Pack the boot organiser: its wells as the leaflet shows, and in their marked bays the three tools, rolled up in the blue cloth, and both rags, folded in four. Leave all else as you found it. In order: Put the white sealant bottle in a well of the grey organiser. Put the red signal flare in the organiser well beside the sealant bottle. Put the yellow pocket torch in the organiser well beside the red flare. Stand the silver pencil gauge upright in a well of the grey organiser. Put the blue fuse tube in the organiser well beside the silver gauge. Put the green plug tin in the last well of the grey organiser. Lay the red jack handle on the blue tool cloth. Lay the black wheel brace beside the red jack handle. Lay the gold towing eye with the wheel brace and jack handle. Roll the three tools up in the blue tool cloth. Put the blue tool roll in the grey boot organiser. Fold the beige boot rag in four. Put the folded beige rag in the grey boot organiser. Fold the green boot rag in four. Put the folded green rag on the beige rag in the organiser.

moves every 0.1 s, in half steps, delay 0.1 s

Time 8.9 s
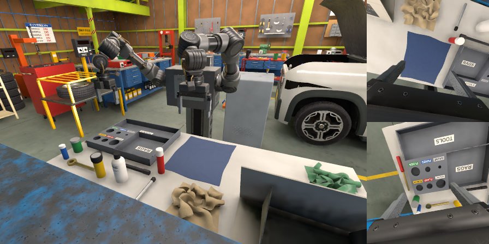C526 R393582488500600500592500461110e393507551 L508576423500600500408500539110e551508471

hold
R506504489498498500500
R517508475496496501497
R529516452491494503500
R538520436487492504495
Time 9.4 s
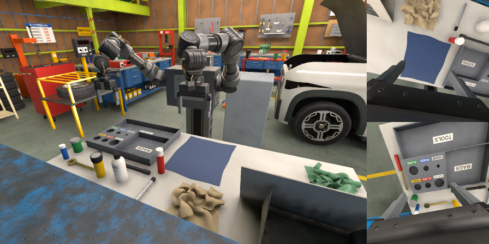C526 R395583485500600498593500462110e394508550 L508576423500600500408500539110e551508471

R543524426485490505500
R546524423485488505500
R546524425485488505500
R546524425485490503496
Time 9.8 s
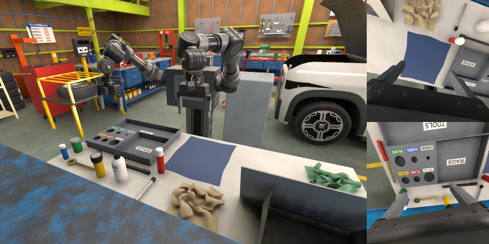C526 R403588472497599489595500469105e396511542 L508576423500600500408500539110e551508471

R546524425485490503500e519528451
R546524423485490503500
R538520434487490504500
R529516450489492502500
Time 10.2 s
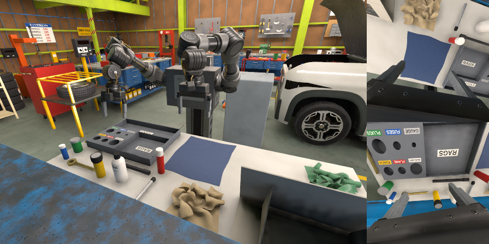C526 R411592457495598480597500475101e400515533 L508576423500600500408500539110e551508471

R517508473
R508502489496498501500e499510492
hold
hold
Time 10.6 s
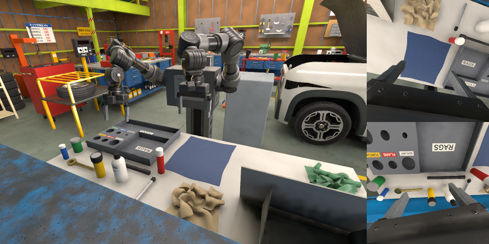C526 R414594452494597476598500478101e403518529 L508576423500600500408500539110e551508471

hold
R509504481498498500497
R519510459494498501495
R532518433489496502500
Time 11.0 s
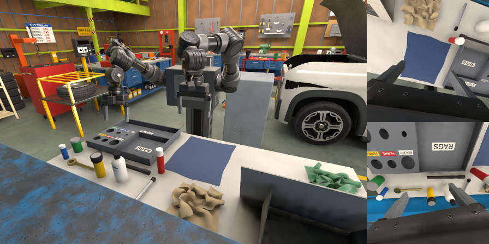C526 R415594450495597475598500479097e403519528 L508575423500600500408500539110e551508471

R539520419487494504500
R544522412486492502500
R546520411484492501495
R544520412484494501500
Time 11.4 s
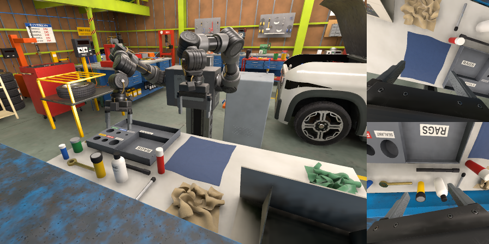C526 R422598435494594468598500482091e410524519 L509576422500600500408500539110e551508471

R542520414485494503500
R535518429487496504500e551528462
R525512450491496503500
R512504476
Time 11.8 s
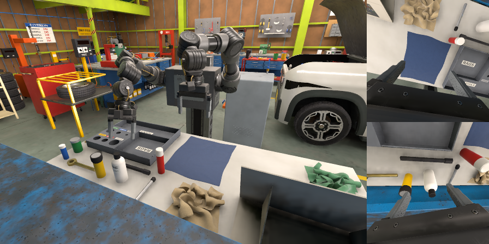C526 R429602420494591460599500486091e420531510 L508576422500600500408500539110e551508471

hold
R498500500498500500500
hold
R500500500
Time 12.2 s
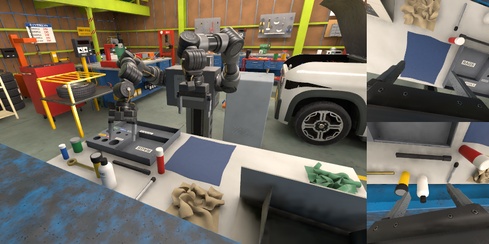C526 R430602418494591458599500486091e423532508 L508576423500600500408500539110e551508471

hold
R497502493498502502496
R489506480491508503500
R478514464487514504492e498534487
R470518450481520503500e501542482
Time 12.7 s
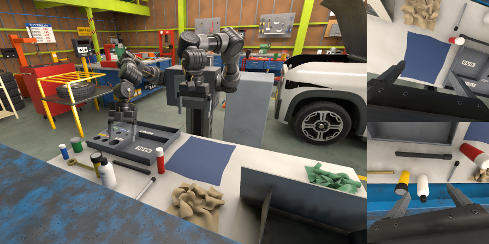C526 R429603417493590457599501485087e423533508 L508576423500600500408500539110e551508471

R465522443479522504495
R464524439477524506500
R465528443479520506500
R473536448483514503500
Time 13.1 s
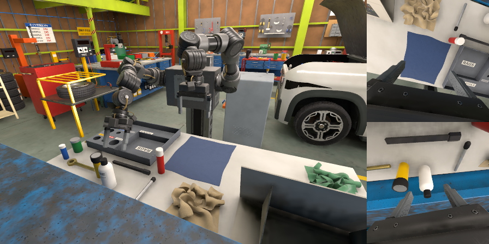C526 R423607407484583447596501471078e424541504 L508576422500600500408500539110e551508471

R476544453489508502500
R481552458496504501500
R486554463
R487554467
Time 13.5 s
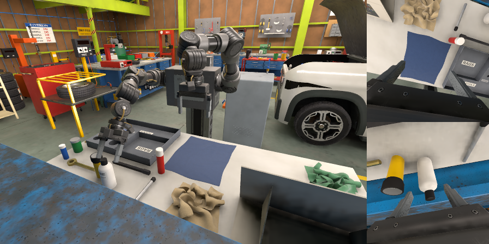C526 R418615398479579442594500465078e430553499 L508576423500600500408500539110e551508471

R489548472
R492536478
R499524484
R499512492
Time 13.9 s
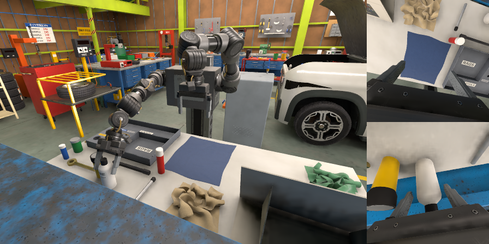C526 R416624392479579443594500465078e442569495 L508576422500600500408500539110e551508471

R500508498
hold
hold
hold
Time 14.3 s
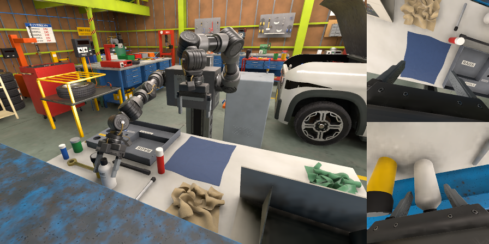C526 R416626391478579442594500465078e443572495 L508576423500600500408500539110e551508471

hold
R500498500500500500494
hold
R500500500500500500494
hold
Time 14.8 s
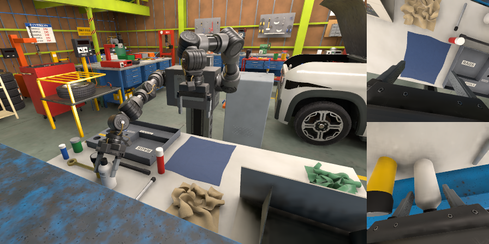C526 R416626391478579442594500465068e443572495 L508576423500600500408500539110e551508471

R500500502500500500494
hold
R500498500500500500494
hold
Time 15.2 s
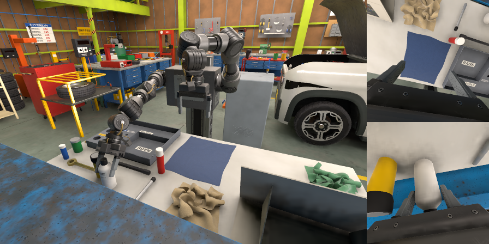C526 R416626391478579442594500465056e443572495 L508576422500600500408500539110e551508471

R500500500500500500494
hold
R500500500500500500494
hold
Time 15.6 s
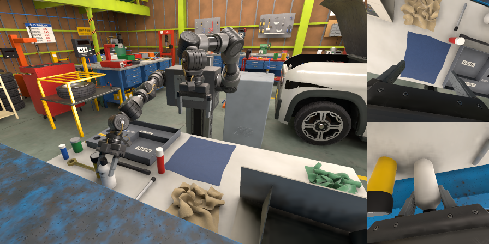C526 R416626391478579442594500465052e443572495 L509576422500600500408500539110e551508471

hold
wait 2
R500478502500500500504
R501458506e489456502
R505440519500502500500e458414507
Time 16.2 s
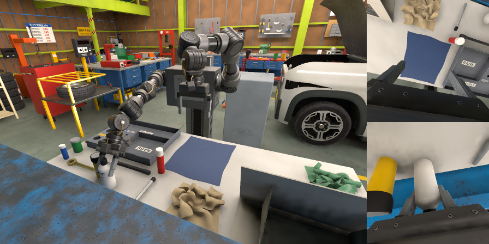C526 R416626391478579443594500465051e443572495 L508576422500600500408500539110e551508471

R514436533
R521432544
R526432559e410408537
R528436572e408418547
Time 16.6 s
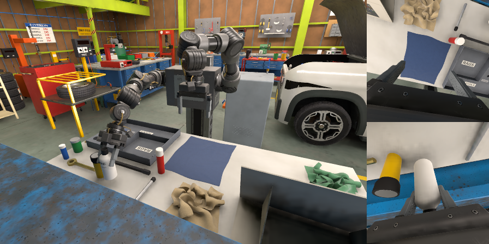C526 R418615396477579443593500464051e433554498 L508576422500600500408500539110e551508471

R522440581e414424552
R511452587e424432554
R492466594
R477480597
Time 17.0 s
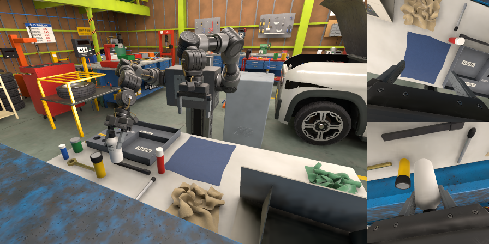C526 R422603410478578442593500464051e417540507 L508576422500600500408500539110e551508471

R465490597
R461494597
R455498596e423480566
R451502593e427484568
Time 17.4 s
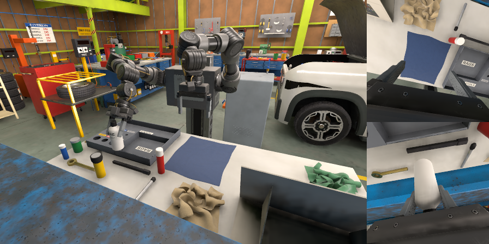C526 R417600428478578442593500464051e402534519 L508576422500600500408500539110e551508471

R447506592502504500500e431490569
R446510590e433498569
R444510590500504498500e437500572
R446514588502504498500
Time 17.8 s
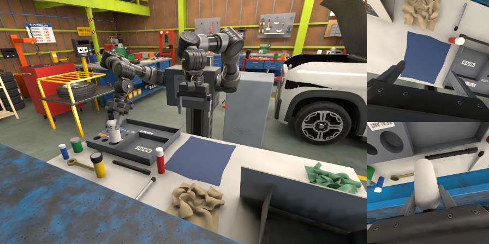C526 R408600445477578442593500463051e389532532 L508576423500600500408500539110e551508471

R451530581
R463542562502504500500
R477550537
R492540513
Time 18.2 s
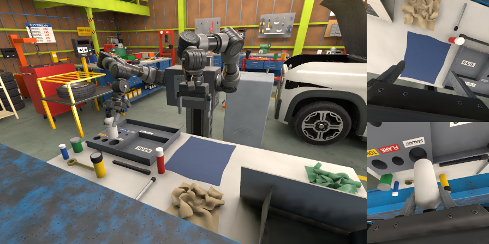C526 R399605460476579443592500462051e378534544 L508575423500600500408500539110e551508471

R500524502500500500500
hold
hold
R502498502
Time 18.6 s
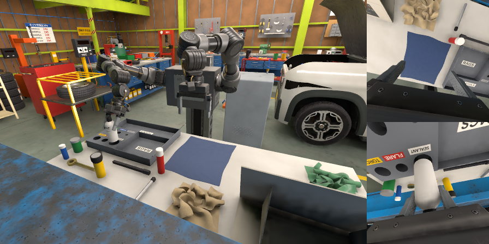C526 R398611461476579443592500461051e376538544 L508576422500600500408500539110e551508471

hold
R502502500
R504508501
R504512501
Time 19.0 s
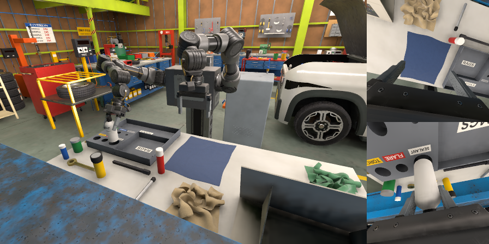C526 R398611461476579443592500461051e376538544 L508576422500600500408500539110e551508471

R504514503
R502512500
R502514500
R500514500
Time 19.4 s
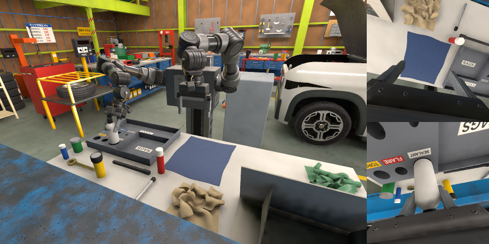C526 R399614461476579443592500461051e376539543 L508576422500600500408500539110e551508471

R500514502
R499510504
hold
hold
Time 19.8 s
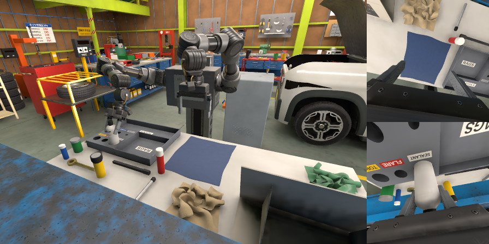C526 R398617461476579443592500461051e376541542 L508576422500600500408500539110e551508471

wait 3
R504496501
hold
hold
R502496502
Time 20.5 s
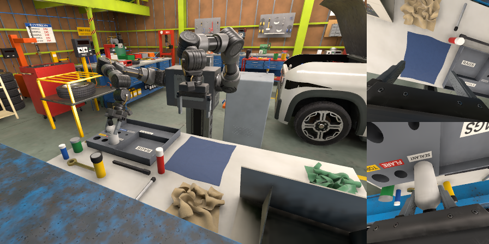C526 R399617461476579443592500461051e376541542 L508576422500600500408500539110e551508471

hold
hold
R500504502e502496500
R500510502
R500514502
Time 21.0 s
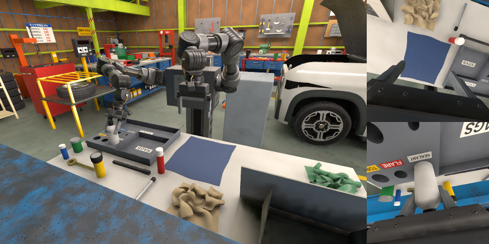C526 R399617462476579443592500461051e376541542 L508576422500600500408500539110e551508471

R500516502
R500516502
R500516500
R500512500
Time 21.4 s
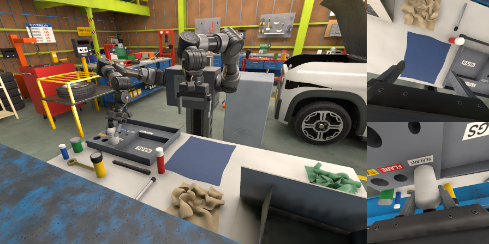C526 R398621462476579443592500461051e376543542 L508576422500600500408500539110e551508471

R502510500
R502508502
R502508502
R500508502
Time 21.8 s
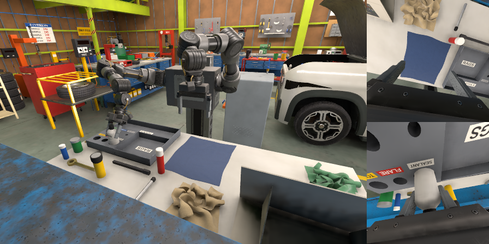C526 R398623462476579443592500461051e375545541 L508576422500600500408500539110e551508471

R500508500
hold
hold
R502502500500500500523
R502500500
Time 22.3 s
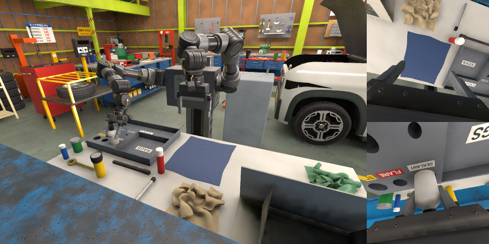C526 R398624461476579443592500461051e375546541 L508576423500600500408500539110e551508471

hold
hold
hold
hold
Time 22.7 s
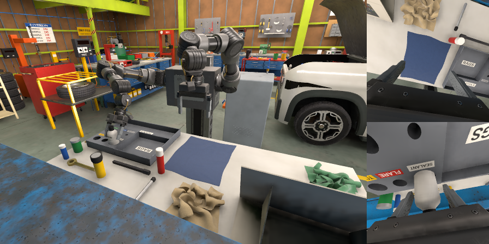C526 R399624461476579443592500461074e375546541 L508576422500600500408500539110e551509471

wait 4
R498500500
hold
hold
hold
R506482513
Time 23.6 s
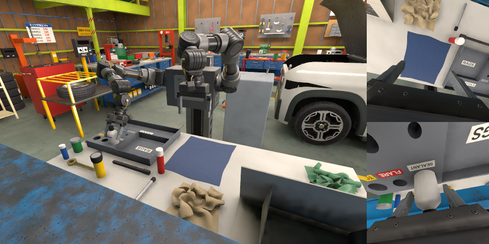C526 R398624461476579443592500461074e375546541 L508576423500600500408500539110e551508471

R513460529
R523434543e504446525
R533424544500498500500e512436522
R553430524504490499500
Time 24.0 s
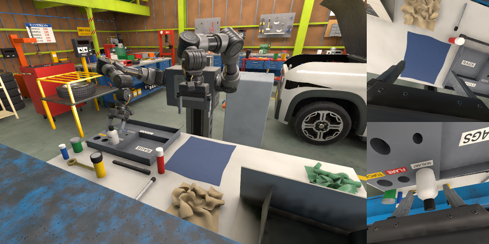C526 R401616467476579443592500461074e375541543 L508576423500600500408500539110e551508471

R574446497509480497500
R589460469513474498500
R593468456513470498500
R596474450513470498500e554476449
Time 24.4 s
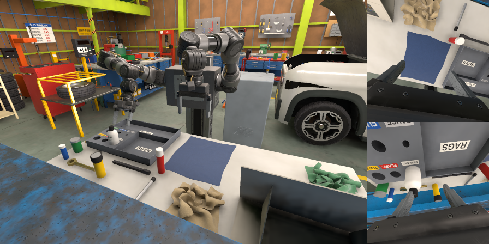C526 R415606465484582445596501473074e380532542 L508576423500600500408500539110e551508471

R596476450511470496500e556478449
R595478448511472498500
R591484443511474498497
R586496436508478499500
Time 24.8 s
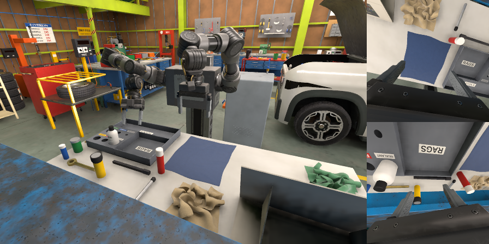C526 R433602456495586449600501492074e391528532 L508575423500600500408500539110e551508471

R580506429506482499495
R576510426504482499500e576512438
R576512426504482499500e579512441
R576510426504484501500
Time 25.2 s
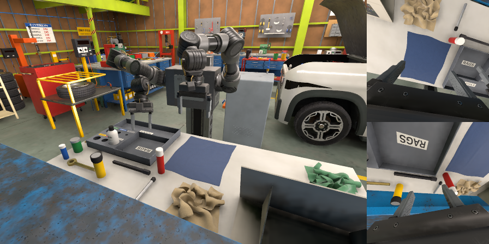C526 R448603442502588453600500505069e404529520 L508576422500600500408500539110e551508471

R578510424504484501497
R576512424504484501500
R572512425504484501500
R559508441504486501500
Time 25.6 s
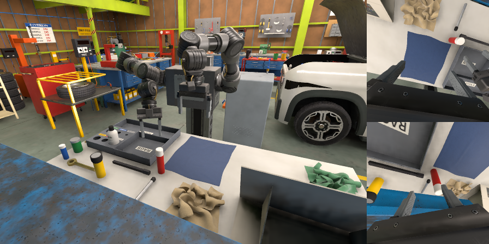C526 R462605428507590457599500516066e420532509 L509576422500600500408500539110e551508471

R541504461502490500500
R520500479
hold
R498500500
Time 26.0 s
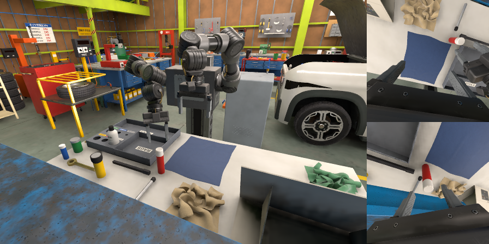C526 R469606420509591459598500521066e433536503 L509576422500600500408500539110e551508471

hold
hold
R501512494500500500497
R502526490500500500495
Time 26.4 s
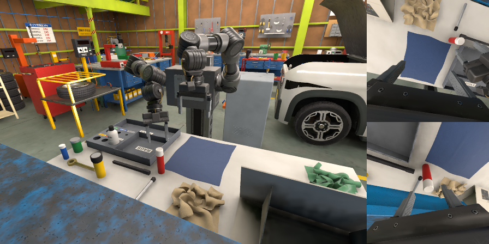C526 R469606420509591459598500521066e433536503 L508576422500600500408500539110e551508471

R503542484
R503548480500500500497e519526487
R506554477e521534485
R506554477
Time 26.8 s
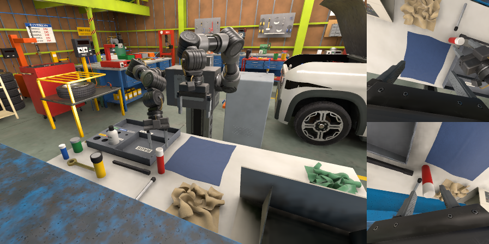C526 R469614417509591459598500521058e435541501 L508576422500600500408500539110e551508471

R506554479
R504552478500500500497
R503542482
R502530488
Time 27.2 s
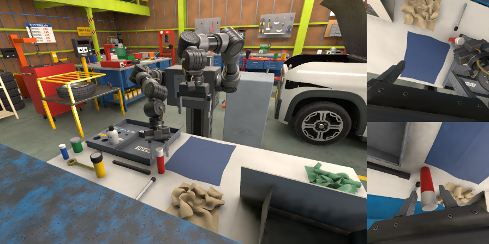C526 R471624413509591459598500521055e440548498 L508576422500600500408500539110e551508471

R501514494
hold
hold
hold
R500498500498500500494
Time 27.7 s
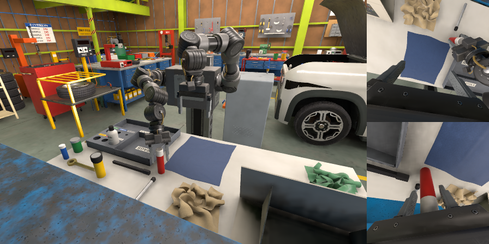C526 R471627412509591459598500521055e442552497 L508576423500600500408500539110e551508471

hold
hold
hold
R500500500500500500494
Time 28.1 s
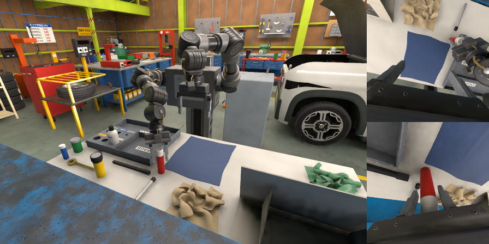C526 R471627412509590458598500521049e441552497 L508576423500600500408500539110e551508471

hold
R500500502500500500494
hold
R500500500500500500494
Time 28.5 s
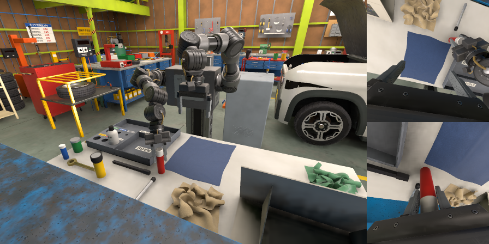C526 R471627412509590458598500521037e441552497 L508576422500600500408500539110e551508471

hold
R500500500500500500494
hold
hold
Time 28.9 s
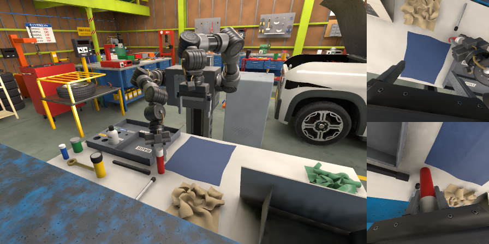C526 R471627412509590458598500521033e441552497 L508576423500600500408500539110e551508471

hold
R497476506
R494450513
R478424531500496500500
R462420554500492500500e431426533
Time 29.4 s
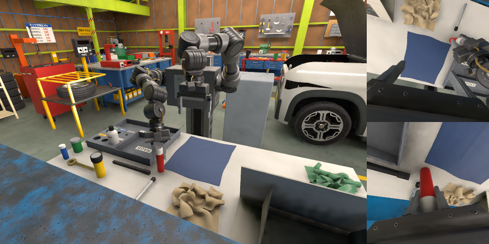C526 R470623412509590458598500521033e439549498 L508576422500600500408500539110e551508471

R449422570500490500500
R444430577500490500500
R439442583500488500500
R434458586502486500500
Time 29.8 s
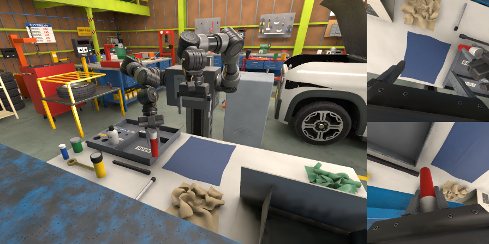C526 R462609424511590458596500526033e424536506 L508576423500600500408500539110e551508471

R429476591502486500500
R425488592502486500500e398480571
R423496592500486500500e401486576
R425498592500484500500e407492579
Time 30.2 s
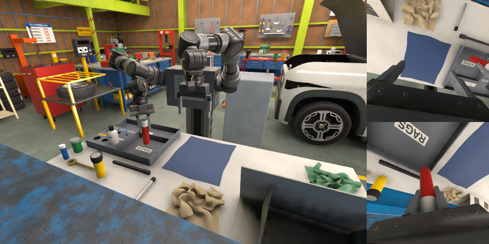C526 R450603440514590459594500535033e404530518 L508576422500600500408500539110e551508471

R427498591502486498500e410498584
R425498592502486500500
R423498592502486500500
R423498592500484500500
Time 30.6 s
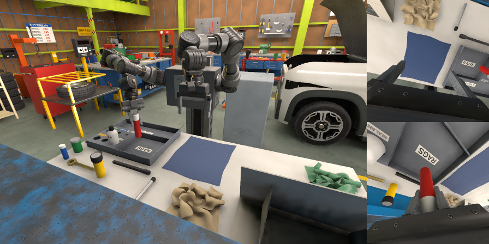C526 R436603457518590461590500543033e388529534 L508576422500600500408500539110e551508471

R423498590500484500500
R418498585502486500500e438514601
R409500569502486500500e449514593
R399502553502486500500e457520584
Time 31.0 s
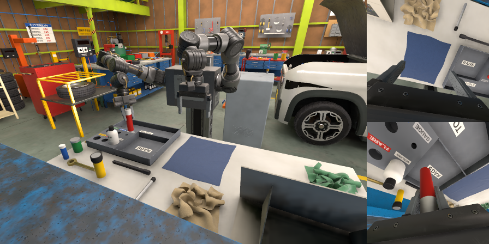C526 R422602474522590463586501552033e374532553 L508576423500600500408500539110e551508471

R392504538500484500500e465524571
R392506526500486500500e474522554
R399508498500488500500e488514520
R410512468500492500500e501508482
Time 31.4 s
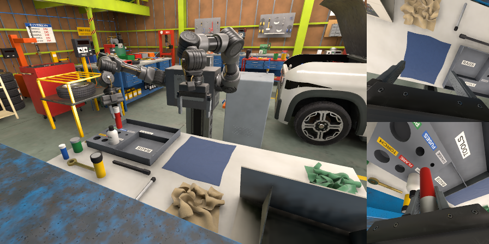C526 R402603483526590466580500560033e367536567 L508576423500600500408500539110e551508471

R431522433e516506442
R450530416500498502500
R471540434
R488540463
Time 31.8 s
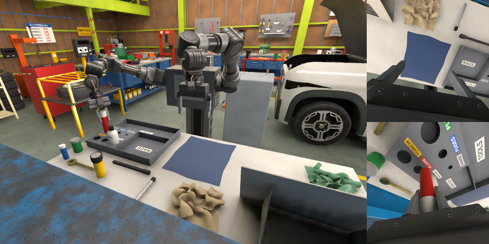C526 R387607474528590467577499563033e369538560 L508576423500600500408500539110e551509471

R497528491
hold
hold
hold
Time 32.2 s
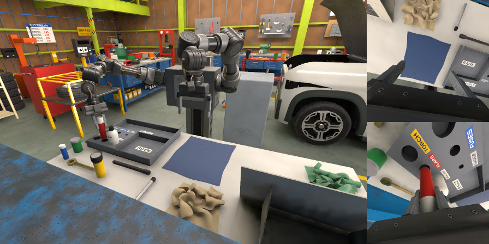C526 R385612469527590467577500563033e369541555 L508575423500600500408500539110e551509471

hold
hold
R500506500
R500512498
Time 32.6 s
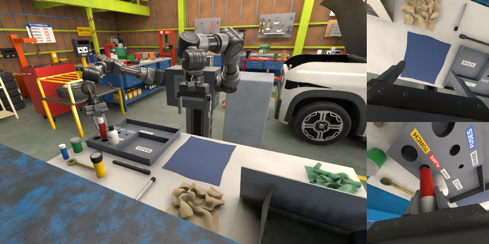C526 R386612469527590467577500563033e369541555 L508576422500600500408500539110e551509471

R500514498
R500512498
R502510500
R502510502
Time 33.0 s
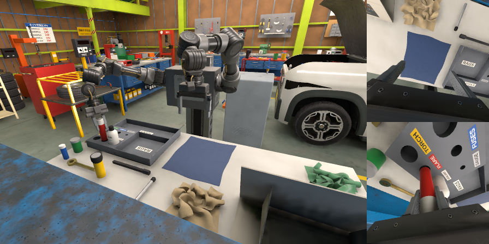C526 R386615469527590467577500563033e369542555 L508576422500600500408500539110e551509471

R500510500
R500510500
hold
hold
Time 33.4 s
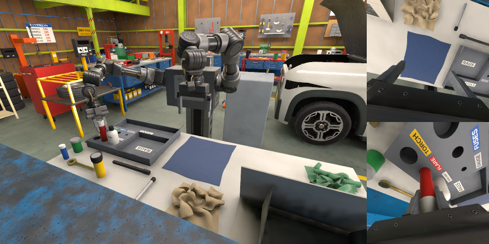C526 R386617469527590467577500563033e369544554 L508576423500600500408500539110e551509471

hold
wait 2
R500512500
R500522500
R500532502
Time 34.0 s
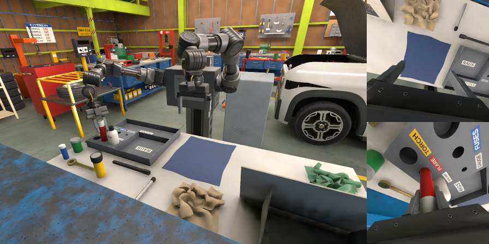C526 R386618469527590467577500563033e369544554 L508576423500600500408500539110e551509471

R500530502
R500524500
R502516500
R502512500
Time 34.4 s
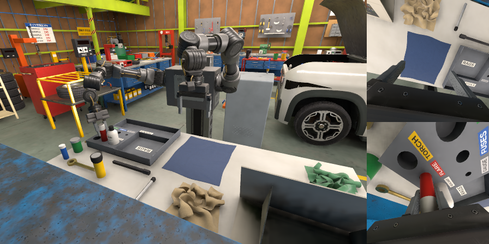C526 R386623469527590467577500563033e368547554 L508576423500600500408500539110e551509471

R502510500
R500508500
hold
hold
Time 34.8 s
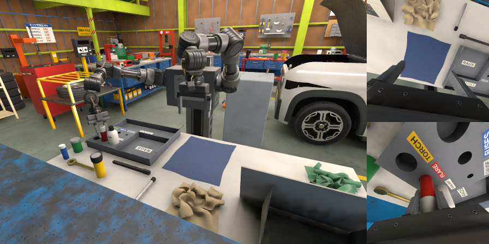C526 R386625469527590467577500563033e368548554 L508576423500600500408500539110e551509471

R500502500500500500518
hold
R500500500
hold
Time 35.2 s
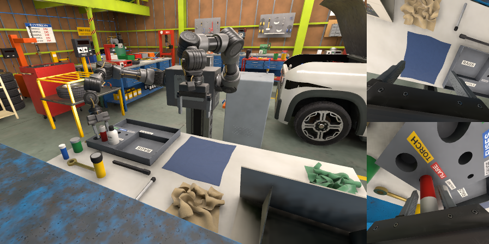C526 R386626469527590467577500563051e368549554 L508576423500600500408500539110e551509471

hold
hold
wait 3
R498474502
R493446503e507466507
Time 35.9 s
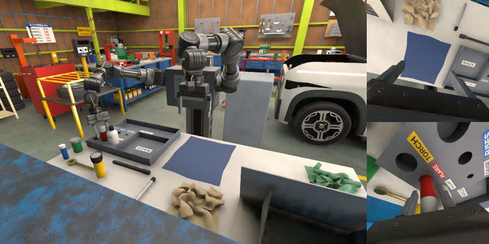C526 R386625469527590467577500563051e368548554 L508576423500600500408500539110e551509471

R487414504e510448512
R487400506500502500503
R491402492500508500500
R500420476500514500508
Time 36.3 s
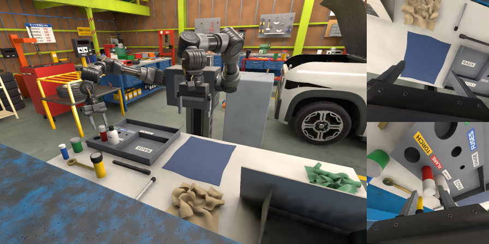C526 R383610470527590466578500563051e369541556 L508576423500600500408500539110e551508471

R510452453498524500500
R519476436498532498505
R525492427496538497500
R527494426496540497505
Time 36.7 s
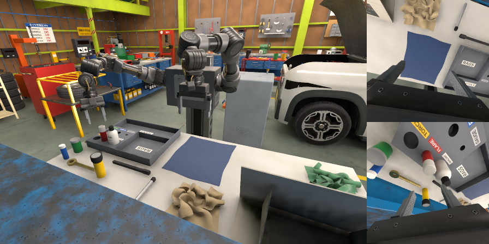C526 R385601460522590461587500549064e373536552 L508576423500600500408500539110e551508471

R525494427496540499500
R527496428496538499503e538494444
R530502422496538499500
R535512419496538499500
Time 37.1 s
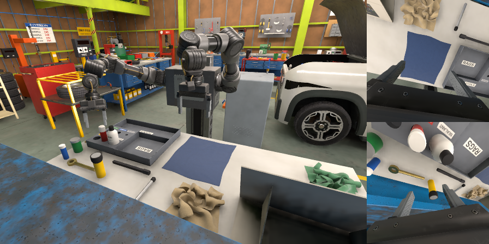C526 R390600447512589455597500525072e378536541 L508576423500600500408500539110e551508471

R538518413496538499500
R540522412496538501503
R542524410496538501500
R542524414496538501500
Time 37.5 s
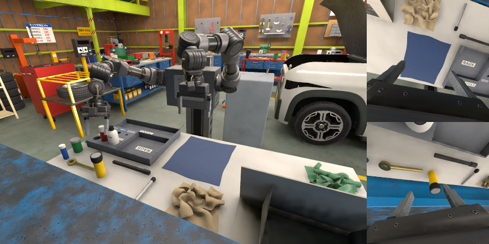C526 R397603430500588452600500501075e389538527 L508576423500600500408500539110e551508471

R535520431496530499500
R522514453498522500500
R508506475
hold
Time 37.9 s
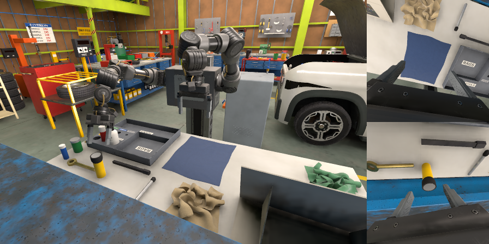C526 R403607418491587451598500482075e403543514 L509576422500600500408500539110e551508471

hold
hold
hold
R499512492
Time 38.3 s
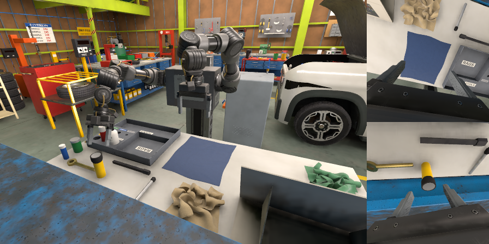C526 R403607417491587451598500482075e404543513 L508576423500600500408500539110e551508471

R497528483498500500497
R497548473
R496558467
R494562462500500502497
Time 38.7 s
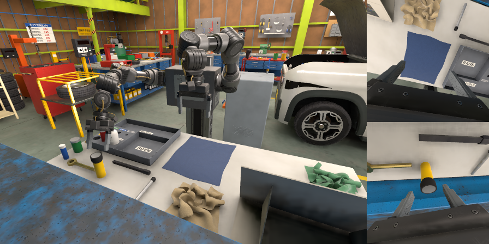C526 R402613414491587451598499482072e406547510 L508576423500600500408500539110e551508471

R494560464500500502496
R495550471
R495534481
R498518489
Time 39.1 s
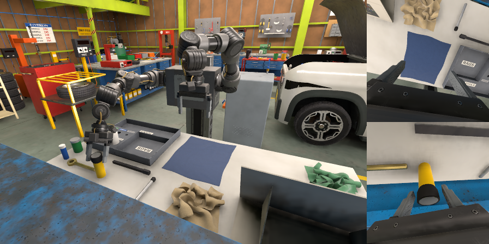C526 R401624408491587451598500482068e414557504 L509576422500600500408500539110e551508471

hold
hold
hold
R500498502500500500494
hold
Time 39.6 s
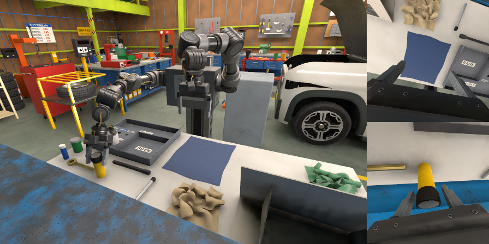C526 R401625407491586451598500482068e416559503 L508576423500600500408500539110e551508471

R500498500500500500494
R500500500500502500494
hold
R500500500500500500494
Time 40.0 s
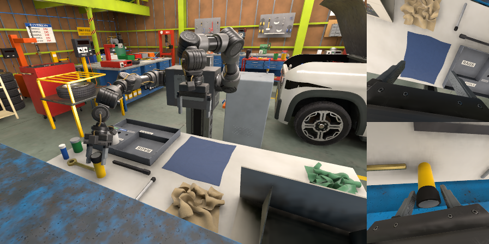C526 R401625407491586451598500481062e416559503 L508576423500600500408500539110e551508471

hold
R500500500500500500494
hold
R500500502500500500494
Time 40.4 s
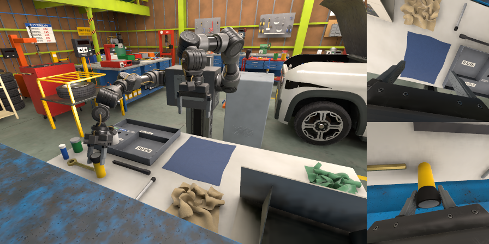C526 R401625407490586451598500481050e416559503 L508576423500600500408500539110e551508471

hold
R500500502500500500494
R500500500
R500500500500500500494
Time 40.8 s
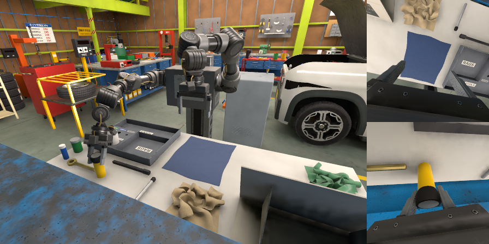C526 R401625407490586451598500481047e416559503 L508576423500600500408500539110e551508471

hold
hold
R499474504
R494448511500498500500e485456514
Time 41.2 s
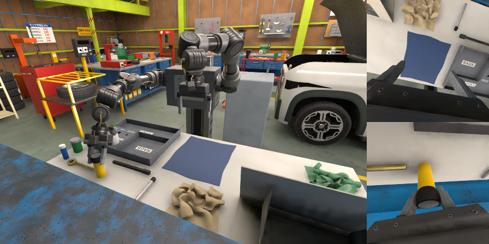C526 R401625407490586451598500481047e416559503 L508576423500600500408500539110e551508471

R483424529500490500500
R469420549500478500500
R456422567500468498500
R448430574500462498500
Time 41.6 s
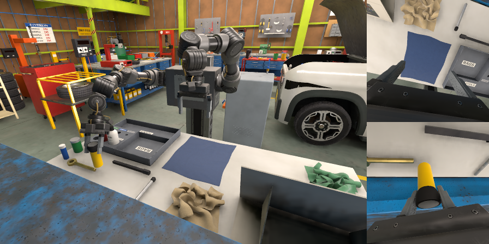C526 R397612413494586450599501490047e408549508 L509576422500600500408500539110e551508471

R443442579500460500500
R443452581500460500500
R440470587500460500500
R435484590500462500500
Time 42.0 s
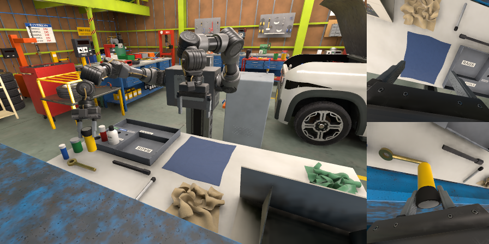C526 R387601428507586450599500515047e392541524 L508576422500600500408500539110e551508471

R433496594500462500500e438488576
R433500594502462500500e448490574
R437500594502460500500e458490568
R444500598500462500500e460494566
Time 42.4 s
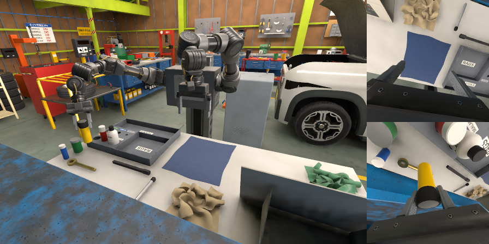C526 R375601446519586454592500539047e380538538 L508576423500600500408500539110e551508471

R470500602500466500500
R493506608500472500500
R514520606502478500500
R518536593502482500500
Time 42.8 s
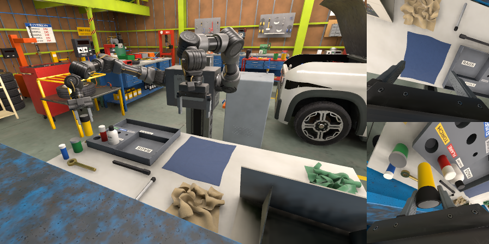C526 R370602465529586458582501558047e371537553 L508576422500600500408500539110e551508471

R516546560
R508546526500494498500
R501530504
R500512498
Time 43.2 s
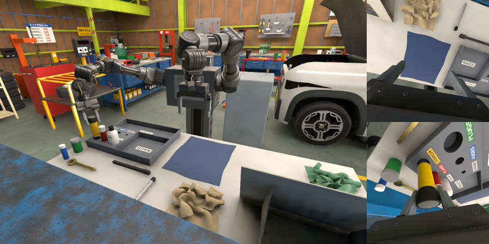C526 R372610475532586461577500563047e366541565 L508576423500600500408500539110e551508471

hold
hold
hold
R500506500
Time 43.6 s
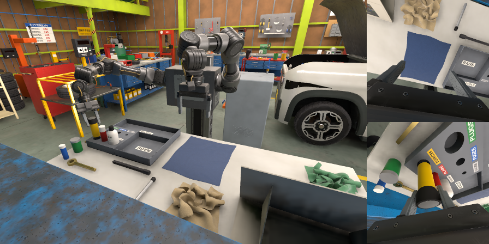C526 R372610475532586461577500563047e366542564 L508576423500600500408500539110e551508471

R500512500
R500514500
R500512500
R500510500
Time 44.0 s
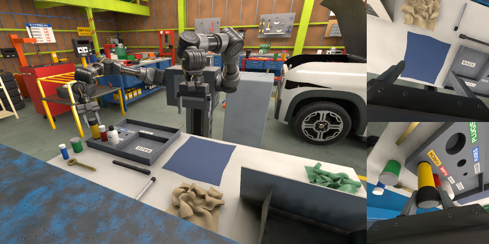C526 R372613475532586461577500563047e365543564 L508576423500600500408500539110e551508471

R502510500
R502510500
R500510502
R500506502
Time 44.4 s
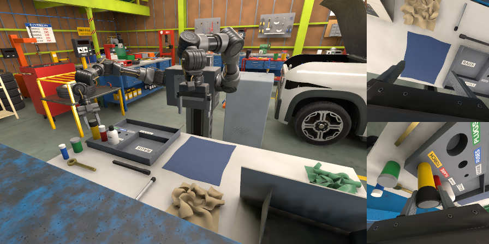C526 R372615475532586461577500563047e365545564 L508576423500600500408500539110e551508471

hold
hold
hold
R500510500
R500522500
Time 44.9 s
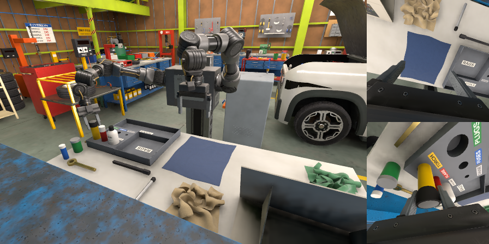C526 R372615475532586461577500563047e365545564 L508576423500600500408500539110e551508471

R500530500
R500530500
R500524500
R500518500
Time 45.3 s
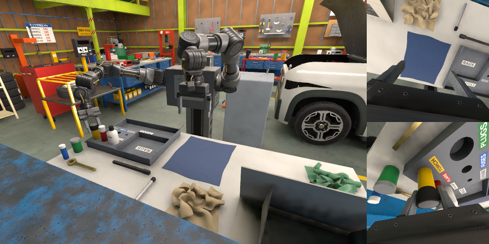C526 R372621475532586461577500563047e364548564 L508576422500600500408500539110e551508471

R502512500
R502510500
R500506502
hold
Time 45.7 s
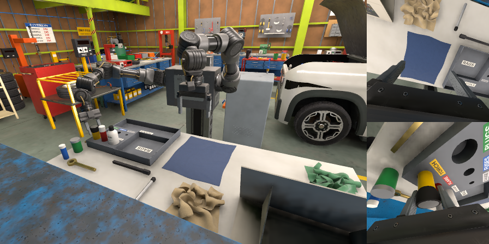C526 R372624475532586461577500563047e364549563 L508576423500600500408500539110e551508471

R500502502
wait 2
R500502500500500500519
R500500500
hold
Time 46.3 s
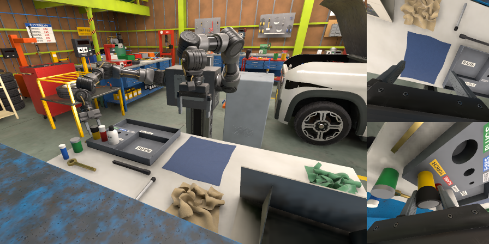C526 R372624475532586461577500563047e364550564 L508576423500600500408500539110e551508471

hold
hold
hold
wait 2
R495480503
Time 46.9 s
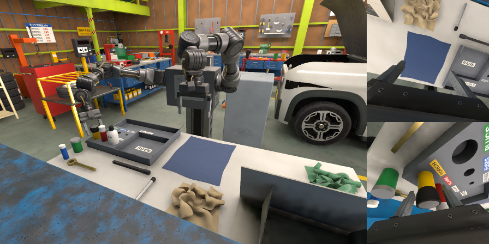C526 R372624475532586461577500563066e364550564 L508576423500600500408500539110e551508471

R488456508
R482428511
R473416514502500500496
R460418505505492505500
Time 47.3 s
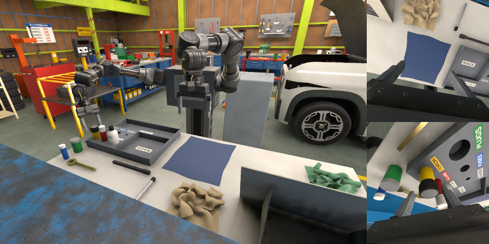C526 R370615477532586461577500563066e364547565 L508576423500600500408500539110e551508471

R446428497509486508494
R451448489509484508500e540464426
R463464489507486505500e535482431
R481484495
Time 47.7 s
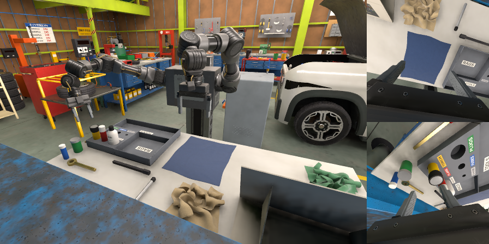C526 R361602476531589467572500569060e369538558 L508576422500600500408500539110e551508471

R490494498502496502500
hold
hold
hold
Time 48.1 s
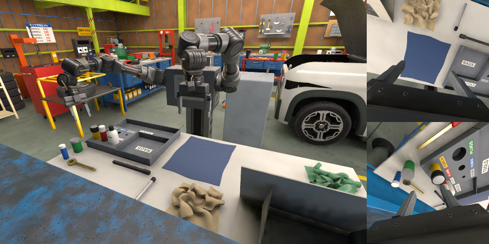C526 R359601476531590469570500571060e372537552 L508576423500600500408500539110e551508471

hold
L496504497498508500500
L492506497496518499496e494492511
L487512496494530497500e490492512
L483514493494536497494e488494510
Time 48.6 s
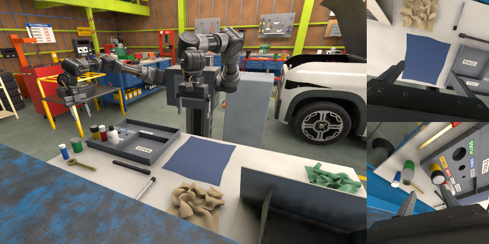C526 R359601476531590469570500571060e372537552 L507577422500600499411501545110e551508471

L481516491494540497500e489502502
L482518489494540497497e492508499
L481518491492540497500e492508497
L481518493492540499500e495510493
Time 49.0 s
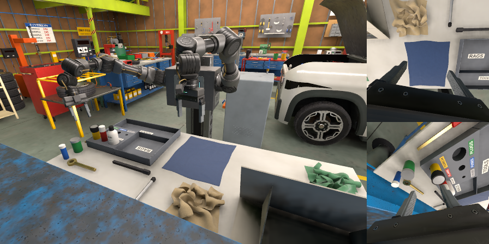C526 R359601476531590469570500571060e372537552 L504580420502600495425505566101e548508473

L481516491492540499500e497512491
L481516491492540499495e496514489
L481516491492540497500e494510491
L481518491492540497497e495512491
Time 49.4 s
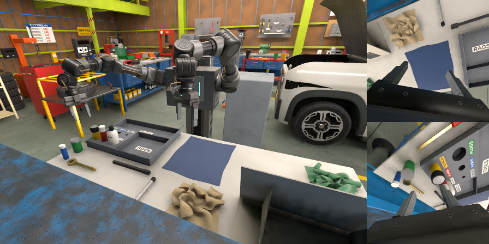C526 R359601476531590469570500571060e372537552 L500583419501599489445509583096e547510471

L479516490494540497500e496514489
L481516491494540497500e498516487
L481516491492540497500e500512490
L481518491492540499495e502512490
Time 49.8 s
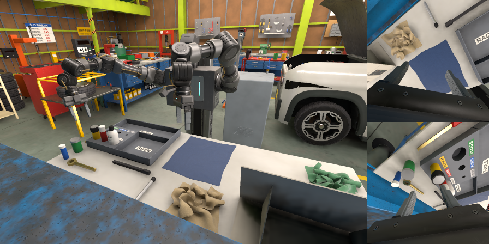C526 R359601476531590469570500571060e372537552 L497586417500599485469514594093e546512469

L479516492492540499500e501510492
L479516492494540499500e500512490
L479516492492540497500e500516488
L479516490492540497495e500518486
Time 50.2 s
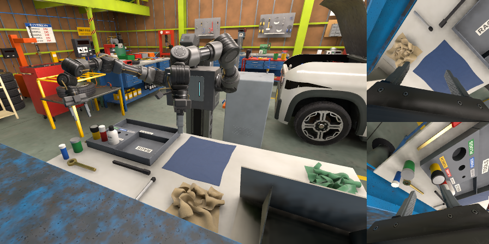C526 R359601476531590469570500571060e372537552 L493589415496598481495519598088e546514467

L479516490492540497500
L481516491494540497500
L481518493494540497500
L479518492492540499495e502518488
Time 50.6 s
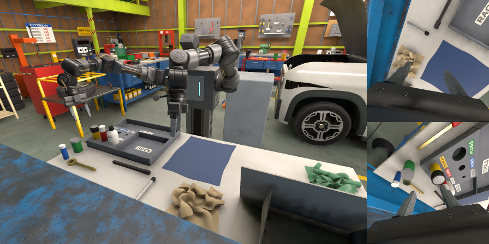C526 R359601476531590469570500571060e372537552 L489592414493597478521523595083e545517465

L479518492491540496500e500518490
L481520491489540494500
L481522491488538490500
L481524491488536488495e481518495
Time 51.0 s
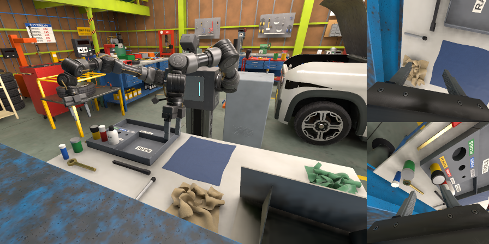C526 R359601476531590469570500571060e372537552 L485596412490596474545527585078e545520464

L481524493488536488500e481520493
L482524489488536488500
L482526489486536487500
L483526491486536487495e485518495
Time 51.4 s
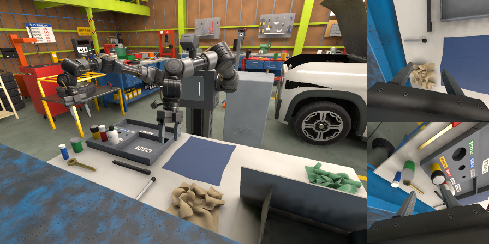C526 R359601476531590469570500571060e372537552 L481601410491595469566529569073e541523463

L481524493486536487500e489520494
L481524491486536487500e489522492
L480524488486536487500e487518496
L481524491486536487495e491518494
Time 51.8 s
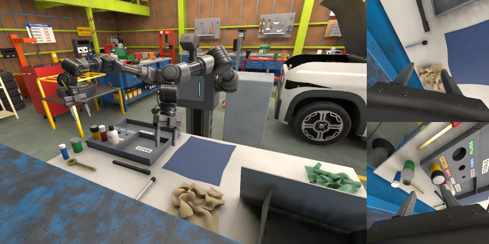C526 R359601476531590469570500571060e372537552 L478606408491592463583528549068e538526462

L481524491486536487500
L481524493488536488500
L479524490488536488500
L479524490488536488496
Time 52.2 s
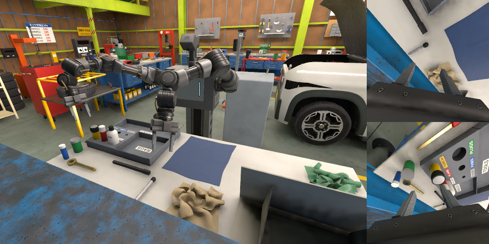C526 R359601476531590469570500571060e372537552 L474610407489590457594524525063e536530462

L479524490486538487500e495516495
L481524491486538487497e498522489
L481524493486536489500e500528486
L481524491486536489500e500526488
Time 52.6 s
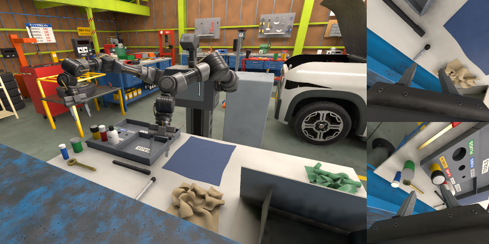C526 R359601476531590469570500571060e372537552 L470615405485587453599517500056e534533461

L479524492486536487500e497524491
L479524490488536488495
L479524492488536488500
L481524493488536488500e502528488
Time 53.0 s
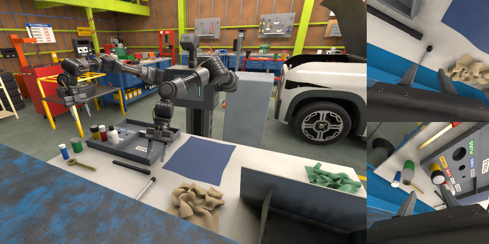C526 R359601476531590469570500571060e372537552 L466619403480584450597508476051e533537459

L485520495490530490500e504526489
L489514496493520495500e506522489
L495506495494510497500e503512494
hold
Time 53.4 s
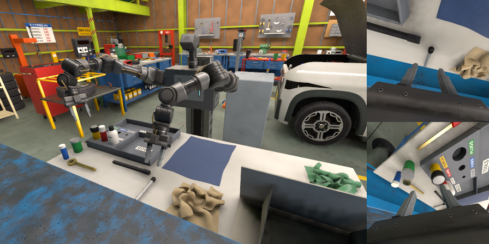C526 R359601476531590469570500571060e372537552 L464623402476582448591500459051e534542458

hold
hold
L499510496500500500495
L496522487500500500489e500534490
L494538479500502500500e494546489
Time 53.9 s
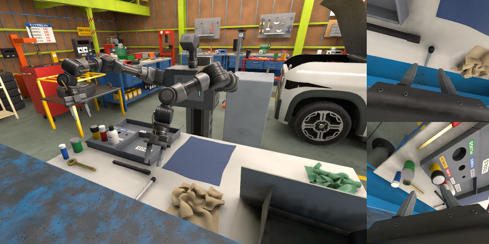C526 R359601476531590469570500571060e372537552 L463623402476582448591500458051e534543457

L493546472502502500486
L491550472
L488550474
L490552474e482560497
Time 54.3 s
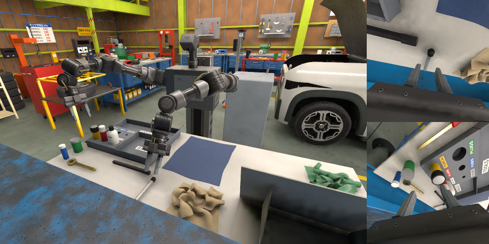C526 R359601476531590469570500571060e372537552 L462631397476582449590500457036e532551456

L490550476e484558499
L493542481
L494528487
hold
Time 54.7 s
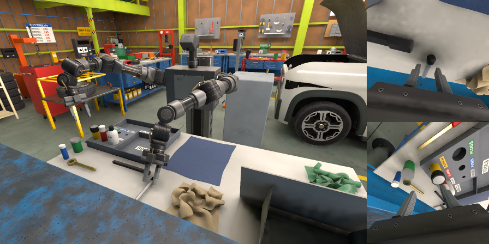C526 R359601476531590469570500571060e372537552 L460641393476582449590500457036e528562456

L498504500
hold
hold
hold
L500498500498500500493
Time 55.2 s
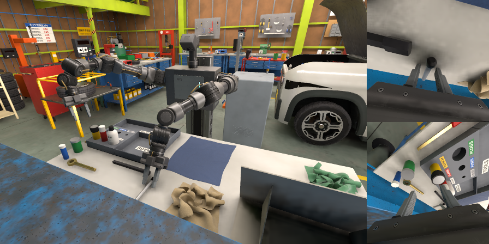C526 R359601476531590469570500571060e372537552 L459643392475582449590500457036e527564456

hold
hold
L500500500500500500493
hold
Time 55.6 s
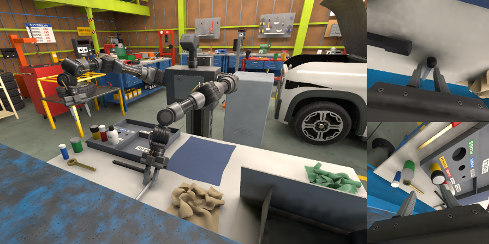C526 R359601476531590469570500571060e372537552 L459642392476582448590499457023e527563456

L500500500502500500493
hold
L502500500500500500494
hold
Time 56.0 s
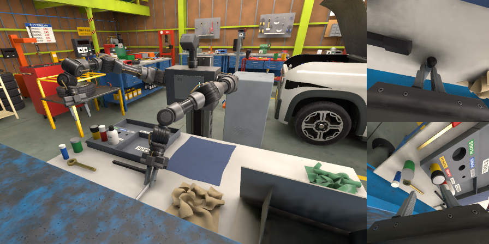C526 R359601476531590469570500571060e372537552 L459642392476582448590500457013e527564456

L502500500500500500495
hold
L500500500500500500495
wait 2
L501476504
L504450511
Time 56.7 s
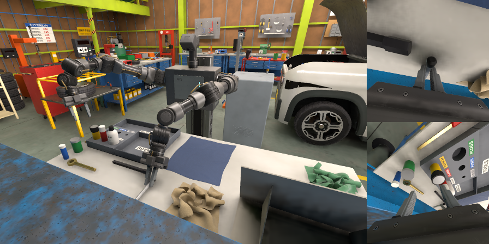C526 R359601476531590469570500571060e372537552 L459642392476582448590500457012e527563456

L504426521504494503500
L503426531509486504500
L501442539518476503500
L497460542522470504500
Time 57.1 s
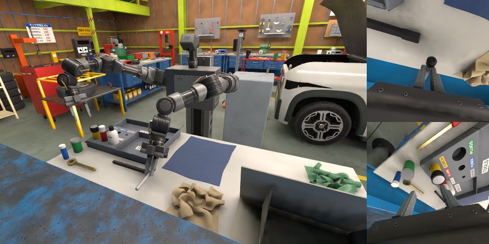C526 R359601476531590469570500571060e372537552 L460630396477583450592503462012e529555456

L494474544526468505500
L494476546526466505500
L496476546526466505500
L494474548524466504500
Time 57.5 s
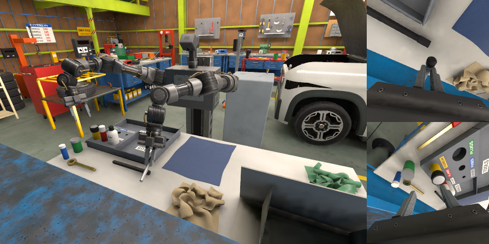C526 R359601476531590469570500571060e372537552 L459624405484590460598510483012e525551459

L494476546524466504500
L494476546526466505500
L494476546526466505500e464484530
L494474546526466505500e468478531
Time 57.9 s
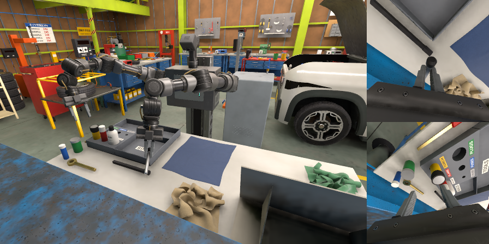C526 R359601476531590469570500571060e372537552 L458620413489595472599514508012e518550464

L494474548524466504500e470478529
L494474548524466504500e475484526
L494474546524468504500e477486524
L492472545526468505500e482484523
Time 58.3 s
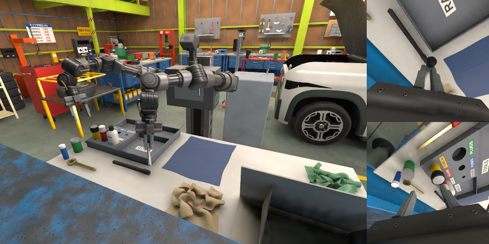C526 R359601476531590469570500571060e372537552 L457615422491598485594513531012e513546469

L492472545526466505500e484486520
L492472547524466504500e491484515
L492474547524466504500e496486509
L492474547526466505500e503484505
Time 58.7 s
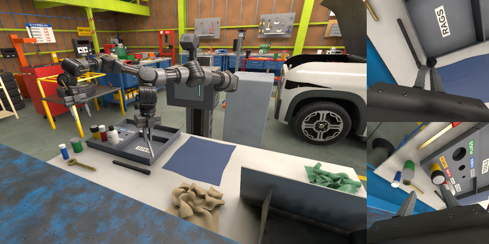C526 R359601476531590469570500571060e372537552 L455610431490599499584509553012e510543473

L492474547526466505500e508482501
L490476547523468506500e518482491
L481484549518466511500e542484469
L471488550513466517500e568492449
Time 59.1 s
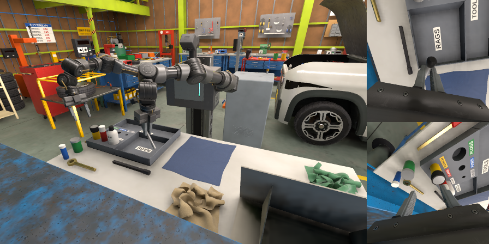C526 R359601476531590469570500571060e372537552 L453605440486598511570502571012e511540474

L463492550508466522500e579500441
L456492551506468525500e576506446
L454496553504466525500e563516454
L454496555504466525500e549526462
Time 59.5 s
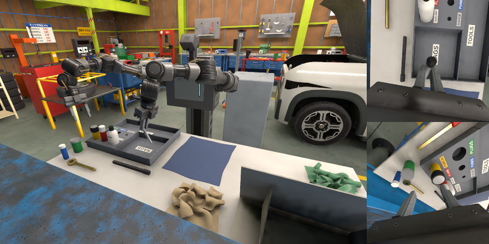C526 R359601476531590469570500571060e372537552 L446604449470595512553506585012e524539464

L454496553506466525500e532534469
L454496553506466525500e525536476
L454496553506466525500
L456498553504466525500
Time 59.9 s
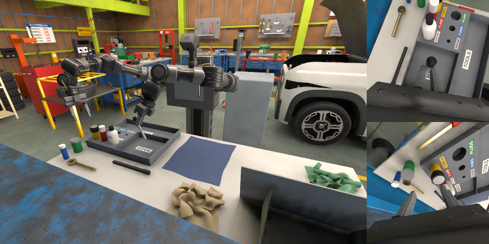C526 R359601476531590469570500571060e372537552 L437603459453588505531510595012e531544458

L456496551504466525500
L456496551504466525500
L456496551504466525500
L456496551504466525500
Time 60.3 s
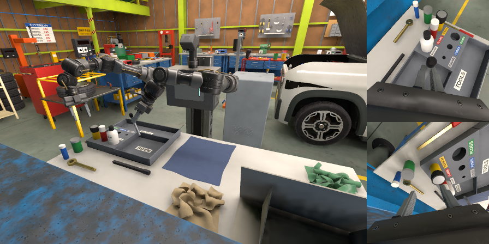C526 R359601476531590469570500571060e372537552 L429603469440580495507511599012e530550456

L456496551504466525500
L459496550504466523500
L459496550504466525500
L459498548504466525500
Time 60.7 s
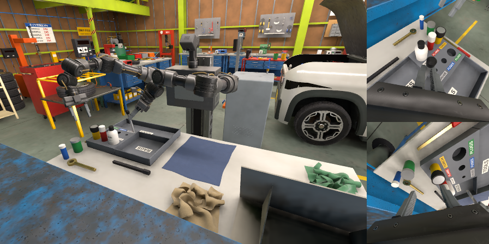C526 R359601476531590469570500571060e372537552 L421602478430569483483508598012e524554459

L458510543504468523500
L458524533503474519500
L464536518502484511500
L475538504501492504500
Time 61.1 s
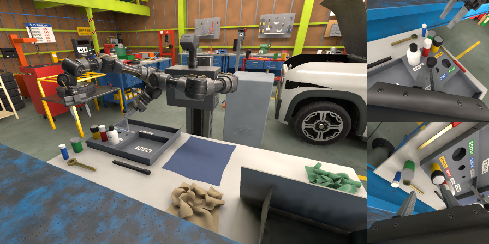C526 R359601476531590469570500571060e372537552 L413605486426560470464502593012e513558466

L489526496
hold
hold
hold
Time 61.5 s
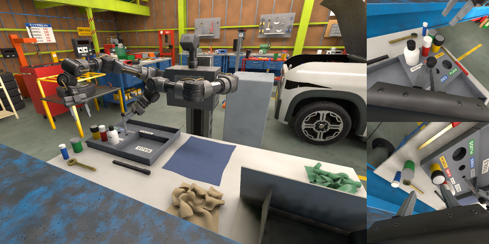C526 R359601476531590469570500571060e372537552 L411609486426559469462501593012e510562468

hold
L500506500
L500514498
L502516498
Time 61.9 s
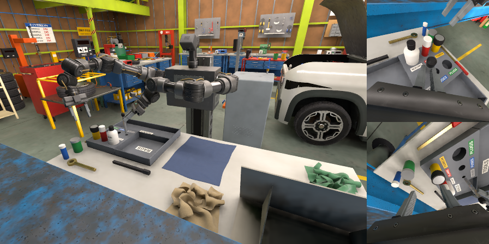C526 R359601476531590469570500571060e372537552 L411610486426560469462501593012e510563468

L502512500
L502510500
L500512502
L500512500
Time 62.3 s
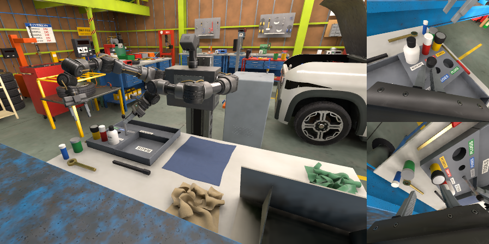C526 R359601476531590469570500571060e372537552 L411612486426559469462501593012e511565467

L500510500
L500506500
hold
hold
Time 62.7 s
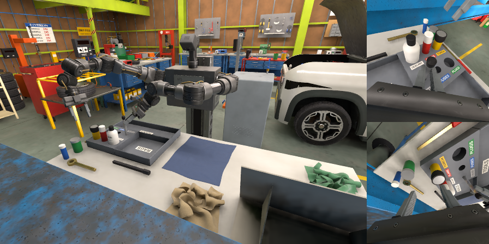C526 R359601476531590469570500571060e372537552 L411614486426560469462501593012e511566467

hold
L502510500
L502522500
L502532500
L500532500
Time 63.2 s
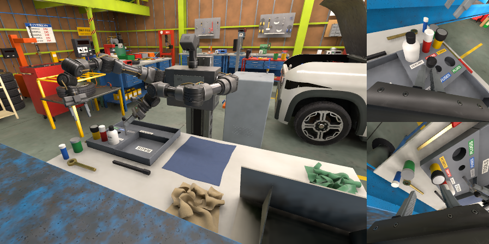C526 R359601476531590469570500571060e372537552 L411617486426559469462501593012e511567467

L500524500
L500518500e500506500
L502512500
L500510500
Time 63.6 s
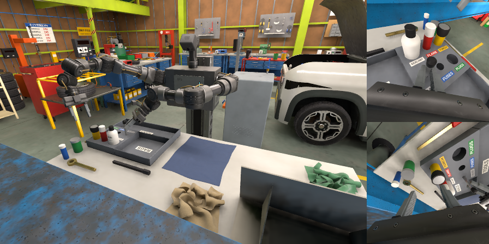C526 R359601476531590469570500571060e372537552 L411621486426559469462501593012e511571467

hold
hold
L502504500500500500500
hold
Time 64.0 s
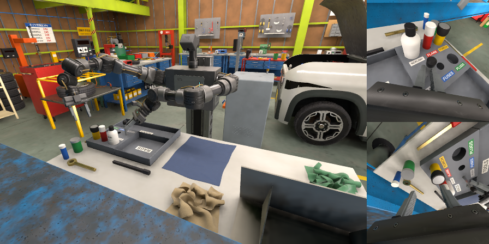C526 R359601476531590469570500571060e372537552 L411622486425559469462501593012e511571467

hold
L500504500500500498527
hold
L500502500
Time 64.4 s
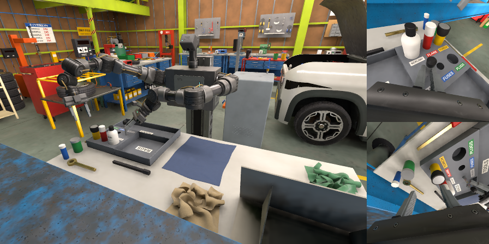C526 R359601476531590469570500571060e372537552 L411622486425559469462501592016e511571467

hold
hold
hold
hold
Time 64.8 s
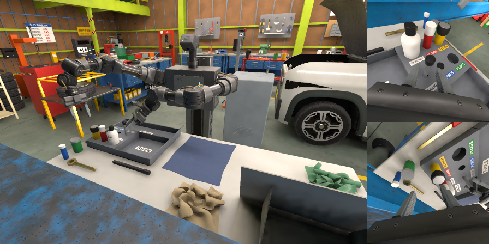C526 R359601476531590469570500571060e372537552 L411622486426559469462501593039e511571467

hold
hold
hold
hold
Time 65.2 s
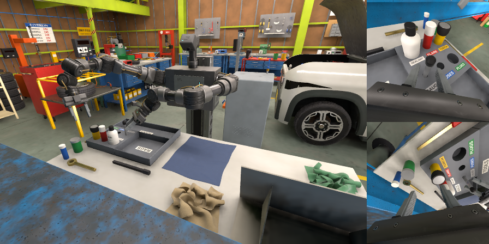C526 R359601476531590469570500571060e372537552 L411622486426559469462501593039e511571467

L504498501
L517484505
L536464513
L560442519e519456487
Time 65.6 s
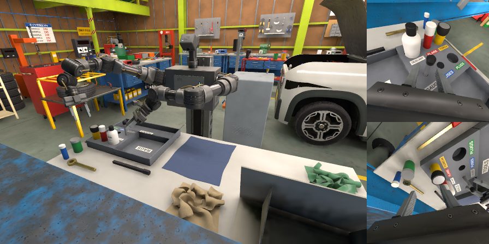C526 R359601476531590469570500571060e372537552 L413620486426559469462501593039e511571466

L576432519e527440484
L590432506501504494500e543430475
L597442489504506489500e564412469
L603452469505508483500e584416462
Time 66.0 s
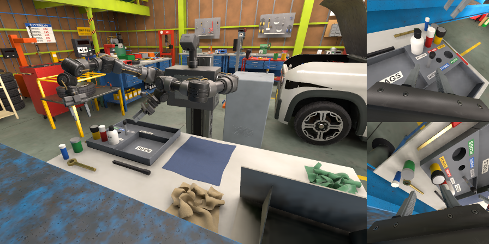C526 R359601476531590469570500571060e372537552 L427609489426561470464501593039e516561463

L604460462508510479500e598426461
L603464457508512477500e610428465
L603464455508512477500e615436470
L603464455508512479500e616450474
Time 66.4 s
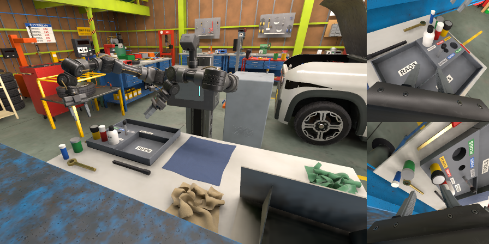C526 R359601476531590469570500571060e372537552 L446601481433570478470501595039e533547456

L605464456508512479500
L605468456508512479500
L608472454506512479503
L608482452504512478500e609484493
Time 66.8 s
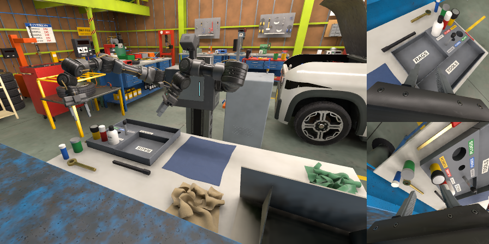C526 R359601476531590469570500571060e372537552 L465595473441580486477501597039e555540451

L608490452502514480505e609472505
L610496450501514482500e610476509
L608496450501514484500e604488510
L608498450501514482500e594500510
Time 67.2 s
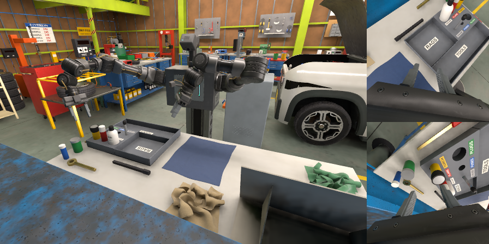C526 R359601476531590469570500571060e372537552 L485593464450586491486502599044e575536451

L608500450501514482504e588496518
L608500450501512482500e585482527
L608498450499512484500e580476532
L608498450499514482500e571472535
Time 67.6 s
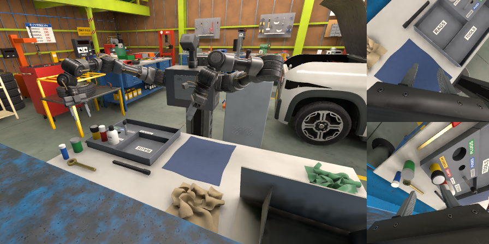C526 R359601476531590469570500571060e372537552 L506593454459591496495502600048e593535454

L608498450499514482504e562470537
L608498450501514482500e554466540
L606498450501512482500e548462541
L608498450499512482500e537460541
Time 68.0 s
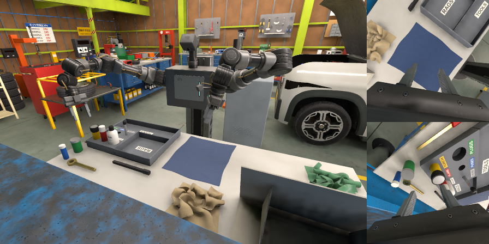C526 R359601476531590469570500571060e372537552 L526592444469595499505502600052e606529461

L608498450499512482504e529470533
L608498450499514482500e521472530
L609498448499514482500e514472525
L609498448499514482500e507476519
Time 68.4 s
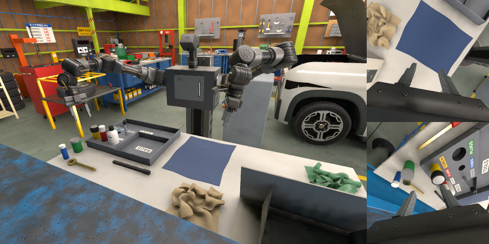C526 R359601476531590469570500571060e372537552 L546592435480598501514501599056e612524467

L604498449499512484503e502484513
L584498460498510486500
L558498472498508489500
L531498485499504492500
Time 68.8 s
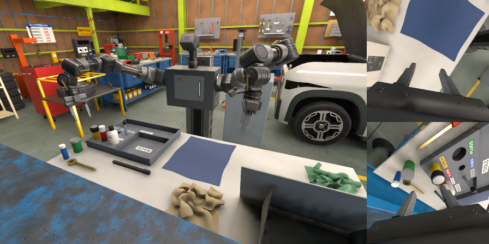C526 R359601476531590469570500571060e372537552 L564592426489599502521500598059e614520471

L511500494
hold
hold
hold
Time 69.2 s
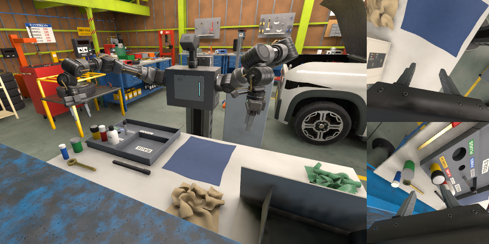C526 R359601476531590469570500571060e372537552 L567592425492600502522500598059e613520470

R497502493500510500500
R494506487500518500500
R490510478500530500500
R486510473500536500500
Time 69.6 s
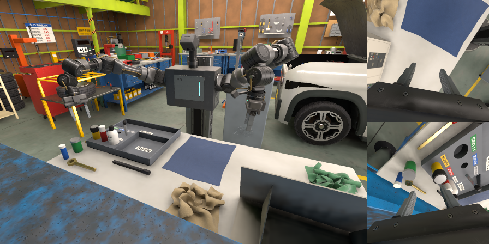C526 R358602474529590467575500566060e372538553 L567592425492600502522500598059e613520470

R485510469498540500500
R485512469498540500497
R485512469498540500500
R485512471500540500500
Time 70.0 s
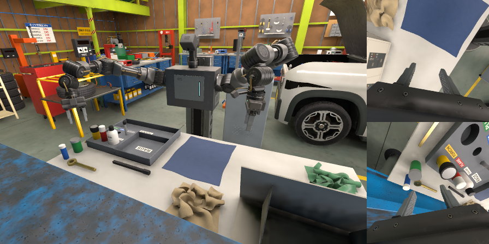C526 R355604469520590460590500544058e370542553 L567592425492600502522500598059e613520470

R485512471500540500500
R485512471500540502500
R485512471500542502500
R485512471498540500500
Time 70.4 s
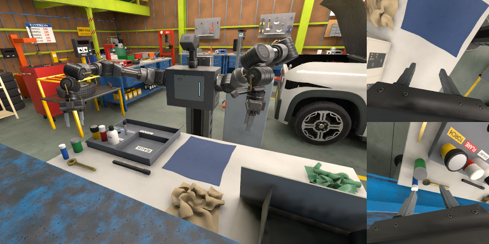C526 R352606463508590457598500519057e370545552 L567592425492600502522500598059e613520470

R484514473498540500500
R483512473498540500500
R483512473500542500500
R485512471500540500500e518500469
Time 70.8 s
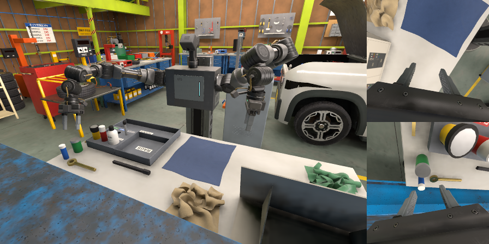C526 R349609458497589455600500493057e370547548 L567592425492600502522500598059e613520470

R484512473500540500500e518504469
R484512473500540502500e520504465
R484512475500542500500
R486512475500538500497
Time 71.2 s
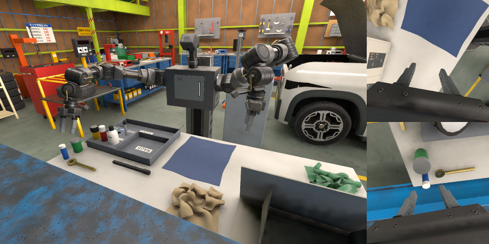C526 R346611453485589458594500467057e374548542 L567592425492600502522500598059e613520470

R487510479498532500500
R492508486498522502500
R495502493
hold
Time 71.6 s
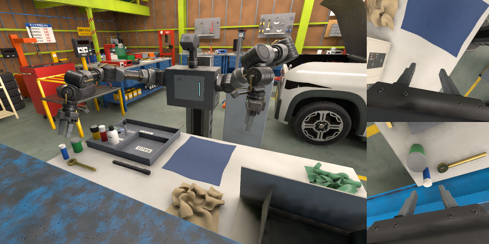C526 R344613449477589461586500449054e378550535 L567592425492600502522500598059e613520470

hold
hold
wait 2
R497514495
R492530488500500500497
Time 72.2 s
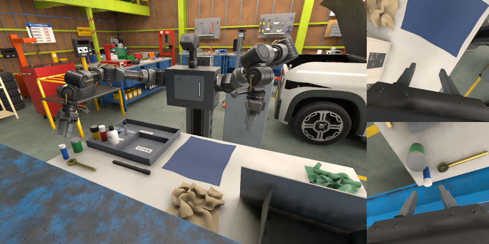C526 R344613449477589461586500449054e378550535 L567592425492600502522500598059e613520470

R489550480
R486560475500500500496
R484566475
R486562475
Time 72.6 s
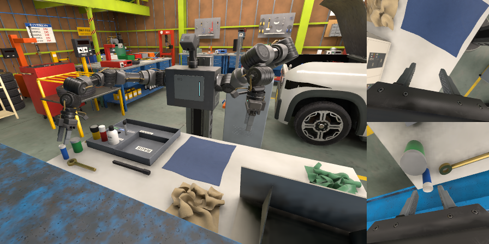C526 R342622445477589461586500449049e380555530 L567592425492600502522500598059e613520470

R487550479
R493536484
R495518493
hold
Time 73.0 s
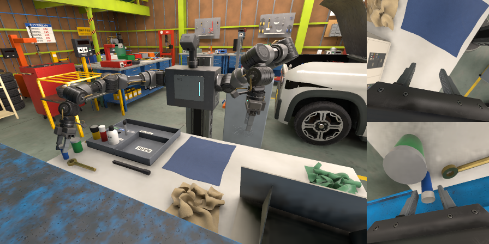C526 R340631442477589461586500449049e385563524 L567592425492600502522500598059e613520470

hold
hold
R500500500500500500495
hold
hold
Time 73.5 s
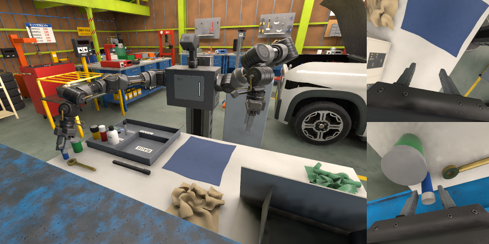C526 R340632442477589461586500449048e385563523 L567592425492600502522500598059e613520470

R500498500500500500495
hold
R500498500500500500495
hold
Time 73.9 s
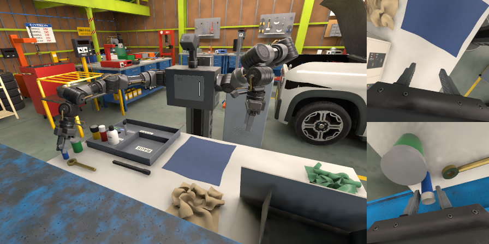C526 R340631442477589461586500449035e385563523 L567592425492600502522500598059e613520470

R500500500500500500495
hold
R500500500500500500495
hold
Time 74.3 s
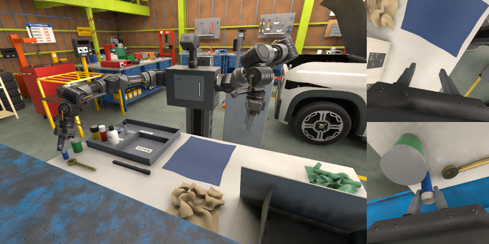C526 R340631442477589461586500449028e386563523 L567592425492600502522500598059e613520470

R500500500500500500495
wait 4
R500476502
R500448502
R500414502
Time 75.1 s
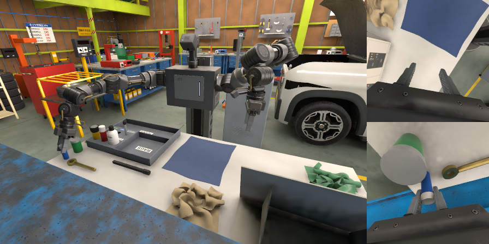C526 R340631442477589461586500449027e386563523 L567592425492600502522500598059e613520470

R503398505
R506394513502498500500e508432510
R507404528502494500500e486432536
R513438555502482500500e440450585
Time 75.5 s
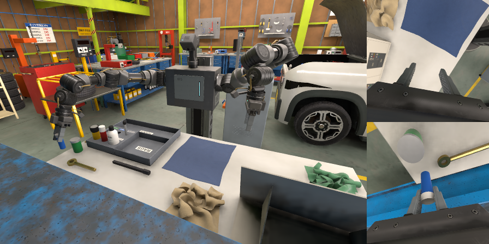C526 R340613442477589460586500450027e388553523 L567592425492600502522500598059e613520470

R520466581500470498500
R525490602500462498500
R528496606498460498500
R532500609500458500500
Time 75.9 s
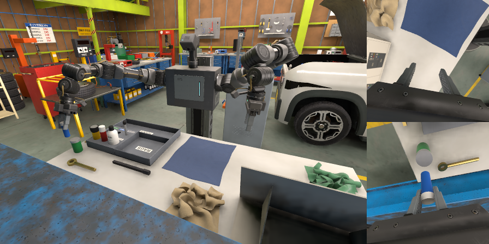C526 R343604455483589458593500464027e374545542 L567592425492600502522500598059e613520470

R536500608500458500500
R541502603500458500500e461508615
R551504592500458498500
R563506578502458498500
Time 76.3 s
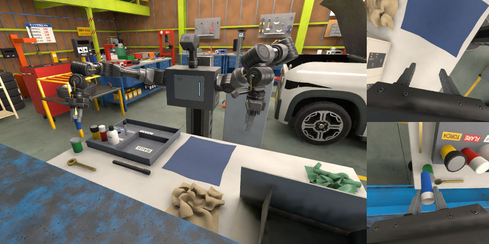C526 R350604475494589454599501489027e363548567 L567592425492600502522500598059e613520470

R574506566502458498500
R581506559502458498500
R584506555500458498500
R585506549500460498500
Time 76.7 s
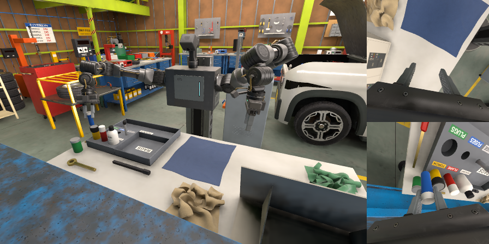C526 R363605488507589455599501516027e360550580 L567592425492600502522500598059e613520470

R589508538500464498500
R600512511500470498500e501496494
R606518486500476500500
R607528470500480500500
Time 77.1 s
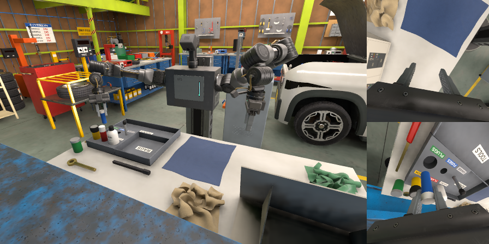C526 R379606496517589458592500538027e360552585 L567592425492600502522500598059e613520470

R597538468500484500500
R565546477500490498500
R532544489
R506530499
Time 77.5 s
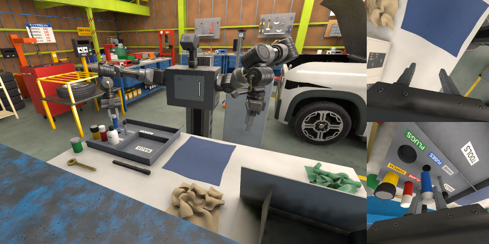C526 R397613490521589460588501548027e361551575 L567592425492600502522500598059e613520470

R500514502
hold
hold
R500506500
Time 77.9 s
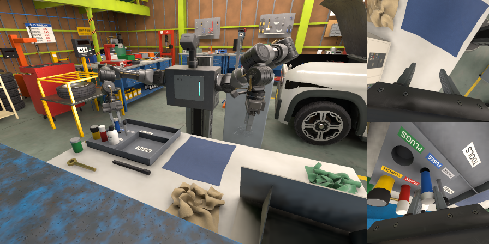C526 R398617490522589460587500549027e360554575 L567592425492600502522500598059e613520470

R500512502
R500514502
R500512500
R500512500
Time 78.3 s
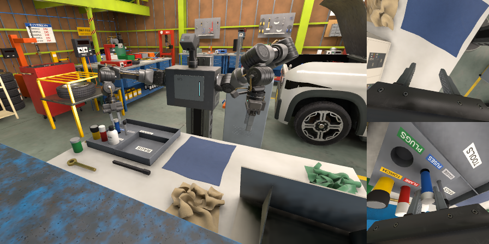C526 R398619490522589460587500548027e360554575 L567592425492600502522500598059e613520470

R500512500
R500512500
R500510500
hold
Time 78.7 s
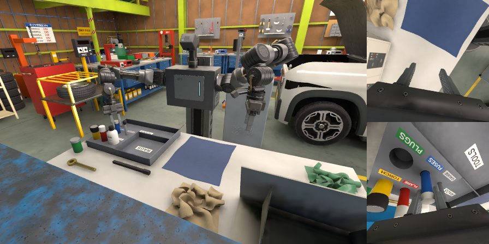C526 R398621490522589460587500549027e360556574 L567592425492600502522500598059e613520470

R500502502
hold
hold
R500500500
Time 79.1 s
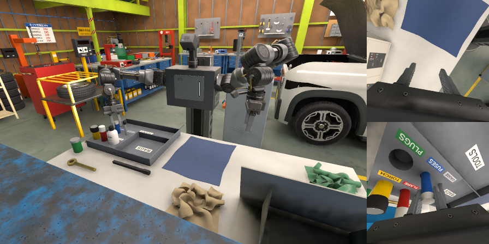C526 R398622490522589460587500548027e360556574 L567592425492600502522500598059e613520470

R500506500
R500518500
R500528500
R500530500
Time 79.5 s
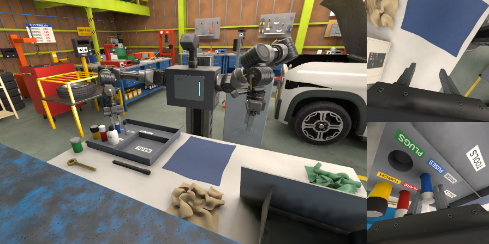C526 R398624490522589460587500549027e360557574 L567592425492600502522500598059e613520470

R500526500
R500522500
R500516500
R500512500
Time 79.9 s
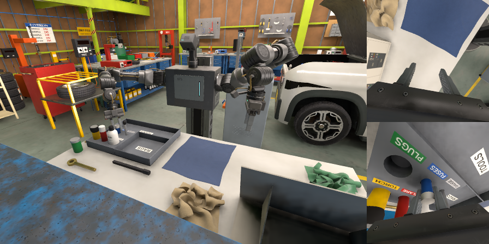C526 R398629490522589460587500549027e360559574 L567592425492600502522500598059e613520470

R500510500
hold
hold
hold
R500502500500500500519
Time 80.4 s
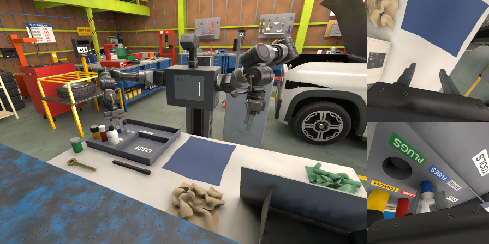C526 R398630490522589460587500548027e359560574 L567592425492600502522500598059e613519470

R500500500
hold
hold
hold
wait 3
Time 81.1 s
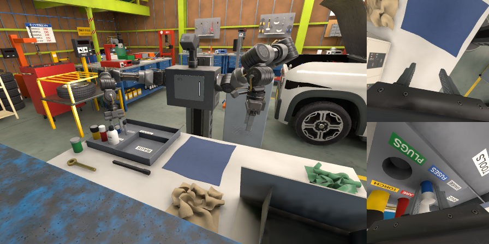C526 R398630490522589460588500548043e359560574 L567592425492600502522500598059e613520470

hold
hold
hold
R495478507
R489454516
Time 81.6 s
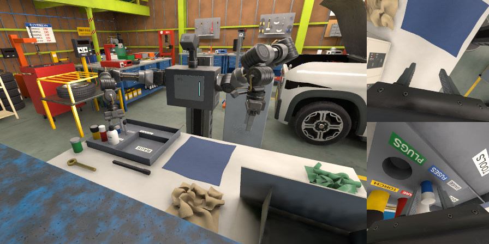C526 R398630490522589460587500548046e359560574 L567592425492600502522500598059e613520470

R479426525
R471418527502498500506
R451422516
R429438502504496501513
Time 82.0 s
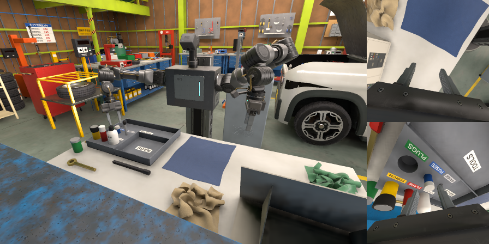C526 R394617494522589460587500549052e359556579 L567592425492600502522500598059e613520470

R413458487504496503500e507472493
R405468477504494503507
R401476474504494503500
R401478474504494503505e515462460
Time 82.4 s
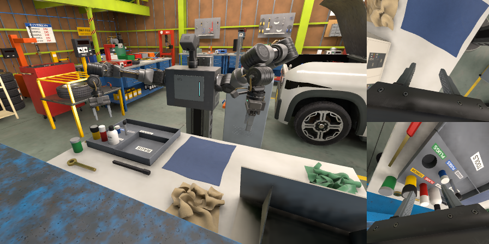C526 R377608492523590463586500552066e360551579 L567592425492600502522500598059e613520470

R405484465505494505500
R411492454505494505500
R422506435503492505500
R434518423503492505503
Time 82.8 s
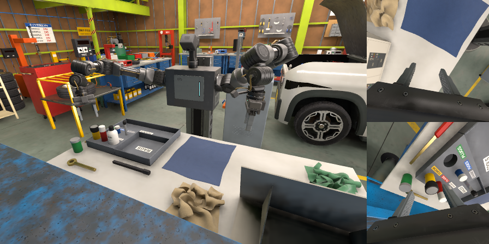C526 R360606485523591467583499555071e364545569 L567592425492600502522500598059e613520470

R444526417504494503500
R449528420504494503500e578504347
R457522432e579518364
R466514449501496504500e565530396
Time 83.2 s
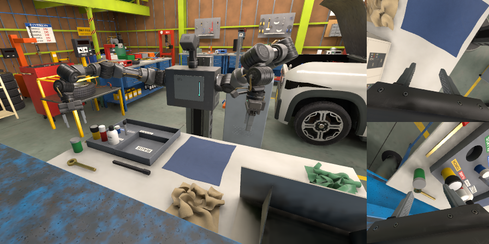C526 R349610471524592470581499559074e374544544 L567592425492600502522500598059e613520470

R481508470e539530438
R490504486
R497502495500500502500
hold
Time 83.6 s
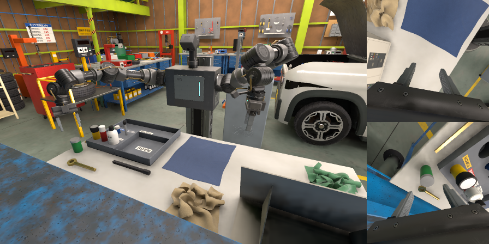C526 R346611465523593470580499560074e383549529 L567592425492600502522500598059e613520470

hold
R503516496
R508534491500500500497
R511556486
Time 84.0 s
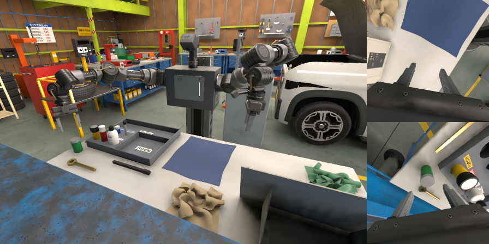C526 R346613465522593470580500560074e383549529 L567592425492600502522500598059e613520470

R513566482
R516572478500500500497
R516570478500500500497
R513558484
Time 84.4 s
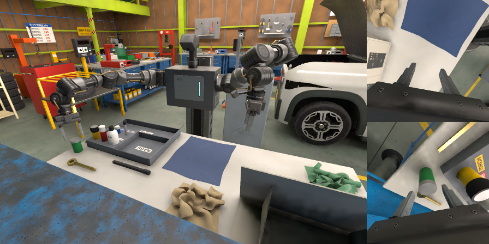C526 R349625461523593470580500560068e382556527 L567592425492600502522500598059e613520470

R508540489
R503520494
hold
hold
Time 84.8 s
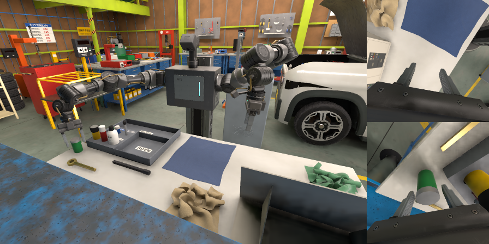C526 R350632459523593470580500560068e383562526 L567592425492600502522500598059e613520470

R500500500
hold
R500500500500500500494
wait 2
R500500500500500500494
hold
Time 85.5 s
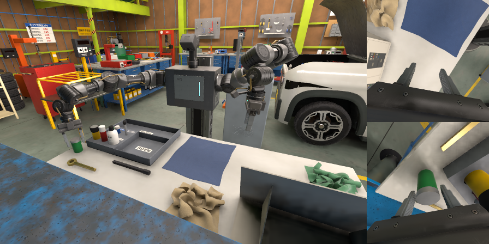C526 R350632459523593470580500560062e383562525 L567592425492600502522500598059e613520470

R500500502500500500494
hold
R500498500500500500494
hold
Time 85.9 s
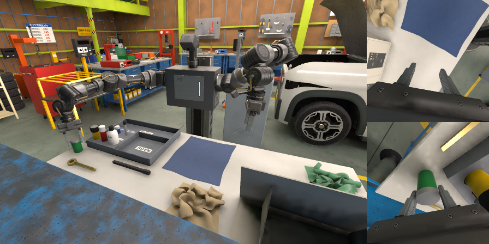C526 R350632459523593470580500560052e383562526 L567592425492600502522500598059e613520470

R500500500500500500494
hold
hold
hold
hold
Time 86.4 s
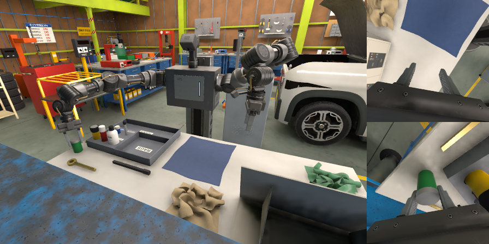C526 R350632459523593470580500560047e383562525 L567592425492600502522500598059e613520470

R500478502
R497454504
R495424507
R494412513
R494416532
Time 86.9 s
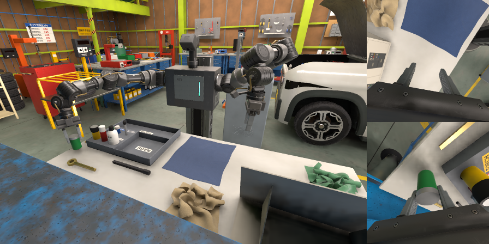C526 R349625460523593470580500560047e383558526 L567592425492600502522500598059e613520470

R497432552
R501458577
R504476592e422464632
R513486598
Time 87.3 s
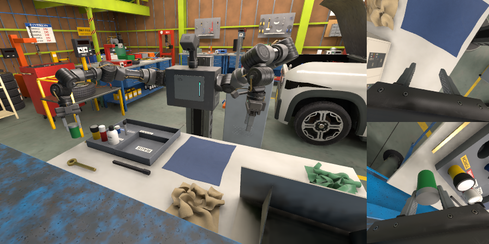C526 R349612468522593470580500560047e378547536 L567592424492600502522500598059e613520470

R524488596
R542492585
R558496575e464506611
R570498565e476500599
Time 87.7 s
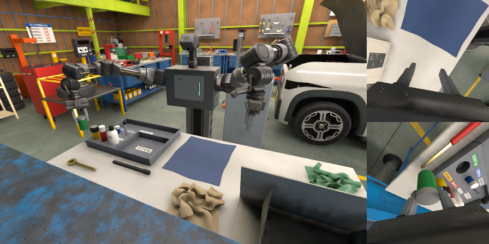C526 R353610486522593470580500560047e365545562 L567592425492600502522500598059e613520470

R578500563e483502586
R585502548e487510563
R590508532e490512543
R592518510
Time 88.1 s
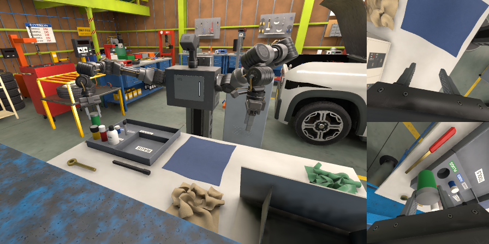C526 R366610497522593470580501560047e362546579 L567592425492600502522500598059e613520470

R586530497
R558536492
R527536497
R504524499
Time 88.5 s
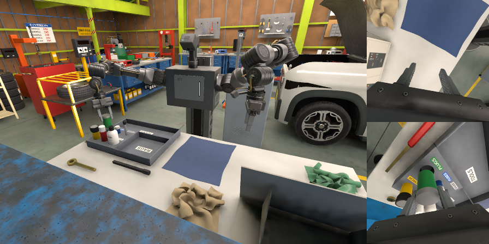C526 R382615498522593471580500560047e361548580 L567592425492600502522500598059e613520470

R500512502
hold
hold
hold
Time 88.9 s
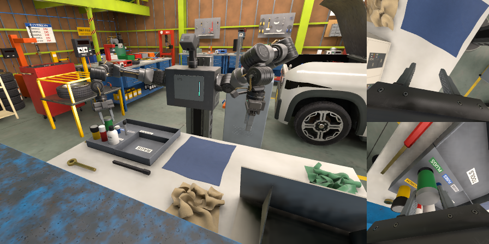C526 R382618498523593470580500560047e360550580 L567592425492600502522500598059e613520470

R500506500
R500512500
R500514500
R500512500
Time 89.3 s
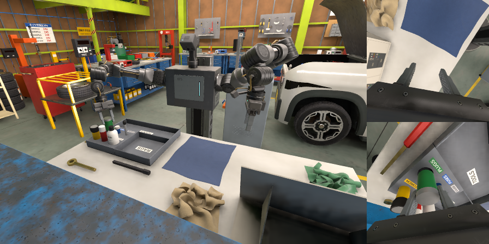C526 R382619498523593471580500560047e360550580 L567592425492600502522500598059e613520470

R502510500
R502512500
R500512500
R500510500
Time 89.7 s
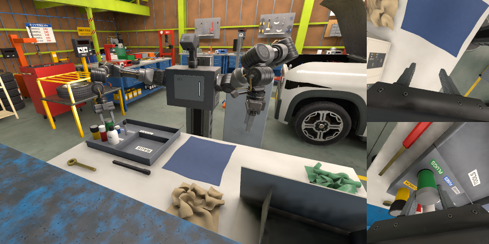C526 R383621498523593470580500560047e360551579 L567592425492600502522500598059e613520470

R500506500
hold
hold
hold
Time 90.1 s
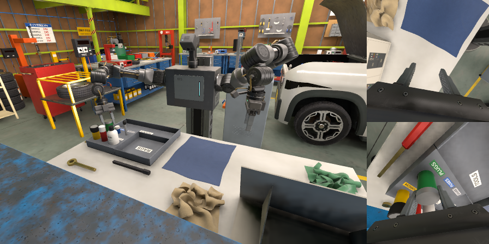C526 R383623498523593470580500560047e360552579 L567592425492600502522500598059e613520470

R500510502
R500522502
R500532502
R500532500
R500524500
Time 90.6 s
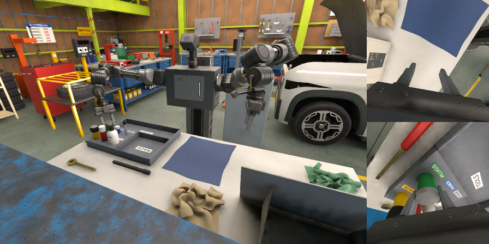C526 R383626498523593470580500560047e360554579 L567592425492600502522500598059e613520470

R500518500
R500512500
R500512500e500498500
hold
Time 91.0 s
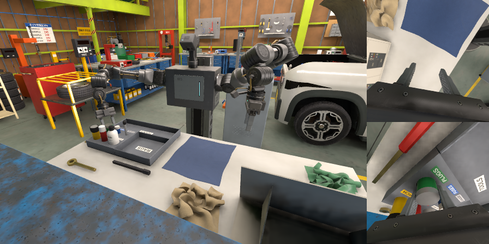C526 R383630498523593470580500560047e359556579 L567592425492600502522500598059e613520470

R500502500
hold
hold
R500502500500500500519
hold
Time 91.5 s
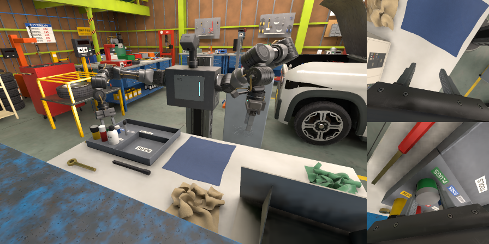C526 R383631498523593470580500560047e360555579 L567592425492600502522500598059e613520470

R500500500
hold
hold
hold
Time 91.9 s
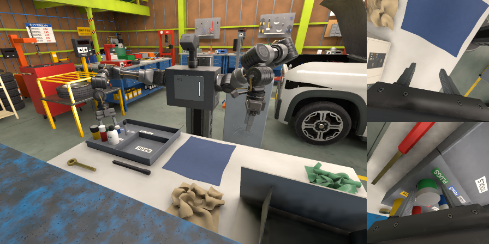C526 R383631498523593470580500560066e359555579 L567592425492600502522500598059e613520470

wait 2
R495476507
R489448514
R482416523
R479404529500498500495
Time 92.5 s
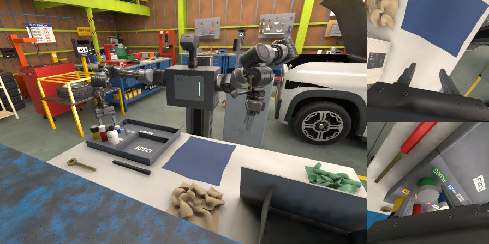C526 R382627499523593470580500560066e360554581 L567592425492600502522500598059e613520470

R478402533505488505500
R480410535510478512494e516436499
R484418536515470517495e526414488
R484420536515468517500e535402486
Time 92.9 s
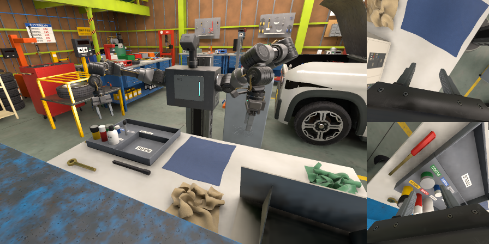C526 R378610505522594474576501565060e361547584 L567592425492600502522500598059e613520470

R483422538517468517496e541402485
R482424535515470517494e545402486
R485440530514476515500e543418489
R488456520510482510500e536436492
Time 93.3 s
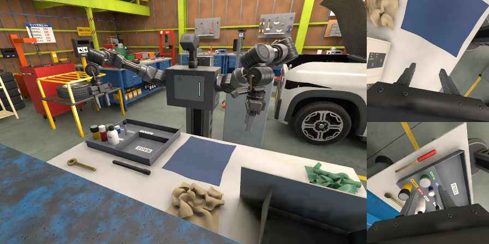C526 R375595512515598487561501579050e368529582 L567592425492600502522500598059e613520470

R494478511e523464496
hold
R498500502
hold
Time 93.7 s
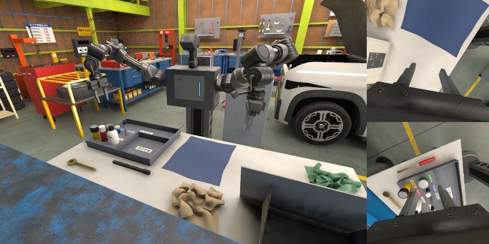C526 R373589514512599492554500584050e373520581 L567592425492600502522500598059e613520470

hold
B500500502
B500500507
B500500514
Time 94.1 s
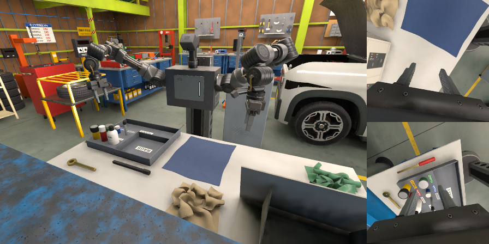C526 R373589514512599493554500584050e373520581 L567592425492600502522500598059e613520470

B500500523
R502500498 L504500501 B500500530
B500500538
B500500544
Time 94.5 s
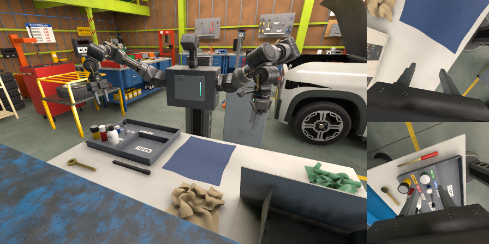C526 R377589506513599493549500587050e373520573 L576592428492600502516500599059e619520476

R502498498 B500500552
L502500500 B500500557
B500500563
B500500568
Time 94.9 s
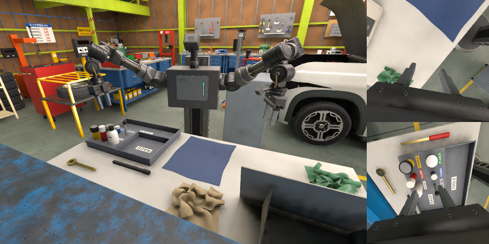C526 R389589486513599495536500593050e376520552 L597592438492600500502500600059e633520492

L502500502 B500500573
R500500500 B500500578
B500500580
R502500500 B500500583
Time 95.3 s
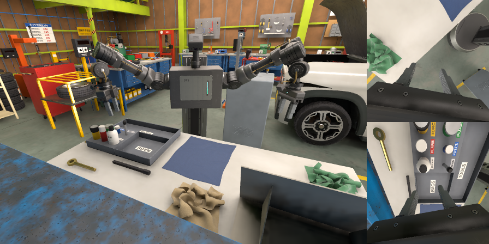C526 R412589461514599498517500599050e385520523 L625592457492600499482500598059e649520517

B500500588
R502500500500498500500 B500500589
L502500502 B500500589
B500500589
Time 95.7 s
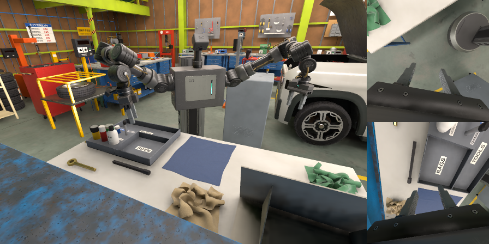C526 R444589439514599502492500600050e403520492 L652592486492600497458500591059e661520551

B500500589
B500500586
B500500585
B500500583
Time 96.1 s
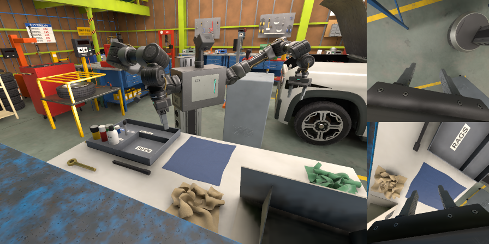C526 R482589424513599505467499594050e429520465 L671592523493600495437500578059e664520587

B500500580
L500500500 B500500574
B500500570
R496500499 B500500564
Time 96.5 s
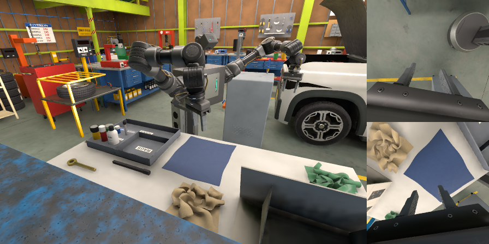C526 R519589420512599508446499584050e458520448 L681592559495600493421500561059e659520620

B500500559
L500498498 B500500553
B500500547
B500500540
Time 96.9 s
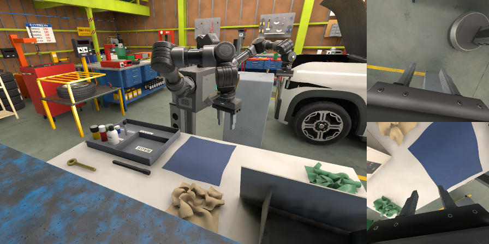C526 R546589422510599510432500574050e481520439 L682592587496600492411500546059e650520643

R498500500 L498500498 B500500533
B500500525
B500500517
R496500499498502500500 L498500498 B500500509
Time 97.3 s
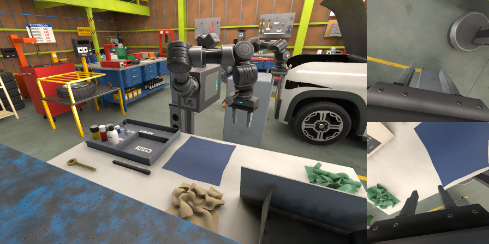C526 R561589426509599511425500566050e496520436 L681592603497600492407500537059e643520656

L500500498 B503500503
B513500500
R500500498 B527500500
B541500500
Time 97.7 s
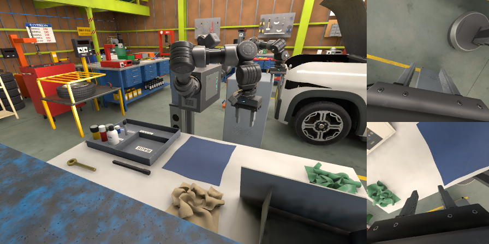C526 R564589426509599510425501566050e499520435 L681591605497600492407500536059e643520657

B552500500
B559500500
B565500501
B565500501
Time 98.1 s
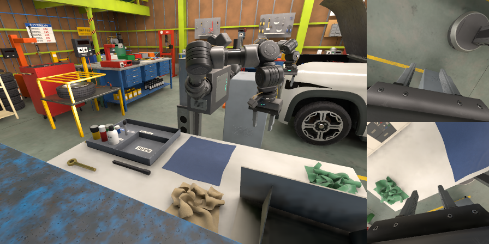C526 R582589415509599510425500566050e516520424 L699592594497600492407500536059e660520646

B562500501
B556500501
B546500501
B534500500
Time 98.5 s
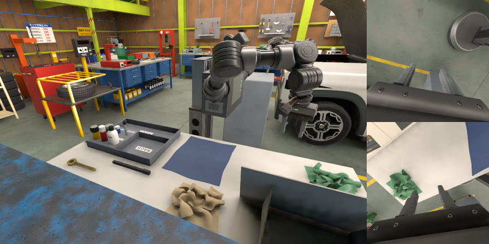C526 R605589402509599510425500566050e538520411 L721592581497600492407500536059e682520634

B519500500
B507500499
B500500494
B499500486
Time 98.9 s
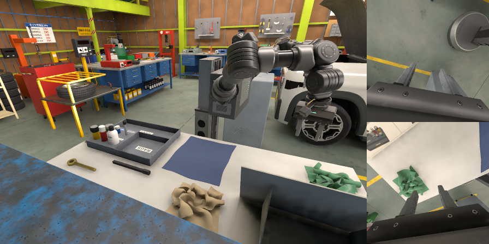C526 R613589397509599510424500566050e547520406 L729592576496600492407499536059e690520629

B500500477
L501500494 B500500470
B500500463
R496500499 B500500456
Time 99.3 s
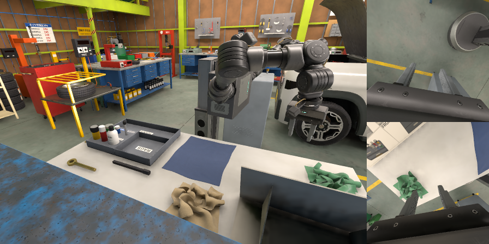C526 R604589395509599509428500570050e538520408 L730592568496600492409500541059e694520622

B500500449
B500500443
L500500498 B500500437
R498500500 B500500432
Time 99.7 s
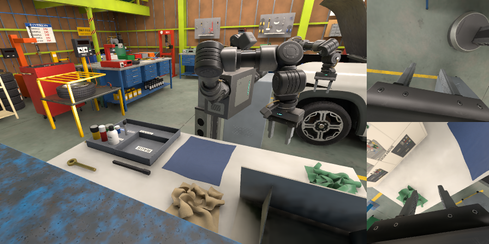C526 R581589392511599508439500579050e518520414 L730592545495600493415500553059e703520603

R498500500 L498500498 B500500427
B500500422
R498500500 B500500420
R498500500 B500500416
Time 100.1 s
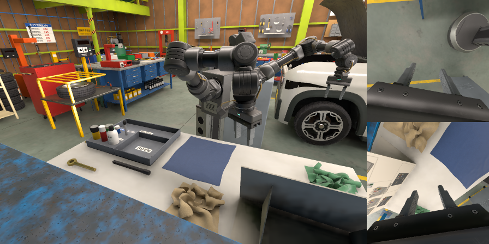C526 R548589392512599506456500590050e491520427 L725592511494600494428500569059e710520574

L500500500 B500500413
B500500411
B500500411
B500500411
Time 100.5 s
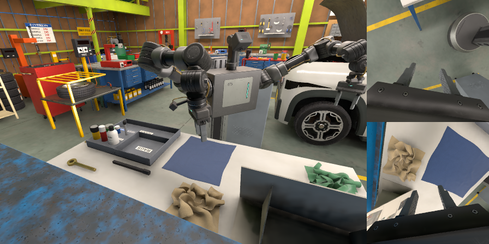C526 R510589402513599503480500598050e462520449 L711592474493600496447500585059e711520539

L500498500 B500500413
B500500412
B500500414
B500500417
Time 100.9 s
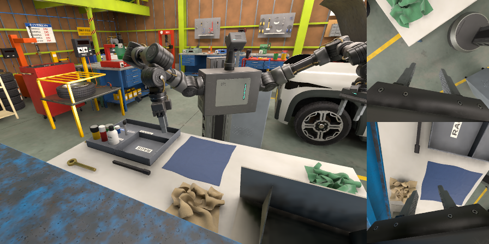C526 R474589421514599499505500600050e440520479 L687592440492600498470500595059e704520503

B500500422
B500500426
B500500430
B500500434
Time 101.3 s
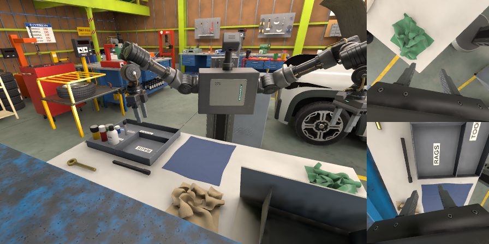C526 R447589446513599496527500596050e427520509 L658592416492600500492500600059e689520473

R502500500 L502500502 B500500440
B500500448
B500500454
R502498498 B500500460
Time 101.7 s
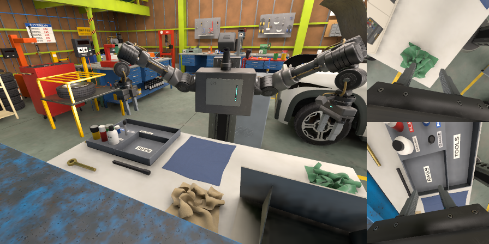C526 R430589468512599494543500590050e422520534 L633592403492600501510500600059e674520454

L502500500 B500500468
L502500500 B500500476
B500500484
R502500498 L504500501 B500500492
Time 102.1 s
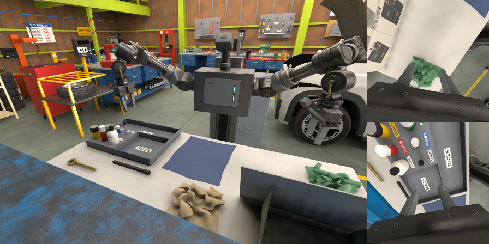C526 R423589482512599493552500585050e421520549 L619592397492600502520500598059e664520444

hold
hold
hold
R500500500
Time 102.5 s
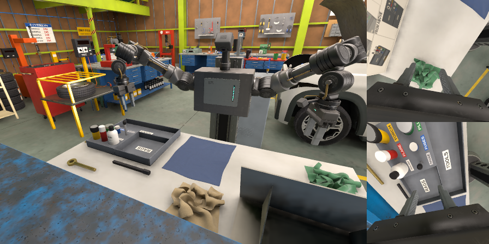C526 R422589484511599493553500585050e421520550 L617592396492600502521500598059e663520442

hold
hold
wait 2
R500502500e496496501 L500502500e503496496
Re492492501 Le505492495
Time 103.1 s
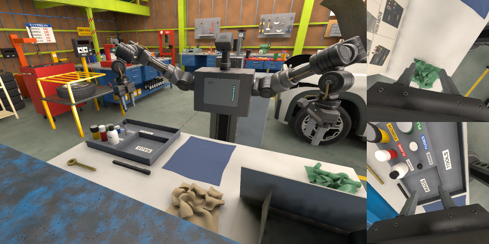C526 R422589483511599493553500585050e421520550 L617592396492600502521500598059e663520442

Re490488500 Le507486493
Re487486502 Le508484491
Re487482502 Le508482491
Re488480500 Le510480490
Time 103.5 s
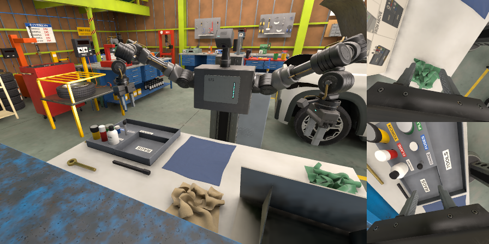C526 R422589483511599493553500585050e419518550 L617592396492600502521500598059e664518441

Re488478500 Le508480489
Re488478500 Le508478489
Re488478498 Le508478489
Re488478498 Le506478489
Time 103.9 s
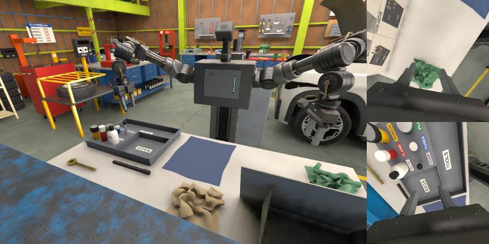C526 R422589483511599493553500585050e417514550 L617592396492600502521500598059e665514439

Re488478498 Le506478489
Re490480498 Le504480491
R500498502e492482499 L500498500e503484492
Re496488499 Le503488496
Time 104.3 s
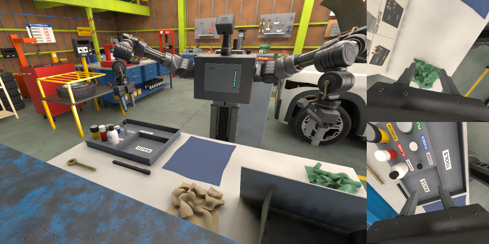C526 R422589483511599493553500585050e415510550 L617592396492600502521500598059e666509437

hold
Re498496500 Le500496498
hold
hold
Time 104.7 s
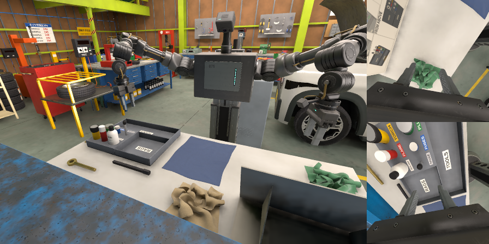C526 R422589484511599493553500585050e414508549 L617592396492600502521500598059e666508437

hold
hold
R492506509499492504500e492514509
R484514522497482508497e486528522
R475526536496474511500
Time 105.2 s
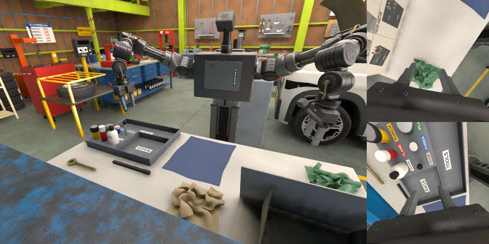C526 R422589484511599493552501585050e414509550 L617592396492600502521500598059e666508436

R468532543494468513500 L500498502
R465534547493464515500
R465534547493462515500
R467534547495462515500
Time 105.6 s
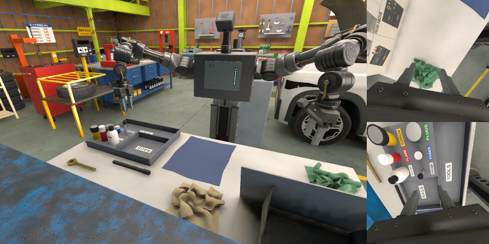C526 R417595491505599490534507594047e411515558 L617592396492600502521500598059e666508437

R468534545495464515500
R466534545493464515500
R464532544493464515497
R458532541493462515500e494568556
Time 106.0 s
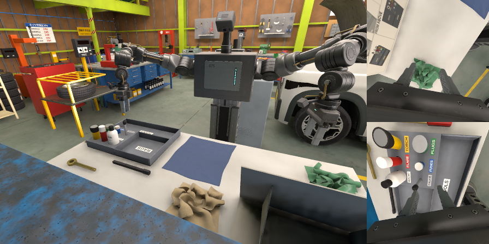C526 R410602500497599487510513599047e409523568 L617592396492600502521500598059e666508437

R453532534496462513500e495570550
R446532531496462513500e500564545
R440530528498462512500e501554539
R441528526498462512500
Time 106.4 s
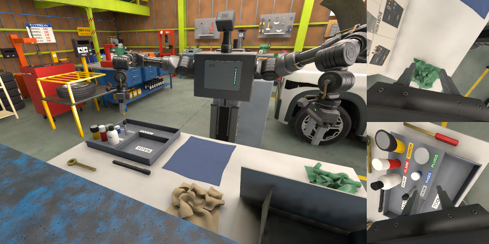C526 R402608507493598482484516597044e408536579 L617592396492600502521500598059e666508436

R441528526498460512497
R441528524496460513500
R439528524496460513500
R441530524498462512500
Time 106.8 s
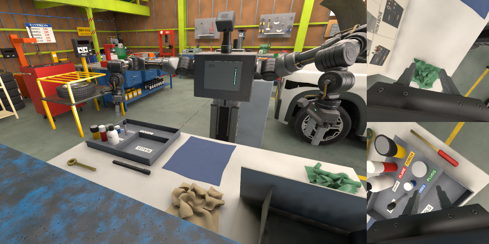C526 R391613512490597478459516590041e409543585 L617592396492600502521500598059e666508437

R441530524498462512500
R444528521498462512500
R446526517498460514497
R451524512502460514500
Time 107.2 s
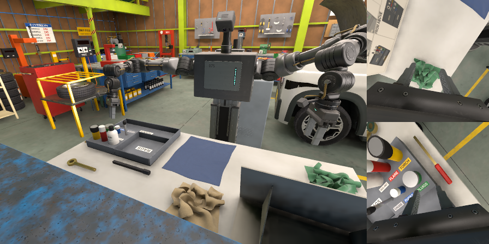C526 R380619516489596474437514576041e411547589 L617592396492600502521500598059e666508437

R454522508503462515500
R457520505503462515500
R460520505503464515500
R469516503504470511500
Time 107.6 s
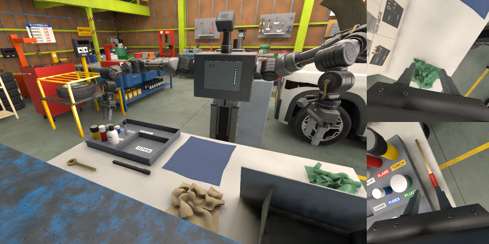C526 R371623518488595473419506558038e410547588 L617592396492600502521500598059e666508437

R477510502503480509497
R488504500501490504500
R496502501500496502500
hold
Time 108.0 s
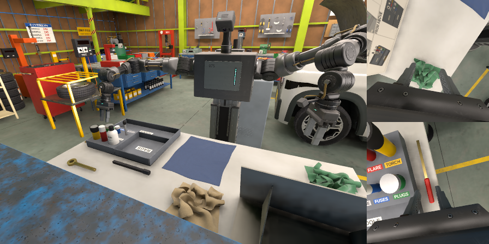C526 R366626519486595472411500545035e410546586 L617592396492600502521500598059e666508437

hold
hold
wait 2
R500512498
R499528494
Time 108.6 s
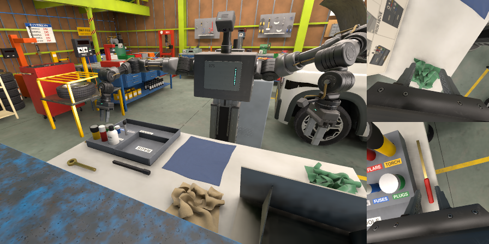C526 R366626519486595472410500545035e410546586 L617592396492600502521500598059e666508437

R499546492
R498554487
R498560489e494508475 Le500500500
R498558487e495512471
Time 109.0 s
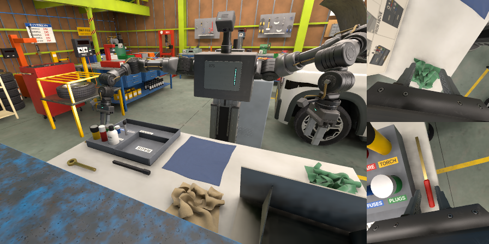C526 R365633517486595472410500545035e409546583 L617592396492600502521500598059e666508437

R497548491e496514477
R497534491
R499516496
hold
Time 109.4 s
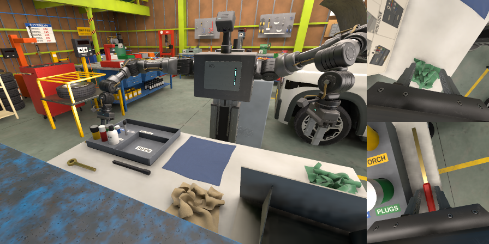C526 R365642515486595472410500544035e408548579 L617592396492600502521500598059e666508437

hold
hold
hold
R500500500500500500492
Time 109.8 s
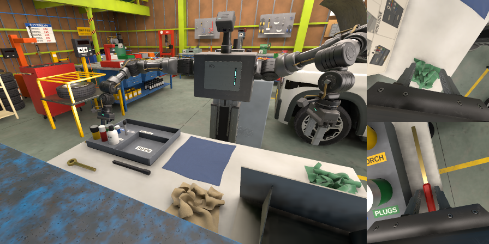C526 R365643515486595472410500545035e408548578 L617592396492600502521500598059e666508437

hold
hold
R500500500500500500492
hold
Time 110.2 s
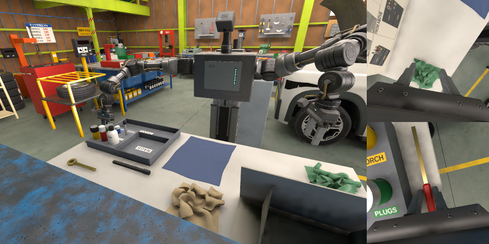C526 R365643515486595472410500545021e408548578 L617592396492600502521500598059e666508437

R500500500500500500492
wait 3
R500500500500500500493
hold
hold
R502474502
R501446504
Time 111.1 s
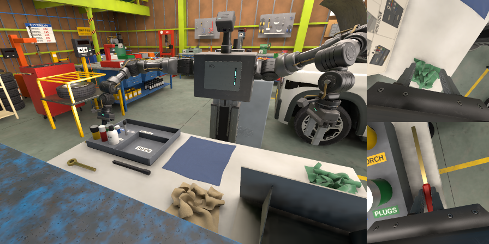C526 R365643515486595472410500545017e408548578 L617592396492600502521500598059e666508437

R503414505
R509400508500504500500
R515418509500516498500
R519446507502530498500
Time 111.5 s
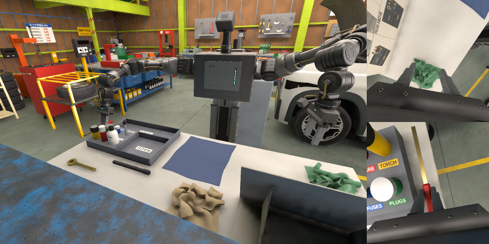C526 R366630516486595472411500545017e409547584 L617592396492600502521500598059e666508437

R523474506502538498500
R525484506502540498500
R527488509503542496500
R527488509503542496500
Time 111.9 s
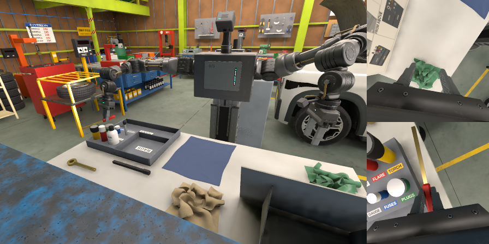C526 R370623518481595477423500563017e410546587 L617592396492600502521500598059e666508437

R529488507502542498500
R529488507502540498500
R532488506503540496500
R534490504503542496500
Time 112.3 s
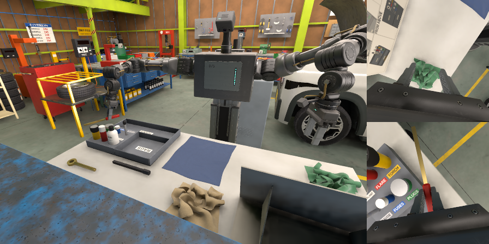C526 R375620519477596484443500582017e410546587 L617592396492600502521500598059e666508437

R545490498503542496500
R559492490501540494500
R572494482501540492500e492476462 Le500498500
R581494478501542492500e492464454
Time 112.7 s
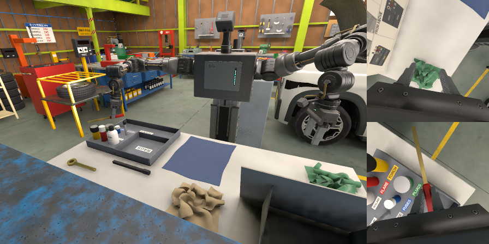C526 R383619519476597491467501594017e409545583 L617592396492600502521500598059e666508437

R584492474501542492500e493454450
R585494476499542492500e496458444
R585494476499542492500
R585494476501542492500
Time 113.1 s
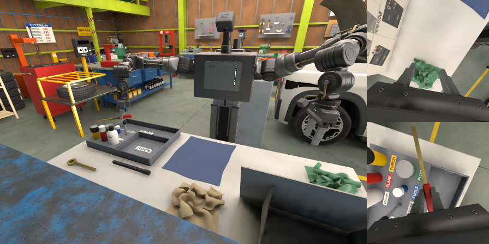C526 R398618514479598497493501600017e407538574 L617592396492600502521500598059e666508437

R586496475502542490500
R586496473501540492500
R591496465499534494500
R597496458499526496500e512458409
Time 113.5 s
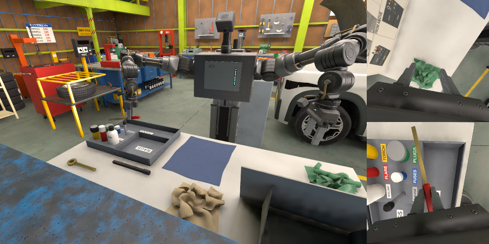C526 R414617509484599503520500598017e407532561 L617592396492600502521500598059e666508437

R600496451500516498500e521448390
R602498449500512498500e531448382
R603500447502510500500
R603500445500508500500
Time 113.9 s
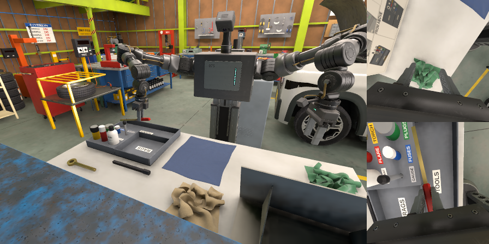C526 R432616501486599505533500594017e410523541 L617592396492600502521500598059e666508437

R603498443500508500500
R603500445500508500500
R601498445500508500500
R603500445500508502500e579486388
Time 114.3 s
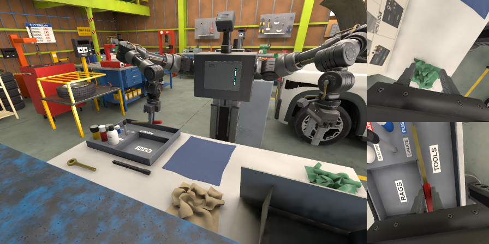C526 R451616490485599506538500592017e420519518 L617592396492600502521500598059e666508437

R601500443500508502500e586486395
R602500441502508502500e591490400
R596500438502506502500e593494411
R593504433502502502500e606484417
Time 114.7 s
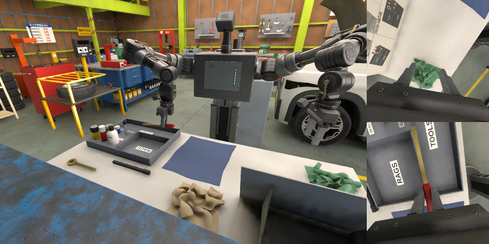C526 R471617479484598507543500590017e435517497 L617592396492600502521500598059e666508437

R588506428501500504500e613484424
R587506424503500507500e612494430
R587506424503500507500e608508438
R585506424503500507500e607514446
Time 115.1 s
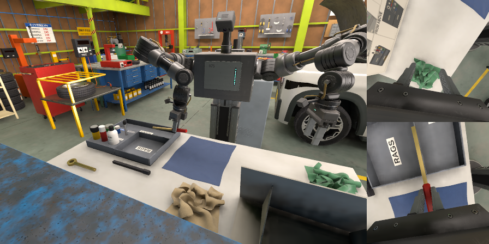C526 R488618466481598509544500590017e456515482 L617592396492600502521500598059e666508437

R585506424e608514454
R585508424501500504500
R587508424501500506500
R584508426501500506500
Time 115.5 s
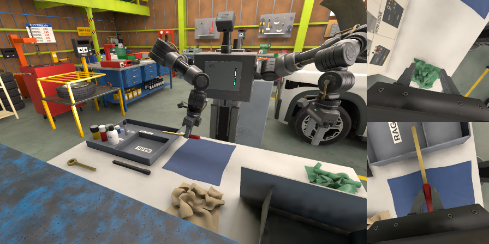C526 R504619451478597511544500590017e477518472 L617592396492600502521500598059e666507437

R587506424501500506500
R582506427503500507500
R567504441
R546502455499498504500e570556494
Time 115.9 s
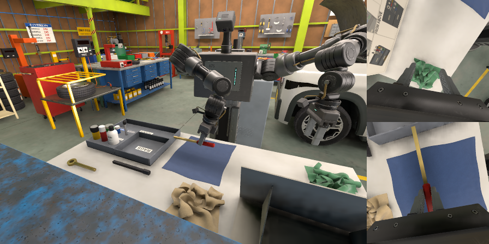C526 R520620437474596514545499590017e501525467 L617592396492600502521500598059e666508437

Re523546494
R503502494
hold
hold
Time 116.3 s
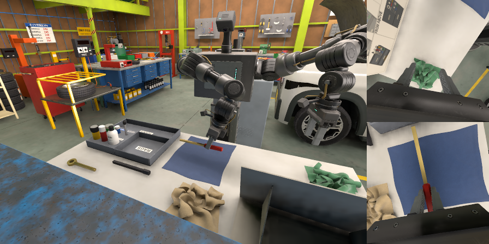C526 R526621431472595513544500590017e510532466 L617592396492600502521500598059e666507437

hold
R502502500 L502504500
R500516500e500518500 L500518500e500520500
R500534500e500538500 L498536502e500538500
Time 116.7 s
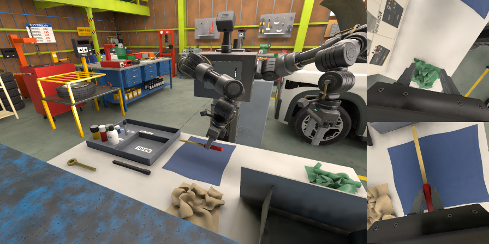C526 R526621431472595513544500590017e510532466 L617592396492600502521500598059e666508437

R500552500e500554500 L498552500e500552500
R500556500e500556500 L500556500e500554498
R500560500e502556498 L500558500e500556498
R500550500e500550500 L500550500e500552500
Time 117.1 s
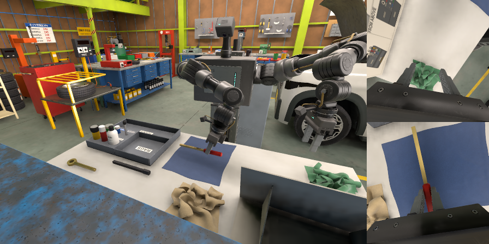C526 R526630431472595513544500590017e510541466 L617601396492600502521500598059e666516436

R498536500e500540502 L500536500e500542502
hold
hold
R500498502
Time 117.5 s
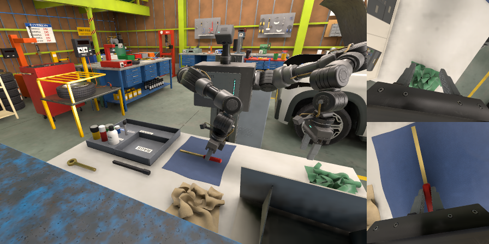C526 R525637431472595513544500590017e510549466 L617608396492600502521500598059e666524437

hold
hold
hold
R500506502
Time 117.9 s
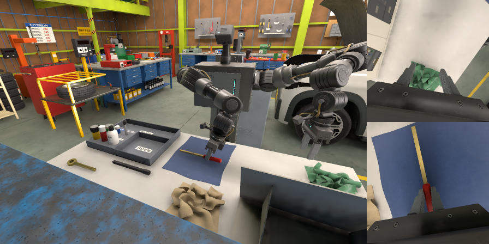C526 R525637431472595513544500590017e510549466 L617608396492600502521500598059e666524436

R500512502
R500518502
R500518500
R500518500
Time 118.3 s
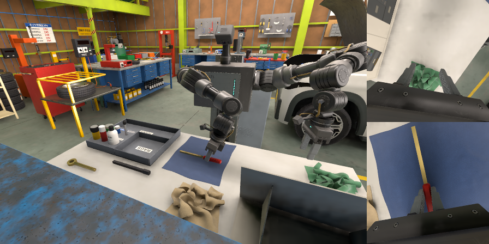C526 R525639431472595513544500590017e510550466 L617608396492600502521500598059e666524436

R500516500500502498500
R500512502
hold
hold
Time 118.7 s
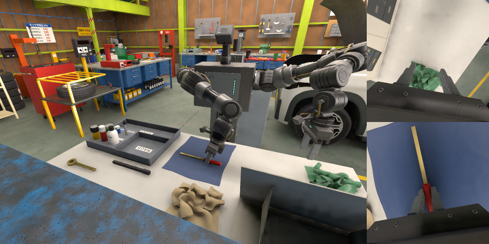C526 R525642431473595514545500590017e510552466 L617608396492600502521500598059e666524436

hold
R500500500500500500511
hold
hold
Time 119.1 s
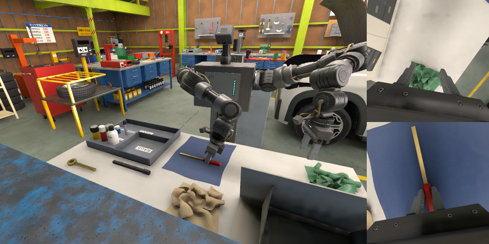C526 R525643431473595514545500589027e510553466 L617608396492600502521500598059e666524436

hold
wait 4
R500474500
R498446500
R480420497e488428510
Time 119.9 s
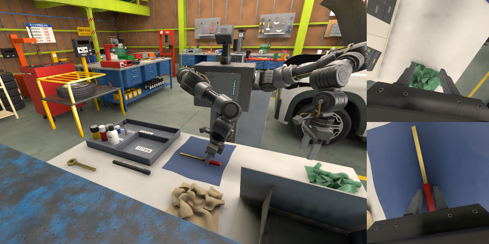C526 R525642431473595514545500590028e510552466 L617608396492600502521500598059e666524436

R458418495498500498500e471404517
R426436491497500493500e442406518
R404460491497498491503e414432517
R390480489496500489500e394460516
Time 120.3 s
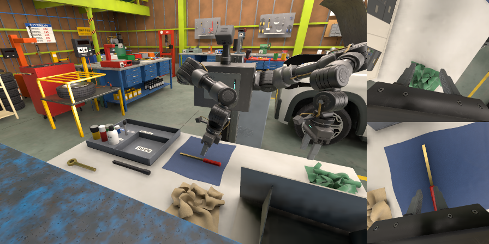C526 R519627430474596512544500590028e504536468 L617608396492600502521500598059e666524437

R386484488496500489500
R387484486494500489500
R388484488494498489500
R388484488494498489500 L500500502
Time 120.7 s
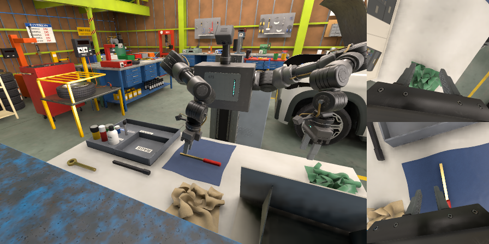C526 R498624428481598510544500590031e484530472 L617608396492600502521500598059e666524437

R386484488496500489500
R387486486496500489503
R389488486496500489500
R388496490495500491500
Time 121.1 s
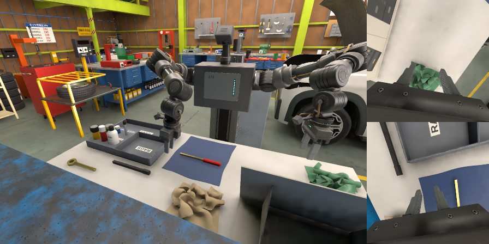C526 R477621426489599506543499590031e468529477 L617608396492600502521500598059e666524437

R388504492495500491500e435524523
R387516494495500493500e435538521
R387520494495500493500e444542517
R387524496495500493500
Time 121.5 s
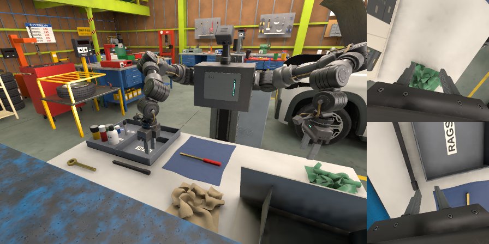C526 R456621424495600503543499590034e455533482 L617608396492600502521500598059e666524437

R391522495495500493500
R415518497497500495500e482542499
R440512497498500498500e492532497
R470506499
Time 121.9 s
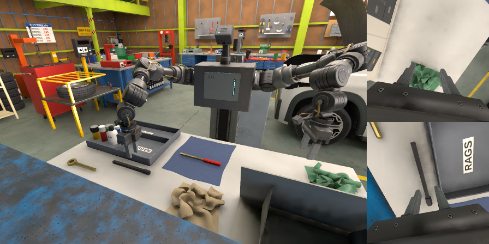C526 R435626424499600501543499590034e449540483 L617608396492600502521500598059e666524436

R488502500
hold
hold
hold
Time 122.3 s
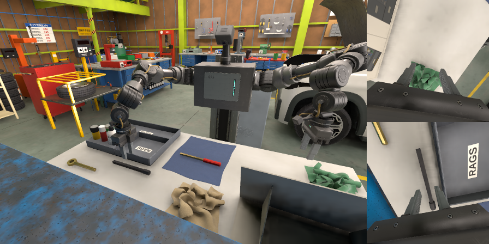C526 R432626424500600501543500590034e448543483 L617608396492600502521500598059e666524437

R500514500
R500528498500500500497
R500546500
R500556498500500498497e493546495
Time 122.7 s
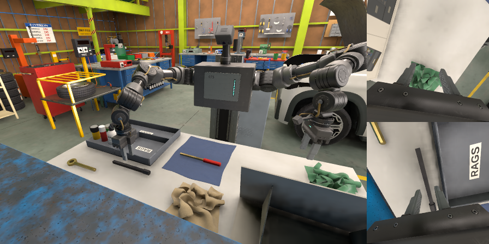C526 R432630424500600501543500590031e448544483 L617608396492600502521500598059e666524437

R500562498
R500560498500502500500
R500548498
R502534500
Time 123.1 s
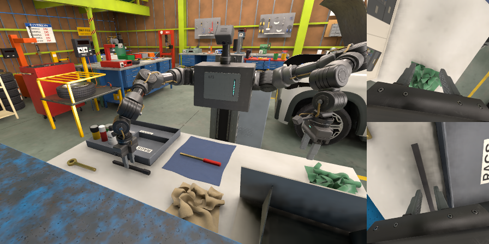C526 R431641423500600501544499590030e448553481 L617608396492600502521500598059e666524437

hold
R500506500
hold
R500500500
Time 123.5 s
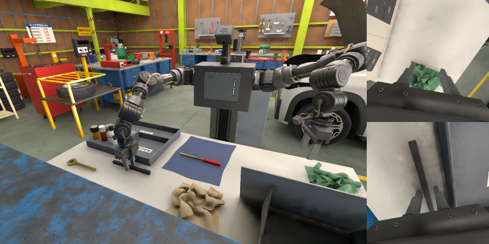C526 R432644423500600501544499590030e448556481 L617608396492600502521500598059e666524436

hold
R500500500500500500470
hold
hold
hold
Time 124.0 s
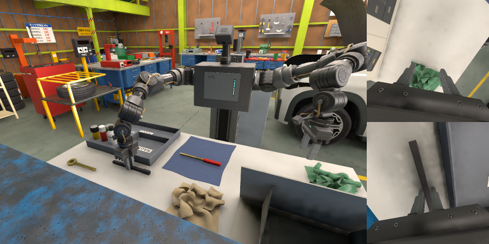C526 R432644423500600501544499590013e449556481 L617608396492600502521500598059e666524436

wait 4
R500474502
R502448500
R506414499
R518402501
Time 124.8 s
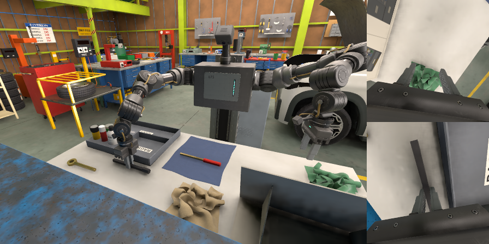C526 R431640423500600501544499590013e448553481 L617608396492600502521500598059e666524436

R548416502
R581444502
R605474502
R611486501
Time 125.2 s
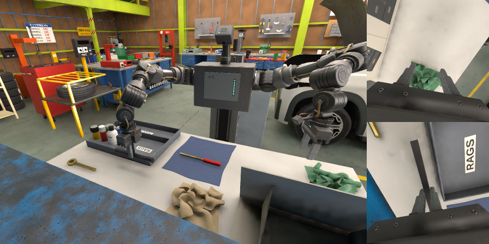C526 R439626423500600501544500590013e448543483 L617608396492600502521500598059e666524437

R613492502e517482495
R613492502e528474491
R613492502e537474486
R613494504e537484484
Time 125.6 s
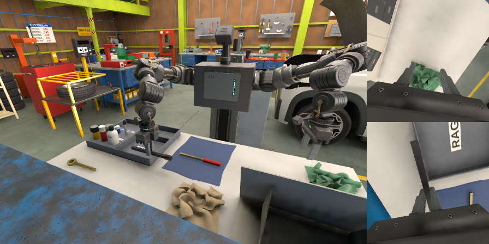C526 R460624423499600501544500590013e452539482 L617608396492600502521500598059e666524437

R613496506e535494484
R610498509e538496482
R609502515e542492483
R608504521e546486484
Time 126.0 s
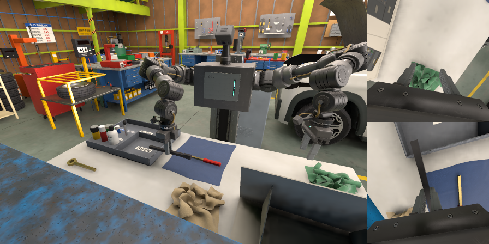C526 R482624424499600501544500590013e459537478 L617608396492600502521500598059e666524437

R609506525e546490484
R607508525e546500482
R597528523e542520479
R580548520500500498500e538532478
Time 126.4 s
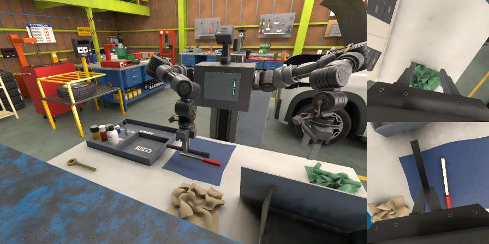C526 R502625428499600500544500590013e468535475 L617608396492600502521500598059e666524436

R549556513
R519544505
R502526502
R498510502
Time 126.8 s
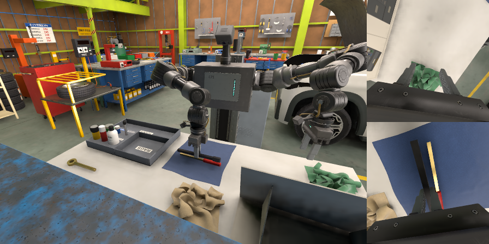C526 R513634430500600501544499590013e474541471 L617608396492600502521500598059e666524437

hold
hold
R500504500
R500512500
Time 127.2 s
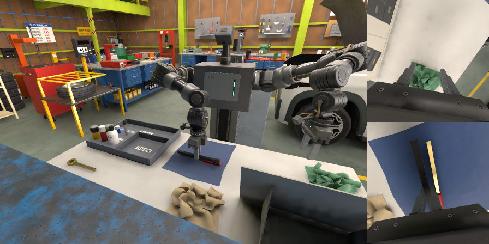C526 R513636430500600501544499590013e474543471 L617608396492600502521500598059e666524437

R500518502
R502518502
R502518502
R502518500
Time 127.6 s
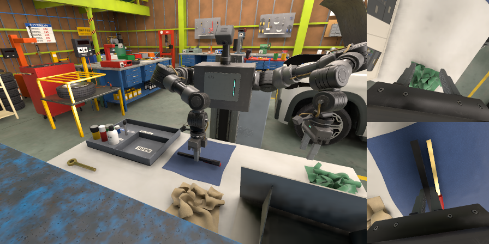C526 R513639431500600501544499590013e474545470 L617608396492600502521500598059e666524437

R500516500
R500516502
R500510502
hold
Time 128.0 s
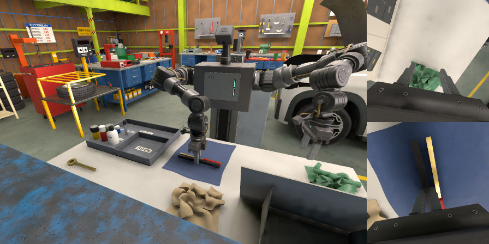C526 R513643431500600501544499590013e474547470 L617608396492600502521500598059e666524437

hold
hold
R500498500500502500510
R500498500500502500506
hold
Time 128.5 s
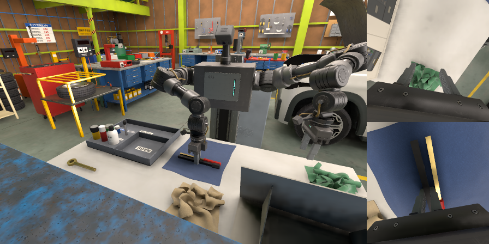C526 R513643431500600501544499590017e474548470 L617608396492600502521500598059e666524437

hold
hold
hold
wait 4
R500476502 L479500513500504502500
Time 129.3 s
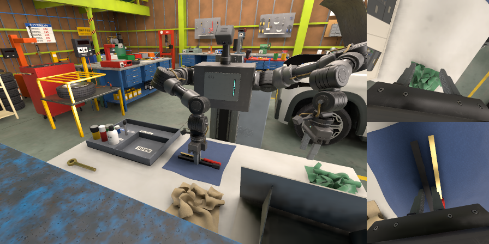C526 R513643431500600501545499589019e474548470 L617608396492600502521500598059e666524437

R498450502 L457502525502508502500
R492420501 L432506543501512504500
R480412500500498500503 L418506551501512504500
R451422503500498502500e471440525 L409508557501514504500e467508478
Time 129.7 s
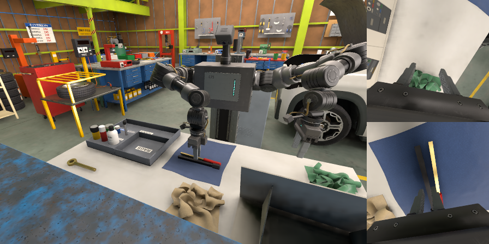C526 R512633431500600501545499589019e473543471 L609609401490599503526500597059e664524435

R422444505501500504505e458452529 L407508557501516504500
R399466507503500505500e448466531 L407508557503516507500
R393476508503500505500 L407508555503514507500
R391480507503500507500 L409508555503514507500
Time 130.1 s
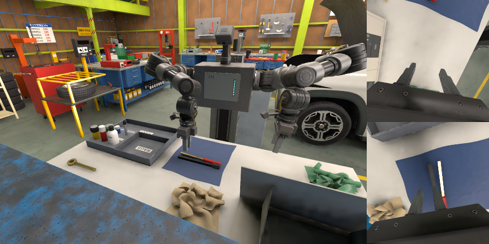C526 R498623432498600502544500590024e466534476 L591610412488599505535500594059e657525431

R393480508503500507505 L413508554501514504500
R393480508 L429504544501512504500
R391480507501498504500 L450504532501510504500
R391482507501498506500 L473502516
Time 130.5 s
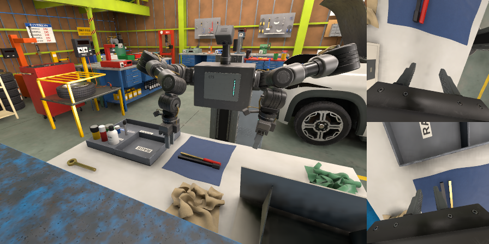C526 R477619433495600503544500590029e456530482 L576612422486599507543500590059e646524427

R395480506503498507504e471482527 L491500506
R395480506503500507500e475482524
R395478506503500507500
R391480507501500506500
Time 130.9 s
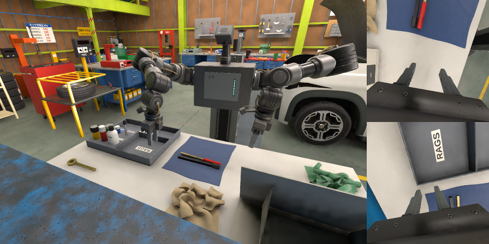C526 R457616435491600504543500590033e449528488 L574612423484598508545500590059e644525426

R395482508501500506503
R416486505501500504500
R440488504501500504500
R471494501
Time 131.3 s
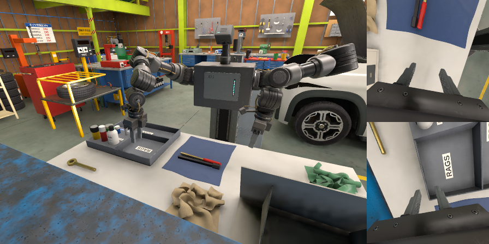C526 R439612436488599505543500590036e445527492 L574612423484598508545500590059e644525426

hold
hold
hold
B504500500
B517500500
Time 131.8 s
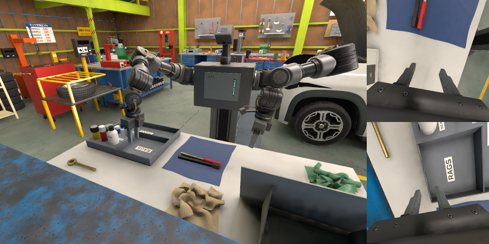C526 R437612436487599506543500590036e445527492 L574612423484598508544500590059e644525426

B532500500
R497504493 B543500499
B543500499
B534500500
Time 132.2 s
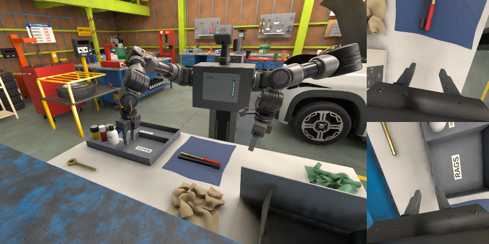C526 R433612427487599505543501590036e440527482 L570611413484598507545500590059e640525416

B518500500
hold
hold
hold
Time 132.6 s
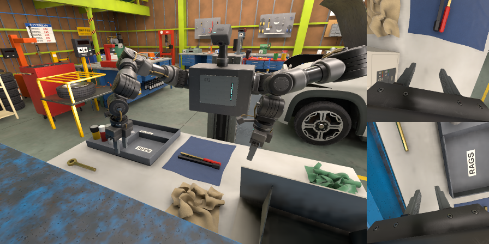C526 R428613416488599506543500590036e436526474 L566612403485598509545499589059e636524408

hold
hold
hold
hold
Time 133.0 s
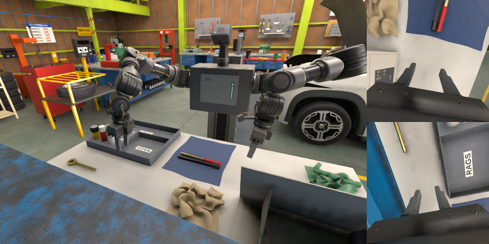C526 R429612418487599506543500590036e437527474 L566612404485598508545500589059e636525408

hold
hold
hold
hold
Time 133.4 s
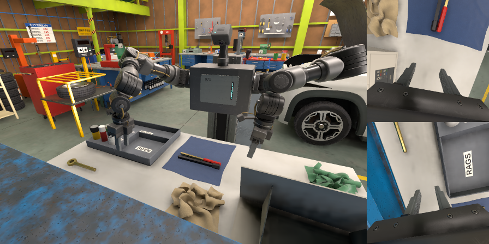C526 R429611418487599505543501590036e437527474 L567612405484598508545500589059e636525408

R475502502496500499500
R450504505492498499500
R417508510488498498500
R399512509486496500500
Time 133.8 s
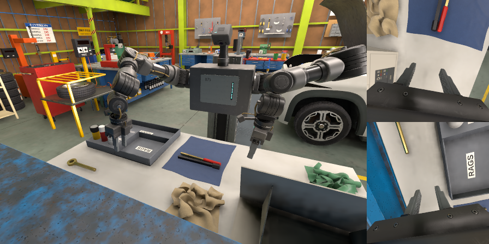C526 R425612418487599504543502590036e434527476 L567612405484598508545500589059e636525408

R387512508486496500500
R391512509484496499500
R392516511486498500500e453534538
R394520514486498498500e453546534
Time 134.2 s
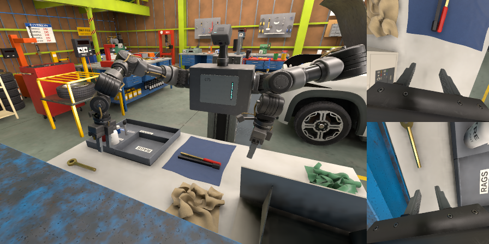C526 R405614420489599494541510591036e425531483 L566612405484598508545500589059e636525408

R395532520491498496500e461556526
R400542525495500495497e473558514
R405550530497500495500e484560499
R411548531497500495500e491560492
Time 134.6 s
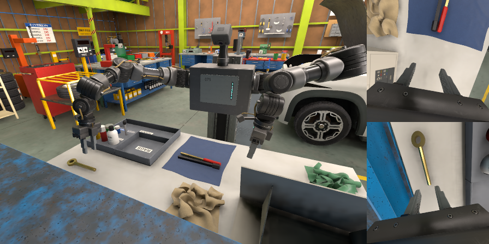C526 R386620424491599488540515590036e418540488 L566612405484598508545500589059e636525408

R428540526e498556486
R450528518e505542483
R474514508498500500500e506524489
Re502506498
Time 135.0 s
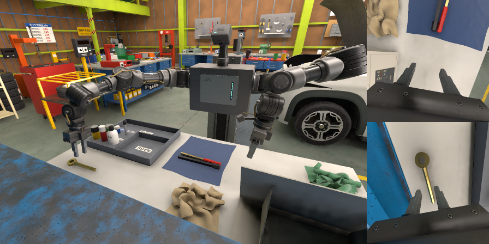C526 R372628429494599486541515590033e417550485 L566612405484598508545500589059e636525408

hold
hold
hold
R498512498
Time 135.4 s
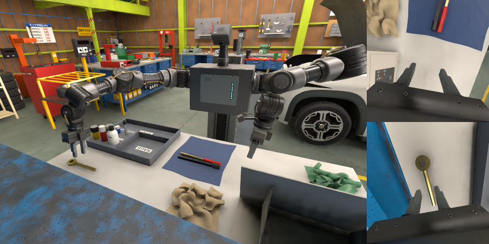C526 R371628429494599486541516590033e418551485 L566612405484598508545500589059e636525408

R496524497500498500496
R494540497
R493546495
R495552495500498500500
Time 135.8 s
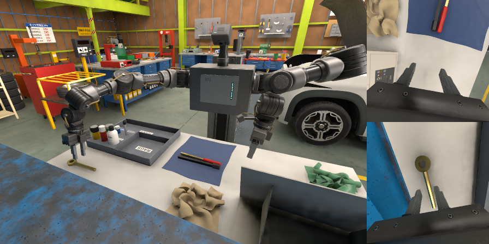C526 R370632429494599486540516590029e418554484 L566612405484598508545500589059e636525408

R495550493
R497540495
R497528495
R498514500
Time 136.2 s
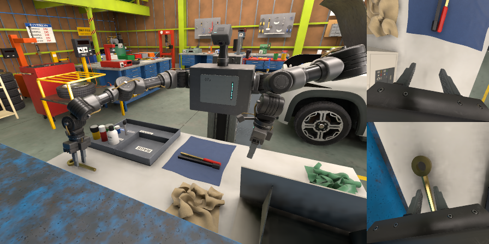C526 R369642428494599486539516591029e421562480 L566612405484598508545500589059e636525408

hold
hold
hold
R500500500500500500472
hold
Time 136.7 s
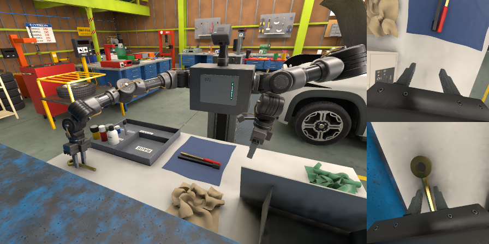C526 R369643428494599486539516591028e421564480 L566612405484598508545500589059e636525408

hold
hold
hold
hold
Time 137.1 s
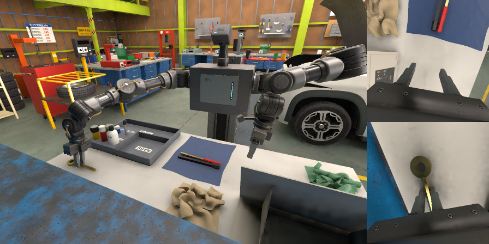C526 R369643428494599486539516591015e421564480 L566612405484598508545500589059e636525408

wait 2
R500474500
R504446503
R514412500
R532402502
R563420489
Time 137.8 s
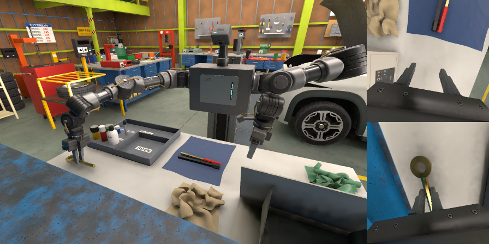C526 R369636428494599486539516591015e420557482 L566612404485598508545500589059e636525408

R591450480
R611476469e487462528
R615482468
R617486470
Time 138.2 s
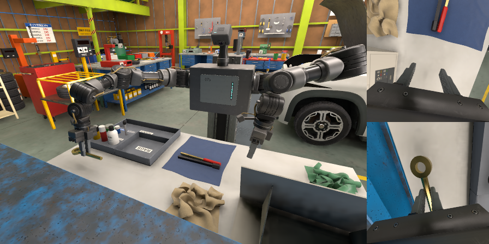C526 R384625424493599486539516591015e416546489 L566612405485598508545500589059e636525408

R617486470
R615486470
R615486468e528474470
R616488474e530472471
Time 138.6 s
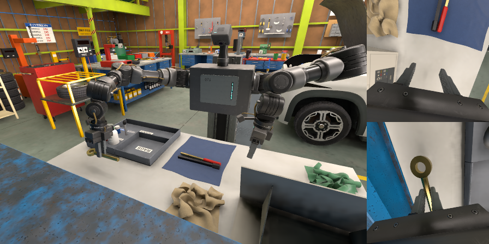C526 R406622418493599486539516591015e417544488 L566612405485598508545500589059e636525408

R617490482e529474473
R618492499500502498500e524474482
R616494510e521474485
R618498521500502500500e521480483
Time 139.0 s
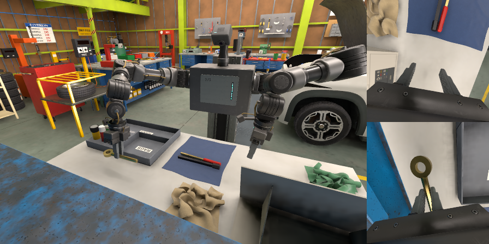C526 R427621414493599486539516591015e422539483 L567612404484598508545500589059e636525408

R617498525500502500500e524486480
R618498523e535474474
R618496523500504498500e542472469
R618498523e547478464
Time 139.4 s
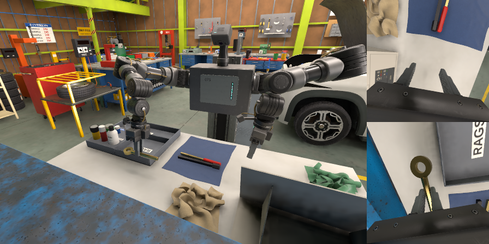C526 R449621418493599485541516590015e427535479 L566612405485598508545500589059e636525408

R618498523e549486462
R616498522500502500500
R616498524e564482459
R615500528500502498500e572474460
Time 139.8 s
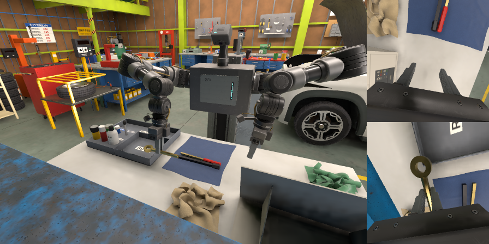C526 R471621422493599486543516589015e436531472 L566612405485598508545500589059e636525408

R614506534502502498500e574478460
R610512544e574492460
R607518547e572506460
R597534548500500500500e570518460
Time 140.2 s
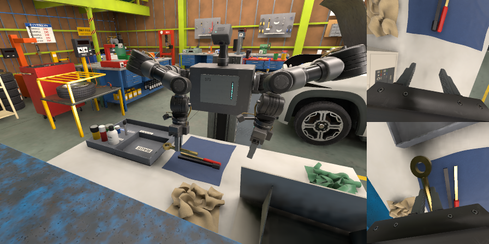C526 R493622428493599486544515588015e450528464 L566612405484598508545500589059e636525408

R586548542e568530459
R554554528
R524546512
R503528505
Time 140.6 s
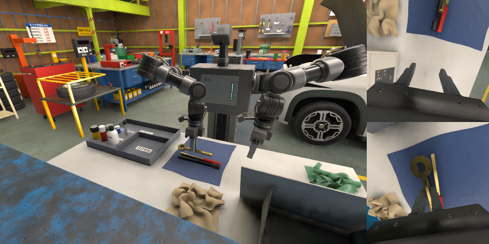C526 R509630435493599486544515588015e462533457 L567612405484598508545500589059e636525408

R498512502
hold
hold
hold
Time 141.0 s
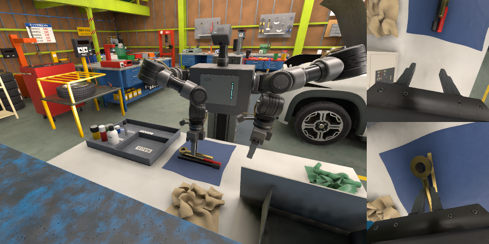C526 R509634436493599487544515588015e462536455 L566612405485598508545500589059e636525408

R500504500
R500510500
R502514502
R502514500
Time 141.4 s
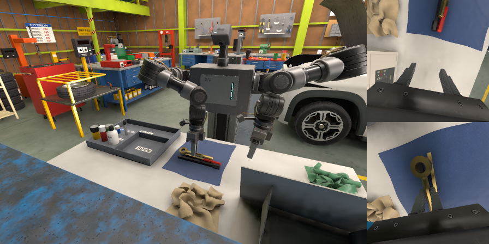C526 R509635436493599487544515588015e463537455 L566612405484598508545500589059e636525408

R500516502
R500516502
hold
R500502500
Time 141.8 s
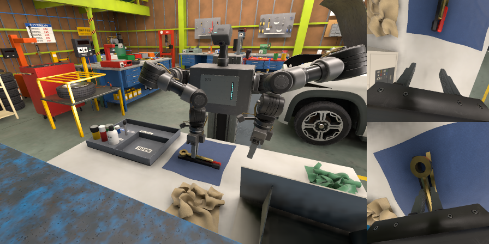C526 R510638436493599487544515588015e463540454 L566612405484598508545500589059e636525408

hold
hold
hold
R500500502500500500513
hold
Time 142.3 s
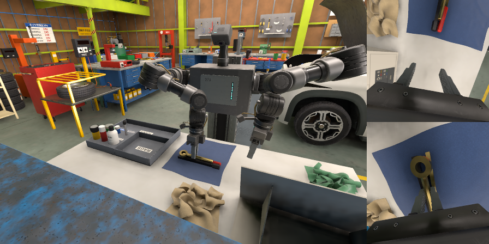C526 R510639436493599486544515588015e463540454 L566612405484598508545500589059e636525408

hold
hold
hold
hold
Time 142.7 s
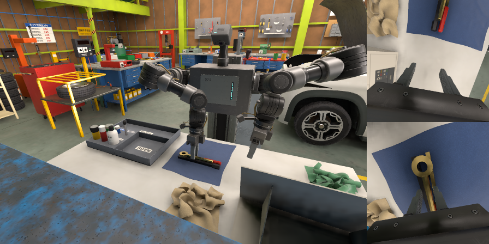C526 R510639436493599486544515588028e463540454 L566612405484598508545500589059e636525408

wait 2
R500482500 L480506500
R500462498 L460514499
R495442495 L433524498
R487440492500500500504 L419528496500500500495
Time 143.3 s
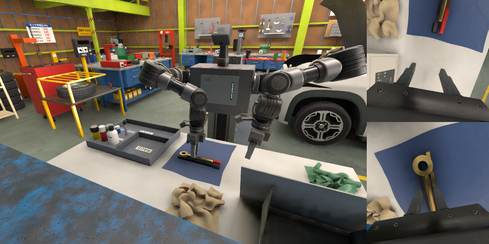C526 R510636436493599486544515588028e462538455 L563613405485598508545500589059e633525407

R473450479504500499500e474460522 L412528493497500495500
R457466466509500495507e461476524 L411526488494500491493
R443482453511500494500 L411524484492500486493
R436492448514500492504 L411526484492500486493
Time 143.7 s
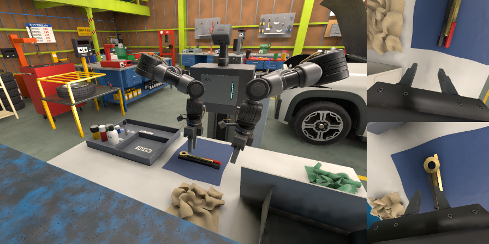C526 R506626432494599489544513589035e458531459 L548618403487599506545500589052e615527404

R432494445513498494500 L412524482492498486492e376506515
R438494448511498494500 L418522483494498487494
R450494459509500495500 L435516489494500489500
R464496471507500497500 L455512492495500493500
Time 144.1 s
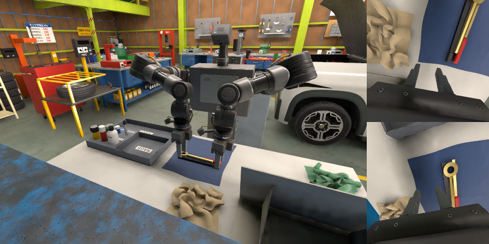C526 R493625422499600497544503590039e451532462 L531623400497600502544500590039e591529406

R482498485 L476506496
hold
hold
hold
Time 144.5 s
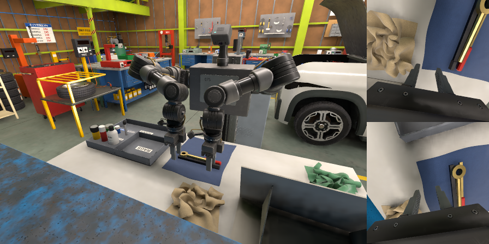C526 R488624419500600500544500590039e451533462 L525624399500600500544500590039e582531408

hold
R498510500 L500510502
R500520500 L500520502
R502532500 L501532504
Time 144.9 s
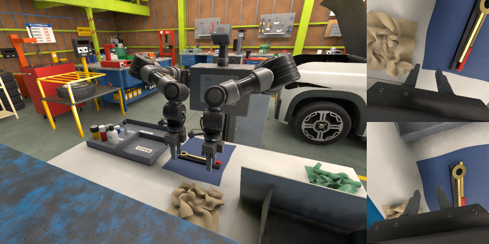C526 R489625419500600500544500590039e451533462 L525625399500600500544500590039e582531408

R502536500 L500538502500500500497
R500542500 L499542504
R500544500500500500497 L497542504
R502542500 L497542504
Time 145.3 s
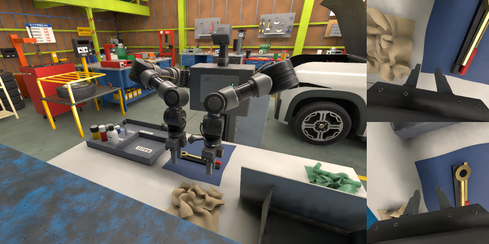C526 R489632419500600500544500590039e451538460 L525632400500600500544500590036e581536407

R502542500e506524491 L499542504
R502542500e505520493 L501542504
R500540500e501524494 L500540502
R500532500e501524494 L500534502
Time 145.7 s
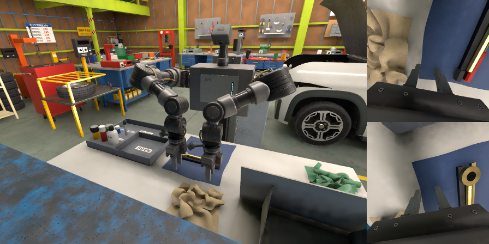C526 R489640418500600500544500590036e451543458 L525640401500600500544500590036e580541406

R500522500e501518496 L500524500
R500512500
hold
hold
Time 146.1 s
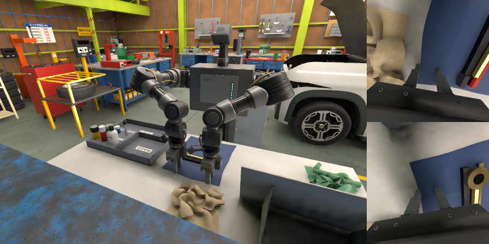C526 R489644419500600500544500590036e452546458 L525644401500600500544500590036e579544406

hold
R502506502500500500490 L502506502500500498490
R503506505500500500490 L503506505500500498490
R503506507502500498490 L503506507500500498490
R503506509502500498490 L503506507502500500490
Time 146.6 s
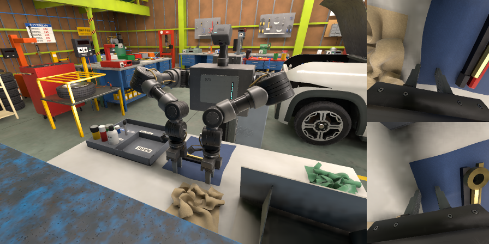C526 R489644419500600499544501590035e451546458 L525644401500600500544500590033e579544406

R503506507502500500490 L503506505502500500490
R503506509500500500490 L505506507502500500490
R505506509500500500494 L505506509500500498490
R503506509500500500492 L505506509
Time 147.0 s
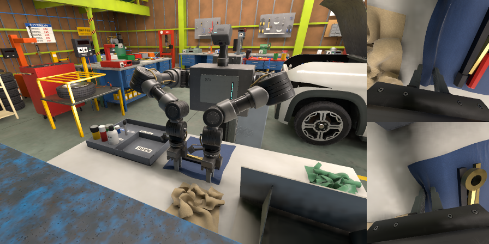C526 R490644420500600500544500590015e451546458 L525644402500600500544500590027e579544405

R503506507502500500500 L505506507
R503506507 L505506507e502494500
R503506507 L505506507502500500492
R503506509 L505506507502500500492
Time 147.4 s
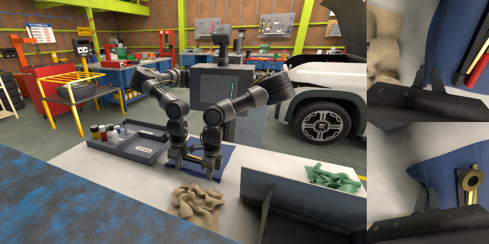C526 R490644421500600500544500590008e451546458 L526644403500600500544500590017e580544405

L503506505500500500494
R501506504
hold
hold
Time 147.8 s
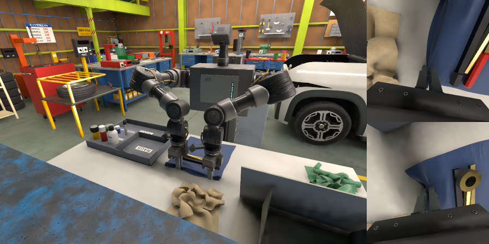C526 R491644422500600500544500590008e451546458 L526644404500600499544501590007e580543405

hold
R501498504 L504498503
R503490507 L505490505
R503482507 L505482507
R503478507 L505476507
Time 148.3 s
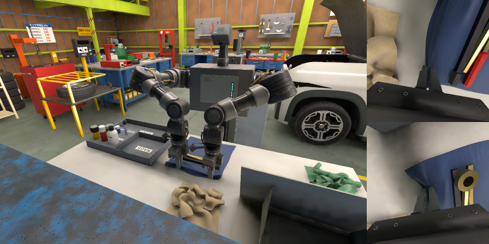C526 R491643423500600500544500590008e451545458 L527643405500600500544500590005e580543405

R503476509 L505476509
R503478507 L503478507
R501484504 L501486504
R500494502
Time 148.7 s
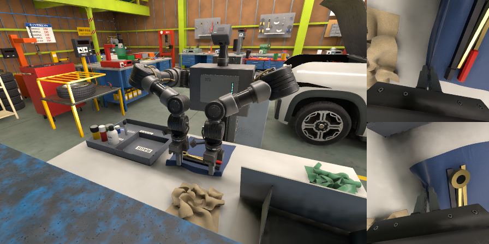C526 R492639424500600500544500590008e450542459 L527639406500600500544500590005e582540406

hold
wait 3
R505490509493500503500 L503494507493500503500
R507482517487500506500 L507486516487500506500
R510474522480500509500 L510478522482500509500
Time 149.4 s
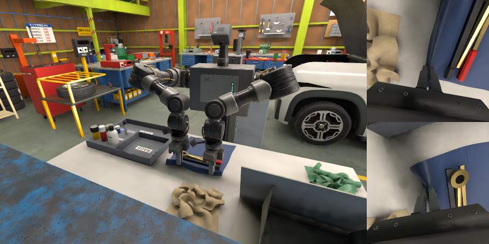C526 R492638424500600499544501590008e450541459 L528638406499600499544501590005e582539406

R512474522480500509500 L510478522482500509500
R510478522482500509500 L509482520482500509500
R511486520486500508500e512478500 L509488518484500507500
R509490518487500506500e516480499 L509490516487500506500
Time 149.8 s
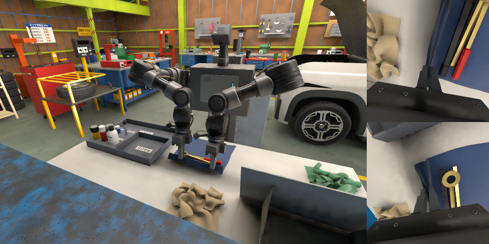C526 R494633428494599487544514589008e450537461 L529634410493599487544514589005e585535406

R509490518489500506500 L509490516487500506500
R508490522489500506500 L509488518487500506500
R508490522487500506500 L509490520487500506500
R510494524484500507500 L510496522487500506500
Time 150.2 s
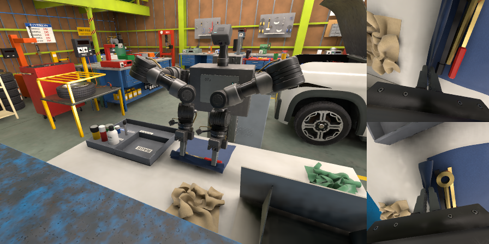C526 R496632432490597479543523587008e453533460 L531632413489597479543524587005e585532407

R514498527482500509500 L512502524484500507500
R515502529482500509500e562478483 L516504527480500509500e467492516
R514502527482500509500e576470483 L515506529480500509500e456492521
R512506526484500509500e582480482 L513510529483500507500
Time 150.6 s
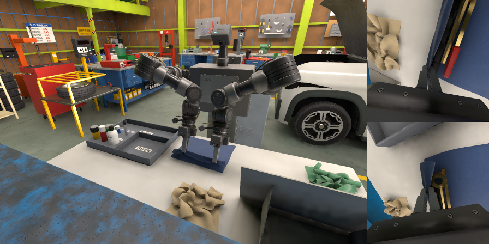C526 R498631437485594468541535584008e460531458 L533632418484594469541535584005e582531408

R510512524484500507500e576496481 L512514526485500505500
R510518522486500508500 L512518524485500505500
R509518520487500506500e584504482 L512518522487500506500
R507510516491500505500 L509512518491500505500
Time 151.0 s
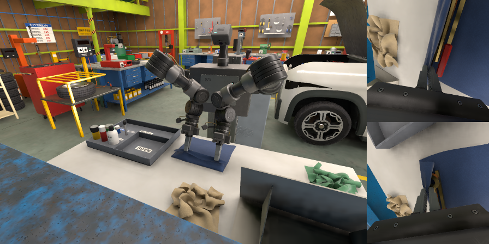C526 R500633441480589459539546580008e474529455 L536635423480589459539546580005e572532413

hold
hold
R498502500
hold
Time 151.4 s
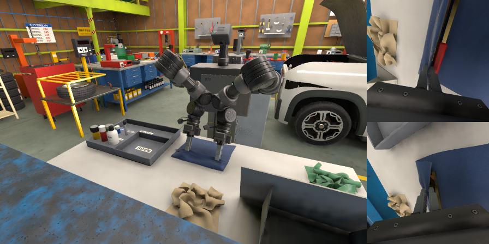C526 R501634443478587455538550578008e482529453 L537636425478587455538550578005e566533415

R500500500 L500500500
hold
hold
hold
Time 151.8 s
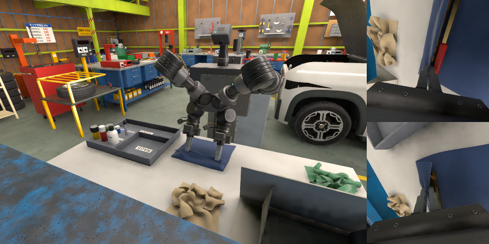C526 R501634443478587455538550578008e482529453 L537636425478587455538550578005e566533415

R501498504502500498505
R503494509504500499517
R504492511507500497500 L500500500500500500495
R504490511509500497520
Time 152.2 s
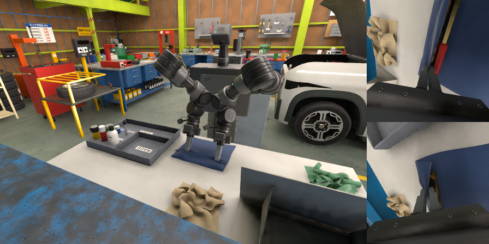C526 R501634443479587456539548579015e481528453 L537636425478587455538550578004e566533415

R504488511511500496500
R506484513516500493510
R506482513516502491500
R506482513516500491500
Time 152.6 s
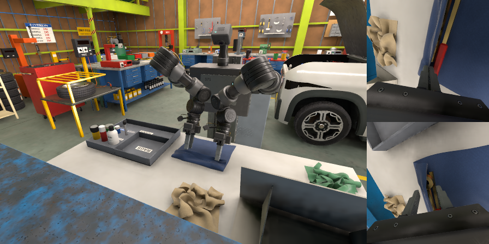C526 R502632446481591463540542582045e476525455 L537636425478587455538550578002e566533415

R506480511516500493500
R506478509513500494500
R505476507513500494500
R503476507511500494504
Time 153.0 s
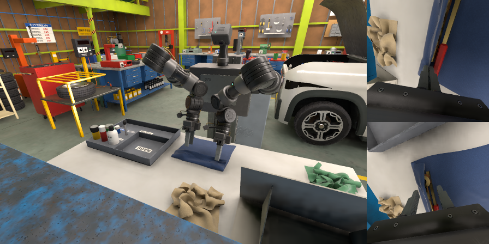C526 R503628448486595472542531585045e468522459 L536636425478587455538550578002e566533415

R501478504513500494500
R503478507513500494505
R503476505513500494500
R503476505511500496500
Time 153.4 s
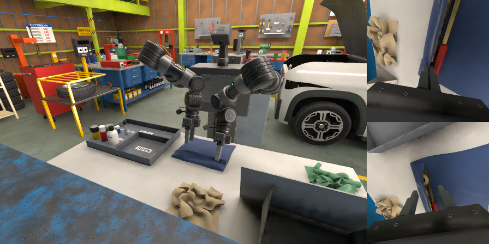C526 R504624449490597480543523587050e463519462 L536636425478587455538550578002e566533415

R501486504507500497500
R502494502
hold
hold
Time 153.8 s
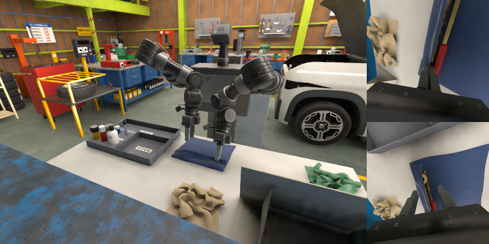C526 R504621450492598485544517588050e460518464 L536636425478587455538550578002e566533415

R500500500
L502498500500500500510
L502494500502500498508
L502490500504500499518
L500488500505500497500
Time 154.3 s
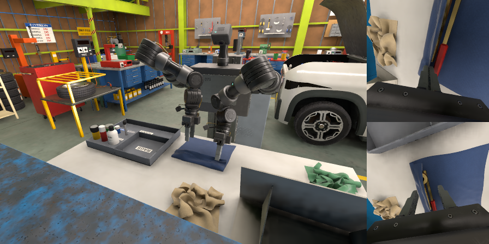C526 R504621450492598485544517588050e460517464 L537636425478587456538549578008e566533415

L500486500507500497520
L500480500511500494500
L500474500514500492510
L500472498516500493500
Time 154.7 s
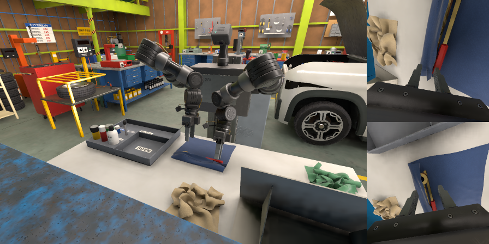C526 R504621450492598485544517588050e460517464 L537633425480589460540545580030e571530413

L500472500516500493510
L500472500517500493500
L500476502513500494500
hold
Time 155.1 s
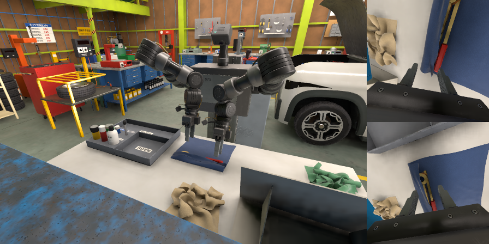C526 R504621450492598485544517588050e460517464 L537628425485594469542534584050e580526411

hold
L500500500
hold
L500500498502500498500
R501504494507500497500 L498502498509500495500
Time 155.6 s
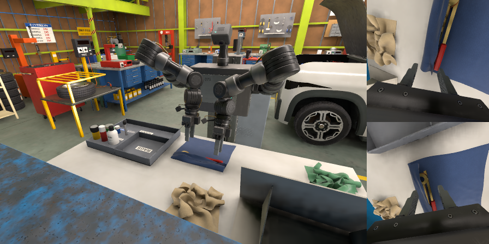C526 R504621450492598485544517588050e460517464 L537626425486595472542531585050e582524411

R500508488513500494503 L497504493516500493503
R500512480520500489500 L497506491524500488500
R498514475525500486504 L496506487531500485504
R499514471527500486500e476528498 L494506487533500484500
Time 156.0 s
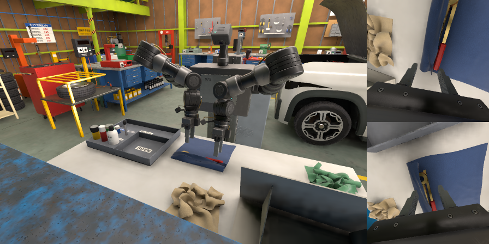C526 R504622448496600492544509589053e457520464 L536627424491598481543522588053e585526409

R499514471527500486500 L494506487533500484500
R501514472527500486500 L496506489533500484500e497516495
R501514474529500487504 L496504489535500484503e491516496
R501514472529500487500 L496504489535500484500e482518499
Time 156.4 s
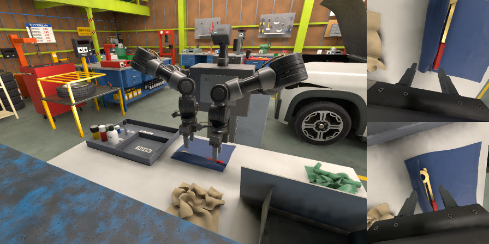C526 R504625442505599509544490589054e453526463 L535628421502600502544497590054e587530407

R501514472527500486500 L496504487535500484500
R499514471527500486500 L496504487533500484500
R501512474527500486500 L494502487531500483503
R500510480522500490500 L495500491526500488500
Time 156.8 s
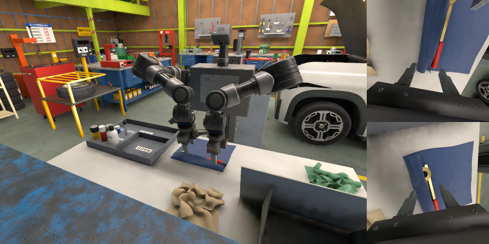C526 R504627437514595527542469585058e455532460 L535629419513596525543472586057e583534407

R500506486516500493503 L497500493518500491500
R499504492 L500500498509500495500
L500500500
R500500502
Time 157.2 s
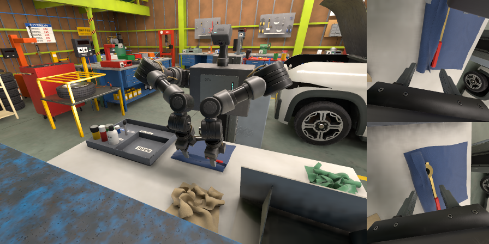C526 R504629434519590538540457581061e460536456 L534629418519591538540458581060e576537409

hold
hold
hold
hold
R496514499 L491512503
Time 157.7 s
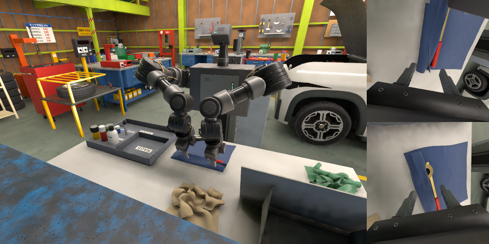C526 R504629434519591538540458581061e460536456 L534629418519591538540458581060e576537409

R492530499 L485524505
R490542498 L480534509
R490538498 L480532509
R499526506 L490524512
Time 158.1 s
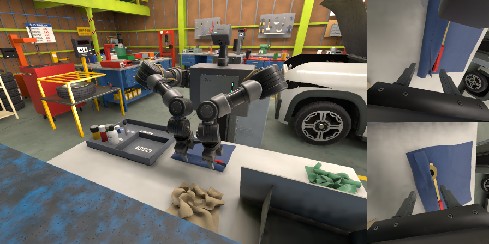C526 R503634434519591538540458581061e459539456 L531633419519591538540458581060e574540409

R503510515 L500510514
R509502520 L507502517
R509498520 L509500518
R509498518 L507498516
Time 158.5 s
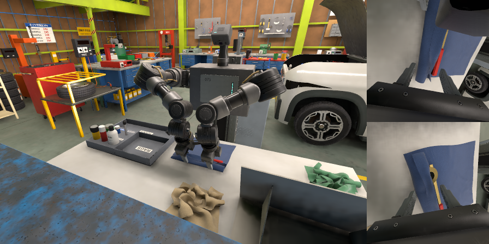C526 R503636436519591538540458581061e458542456 L531635421519591537540458581060e573542409

R507496516 L506496513
R507494516 L506492513
R507492516 L508492514
R507490516 L508492514
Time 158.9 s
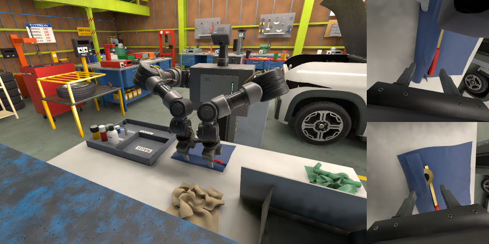C526 R505636439519591538540458581061e456542456 L532635424519591537540458581060e575542408

R508490514e497488504 L507496516
R506490513 L507496516
R505490515 L509496518
R507490516 L509496518
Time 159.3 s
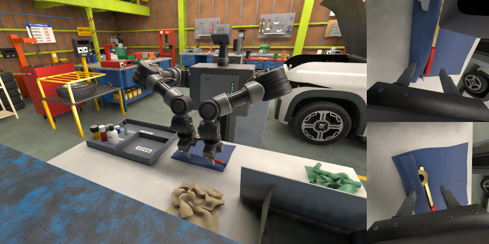C526 R506634442519591538540458581061e455540457 L534634427519591537540458581060e577541407

R508492514 L507498516
R508494514 L507500516
R506496513 L507502516
R507496516 L507500517
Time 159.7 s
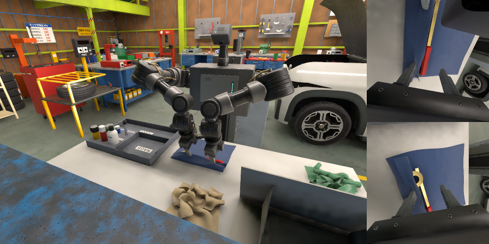C526 R507633444519591538540458581061e454539458 L535633430519591537540458581060e579541406

R507498516 L507500517
R509498518 L509500518e509498497
R509500518 L509502518e509498497
R509502518 L509502518e509496497
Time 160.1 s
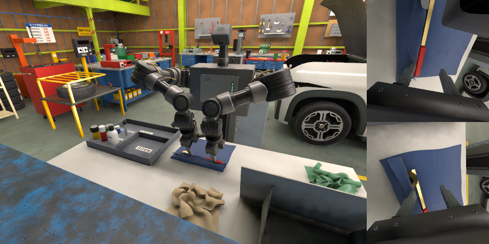C526 R509632447519591538540458581061e453539458 L537634433519591537540458581060e580541406

R509506518 L509502518
R507508517 L509504518
R507508517 L507504516
R507510516 L507506516
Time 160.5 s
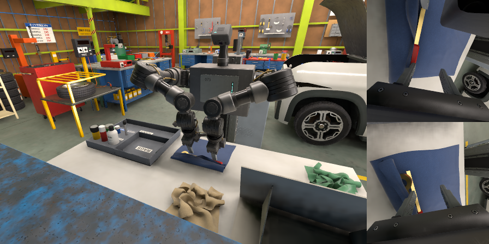C526 R510633451519591538540458581061e453540458 L538634436519591537540458581060e581541405

R509512518 L507508516
R509512518 L509510518
R507512516 L509510516
R504508511 L506508513
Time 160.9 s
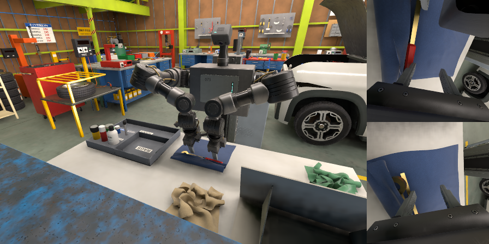C526 R512635454519591538540458581061e452542458 L540635439519591537540458581060e582543405

hold
hold
hold
hold
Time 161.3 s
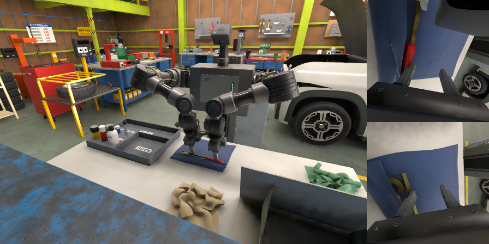C526 R513636455519591538540458581061e452543458 L540636440518591537540459582059e583543404

hold
hold
L500500500
L500502498
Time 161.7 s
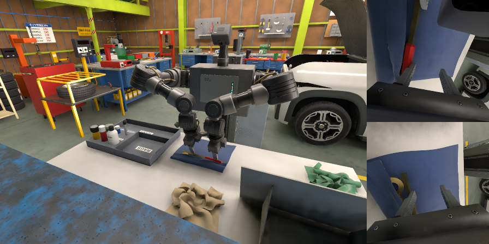C526 R512636455519591538540458581061e452543458 L540636440519591538540458581060e582544404

L500502498
hold
hold
hold
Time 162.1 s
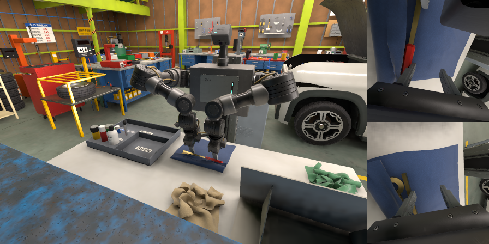C526 R512636455519591538540458581061e452543458 L540637440519591538540458581060e582544404

R500484500 L500484500
R500468498500500500497 L500468500500500500497
R495452493498500502500e498456512 L499452494498500502500
R490450490493500505491 L496450487493500505489
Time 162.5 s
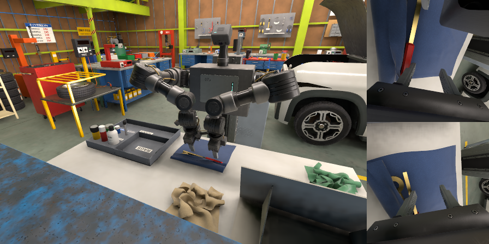C526 R512632454519591538540458581058e452541459 L540633440519591538540458581057e583542405

R478462476482500509500 L493464470482500509500
R469482466474500512492 L490488456474500512492
R461496457469500515500 L487504447469500515500
R459502454467500516491 L486508443467500514492
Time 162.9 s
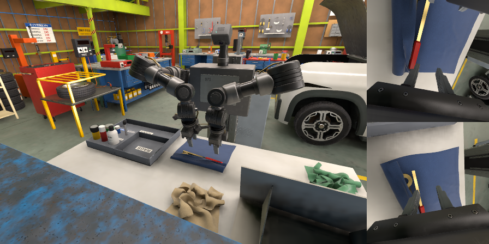C526 R508626450513596526542471586042e451533461 L539628434513596526542471586041e586535405

R459502454467500516500 L485508445467500516500
R461500457469500515497 L487506445469500515497e508484503
R468500464476500512500 L489504457475500514500e508486503
R478500474482500509500 L491502468482500509500
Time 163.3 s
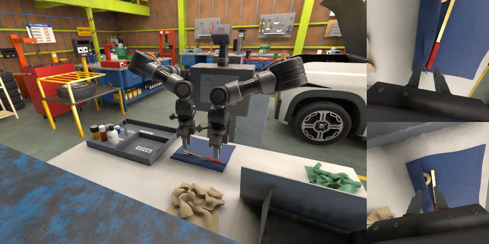C526 R500627441503600507544493589030e450529463 L536629424503600506544493589030e587533406

R488500486
L499502494496500501500
hold
hold
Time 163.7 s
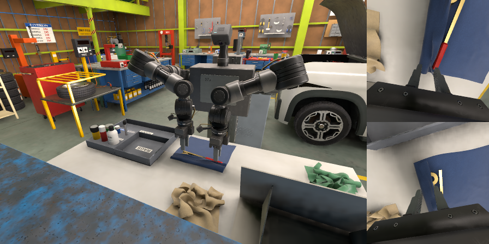C526 R498627439500600501544499590030e450528464 L535630421500600500544500590030e588532406

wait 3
R502502502 L500498502
R502502502498500500500
hold
hold
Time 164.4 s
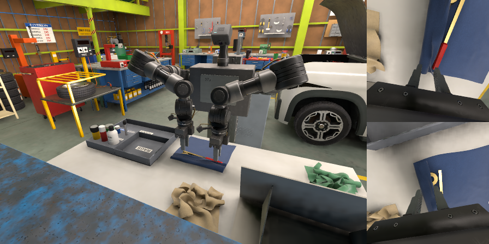C526 R498627439500600500544499590030e451528464 L535629421500600500544500590030e588531406

hold
L510506500500504500500
L518512501500510500496
L530520501500516500500
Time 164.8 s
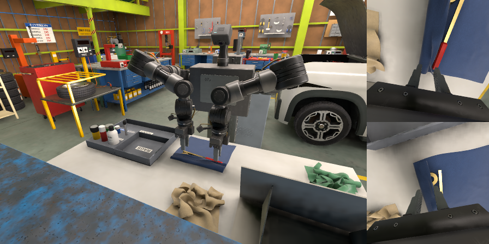C526 R498627439500600500544500590030e450528464 L536630421500600500546500589030e588532406

L534524502500520500500
L538528503500524500500
L534530502500522500500
L526534503500516500500
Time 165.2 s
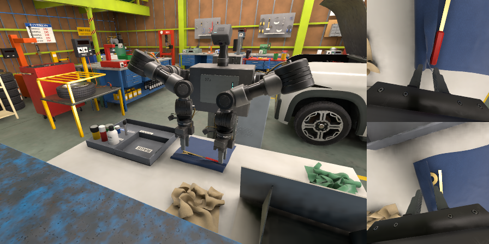C526 R498627439500600500544500590030e450528464 L543635421500600500557500582026e592534404

L514538500500508500497
L506534501500504500497
L502526498500502500497
L504526501
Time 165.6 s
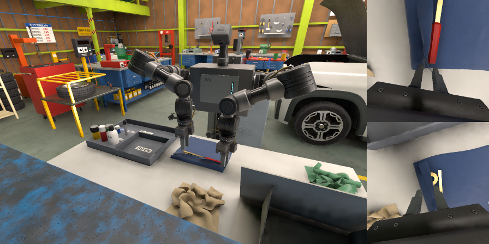C526 R498627439500600500544500590030e450528464 L545639421499600499562501579023e594538402

hold
hold
hold
hold
L504524501505500495493
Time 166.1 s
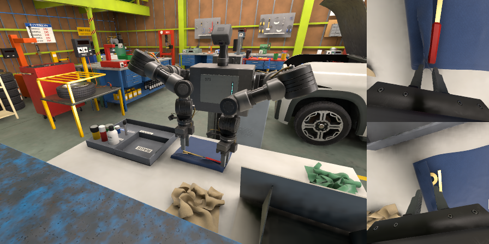C526 R498627440500600500544500590030e450528464 L545639421498600498562503578023e595538402

hold
hold
hold
hold
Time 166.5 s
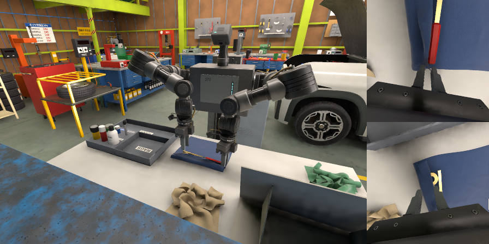C526 R498627440500600500544500590030e450528464 L545639421497600499562502578016e595539402

hold
L503524496501498494492
L503524496
L503524496501498494494
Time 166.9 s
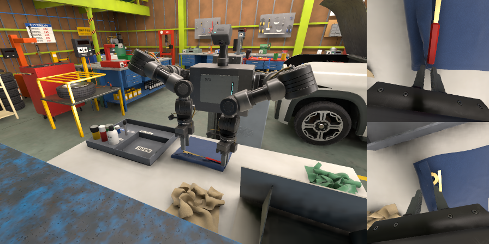C526 R498627440500600500544500590030e450528464 L545639422498600499562502578012e595539402

L500516498503500496500
L500498500
L500496502500500500497
hold
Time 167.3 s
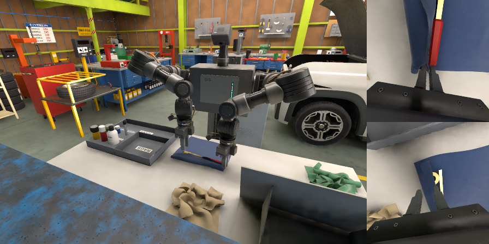C526 R498627439500600500544500590030e450528464 L545642421500600500562500578009e594541402

hold
L500500500500500500495
hold
hold
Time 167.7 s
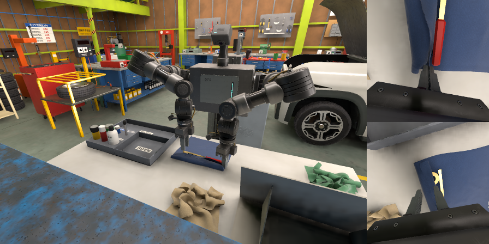C526 R498627439500600500544500590030e450528464 L545642421500600500562500579001e594541402

L500500500
hold
hold
hold
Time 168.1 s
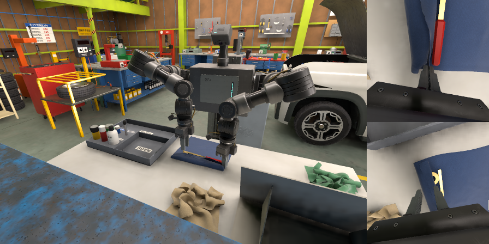C526 R498627439500600500544500590030e450528464 L545642421500600500562500579001e594540402

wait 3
L500492502
L500484502
L501476504
L501476504
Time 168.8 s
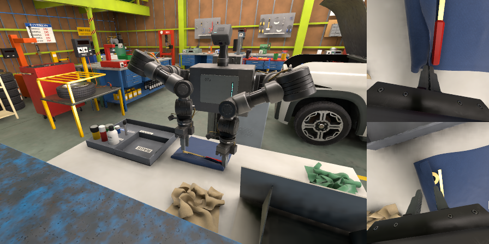C526 R498627439500600500544500590030e450528464 L545641421500600500562500579001e594540402

L501476504e501476506
L499478504
L501478506
L502482511
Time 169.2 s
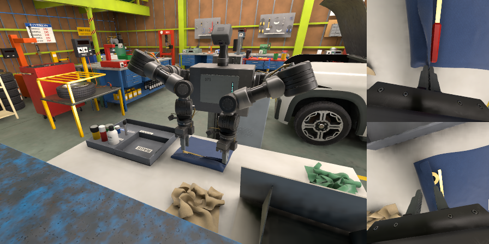C526 R498627439500600500544500590030e450528464 L545636422500600500562500579001e594535403

L504482513
L504482513
L504482513
L504484513
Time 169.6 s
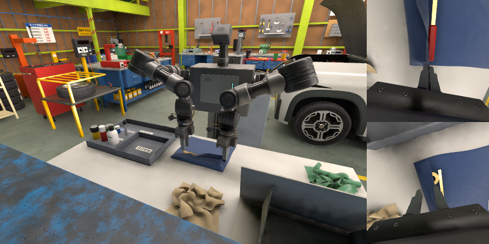C526 R498627439500600500544500590030e450528464 L546633424500600500562500579001e595533404

L503490509
hold
hold
hold
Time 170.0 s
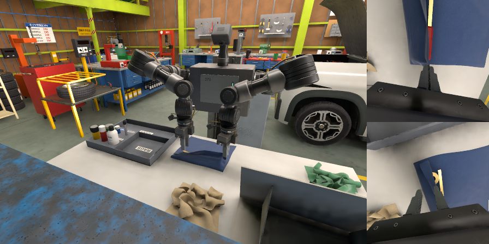C526 R498627439500600500544500590030e450528464 L546631426500600500562500579001e595531404

hold
hold
hold
hold
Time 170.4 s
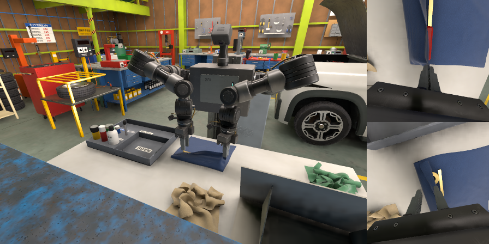C526 R498627439500600500544500590030e450528464 L546631426500600500562500579001e595531404

hold
hold
R497508504500500500503
R495516507500500500505
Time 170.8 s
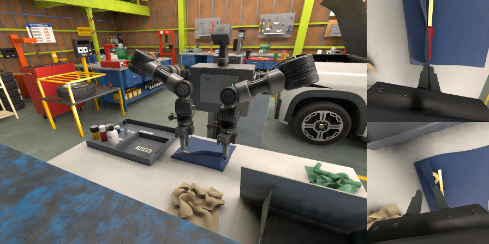C526 R498627439500600500544500590030e450528464 L546631426500600500562500579001e595531404

R490526512e498512498
R490532512e494516497
R492536513
R494538509 L500498500
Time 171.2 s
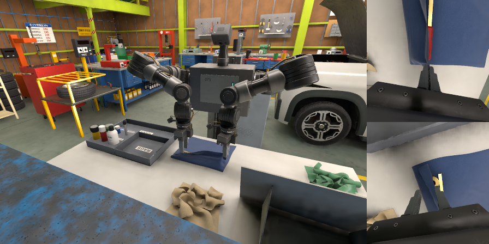C526 R497632441500600500544500590035e449530463 L546631426500600500562500579001e595531404

R497532504
R500522500
hold
hold
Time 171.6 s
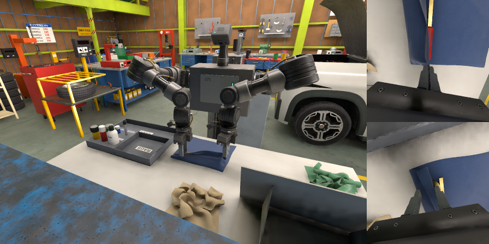C526 R496638442500600500544500590035e449535462 L546631426500600500562500579001e595531404

R500500500
hold
hold
hold
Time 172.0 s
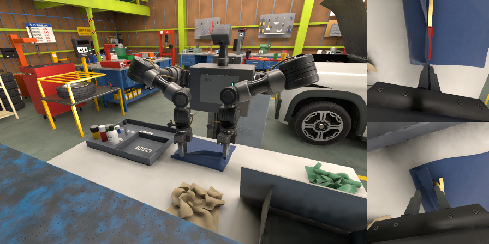C526 R496638442500600500544500590035e449535462 L546631426500600500562500579001e595531404

hold
hold
hold
R501498504500500500494
R503498507500500500487
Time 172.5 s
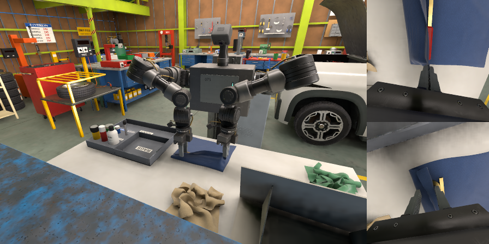C526 R496638442500600500544500590035e449535462 L546631426500600500562500579001e595531404

R503498509
R503498509500500500488
R503498509
R505498509500500500493
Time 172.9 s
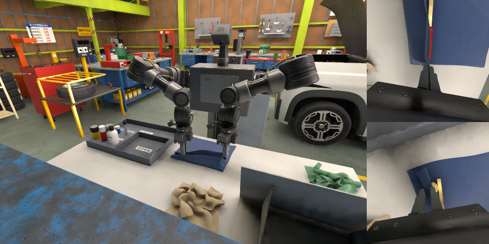C526 R497637443500600500544500590015e449535462 L546631426500600500562500579001e595531404

R505498509
R505496509500500500495
R503496509
R503498509
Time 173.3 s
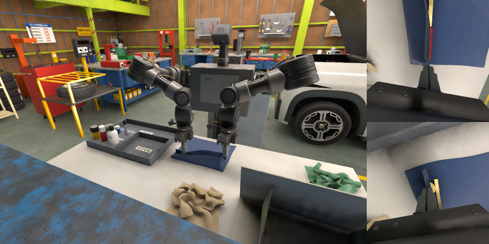C526 R498637445500600500544500590002e449534462 L546631426500600500562500579001e595531404

hold
R502500502
hold
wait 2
R502498502495500503500 L500502502496494501500
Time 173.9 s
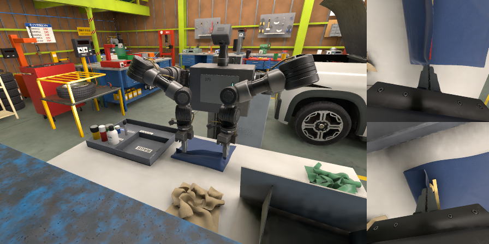C526 R498637446500600500544500590002e449534462 L546631426500600500562500579001e595531404

R503498505491500505500 L501504504493488505500
R503498507489500506500 L503506505488484508500
R503498509489500506500 L503506505488484508500
R503498507489500506500 L502506502488484508500
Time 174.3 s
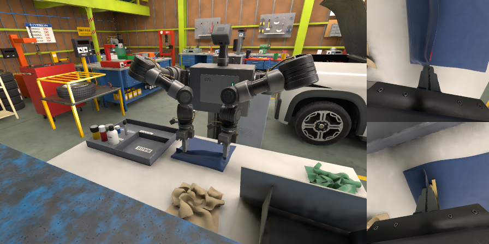C526 R498637446497600495544506590002e450533462 L547631426497600495556506583001e595531404

R505498507489500504500 L502506502489484506500
R503498507489500504500 L504506503489484506500
R503498509487500506500 L505508505487486506500
R504500511482500509500 L505512505484490509500
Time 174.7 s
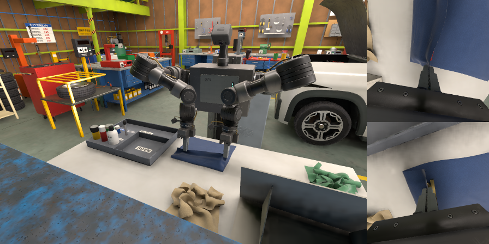C526 R499636448494599487544514589002e453532460 L547633427493599487547514587001e593532405

R506504513480500511500 L503514507480496511500
R508508514478500512500e576494475 L505516507476498512500
R508508514478500512500 L505516507476500510500
R505504509484500507500 L503510505484500507500
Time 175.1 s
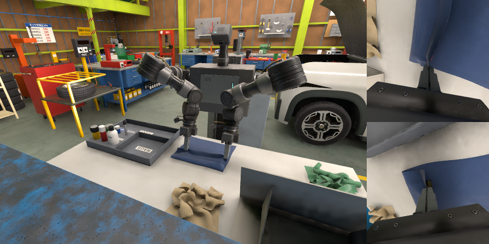C526 R500637450487596474542529586002e462531457 L548636428487596474542529586001e587533406

L500504502
hold
hold
hold
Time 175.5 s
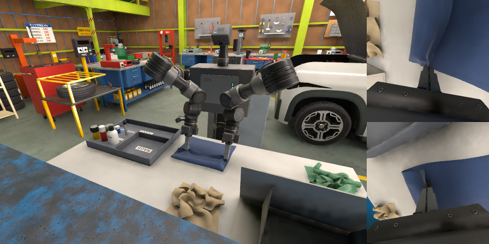C526 R500637451485594470542534584002e470531455 L548637428485594469542534584001e581534408

hold
R503498505502500498512 L503498505502500498512
R506498509507500497516 L506498509507500497516e511490498
R509500516511500494500 L507500516513500494500
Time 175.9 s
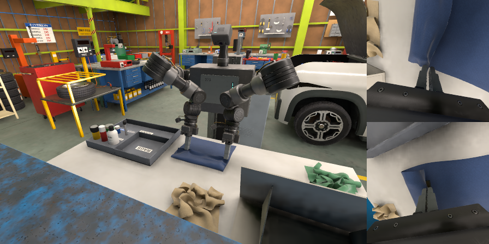C526 R501637451486595471542532585005e469531455 L548636429485594470542533585014e581534408

R510502522516500493500 L510502522518500491500
R510504524518500491500 L510506524520500491500
R508504524520500491500 L510506526520500491500
R510502526520500491500 L510504526520500491500
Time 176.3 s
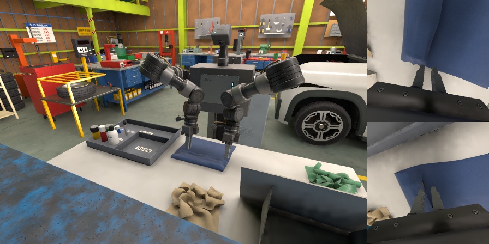C526 R503638455490598480543522587018e465531456 L550637433490598481543521588017e585533406

R510494526520500491500 L510498524518500489503
R510480522518500491503 L508484522518500491500
R507464517516500491507 L507466519516500493505
R505448515516500493500 L505450517515500495500
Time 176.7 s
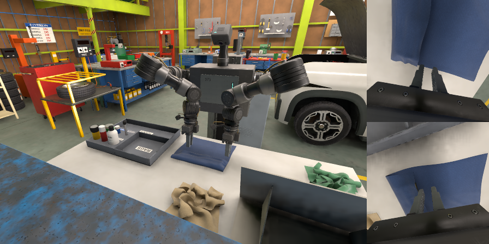C526 R504636459496600493544508589025e459532458 L552636437496600493544508589025e588534405

R505442515513500494500 L505444515513500494500
R504458511509500495500 L504458511509500495500
hold
hold
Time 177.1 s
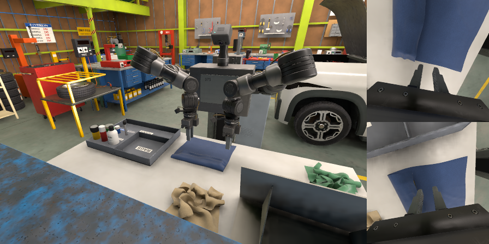C526 R505627462500600500544500590025e454525463 L553627440500600500544501590025e594527406

hold
R500500500
hold
hold
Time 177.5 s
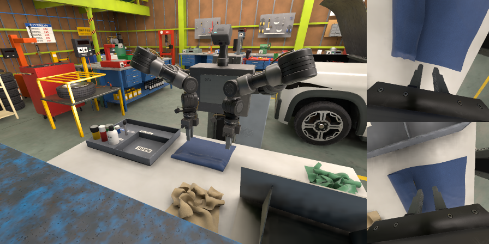C526 R505627462500600500544500590025e453525464 L553627439500600500544500590025e594526406

R500498500
hold
hold
hold
B496500500
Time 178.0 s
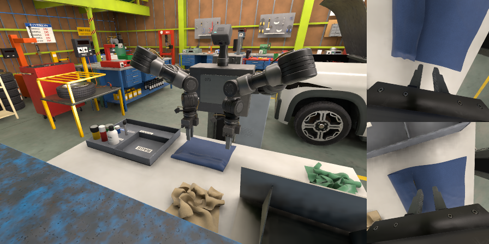C526 R505627462500600500544500590025e453524464 L553627439500600500544500590025e594526406

B483500500
B467500500
B454500500
B450500500
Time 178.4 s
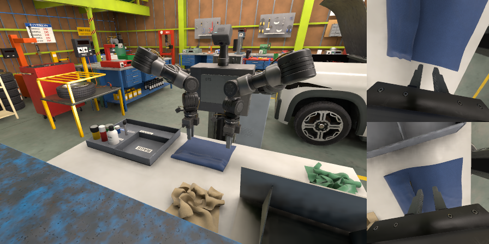C526 R507627466501600501544499590025e456524470 L555628444500600501544499590025e596526412

B455500500
B468500499
B485500499
hold
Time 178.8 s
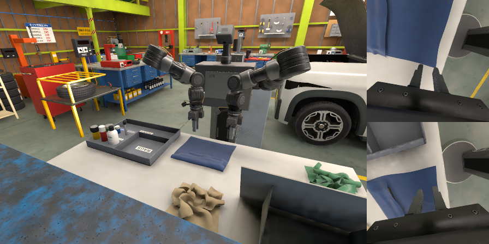C526 R515626485500600499544501590025e463524486 L562626463500600499544501590025e603526429

hold
hold
hold
hold
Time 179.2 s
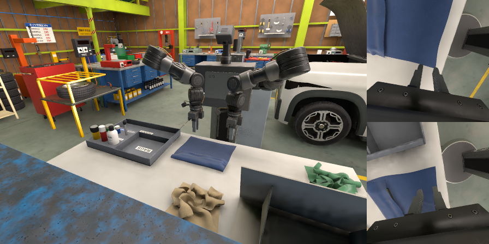C526 R514627485500600500545500590025e463524487 L562627462500600500544500590025e603526429

hold
hold
R500502500500492500500 L500502500500508500500
R502502502500482500500 L499502504500518500500
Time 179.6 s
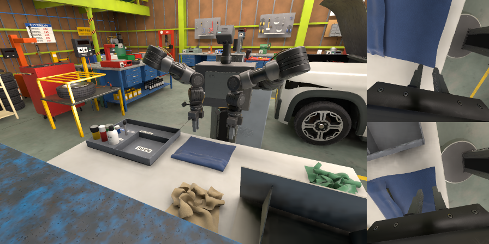C526 R514627485500600500545500590025e463524487 L562627462500600500544500590025e603526430

R501504504500472500500 L499502504500528500500
R501504504500466500503 L499504504500534500503
R501506504500462500500 L499506504500536500500
R501504504500460500500 L499506506500538500500
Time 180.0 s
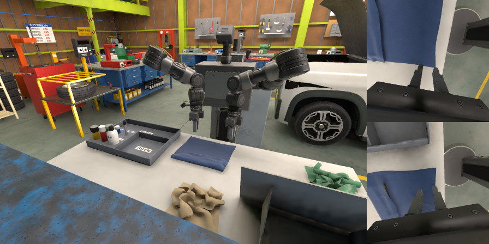C526 R515627486500600500530500595025e463525487 L562627463500600500558500582028e603527429

R501506504500460500500 L499504506500538500500
R501504504500460500500 L499504504500538500500
R501506504500462500500 L499506504500538500500
R501506504500462500500 L499506504500538500500
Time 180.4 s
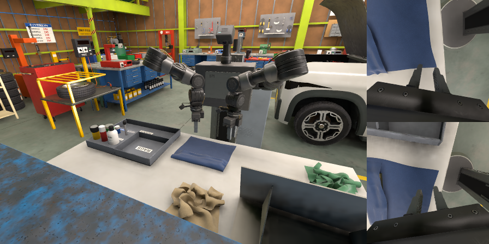C526 R515628486500600500504500600028e463527486 L562629464500600500576500565028e602529429

R501506504500462500503e505502497 L499506504500538500500e494500501
R501504506500460500500 L499504504500538500503
R501504506500460500500 L499504504500538500500
R501506506500462500500 L499506506500538500500
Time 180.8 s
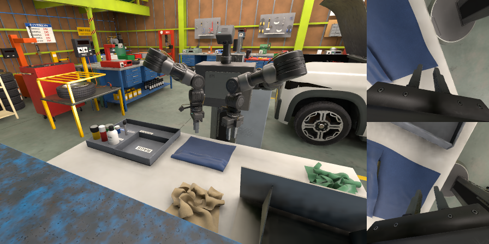C526 R515629487500600500479500598031e463527485 L562630465500600500590500544028e600529429

R502506502500462500500 L499506506500538500500
R502506502498462500500 L499506506500538500500
R501506504498460500503 L499504504500538500500
R501506506500460500500 L499504504500538500500
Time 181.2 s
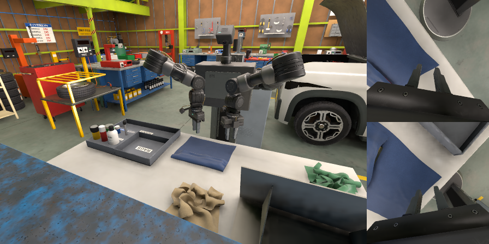C526 R515631488500600500455500589031e464529485 L562631466500600500598500520031e599531429

R501506504500462500500 L499504504500538500503
R501504504500462500500e504502499 L501506504500538500500
R501504504500462500500 L501506504500538500500
R501504504500460500500 L499506506500538500500
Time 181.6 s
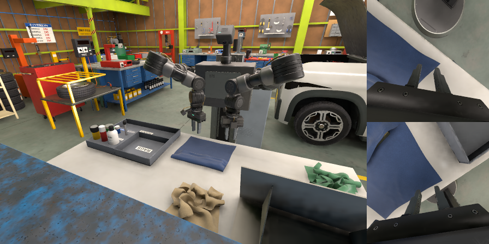C526 R516632489500600500434500575034e464531484 L561632466500600500600500495033e599532429

R501506504500462500500 L499504506500538500500
R501506504500462500503 L499504506500536500500e491498503
R499504504500470500500 L499504504500530500500
R502502502500478500500 L500502502500520500500
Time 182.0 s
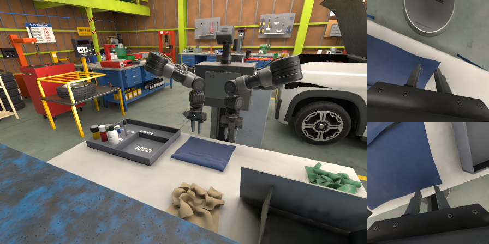C526 R516633489500600500417500556034e464532483 L561633467500600500596500471034e597533429

L500502500500510500500
R502502500500496500500
hold
hold
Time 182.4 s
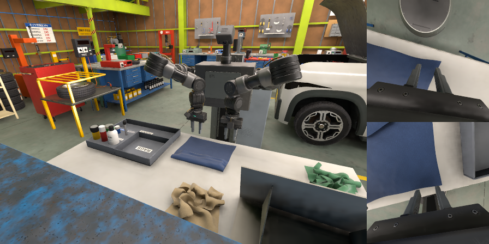C526 R516633490500600500412500548037e464532483 L561633468500600500592500462034e597533429

hold
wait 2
R500508502 L502508502
R501518504500502500500 L502518502
R501530504500504500500 L501530504500498500500
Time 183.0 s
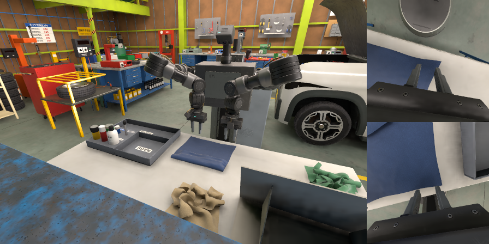C526 R516634490500600500412500548037e464533483 L561634468500600500593500462034e597533429

R502534502500506500500 L502536502
R502538502 L501540504500498500500
R502538502 L500538502
R500532502e506526491 L500530502
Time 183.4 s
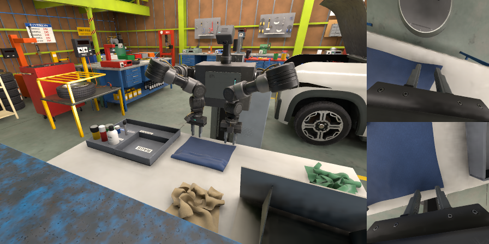C526 R516641491500600500413500550037e465539480 L562641468500600500593500463034e595540427

R500522502 L500522500
R500510500
R500504502500502500497
R500504500500502500496
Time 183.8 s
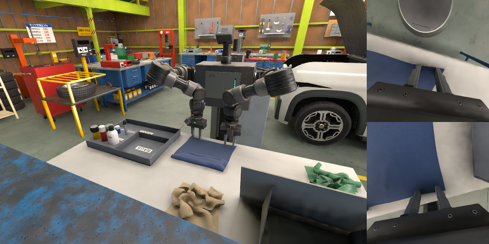C526 R516644491500600500413500550037e466542479 L562644468500600500593500463034e594544427

R500504500500500500508 L500504500
hold
hold
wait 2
R502504498500500500493 L498504502500500500493
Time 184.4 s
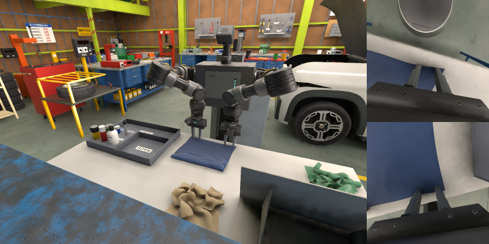C526 R516644491500600500414500550035e466542479 L562644468500600500593500463034e594544427

R504504499500500500490 L496504501500500500490
R505504497 L493504503
R505504497502500500490 L493504503500500500490
R507504495502500500490 L493504503500500500490
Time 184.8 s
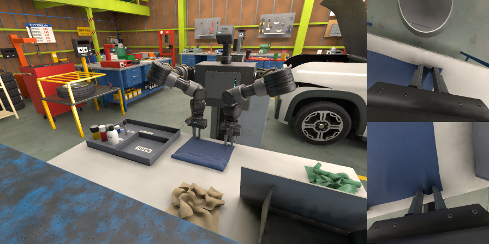C526 R517644490500600500414500550018e467542479 L561644469500600500593500463017e593544427

R505504497500500500495 L494504501500500500495
R507504495 L493504503
R505504497500500498497 L493504503502500500497
R507504495 L491504503
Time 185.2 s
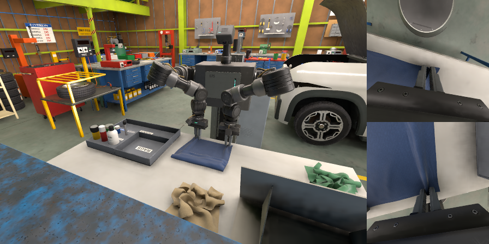C526 R518644490500600500414500550008e468542478 L560644469500600500593500463005e592544428

R507504495 L491504503500500500495
R507504495 L491504503
R507504497 L493504503
hold
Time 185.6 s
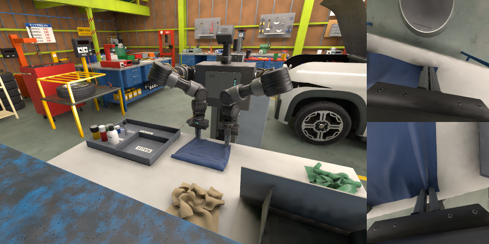C526 R519644489500600500414500550008e468543478 L558644470500600499593500463002e590544428

hold
R502504498500500500500 L498504502502500500500
hold
hold
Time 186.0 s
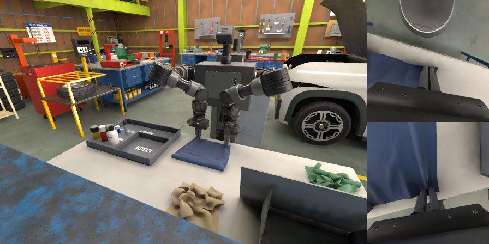C526 R520644489500600500414500550008e469543478 L558644470500600500593500463002e590544428

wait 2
R499494496 L496494497
R497482491 L495482493
R496472489 L495472491
R495468491 L495468491
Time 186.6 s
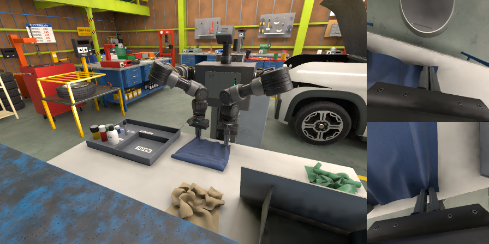C526 R519643488500600500414500550008e469541478 L558643469500600500593500463002e591543428

R495468491 L495468491
R495470491 L495470491
R497480493 L497480493
hold
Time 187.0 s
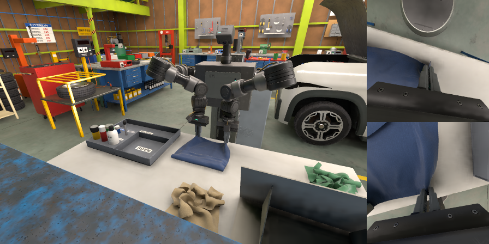C526 R519637486500600500414500550008e467536481 L557637467500600500593500463002e593538428

hold
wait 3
R500502500
hold
hold
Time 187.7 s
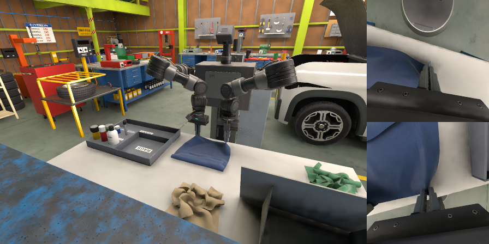C526 R518636486500600500414500550008e466535481 L557636467500600500593500463002e594537429

R500502500
hold
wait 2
R498482500 L500484500
R496466497 L498466498e508464510
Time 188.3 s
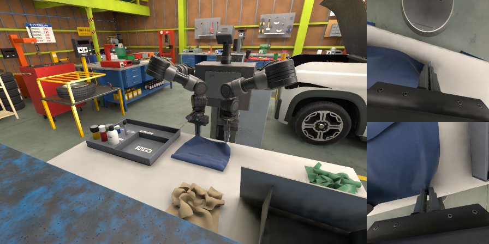C526 R518636486500600500414500550008e466535481 L557636467500600500593500463002e594537429

R492446486502500498500 L491446484e520448512
R486438473 L484438473500502498500e527444511
R479434458502498498500 L479434458
R476438451502498498500 L475438449502502498500
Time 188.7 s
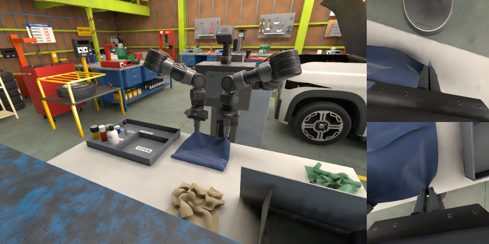C526 R517626483501600501414500550008e463528485 L555626464500600500593500462002e597529430

R471444444504498499500e476462532 L472444440502502500500
R470450440504498499500e483468527 L471452436502504500500
R473464445 L473464445
R479476456502498498500 L478476453
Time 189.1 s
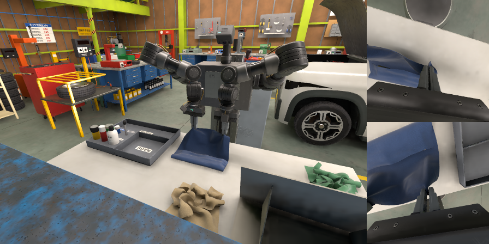C526 R511616472502600504413500549008e458521491 L549615453500600502592500461002e602522432

R480484462 L481484460500502500500
R482484462502500498500 L480486462
R482488462 L482488462500502500500
R482490462502500498500 L481490460
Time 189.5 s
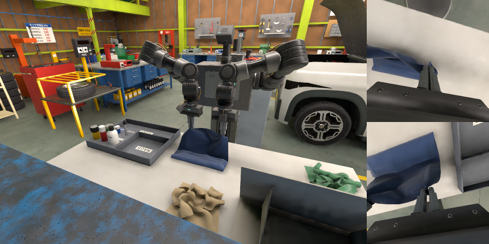C526 R508612465503600505412500548008e457520493 L545612445501600502591500460002e602521432

R480494462502498500500 L481492460500502500500
R480494462502498500500 L481494460
R480496462 L481496460500504498500
R480498462502500498500 L481498460
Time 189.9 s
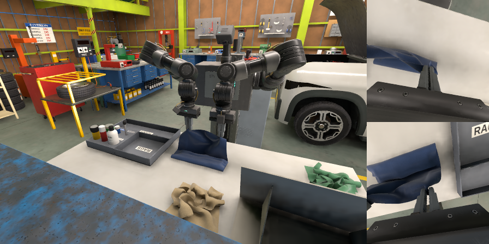C526 R504611457503600507412500548008e458520492 L542611437501600503591500459002e600521433

R481502460502498498500 L479500460
R481504458502498498500 L479504458500502500500
R475508447502498498500 L473510446e468508507
R469516436502498498500 L469516434500504500500
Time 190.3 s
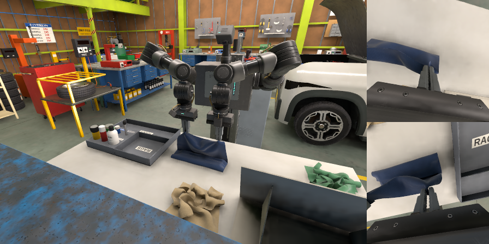C526 R500611450504600509412500547008e460521491 L538611430502600503590500457002e596522434

R466526429504498499500e533522471 L464524427500504500500
R465536431504498499500e538528468 L464534427500504500500
R469542436502498498500 L467542433500504500500
R472548442502498498500 L470548440500504500500
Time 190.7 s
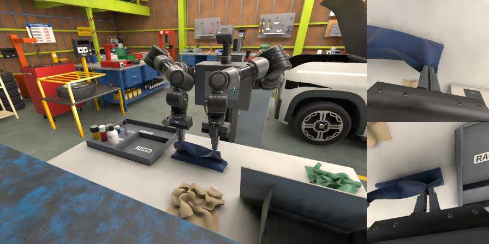C526 R493616437506599511411500546008e466525485 L531616416502600504589500455002e587526435

R475554449 L473554446
R477560455502500498500 L476560453500502500500
R482566462 L481566460500502500500
R485570469502498500500e527568474 L485570469
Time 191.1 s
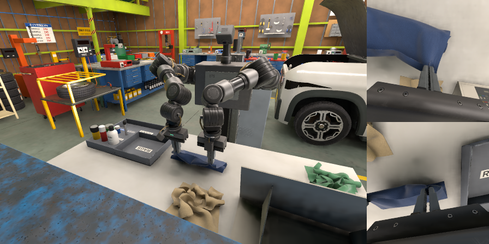C526 R489627428507599513411500545008e472535479 L526626406502600505588500453002e577536436

R491574480e520572477 L489574480e469572505
R494572487 L492570486
R497548493 L497548493
hold
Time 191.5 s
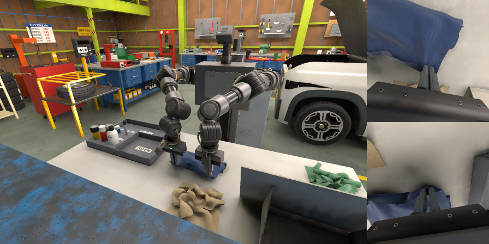C526 R487640424507599514410500544008e477548474 L524640403502600505588500453002e570549437

hold
L500498502
hold
hold
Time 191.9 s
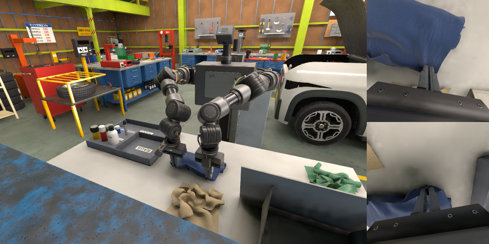C526 R487641424507599514410500544008e477550474 L524641403502600504588500453002e570551437

hold
hold
hold
hold
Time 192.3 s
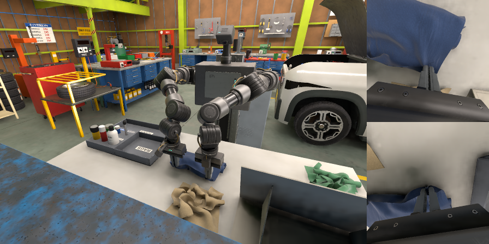C526 R487641424507599514410500544008e477550474 L524641402502600504588500453002e570551437

hold
R496496499500500498510 L501496496500500500510
R494492497500500500521 L501492494500500500522
R490490486496500501500 L498492486
R490494476493500503512 L495494481500502500523
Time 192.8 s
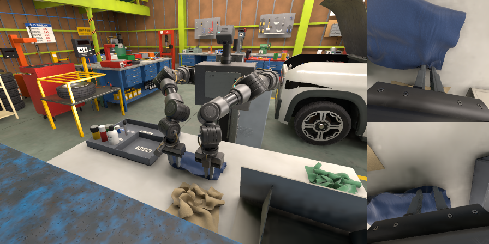C526 R486640423507599514410500544029e477549474 L524640402502600505588500453019e570551437

R487496469491500505500 L492498474498500502500
R487496469491500505503e509512495 L492496476e478522512
R490486476489500506500 L493486481496500501500
R493472484489500506500 L496470487496500501505
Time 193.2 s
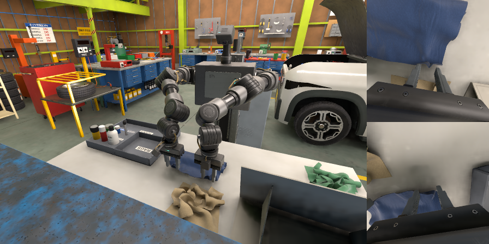C526 R484640418504600508410500544043e479550473 L523640397502600504588500453035e566554439

R494462489487500506500 L498460489493500503500
R497462491489500504500 L499462494
R497474493491500503500 L499476496
R501488496496500501503
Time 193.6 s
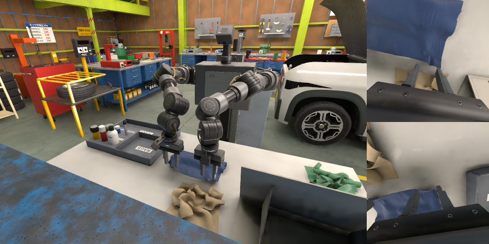C526 R483633416501600501410500544043e476546475 L522633396500600501588500453040e567550440

hold
R500500500 L500500500
hold
hold
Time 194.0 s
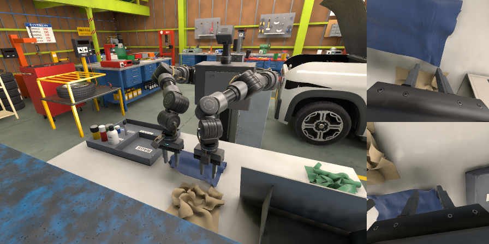C526 R483633415500600500410500544046e475544476 L522632395500600501588500453040e566550440

hold
hold
R507486505502508500506 L512482502498492500500
R515470509502518500515 L526462505498484500500
R524452512500528500500 L539440507500472502500
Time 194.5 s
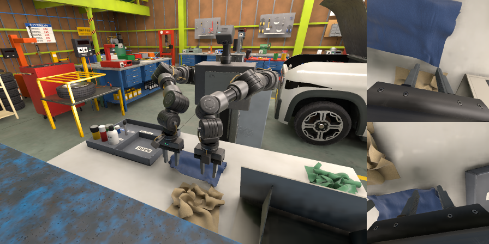C526 R483631416500600500412500547048e475544476 L523631395500600500589500455040e567549440

R529452517500536500510 L547436510500464502500
R529462517500540500500 L545450510500460502500
R530480515500540500505 L539470511499460504500
R528492515500540500500 L533486508499460504500e565480477
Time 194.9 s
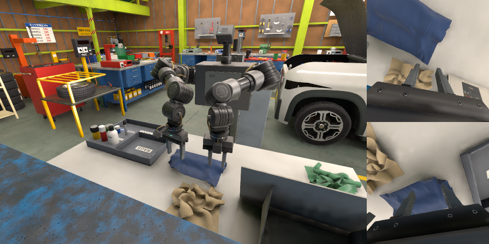C526 R488623419500600500425500566070e474539477 L531621397499600499597501476040e580539434

R530498515500540500505e500490502 L533488508499458506500e562478481
R530498515500540500500e504488503 L533490510499458504500e556482483
R527496517500540500504e504488503 L533488510499458506500e558490482
R528496515500540500500e502494500 L533490510497460504500e553488487
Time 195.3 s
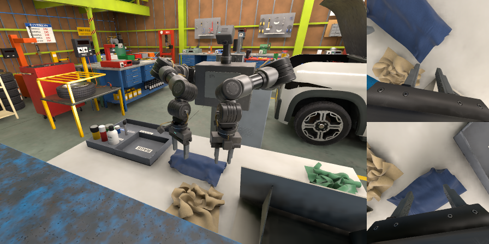C526 R494623421500600500444500583080e473538478 L537618399496600498600504503040e592535430

R528496515500540500505e502494500 L533492508497460506497e550484491
R528498515500540500500e504496501 L531492510499460504500e548484492
R529496517500540498505e504492501 L533492508499458506500
R530496515500540498500e506488501 L533490508499458506500
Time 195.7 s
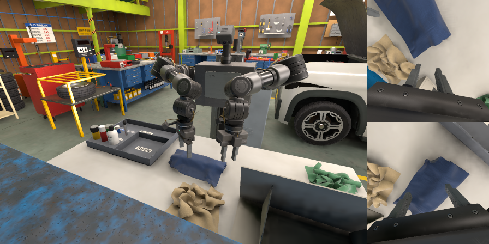C526 R499622424500600500468500595089e473536478 L543617400494600495595507529037e602533428

R528498515500538500505e508486501 L533492508497460506500
R528498515502540500500e508492499 L533490508497460504500e539488499
R527498517500540500504e506498499 L533492510497460504500e540482501
R530496515500540500500e506496499 L533490510499458504500e538482503
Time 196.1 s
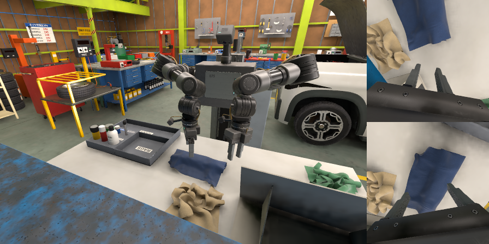C526 R504622427500600500494500600099e475534478 L550615401492599491584511553037e611532426

R528496515500538500505e508494499 L533490510499460506500
R530496515500540500500e510492500 L533490508499460506500
R528498515500540500505e506498499 L535492508499460504500
R530498515500540500500e508494499 L533490508497458504500e532486504
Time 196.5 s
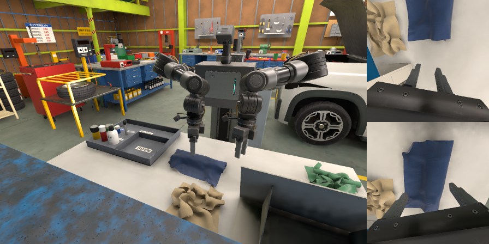C526 R510621430500600500520500598108e476533478 L556613403491599488566515573037e618530426

R526498515500538498500e510492500 L531492508497460504500e527478509
R522498512500532498500e510490502 L525492506497468504500e523480508
R514498511500522500500e506496501 L519496505500478502500e518492503
R509498506 L509496504500488502500e510500500
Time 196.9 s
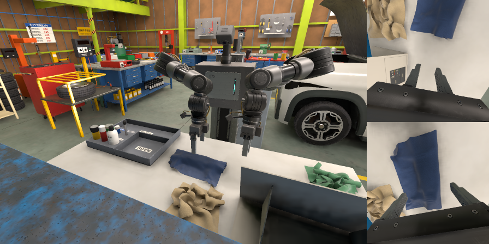C526 R515621432500600500541500591109e478532478 L562612404492598484547517587037e624527427

R504500503500504500500 Le502498500
R500500500
L500500500
hold
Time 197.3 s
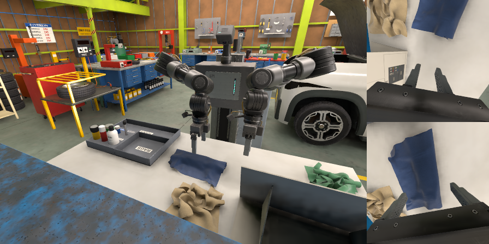C526 R515621432500600500544500590109e478532478 L562612404492598484543518588037e625526427

R500508500
R502520498
R505536497
R507548495500502500500
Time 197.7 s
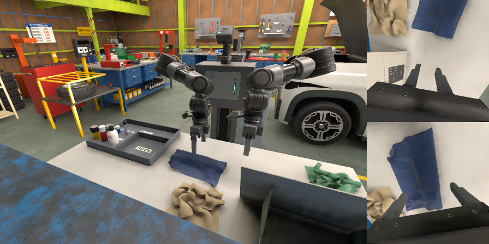C526 R515623432500600500544500590109e478533478 L562612404492598484544518588037e625526427

R509558495
R507560495500502500500
R505560497500502500500
R502560498
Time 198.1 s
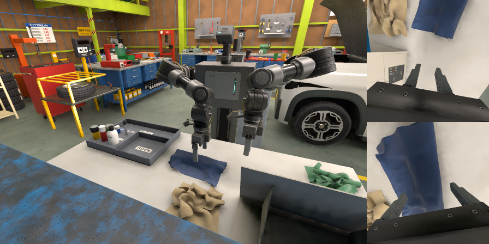C526 R517634431500600500545500589109e479540475 L562612404492598484544518588037e625526427

R502554500
R502542500
R500524500
hold
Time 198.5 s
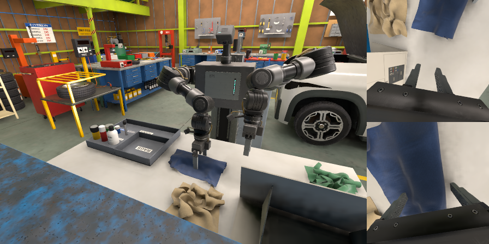C526 R517643431500600500546500589109e480548473 L562612404492598484544518588037e625526427

hold
hold
R500498500500500500494
hold
hold
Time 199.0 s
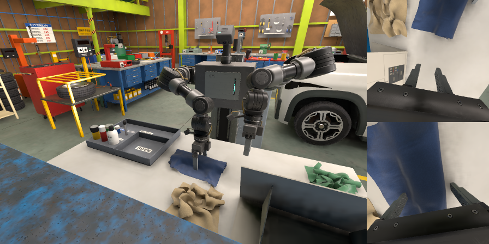C526 R517644431500600500546500589109e480549473 L562612404492598484544518588037e625526427

R500500500500500500494
hold
R500500500500500500494
hold
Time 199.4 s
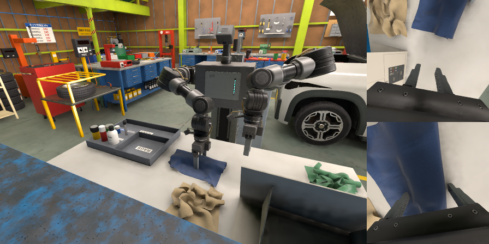C526 R517644431500600500546500589097e480549473 L562612404492598484544518588037e625526427

R500500500500500500494
hold
R500500500500500500494
hold
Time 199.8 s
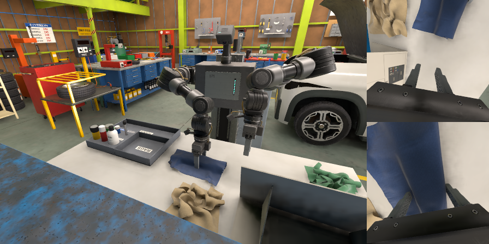C526 R517644431500600500546500589085e480549473 L562612404492598484544518588037e625526427

R500500500500500500494
hold
R500500502500500500494
hold
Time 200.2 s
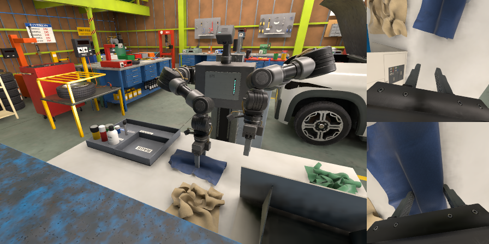C526 R517644431500600500546500589073e480549473 L562612404492598484544518588037e625526427

R500500500500500500494
hold
R500500500500500500494
hold
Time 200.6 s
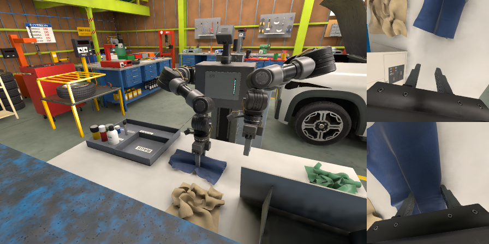C526 R517644431500600500546500589061e480549473 L562612404492598484544518588037e625526427

R498500500500500500494
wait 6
R500494500
R500486500
R500478500
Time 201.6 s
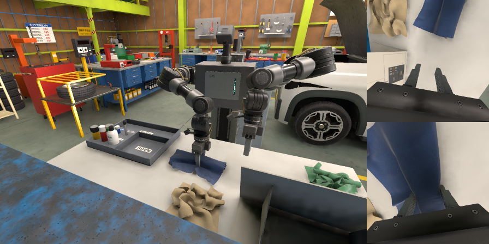C526 R517643431500600500546500589056e480549473 L562612404492598484544518588037e625526427

R500470500
R500466502
R502462502e503470505
R502468500e501476504
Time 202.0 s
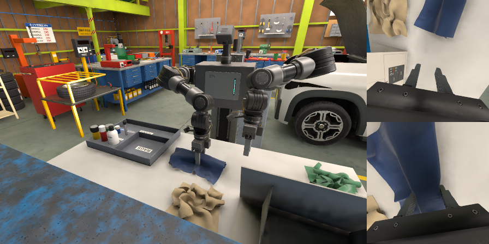C526 R517640431500600500546499589056e480546474 L562612404492598484544518588037e625526427

R502476500e504482503
Re500492502
R500492500
R500494500
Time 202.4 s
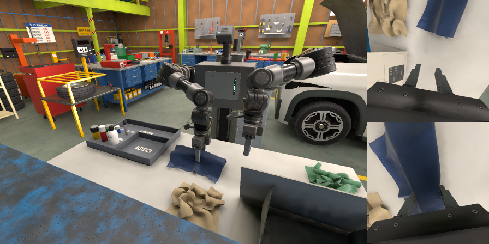C526 R517636431500600500546500589056e480543474 L562612404492598484544518588037e625526427

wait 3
R500482502502500500500
R499470504504500499500
R501456508507500497500
R500450512509498495500
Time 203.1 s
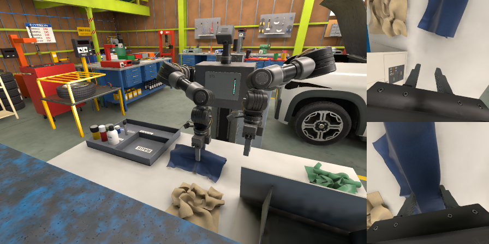C526 R517634431501600502546498589056e480542475 L562612404492598484544518588037e625526427

R499446518511498496500
R496446522513498494500
R495450530514500492500e490470510
R492452533516500493500e489464514
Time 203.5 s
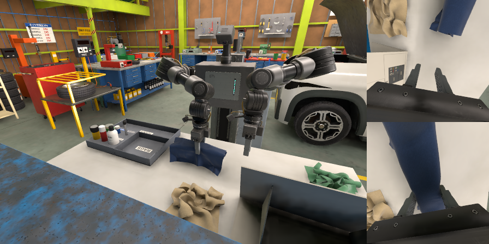C526 R517625434504600509545490589056e479537476 L562612404492598484544518588037e625526427

R491454537516500493500e491458517
R491456537517498493500e491462517
R494464532513498494500e490474512
R496472524509498495500e493484507
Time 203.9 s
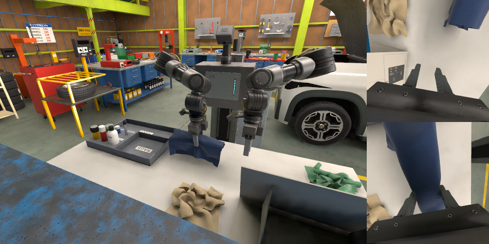C526 R515617440510598519544479587056e477530479 L562612404492598484544518588037e625527427

R498486512504500499500e497492504
Re502494502
hold
R502494502
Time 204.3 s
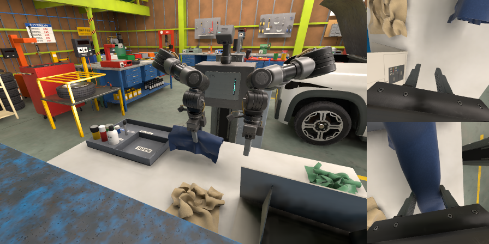C526 R515614443512597523543474587056e476529480 L562612404492598484544518588037e625526427

hold
hold
R500504502502500500494
hold
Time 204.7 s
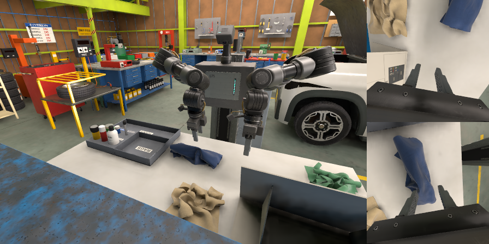C526 R515613443511597523543475587051e476528480 L562612404492598484544518588037e625526427

hold
R500500500500500500494
hold
R500500500498500500494
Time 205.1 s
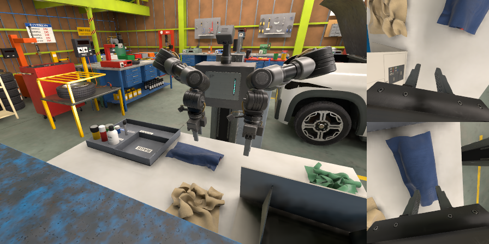C526 R515614443511597524543474586039e476529480 L562612404492598484544518588037e625526427

hold
R500500500500500500494
hold
R500500500500500500494
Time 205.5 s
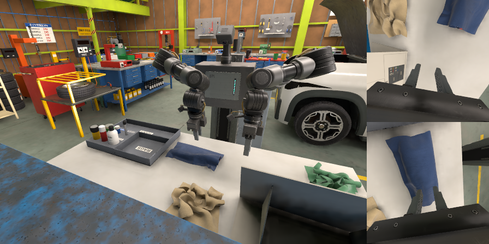C526 R515614443511597523543474587027e476529480 L562612404492598484544518588037e625526427

hold
R500500500500500500494
hold
R500498502500500500495
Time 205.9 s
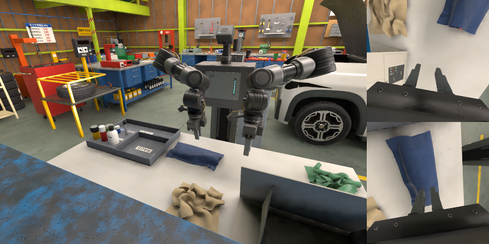C526 R515614443511597523543474587015e476529480 L562612404492598484544518588037e625526427

hold
R500498500500500500497
R500500500
R498502500500500500495 L498500502502500500508
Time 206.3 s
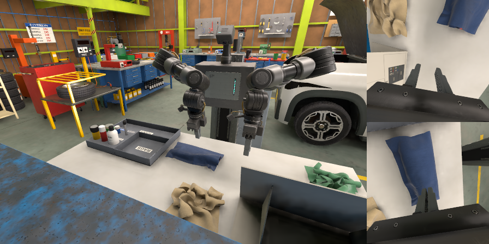C526 R515614443511597523543474587002e476529480 L562612404492598484544518588037e625526427

R492504501498500500500 L495504503
hold
R494500501 L498504502
R498500500
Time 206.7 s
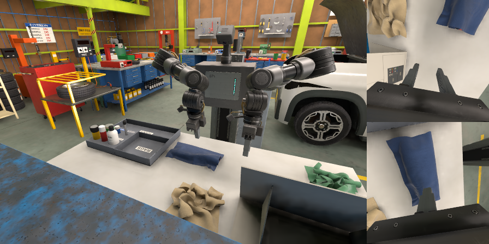C526 R514615443511597523543475587000e475529480 L562612405492599485543517588045e625527427

hold
R500500500 L500500500500500500510
R488504500498500502500 L493508505502500498500
R471510501493500505500 L481520513505500497516
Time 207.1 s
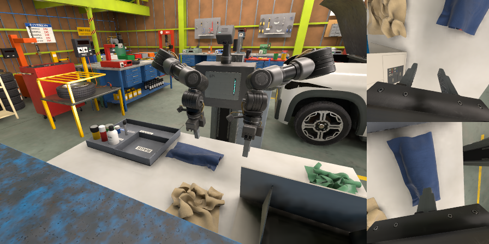C526 R514615443511597522543475587000e475529480 L562613405492599485544517588055e625527427

R449516499487502506500 L470536521507502497500
R433522498482502509500 L459548527509502495518
R423526499480502509500 L456554531511502494500
R421526498480500511500 L454556532511500494518
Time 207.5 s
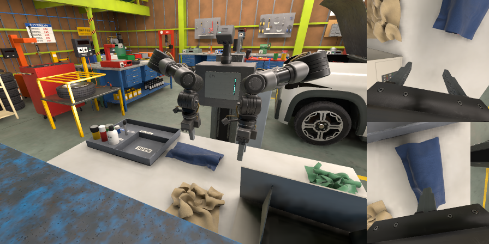C526 R506617443508598515544483588000e468529483 L557618408494599489545512589085e618531426

R421528498480502511500 L456556533511500494500
R427530501482502509500 L456556533511502494508
R430536504487502506500e451512524 L463546528509502495500
R432540506493500503500 L470534521507502497500
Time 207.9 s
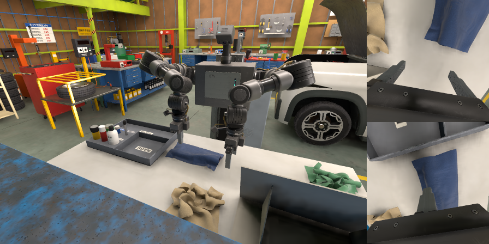C526 R491623443501600503546497589000e456531488 L549629414498600497545504589109e606538425

R444536504 L484518511
R460528505 L493508505
R479516502
hold
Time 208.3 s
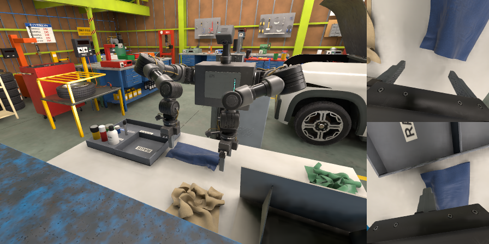C526 R481629444500600500546500589000e450534491 L545634417500600500546500589109e601541425

hold
hold
hold
L498508500
L496516499
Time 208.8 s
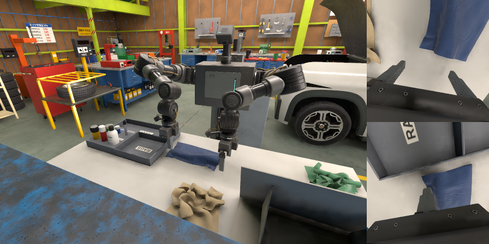C526 R479630444500600500546500589000e449535491 L545634417500600500546500589109e601541425

L492526501
L490530500
L486534502
L483532505e475518504
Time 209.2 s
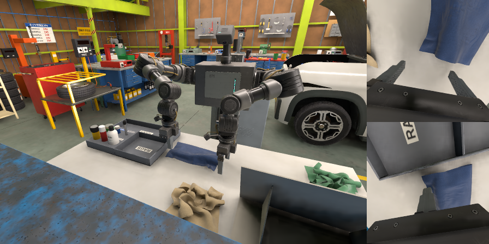C526 R479630444500600500546500589000e449535491 L543639417500600500546500589109e599544425

L476524510
L473514516
L468506519
L469502517
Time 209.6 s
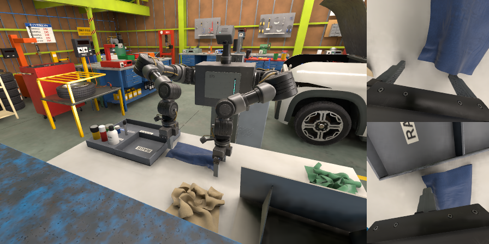C526 R479630444500600500546500589000e449535491 L538643419500600500546500589109e595547426

L473500514
L482500509
L491500506
hold
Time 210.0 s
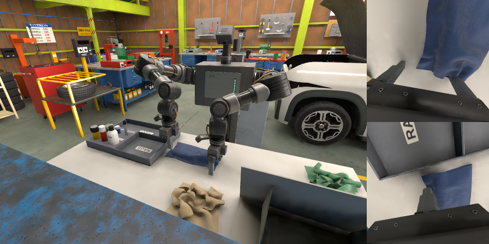C526 R479630444500600500546500589000e449535491 L534643421500600500546500589109e590548427

hold
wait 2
L507492497
R500502500 L511482494
R496510501 L512464492
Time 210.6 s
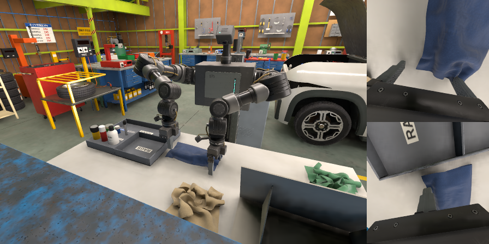C526 R479630444500600500546500589000e449535491 L534643422500600500546500589109e590548427

R494518501 L505452495500500500473
R491518503 L497462495
R494512501 L491482496500500500460
R496508501 L492500497502500498460
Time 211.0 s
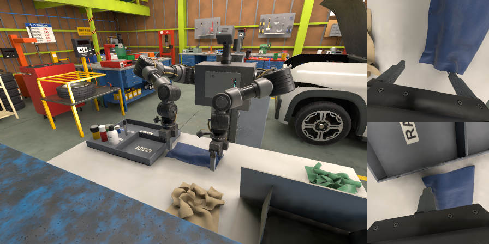C526 R479633444500600500546500589000e448537491 L535635420499600499546501589105e592543428

R498506500 L492502497500500500460
R498506500 L492502497500500500460
R496506501 L492500499500500500460
R496508501 L492500499500500500460
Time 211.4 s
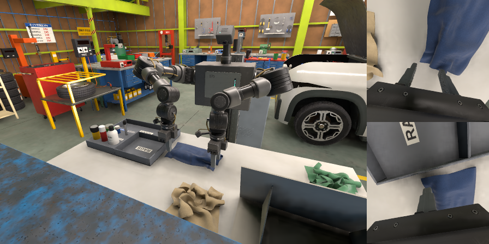C526 R478634444500600500546500589000e448538491 L534636420500600500546500589048e590544428

R496508501 L492502499500500500467
L494502497
hold
hold
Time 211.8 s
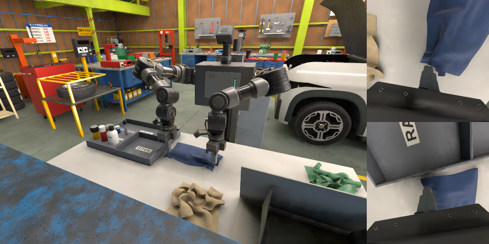C526 R477636445500600500546500589000e447539491 L532636419500600500546500589000e589544429

hold
R498506502 L494506501
R494514501 L486514500
R491522503 L482522499
R491522503 L482522499
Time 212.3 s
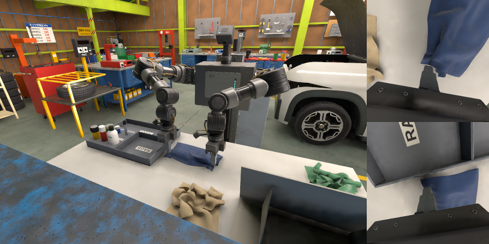C526 R477637445500600500546500589000e447539491 L531637419500600500546500589000e587545429

R493524503 L488522500
R498522502 L496522499
R500524500 L500524500
R500522500 L500522500
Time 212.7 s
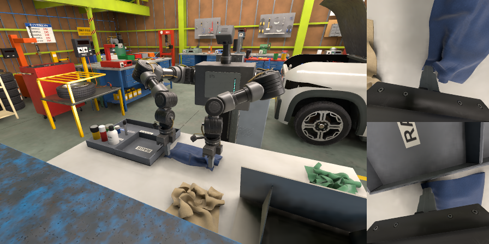C526 R475641445500600500546500589000e446542491 L529641419500600500546500589000e584548430

R500516500 L500516500
R498506498 L500506498
R496504489 L499504492
R492504478 L497504483
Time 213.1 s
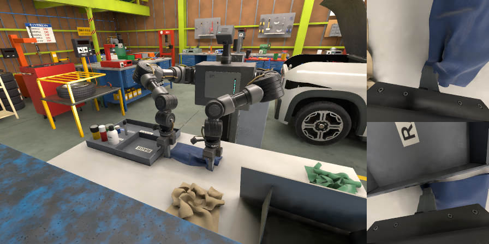C526 R475644445500600500546500589000e446544490 L529644419500600500546500589000e584550429

R491504470 L496502477
R490502466 L496502475
R490502466e521500485 L496502475e489498506
R489504468 L494502477e484498507
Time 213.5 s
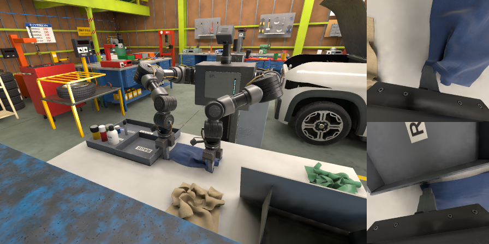C526 R474644440500600500546500589000e449545488 L528644415500600500546500589000e583551430

R489502468 L494502475
R489502468 L494502477
R487504467 L496502475
R489502468 L496502477
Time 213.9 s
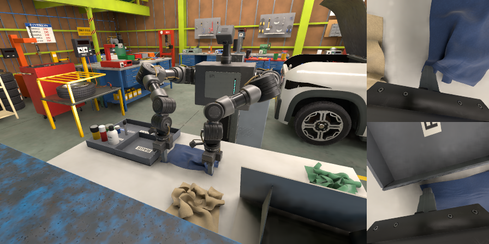C526 R472644435500600500546500589000e452545486 L527644411500600500546500589000e581551431

R489502468 L496502475
R491502468 L496502477
R494502479 L497502483
hold
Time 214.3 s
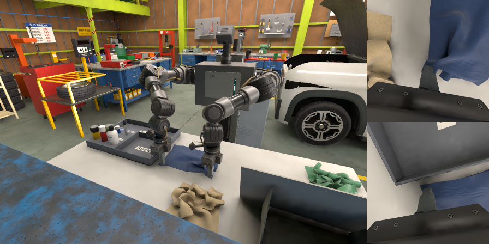C526 R470644429500600500546500589000e456547483 L526644407500600500546500589000e578552432

R498502498
hold
hold
R501488496500494500500 L498486498500506500500
R503472494500486500510 L499472496500512500510
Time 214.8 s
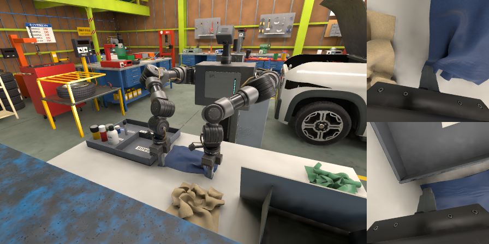C526 R470644428500600500546500589000e457548483 L526644406500600500546500589000e578552432

R507460493500476500506 L495460495500524500506
R511462496500468500508e508480499 L496464499500532500508
R513474496500460502500 L492474501500538500500
R511486496500458500507 L492488501500540500505
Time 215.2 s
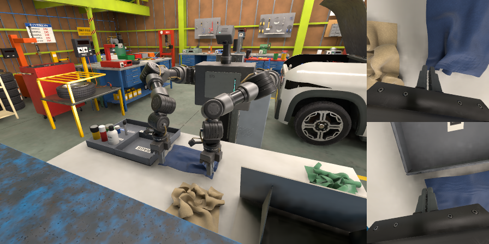C526 R471638427500600500533500594002e458544483 L525638405500600500558500582005e577547433

R511496496500458500500 L489494502500540500500
R511496498500460500504 L491494503500540500500
R513494498500458500500 L493494505500540500500
R511494498500458500503e509494497 L493494503500538500506
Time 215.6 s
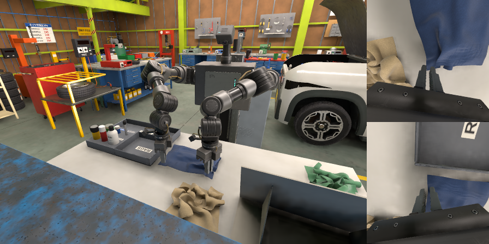C526 R473636426500600500507500600012e460542482 L524636406500600500577500564009e575545435

R509496497500458500500e505502497 L491496503500540500500
R509496497500460500503e500506498 L489496502500540500503
R509496497500460500500 L489496502500540500500e495496505
R511494498500458500504 L491494505500538500503e495502503
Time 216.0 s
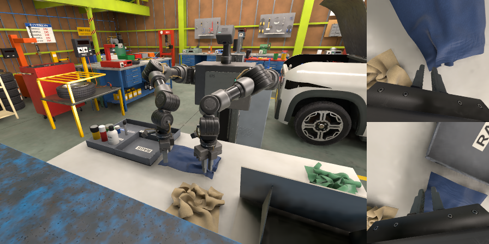C526 R475635425500600500480500598018e461541482 L522635406500600500591500542018e573543437

R511494498500458500500 L493494505500538500500e495502503
R513494496500458500503 L493494503500540500503
R511496498500458500500e507498497 L491494503500540500500
R511496498500460500503e504502499 L491496503500540500504e493500503
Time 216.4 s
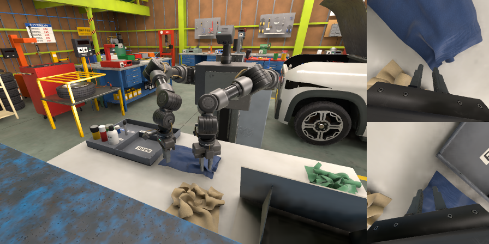C526 R477634425500600500454500589025e464540481 L521634407500600500598500518024e572543437

R509494497500460500500e504500499 L491496505500540500500e495502503
R511496498500460500503 L491496505500538500503e495504503
R511494496500458500500 L491494503500538500500e493502505
R511494498500458500504e505502497 L491494503500538500503e493504505
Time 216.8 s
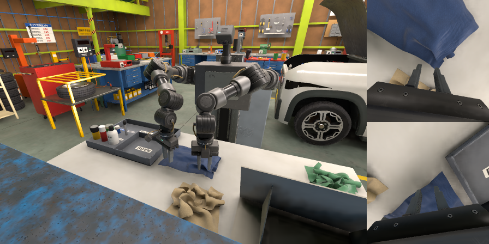C526 R478633424500600500432500573031e465539481 L519633407500600500600500491031e571543438

R511494498500458500500 L491496503500540500500e493500505
R511496498500460500500 L491496505500538500500e495496505
R509496497500468500500 L493496503500532500500e497496504
R507496497500478500500 L495496503500522500500
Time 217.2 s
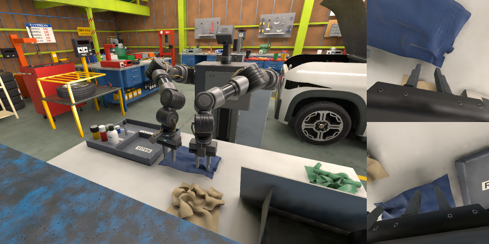C526 R480633424500600500415500552035e466539480 L517633408500600500594500467034e569543439

R502498498500488500500
R500500500 L498500500500504500500
hold
hold
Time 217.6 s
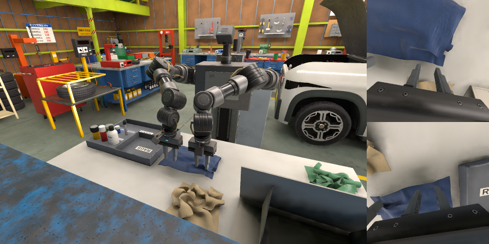C526 R481632423500600500409500542035e467538480 L517632408500600500590500457034e569543440

hold
R493506503 L506508501
R484516507e479514506 L510516500
R476528512e468530507 L514526498
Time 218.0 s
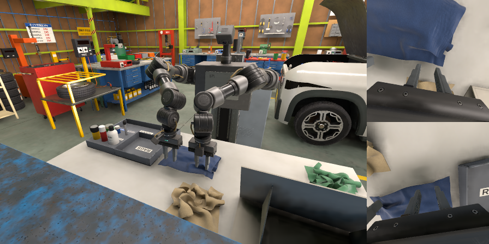C526 R480633424500600500410500543035e467538480 L517633408500600500590500457034e569543440

R473534514e468532507 L516532499
R478542512e477530504 L514540500
R486544508 L510544500
R495538503 L504538499
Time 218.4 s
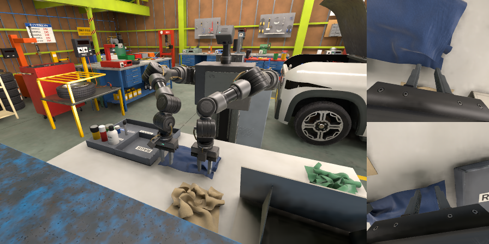C526 R476640426500600500410500543035e462544481 L520639408500600500590500457034e571546437

R498528502 L500528498
L500514500e501520496
Le503512496
R500504500
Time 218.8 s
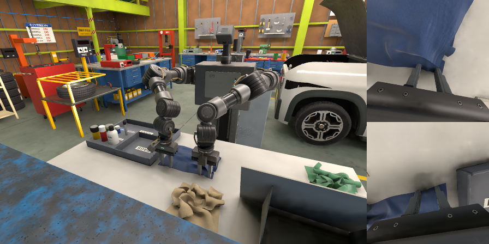C526 R476644426500600500410500543035e461547480 L520644408500600500590500457034e571550437

hold
hold
R502504498500500500492 L496504501500500500493
R505504497500500500490 L494504501500500500490
R507504497 L493504503
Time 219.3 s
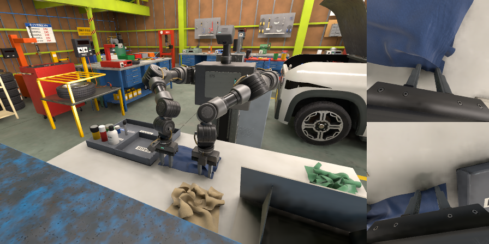C526 R476644426500600500410500543033e461547480 L520644408500600500590500457034e571551436

R507504497500500500490 L493504503
R507504497500500500490 L493504503500500500490
R507504497500500500495 L493504503500500500490
R507504497 L493504503500500500496
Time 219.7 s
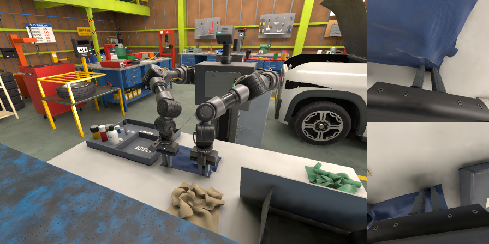C526 R477644426500600500410500543015e462547480 L519644408500600500590500457015e570551437

R507504497500500500492 L493504503500500500493
R507504497 L493504503
R507504497500500500495 L493504503500500500495
R507504497 L491504503
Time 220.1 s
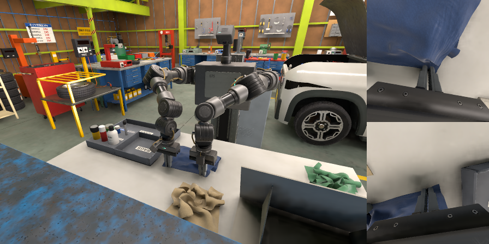C526 R478644425500600500410500543005e463547480 L518644409500600499590500457005e569551438

R507504497 L491504503
hold
hold
hold
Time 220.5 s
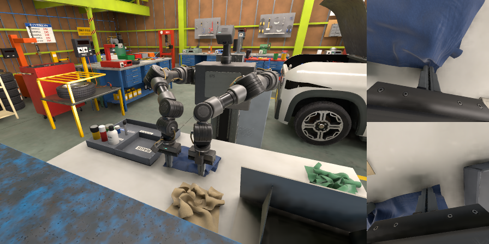C526 R479644425500600500409500542002e464548479 L516644409500600499590500457002e568552439

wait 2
R500492500 L500492502
R502480502 L501478504
R503462507 L503462507
R506452511 L506450511
R507446517 L507446517
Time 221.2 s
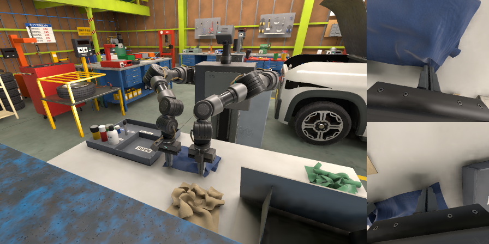C526 R479641425500600500410500543002e463545480 L517641410500600500590500457002e569549438

R509450520 L508450522
R508452522 L510454524
R510454522 L510454524
R508462522 L509462520
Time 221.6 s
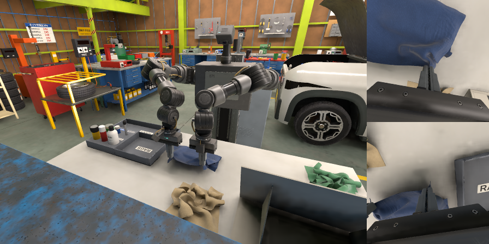C526 R481631428500600499409500542002e461538483 L518631413500600499590500457002e573541437

R505474515 L506474513
R503488507 L503488507
R500496502
hold
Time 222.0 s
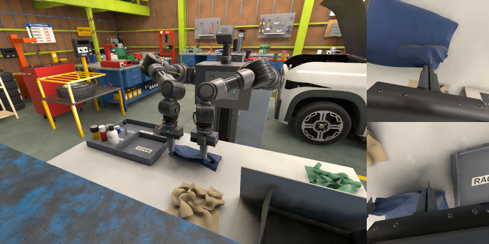C526 R482625432500600499409500542002e459534485 L519625416500600499590500457002e575537437

hold
hold
hold
R506488511 L506488513
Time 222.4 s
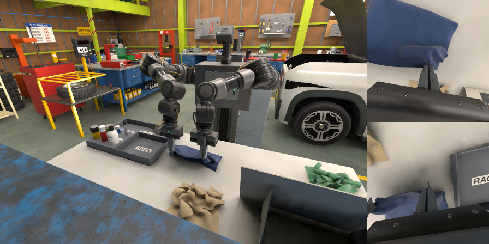C526 R482625432500600500409500542002e459534485 L519625416500600500590500457002e575537437

R512474524 L512474526
R519454542 L519454540
R525444553 L524446551
R526442559e484450532 L527442555
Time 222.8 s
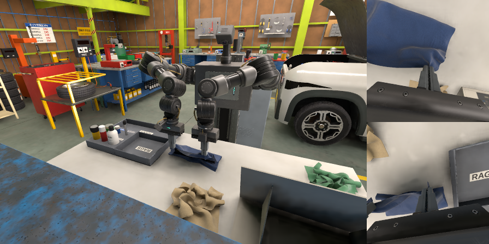C526 R484622435500600500409500543002e457531487 L521622420500600499590500457002e579533436

R528448562502500500500 L528448560502500498500
R529456566504500499500 L530456562505500497500
R532462571507500497500 L531462566507500497500e530464505
R533470575507500495500 L531468568507500497500e527456511
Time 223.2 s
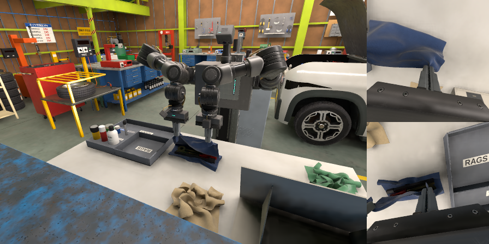C526 R489611447500600500409500542002e454522494 L526612431500600500590500457002e586525436

R533474575507500497500 L531474568507500497500e524456512
R528480562507500497500 L524480557
R519486542 L519486540504500499500
R509494520 L509494518
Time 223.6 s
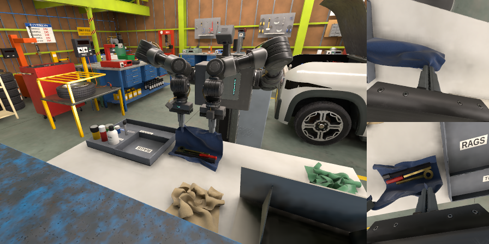C526 R495606460502600503409500542002e451518498 L532606443502600503590500457002e590518438

hold
hold
hold
hold
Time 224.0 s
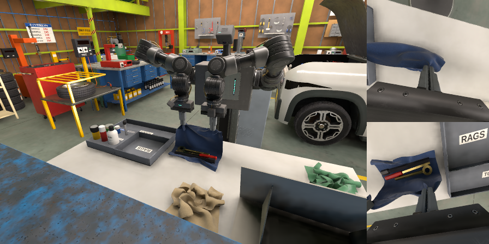C526 R496606463502600505409500543002e450518499 L533605445502600505590500457002e591517438

hold
hold
hold
R509502518502502498500 L509502518502502498500
R520504538507502497500 L520504538507502497500
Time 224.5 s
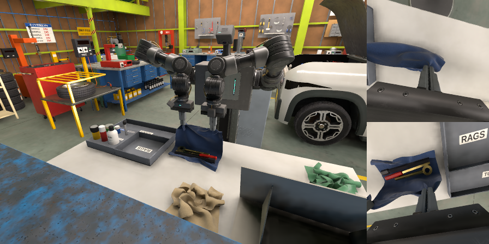C526 R496606463502600505410500543002e450518499 L533606446502600505590500457002e591517438

R532508560511502496500 L532508560511502496500
R538512572513502494500 L536512571513502494500
R539520576515502495500e495514495 L539520578514502492500
R537528576516502493500e493520493 L537528576516502493500
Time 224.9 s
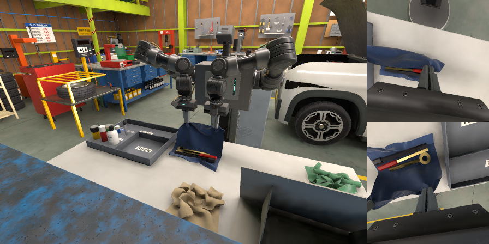C526 R502607474505599511410500544002e449519499 L539607457505599511590500456002e593518436

R536540573518500491500e494532487 L536540573518502491500
R533546569518500489500 L533548567520500491500
R531554564520500489500 L531554564520500491500
R530556560520500491500 L530556560520500491500e489554482
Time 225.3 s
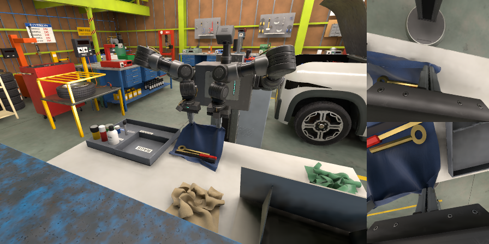C526 R509615487511597521410500544002e448525497 L546615470511597522590500456002e593525433

R528562558520500491500 L529562556518500491500
R527564552518500491500 L525564551518500491500
R524570547518500491500 L524570547518500491500
R521568542516500493500 L521568542517500493500
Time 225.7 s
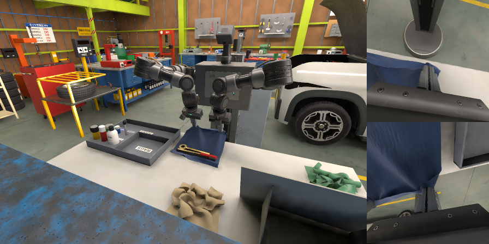C526 R515627498516593533410500544002e448537491 L551627480516593533590500456002e591536430

R516556533513500494500 L517558531513500494500
R512540522509500495510 L512542524509500495510
R508524514 L507524516
R505514509502500498516 L504514511502500498522
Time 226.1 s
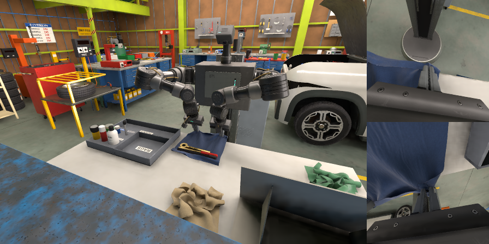C526 R517637503520589541410500544012e448549488 L554637486520589540590500456003e589548428

R504510513 L506510511
R507508517502500498512 L507508516504500499512
R510508522504500499500e501508496 L511506520504500499500
R511504520505500497500e500508498 L510504522504500499500
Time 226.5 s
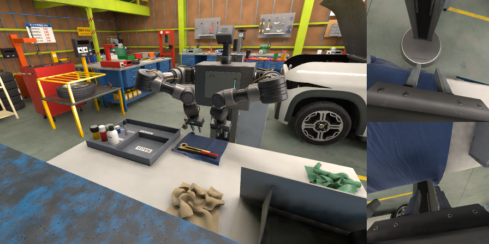C526 R519639506520588542410500544036e448552487 L555639489521588542590500456036e588551428

R509488520e502490500 L509488520502500498500
R505472515e497480504 L507472516
R502474511 L505474509
hold
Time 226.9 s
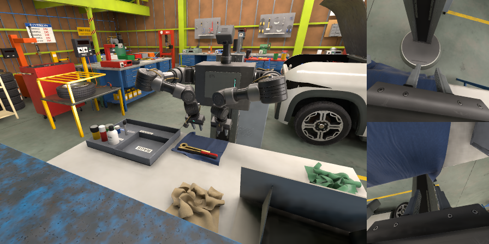C526 R520636509521588543410500544036e449551487 L557636492522588543590500456036e588551428

L500498500
hold
hold
hold
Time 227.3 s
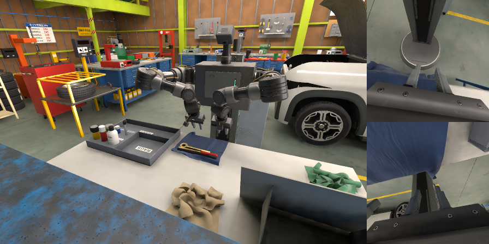C526 R520635509521588543410500544036e448550488 L557636492521588543590500456036e588550428

hold
hold
hold
hold
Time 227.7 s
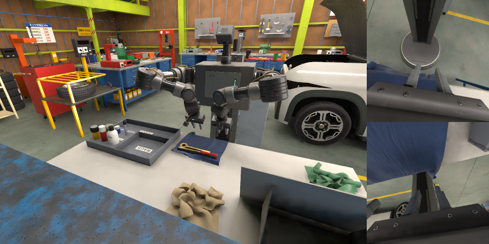C526 R520635509521588543410500544036e448550488 L557636492521588543590500456036e588550428

hold
hold
hold
hold
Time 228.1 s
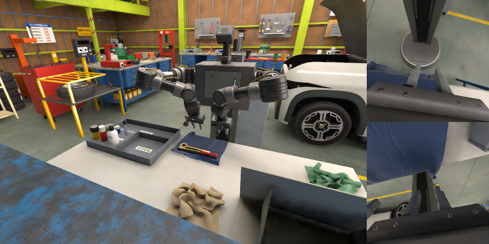C526 R520635509521588543410500544036e448550488 L557636492521588543590500456036e588550428

hold
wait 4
R495484485495500503500 L493484483495500503500
R486466465491500506500 L484466463491500505500
R474452439484500509500 L473452436484500509500
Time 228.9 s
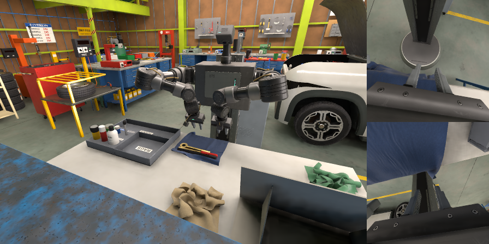C526 R520635509521588543410500544036e448550488 L557635492521588543590500456036e589550428

R465452423480500511500 L467450421480500511500e514422515
R459462408478500510500 L459462408478500510500e510432514
R453476400478500510500 L455476397476500510500
R449492396478500510500 L454492394478500510500
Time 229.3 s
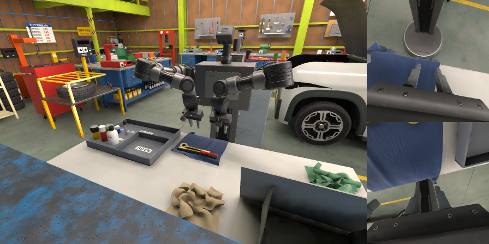C526 R514626495515593532410500544036e448538491 L550626478515594532590501456036e591537429

R449500396478500510500e505476505 L454498392478500510500
R450502394478500510500e508480501 L454502394478500510500
R450502394478500510500e513484498 L452502394478500510500
R449506396478500510500 L452506394478500510500
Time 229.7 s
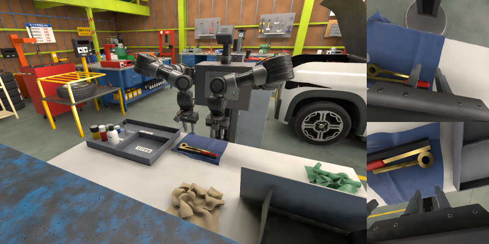C526 R504625476509598519410500544036e449533492 L542625458509598519590500456036e591532431

R449510398478500510500 L454510394478500510500
R449518396480500511500 L454518394480500509500
R452524402484500507500 L454524403484500507500
R463524422489500506500 L463524422489500506500
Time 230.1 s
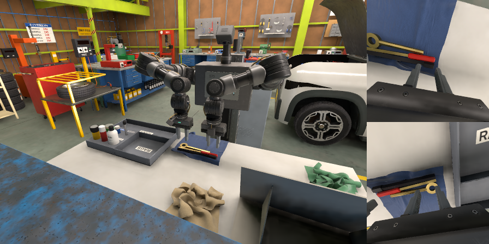C526 R494627456503600506410500544036e451533491 L533627438503600506590500456036e588532432

R473520446491500505500 L475520447e481512505
R487512471 L486510473495500503500
hold
L500500500
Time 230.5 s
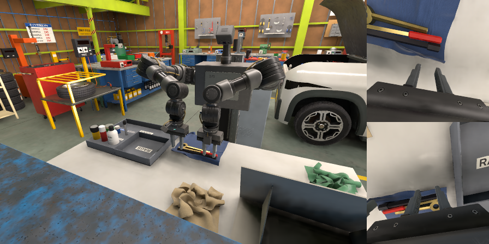C526 R488630445500600500410500544036e453536488 L527630426500600501590500456036e583535433

hold
hold
hold
R508510503500500500513 L503510505500500500522
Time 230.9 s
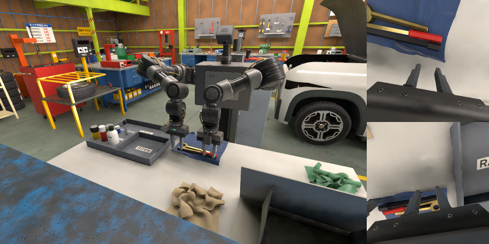C526 R488631444500600500410500544036e453536488 L527630426500600500590500456036e583535433

R515520505500500500526 L509522508500500500540
R521528506 L512530510500500500540
R523530506500500500538 L513530508500500500540
R521530506 L513528508500500500540
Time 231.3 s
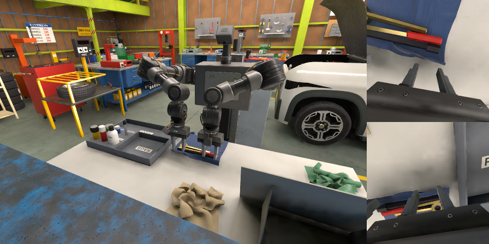C526 R491634445500600500410500544052e454538487 L528634427500600500590500456053e584537432

R521530508e510514490 L510528510500500500533
R513528504 L507530507
R506528503 L503530505
R500530500 L500530500
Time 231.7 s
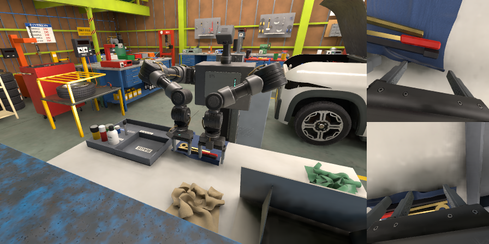C526 R494639446500600500410500544075e456541484 L530639429500600500590500456100e585541431

R500528500 L498526500
R500518500 L500518500
R500506498 L500506498
R496506487 L498504487
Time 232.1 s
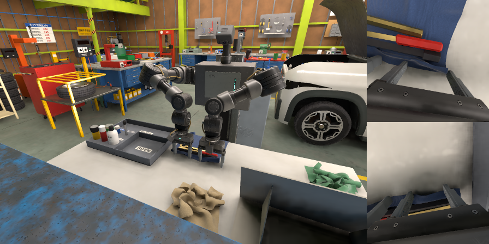C526 R494644446500600500410500544075e456545484 L530644429499600500590501456100e584544430

R490506474 L493504472
R486506463 L490504464
R487504459 L489504459
R489504461 L489502461
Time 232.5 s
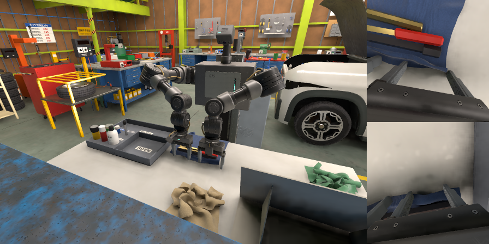C526 R493644443500600500410500544075e457545483 L529644425499600500590501455100e583545431

R489504461 L489502459
R487504461 L489502459
R487504459 L489502459
R487504461 L489502461
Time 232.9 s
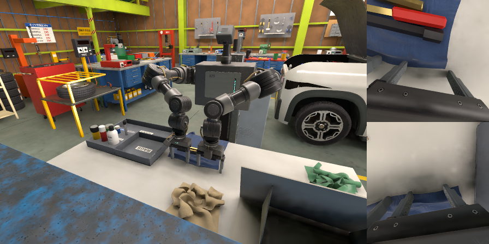C526 R491644435500600500410500544075e461546481 L527644418499600500590501455100e581546432

R487504461 L489502461
R489504461 L489502459
R487504459 L489502459
R489504459 L489502459
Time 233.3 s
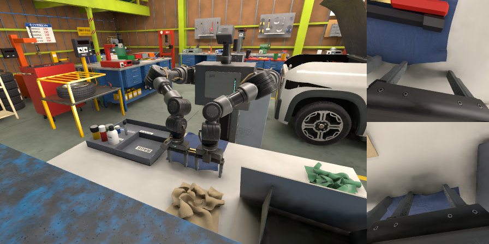C526 R489644429500600500410500544075e465548479 L525644411499600501589501455100e577548433

R489504459 L489502461
R489504461 L487502461e471528513
R487504459 L487502461e467534516
R487504459 L489504461e462540522
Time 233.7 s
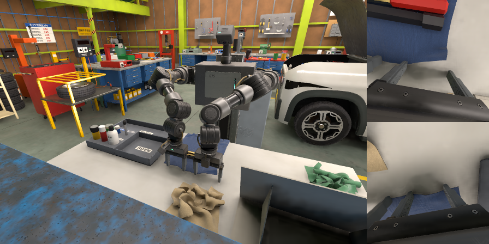C526 R487644421500600500410500544075e470550476 L522644404499600500589501455100e572551436

R489504461 L491502462
R492504474 L492502474
hold
hold
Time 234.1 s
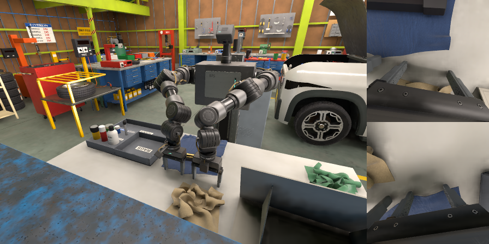C526 R485644415500600500410500544075e477552474 L521644398500600500590501456100e566558440

hold
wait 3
L498500498
hold
hold
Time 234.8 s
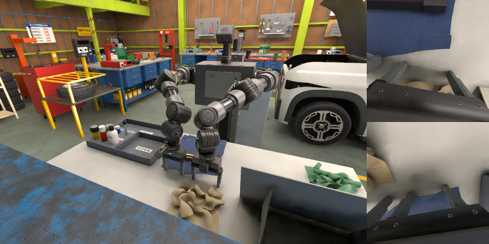C526 R485644415500600500410500544075e477552473 L520644397500600500590500456100e565558440

hold
R496492501500500500490 L502490502500498500492
R495478503500498500490 L503476507500496500478
R490462508500496500490 L506462513500492500500
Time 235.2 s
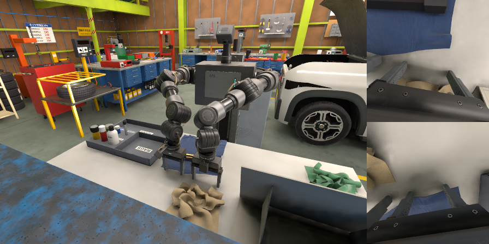C526 R485643415500600500410500544075e477552474 L520643397500600500590500456100e565558440

R491454517500494500500 L508454522500488500467
R486454522500490500500 L513454531500486500500
R483460525500490500474 L514458537500482500478
R479464527500490500500 L515466541500482500500
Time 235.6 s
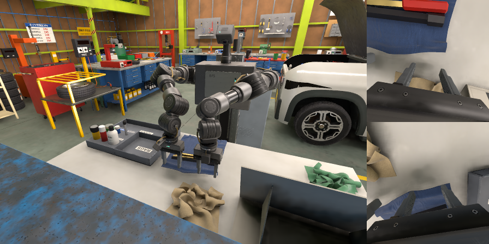C526 R482635418500600500408500539058e473546476 L522635402500600500593500463053e571550437

R477470526500490500485 L515470543500482500490
R482476523500492500500 L512476537500486500500
R489484516500494500500 L508482526502490500500
R494492509 L504492513502494500500
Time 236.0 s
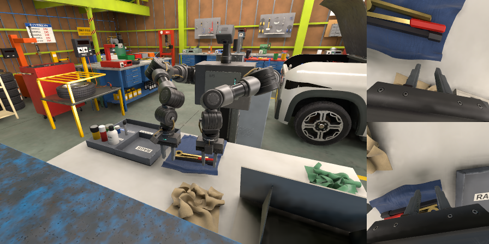C526 R479630423500600500406500534036e466539480 L525630409499600499596500473036e579544433

hold
R500500500
hold
hold
hold
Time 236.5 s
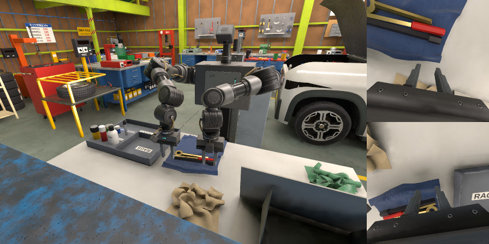C526 R478629423500600500406500533036e465538481 L525629410499600500597501475036e580543432

hold
L500500502
R500500500
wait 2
R500508498 L500508500
R500518498500500500497 L500518500500500498496
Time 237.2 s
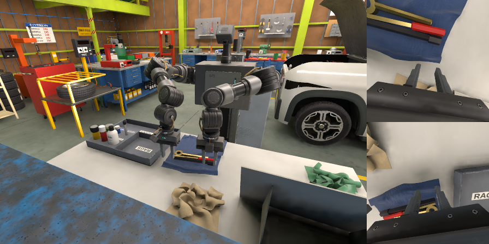C526 R478629423500600500406500533036e465538481 L525629410499600500597501475036e580543432

R503530496 L500530500e491514503
R503536494 L498536500500500500495e494516501
R503540494 L496538499
R503538496 L498538500
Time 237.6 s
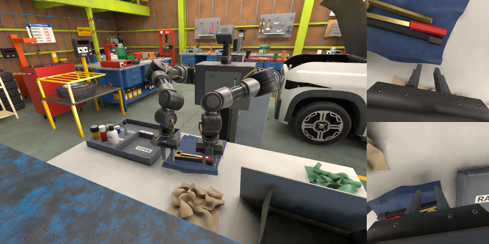C526 R479634422500600500406500533033e465542480 L525634410500600500597500475031e579546433

R500540498 L498540500
R498538498e505518495 L500540500
R500532500500500500497e505516495 L498532500
R502522500 L500522500
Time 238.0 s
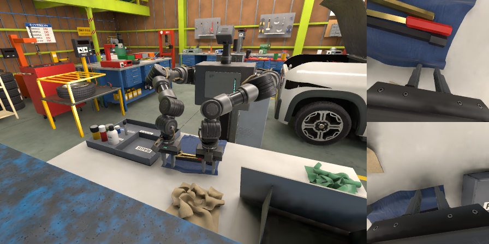C526 R479641422500600500406500533033e466547478 L524641410500600500597500475031e578551432

hold
L502504500
hold
hold
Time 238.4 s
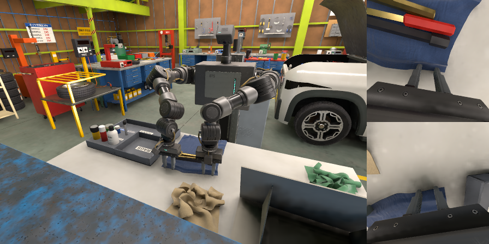C526 R479644422500600500406500533030e467548478 L524644410500600500597500475031e578552432

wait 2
R502504500500500500494 L498504500500500500492
R504504499500500500490 L496504501500500500490
L494504501
R507504497502498498490 L494504501
R506504499 L496504501500500500490
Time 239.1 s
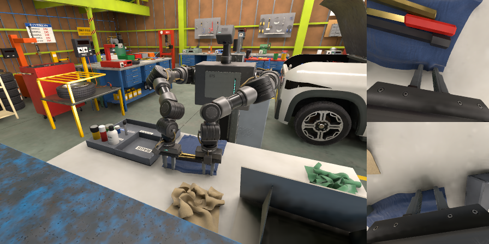C526 R479644422500600499406500533030e467548478 L524644410500600500597500475021e577553433

R507504497500500500500 L494504501
R506504499500500500490 L494504501500500500497
R507504497500500500490 L493504503
R506504499500500500496 L493504503500500500497
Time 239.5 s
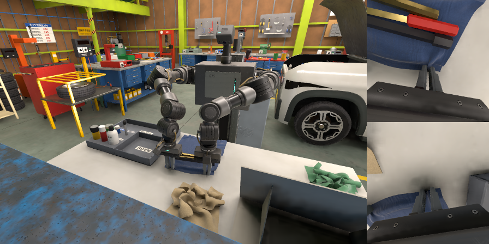C526 R481644421500600500406500533010e468548477 L523644410500600500597500475007e576553433

R507504497500500500495 L493504503
L494504501
R505504497 L494504501
hold
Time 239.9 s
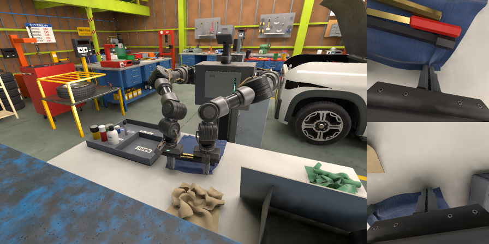C526 R482644421500600500406500533002e469549477 L522644411500600500597500475002e575553434

hold
hold
hold
hold
R503494507 L501494504500502500500
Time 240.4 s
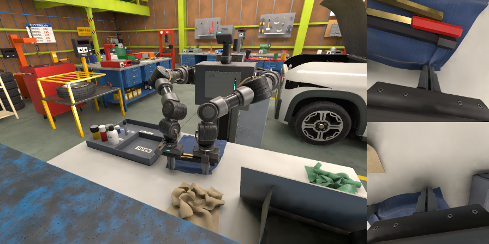C526 R482644421500600500406500533002e469549477 L521644411500600500597500475002e575553434

R504484511498498500500 L503482507498502500500
R505468517496496501500 L504468511498504500500
R506458521496496501500 L505458515496504501500
R510454526493496503500 L506456521493504503500
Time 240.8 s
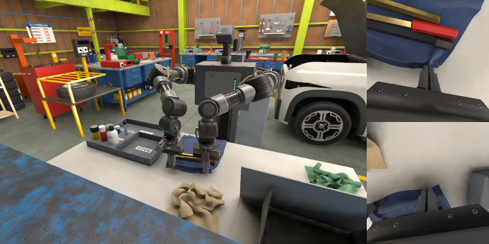C526 R483640423499600498405500531002e467546478 L522640412500600499596500474002e576551434

R509460530493498503500 L510460526491504503500
R512466535491498503500 L509466530491502503500
R510472536489500502500 L510472536489500502500
R511476541485500503500 L511474539487500504500
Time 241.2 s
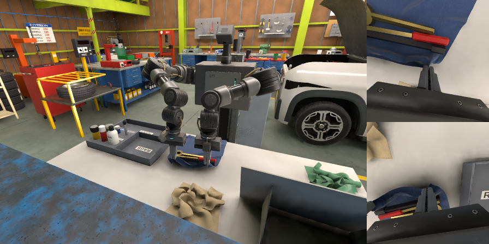C526 R485633428498600493405500530002e461539482 L523633417498600493596500472002e581544432

R513480543485500503500 L511478543485500503500
R514488545485500503500 L513486541485500505500
R513496543485500505500 L511494541483500505500e505474505
R511506543483500505500e481490517 L511504539483500505500e496470511
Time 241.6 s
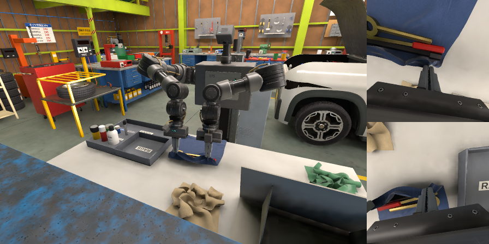C526 R487630436495598483405500530002e454534488 L526630425495598483596500472002e585540431

R513514543483500505500 L509508538483500503500e487474514
R511520543483500503500 L511516539485500503500
R511522539485500503500 L510520534485500503500
R507522528489500504500 L510522526487500504500
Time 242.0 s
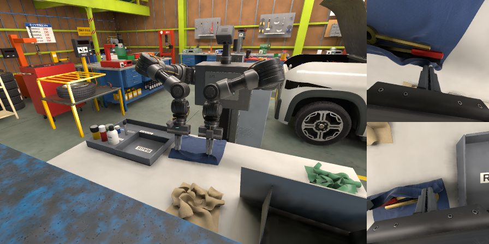C526 R489632444492596472405500530002e451533490 L528631432492596473596500472002e584536433

R507518517493500503500 L505518517491500503500
R503510509496500501500 L502510511496500501500
hold
R500500502
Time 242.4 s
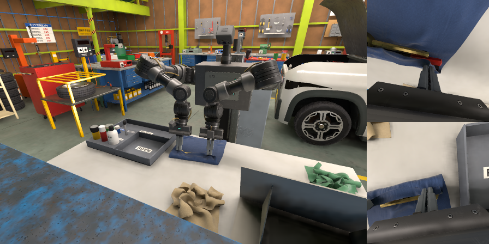C526 R490635447490594468405500530002e451536490 L528634435490594467596500472002e581538434

hold
hold
hold
R499498508495500503500 L505498505494500501500
R500496514491500505500 L508496512489500504500
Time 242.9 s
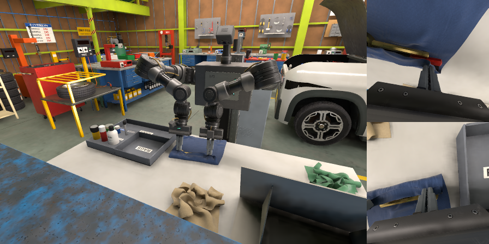C526 R490635447490594468405500530002e451536490 L528635435490594467596500472002e581538434

R498494520487500506500 L509494516487502504500e483484513
R500492520485500503500 L511492516487500504500e478476519
R498492520485500503500 L511492516485500503500e471472525
R499494518487500504500 L511496516487500504500e471478525
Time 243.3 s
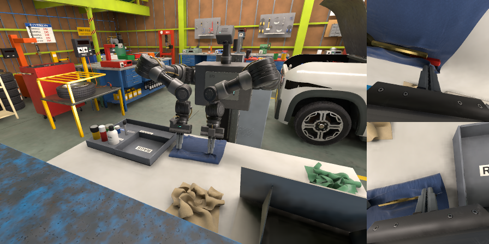C526 R490635450487591461405500530002e451535490 L530634437488591461596500472002e578535436

R500496512 L506498511491500503500e478484519
R501498506 Le490492508
hold
R500500500500500500500
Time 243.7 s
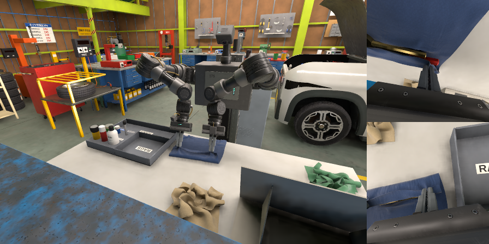C526 R490634453486588455405500530002e452534489 L531633439486588455596501472002e574532439

hold
hold
R500500502
hold
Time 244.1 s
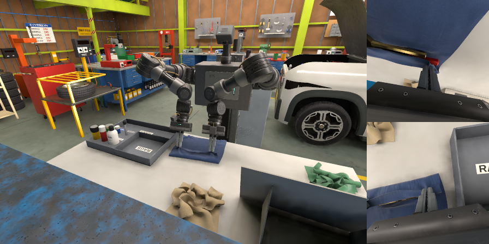C526 R490634453486588455405500530002e452534489 L531633439486588455596500472002e574532439

R500502502500500500510 L500500500500500500510
R500508502 L502508502
R501514504500500500519 L501514504500500500519
R504512511502500500500 L504514511502500498500
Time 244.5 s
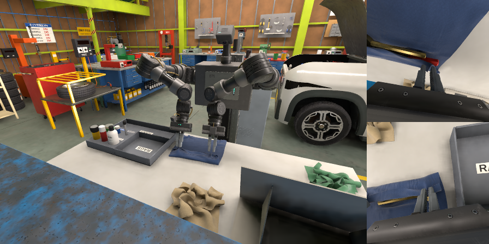C526 R490635453486588455405500530014e452535489 L532634439486588455596500472019e574532439

R505508517504500499509 L505508517504500499509
R506502521 L506502523504500499500
R508500524507500497500 L508500526506500499500
R508494524511500498500 L508496524511500496500
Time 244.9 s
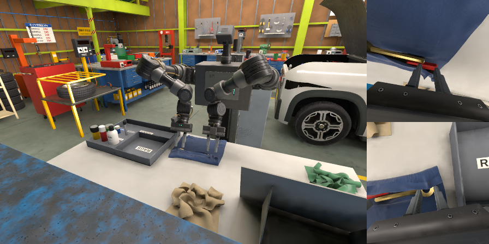C526 R491636456486589457405500530030e452536488 L533635443487589457596500472030e573534439

R510488524517500495500 L510490524515502495500
R513480529521502494500 L513482531521504494500
R518476536526502490500e495466517 L515480539528506493500
R521478544530502491500 L516480546530504491500
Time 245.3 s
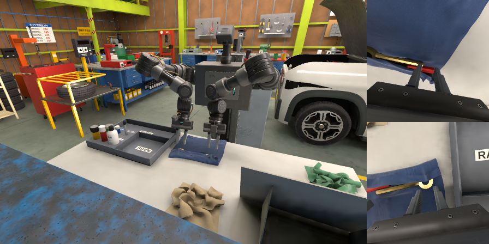C526 R493634461490594467405500531030e452533490 L535633448490594467596500470030e576532438

R522482549532502489500 L518484550530504489500
R523488555532502489500 L521490556530504489500
R524494561530502489500 L524494561532504489500
R527498568530502489500 L525498565532502489500
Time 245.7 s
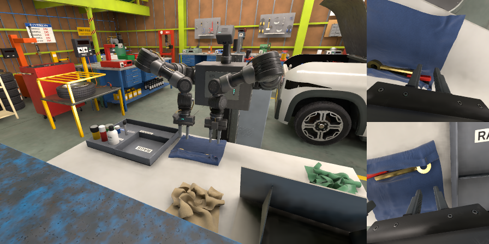C526 R497630470496599487405500532030e451528492 L538631457496599486595500468030e582530436

R529500568530504489500 L525500567530502489500
R529500568532504489500 L525502567530502489500e510516490
R525500565530502491500 L523500565530504491500e510514492
R519498552524502492500 L519500552524502492500
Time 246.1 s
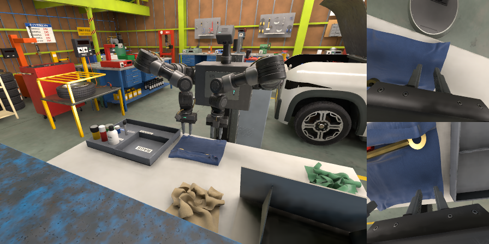C526 R502630483503600507406500534030e450529493 L543631470502600506594500466030e585533433

R514498535517502495500 L514500537517502495500
R509500518 L507500517
hold
hold
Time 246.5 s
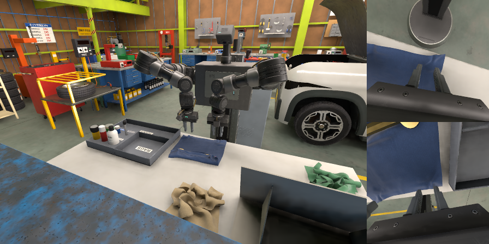C526 R505630489506598516406500535030e449530492 L545630476506599516594500465030e586535432

hold
R499506506498500500500 L503506505498500500500
R498514514496502501500 L506514509496502501500
R498522522493504503500 L510524514493504503500
R497528526491504505500e508514489 L509528516491504503500
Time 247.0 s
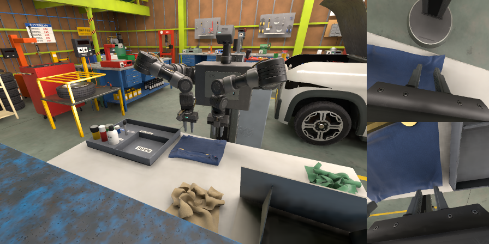C526 R505631490506599515406500535030e449531492 L546632477506599515594500465030e586536432

R499532528489504504500e513516486 L511532518491504503500
R499534526491504503500 L511534516491504503500
R499538518494502501500 L508538512493502503500
R498538510 L503538505
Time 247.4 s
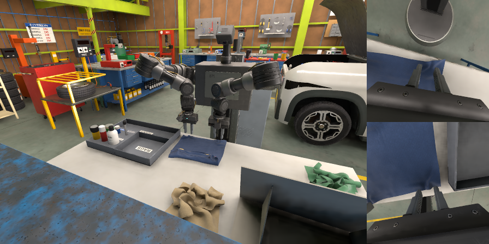C526 R505637495504600509407500538030e451535490 L548637480504599510593500462030e581539433

R499534504 L502534502
R500524500 L500524500
R500512500
L500504500
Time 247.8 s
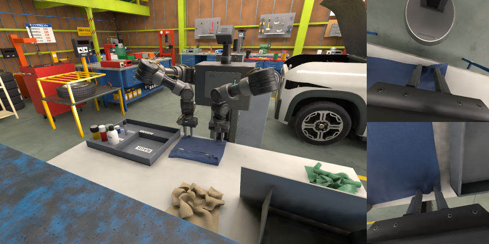C526 R504644497504600508407500538030e451541488 L548644481503600508593500462030e579545433

hold
hold
hold
R502504498500500500494 L498504500500500500493
R504502499500500500490 L496504501500500500490
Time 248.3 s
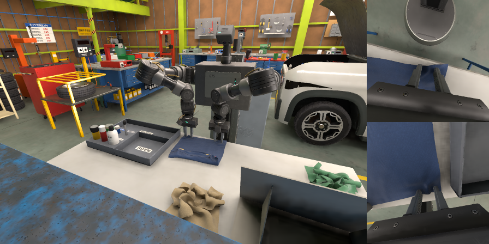C526 R504644497503600508407500538030e451541488 L548644481503600508593500462030e579545433

R507502497 L495504503
R507504497500500500490 L495504503500500498492
R507502497500500500493 L493504503
R505502497500500500491 L496504501500500500497
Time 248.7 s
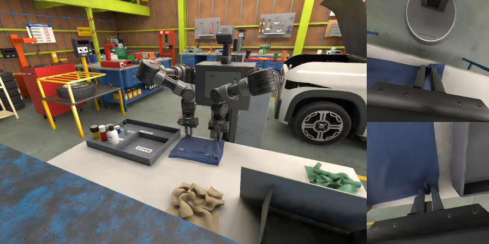C526 R505644496503600508407500538018e452541487 L547644481503600508593500462013e578545433

R505502497502500498497 L494504501
R505502497502500500497 L496504501500500500496
R506504499 L494504501
R506504499500500500495 L496504501
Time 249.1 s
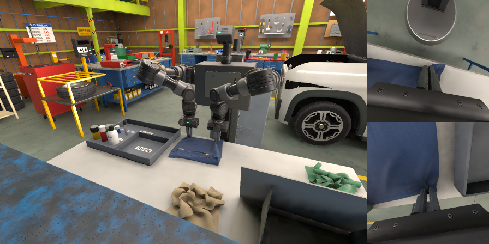C526 R506644496503600508407500538009e453541486 L546644481503600507593500462003e577545434

R506504499 L493504503
R505504497 L493504503
R504502499
hold
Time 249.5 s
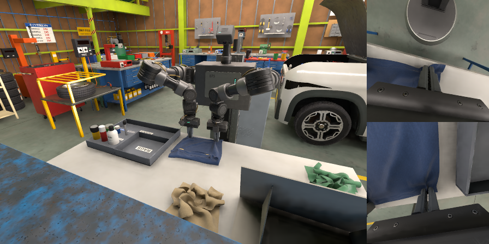C526 R507644495503600508407500538006e454541486 L546644482503600507593500462003e576545434

hold
hold
hold
R500502500500508500500 L498502500502508500500
R500502498502518502500 L498502500502518502500
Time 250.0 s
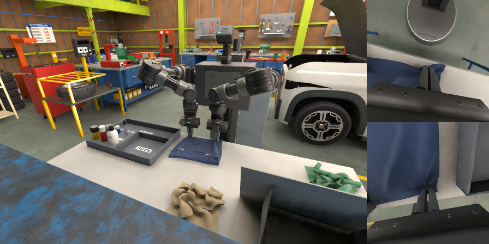C526 R508644495503600508407500538006e454541485 L545644482503600507593500462003e576545434

R498500498502528502500 L498500500503528505500
R498498498503534505500 L498500500503534505500
R498498500503538505500 L498498500503538505500
R498498500503538507500e511488498 L498496500501538504500e500490500
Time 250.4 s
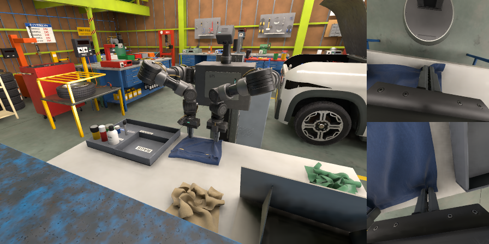C526 R507644495503600508414498552003e454541486 L545644482502600508586502448003e577545434

R498496500501538504500 L500496500501538504500
R500496498501538504500 L500496500501538504500
R500496500501538504500 L500496500503538505500
R500496498503538507500 L498496498503538507495
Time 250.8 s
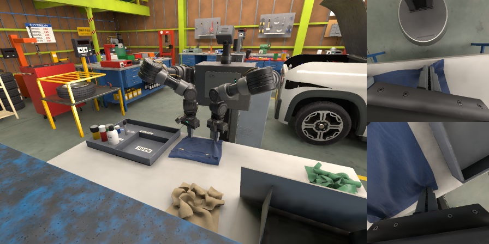C526 R507643495502600509430495571003e455540485 L545643482502600509570505429003e577544434

R498496500503536507500 L498496498503538507500
R500496498503538505500 L500496500501538504500
R500496500501538504500 L500496500501538504500
R498496500501538504500 L498496500501538504500
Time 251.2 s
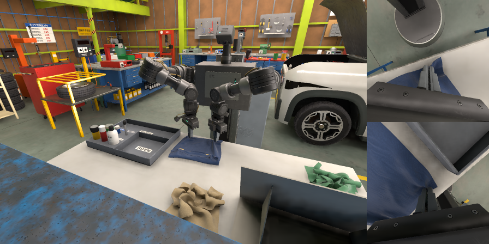C526 R507642495500599511450491586003e456539485 L545642481500599510550509414002e579544433

R498496500501538504500 L498496500503538505500e504492501
R500496498503538505500 L500496500503538505500
R500496498503538505500e504490501 L500498498501538506500
R500498500501538506500 L500498498501536506500
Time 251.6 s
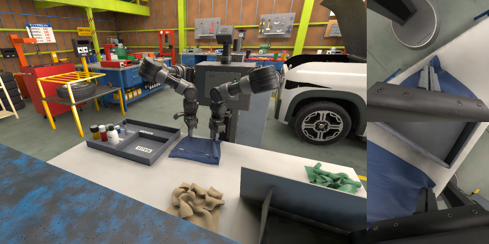C526 R507642494501599512473489596003e456538485 L545641481500599512527511404002e580542433

R498498500501538506500 L500496498501538504500
R500498500501536504500 L500496500503538505500
R498496498503538505500 L498496500503538505500
R500496500503538505500 L500496500501538504500
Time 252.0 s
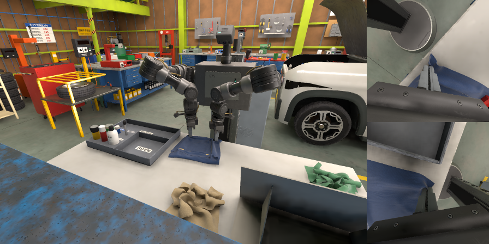C526 R507641494500599513498487599003e457537485 L545641481500599513502513401002e581542433

R500496498503538505500 L500496500501538504500
R500496500501536504500 L500496500501538504500
R500496500501538506500 L500496500503538505500
R500496500501538506500 L500496500503538505500
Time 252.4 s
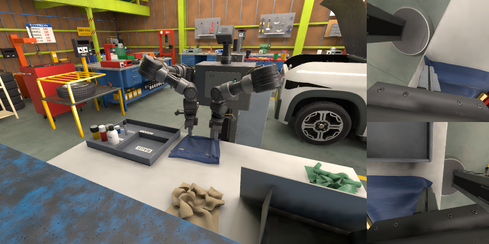C526 R507640494500599514523486596003e456536486 L544640481500599514477514404002e581541432

R500496500503538505500e502492502 L500496500503538507500
R498496500503538505500 L500496500501538506500
R498496500503538505500 L500496500501538504500
R500496500501538504500 L500496500501538504500e497490506
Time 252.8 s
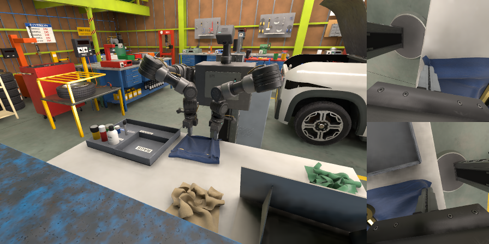C526 R506640494501599516546486588003e456535486 L544639480500599515454514413002e582541432

R500496498501538504500 L500496500503538505500
R500496500501536506500 L500496500503538505500
R500496500503538507500 L500496498503538505500
R500496500503538505500 L500496498501538504500
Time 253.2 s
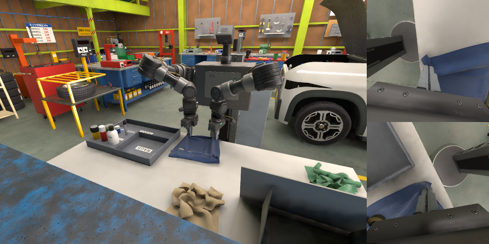C526 R506639493502599516567487573003e455535487 L544639480501599516433513427002e582540432

R500496498501538504500 L502496500501538504500
R500496500501538504500 L500496500501538504500
R500496500503538507500 L500496500503538505500
R500496500503538507500e500494502 L502496500503538505500
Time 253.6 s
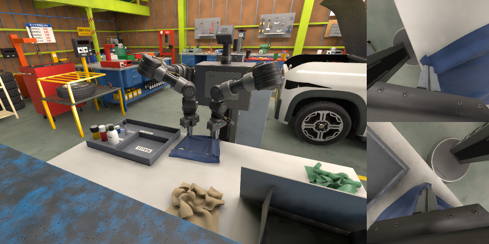C526 R506638493503599517583488555003e455535487 L544638480502599517417511446002e582539433

R498496500503538507500 L502496500501538504500
R498496500501538504500 L502496498501538504500
R498498500501538504500 L502496500501538504500
R498498502501536504500 L502496500501538504500
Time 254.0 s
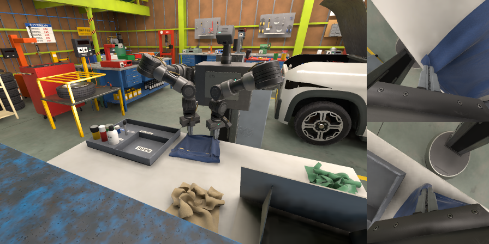C526 R507637493504598518594491532003e454534488 L544637480503598518406509468002e582538433

R498498502503526505500 L502496498501538504500e497486506
R498498502501514504500 L502496498502536502500
L504498501502526502500
L504498501
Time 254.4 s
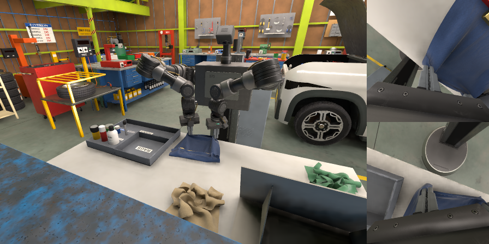C526 R507637493505598518599492514003e453534489 L544637480504598518401506491002e582536434

hold
L504500501500500498500
L504500501
R495500503500490500500 L504500501499490496500
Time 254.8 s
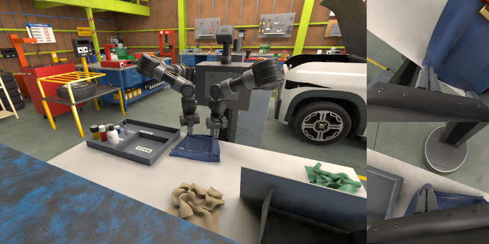C526 R507637493505598518599493514003e453534489 L544636480504598518400505497002e582536434

R495500503501472496500e502496500 L504500501499472494500
R496500501499448492500 L504500501498448487500
R496502501498424487500 L504500501497422483500
R498502502497408485500 L502500498495404481500
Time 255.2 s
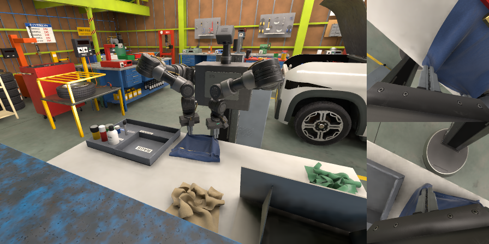C526 R507637493505598518595490528003e453534489 L544636480504598518402508481002e582536433

R498502502495400483500e502498498 L500500500493396481500
R500500500495400483500 L500500500493396481500
R500498500495400483500 L500500500495396481500e498504502
R500500500495402483500 L500500500495396481500
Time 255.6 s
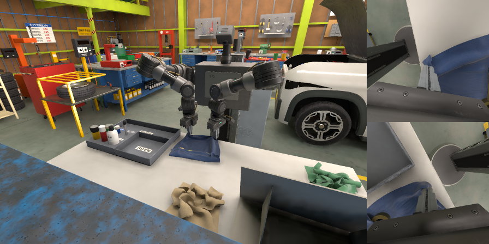C526 R506637493505598518560483578003e453534489 L544636480505598518434517427002e582538433

R500500500495402481500 L500500500495396481500
R500500500497402481500e500498500 L500500502495398481500
R500500500497402483500 L500500500495398481500
R500500500495402483500 L500500500495398483500
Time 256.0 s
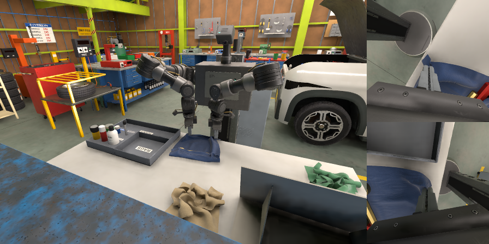C526 R506637493505598518499482598003e453534489 L544636480505598518496518402002e583540432

R502500500495402483500 L502500500493396483500
R500500500495402481500e498498502 L502500500493398481500e500504498
R500500500495402481500 L500500500495398481500
R500500500497412483500 L500500500497408483500
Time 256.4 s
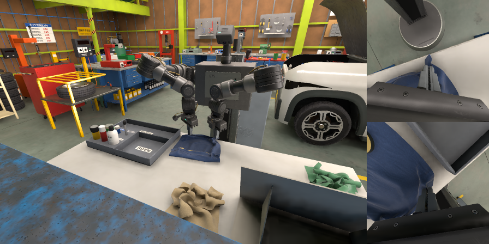C526 R506637493504598518439488579003e453534488 L544637480505598518560511421002e583542431

R500498500496428487500 L500500500497424485500
R500500500497454491500 L500500500498450489500
R500500500499476496500
R500500502
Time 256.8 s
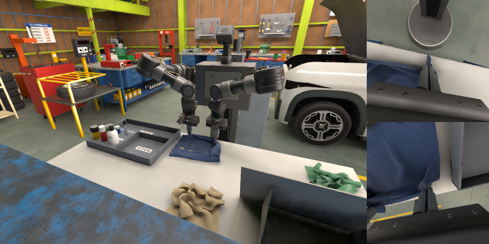C526 R506637493504598518409497541003e453534489 L544637480505598518592503460002e583543431

hold
hold
R497484491 L497484491498500500500
R493468483498500500500 L495466483
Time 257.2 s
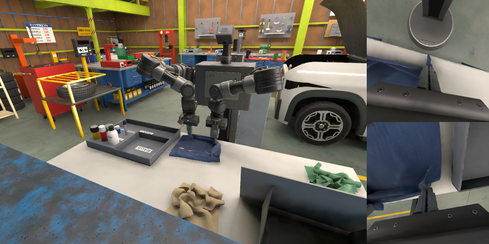C526 R506637493504598518407497538003e453534489 L544637480505598518593502463002e583543431

R489446470496500499500 L491446470496500499500e515446509
R488436465494500497500 L490436464494500497500
R487432459e492442535 L487430457
R483436456496500499500 L484434452496500497500
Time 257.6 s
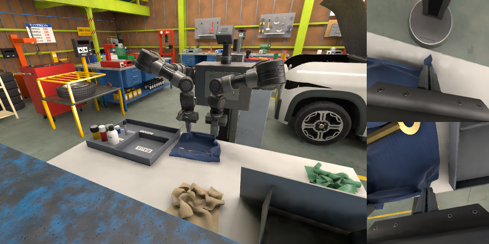C526 R505629488505599516407498538003e451528493 L543628475506599516593501462002e586535432

R483442448496500501500 L481440446496500499500
R481448444496498501500 L480446440494500501500
R478454441496498501500 L479450437
R476458439495500503500 L477456435493500503500
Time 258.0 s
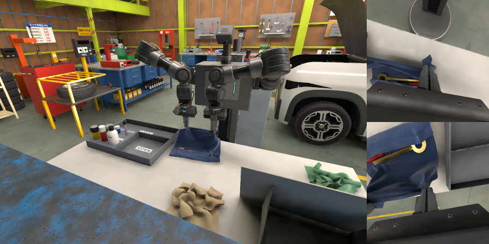C526 R501617479505599514407500538003e451519498 L539616465507599513593499462002e589526434

R475466433493500503500 L474464430493500503500
R476476431493500503500 L474474428493500503500
R480484442 L478484439
R485492459496500501500 L485490457496500501500
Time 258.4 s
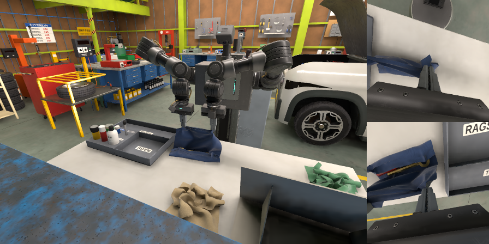C526 R497611467504599510407500537003e452515499 L535609453505599510593499462002e590521436

R491496480498500502500 L492496478
hold
R500498500
hold
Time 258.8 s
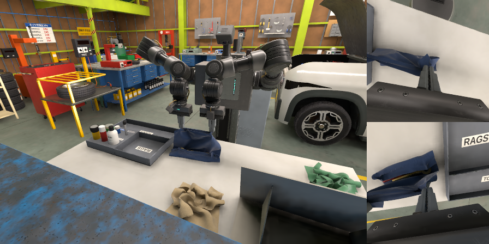C526 R494609462503600509407499537003e454515498 L532608447504600508593499462002e589520437

hold
hold
hold
hold
hold
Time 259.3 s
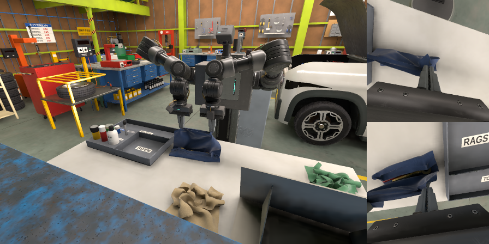C526 R495609462503600509407499537003e454515498 L532608447504600508593499462002e589520437

hold
R496502487500498500500 L497502485500498500500
R491506472e514502490 L491504470500496500500
R486510453502496500500e522506481 L486508451502494498500
R484512442502494498500e527510476 L482510442502494498500
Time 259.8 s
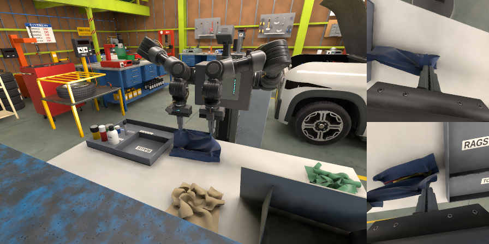C526 R494610458503600509407499537003e454516497 L531608444504600508593499463002e589521437

R483514438502494498500 L481514436502494500500
R482518440502494498500 L481518438502496500500
R483526444 L484526442502496498500
R485534447502498498500 L483536444502498498500
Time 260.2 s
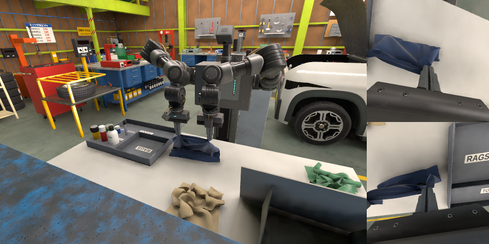C526 R490613447504599511406500533003e460518492 L528611432504599511594499466002e585524437

R484540451504500499500 L485542449502500498500
R486542453504500499500 L486546451504500499500
R489548459504500499500e527552464 L487550457
R490552466504500499500e522560465 L491556462504500499500
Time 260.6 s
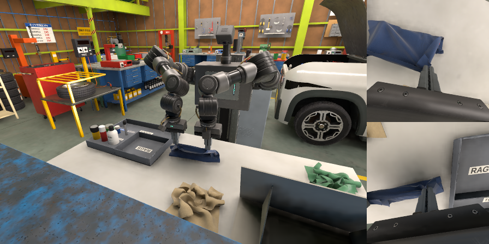C526 R487621438505599514406500533003e465526485 L525619422506599514594499467002e577531438

R491558472504500499500e520562469 L491558468504500499500
R492560474504500499500e521560473 L492562474504500499500
R495562483504500499500e519564475 L495566481504500499500
R498560489504500499500e518560479 L500564488505500497500
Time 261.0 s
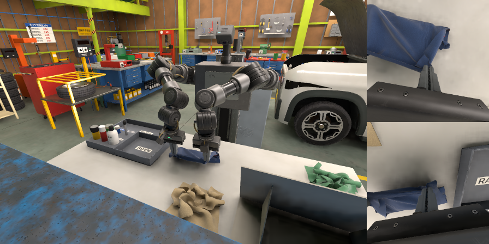C526 R486632432506598517406500533003e470537479 L523631417507598517594499467002e570541439

R499550494504500499500e515548484 L499554494
R498536498 L498538498
R500516500 L500518498500498500500
R502506500 L502506500
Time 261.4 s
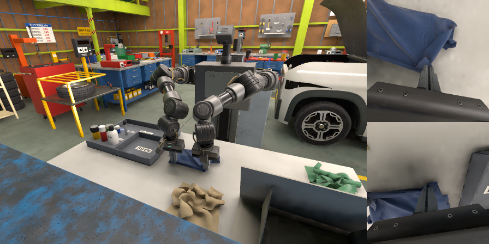C526 R485640431507598520406500533003e473546476 L523640415508598519594499466002e566550440

hold
hold
hold
hold
R496502499500500502509 L503502496498500500510
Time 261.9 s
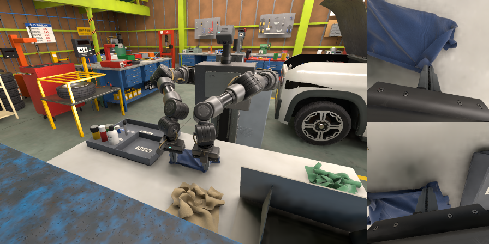C526 R485641431507598520406500533003e473547476 L523640415508598519594499467002e566551440

R495504495498500502521 L503506492496500501521
R488506486493500503500 L503506484493500503500
R484502477491500503513 L501504474491500503533
R481500472489500502500 L499500469491500503500
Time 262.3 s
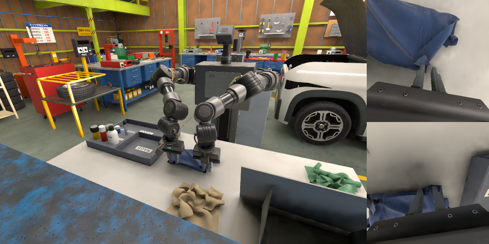C526 R484641430505598517406499533031e472547476 L524641413507598517594499467024e567551439

R481494472489500504500 L502494468489500504505
R483474479487500504500 L503472472487500504500
R488446486485498505500 L505446481485500505500
R498422502483498505500 L506424499483500505500
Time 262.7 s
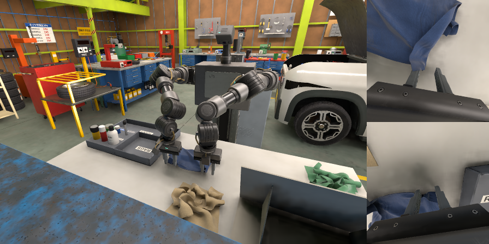C526 R480639425503599510406500533035e472547476 L524639407505599509594499467036e569550438

R505418517483500507500 L509418518483500507500
R507442517487500504500 L507442519487502504500
R504474511
L500498500500500500500
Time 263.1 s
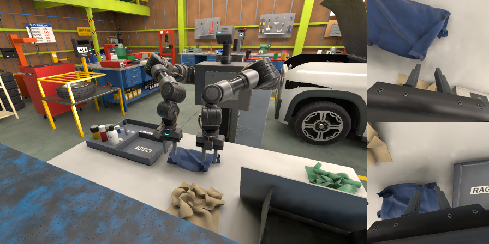C526 R481626427499600500405499532035e464535482 L525626410501600499594499467036e578537436

hold
hold
hold
hold
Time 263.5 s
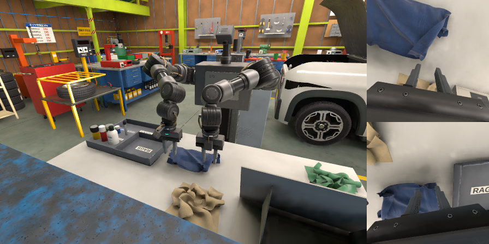C526 R481626427500600500405500532035e463534483 L525626409501600500594499467036e578536436

R502500502 L502500502
hold
hold
hold
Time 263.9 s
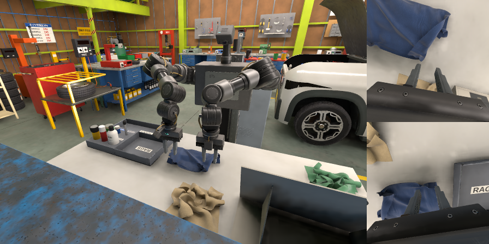C526 R481626427500600501405500532035e463534483 L525626410501600500594499467036e579536435

R503498507500510500505 L499500504500490500500
R504498511500520500511 L495500503500480500500
R505496517500532500500 L493502505500470500500
R506494521500538500511 L491502506500462500497
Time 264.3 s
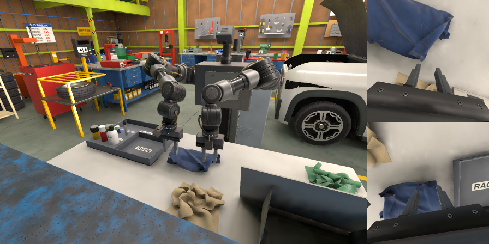C526 R482626428500600501408500540046e463534483 L525626410501600500597499475036e578537435

R506494523500542500500 L490502508500458500500
R508494526500542500507 L488502508500456500500
R506494523500542500500 L490502508500456500500
R506494523500542500507 L490504508500456500500
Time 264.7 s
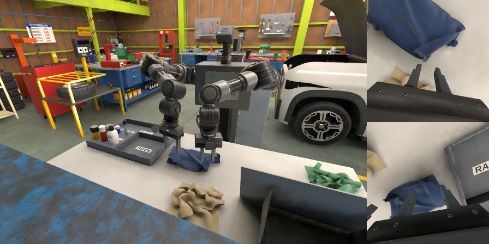C526 R483625433500600500422500563060e459535485 L523627411501600500600499501033e577539435

R506494523500542500500 L490502508498458500500
R506494525500542500506 L490502508498458500497e489504504
R508494524500542500500e488496508 L488502508500458500500e489502506
R508496524500544500507e492490509 L490502508500458500500e489500506
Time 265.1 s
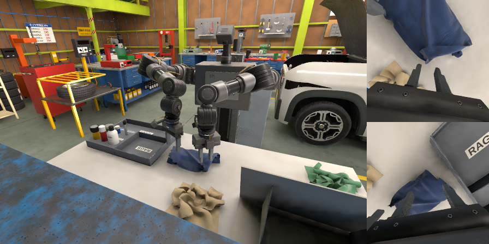C526 R484624437500600500442500582073e455535487 L521627413501600500596499529030e576541436

R508496524500544500500e492490509 L491502506500458500500e491504505
R506494523500542500507e490494508 L491502506500456500500e491500505
R508492524500542500500e492490509 L490502508500456500500
R506494525502542500506e494484509 L488502508500458500500
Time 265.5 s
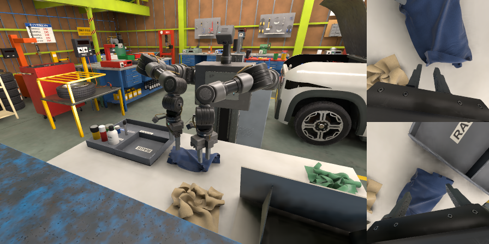C526 R486623441500600500467500594087e453534489 L519627414501600500584499555030e574541437

R506494525502542500500e494486509 L490502508498458500497e491504505
R508494524500542500507e490494508 L491502506498458500500e491498506
R508494524500542500500 L490502508500458500500e493502505
R508494524500544500507 L488502508500456500500e491502506
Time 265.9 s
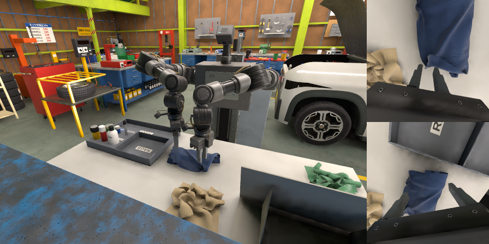C526 R487622446499600500495500600100e452532491 L517628416501600500565499576027e572542438

R506496523500542500500e492492509 L490504508500458500500e491504505
R506496523500540500503e496482509 L491502506500458500500e493500507
R505494519500532500500e498482510 L493502505500466500500e495500503
R504496513500524500500e497492506 L495502503500476500500
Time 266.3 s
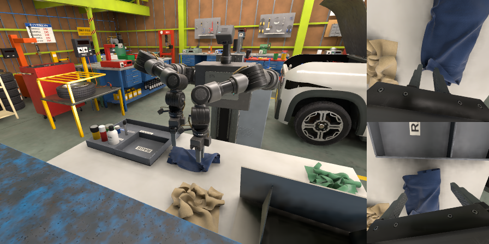C526 R488621450499600500522500598110e450530492 L515629417501600500542499591027e570542439

R503498507 L495518503500488500500
L495534503
L495544503
R500500500 L500540502
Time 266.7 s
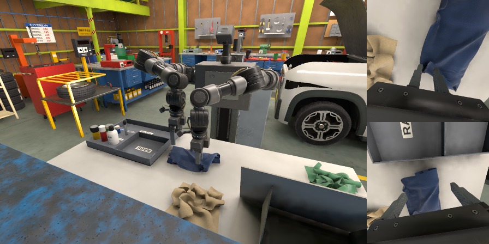C526 R488621452499600500529500596110e450529493 L514633418501600500534499594027e569545439

L500532502
L500522500
L500512500
hold
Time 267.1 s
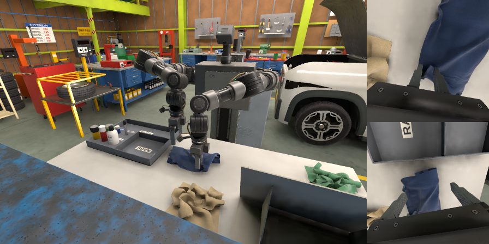C526 R488621452499600500529500596110e450529493 L514638418501600500535499594027e568549439

hold
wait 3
R498500498 L498500498
hold
hold
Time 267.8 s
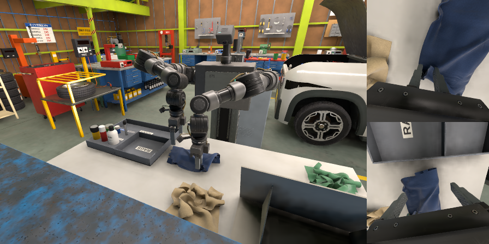C526 R488621452499600500529500596110e450529493 L514639418501600500535499594027e568550439

hold
L500500500500500500473
hold
hold
hold
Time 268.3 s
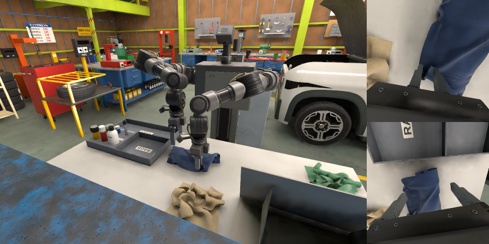C526 R488621451499600500529500596110e450529493 L514639418501600500535499594018e568550439

hold
hold
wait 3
L506492499501500504500
L511482498502500511500
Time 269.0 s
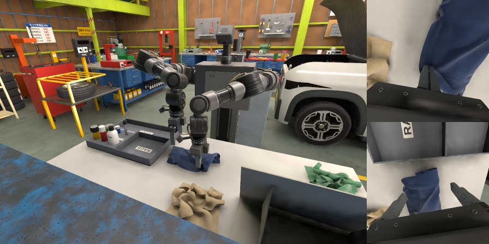C526 R488621451499600500529500596110e450529493 L514639418501600500535499594002e568550439

L517472495505500517500
R502500500 L524468492506500521500
L528472491510500524500
L531476487510500524500
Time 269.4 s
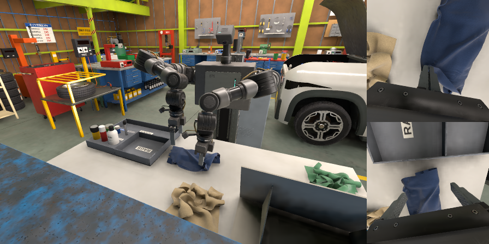C526 R488621451499600500529500596110e450529493 L517634416490599503535500594002e579547433

L533482487510500524500
L533486486510500524500
L535494484510500526500
L536500482510500526500
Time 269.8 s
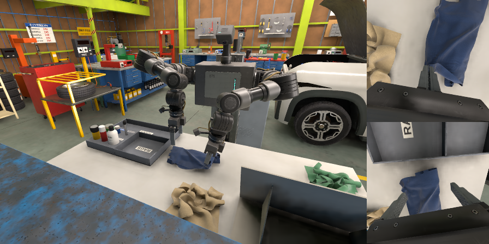C526 R488621451499600500529500596110e449529493 L523630414475596510535500594002e596548425

L534510482508500524500
L532518481508500522500
L527522483507500519500
L527524483507500519500
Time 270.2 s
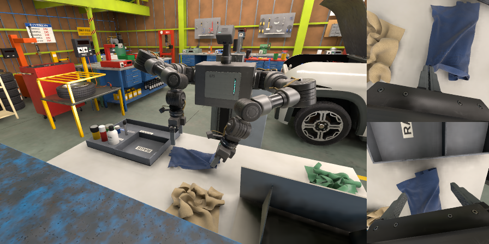C526 R488621451499600500529500596110e449529493 L530633410460591515535500594002e613553421

L525528484507500517500
L521532485505500515500
L514528488504500513500
L509520494503500509500
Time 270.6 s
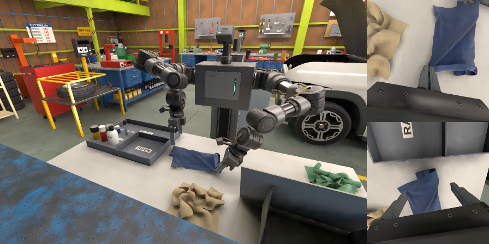C526 R488621451499600500529500596110e449529493 L534638407451585519535500594002e622561420

L505510497
hold
hold
hold
L502502500500500500510
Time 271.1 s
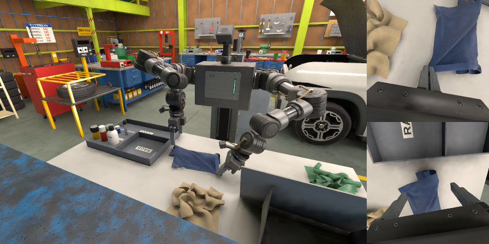C526 R488621451499600500529500596110e450529493 L535640407448583519535500594002e625564420

L502504498500500500519
L507504493
L510502488500500500510
L515502484
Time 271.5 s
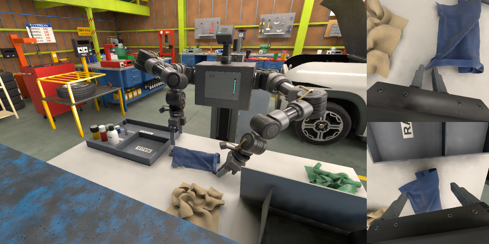C526 R488621451499600500529500596110e450529493 L536641406448583520535500594027e625564420

L515498484500500500508e506488503
L512482492499500496500
L506462503495500491516
L500442520493500484500
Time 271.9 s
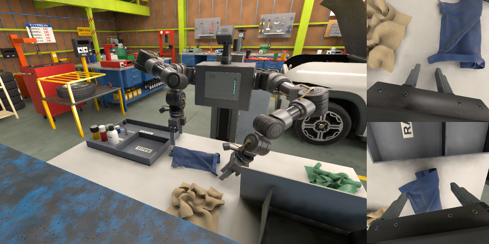C526 R488621451499600500529500596110e450530493 L538639404449584519535499594045e626562420

L502438537492498478518
L496450558492498476500
L491472574492496476516
L487488585494496477500
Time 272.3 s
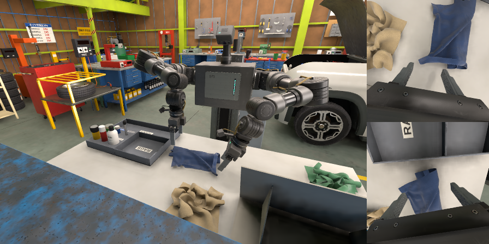C526 R488621451499600500529500596110e450529493 L538629411461591514534500594077e624552421

L487494587494496477515
L487496587494496477500
L487496583494498479507e435468511
L490496567495498483500
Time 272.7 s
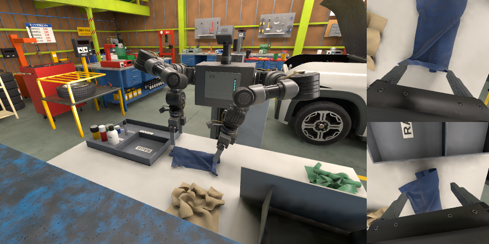C526 R488621451499600500529500596110e450529493 L535628427474596508531500595104e615547422

L494498548496498487500
L497498526
hold
hold
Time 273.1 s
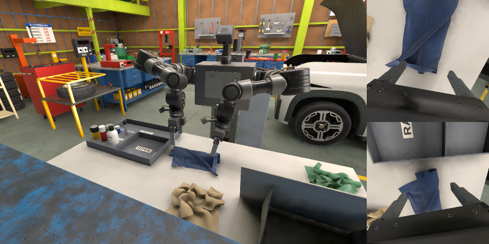C526 R488621451499600500529500596110e450529493 L534627436481598506530500596105e606543424

hold
hold
L498510500500500500497
L496520499500500500494
L496532499
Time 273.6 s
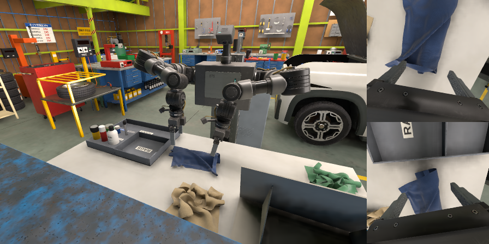C526 R488621451499600500529500596110e450529493 L534627436481598506530500596105e606543424

L494538499500500500493
L496542499
L496542501
L496542499
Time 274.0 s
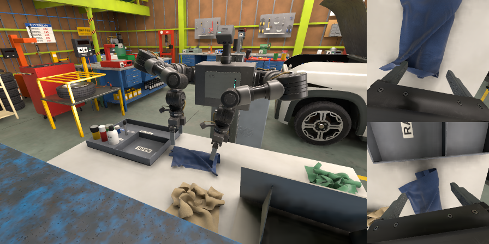C526 R488621451499600500529500596110e450529493 L533634436482598506530500595097e604548423

L498540502
L498532500
L500522502
L500512500
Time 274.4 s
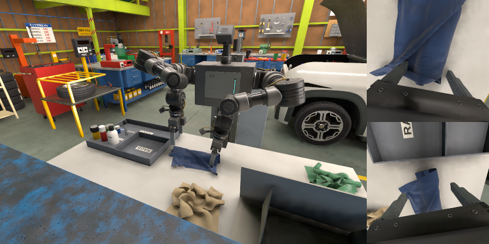C526 R488621451499600500529500596110e450529493 L533642436481598506530500595097e603554423

hold
hold
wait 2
L500500500500500500483
hold
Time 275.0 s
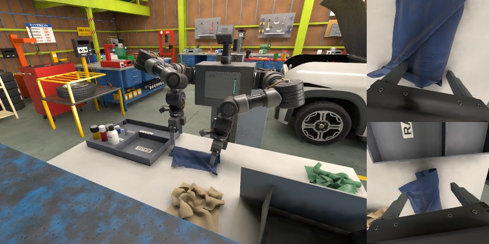C526 R488621451499600500529500596110e450529493 L533643436481598506530500595097e603555423

hold
hold
hold
hold
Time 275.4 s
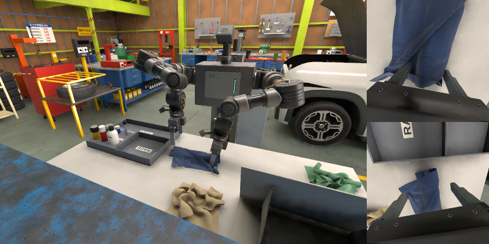C526 R488621451499600500529500596110e450529493 L533643436481598506530500595080e603555423

L500498502500500500490
L500498502500500500490
L500500500500500500492
L500500500
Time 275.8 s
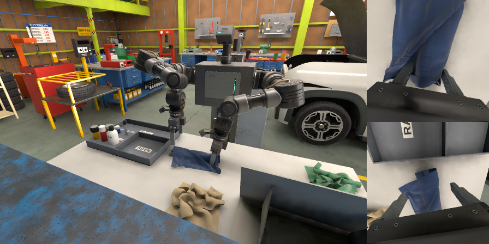C526 R488621451499600500529500596110e450529493 L533643436481598506530500595063e603555423

L500500500500500500503
hold
L500500500500500500490
hold
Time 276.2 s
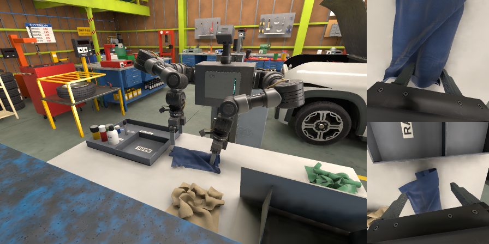C526 R488621451499600500529500596110e450529493 L533643436481598506530500595065e603555423

hold
hold
hold
hold
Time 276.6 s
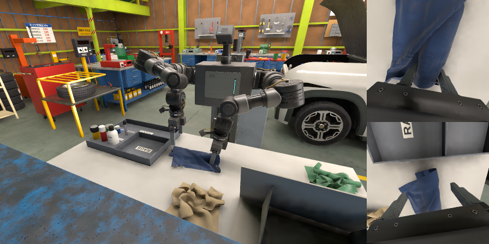C526 R488621451499600500529500596110e450529493 L533643436481598506530500595052e603555423

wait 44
L500500500500500500490
L500500500500500500490
L500500500500500500490
L500500502500500500492
hold
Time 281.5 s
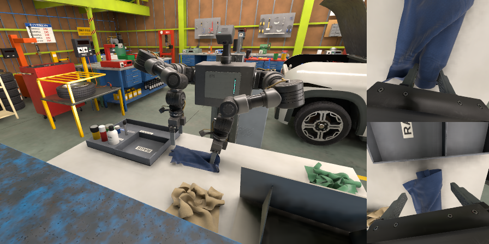C526 R488621451499600500529500596110e450529493 L533643436481598506529500596045e603555423

hold
L500500500500502500504
L500500500500502500490
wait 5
R509502497499502496500 L500496502500500498500
R517506495498502489500 L500492502499500496500
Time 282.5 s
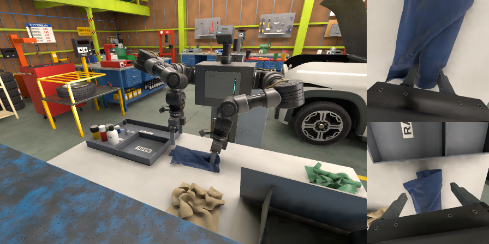C526 R488621451499600500529500596110e450529493 L533643436481598506530500595044e602555423

R526512492495502483500 L500486502497500493500
R530514491493502481500 L498482502497500491500
R534514492492502478500 L498480502497500491500
R536514490494502479500 L498480502497500491500
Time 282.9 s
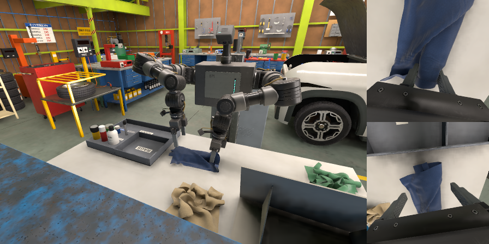C526 R493623450510599497530500595110e447533494 L532641436486599504529500596044e600553424

R538514491494502477500 L500478500497502491500
R536512490494502477500 L498478502497502491500
R536514490492502476500 L498478502498500489500e471472513
R534512490492502478500 L498482502495500491500e476474512
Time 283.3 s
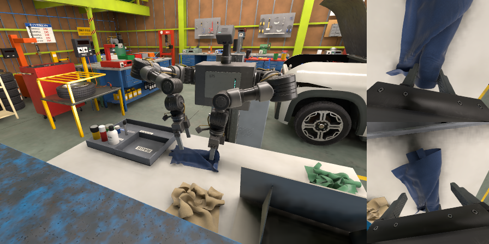C526 R500626448524597493531499595110e442539495 L532638436491600503530500595044e596549425

R534512490492502478500 L498482502495500491500e471472515
R534512490494502479500 L500482500497500491500e477468514
R528510493495502483500 L500484500499500494500e475470516
R519508495496500487500 L500488500499500496500e486472512
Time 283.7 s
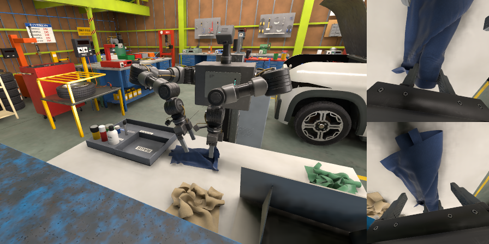C526 R506628446537592488533499595110e439546496 L532635436497600501530500595044e590544428

R511502498497500493500 L500492502498500498500e491486506
Le495494503
hold
hold
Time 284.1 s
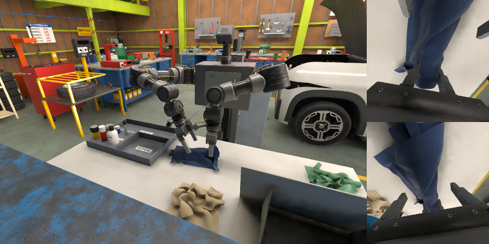C526 R508629445541590486533500594110e437549497 L532634436499600500530500595044e588541430

hold
R503510494
R508522489
R513536484
R517544483
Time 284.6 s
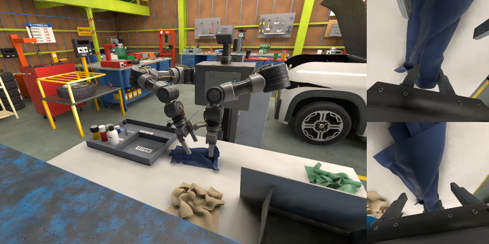C526 R509630444541590486533500594110e438550496 L532634436499600500530501595044e588541430

R521548485e522528478
R522548492e522524479
R519538495e517524485
R514526498500500500482e510518490
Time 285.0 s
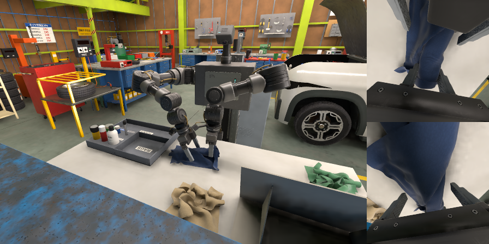C526 R512639441541590486533499595110e442555492 L532634436499600500530500595044e588541429

R508512501
R503504505498500500470
R503502509
R503500509500500500478
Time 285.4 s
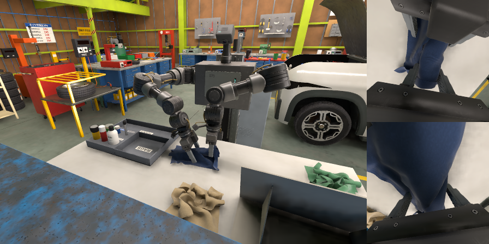C526 R514643441541590486533500595078e443558491 L532634436499600500530500595044e588540429

R503498507
R503498507500500500490
R503498505500500500490
R501500504500500500490
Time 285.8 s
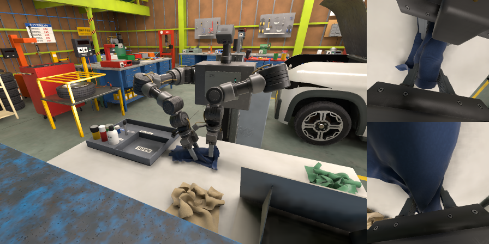C526 R515643442541590486533500595050e443558491 L532634436499600500530500595044e588540429

R501500504500500500490
R501500504500500500493
hold
R504500503500500500490
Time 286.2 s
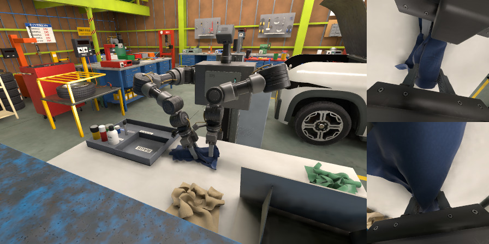C526 R514643443541590486533500594036e443558491 L532634437499600501531500595044e588540429

R504500503500500500490
R502500502500500500490 L501498496498496500490
R501500504500500500490 L499498496500496500490
R501500504500498500490 L498498498500498500490
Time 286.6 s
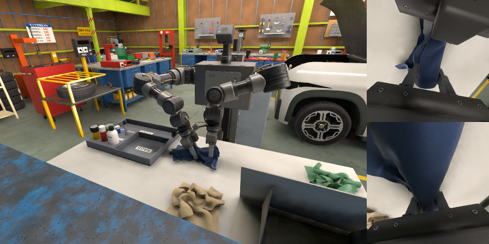C526 R515643443541590486533500594031e443558491 L532634436499600500531500595045e588540429

hold
L500496498498496502500
hold
hold
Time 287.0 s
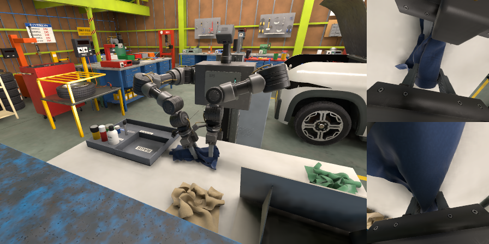C526 R514643443541590486533500594031e443558491 L532634436499600501531500595045e588540429

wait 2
L501498496498498500505
R502500502500500500500
L501500496498498500540
hold
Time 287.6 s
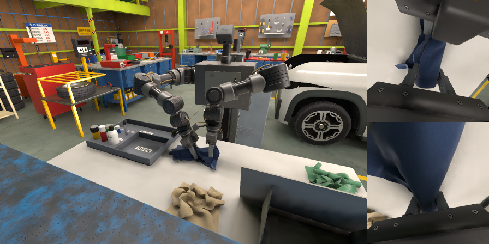C526 R515643443541590486533500594031e443558491 L532634436499600500531500595053e588540429

L500500500
L500500502
hold
hold
L506496499500500500503
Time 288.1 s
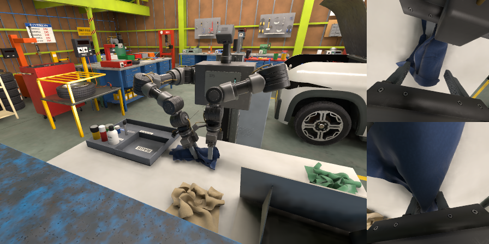C526 R515643443541590486533500595031e443558491 L532634436499600500530501595085e588540430

L515490495
L524484490500500500505
L528482489
L530482489500500500504
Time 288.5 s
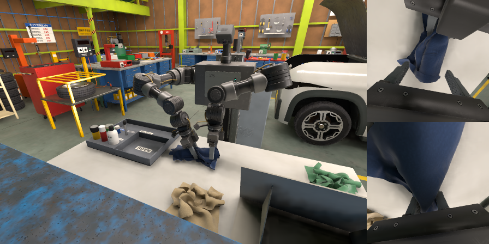C526 R515643443541590486533500595031e443558491 L534632435499600500530501595091e590539429

L530480489
R500496500 L528484491502500502500
R500494502502500502500 L526492490503500507500
R500490502501500504500 L526500490505502509500
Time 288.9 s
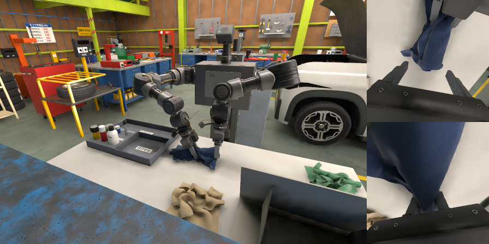C526 R515643443541590486533500595031e443558491 L539629433499600500530501595095e597537427

R500486500503500507500 L530502489504502513500
R500484500503500507500 L535502488505502515500
R498484500503500509500 L539502487505502515500
R498482502501500508500 L537502486505502515500
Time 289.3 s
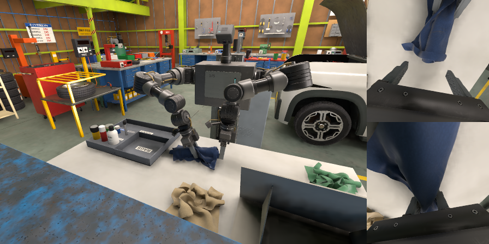C526 R514641443537592488533499594031e445556489 L545629431491600503531500595095e608539424

R498482502501500508500 L537500486505502515500
R498480502503500507500 L537500488505502517500e578512497
R500482502503500507500 L537500488505504517500
R500482502503500509500 L539502489505504517500
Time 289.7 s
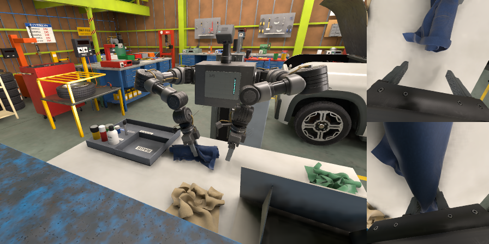C526 R514639443532594489533500594031e447552488 L552629428481598506532500595095e623541422

R498482502503500509500 L537500486507502516500
R498484502503500507500 L533502487506502513500
R498488502501500504500 L524500490504502511500
L515500497
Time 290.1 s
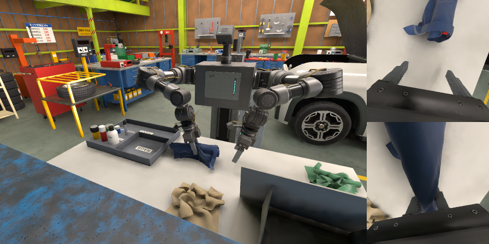C526 R514636443527596491533499594031e450549487 L558630425472595511534500594095e637545423

R498492502500500502500
hold
hold
hold
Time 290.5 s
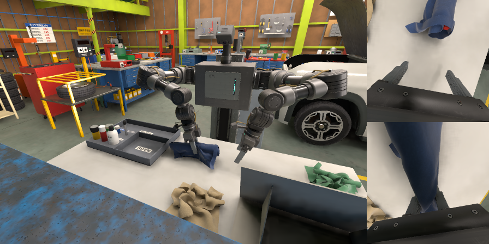C526 R514635443526596491533500594031e451548486 L560630425469594512535500594095e641546423

hold
hold
hold
L498488487494500497490
L497476473489500492475
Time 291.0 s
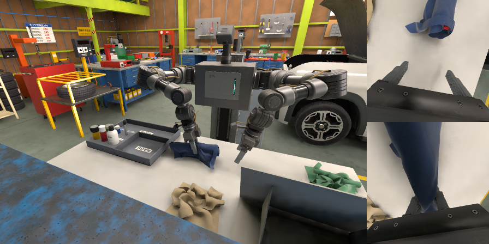C526 R514635443526596491533500594031e451548486 L560630425469594512535500594095e640546423

L492464456482500487500
L489456447479500482468
L488452441475500481500
L490450439475500481482e439440512
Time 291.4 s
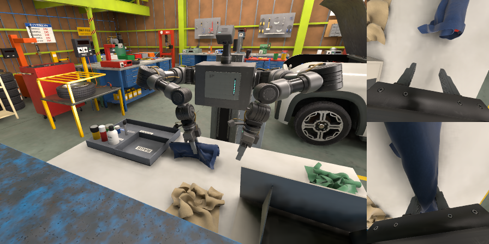C526 R514635443526596491533500594031e451548486 L559623416478597501535507593055e634540424

L490450439475500481500
L490450441477500482493
L492460454480500484500
R500496500 L495472469486500487500
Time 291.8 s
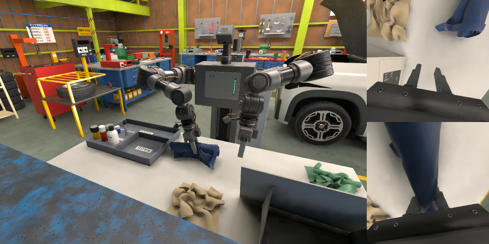C526 R514635443526596491533500594031e451548486 L557614405489598486537517591034e623529426

L498486486
L501492494496500497500
hold
hold
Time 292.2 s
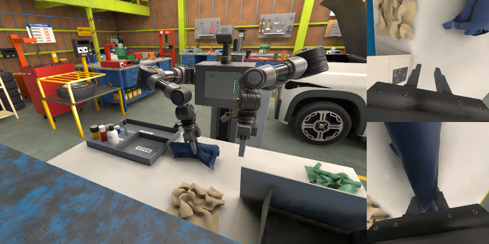C526 R514636443526596491533500594031e451548486 L556611402493598481538520590034e618526427

hold
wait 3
R500490502502500502500
R497484504501500506500
R497476504503500509500
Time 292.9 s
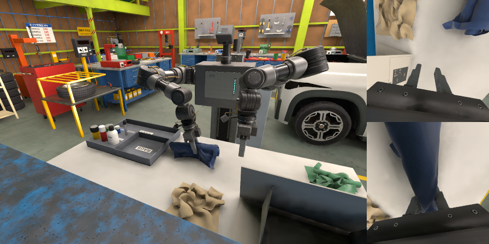C526 R513635443525596492533499594031e451548486 L556611402493598481538520590034e618526427

R497472504502500511500
R497470504504500511500
R497468506504500513500
R495470505504500513500
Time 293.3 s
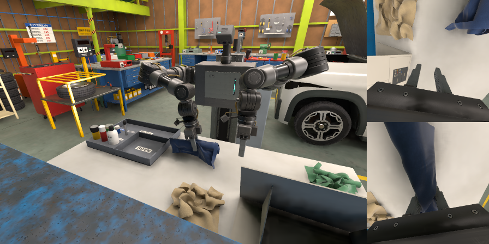C526 R513631444519598494533500594031e454543485 L556611402493598481538520590034e618526427

R495470503504498511500e525464496
R497476504505500509500e521472498
R497480504503500507500e514480498
Re508490499
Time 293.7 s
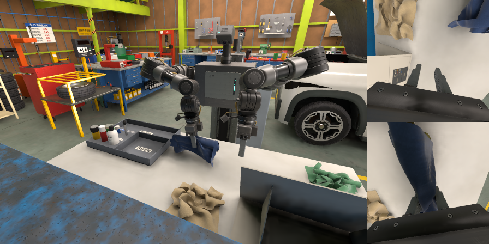C526 R512626444512599496533499594031e459537484 L556611402493598481538520590034e618526427

hold
hold
hold
hold
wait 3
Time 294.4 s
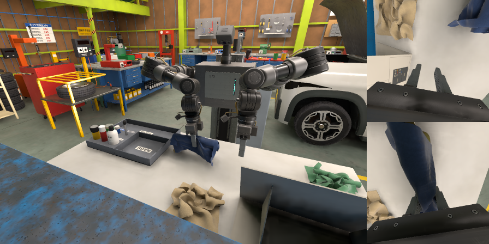C526 R512626445511599497533499594031e460536484 L556611402493598481538520590034e618526428

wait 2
R500502500498500498500
R500510500497500493500
R500520500496500489500
R500526500494500487500
R500530500495500485500
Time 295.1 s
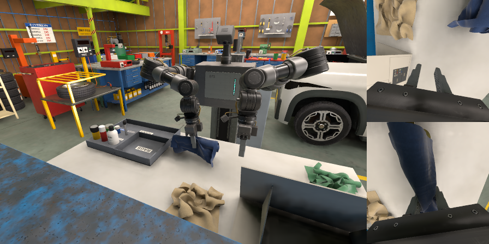C526 R512628444514599495533500594031e457539485 L556611402493598481538520590034e618526428

R500530500495500485500
R500530500495500485500
R500532500496500487500
R498534500496500489500
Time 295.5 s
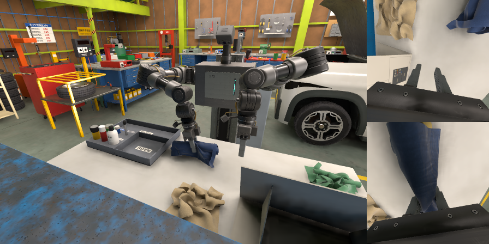C526 R512635444524597492533500594031e451546487 L556611402493598481538520590034e618526428

R498534500497500491500e483530507
R498526500497500493500e491520505
R498516500
R500508500498500498500
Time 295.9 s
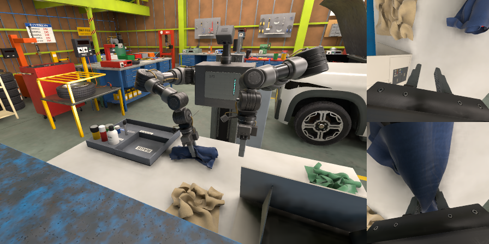C526 R512641444529595490533499594031e448553488 L556611402493598481538520590034e618526428

hold
hold
hold
hold
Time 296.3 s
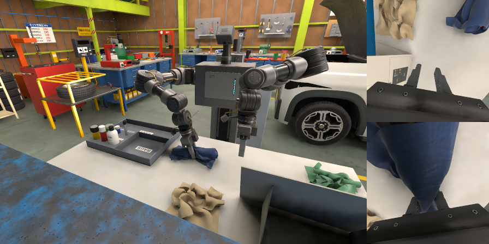C526 R512643444530595490533500594031e447554488 L556611402493598481538520590034e618526428

hold
R500500500500500500511
hold
hold
R502500502
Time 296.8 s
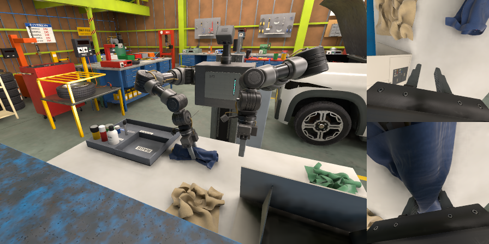C526 R512643444530595490533500594042e447554488 L556611402493598481538520590034e618526428

R502500502500500500540
R500498502500500500540
R498492500500500500531
R496480501502500502500
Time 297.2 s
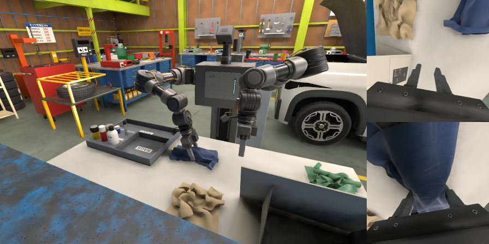C526 R512643444530595490533500594078e447554488 L556611402493598481538520590034e618526428

R491466505503500505508
R484450507503500509500
R476440508504500513500
R464438510505500519500
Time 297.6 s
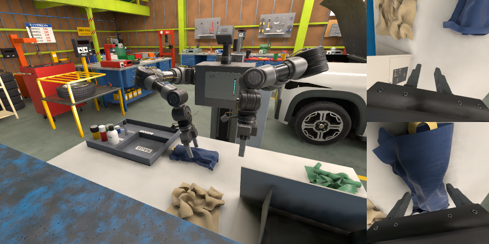C526 R510636445527596491533500594090e447549489 L556611402493598481538520590034e618526428

R453442512508500524500
R447448515509500528500
R445454515510500526500e526438503
R455464512508500522500
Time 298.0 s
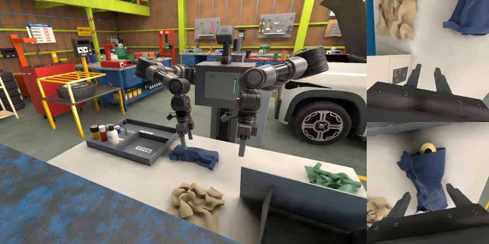C526 R501625447512599496533500594090e450538490 L556611402493598481538520590034e618526428

R468476509505500515500
R485488505
R494494501501500504500
hold
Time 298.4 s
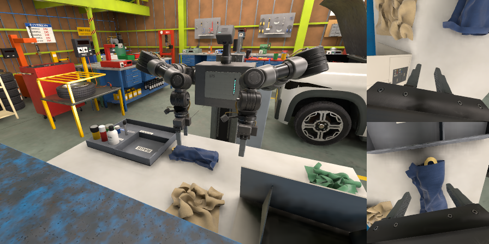C526 R496621448503600499533500594090e453531490 L556611402493598481538520590034e618526427

hold
R498502498500490500497 L495502503500506500500
R495504495500480500492 L489506506500514498500
R491508492500470500500 L482510509503524496500
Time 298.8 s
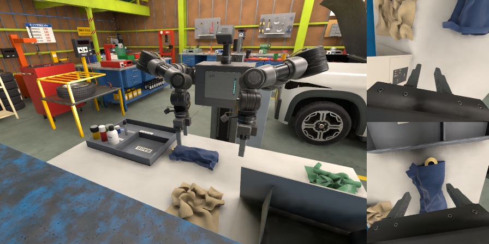C526 R495621448503600499530500596084e453530490 L556611402493598481539520590034e618526427

R488508490500464500495 L478512508503528494500
R488508490500460500500 L478514510503530494500
R488508488500460500495 L478514510503532494500
R488508488500460502500 L478514510503532496500
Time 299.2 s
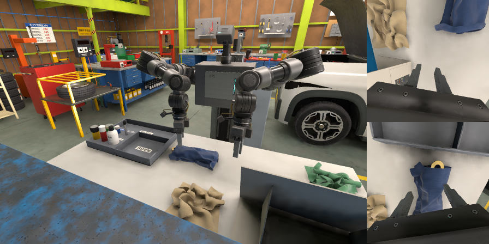C526 R493622446503600500506500600072e453531490 L552614404493598484556517581034e614527427

R490508488500460502495 L478514510505532497500
R488506488498460502500 L480514511505532497500
R488508490498458500495 L480514511503532494497
R488508490500458500500e506492499 L478512510503532494500
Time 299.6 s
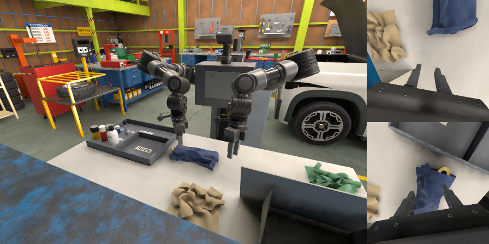C526 R491624444502600500480500598062e455531489 L548617406493599488572513568034e610529427

R488508490500460500495 L476512512503532494500
R488506488500460502500 L478512510503532496500e470498507
R488508488500460502495 L480514511503530496500
R488508488500460502500 L480512511503530494500
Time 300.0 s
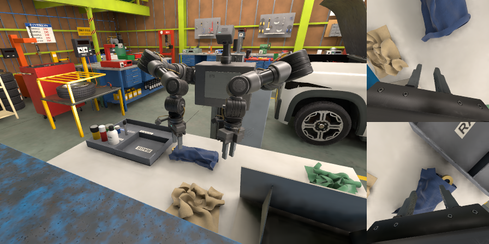C526 R489625442501600501455500589052e456530488 L544619408494599492585510552031e605529428

R488506488500460500495 L478512510503530494500
R488506488498460500500 L478514510503532494500
R488508488498460500495 L478514510503532496500
R488508490500460500500 L480512511505532497500
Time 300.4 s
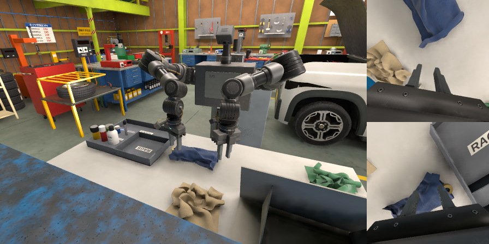C526 R486627440501600501433500574042e457530488 L539622410496600495594506534031e599530429

R488508490500460500495 L480512511503532496500
R488508488500458502500 L478514510503532494500
R490508488500458502495e501512494 L478514510503532494500
R490508488500460502500e501512494 L478514510503532494500
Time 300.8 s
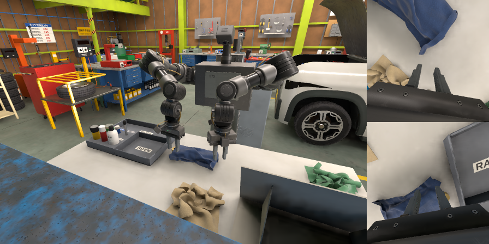C526 R484629437500600501415500553032e458530487 L535624412498600497599502513031e593531431

R488508490500462500500e501508496 L480512511503530496500
R490506490500468500500e502502498 L484510509503524496500
R493504495500478500500e498506500 L489506506502516498500
R498502498498488500500 L495502503500508498500
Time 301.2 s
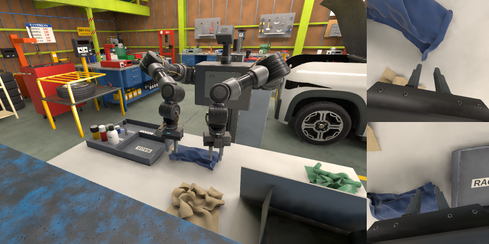C526 R482630435500600501405499532032e459532486 L532626413501600500600499495031e587532433

R500500500500496500497 L498500502
R500498500500500500497
hold
R500500500
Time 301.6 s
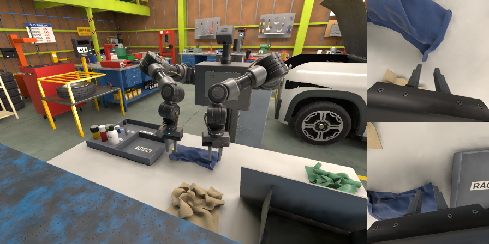C526 R482630435500600501404500529029e459532486 L531627414501600500600499493031e585532434

hold
L500500500
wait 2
R504506501500492500500 L498508502
R506516503500484500500 L495516505500500500503
R507526505500474500500 L490526508
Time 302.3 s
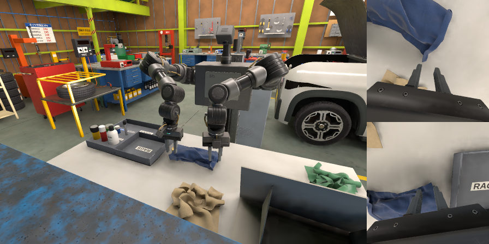C526 R482631435500600501404500527029e459532486 L531627414501600500600499493031e585532434

R507530505500470500500 L490532510500500500505
R509534506500470500500e499524492 L490538510
R507538505500474500500 L492540509
R506540503500484500500 L495542507
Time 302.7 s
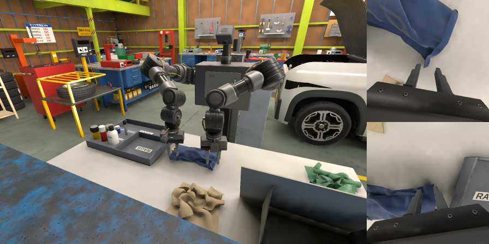C526 R484637436500600501400500509029e459535485 L530634416501600500600499493036e583536433

R502538500e495534493 L497542504
R502532500e493536495 L500536502
R500524500e490530498 L500526500
R500512500
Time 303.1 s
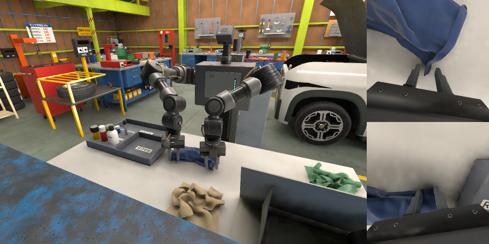C526 R484643436500600501400500504029e458542483 L529641416501600500600499493036e581542432

hold
hold
R500506502500500500492 L500500498500500500493
hold
L500500500
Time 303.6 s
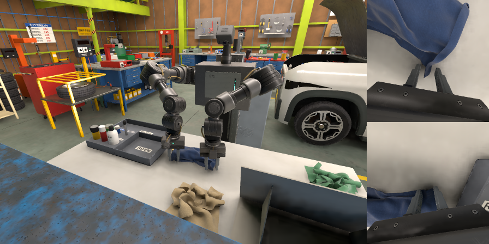C526 R484644436499600500400499504029e458543483 L529642416501600500600499493036e581543432

R500506500500500500503
R502506500500500500495 L500500500502500500492
hold
R502506500500500498490 L500500498500500500500
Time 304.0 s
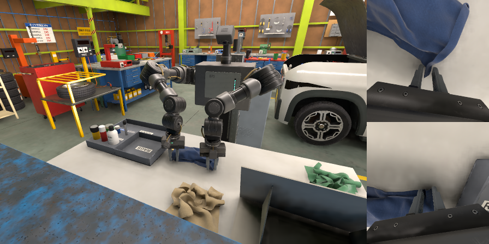C526 R484644437499600500400499503024e458543483 L529642416501600500600499493021e581543432

hold
R500506500500500498504
hold
R502506500500500500495 L500502500500500500493
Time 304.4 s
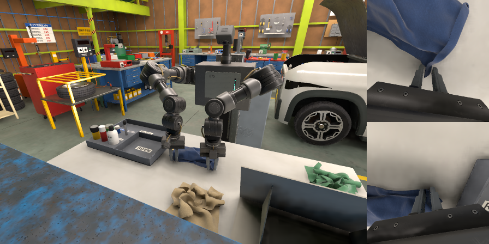C526 R484644437500600500400500503015e458543483 L529642416501600500600499493021e581543432

R502506500500500500491
hold
R500506500500500500503
R502506500500500500497 L500500500500500500493
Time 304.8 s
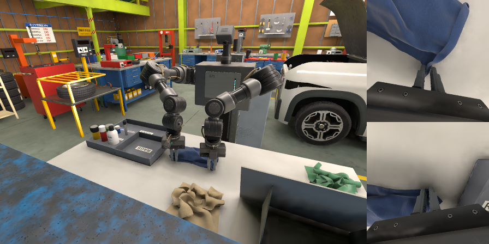C526 R484644437500600500400500503009e458543483 L529642416501600500600499493014e581543432

R502506500500500500497
L500500500500500500504
R502506500500502500505
R502506500500502500495 L500500498500500500495
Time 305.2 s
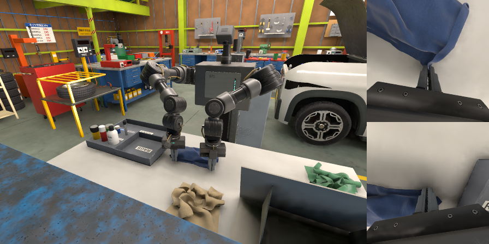C526 R485644436499600500400499503004e458543483 L529642416501600500600499493004e581543432

hold
hold
hold
hold
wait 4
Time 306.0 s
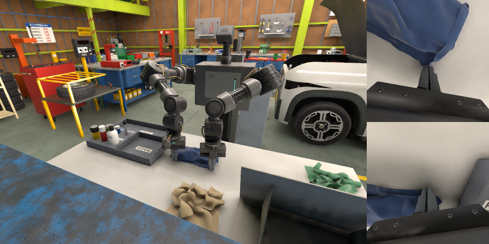C526 R485644436499600500400499504002e458543483 L529642416501600500600499493002e582543432

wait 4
L498502500
hold
hold
hold
R500494502 L502490500
R499480504 L504478501
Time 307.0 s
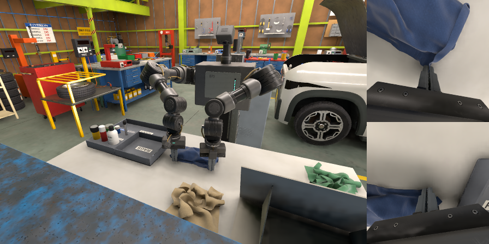C526 R485644436499600500400499504002e458543483 L529642416501600500600499493002e581543432

R499462508 L506464503
R498450510 L507456507
R500446514500504500500 L510452510500506500500e515458505
R499448518500512500500 L514454513502510500500e517456505
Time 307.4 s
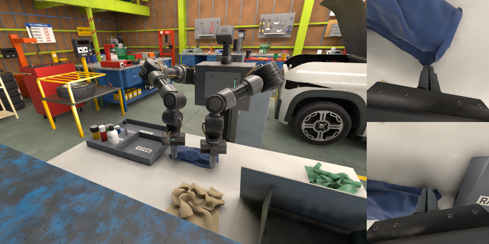C526 R484638437499600500400499504002e457539485 L530637417501600500600499493002e583539432

R500448522500516500500 L518454515502512500500
R500452524502518500500 L517456517500512500500
R501460518502514500500 L513464517500510500500
R500474514500510500500 L510474512500508498500
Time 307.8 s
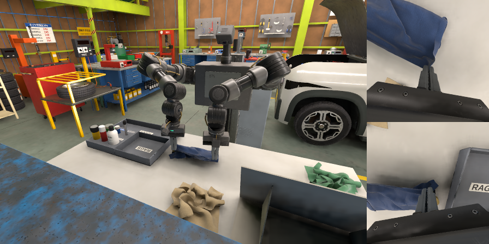C526 R484628441499600500401499513002e454533488 L533628419501600500599499486002e587531433

R499488506
R500496502
hold
hold
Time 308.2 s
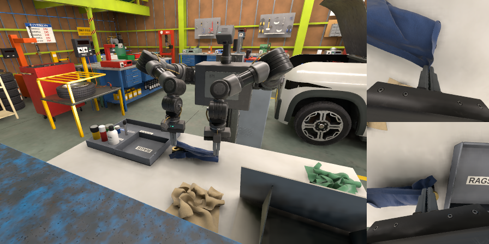C526 R484625443499600500401499517002e453530490 L534625421501600500598499482002e588528434

hold
hold
R502490511500504500500 L505488509500504500500
R507478519500506500500 L509476520500506500500
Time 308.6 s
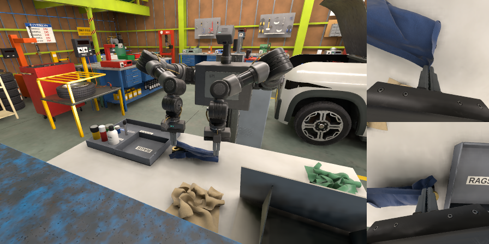C526 R484625443499600500401499517002e453530490 L534625421501600500598499482002e588528434

R511462532500508500500 L514462533500508500500
R513454541500510500500 L519456542500510500500
R514454547502512500500 L522454547500510500500
R516458549502512500500 L524458551502512500500
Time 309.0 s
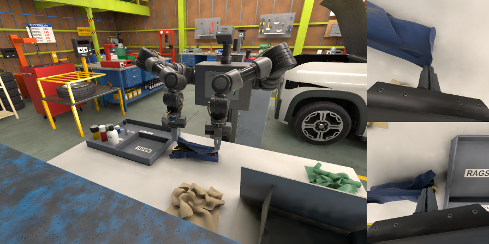C526 R486619448499600500402499522002e451526493 L536619426501600500598499478002e592523434

R519466552504510499500 L525466553502512498500
R521470554504510499500 L524472557504512499500
R521476556504510499500e490478521 L526476561504510499500
R519480556504510499500e495478519 L526480559504510499500
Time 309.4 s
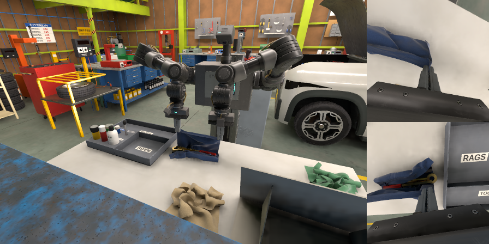C526 R490612458500600501404500528002e449522498 L541612436501600501596499471002e597517436

R516486548504508499500 L522486549504508499500
R513492533504506499500 L514492533
R505496515 L507496517502502498500
hold
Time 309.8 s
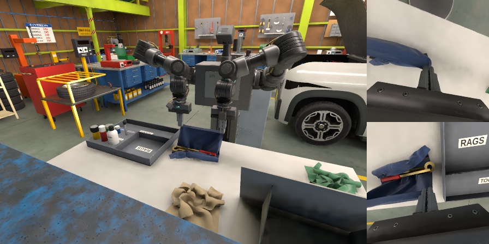C526 R493609466501600503406500534002e447519501 L545609445501600503594500466002e601514436

hold
hold
hold
R494500487 L494502487e493496503
R487502471502498500500 L489502472502500498500
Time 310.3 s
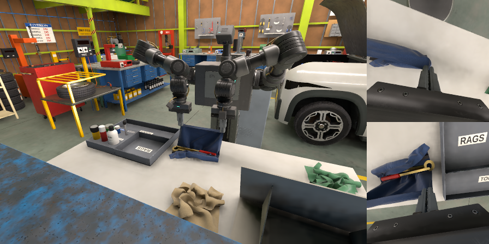C526 R493609467501600504406500534002e447518501 L545609446502600503594499466002e601514437

R478504451504498499500 L482504454504498499500
R474506441504496499500 L478508443507496497500
R471506434504496499500 L475510437
R471510434506496499500 L475510437505496497500
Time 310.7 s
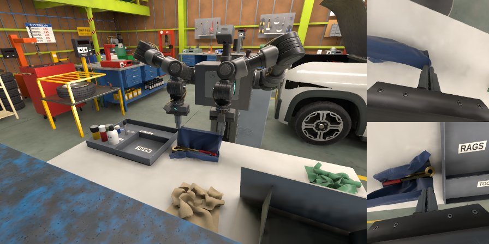C526 R490609459502600506406500533002e449520498 L542610439503600506594499467002e598515436

R472520438506498499500 L476520441504498499500
R476530443506498499500 L478530443507498497500
R477540445506500499500 L479540446507500497500
R479546448506500499500 L481546448507500497500
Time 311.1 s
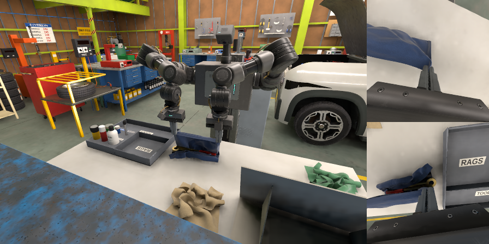C526 R485613448503599511405500531002e454524492 L537613427504599510595499469002e592520436

R481552456506500499500 L484552454506500499500
R484558463506500499500 L487558461504500499500
R486562467504500499500 L490562466504500499500
R487566471504500499500 L491566472505502497500
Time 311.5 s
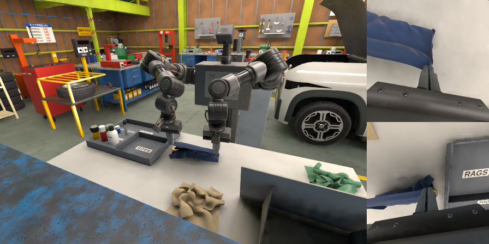C526 R481622439504599515405499531002e461532485 L534622418506599515595499469002e584530435

R489570480504500499500 L493568481505500497500
R494570489506500499500 L496568489505500497500
R497558495 L501556496504500499500e487556494
R500540498504500501500 L502540498e493544495
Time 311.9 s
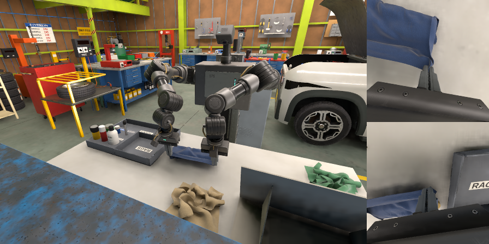C526 R479635434506598519405500531002e466542479 L532635414507598518595499469002e577541435

R500520502 L502520500
hold
hold
L502500500
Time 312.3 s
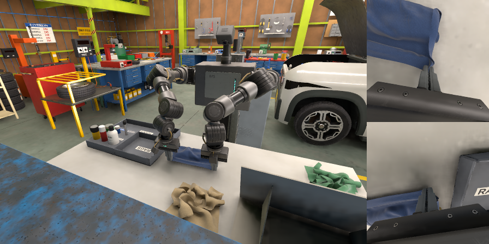C526 R479640434506598520405499531002e467547478 L532640414507598520595499469002e576546434

hold
R500494500 L502496500
R500484502 L502484500
R499470504498500502500 L504472503498500500500
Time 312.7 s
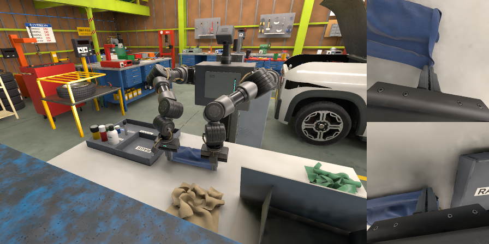C526 R479640434506598520405499531002e467547478 L532640414507598519595499469002e576546434

R499460506496500501500 L504460503
R501452506 L505454505496500499500
R499450506498502502500e491456515 L505452505496500499500
R498452502496500501500 L504454501496500501500
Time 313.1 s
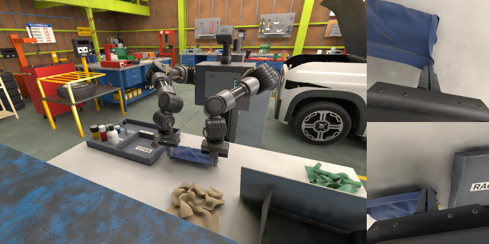C526 R479634435506598518405500531002e465542480 L532634414507598518595499469002e578541434

R497452495495500503500 L501454492496502501500
R494464489495500503500 L497464485494502501500
R491484484495500503500 L493484481
R489508482498500502500 L494508479
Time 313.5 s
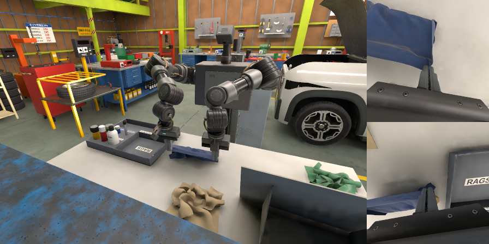C526 R479625434505599516405500531002e465535482 L532625414506599515595500468002e580535435

R489528482 L494528479
R493540484502500500500 L497540483
R494546489 L500546488
R495548495 L501546494500500500500
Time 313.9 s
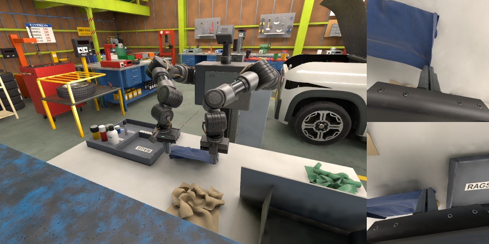C526 R478629431505599515405500531002e467538480 L530629410506599515595499468002e576539436

R496548499 L502548498e495542493
R498542502 L502542498e497540493
R498532502 L502532498
R498520500 L502520498
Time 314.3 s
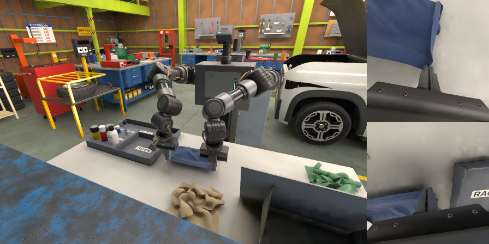C526 R477638430505599515405500531002e468545478 L530638409505599515595500468002e575546435

hold
hold
R498500502 L504500501
hold
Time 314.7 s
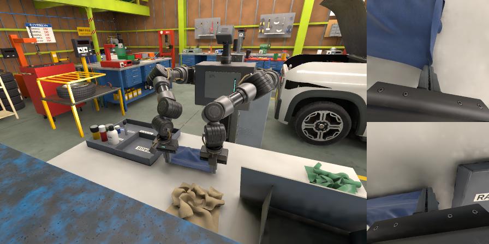C526 R477640430505599515405500531002e468547478 L530640409505599515595500468002e575549434

hold
R496504501500500500510 L504504499500500498510
R492506499500500500520 L505506495500500498520
R487506492498500502500 L504506489496500499500
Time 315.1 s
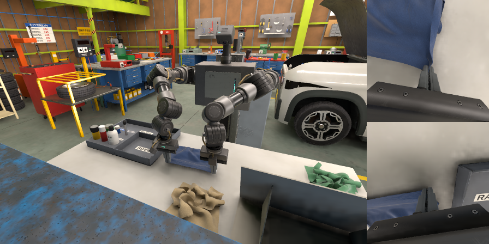C526 R477640430505599515405500531002e468547478 L530640409505599515595500468002e575549434

R487502483495500503515 L499504482494500501517
R487500479493500503500 L498500477491500503500
R487494479491502503504e494510501 L498494475491500503504
R489468484489504504500e482488509 L500466480489496504500
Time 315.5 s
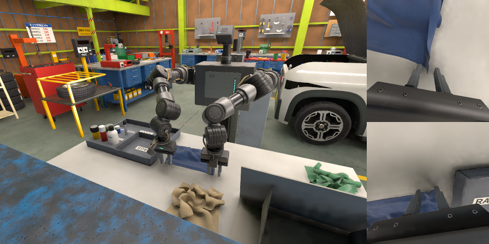C526 R475641427504599513405499531032e468548477 L531641406505599512595499469032e575549434

R490440490487508504500e470462519 L500440486487492504505
R496440501489514504500 L502440500489484504500
R502460514493522503500 L503462515494478501507
R504478523495530503500 L506478525496470499500
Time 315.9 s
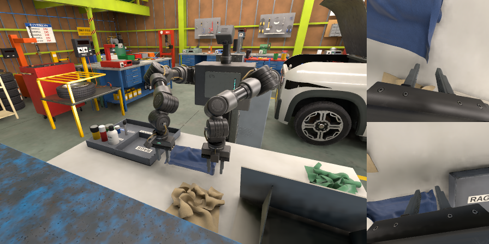C526 R473633425502600505406500535036e464543480 L531633403502600505596499473040e579543433

R504480525496536501500 L503480529496466499508
R505478529496540501500 L505476531494462501500
R506476534496540501500 L506476536494460501506
R508478534497540504500 L508480536496460501500
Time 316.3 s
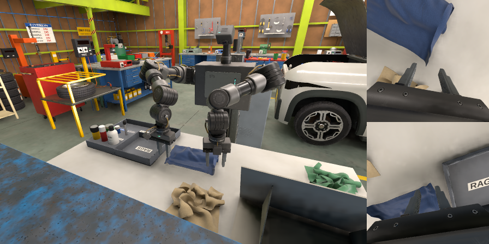C526 R474629430501600502417500555036e456540485 L531629408501600502600499494055e585539431

R507486532498540502500e476484520 L506486534498460500505e517488497
R505494531500540502500e479486517 L503492531500460500500e514492498
R504500533500542500500e481488517 L503498531500462500504e509494497
R506500534500542500500e479494515 L503500531500462500500e506494499
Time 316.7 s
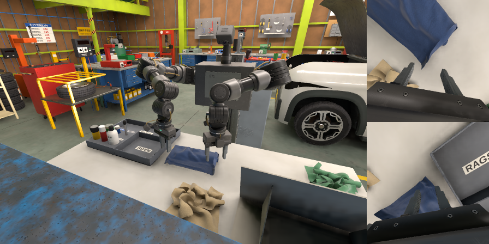C526 R475626436499600500434500575036e451538489 L533626415501600500598499520066e589537430

R507500532500542500500e481498515 L503502529500462500505e504490501
R507502532500540500500e483496513 L503502529500462500500e504494501
R506502534500540500500e487488514 L503502531500462500504
R506502534500540500500e485488516 L503500531500462500500
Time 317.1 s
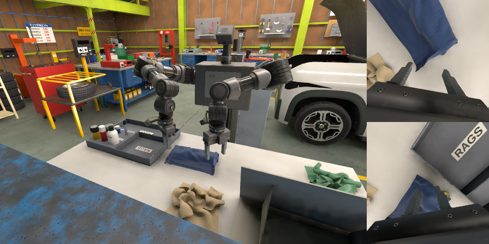C526 R476626442499600500456500590036e447537492 L533626420501600500590499544075e590536430

R506502534500540498500 L503500529500464500505e502496500
R507502532500542498500 L503500529500462500500e502496500
R507502532502540500500 L501502531500462500504e500494502
R507502532502540500500 L501502531500462500500e500500500
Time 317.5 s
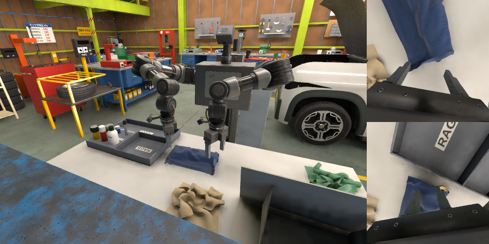C526 R477627448500600500482500598036e444536495 L534626426501600500576500565084e591536430

R509502532500540500500e488498512 L503502531500464500505
R507502532500542500500e485496514 L503500529500464500500
R504502533500540500500 L503500531500462500505e500494502
R505502531500540500500 L503500529500462500500
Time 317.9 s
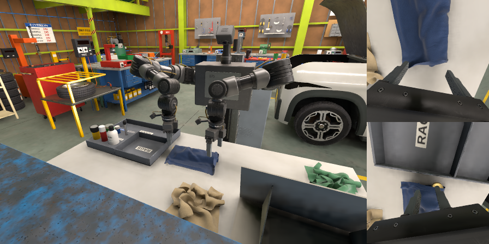C526 R479627454500600500508500600036e442536497 L534627432501600500558500581093e591536430

R507502532500540500500 L503502529500464500500
R506500525500532500500e492498509 L502502525500470500500e496500501
R503500517500522500500e497490506 L501502516500480500500e497492504
R503500509 L501500508500490500500
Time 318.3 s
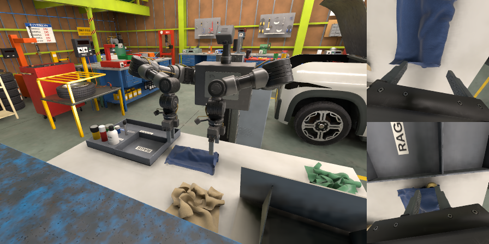C526 R480628460500600500533500594036e439536499 L535627437501600500537500593098e591536430

R501500504
hold
hold
R500500500
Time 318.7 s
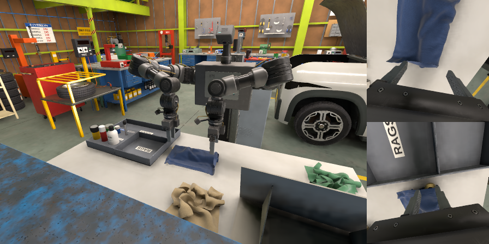C526 R480628461500600500537500593036e439535499 L535627438501600500533500594098e590535430

R498504502500502500491
R495512505
R490520508500502500486
R488522512
R488526508
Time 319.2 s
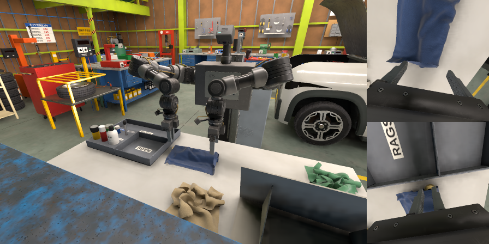C526 R479630462500600500538500592018e438537500 L535627438501600500533500594098e590535430

R495530505
R500536502
R500538500
R500538500
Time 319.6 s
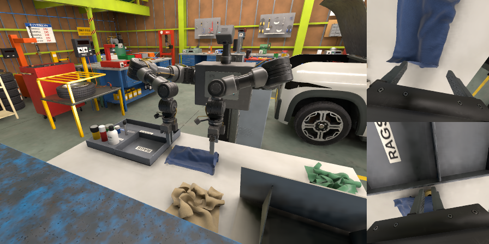C526 R478635463500600500538500592018e437541500 L535627438501600500533500594098e590535430

R500536500500500500500
R504530499500500500495
R513518496
R519506493500500500492
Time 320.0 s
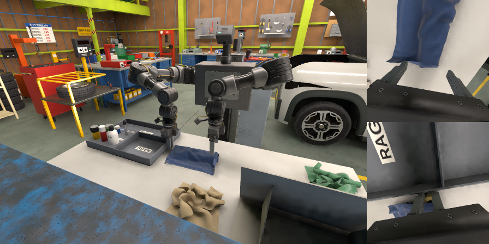C526 R478642463500600500538500592017e437546498 L535627438501600500533500594098e590535430

R524500492
R522498492e519494485
R522498492
R515496495500500500497
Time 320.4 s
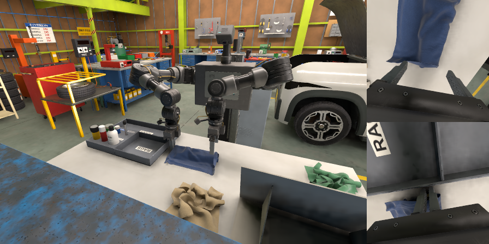C526 R482643461500600501538500592008e440546495 L535627438501600500533500594098e590535430

R504492499
R493482503500500500512
R491470503
R498462500500500500520
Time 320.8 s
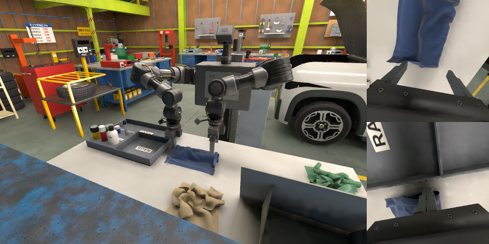C526 R483641461500600501538500592000e441545495 L535627438501600500533500594098e590535430

R500460498
R505468495500500500518
R508478491
R510488488500498500534
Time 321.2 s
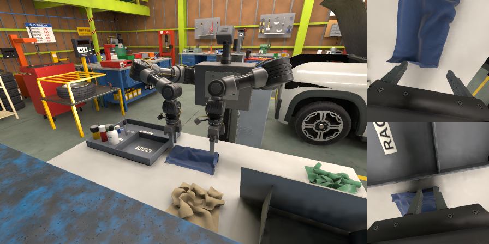C526 R483635460500600500538500592034e441540496 L535627438501600500533500594098e590535430

R513490484500496500500
R518490481500496500540
R520488479500496500532
R518490481500496500529
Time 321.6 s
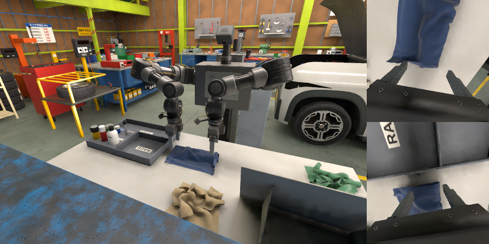C526 R485632458500600500536500593081e443539494 L535627438501600500533500594098e590535430

R513492486500496500500
R506496491
R503498496
hold
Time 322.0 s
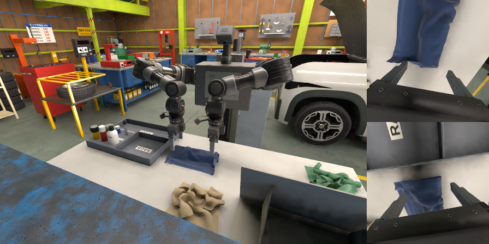C526 R487631455500600501534500594110e446538492 L535627438501600500533500594098e590535430

hold
R502498498 L502500500
L504500499500498500500 B500500498
R503500496 B500500496
R502500498500498500500 L504500499 B500500494
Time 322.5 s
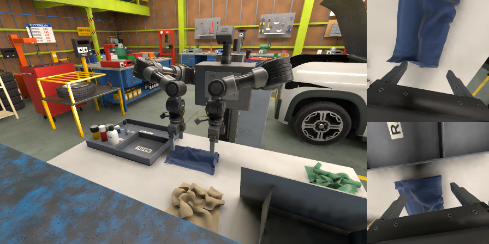C526 R488631454500600501535500594110e446538492 L535627438501600500533500594098e591535430

R505500497 L504498499 B500500492
R507500495500498500500 L509498497500498500500 B500500490
R512500492500498500500 L513498496500496500500 B500500488
R514500490500496500500 L517500497 B500500486
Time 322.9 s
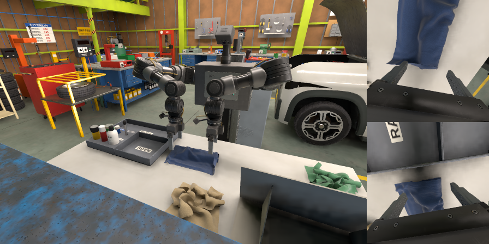C526 R486631456500600501536500593110e446538494 L533627438501600500534500594098e589535430

R517500487500494500500 L519500495500496500500 B500500484
R519500485500494500500e523496484 L521500496500494500500 B500500483
R521500483500494500500e525494482 L526500492500494500500 B500500481
R526498480500494500500 L530500491500492500500 B500500480
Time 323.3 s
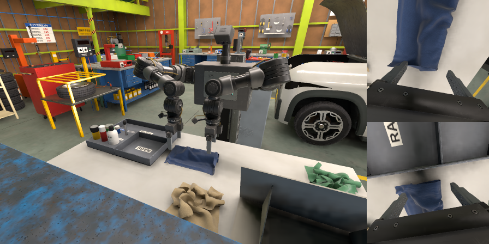C526 R485631457500600501537499593110e446538497 L531627439501600500535500593098e587535427

R528500479500492500500 L532500491500492500500 B500500479
R531500475500492500500 L534500490500492500500 B500500478
R531500475500492500500 L536500490500492500500 B500500477
R533500473498492500500 L537500488500492500500 B500500476
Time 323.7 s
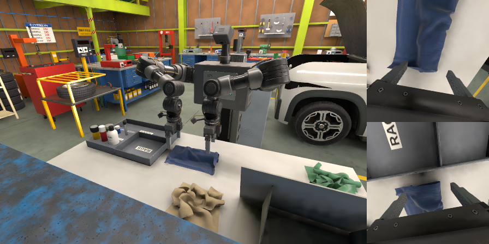C526 R484631458500600501538499593110e448538500 L530627439501600500537500593098e584535424

R533500473498490500500 L539500489500490500500 B500500475
R535500472500490500500 L541500487500490500500 B500500475
R535500472500490500500 L543500487500490498500 B500500475
R538500470500490500500 L545500488500490498500e541494489 B500500475
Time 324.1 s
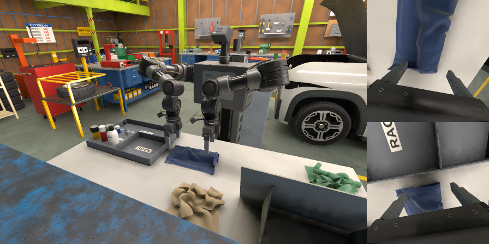C526 R483631458500600501539499592110e450538504 L529627440500600500538500593098e582535420

R538500470500488500500 L545500486500488500500e543494489 B500500474
R536498470500488500500 L543498487500488500500 B500500474
R538498470500488500500 L543498487500490500500 B500500475
R538500468500490500500 L545500488500490500500 B500500475
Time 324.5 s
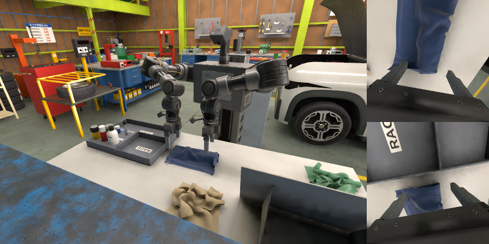C526 R482631459500600501539499592110e454539507 L529627440501600500537500593098e580534417

R538500468500490500500e543496473 L545500486500490500500 B500500476
R536500470500490500500 L543500485500490500500 B500500477
R536498470498490500500 L541500487500490500500 B500500479
R535500472498490500500 L543500489500490500500 B500500480
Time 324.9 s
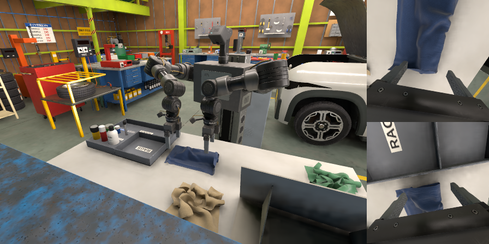C526 R483631458500600501539499592110e458538510 L529627440501600500538500593098e578535413

R533500471500490500500 L541500489500490498500 B500500480
R533500475500492500500 L537500488500490498500 B500500482
R529500477500492500500 L532500489500492500500 B500500484
R528500479500492500500 L532500489500492500500 B500500485
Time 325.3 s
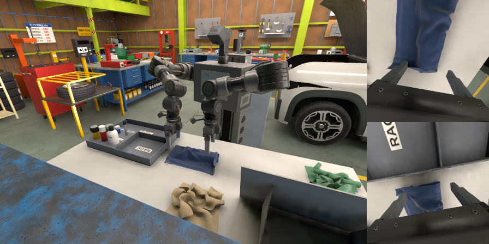C526 R484631458500600501538499592110e463539511 L530627439501600500537500593098e577535411

R526500478500492500500 L530498491500494500500 B500500486
R524500482500494500500 L528498493500494500500 B500500489
R519500483498494500500 L523500494500494500500 B500500491
R517500485 L521500494500494500500 B500500493
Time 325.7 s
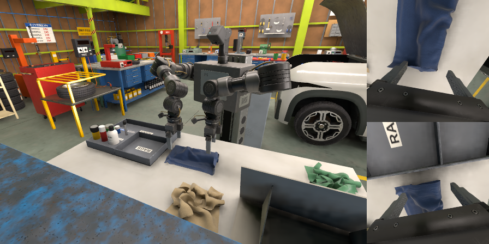C526 R485631457500600501537499593110e466540512 L531627439501600500536500593098e578536408

R514500488500496500500 L517500493 B500500494
R512500490500496500500 L513498494500496500500
R509500494 L513500496
R509498494500498500500 L511500498
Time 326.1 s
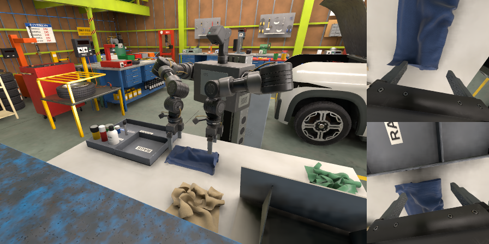C526 R486631456500600500536500593110e469540512 L533627438501600500535500594098e579536407

R507498495500498500500 L508500499500498500500
R505500497
hold
hold
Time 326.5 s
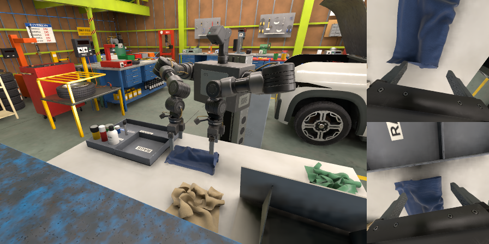C526 R487631455500600500535500594110e470541511 L534627438501600500534500594098e581536407

hold
R504504501498498498495 L497508504501498504497
R508508499494494497486 L495518505502498511489
R512514500491490494500 L492530509505496515500
R514518498489488494481 L490536510507496519487
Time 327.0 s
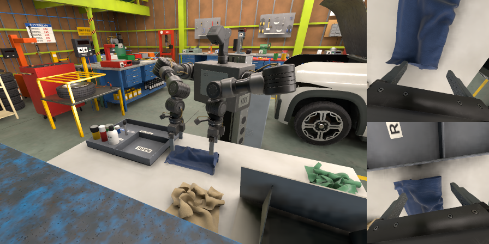C526 R488632455501600499533500594110e470541511 L534628438498600500533500595096e582538406

R514524500491490494500 L492542511505496517500
R510530500495492495500 L493544507504496513500
R506538501 L495546503
R502542500498498498497 L498544502502498502497
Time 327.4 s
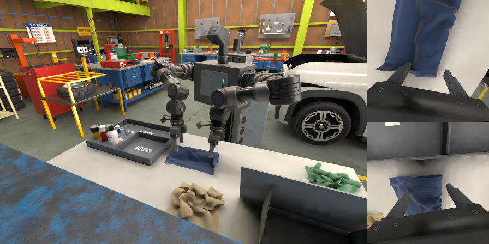C526 R490636455504600494527505596091e465544513 L532636440488599504530500595083e586546404

R502536500 L500536502
R500524500 L500524502
R500512500 L500512500
hold
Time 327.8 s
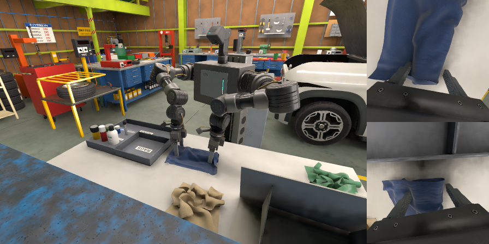C526 R490643455506600493526505596088e465549512 L532643440487599504529500596080e585551403

hold
hold
hold
R500500502500500500492 L500500500500500500492
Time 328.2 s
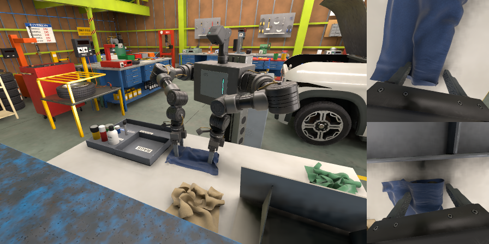C526 R490643455506600493526505596088e465549512 L532643440487599504529500596080e585552403

hold
L500500502
hold
R502500500500500500490 L502500502500502500492
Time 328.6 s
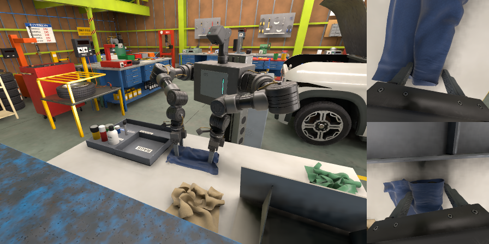C526 R490643455506600493526505596080e465549512 L532643440487599504529500596072e585552403

R502500502500500500490
hold
hold
hold
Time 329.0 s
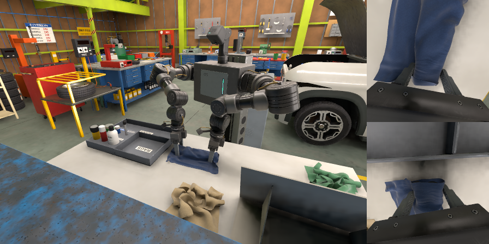C526 R491643455505600493526505596070e465549512 L532643440487599504530500595064e585552403

hold
R500500500500500500503
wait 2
R500500502500500500497
hold
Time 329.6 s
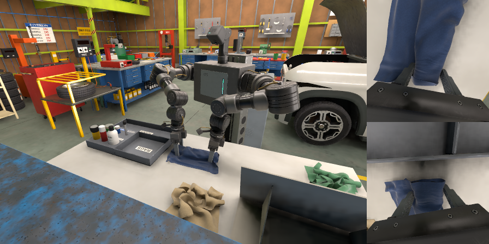C526 R491643455506600493526505596073e465549512 L532643440487599504530500595064e585552403

R500500500
L500500502
hold
hold
hold
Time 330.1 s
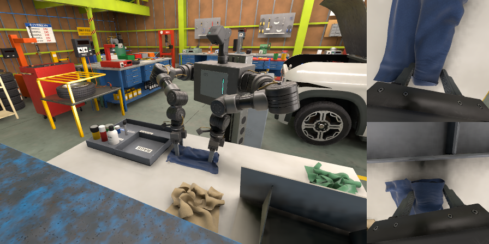C526 R491643455505600493526505596070e465550512 L532643441487599504530500595064e585552403

R500500500500500500503
hold
hold
R500500502500500500497
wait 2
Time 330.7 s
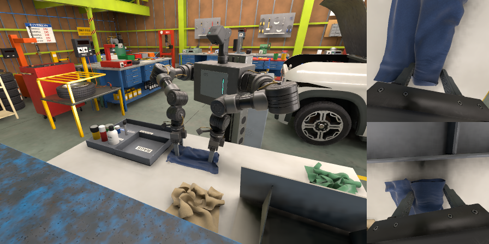C526 R491643455505600493526505596073e465550512 L532643441487599504530500595064e585552403

hold
hold
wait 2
R500500500500500500503
hold
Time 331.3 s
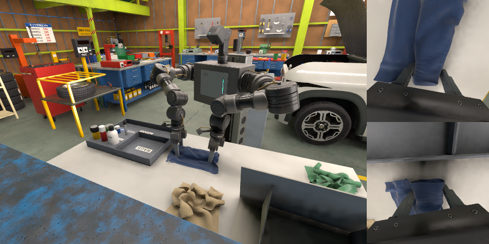C526 R491643455505600493526505596070e464550512 L532643441487599504530500595064e585552403

hold
hold
R500500500500500500497
hold
R500500500500500500509
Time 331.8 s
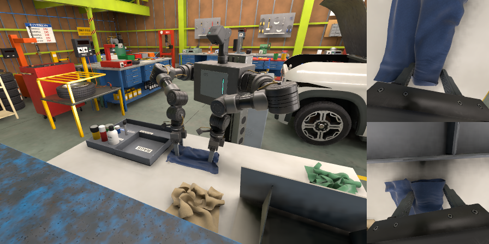C526 R491643455505600493526505596073e464550512 L532643441487599504530500595064e585552403

hold
hold
hold
hold
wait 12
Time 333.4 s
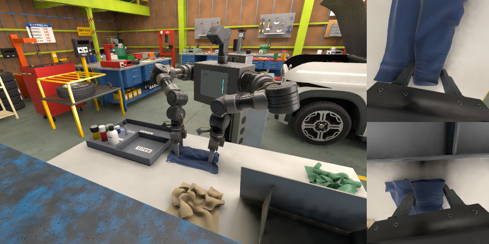C526 R491643455505600493526505596072e465550512 L532643441487599504530500595064e585552403

hold
R500500500500500500490 L500500500500500500490
R500500502500500500490 L500500500500500500490
L500500502500500500490
hold
R502500500
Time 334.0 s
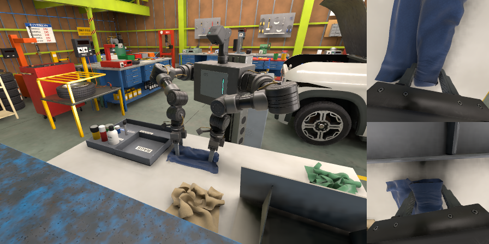C526 R490643455505600493526506596062e464550512 L532643440487599504530500595054e585552403

hold
R502500500500500500490 L502500500500500500490
R500500500500500500490 L502500500500500500490
R500500500500500500490 L502500500500500500503
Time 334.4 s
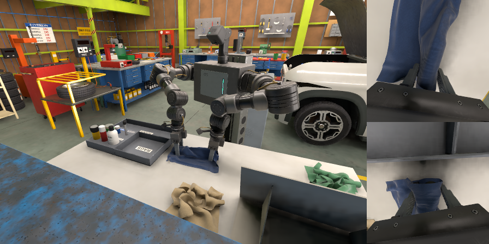C526 R491643455505600493526506596062e465550512 L532643441487599504530500595044e585552403

L500500502
R500500500500500500490 L500500502500500500493
R500502500500500500490 L500500502500500500490
L500500500500500500490
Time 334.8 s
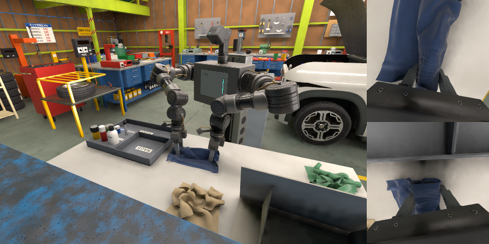C526 R491643455505600493526506596060e465549512 L532643441487599504530500595047e585552403

L500500500500500500490
hold
hold
L500500500500500500490
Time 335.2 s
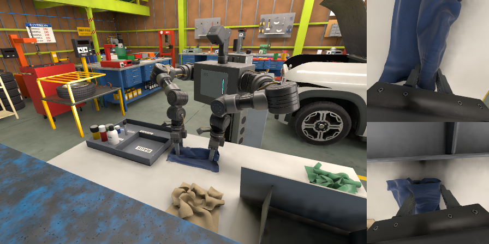C526 R491643455505600493526506596060e465549512 L532643441487599504530500595036e585552403

L500500500500500500490
L500500500500500500490
R498502500 L500500500500500500490
L500500502500500500490
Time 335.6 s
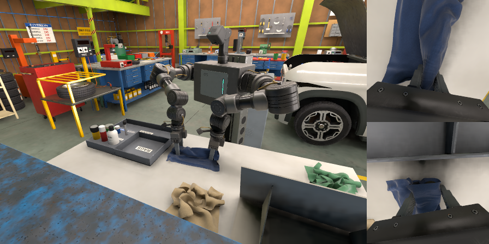C526 R491643455505600493526505596059e465549512 L532643441486599504530500596025e585552403

L500500502500502500490
L500500502502502500490
hold
hold
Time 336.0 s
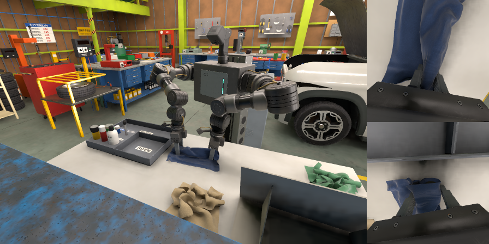C526 R491643455505600493526505596059e465549512 L532643441486599503528501596025e585552403

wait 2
R498496498 L500496502
R498492498 L500490502
R498484498 L500484502
R500478500 L502478502
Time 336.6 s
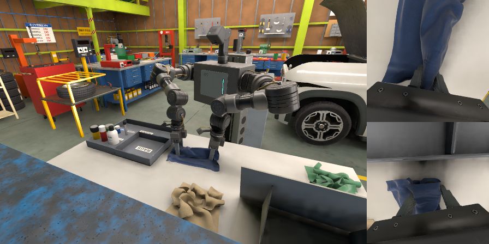C526 R491643455506600494526505597059e465549512 L532643441486599504528501596025e585552403

R500472500 L501474504e501476504
R500474500 L501474504
R498478498 L499478504
R498486498 L500486502
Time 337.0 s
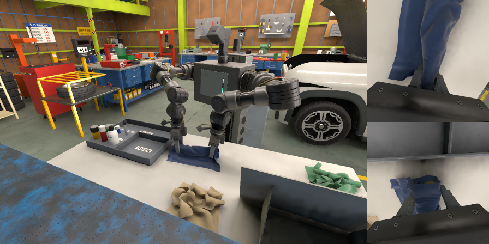C526 R491639455505600494526505596059e465546512 L532639441486599503528501596025e586548403

R498490498
L502494502
hold
L501496504
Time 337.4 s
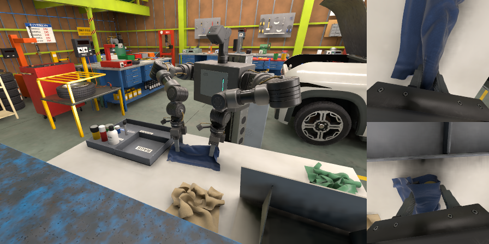C526 R491638455506600494526505596059e465545513 L532638441486599504528501596025e586547403

hold
hold
R496480501 L499482506
R495462505 L496464509
R490442508 L494442513
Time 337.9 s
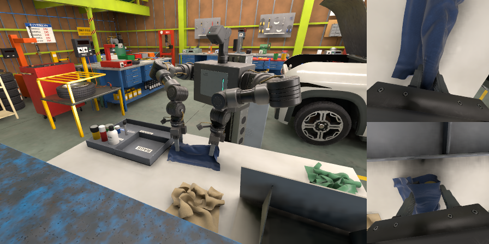C526 R491636455506600494526505596059e464545513 L532636441486599504528500596025e586546403

R488430512 L491430517
R481426517 L482428519
R473432524e478446535 L475434526
R464446534500502500500 L465448536500506498500
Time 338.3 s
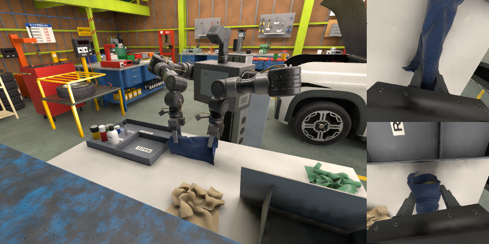C526 R488624458505600494526505596059e462537516 L529624443486599503528501596025e585538405

R456460543500504500500 L456460543e445460525
R449474550498504500500 L449476548502508500500e436470527
R444486553498504500500 L444486551502508500500
R444492553498504500500 L444494551502508500500
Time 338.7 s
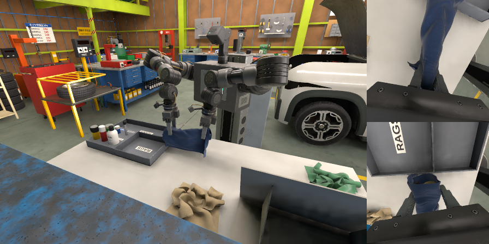C526 R480618466505600494528505596059e455531524 L521618451487599503530501595025e576531410

R444494553 L444496551
R446494551498504502500 L445496549502508502500
R446492553 L446496551
R446492553498504502500 L446494551502508500500
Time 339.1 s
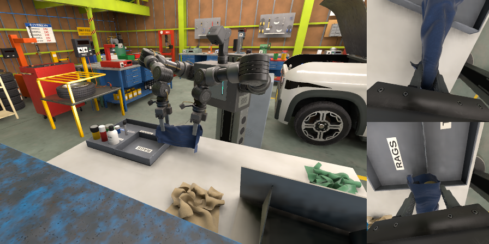C526 R470618476505600494530505595059e446530534 L511617460487599504532501595025e562529416

R444492553498504500500e461490558 L444494551
R444494553 L444496551502508500500
R444494553500504500500 L444496551
R446494551 L447496549502508502500e448494542
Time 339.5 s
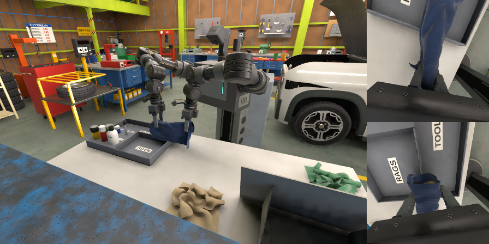C526 R460617486506600493532504595059e438529545 L500617469487599504535501594025e550529423

R444494551498504502500 L447494549
R446494553498504502500 L447494549502508500500
R444494553 L444494551502508500500
R444494553498504502500 L444496551502508500500
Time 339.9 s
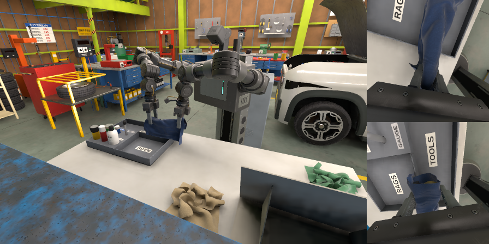C526 R450616496505600493535504594059e432529556 L490616478487599505537500593025e539528431

R446494553498504502500 L446498551
R448496554e481496564 L448498552502506502500
R448496556 L450498554
R448496556 L449498556502506500500
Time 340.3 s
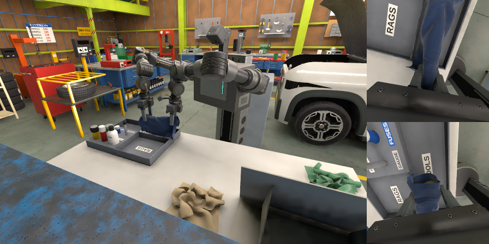C526 R441616506505600493537505593059e428529568 L480616488487599505538500592025e530529441

R447498558 L451500558
R449500558 L453502559
R451502556 L455502557e465502561
R462500544 L463500546
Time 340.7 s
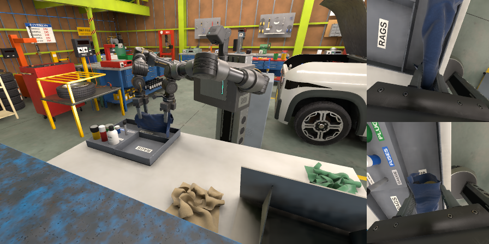C526 R431617517505600493536505593059e425530579 L471617498488599505539500592025e522530452

R472498532 L476498532
R485496516500502502500 L489498518
hold
hold
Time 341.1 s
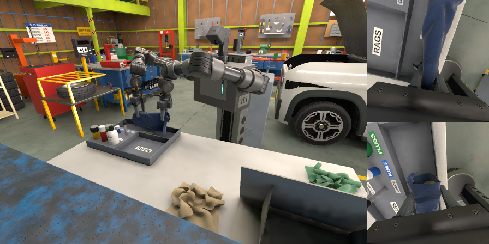C526 R427617523505600493537504593059e424531586 L466617504488599505539500592025e518531460

hold
L502498500
hold
hold
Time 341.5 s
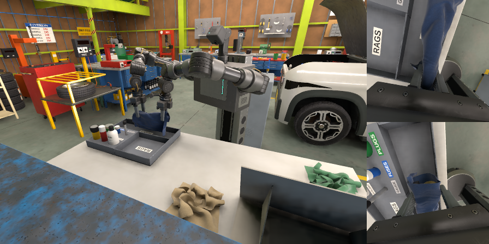C526 R427617523505600494537504593059e424531586 L466617504487599505539500592025e518531460

hold
hold
hold
hold
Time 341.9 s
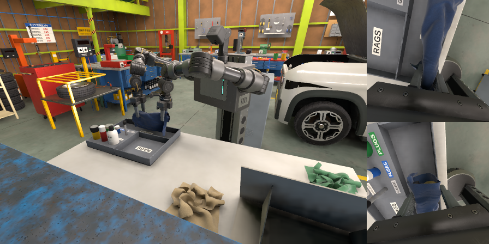C526 R427617523505600494537504593059e424531586 L466617504487599505539500592025e518531460

hold
hold
hold
hold
R503494507 L505496509
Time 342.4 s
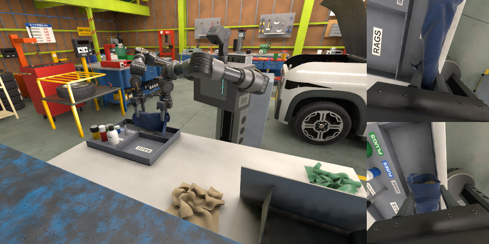C526 R427617523505600494537504593059e424531586 L466617504487599505539500592025e518531460

R505492517 L509494518
R509492528 L513492531
R512490537e501492539 L516492537
R513490539e501494543 L517492542
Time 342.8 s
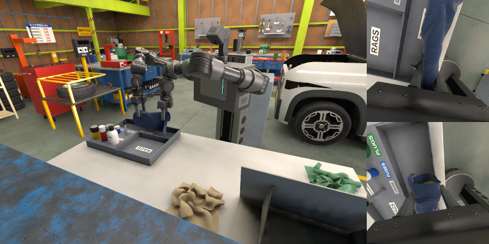C526 R428617525505600494537504593059e423531589 L467617507487599505539500592025e518530461

R513490539e503492543 L517492542
R513492539 L517492542
R513494539 L515494541
R513498539 L517500542
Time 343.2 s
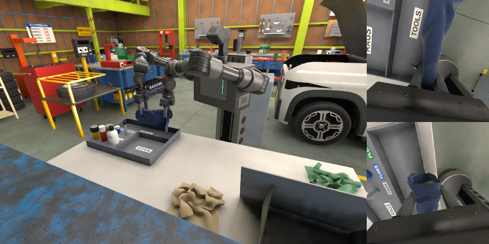C526 R430616533505600493537504593059e424530596 L470616514487599505539500592025e516530465

R514502537 L517506540
R514508537 L518510538
R512514535 L516516535
R510524526 L513524529
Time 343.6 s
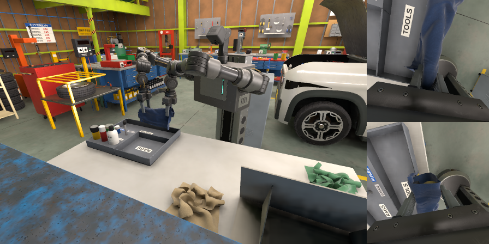C526 R433617540505600493537504593059e424531603 L472617521487599505539500592025e515531469

R507532517 L511532520
R503538507 L507538507
R498536498 L502538498
R493530484 L497532485
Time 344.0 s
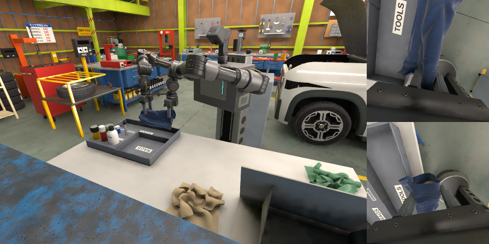C526 R435622544505600493537504593059e423535606 L474622525487599505539500592025e512535472

R489518472 L492520474e503508482
R484508463498500502500 L488510463
R483502458e498494463 L487502459
R483498456 L487500459
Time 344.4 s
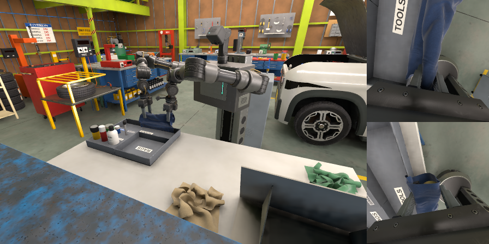C526 R433627540505600494537504593059e422538602 L472627522487599505539500592025e512537470

R483496456 L487498459
R483496458 L487500459
R483498458 L487498459
R483500458 L487500459
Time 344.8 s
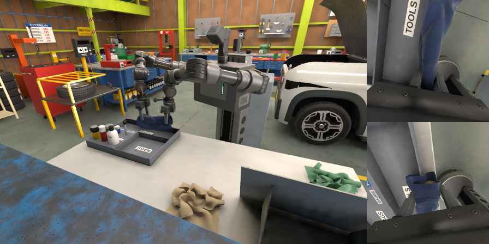C526 R430628533505600493537504593059e421537594 L469628514487599505539500592025e514538465

R484502454 L485504459
R484506454 L485510461
R484510454 L485512461
R485512459 L486514465
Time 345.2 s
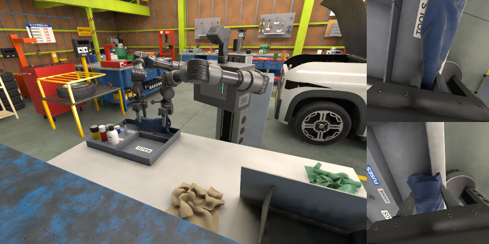C526 R427629526505600494536504593059e421538587 L466629506488599505539500592024e515539461

R487514461 L488516465
R489520468 L491522470
R490528474 L492530476
R493534481 L495536483500504500500
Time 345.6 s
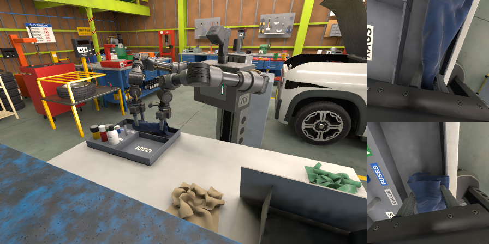C526 R424632519505600493537505593059e421540580 L464632500487599506539500592024e516541458

R495534485 L496538487
R496526489e500512486 L497530491
R497518491 L499522494e498510502
R499506494
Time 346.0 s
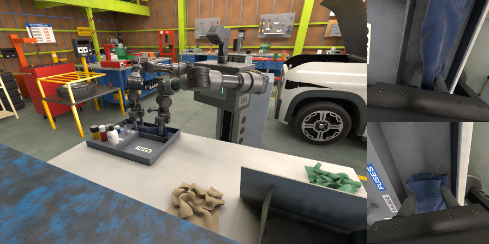C526 R423639516505600493537504593059e421544577 L462639497487599505539500592024e515546457

L502504500
R500496498
hold
hold
hold
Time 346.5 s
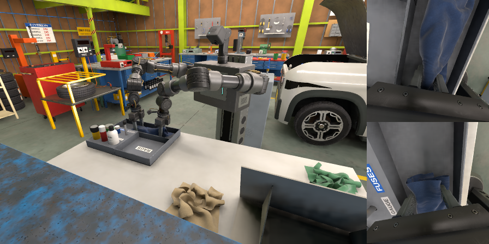C526 R423640515505600493537505593059e421545576 L462640496487599505539500592024e515546457

hold
hold
hold
hold
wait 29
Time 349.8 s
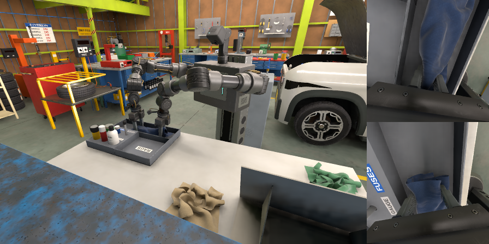C526 R423640515505600493537505593059e421545576 L462640496487599505539500592024e515546457

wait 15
R500498498
R500500498 L504502503
R500502498 L504504503
R500502498498500500510 L502506502500504500510
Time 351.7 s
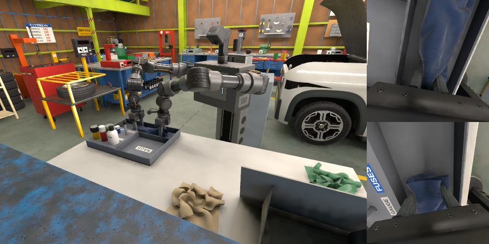C526 R423641515505600493537505593059e421545576 L462640496487599505539500592024e515546457

hold
R500500500500502500506
R502500502 L503500496
hold
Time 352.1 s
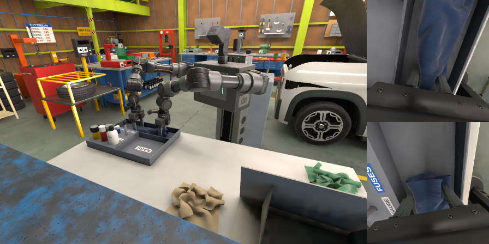C526 R422641515505600493537505593069e421545576 L462641497487599505540500592034e515547457

hold
hold
hold
hold
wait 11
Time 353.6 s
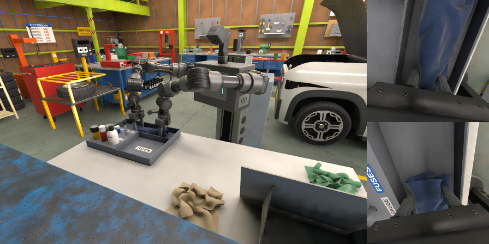C526 R423641515505600493537505593065e421545576 L462641497487599505540500592034e515547457

hold
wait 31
R500500500500500500505 L500500500500500500509
R500498500 L500498500
R500498500500500500509 L500498500500500500514
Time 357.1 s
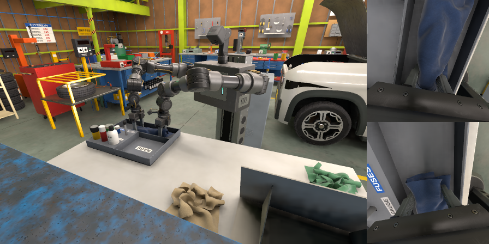C526 R423641515505600493537505593065e421545576 L462641496487599505540500592043e515547457

R500496500 L500496500
R500496500500500500503 L500496500500500500508
R500494500 L500494500
R500492500 L500492500500500500504
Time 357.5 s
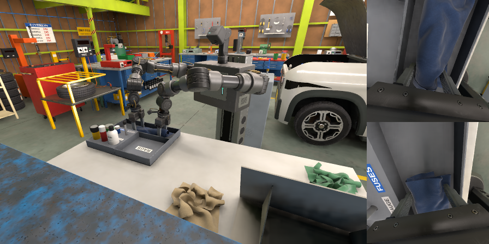C526 R423640515505600493537505593077e421545576 L462640497487599505540500592060e515547457

R500486500 L500486500
R502476500 L502478500
R502466500 L502466500
R500456500 L500456500
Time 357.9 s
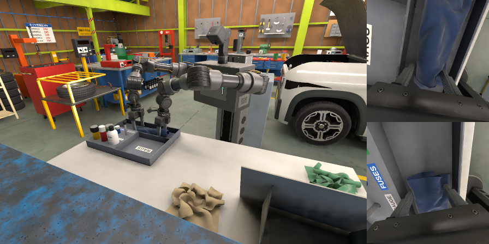C526 R423637515505600493537505593077e421544576 L462637496487599505540500592064e515545457

R500446500 L500446500
R500438500 L500440500
R502440500 L500438500
R502444500e509464506 L500444500
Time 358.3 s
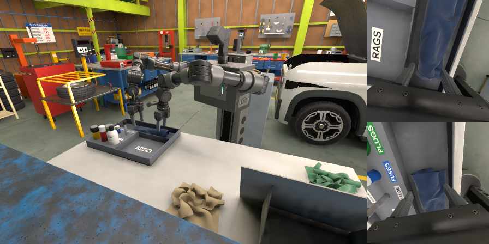C526 R423627515505600493537505593077e422538578 L462627497487599505540500592064e517539457

R500456498e509468504 L500456500
R500468500 L502468500
R500482500 L500482500
R500492500
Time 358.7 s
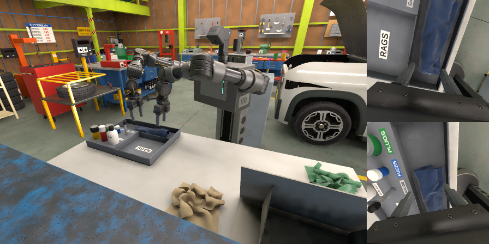C526 R423619515505600493537505593077e424532579 L462619497487599505540500592064e518533457

hold
hold
hold
R508482491500500500491 L510482492e509480495
R518464479500500500480 L516464478500502500493
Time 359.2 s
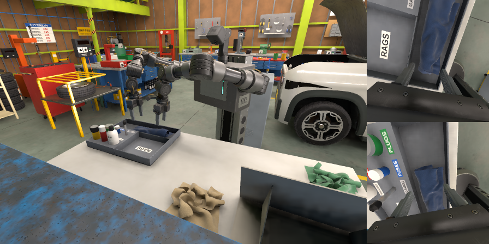C526 R423619515505600493537505593077e424532579 L462619497487599505540500592064e519533457

R530454457500506500500 L523454451500506500500
R539460438502514500479 L523460427500512498489
R540478424502520500500 L519476406499520496500
R539492418502524498496 L512492399497524495496
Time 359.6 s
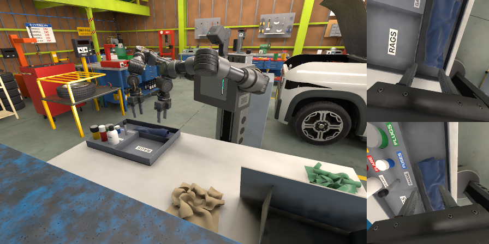C526 R427612509504600493541505591054e427528573 L466612489487599506544500590053e524527451

R537504419502526498500 L508502400497526495500
R536506421502528498496 L507504402496524497496
R536506421502528500500e537504417 L508504400496524497500e525494472
R537504419502528498496e543498418 L510506398496524497496e522494478
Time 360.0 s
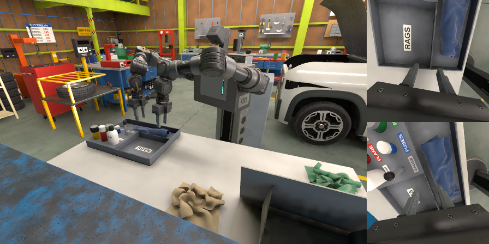C526 R434611493504600494555503583046e431528558 L467611470491599506557500582045e530526444

R536504421502526498500e547500419 L508504400497526495500
R536504421502526498496e549508419 L508504398497526495496
R536506423502526500500 L505504401496526497500
R534506423502526500500e558510423 L507506404496524497500
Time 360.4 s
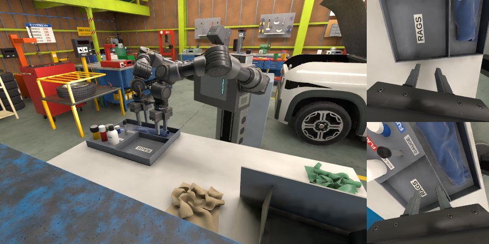C526 R441612478504600495569501572038e440529542 L469612451494600505570500571037e533525440

R529504438502520500500 L508504420498518498500
R520502455500514500500 L506502444498514498500
R510500479500508500500 L503500472
hold
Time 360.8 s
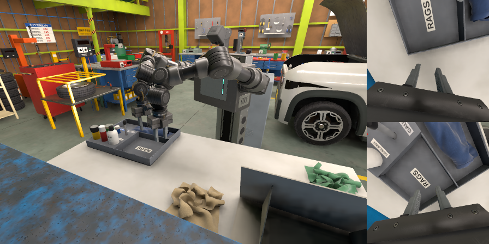C526 R446613466503600496579500562038e449531530 L470613435497600505579500562037e534526438

hold
R500500500
hold
hold
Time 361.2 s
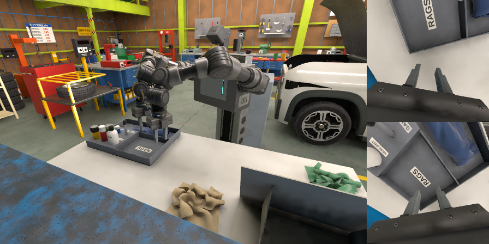C526 R446613465503600496580500561038e450531529 L470613434497600504580500560037e534526438

B501500503
B503500513
B507500528
R503500496 L503502494 B510500543
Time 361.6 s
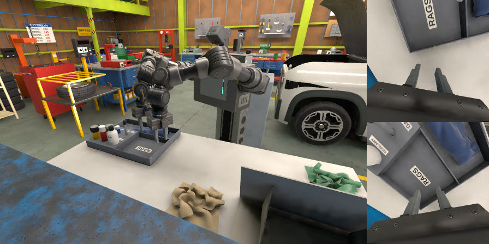C526 R447613463503600496579500562038e450531527 L471613433497600504579500561037e535526438

L503502492 B514501556
R503500494 B516501567
L502500498 B518501573
R502500498 B518501575
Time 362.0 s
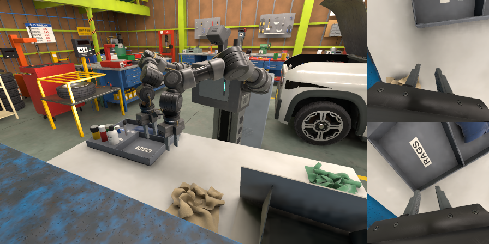C526 R459613442504600496569500573038e452531505 L487613415496600504569500573037e549526430

B519501577
L502498500 B518501576
B517501570
B515501560
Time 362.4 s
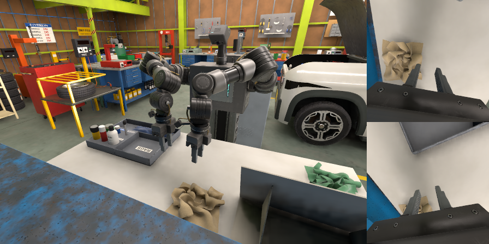C526 R481613415505600497551500586038e461531475 L514613395496600503552500586037e572526423

L497498504 B512501549
R497498504 B508501535
R495498503 B505500520
R495498503 L497498504
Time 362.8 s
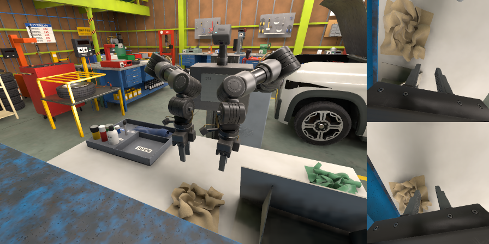C526 R500613400505600498538500592038e471531457 L535613385495600502538500592037e588526421

L495498503
hold
R500500502
hold
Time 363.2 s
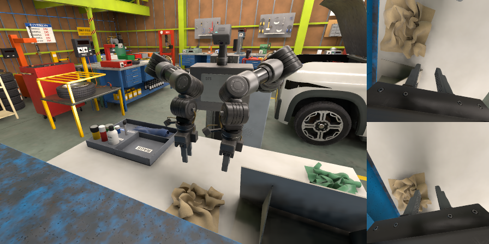C526 R501613399505600498537500593038e471531455 L536613385495600502537500593037e589526421

R500500500 L500500498
hold
hold
hold
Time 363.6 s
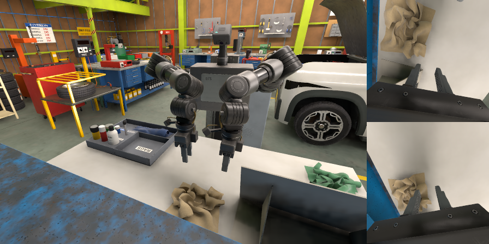C526 R501613399505600498537500593038e471531456 L536613385495600502537500593037e589526421

hold
R500510500 L500510500
R498522500 L498522498
R496536497 L496536497
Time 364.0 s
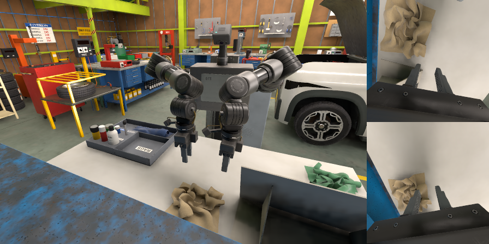C526 R501614399505600498537500593038e471532455 L536614385495600502537500593037e589526421

R495542495 L495542495
R497546495 L494548497
R496546497 L495546495
R496546497 L495548495
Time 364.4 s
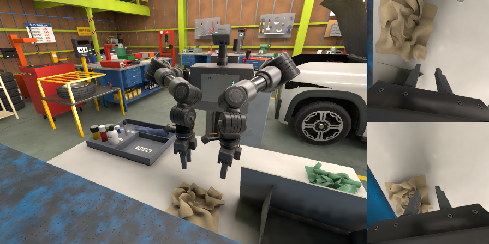C526 R500622398505600498537500593038e470536454 L535622384495600502537500593037e587531419

R496546497 L495546495
R496548497 L495548495
R496548497 L497546495
R496548497500502500500 L496548497
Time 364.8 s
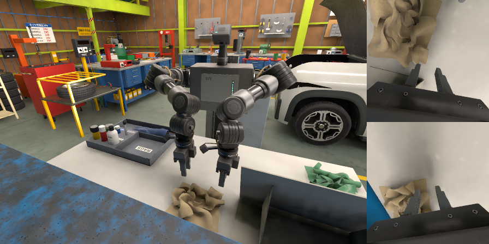C526 R499631398505600498537500593038e470542453 L534631383495600502537500593037e585538418

R496546497 L496548497e495540493
R498546498 L496548497e495542493
R500544500 L498544500
R500536500 L500536500
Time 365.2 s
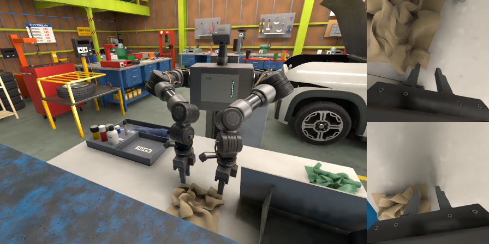C526 R498640397505600498538500593038e470549451 L534640382495600502537500593037e584545417

R500526500 L500526500
R500512500
hold
R500504500
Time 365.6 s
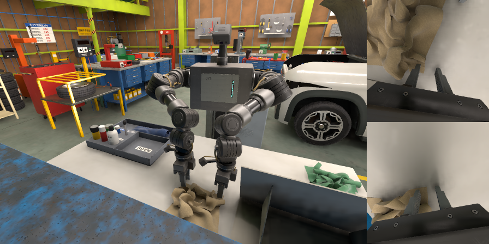C526 R498644397505600498538500593038e470552451 L534644382495600502537500593037e583549416

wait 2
R498504498500500500493 L500506498500502500493
R499504496500500500487 L499504496502502500487
R497504493 L499504496
R499504494502500500493 L499504496502500498494
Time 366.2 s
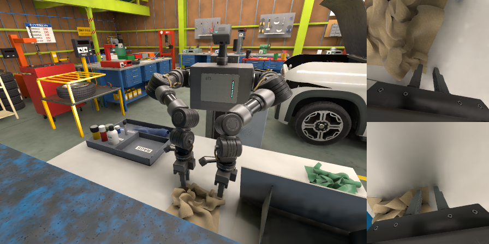C526 R498644397505600497538501593025e470552451 L533644382495600501538501593024e583549416

R497504493 L497506495
R497504495500500498491 L497506495500500500494
R497504493500500498491 L497504493
R497504493500500500497 L499504494502500500496
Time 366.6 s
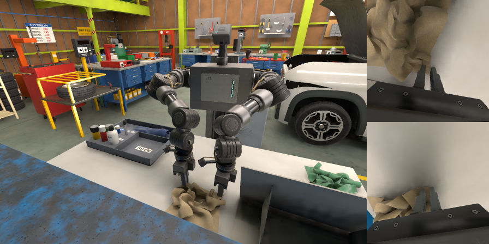C526 R498644396504600498538500593008e472553451 L533644381495600501538501593012e582550417

R497504493 L497506493
R497504493 L499506494502500498493
R497504493 L497506493
R497504493 L499506496
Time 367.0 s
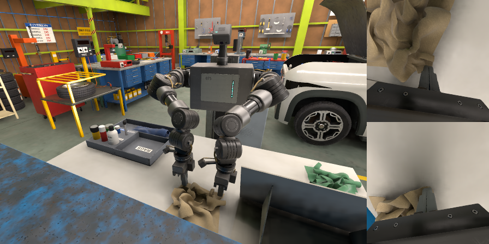C526 R498644395504600498538501593000e472553450 L533644380495600502538500593000e581550417

L499506496500500500500
hold
hold
hold
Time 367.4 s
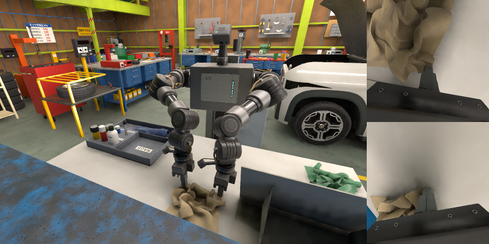C526 R497644394504600498538501593000e473553450 L532644379495600502538500593000e580551418

hold
R499504508 L507506505
R499504518 L514506513
R499504530 L522504522
R498504536 L528504527
R497504540e461488511 L531504530
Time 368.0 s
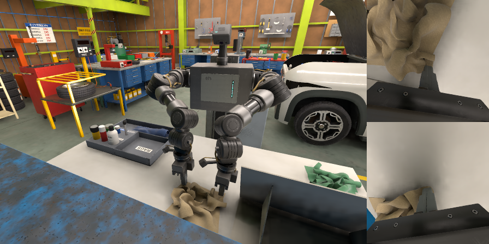C526 R497644397504600497538501593000e470552451 L534644381495600501538501593000e583549416

R497504542 L531504530
R497504542 L531504530
R499504542 L531504532
R499504542 L531504532
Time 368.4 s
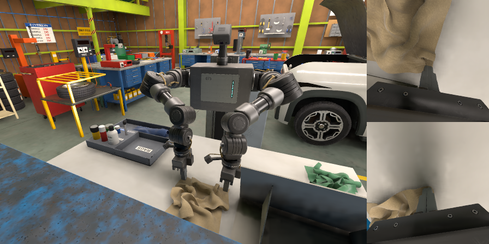C526 R497644404504600497538501593000e463550453 L540644386495600501538501593000e592547414

R499504542 L531504530
R498504534 L526504523
R498504524 L519504518
R498504514
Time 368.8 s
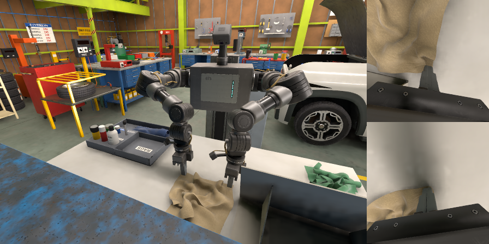C526 R497644411504600497538501593000e457550456 L545644391495600501538501593000e599546412

hold
hold
hold
R500490500502496500500 L502492502500504500500
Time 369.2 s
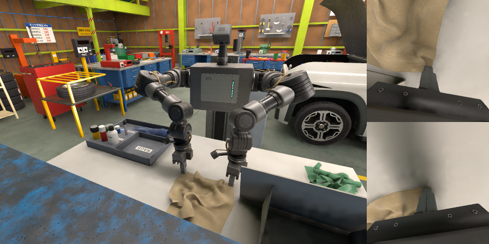C526 R496644413504600497538501593000e456549456 L546644392495600502538501593000e601545412

R500478500502490500509 L502480500500510498510
R502474498500478500500 L500474500500522498509
R504478499500468502513 L498478500498532498513
R502484498500460502500 L496484499498540498500
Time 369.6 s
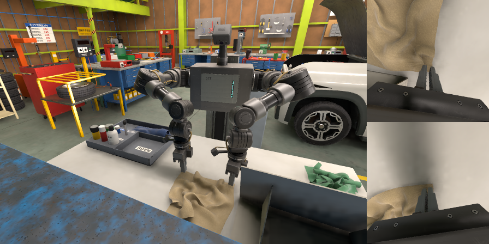C526 R497640413504600498529500596011e456547456 L546640392496600502546500589008e600543413

R503486496500458502506 L496486497498542498511
R503486496500458502500e516476499 L498486498498542498500
R505486497499458504506e521476498 L498486498498542498506
R504486499499458504500e523474498 L498486500498542498500
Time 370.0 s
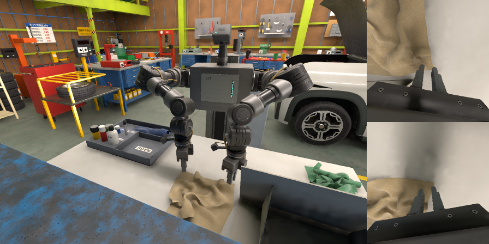C526 R497638412503600499502501600025e458544456 L546638392498600502568500573024e598540414

R505486497499456504506e518478499 L496486499498542498506
R503486496502456502500 L496486497498542500500e493488505
R503486496502460502500 L496486497498540500500e498496502
R502490498500468502500 L498490498498534500500
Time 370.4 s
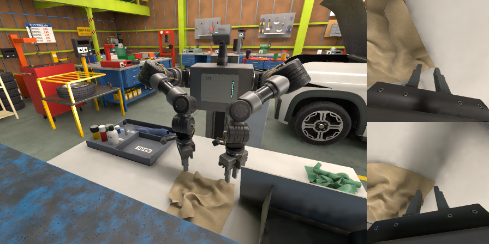C526 R498635411501600500474500597031e462539456 L545635392499600501586500552031e596536415

R502492498500478502500 L498492500498524498500
R500496498500488502500 L500496500498512498500
R500498500500496500503 L498498500500504500503
L500500500
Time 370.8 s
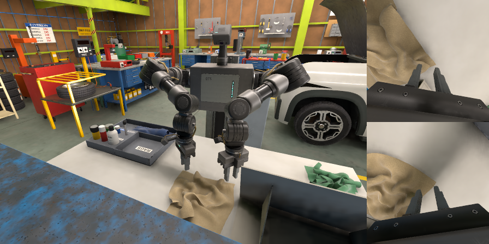C526 R498634411500600500461500592031e464537456 L545634392500600500592500539031e595536416

L500500500500500500500
hold
hold
hold
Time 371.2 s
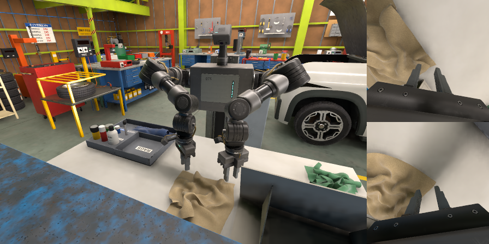C526 R498634411500600500462500592034e464537456 L545634391500600500592500539034e595536416

hold
R500508498 L500508500
R498516498500500500497 L500516498500500500497
R498526498 L500528498
R496532497 L501534496
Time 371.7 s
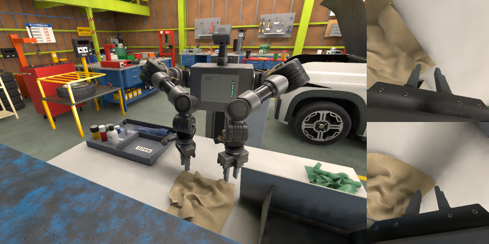C526 R498635411500600500462500592034e464538455 L545635391500600500592500539033e595537416

R498536498 L500538498
R498536500 L500534500
R500528500 L502528500
R500522500 L502520500
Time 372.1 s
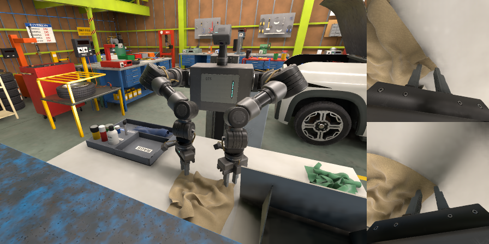C526 R498641411500600500462500592031e464543454 L545642391500600500592500539031e594541415

hold
R500504500500500500496 L500504500500500500494
L500504500
R500502502500500500493 L502504500500500500490
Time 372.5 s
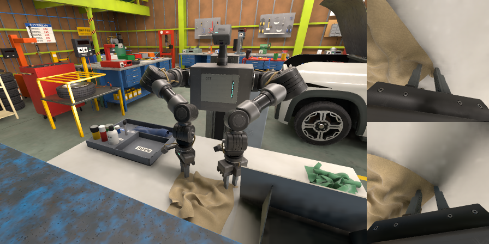C526 R498644411500600500462500592027e464545454 L545644391500600500592500539031e594543414

hold
R500502502 L504504501
R500502502500500500503
R500502502500500500497 L504504501500500498495
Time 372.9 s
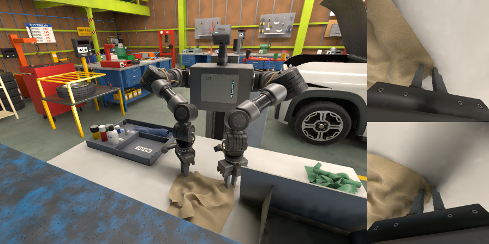C526 R498644411500600500462500592020e464544454 L545644391500600500592501539021e594543414

hold
R498502502 L504504503
hold
R500502500500500500495 L504504503502500500496
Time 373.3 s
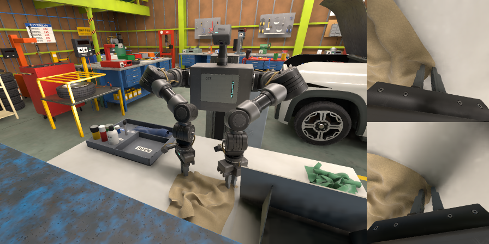C526 R497644411500600500462500592017e464544454 L545644391500600499592500539016e594543414

R500502502
R500502502500500500497 L504504501502500500496
hold
R500502502 L504504503
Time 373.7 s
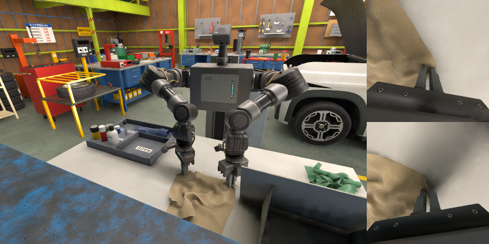C526 R497644412500600500462500592009e464544454 L546644391500600500592500539008e595543414

hold
R498502502500500500497 L504504503500500498497
R498502502
R498502502500500500505 L502504500500500500504
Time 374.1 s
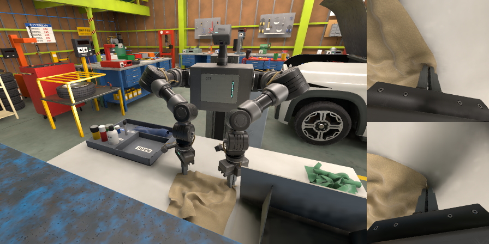C526 R497644412500600500462500592003e463544454 L546644391500600500592500539003e595543414

hold
R500502500500500500495 L502504500500500500495
R500502500 L502504500
R500502502
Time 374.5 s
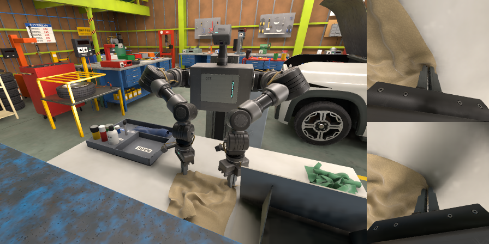C526 R497644412500600500462500592005e463544454 L546644391499600500592501539003e596543414

L502504500
hold
hold
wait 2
R500484502 L500484502
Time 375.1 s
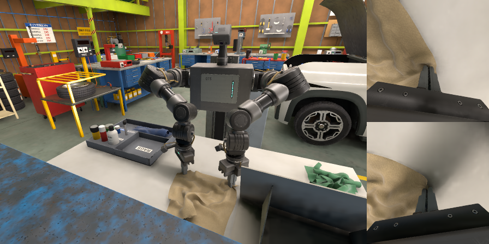C526 R497644412500600500462500592002e463544454 L546644392500600500592500539002e596543414

R499462506500502500500 L498464502500502498500
R498436510500506500500 L494436501500506500500
R499422516500508500500e493438519 L491420505500508500500
R502414521500510500500e492436521 L493414507500510500500
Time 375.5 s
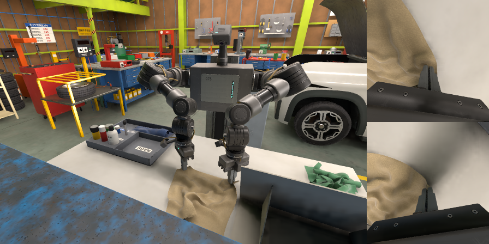C526 R497636413500600500464500593002e461540456 L545636392500600500593500537002e596539415

R508416526500512502500 L495416507498514500500
R513420533498518502500 L494420509498518502500
R515424539497520504500 L496422509495520503500
R519426544495522503500 L498426514495520503500
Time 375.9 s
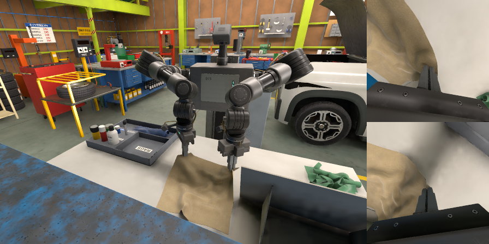C526 R499621418499600498472501596002e460529460 L544620393499600499596501528002e597528418

R521426544495520503500 L498428514495520503500
R521426544495522503500 L497428516495522503500e514444527
R518428546497522504500 L498428514495522503500
R522430547497522504500e513440533 L500428514495522503500
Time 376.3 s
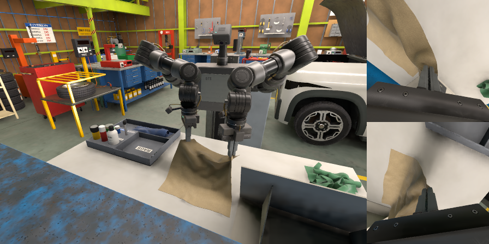C526 R502607427496600495486504599002e458519465 L544607396497600496599504514002e601518422

R527430545497520504500e524426539 L501430516497522504500
R532432546497520504500e530426540 L507432517497522504500
R536434547497520504500 L511434518497520504500
R543438546495522503500 L513438521495520505500
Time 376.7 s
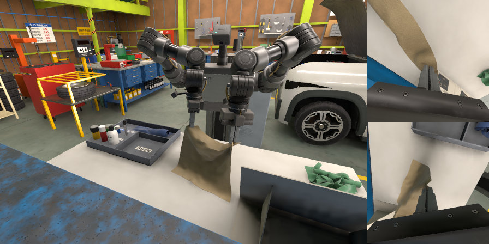C526 R507594435493600493499506600002e462507472 L545594399494600494600507500002e605508427

R545442544495522505500e545446532 L515442521495520505500
R547444545497520506500e554440540 L519444522495520505500
R549444545497520506500e556444540 L522444522497520504500
R549444545497520504500e549454535 L522442522497522506500
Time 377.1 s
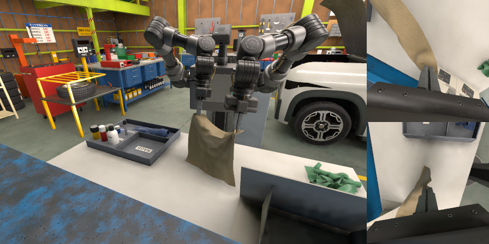C526 R516582444489599492513510599002e470496478 L548583402489599492599510487002e612501431

R547446543497520504500 L519446522497520506500
R537456533497516504500 L513456517497516504500
R526470523499510504500 L510470510498510502500
R514486513500506502500 L505484505
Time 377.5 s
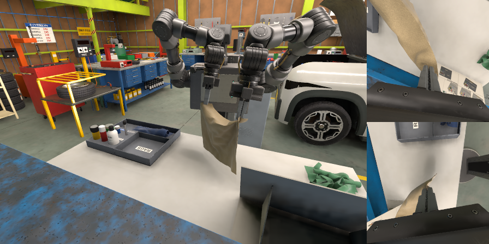C526 R524573451485598491524512596002e479488484 L551573406485599491596512475002e620496436

hold
L498500500500502500500
R498500500
hold
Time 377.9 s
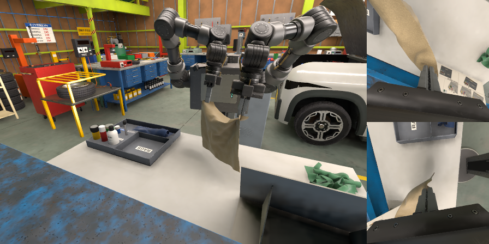C526 R525572452485598491525512596002e481487485 L551572406485598491596512473002e621495437

hold
hold
hold
hold
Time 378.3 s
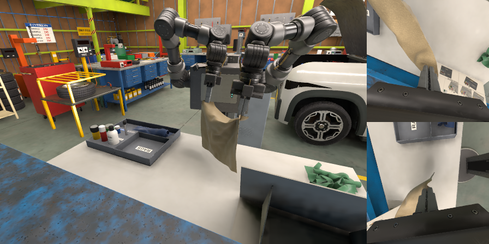C526 R525572452485598491525512596002e481487485 L551572406485598491596512473002e621495437

hold
hold
hold
hold
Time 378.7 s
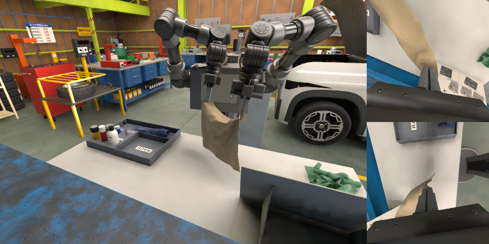C526 R525572452485598491525512596002e481487485 L551572406485598491596512473002e621495437

hold
hold
hold
hold
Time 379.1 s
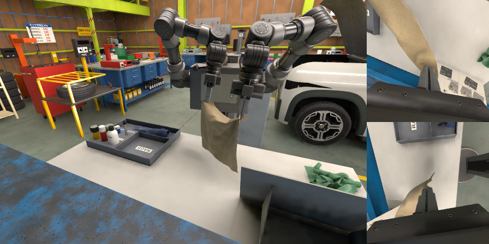C526 R525572452485598491525512596002e481487485 L551572406485598491596512473002e621495437

hold
hold
hold
hold
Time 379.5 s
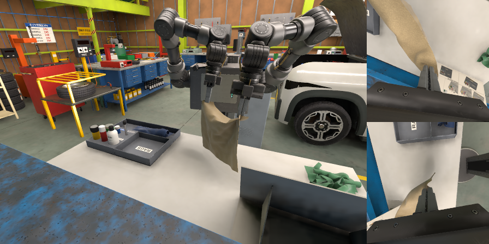C526 R525572452485598491525512596002e481487485 L551572406485598491596512473002e621495437

hold
hold
hold
hold
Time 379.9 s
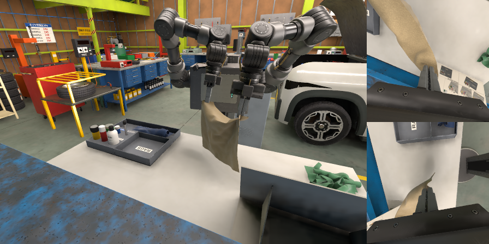C526 R525572452485598491525512596002e481487485 L551572406485598491596512473002e621495437

hold
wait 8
R498506500 L500512498
R496514499 L499526494
R494522497 L500544488500500502500
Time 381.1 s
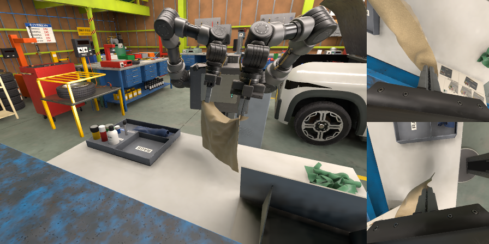C526 R525572452485598491525513596002e481487485 L551572406485598491596512473002e621495437

R492528497 L499552484
R491530496500500502500 L499558482
R489530494 L497556483500500502500e494526477
R479530490497500504500 L485552479497500504500
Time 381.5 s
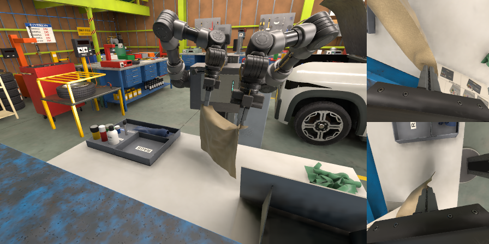C526 R524577451484598491525513596002e480490482 L551581404484598491595513473002e621500432

R468526484497500504500 L474542475
R457522478497500504500 L460530473497500504500
R450516471497500504500 L453522469497500504500
R446516470497500506500 L448516471497500506500
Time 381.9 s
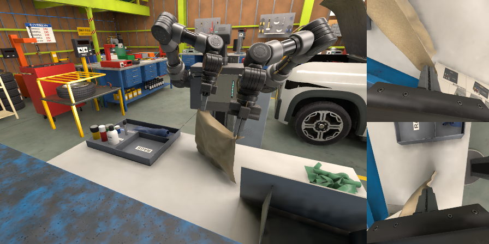C526 R519582449482598490525514596002e477492480 L547590399482598490595514473002e617505428

R448514471497500506500 L448516471495500505500
R450518471497500506500e482510497 L450518471495500507500
R452522471495500505500 L452522471
R452526471495502507500 L454526474497500508500
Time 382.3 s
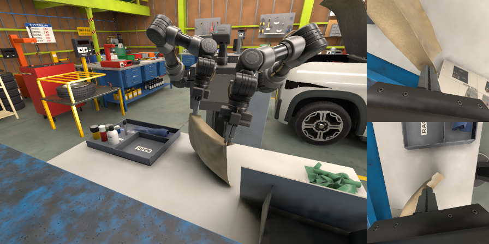C526 R509585443479597489524516596002e473495479 L537593394479597488595517473002e608509426

R454530474495500507500 L452528473497500508500
R454530474495500507500 L454532474495500507500
R454532474497500506500 L454532472495500507500
R454532474497502506500 L456532474
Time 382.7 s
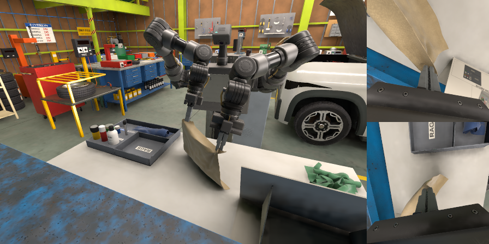C526 R500591438475596486523520595002e469498477 L529598389475596486594520473002e602515423

R456532474497500506500 L456530474497500508500
R456534476495500507500 L456532476497500508500
R457534476495500507500 L457534476495500507500
R459536477495500507500 L459534477495500505500
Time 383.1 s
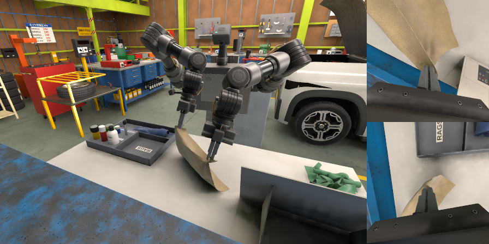C526 R491597433472595484523523595002e466502474 L520605384471594484593523472002e595522421

R460536475497500506500 L461534477495500505500
R460538475497500506500e490524486 L461534479497500508500
R459538477495500505500 L461534477497500508500
R459538477495500507500 L461534477497500508500
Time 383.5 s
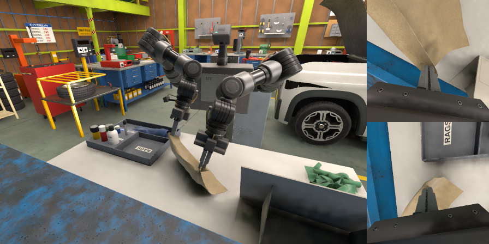C526 R484604429468593482522526594002e463508471 L512611379468593482592526472002e589528420

R459536477495500505500 L461534477495500505500
R457538476497500506500 L459534479495500507500
R459536477497500506500 L463534479
R467530480497500506500 L469528482497500506500
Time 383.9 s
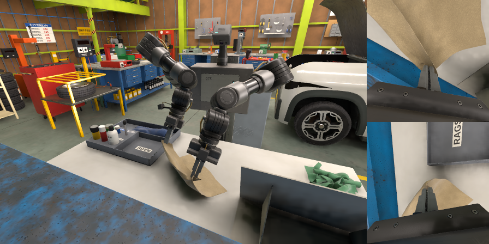C526 R476611424464591480521529593002e461513468 L505618375465591479591529471002e582536420

R480518488 L480518486
R491508494498500502500 L491508494
R496502499
L500500502
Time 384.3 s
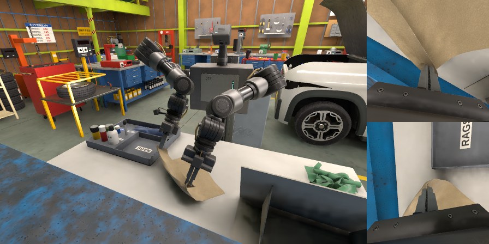C526 R471616421462590479520530593002e459517466 L500622372463590478591531471002e578541420

L500500500
hold
hold
hold
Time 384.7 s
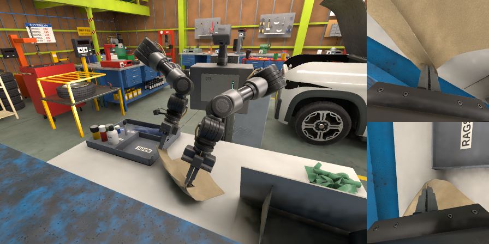C526 R471616421462590478520531593002e459517466 L500622372462590478591531471002e578541420

hold
R502500500
R511500506500502498500 L506500503500502500500
R522500514503504496500 L511502506503504496500
R535500522503506492500 L517502509503506494500
R544502526504506491500 L520502512506506491500
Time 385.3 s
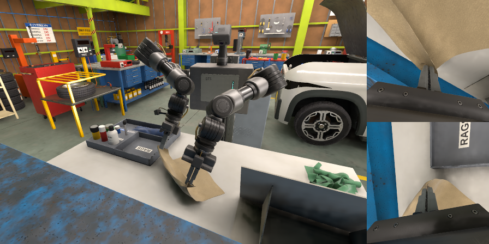C526 R472616422463591479521530593002e460517466 L501622373463590479590530470002e579541420

R548504529506506491500 L524502514506506491500
R548506529506506491500e517496495 L524504514506506489500
R548512527506506487500e509500495 L526510515506506487500
R546520524507504485500 L528516515507504485500
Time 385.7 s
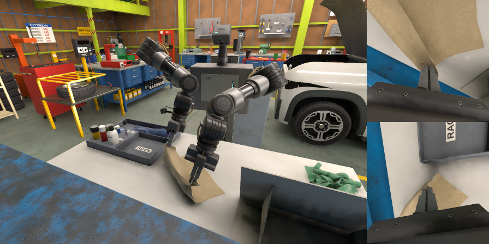C526 R481616427467593483527526593002e462516465 L505623375468593483591526467002e579539420

R543528524509502483500 L528522515509502483500
R541534521509500483500 L528524515509500483500
R539536521509500483500 L528526513509500483500
R539538519509500481500 L528528513507500483500e479522504
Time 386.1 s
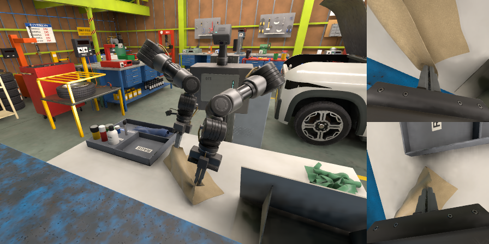C526 R489621432477597488530519593002e462519464 L510626378477597489592518467002e576540421

R535540518509500481500 L524530512509500481500e472532507
R532544516509500481500 L522530512509500481500e466534510
R528546515509500481500 L523532510510500479500e459536515
R528544515509500481500 L520530512510500479500e452542518
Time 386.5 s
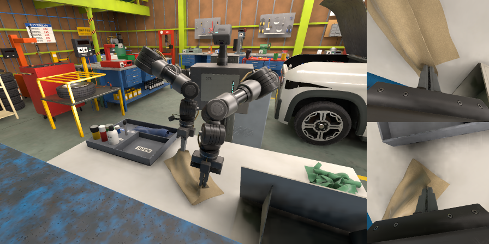C526 R496628435488599494532509594002e459526462 L515632380488599495594510467002e572544422

R522534512507500483500 L517524509507500483500
R515524507506500487500 L509514506504500487500
R507514505
hold
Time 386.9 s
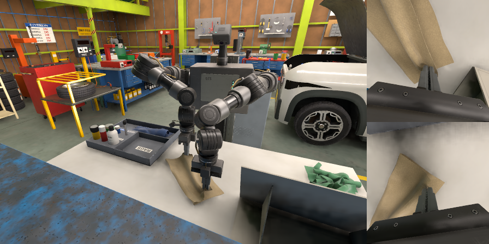C526 R500636437499600499532501595002e455533460 L519637382499600500595501468002e564551426

hold
hold
hold
hold
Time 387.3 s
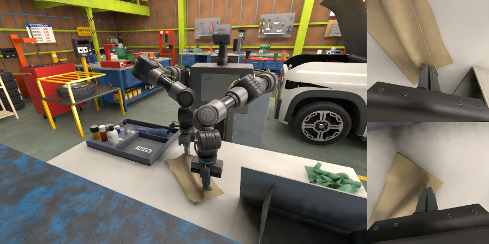C526 R501636437500600500532500595002e455534460 L519637382500600500595500468002e562552427

R504504501 L506504503
R508508503 L511508504
R513516506 L515514507
R513520506 L515518505
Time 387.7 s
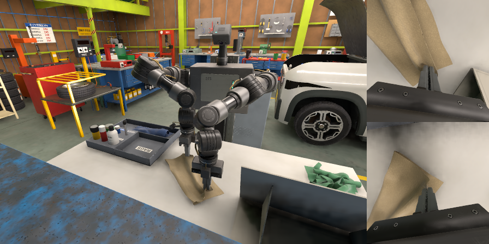C526 R502637438500600500532500595002e455534460 L520638382500600500595500468002e564551426

R509524506 L511522506
R503526505 L508524501
R499522504 L506522501
R499516504500500500510 L504516501500500500510
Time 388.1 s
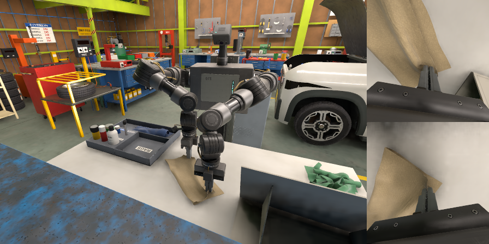C526 R503642439500600500532500595002e456538458 L522642383500600500595500468002e567552424

R499508504500500500506 L504508501500500500506
R501504506500500500506 L504502499500500500510
R503500507 L507500497
R503500507500500500510 L507500497500500500512
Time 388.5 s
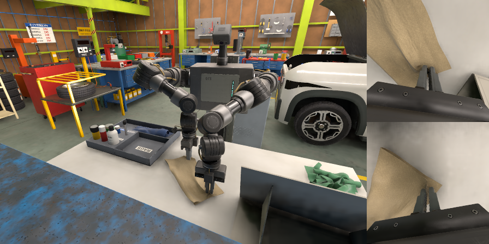C526 R503643439500600500532500595006e456539458 L523643383500600500595500468011e568553423

R503500507 L507500497
R503500507500500500506 L507500497500500500506
R503500509 L509500497
R503500509500500500506 L509500497500500500506
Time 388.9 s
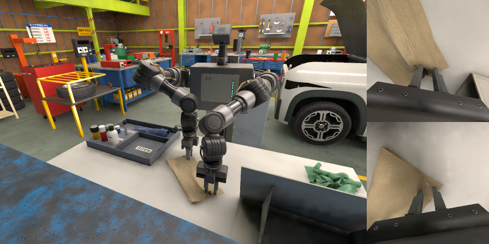C526 R504643441500600500532500595024e456539458 L524643382500600500595500468024e569553423

R503500509 L509500497
R503500507500500500506 L507500497500500500506
R503500507 L507500497
R503500507 L507500497500500500497
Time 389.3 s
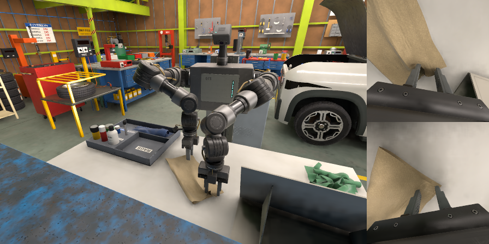C526 R504643442500600500532500595036e456539458 L525643382500600500595500468036e570553422

R503498507 L506500499
R501496504 L506496499
R501488504e499484504 L504488499
R499476504e503476507 L502476498
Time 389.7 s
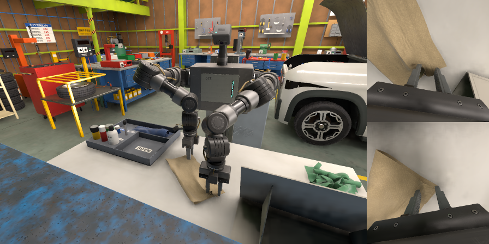C526 R505643443500600500532500595036e456539458 L526643382500600500595500468033e571552421

R500460502e498464512 L502460502
R500446500e495458515 L502446502
R502438500e493452519 L502438500500500500503
R500436500e495452519 L500436500
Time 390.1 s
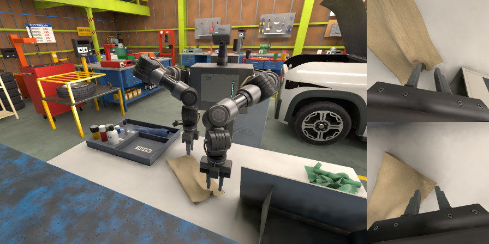C526 R505635443500600500532500595036e456534460 L527635381500600500595500468033e573548421

R500448500e497460518 L500448502
R500464500 L498462500
R500482500 L500484500
hold
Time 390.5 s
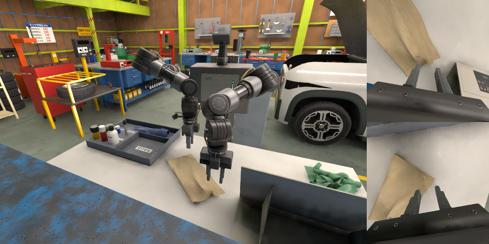C526 R505626444500600500532500595036e455526463 L527626382500600500595500468036e573541423

L500500500
hold
hold
hold
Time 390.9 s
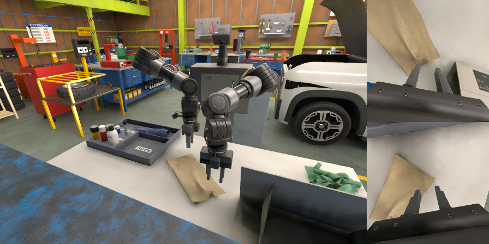C526 R505626443500600500532500595036e455525463 L526626381500600500595500468036e573541423

hold
L500504498498492500500
L499506496494482501500
L497510491490472500500
L498512489486466500497
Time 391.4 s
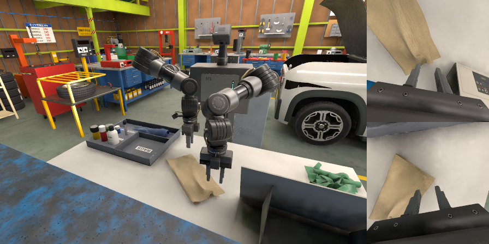C526 R505626443500600500532500595036e455525463 L526627381500600498597500474036e573541423

L496516489484462499500
L496516489484462499500
L496516489484462499500
L498514487484462501500
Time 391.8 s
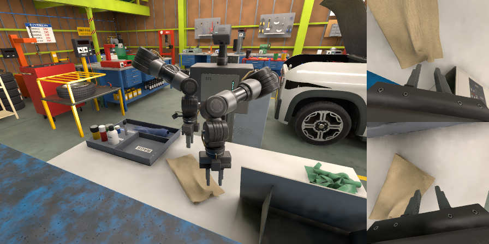C526 R505626443500600500532500595036e455525463 L526630379502599488600498499033e573543422

L498514489486462502500
L500516490486462500500
L497524491488468500500
L497532493492478501500
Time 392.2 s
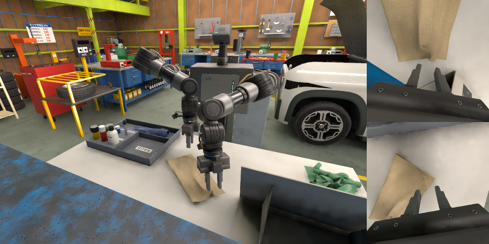C526 R505626443500600500532500595036e455525463 L525633377506598479597499523033e571547422

L498542498496488499500
L500546498498496500500
L500540500
L500528500
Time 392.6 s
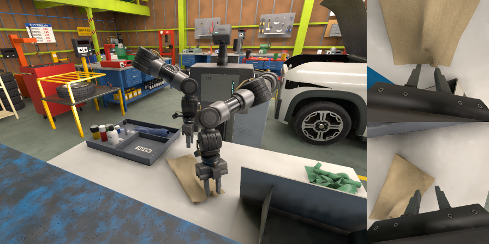C526 R505626443500600500532500595036e455525463 L525640376508597477595500531033e569553423

hold
L502506502500500500504
L504500501
L506500501500500500509
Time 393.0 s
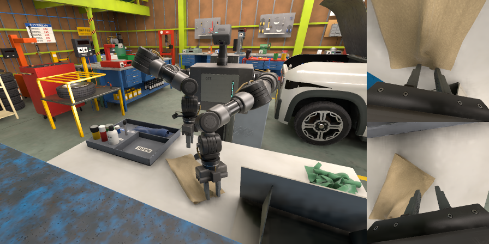C526 R505626443500600500532500595036e455525463 L525643376507597477595500531034e569555423

L506500501
L506500501500500500505
L508500503
L508500503500500500505
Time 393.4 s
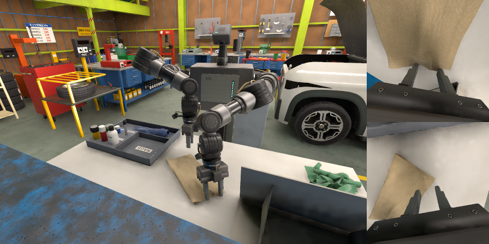C526 R505626443500600500532500595036e455525463 L526643376507597477595500531047e570555422

L508500503
L506500501500500500505
L506500503
L506500503500500500505
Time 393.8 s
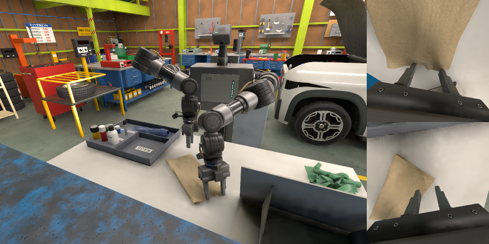C526 R505626443500600500532500595036e455525463 L527643377507597477595500531057e572554421

L508500503
L508500501500500500506
L508500501
L506500501
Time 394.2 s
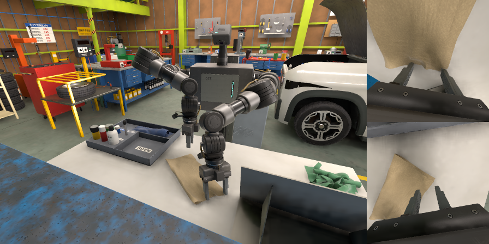C526 R505626443500600500532500595036e455525463 L529643377507597477595500531068e574553420

hold
L502498502
L502488500
L500476502
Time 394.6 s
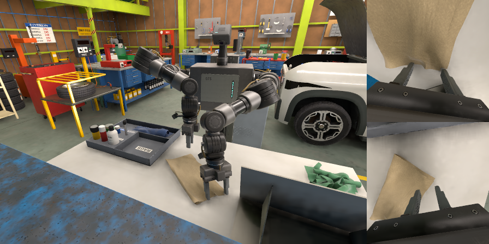C526 R505626443500600500532500595036e455525463 L529643378507597477595500530068e575553420

L495458505
L490446510
L485442516
L484448520
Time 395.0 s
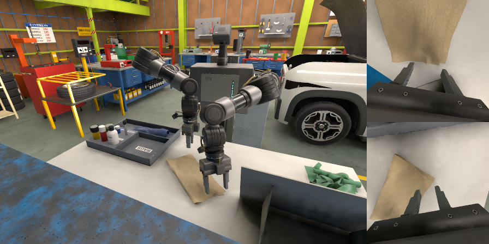C526 R505626443500600500532500595036e455525463 L528635379507597477595500531068e575549420

L487466514
hold
hold
hold
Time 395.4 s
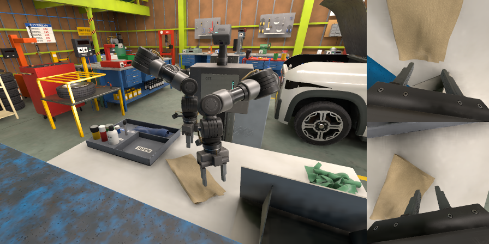C526 R505626443500600500532500595036e455525463 L526629381507597477595500531068e574544421

hold
R491500494500496498500 L507498507502492502500e504490499
R480498488500492498500 L512498512501482504496e513486496
R467498478500488498500 L519496518503470507500e521482494
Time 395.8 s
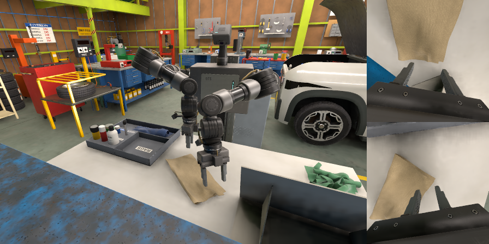C526 R504626443500600500531500595036e455525464 L527629381507597478594501533068e574544421

R462498473500484498500 L523496520503464507494e528488491
R461498469500482498500 L526494525505460509500e528482491
R463498467500482498500 L523496529505460509500e528480493
R466500464498482498500 L519496530505460509500e528484493
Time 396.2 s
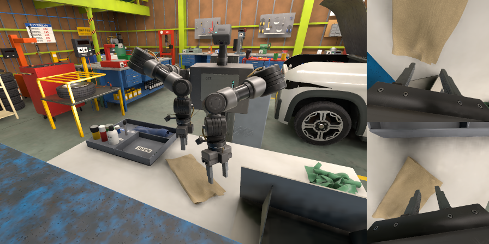C526 R497626438502600501521499598036e450526466 L531628385507598481584504554062e579541420

R468500462498482498500 L514496533503462509496e521488494
R472500461500482498500 L512498535503462509500e524494492
R475502459500482498503 L508500534505460509500e519492495
R479502458500482498500 L506500534505460509500e517496495
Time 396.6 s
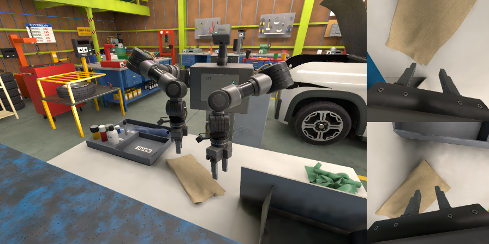C526 R491626431503600501509499600036e448526467 L534628392506599485567507574058e584538419

R483502458498482498500 L502500535505460509495e513492498
R485502457498482498500 L497500538505460507500
R489504459498482498500 L495500538505460507500
R493504458500482498500 L490502535505460509500e507500497
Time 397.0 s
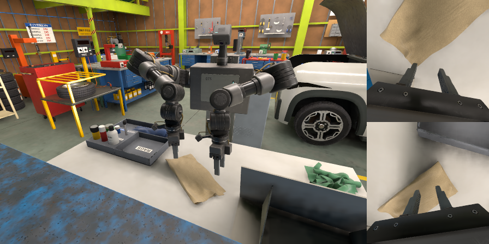C526 R487626423505600501497499600039e449528466 L534628398504599489545508589053e587537418

R497506461500482498500 L488504532505462509496e502494500
R499506459500480498500 L484504534505460509500e498496502
R501506462498482498500 L482502533505460509500
R502506464500482498500 L478502531503460509500
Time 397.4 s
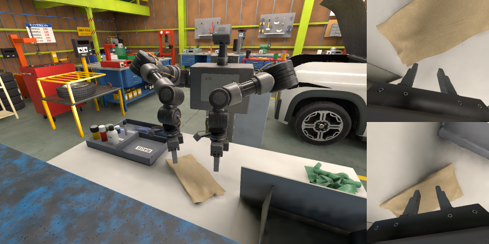C526 R487627415506600502485499599039e453529463 L532629405501600492520507598049e587537418

R506508467500482498500 L477504526503462509496
R510508467500480498500 L473506526505462509500
R511510470498482498500 L471508525505460509500
R513510472498482498500e521522485 L470506521505460509500
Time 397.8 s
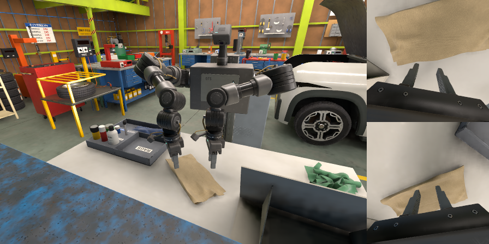C526 R488629408507600503473499596039e458532459 L527629410497600494494505600045e587539417

R514510476498482498500e519524485 L468508519503460509495
R516510476501482496500e521524485 L467508514503460509500
R516510480500482498500e523522486 L467508514503462509500
R513508484500486498500e520516489 L472506511503470507500
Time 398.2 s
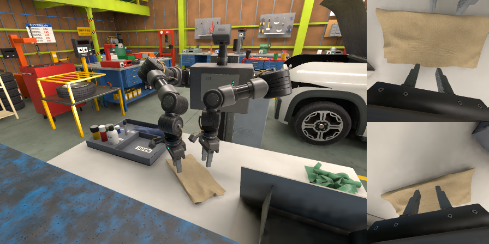C526 R490631404509599504462500592039e463536456 L521631413493600495468503595040e584543417

R510506490500490500500 L481504507503478505500
hold
R502502498500498500500
R500500500
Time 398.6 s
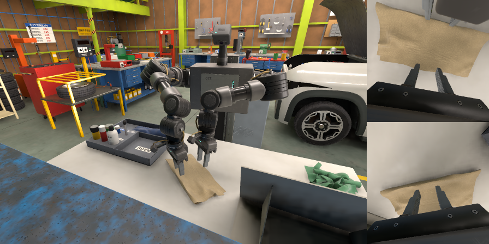C526 R492632402509599505456500590039e466538455 L518632414491599496456500590040e582546417

hold
hold
R502508500500500498503 L498508498500500502500
R506518499 L497518495
R508532499 L495532493
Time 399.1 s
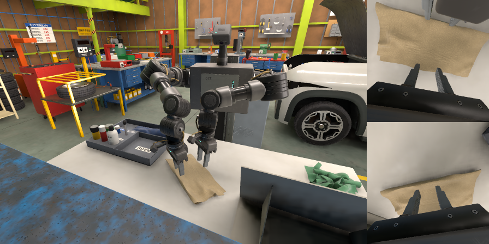C526 R492632402509599505456500590039e466538455 L518632414491599496456500590040e582546417

R510538500500500498500 L495538493498500502500
R508542501 L495542493
R504540499 L497540495
R502532500 L498532498
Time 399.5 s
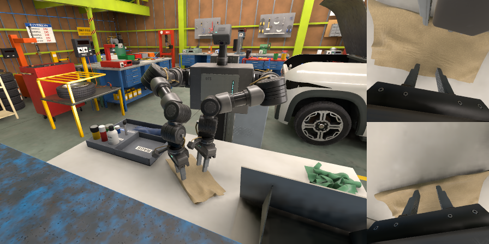C526 R494639402511599505456500590042e466543453 L517639413490599495456500590040e582551417

R500522500 L500522500
Re498518498 L500510500
R500506500 L500504502
hold
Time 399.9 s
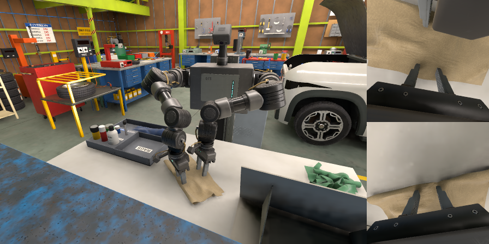C526 R494643402511599505456500590042e467547453 L517643413489599494456500590040e581554417

hold
R500502500500500500493 L500502500500500500496
hold
L500502500500500500495
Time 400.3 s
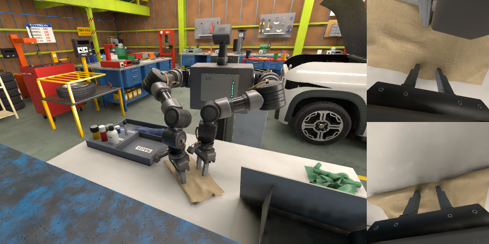C526 R494643402511599505456500590035e467547453 L517643413489599494456500590036e581554417

hold
R500502500500500500497 L500502500500500500496
hold
R500502500500500500494 L500502500500500500495
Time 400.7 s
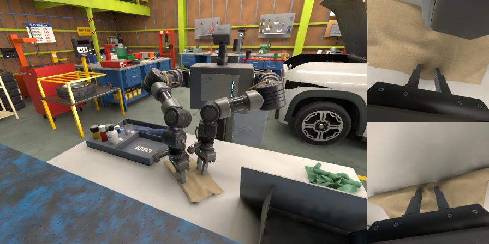C526 R494643402511599505456500590032e467547453 L517643413489599494456500590031e581554417

hold
R500502500500500500495 L502502498500500500495
hold
R500502498500500498496 L500502498500500500495
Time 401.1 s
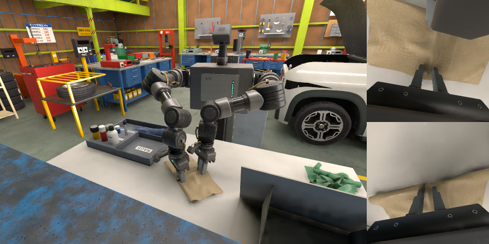C526 R494643402511599505456500590022e467547453 L517643413489599494456500590022e581554417

L500502500
hold
R500502500
hold
R500502500500500500494 L500502500500500500495
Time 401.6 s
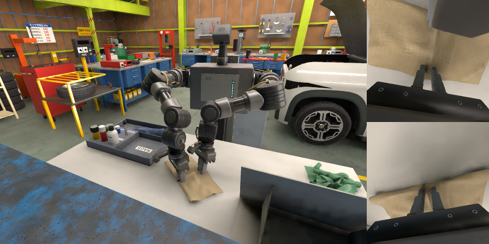C526 R494643402511599505456500590018e467548453 L517643413489599494456500590017e581554416

hold
hold
hold
R500502498500500500497 L500502498500500500497
hold
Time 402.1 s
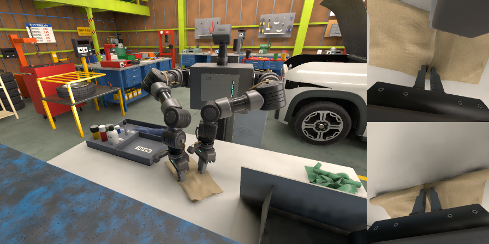C526 R494643402511599505457500590012e466548453 L517643413489599494456500590012e582554416

hold
R500502500
R500502500500498500497 L500502500500500500497
hold
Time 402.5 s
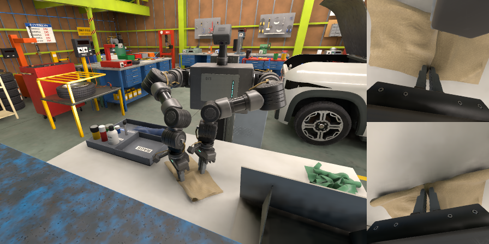C526 R494643402511599505457500590003e467548453 L517643413489599494456500590003e582554416

R500502500500500500505 L500502500500500500505
hold
R500502500500500500495 L500502500500500500495
hold
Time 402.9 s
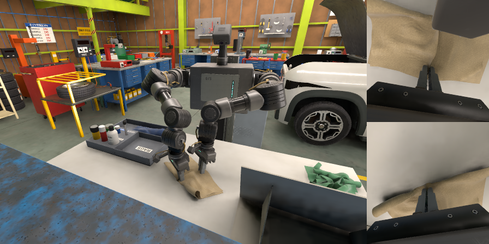C526 R494643402511599505456500590005e467548453 L517643413489599494456500590005e582554416

hold
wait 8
L500498500500500500510
L502496500500500500524
L504494501e502488500
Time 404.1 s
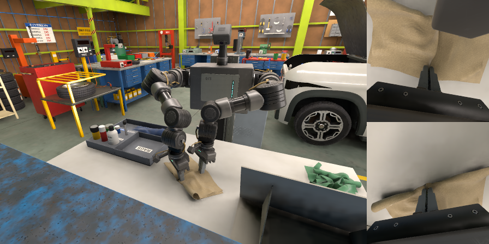C526 R494643402511599505456500590002e467548453 L517643413489599494456500590005e582554416

L508492503500500500524
L509492506
L513496506
L513500504
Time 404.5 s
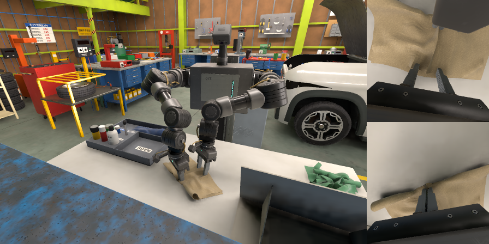C526 R494643402511599506456500590002e467548452 L518642413489599494456500590043e583552416

L511504504
L506508503
L502512502
L500510500
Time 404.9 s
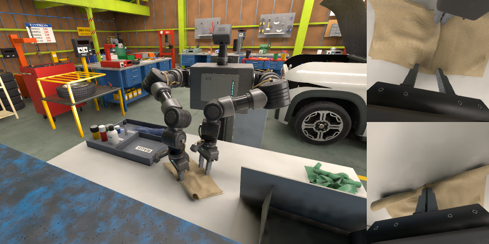C526 R494643402511599506456500590002e467548452 L520642414489599494456500590043e584553415

hold
hold
L500502500500500500493
hold
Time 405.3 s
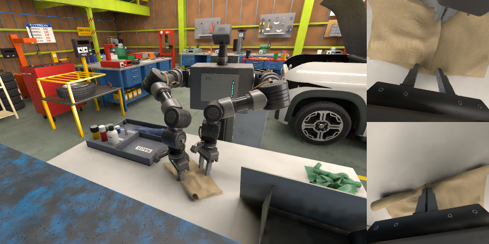C526 R494643402511599505456500590002e467548452 L520644414489599494456500590043e584553415

L500504500500500500490
hold
L500502500500500500504
hold
hold
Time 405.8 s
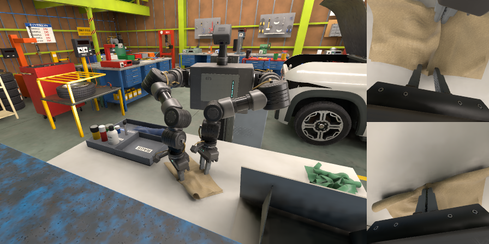C526 R494643402511599505456500590002e467548452 L520644414489599494456500590029e584553415

hold
L500502500500500498493
hold
hold
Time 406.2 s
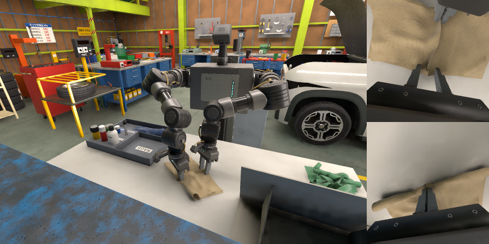C526 R494643402511599505456500590002e467548452 L520644414489599494456500590033e584553415

hold
L500504498500500500503
hold
L500502498500500500495
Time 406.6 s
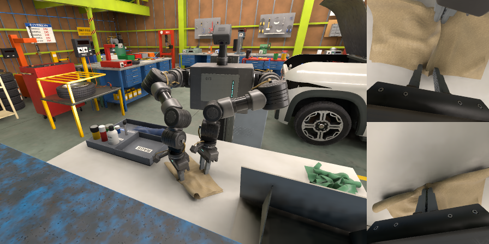C526 R494643402511599505456500590002e467548452 L520644414489599494456500590029e584553416

hold
hold
hold
L500502500500500500495
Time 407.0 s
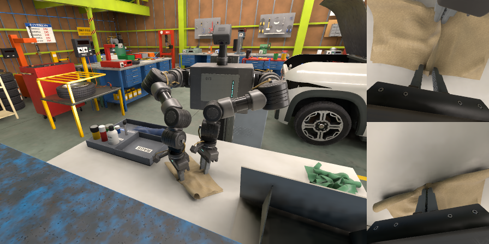C526 R494643402511599505456500590002e467548452 L520644414489599495456500590023e584553416

hold
hold
hold
L500502498500500500495
hold
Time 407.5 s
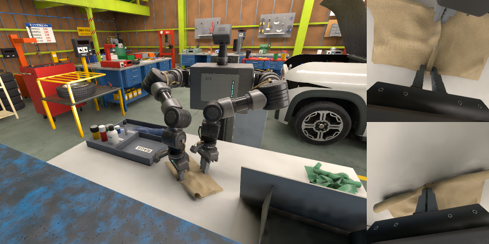C526 R494643402511599505456500590002e467548452 L520644414489599495456500590013e584553416

hold
hold
L500502500500500500496
hold
L500504500
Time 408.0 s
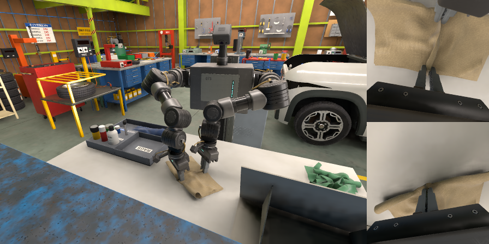C526 R494643402511599505456500590002e467548452 L520643414489599495456500590010e584553416

hold
L500504500500500500496
hold
L500504500500500500503
hold
L502504500500500500495
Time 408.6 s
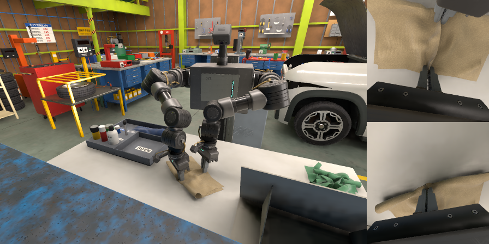C526 R494643402511599505456500590002e467548453 L520643414489599494456500590005e584553416

hold
hold
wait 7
R500486500 L500488500
R500468500498500500500 L500470500500500498500
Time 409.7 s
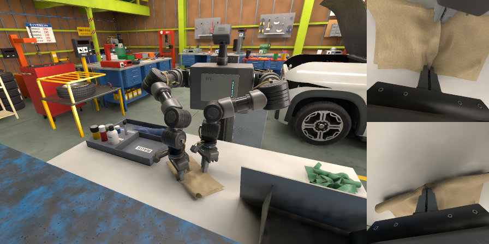C526 R494643402511599505456500590002e467548453 L520644414489599494456500590003e584554415

R500446500 L500446500
R500434500496500499500 L500432502498500498500
R500426500 L500426500e502436511
R500426500498500498500 L500426500496500499500e499424516
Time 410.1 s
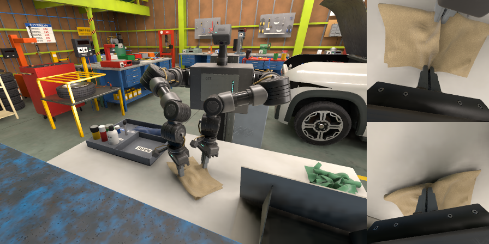C526 R494635402511599504456501590002e465542454 L520635414490599494456501590003e585548416

R502428498498500498500 L503428496e501426518
R503428496496502497500 L503428492496502497500
R505430493494506499500 L507428485494506497500
R504430487490510498500 L510428479491510496500e507438519
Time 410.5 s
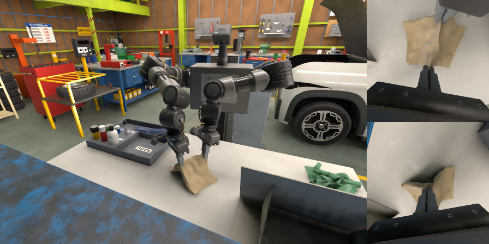C526 R494621401513599502456504590002e464533457 L520622414490599492456503590003e585535419

R507432481488512498500 L513432472488512498500e510430524
R508434477487512496500 L514436466486514498500e510434526
R509442471489514496500 L513440460486514498500
R508446465486516498500 L513446449486516498500
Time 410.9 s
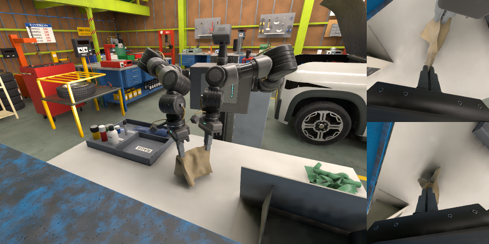C526 R495608398514599494463510592002e463526460 L522609409491599486463510592003e587523423

R507456459488518498500 L512454441486518498500
R506462454486518498500 L511462435486520498500
R507468450486520498500 L510466433486520498500
R507470450486520500500 L510470433488518498500
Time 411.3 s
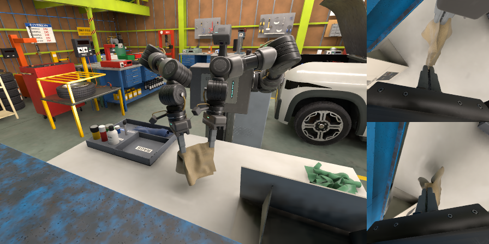C526 R497599391514598485474518595002e465523461 L524599398490597478474519595003e589517425

R505476460490516500500 L509476447490514498500
R503482472492510499500 L509484461492510499500
R500490486496506499500 L503490480
hold
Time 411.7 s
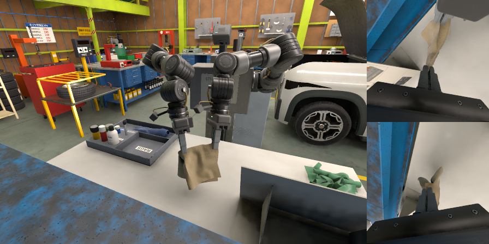C526 R498595383513596477483525595002e469523460 L526595388489596473484525595003e591516426

hold
hold
hold
hold
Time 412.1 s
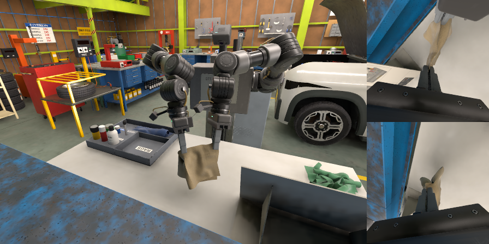C526 R497594382513596476485526595002e469523459 L526594387489595472484526595003e591515426

R500500500
L502500502
hold
L502500502
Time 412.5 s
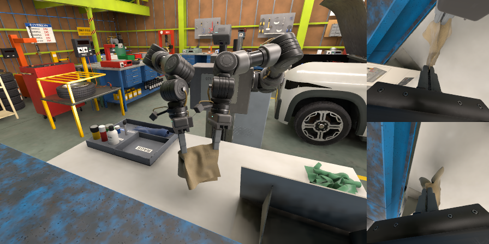C526 R498594382513596476485526595002e469523459 L526594387489595472484526595003e591515426

hold
hold
hold
hold
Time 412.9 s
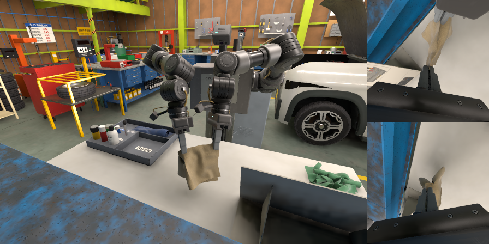C526 R498594382513596476485526595002e469523459 L526594387489595472484526595003e591515426

hold
hold
hold
hold
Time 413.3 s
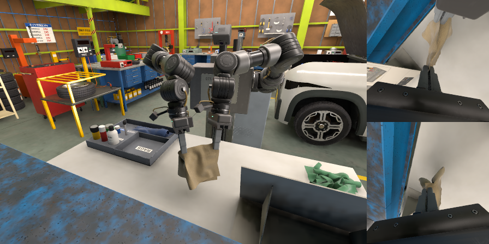C526 R498594382513596476485526595002e469523459 L526594387489595472484526595003e591515426

hold
hold
hold
hold
B500500497
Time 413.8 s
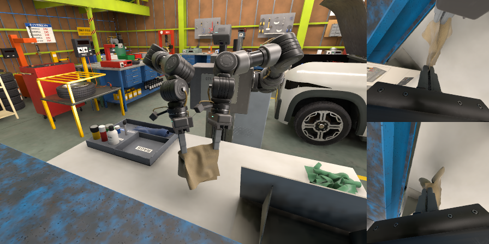C526 R498594382513596476485526595002e469523459 L526594387489595472484526595003e591515426

B500500488
B500500474
R496500501 L496500501500502500500 B500500459
R493500503 B500500446
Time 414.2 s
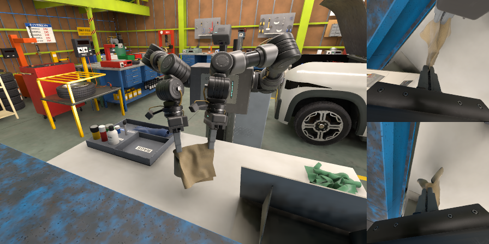C526 R491594385511596476489526596002e467523462 L520594389487595473489526596003e587515425

R493500503 L493498503 B500500436
B500500428
R498498502 B500500424
L500500502 B500500420
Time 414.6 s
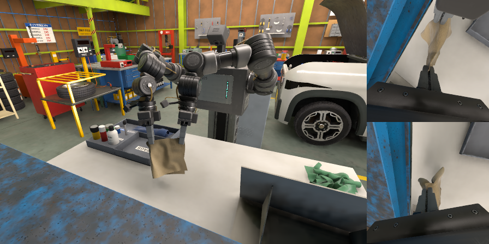C526 R462594401507596474507526596002e454523479 L491594399483595476507526596003e567516422

B500500421
R500500502 B500500423
B500500430
B499500439
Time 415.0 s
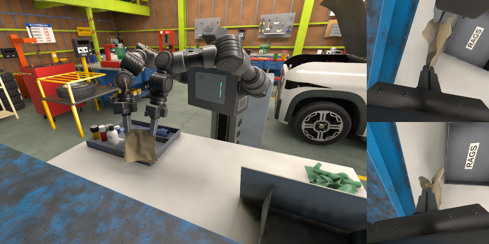C526 R433594426501596473528526592002e443523505 L461594418478596480529526592003e540516423

R504498499 L504498499 B499500448
B500500460
B500500474
R501500496 L503500496 B500500488
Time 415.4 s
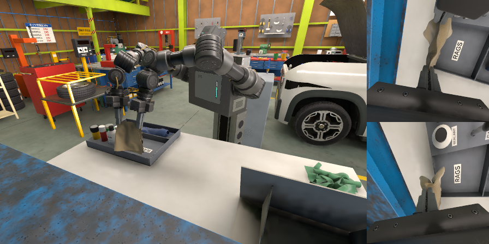C526 R419594445497596473541526587002e439523523 L445594433475595483541526587003e522516428

R503500494 L503500494
hold
R502500498
hold
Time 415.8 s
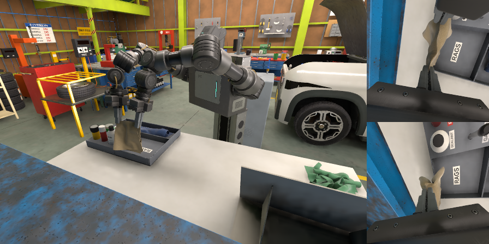C526 R419594446497596473542526587002e439523525 L445594433475595484542526587003e520516428

L500500502
hold
hold
hold
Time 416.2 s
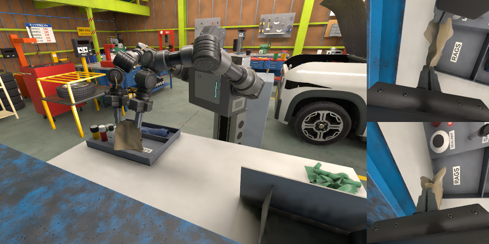C526 R419594446497596473542526587002e439523525 L445594433475595484542526587003e520516428

hold
hold
hold
hold
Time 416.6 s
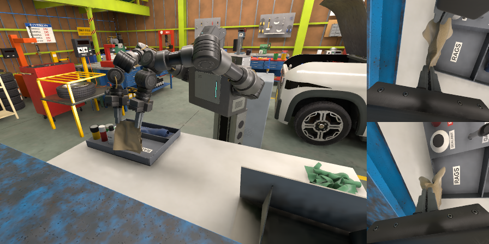C526 R419594446497596473542526587002e439523525 L445594433475595484542526587003e520516428

hold
hold
hold
hold
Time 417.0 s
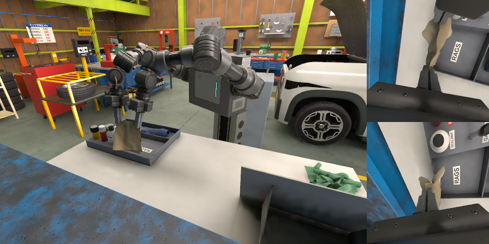C526 R419594446497596473542526587002e439523525 L445594433475595484542526587003e520516428

hold
hold
hold
hold
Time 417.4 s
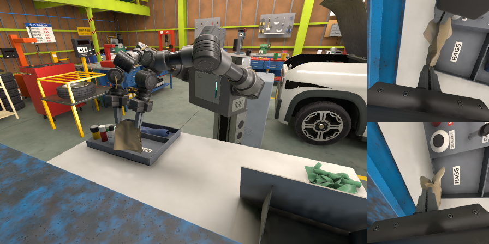C526 R419594446497596473542526587002e439523525 L445594433475595484542526587003e520516428

hold
hold
hold
hold
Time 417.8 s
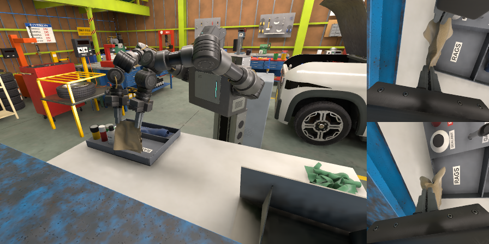C526 R419594446497596473542526587002e439523525 L445594433475595484542526587003e520516428

hold
hold
hold
hold
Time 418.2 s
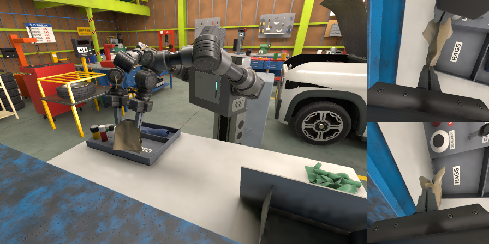C526 R419594446497596473542526587002e439523525 L445594433475595484542526587003e520516428

hold
hold
hold
hold
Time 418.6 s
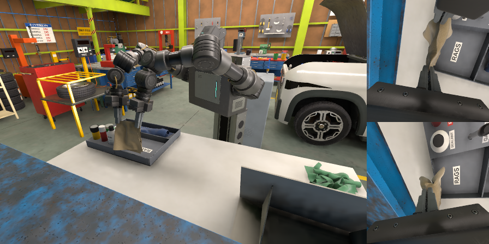C526 R419594446497596473542526587002e439523525 L445594433475595484542526587003e520516428

hold
hold
hold
hold
hold
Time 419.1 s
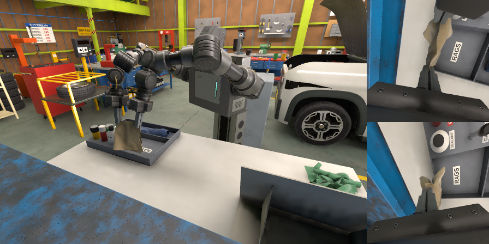C526 R419594446497596473542526587002e439523525 L445594433475595484542526587003e520516428

R496500487495500503500 L496500489495500503500
R490502474489500506500 L490502474489500504500
R485504459483500507500 L485506459483500507500
R482508450478500508500 L482508450478498510500
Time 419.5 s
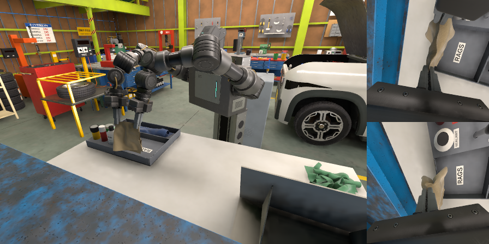C526 R418594443495595469541530586002e439524525 L444594431473594480541530586003e520516428

R479516446478500510500 L481516448478498510500
R481524448480500511500 L480524450480500511500
R483536456482500509500 L483538456482500509500
R486546467485500505500 L486546467484500507500
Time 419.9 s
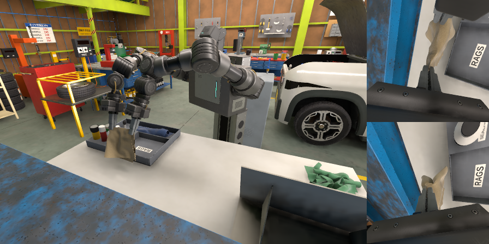C526 R414598433489590457539544581002e437529524 L440598421467589468538544581003e519518428

R494554489489500504500 L494554487489500504500
R501554508 L503552507e486524500
R513546529 L513546529e489516502
R521534542502500498500 L521534542502500498500e493508503
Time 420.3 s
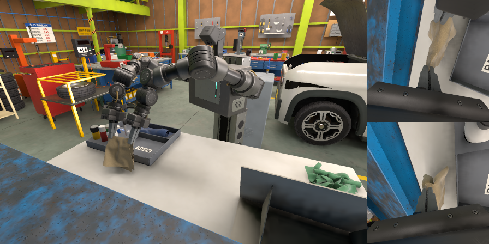C526 R413608431487587452537549579002e433536525 L439608419465586462537550579003e516524426

R525526551504500499500 L525526553507500497500e495504503
R526522557507500497500 L527522555507500497500
R524522557507500497500 L525522555507500497500
R524520557507498497500 L525522555505500497500
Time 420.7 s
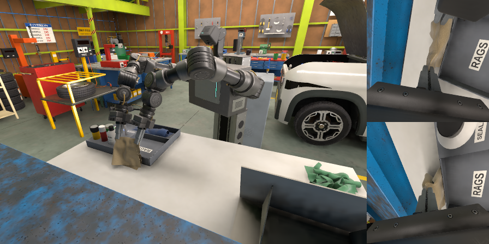C526 R418613441488588454538547580002e428537532 L443613429466587465538547580003e515525427

R525522555507498497500e484492532 L524522557507500497500
R525520555507500497500 L527520555507500497500
R527520555507500497500 L527518555507500497500
R527520555507500497500 L527518555507500497500
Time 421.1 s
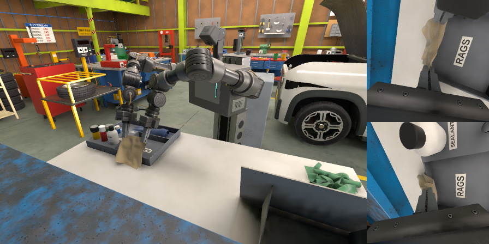C526 R422617451489590458538543582002e425535539 L448617439468589469538543582003e513526429

R524520557507500497500 L524518557507500497500e487502518
R524518557507500495500 L524518557507500497500e489500516
R526518559507500495500 L526518557507500495500
R526518557507500497500 L528518558507500495500
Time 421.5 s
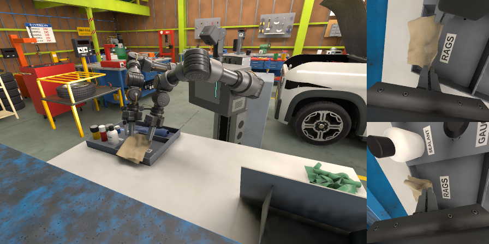C526 R427621462492592461539539583002e422536545 L453621450469591472539539584003e511527431

R526518557509500497500 L526520557507500495500
R525520555509500497500 L525520555507500497500
R522528549509500495500 L522528549509500497500
R519540540509500495500 L519540542509500495500
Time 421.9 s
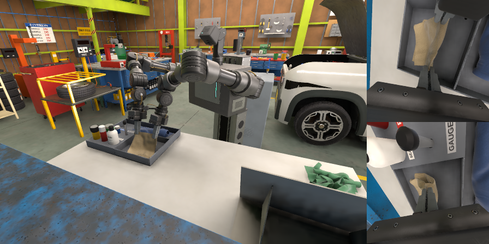C526 R432624472493594466540534585002e420536550 L458624460472593476540534585003e509529434

R515554531511500496500e494522497 L515552529509500495500
R511558520511500496500e498526486 L511558520509500495500
R506548511e498524487 L506548511509502497500
R505534507505500497500 L505534509507502497500
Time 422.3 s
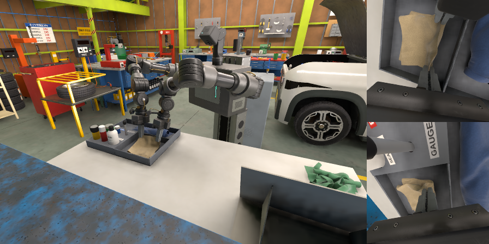C526 R435634478496596472541528587002e418540550 L461634466474595481541528587003e506535435

R501516504502500498500 L501516504
hold
hold
hold
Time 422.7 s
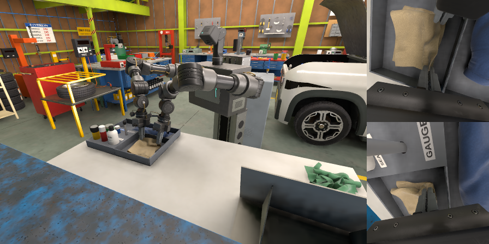C526 R435637479497596473541526587002e418543549 L461637467475595484541526587003e505539434

R502506502 L502506502
R503512505500500500510 L503512505500500500510
R503514507500500500507 L505514507500500500506
R501510506500500500511 L503508507500500500514
R501502504
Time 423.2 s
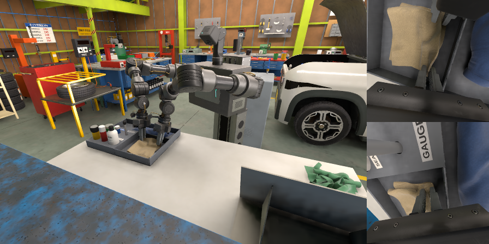C526 R435639479497596473541526588009e418544549 L461639467475595484541526587013e504540434

R502498502500500500510 L502498500500500500509
R502494500 L500496500
R502492502 L500492502e501488504
R501482504 L501482504e503480507
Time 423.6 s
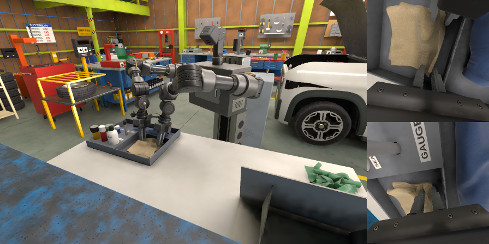C526 R436639480497596473541526588018e418544550 L462639468475595484541526587017e504540435

R503472507 L503470507
R505458507502500498500 L505460509502500500500
R505452507504500499500 L505452509504500499500
R503446505507500497500 L503446505507500497500
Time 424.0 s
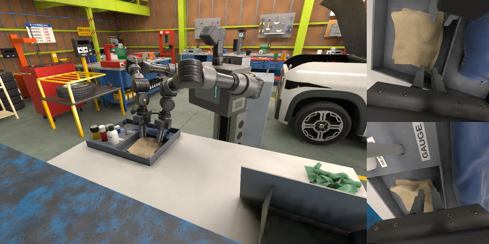C526 R436633481497596473541525588018e418541551 L462633469475596484541525587017e505536435

R502446502509500497500 L502444500509500495500
R500450498509500495500e516458493 L500450498509500495500
R499462496509500495500 L498462498509500495500
R498478498 L498478498
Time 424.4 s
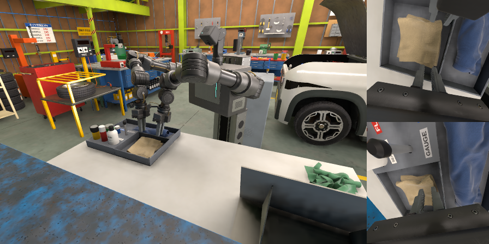C526 R436623481500598478541520589018e420534551 L462623469477597489542520589017e509530433

hold
L500500500
hold
hold
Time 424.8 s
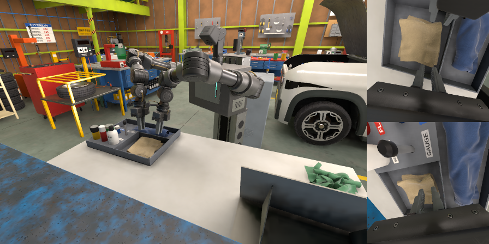C526 R436622481501598480542518589018e421531550 L462622469478597491542518589017e510528431

B500500502
B500500507
B500500515
B500500524
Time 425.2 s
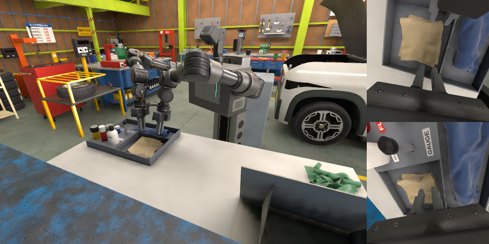C526 R437622480501598480541518590018e421531549 L463622468479597491541518589017e511528431

R503500496502500500500 L502500498 B500500532
B500500540
B500500547
B500500554
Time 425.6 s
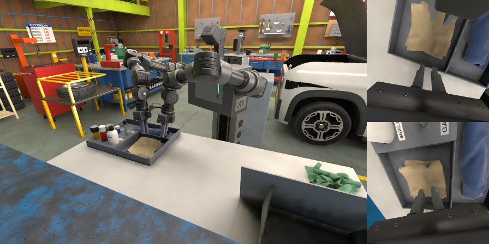C526 R443622468503598481532517593018e421531537 L470622459480597489532518593017e521528427

B500500561
L502500498502498500500 B500500566
R502498498 B500500571
B500500576
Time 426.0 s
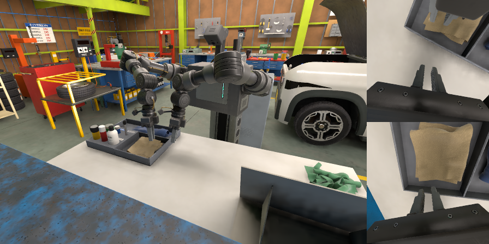C526 R458622449506598482515517597018e424531514 L486622444482597486515517597017e540528422

B500500580
L502498500 B500500583
L502498500 B500500587
R502500500 B500500587
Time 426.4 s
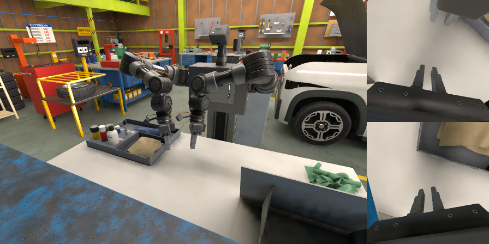C526 R482622428510598484492517598018e433531484 L511622430486597482492517598017e568529421

B500500588
B500500588
B500500587
B500500586
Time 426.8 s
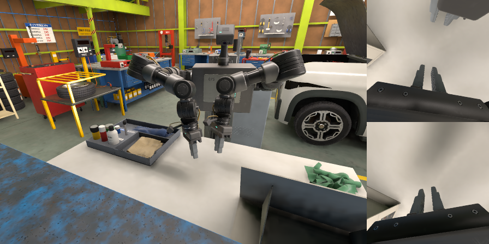C526 R513622412514598487468517593018e451531454 L540622421491597479467517593017e598528427

B500500583
B500500581
B500500576
B500500571
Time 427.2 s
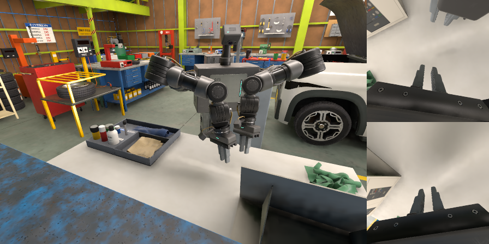C526 R545622405516598490447517583018e475531431 L569622420496597477446517583017e624528439

B500500567
L498500500 B500500561
B500500554
R498500500 B500500547
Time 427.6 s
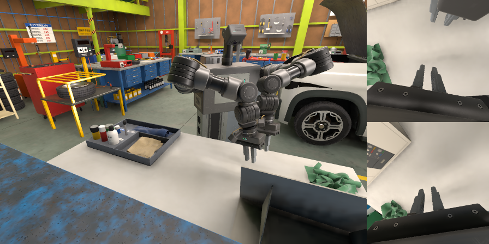C526 R570622404518598494432517571018e498531416 L591622424500597477432517571017e642528454

B500500541
B500500533
L498500500 B500500525
R498498500 B500500517
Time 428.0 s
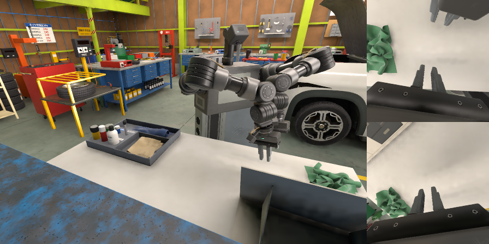C526 R585622406518598495425517563018e514531410 L603622428503597477424517563017e652529464

R496498499 L496500499 B500500508
hold
hold
hold
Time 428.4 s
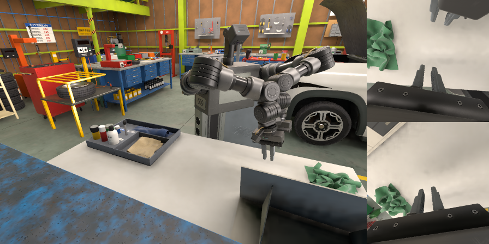C526 R587622407519598496423517562018e517531409 L606622429503597477423517561017e654529467

L500498500500502500500
hold
hold
hold
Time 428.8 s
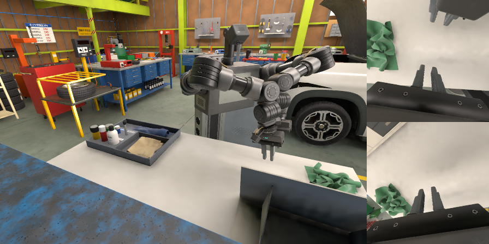C526 R587622407519598496423517562018e517531409 L605622429503597477424517562017e654529467

R514502490500498500497 L513502496502496498500
R528506479498494502495 L528506493504492499495
R547510466498490502500 L546510490505488497500
R556512457497488504500 L557512488507486497492
R561510454495488503497 L561512486507486497500
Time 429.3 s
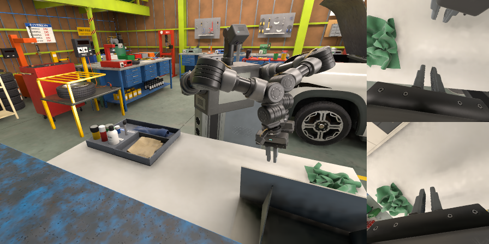C526 R592622403518598496421517559013e522532409 L609622428505598479421517559012e656529467

R559510454495488503495 L562510484507486497500
R559512454496488501500 L561510486507484495500
R561512452496486501500 L561510486509484495500
R561512452495486503500 L559512486509484495500
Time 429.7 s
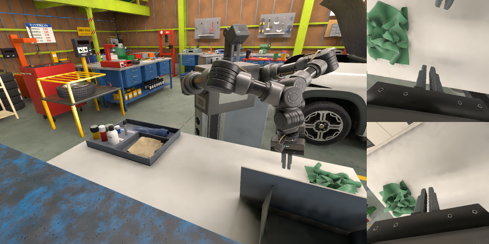C526 R603625394516599495416516552006e535535411 L621625425509598484416516552009e660531468

R561512452495486503494 L560512484507484497491
R561512454495488503500 L561514486507484495500e508508501
R559516456496488501500 L559516486507484497500e506510499
R555532465496488501500 L549530484505488497500
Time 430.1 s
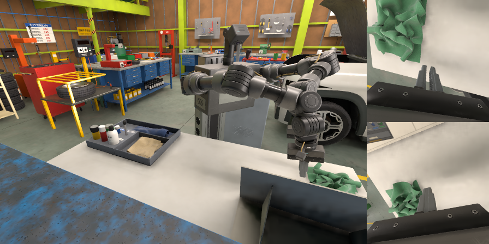C526 R614627385515599495412516544000e550540416 L632627422512599491411515544003e663534468

R547548474496490499500 L537548484502490498500
R537564484498494500500 L529564487
R528568489500496500500 L522568488500496500500
R517556493 L513556494
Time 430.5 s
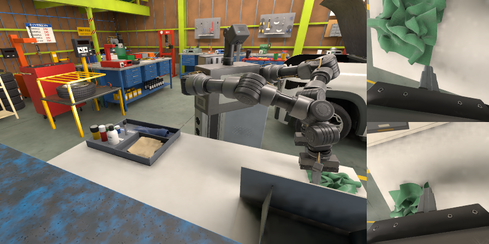C526 R624635380515599494409516538000e564551423 L641635419514599494409515538000e664540467

R511540498 L507540497
R504520499 L502520500
hold
hold
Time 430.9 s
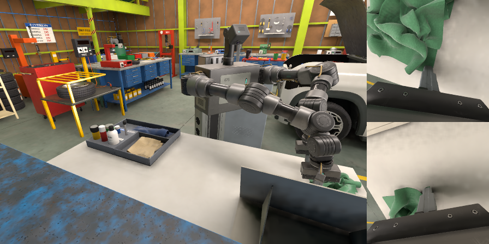C526 R626643379514599495408515537000e570560426 L643644418514599494409515537000e664546466

L500502500500498500500
hold
hold
hold
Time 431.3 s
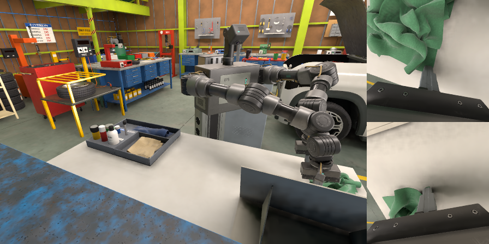C526 R626643379514599494408516537000e570560426 L642644418514599494408515537000e664546466

R490502500500502502500 L498502502502504502500
R478502500501506504500 L495502503502508502500
R463504502503510507500 L493502507503510505500
R455504502503514507500 L490502508503512507500
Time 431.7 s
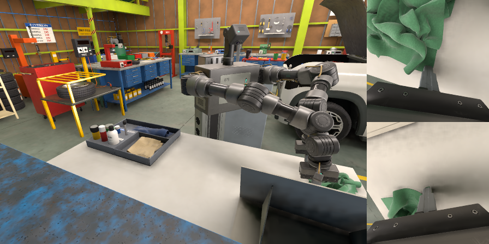C526 R624643379513599494409514539000e569559425 L642644419513599494409514539000e665546466

R451504502503516507500 L490502510503514507500
R449504501503516507500 L492504511503516507500
R449504501505516507500 L492502511505516507500e507492505
R449504501505516507500 L490502508505516507500
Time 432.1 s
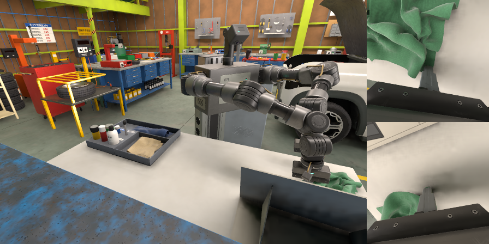C526 R615644379509600495413510548000e562556421 L641644420509599495413510548000e667546467

R451504502503516505500 L490502508503516505500
R451504503503516505500 L490502510503516505500
R449504503503516505500 L490502510503516505500
R449504503503516505500 L490502510504516503500
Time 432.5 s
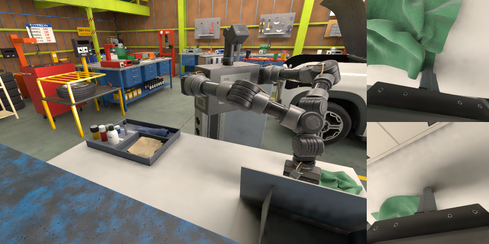C526 R606644380505600497418506557000e555553416 L639644422505600497418506556000e668545468

R451504503501516504500 L492502509502516502500
R448504505501516504500 L490502508502516502500
R450504505504516503500 L490502508502516502500
R453504504504514503500 L490502510504516503500
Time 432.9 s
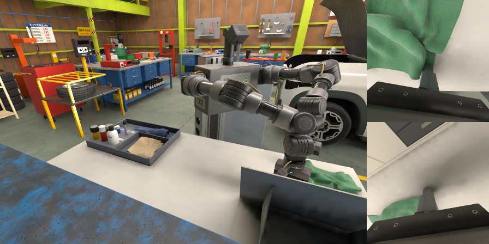C526 R597644381503600497424504565000e546552412 L637644424503600497424504565000e668544468

R459504503504512503500 L493502507504512503500
R469504503501508504500 L495502505502508502500
hold
R494504501500502502500
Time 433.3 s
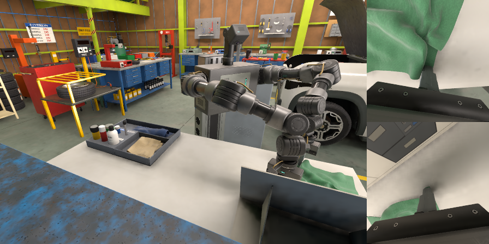C526 R591644381502600498429502570000e539551409 L636644425501600499429502570000e668544468

hold
hold
R496504499502498500500 L493502505500496500500
R494504499502494502500 L484502511500492500500
R490504498502488502500 L471502517502488500500
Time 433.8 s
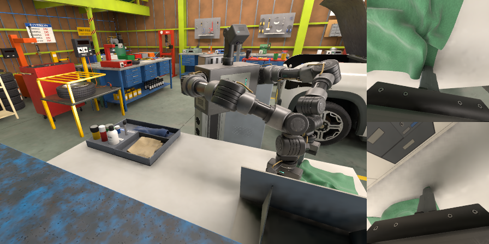C526 R591644381502600499429502570000e539551409 L636644426501600499429502570000e669544468

R488504498500484502500 L464502520502486500500
R488504498500484502500 L459502523502484502500
R488504498502484502500 L459502523502484502500
R490504498502484502500 L459502523502484502500e487500494
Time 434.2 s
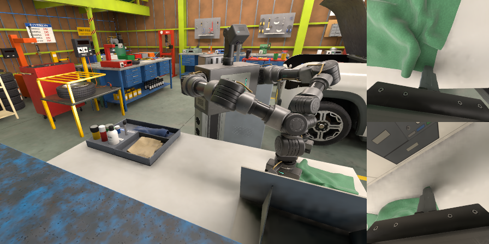C526 R589644381501600499423502564000e538550409 L630644429501600499423501564000e667545467

R491504496502484500500 L462502522500486500500
R491504496500488500500 L468502519500488500500
R490504498500492502500 L476502512500490500500
hold
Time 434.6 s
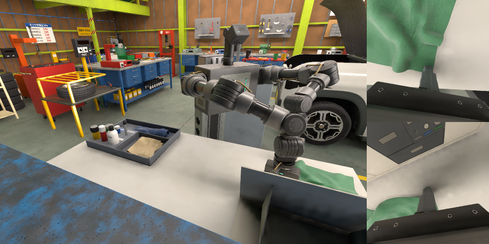C526 R588644381501600500417501556000e537550409 L623644433501600499417501556000e665545466

L496502501
hold
hold
R498490500500496500500 L500488500502502500500
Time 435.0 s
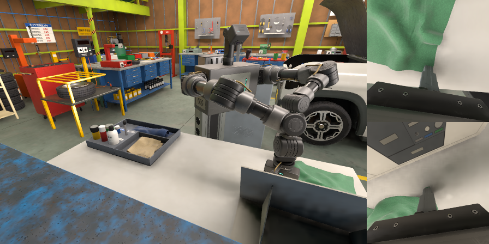C526 R587644381500600500416500555000e537550409 L621644434500600499416501554000e665545466

R500478500500492500510 L500478500502506500510
R500472500500482500508 L500472498500516500508
R502478502500474500511 L500480498500528500510
R504484503500466500500 L501484496500536500500
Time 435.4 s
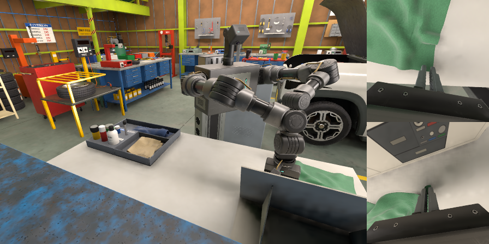C526 R587640381500600500412500548006e537547409 L621640434500600500420500560008e665543467

R506486501500464500510 L501488496500536500510
R504486501500462500500 L501488496500536500500
R504486501500464500505 L499488496500536500505
R504484501500464500500 L499486496500538500500
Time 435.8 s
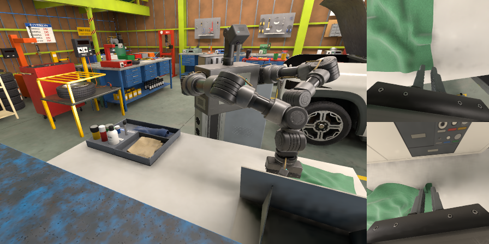C526 R588638381500600500404500526021e538544410 L621638433500600500436500577021e664540467

R504486501500464500505 L499486496500536500505e493478503
R504486503500464500500 L501486496500536500500e493478503
R504486503500464500505e504494503 L501488496500536500505e493480503
R506486503500464500500 L499488496500536500500e493482503
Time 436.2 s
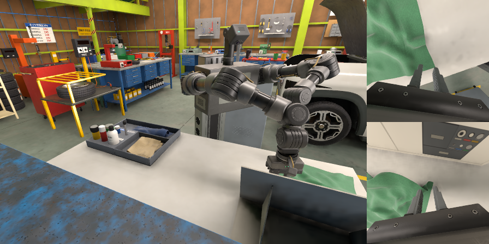C526 R589635381500600500400500503031e539541411 L621635433500600500456500590031e663536467

R504488501500464500500 L498488498500536500500
R502488500500470500500 L500488498500528500500
R502492500500480500500 L502492498500520500500
R502496502500490500500 L500496498500510500500
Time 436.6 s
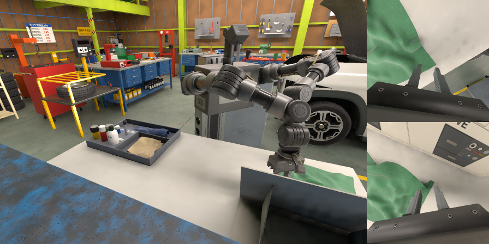C526 R589632381500600500402500482031e539539411 L621633432500600500476500597031e661533468

R502500500500496500503 L500500500500504500503
R500500500
hold
hold
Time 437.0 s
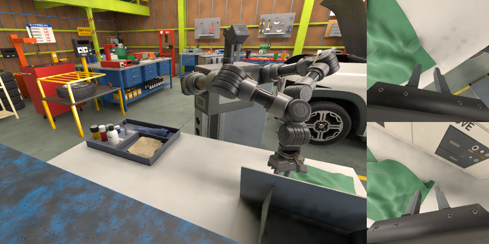C526 R589632381500600500402500479034e539539411 L621633432500600500479500598034e661533468

hold
hold
R500502500500510500500
R502502498500520500500
R504504499500530500500
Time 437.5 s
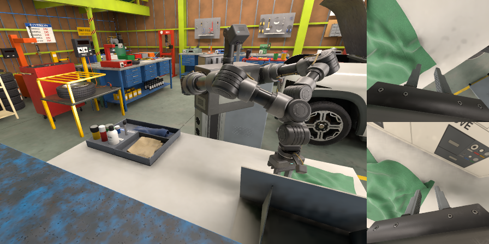C526 R589632381500600500402500482034e539539411 L621633432500600500479500598034e661533468

R507506497500536500500
R504508499500540500500
R504508499500542500500
R504506499500542500500
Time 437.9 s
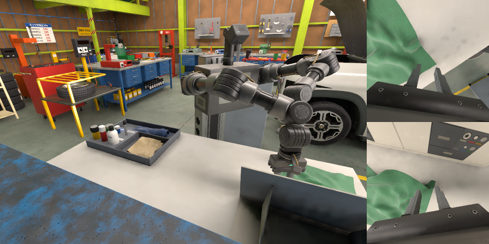C526 R590634381500600500400500506034e540542411 L621633432500600500479500598034e661533468

R505508497500540500500
R506514499500536500500
R504524499500530500500
R502536500
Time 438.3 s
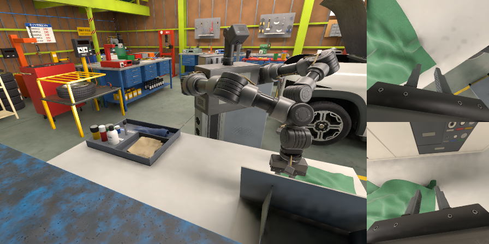C526 R591636380500600500405500531034e541545411 L621633432500600500479500598034e661533468

R500544500500508500500
R500538500
R500528500
R500514500
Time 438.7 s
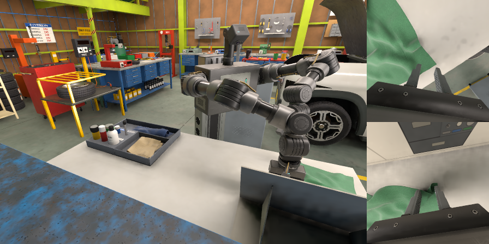C526 R592643380500600500407500536034e542550410 L621633432500600500479500598034e661533468

R500506500500498500504
R498502502
R496502501500500500506
R493502503
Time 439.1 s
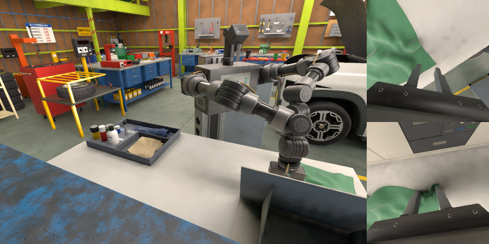C526 R591644380500600500407500535043e542552410 L621633432500600500479500598034e661533468

R491502503500500500505
R491502503
R491502503500500500505
R493502503
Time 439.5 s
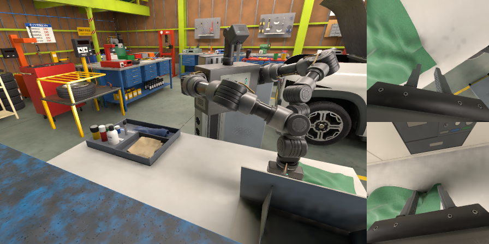C526 R590644381500600500407500536053e540551409 L621633432500600500479500598034e661533468

R493502503500500500505
R491502503
R491502503500500500505
R491502503
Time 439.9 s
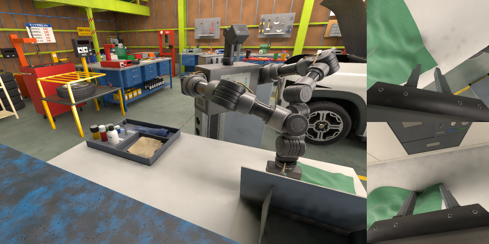C526 R589644381500600500407500536063e539551409 L621633432500600500479500598034e661533468

R493502503500500500505
R493502503
R493502503
hold
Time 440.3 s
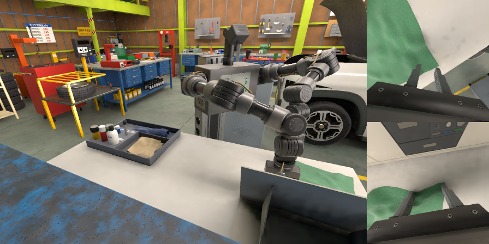C526 R588644382500600500407500536068e537551408 L621633432500600500479500598034e661533468

R496500501500500500497
R496488499500498500500
R496476499500494500490
R496472501500484500500
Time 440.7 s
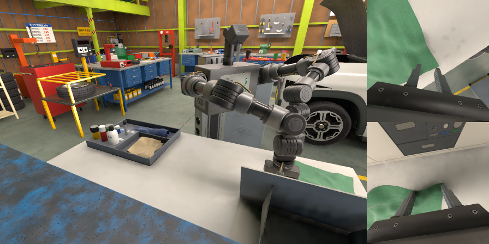C526 R587643382500600500406500535058e537550408 L621633432500600500479500598034e661533468

R495476505500474500496
R493482507500466500500
R493482505500462500493
R491484505500462500500
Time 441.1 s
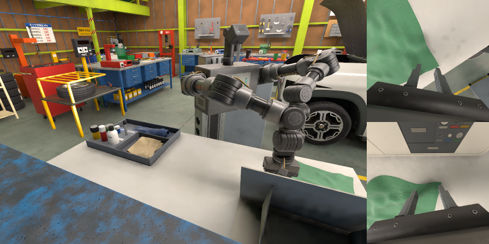C526 R586638383500600500402500519046e535546408 L621633432500600500479500598034e661533468

R493484505500464500492e495470505
R493484505500464500500e495472505
R493482505500464500497
R493486505500472500500
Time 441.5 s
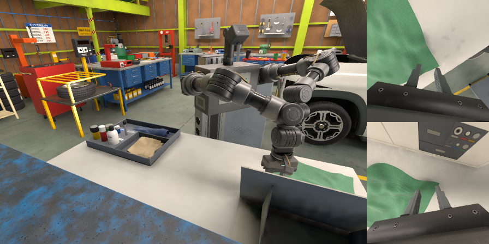C526 R585635383500600500400500495034e534541409 L621633432500600500479500598034e661533468

R495490503500480500500
hold
hold
hold
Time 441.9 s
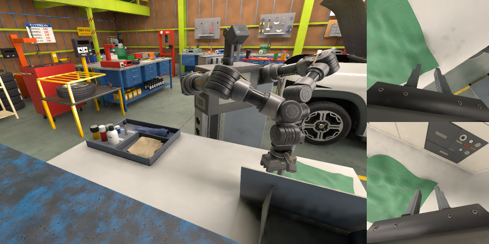C526 R584634384500600500402500483034e533539409 L621633432500600500479500598034e661533468

R500508502 L500508502500502500500
R498516502500502500500 L499518506500504500500
R497526504 L500528510500508500500
R497532504500504500500 L500534510500508500500
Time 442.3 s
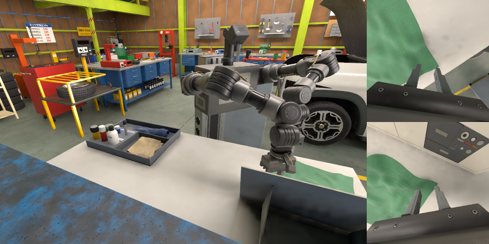C526 R584635384500600500401500483034e533540409 L621635433500600500481500598034e662534468

R497536504 L500538510500508500500
R498536502500504500500 L501540508500506500500
R498530500 L501532506
R500522500 L502522502
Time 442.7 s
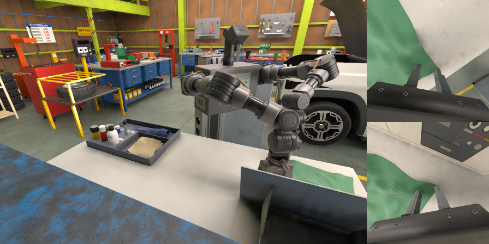C526 R584642385500600500401500485034e533544408 L621642434500600500485500599034e662539467

L500512500
R500504502500500500490 L500504500500500500493
R502504500500500500490
L500502498500500500490
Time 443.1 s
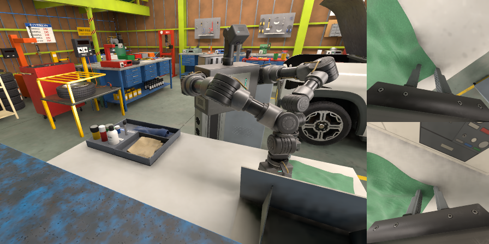C526 R584644385500600500401500486024e533546408 L621644434500600500486500599033e662541466

R504502501500500500497 L501502496500500500493
R504502501500500500490 L501502494500500500490
R506502501500500500490 L501502494500500500497
L501502496500500500493
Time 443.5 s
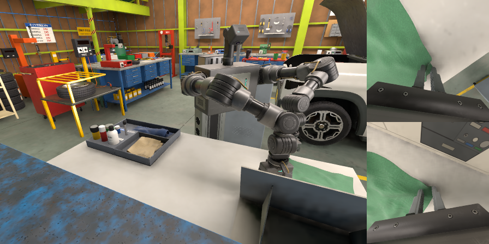C526 R584644385500600500401500486015e534546408 L621644434500600500486500599014e662541466

R504502501 L501502496500500500493
R504502501502500500494 L501502496500500500491
L501502496
R504504501500500500497 L501502496
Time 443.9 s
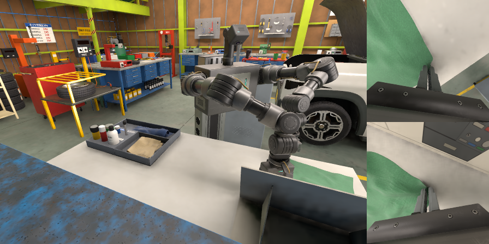C526 R585644385500600500401500486006e535546408 L622644433500600500486500599004e662541466

R504502501 L501502496500500500497
R506502501 L501502494
hold
R506504501 L501504496
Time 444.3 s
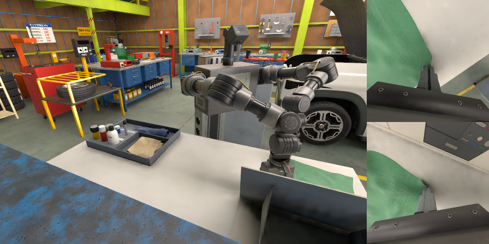C526 R586644385500600500401500486000e535546408 L622644432500600500486500599002e662541466

hold
hold
hold
L500502498
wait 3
R498504500500500500508
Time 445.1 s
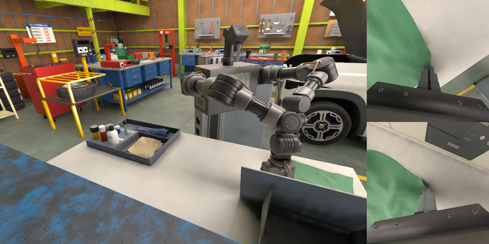C526 R586644385500600500401500486000e536546409 L622644432500600500486500599002e661541466

R496504499500500500514
R494504499
R494504499500500500507
R492504499
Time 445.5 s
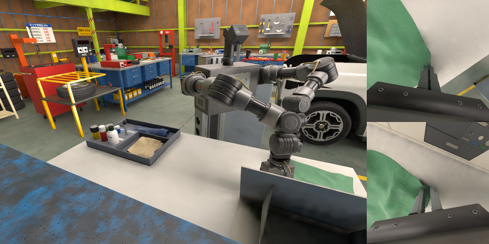C526 R586644385500600500401500486019e535546408 L622644432500600500486500599002e661541466

R492504499500500500508
R492504499
R494504499502500500507
R494506497
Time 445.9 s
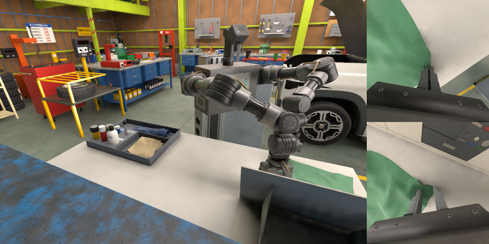C526 R584644385500600499401500486033e534546408 L622644432500600500486500599002e661541466

R492506497
hold
hold
hold
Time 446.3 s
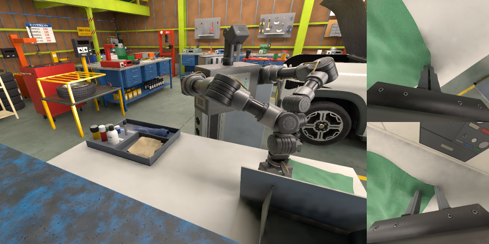C526 R584644385500600500401500486034e533546408 L622644432500600500486500599002e661541466

L499500496
R498506500500500502494 L497498493
L495496491
R496506499500500500490
R496506499500500500490 L497498495
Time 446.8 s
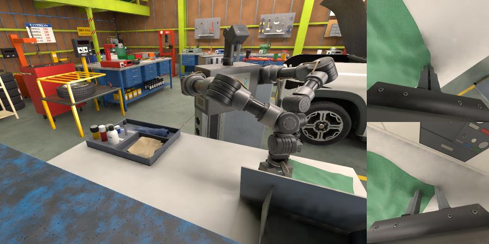C526 R584644385499600500401499486034e534546408 L621643431500600500486500599002e661541465

R496506499500500500490 L497500495
R496506499 L497500495
L497500495
R496506499500500500490 L497500495
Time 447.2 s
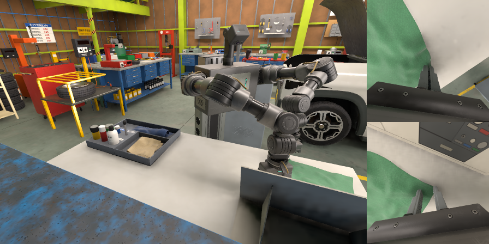C526 R583644385500600500401500486024e533546408 L621643431500600500486500599002e660541465

R496506499500500500490 L497500495
L499500496
R496506499502500500490 L497500495
R496506499502500500493 L497500495
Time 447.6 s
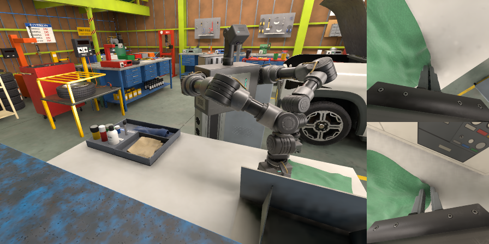C526 R583644384500600499401500486012e533546408 L620643430500600500486500599002e659541465

L497500495
R496506499500500500497 L499500496
L497502495
L497502495
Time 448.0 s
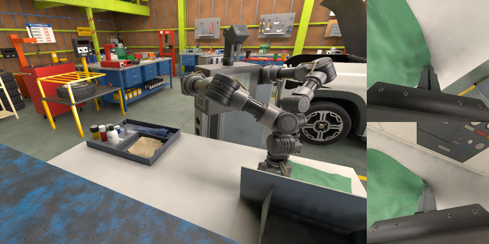C526 R583644384500600500401500486000e532546408 L620643429500600500486500599002e659541464

L497500495
L499500496
hold
hold
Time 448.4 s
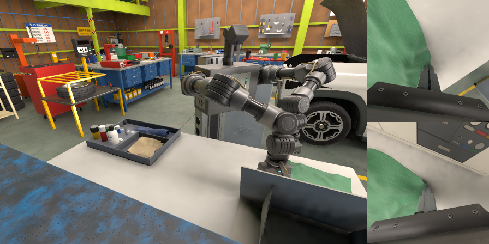C526 R583644384500600500401500486000e532546408 L619643428500600500486500599002e658541464

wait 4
L500500498
hold
hold
R496496499500500502507
R498486500500502502514
R504478499500514500500
R511474498500526500519
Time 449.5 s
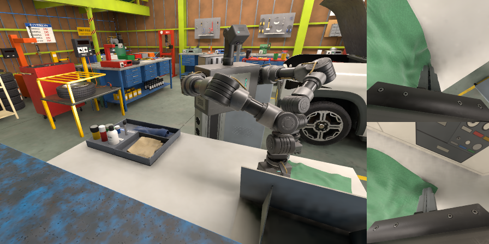C526 R582643384499600500401499486006e532545408 L619643428500600500486500599002e658541464

R513474496500534500500
R513478496500538500510
R515480497500538498500
R513482496500538500505
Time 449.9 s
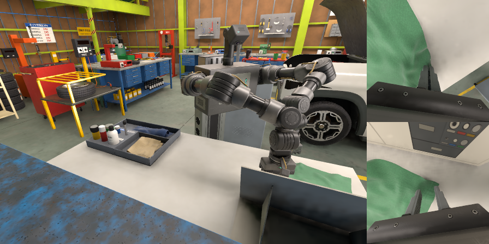C526 R584638384500600500400500505035e533544408 L619643428500600500486500599002e658541464

R511484496500530500500
R509488497500522500500
hold
R502498500500504500500
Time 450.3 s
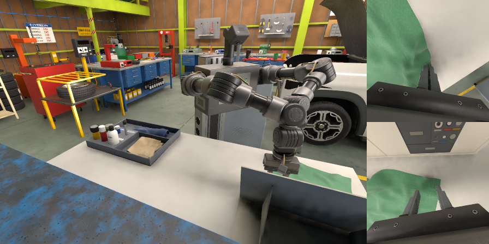C526 R586635383500600500403500526040e535544409 L619643428500600500486500599002e658541464

hold
hold
R494510497
R489520492
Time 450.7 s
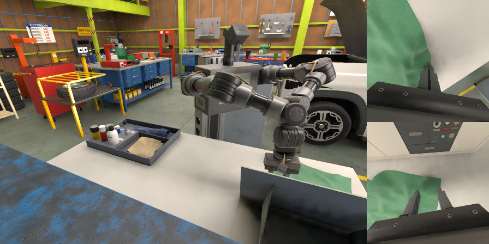C526 R587635383500600500404500528040e535544409 L619643428500600500486500599002e658541464

R484534489
R486542487
R489538492
R495528495
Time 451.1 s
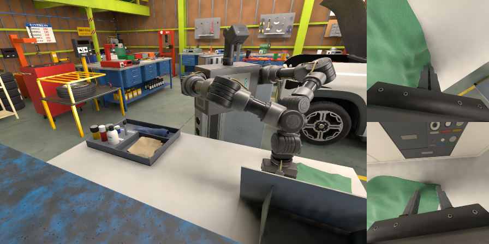C526 R584642381500600500404500527040e534548408 L619643428500600500486500599002e658541464

R500514500
hold
R500504500500500500492
R500504500
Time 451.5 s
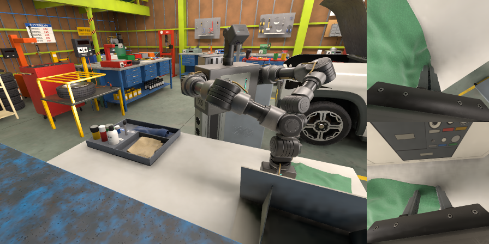C526 R584644381500600500404500528040e534550407 L619643428500600500486500599002e658541464

R502504500
hold
R502504500500500500496
hold
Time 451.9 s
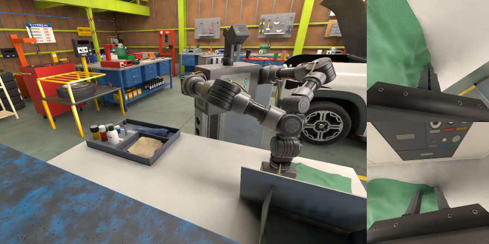C526 R584644381500600500404500528029e534550407 L619643428500600500486500599002e658541464

R502504500500500500494
hold
R502504500500500500495
hold
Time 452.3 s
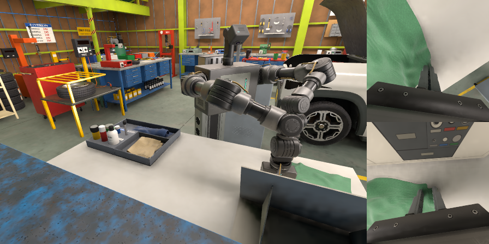C526 R584644381500600500404500528019e534550408 L619643428500600500486500599002e658541464

R502504500500500500495
hold
R502504500500500500495
hold
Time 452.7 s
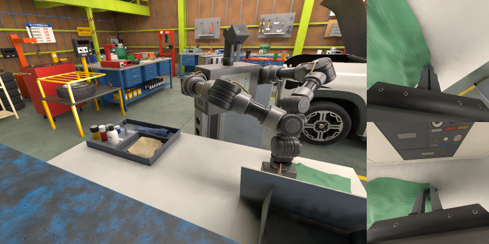C526 R584644381500600500404500528009e534550408 L619643428500600500486500599002e658541464

R502504498500500500497
hold
R502504498500500500505
hold
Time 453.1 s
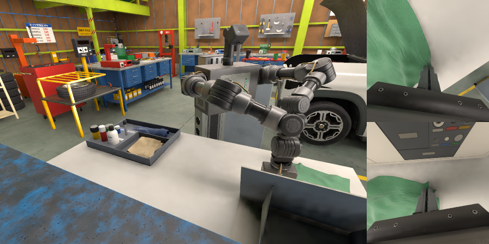C526 R585644380500600500404500528003e535550408 L619643428500600500486500599002e658541464

R502504500500500500495
R502504500
hold
hold
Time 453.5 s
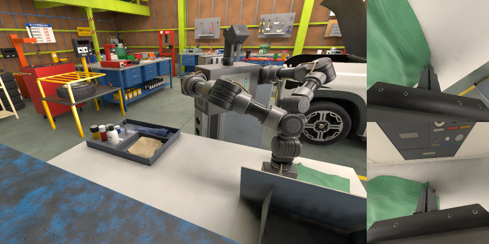C526 R585644380500600500404500528002e535550408 L619643428500600500486500599002e658541464

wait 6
R502486502500498500500e500482502 L500482502500498500500e499480504
R502466502 L499460504e502462511
R501440504500496500500 L499434508500496500500
R497426508500496500500 L498420514500496500500
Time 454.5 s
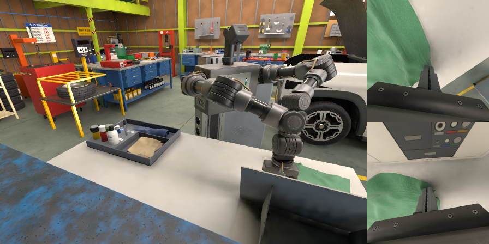C526 R585640380500600500404500527002e535547408 L619639428500600500485500599002e658538465

R498416512500494498500 L497412516498494500500
R498418514500494498500 L495412519498494498500
R499422518498492498500 L492416525499494496500
R500422520497492495500 L489418528499494496500e495434530
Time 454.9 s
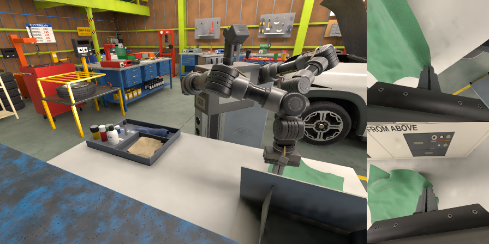C526 R585625383501600499403501523002e532538409 L618623432501600499481501598002e659528469

R500422524497492495500 L488418532497492495500
R500422524497492493500 L488418534497492495500
R499424526497492495500 L487420536497492493500
R499424526497492495500e475446518 L487422536499492494500
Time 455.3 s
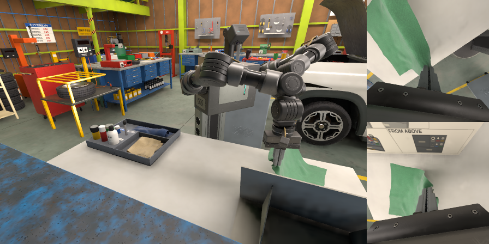C526 R585610387505600497402505518002e527528411 L616607438504600497477504597002e659516475

R499426528497492495500e476446520 L485422538499492494500
R501426531497492493500e473440526 L484422542497492493500
R500428536497492493500e475440528 L484426546497492493500
R497428538499492494500e472442530 L483428550497492493500
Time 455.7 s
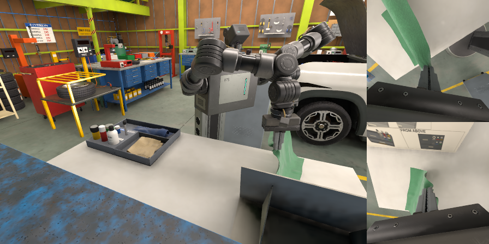C526 R585596392509600495401509513002e522518415 L614592445509600495472507596002e656505482

R497432542499492494500 L485430552499490494500e481442549
R499434542497490493500 L485430552499490494500e473432560
R499432542497490493500 L483430552499490494500e470434564
R499434542497492495500 L483434552497492493500e475446559
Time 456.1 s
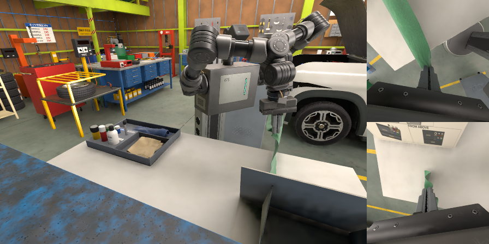C526 R585583400513599494401514507002e516508420 L611579454513599494466510594002e653494491

R498446534499494496500 L486448542499494496500
R500464522498496498500 L493464529498496498500
R500482510 L498482514500496498500
R502496500500498500500 L499494504
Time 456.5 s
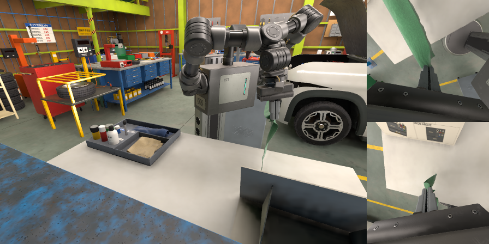C526 R585574407516598493401516503002e512502424 L608570462515599493463513592002e649486500

R500500498
hold
hold
hold
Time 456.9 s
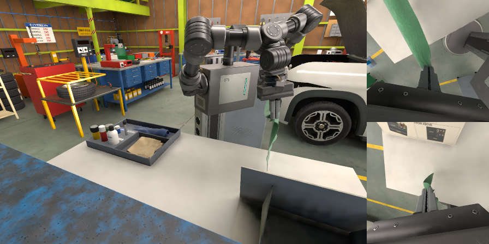C526 R585574407516599494401516502002e512502425 L608569462516598493463513592002e649485501

hold
B500500494
B500500484
B500500471
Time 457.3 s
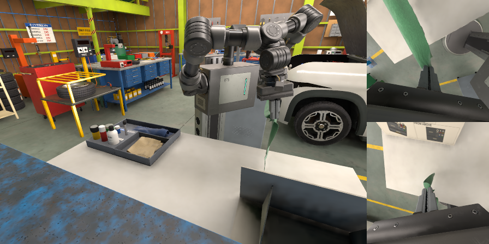C526 R584574407516599494401516503002e512502425 L608569462516598493464512592002e649485501

R494500499 B500500459
L496500499 B500500448
B500500438
L498498502500502500500 B500500432
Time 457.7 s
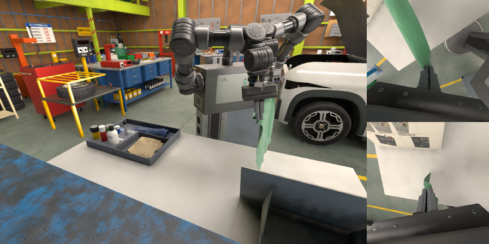C526 R567574405515599492402516515002e500502430 L597569456515598491475512596002e644485491

R498500500 L500498502 B500500425
B500500421
B500500417
L498500502 B500500418
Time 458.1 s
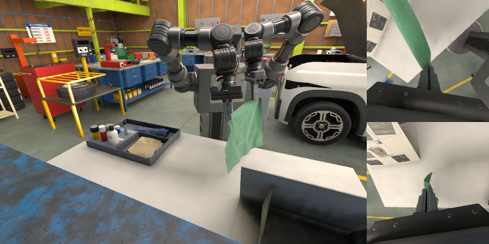C526 R537574406513599489408516536002e478502445 L578569450512599488498513599002e632485475

B500500418
B500500422
B500500427
B500500432
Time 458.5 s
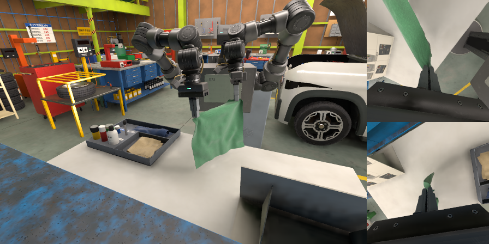C526 R507574415510598486419516556002e458502467 L556569448509598485520512597002e615485460

B500500441
B500500452
B500500462
L504500499 B500500473
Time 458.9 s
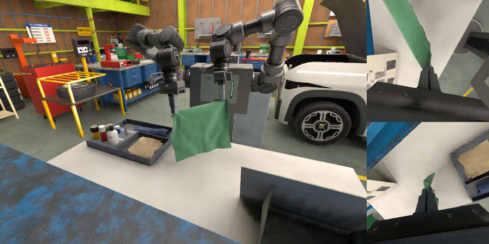C526 R487574425508598484429516568002e447502486 L542569450507598484536513593002e600485451

R502500498 B500500485
R505500497 L504500499500498500500
hold
hold
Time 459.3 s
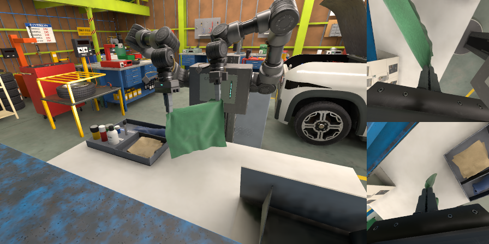C526 R483574428507598484432516571002e444502492 L538569451506598484539513591002e595485449

hold
hold
hold
hold
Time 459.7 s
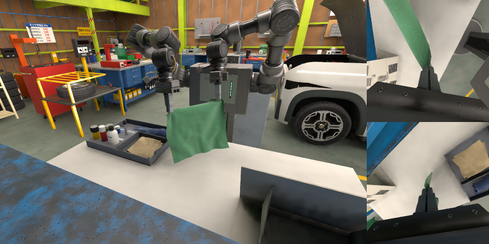C526 R483574428507599484432516571002e444502491 L539569451506598484538513591002e595485449

hold
hold
hold
hold
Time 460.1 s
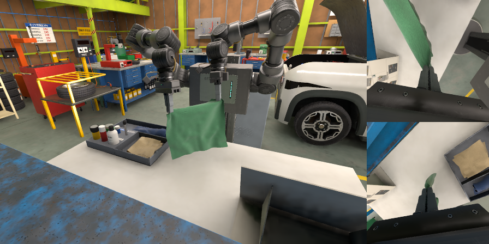C526 R483574428507599484431516571002e444502491 L539569450506598484538513591002e595485449

hold
hold
hold
hold
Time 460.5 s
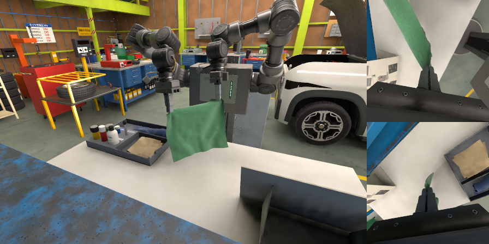C526 R483574428507599484431516571002e444502491 L539569450506598484538513591002e595485449

hold
hold
hold
hold
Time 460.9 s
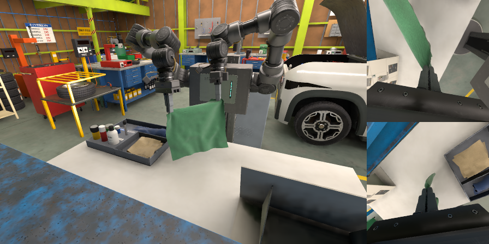C526 R483574428507599484431516571002e444502491 L539569451506598484538513591002e595485449

hold
hold
hold
hold
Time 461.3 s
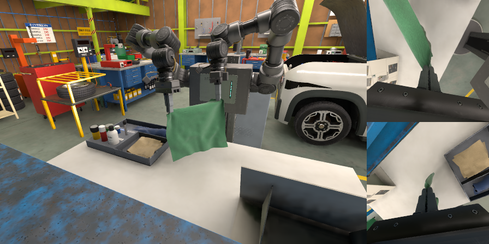C526 R483574428507599484431516571002e444502491 L539569451506598484538513591002e595485449

hold
hold
hold
hold
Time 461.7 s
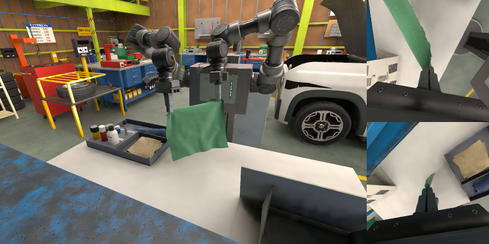C526 R483574428507599484431516571002e444502491 L539569451506598484538513591002e595485449

hold
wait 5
R500500500 L500502500
R502506498 L502512498
R503514494 L505526497
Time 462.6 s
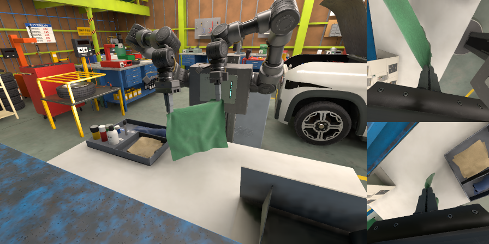C526 R483574428507599484432516571002e444502491 L539570450506598484538513591002e595485449

R504524491498500500500 L507542495498500500500
R504530487 L508552491498498498500
R510532479496498499500 L511554484496498497500
R513530470496498499500 L513548474
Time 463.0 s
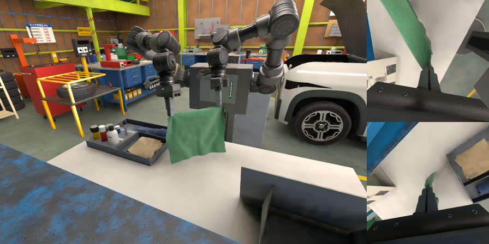C526 R484578426507598483431517571002e444504489 L540578449507598483538513592002e593488445

R517524458494500499500 L519536461496500497500
R521518451494502499500 L525524452496500497500
R524514447494500497500 L528516446494500497500
R524514445494500497500 L526514446494500497500e519508487
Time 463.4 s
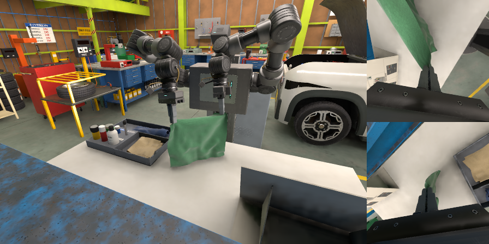C526 R488583418508598481431520570002e446508484 L543584442508598481538515591002e593492440

R524518445494500497500 L524518445494500497500e517508487
R522522447492500499500 L524520447494500497500
R521526449492500499500 L524526447492500497500
R521528451492500499500 L523528449492500497500
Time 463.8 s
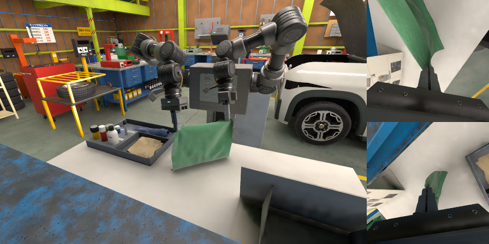C526 R492586408510597477431524569002e452512477 L547588432510597477538517591002e596494437

R521530451492502497500 L523532451492500497500
R521532453492500497500 L523530451492500497500
R521532453492500497500 L523532451492500497500
R521534453492500497500 L523532451492500497500
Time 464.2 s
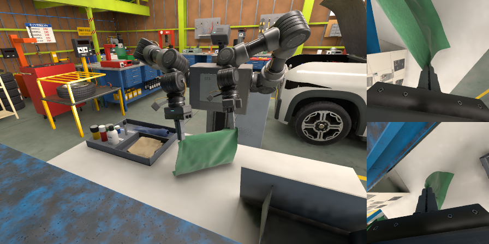C526 R496592399512596473432528568002e456517472 L551594422512596473539521590002e597498433

R518534454492502497500 L522534453492500497500
R518536454492500499500 L520536455492500497500
R518538456492500499500 L520536457492498497500
R518538456492500499500 L520538457492500497500
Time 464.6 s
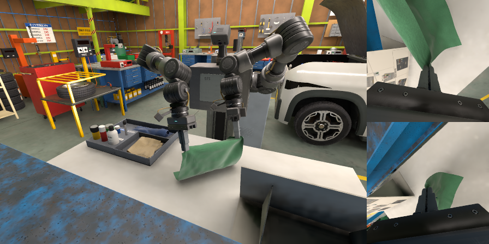C526 R499599390513594469432532566002e460523467 L555600414513594469539524589002e598503429

R519540459492500497500 L520538457492500497500
R517538458492500497500 L520538457492500497500
R517540458492502497500 L520538457e499526482
R517540458492502497500 L522538457492500497500
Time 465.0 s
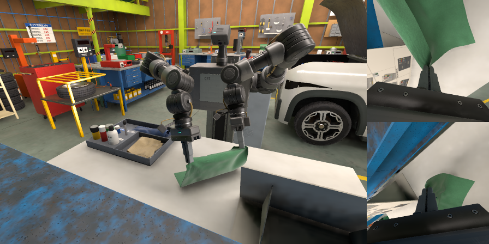C526 R503606382515592465433536565002e464530462 L558607406515592465540527588002e598509424

R519540459492500497500 L520538457492500497500
R517538458492500499500 L519538459492500497500
R514530466494500499500 L516530466
R508520475 L512520476496500499500
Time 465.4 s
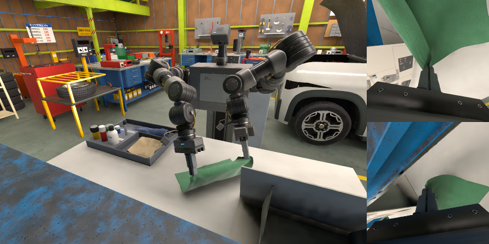C526 R506614374517590461434540564002e469538458 L562615398517591461540530586002e597514421

R504510489498500500500 L506510487
hold
hold
hold
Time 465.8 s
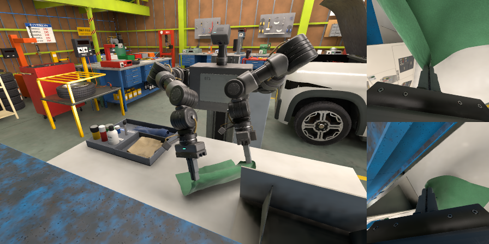C526 R507616372517590460434541563002e472541457 L563617396517590460540531586002e598517419

hold
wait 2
R496504511502500500500 L498500510502500500500
R490508521506502503500 L495500519504500501500
R486512534508502503500 L490500531508500503500
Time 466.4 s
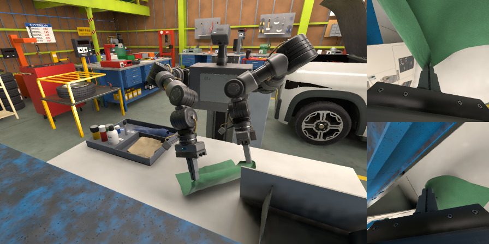C526 R507616372517590460434540563002e472541457 L563617396517590460540531586002e598517419

R483514540511502504500e484488507 L487502536511502504500
R480518545511502504500e485488505 L487504540513502506500
R480520543513504506500 L484510542513502504500
R483524542515504507500 L484518542515502505500
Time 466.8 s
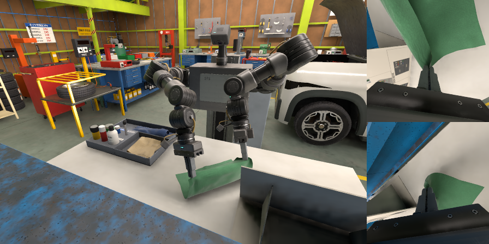C526 R504619379515593466434535566002e468539458 L560617402514593466540526588002e599517419

R483526538515504507500 L484524542515504505500
R484528536517502507500 L486528542517504507500
R486528536517502507500 L486532542517502507500
R486528534517502507500 L489534539517502507500
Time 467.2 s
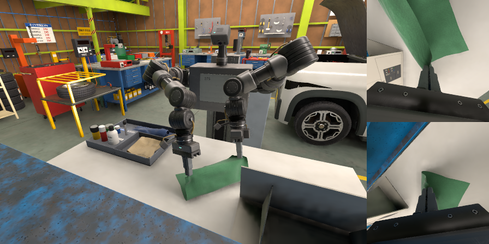C526 R502623386510596474434526571002e468539458 L557621410510596474542519589002e599519418

R486532532517504509500 L489536537517502505500
R487534528519504509500 L488538534517502507500e504528487
R489536527519504507500 L490542533519502505500
R490536525519502507500 L491542529519502507500
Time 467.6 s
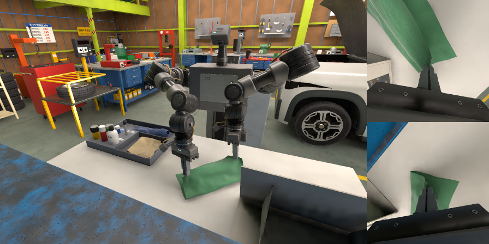C526 R499629392506599485434515574002e470541457 L555628417506599485542512590002e600525415

R490536523519502507500 L493542527521502508500
R493530517517500509500 L495534519517502507500
R494520509513500506500 L498526512513500504500
L499514506
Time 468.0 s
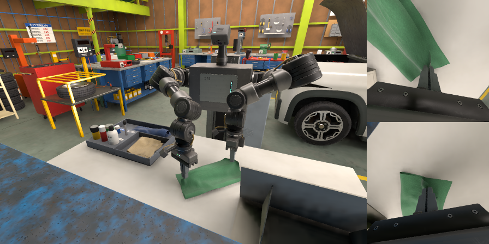C526 R498635397502600497435504576002e476545455 L553635422501600497543503590002e603531412

R498504502
hold
hold
hold
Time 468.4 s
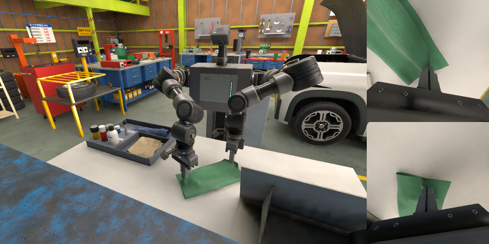C526 R498637397500600500435500576002e479547454 L553637422500600499543501590002e604533411

hold
R498504500 L502506502
R498510502 L499512504
R497518504 L499520506
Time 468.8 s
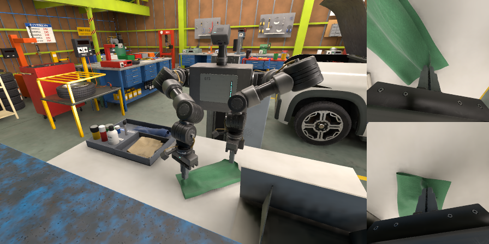C526 R498637397500600500435500576002e479547454 L553637422500600499543501590002e604534411

R498522502 L499524506
R498526502 L501526504
R496526501 L502524502
R498520502 L504520503
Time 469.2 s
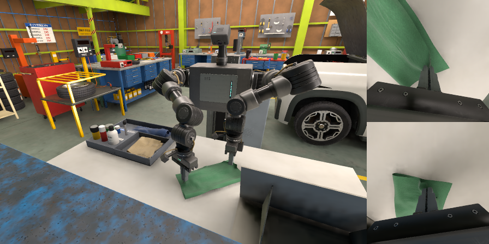C526 R498641398501600500435500576002e478549454 L553641423500600500543501590002e602537410

R498514500500500502510 L502516502500500498505
R496506499500500502506 L504508503
R493504503500500500510 L504504503500500500508
R493504505500500500500 L503502505
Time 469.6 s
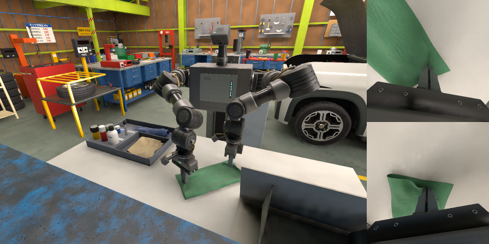C526 R497643398500600500435500576006e479551454 L553644423500600500543500590003e601539410

R495504505500500500513 L503502505500500500505
R495502505 L503502507
R495502505500500500506 L503502507500500498505
R495502507 L503502507
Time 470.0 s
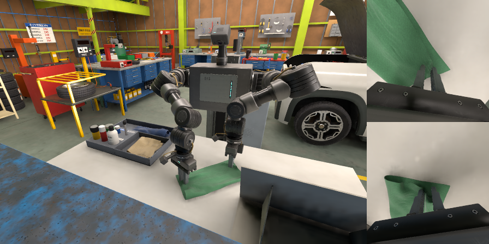C526 R496643399500600500435500576019e476550454 L554644424500600500543500590015e602539410

R495504507500500500506 L503502507500500500506
R495502507 L503502507
R495502505502500500506 L503502507502500500505
R495502505 L503502507
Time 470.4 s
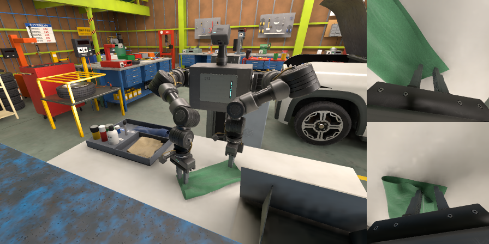C526 R495643400500600499435501576031e474550455 L554644426500600499543501590026e602539410

R495504505500500500506 L503502507500500500505
R495502507 L505502507
R495502507 L503502507
R495502505 L501500504
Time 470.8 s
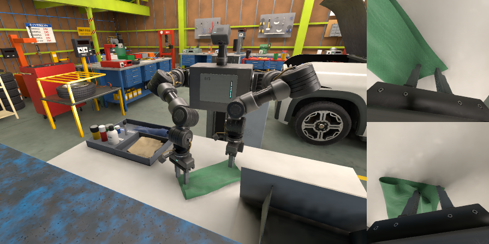C526 R494643401500600499435501576043e472549455 L555644427500600500543500590035e602539410

R495500503 L501498504
R498490502 L502490502e499484504
R498478502 L502478502
R500460502 L500460502
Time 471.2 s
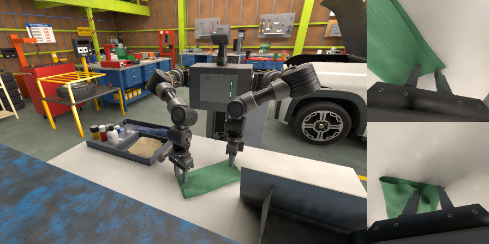C526 R494643402500600500435501576043e471549455 L555643427500600500543500590035e602538410

R500446502 L500446502
R502436500 L500436500
R502438500 L500436500
R500448500 L500448500
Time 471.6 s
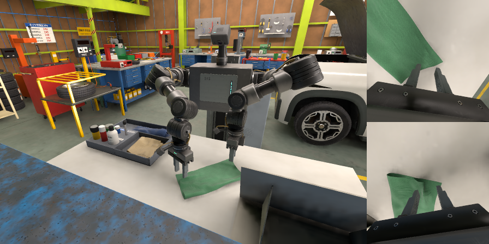C526 R494634402500600499435501576043e471543457 L555634428500600499543501590035e604531412

R500464500 L500464500
R498482500 L500482500
R500494500
R500498500
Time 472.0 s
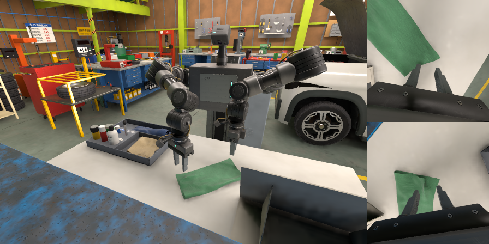C526 R494626402500600500435501576043e471538458 L555626428500600500543500590035e606525414

hold
hold
R505510497500506500500
R508520491500514500496
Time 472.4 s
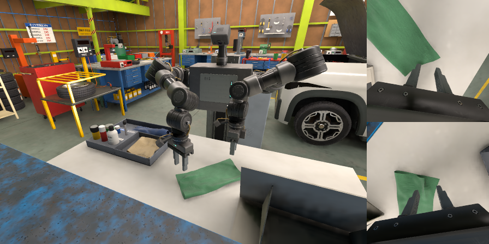C526 R494626402500600500435500576043e471538458 L555626428500600500543500590035e606525414

R513534486500522500500
R515540482500526500500
R517544483500524500500
R513546486500520500500
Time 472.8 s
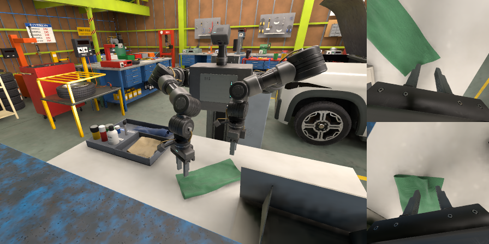C526 R496632399500600500446500584039e474543456 L555626428500600500543500590035e606525414

R508546491500512500500
R503548496
R500540500
R498528502
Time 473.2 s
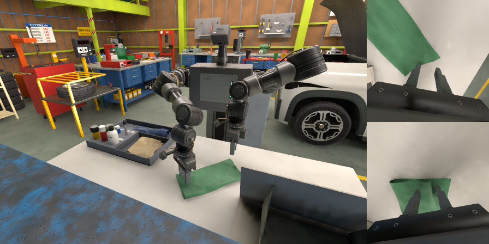C526 R497641398500600500453500588039e478551454 L555626428500600500543500590035e606525414

R500514502
R500504500500500500504
R500504502
R497504504500500500509
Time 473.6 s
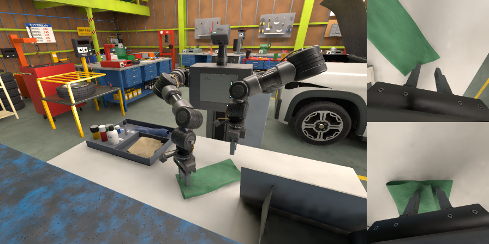C526 R497644398500600500453500588039e478553453 L555626428500600500543500590035e606525414

R497502508
R495502507500500500514
R495502507
R497502508500500500506
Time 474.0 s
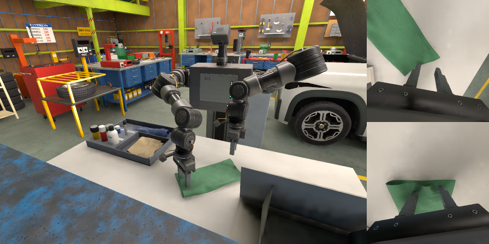C526 R497644399500600500453500588053e477553454 L555626428500600500543500590035e606525414

R497502508
R497502508500500500506
R495502507e491492503
R497502506500500500505
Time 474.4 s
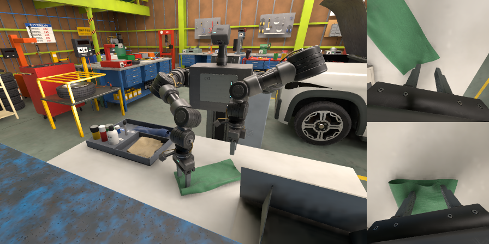C526 R496644400500600500453500588063e475552454 L555626428500600500543500590035e606525414

R497502506
R497502506
R497502506
R497500504
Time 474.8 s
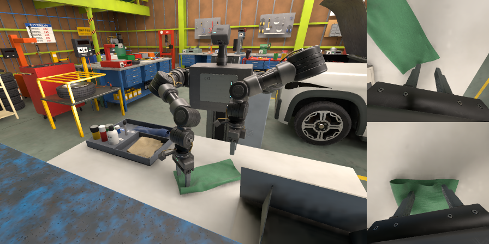C526 R496644401500600500453500588068e474551454 L555626428500600500543500590035e606525414

R500490502
R500478500
R500460500
R500450500
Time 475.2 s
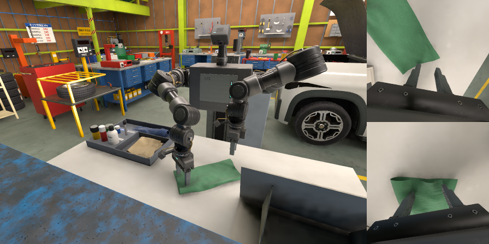C526 R495641401500600500453500588068e473550455 L555626428500600500543500590035e606525414

R500462500
R500482502
hold
hold
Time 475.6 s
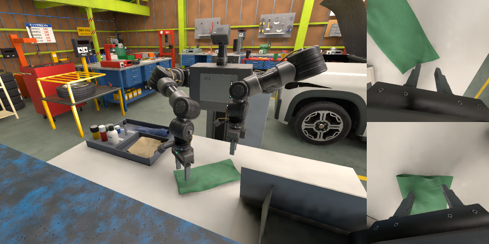C526 R495635401500600500453500588068e473545456 L555626428500600500543500590035e606525414

hold
R494502509500506500492
R489504518500512500480
R481506529498518500500
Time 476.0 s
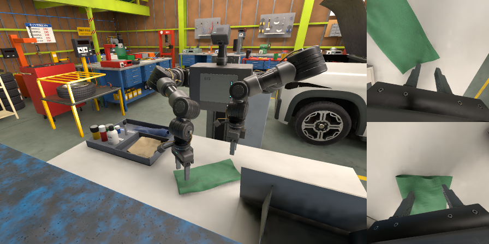C526 R495635402500600500455500589068e472545456 L555626428500600500543500590035e606525414

R476508534498522498473
R473510540498524498500
R475514536498522500500
R483526525498514500500
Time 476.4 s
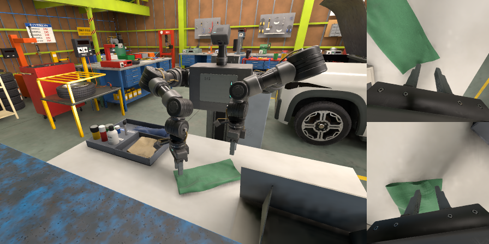C526 R490637409501600499468502595036e462546458 L555626428500600500543500590035e606525414

R494536513
R499536504
R500528500
R500514500
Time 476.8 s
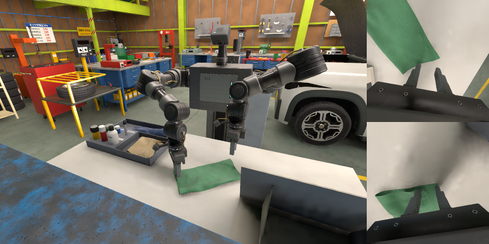C526 R489643411501600498472502596036e457549460 L555626428500600500543500590035e606525414

R500506502500500500496
hold
R499506504502500500490
R499504506
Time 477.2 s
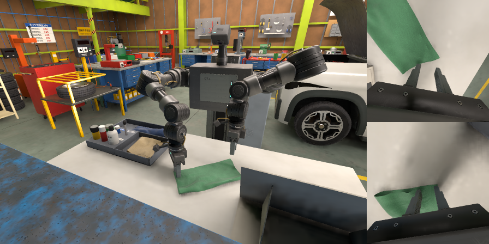C526 R489644411501600498472503596026e457550459 L555626428500600500543500590035e606525414

R499504508500500500497
R497506508
R497506508500500500495
R497506508
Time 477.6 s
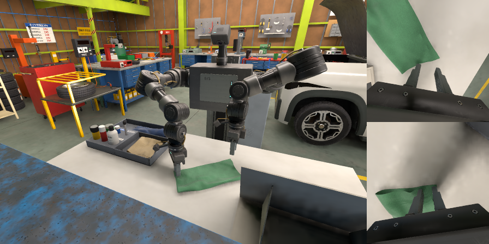C526 R489644412501600497472503596018e456550460 L555626428500600500543500590035e606525414

R497506508502500500496
R497504508
R497506508502500500495
R497506508
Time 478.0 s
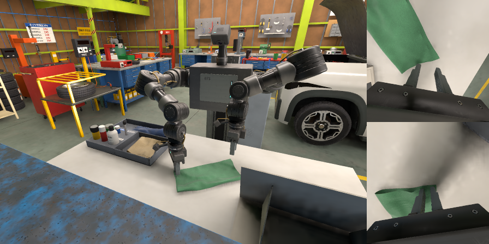C526 R489644413501600497472503596010e455550460 L555626428500600500543500590035e606525414

R497506508
hold
R497504504502500500503
R500498502
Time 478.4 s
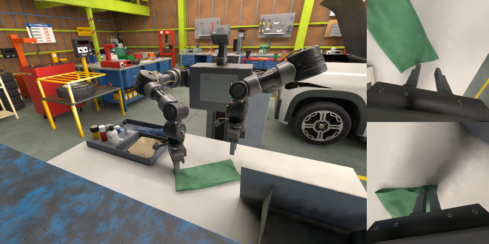C526 R488644414501600497472503596010e455550461 L555626428500600500543500590035e606525414

R500492502502500500510
R500480502
R500468500500500500515e501472504
R500452500
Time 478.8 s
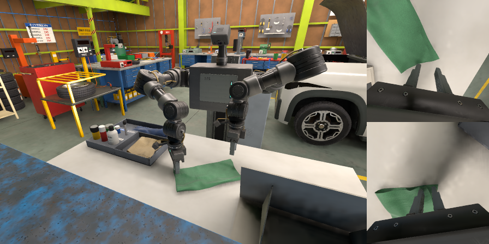C526 R488642414501600498472502596027e455549461 L555626428500600500543500590035e606525414

R500444500
R500458500
hold
hold
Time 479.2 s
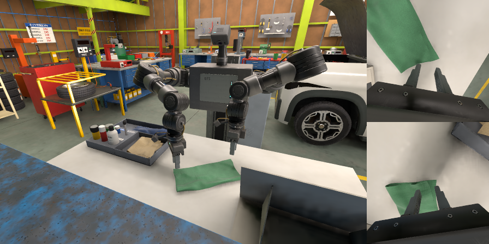C526 R488633414500600498472502596035e455542462 L555626428500600500543500590035e606525414

R500500500
hold
R501498506500506500500 L501500494500504500500
R502498513500514498500 L499500482500508500500
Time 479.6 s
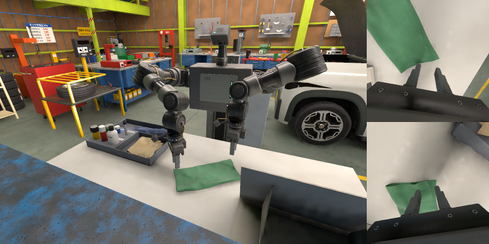C526 R488633414500600498472502596035e455542462 L555626428500600500543500590035e606525414

R504496523498524498500 L498498467502514500500
R505494531498534498500 L496498455502518500500e508498499
R508492534498538498500 L495498446500522500500e504498501
R510494534499540496500 L491498446500522500500e500498500
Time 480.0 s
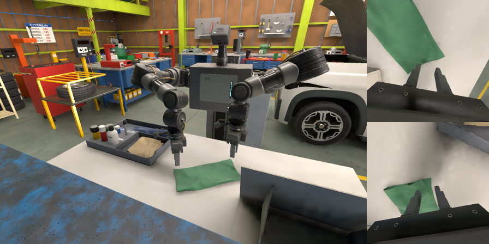C526 R489632418501600497489503599035e451542464 L555626421500600501551499586035e608526414

R516494533499540496503e480498511 L489500447500522500503e496504499
R519496532499542496500e488486510 L485500449500522502500e490504500
R523494530499542496500e497484506 L480500452500522502500
R525496529499542496500e497492504 L476500453500524502500
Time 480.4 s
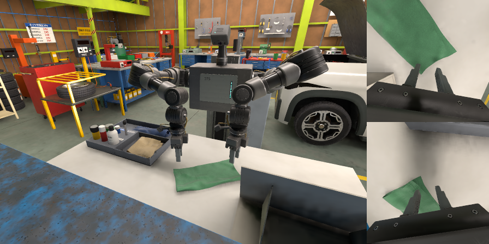C526 R492631424503600495516504599038e447542466 L552626411500600501563500577038e607526414

R530496526499540496500 L473502457500524500500
R531498522499540496500 L470504460500524500500
R533498518501542496500 L468504462500522500500
R534500514501542496500 L467504466500522500500
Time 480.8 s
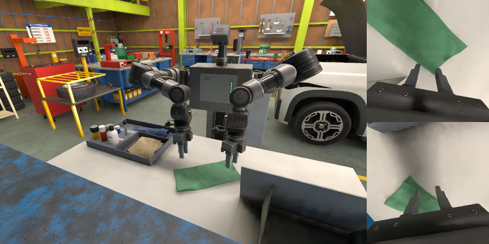C526 R497630429504600493541505591038e447541466 L547627403499600502575499567038e602527414

R539500511499540496500 L467502470500522500500
R537500509499540496500e522496490 L466504474500522502500
R538500505499540496503e526492488 L463504477500522502500
R538500501499542496500 L465506482500522502500
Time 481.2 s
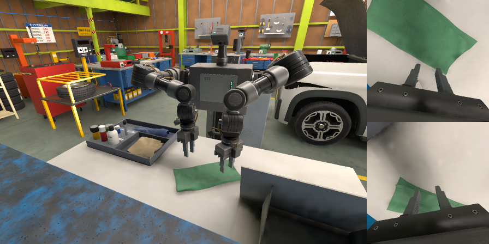C526 R504631431504600492564504577038e450542464 L541627397499600502583499555038e595529415

R539500497499542496500 L464506484500522500503
R538502494499540496500 L466508488500522500500
R537502488499540496500 L465508492500524500500
R535504486499540496500e535500486 L466508496502524502500e469520505
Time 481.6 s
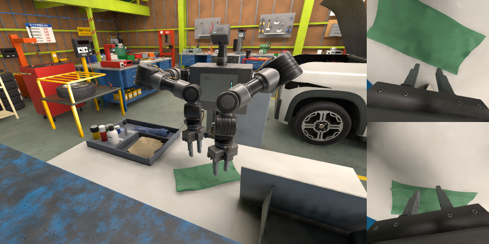C526 R511631430504599489582502557041e456543462 L534629394500600502591499542041e587530416

R535502484498542498500e539494487 L466508498502522502500e471522503
R532502481498542498500e537496488 L469510501500522500500
R528504481498536498500 L473508501500520500500
R521504485499526496500 L481508503500516500500
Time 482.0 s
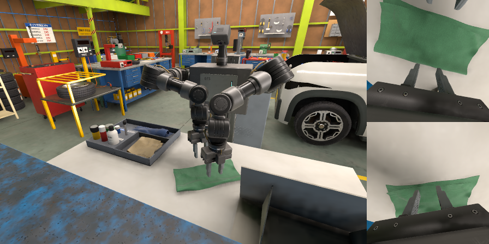C526 R518631427503599487595501532041e463543459 L528630394499600503596500528041e581534417

R514502492498516498500 L487504502
hold
hold
L500498500
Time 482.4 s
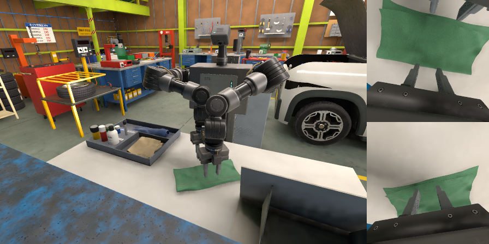C526 R520632425503599486597500523041e466544458 L526631394499600503597500523041e578535418

hold
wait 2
R500508498500498500503 L500510498
R501520496500496500500 L501520496502502500503e501524492
R503532494500492500500 L501534494
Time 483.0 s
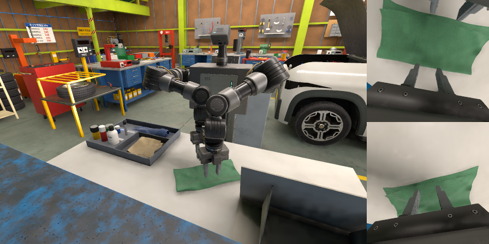C526 R520632425503599486597500523041e466544458 L526631394499600503597500523041e578535418

R503538494500490500500 L499542492502500500500
R503542496500492500500 L501548494
R500542498500494500500 L501544496
R500536500 L500534498e501534492
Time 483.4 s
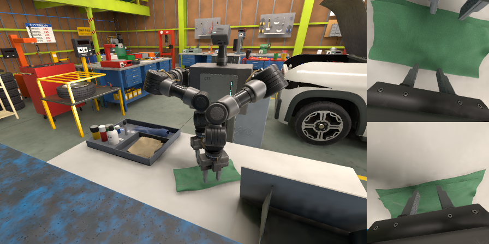C526 R521639424504599487596500528044e466549457 L526639393499600505597500523044e577542416

R502524500 L500524500e503530492
R502512498 L500514500
L500506500500500500497
hold
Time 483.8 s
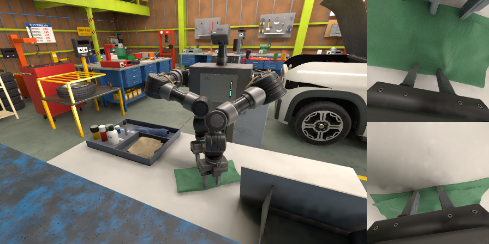C526 R521644424504599487596500530044e467552456 L526644393499600505597500523044e577547415

hold
L500504500502500500496
R500504500500500500493 L500504500502500500492
hold
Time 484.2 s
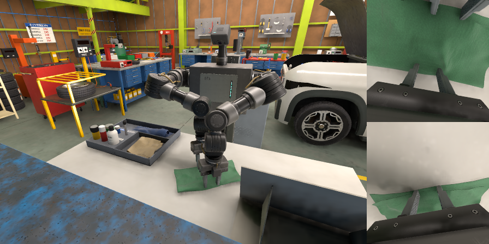C526 R521644424504599486596500530044e467552456 L526644393499600505597500523044e577547415

hold
hold
hold
hold
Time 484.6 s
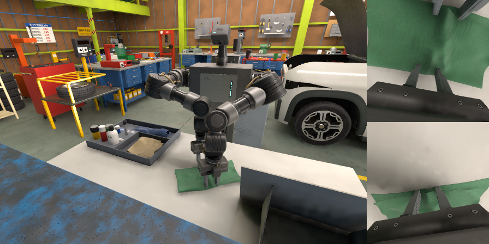C526 R521644424504599486596501530037e467552456 L525644393499600505597500523036e577547415

R500504500500500498496 L500502500500500500496
hold
hold
hold
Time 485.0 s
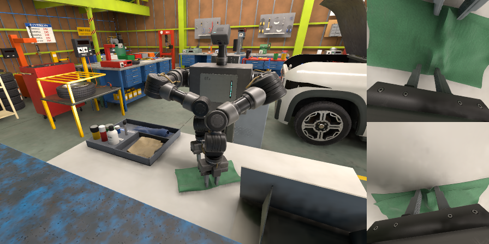C526 R521644424504599486596500530033e466553456 L525644393499600505597500523033e577547415

R500504500502500500494 L500504498500500500495
hold
hold
hold
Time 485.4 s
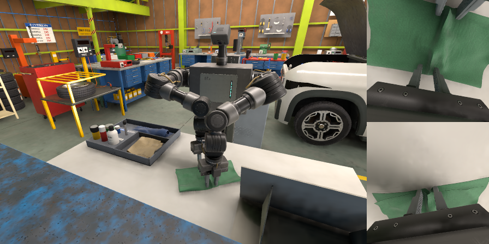C526 R521644424504599487596500530028e467553456 L525644393499600505597500523028e577547415

R500504502500500500495 L500502500500500500494
hold
hold
hold
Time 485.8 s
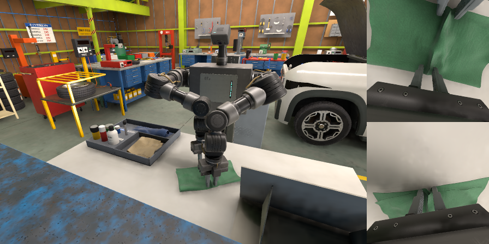C526 R521644424504599486596500530023e467552456 L526644393499600505597500523022e577547415

R498504500500500500495 L500504500500500500495
hold
hold
hold
R500504502502500498495 L500504498500500500495
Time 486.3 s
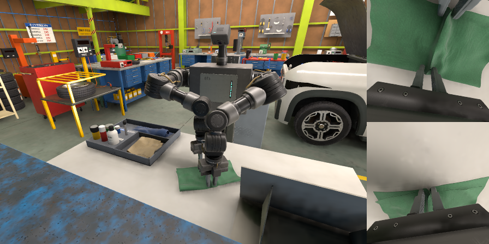C526 R521644424504599486595501530018e467553456 L526644393499600505597500523018e577547415

hold
hold
hold
R500504500500500500496 L500502500500500500496
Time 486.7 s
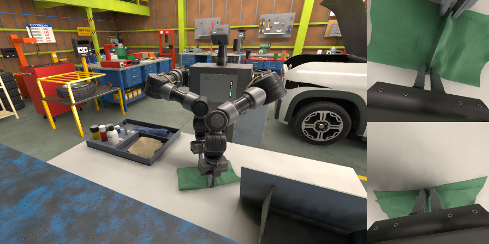C526 R521643424504599486595500530013e466553456 L526644393499600505597500523013e577547415

hold
hold
hold
R500504500502500500497 L500502500500500500497
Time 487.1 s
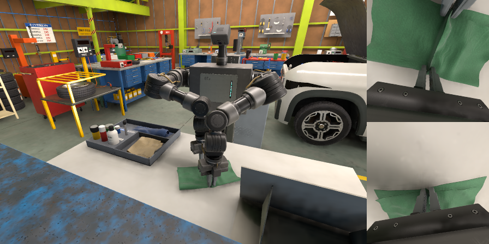C526 R521643424504599486595500530009e466553456 L526644393499600505597500523009e577547415

L500502500500500500497
R500504500500500500504
hold
R498504502500500500495
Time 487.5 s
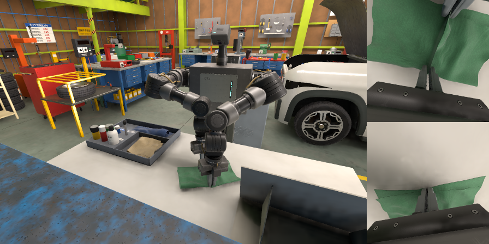C526 R521643424504599486595500530005e467553456 L526644393499600505597500523007e577547415

hold
hold
R500504500
hold
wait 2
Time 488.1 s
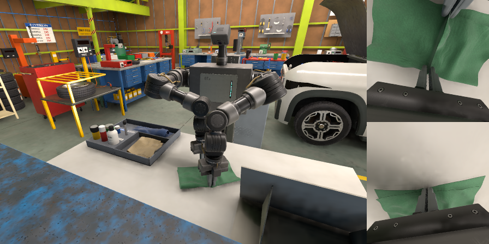C526 R521643424504599486595500530003e467553456 L526644393499600505597500523007e577547415

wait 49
R498488500 L500486498
R496470499 L502468500500498500500
R494446499500498500500 L504446501500496500500
R494432501500496500500e492448511 L506432503500494500500
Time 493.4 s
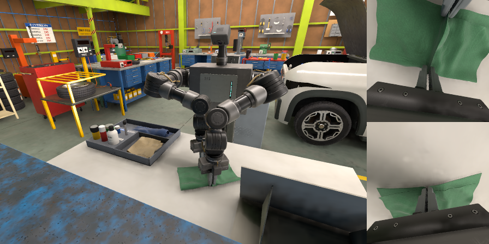C526 R520640423504599486595500530003e466551456 L526640393499600505597500524006e578545415

R494426501500494502500e498440512 L508424501500494500500
R492426499 L508424501500494500500
R491426496502494502500 L508426499500492500500
R489428492500492502500e499436518 L506428499500490502500
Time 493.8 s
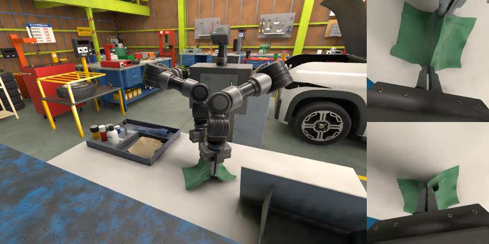C526 R519627423504599486595501533003e465541458 L527626393498600505596500528006e581536416

R484430487499484504500e506428521 L505432497499482506500
R479434482497476508500e508428524 L505434495500474510500
R476438477496472509500 L506438491500468512500
R474442473496472511500 L506442491498468512495
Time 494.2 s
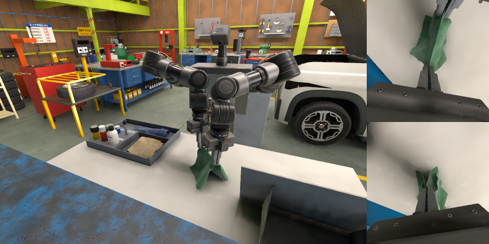C526 R516614421502599485590504543003e465529462 L528614393493600504592504540003e586529417

R473444471496472511500 L504444491498468512500
R473444471494470511500 L504446489498466512500
R473452469494470511500 L502450488498466512500
R471460467494470511500 L500460488496468511500
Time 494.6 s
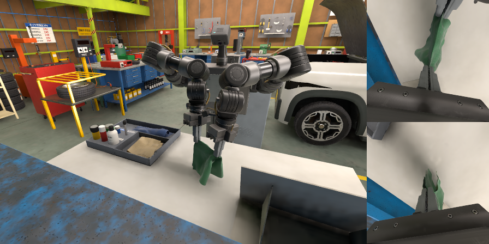C526 R511603415499598483580512559003e467520466 L529603390485599500580512558002e595525416

R472472461492468509500 L497472485494468509500e522488502
R472480454490468508500 L495482483492468509500e516492501
R472488452490468508500 L493486481492466509500e514494500
R472488452490468508500 L493488481490468508500
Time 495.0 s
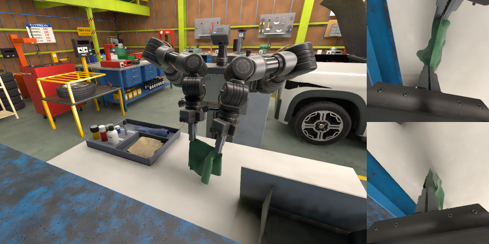C526 R505598408497597477565519573003e467517468 L528598388480598493565519573002e599523416

R474490453490466508500 L493490481490468508500
R474488453490466508500 L493490483490468508500
R472490452490466508500 L493490483492466509500
R474490451491468506500 L491490482492468509500
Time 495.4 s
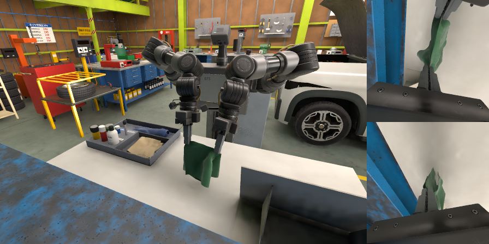C526 R500596399497596471547527584003e467516468 L527596384477596482547527584002e601523416

R476494451489468506500 L491494482491468506500
R476496449489468504500 L489496484489468504500
R476498449487466504500 L487496483489466504500
R478496449487466502500 L482498485489466504500
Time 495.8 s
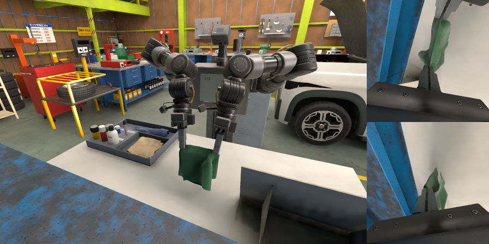C526 R496595389501594465527534590003e466518467 L525595381478593472527534590002e600523416

R479498448487466502500 L484498485487466502500
R481498448489468502500 L484498485487468502500e457488515
R481500448489468504500 L486498485489468502500e454480520
R482496450489468504500 L486498485489468502500e454484520
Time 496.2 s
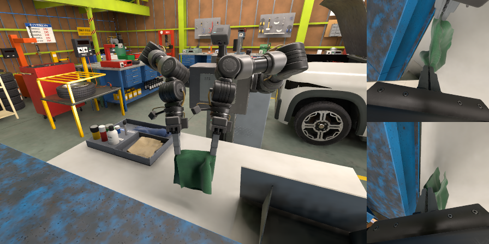C526 R492595379507591459506540591003e464521466 L522594378483590461506541591002e593522418

R485498461489474502500 L490498488491474503500
R489498472494482501500 L494500491494482501500
R495500485496490501500 L497500495496490501500
hold
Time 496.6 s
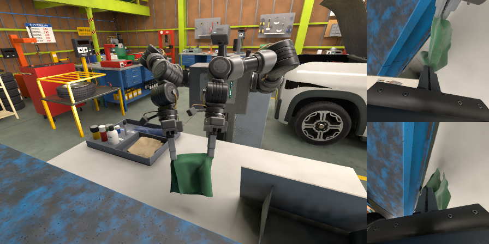C526 R489594372513589456492545589003e464524465 L520594375489588454492545589002e586521420

hold
hold
hold
hold
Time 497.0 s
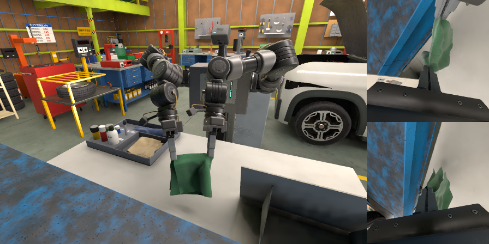C526 R489594372513589456490546588003e464524464 L520594376489588453491546588002e585521421

hold
hold
hold
hold
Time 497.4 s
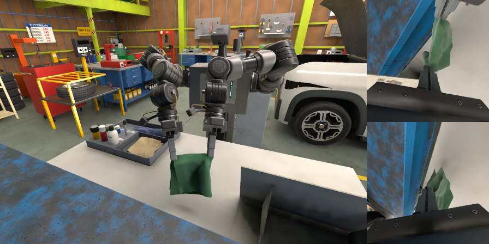C526 R489594372513589456490546588003e464524464 L520594375489588453491546588002e585521421

hold
hold
hold
hold
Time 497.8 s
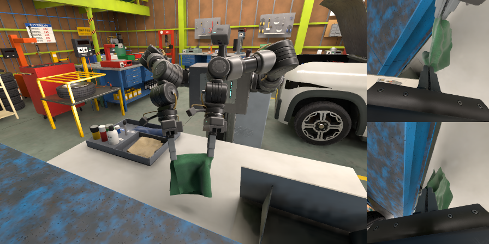C526 R489594372513589456490546589003e464524464 L520594375489588453491546588002e586521421

hold
hold
hold
hold
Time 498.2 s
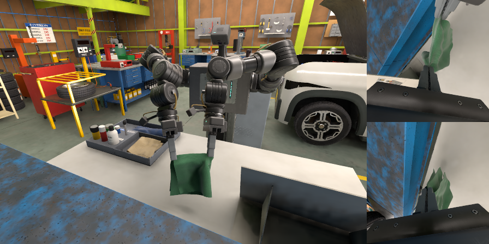C526 R489594372513589456490546588003e464524464 L520594375489588453491546588002e586521421

hold
hold
hold
hold
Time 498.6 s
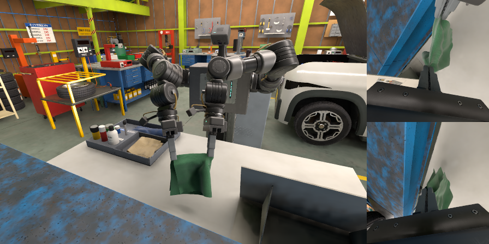C526 R489594372513589456490546588003e464524464 L520594375489588453491546588002e586521421

hold
B500500498
B500500489
B500500475
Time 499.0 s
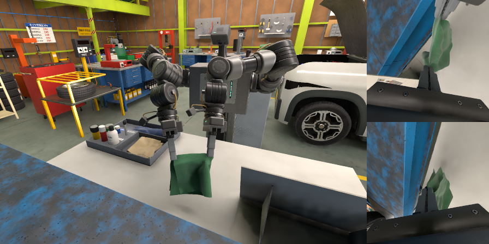C526 R489594372513589456491546589003e464524465 L520594376489588453491546588002e585521421

R495500503 L498500502 B500500459
R491500505 L493500503500500498500 B500500446
B500500436
R496498501 B500500428
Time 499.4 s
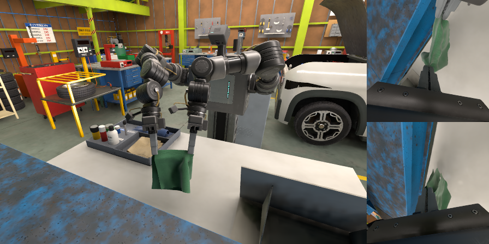C526 R468594382507589455502545589003e457524475 L499594382483588456502545589002e573521419

R498498502 L500498502 B500500424
R500498502500502500500 B500500421
B500500423
B500500429
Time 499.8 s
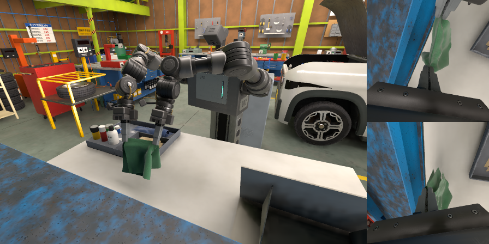C526 R436594406497589454521545587003e445524498 L466594399474588460522545586002e546521419

B500500436
B500500448
L505500497 B500500460
R503500496 B500500475
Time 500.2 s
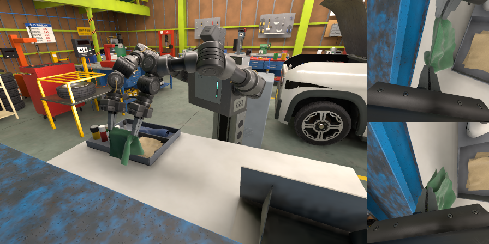C526 R414594430489589455536546581003e439524520 L443594417468588465536546581002e524521423

R503500496 L505500497
R505500495 L505500495
hold
hold
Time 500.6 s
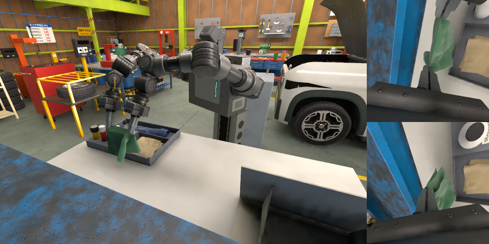C526 R412594434488589456538545580003e439524525 L440594420467588466538546580002e519521425

hold
hold
hold
hold
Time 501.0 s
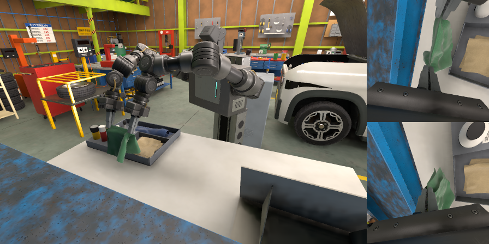C526 R412594433488589455538546580003e439524525 L440594420467588466538546580002e519521425

hold
hold
hold
hold
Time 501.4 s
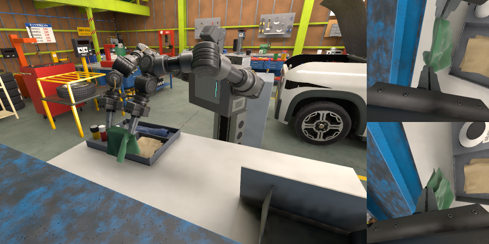C526 R412594433488589456538545580003e439524525 L440594420467588466538546580002e519521425

hold
hold
hold
hold
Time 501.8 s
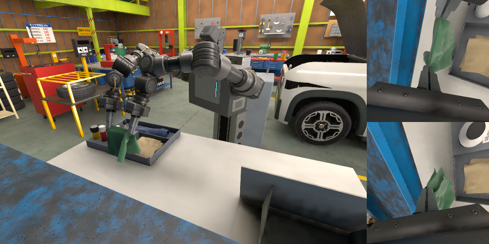C526 R412594433488589456538545580003e439524525 L440594420467588466538546580002e519521425

hold
hold
hold
hold
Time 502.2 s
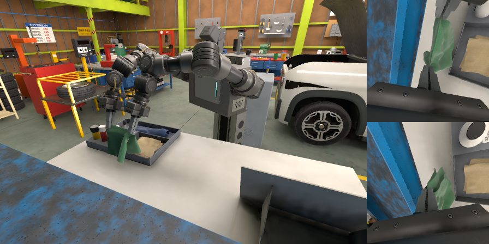C526 R412594433488589456538545580003e439524525 L440594420467588466538546580002e519521425

hold
hold
hold
hold
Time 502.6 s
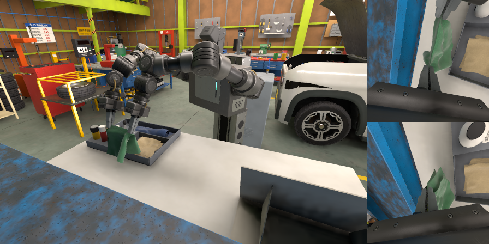C526 R412594433488589456538545580003e439524525 L440594420467588466538546580002e519521425

hold
hold
hold
hold
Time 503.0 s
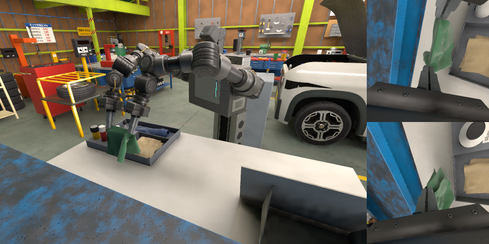C526 R412594433488589456538545580003e439524525 L440594420467588466538546580002e519521425

hold
hold
hold
hold
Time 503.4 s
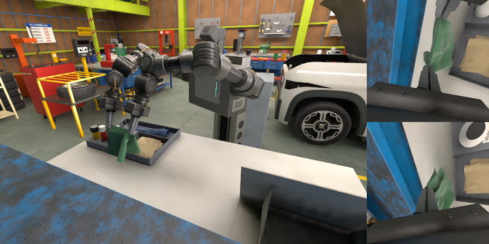C526 R412594433488589456538545580003e439524525 L440594420467588466538546580002e519521425

hold
hold
hold
hold
hold
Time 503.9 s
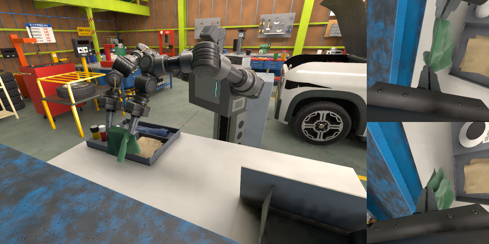C526 R412594433488589456538545580003e439524525 L440594420467588466538546580002e519521425

hold
R500500498 L500500498
R498508489498500502500 L499508492498500502500
R498520479493500503500 L497520481493498503500
R495536471491498505500 L497534471491498505500
R496546467489498504500 L495544469489498504500
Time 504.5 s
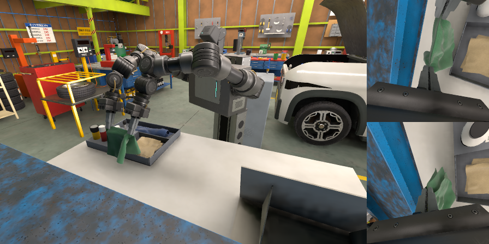C526 R412596432487588454538547580003e439526524 L440596418466587465538547580002e519522424

R498552479 L500552480
R502556498 L504558499
R510550522500500500500 L511550520500500500500
R515540539502500498500 L518540538502500498500
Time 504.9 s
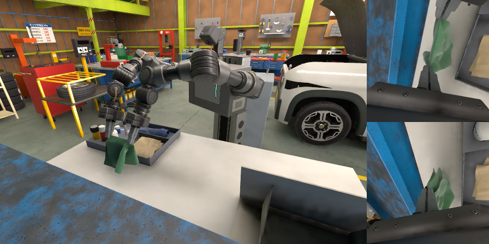C526 R411605428486586450536551578003e437533522 L439605414465585460536551578002e518528422

R522528551504500499500 L524528551505500497500
R525522555507500497500 L527522555507500497500e497500504
R526518557507500497500 L526518557507500497500e497496508
R526518557507500497500e482484535 L527516555507500497500
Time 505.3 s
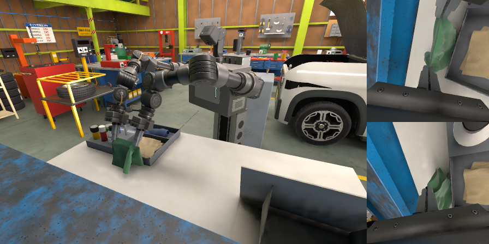C526 R415612436487587452536549579003e432533529 L443612423466586463536549579002e517530422

R524518557507500497500e484484534 L526518557507502495500
R524518557507500497500 L526518557507500495500
R524518559507500497500 L526518557507500497500e491494517
R526518557509500497500 L524518557507500497500e490484523
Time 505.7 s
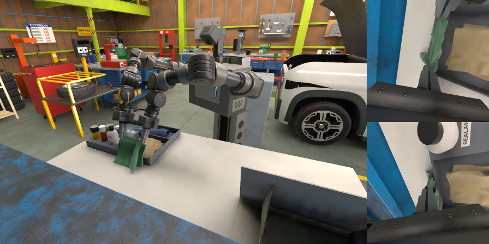C526 R420615446489589455537545581003e428530535 L448615433467588467538545581002e515530423

R526516559509500495500 L526518557507500497500e490484523
R526514557507502495500 L528516558507500495500
R526514557507500497500 L528516558507500495500
R524514557507500497500 L526516557507500495500
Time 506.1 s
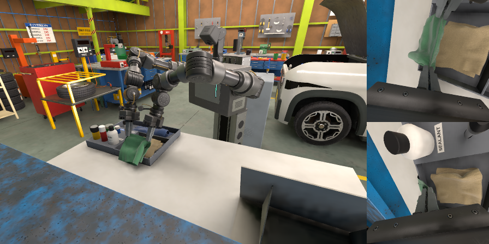C526 R425618457491591460538541583003e425529542 L453618444469590470538541583002e513528427

R524514557509500497500 L526518557507500497500
R524514557507502497500 L526518557507500497500
R526516557509500497500e494492525 L526518557507500497500
R525518555509500495500e494494521 L525520553509500495500
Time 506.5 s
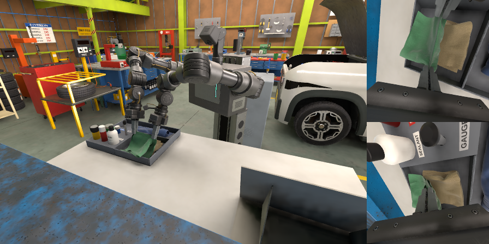C526 R430621468492593463539537584003e423528547 L458622455471592474539536585002e510530430

R519528544511500496500 L521534544511502496500
R513534529513500494500 L513546529513500494500
R507536516511500494500 L508546514511500494500
R503526505509500495500 L503534505509500495500e497522493
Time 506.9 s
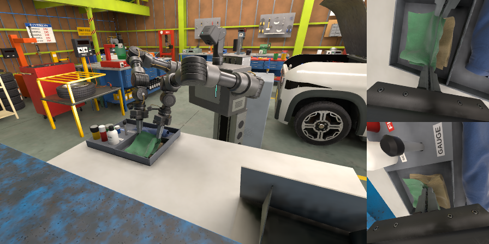C526 R434626477495595469540530586003e422529549 L462628464473594480540530587002e508534432

R502514502 L502518502
L502506502
hold
hold
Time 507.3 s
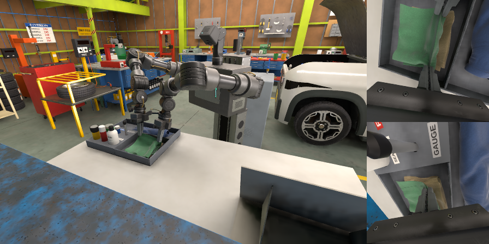C526 R434629477497596473541526588003e422531548 L462632464475595484541526588002e508537430

hold
hold
R501506504 L502508502
R501514506500500500510 L503514507500500500510
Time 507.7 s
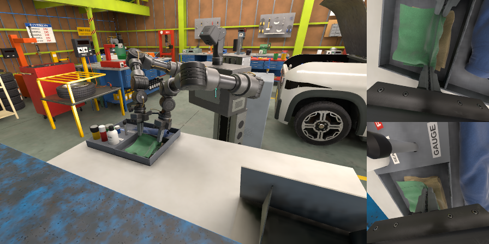C526 R434629477497596473541526588003e422531548 L462632464475595484541526588002e508537430

R503516507500500500506 L503516507500500500507
R501512504500500500511 L503510505500500500516
R503506505 L502502502
R503500505500500500509 L504498503500500500512
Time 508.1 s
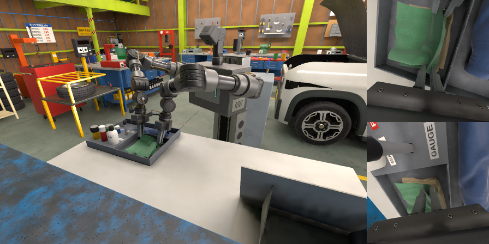C526 R434632478497596473541526587012e421532548 L463635465475595484541526588009e507539431

R503496505 L501494504
R501490504 L501492506
R503482507 L503480509
R505472509 L505470509
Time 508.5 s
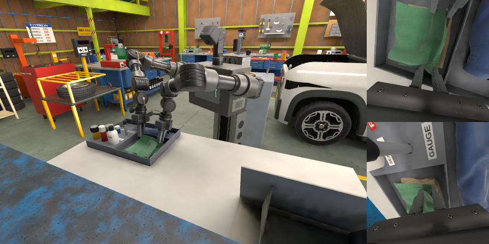C526 R435631479497596473541526587021e421532549 L463634466475595484541526588021e507539431

R506460511502500498500 L506456511502500498500
R506450511504500499503e512460510 L506448509504500499503
R503448507507500497500e517456505 L503440507507500497500
R502448502509500497505 L502440502507500495505
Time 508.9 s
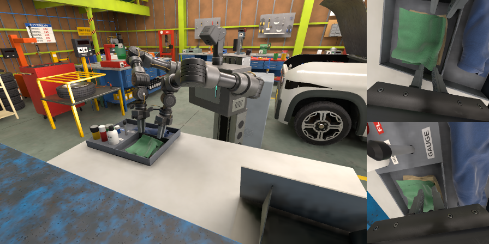C526 R436624481497596474541525588021e422527551 L464627468475596485541525588021e508533432

R498458498511500496500 L500446498509500495500
R499468496511500496500 L499458496509500495500
R499482496 L499476496
L498490498
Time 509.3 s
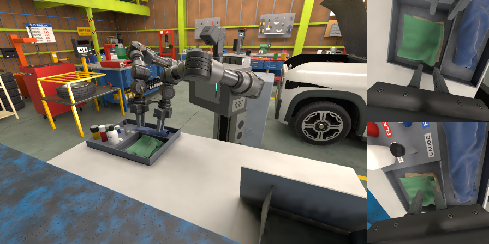C526 R436616481500598479541519589026e426521550 L464616468478597490541519589026e513527429

hold
hold
hold
R504482501500500500513 L504482501500500500512e508480501
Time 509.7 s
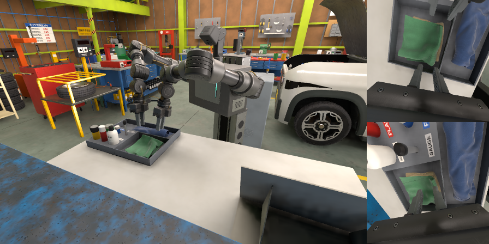C526 R435615481500598481542517589026e426520550 L464615468479597491542518589026e513527429

R506462501500500500535 L508462499500500500534e519458505
R509438504 L516438499e530442503
R515428509500500500540 L529428499500500500534e540442495
R518422511500500500540 L537426496e544444490
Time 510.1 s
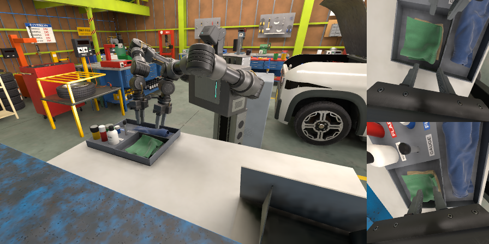C526 R436609481500598481542517589026e428517551 L465609467479597491542518589052e516521429

R520426512500500500540 L546432492500500500517e552442491
R522430512500500500540 L553436489e557442488
R524434514500500500540 L557438488500500500511e562446484
R527434517500500500533 L559440488
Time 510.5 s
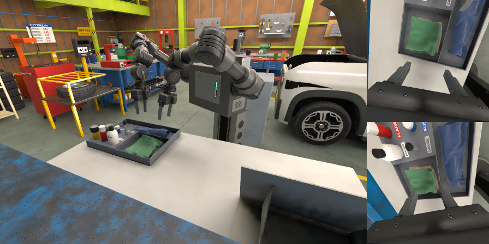C526 R440595483500598480542518589062e432508556 L473596466478597491541518589083e525510427

R527436517500500500530 L559440488500500498511
R525434517 L559440486
R524438514502500498505 L557444488500500498505e569458488
R520450512 L547456488e562462493
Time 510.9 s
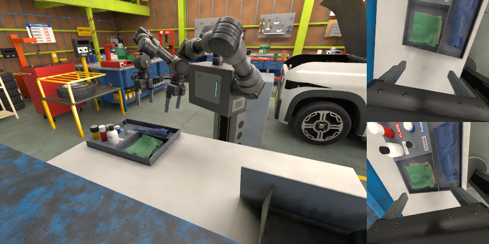C526 R445583486500598480542518589106e436501561 L484585464478597491542518589105e537502424

R515466509 L534468494
R508482503 L517484497
R502494500 L504494499
L498500500500500500500
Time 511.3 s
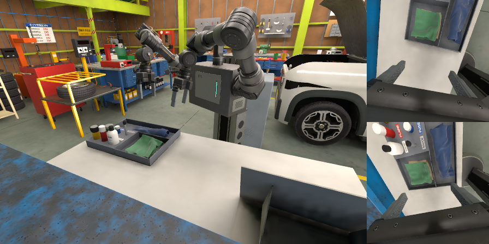C526 R448575488500598481542517589110e439497564 L492578462478597491542517589110e546496423

hold
L502500500
hold
hold
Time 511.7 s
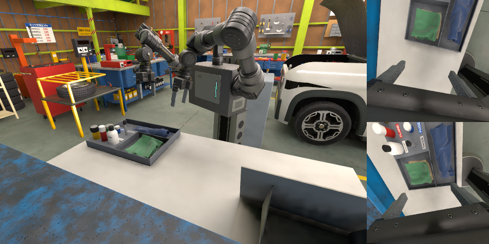C526 R448575488501598481542517589110e439497563 L491578462478597491542517589110e546496423

hold
hold
hold
hold
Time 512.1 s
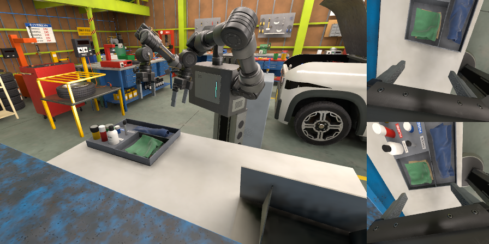C526 R448575488501598481542517589110e439497563 L491578462478597491542517589110e546496423

hold
hold
hold
hold
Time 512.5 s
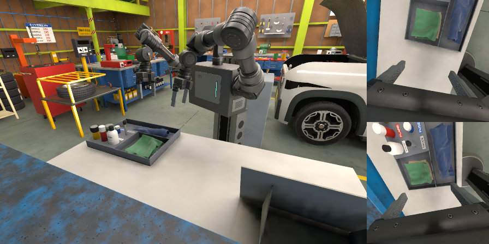C526 R448575488501598481542517589110e439497563 L492578462478597491542517589110e546496423

done
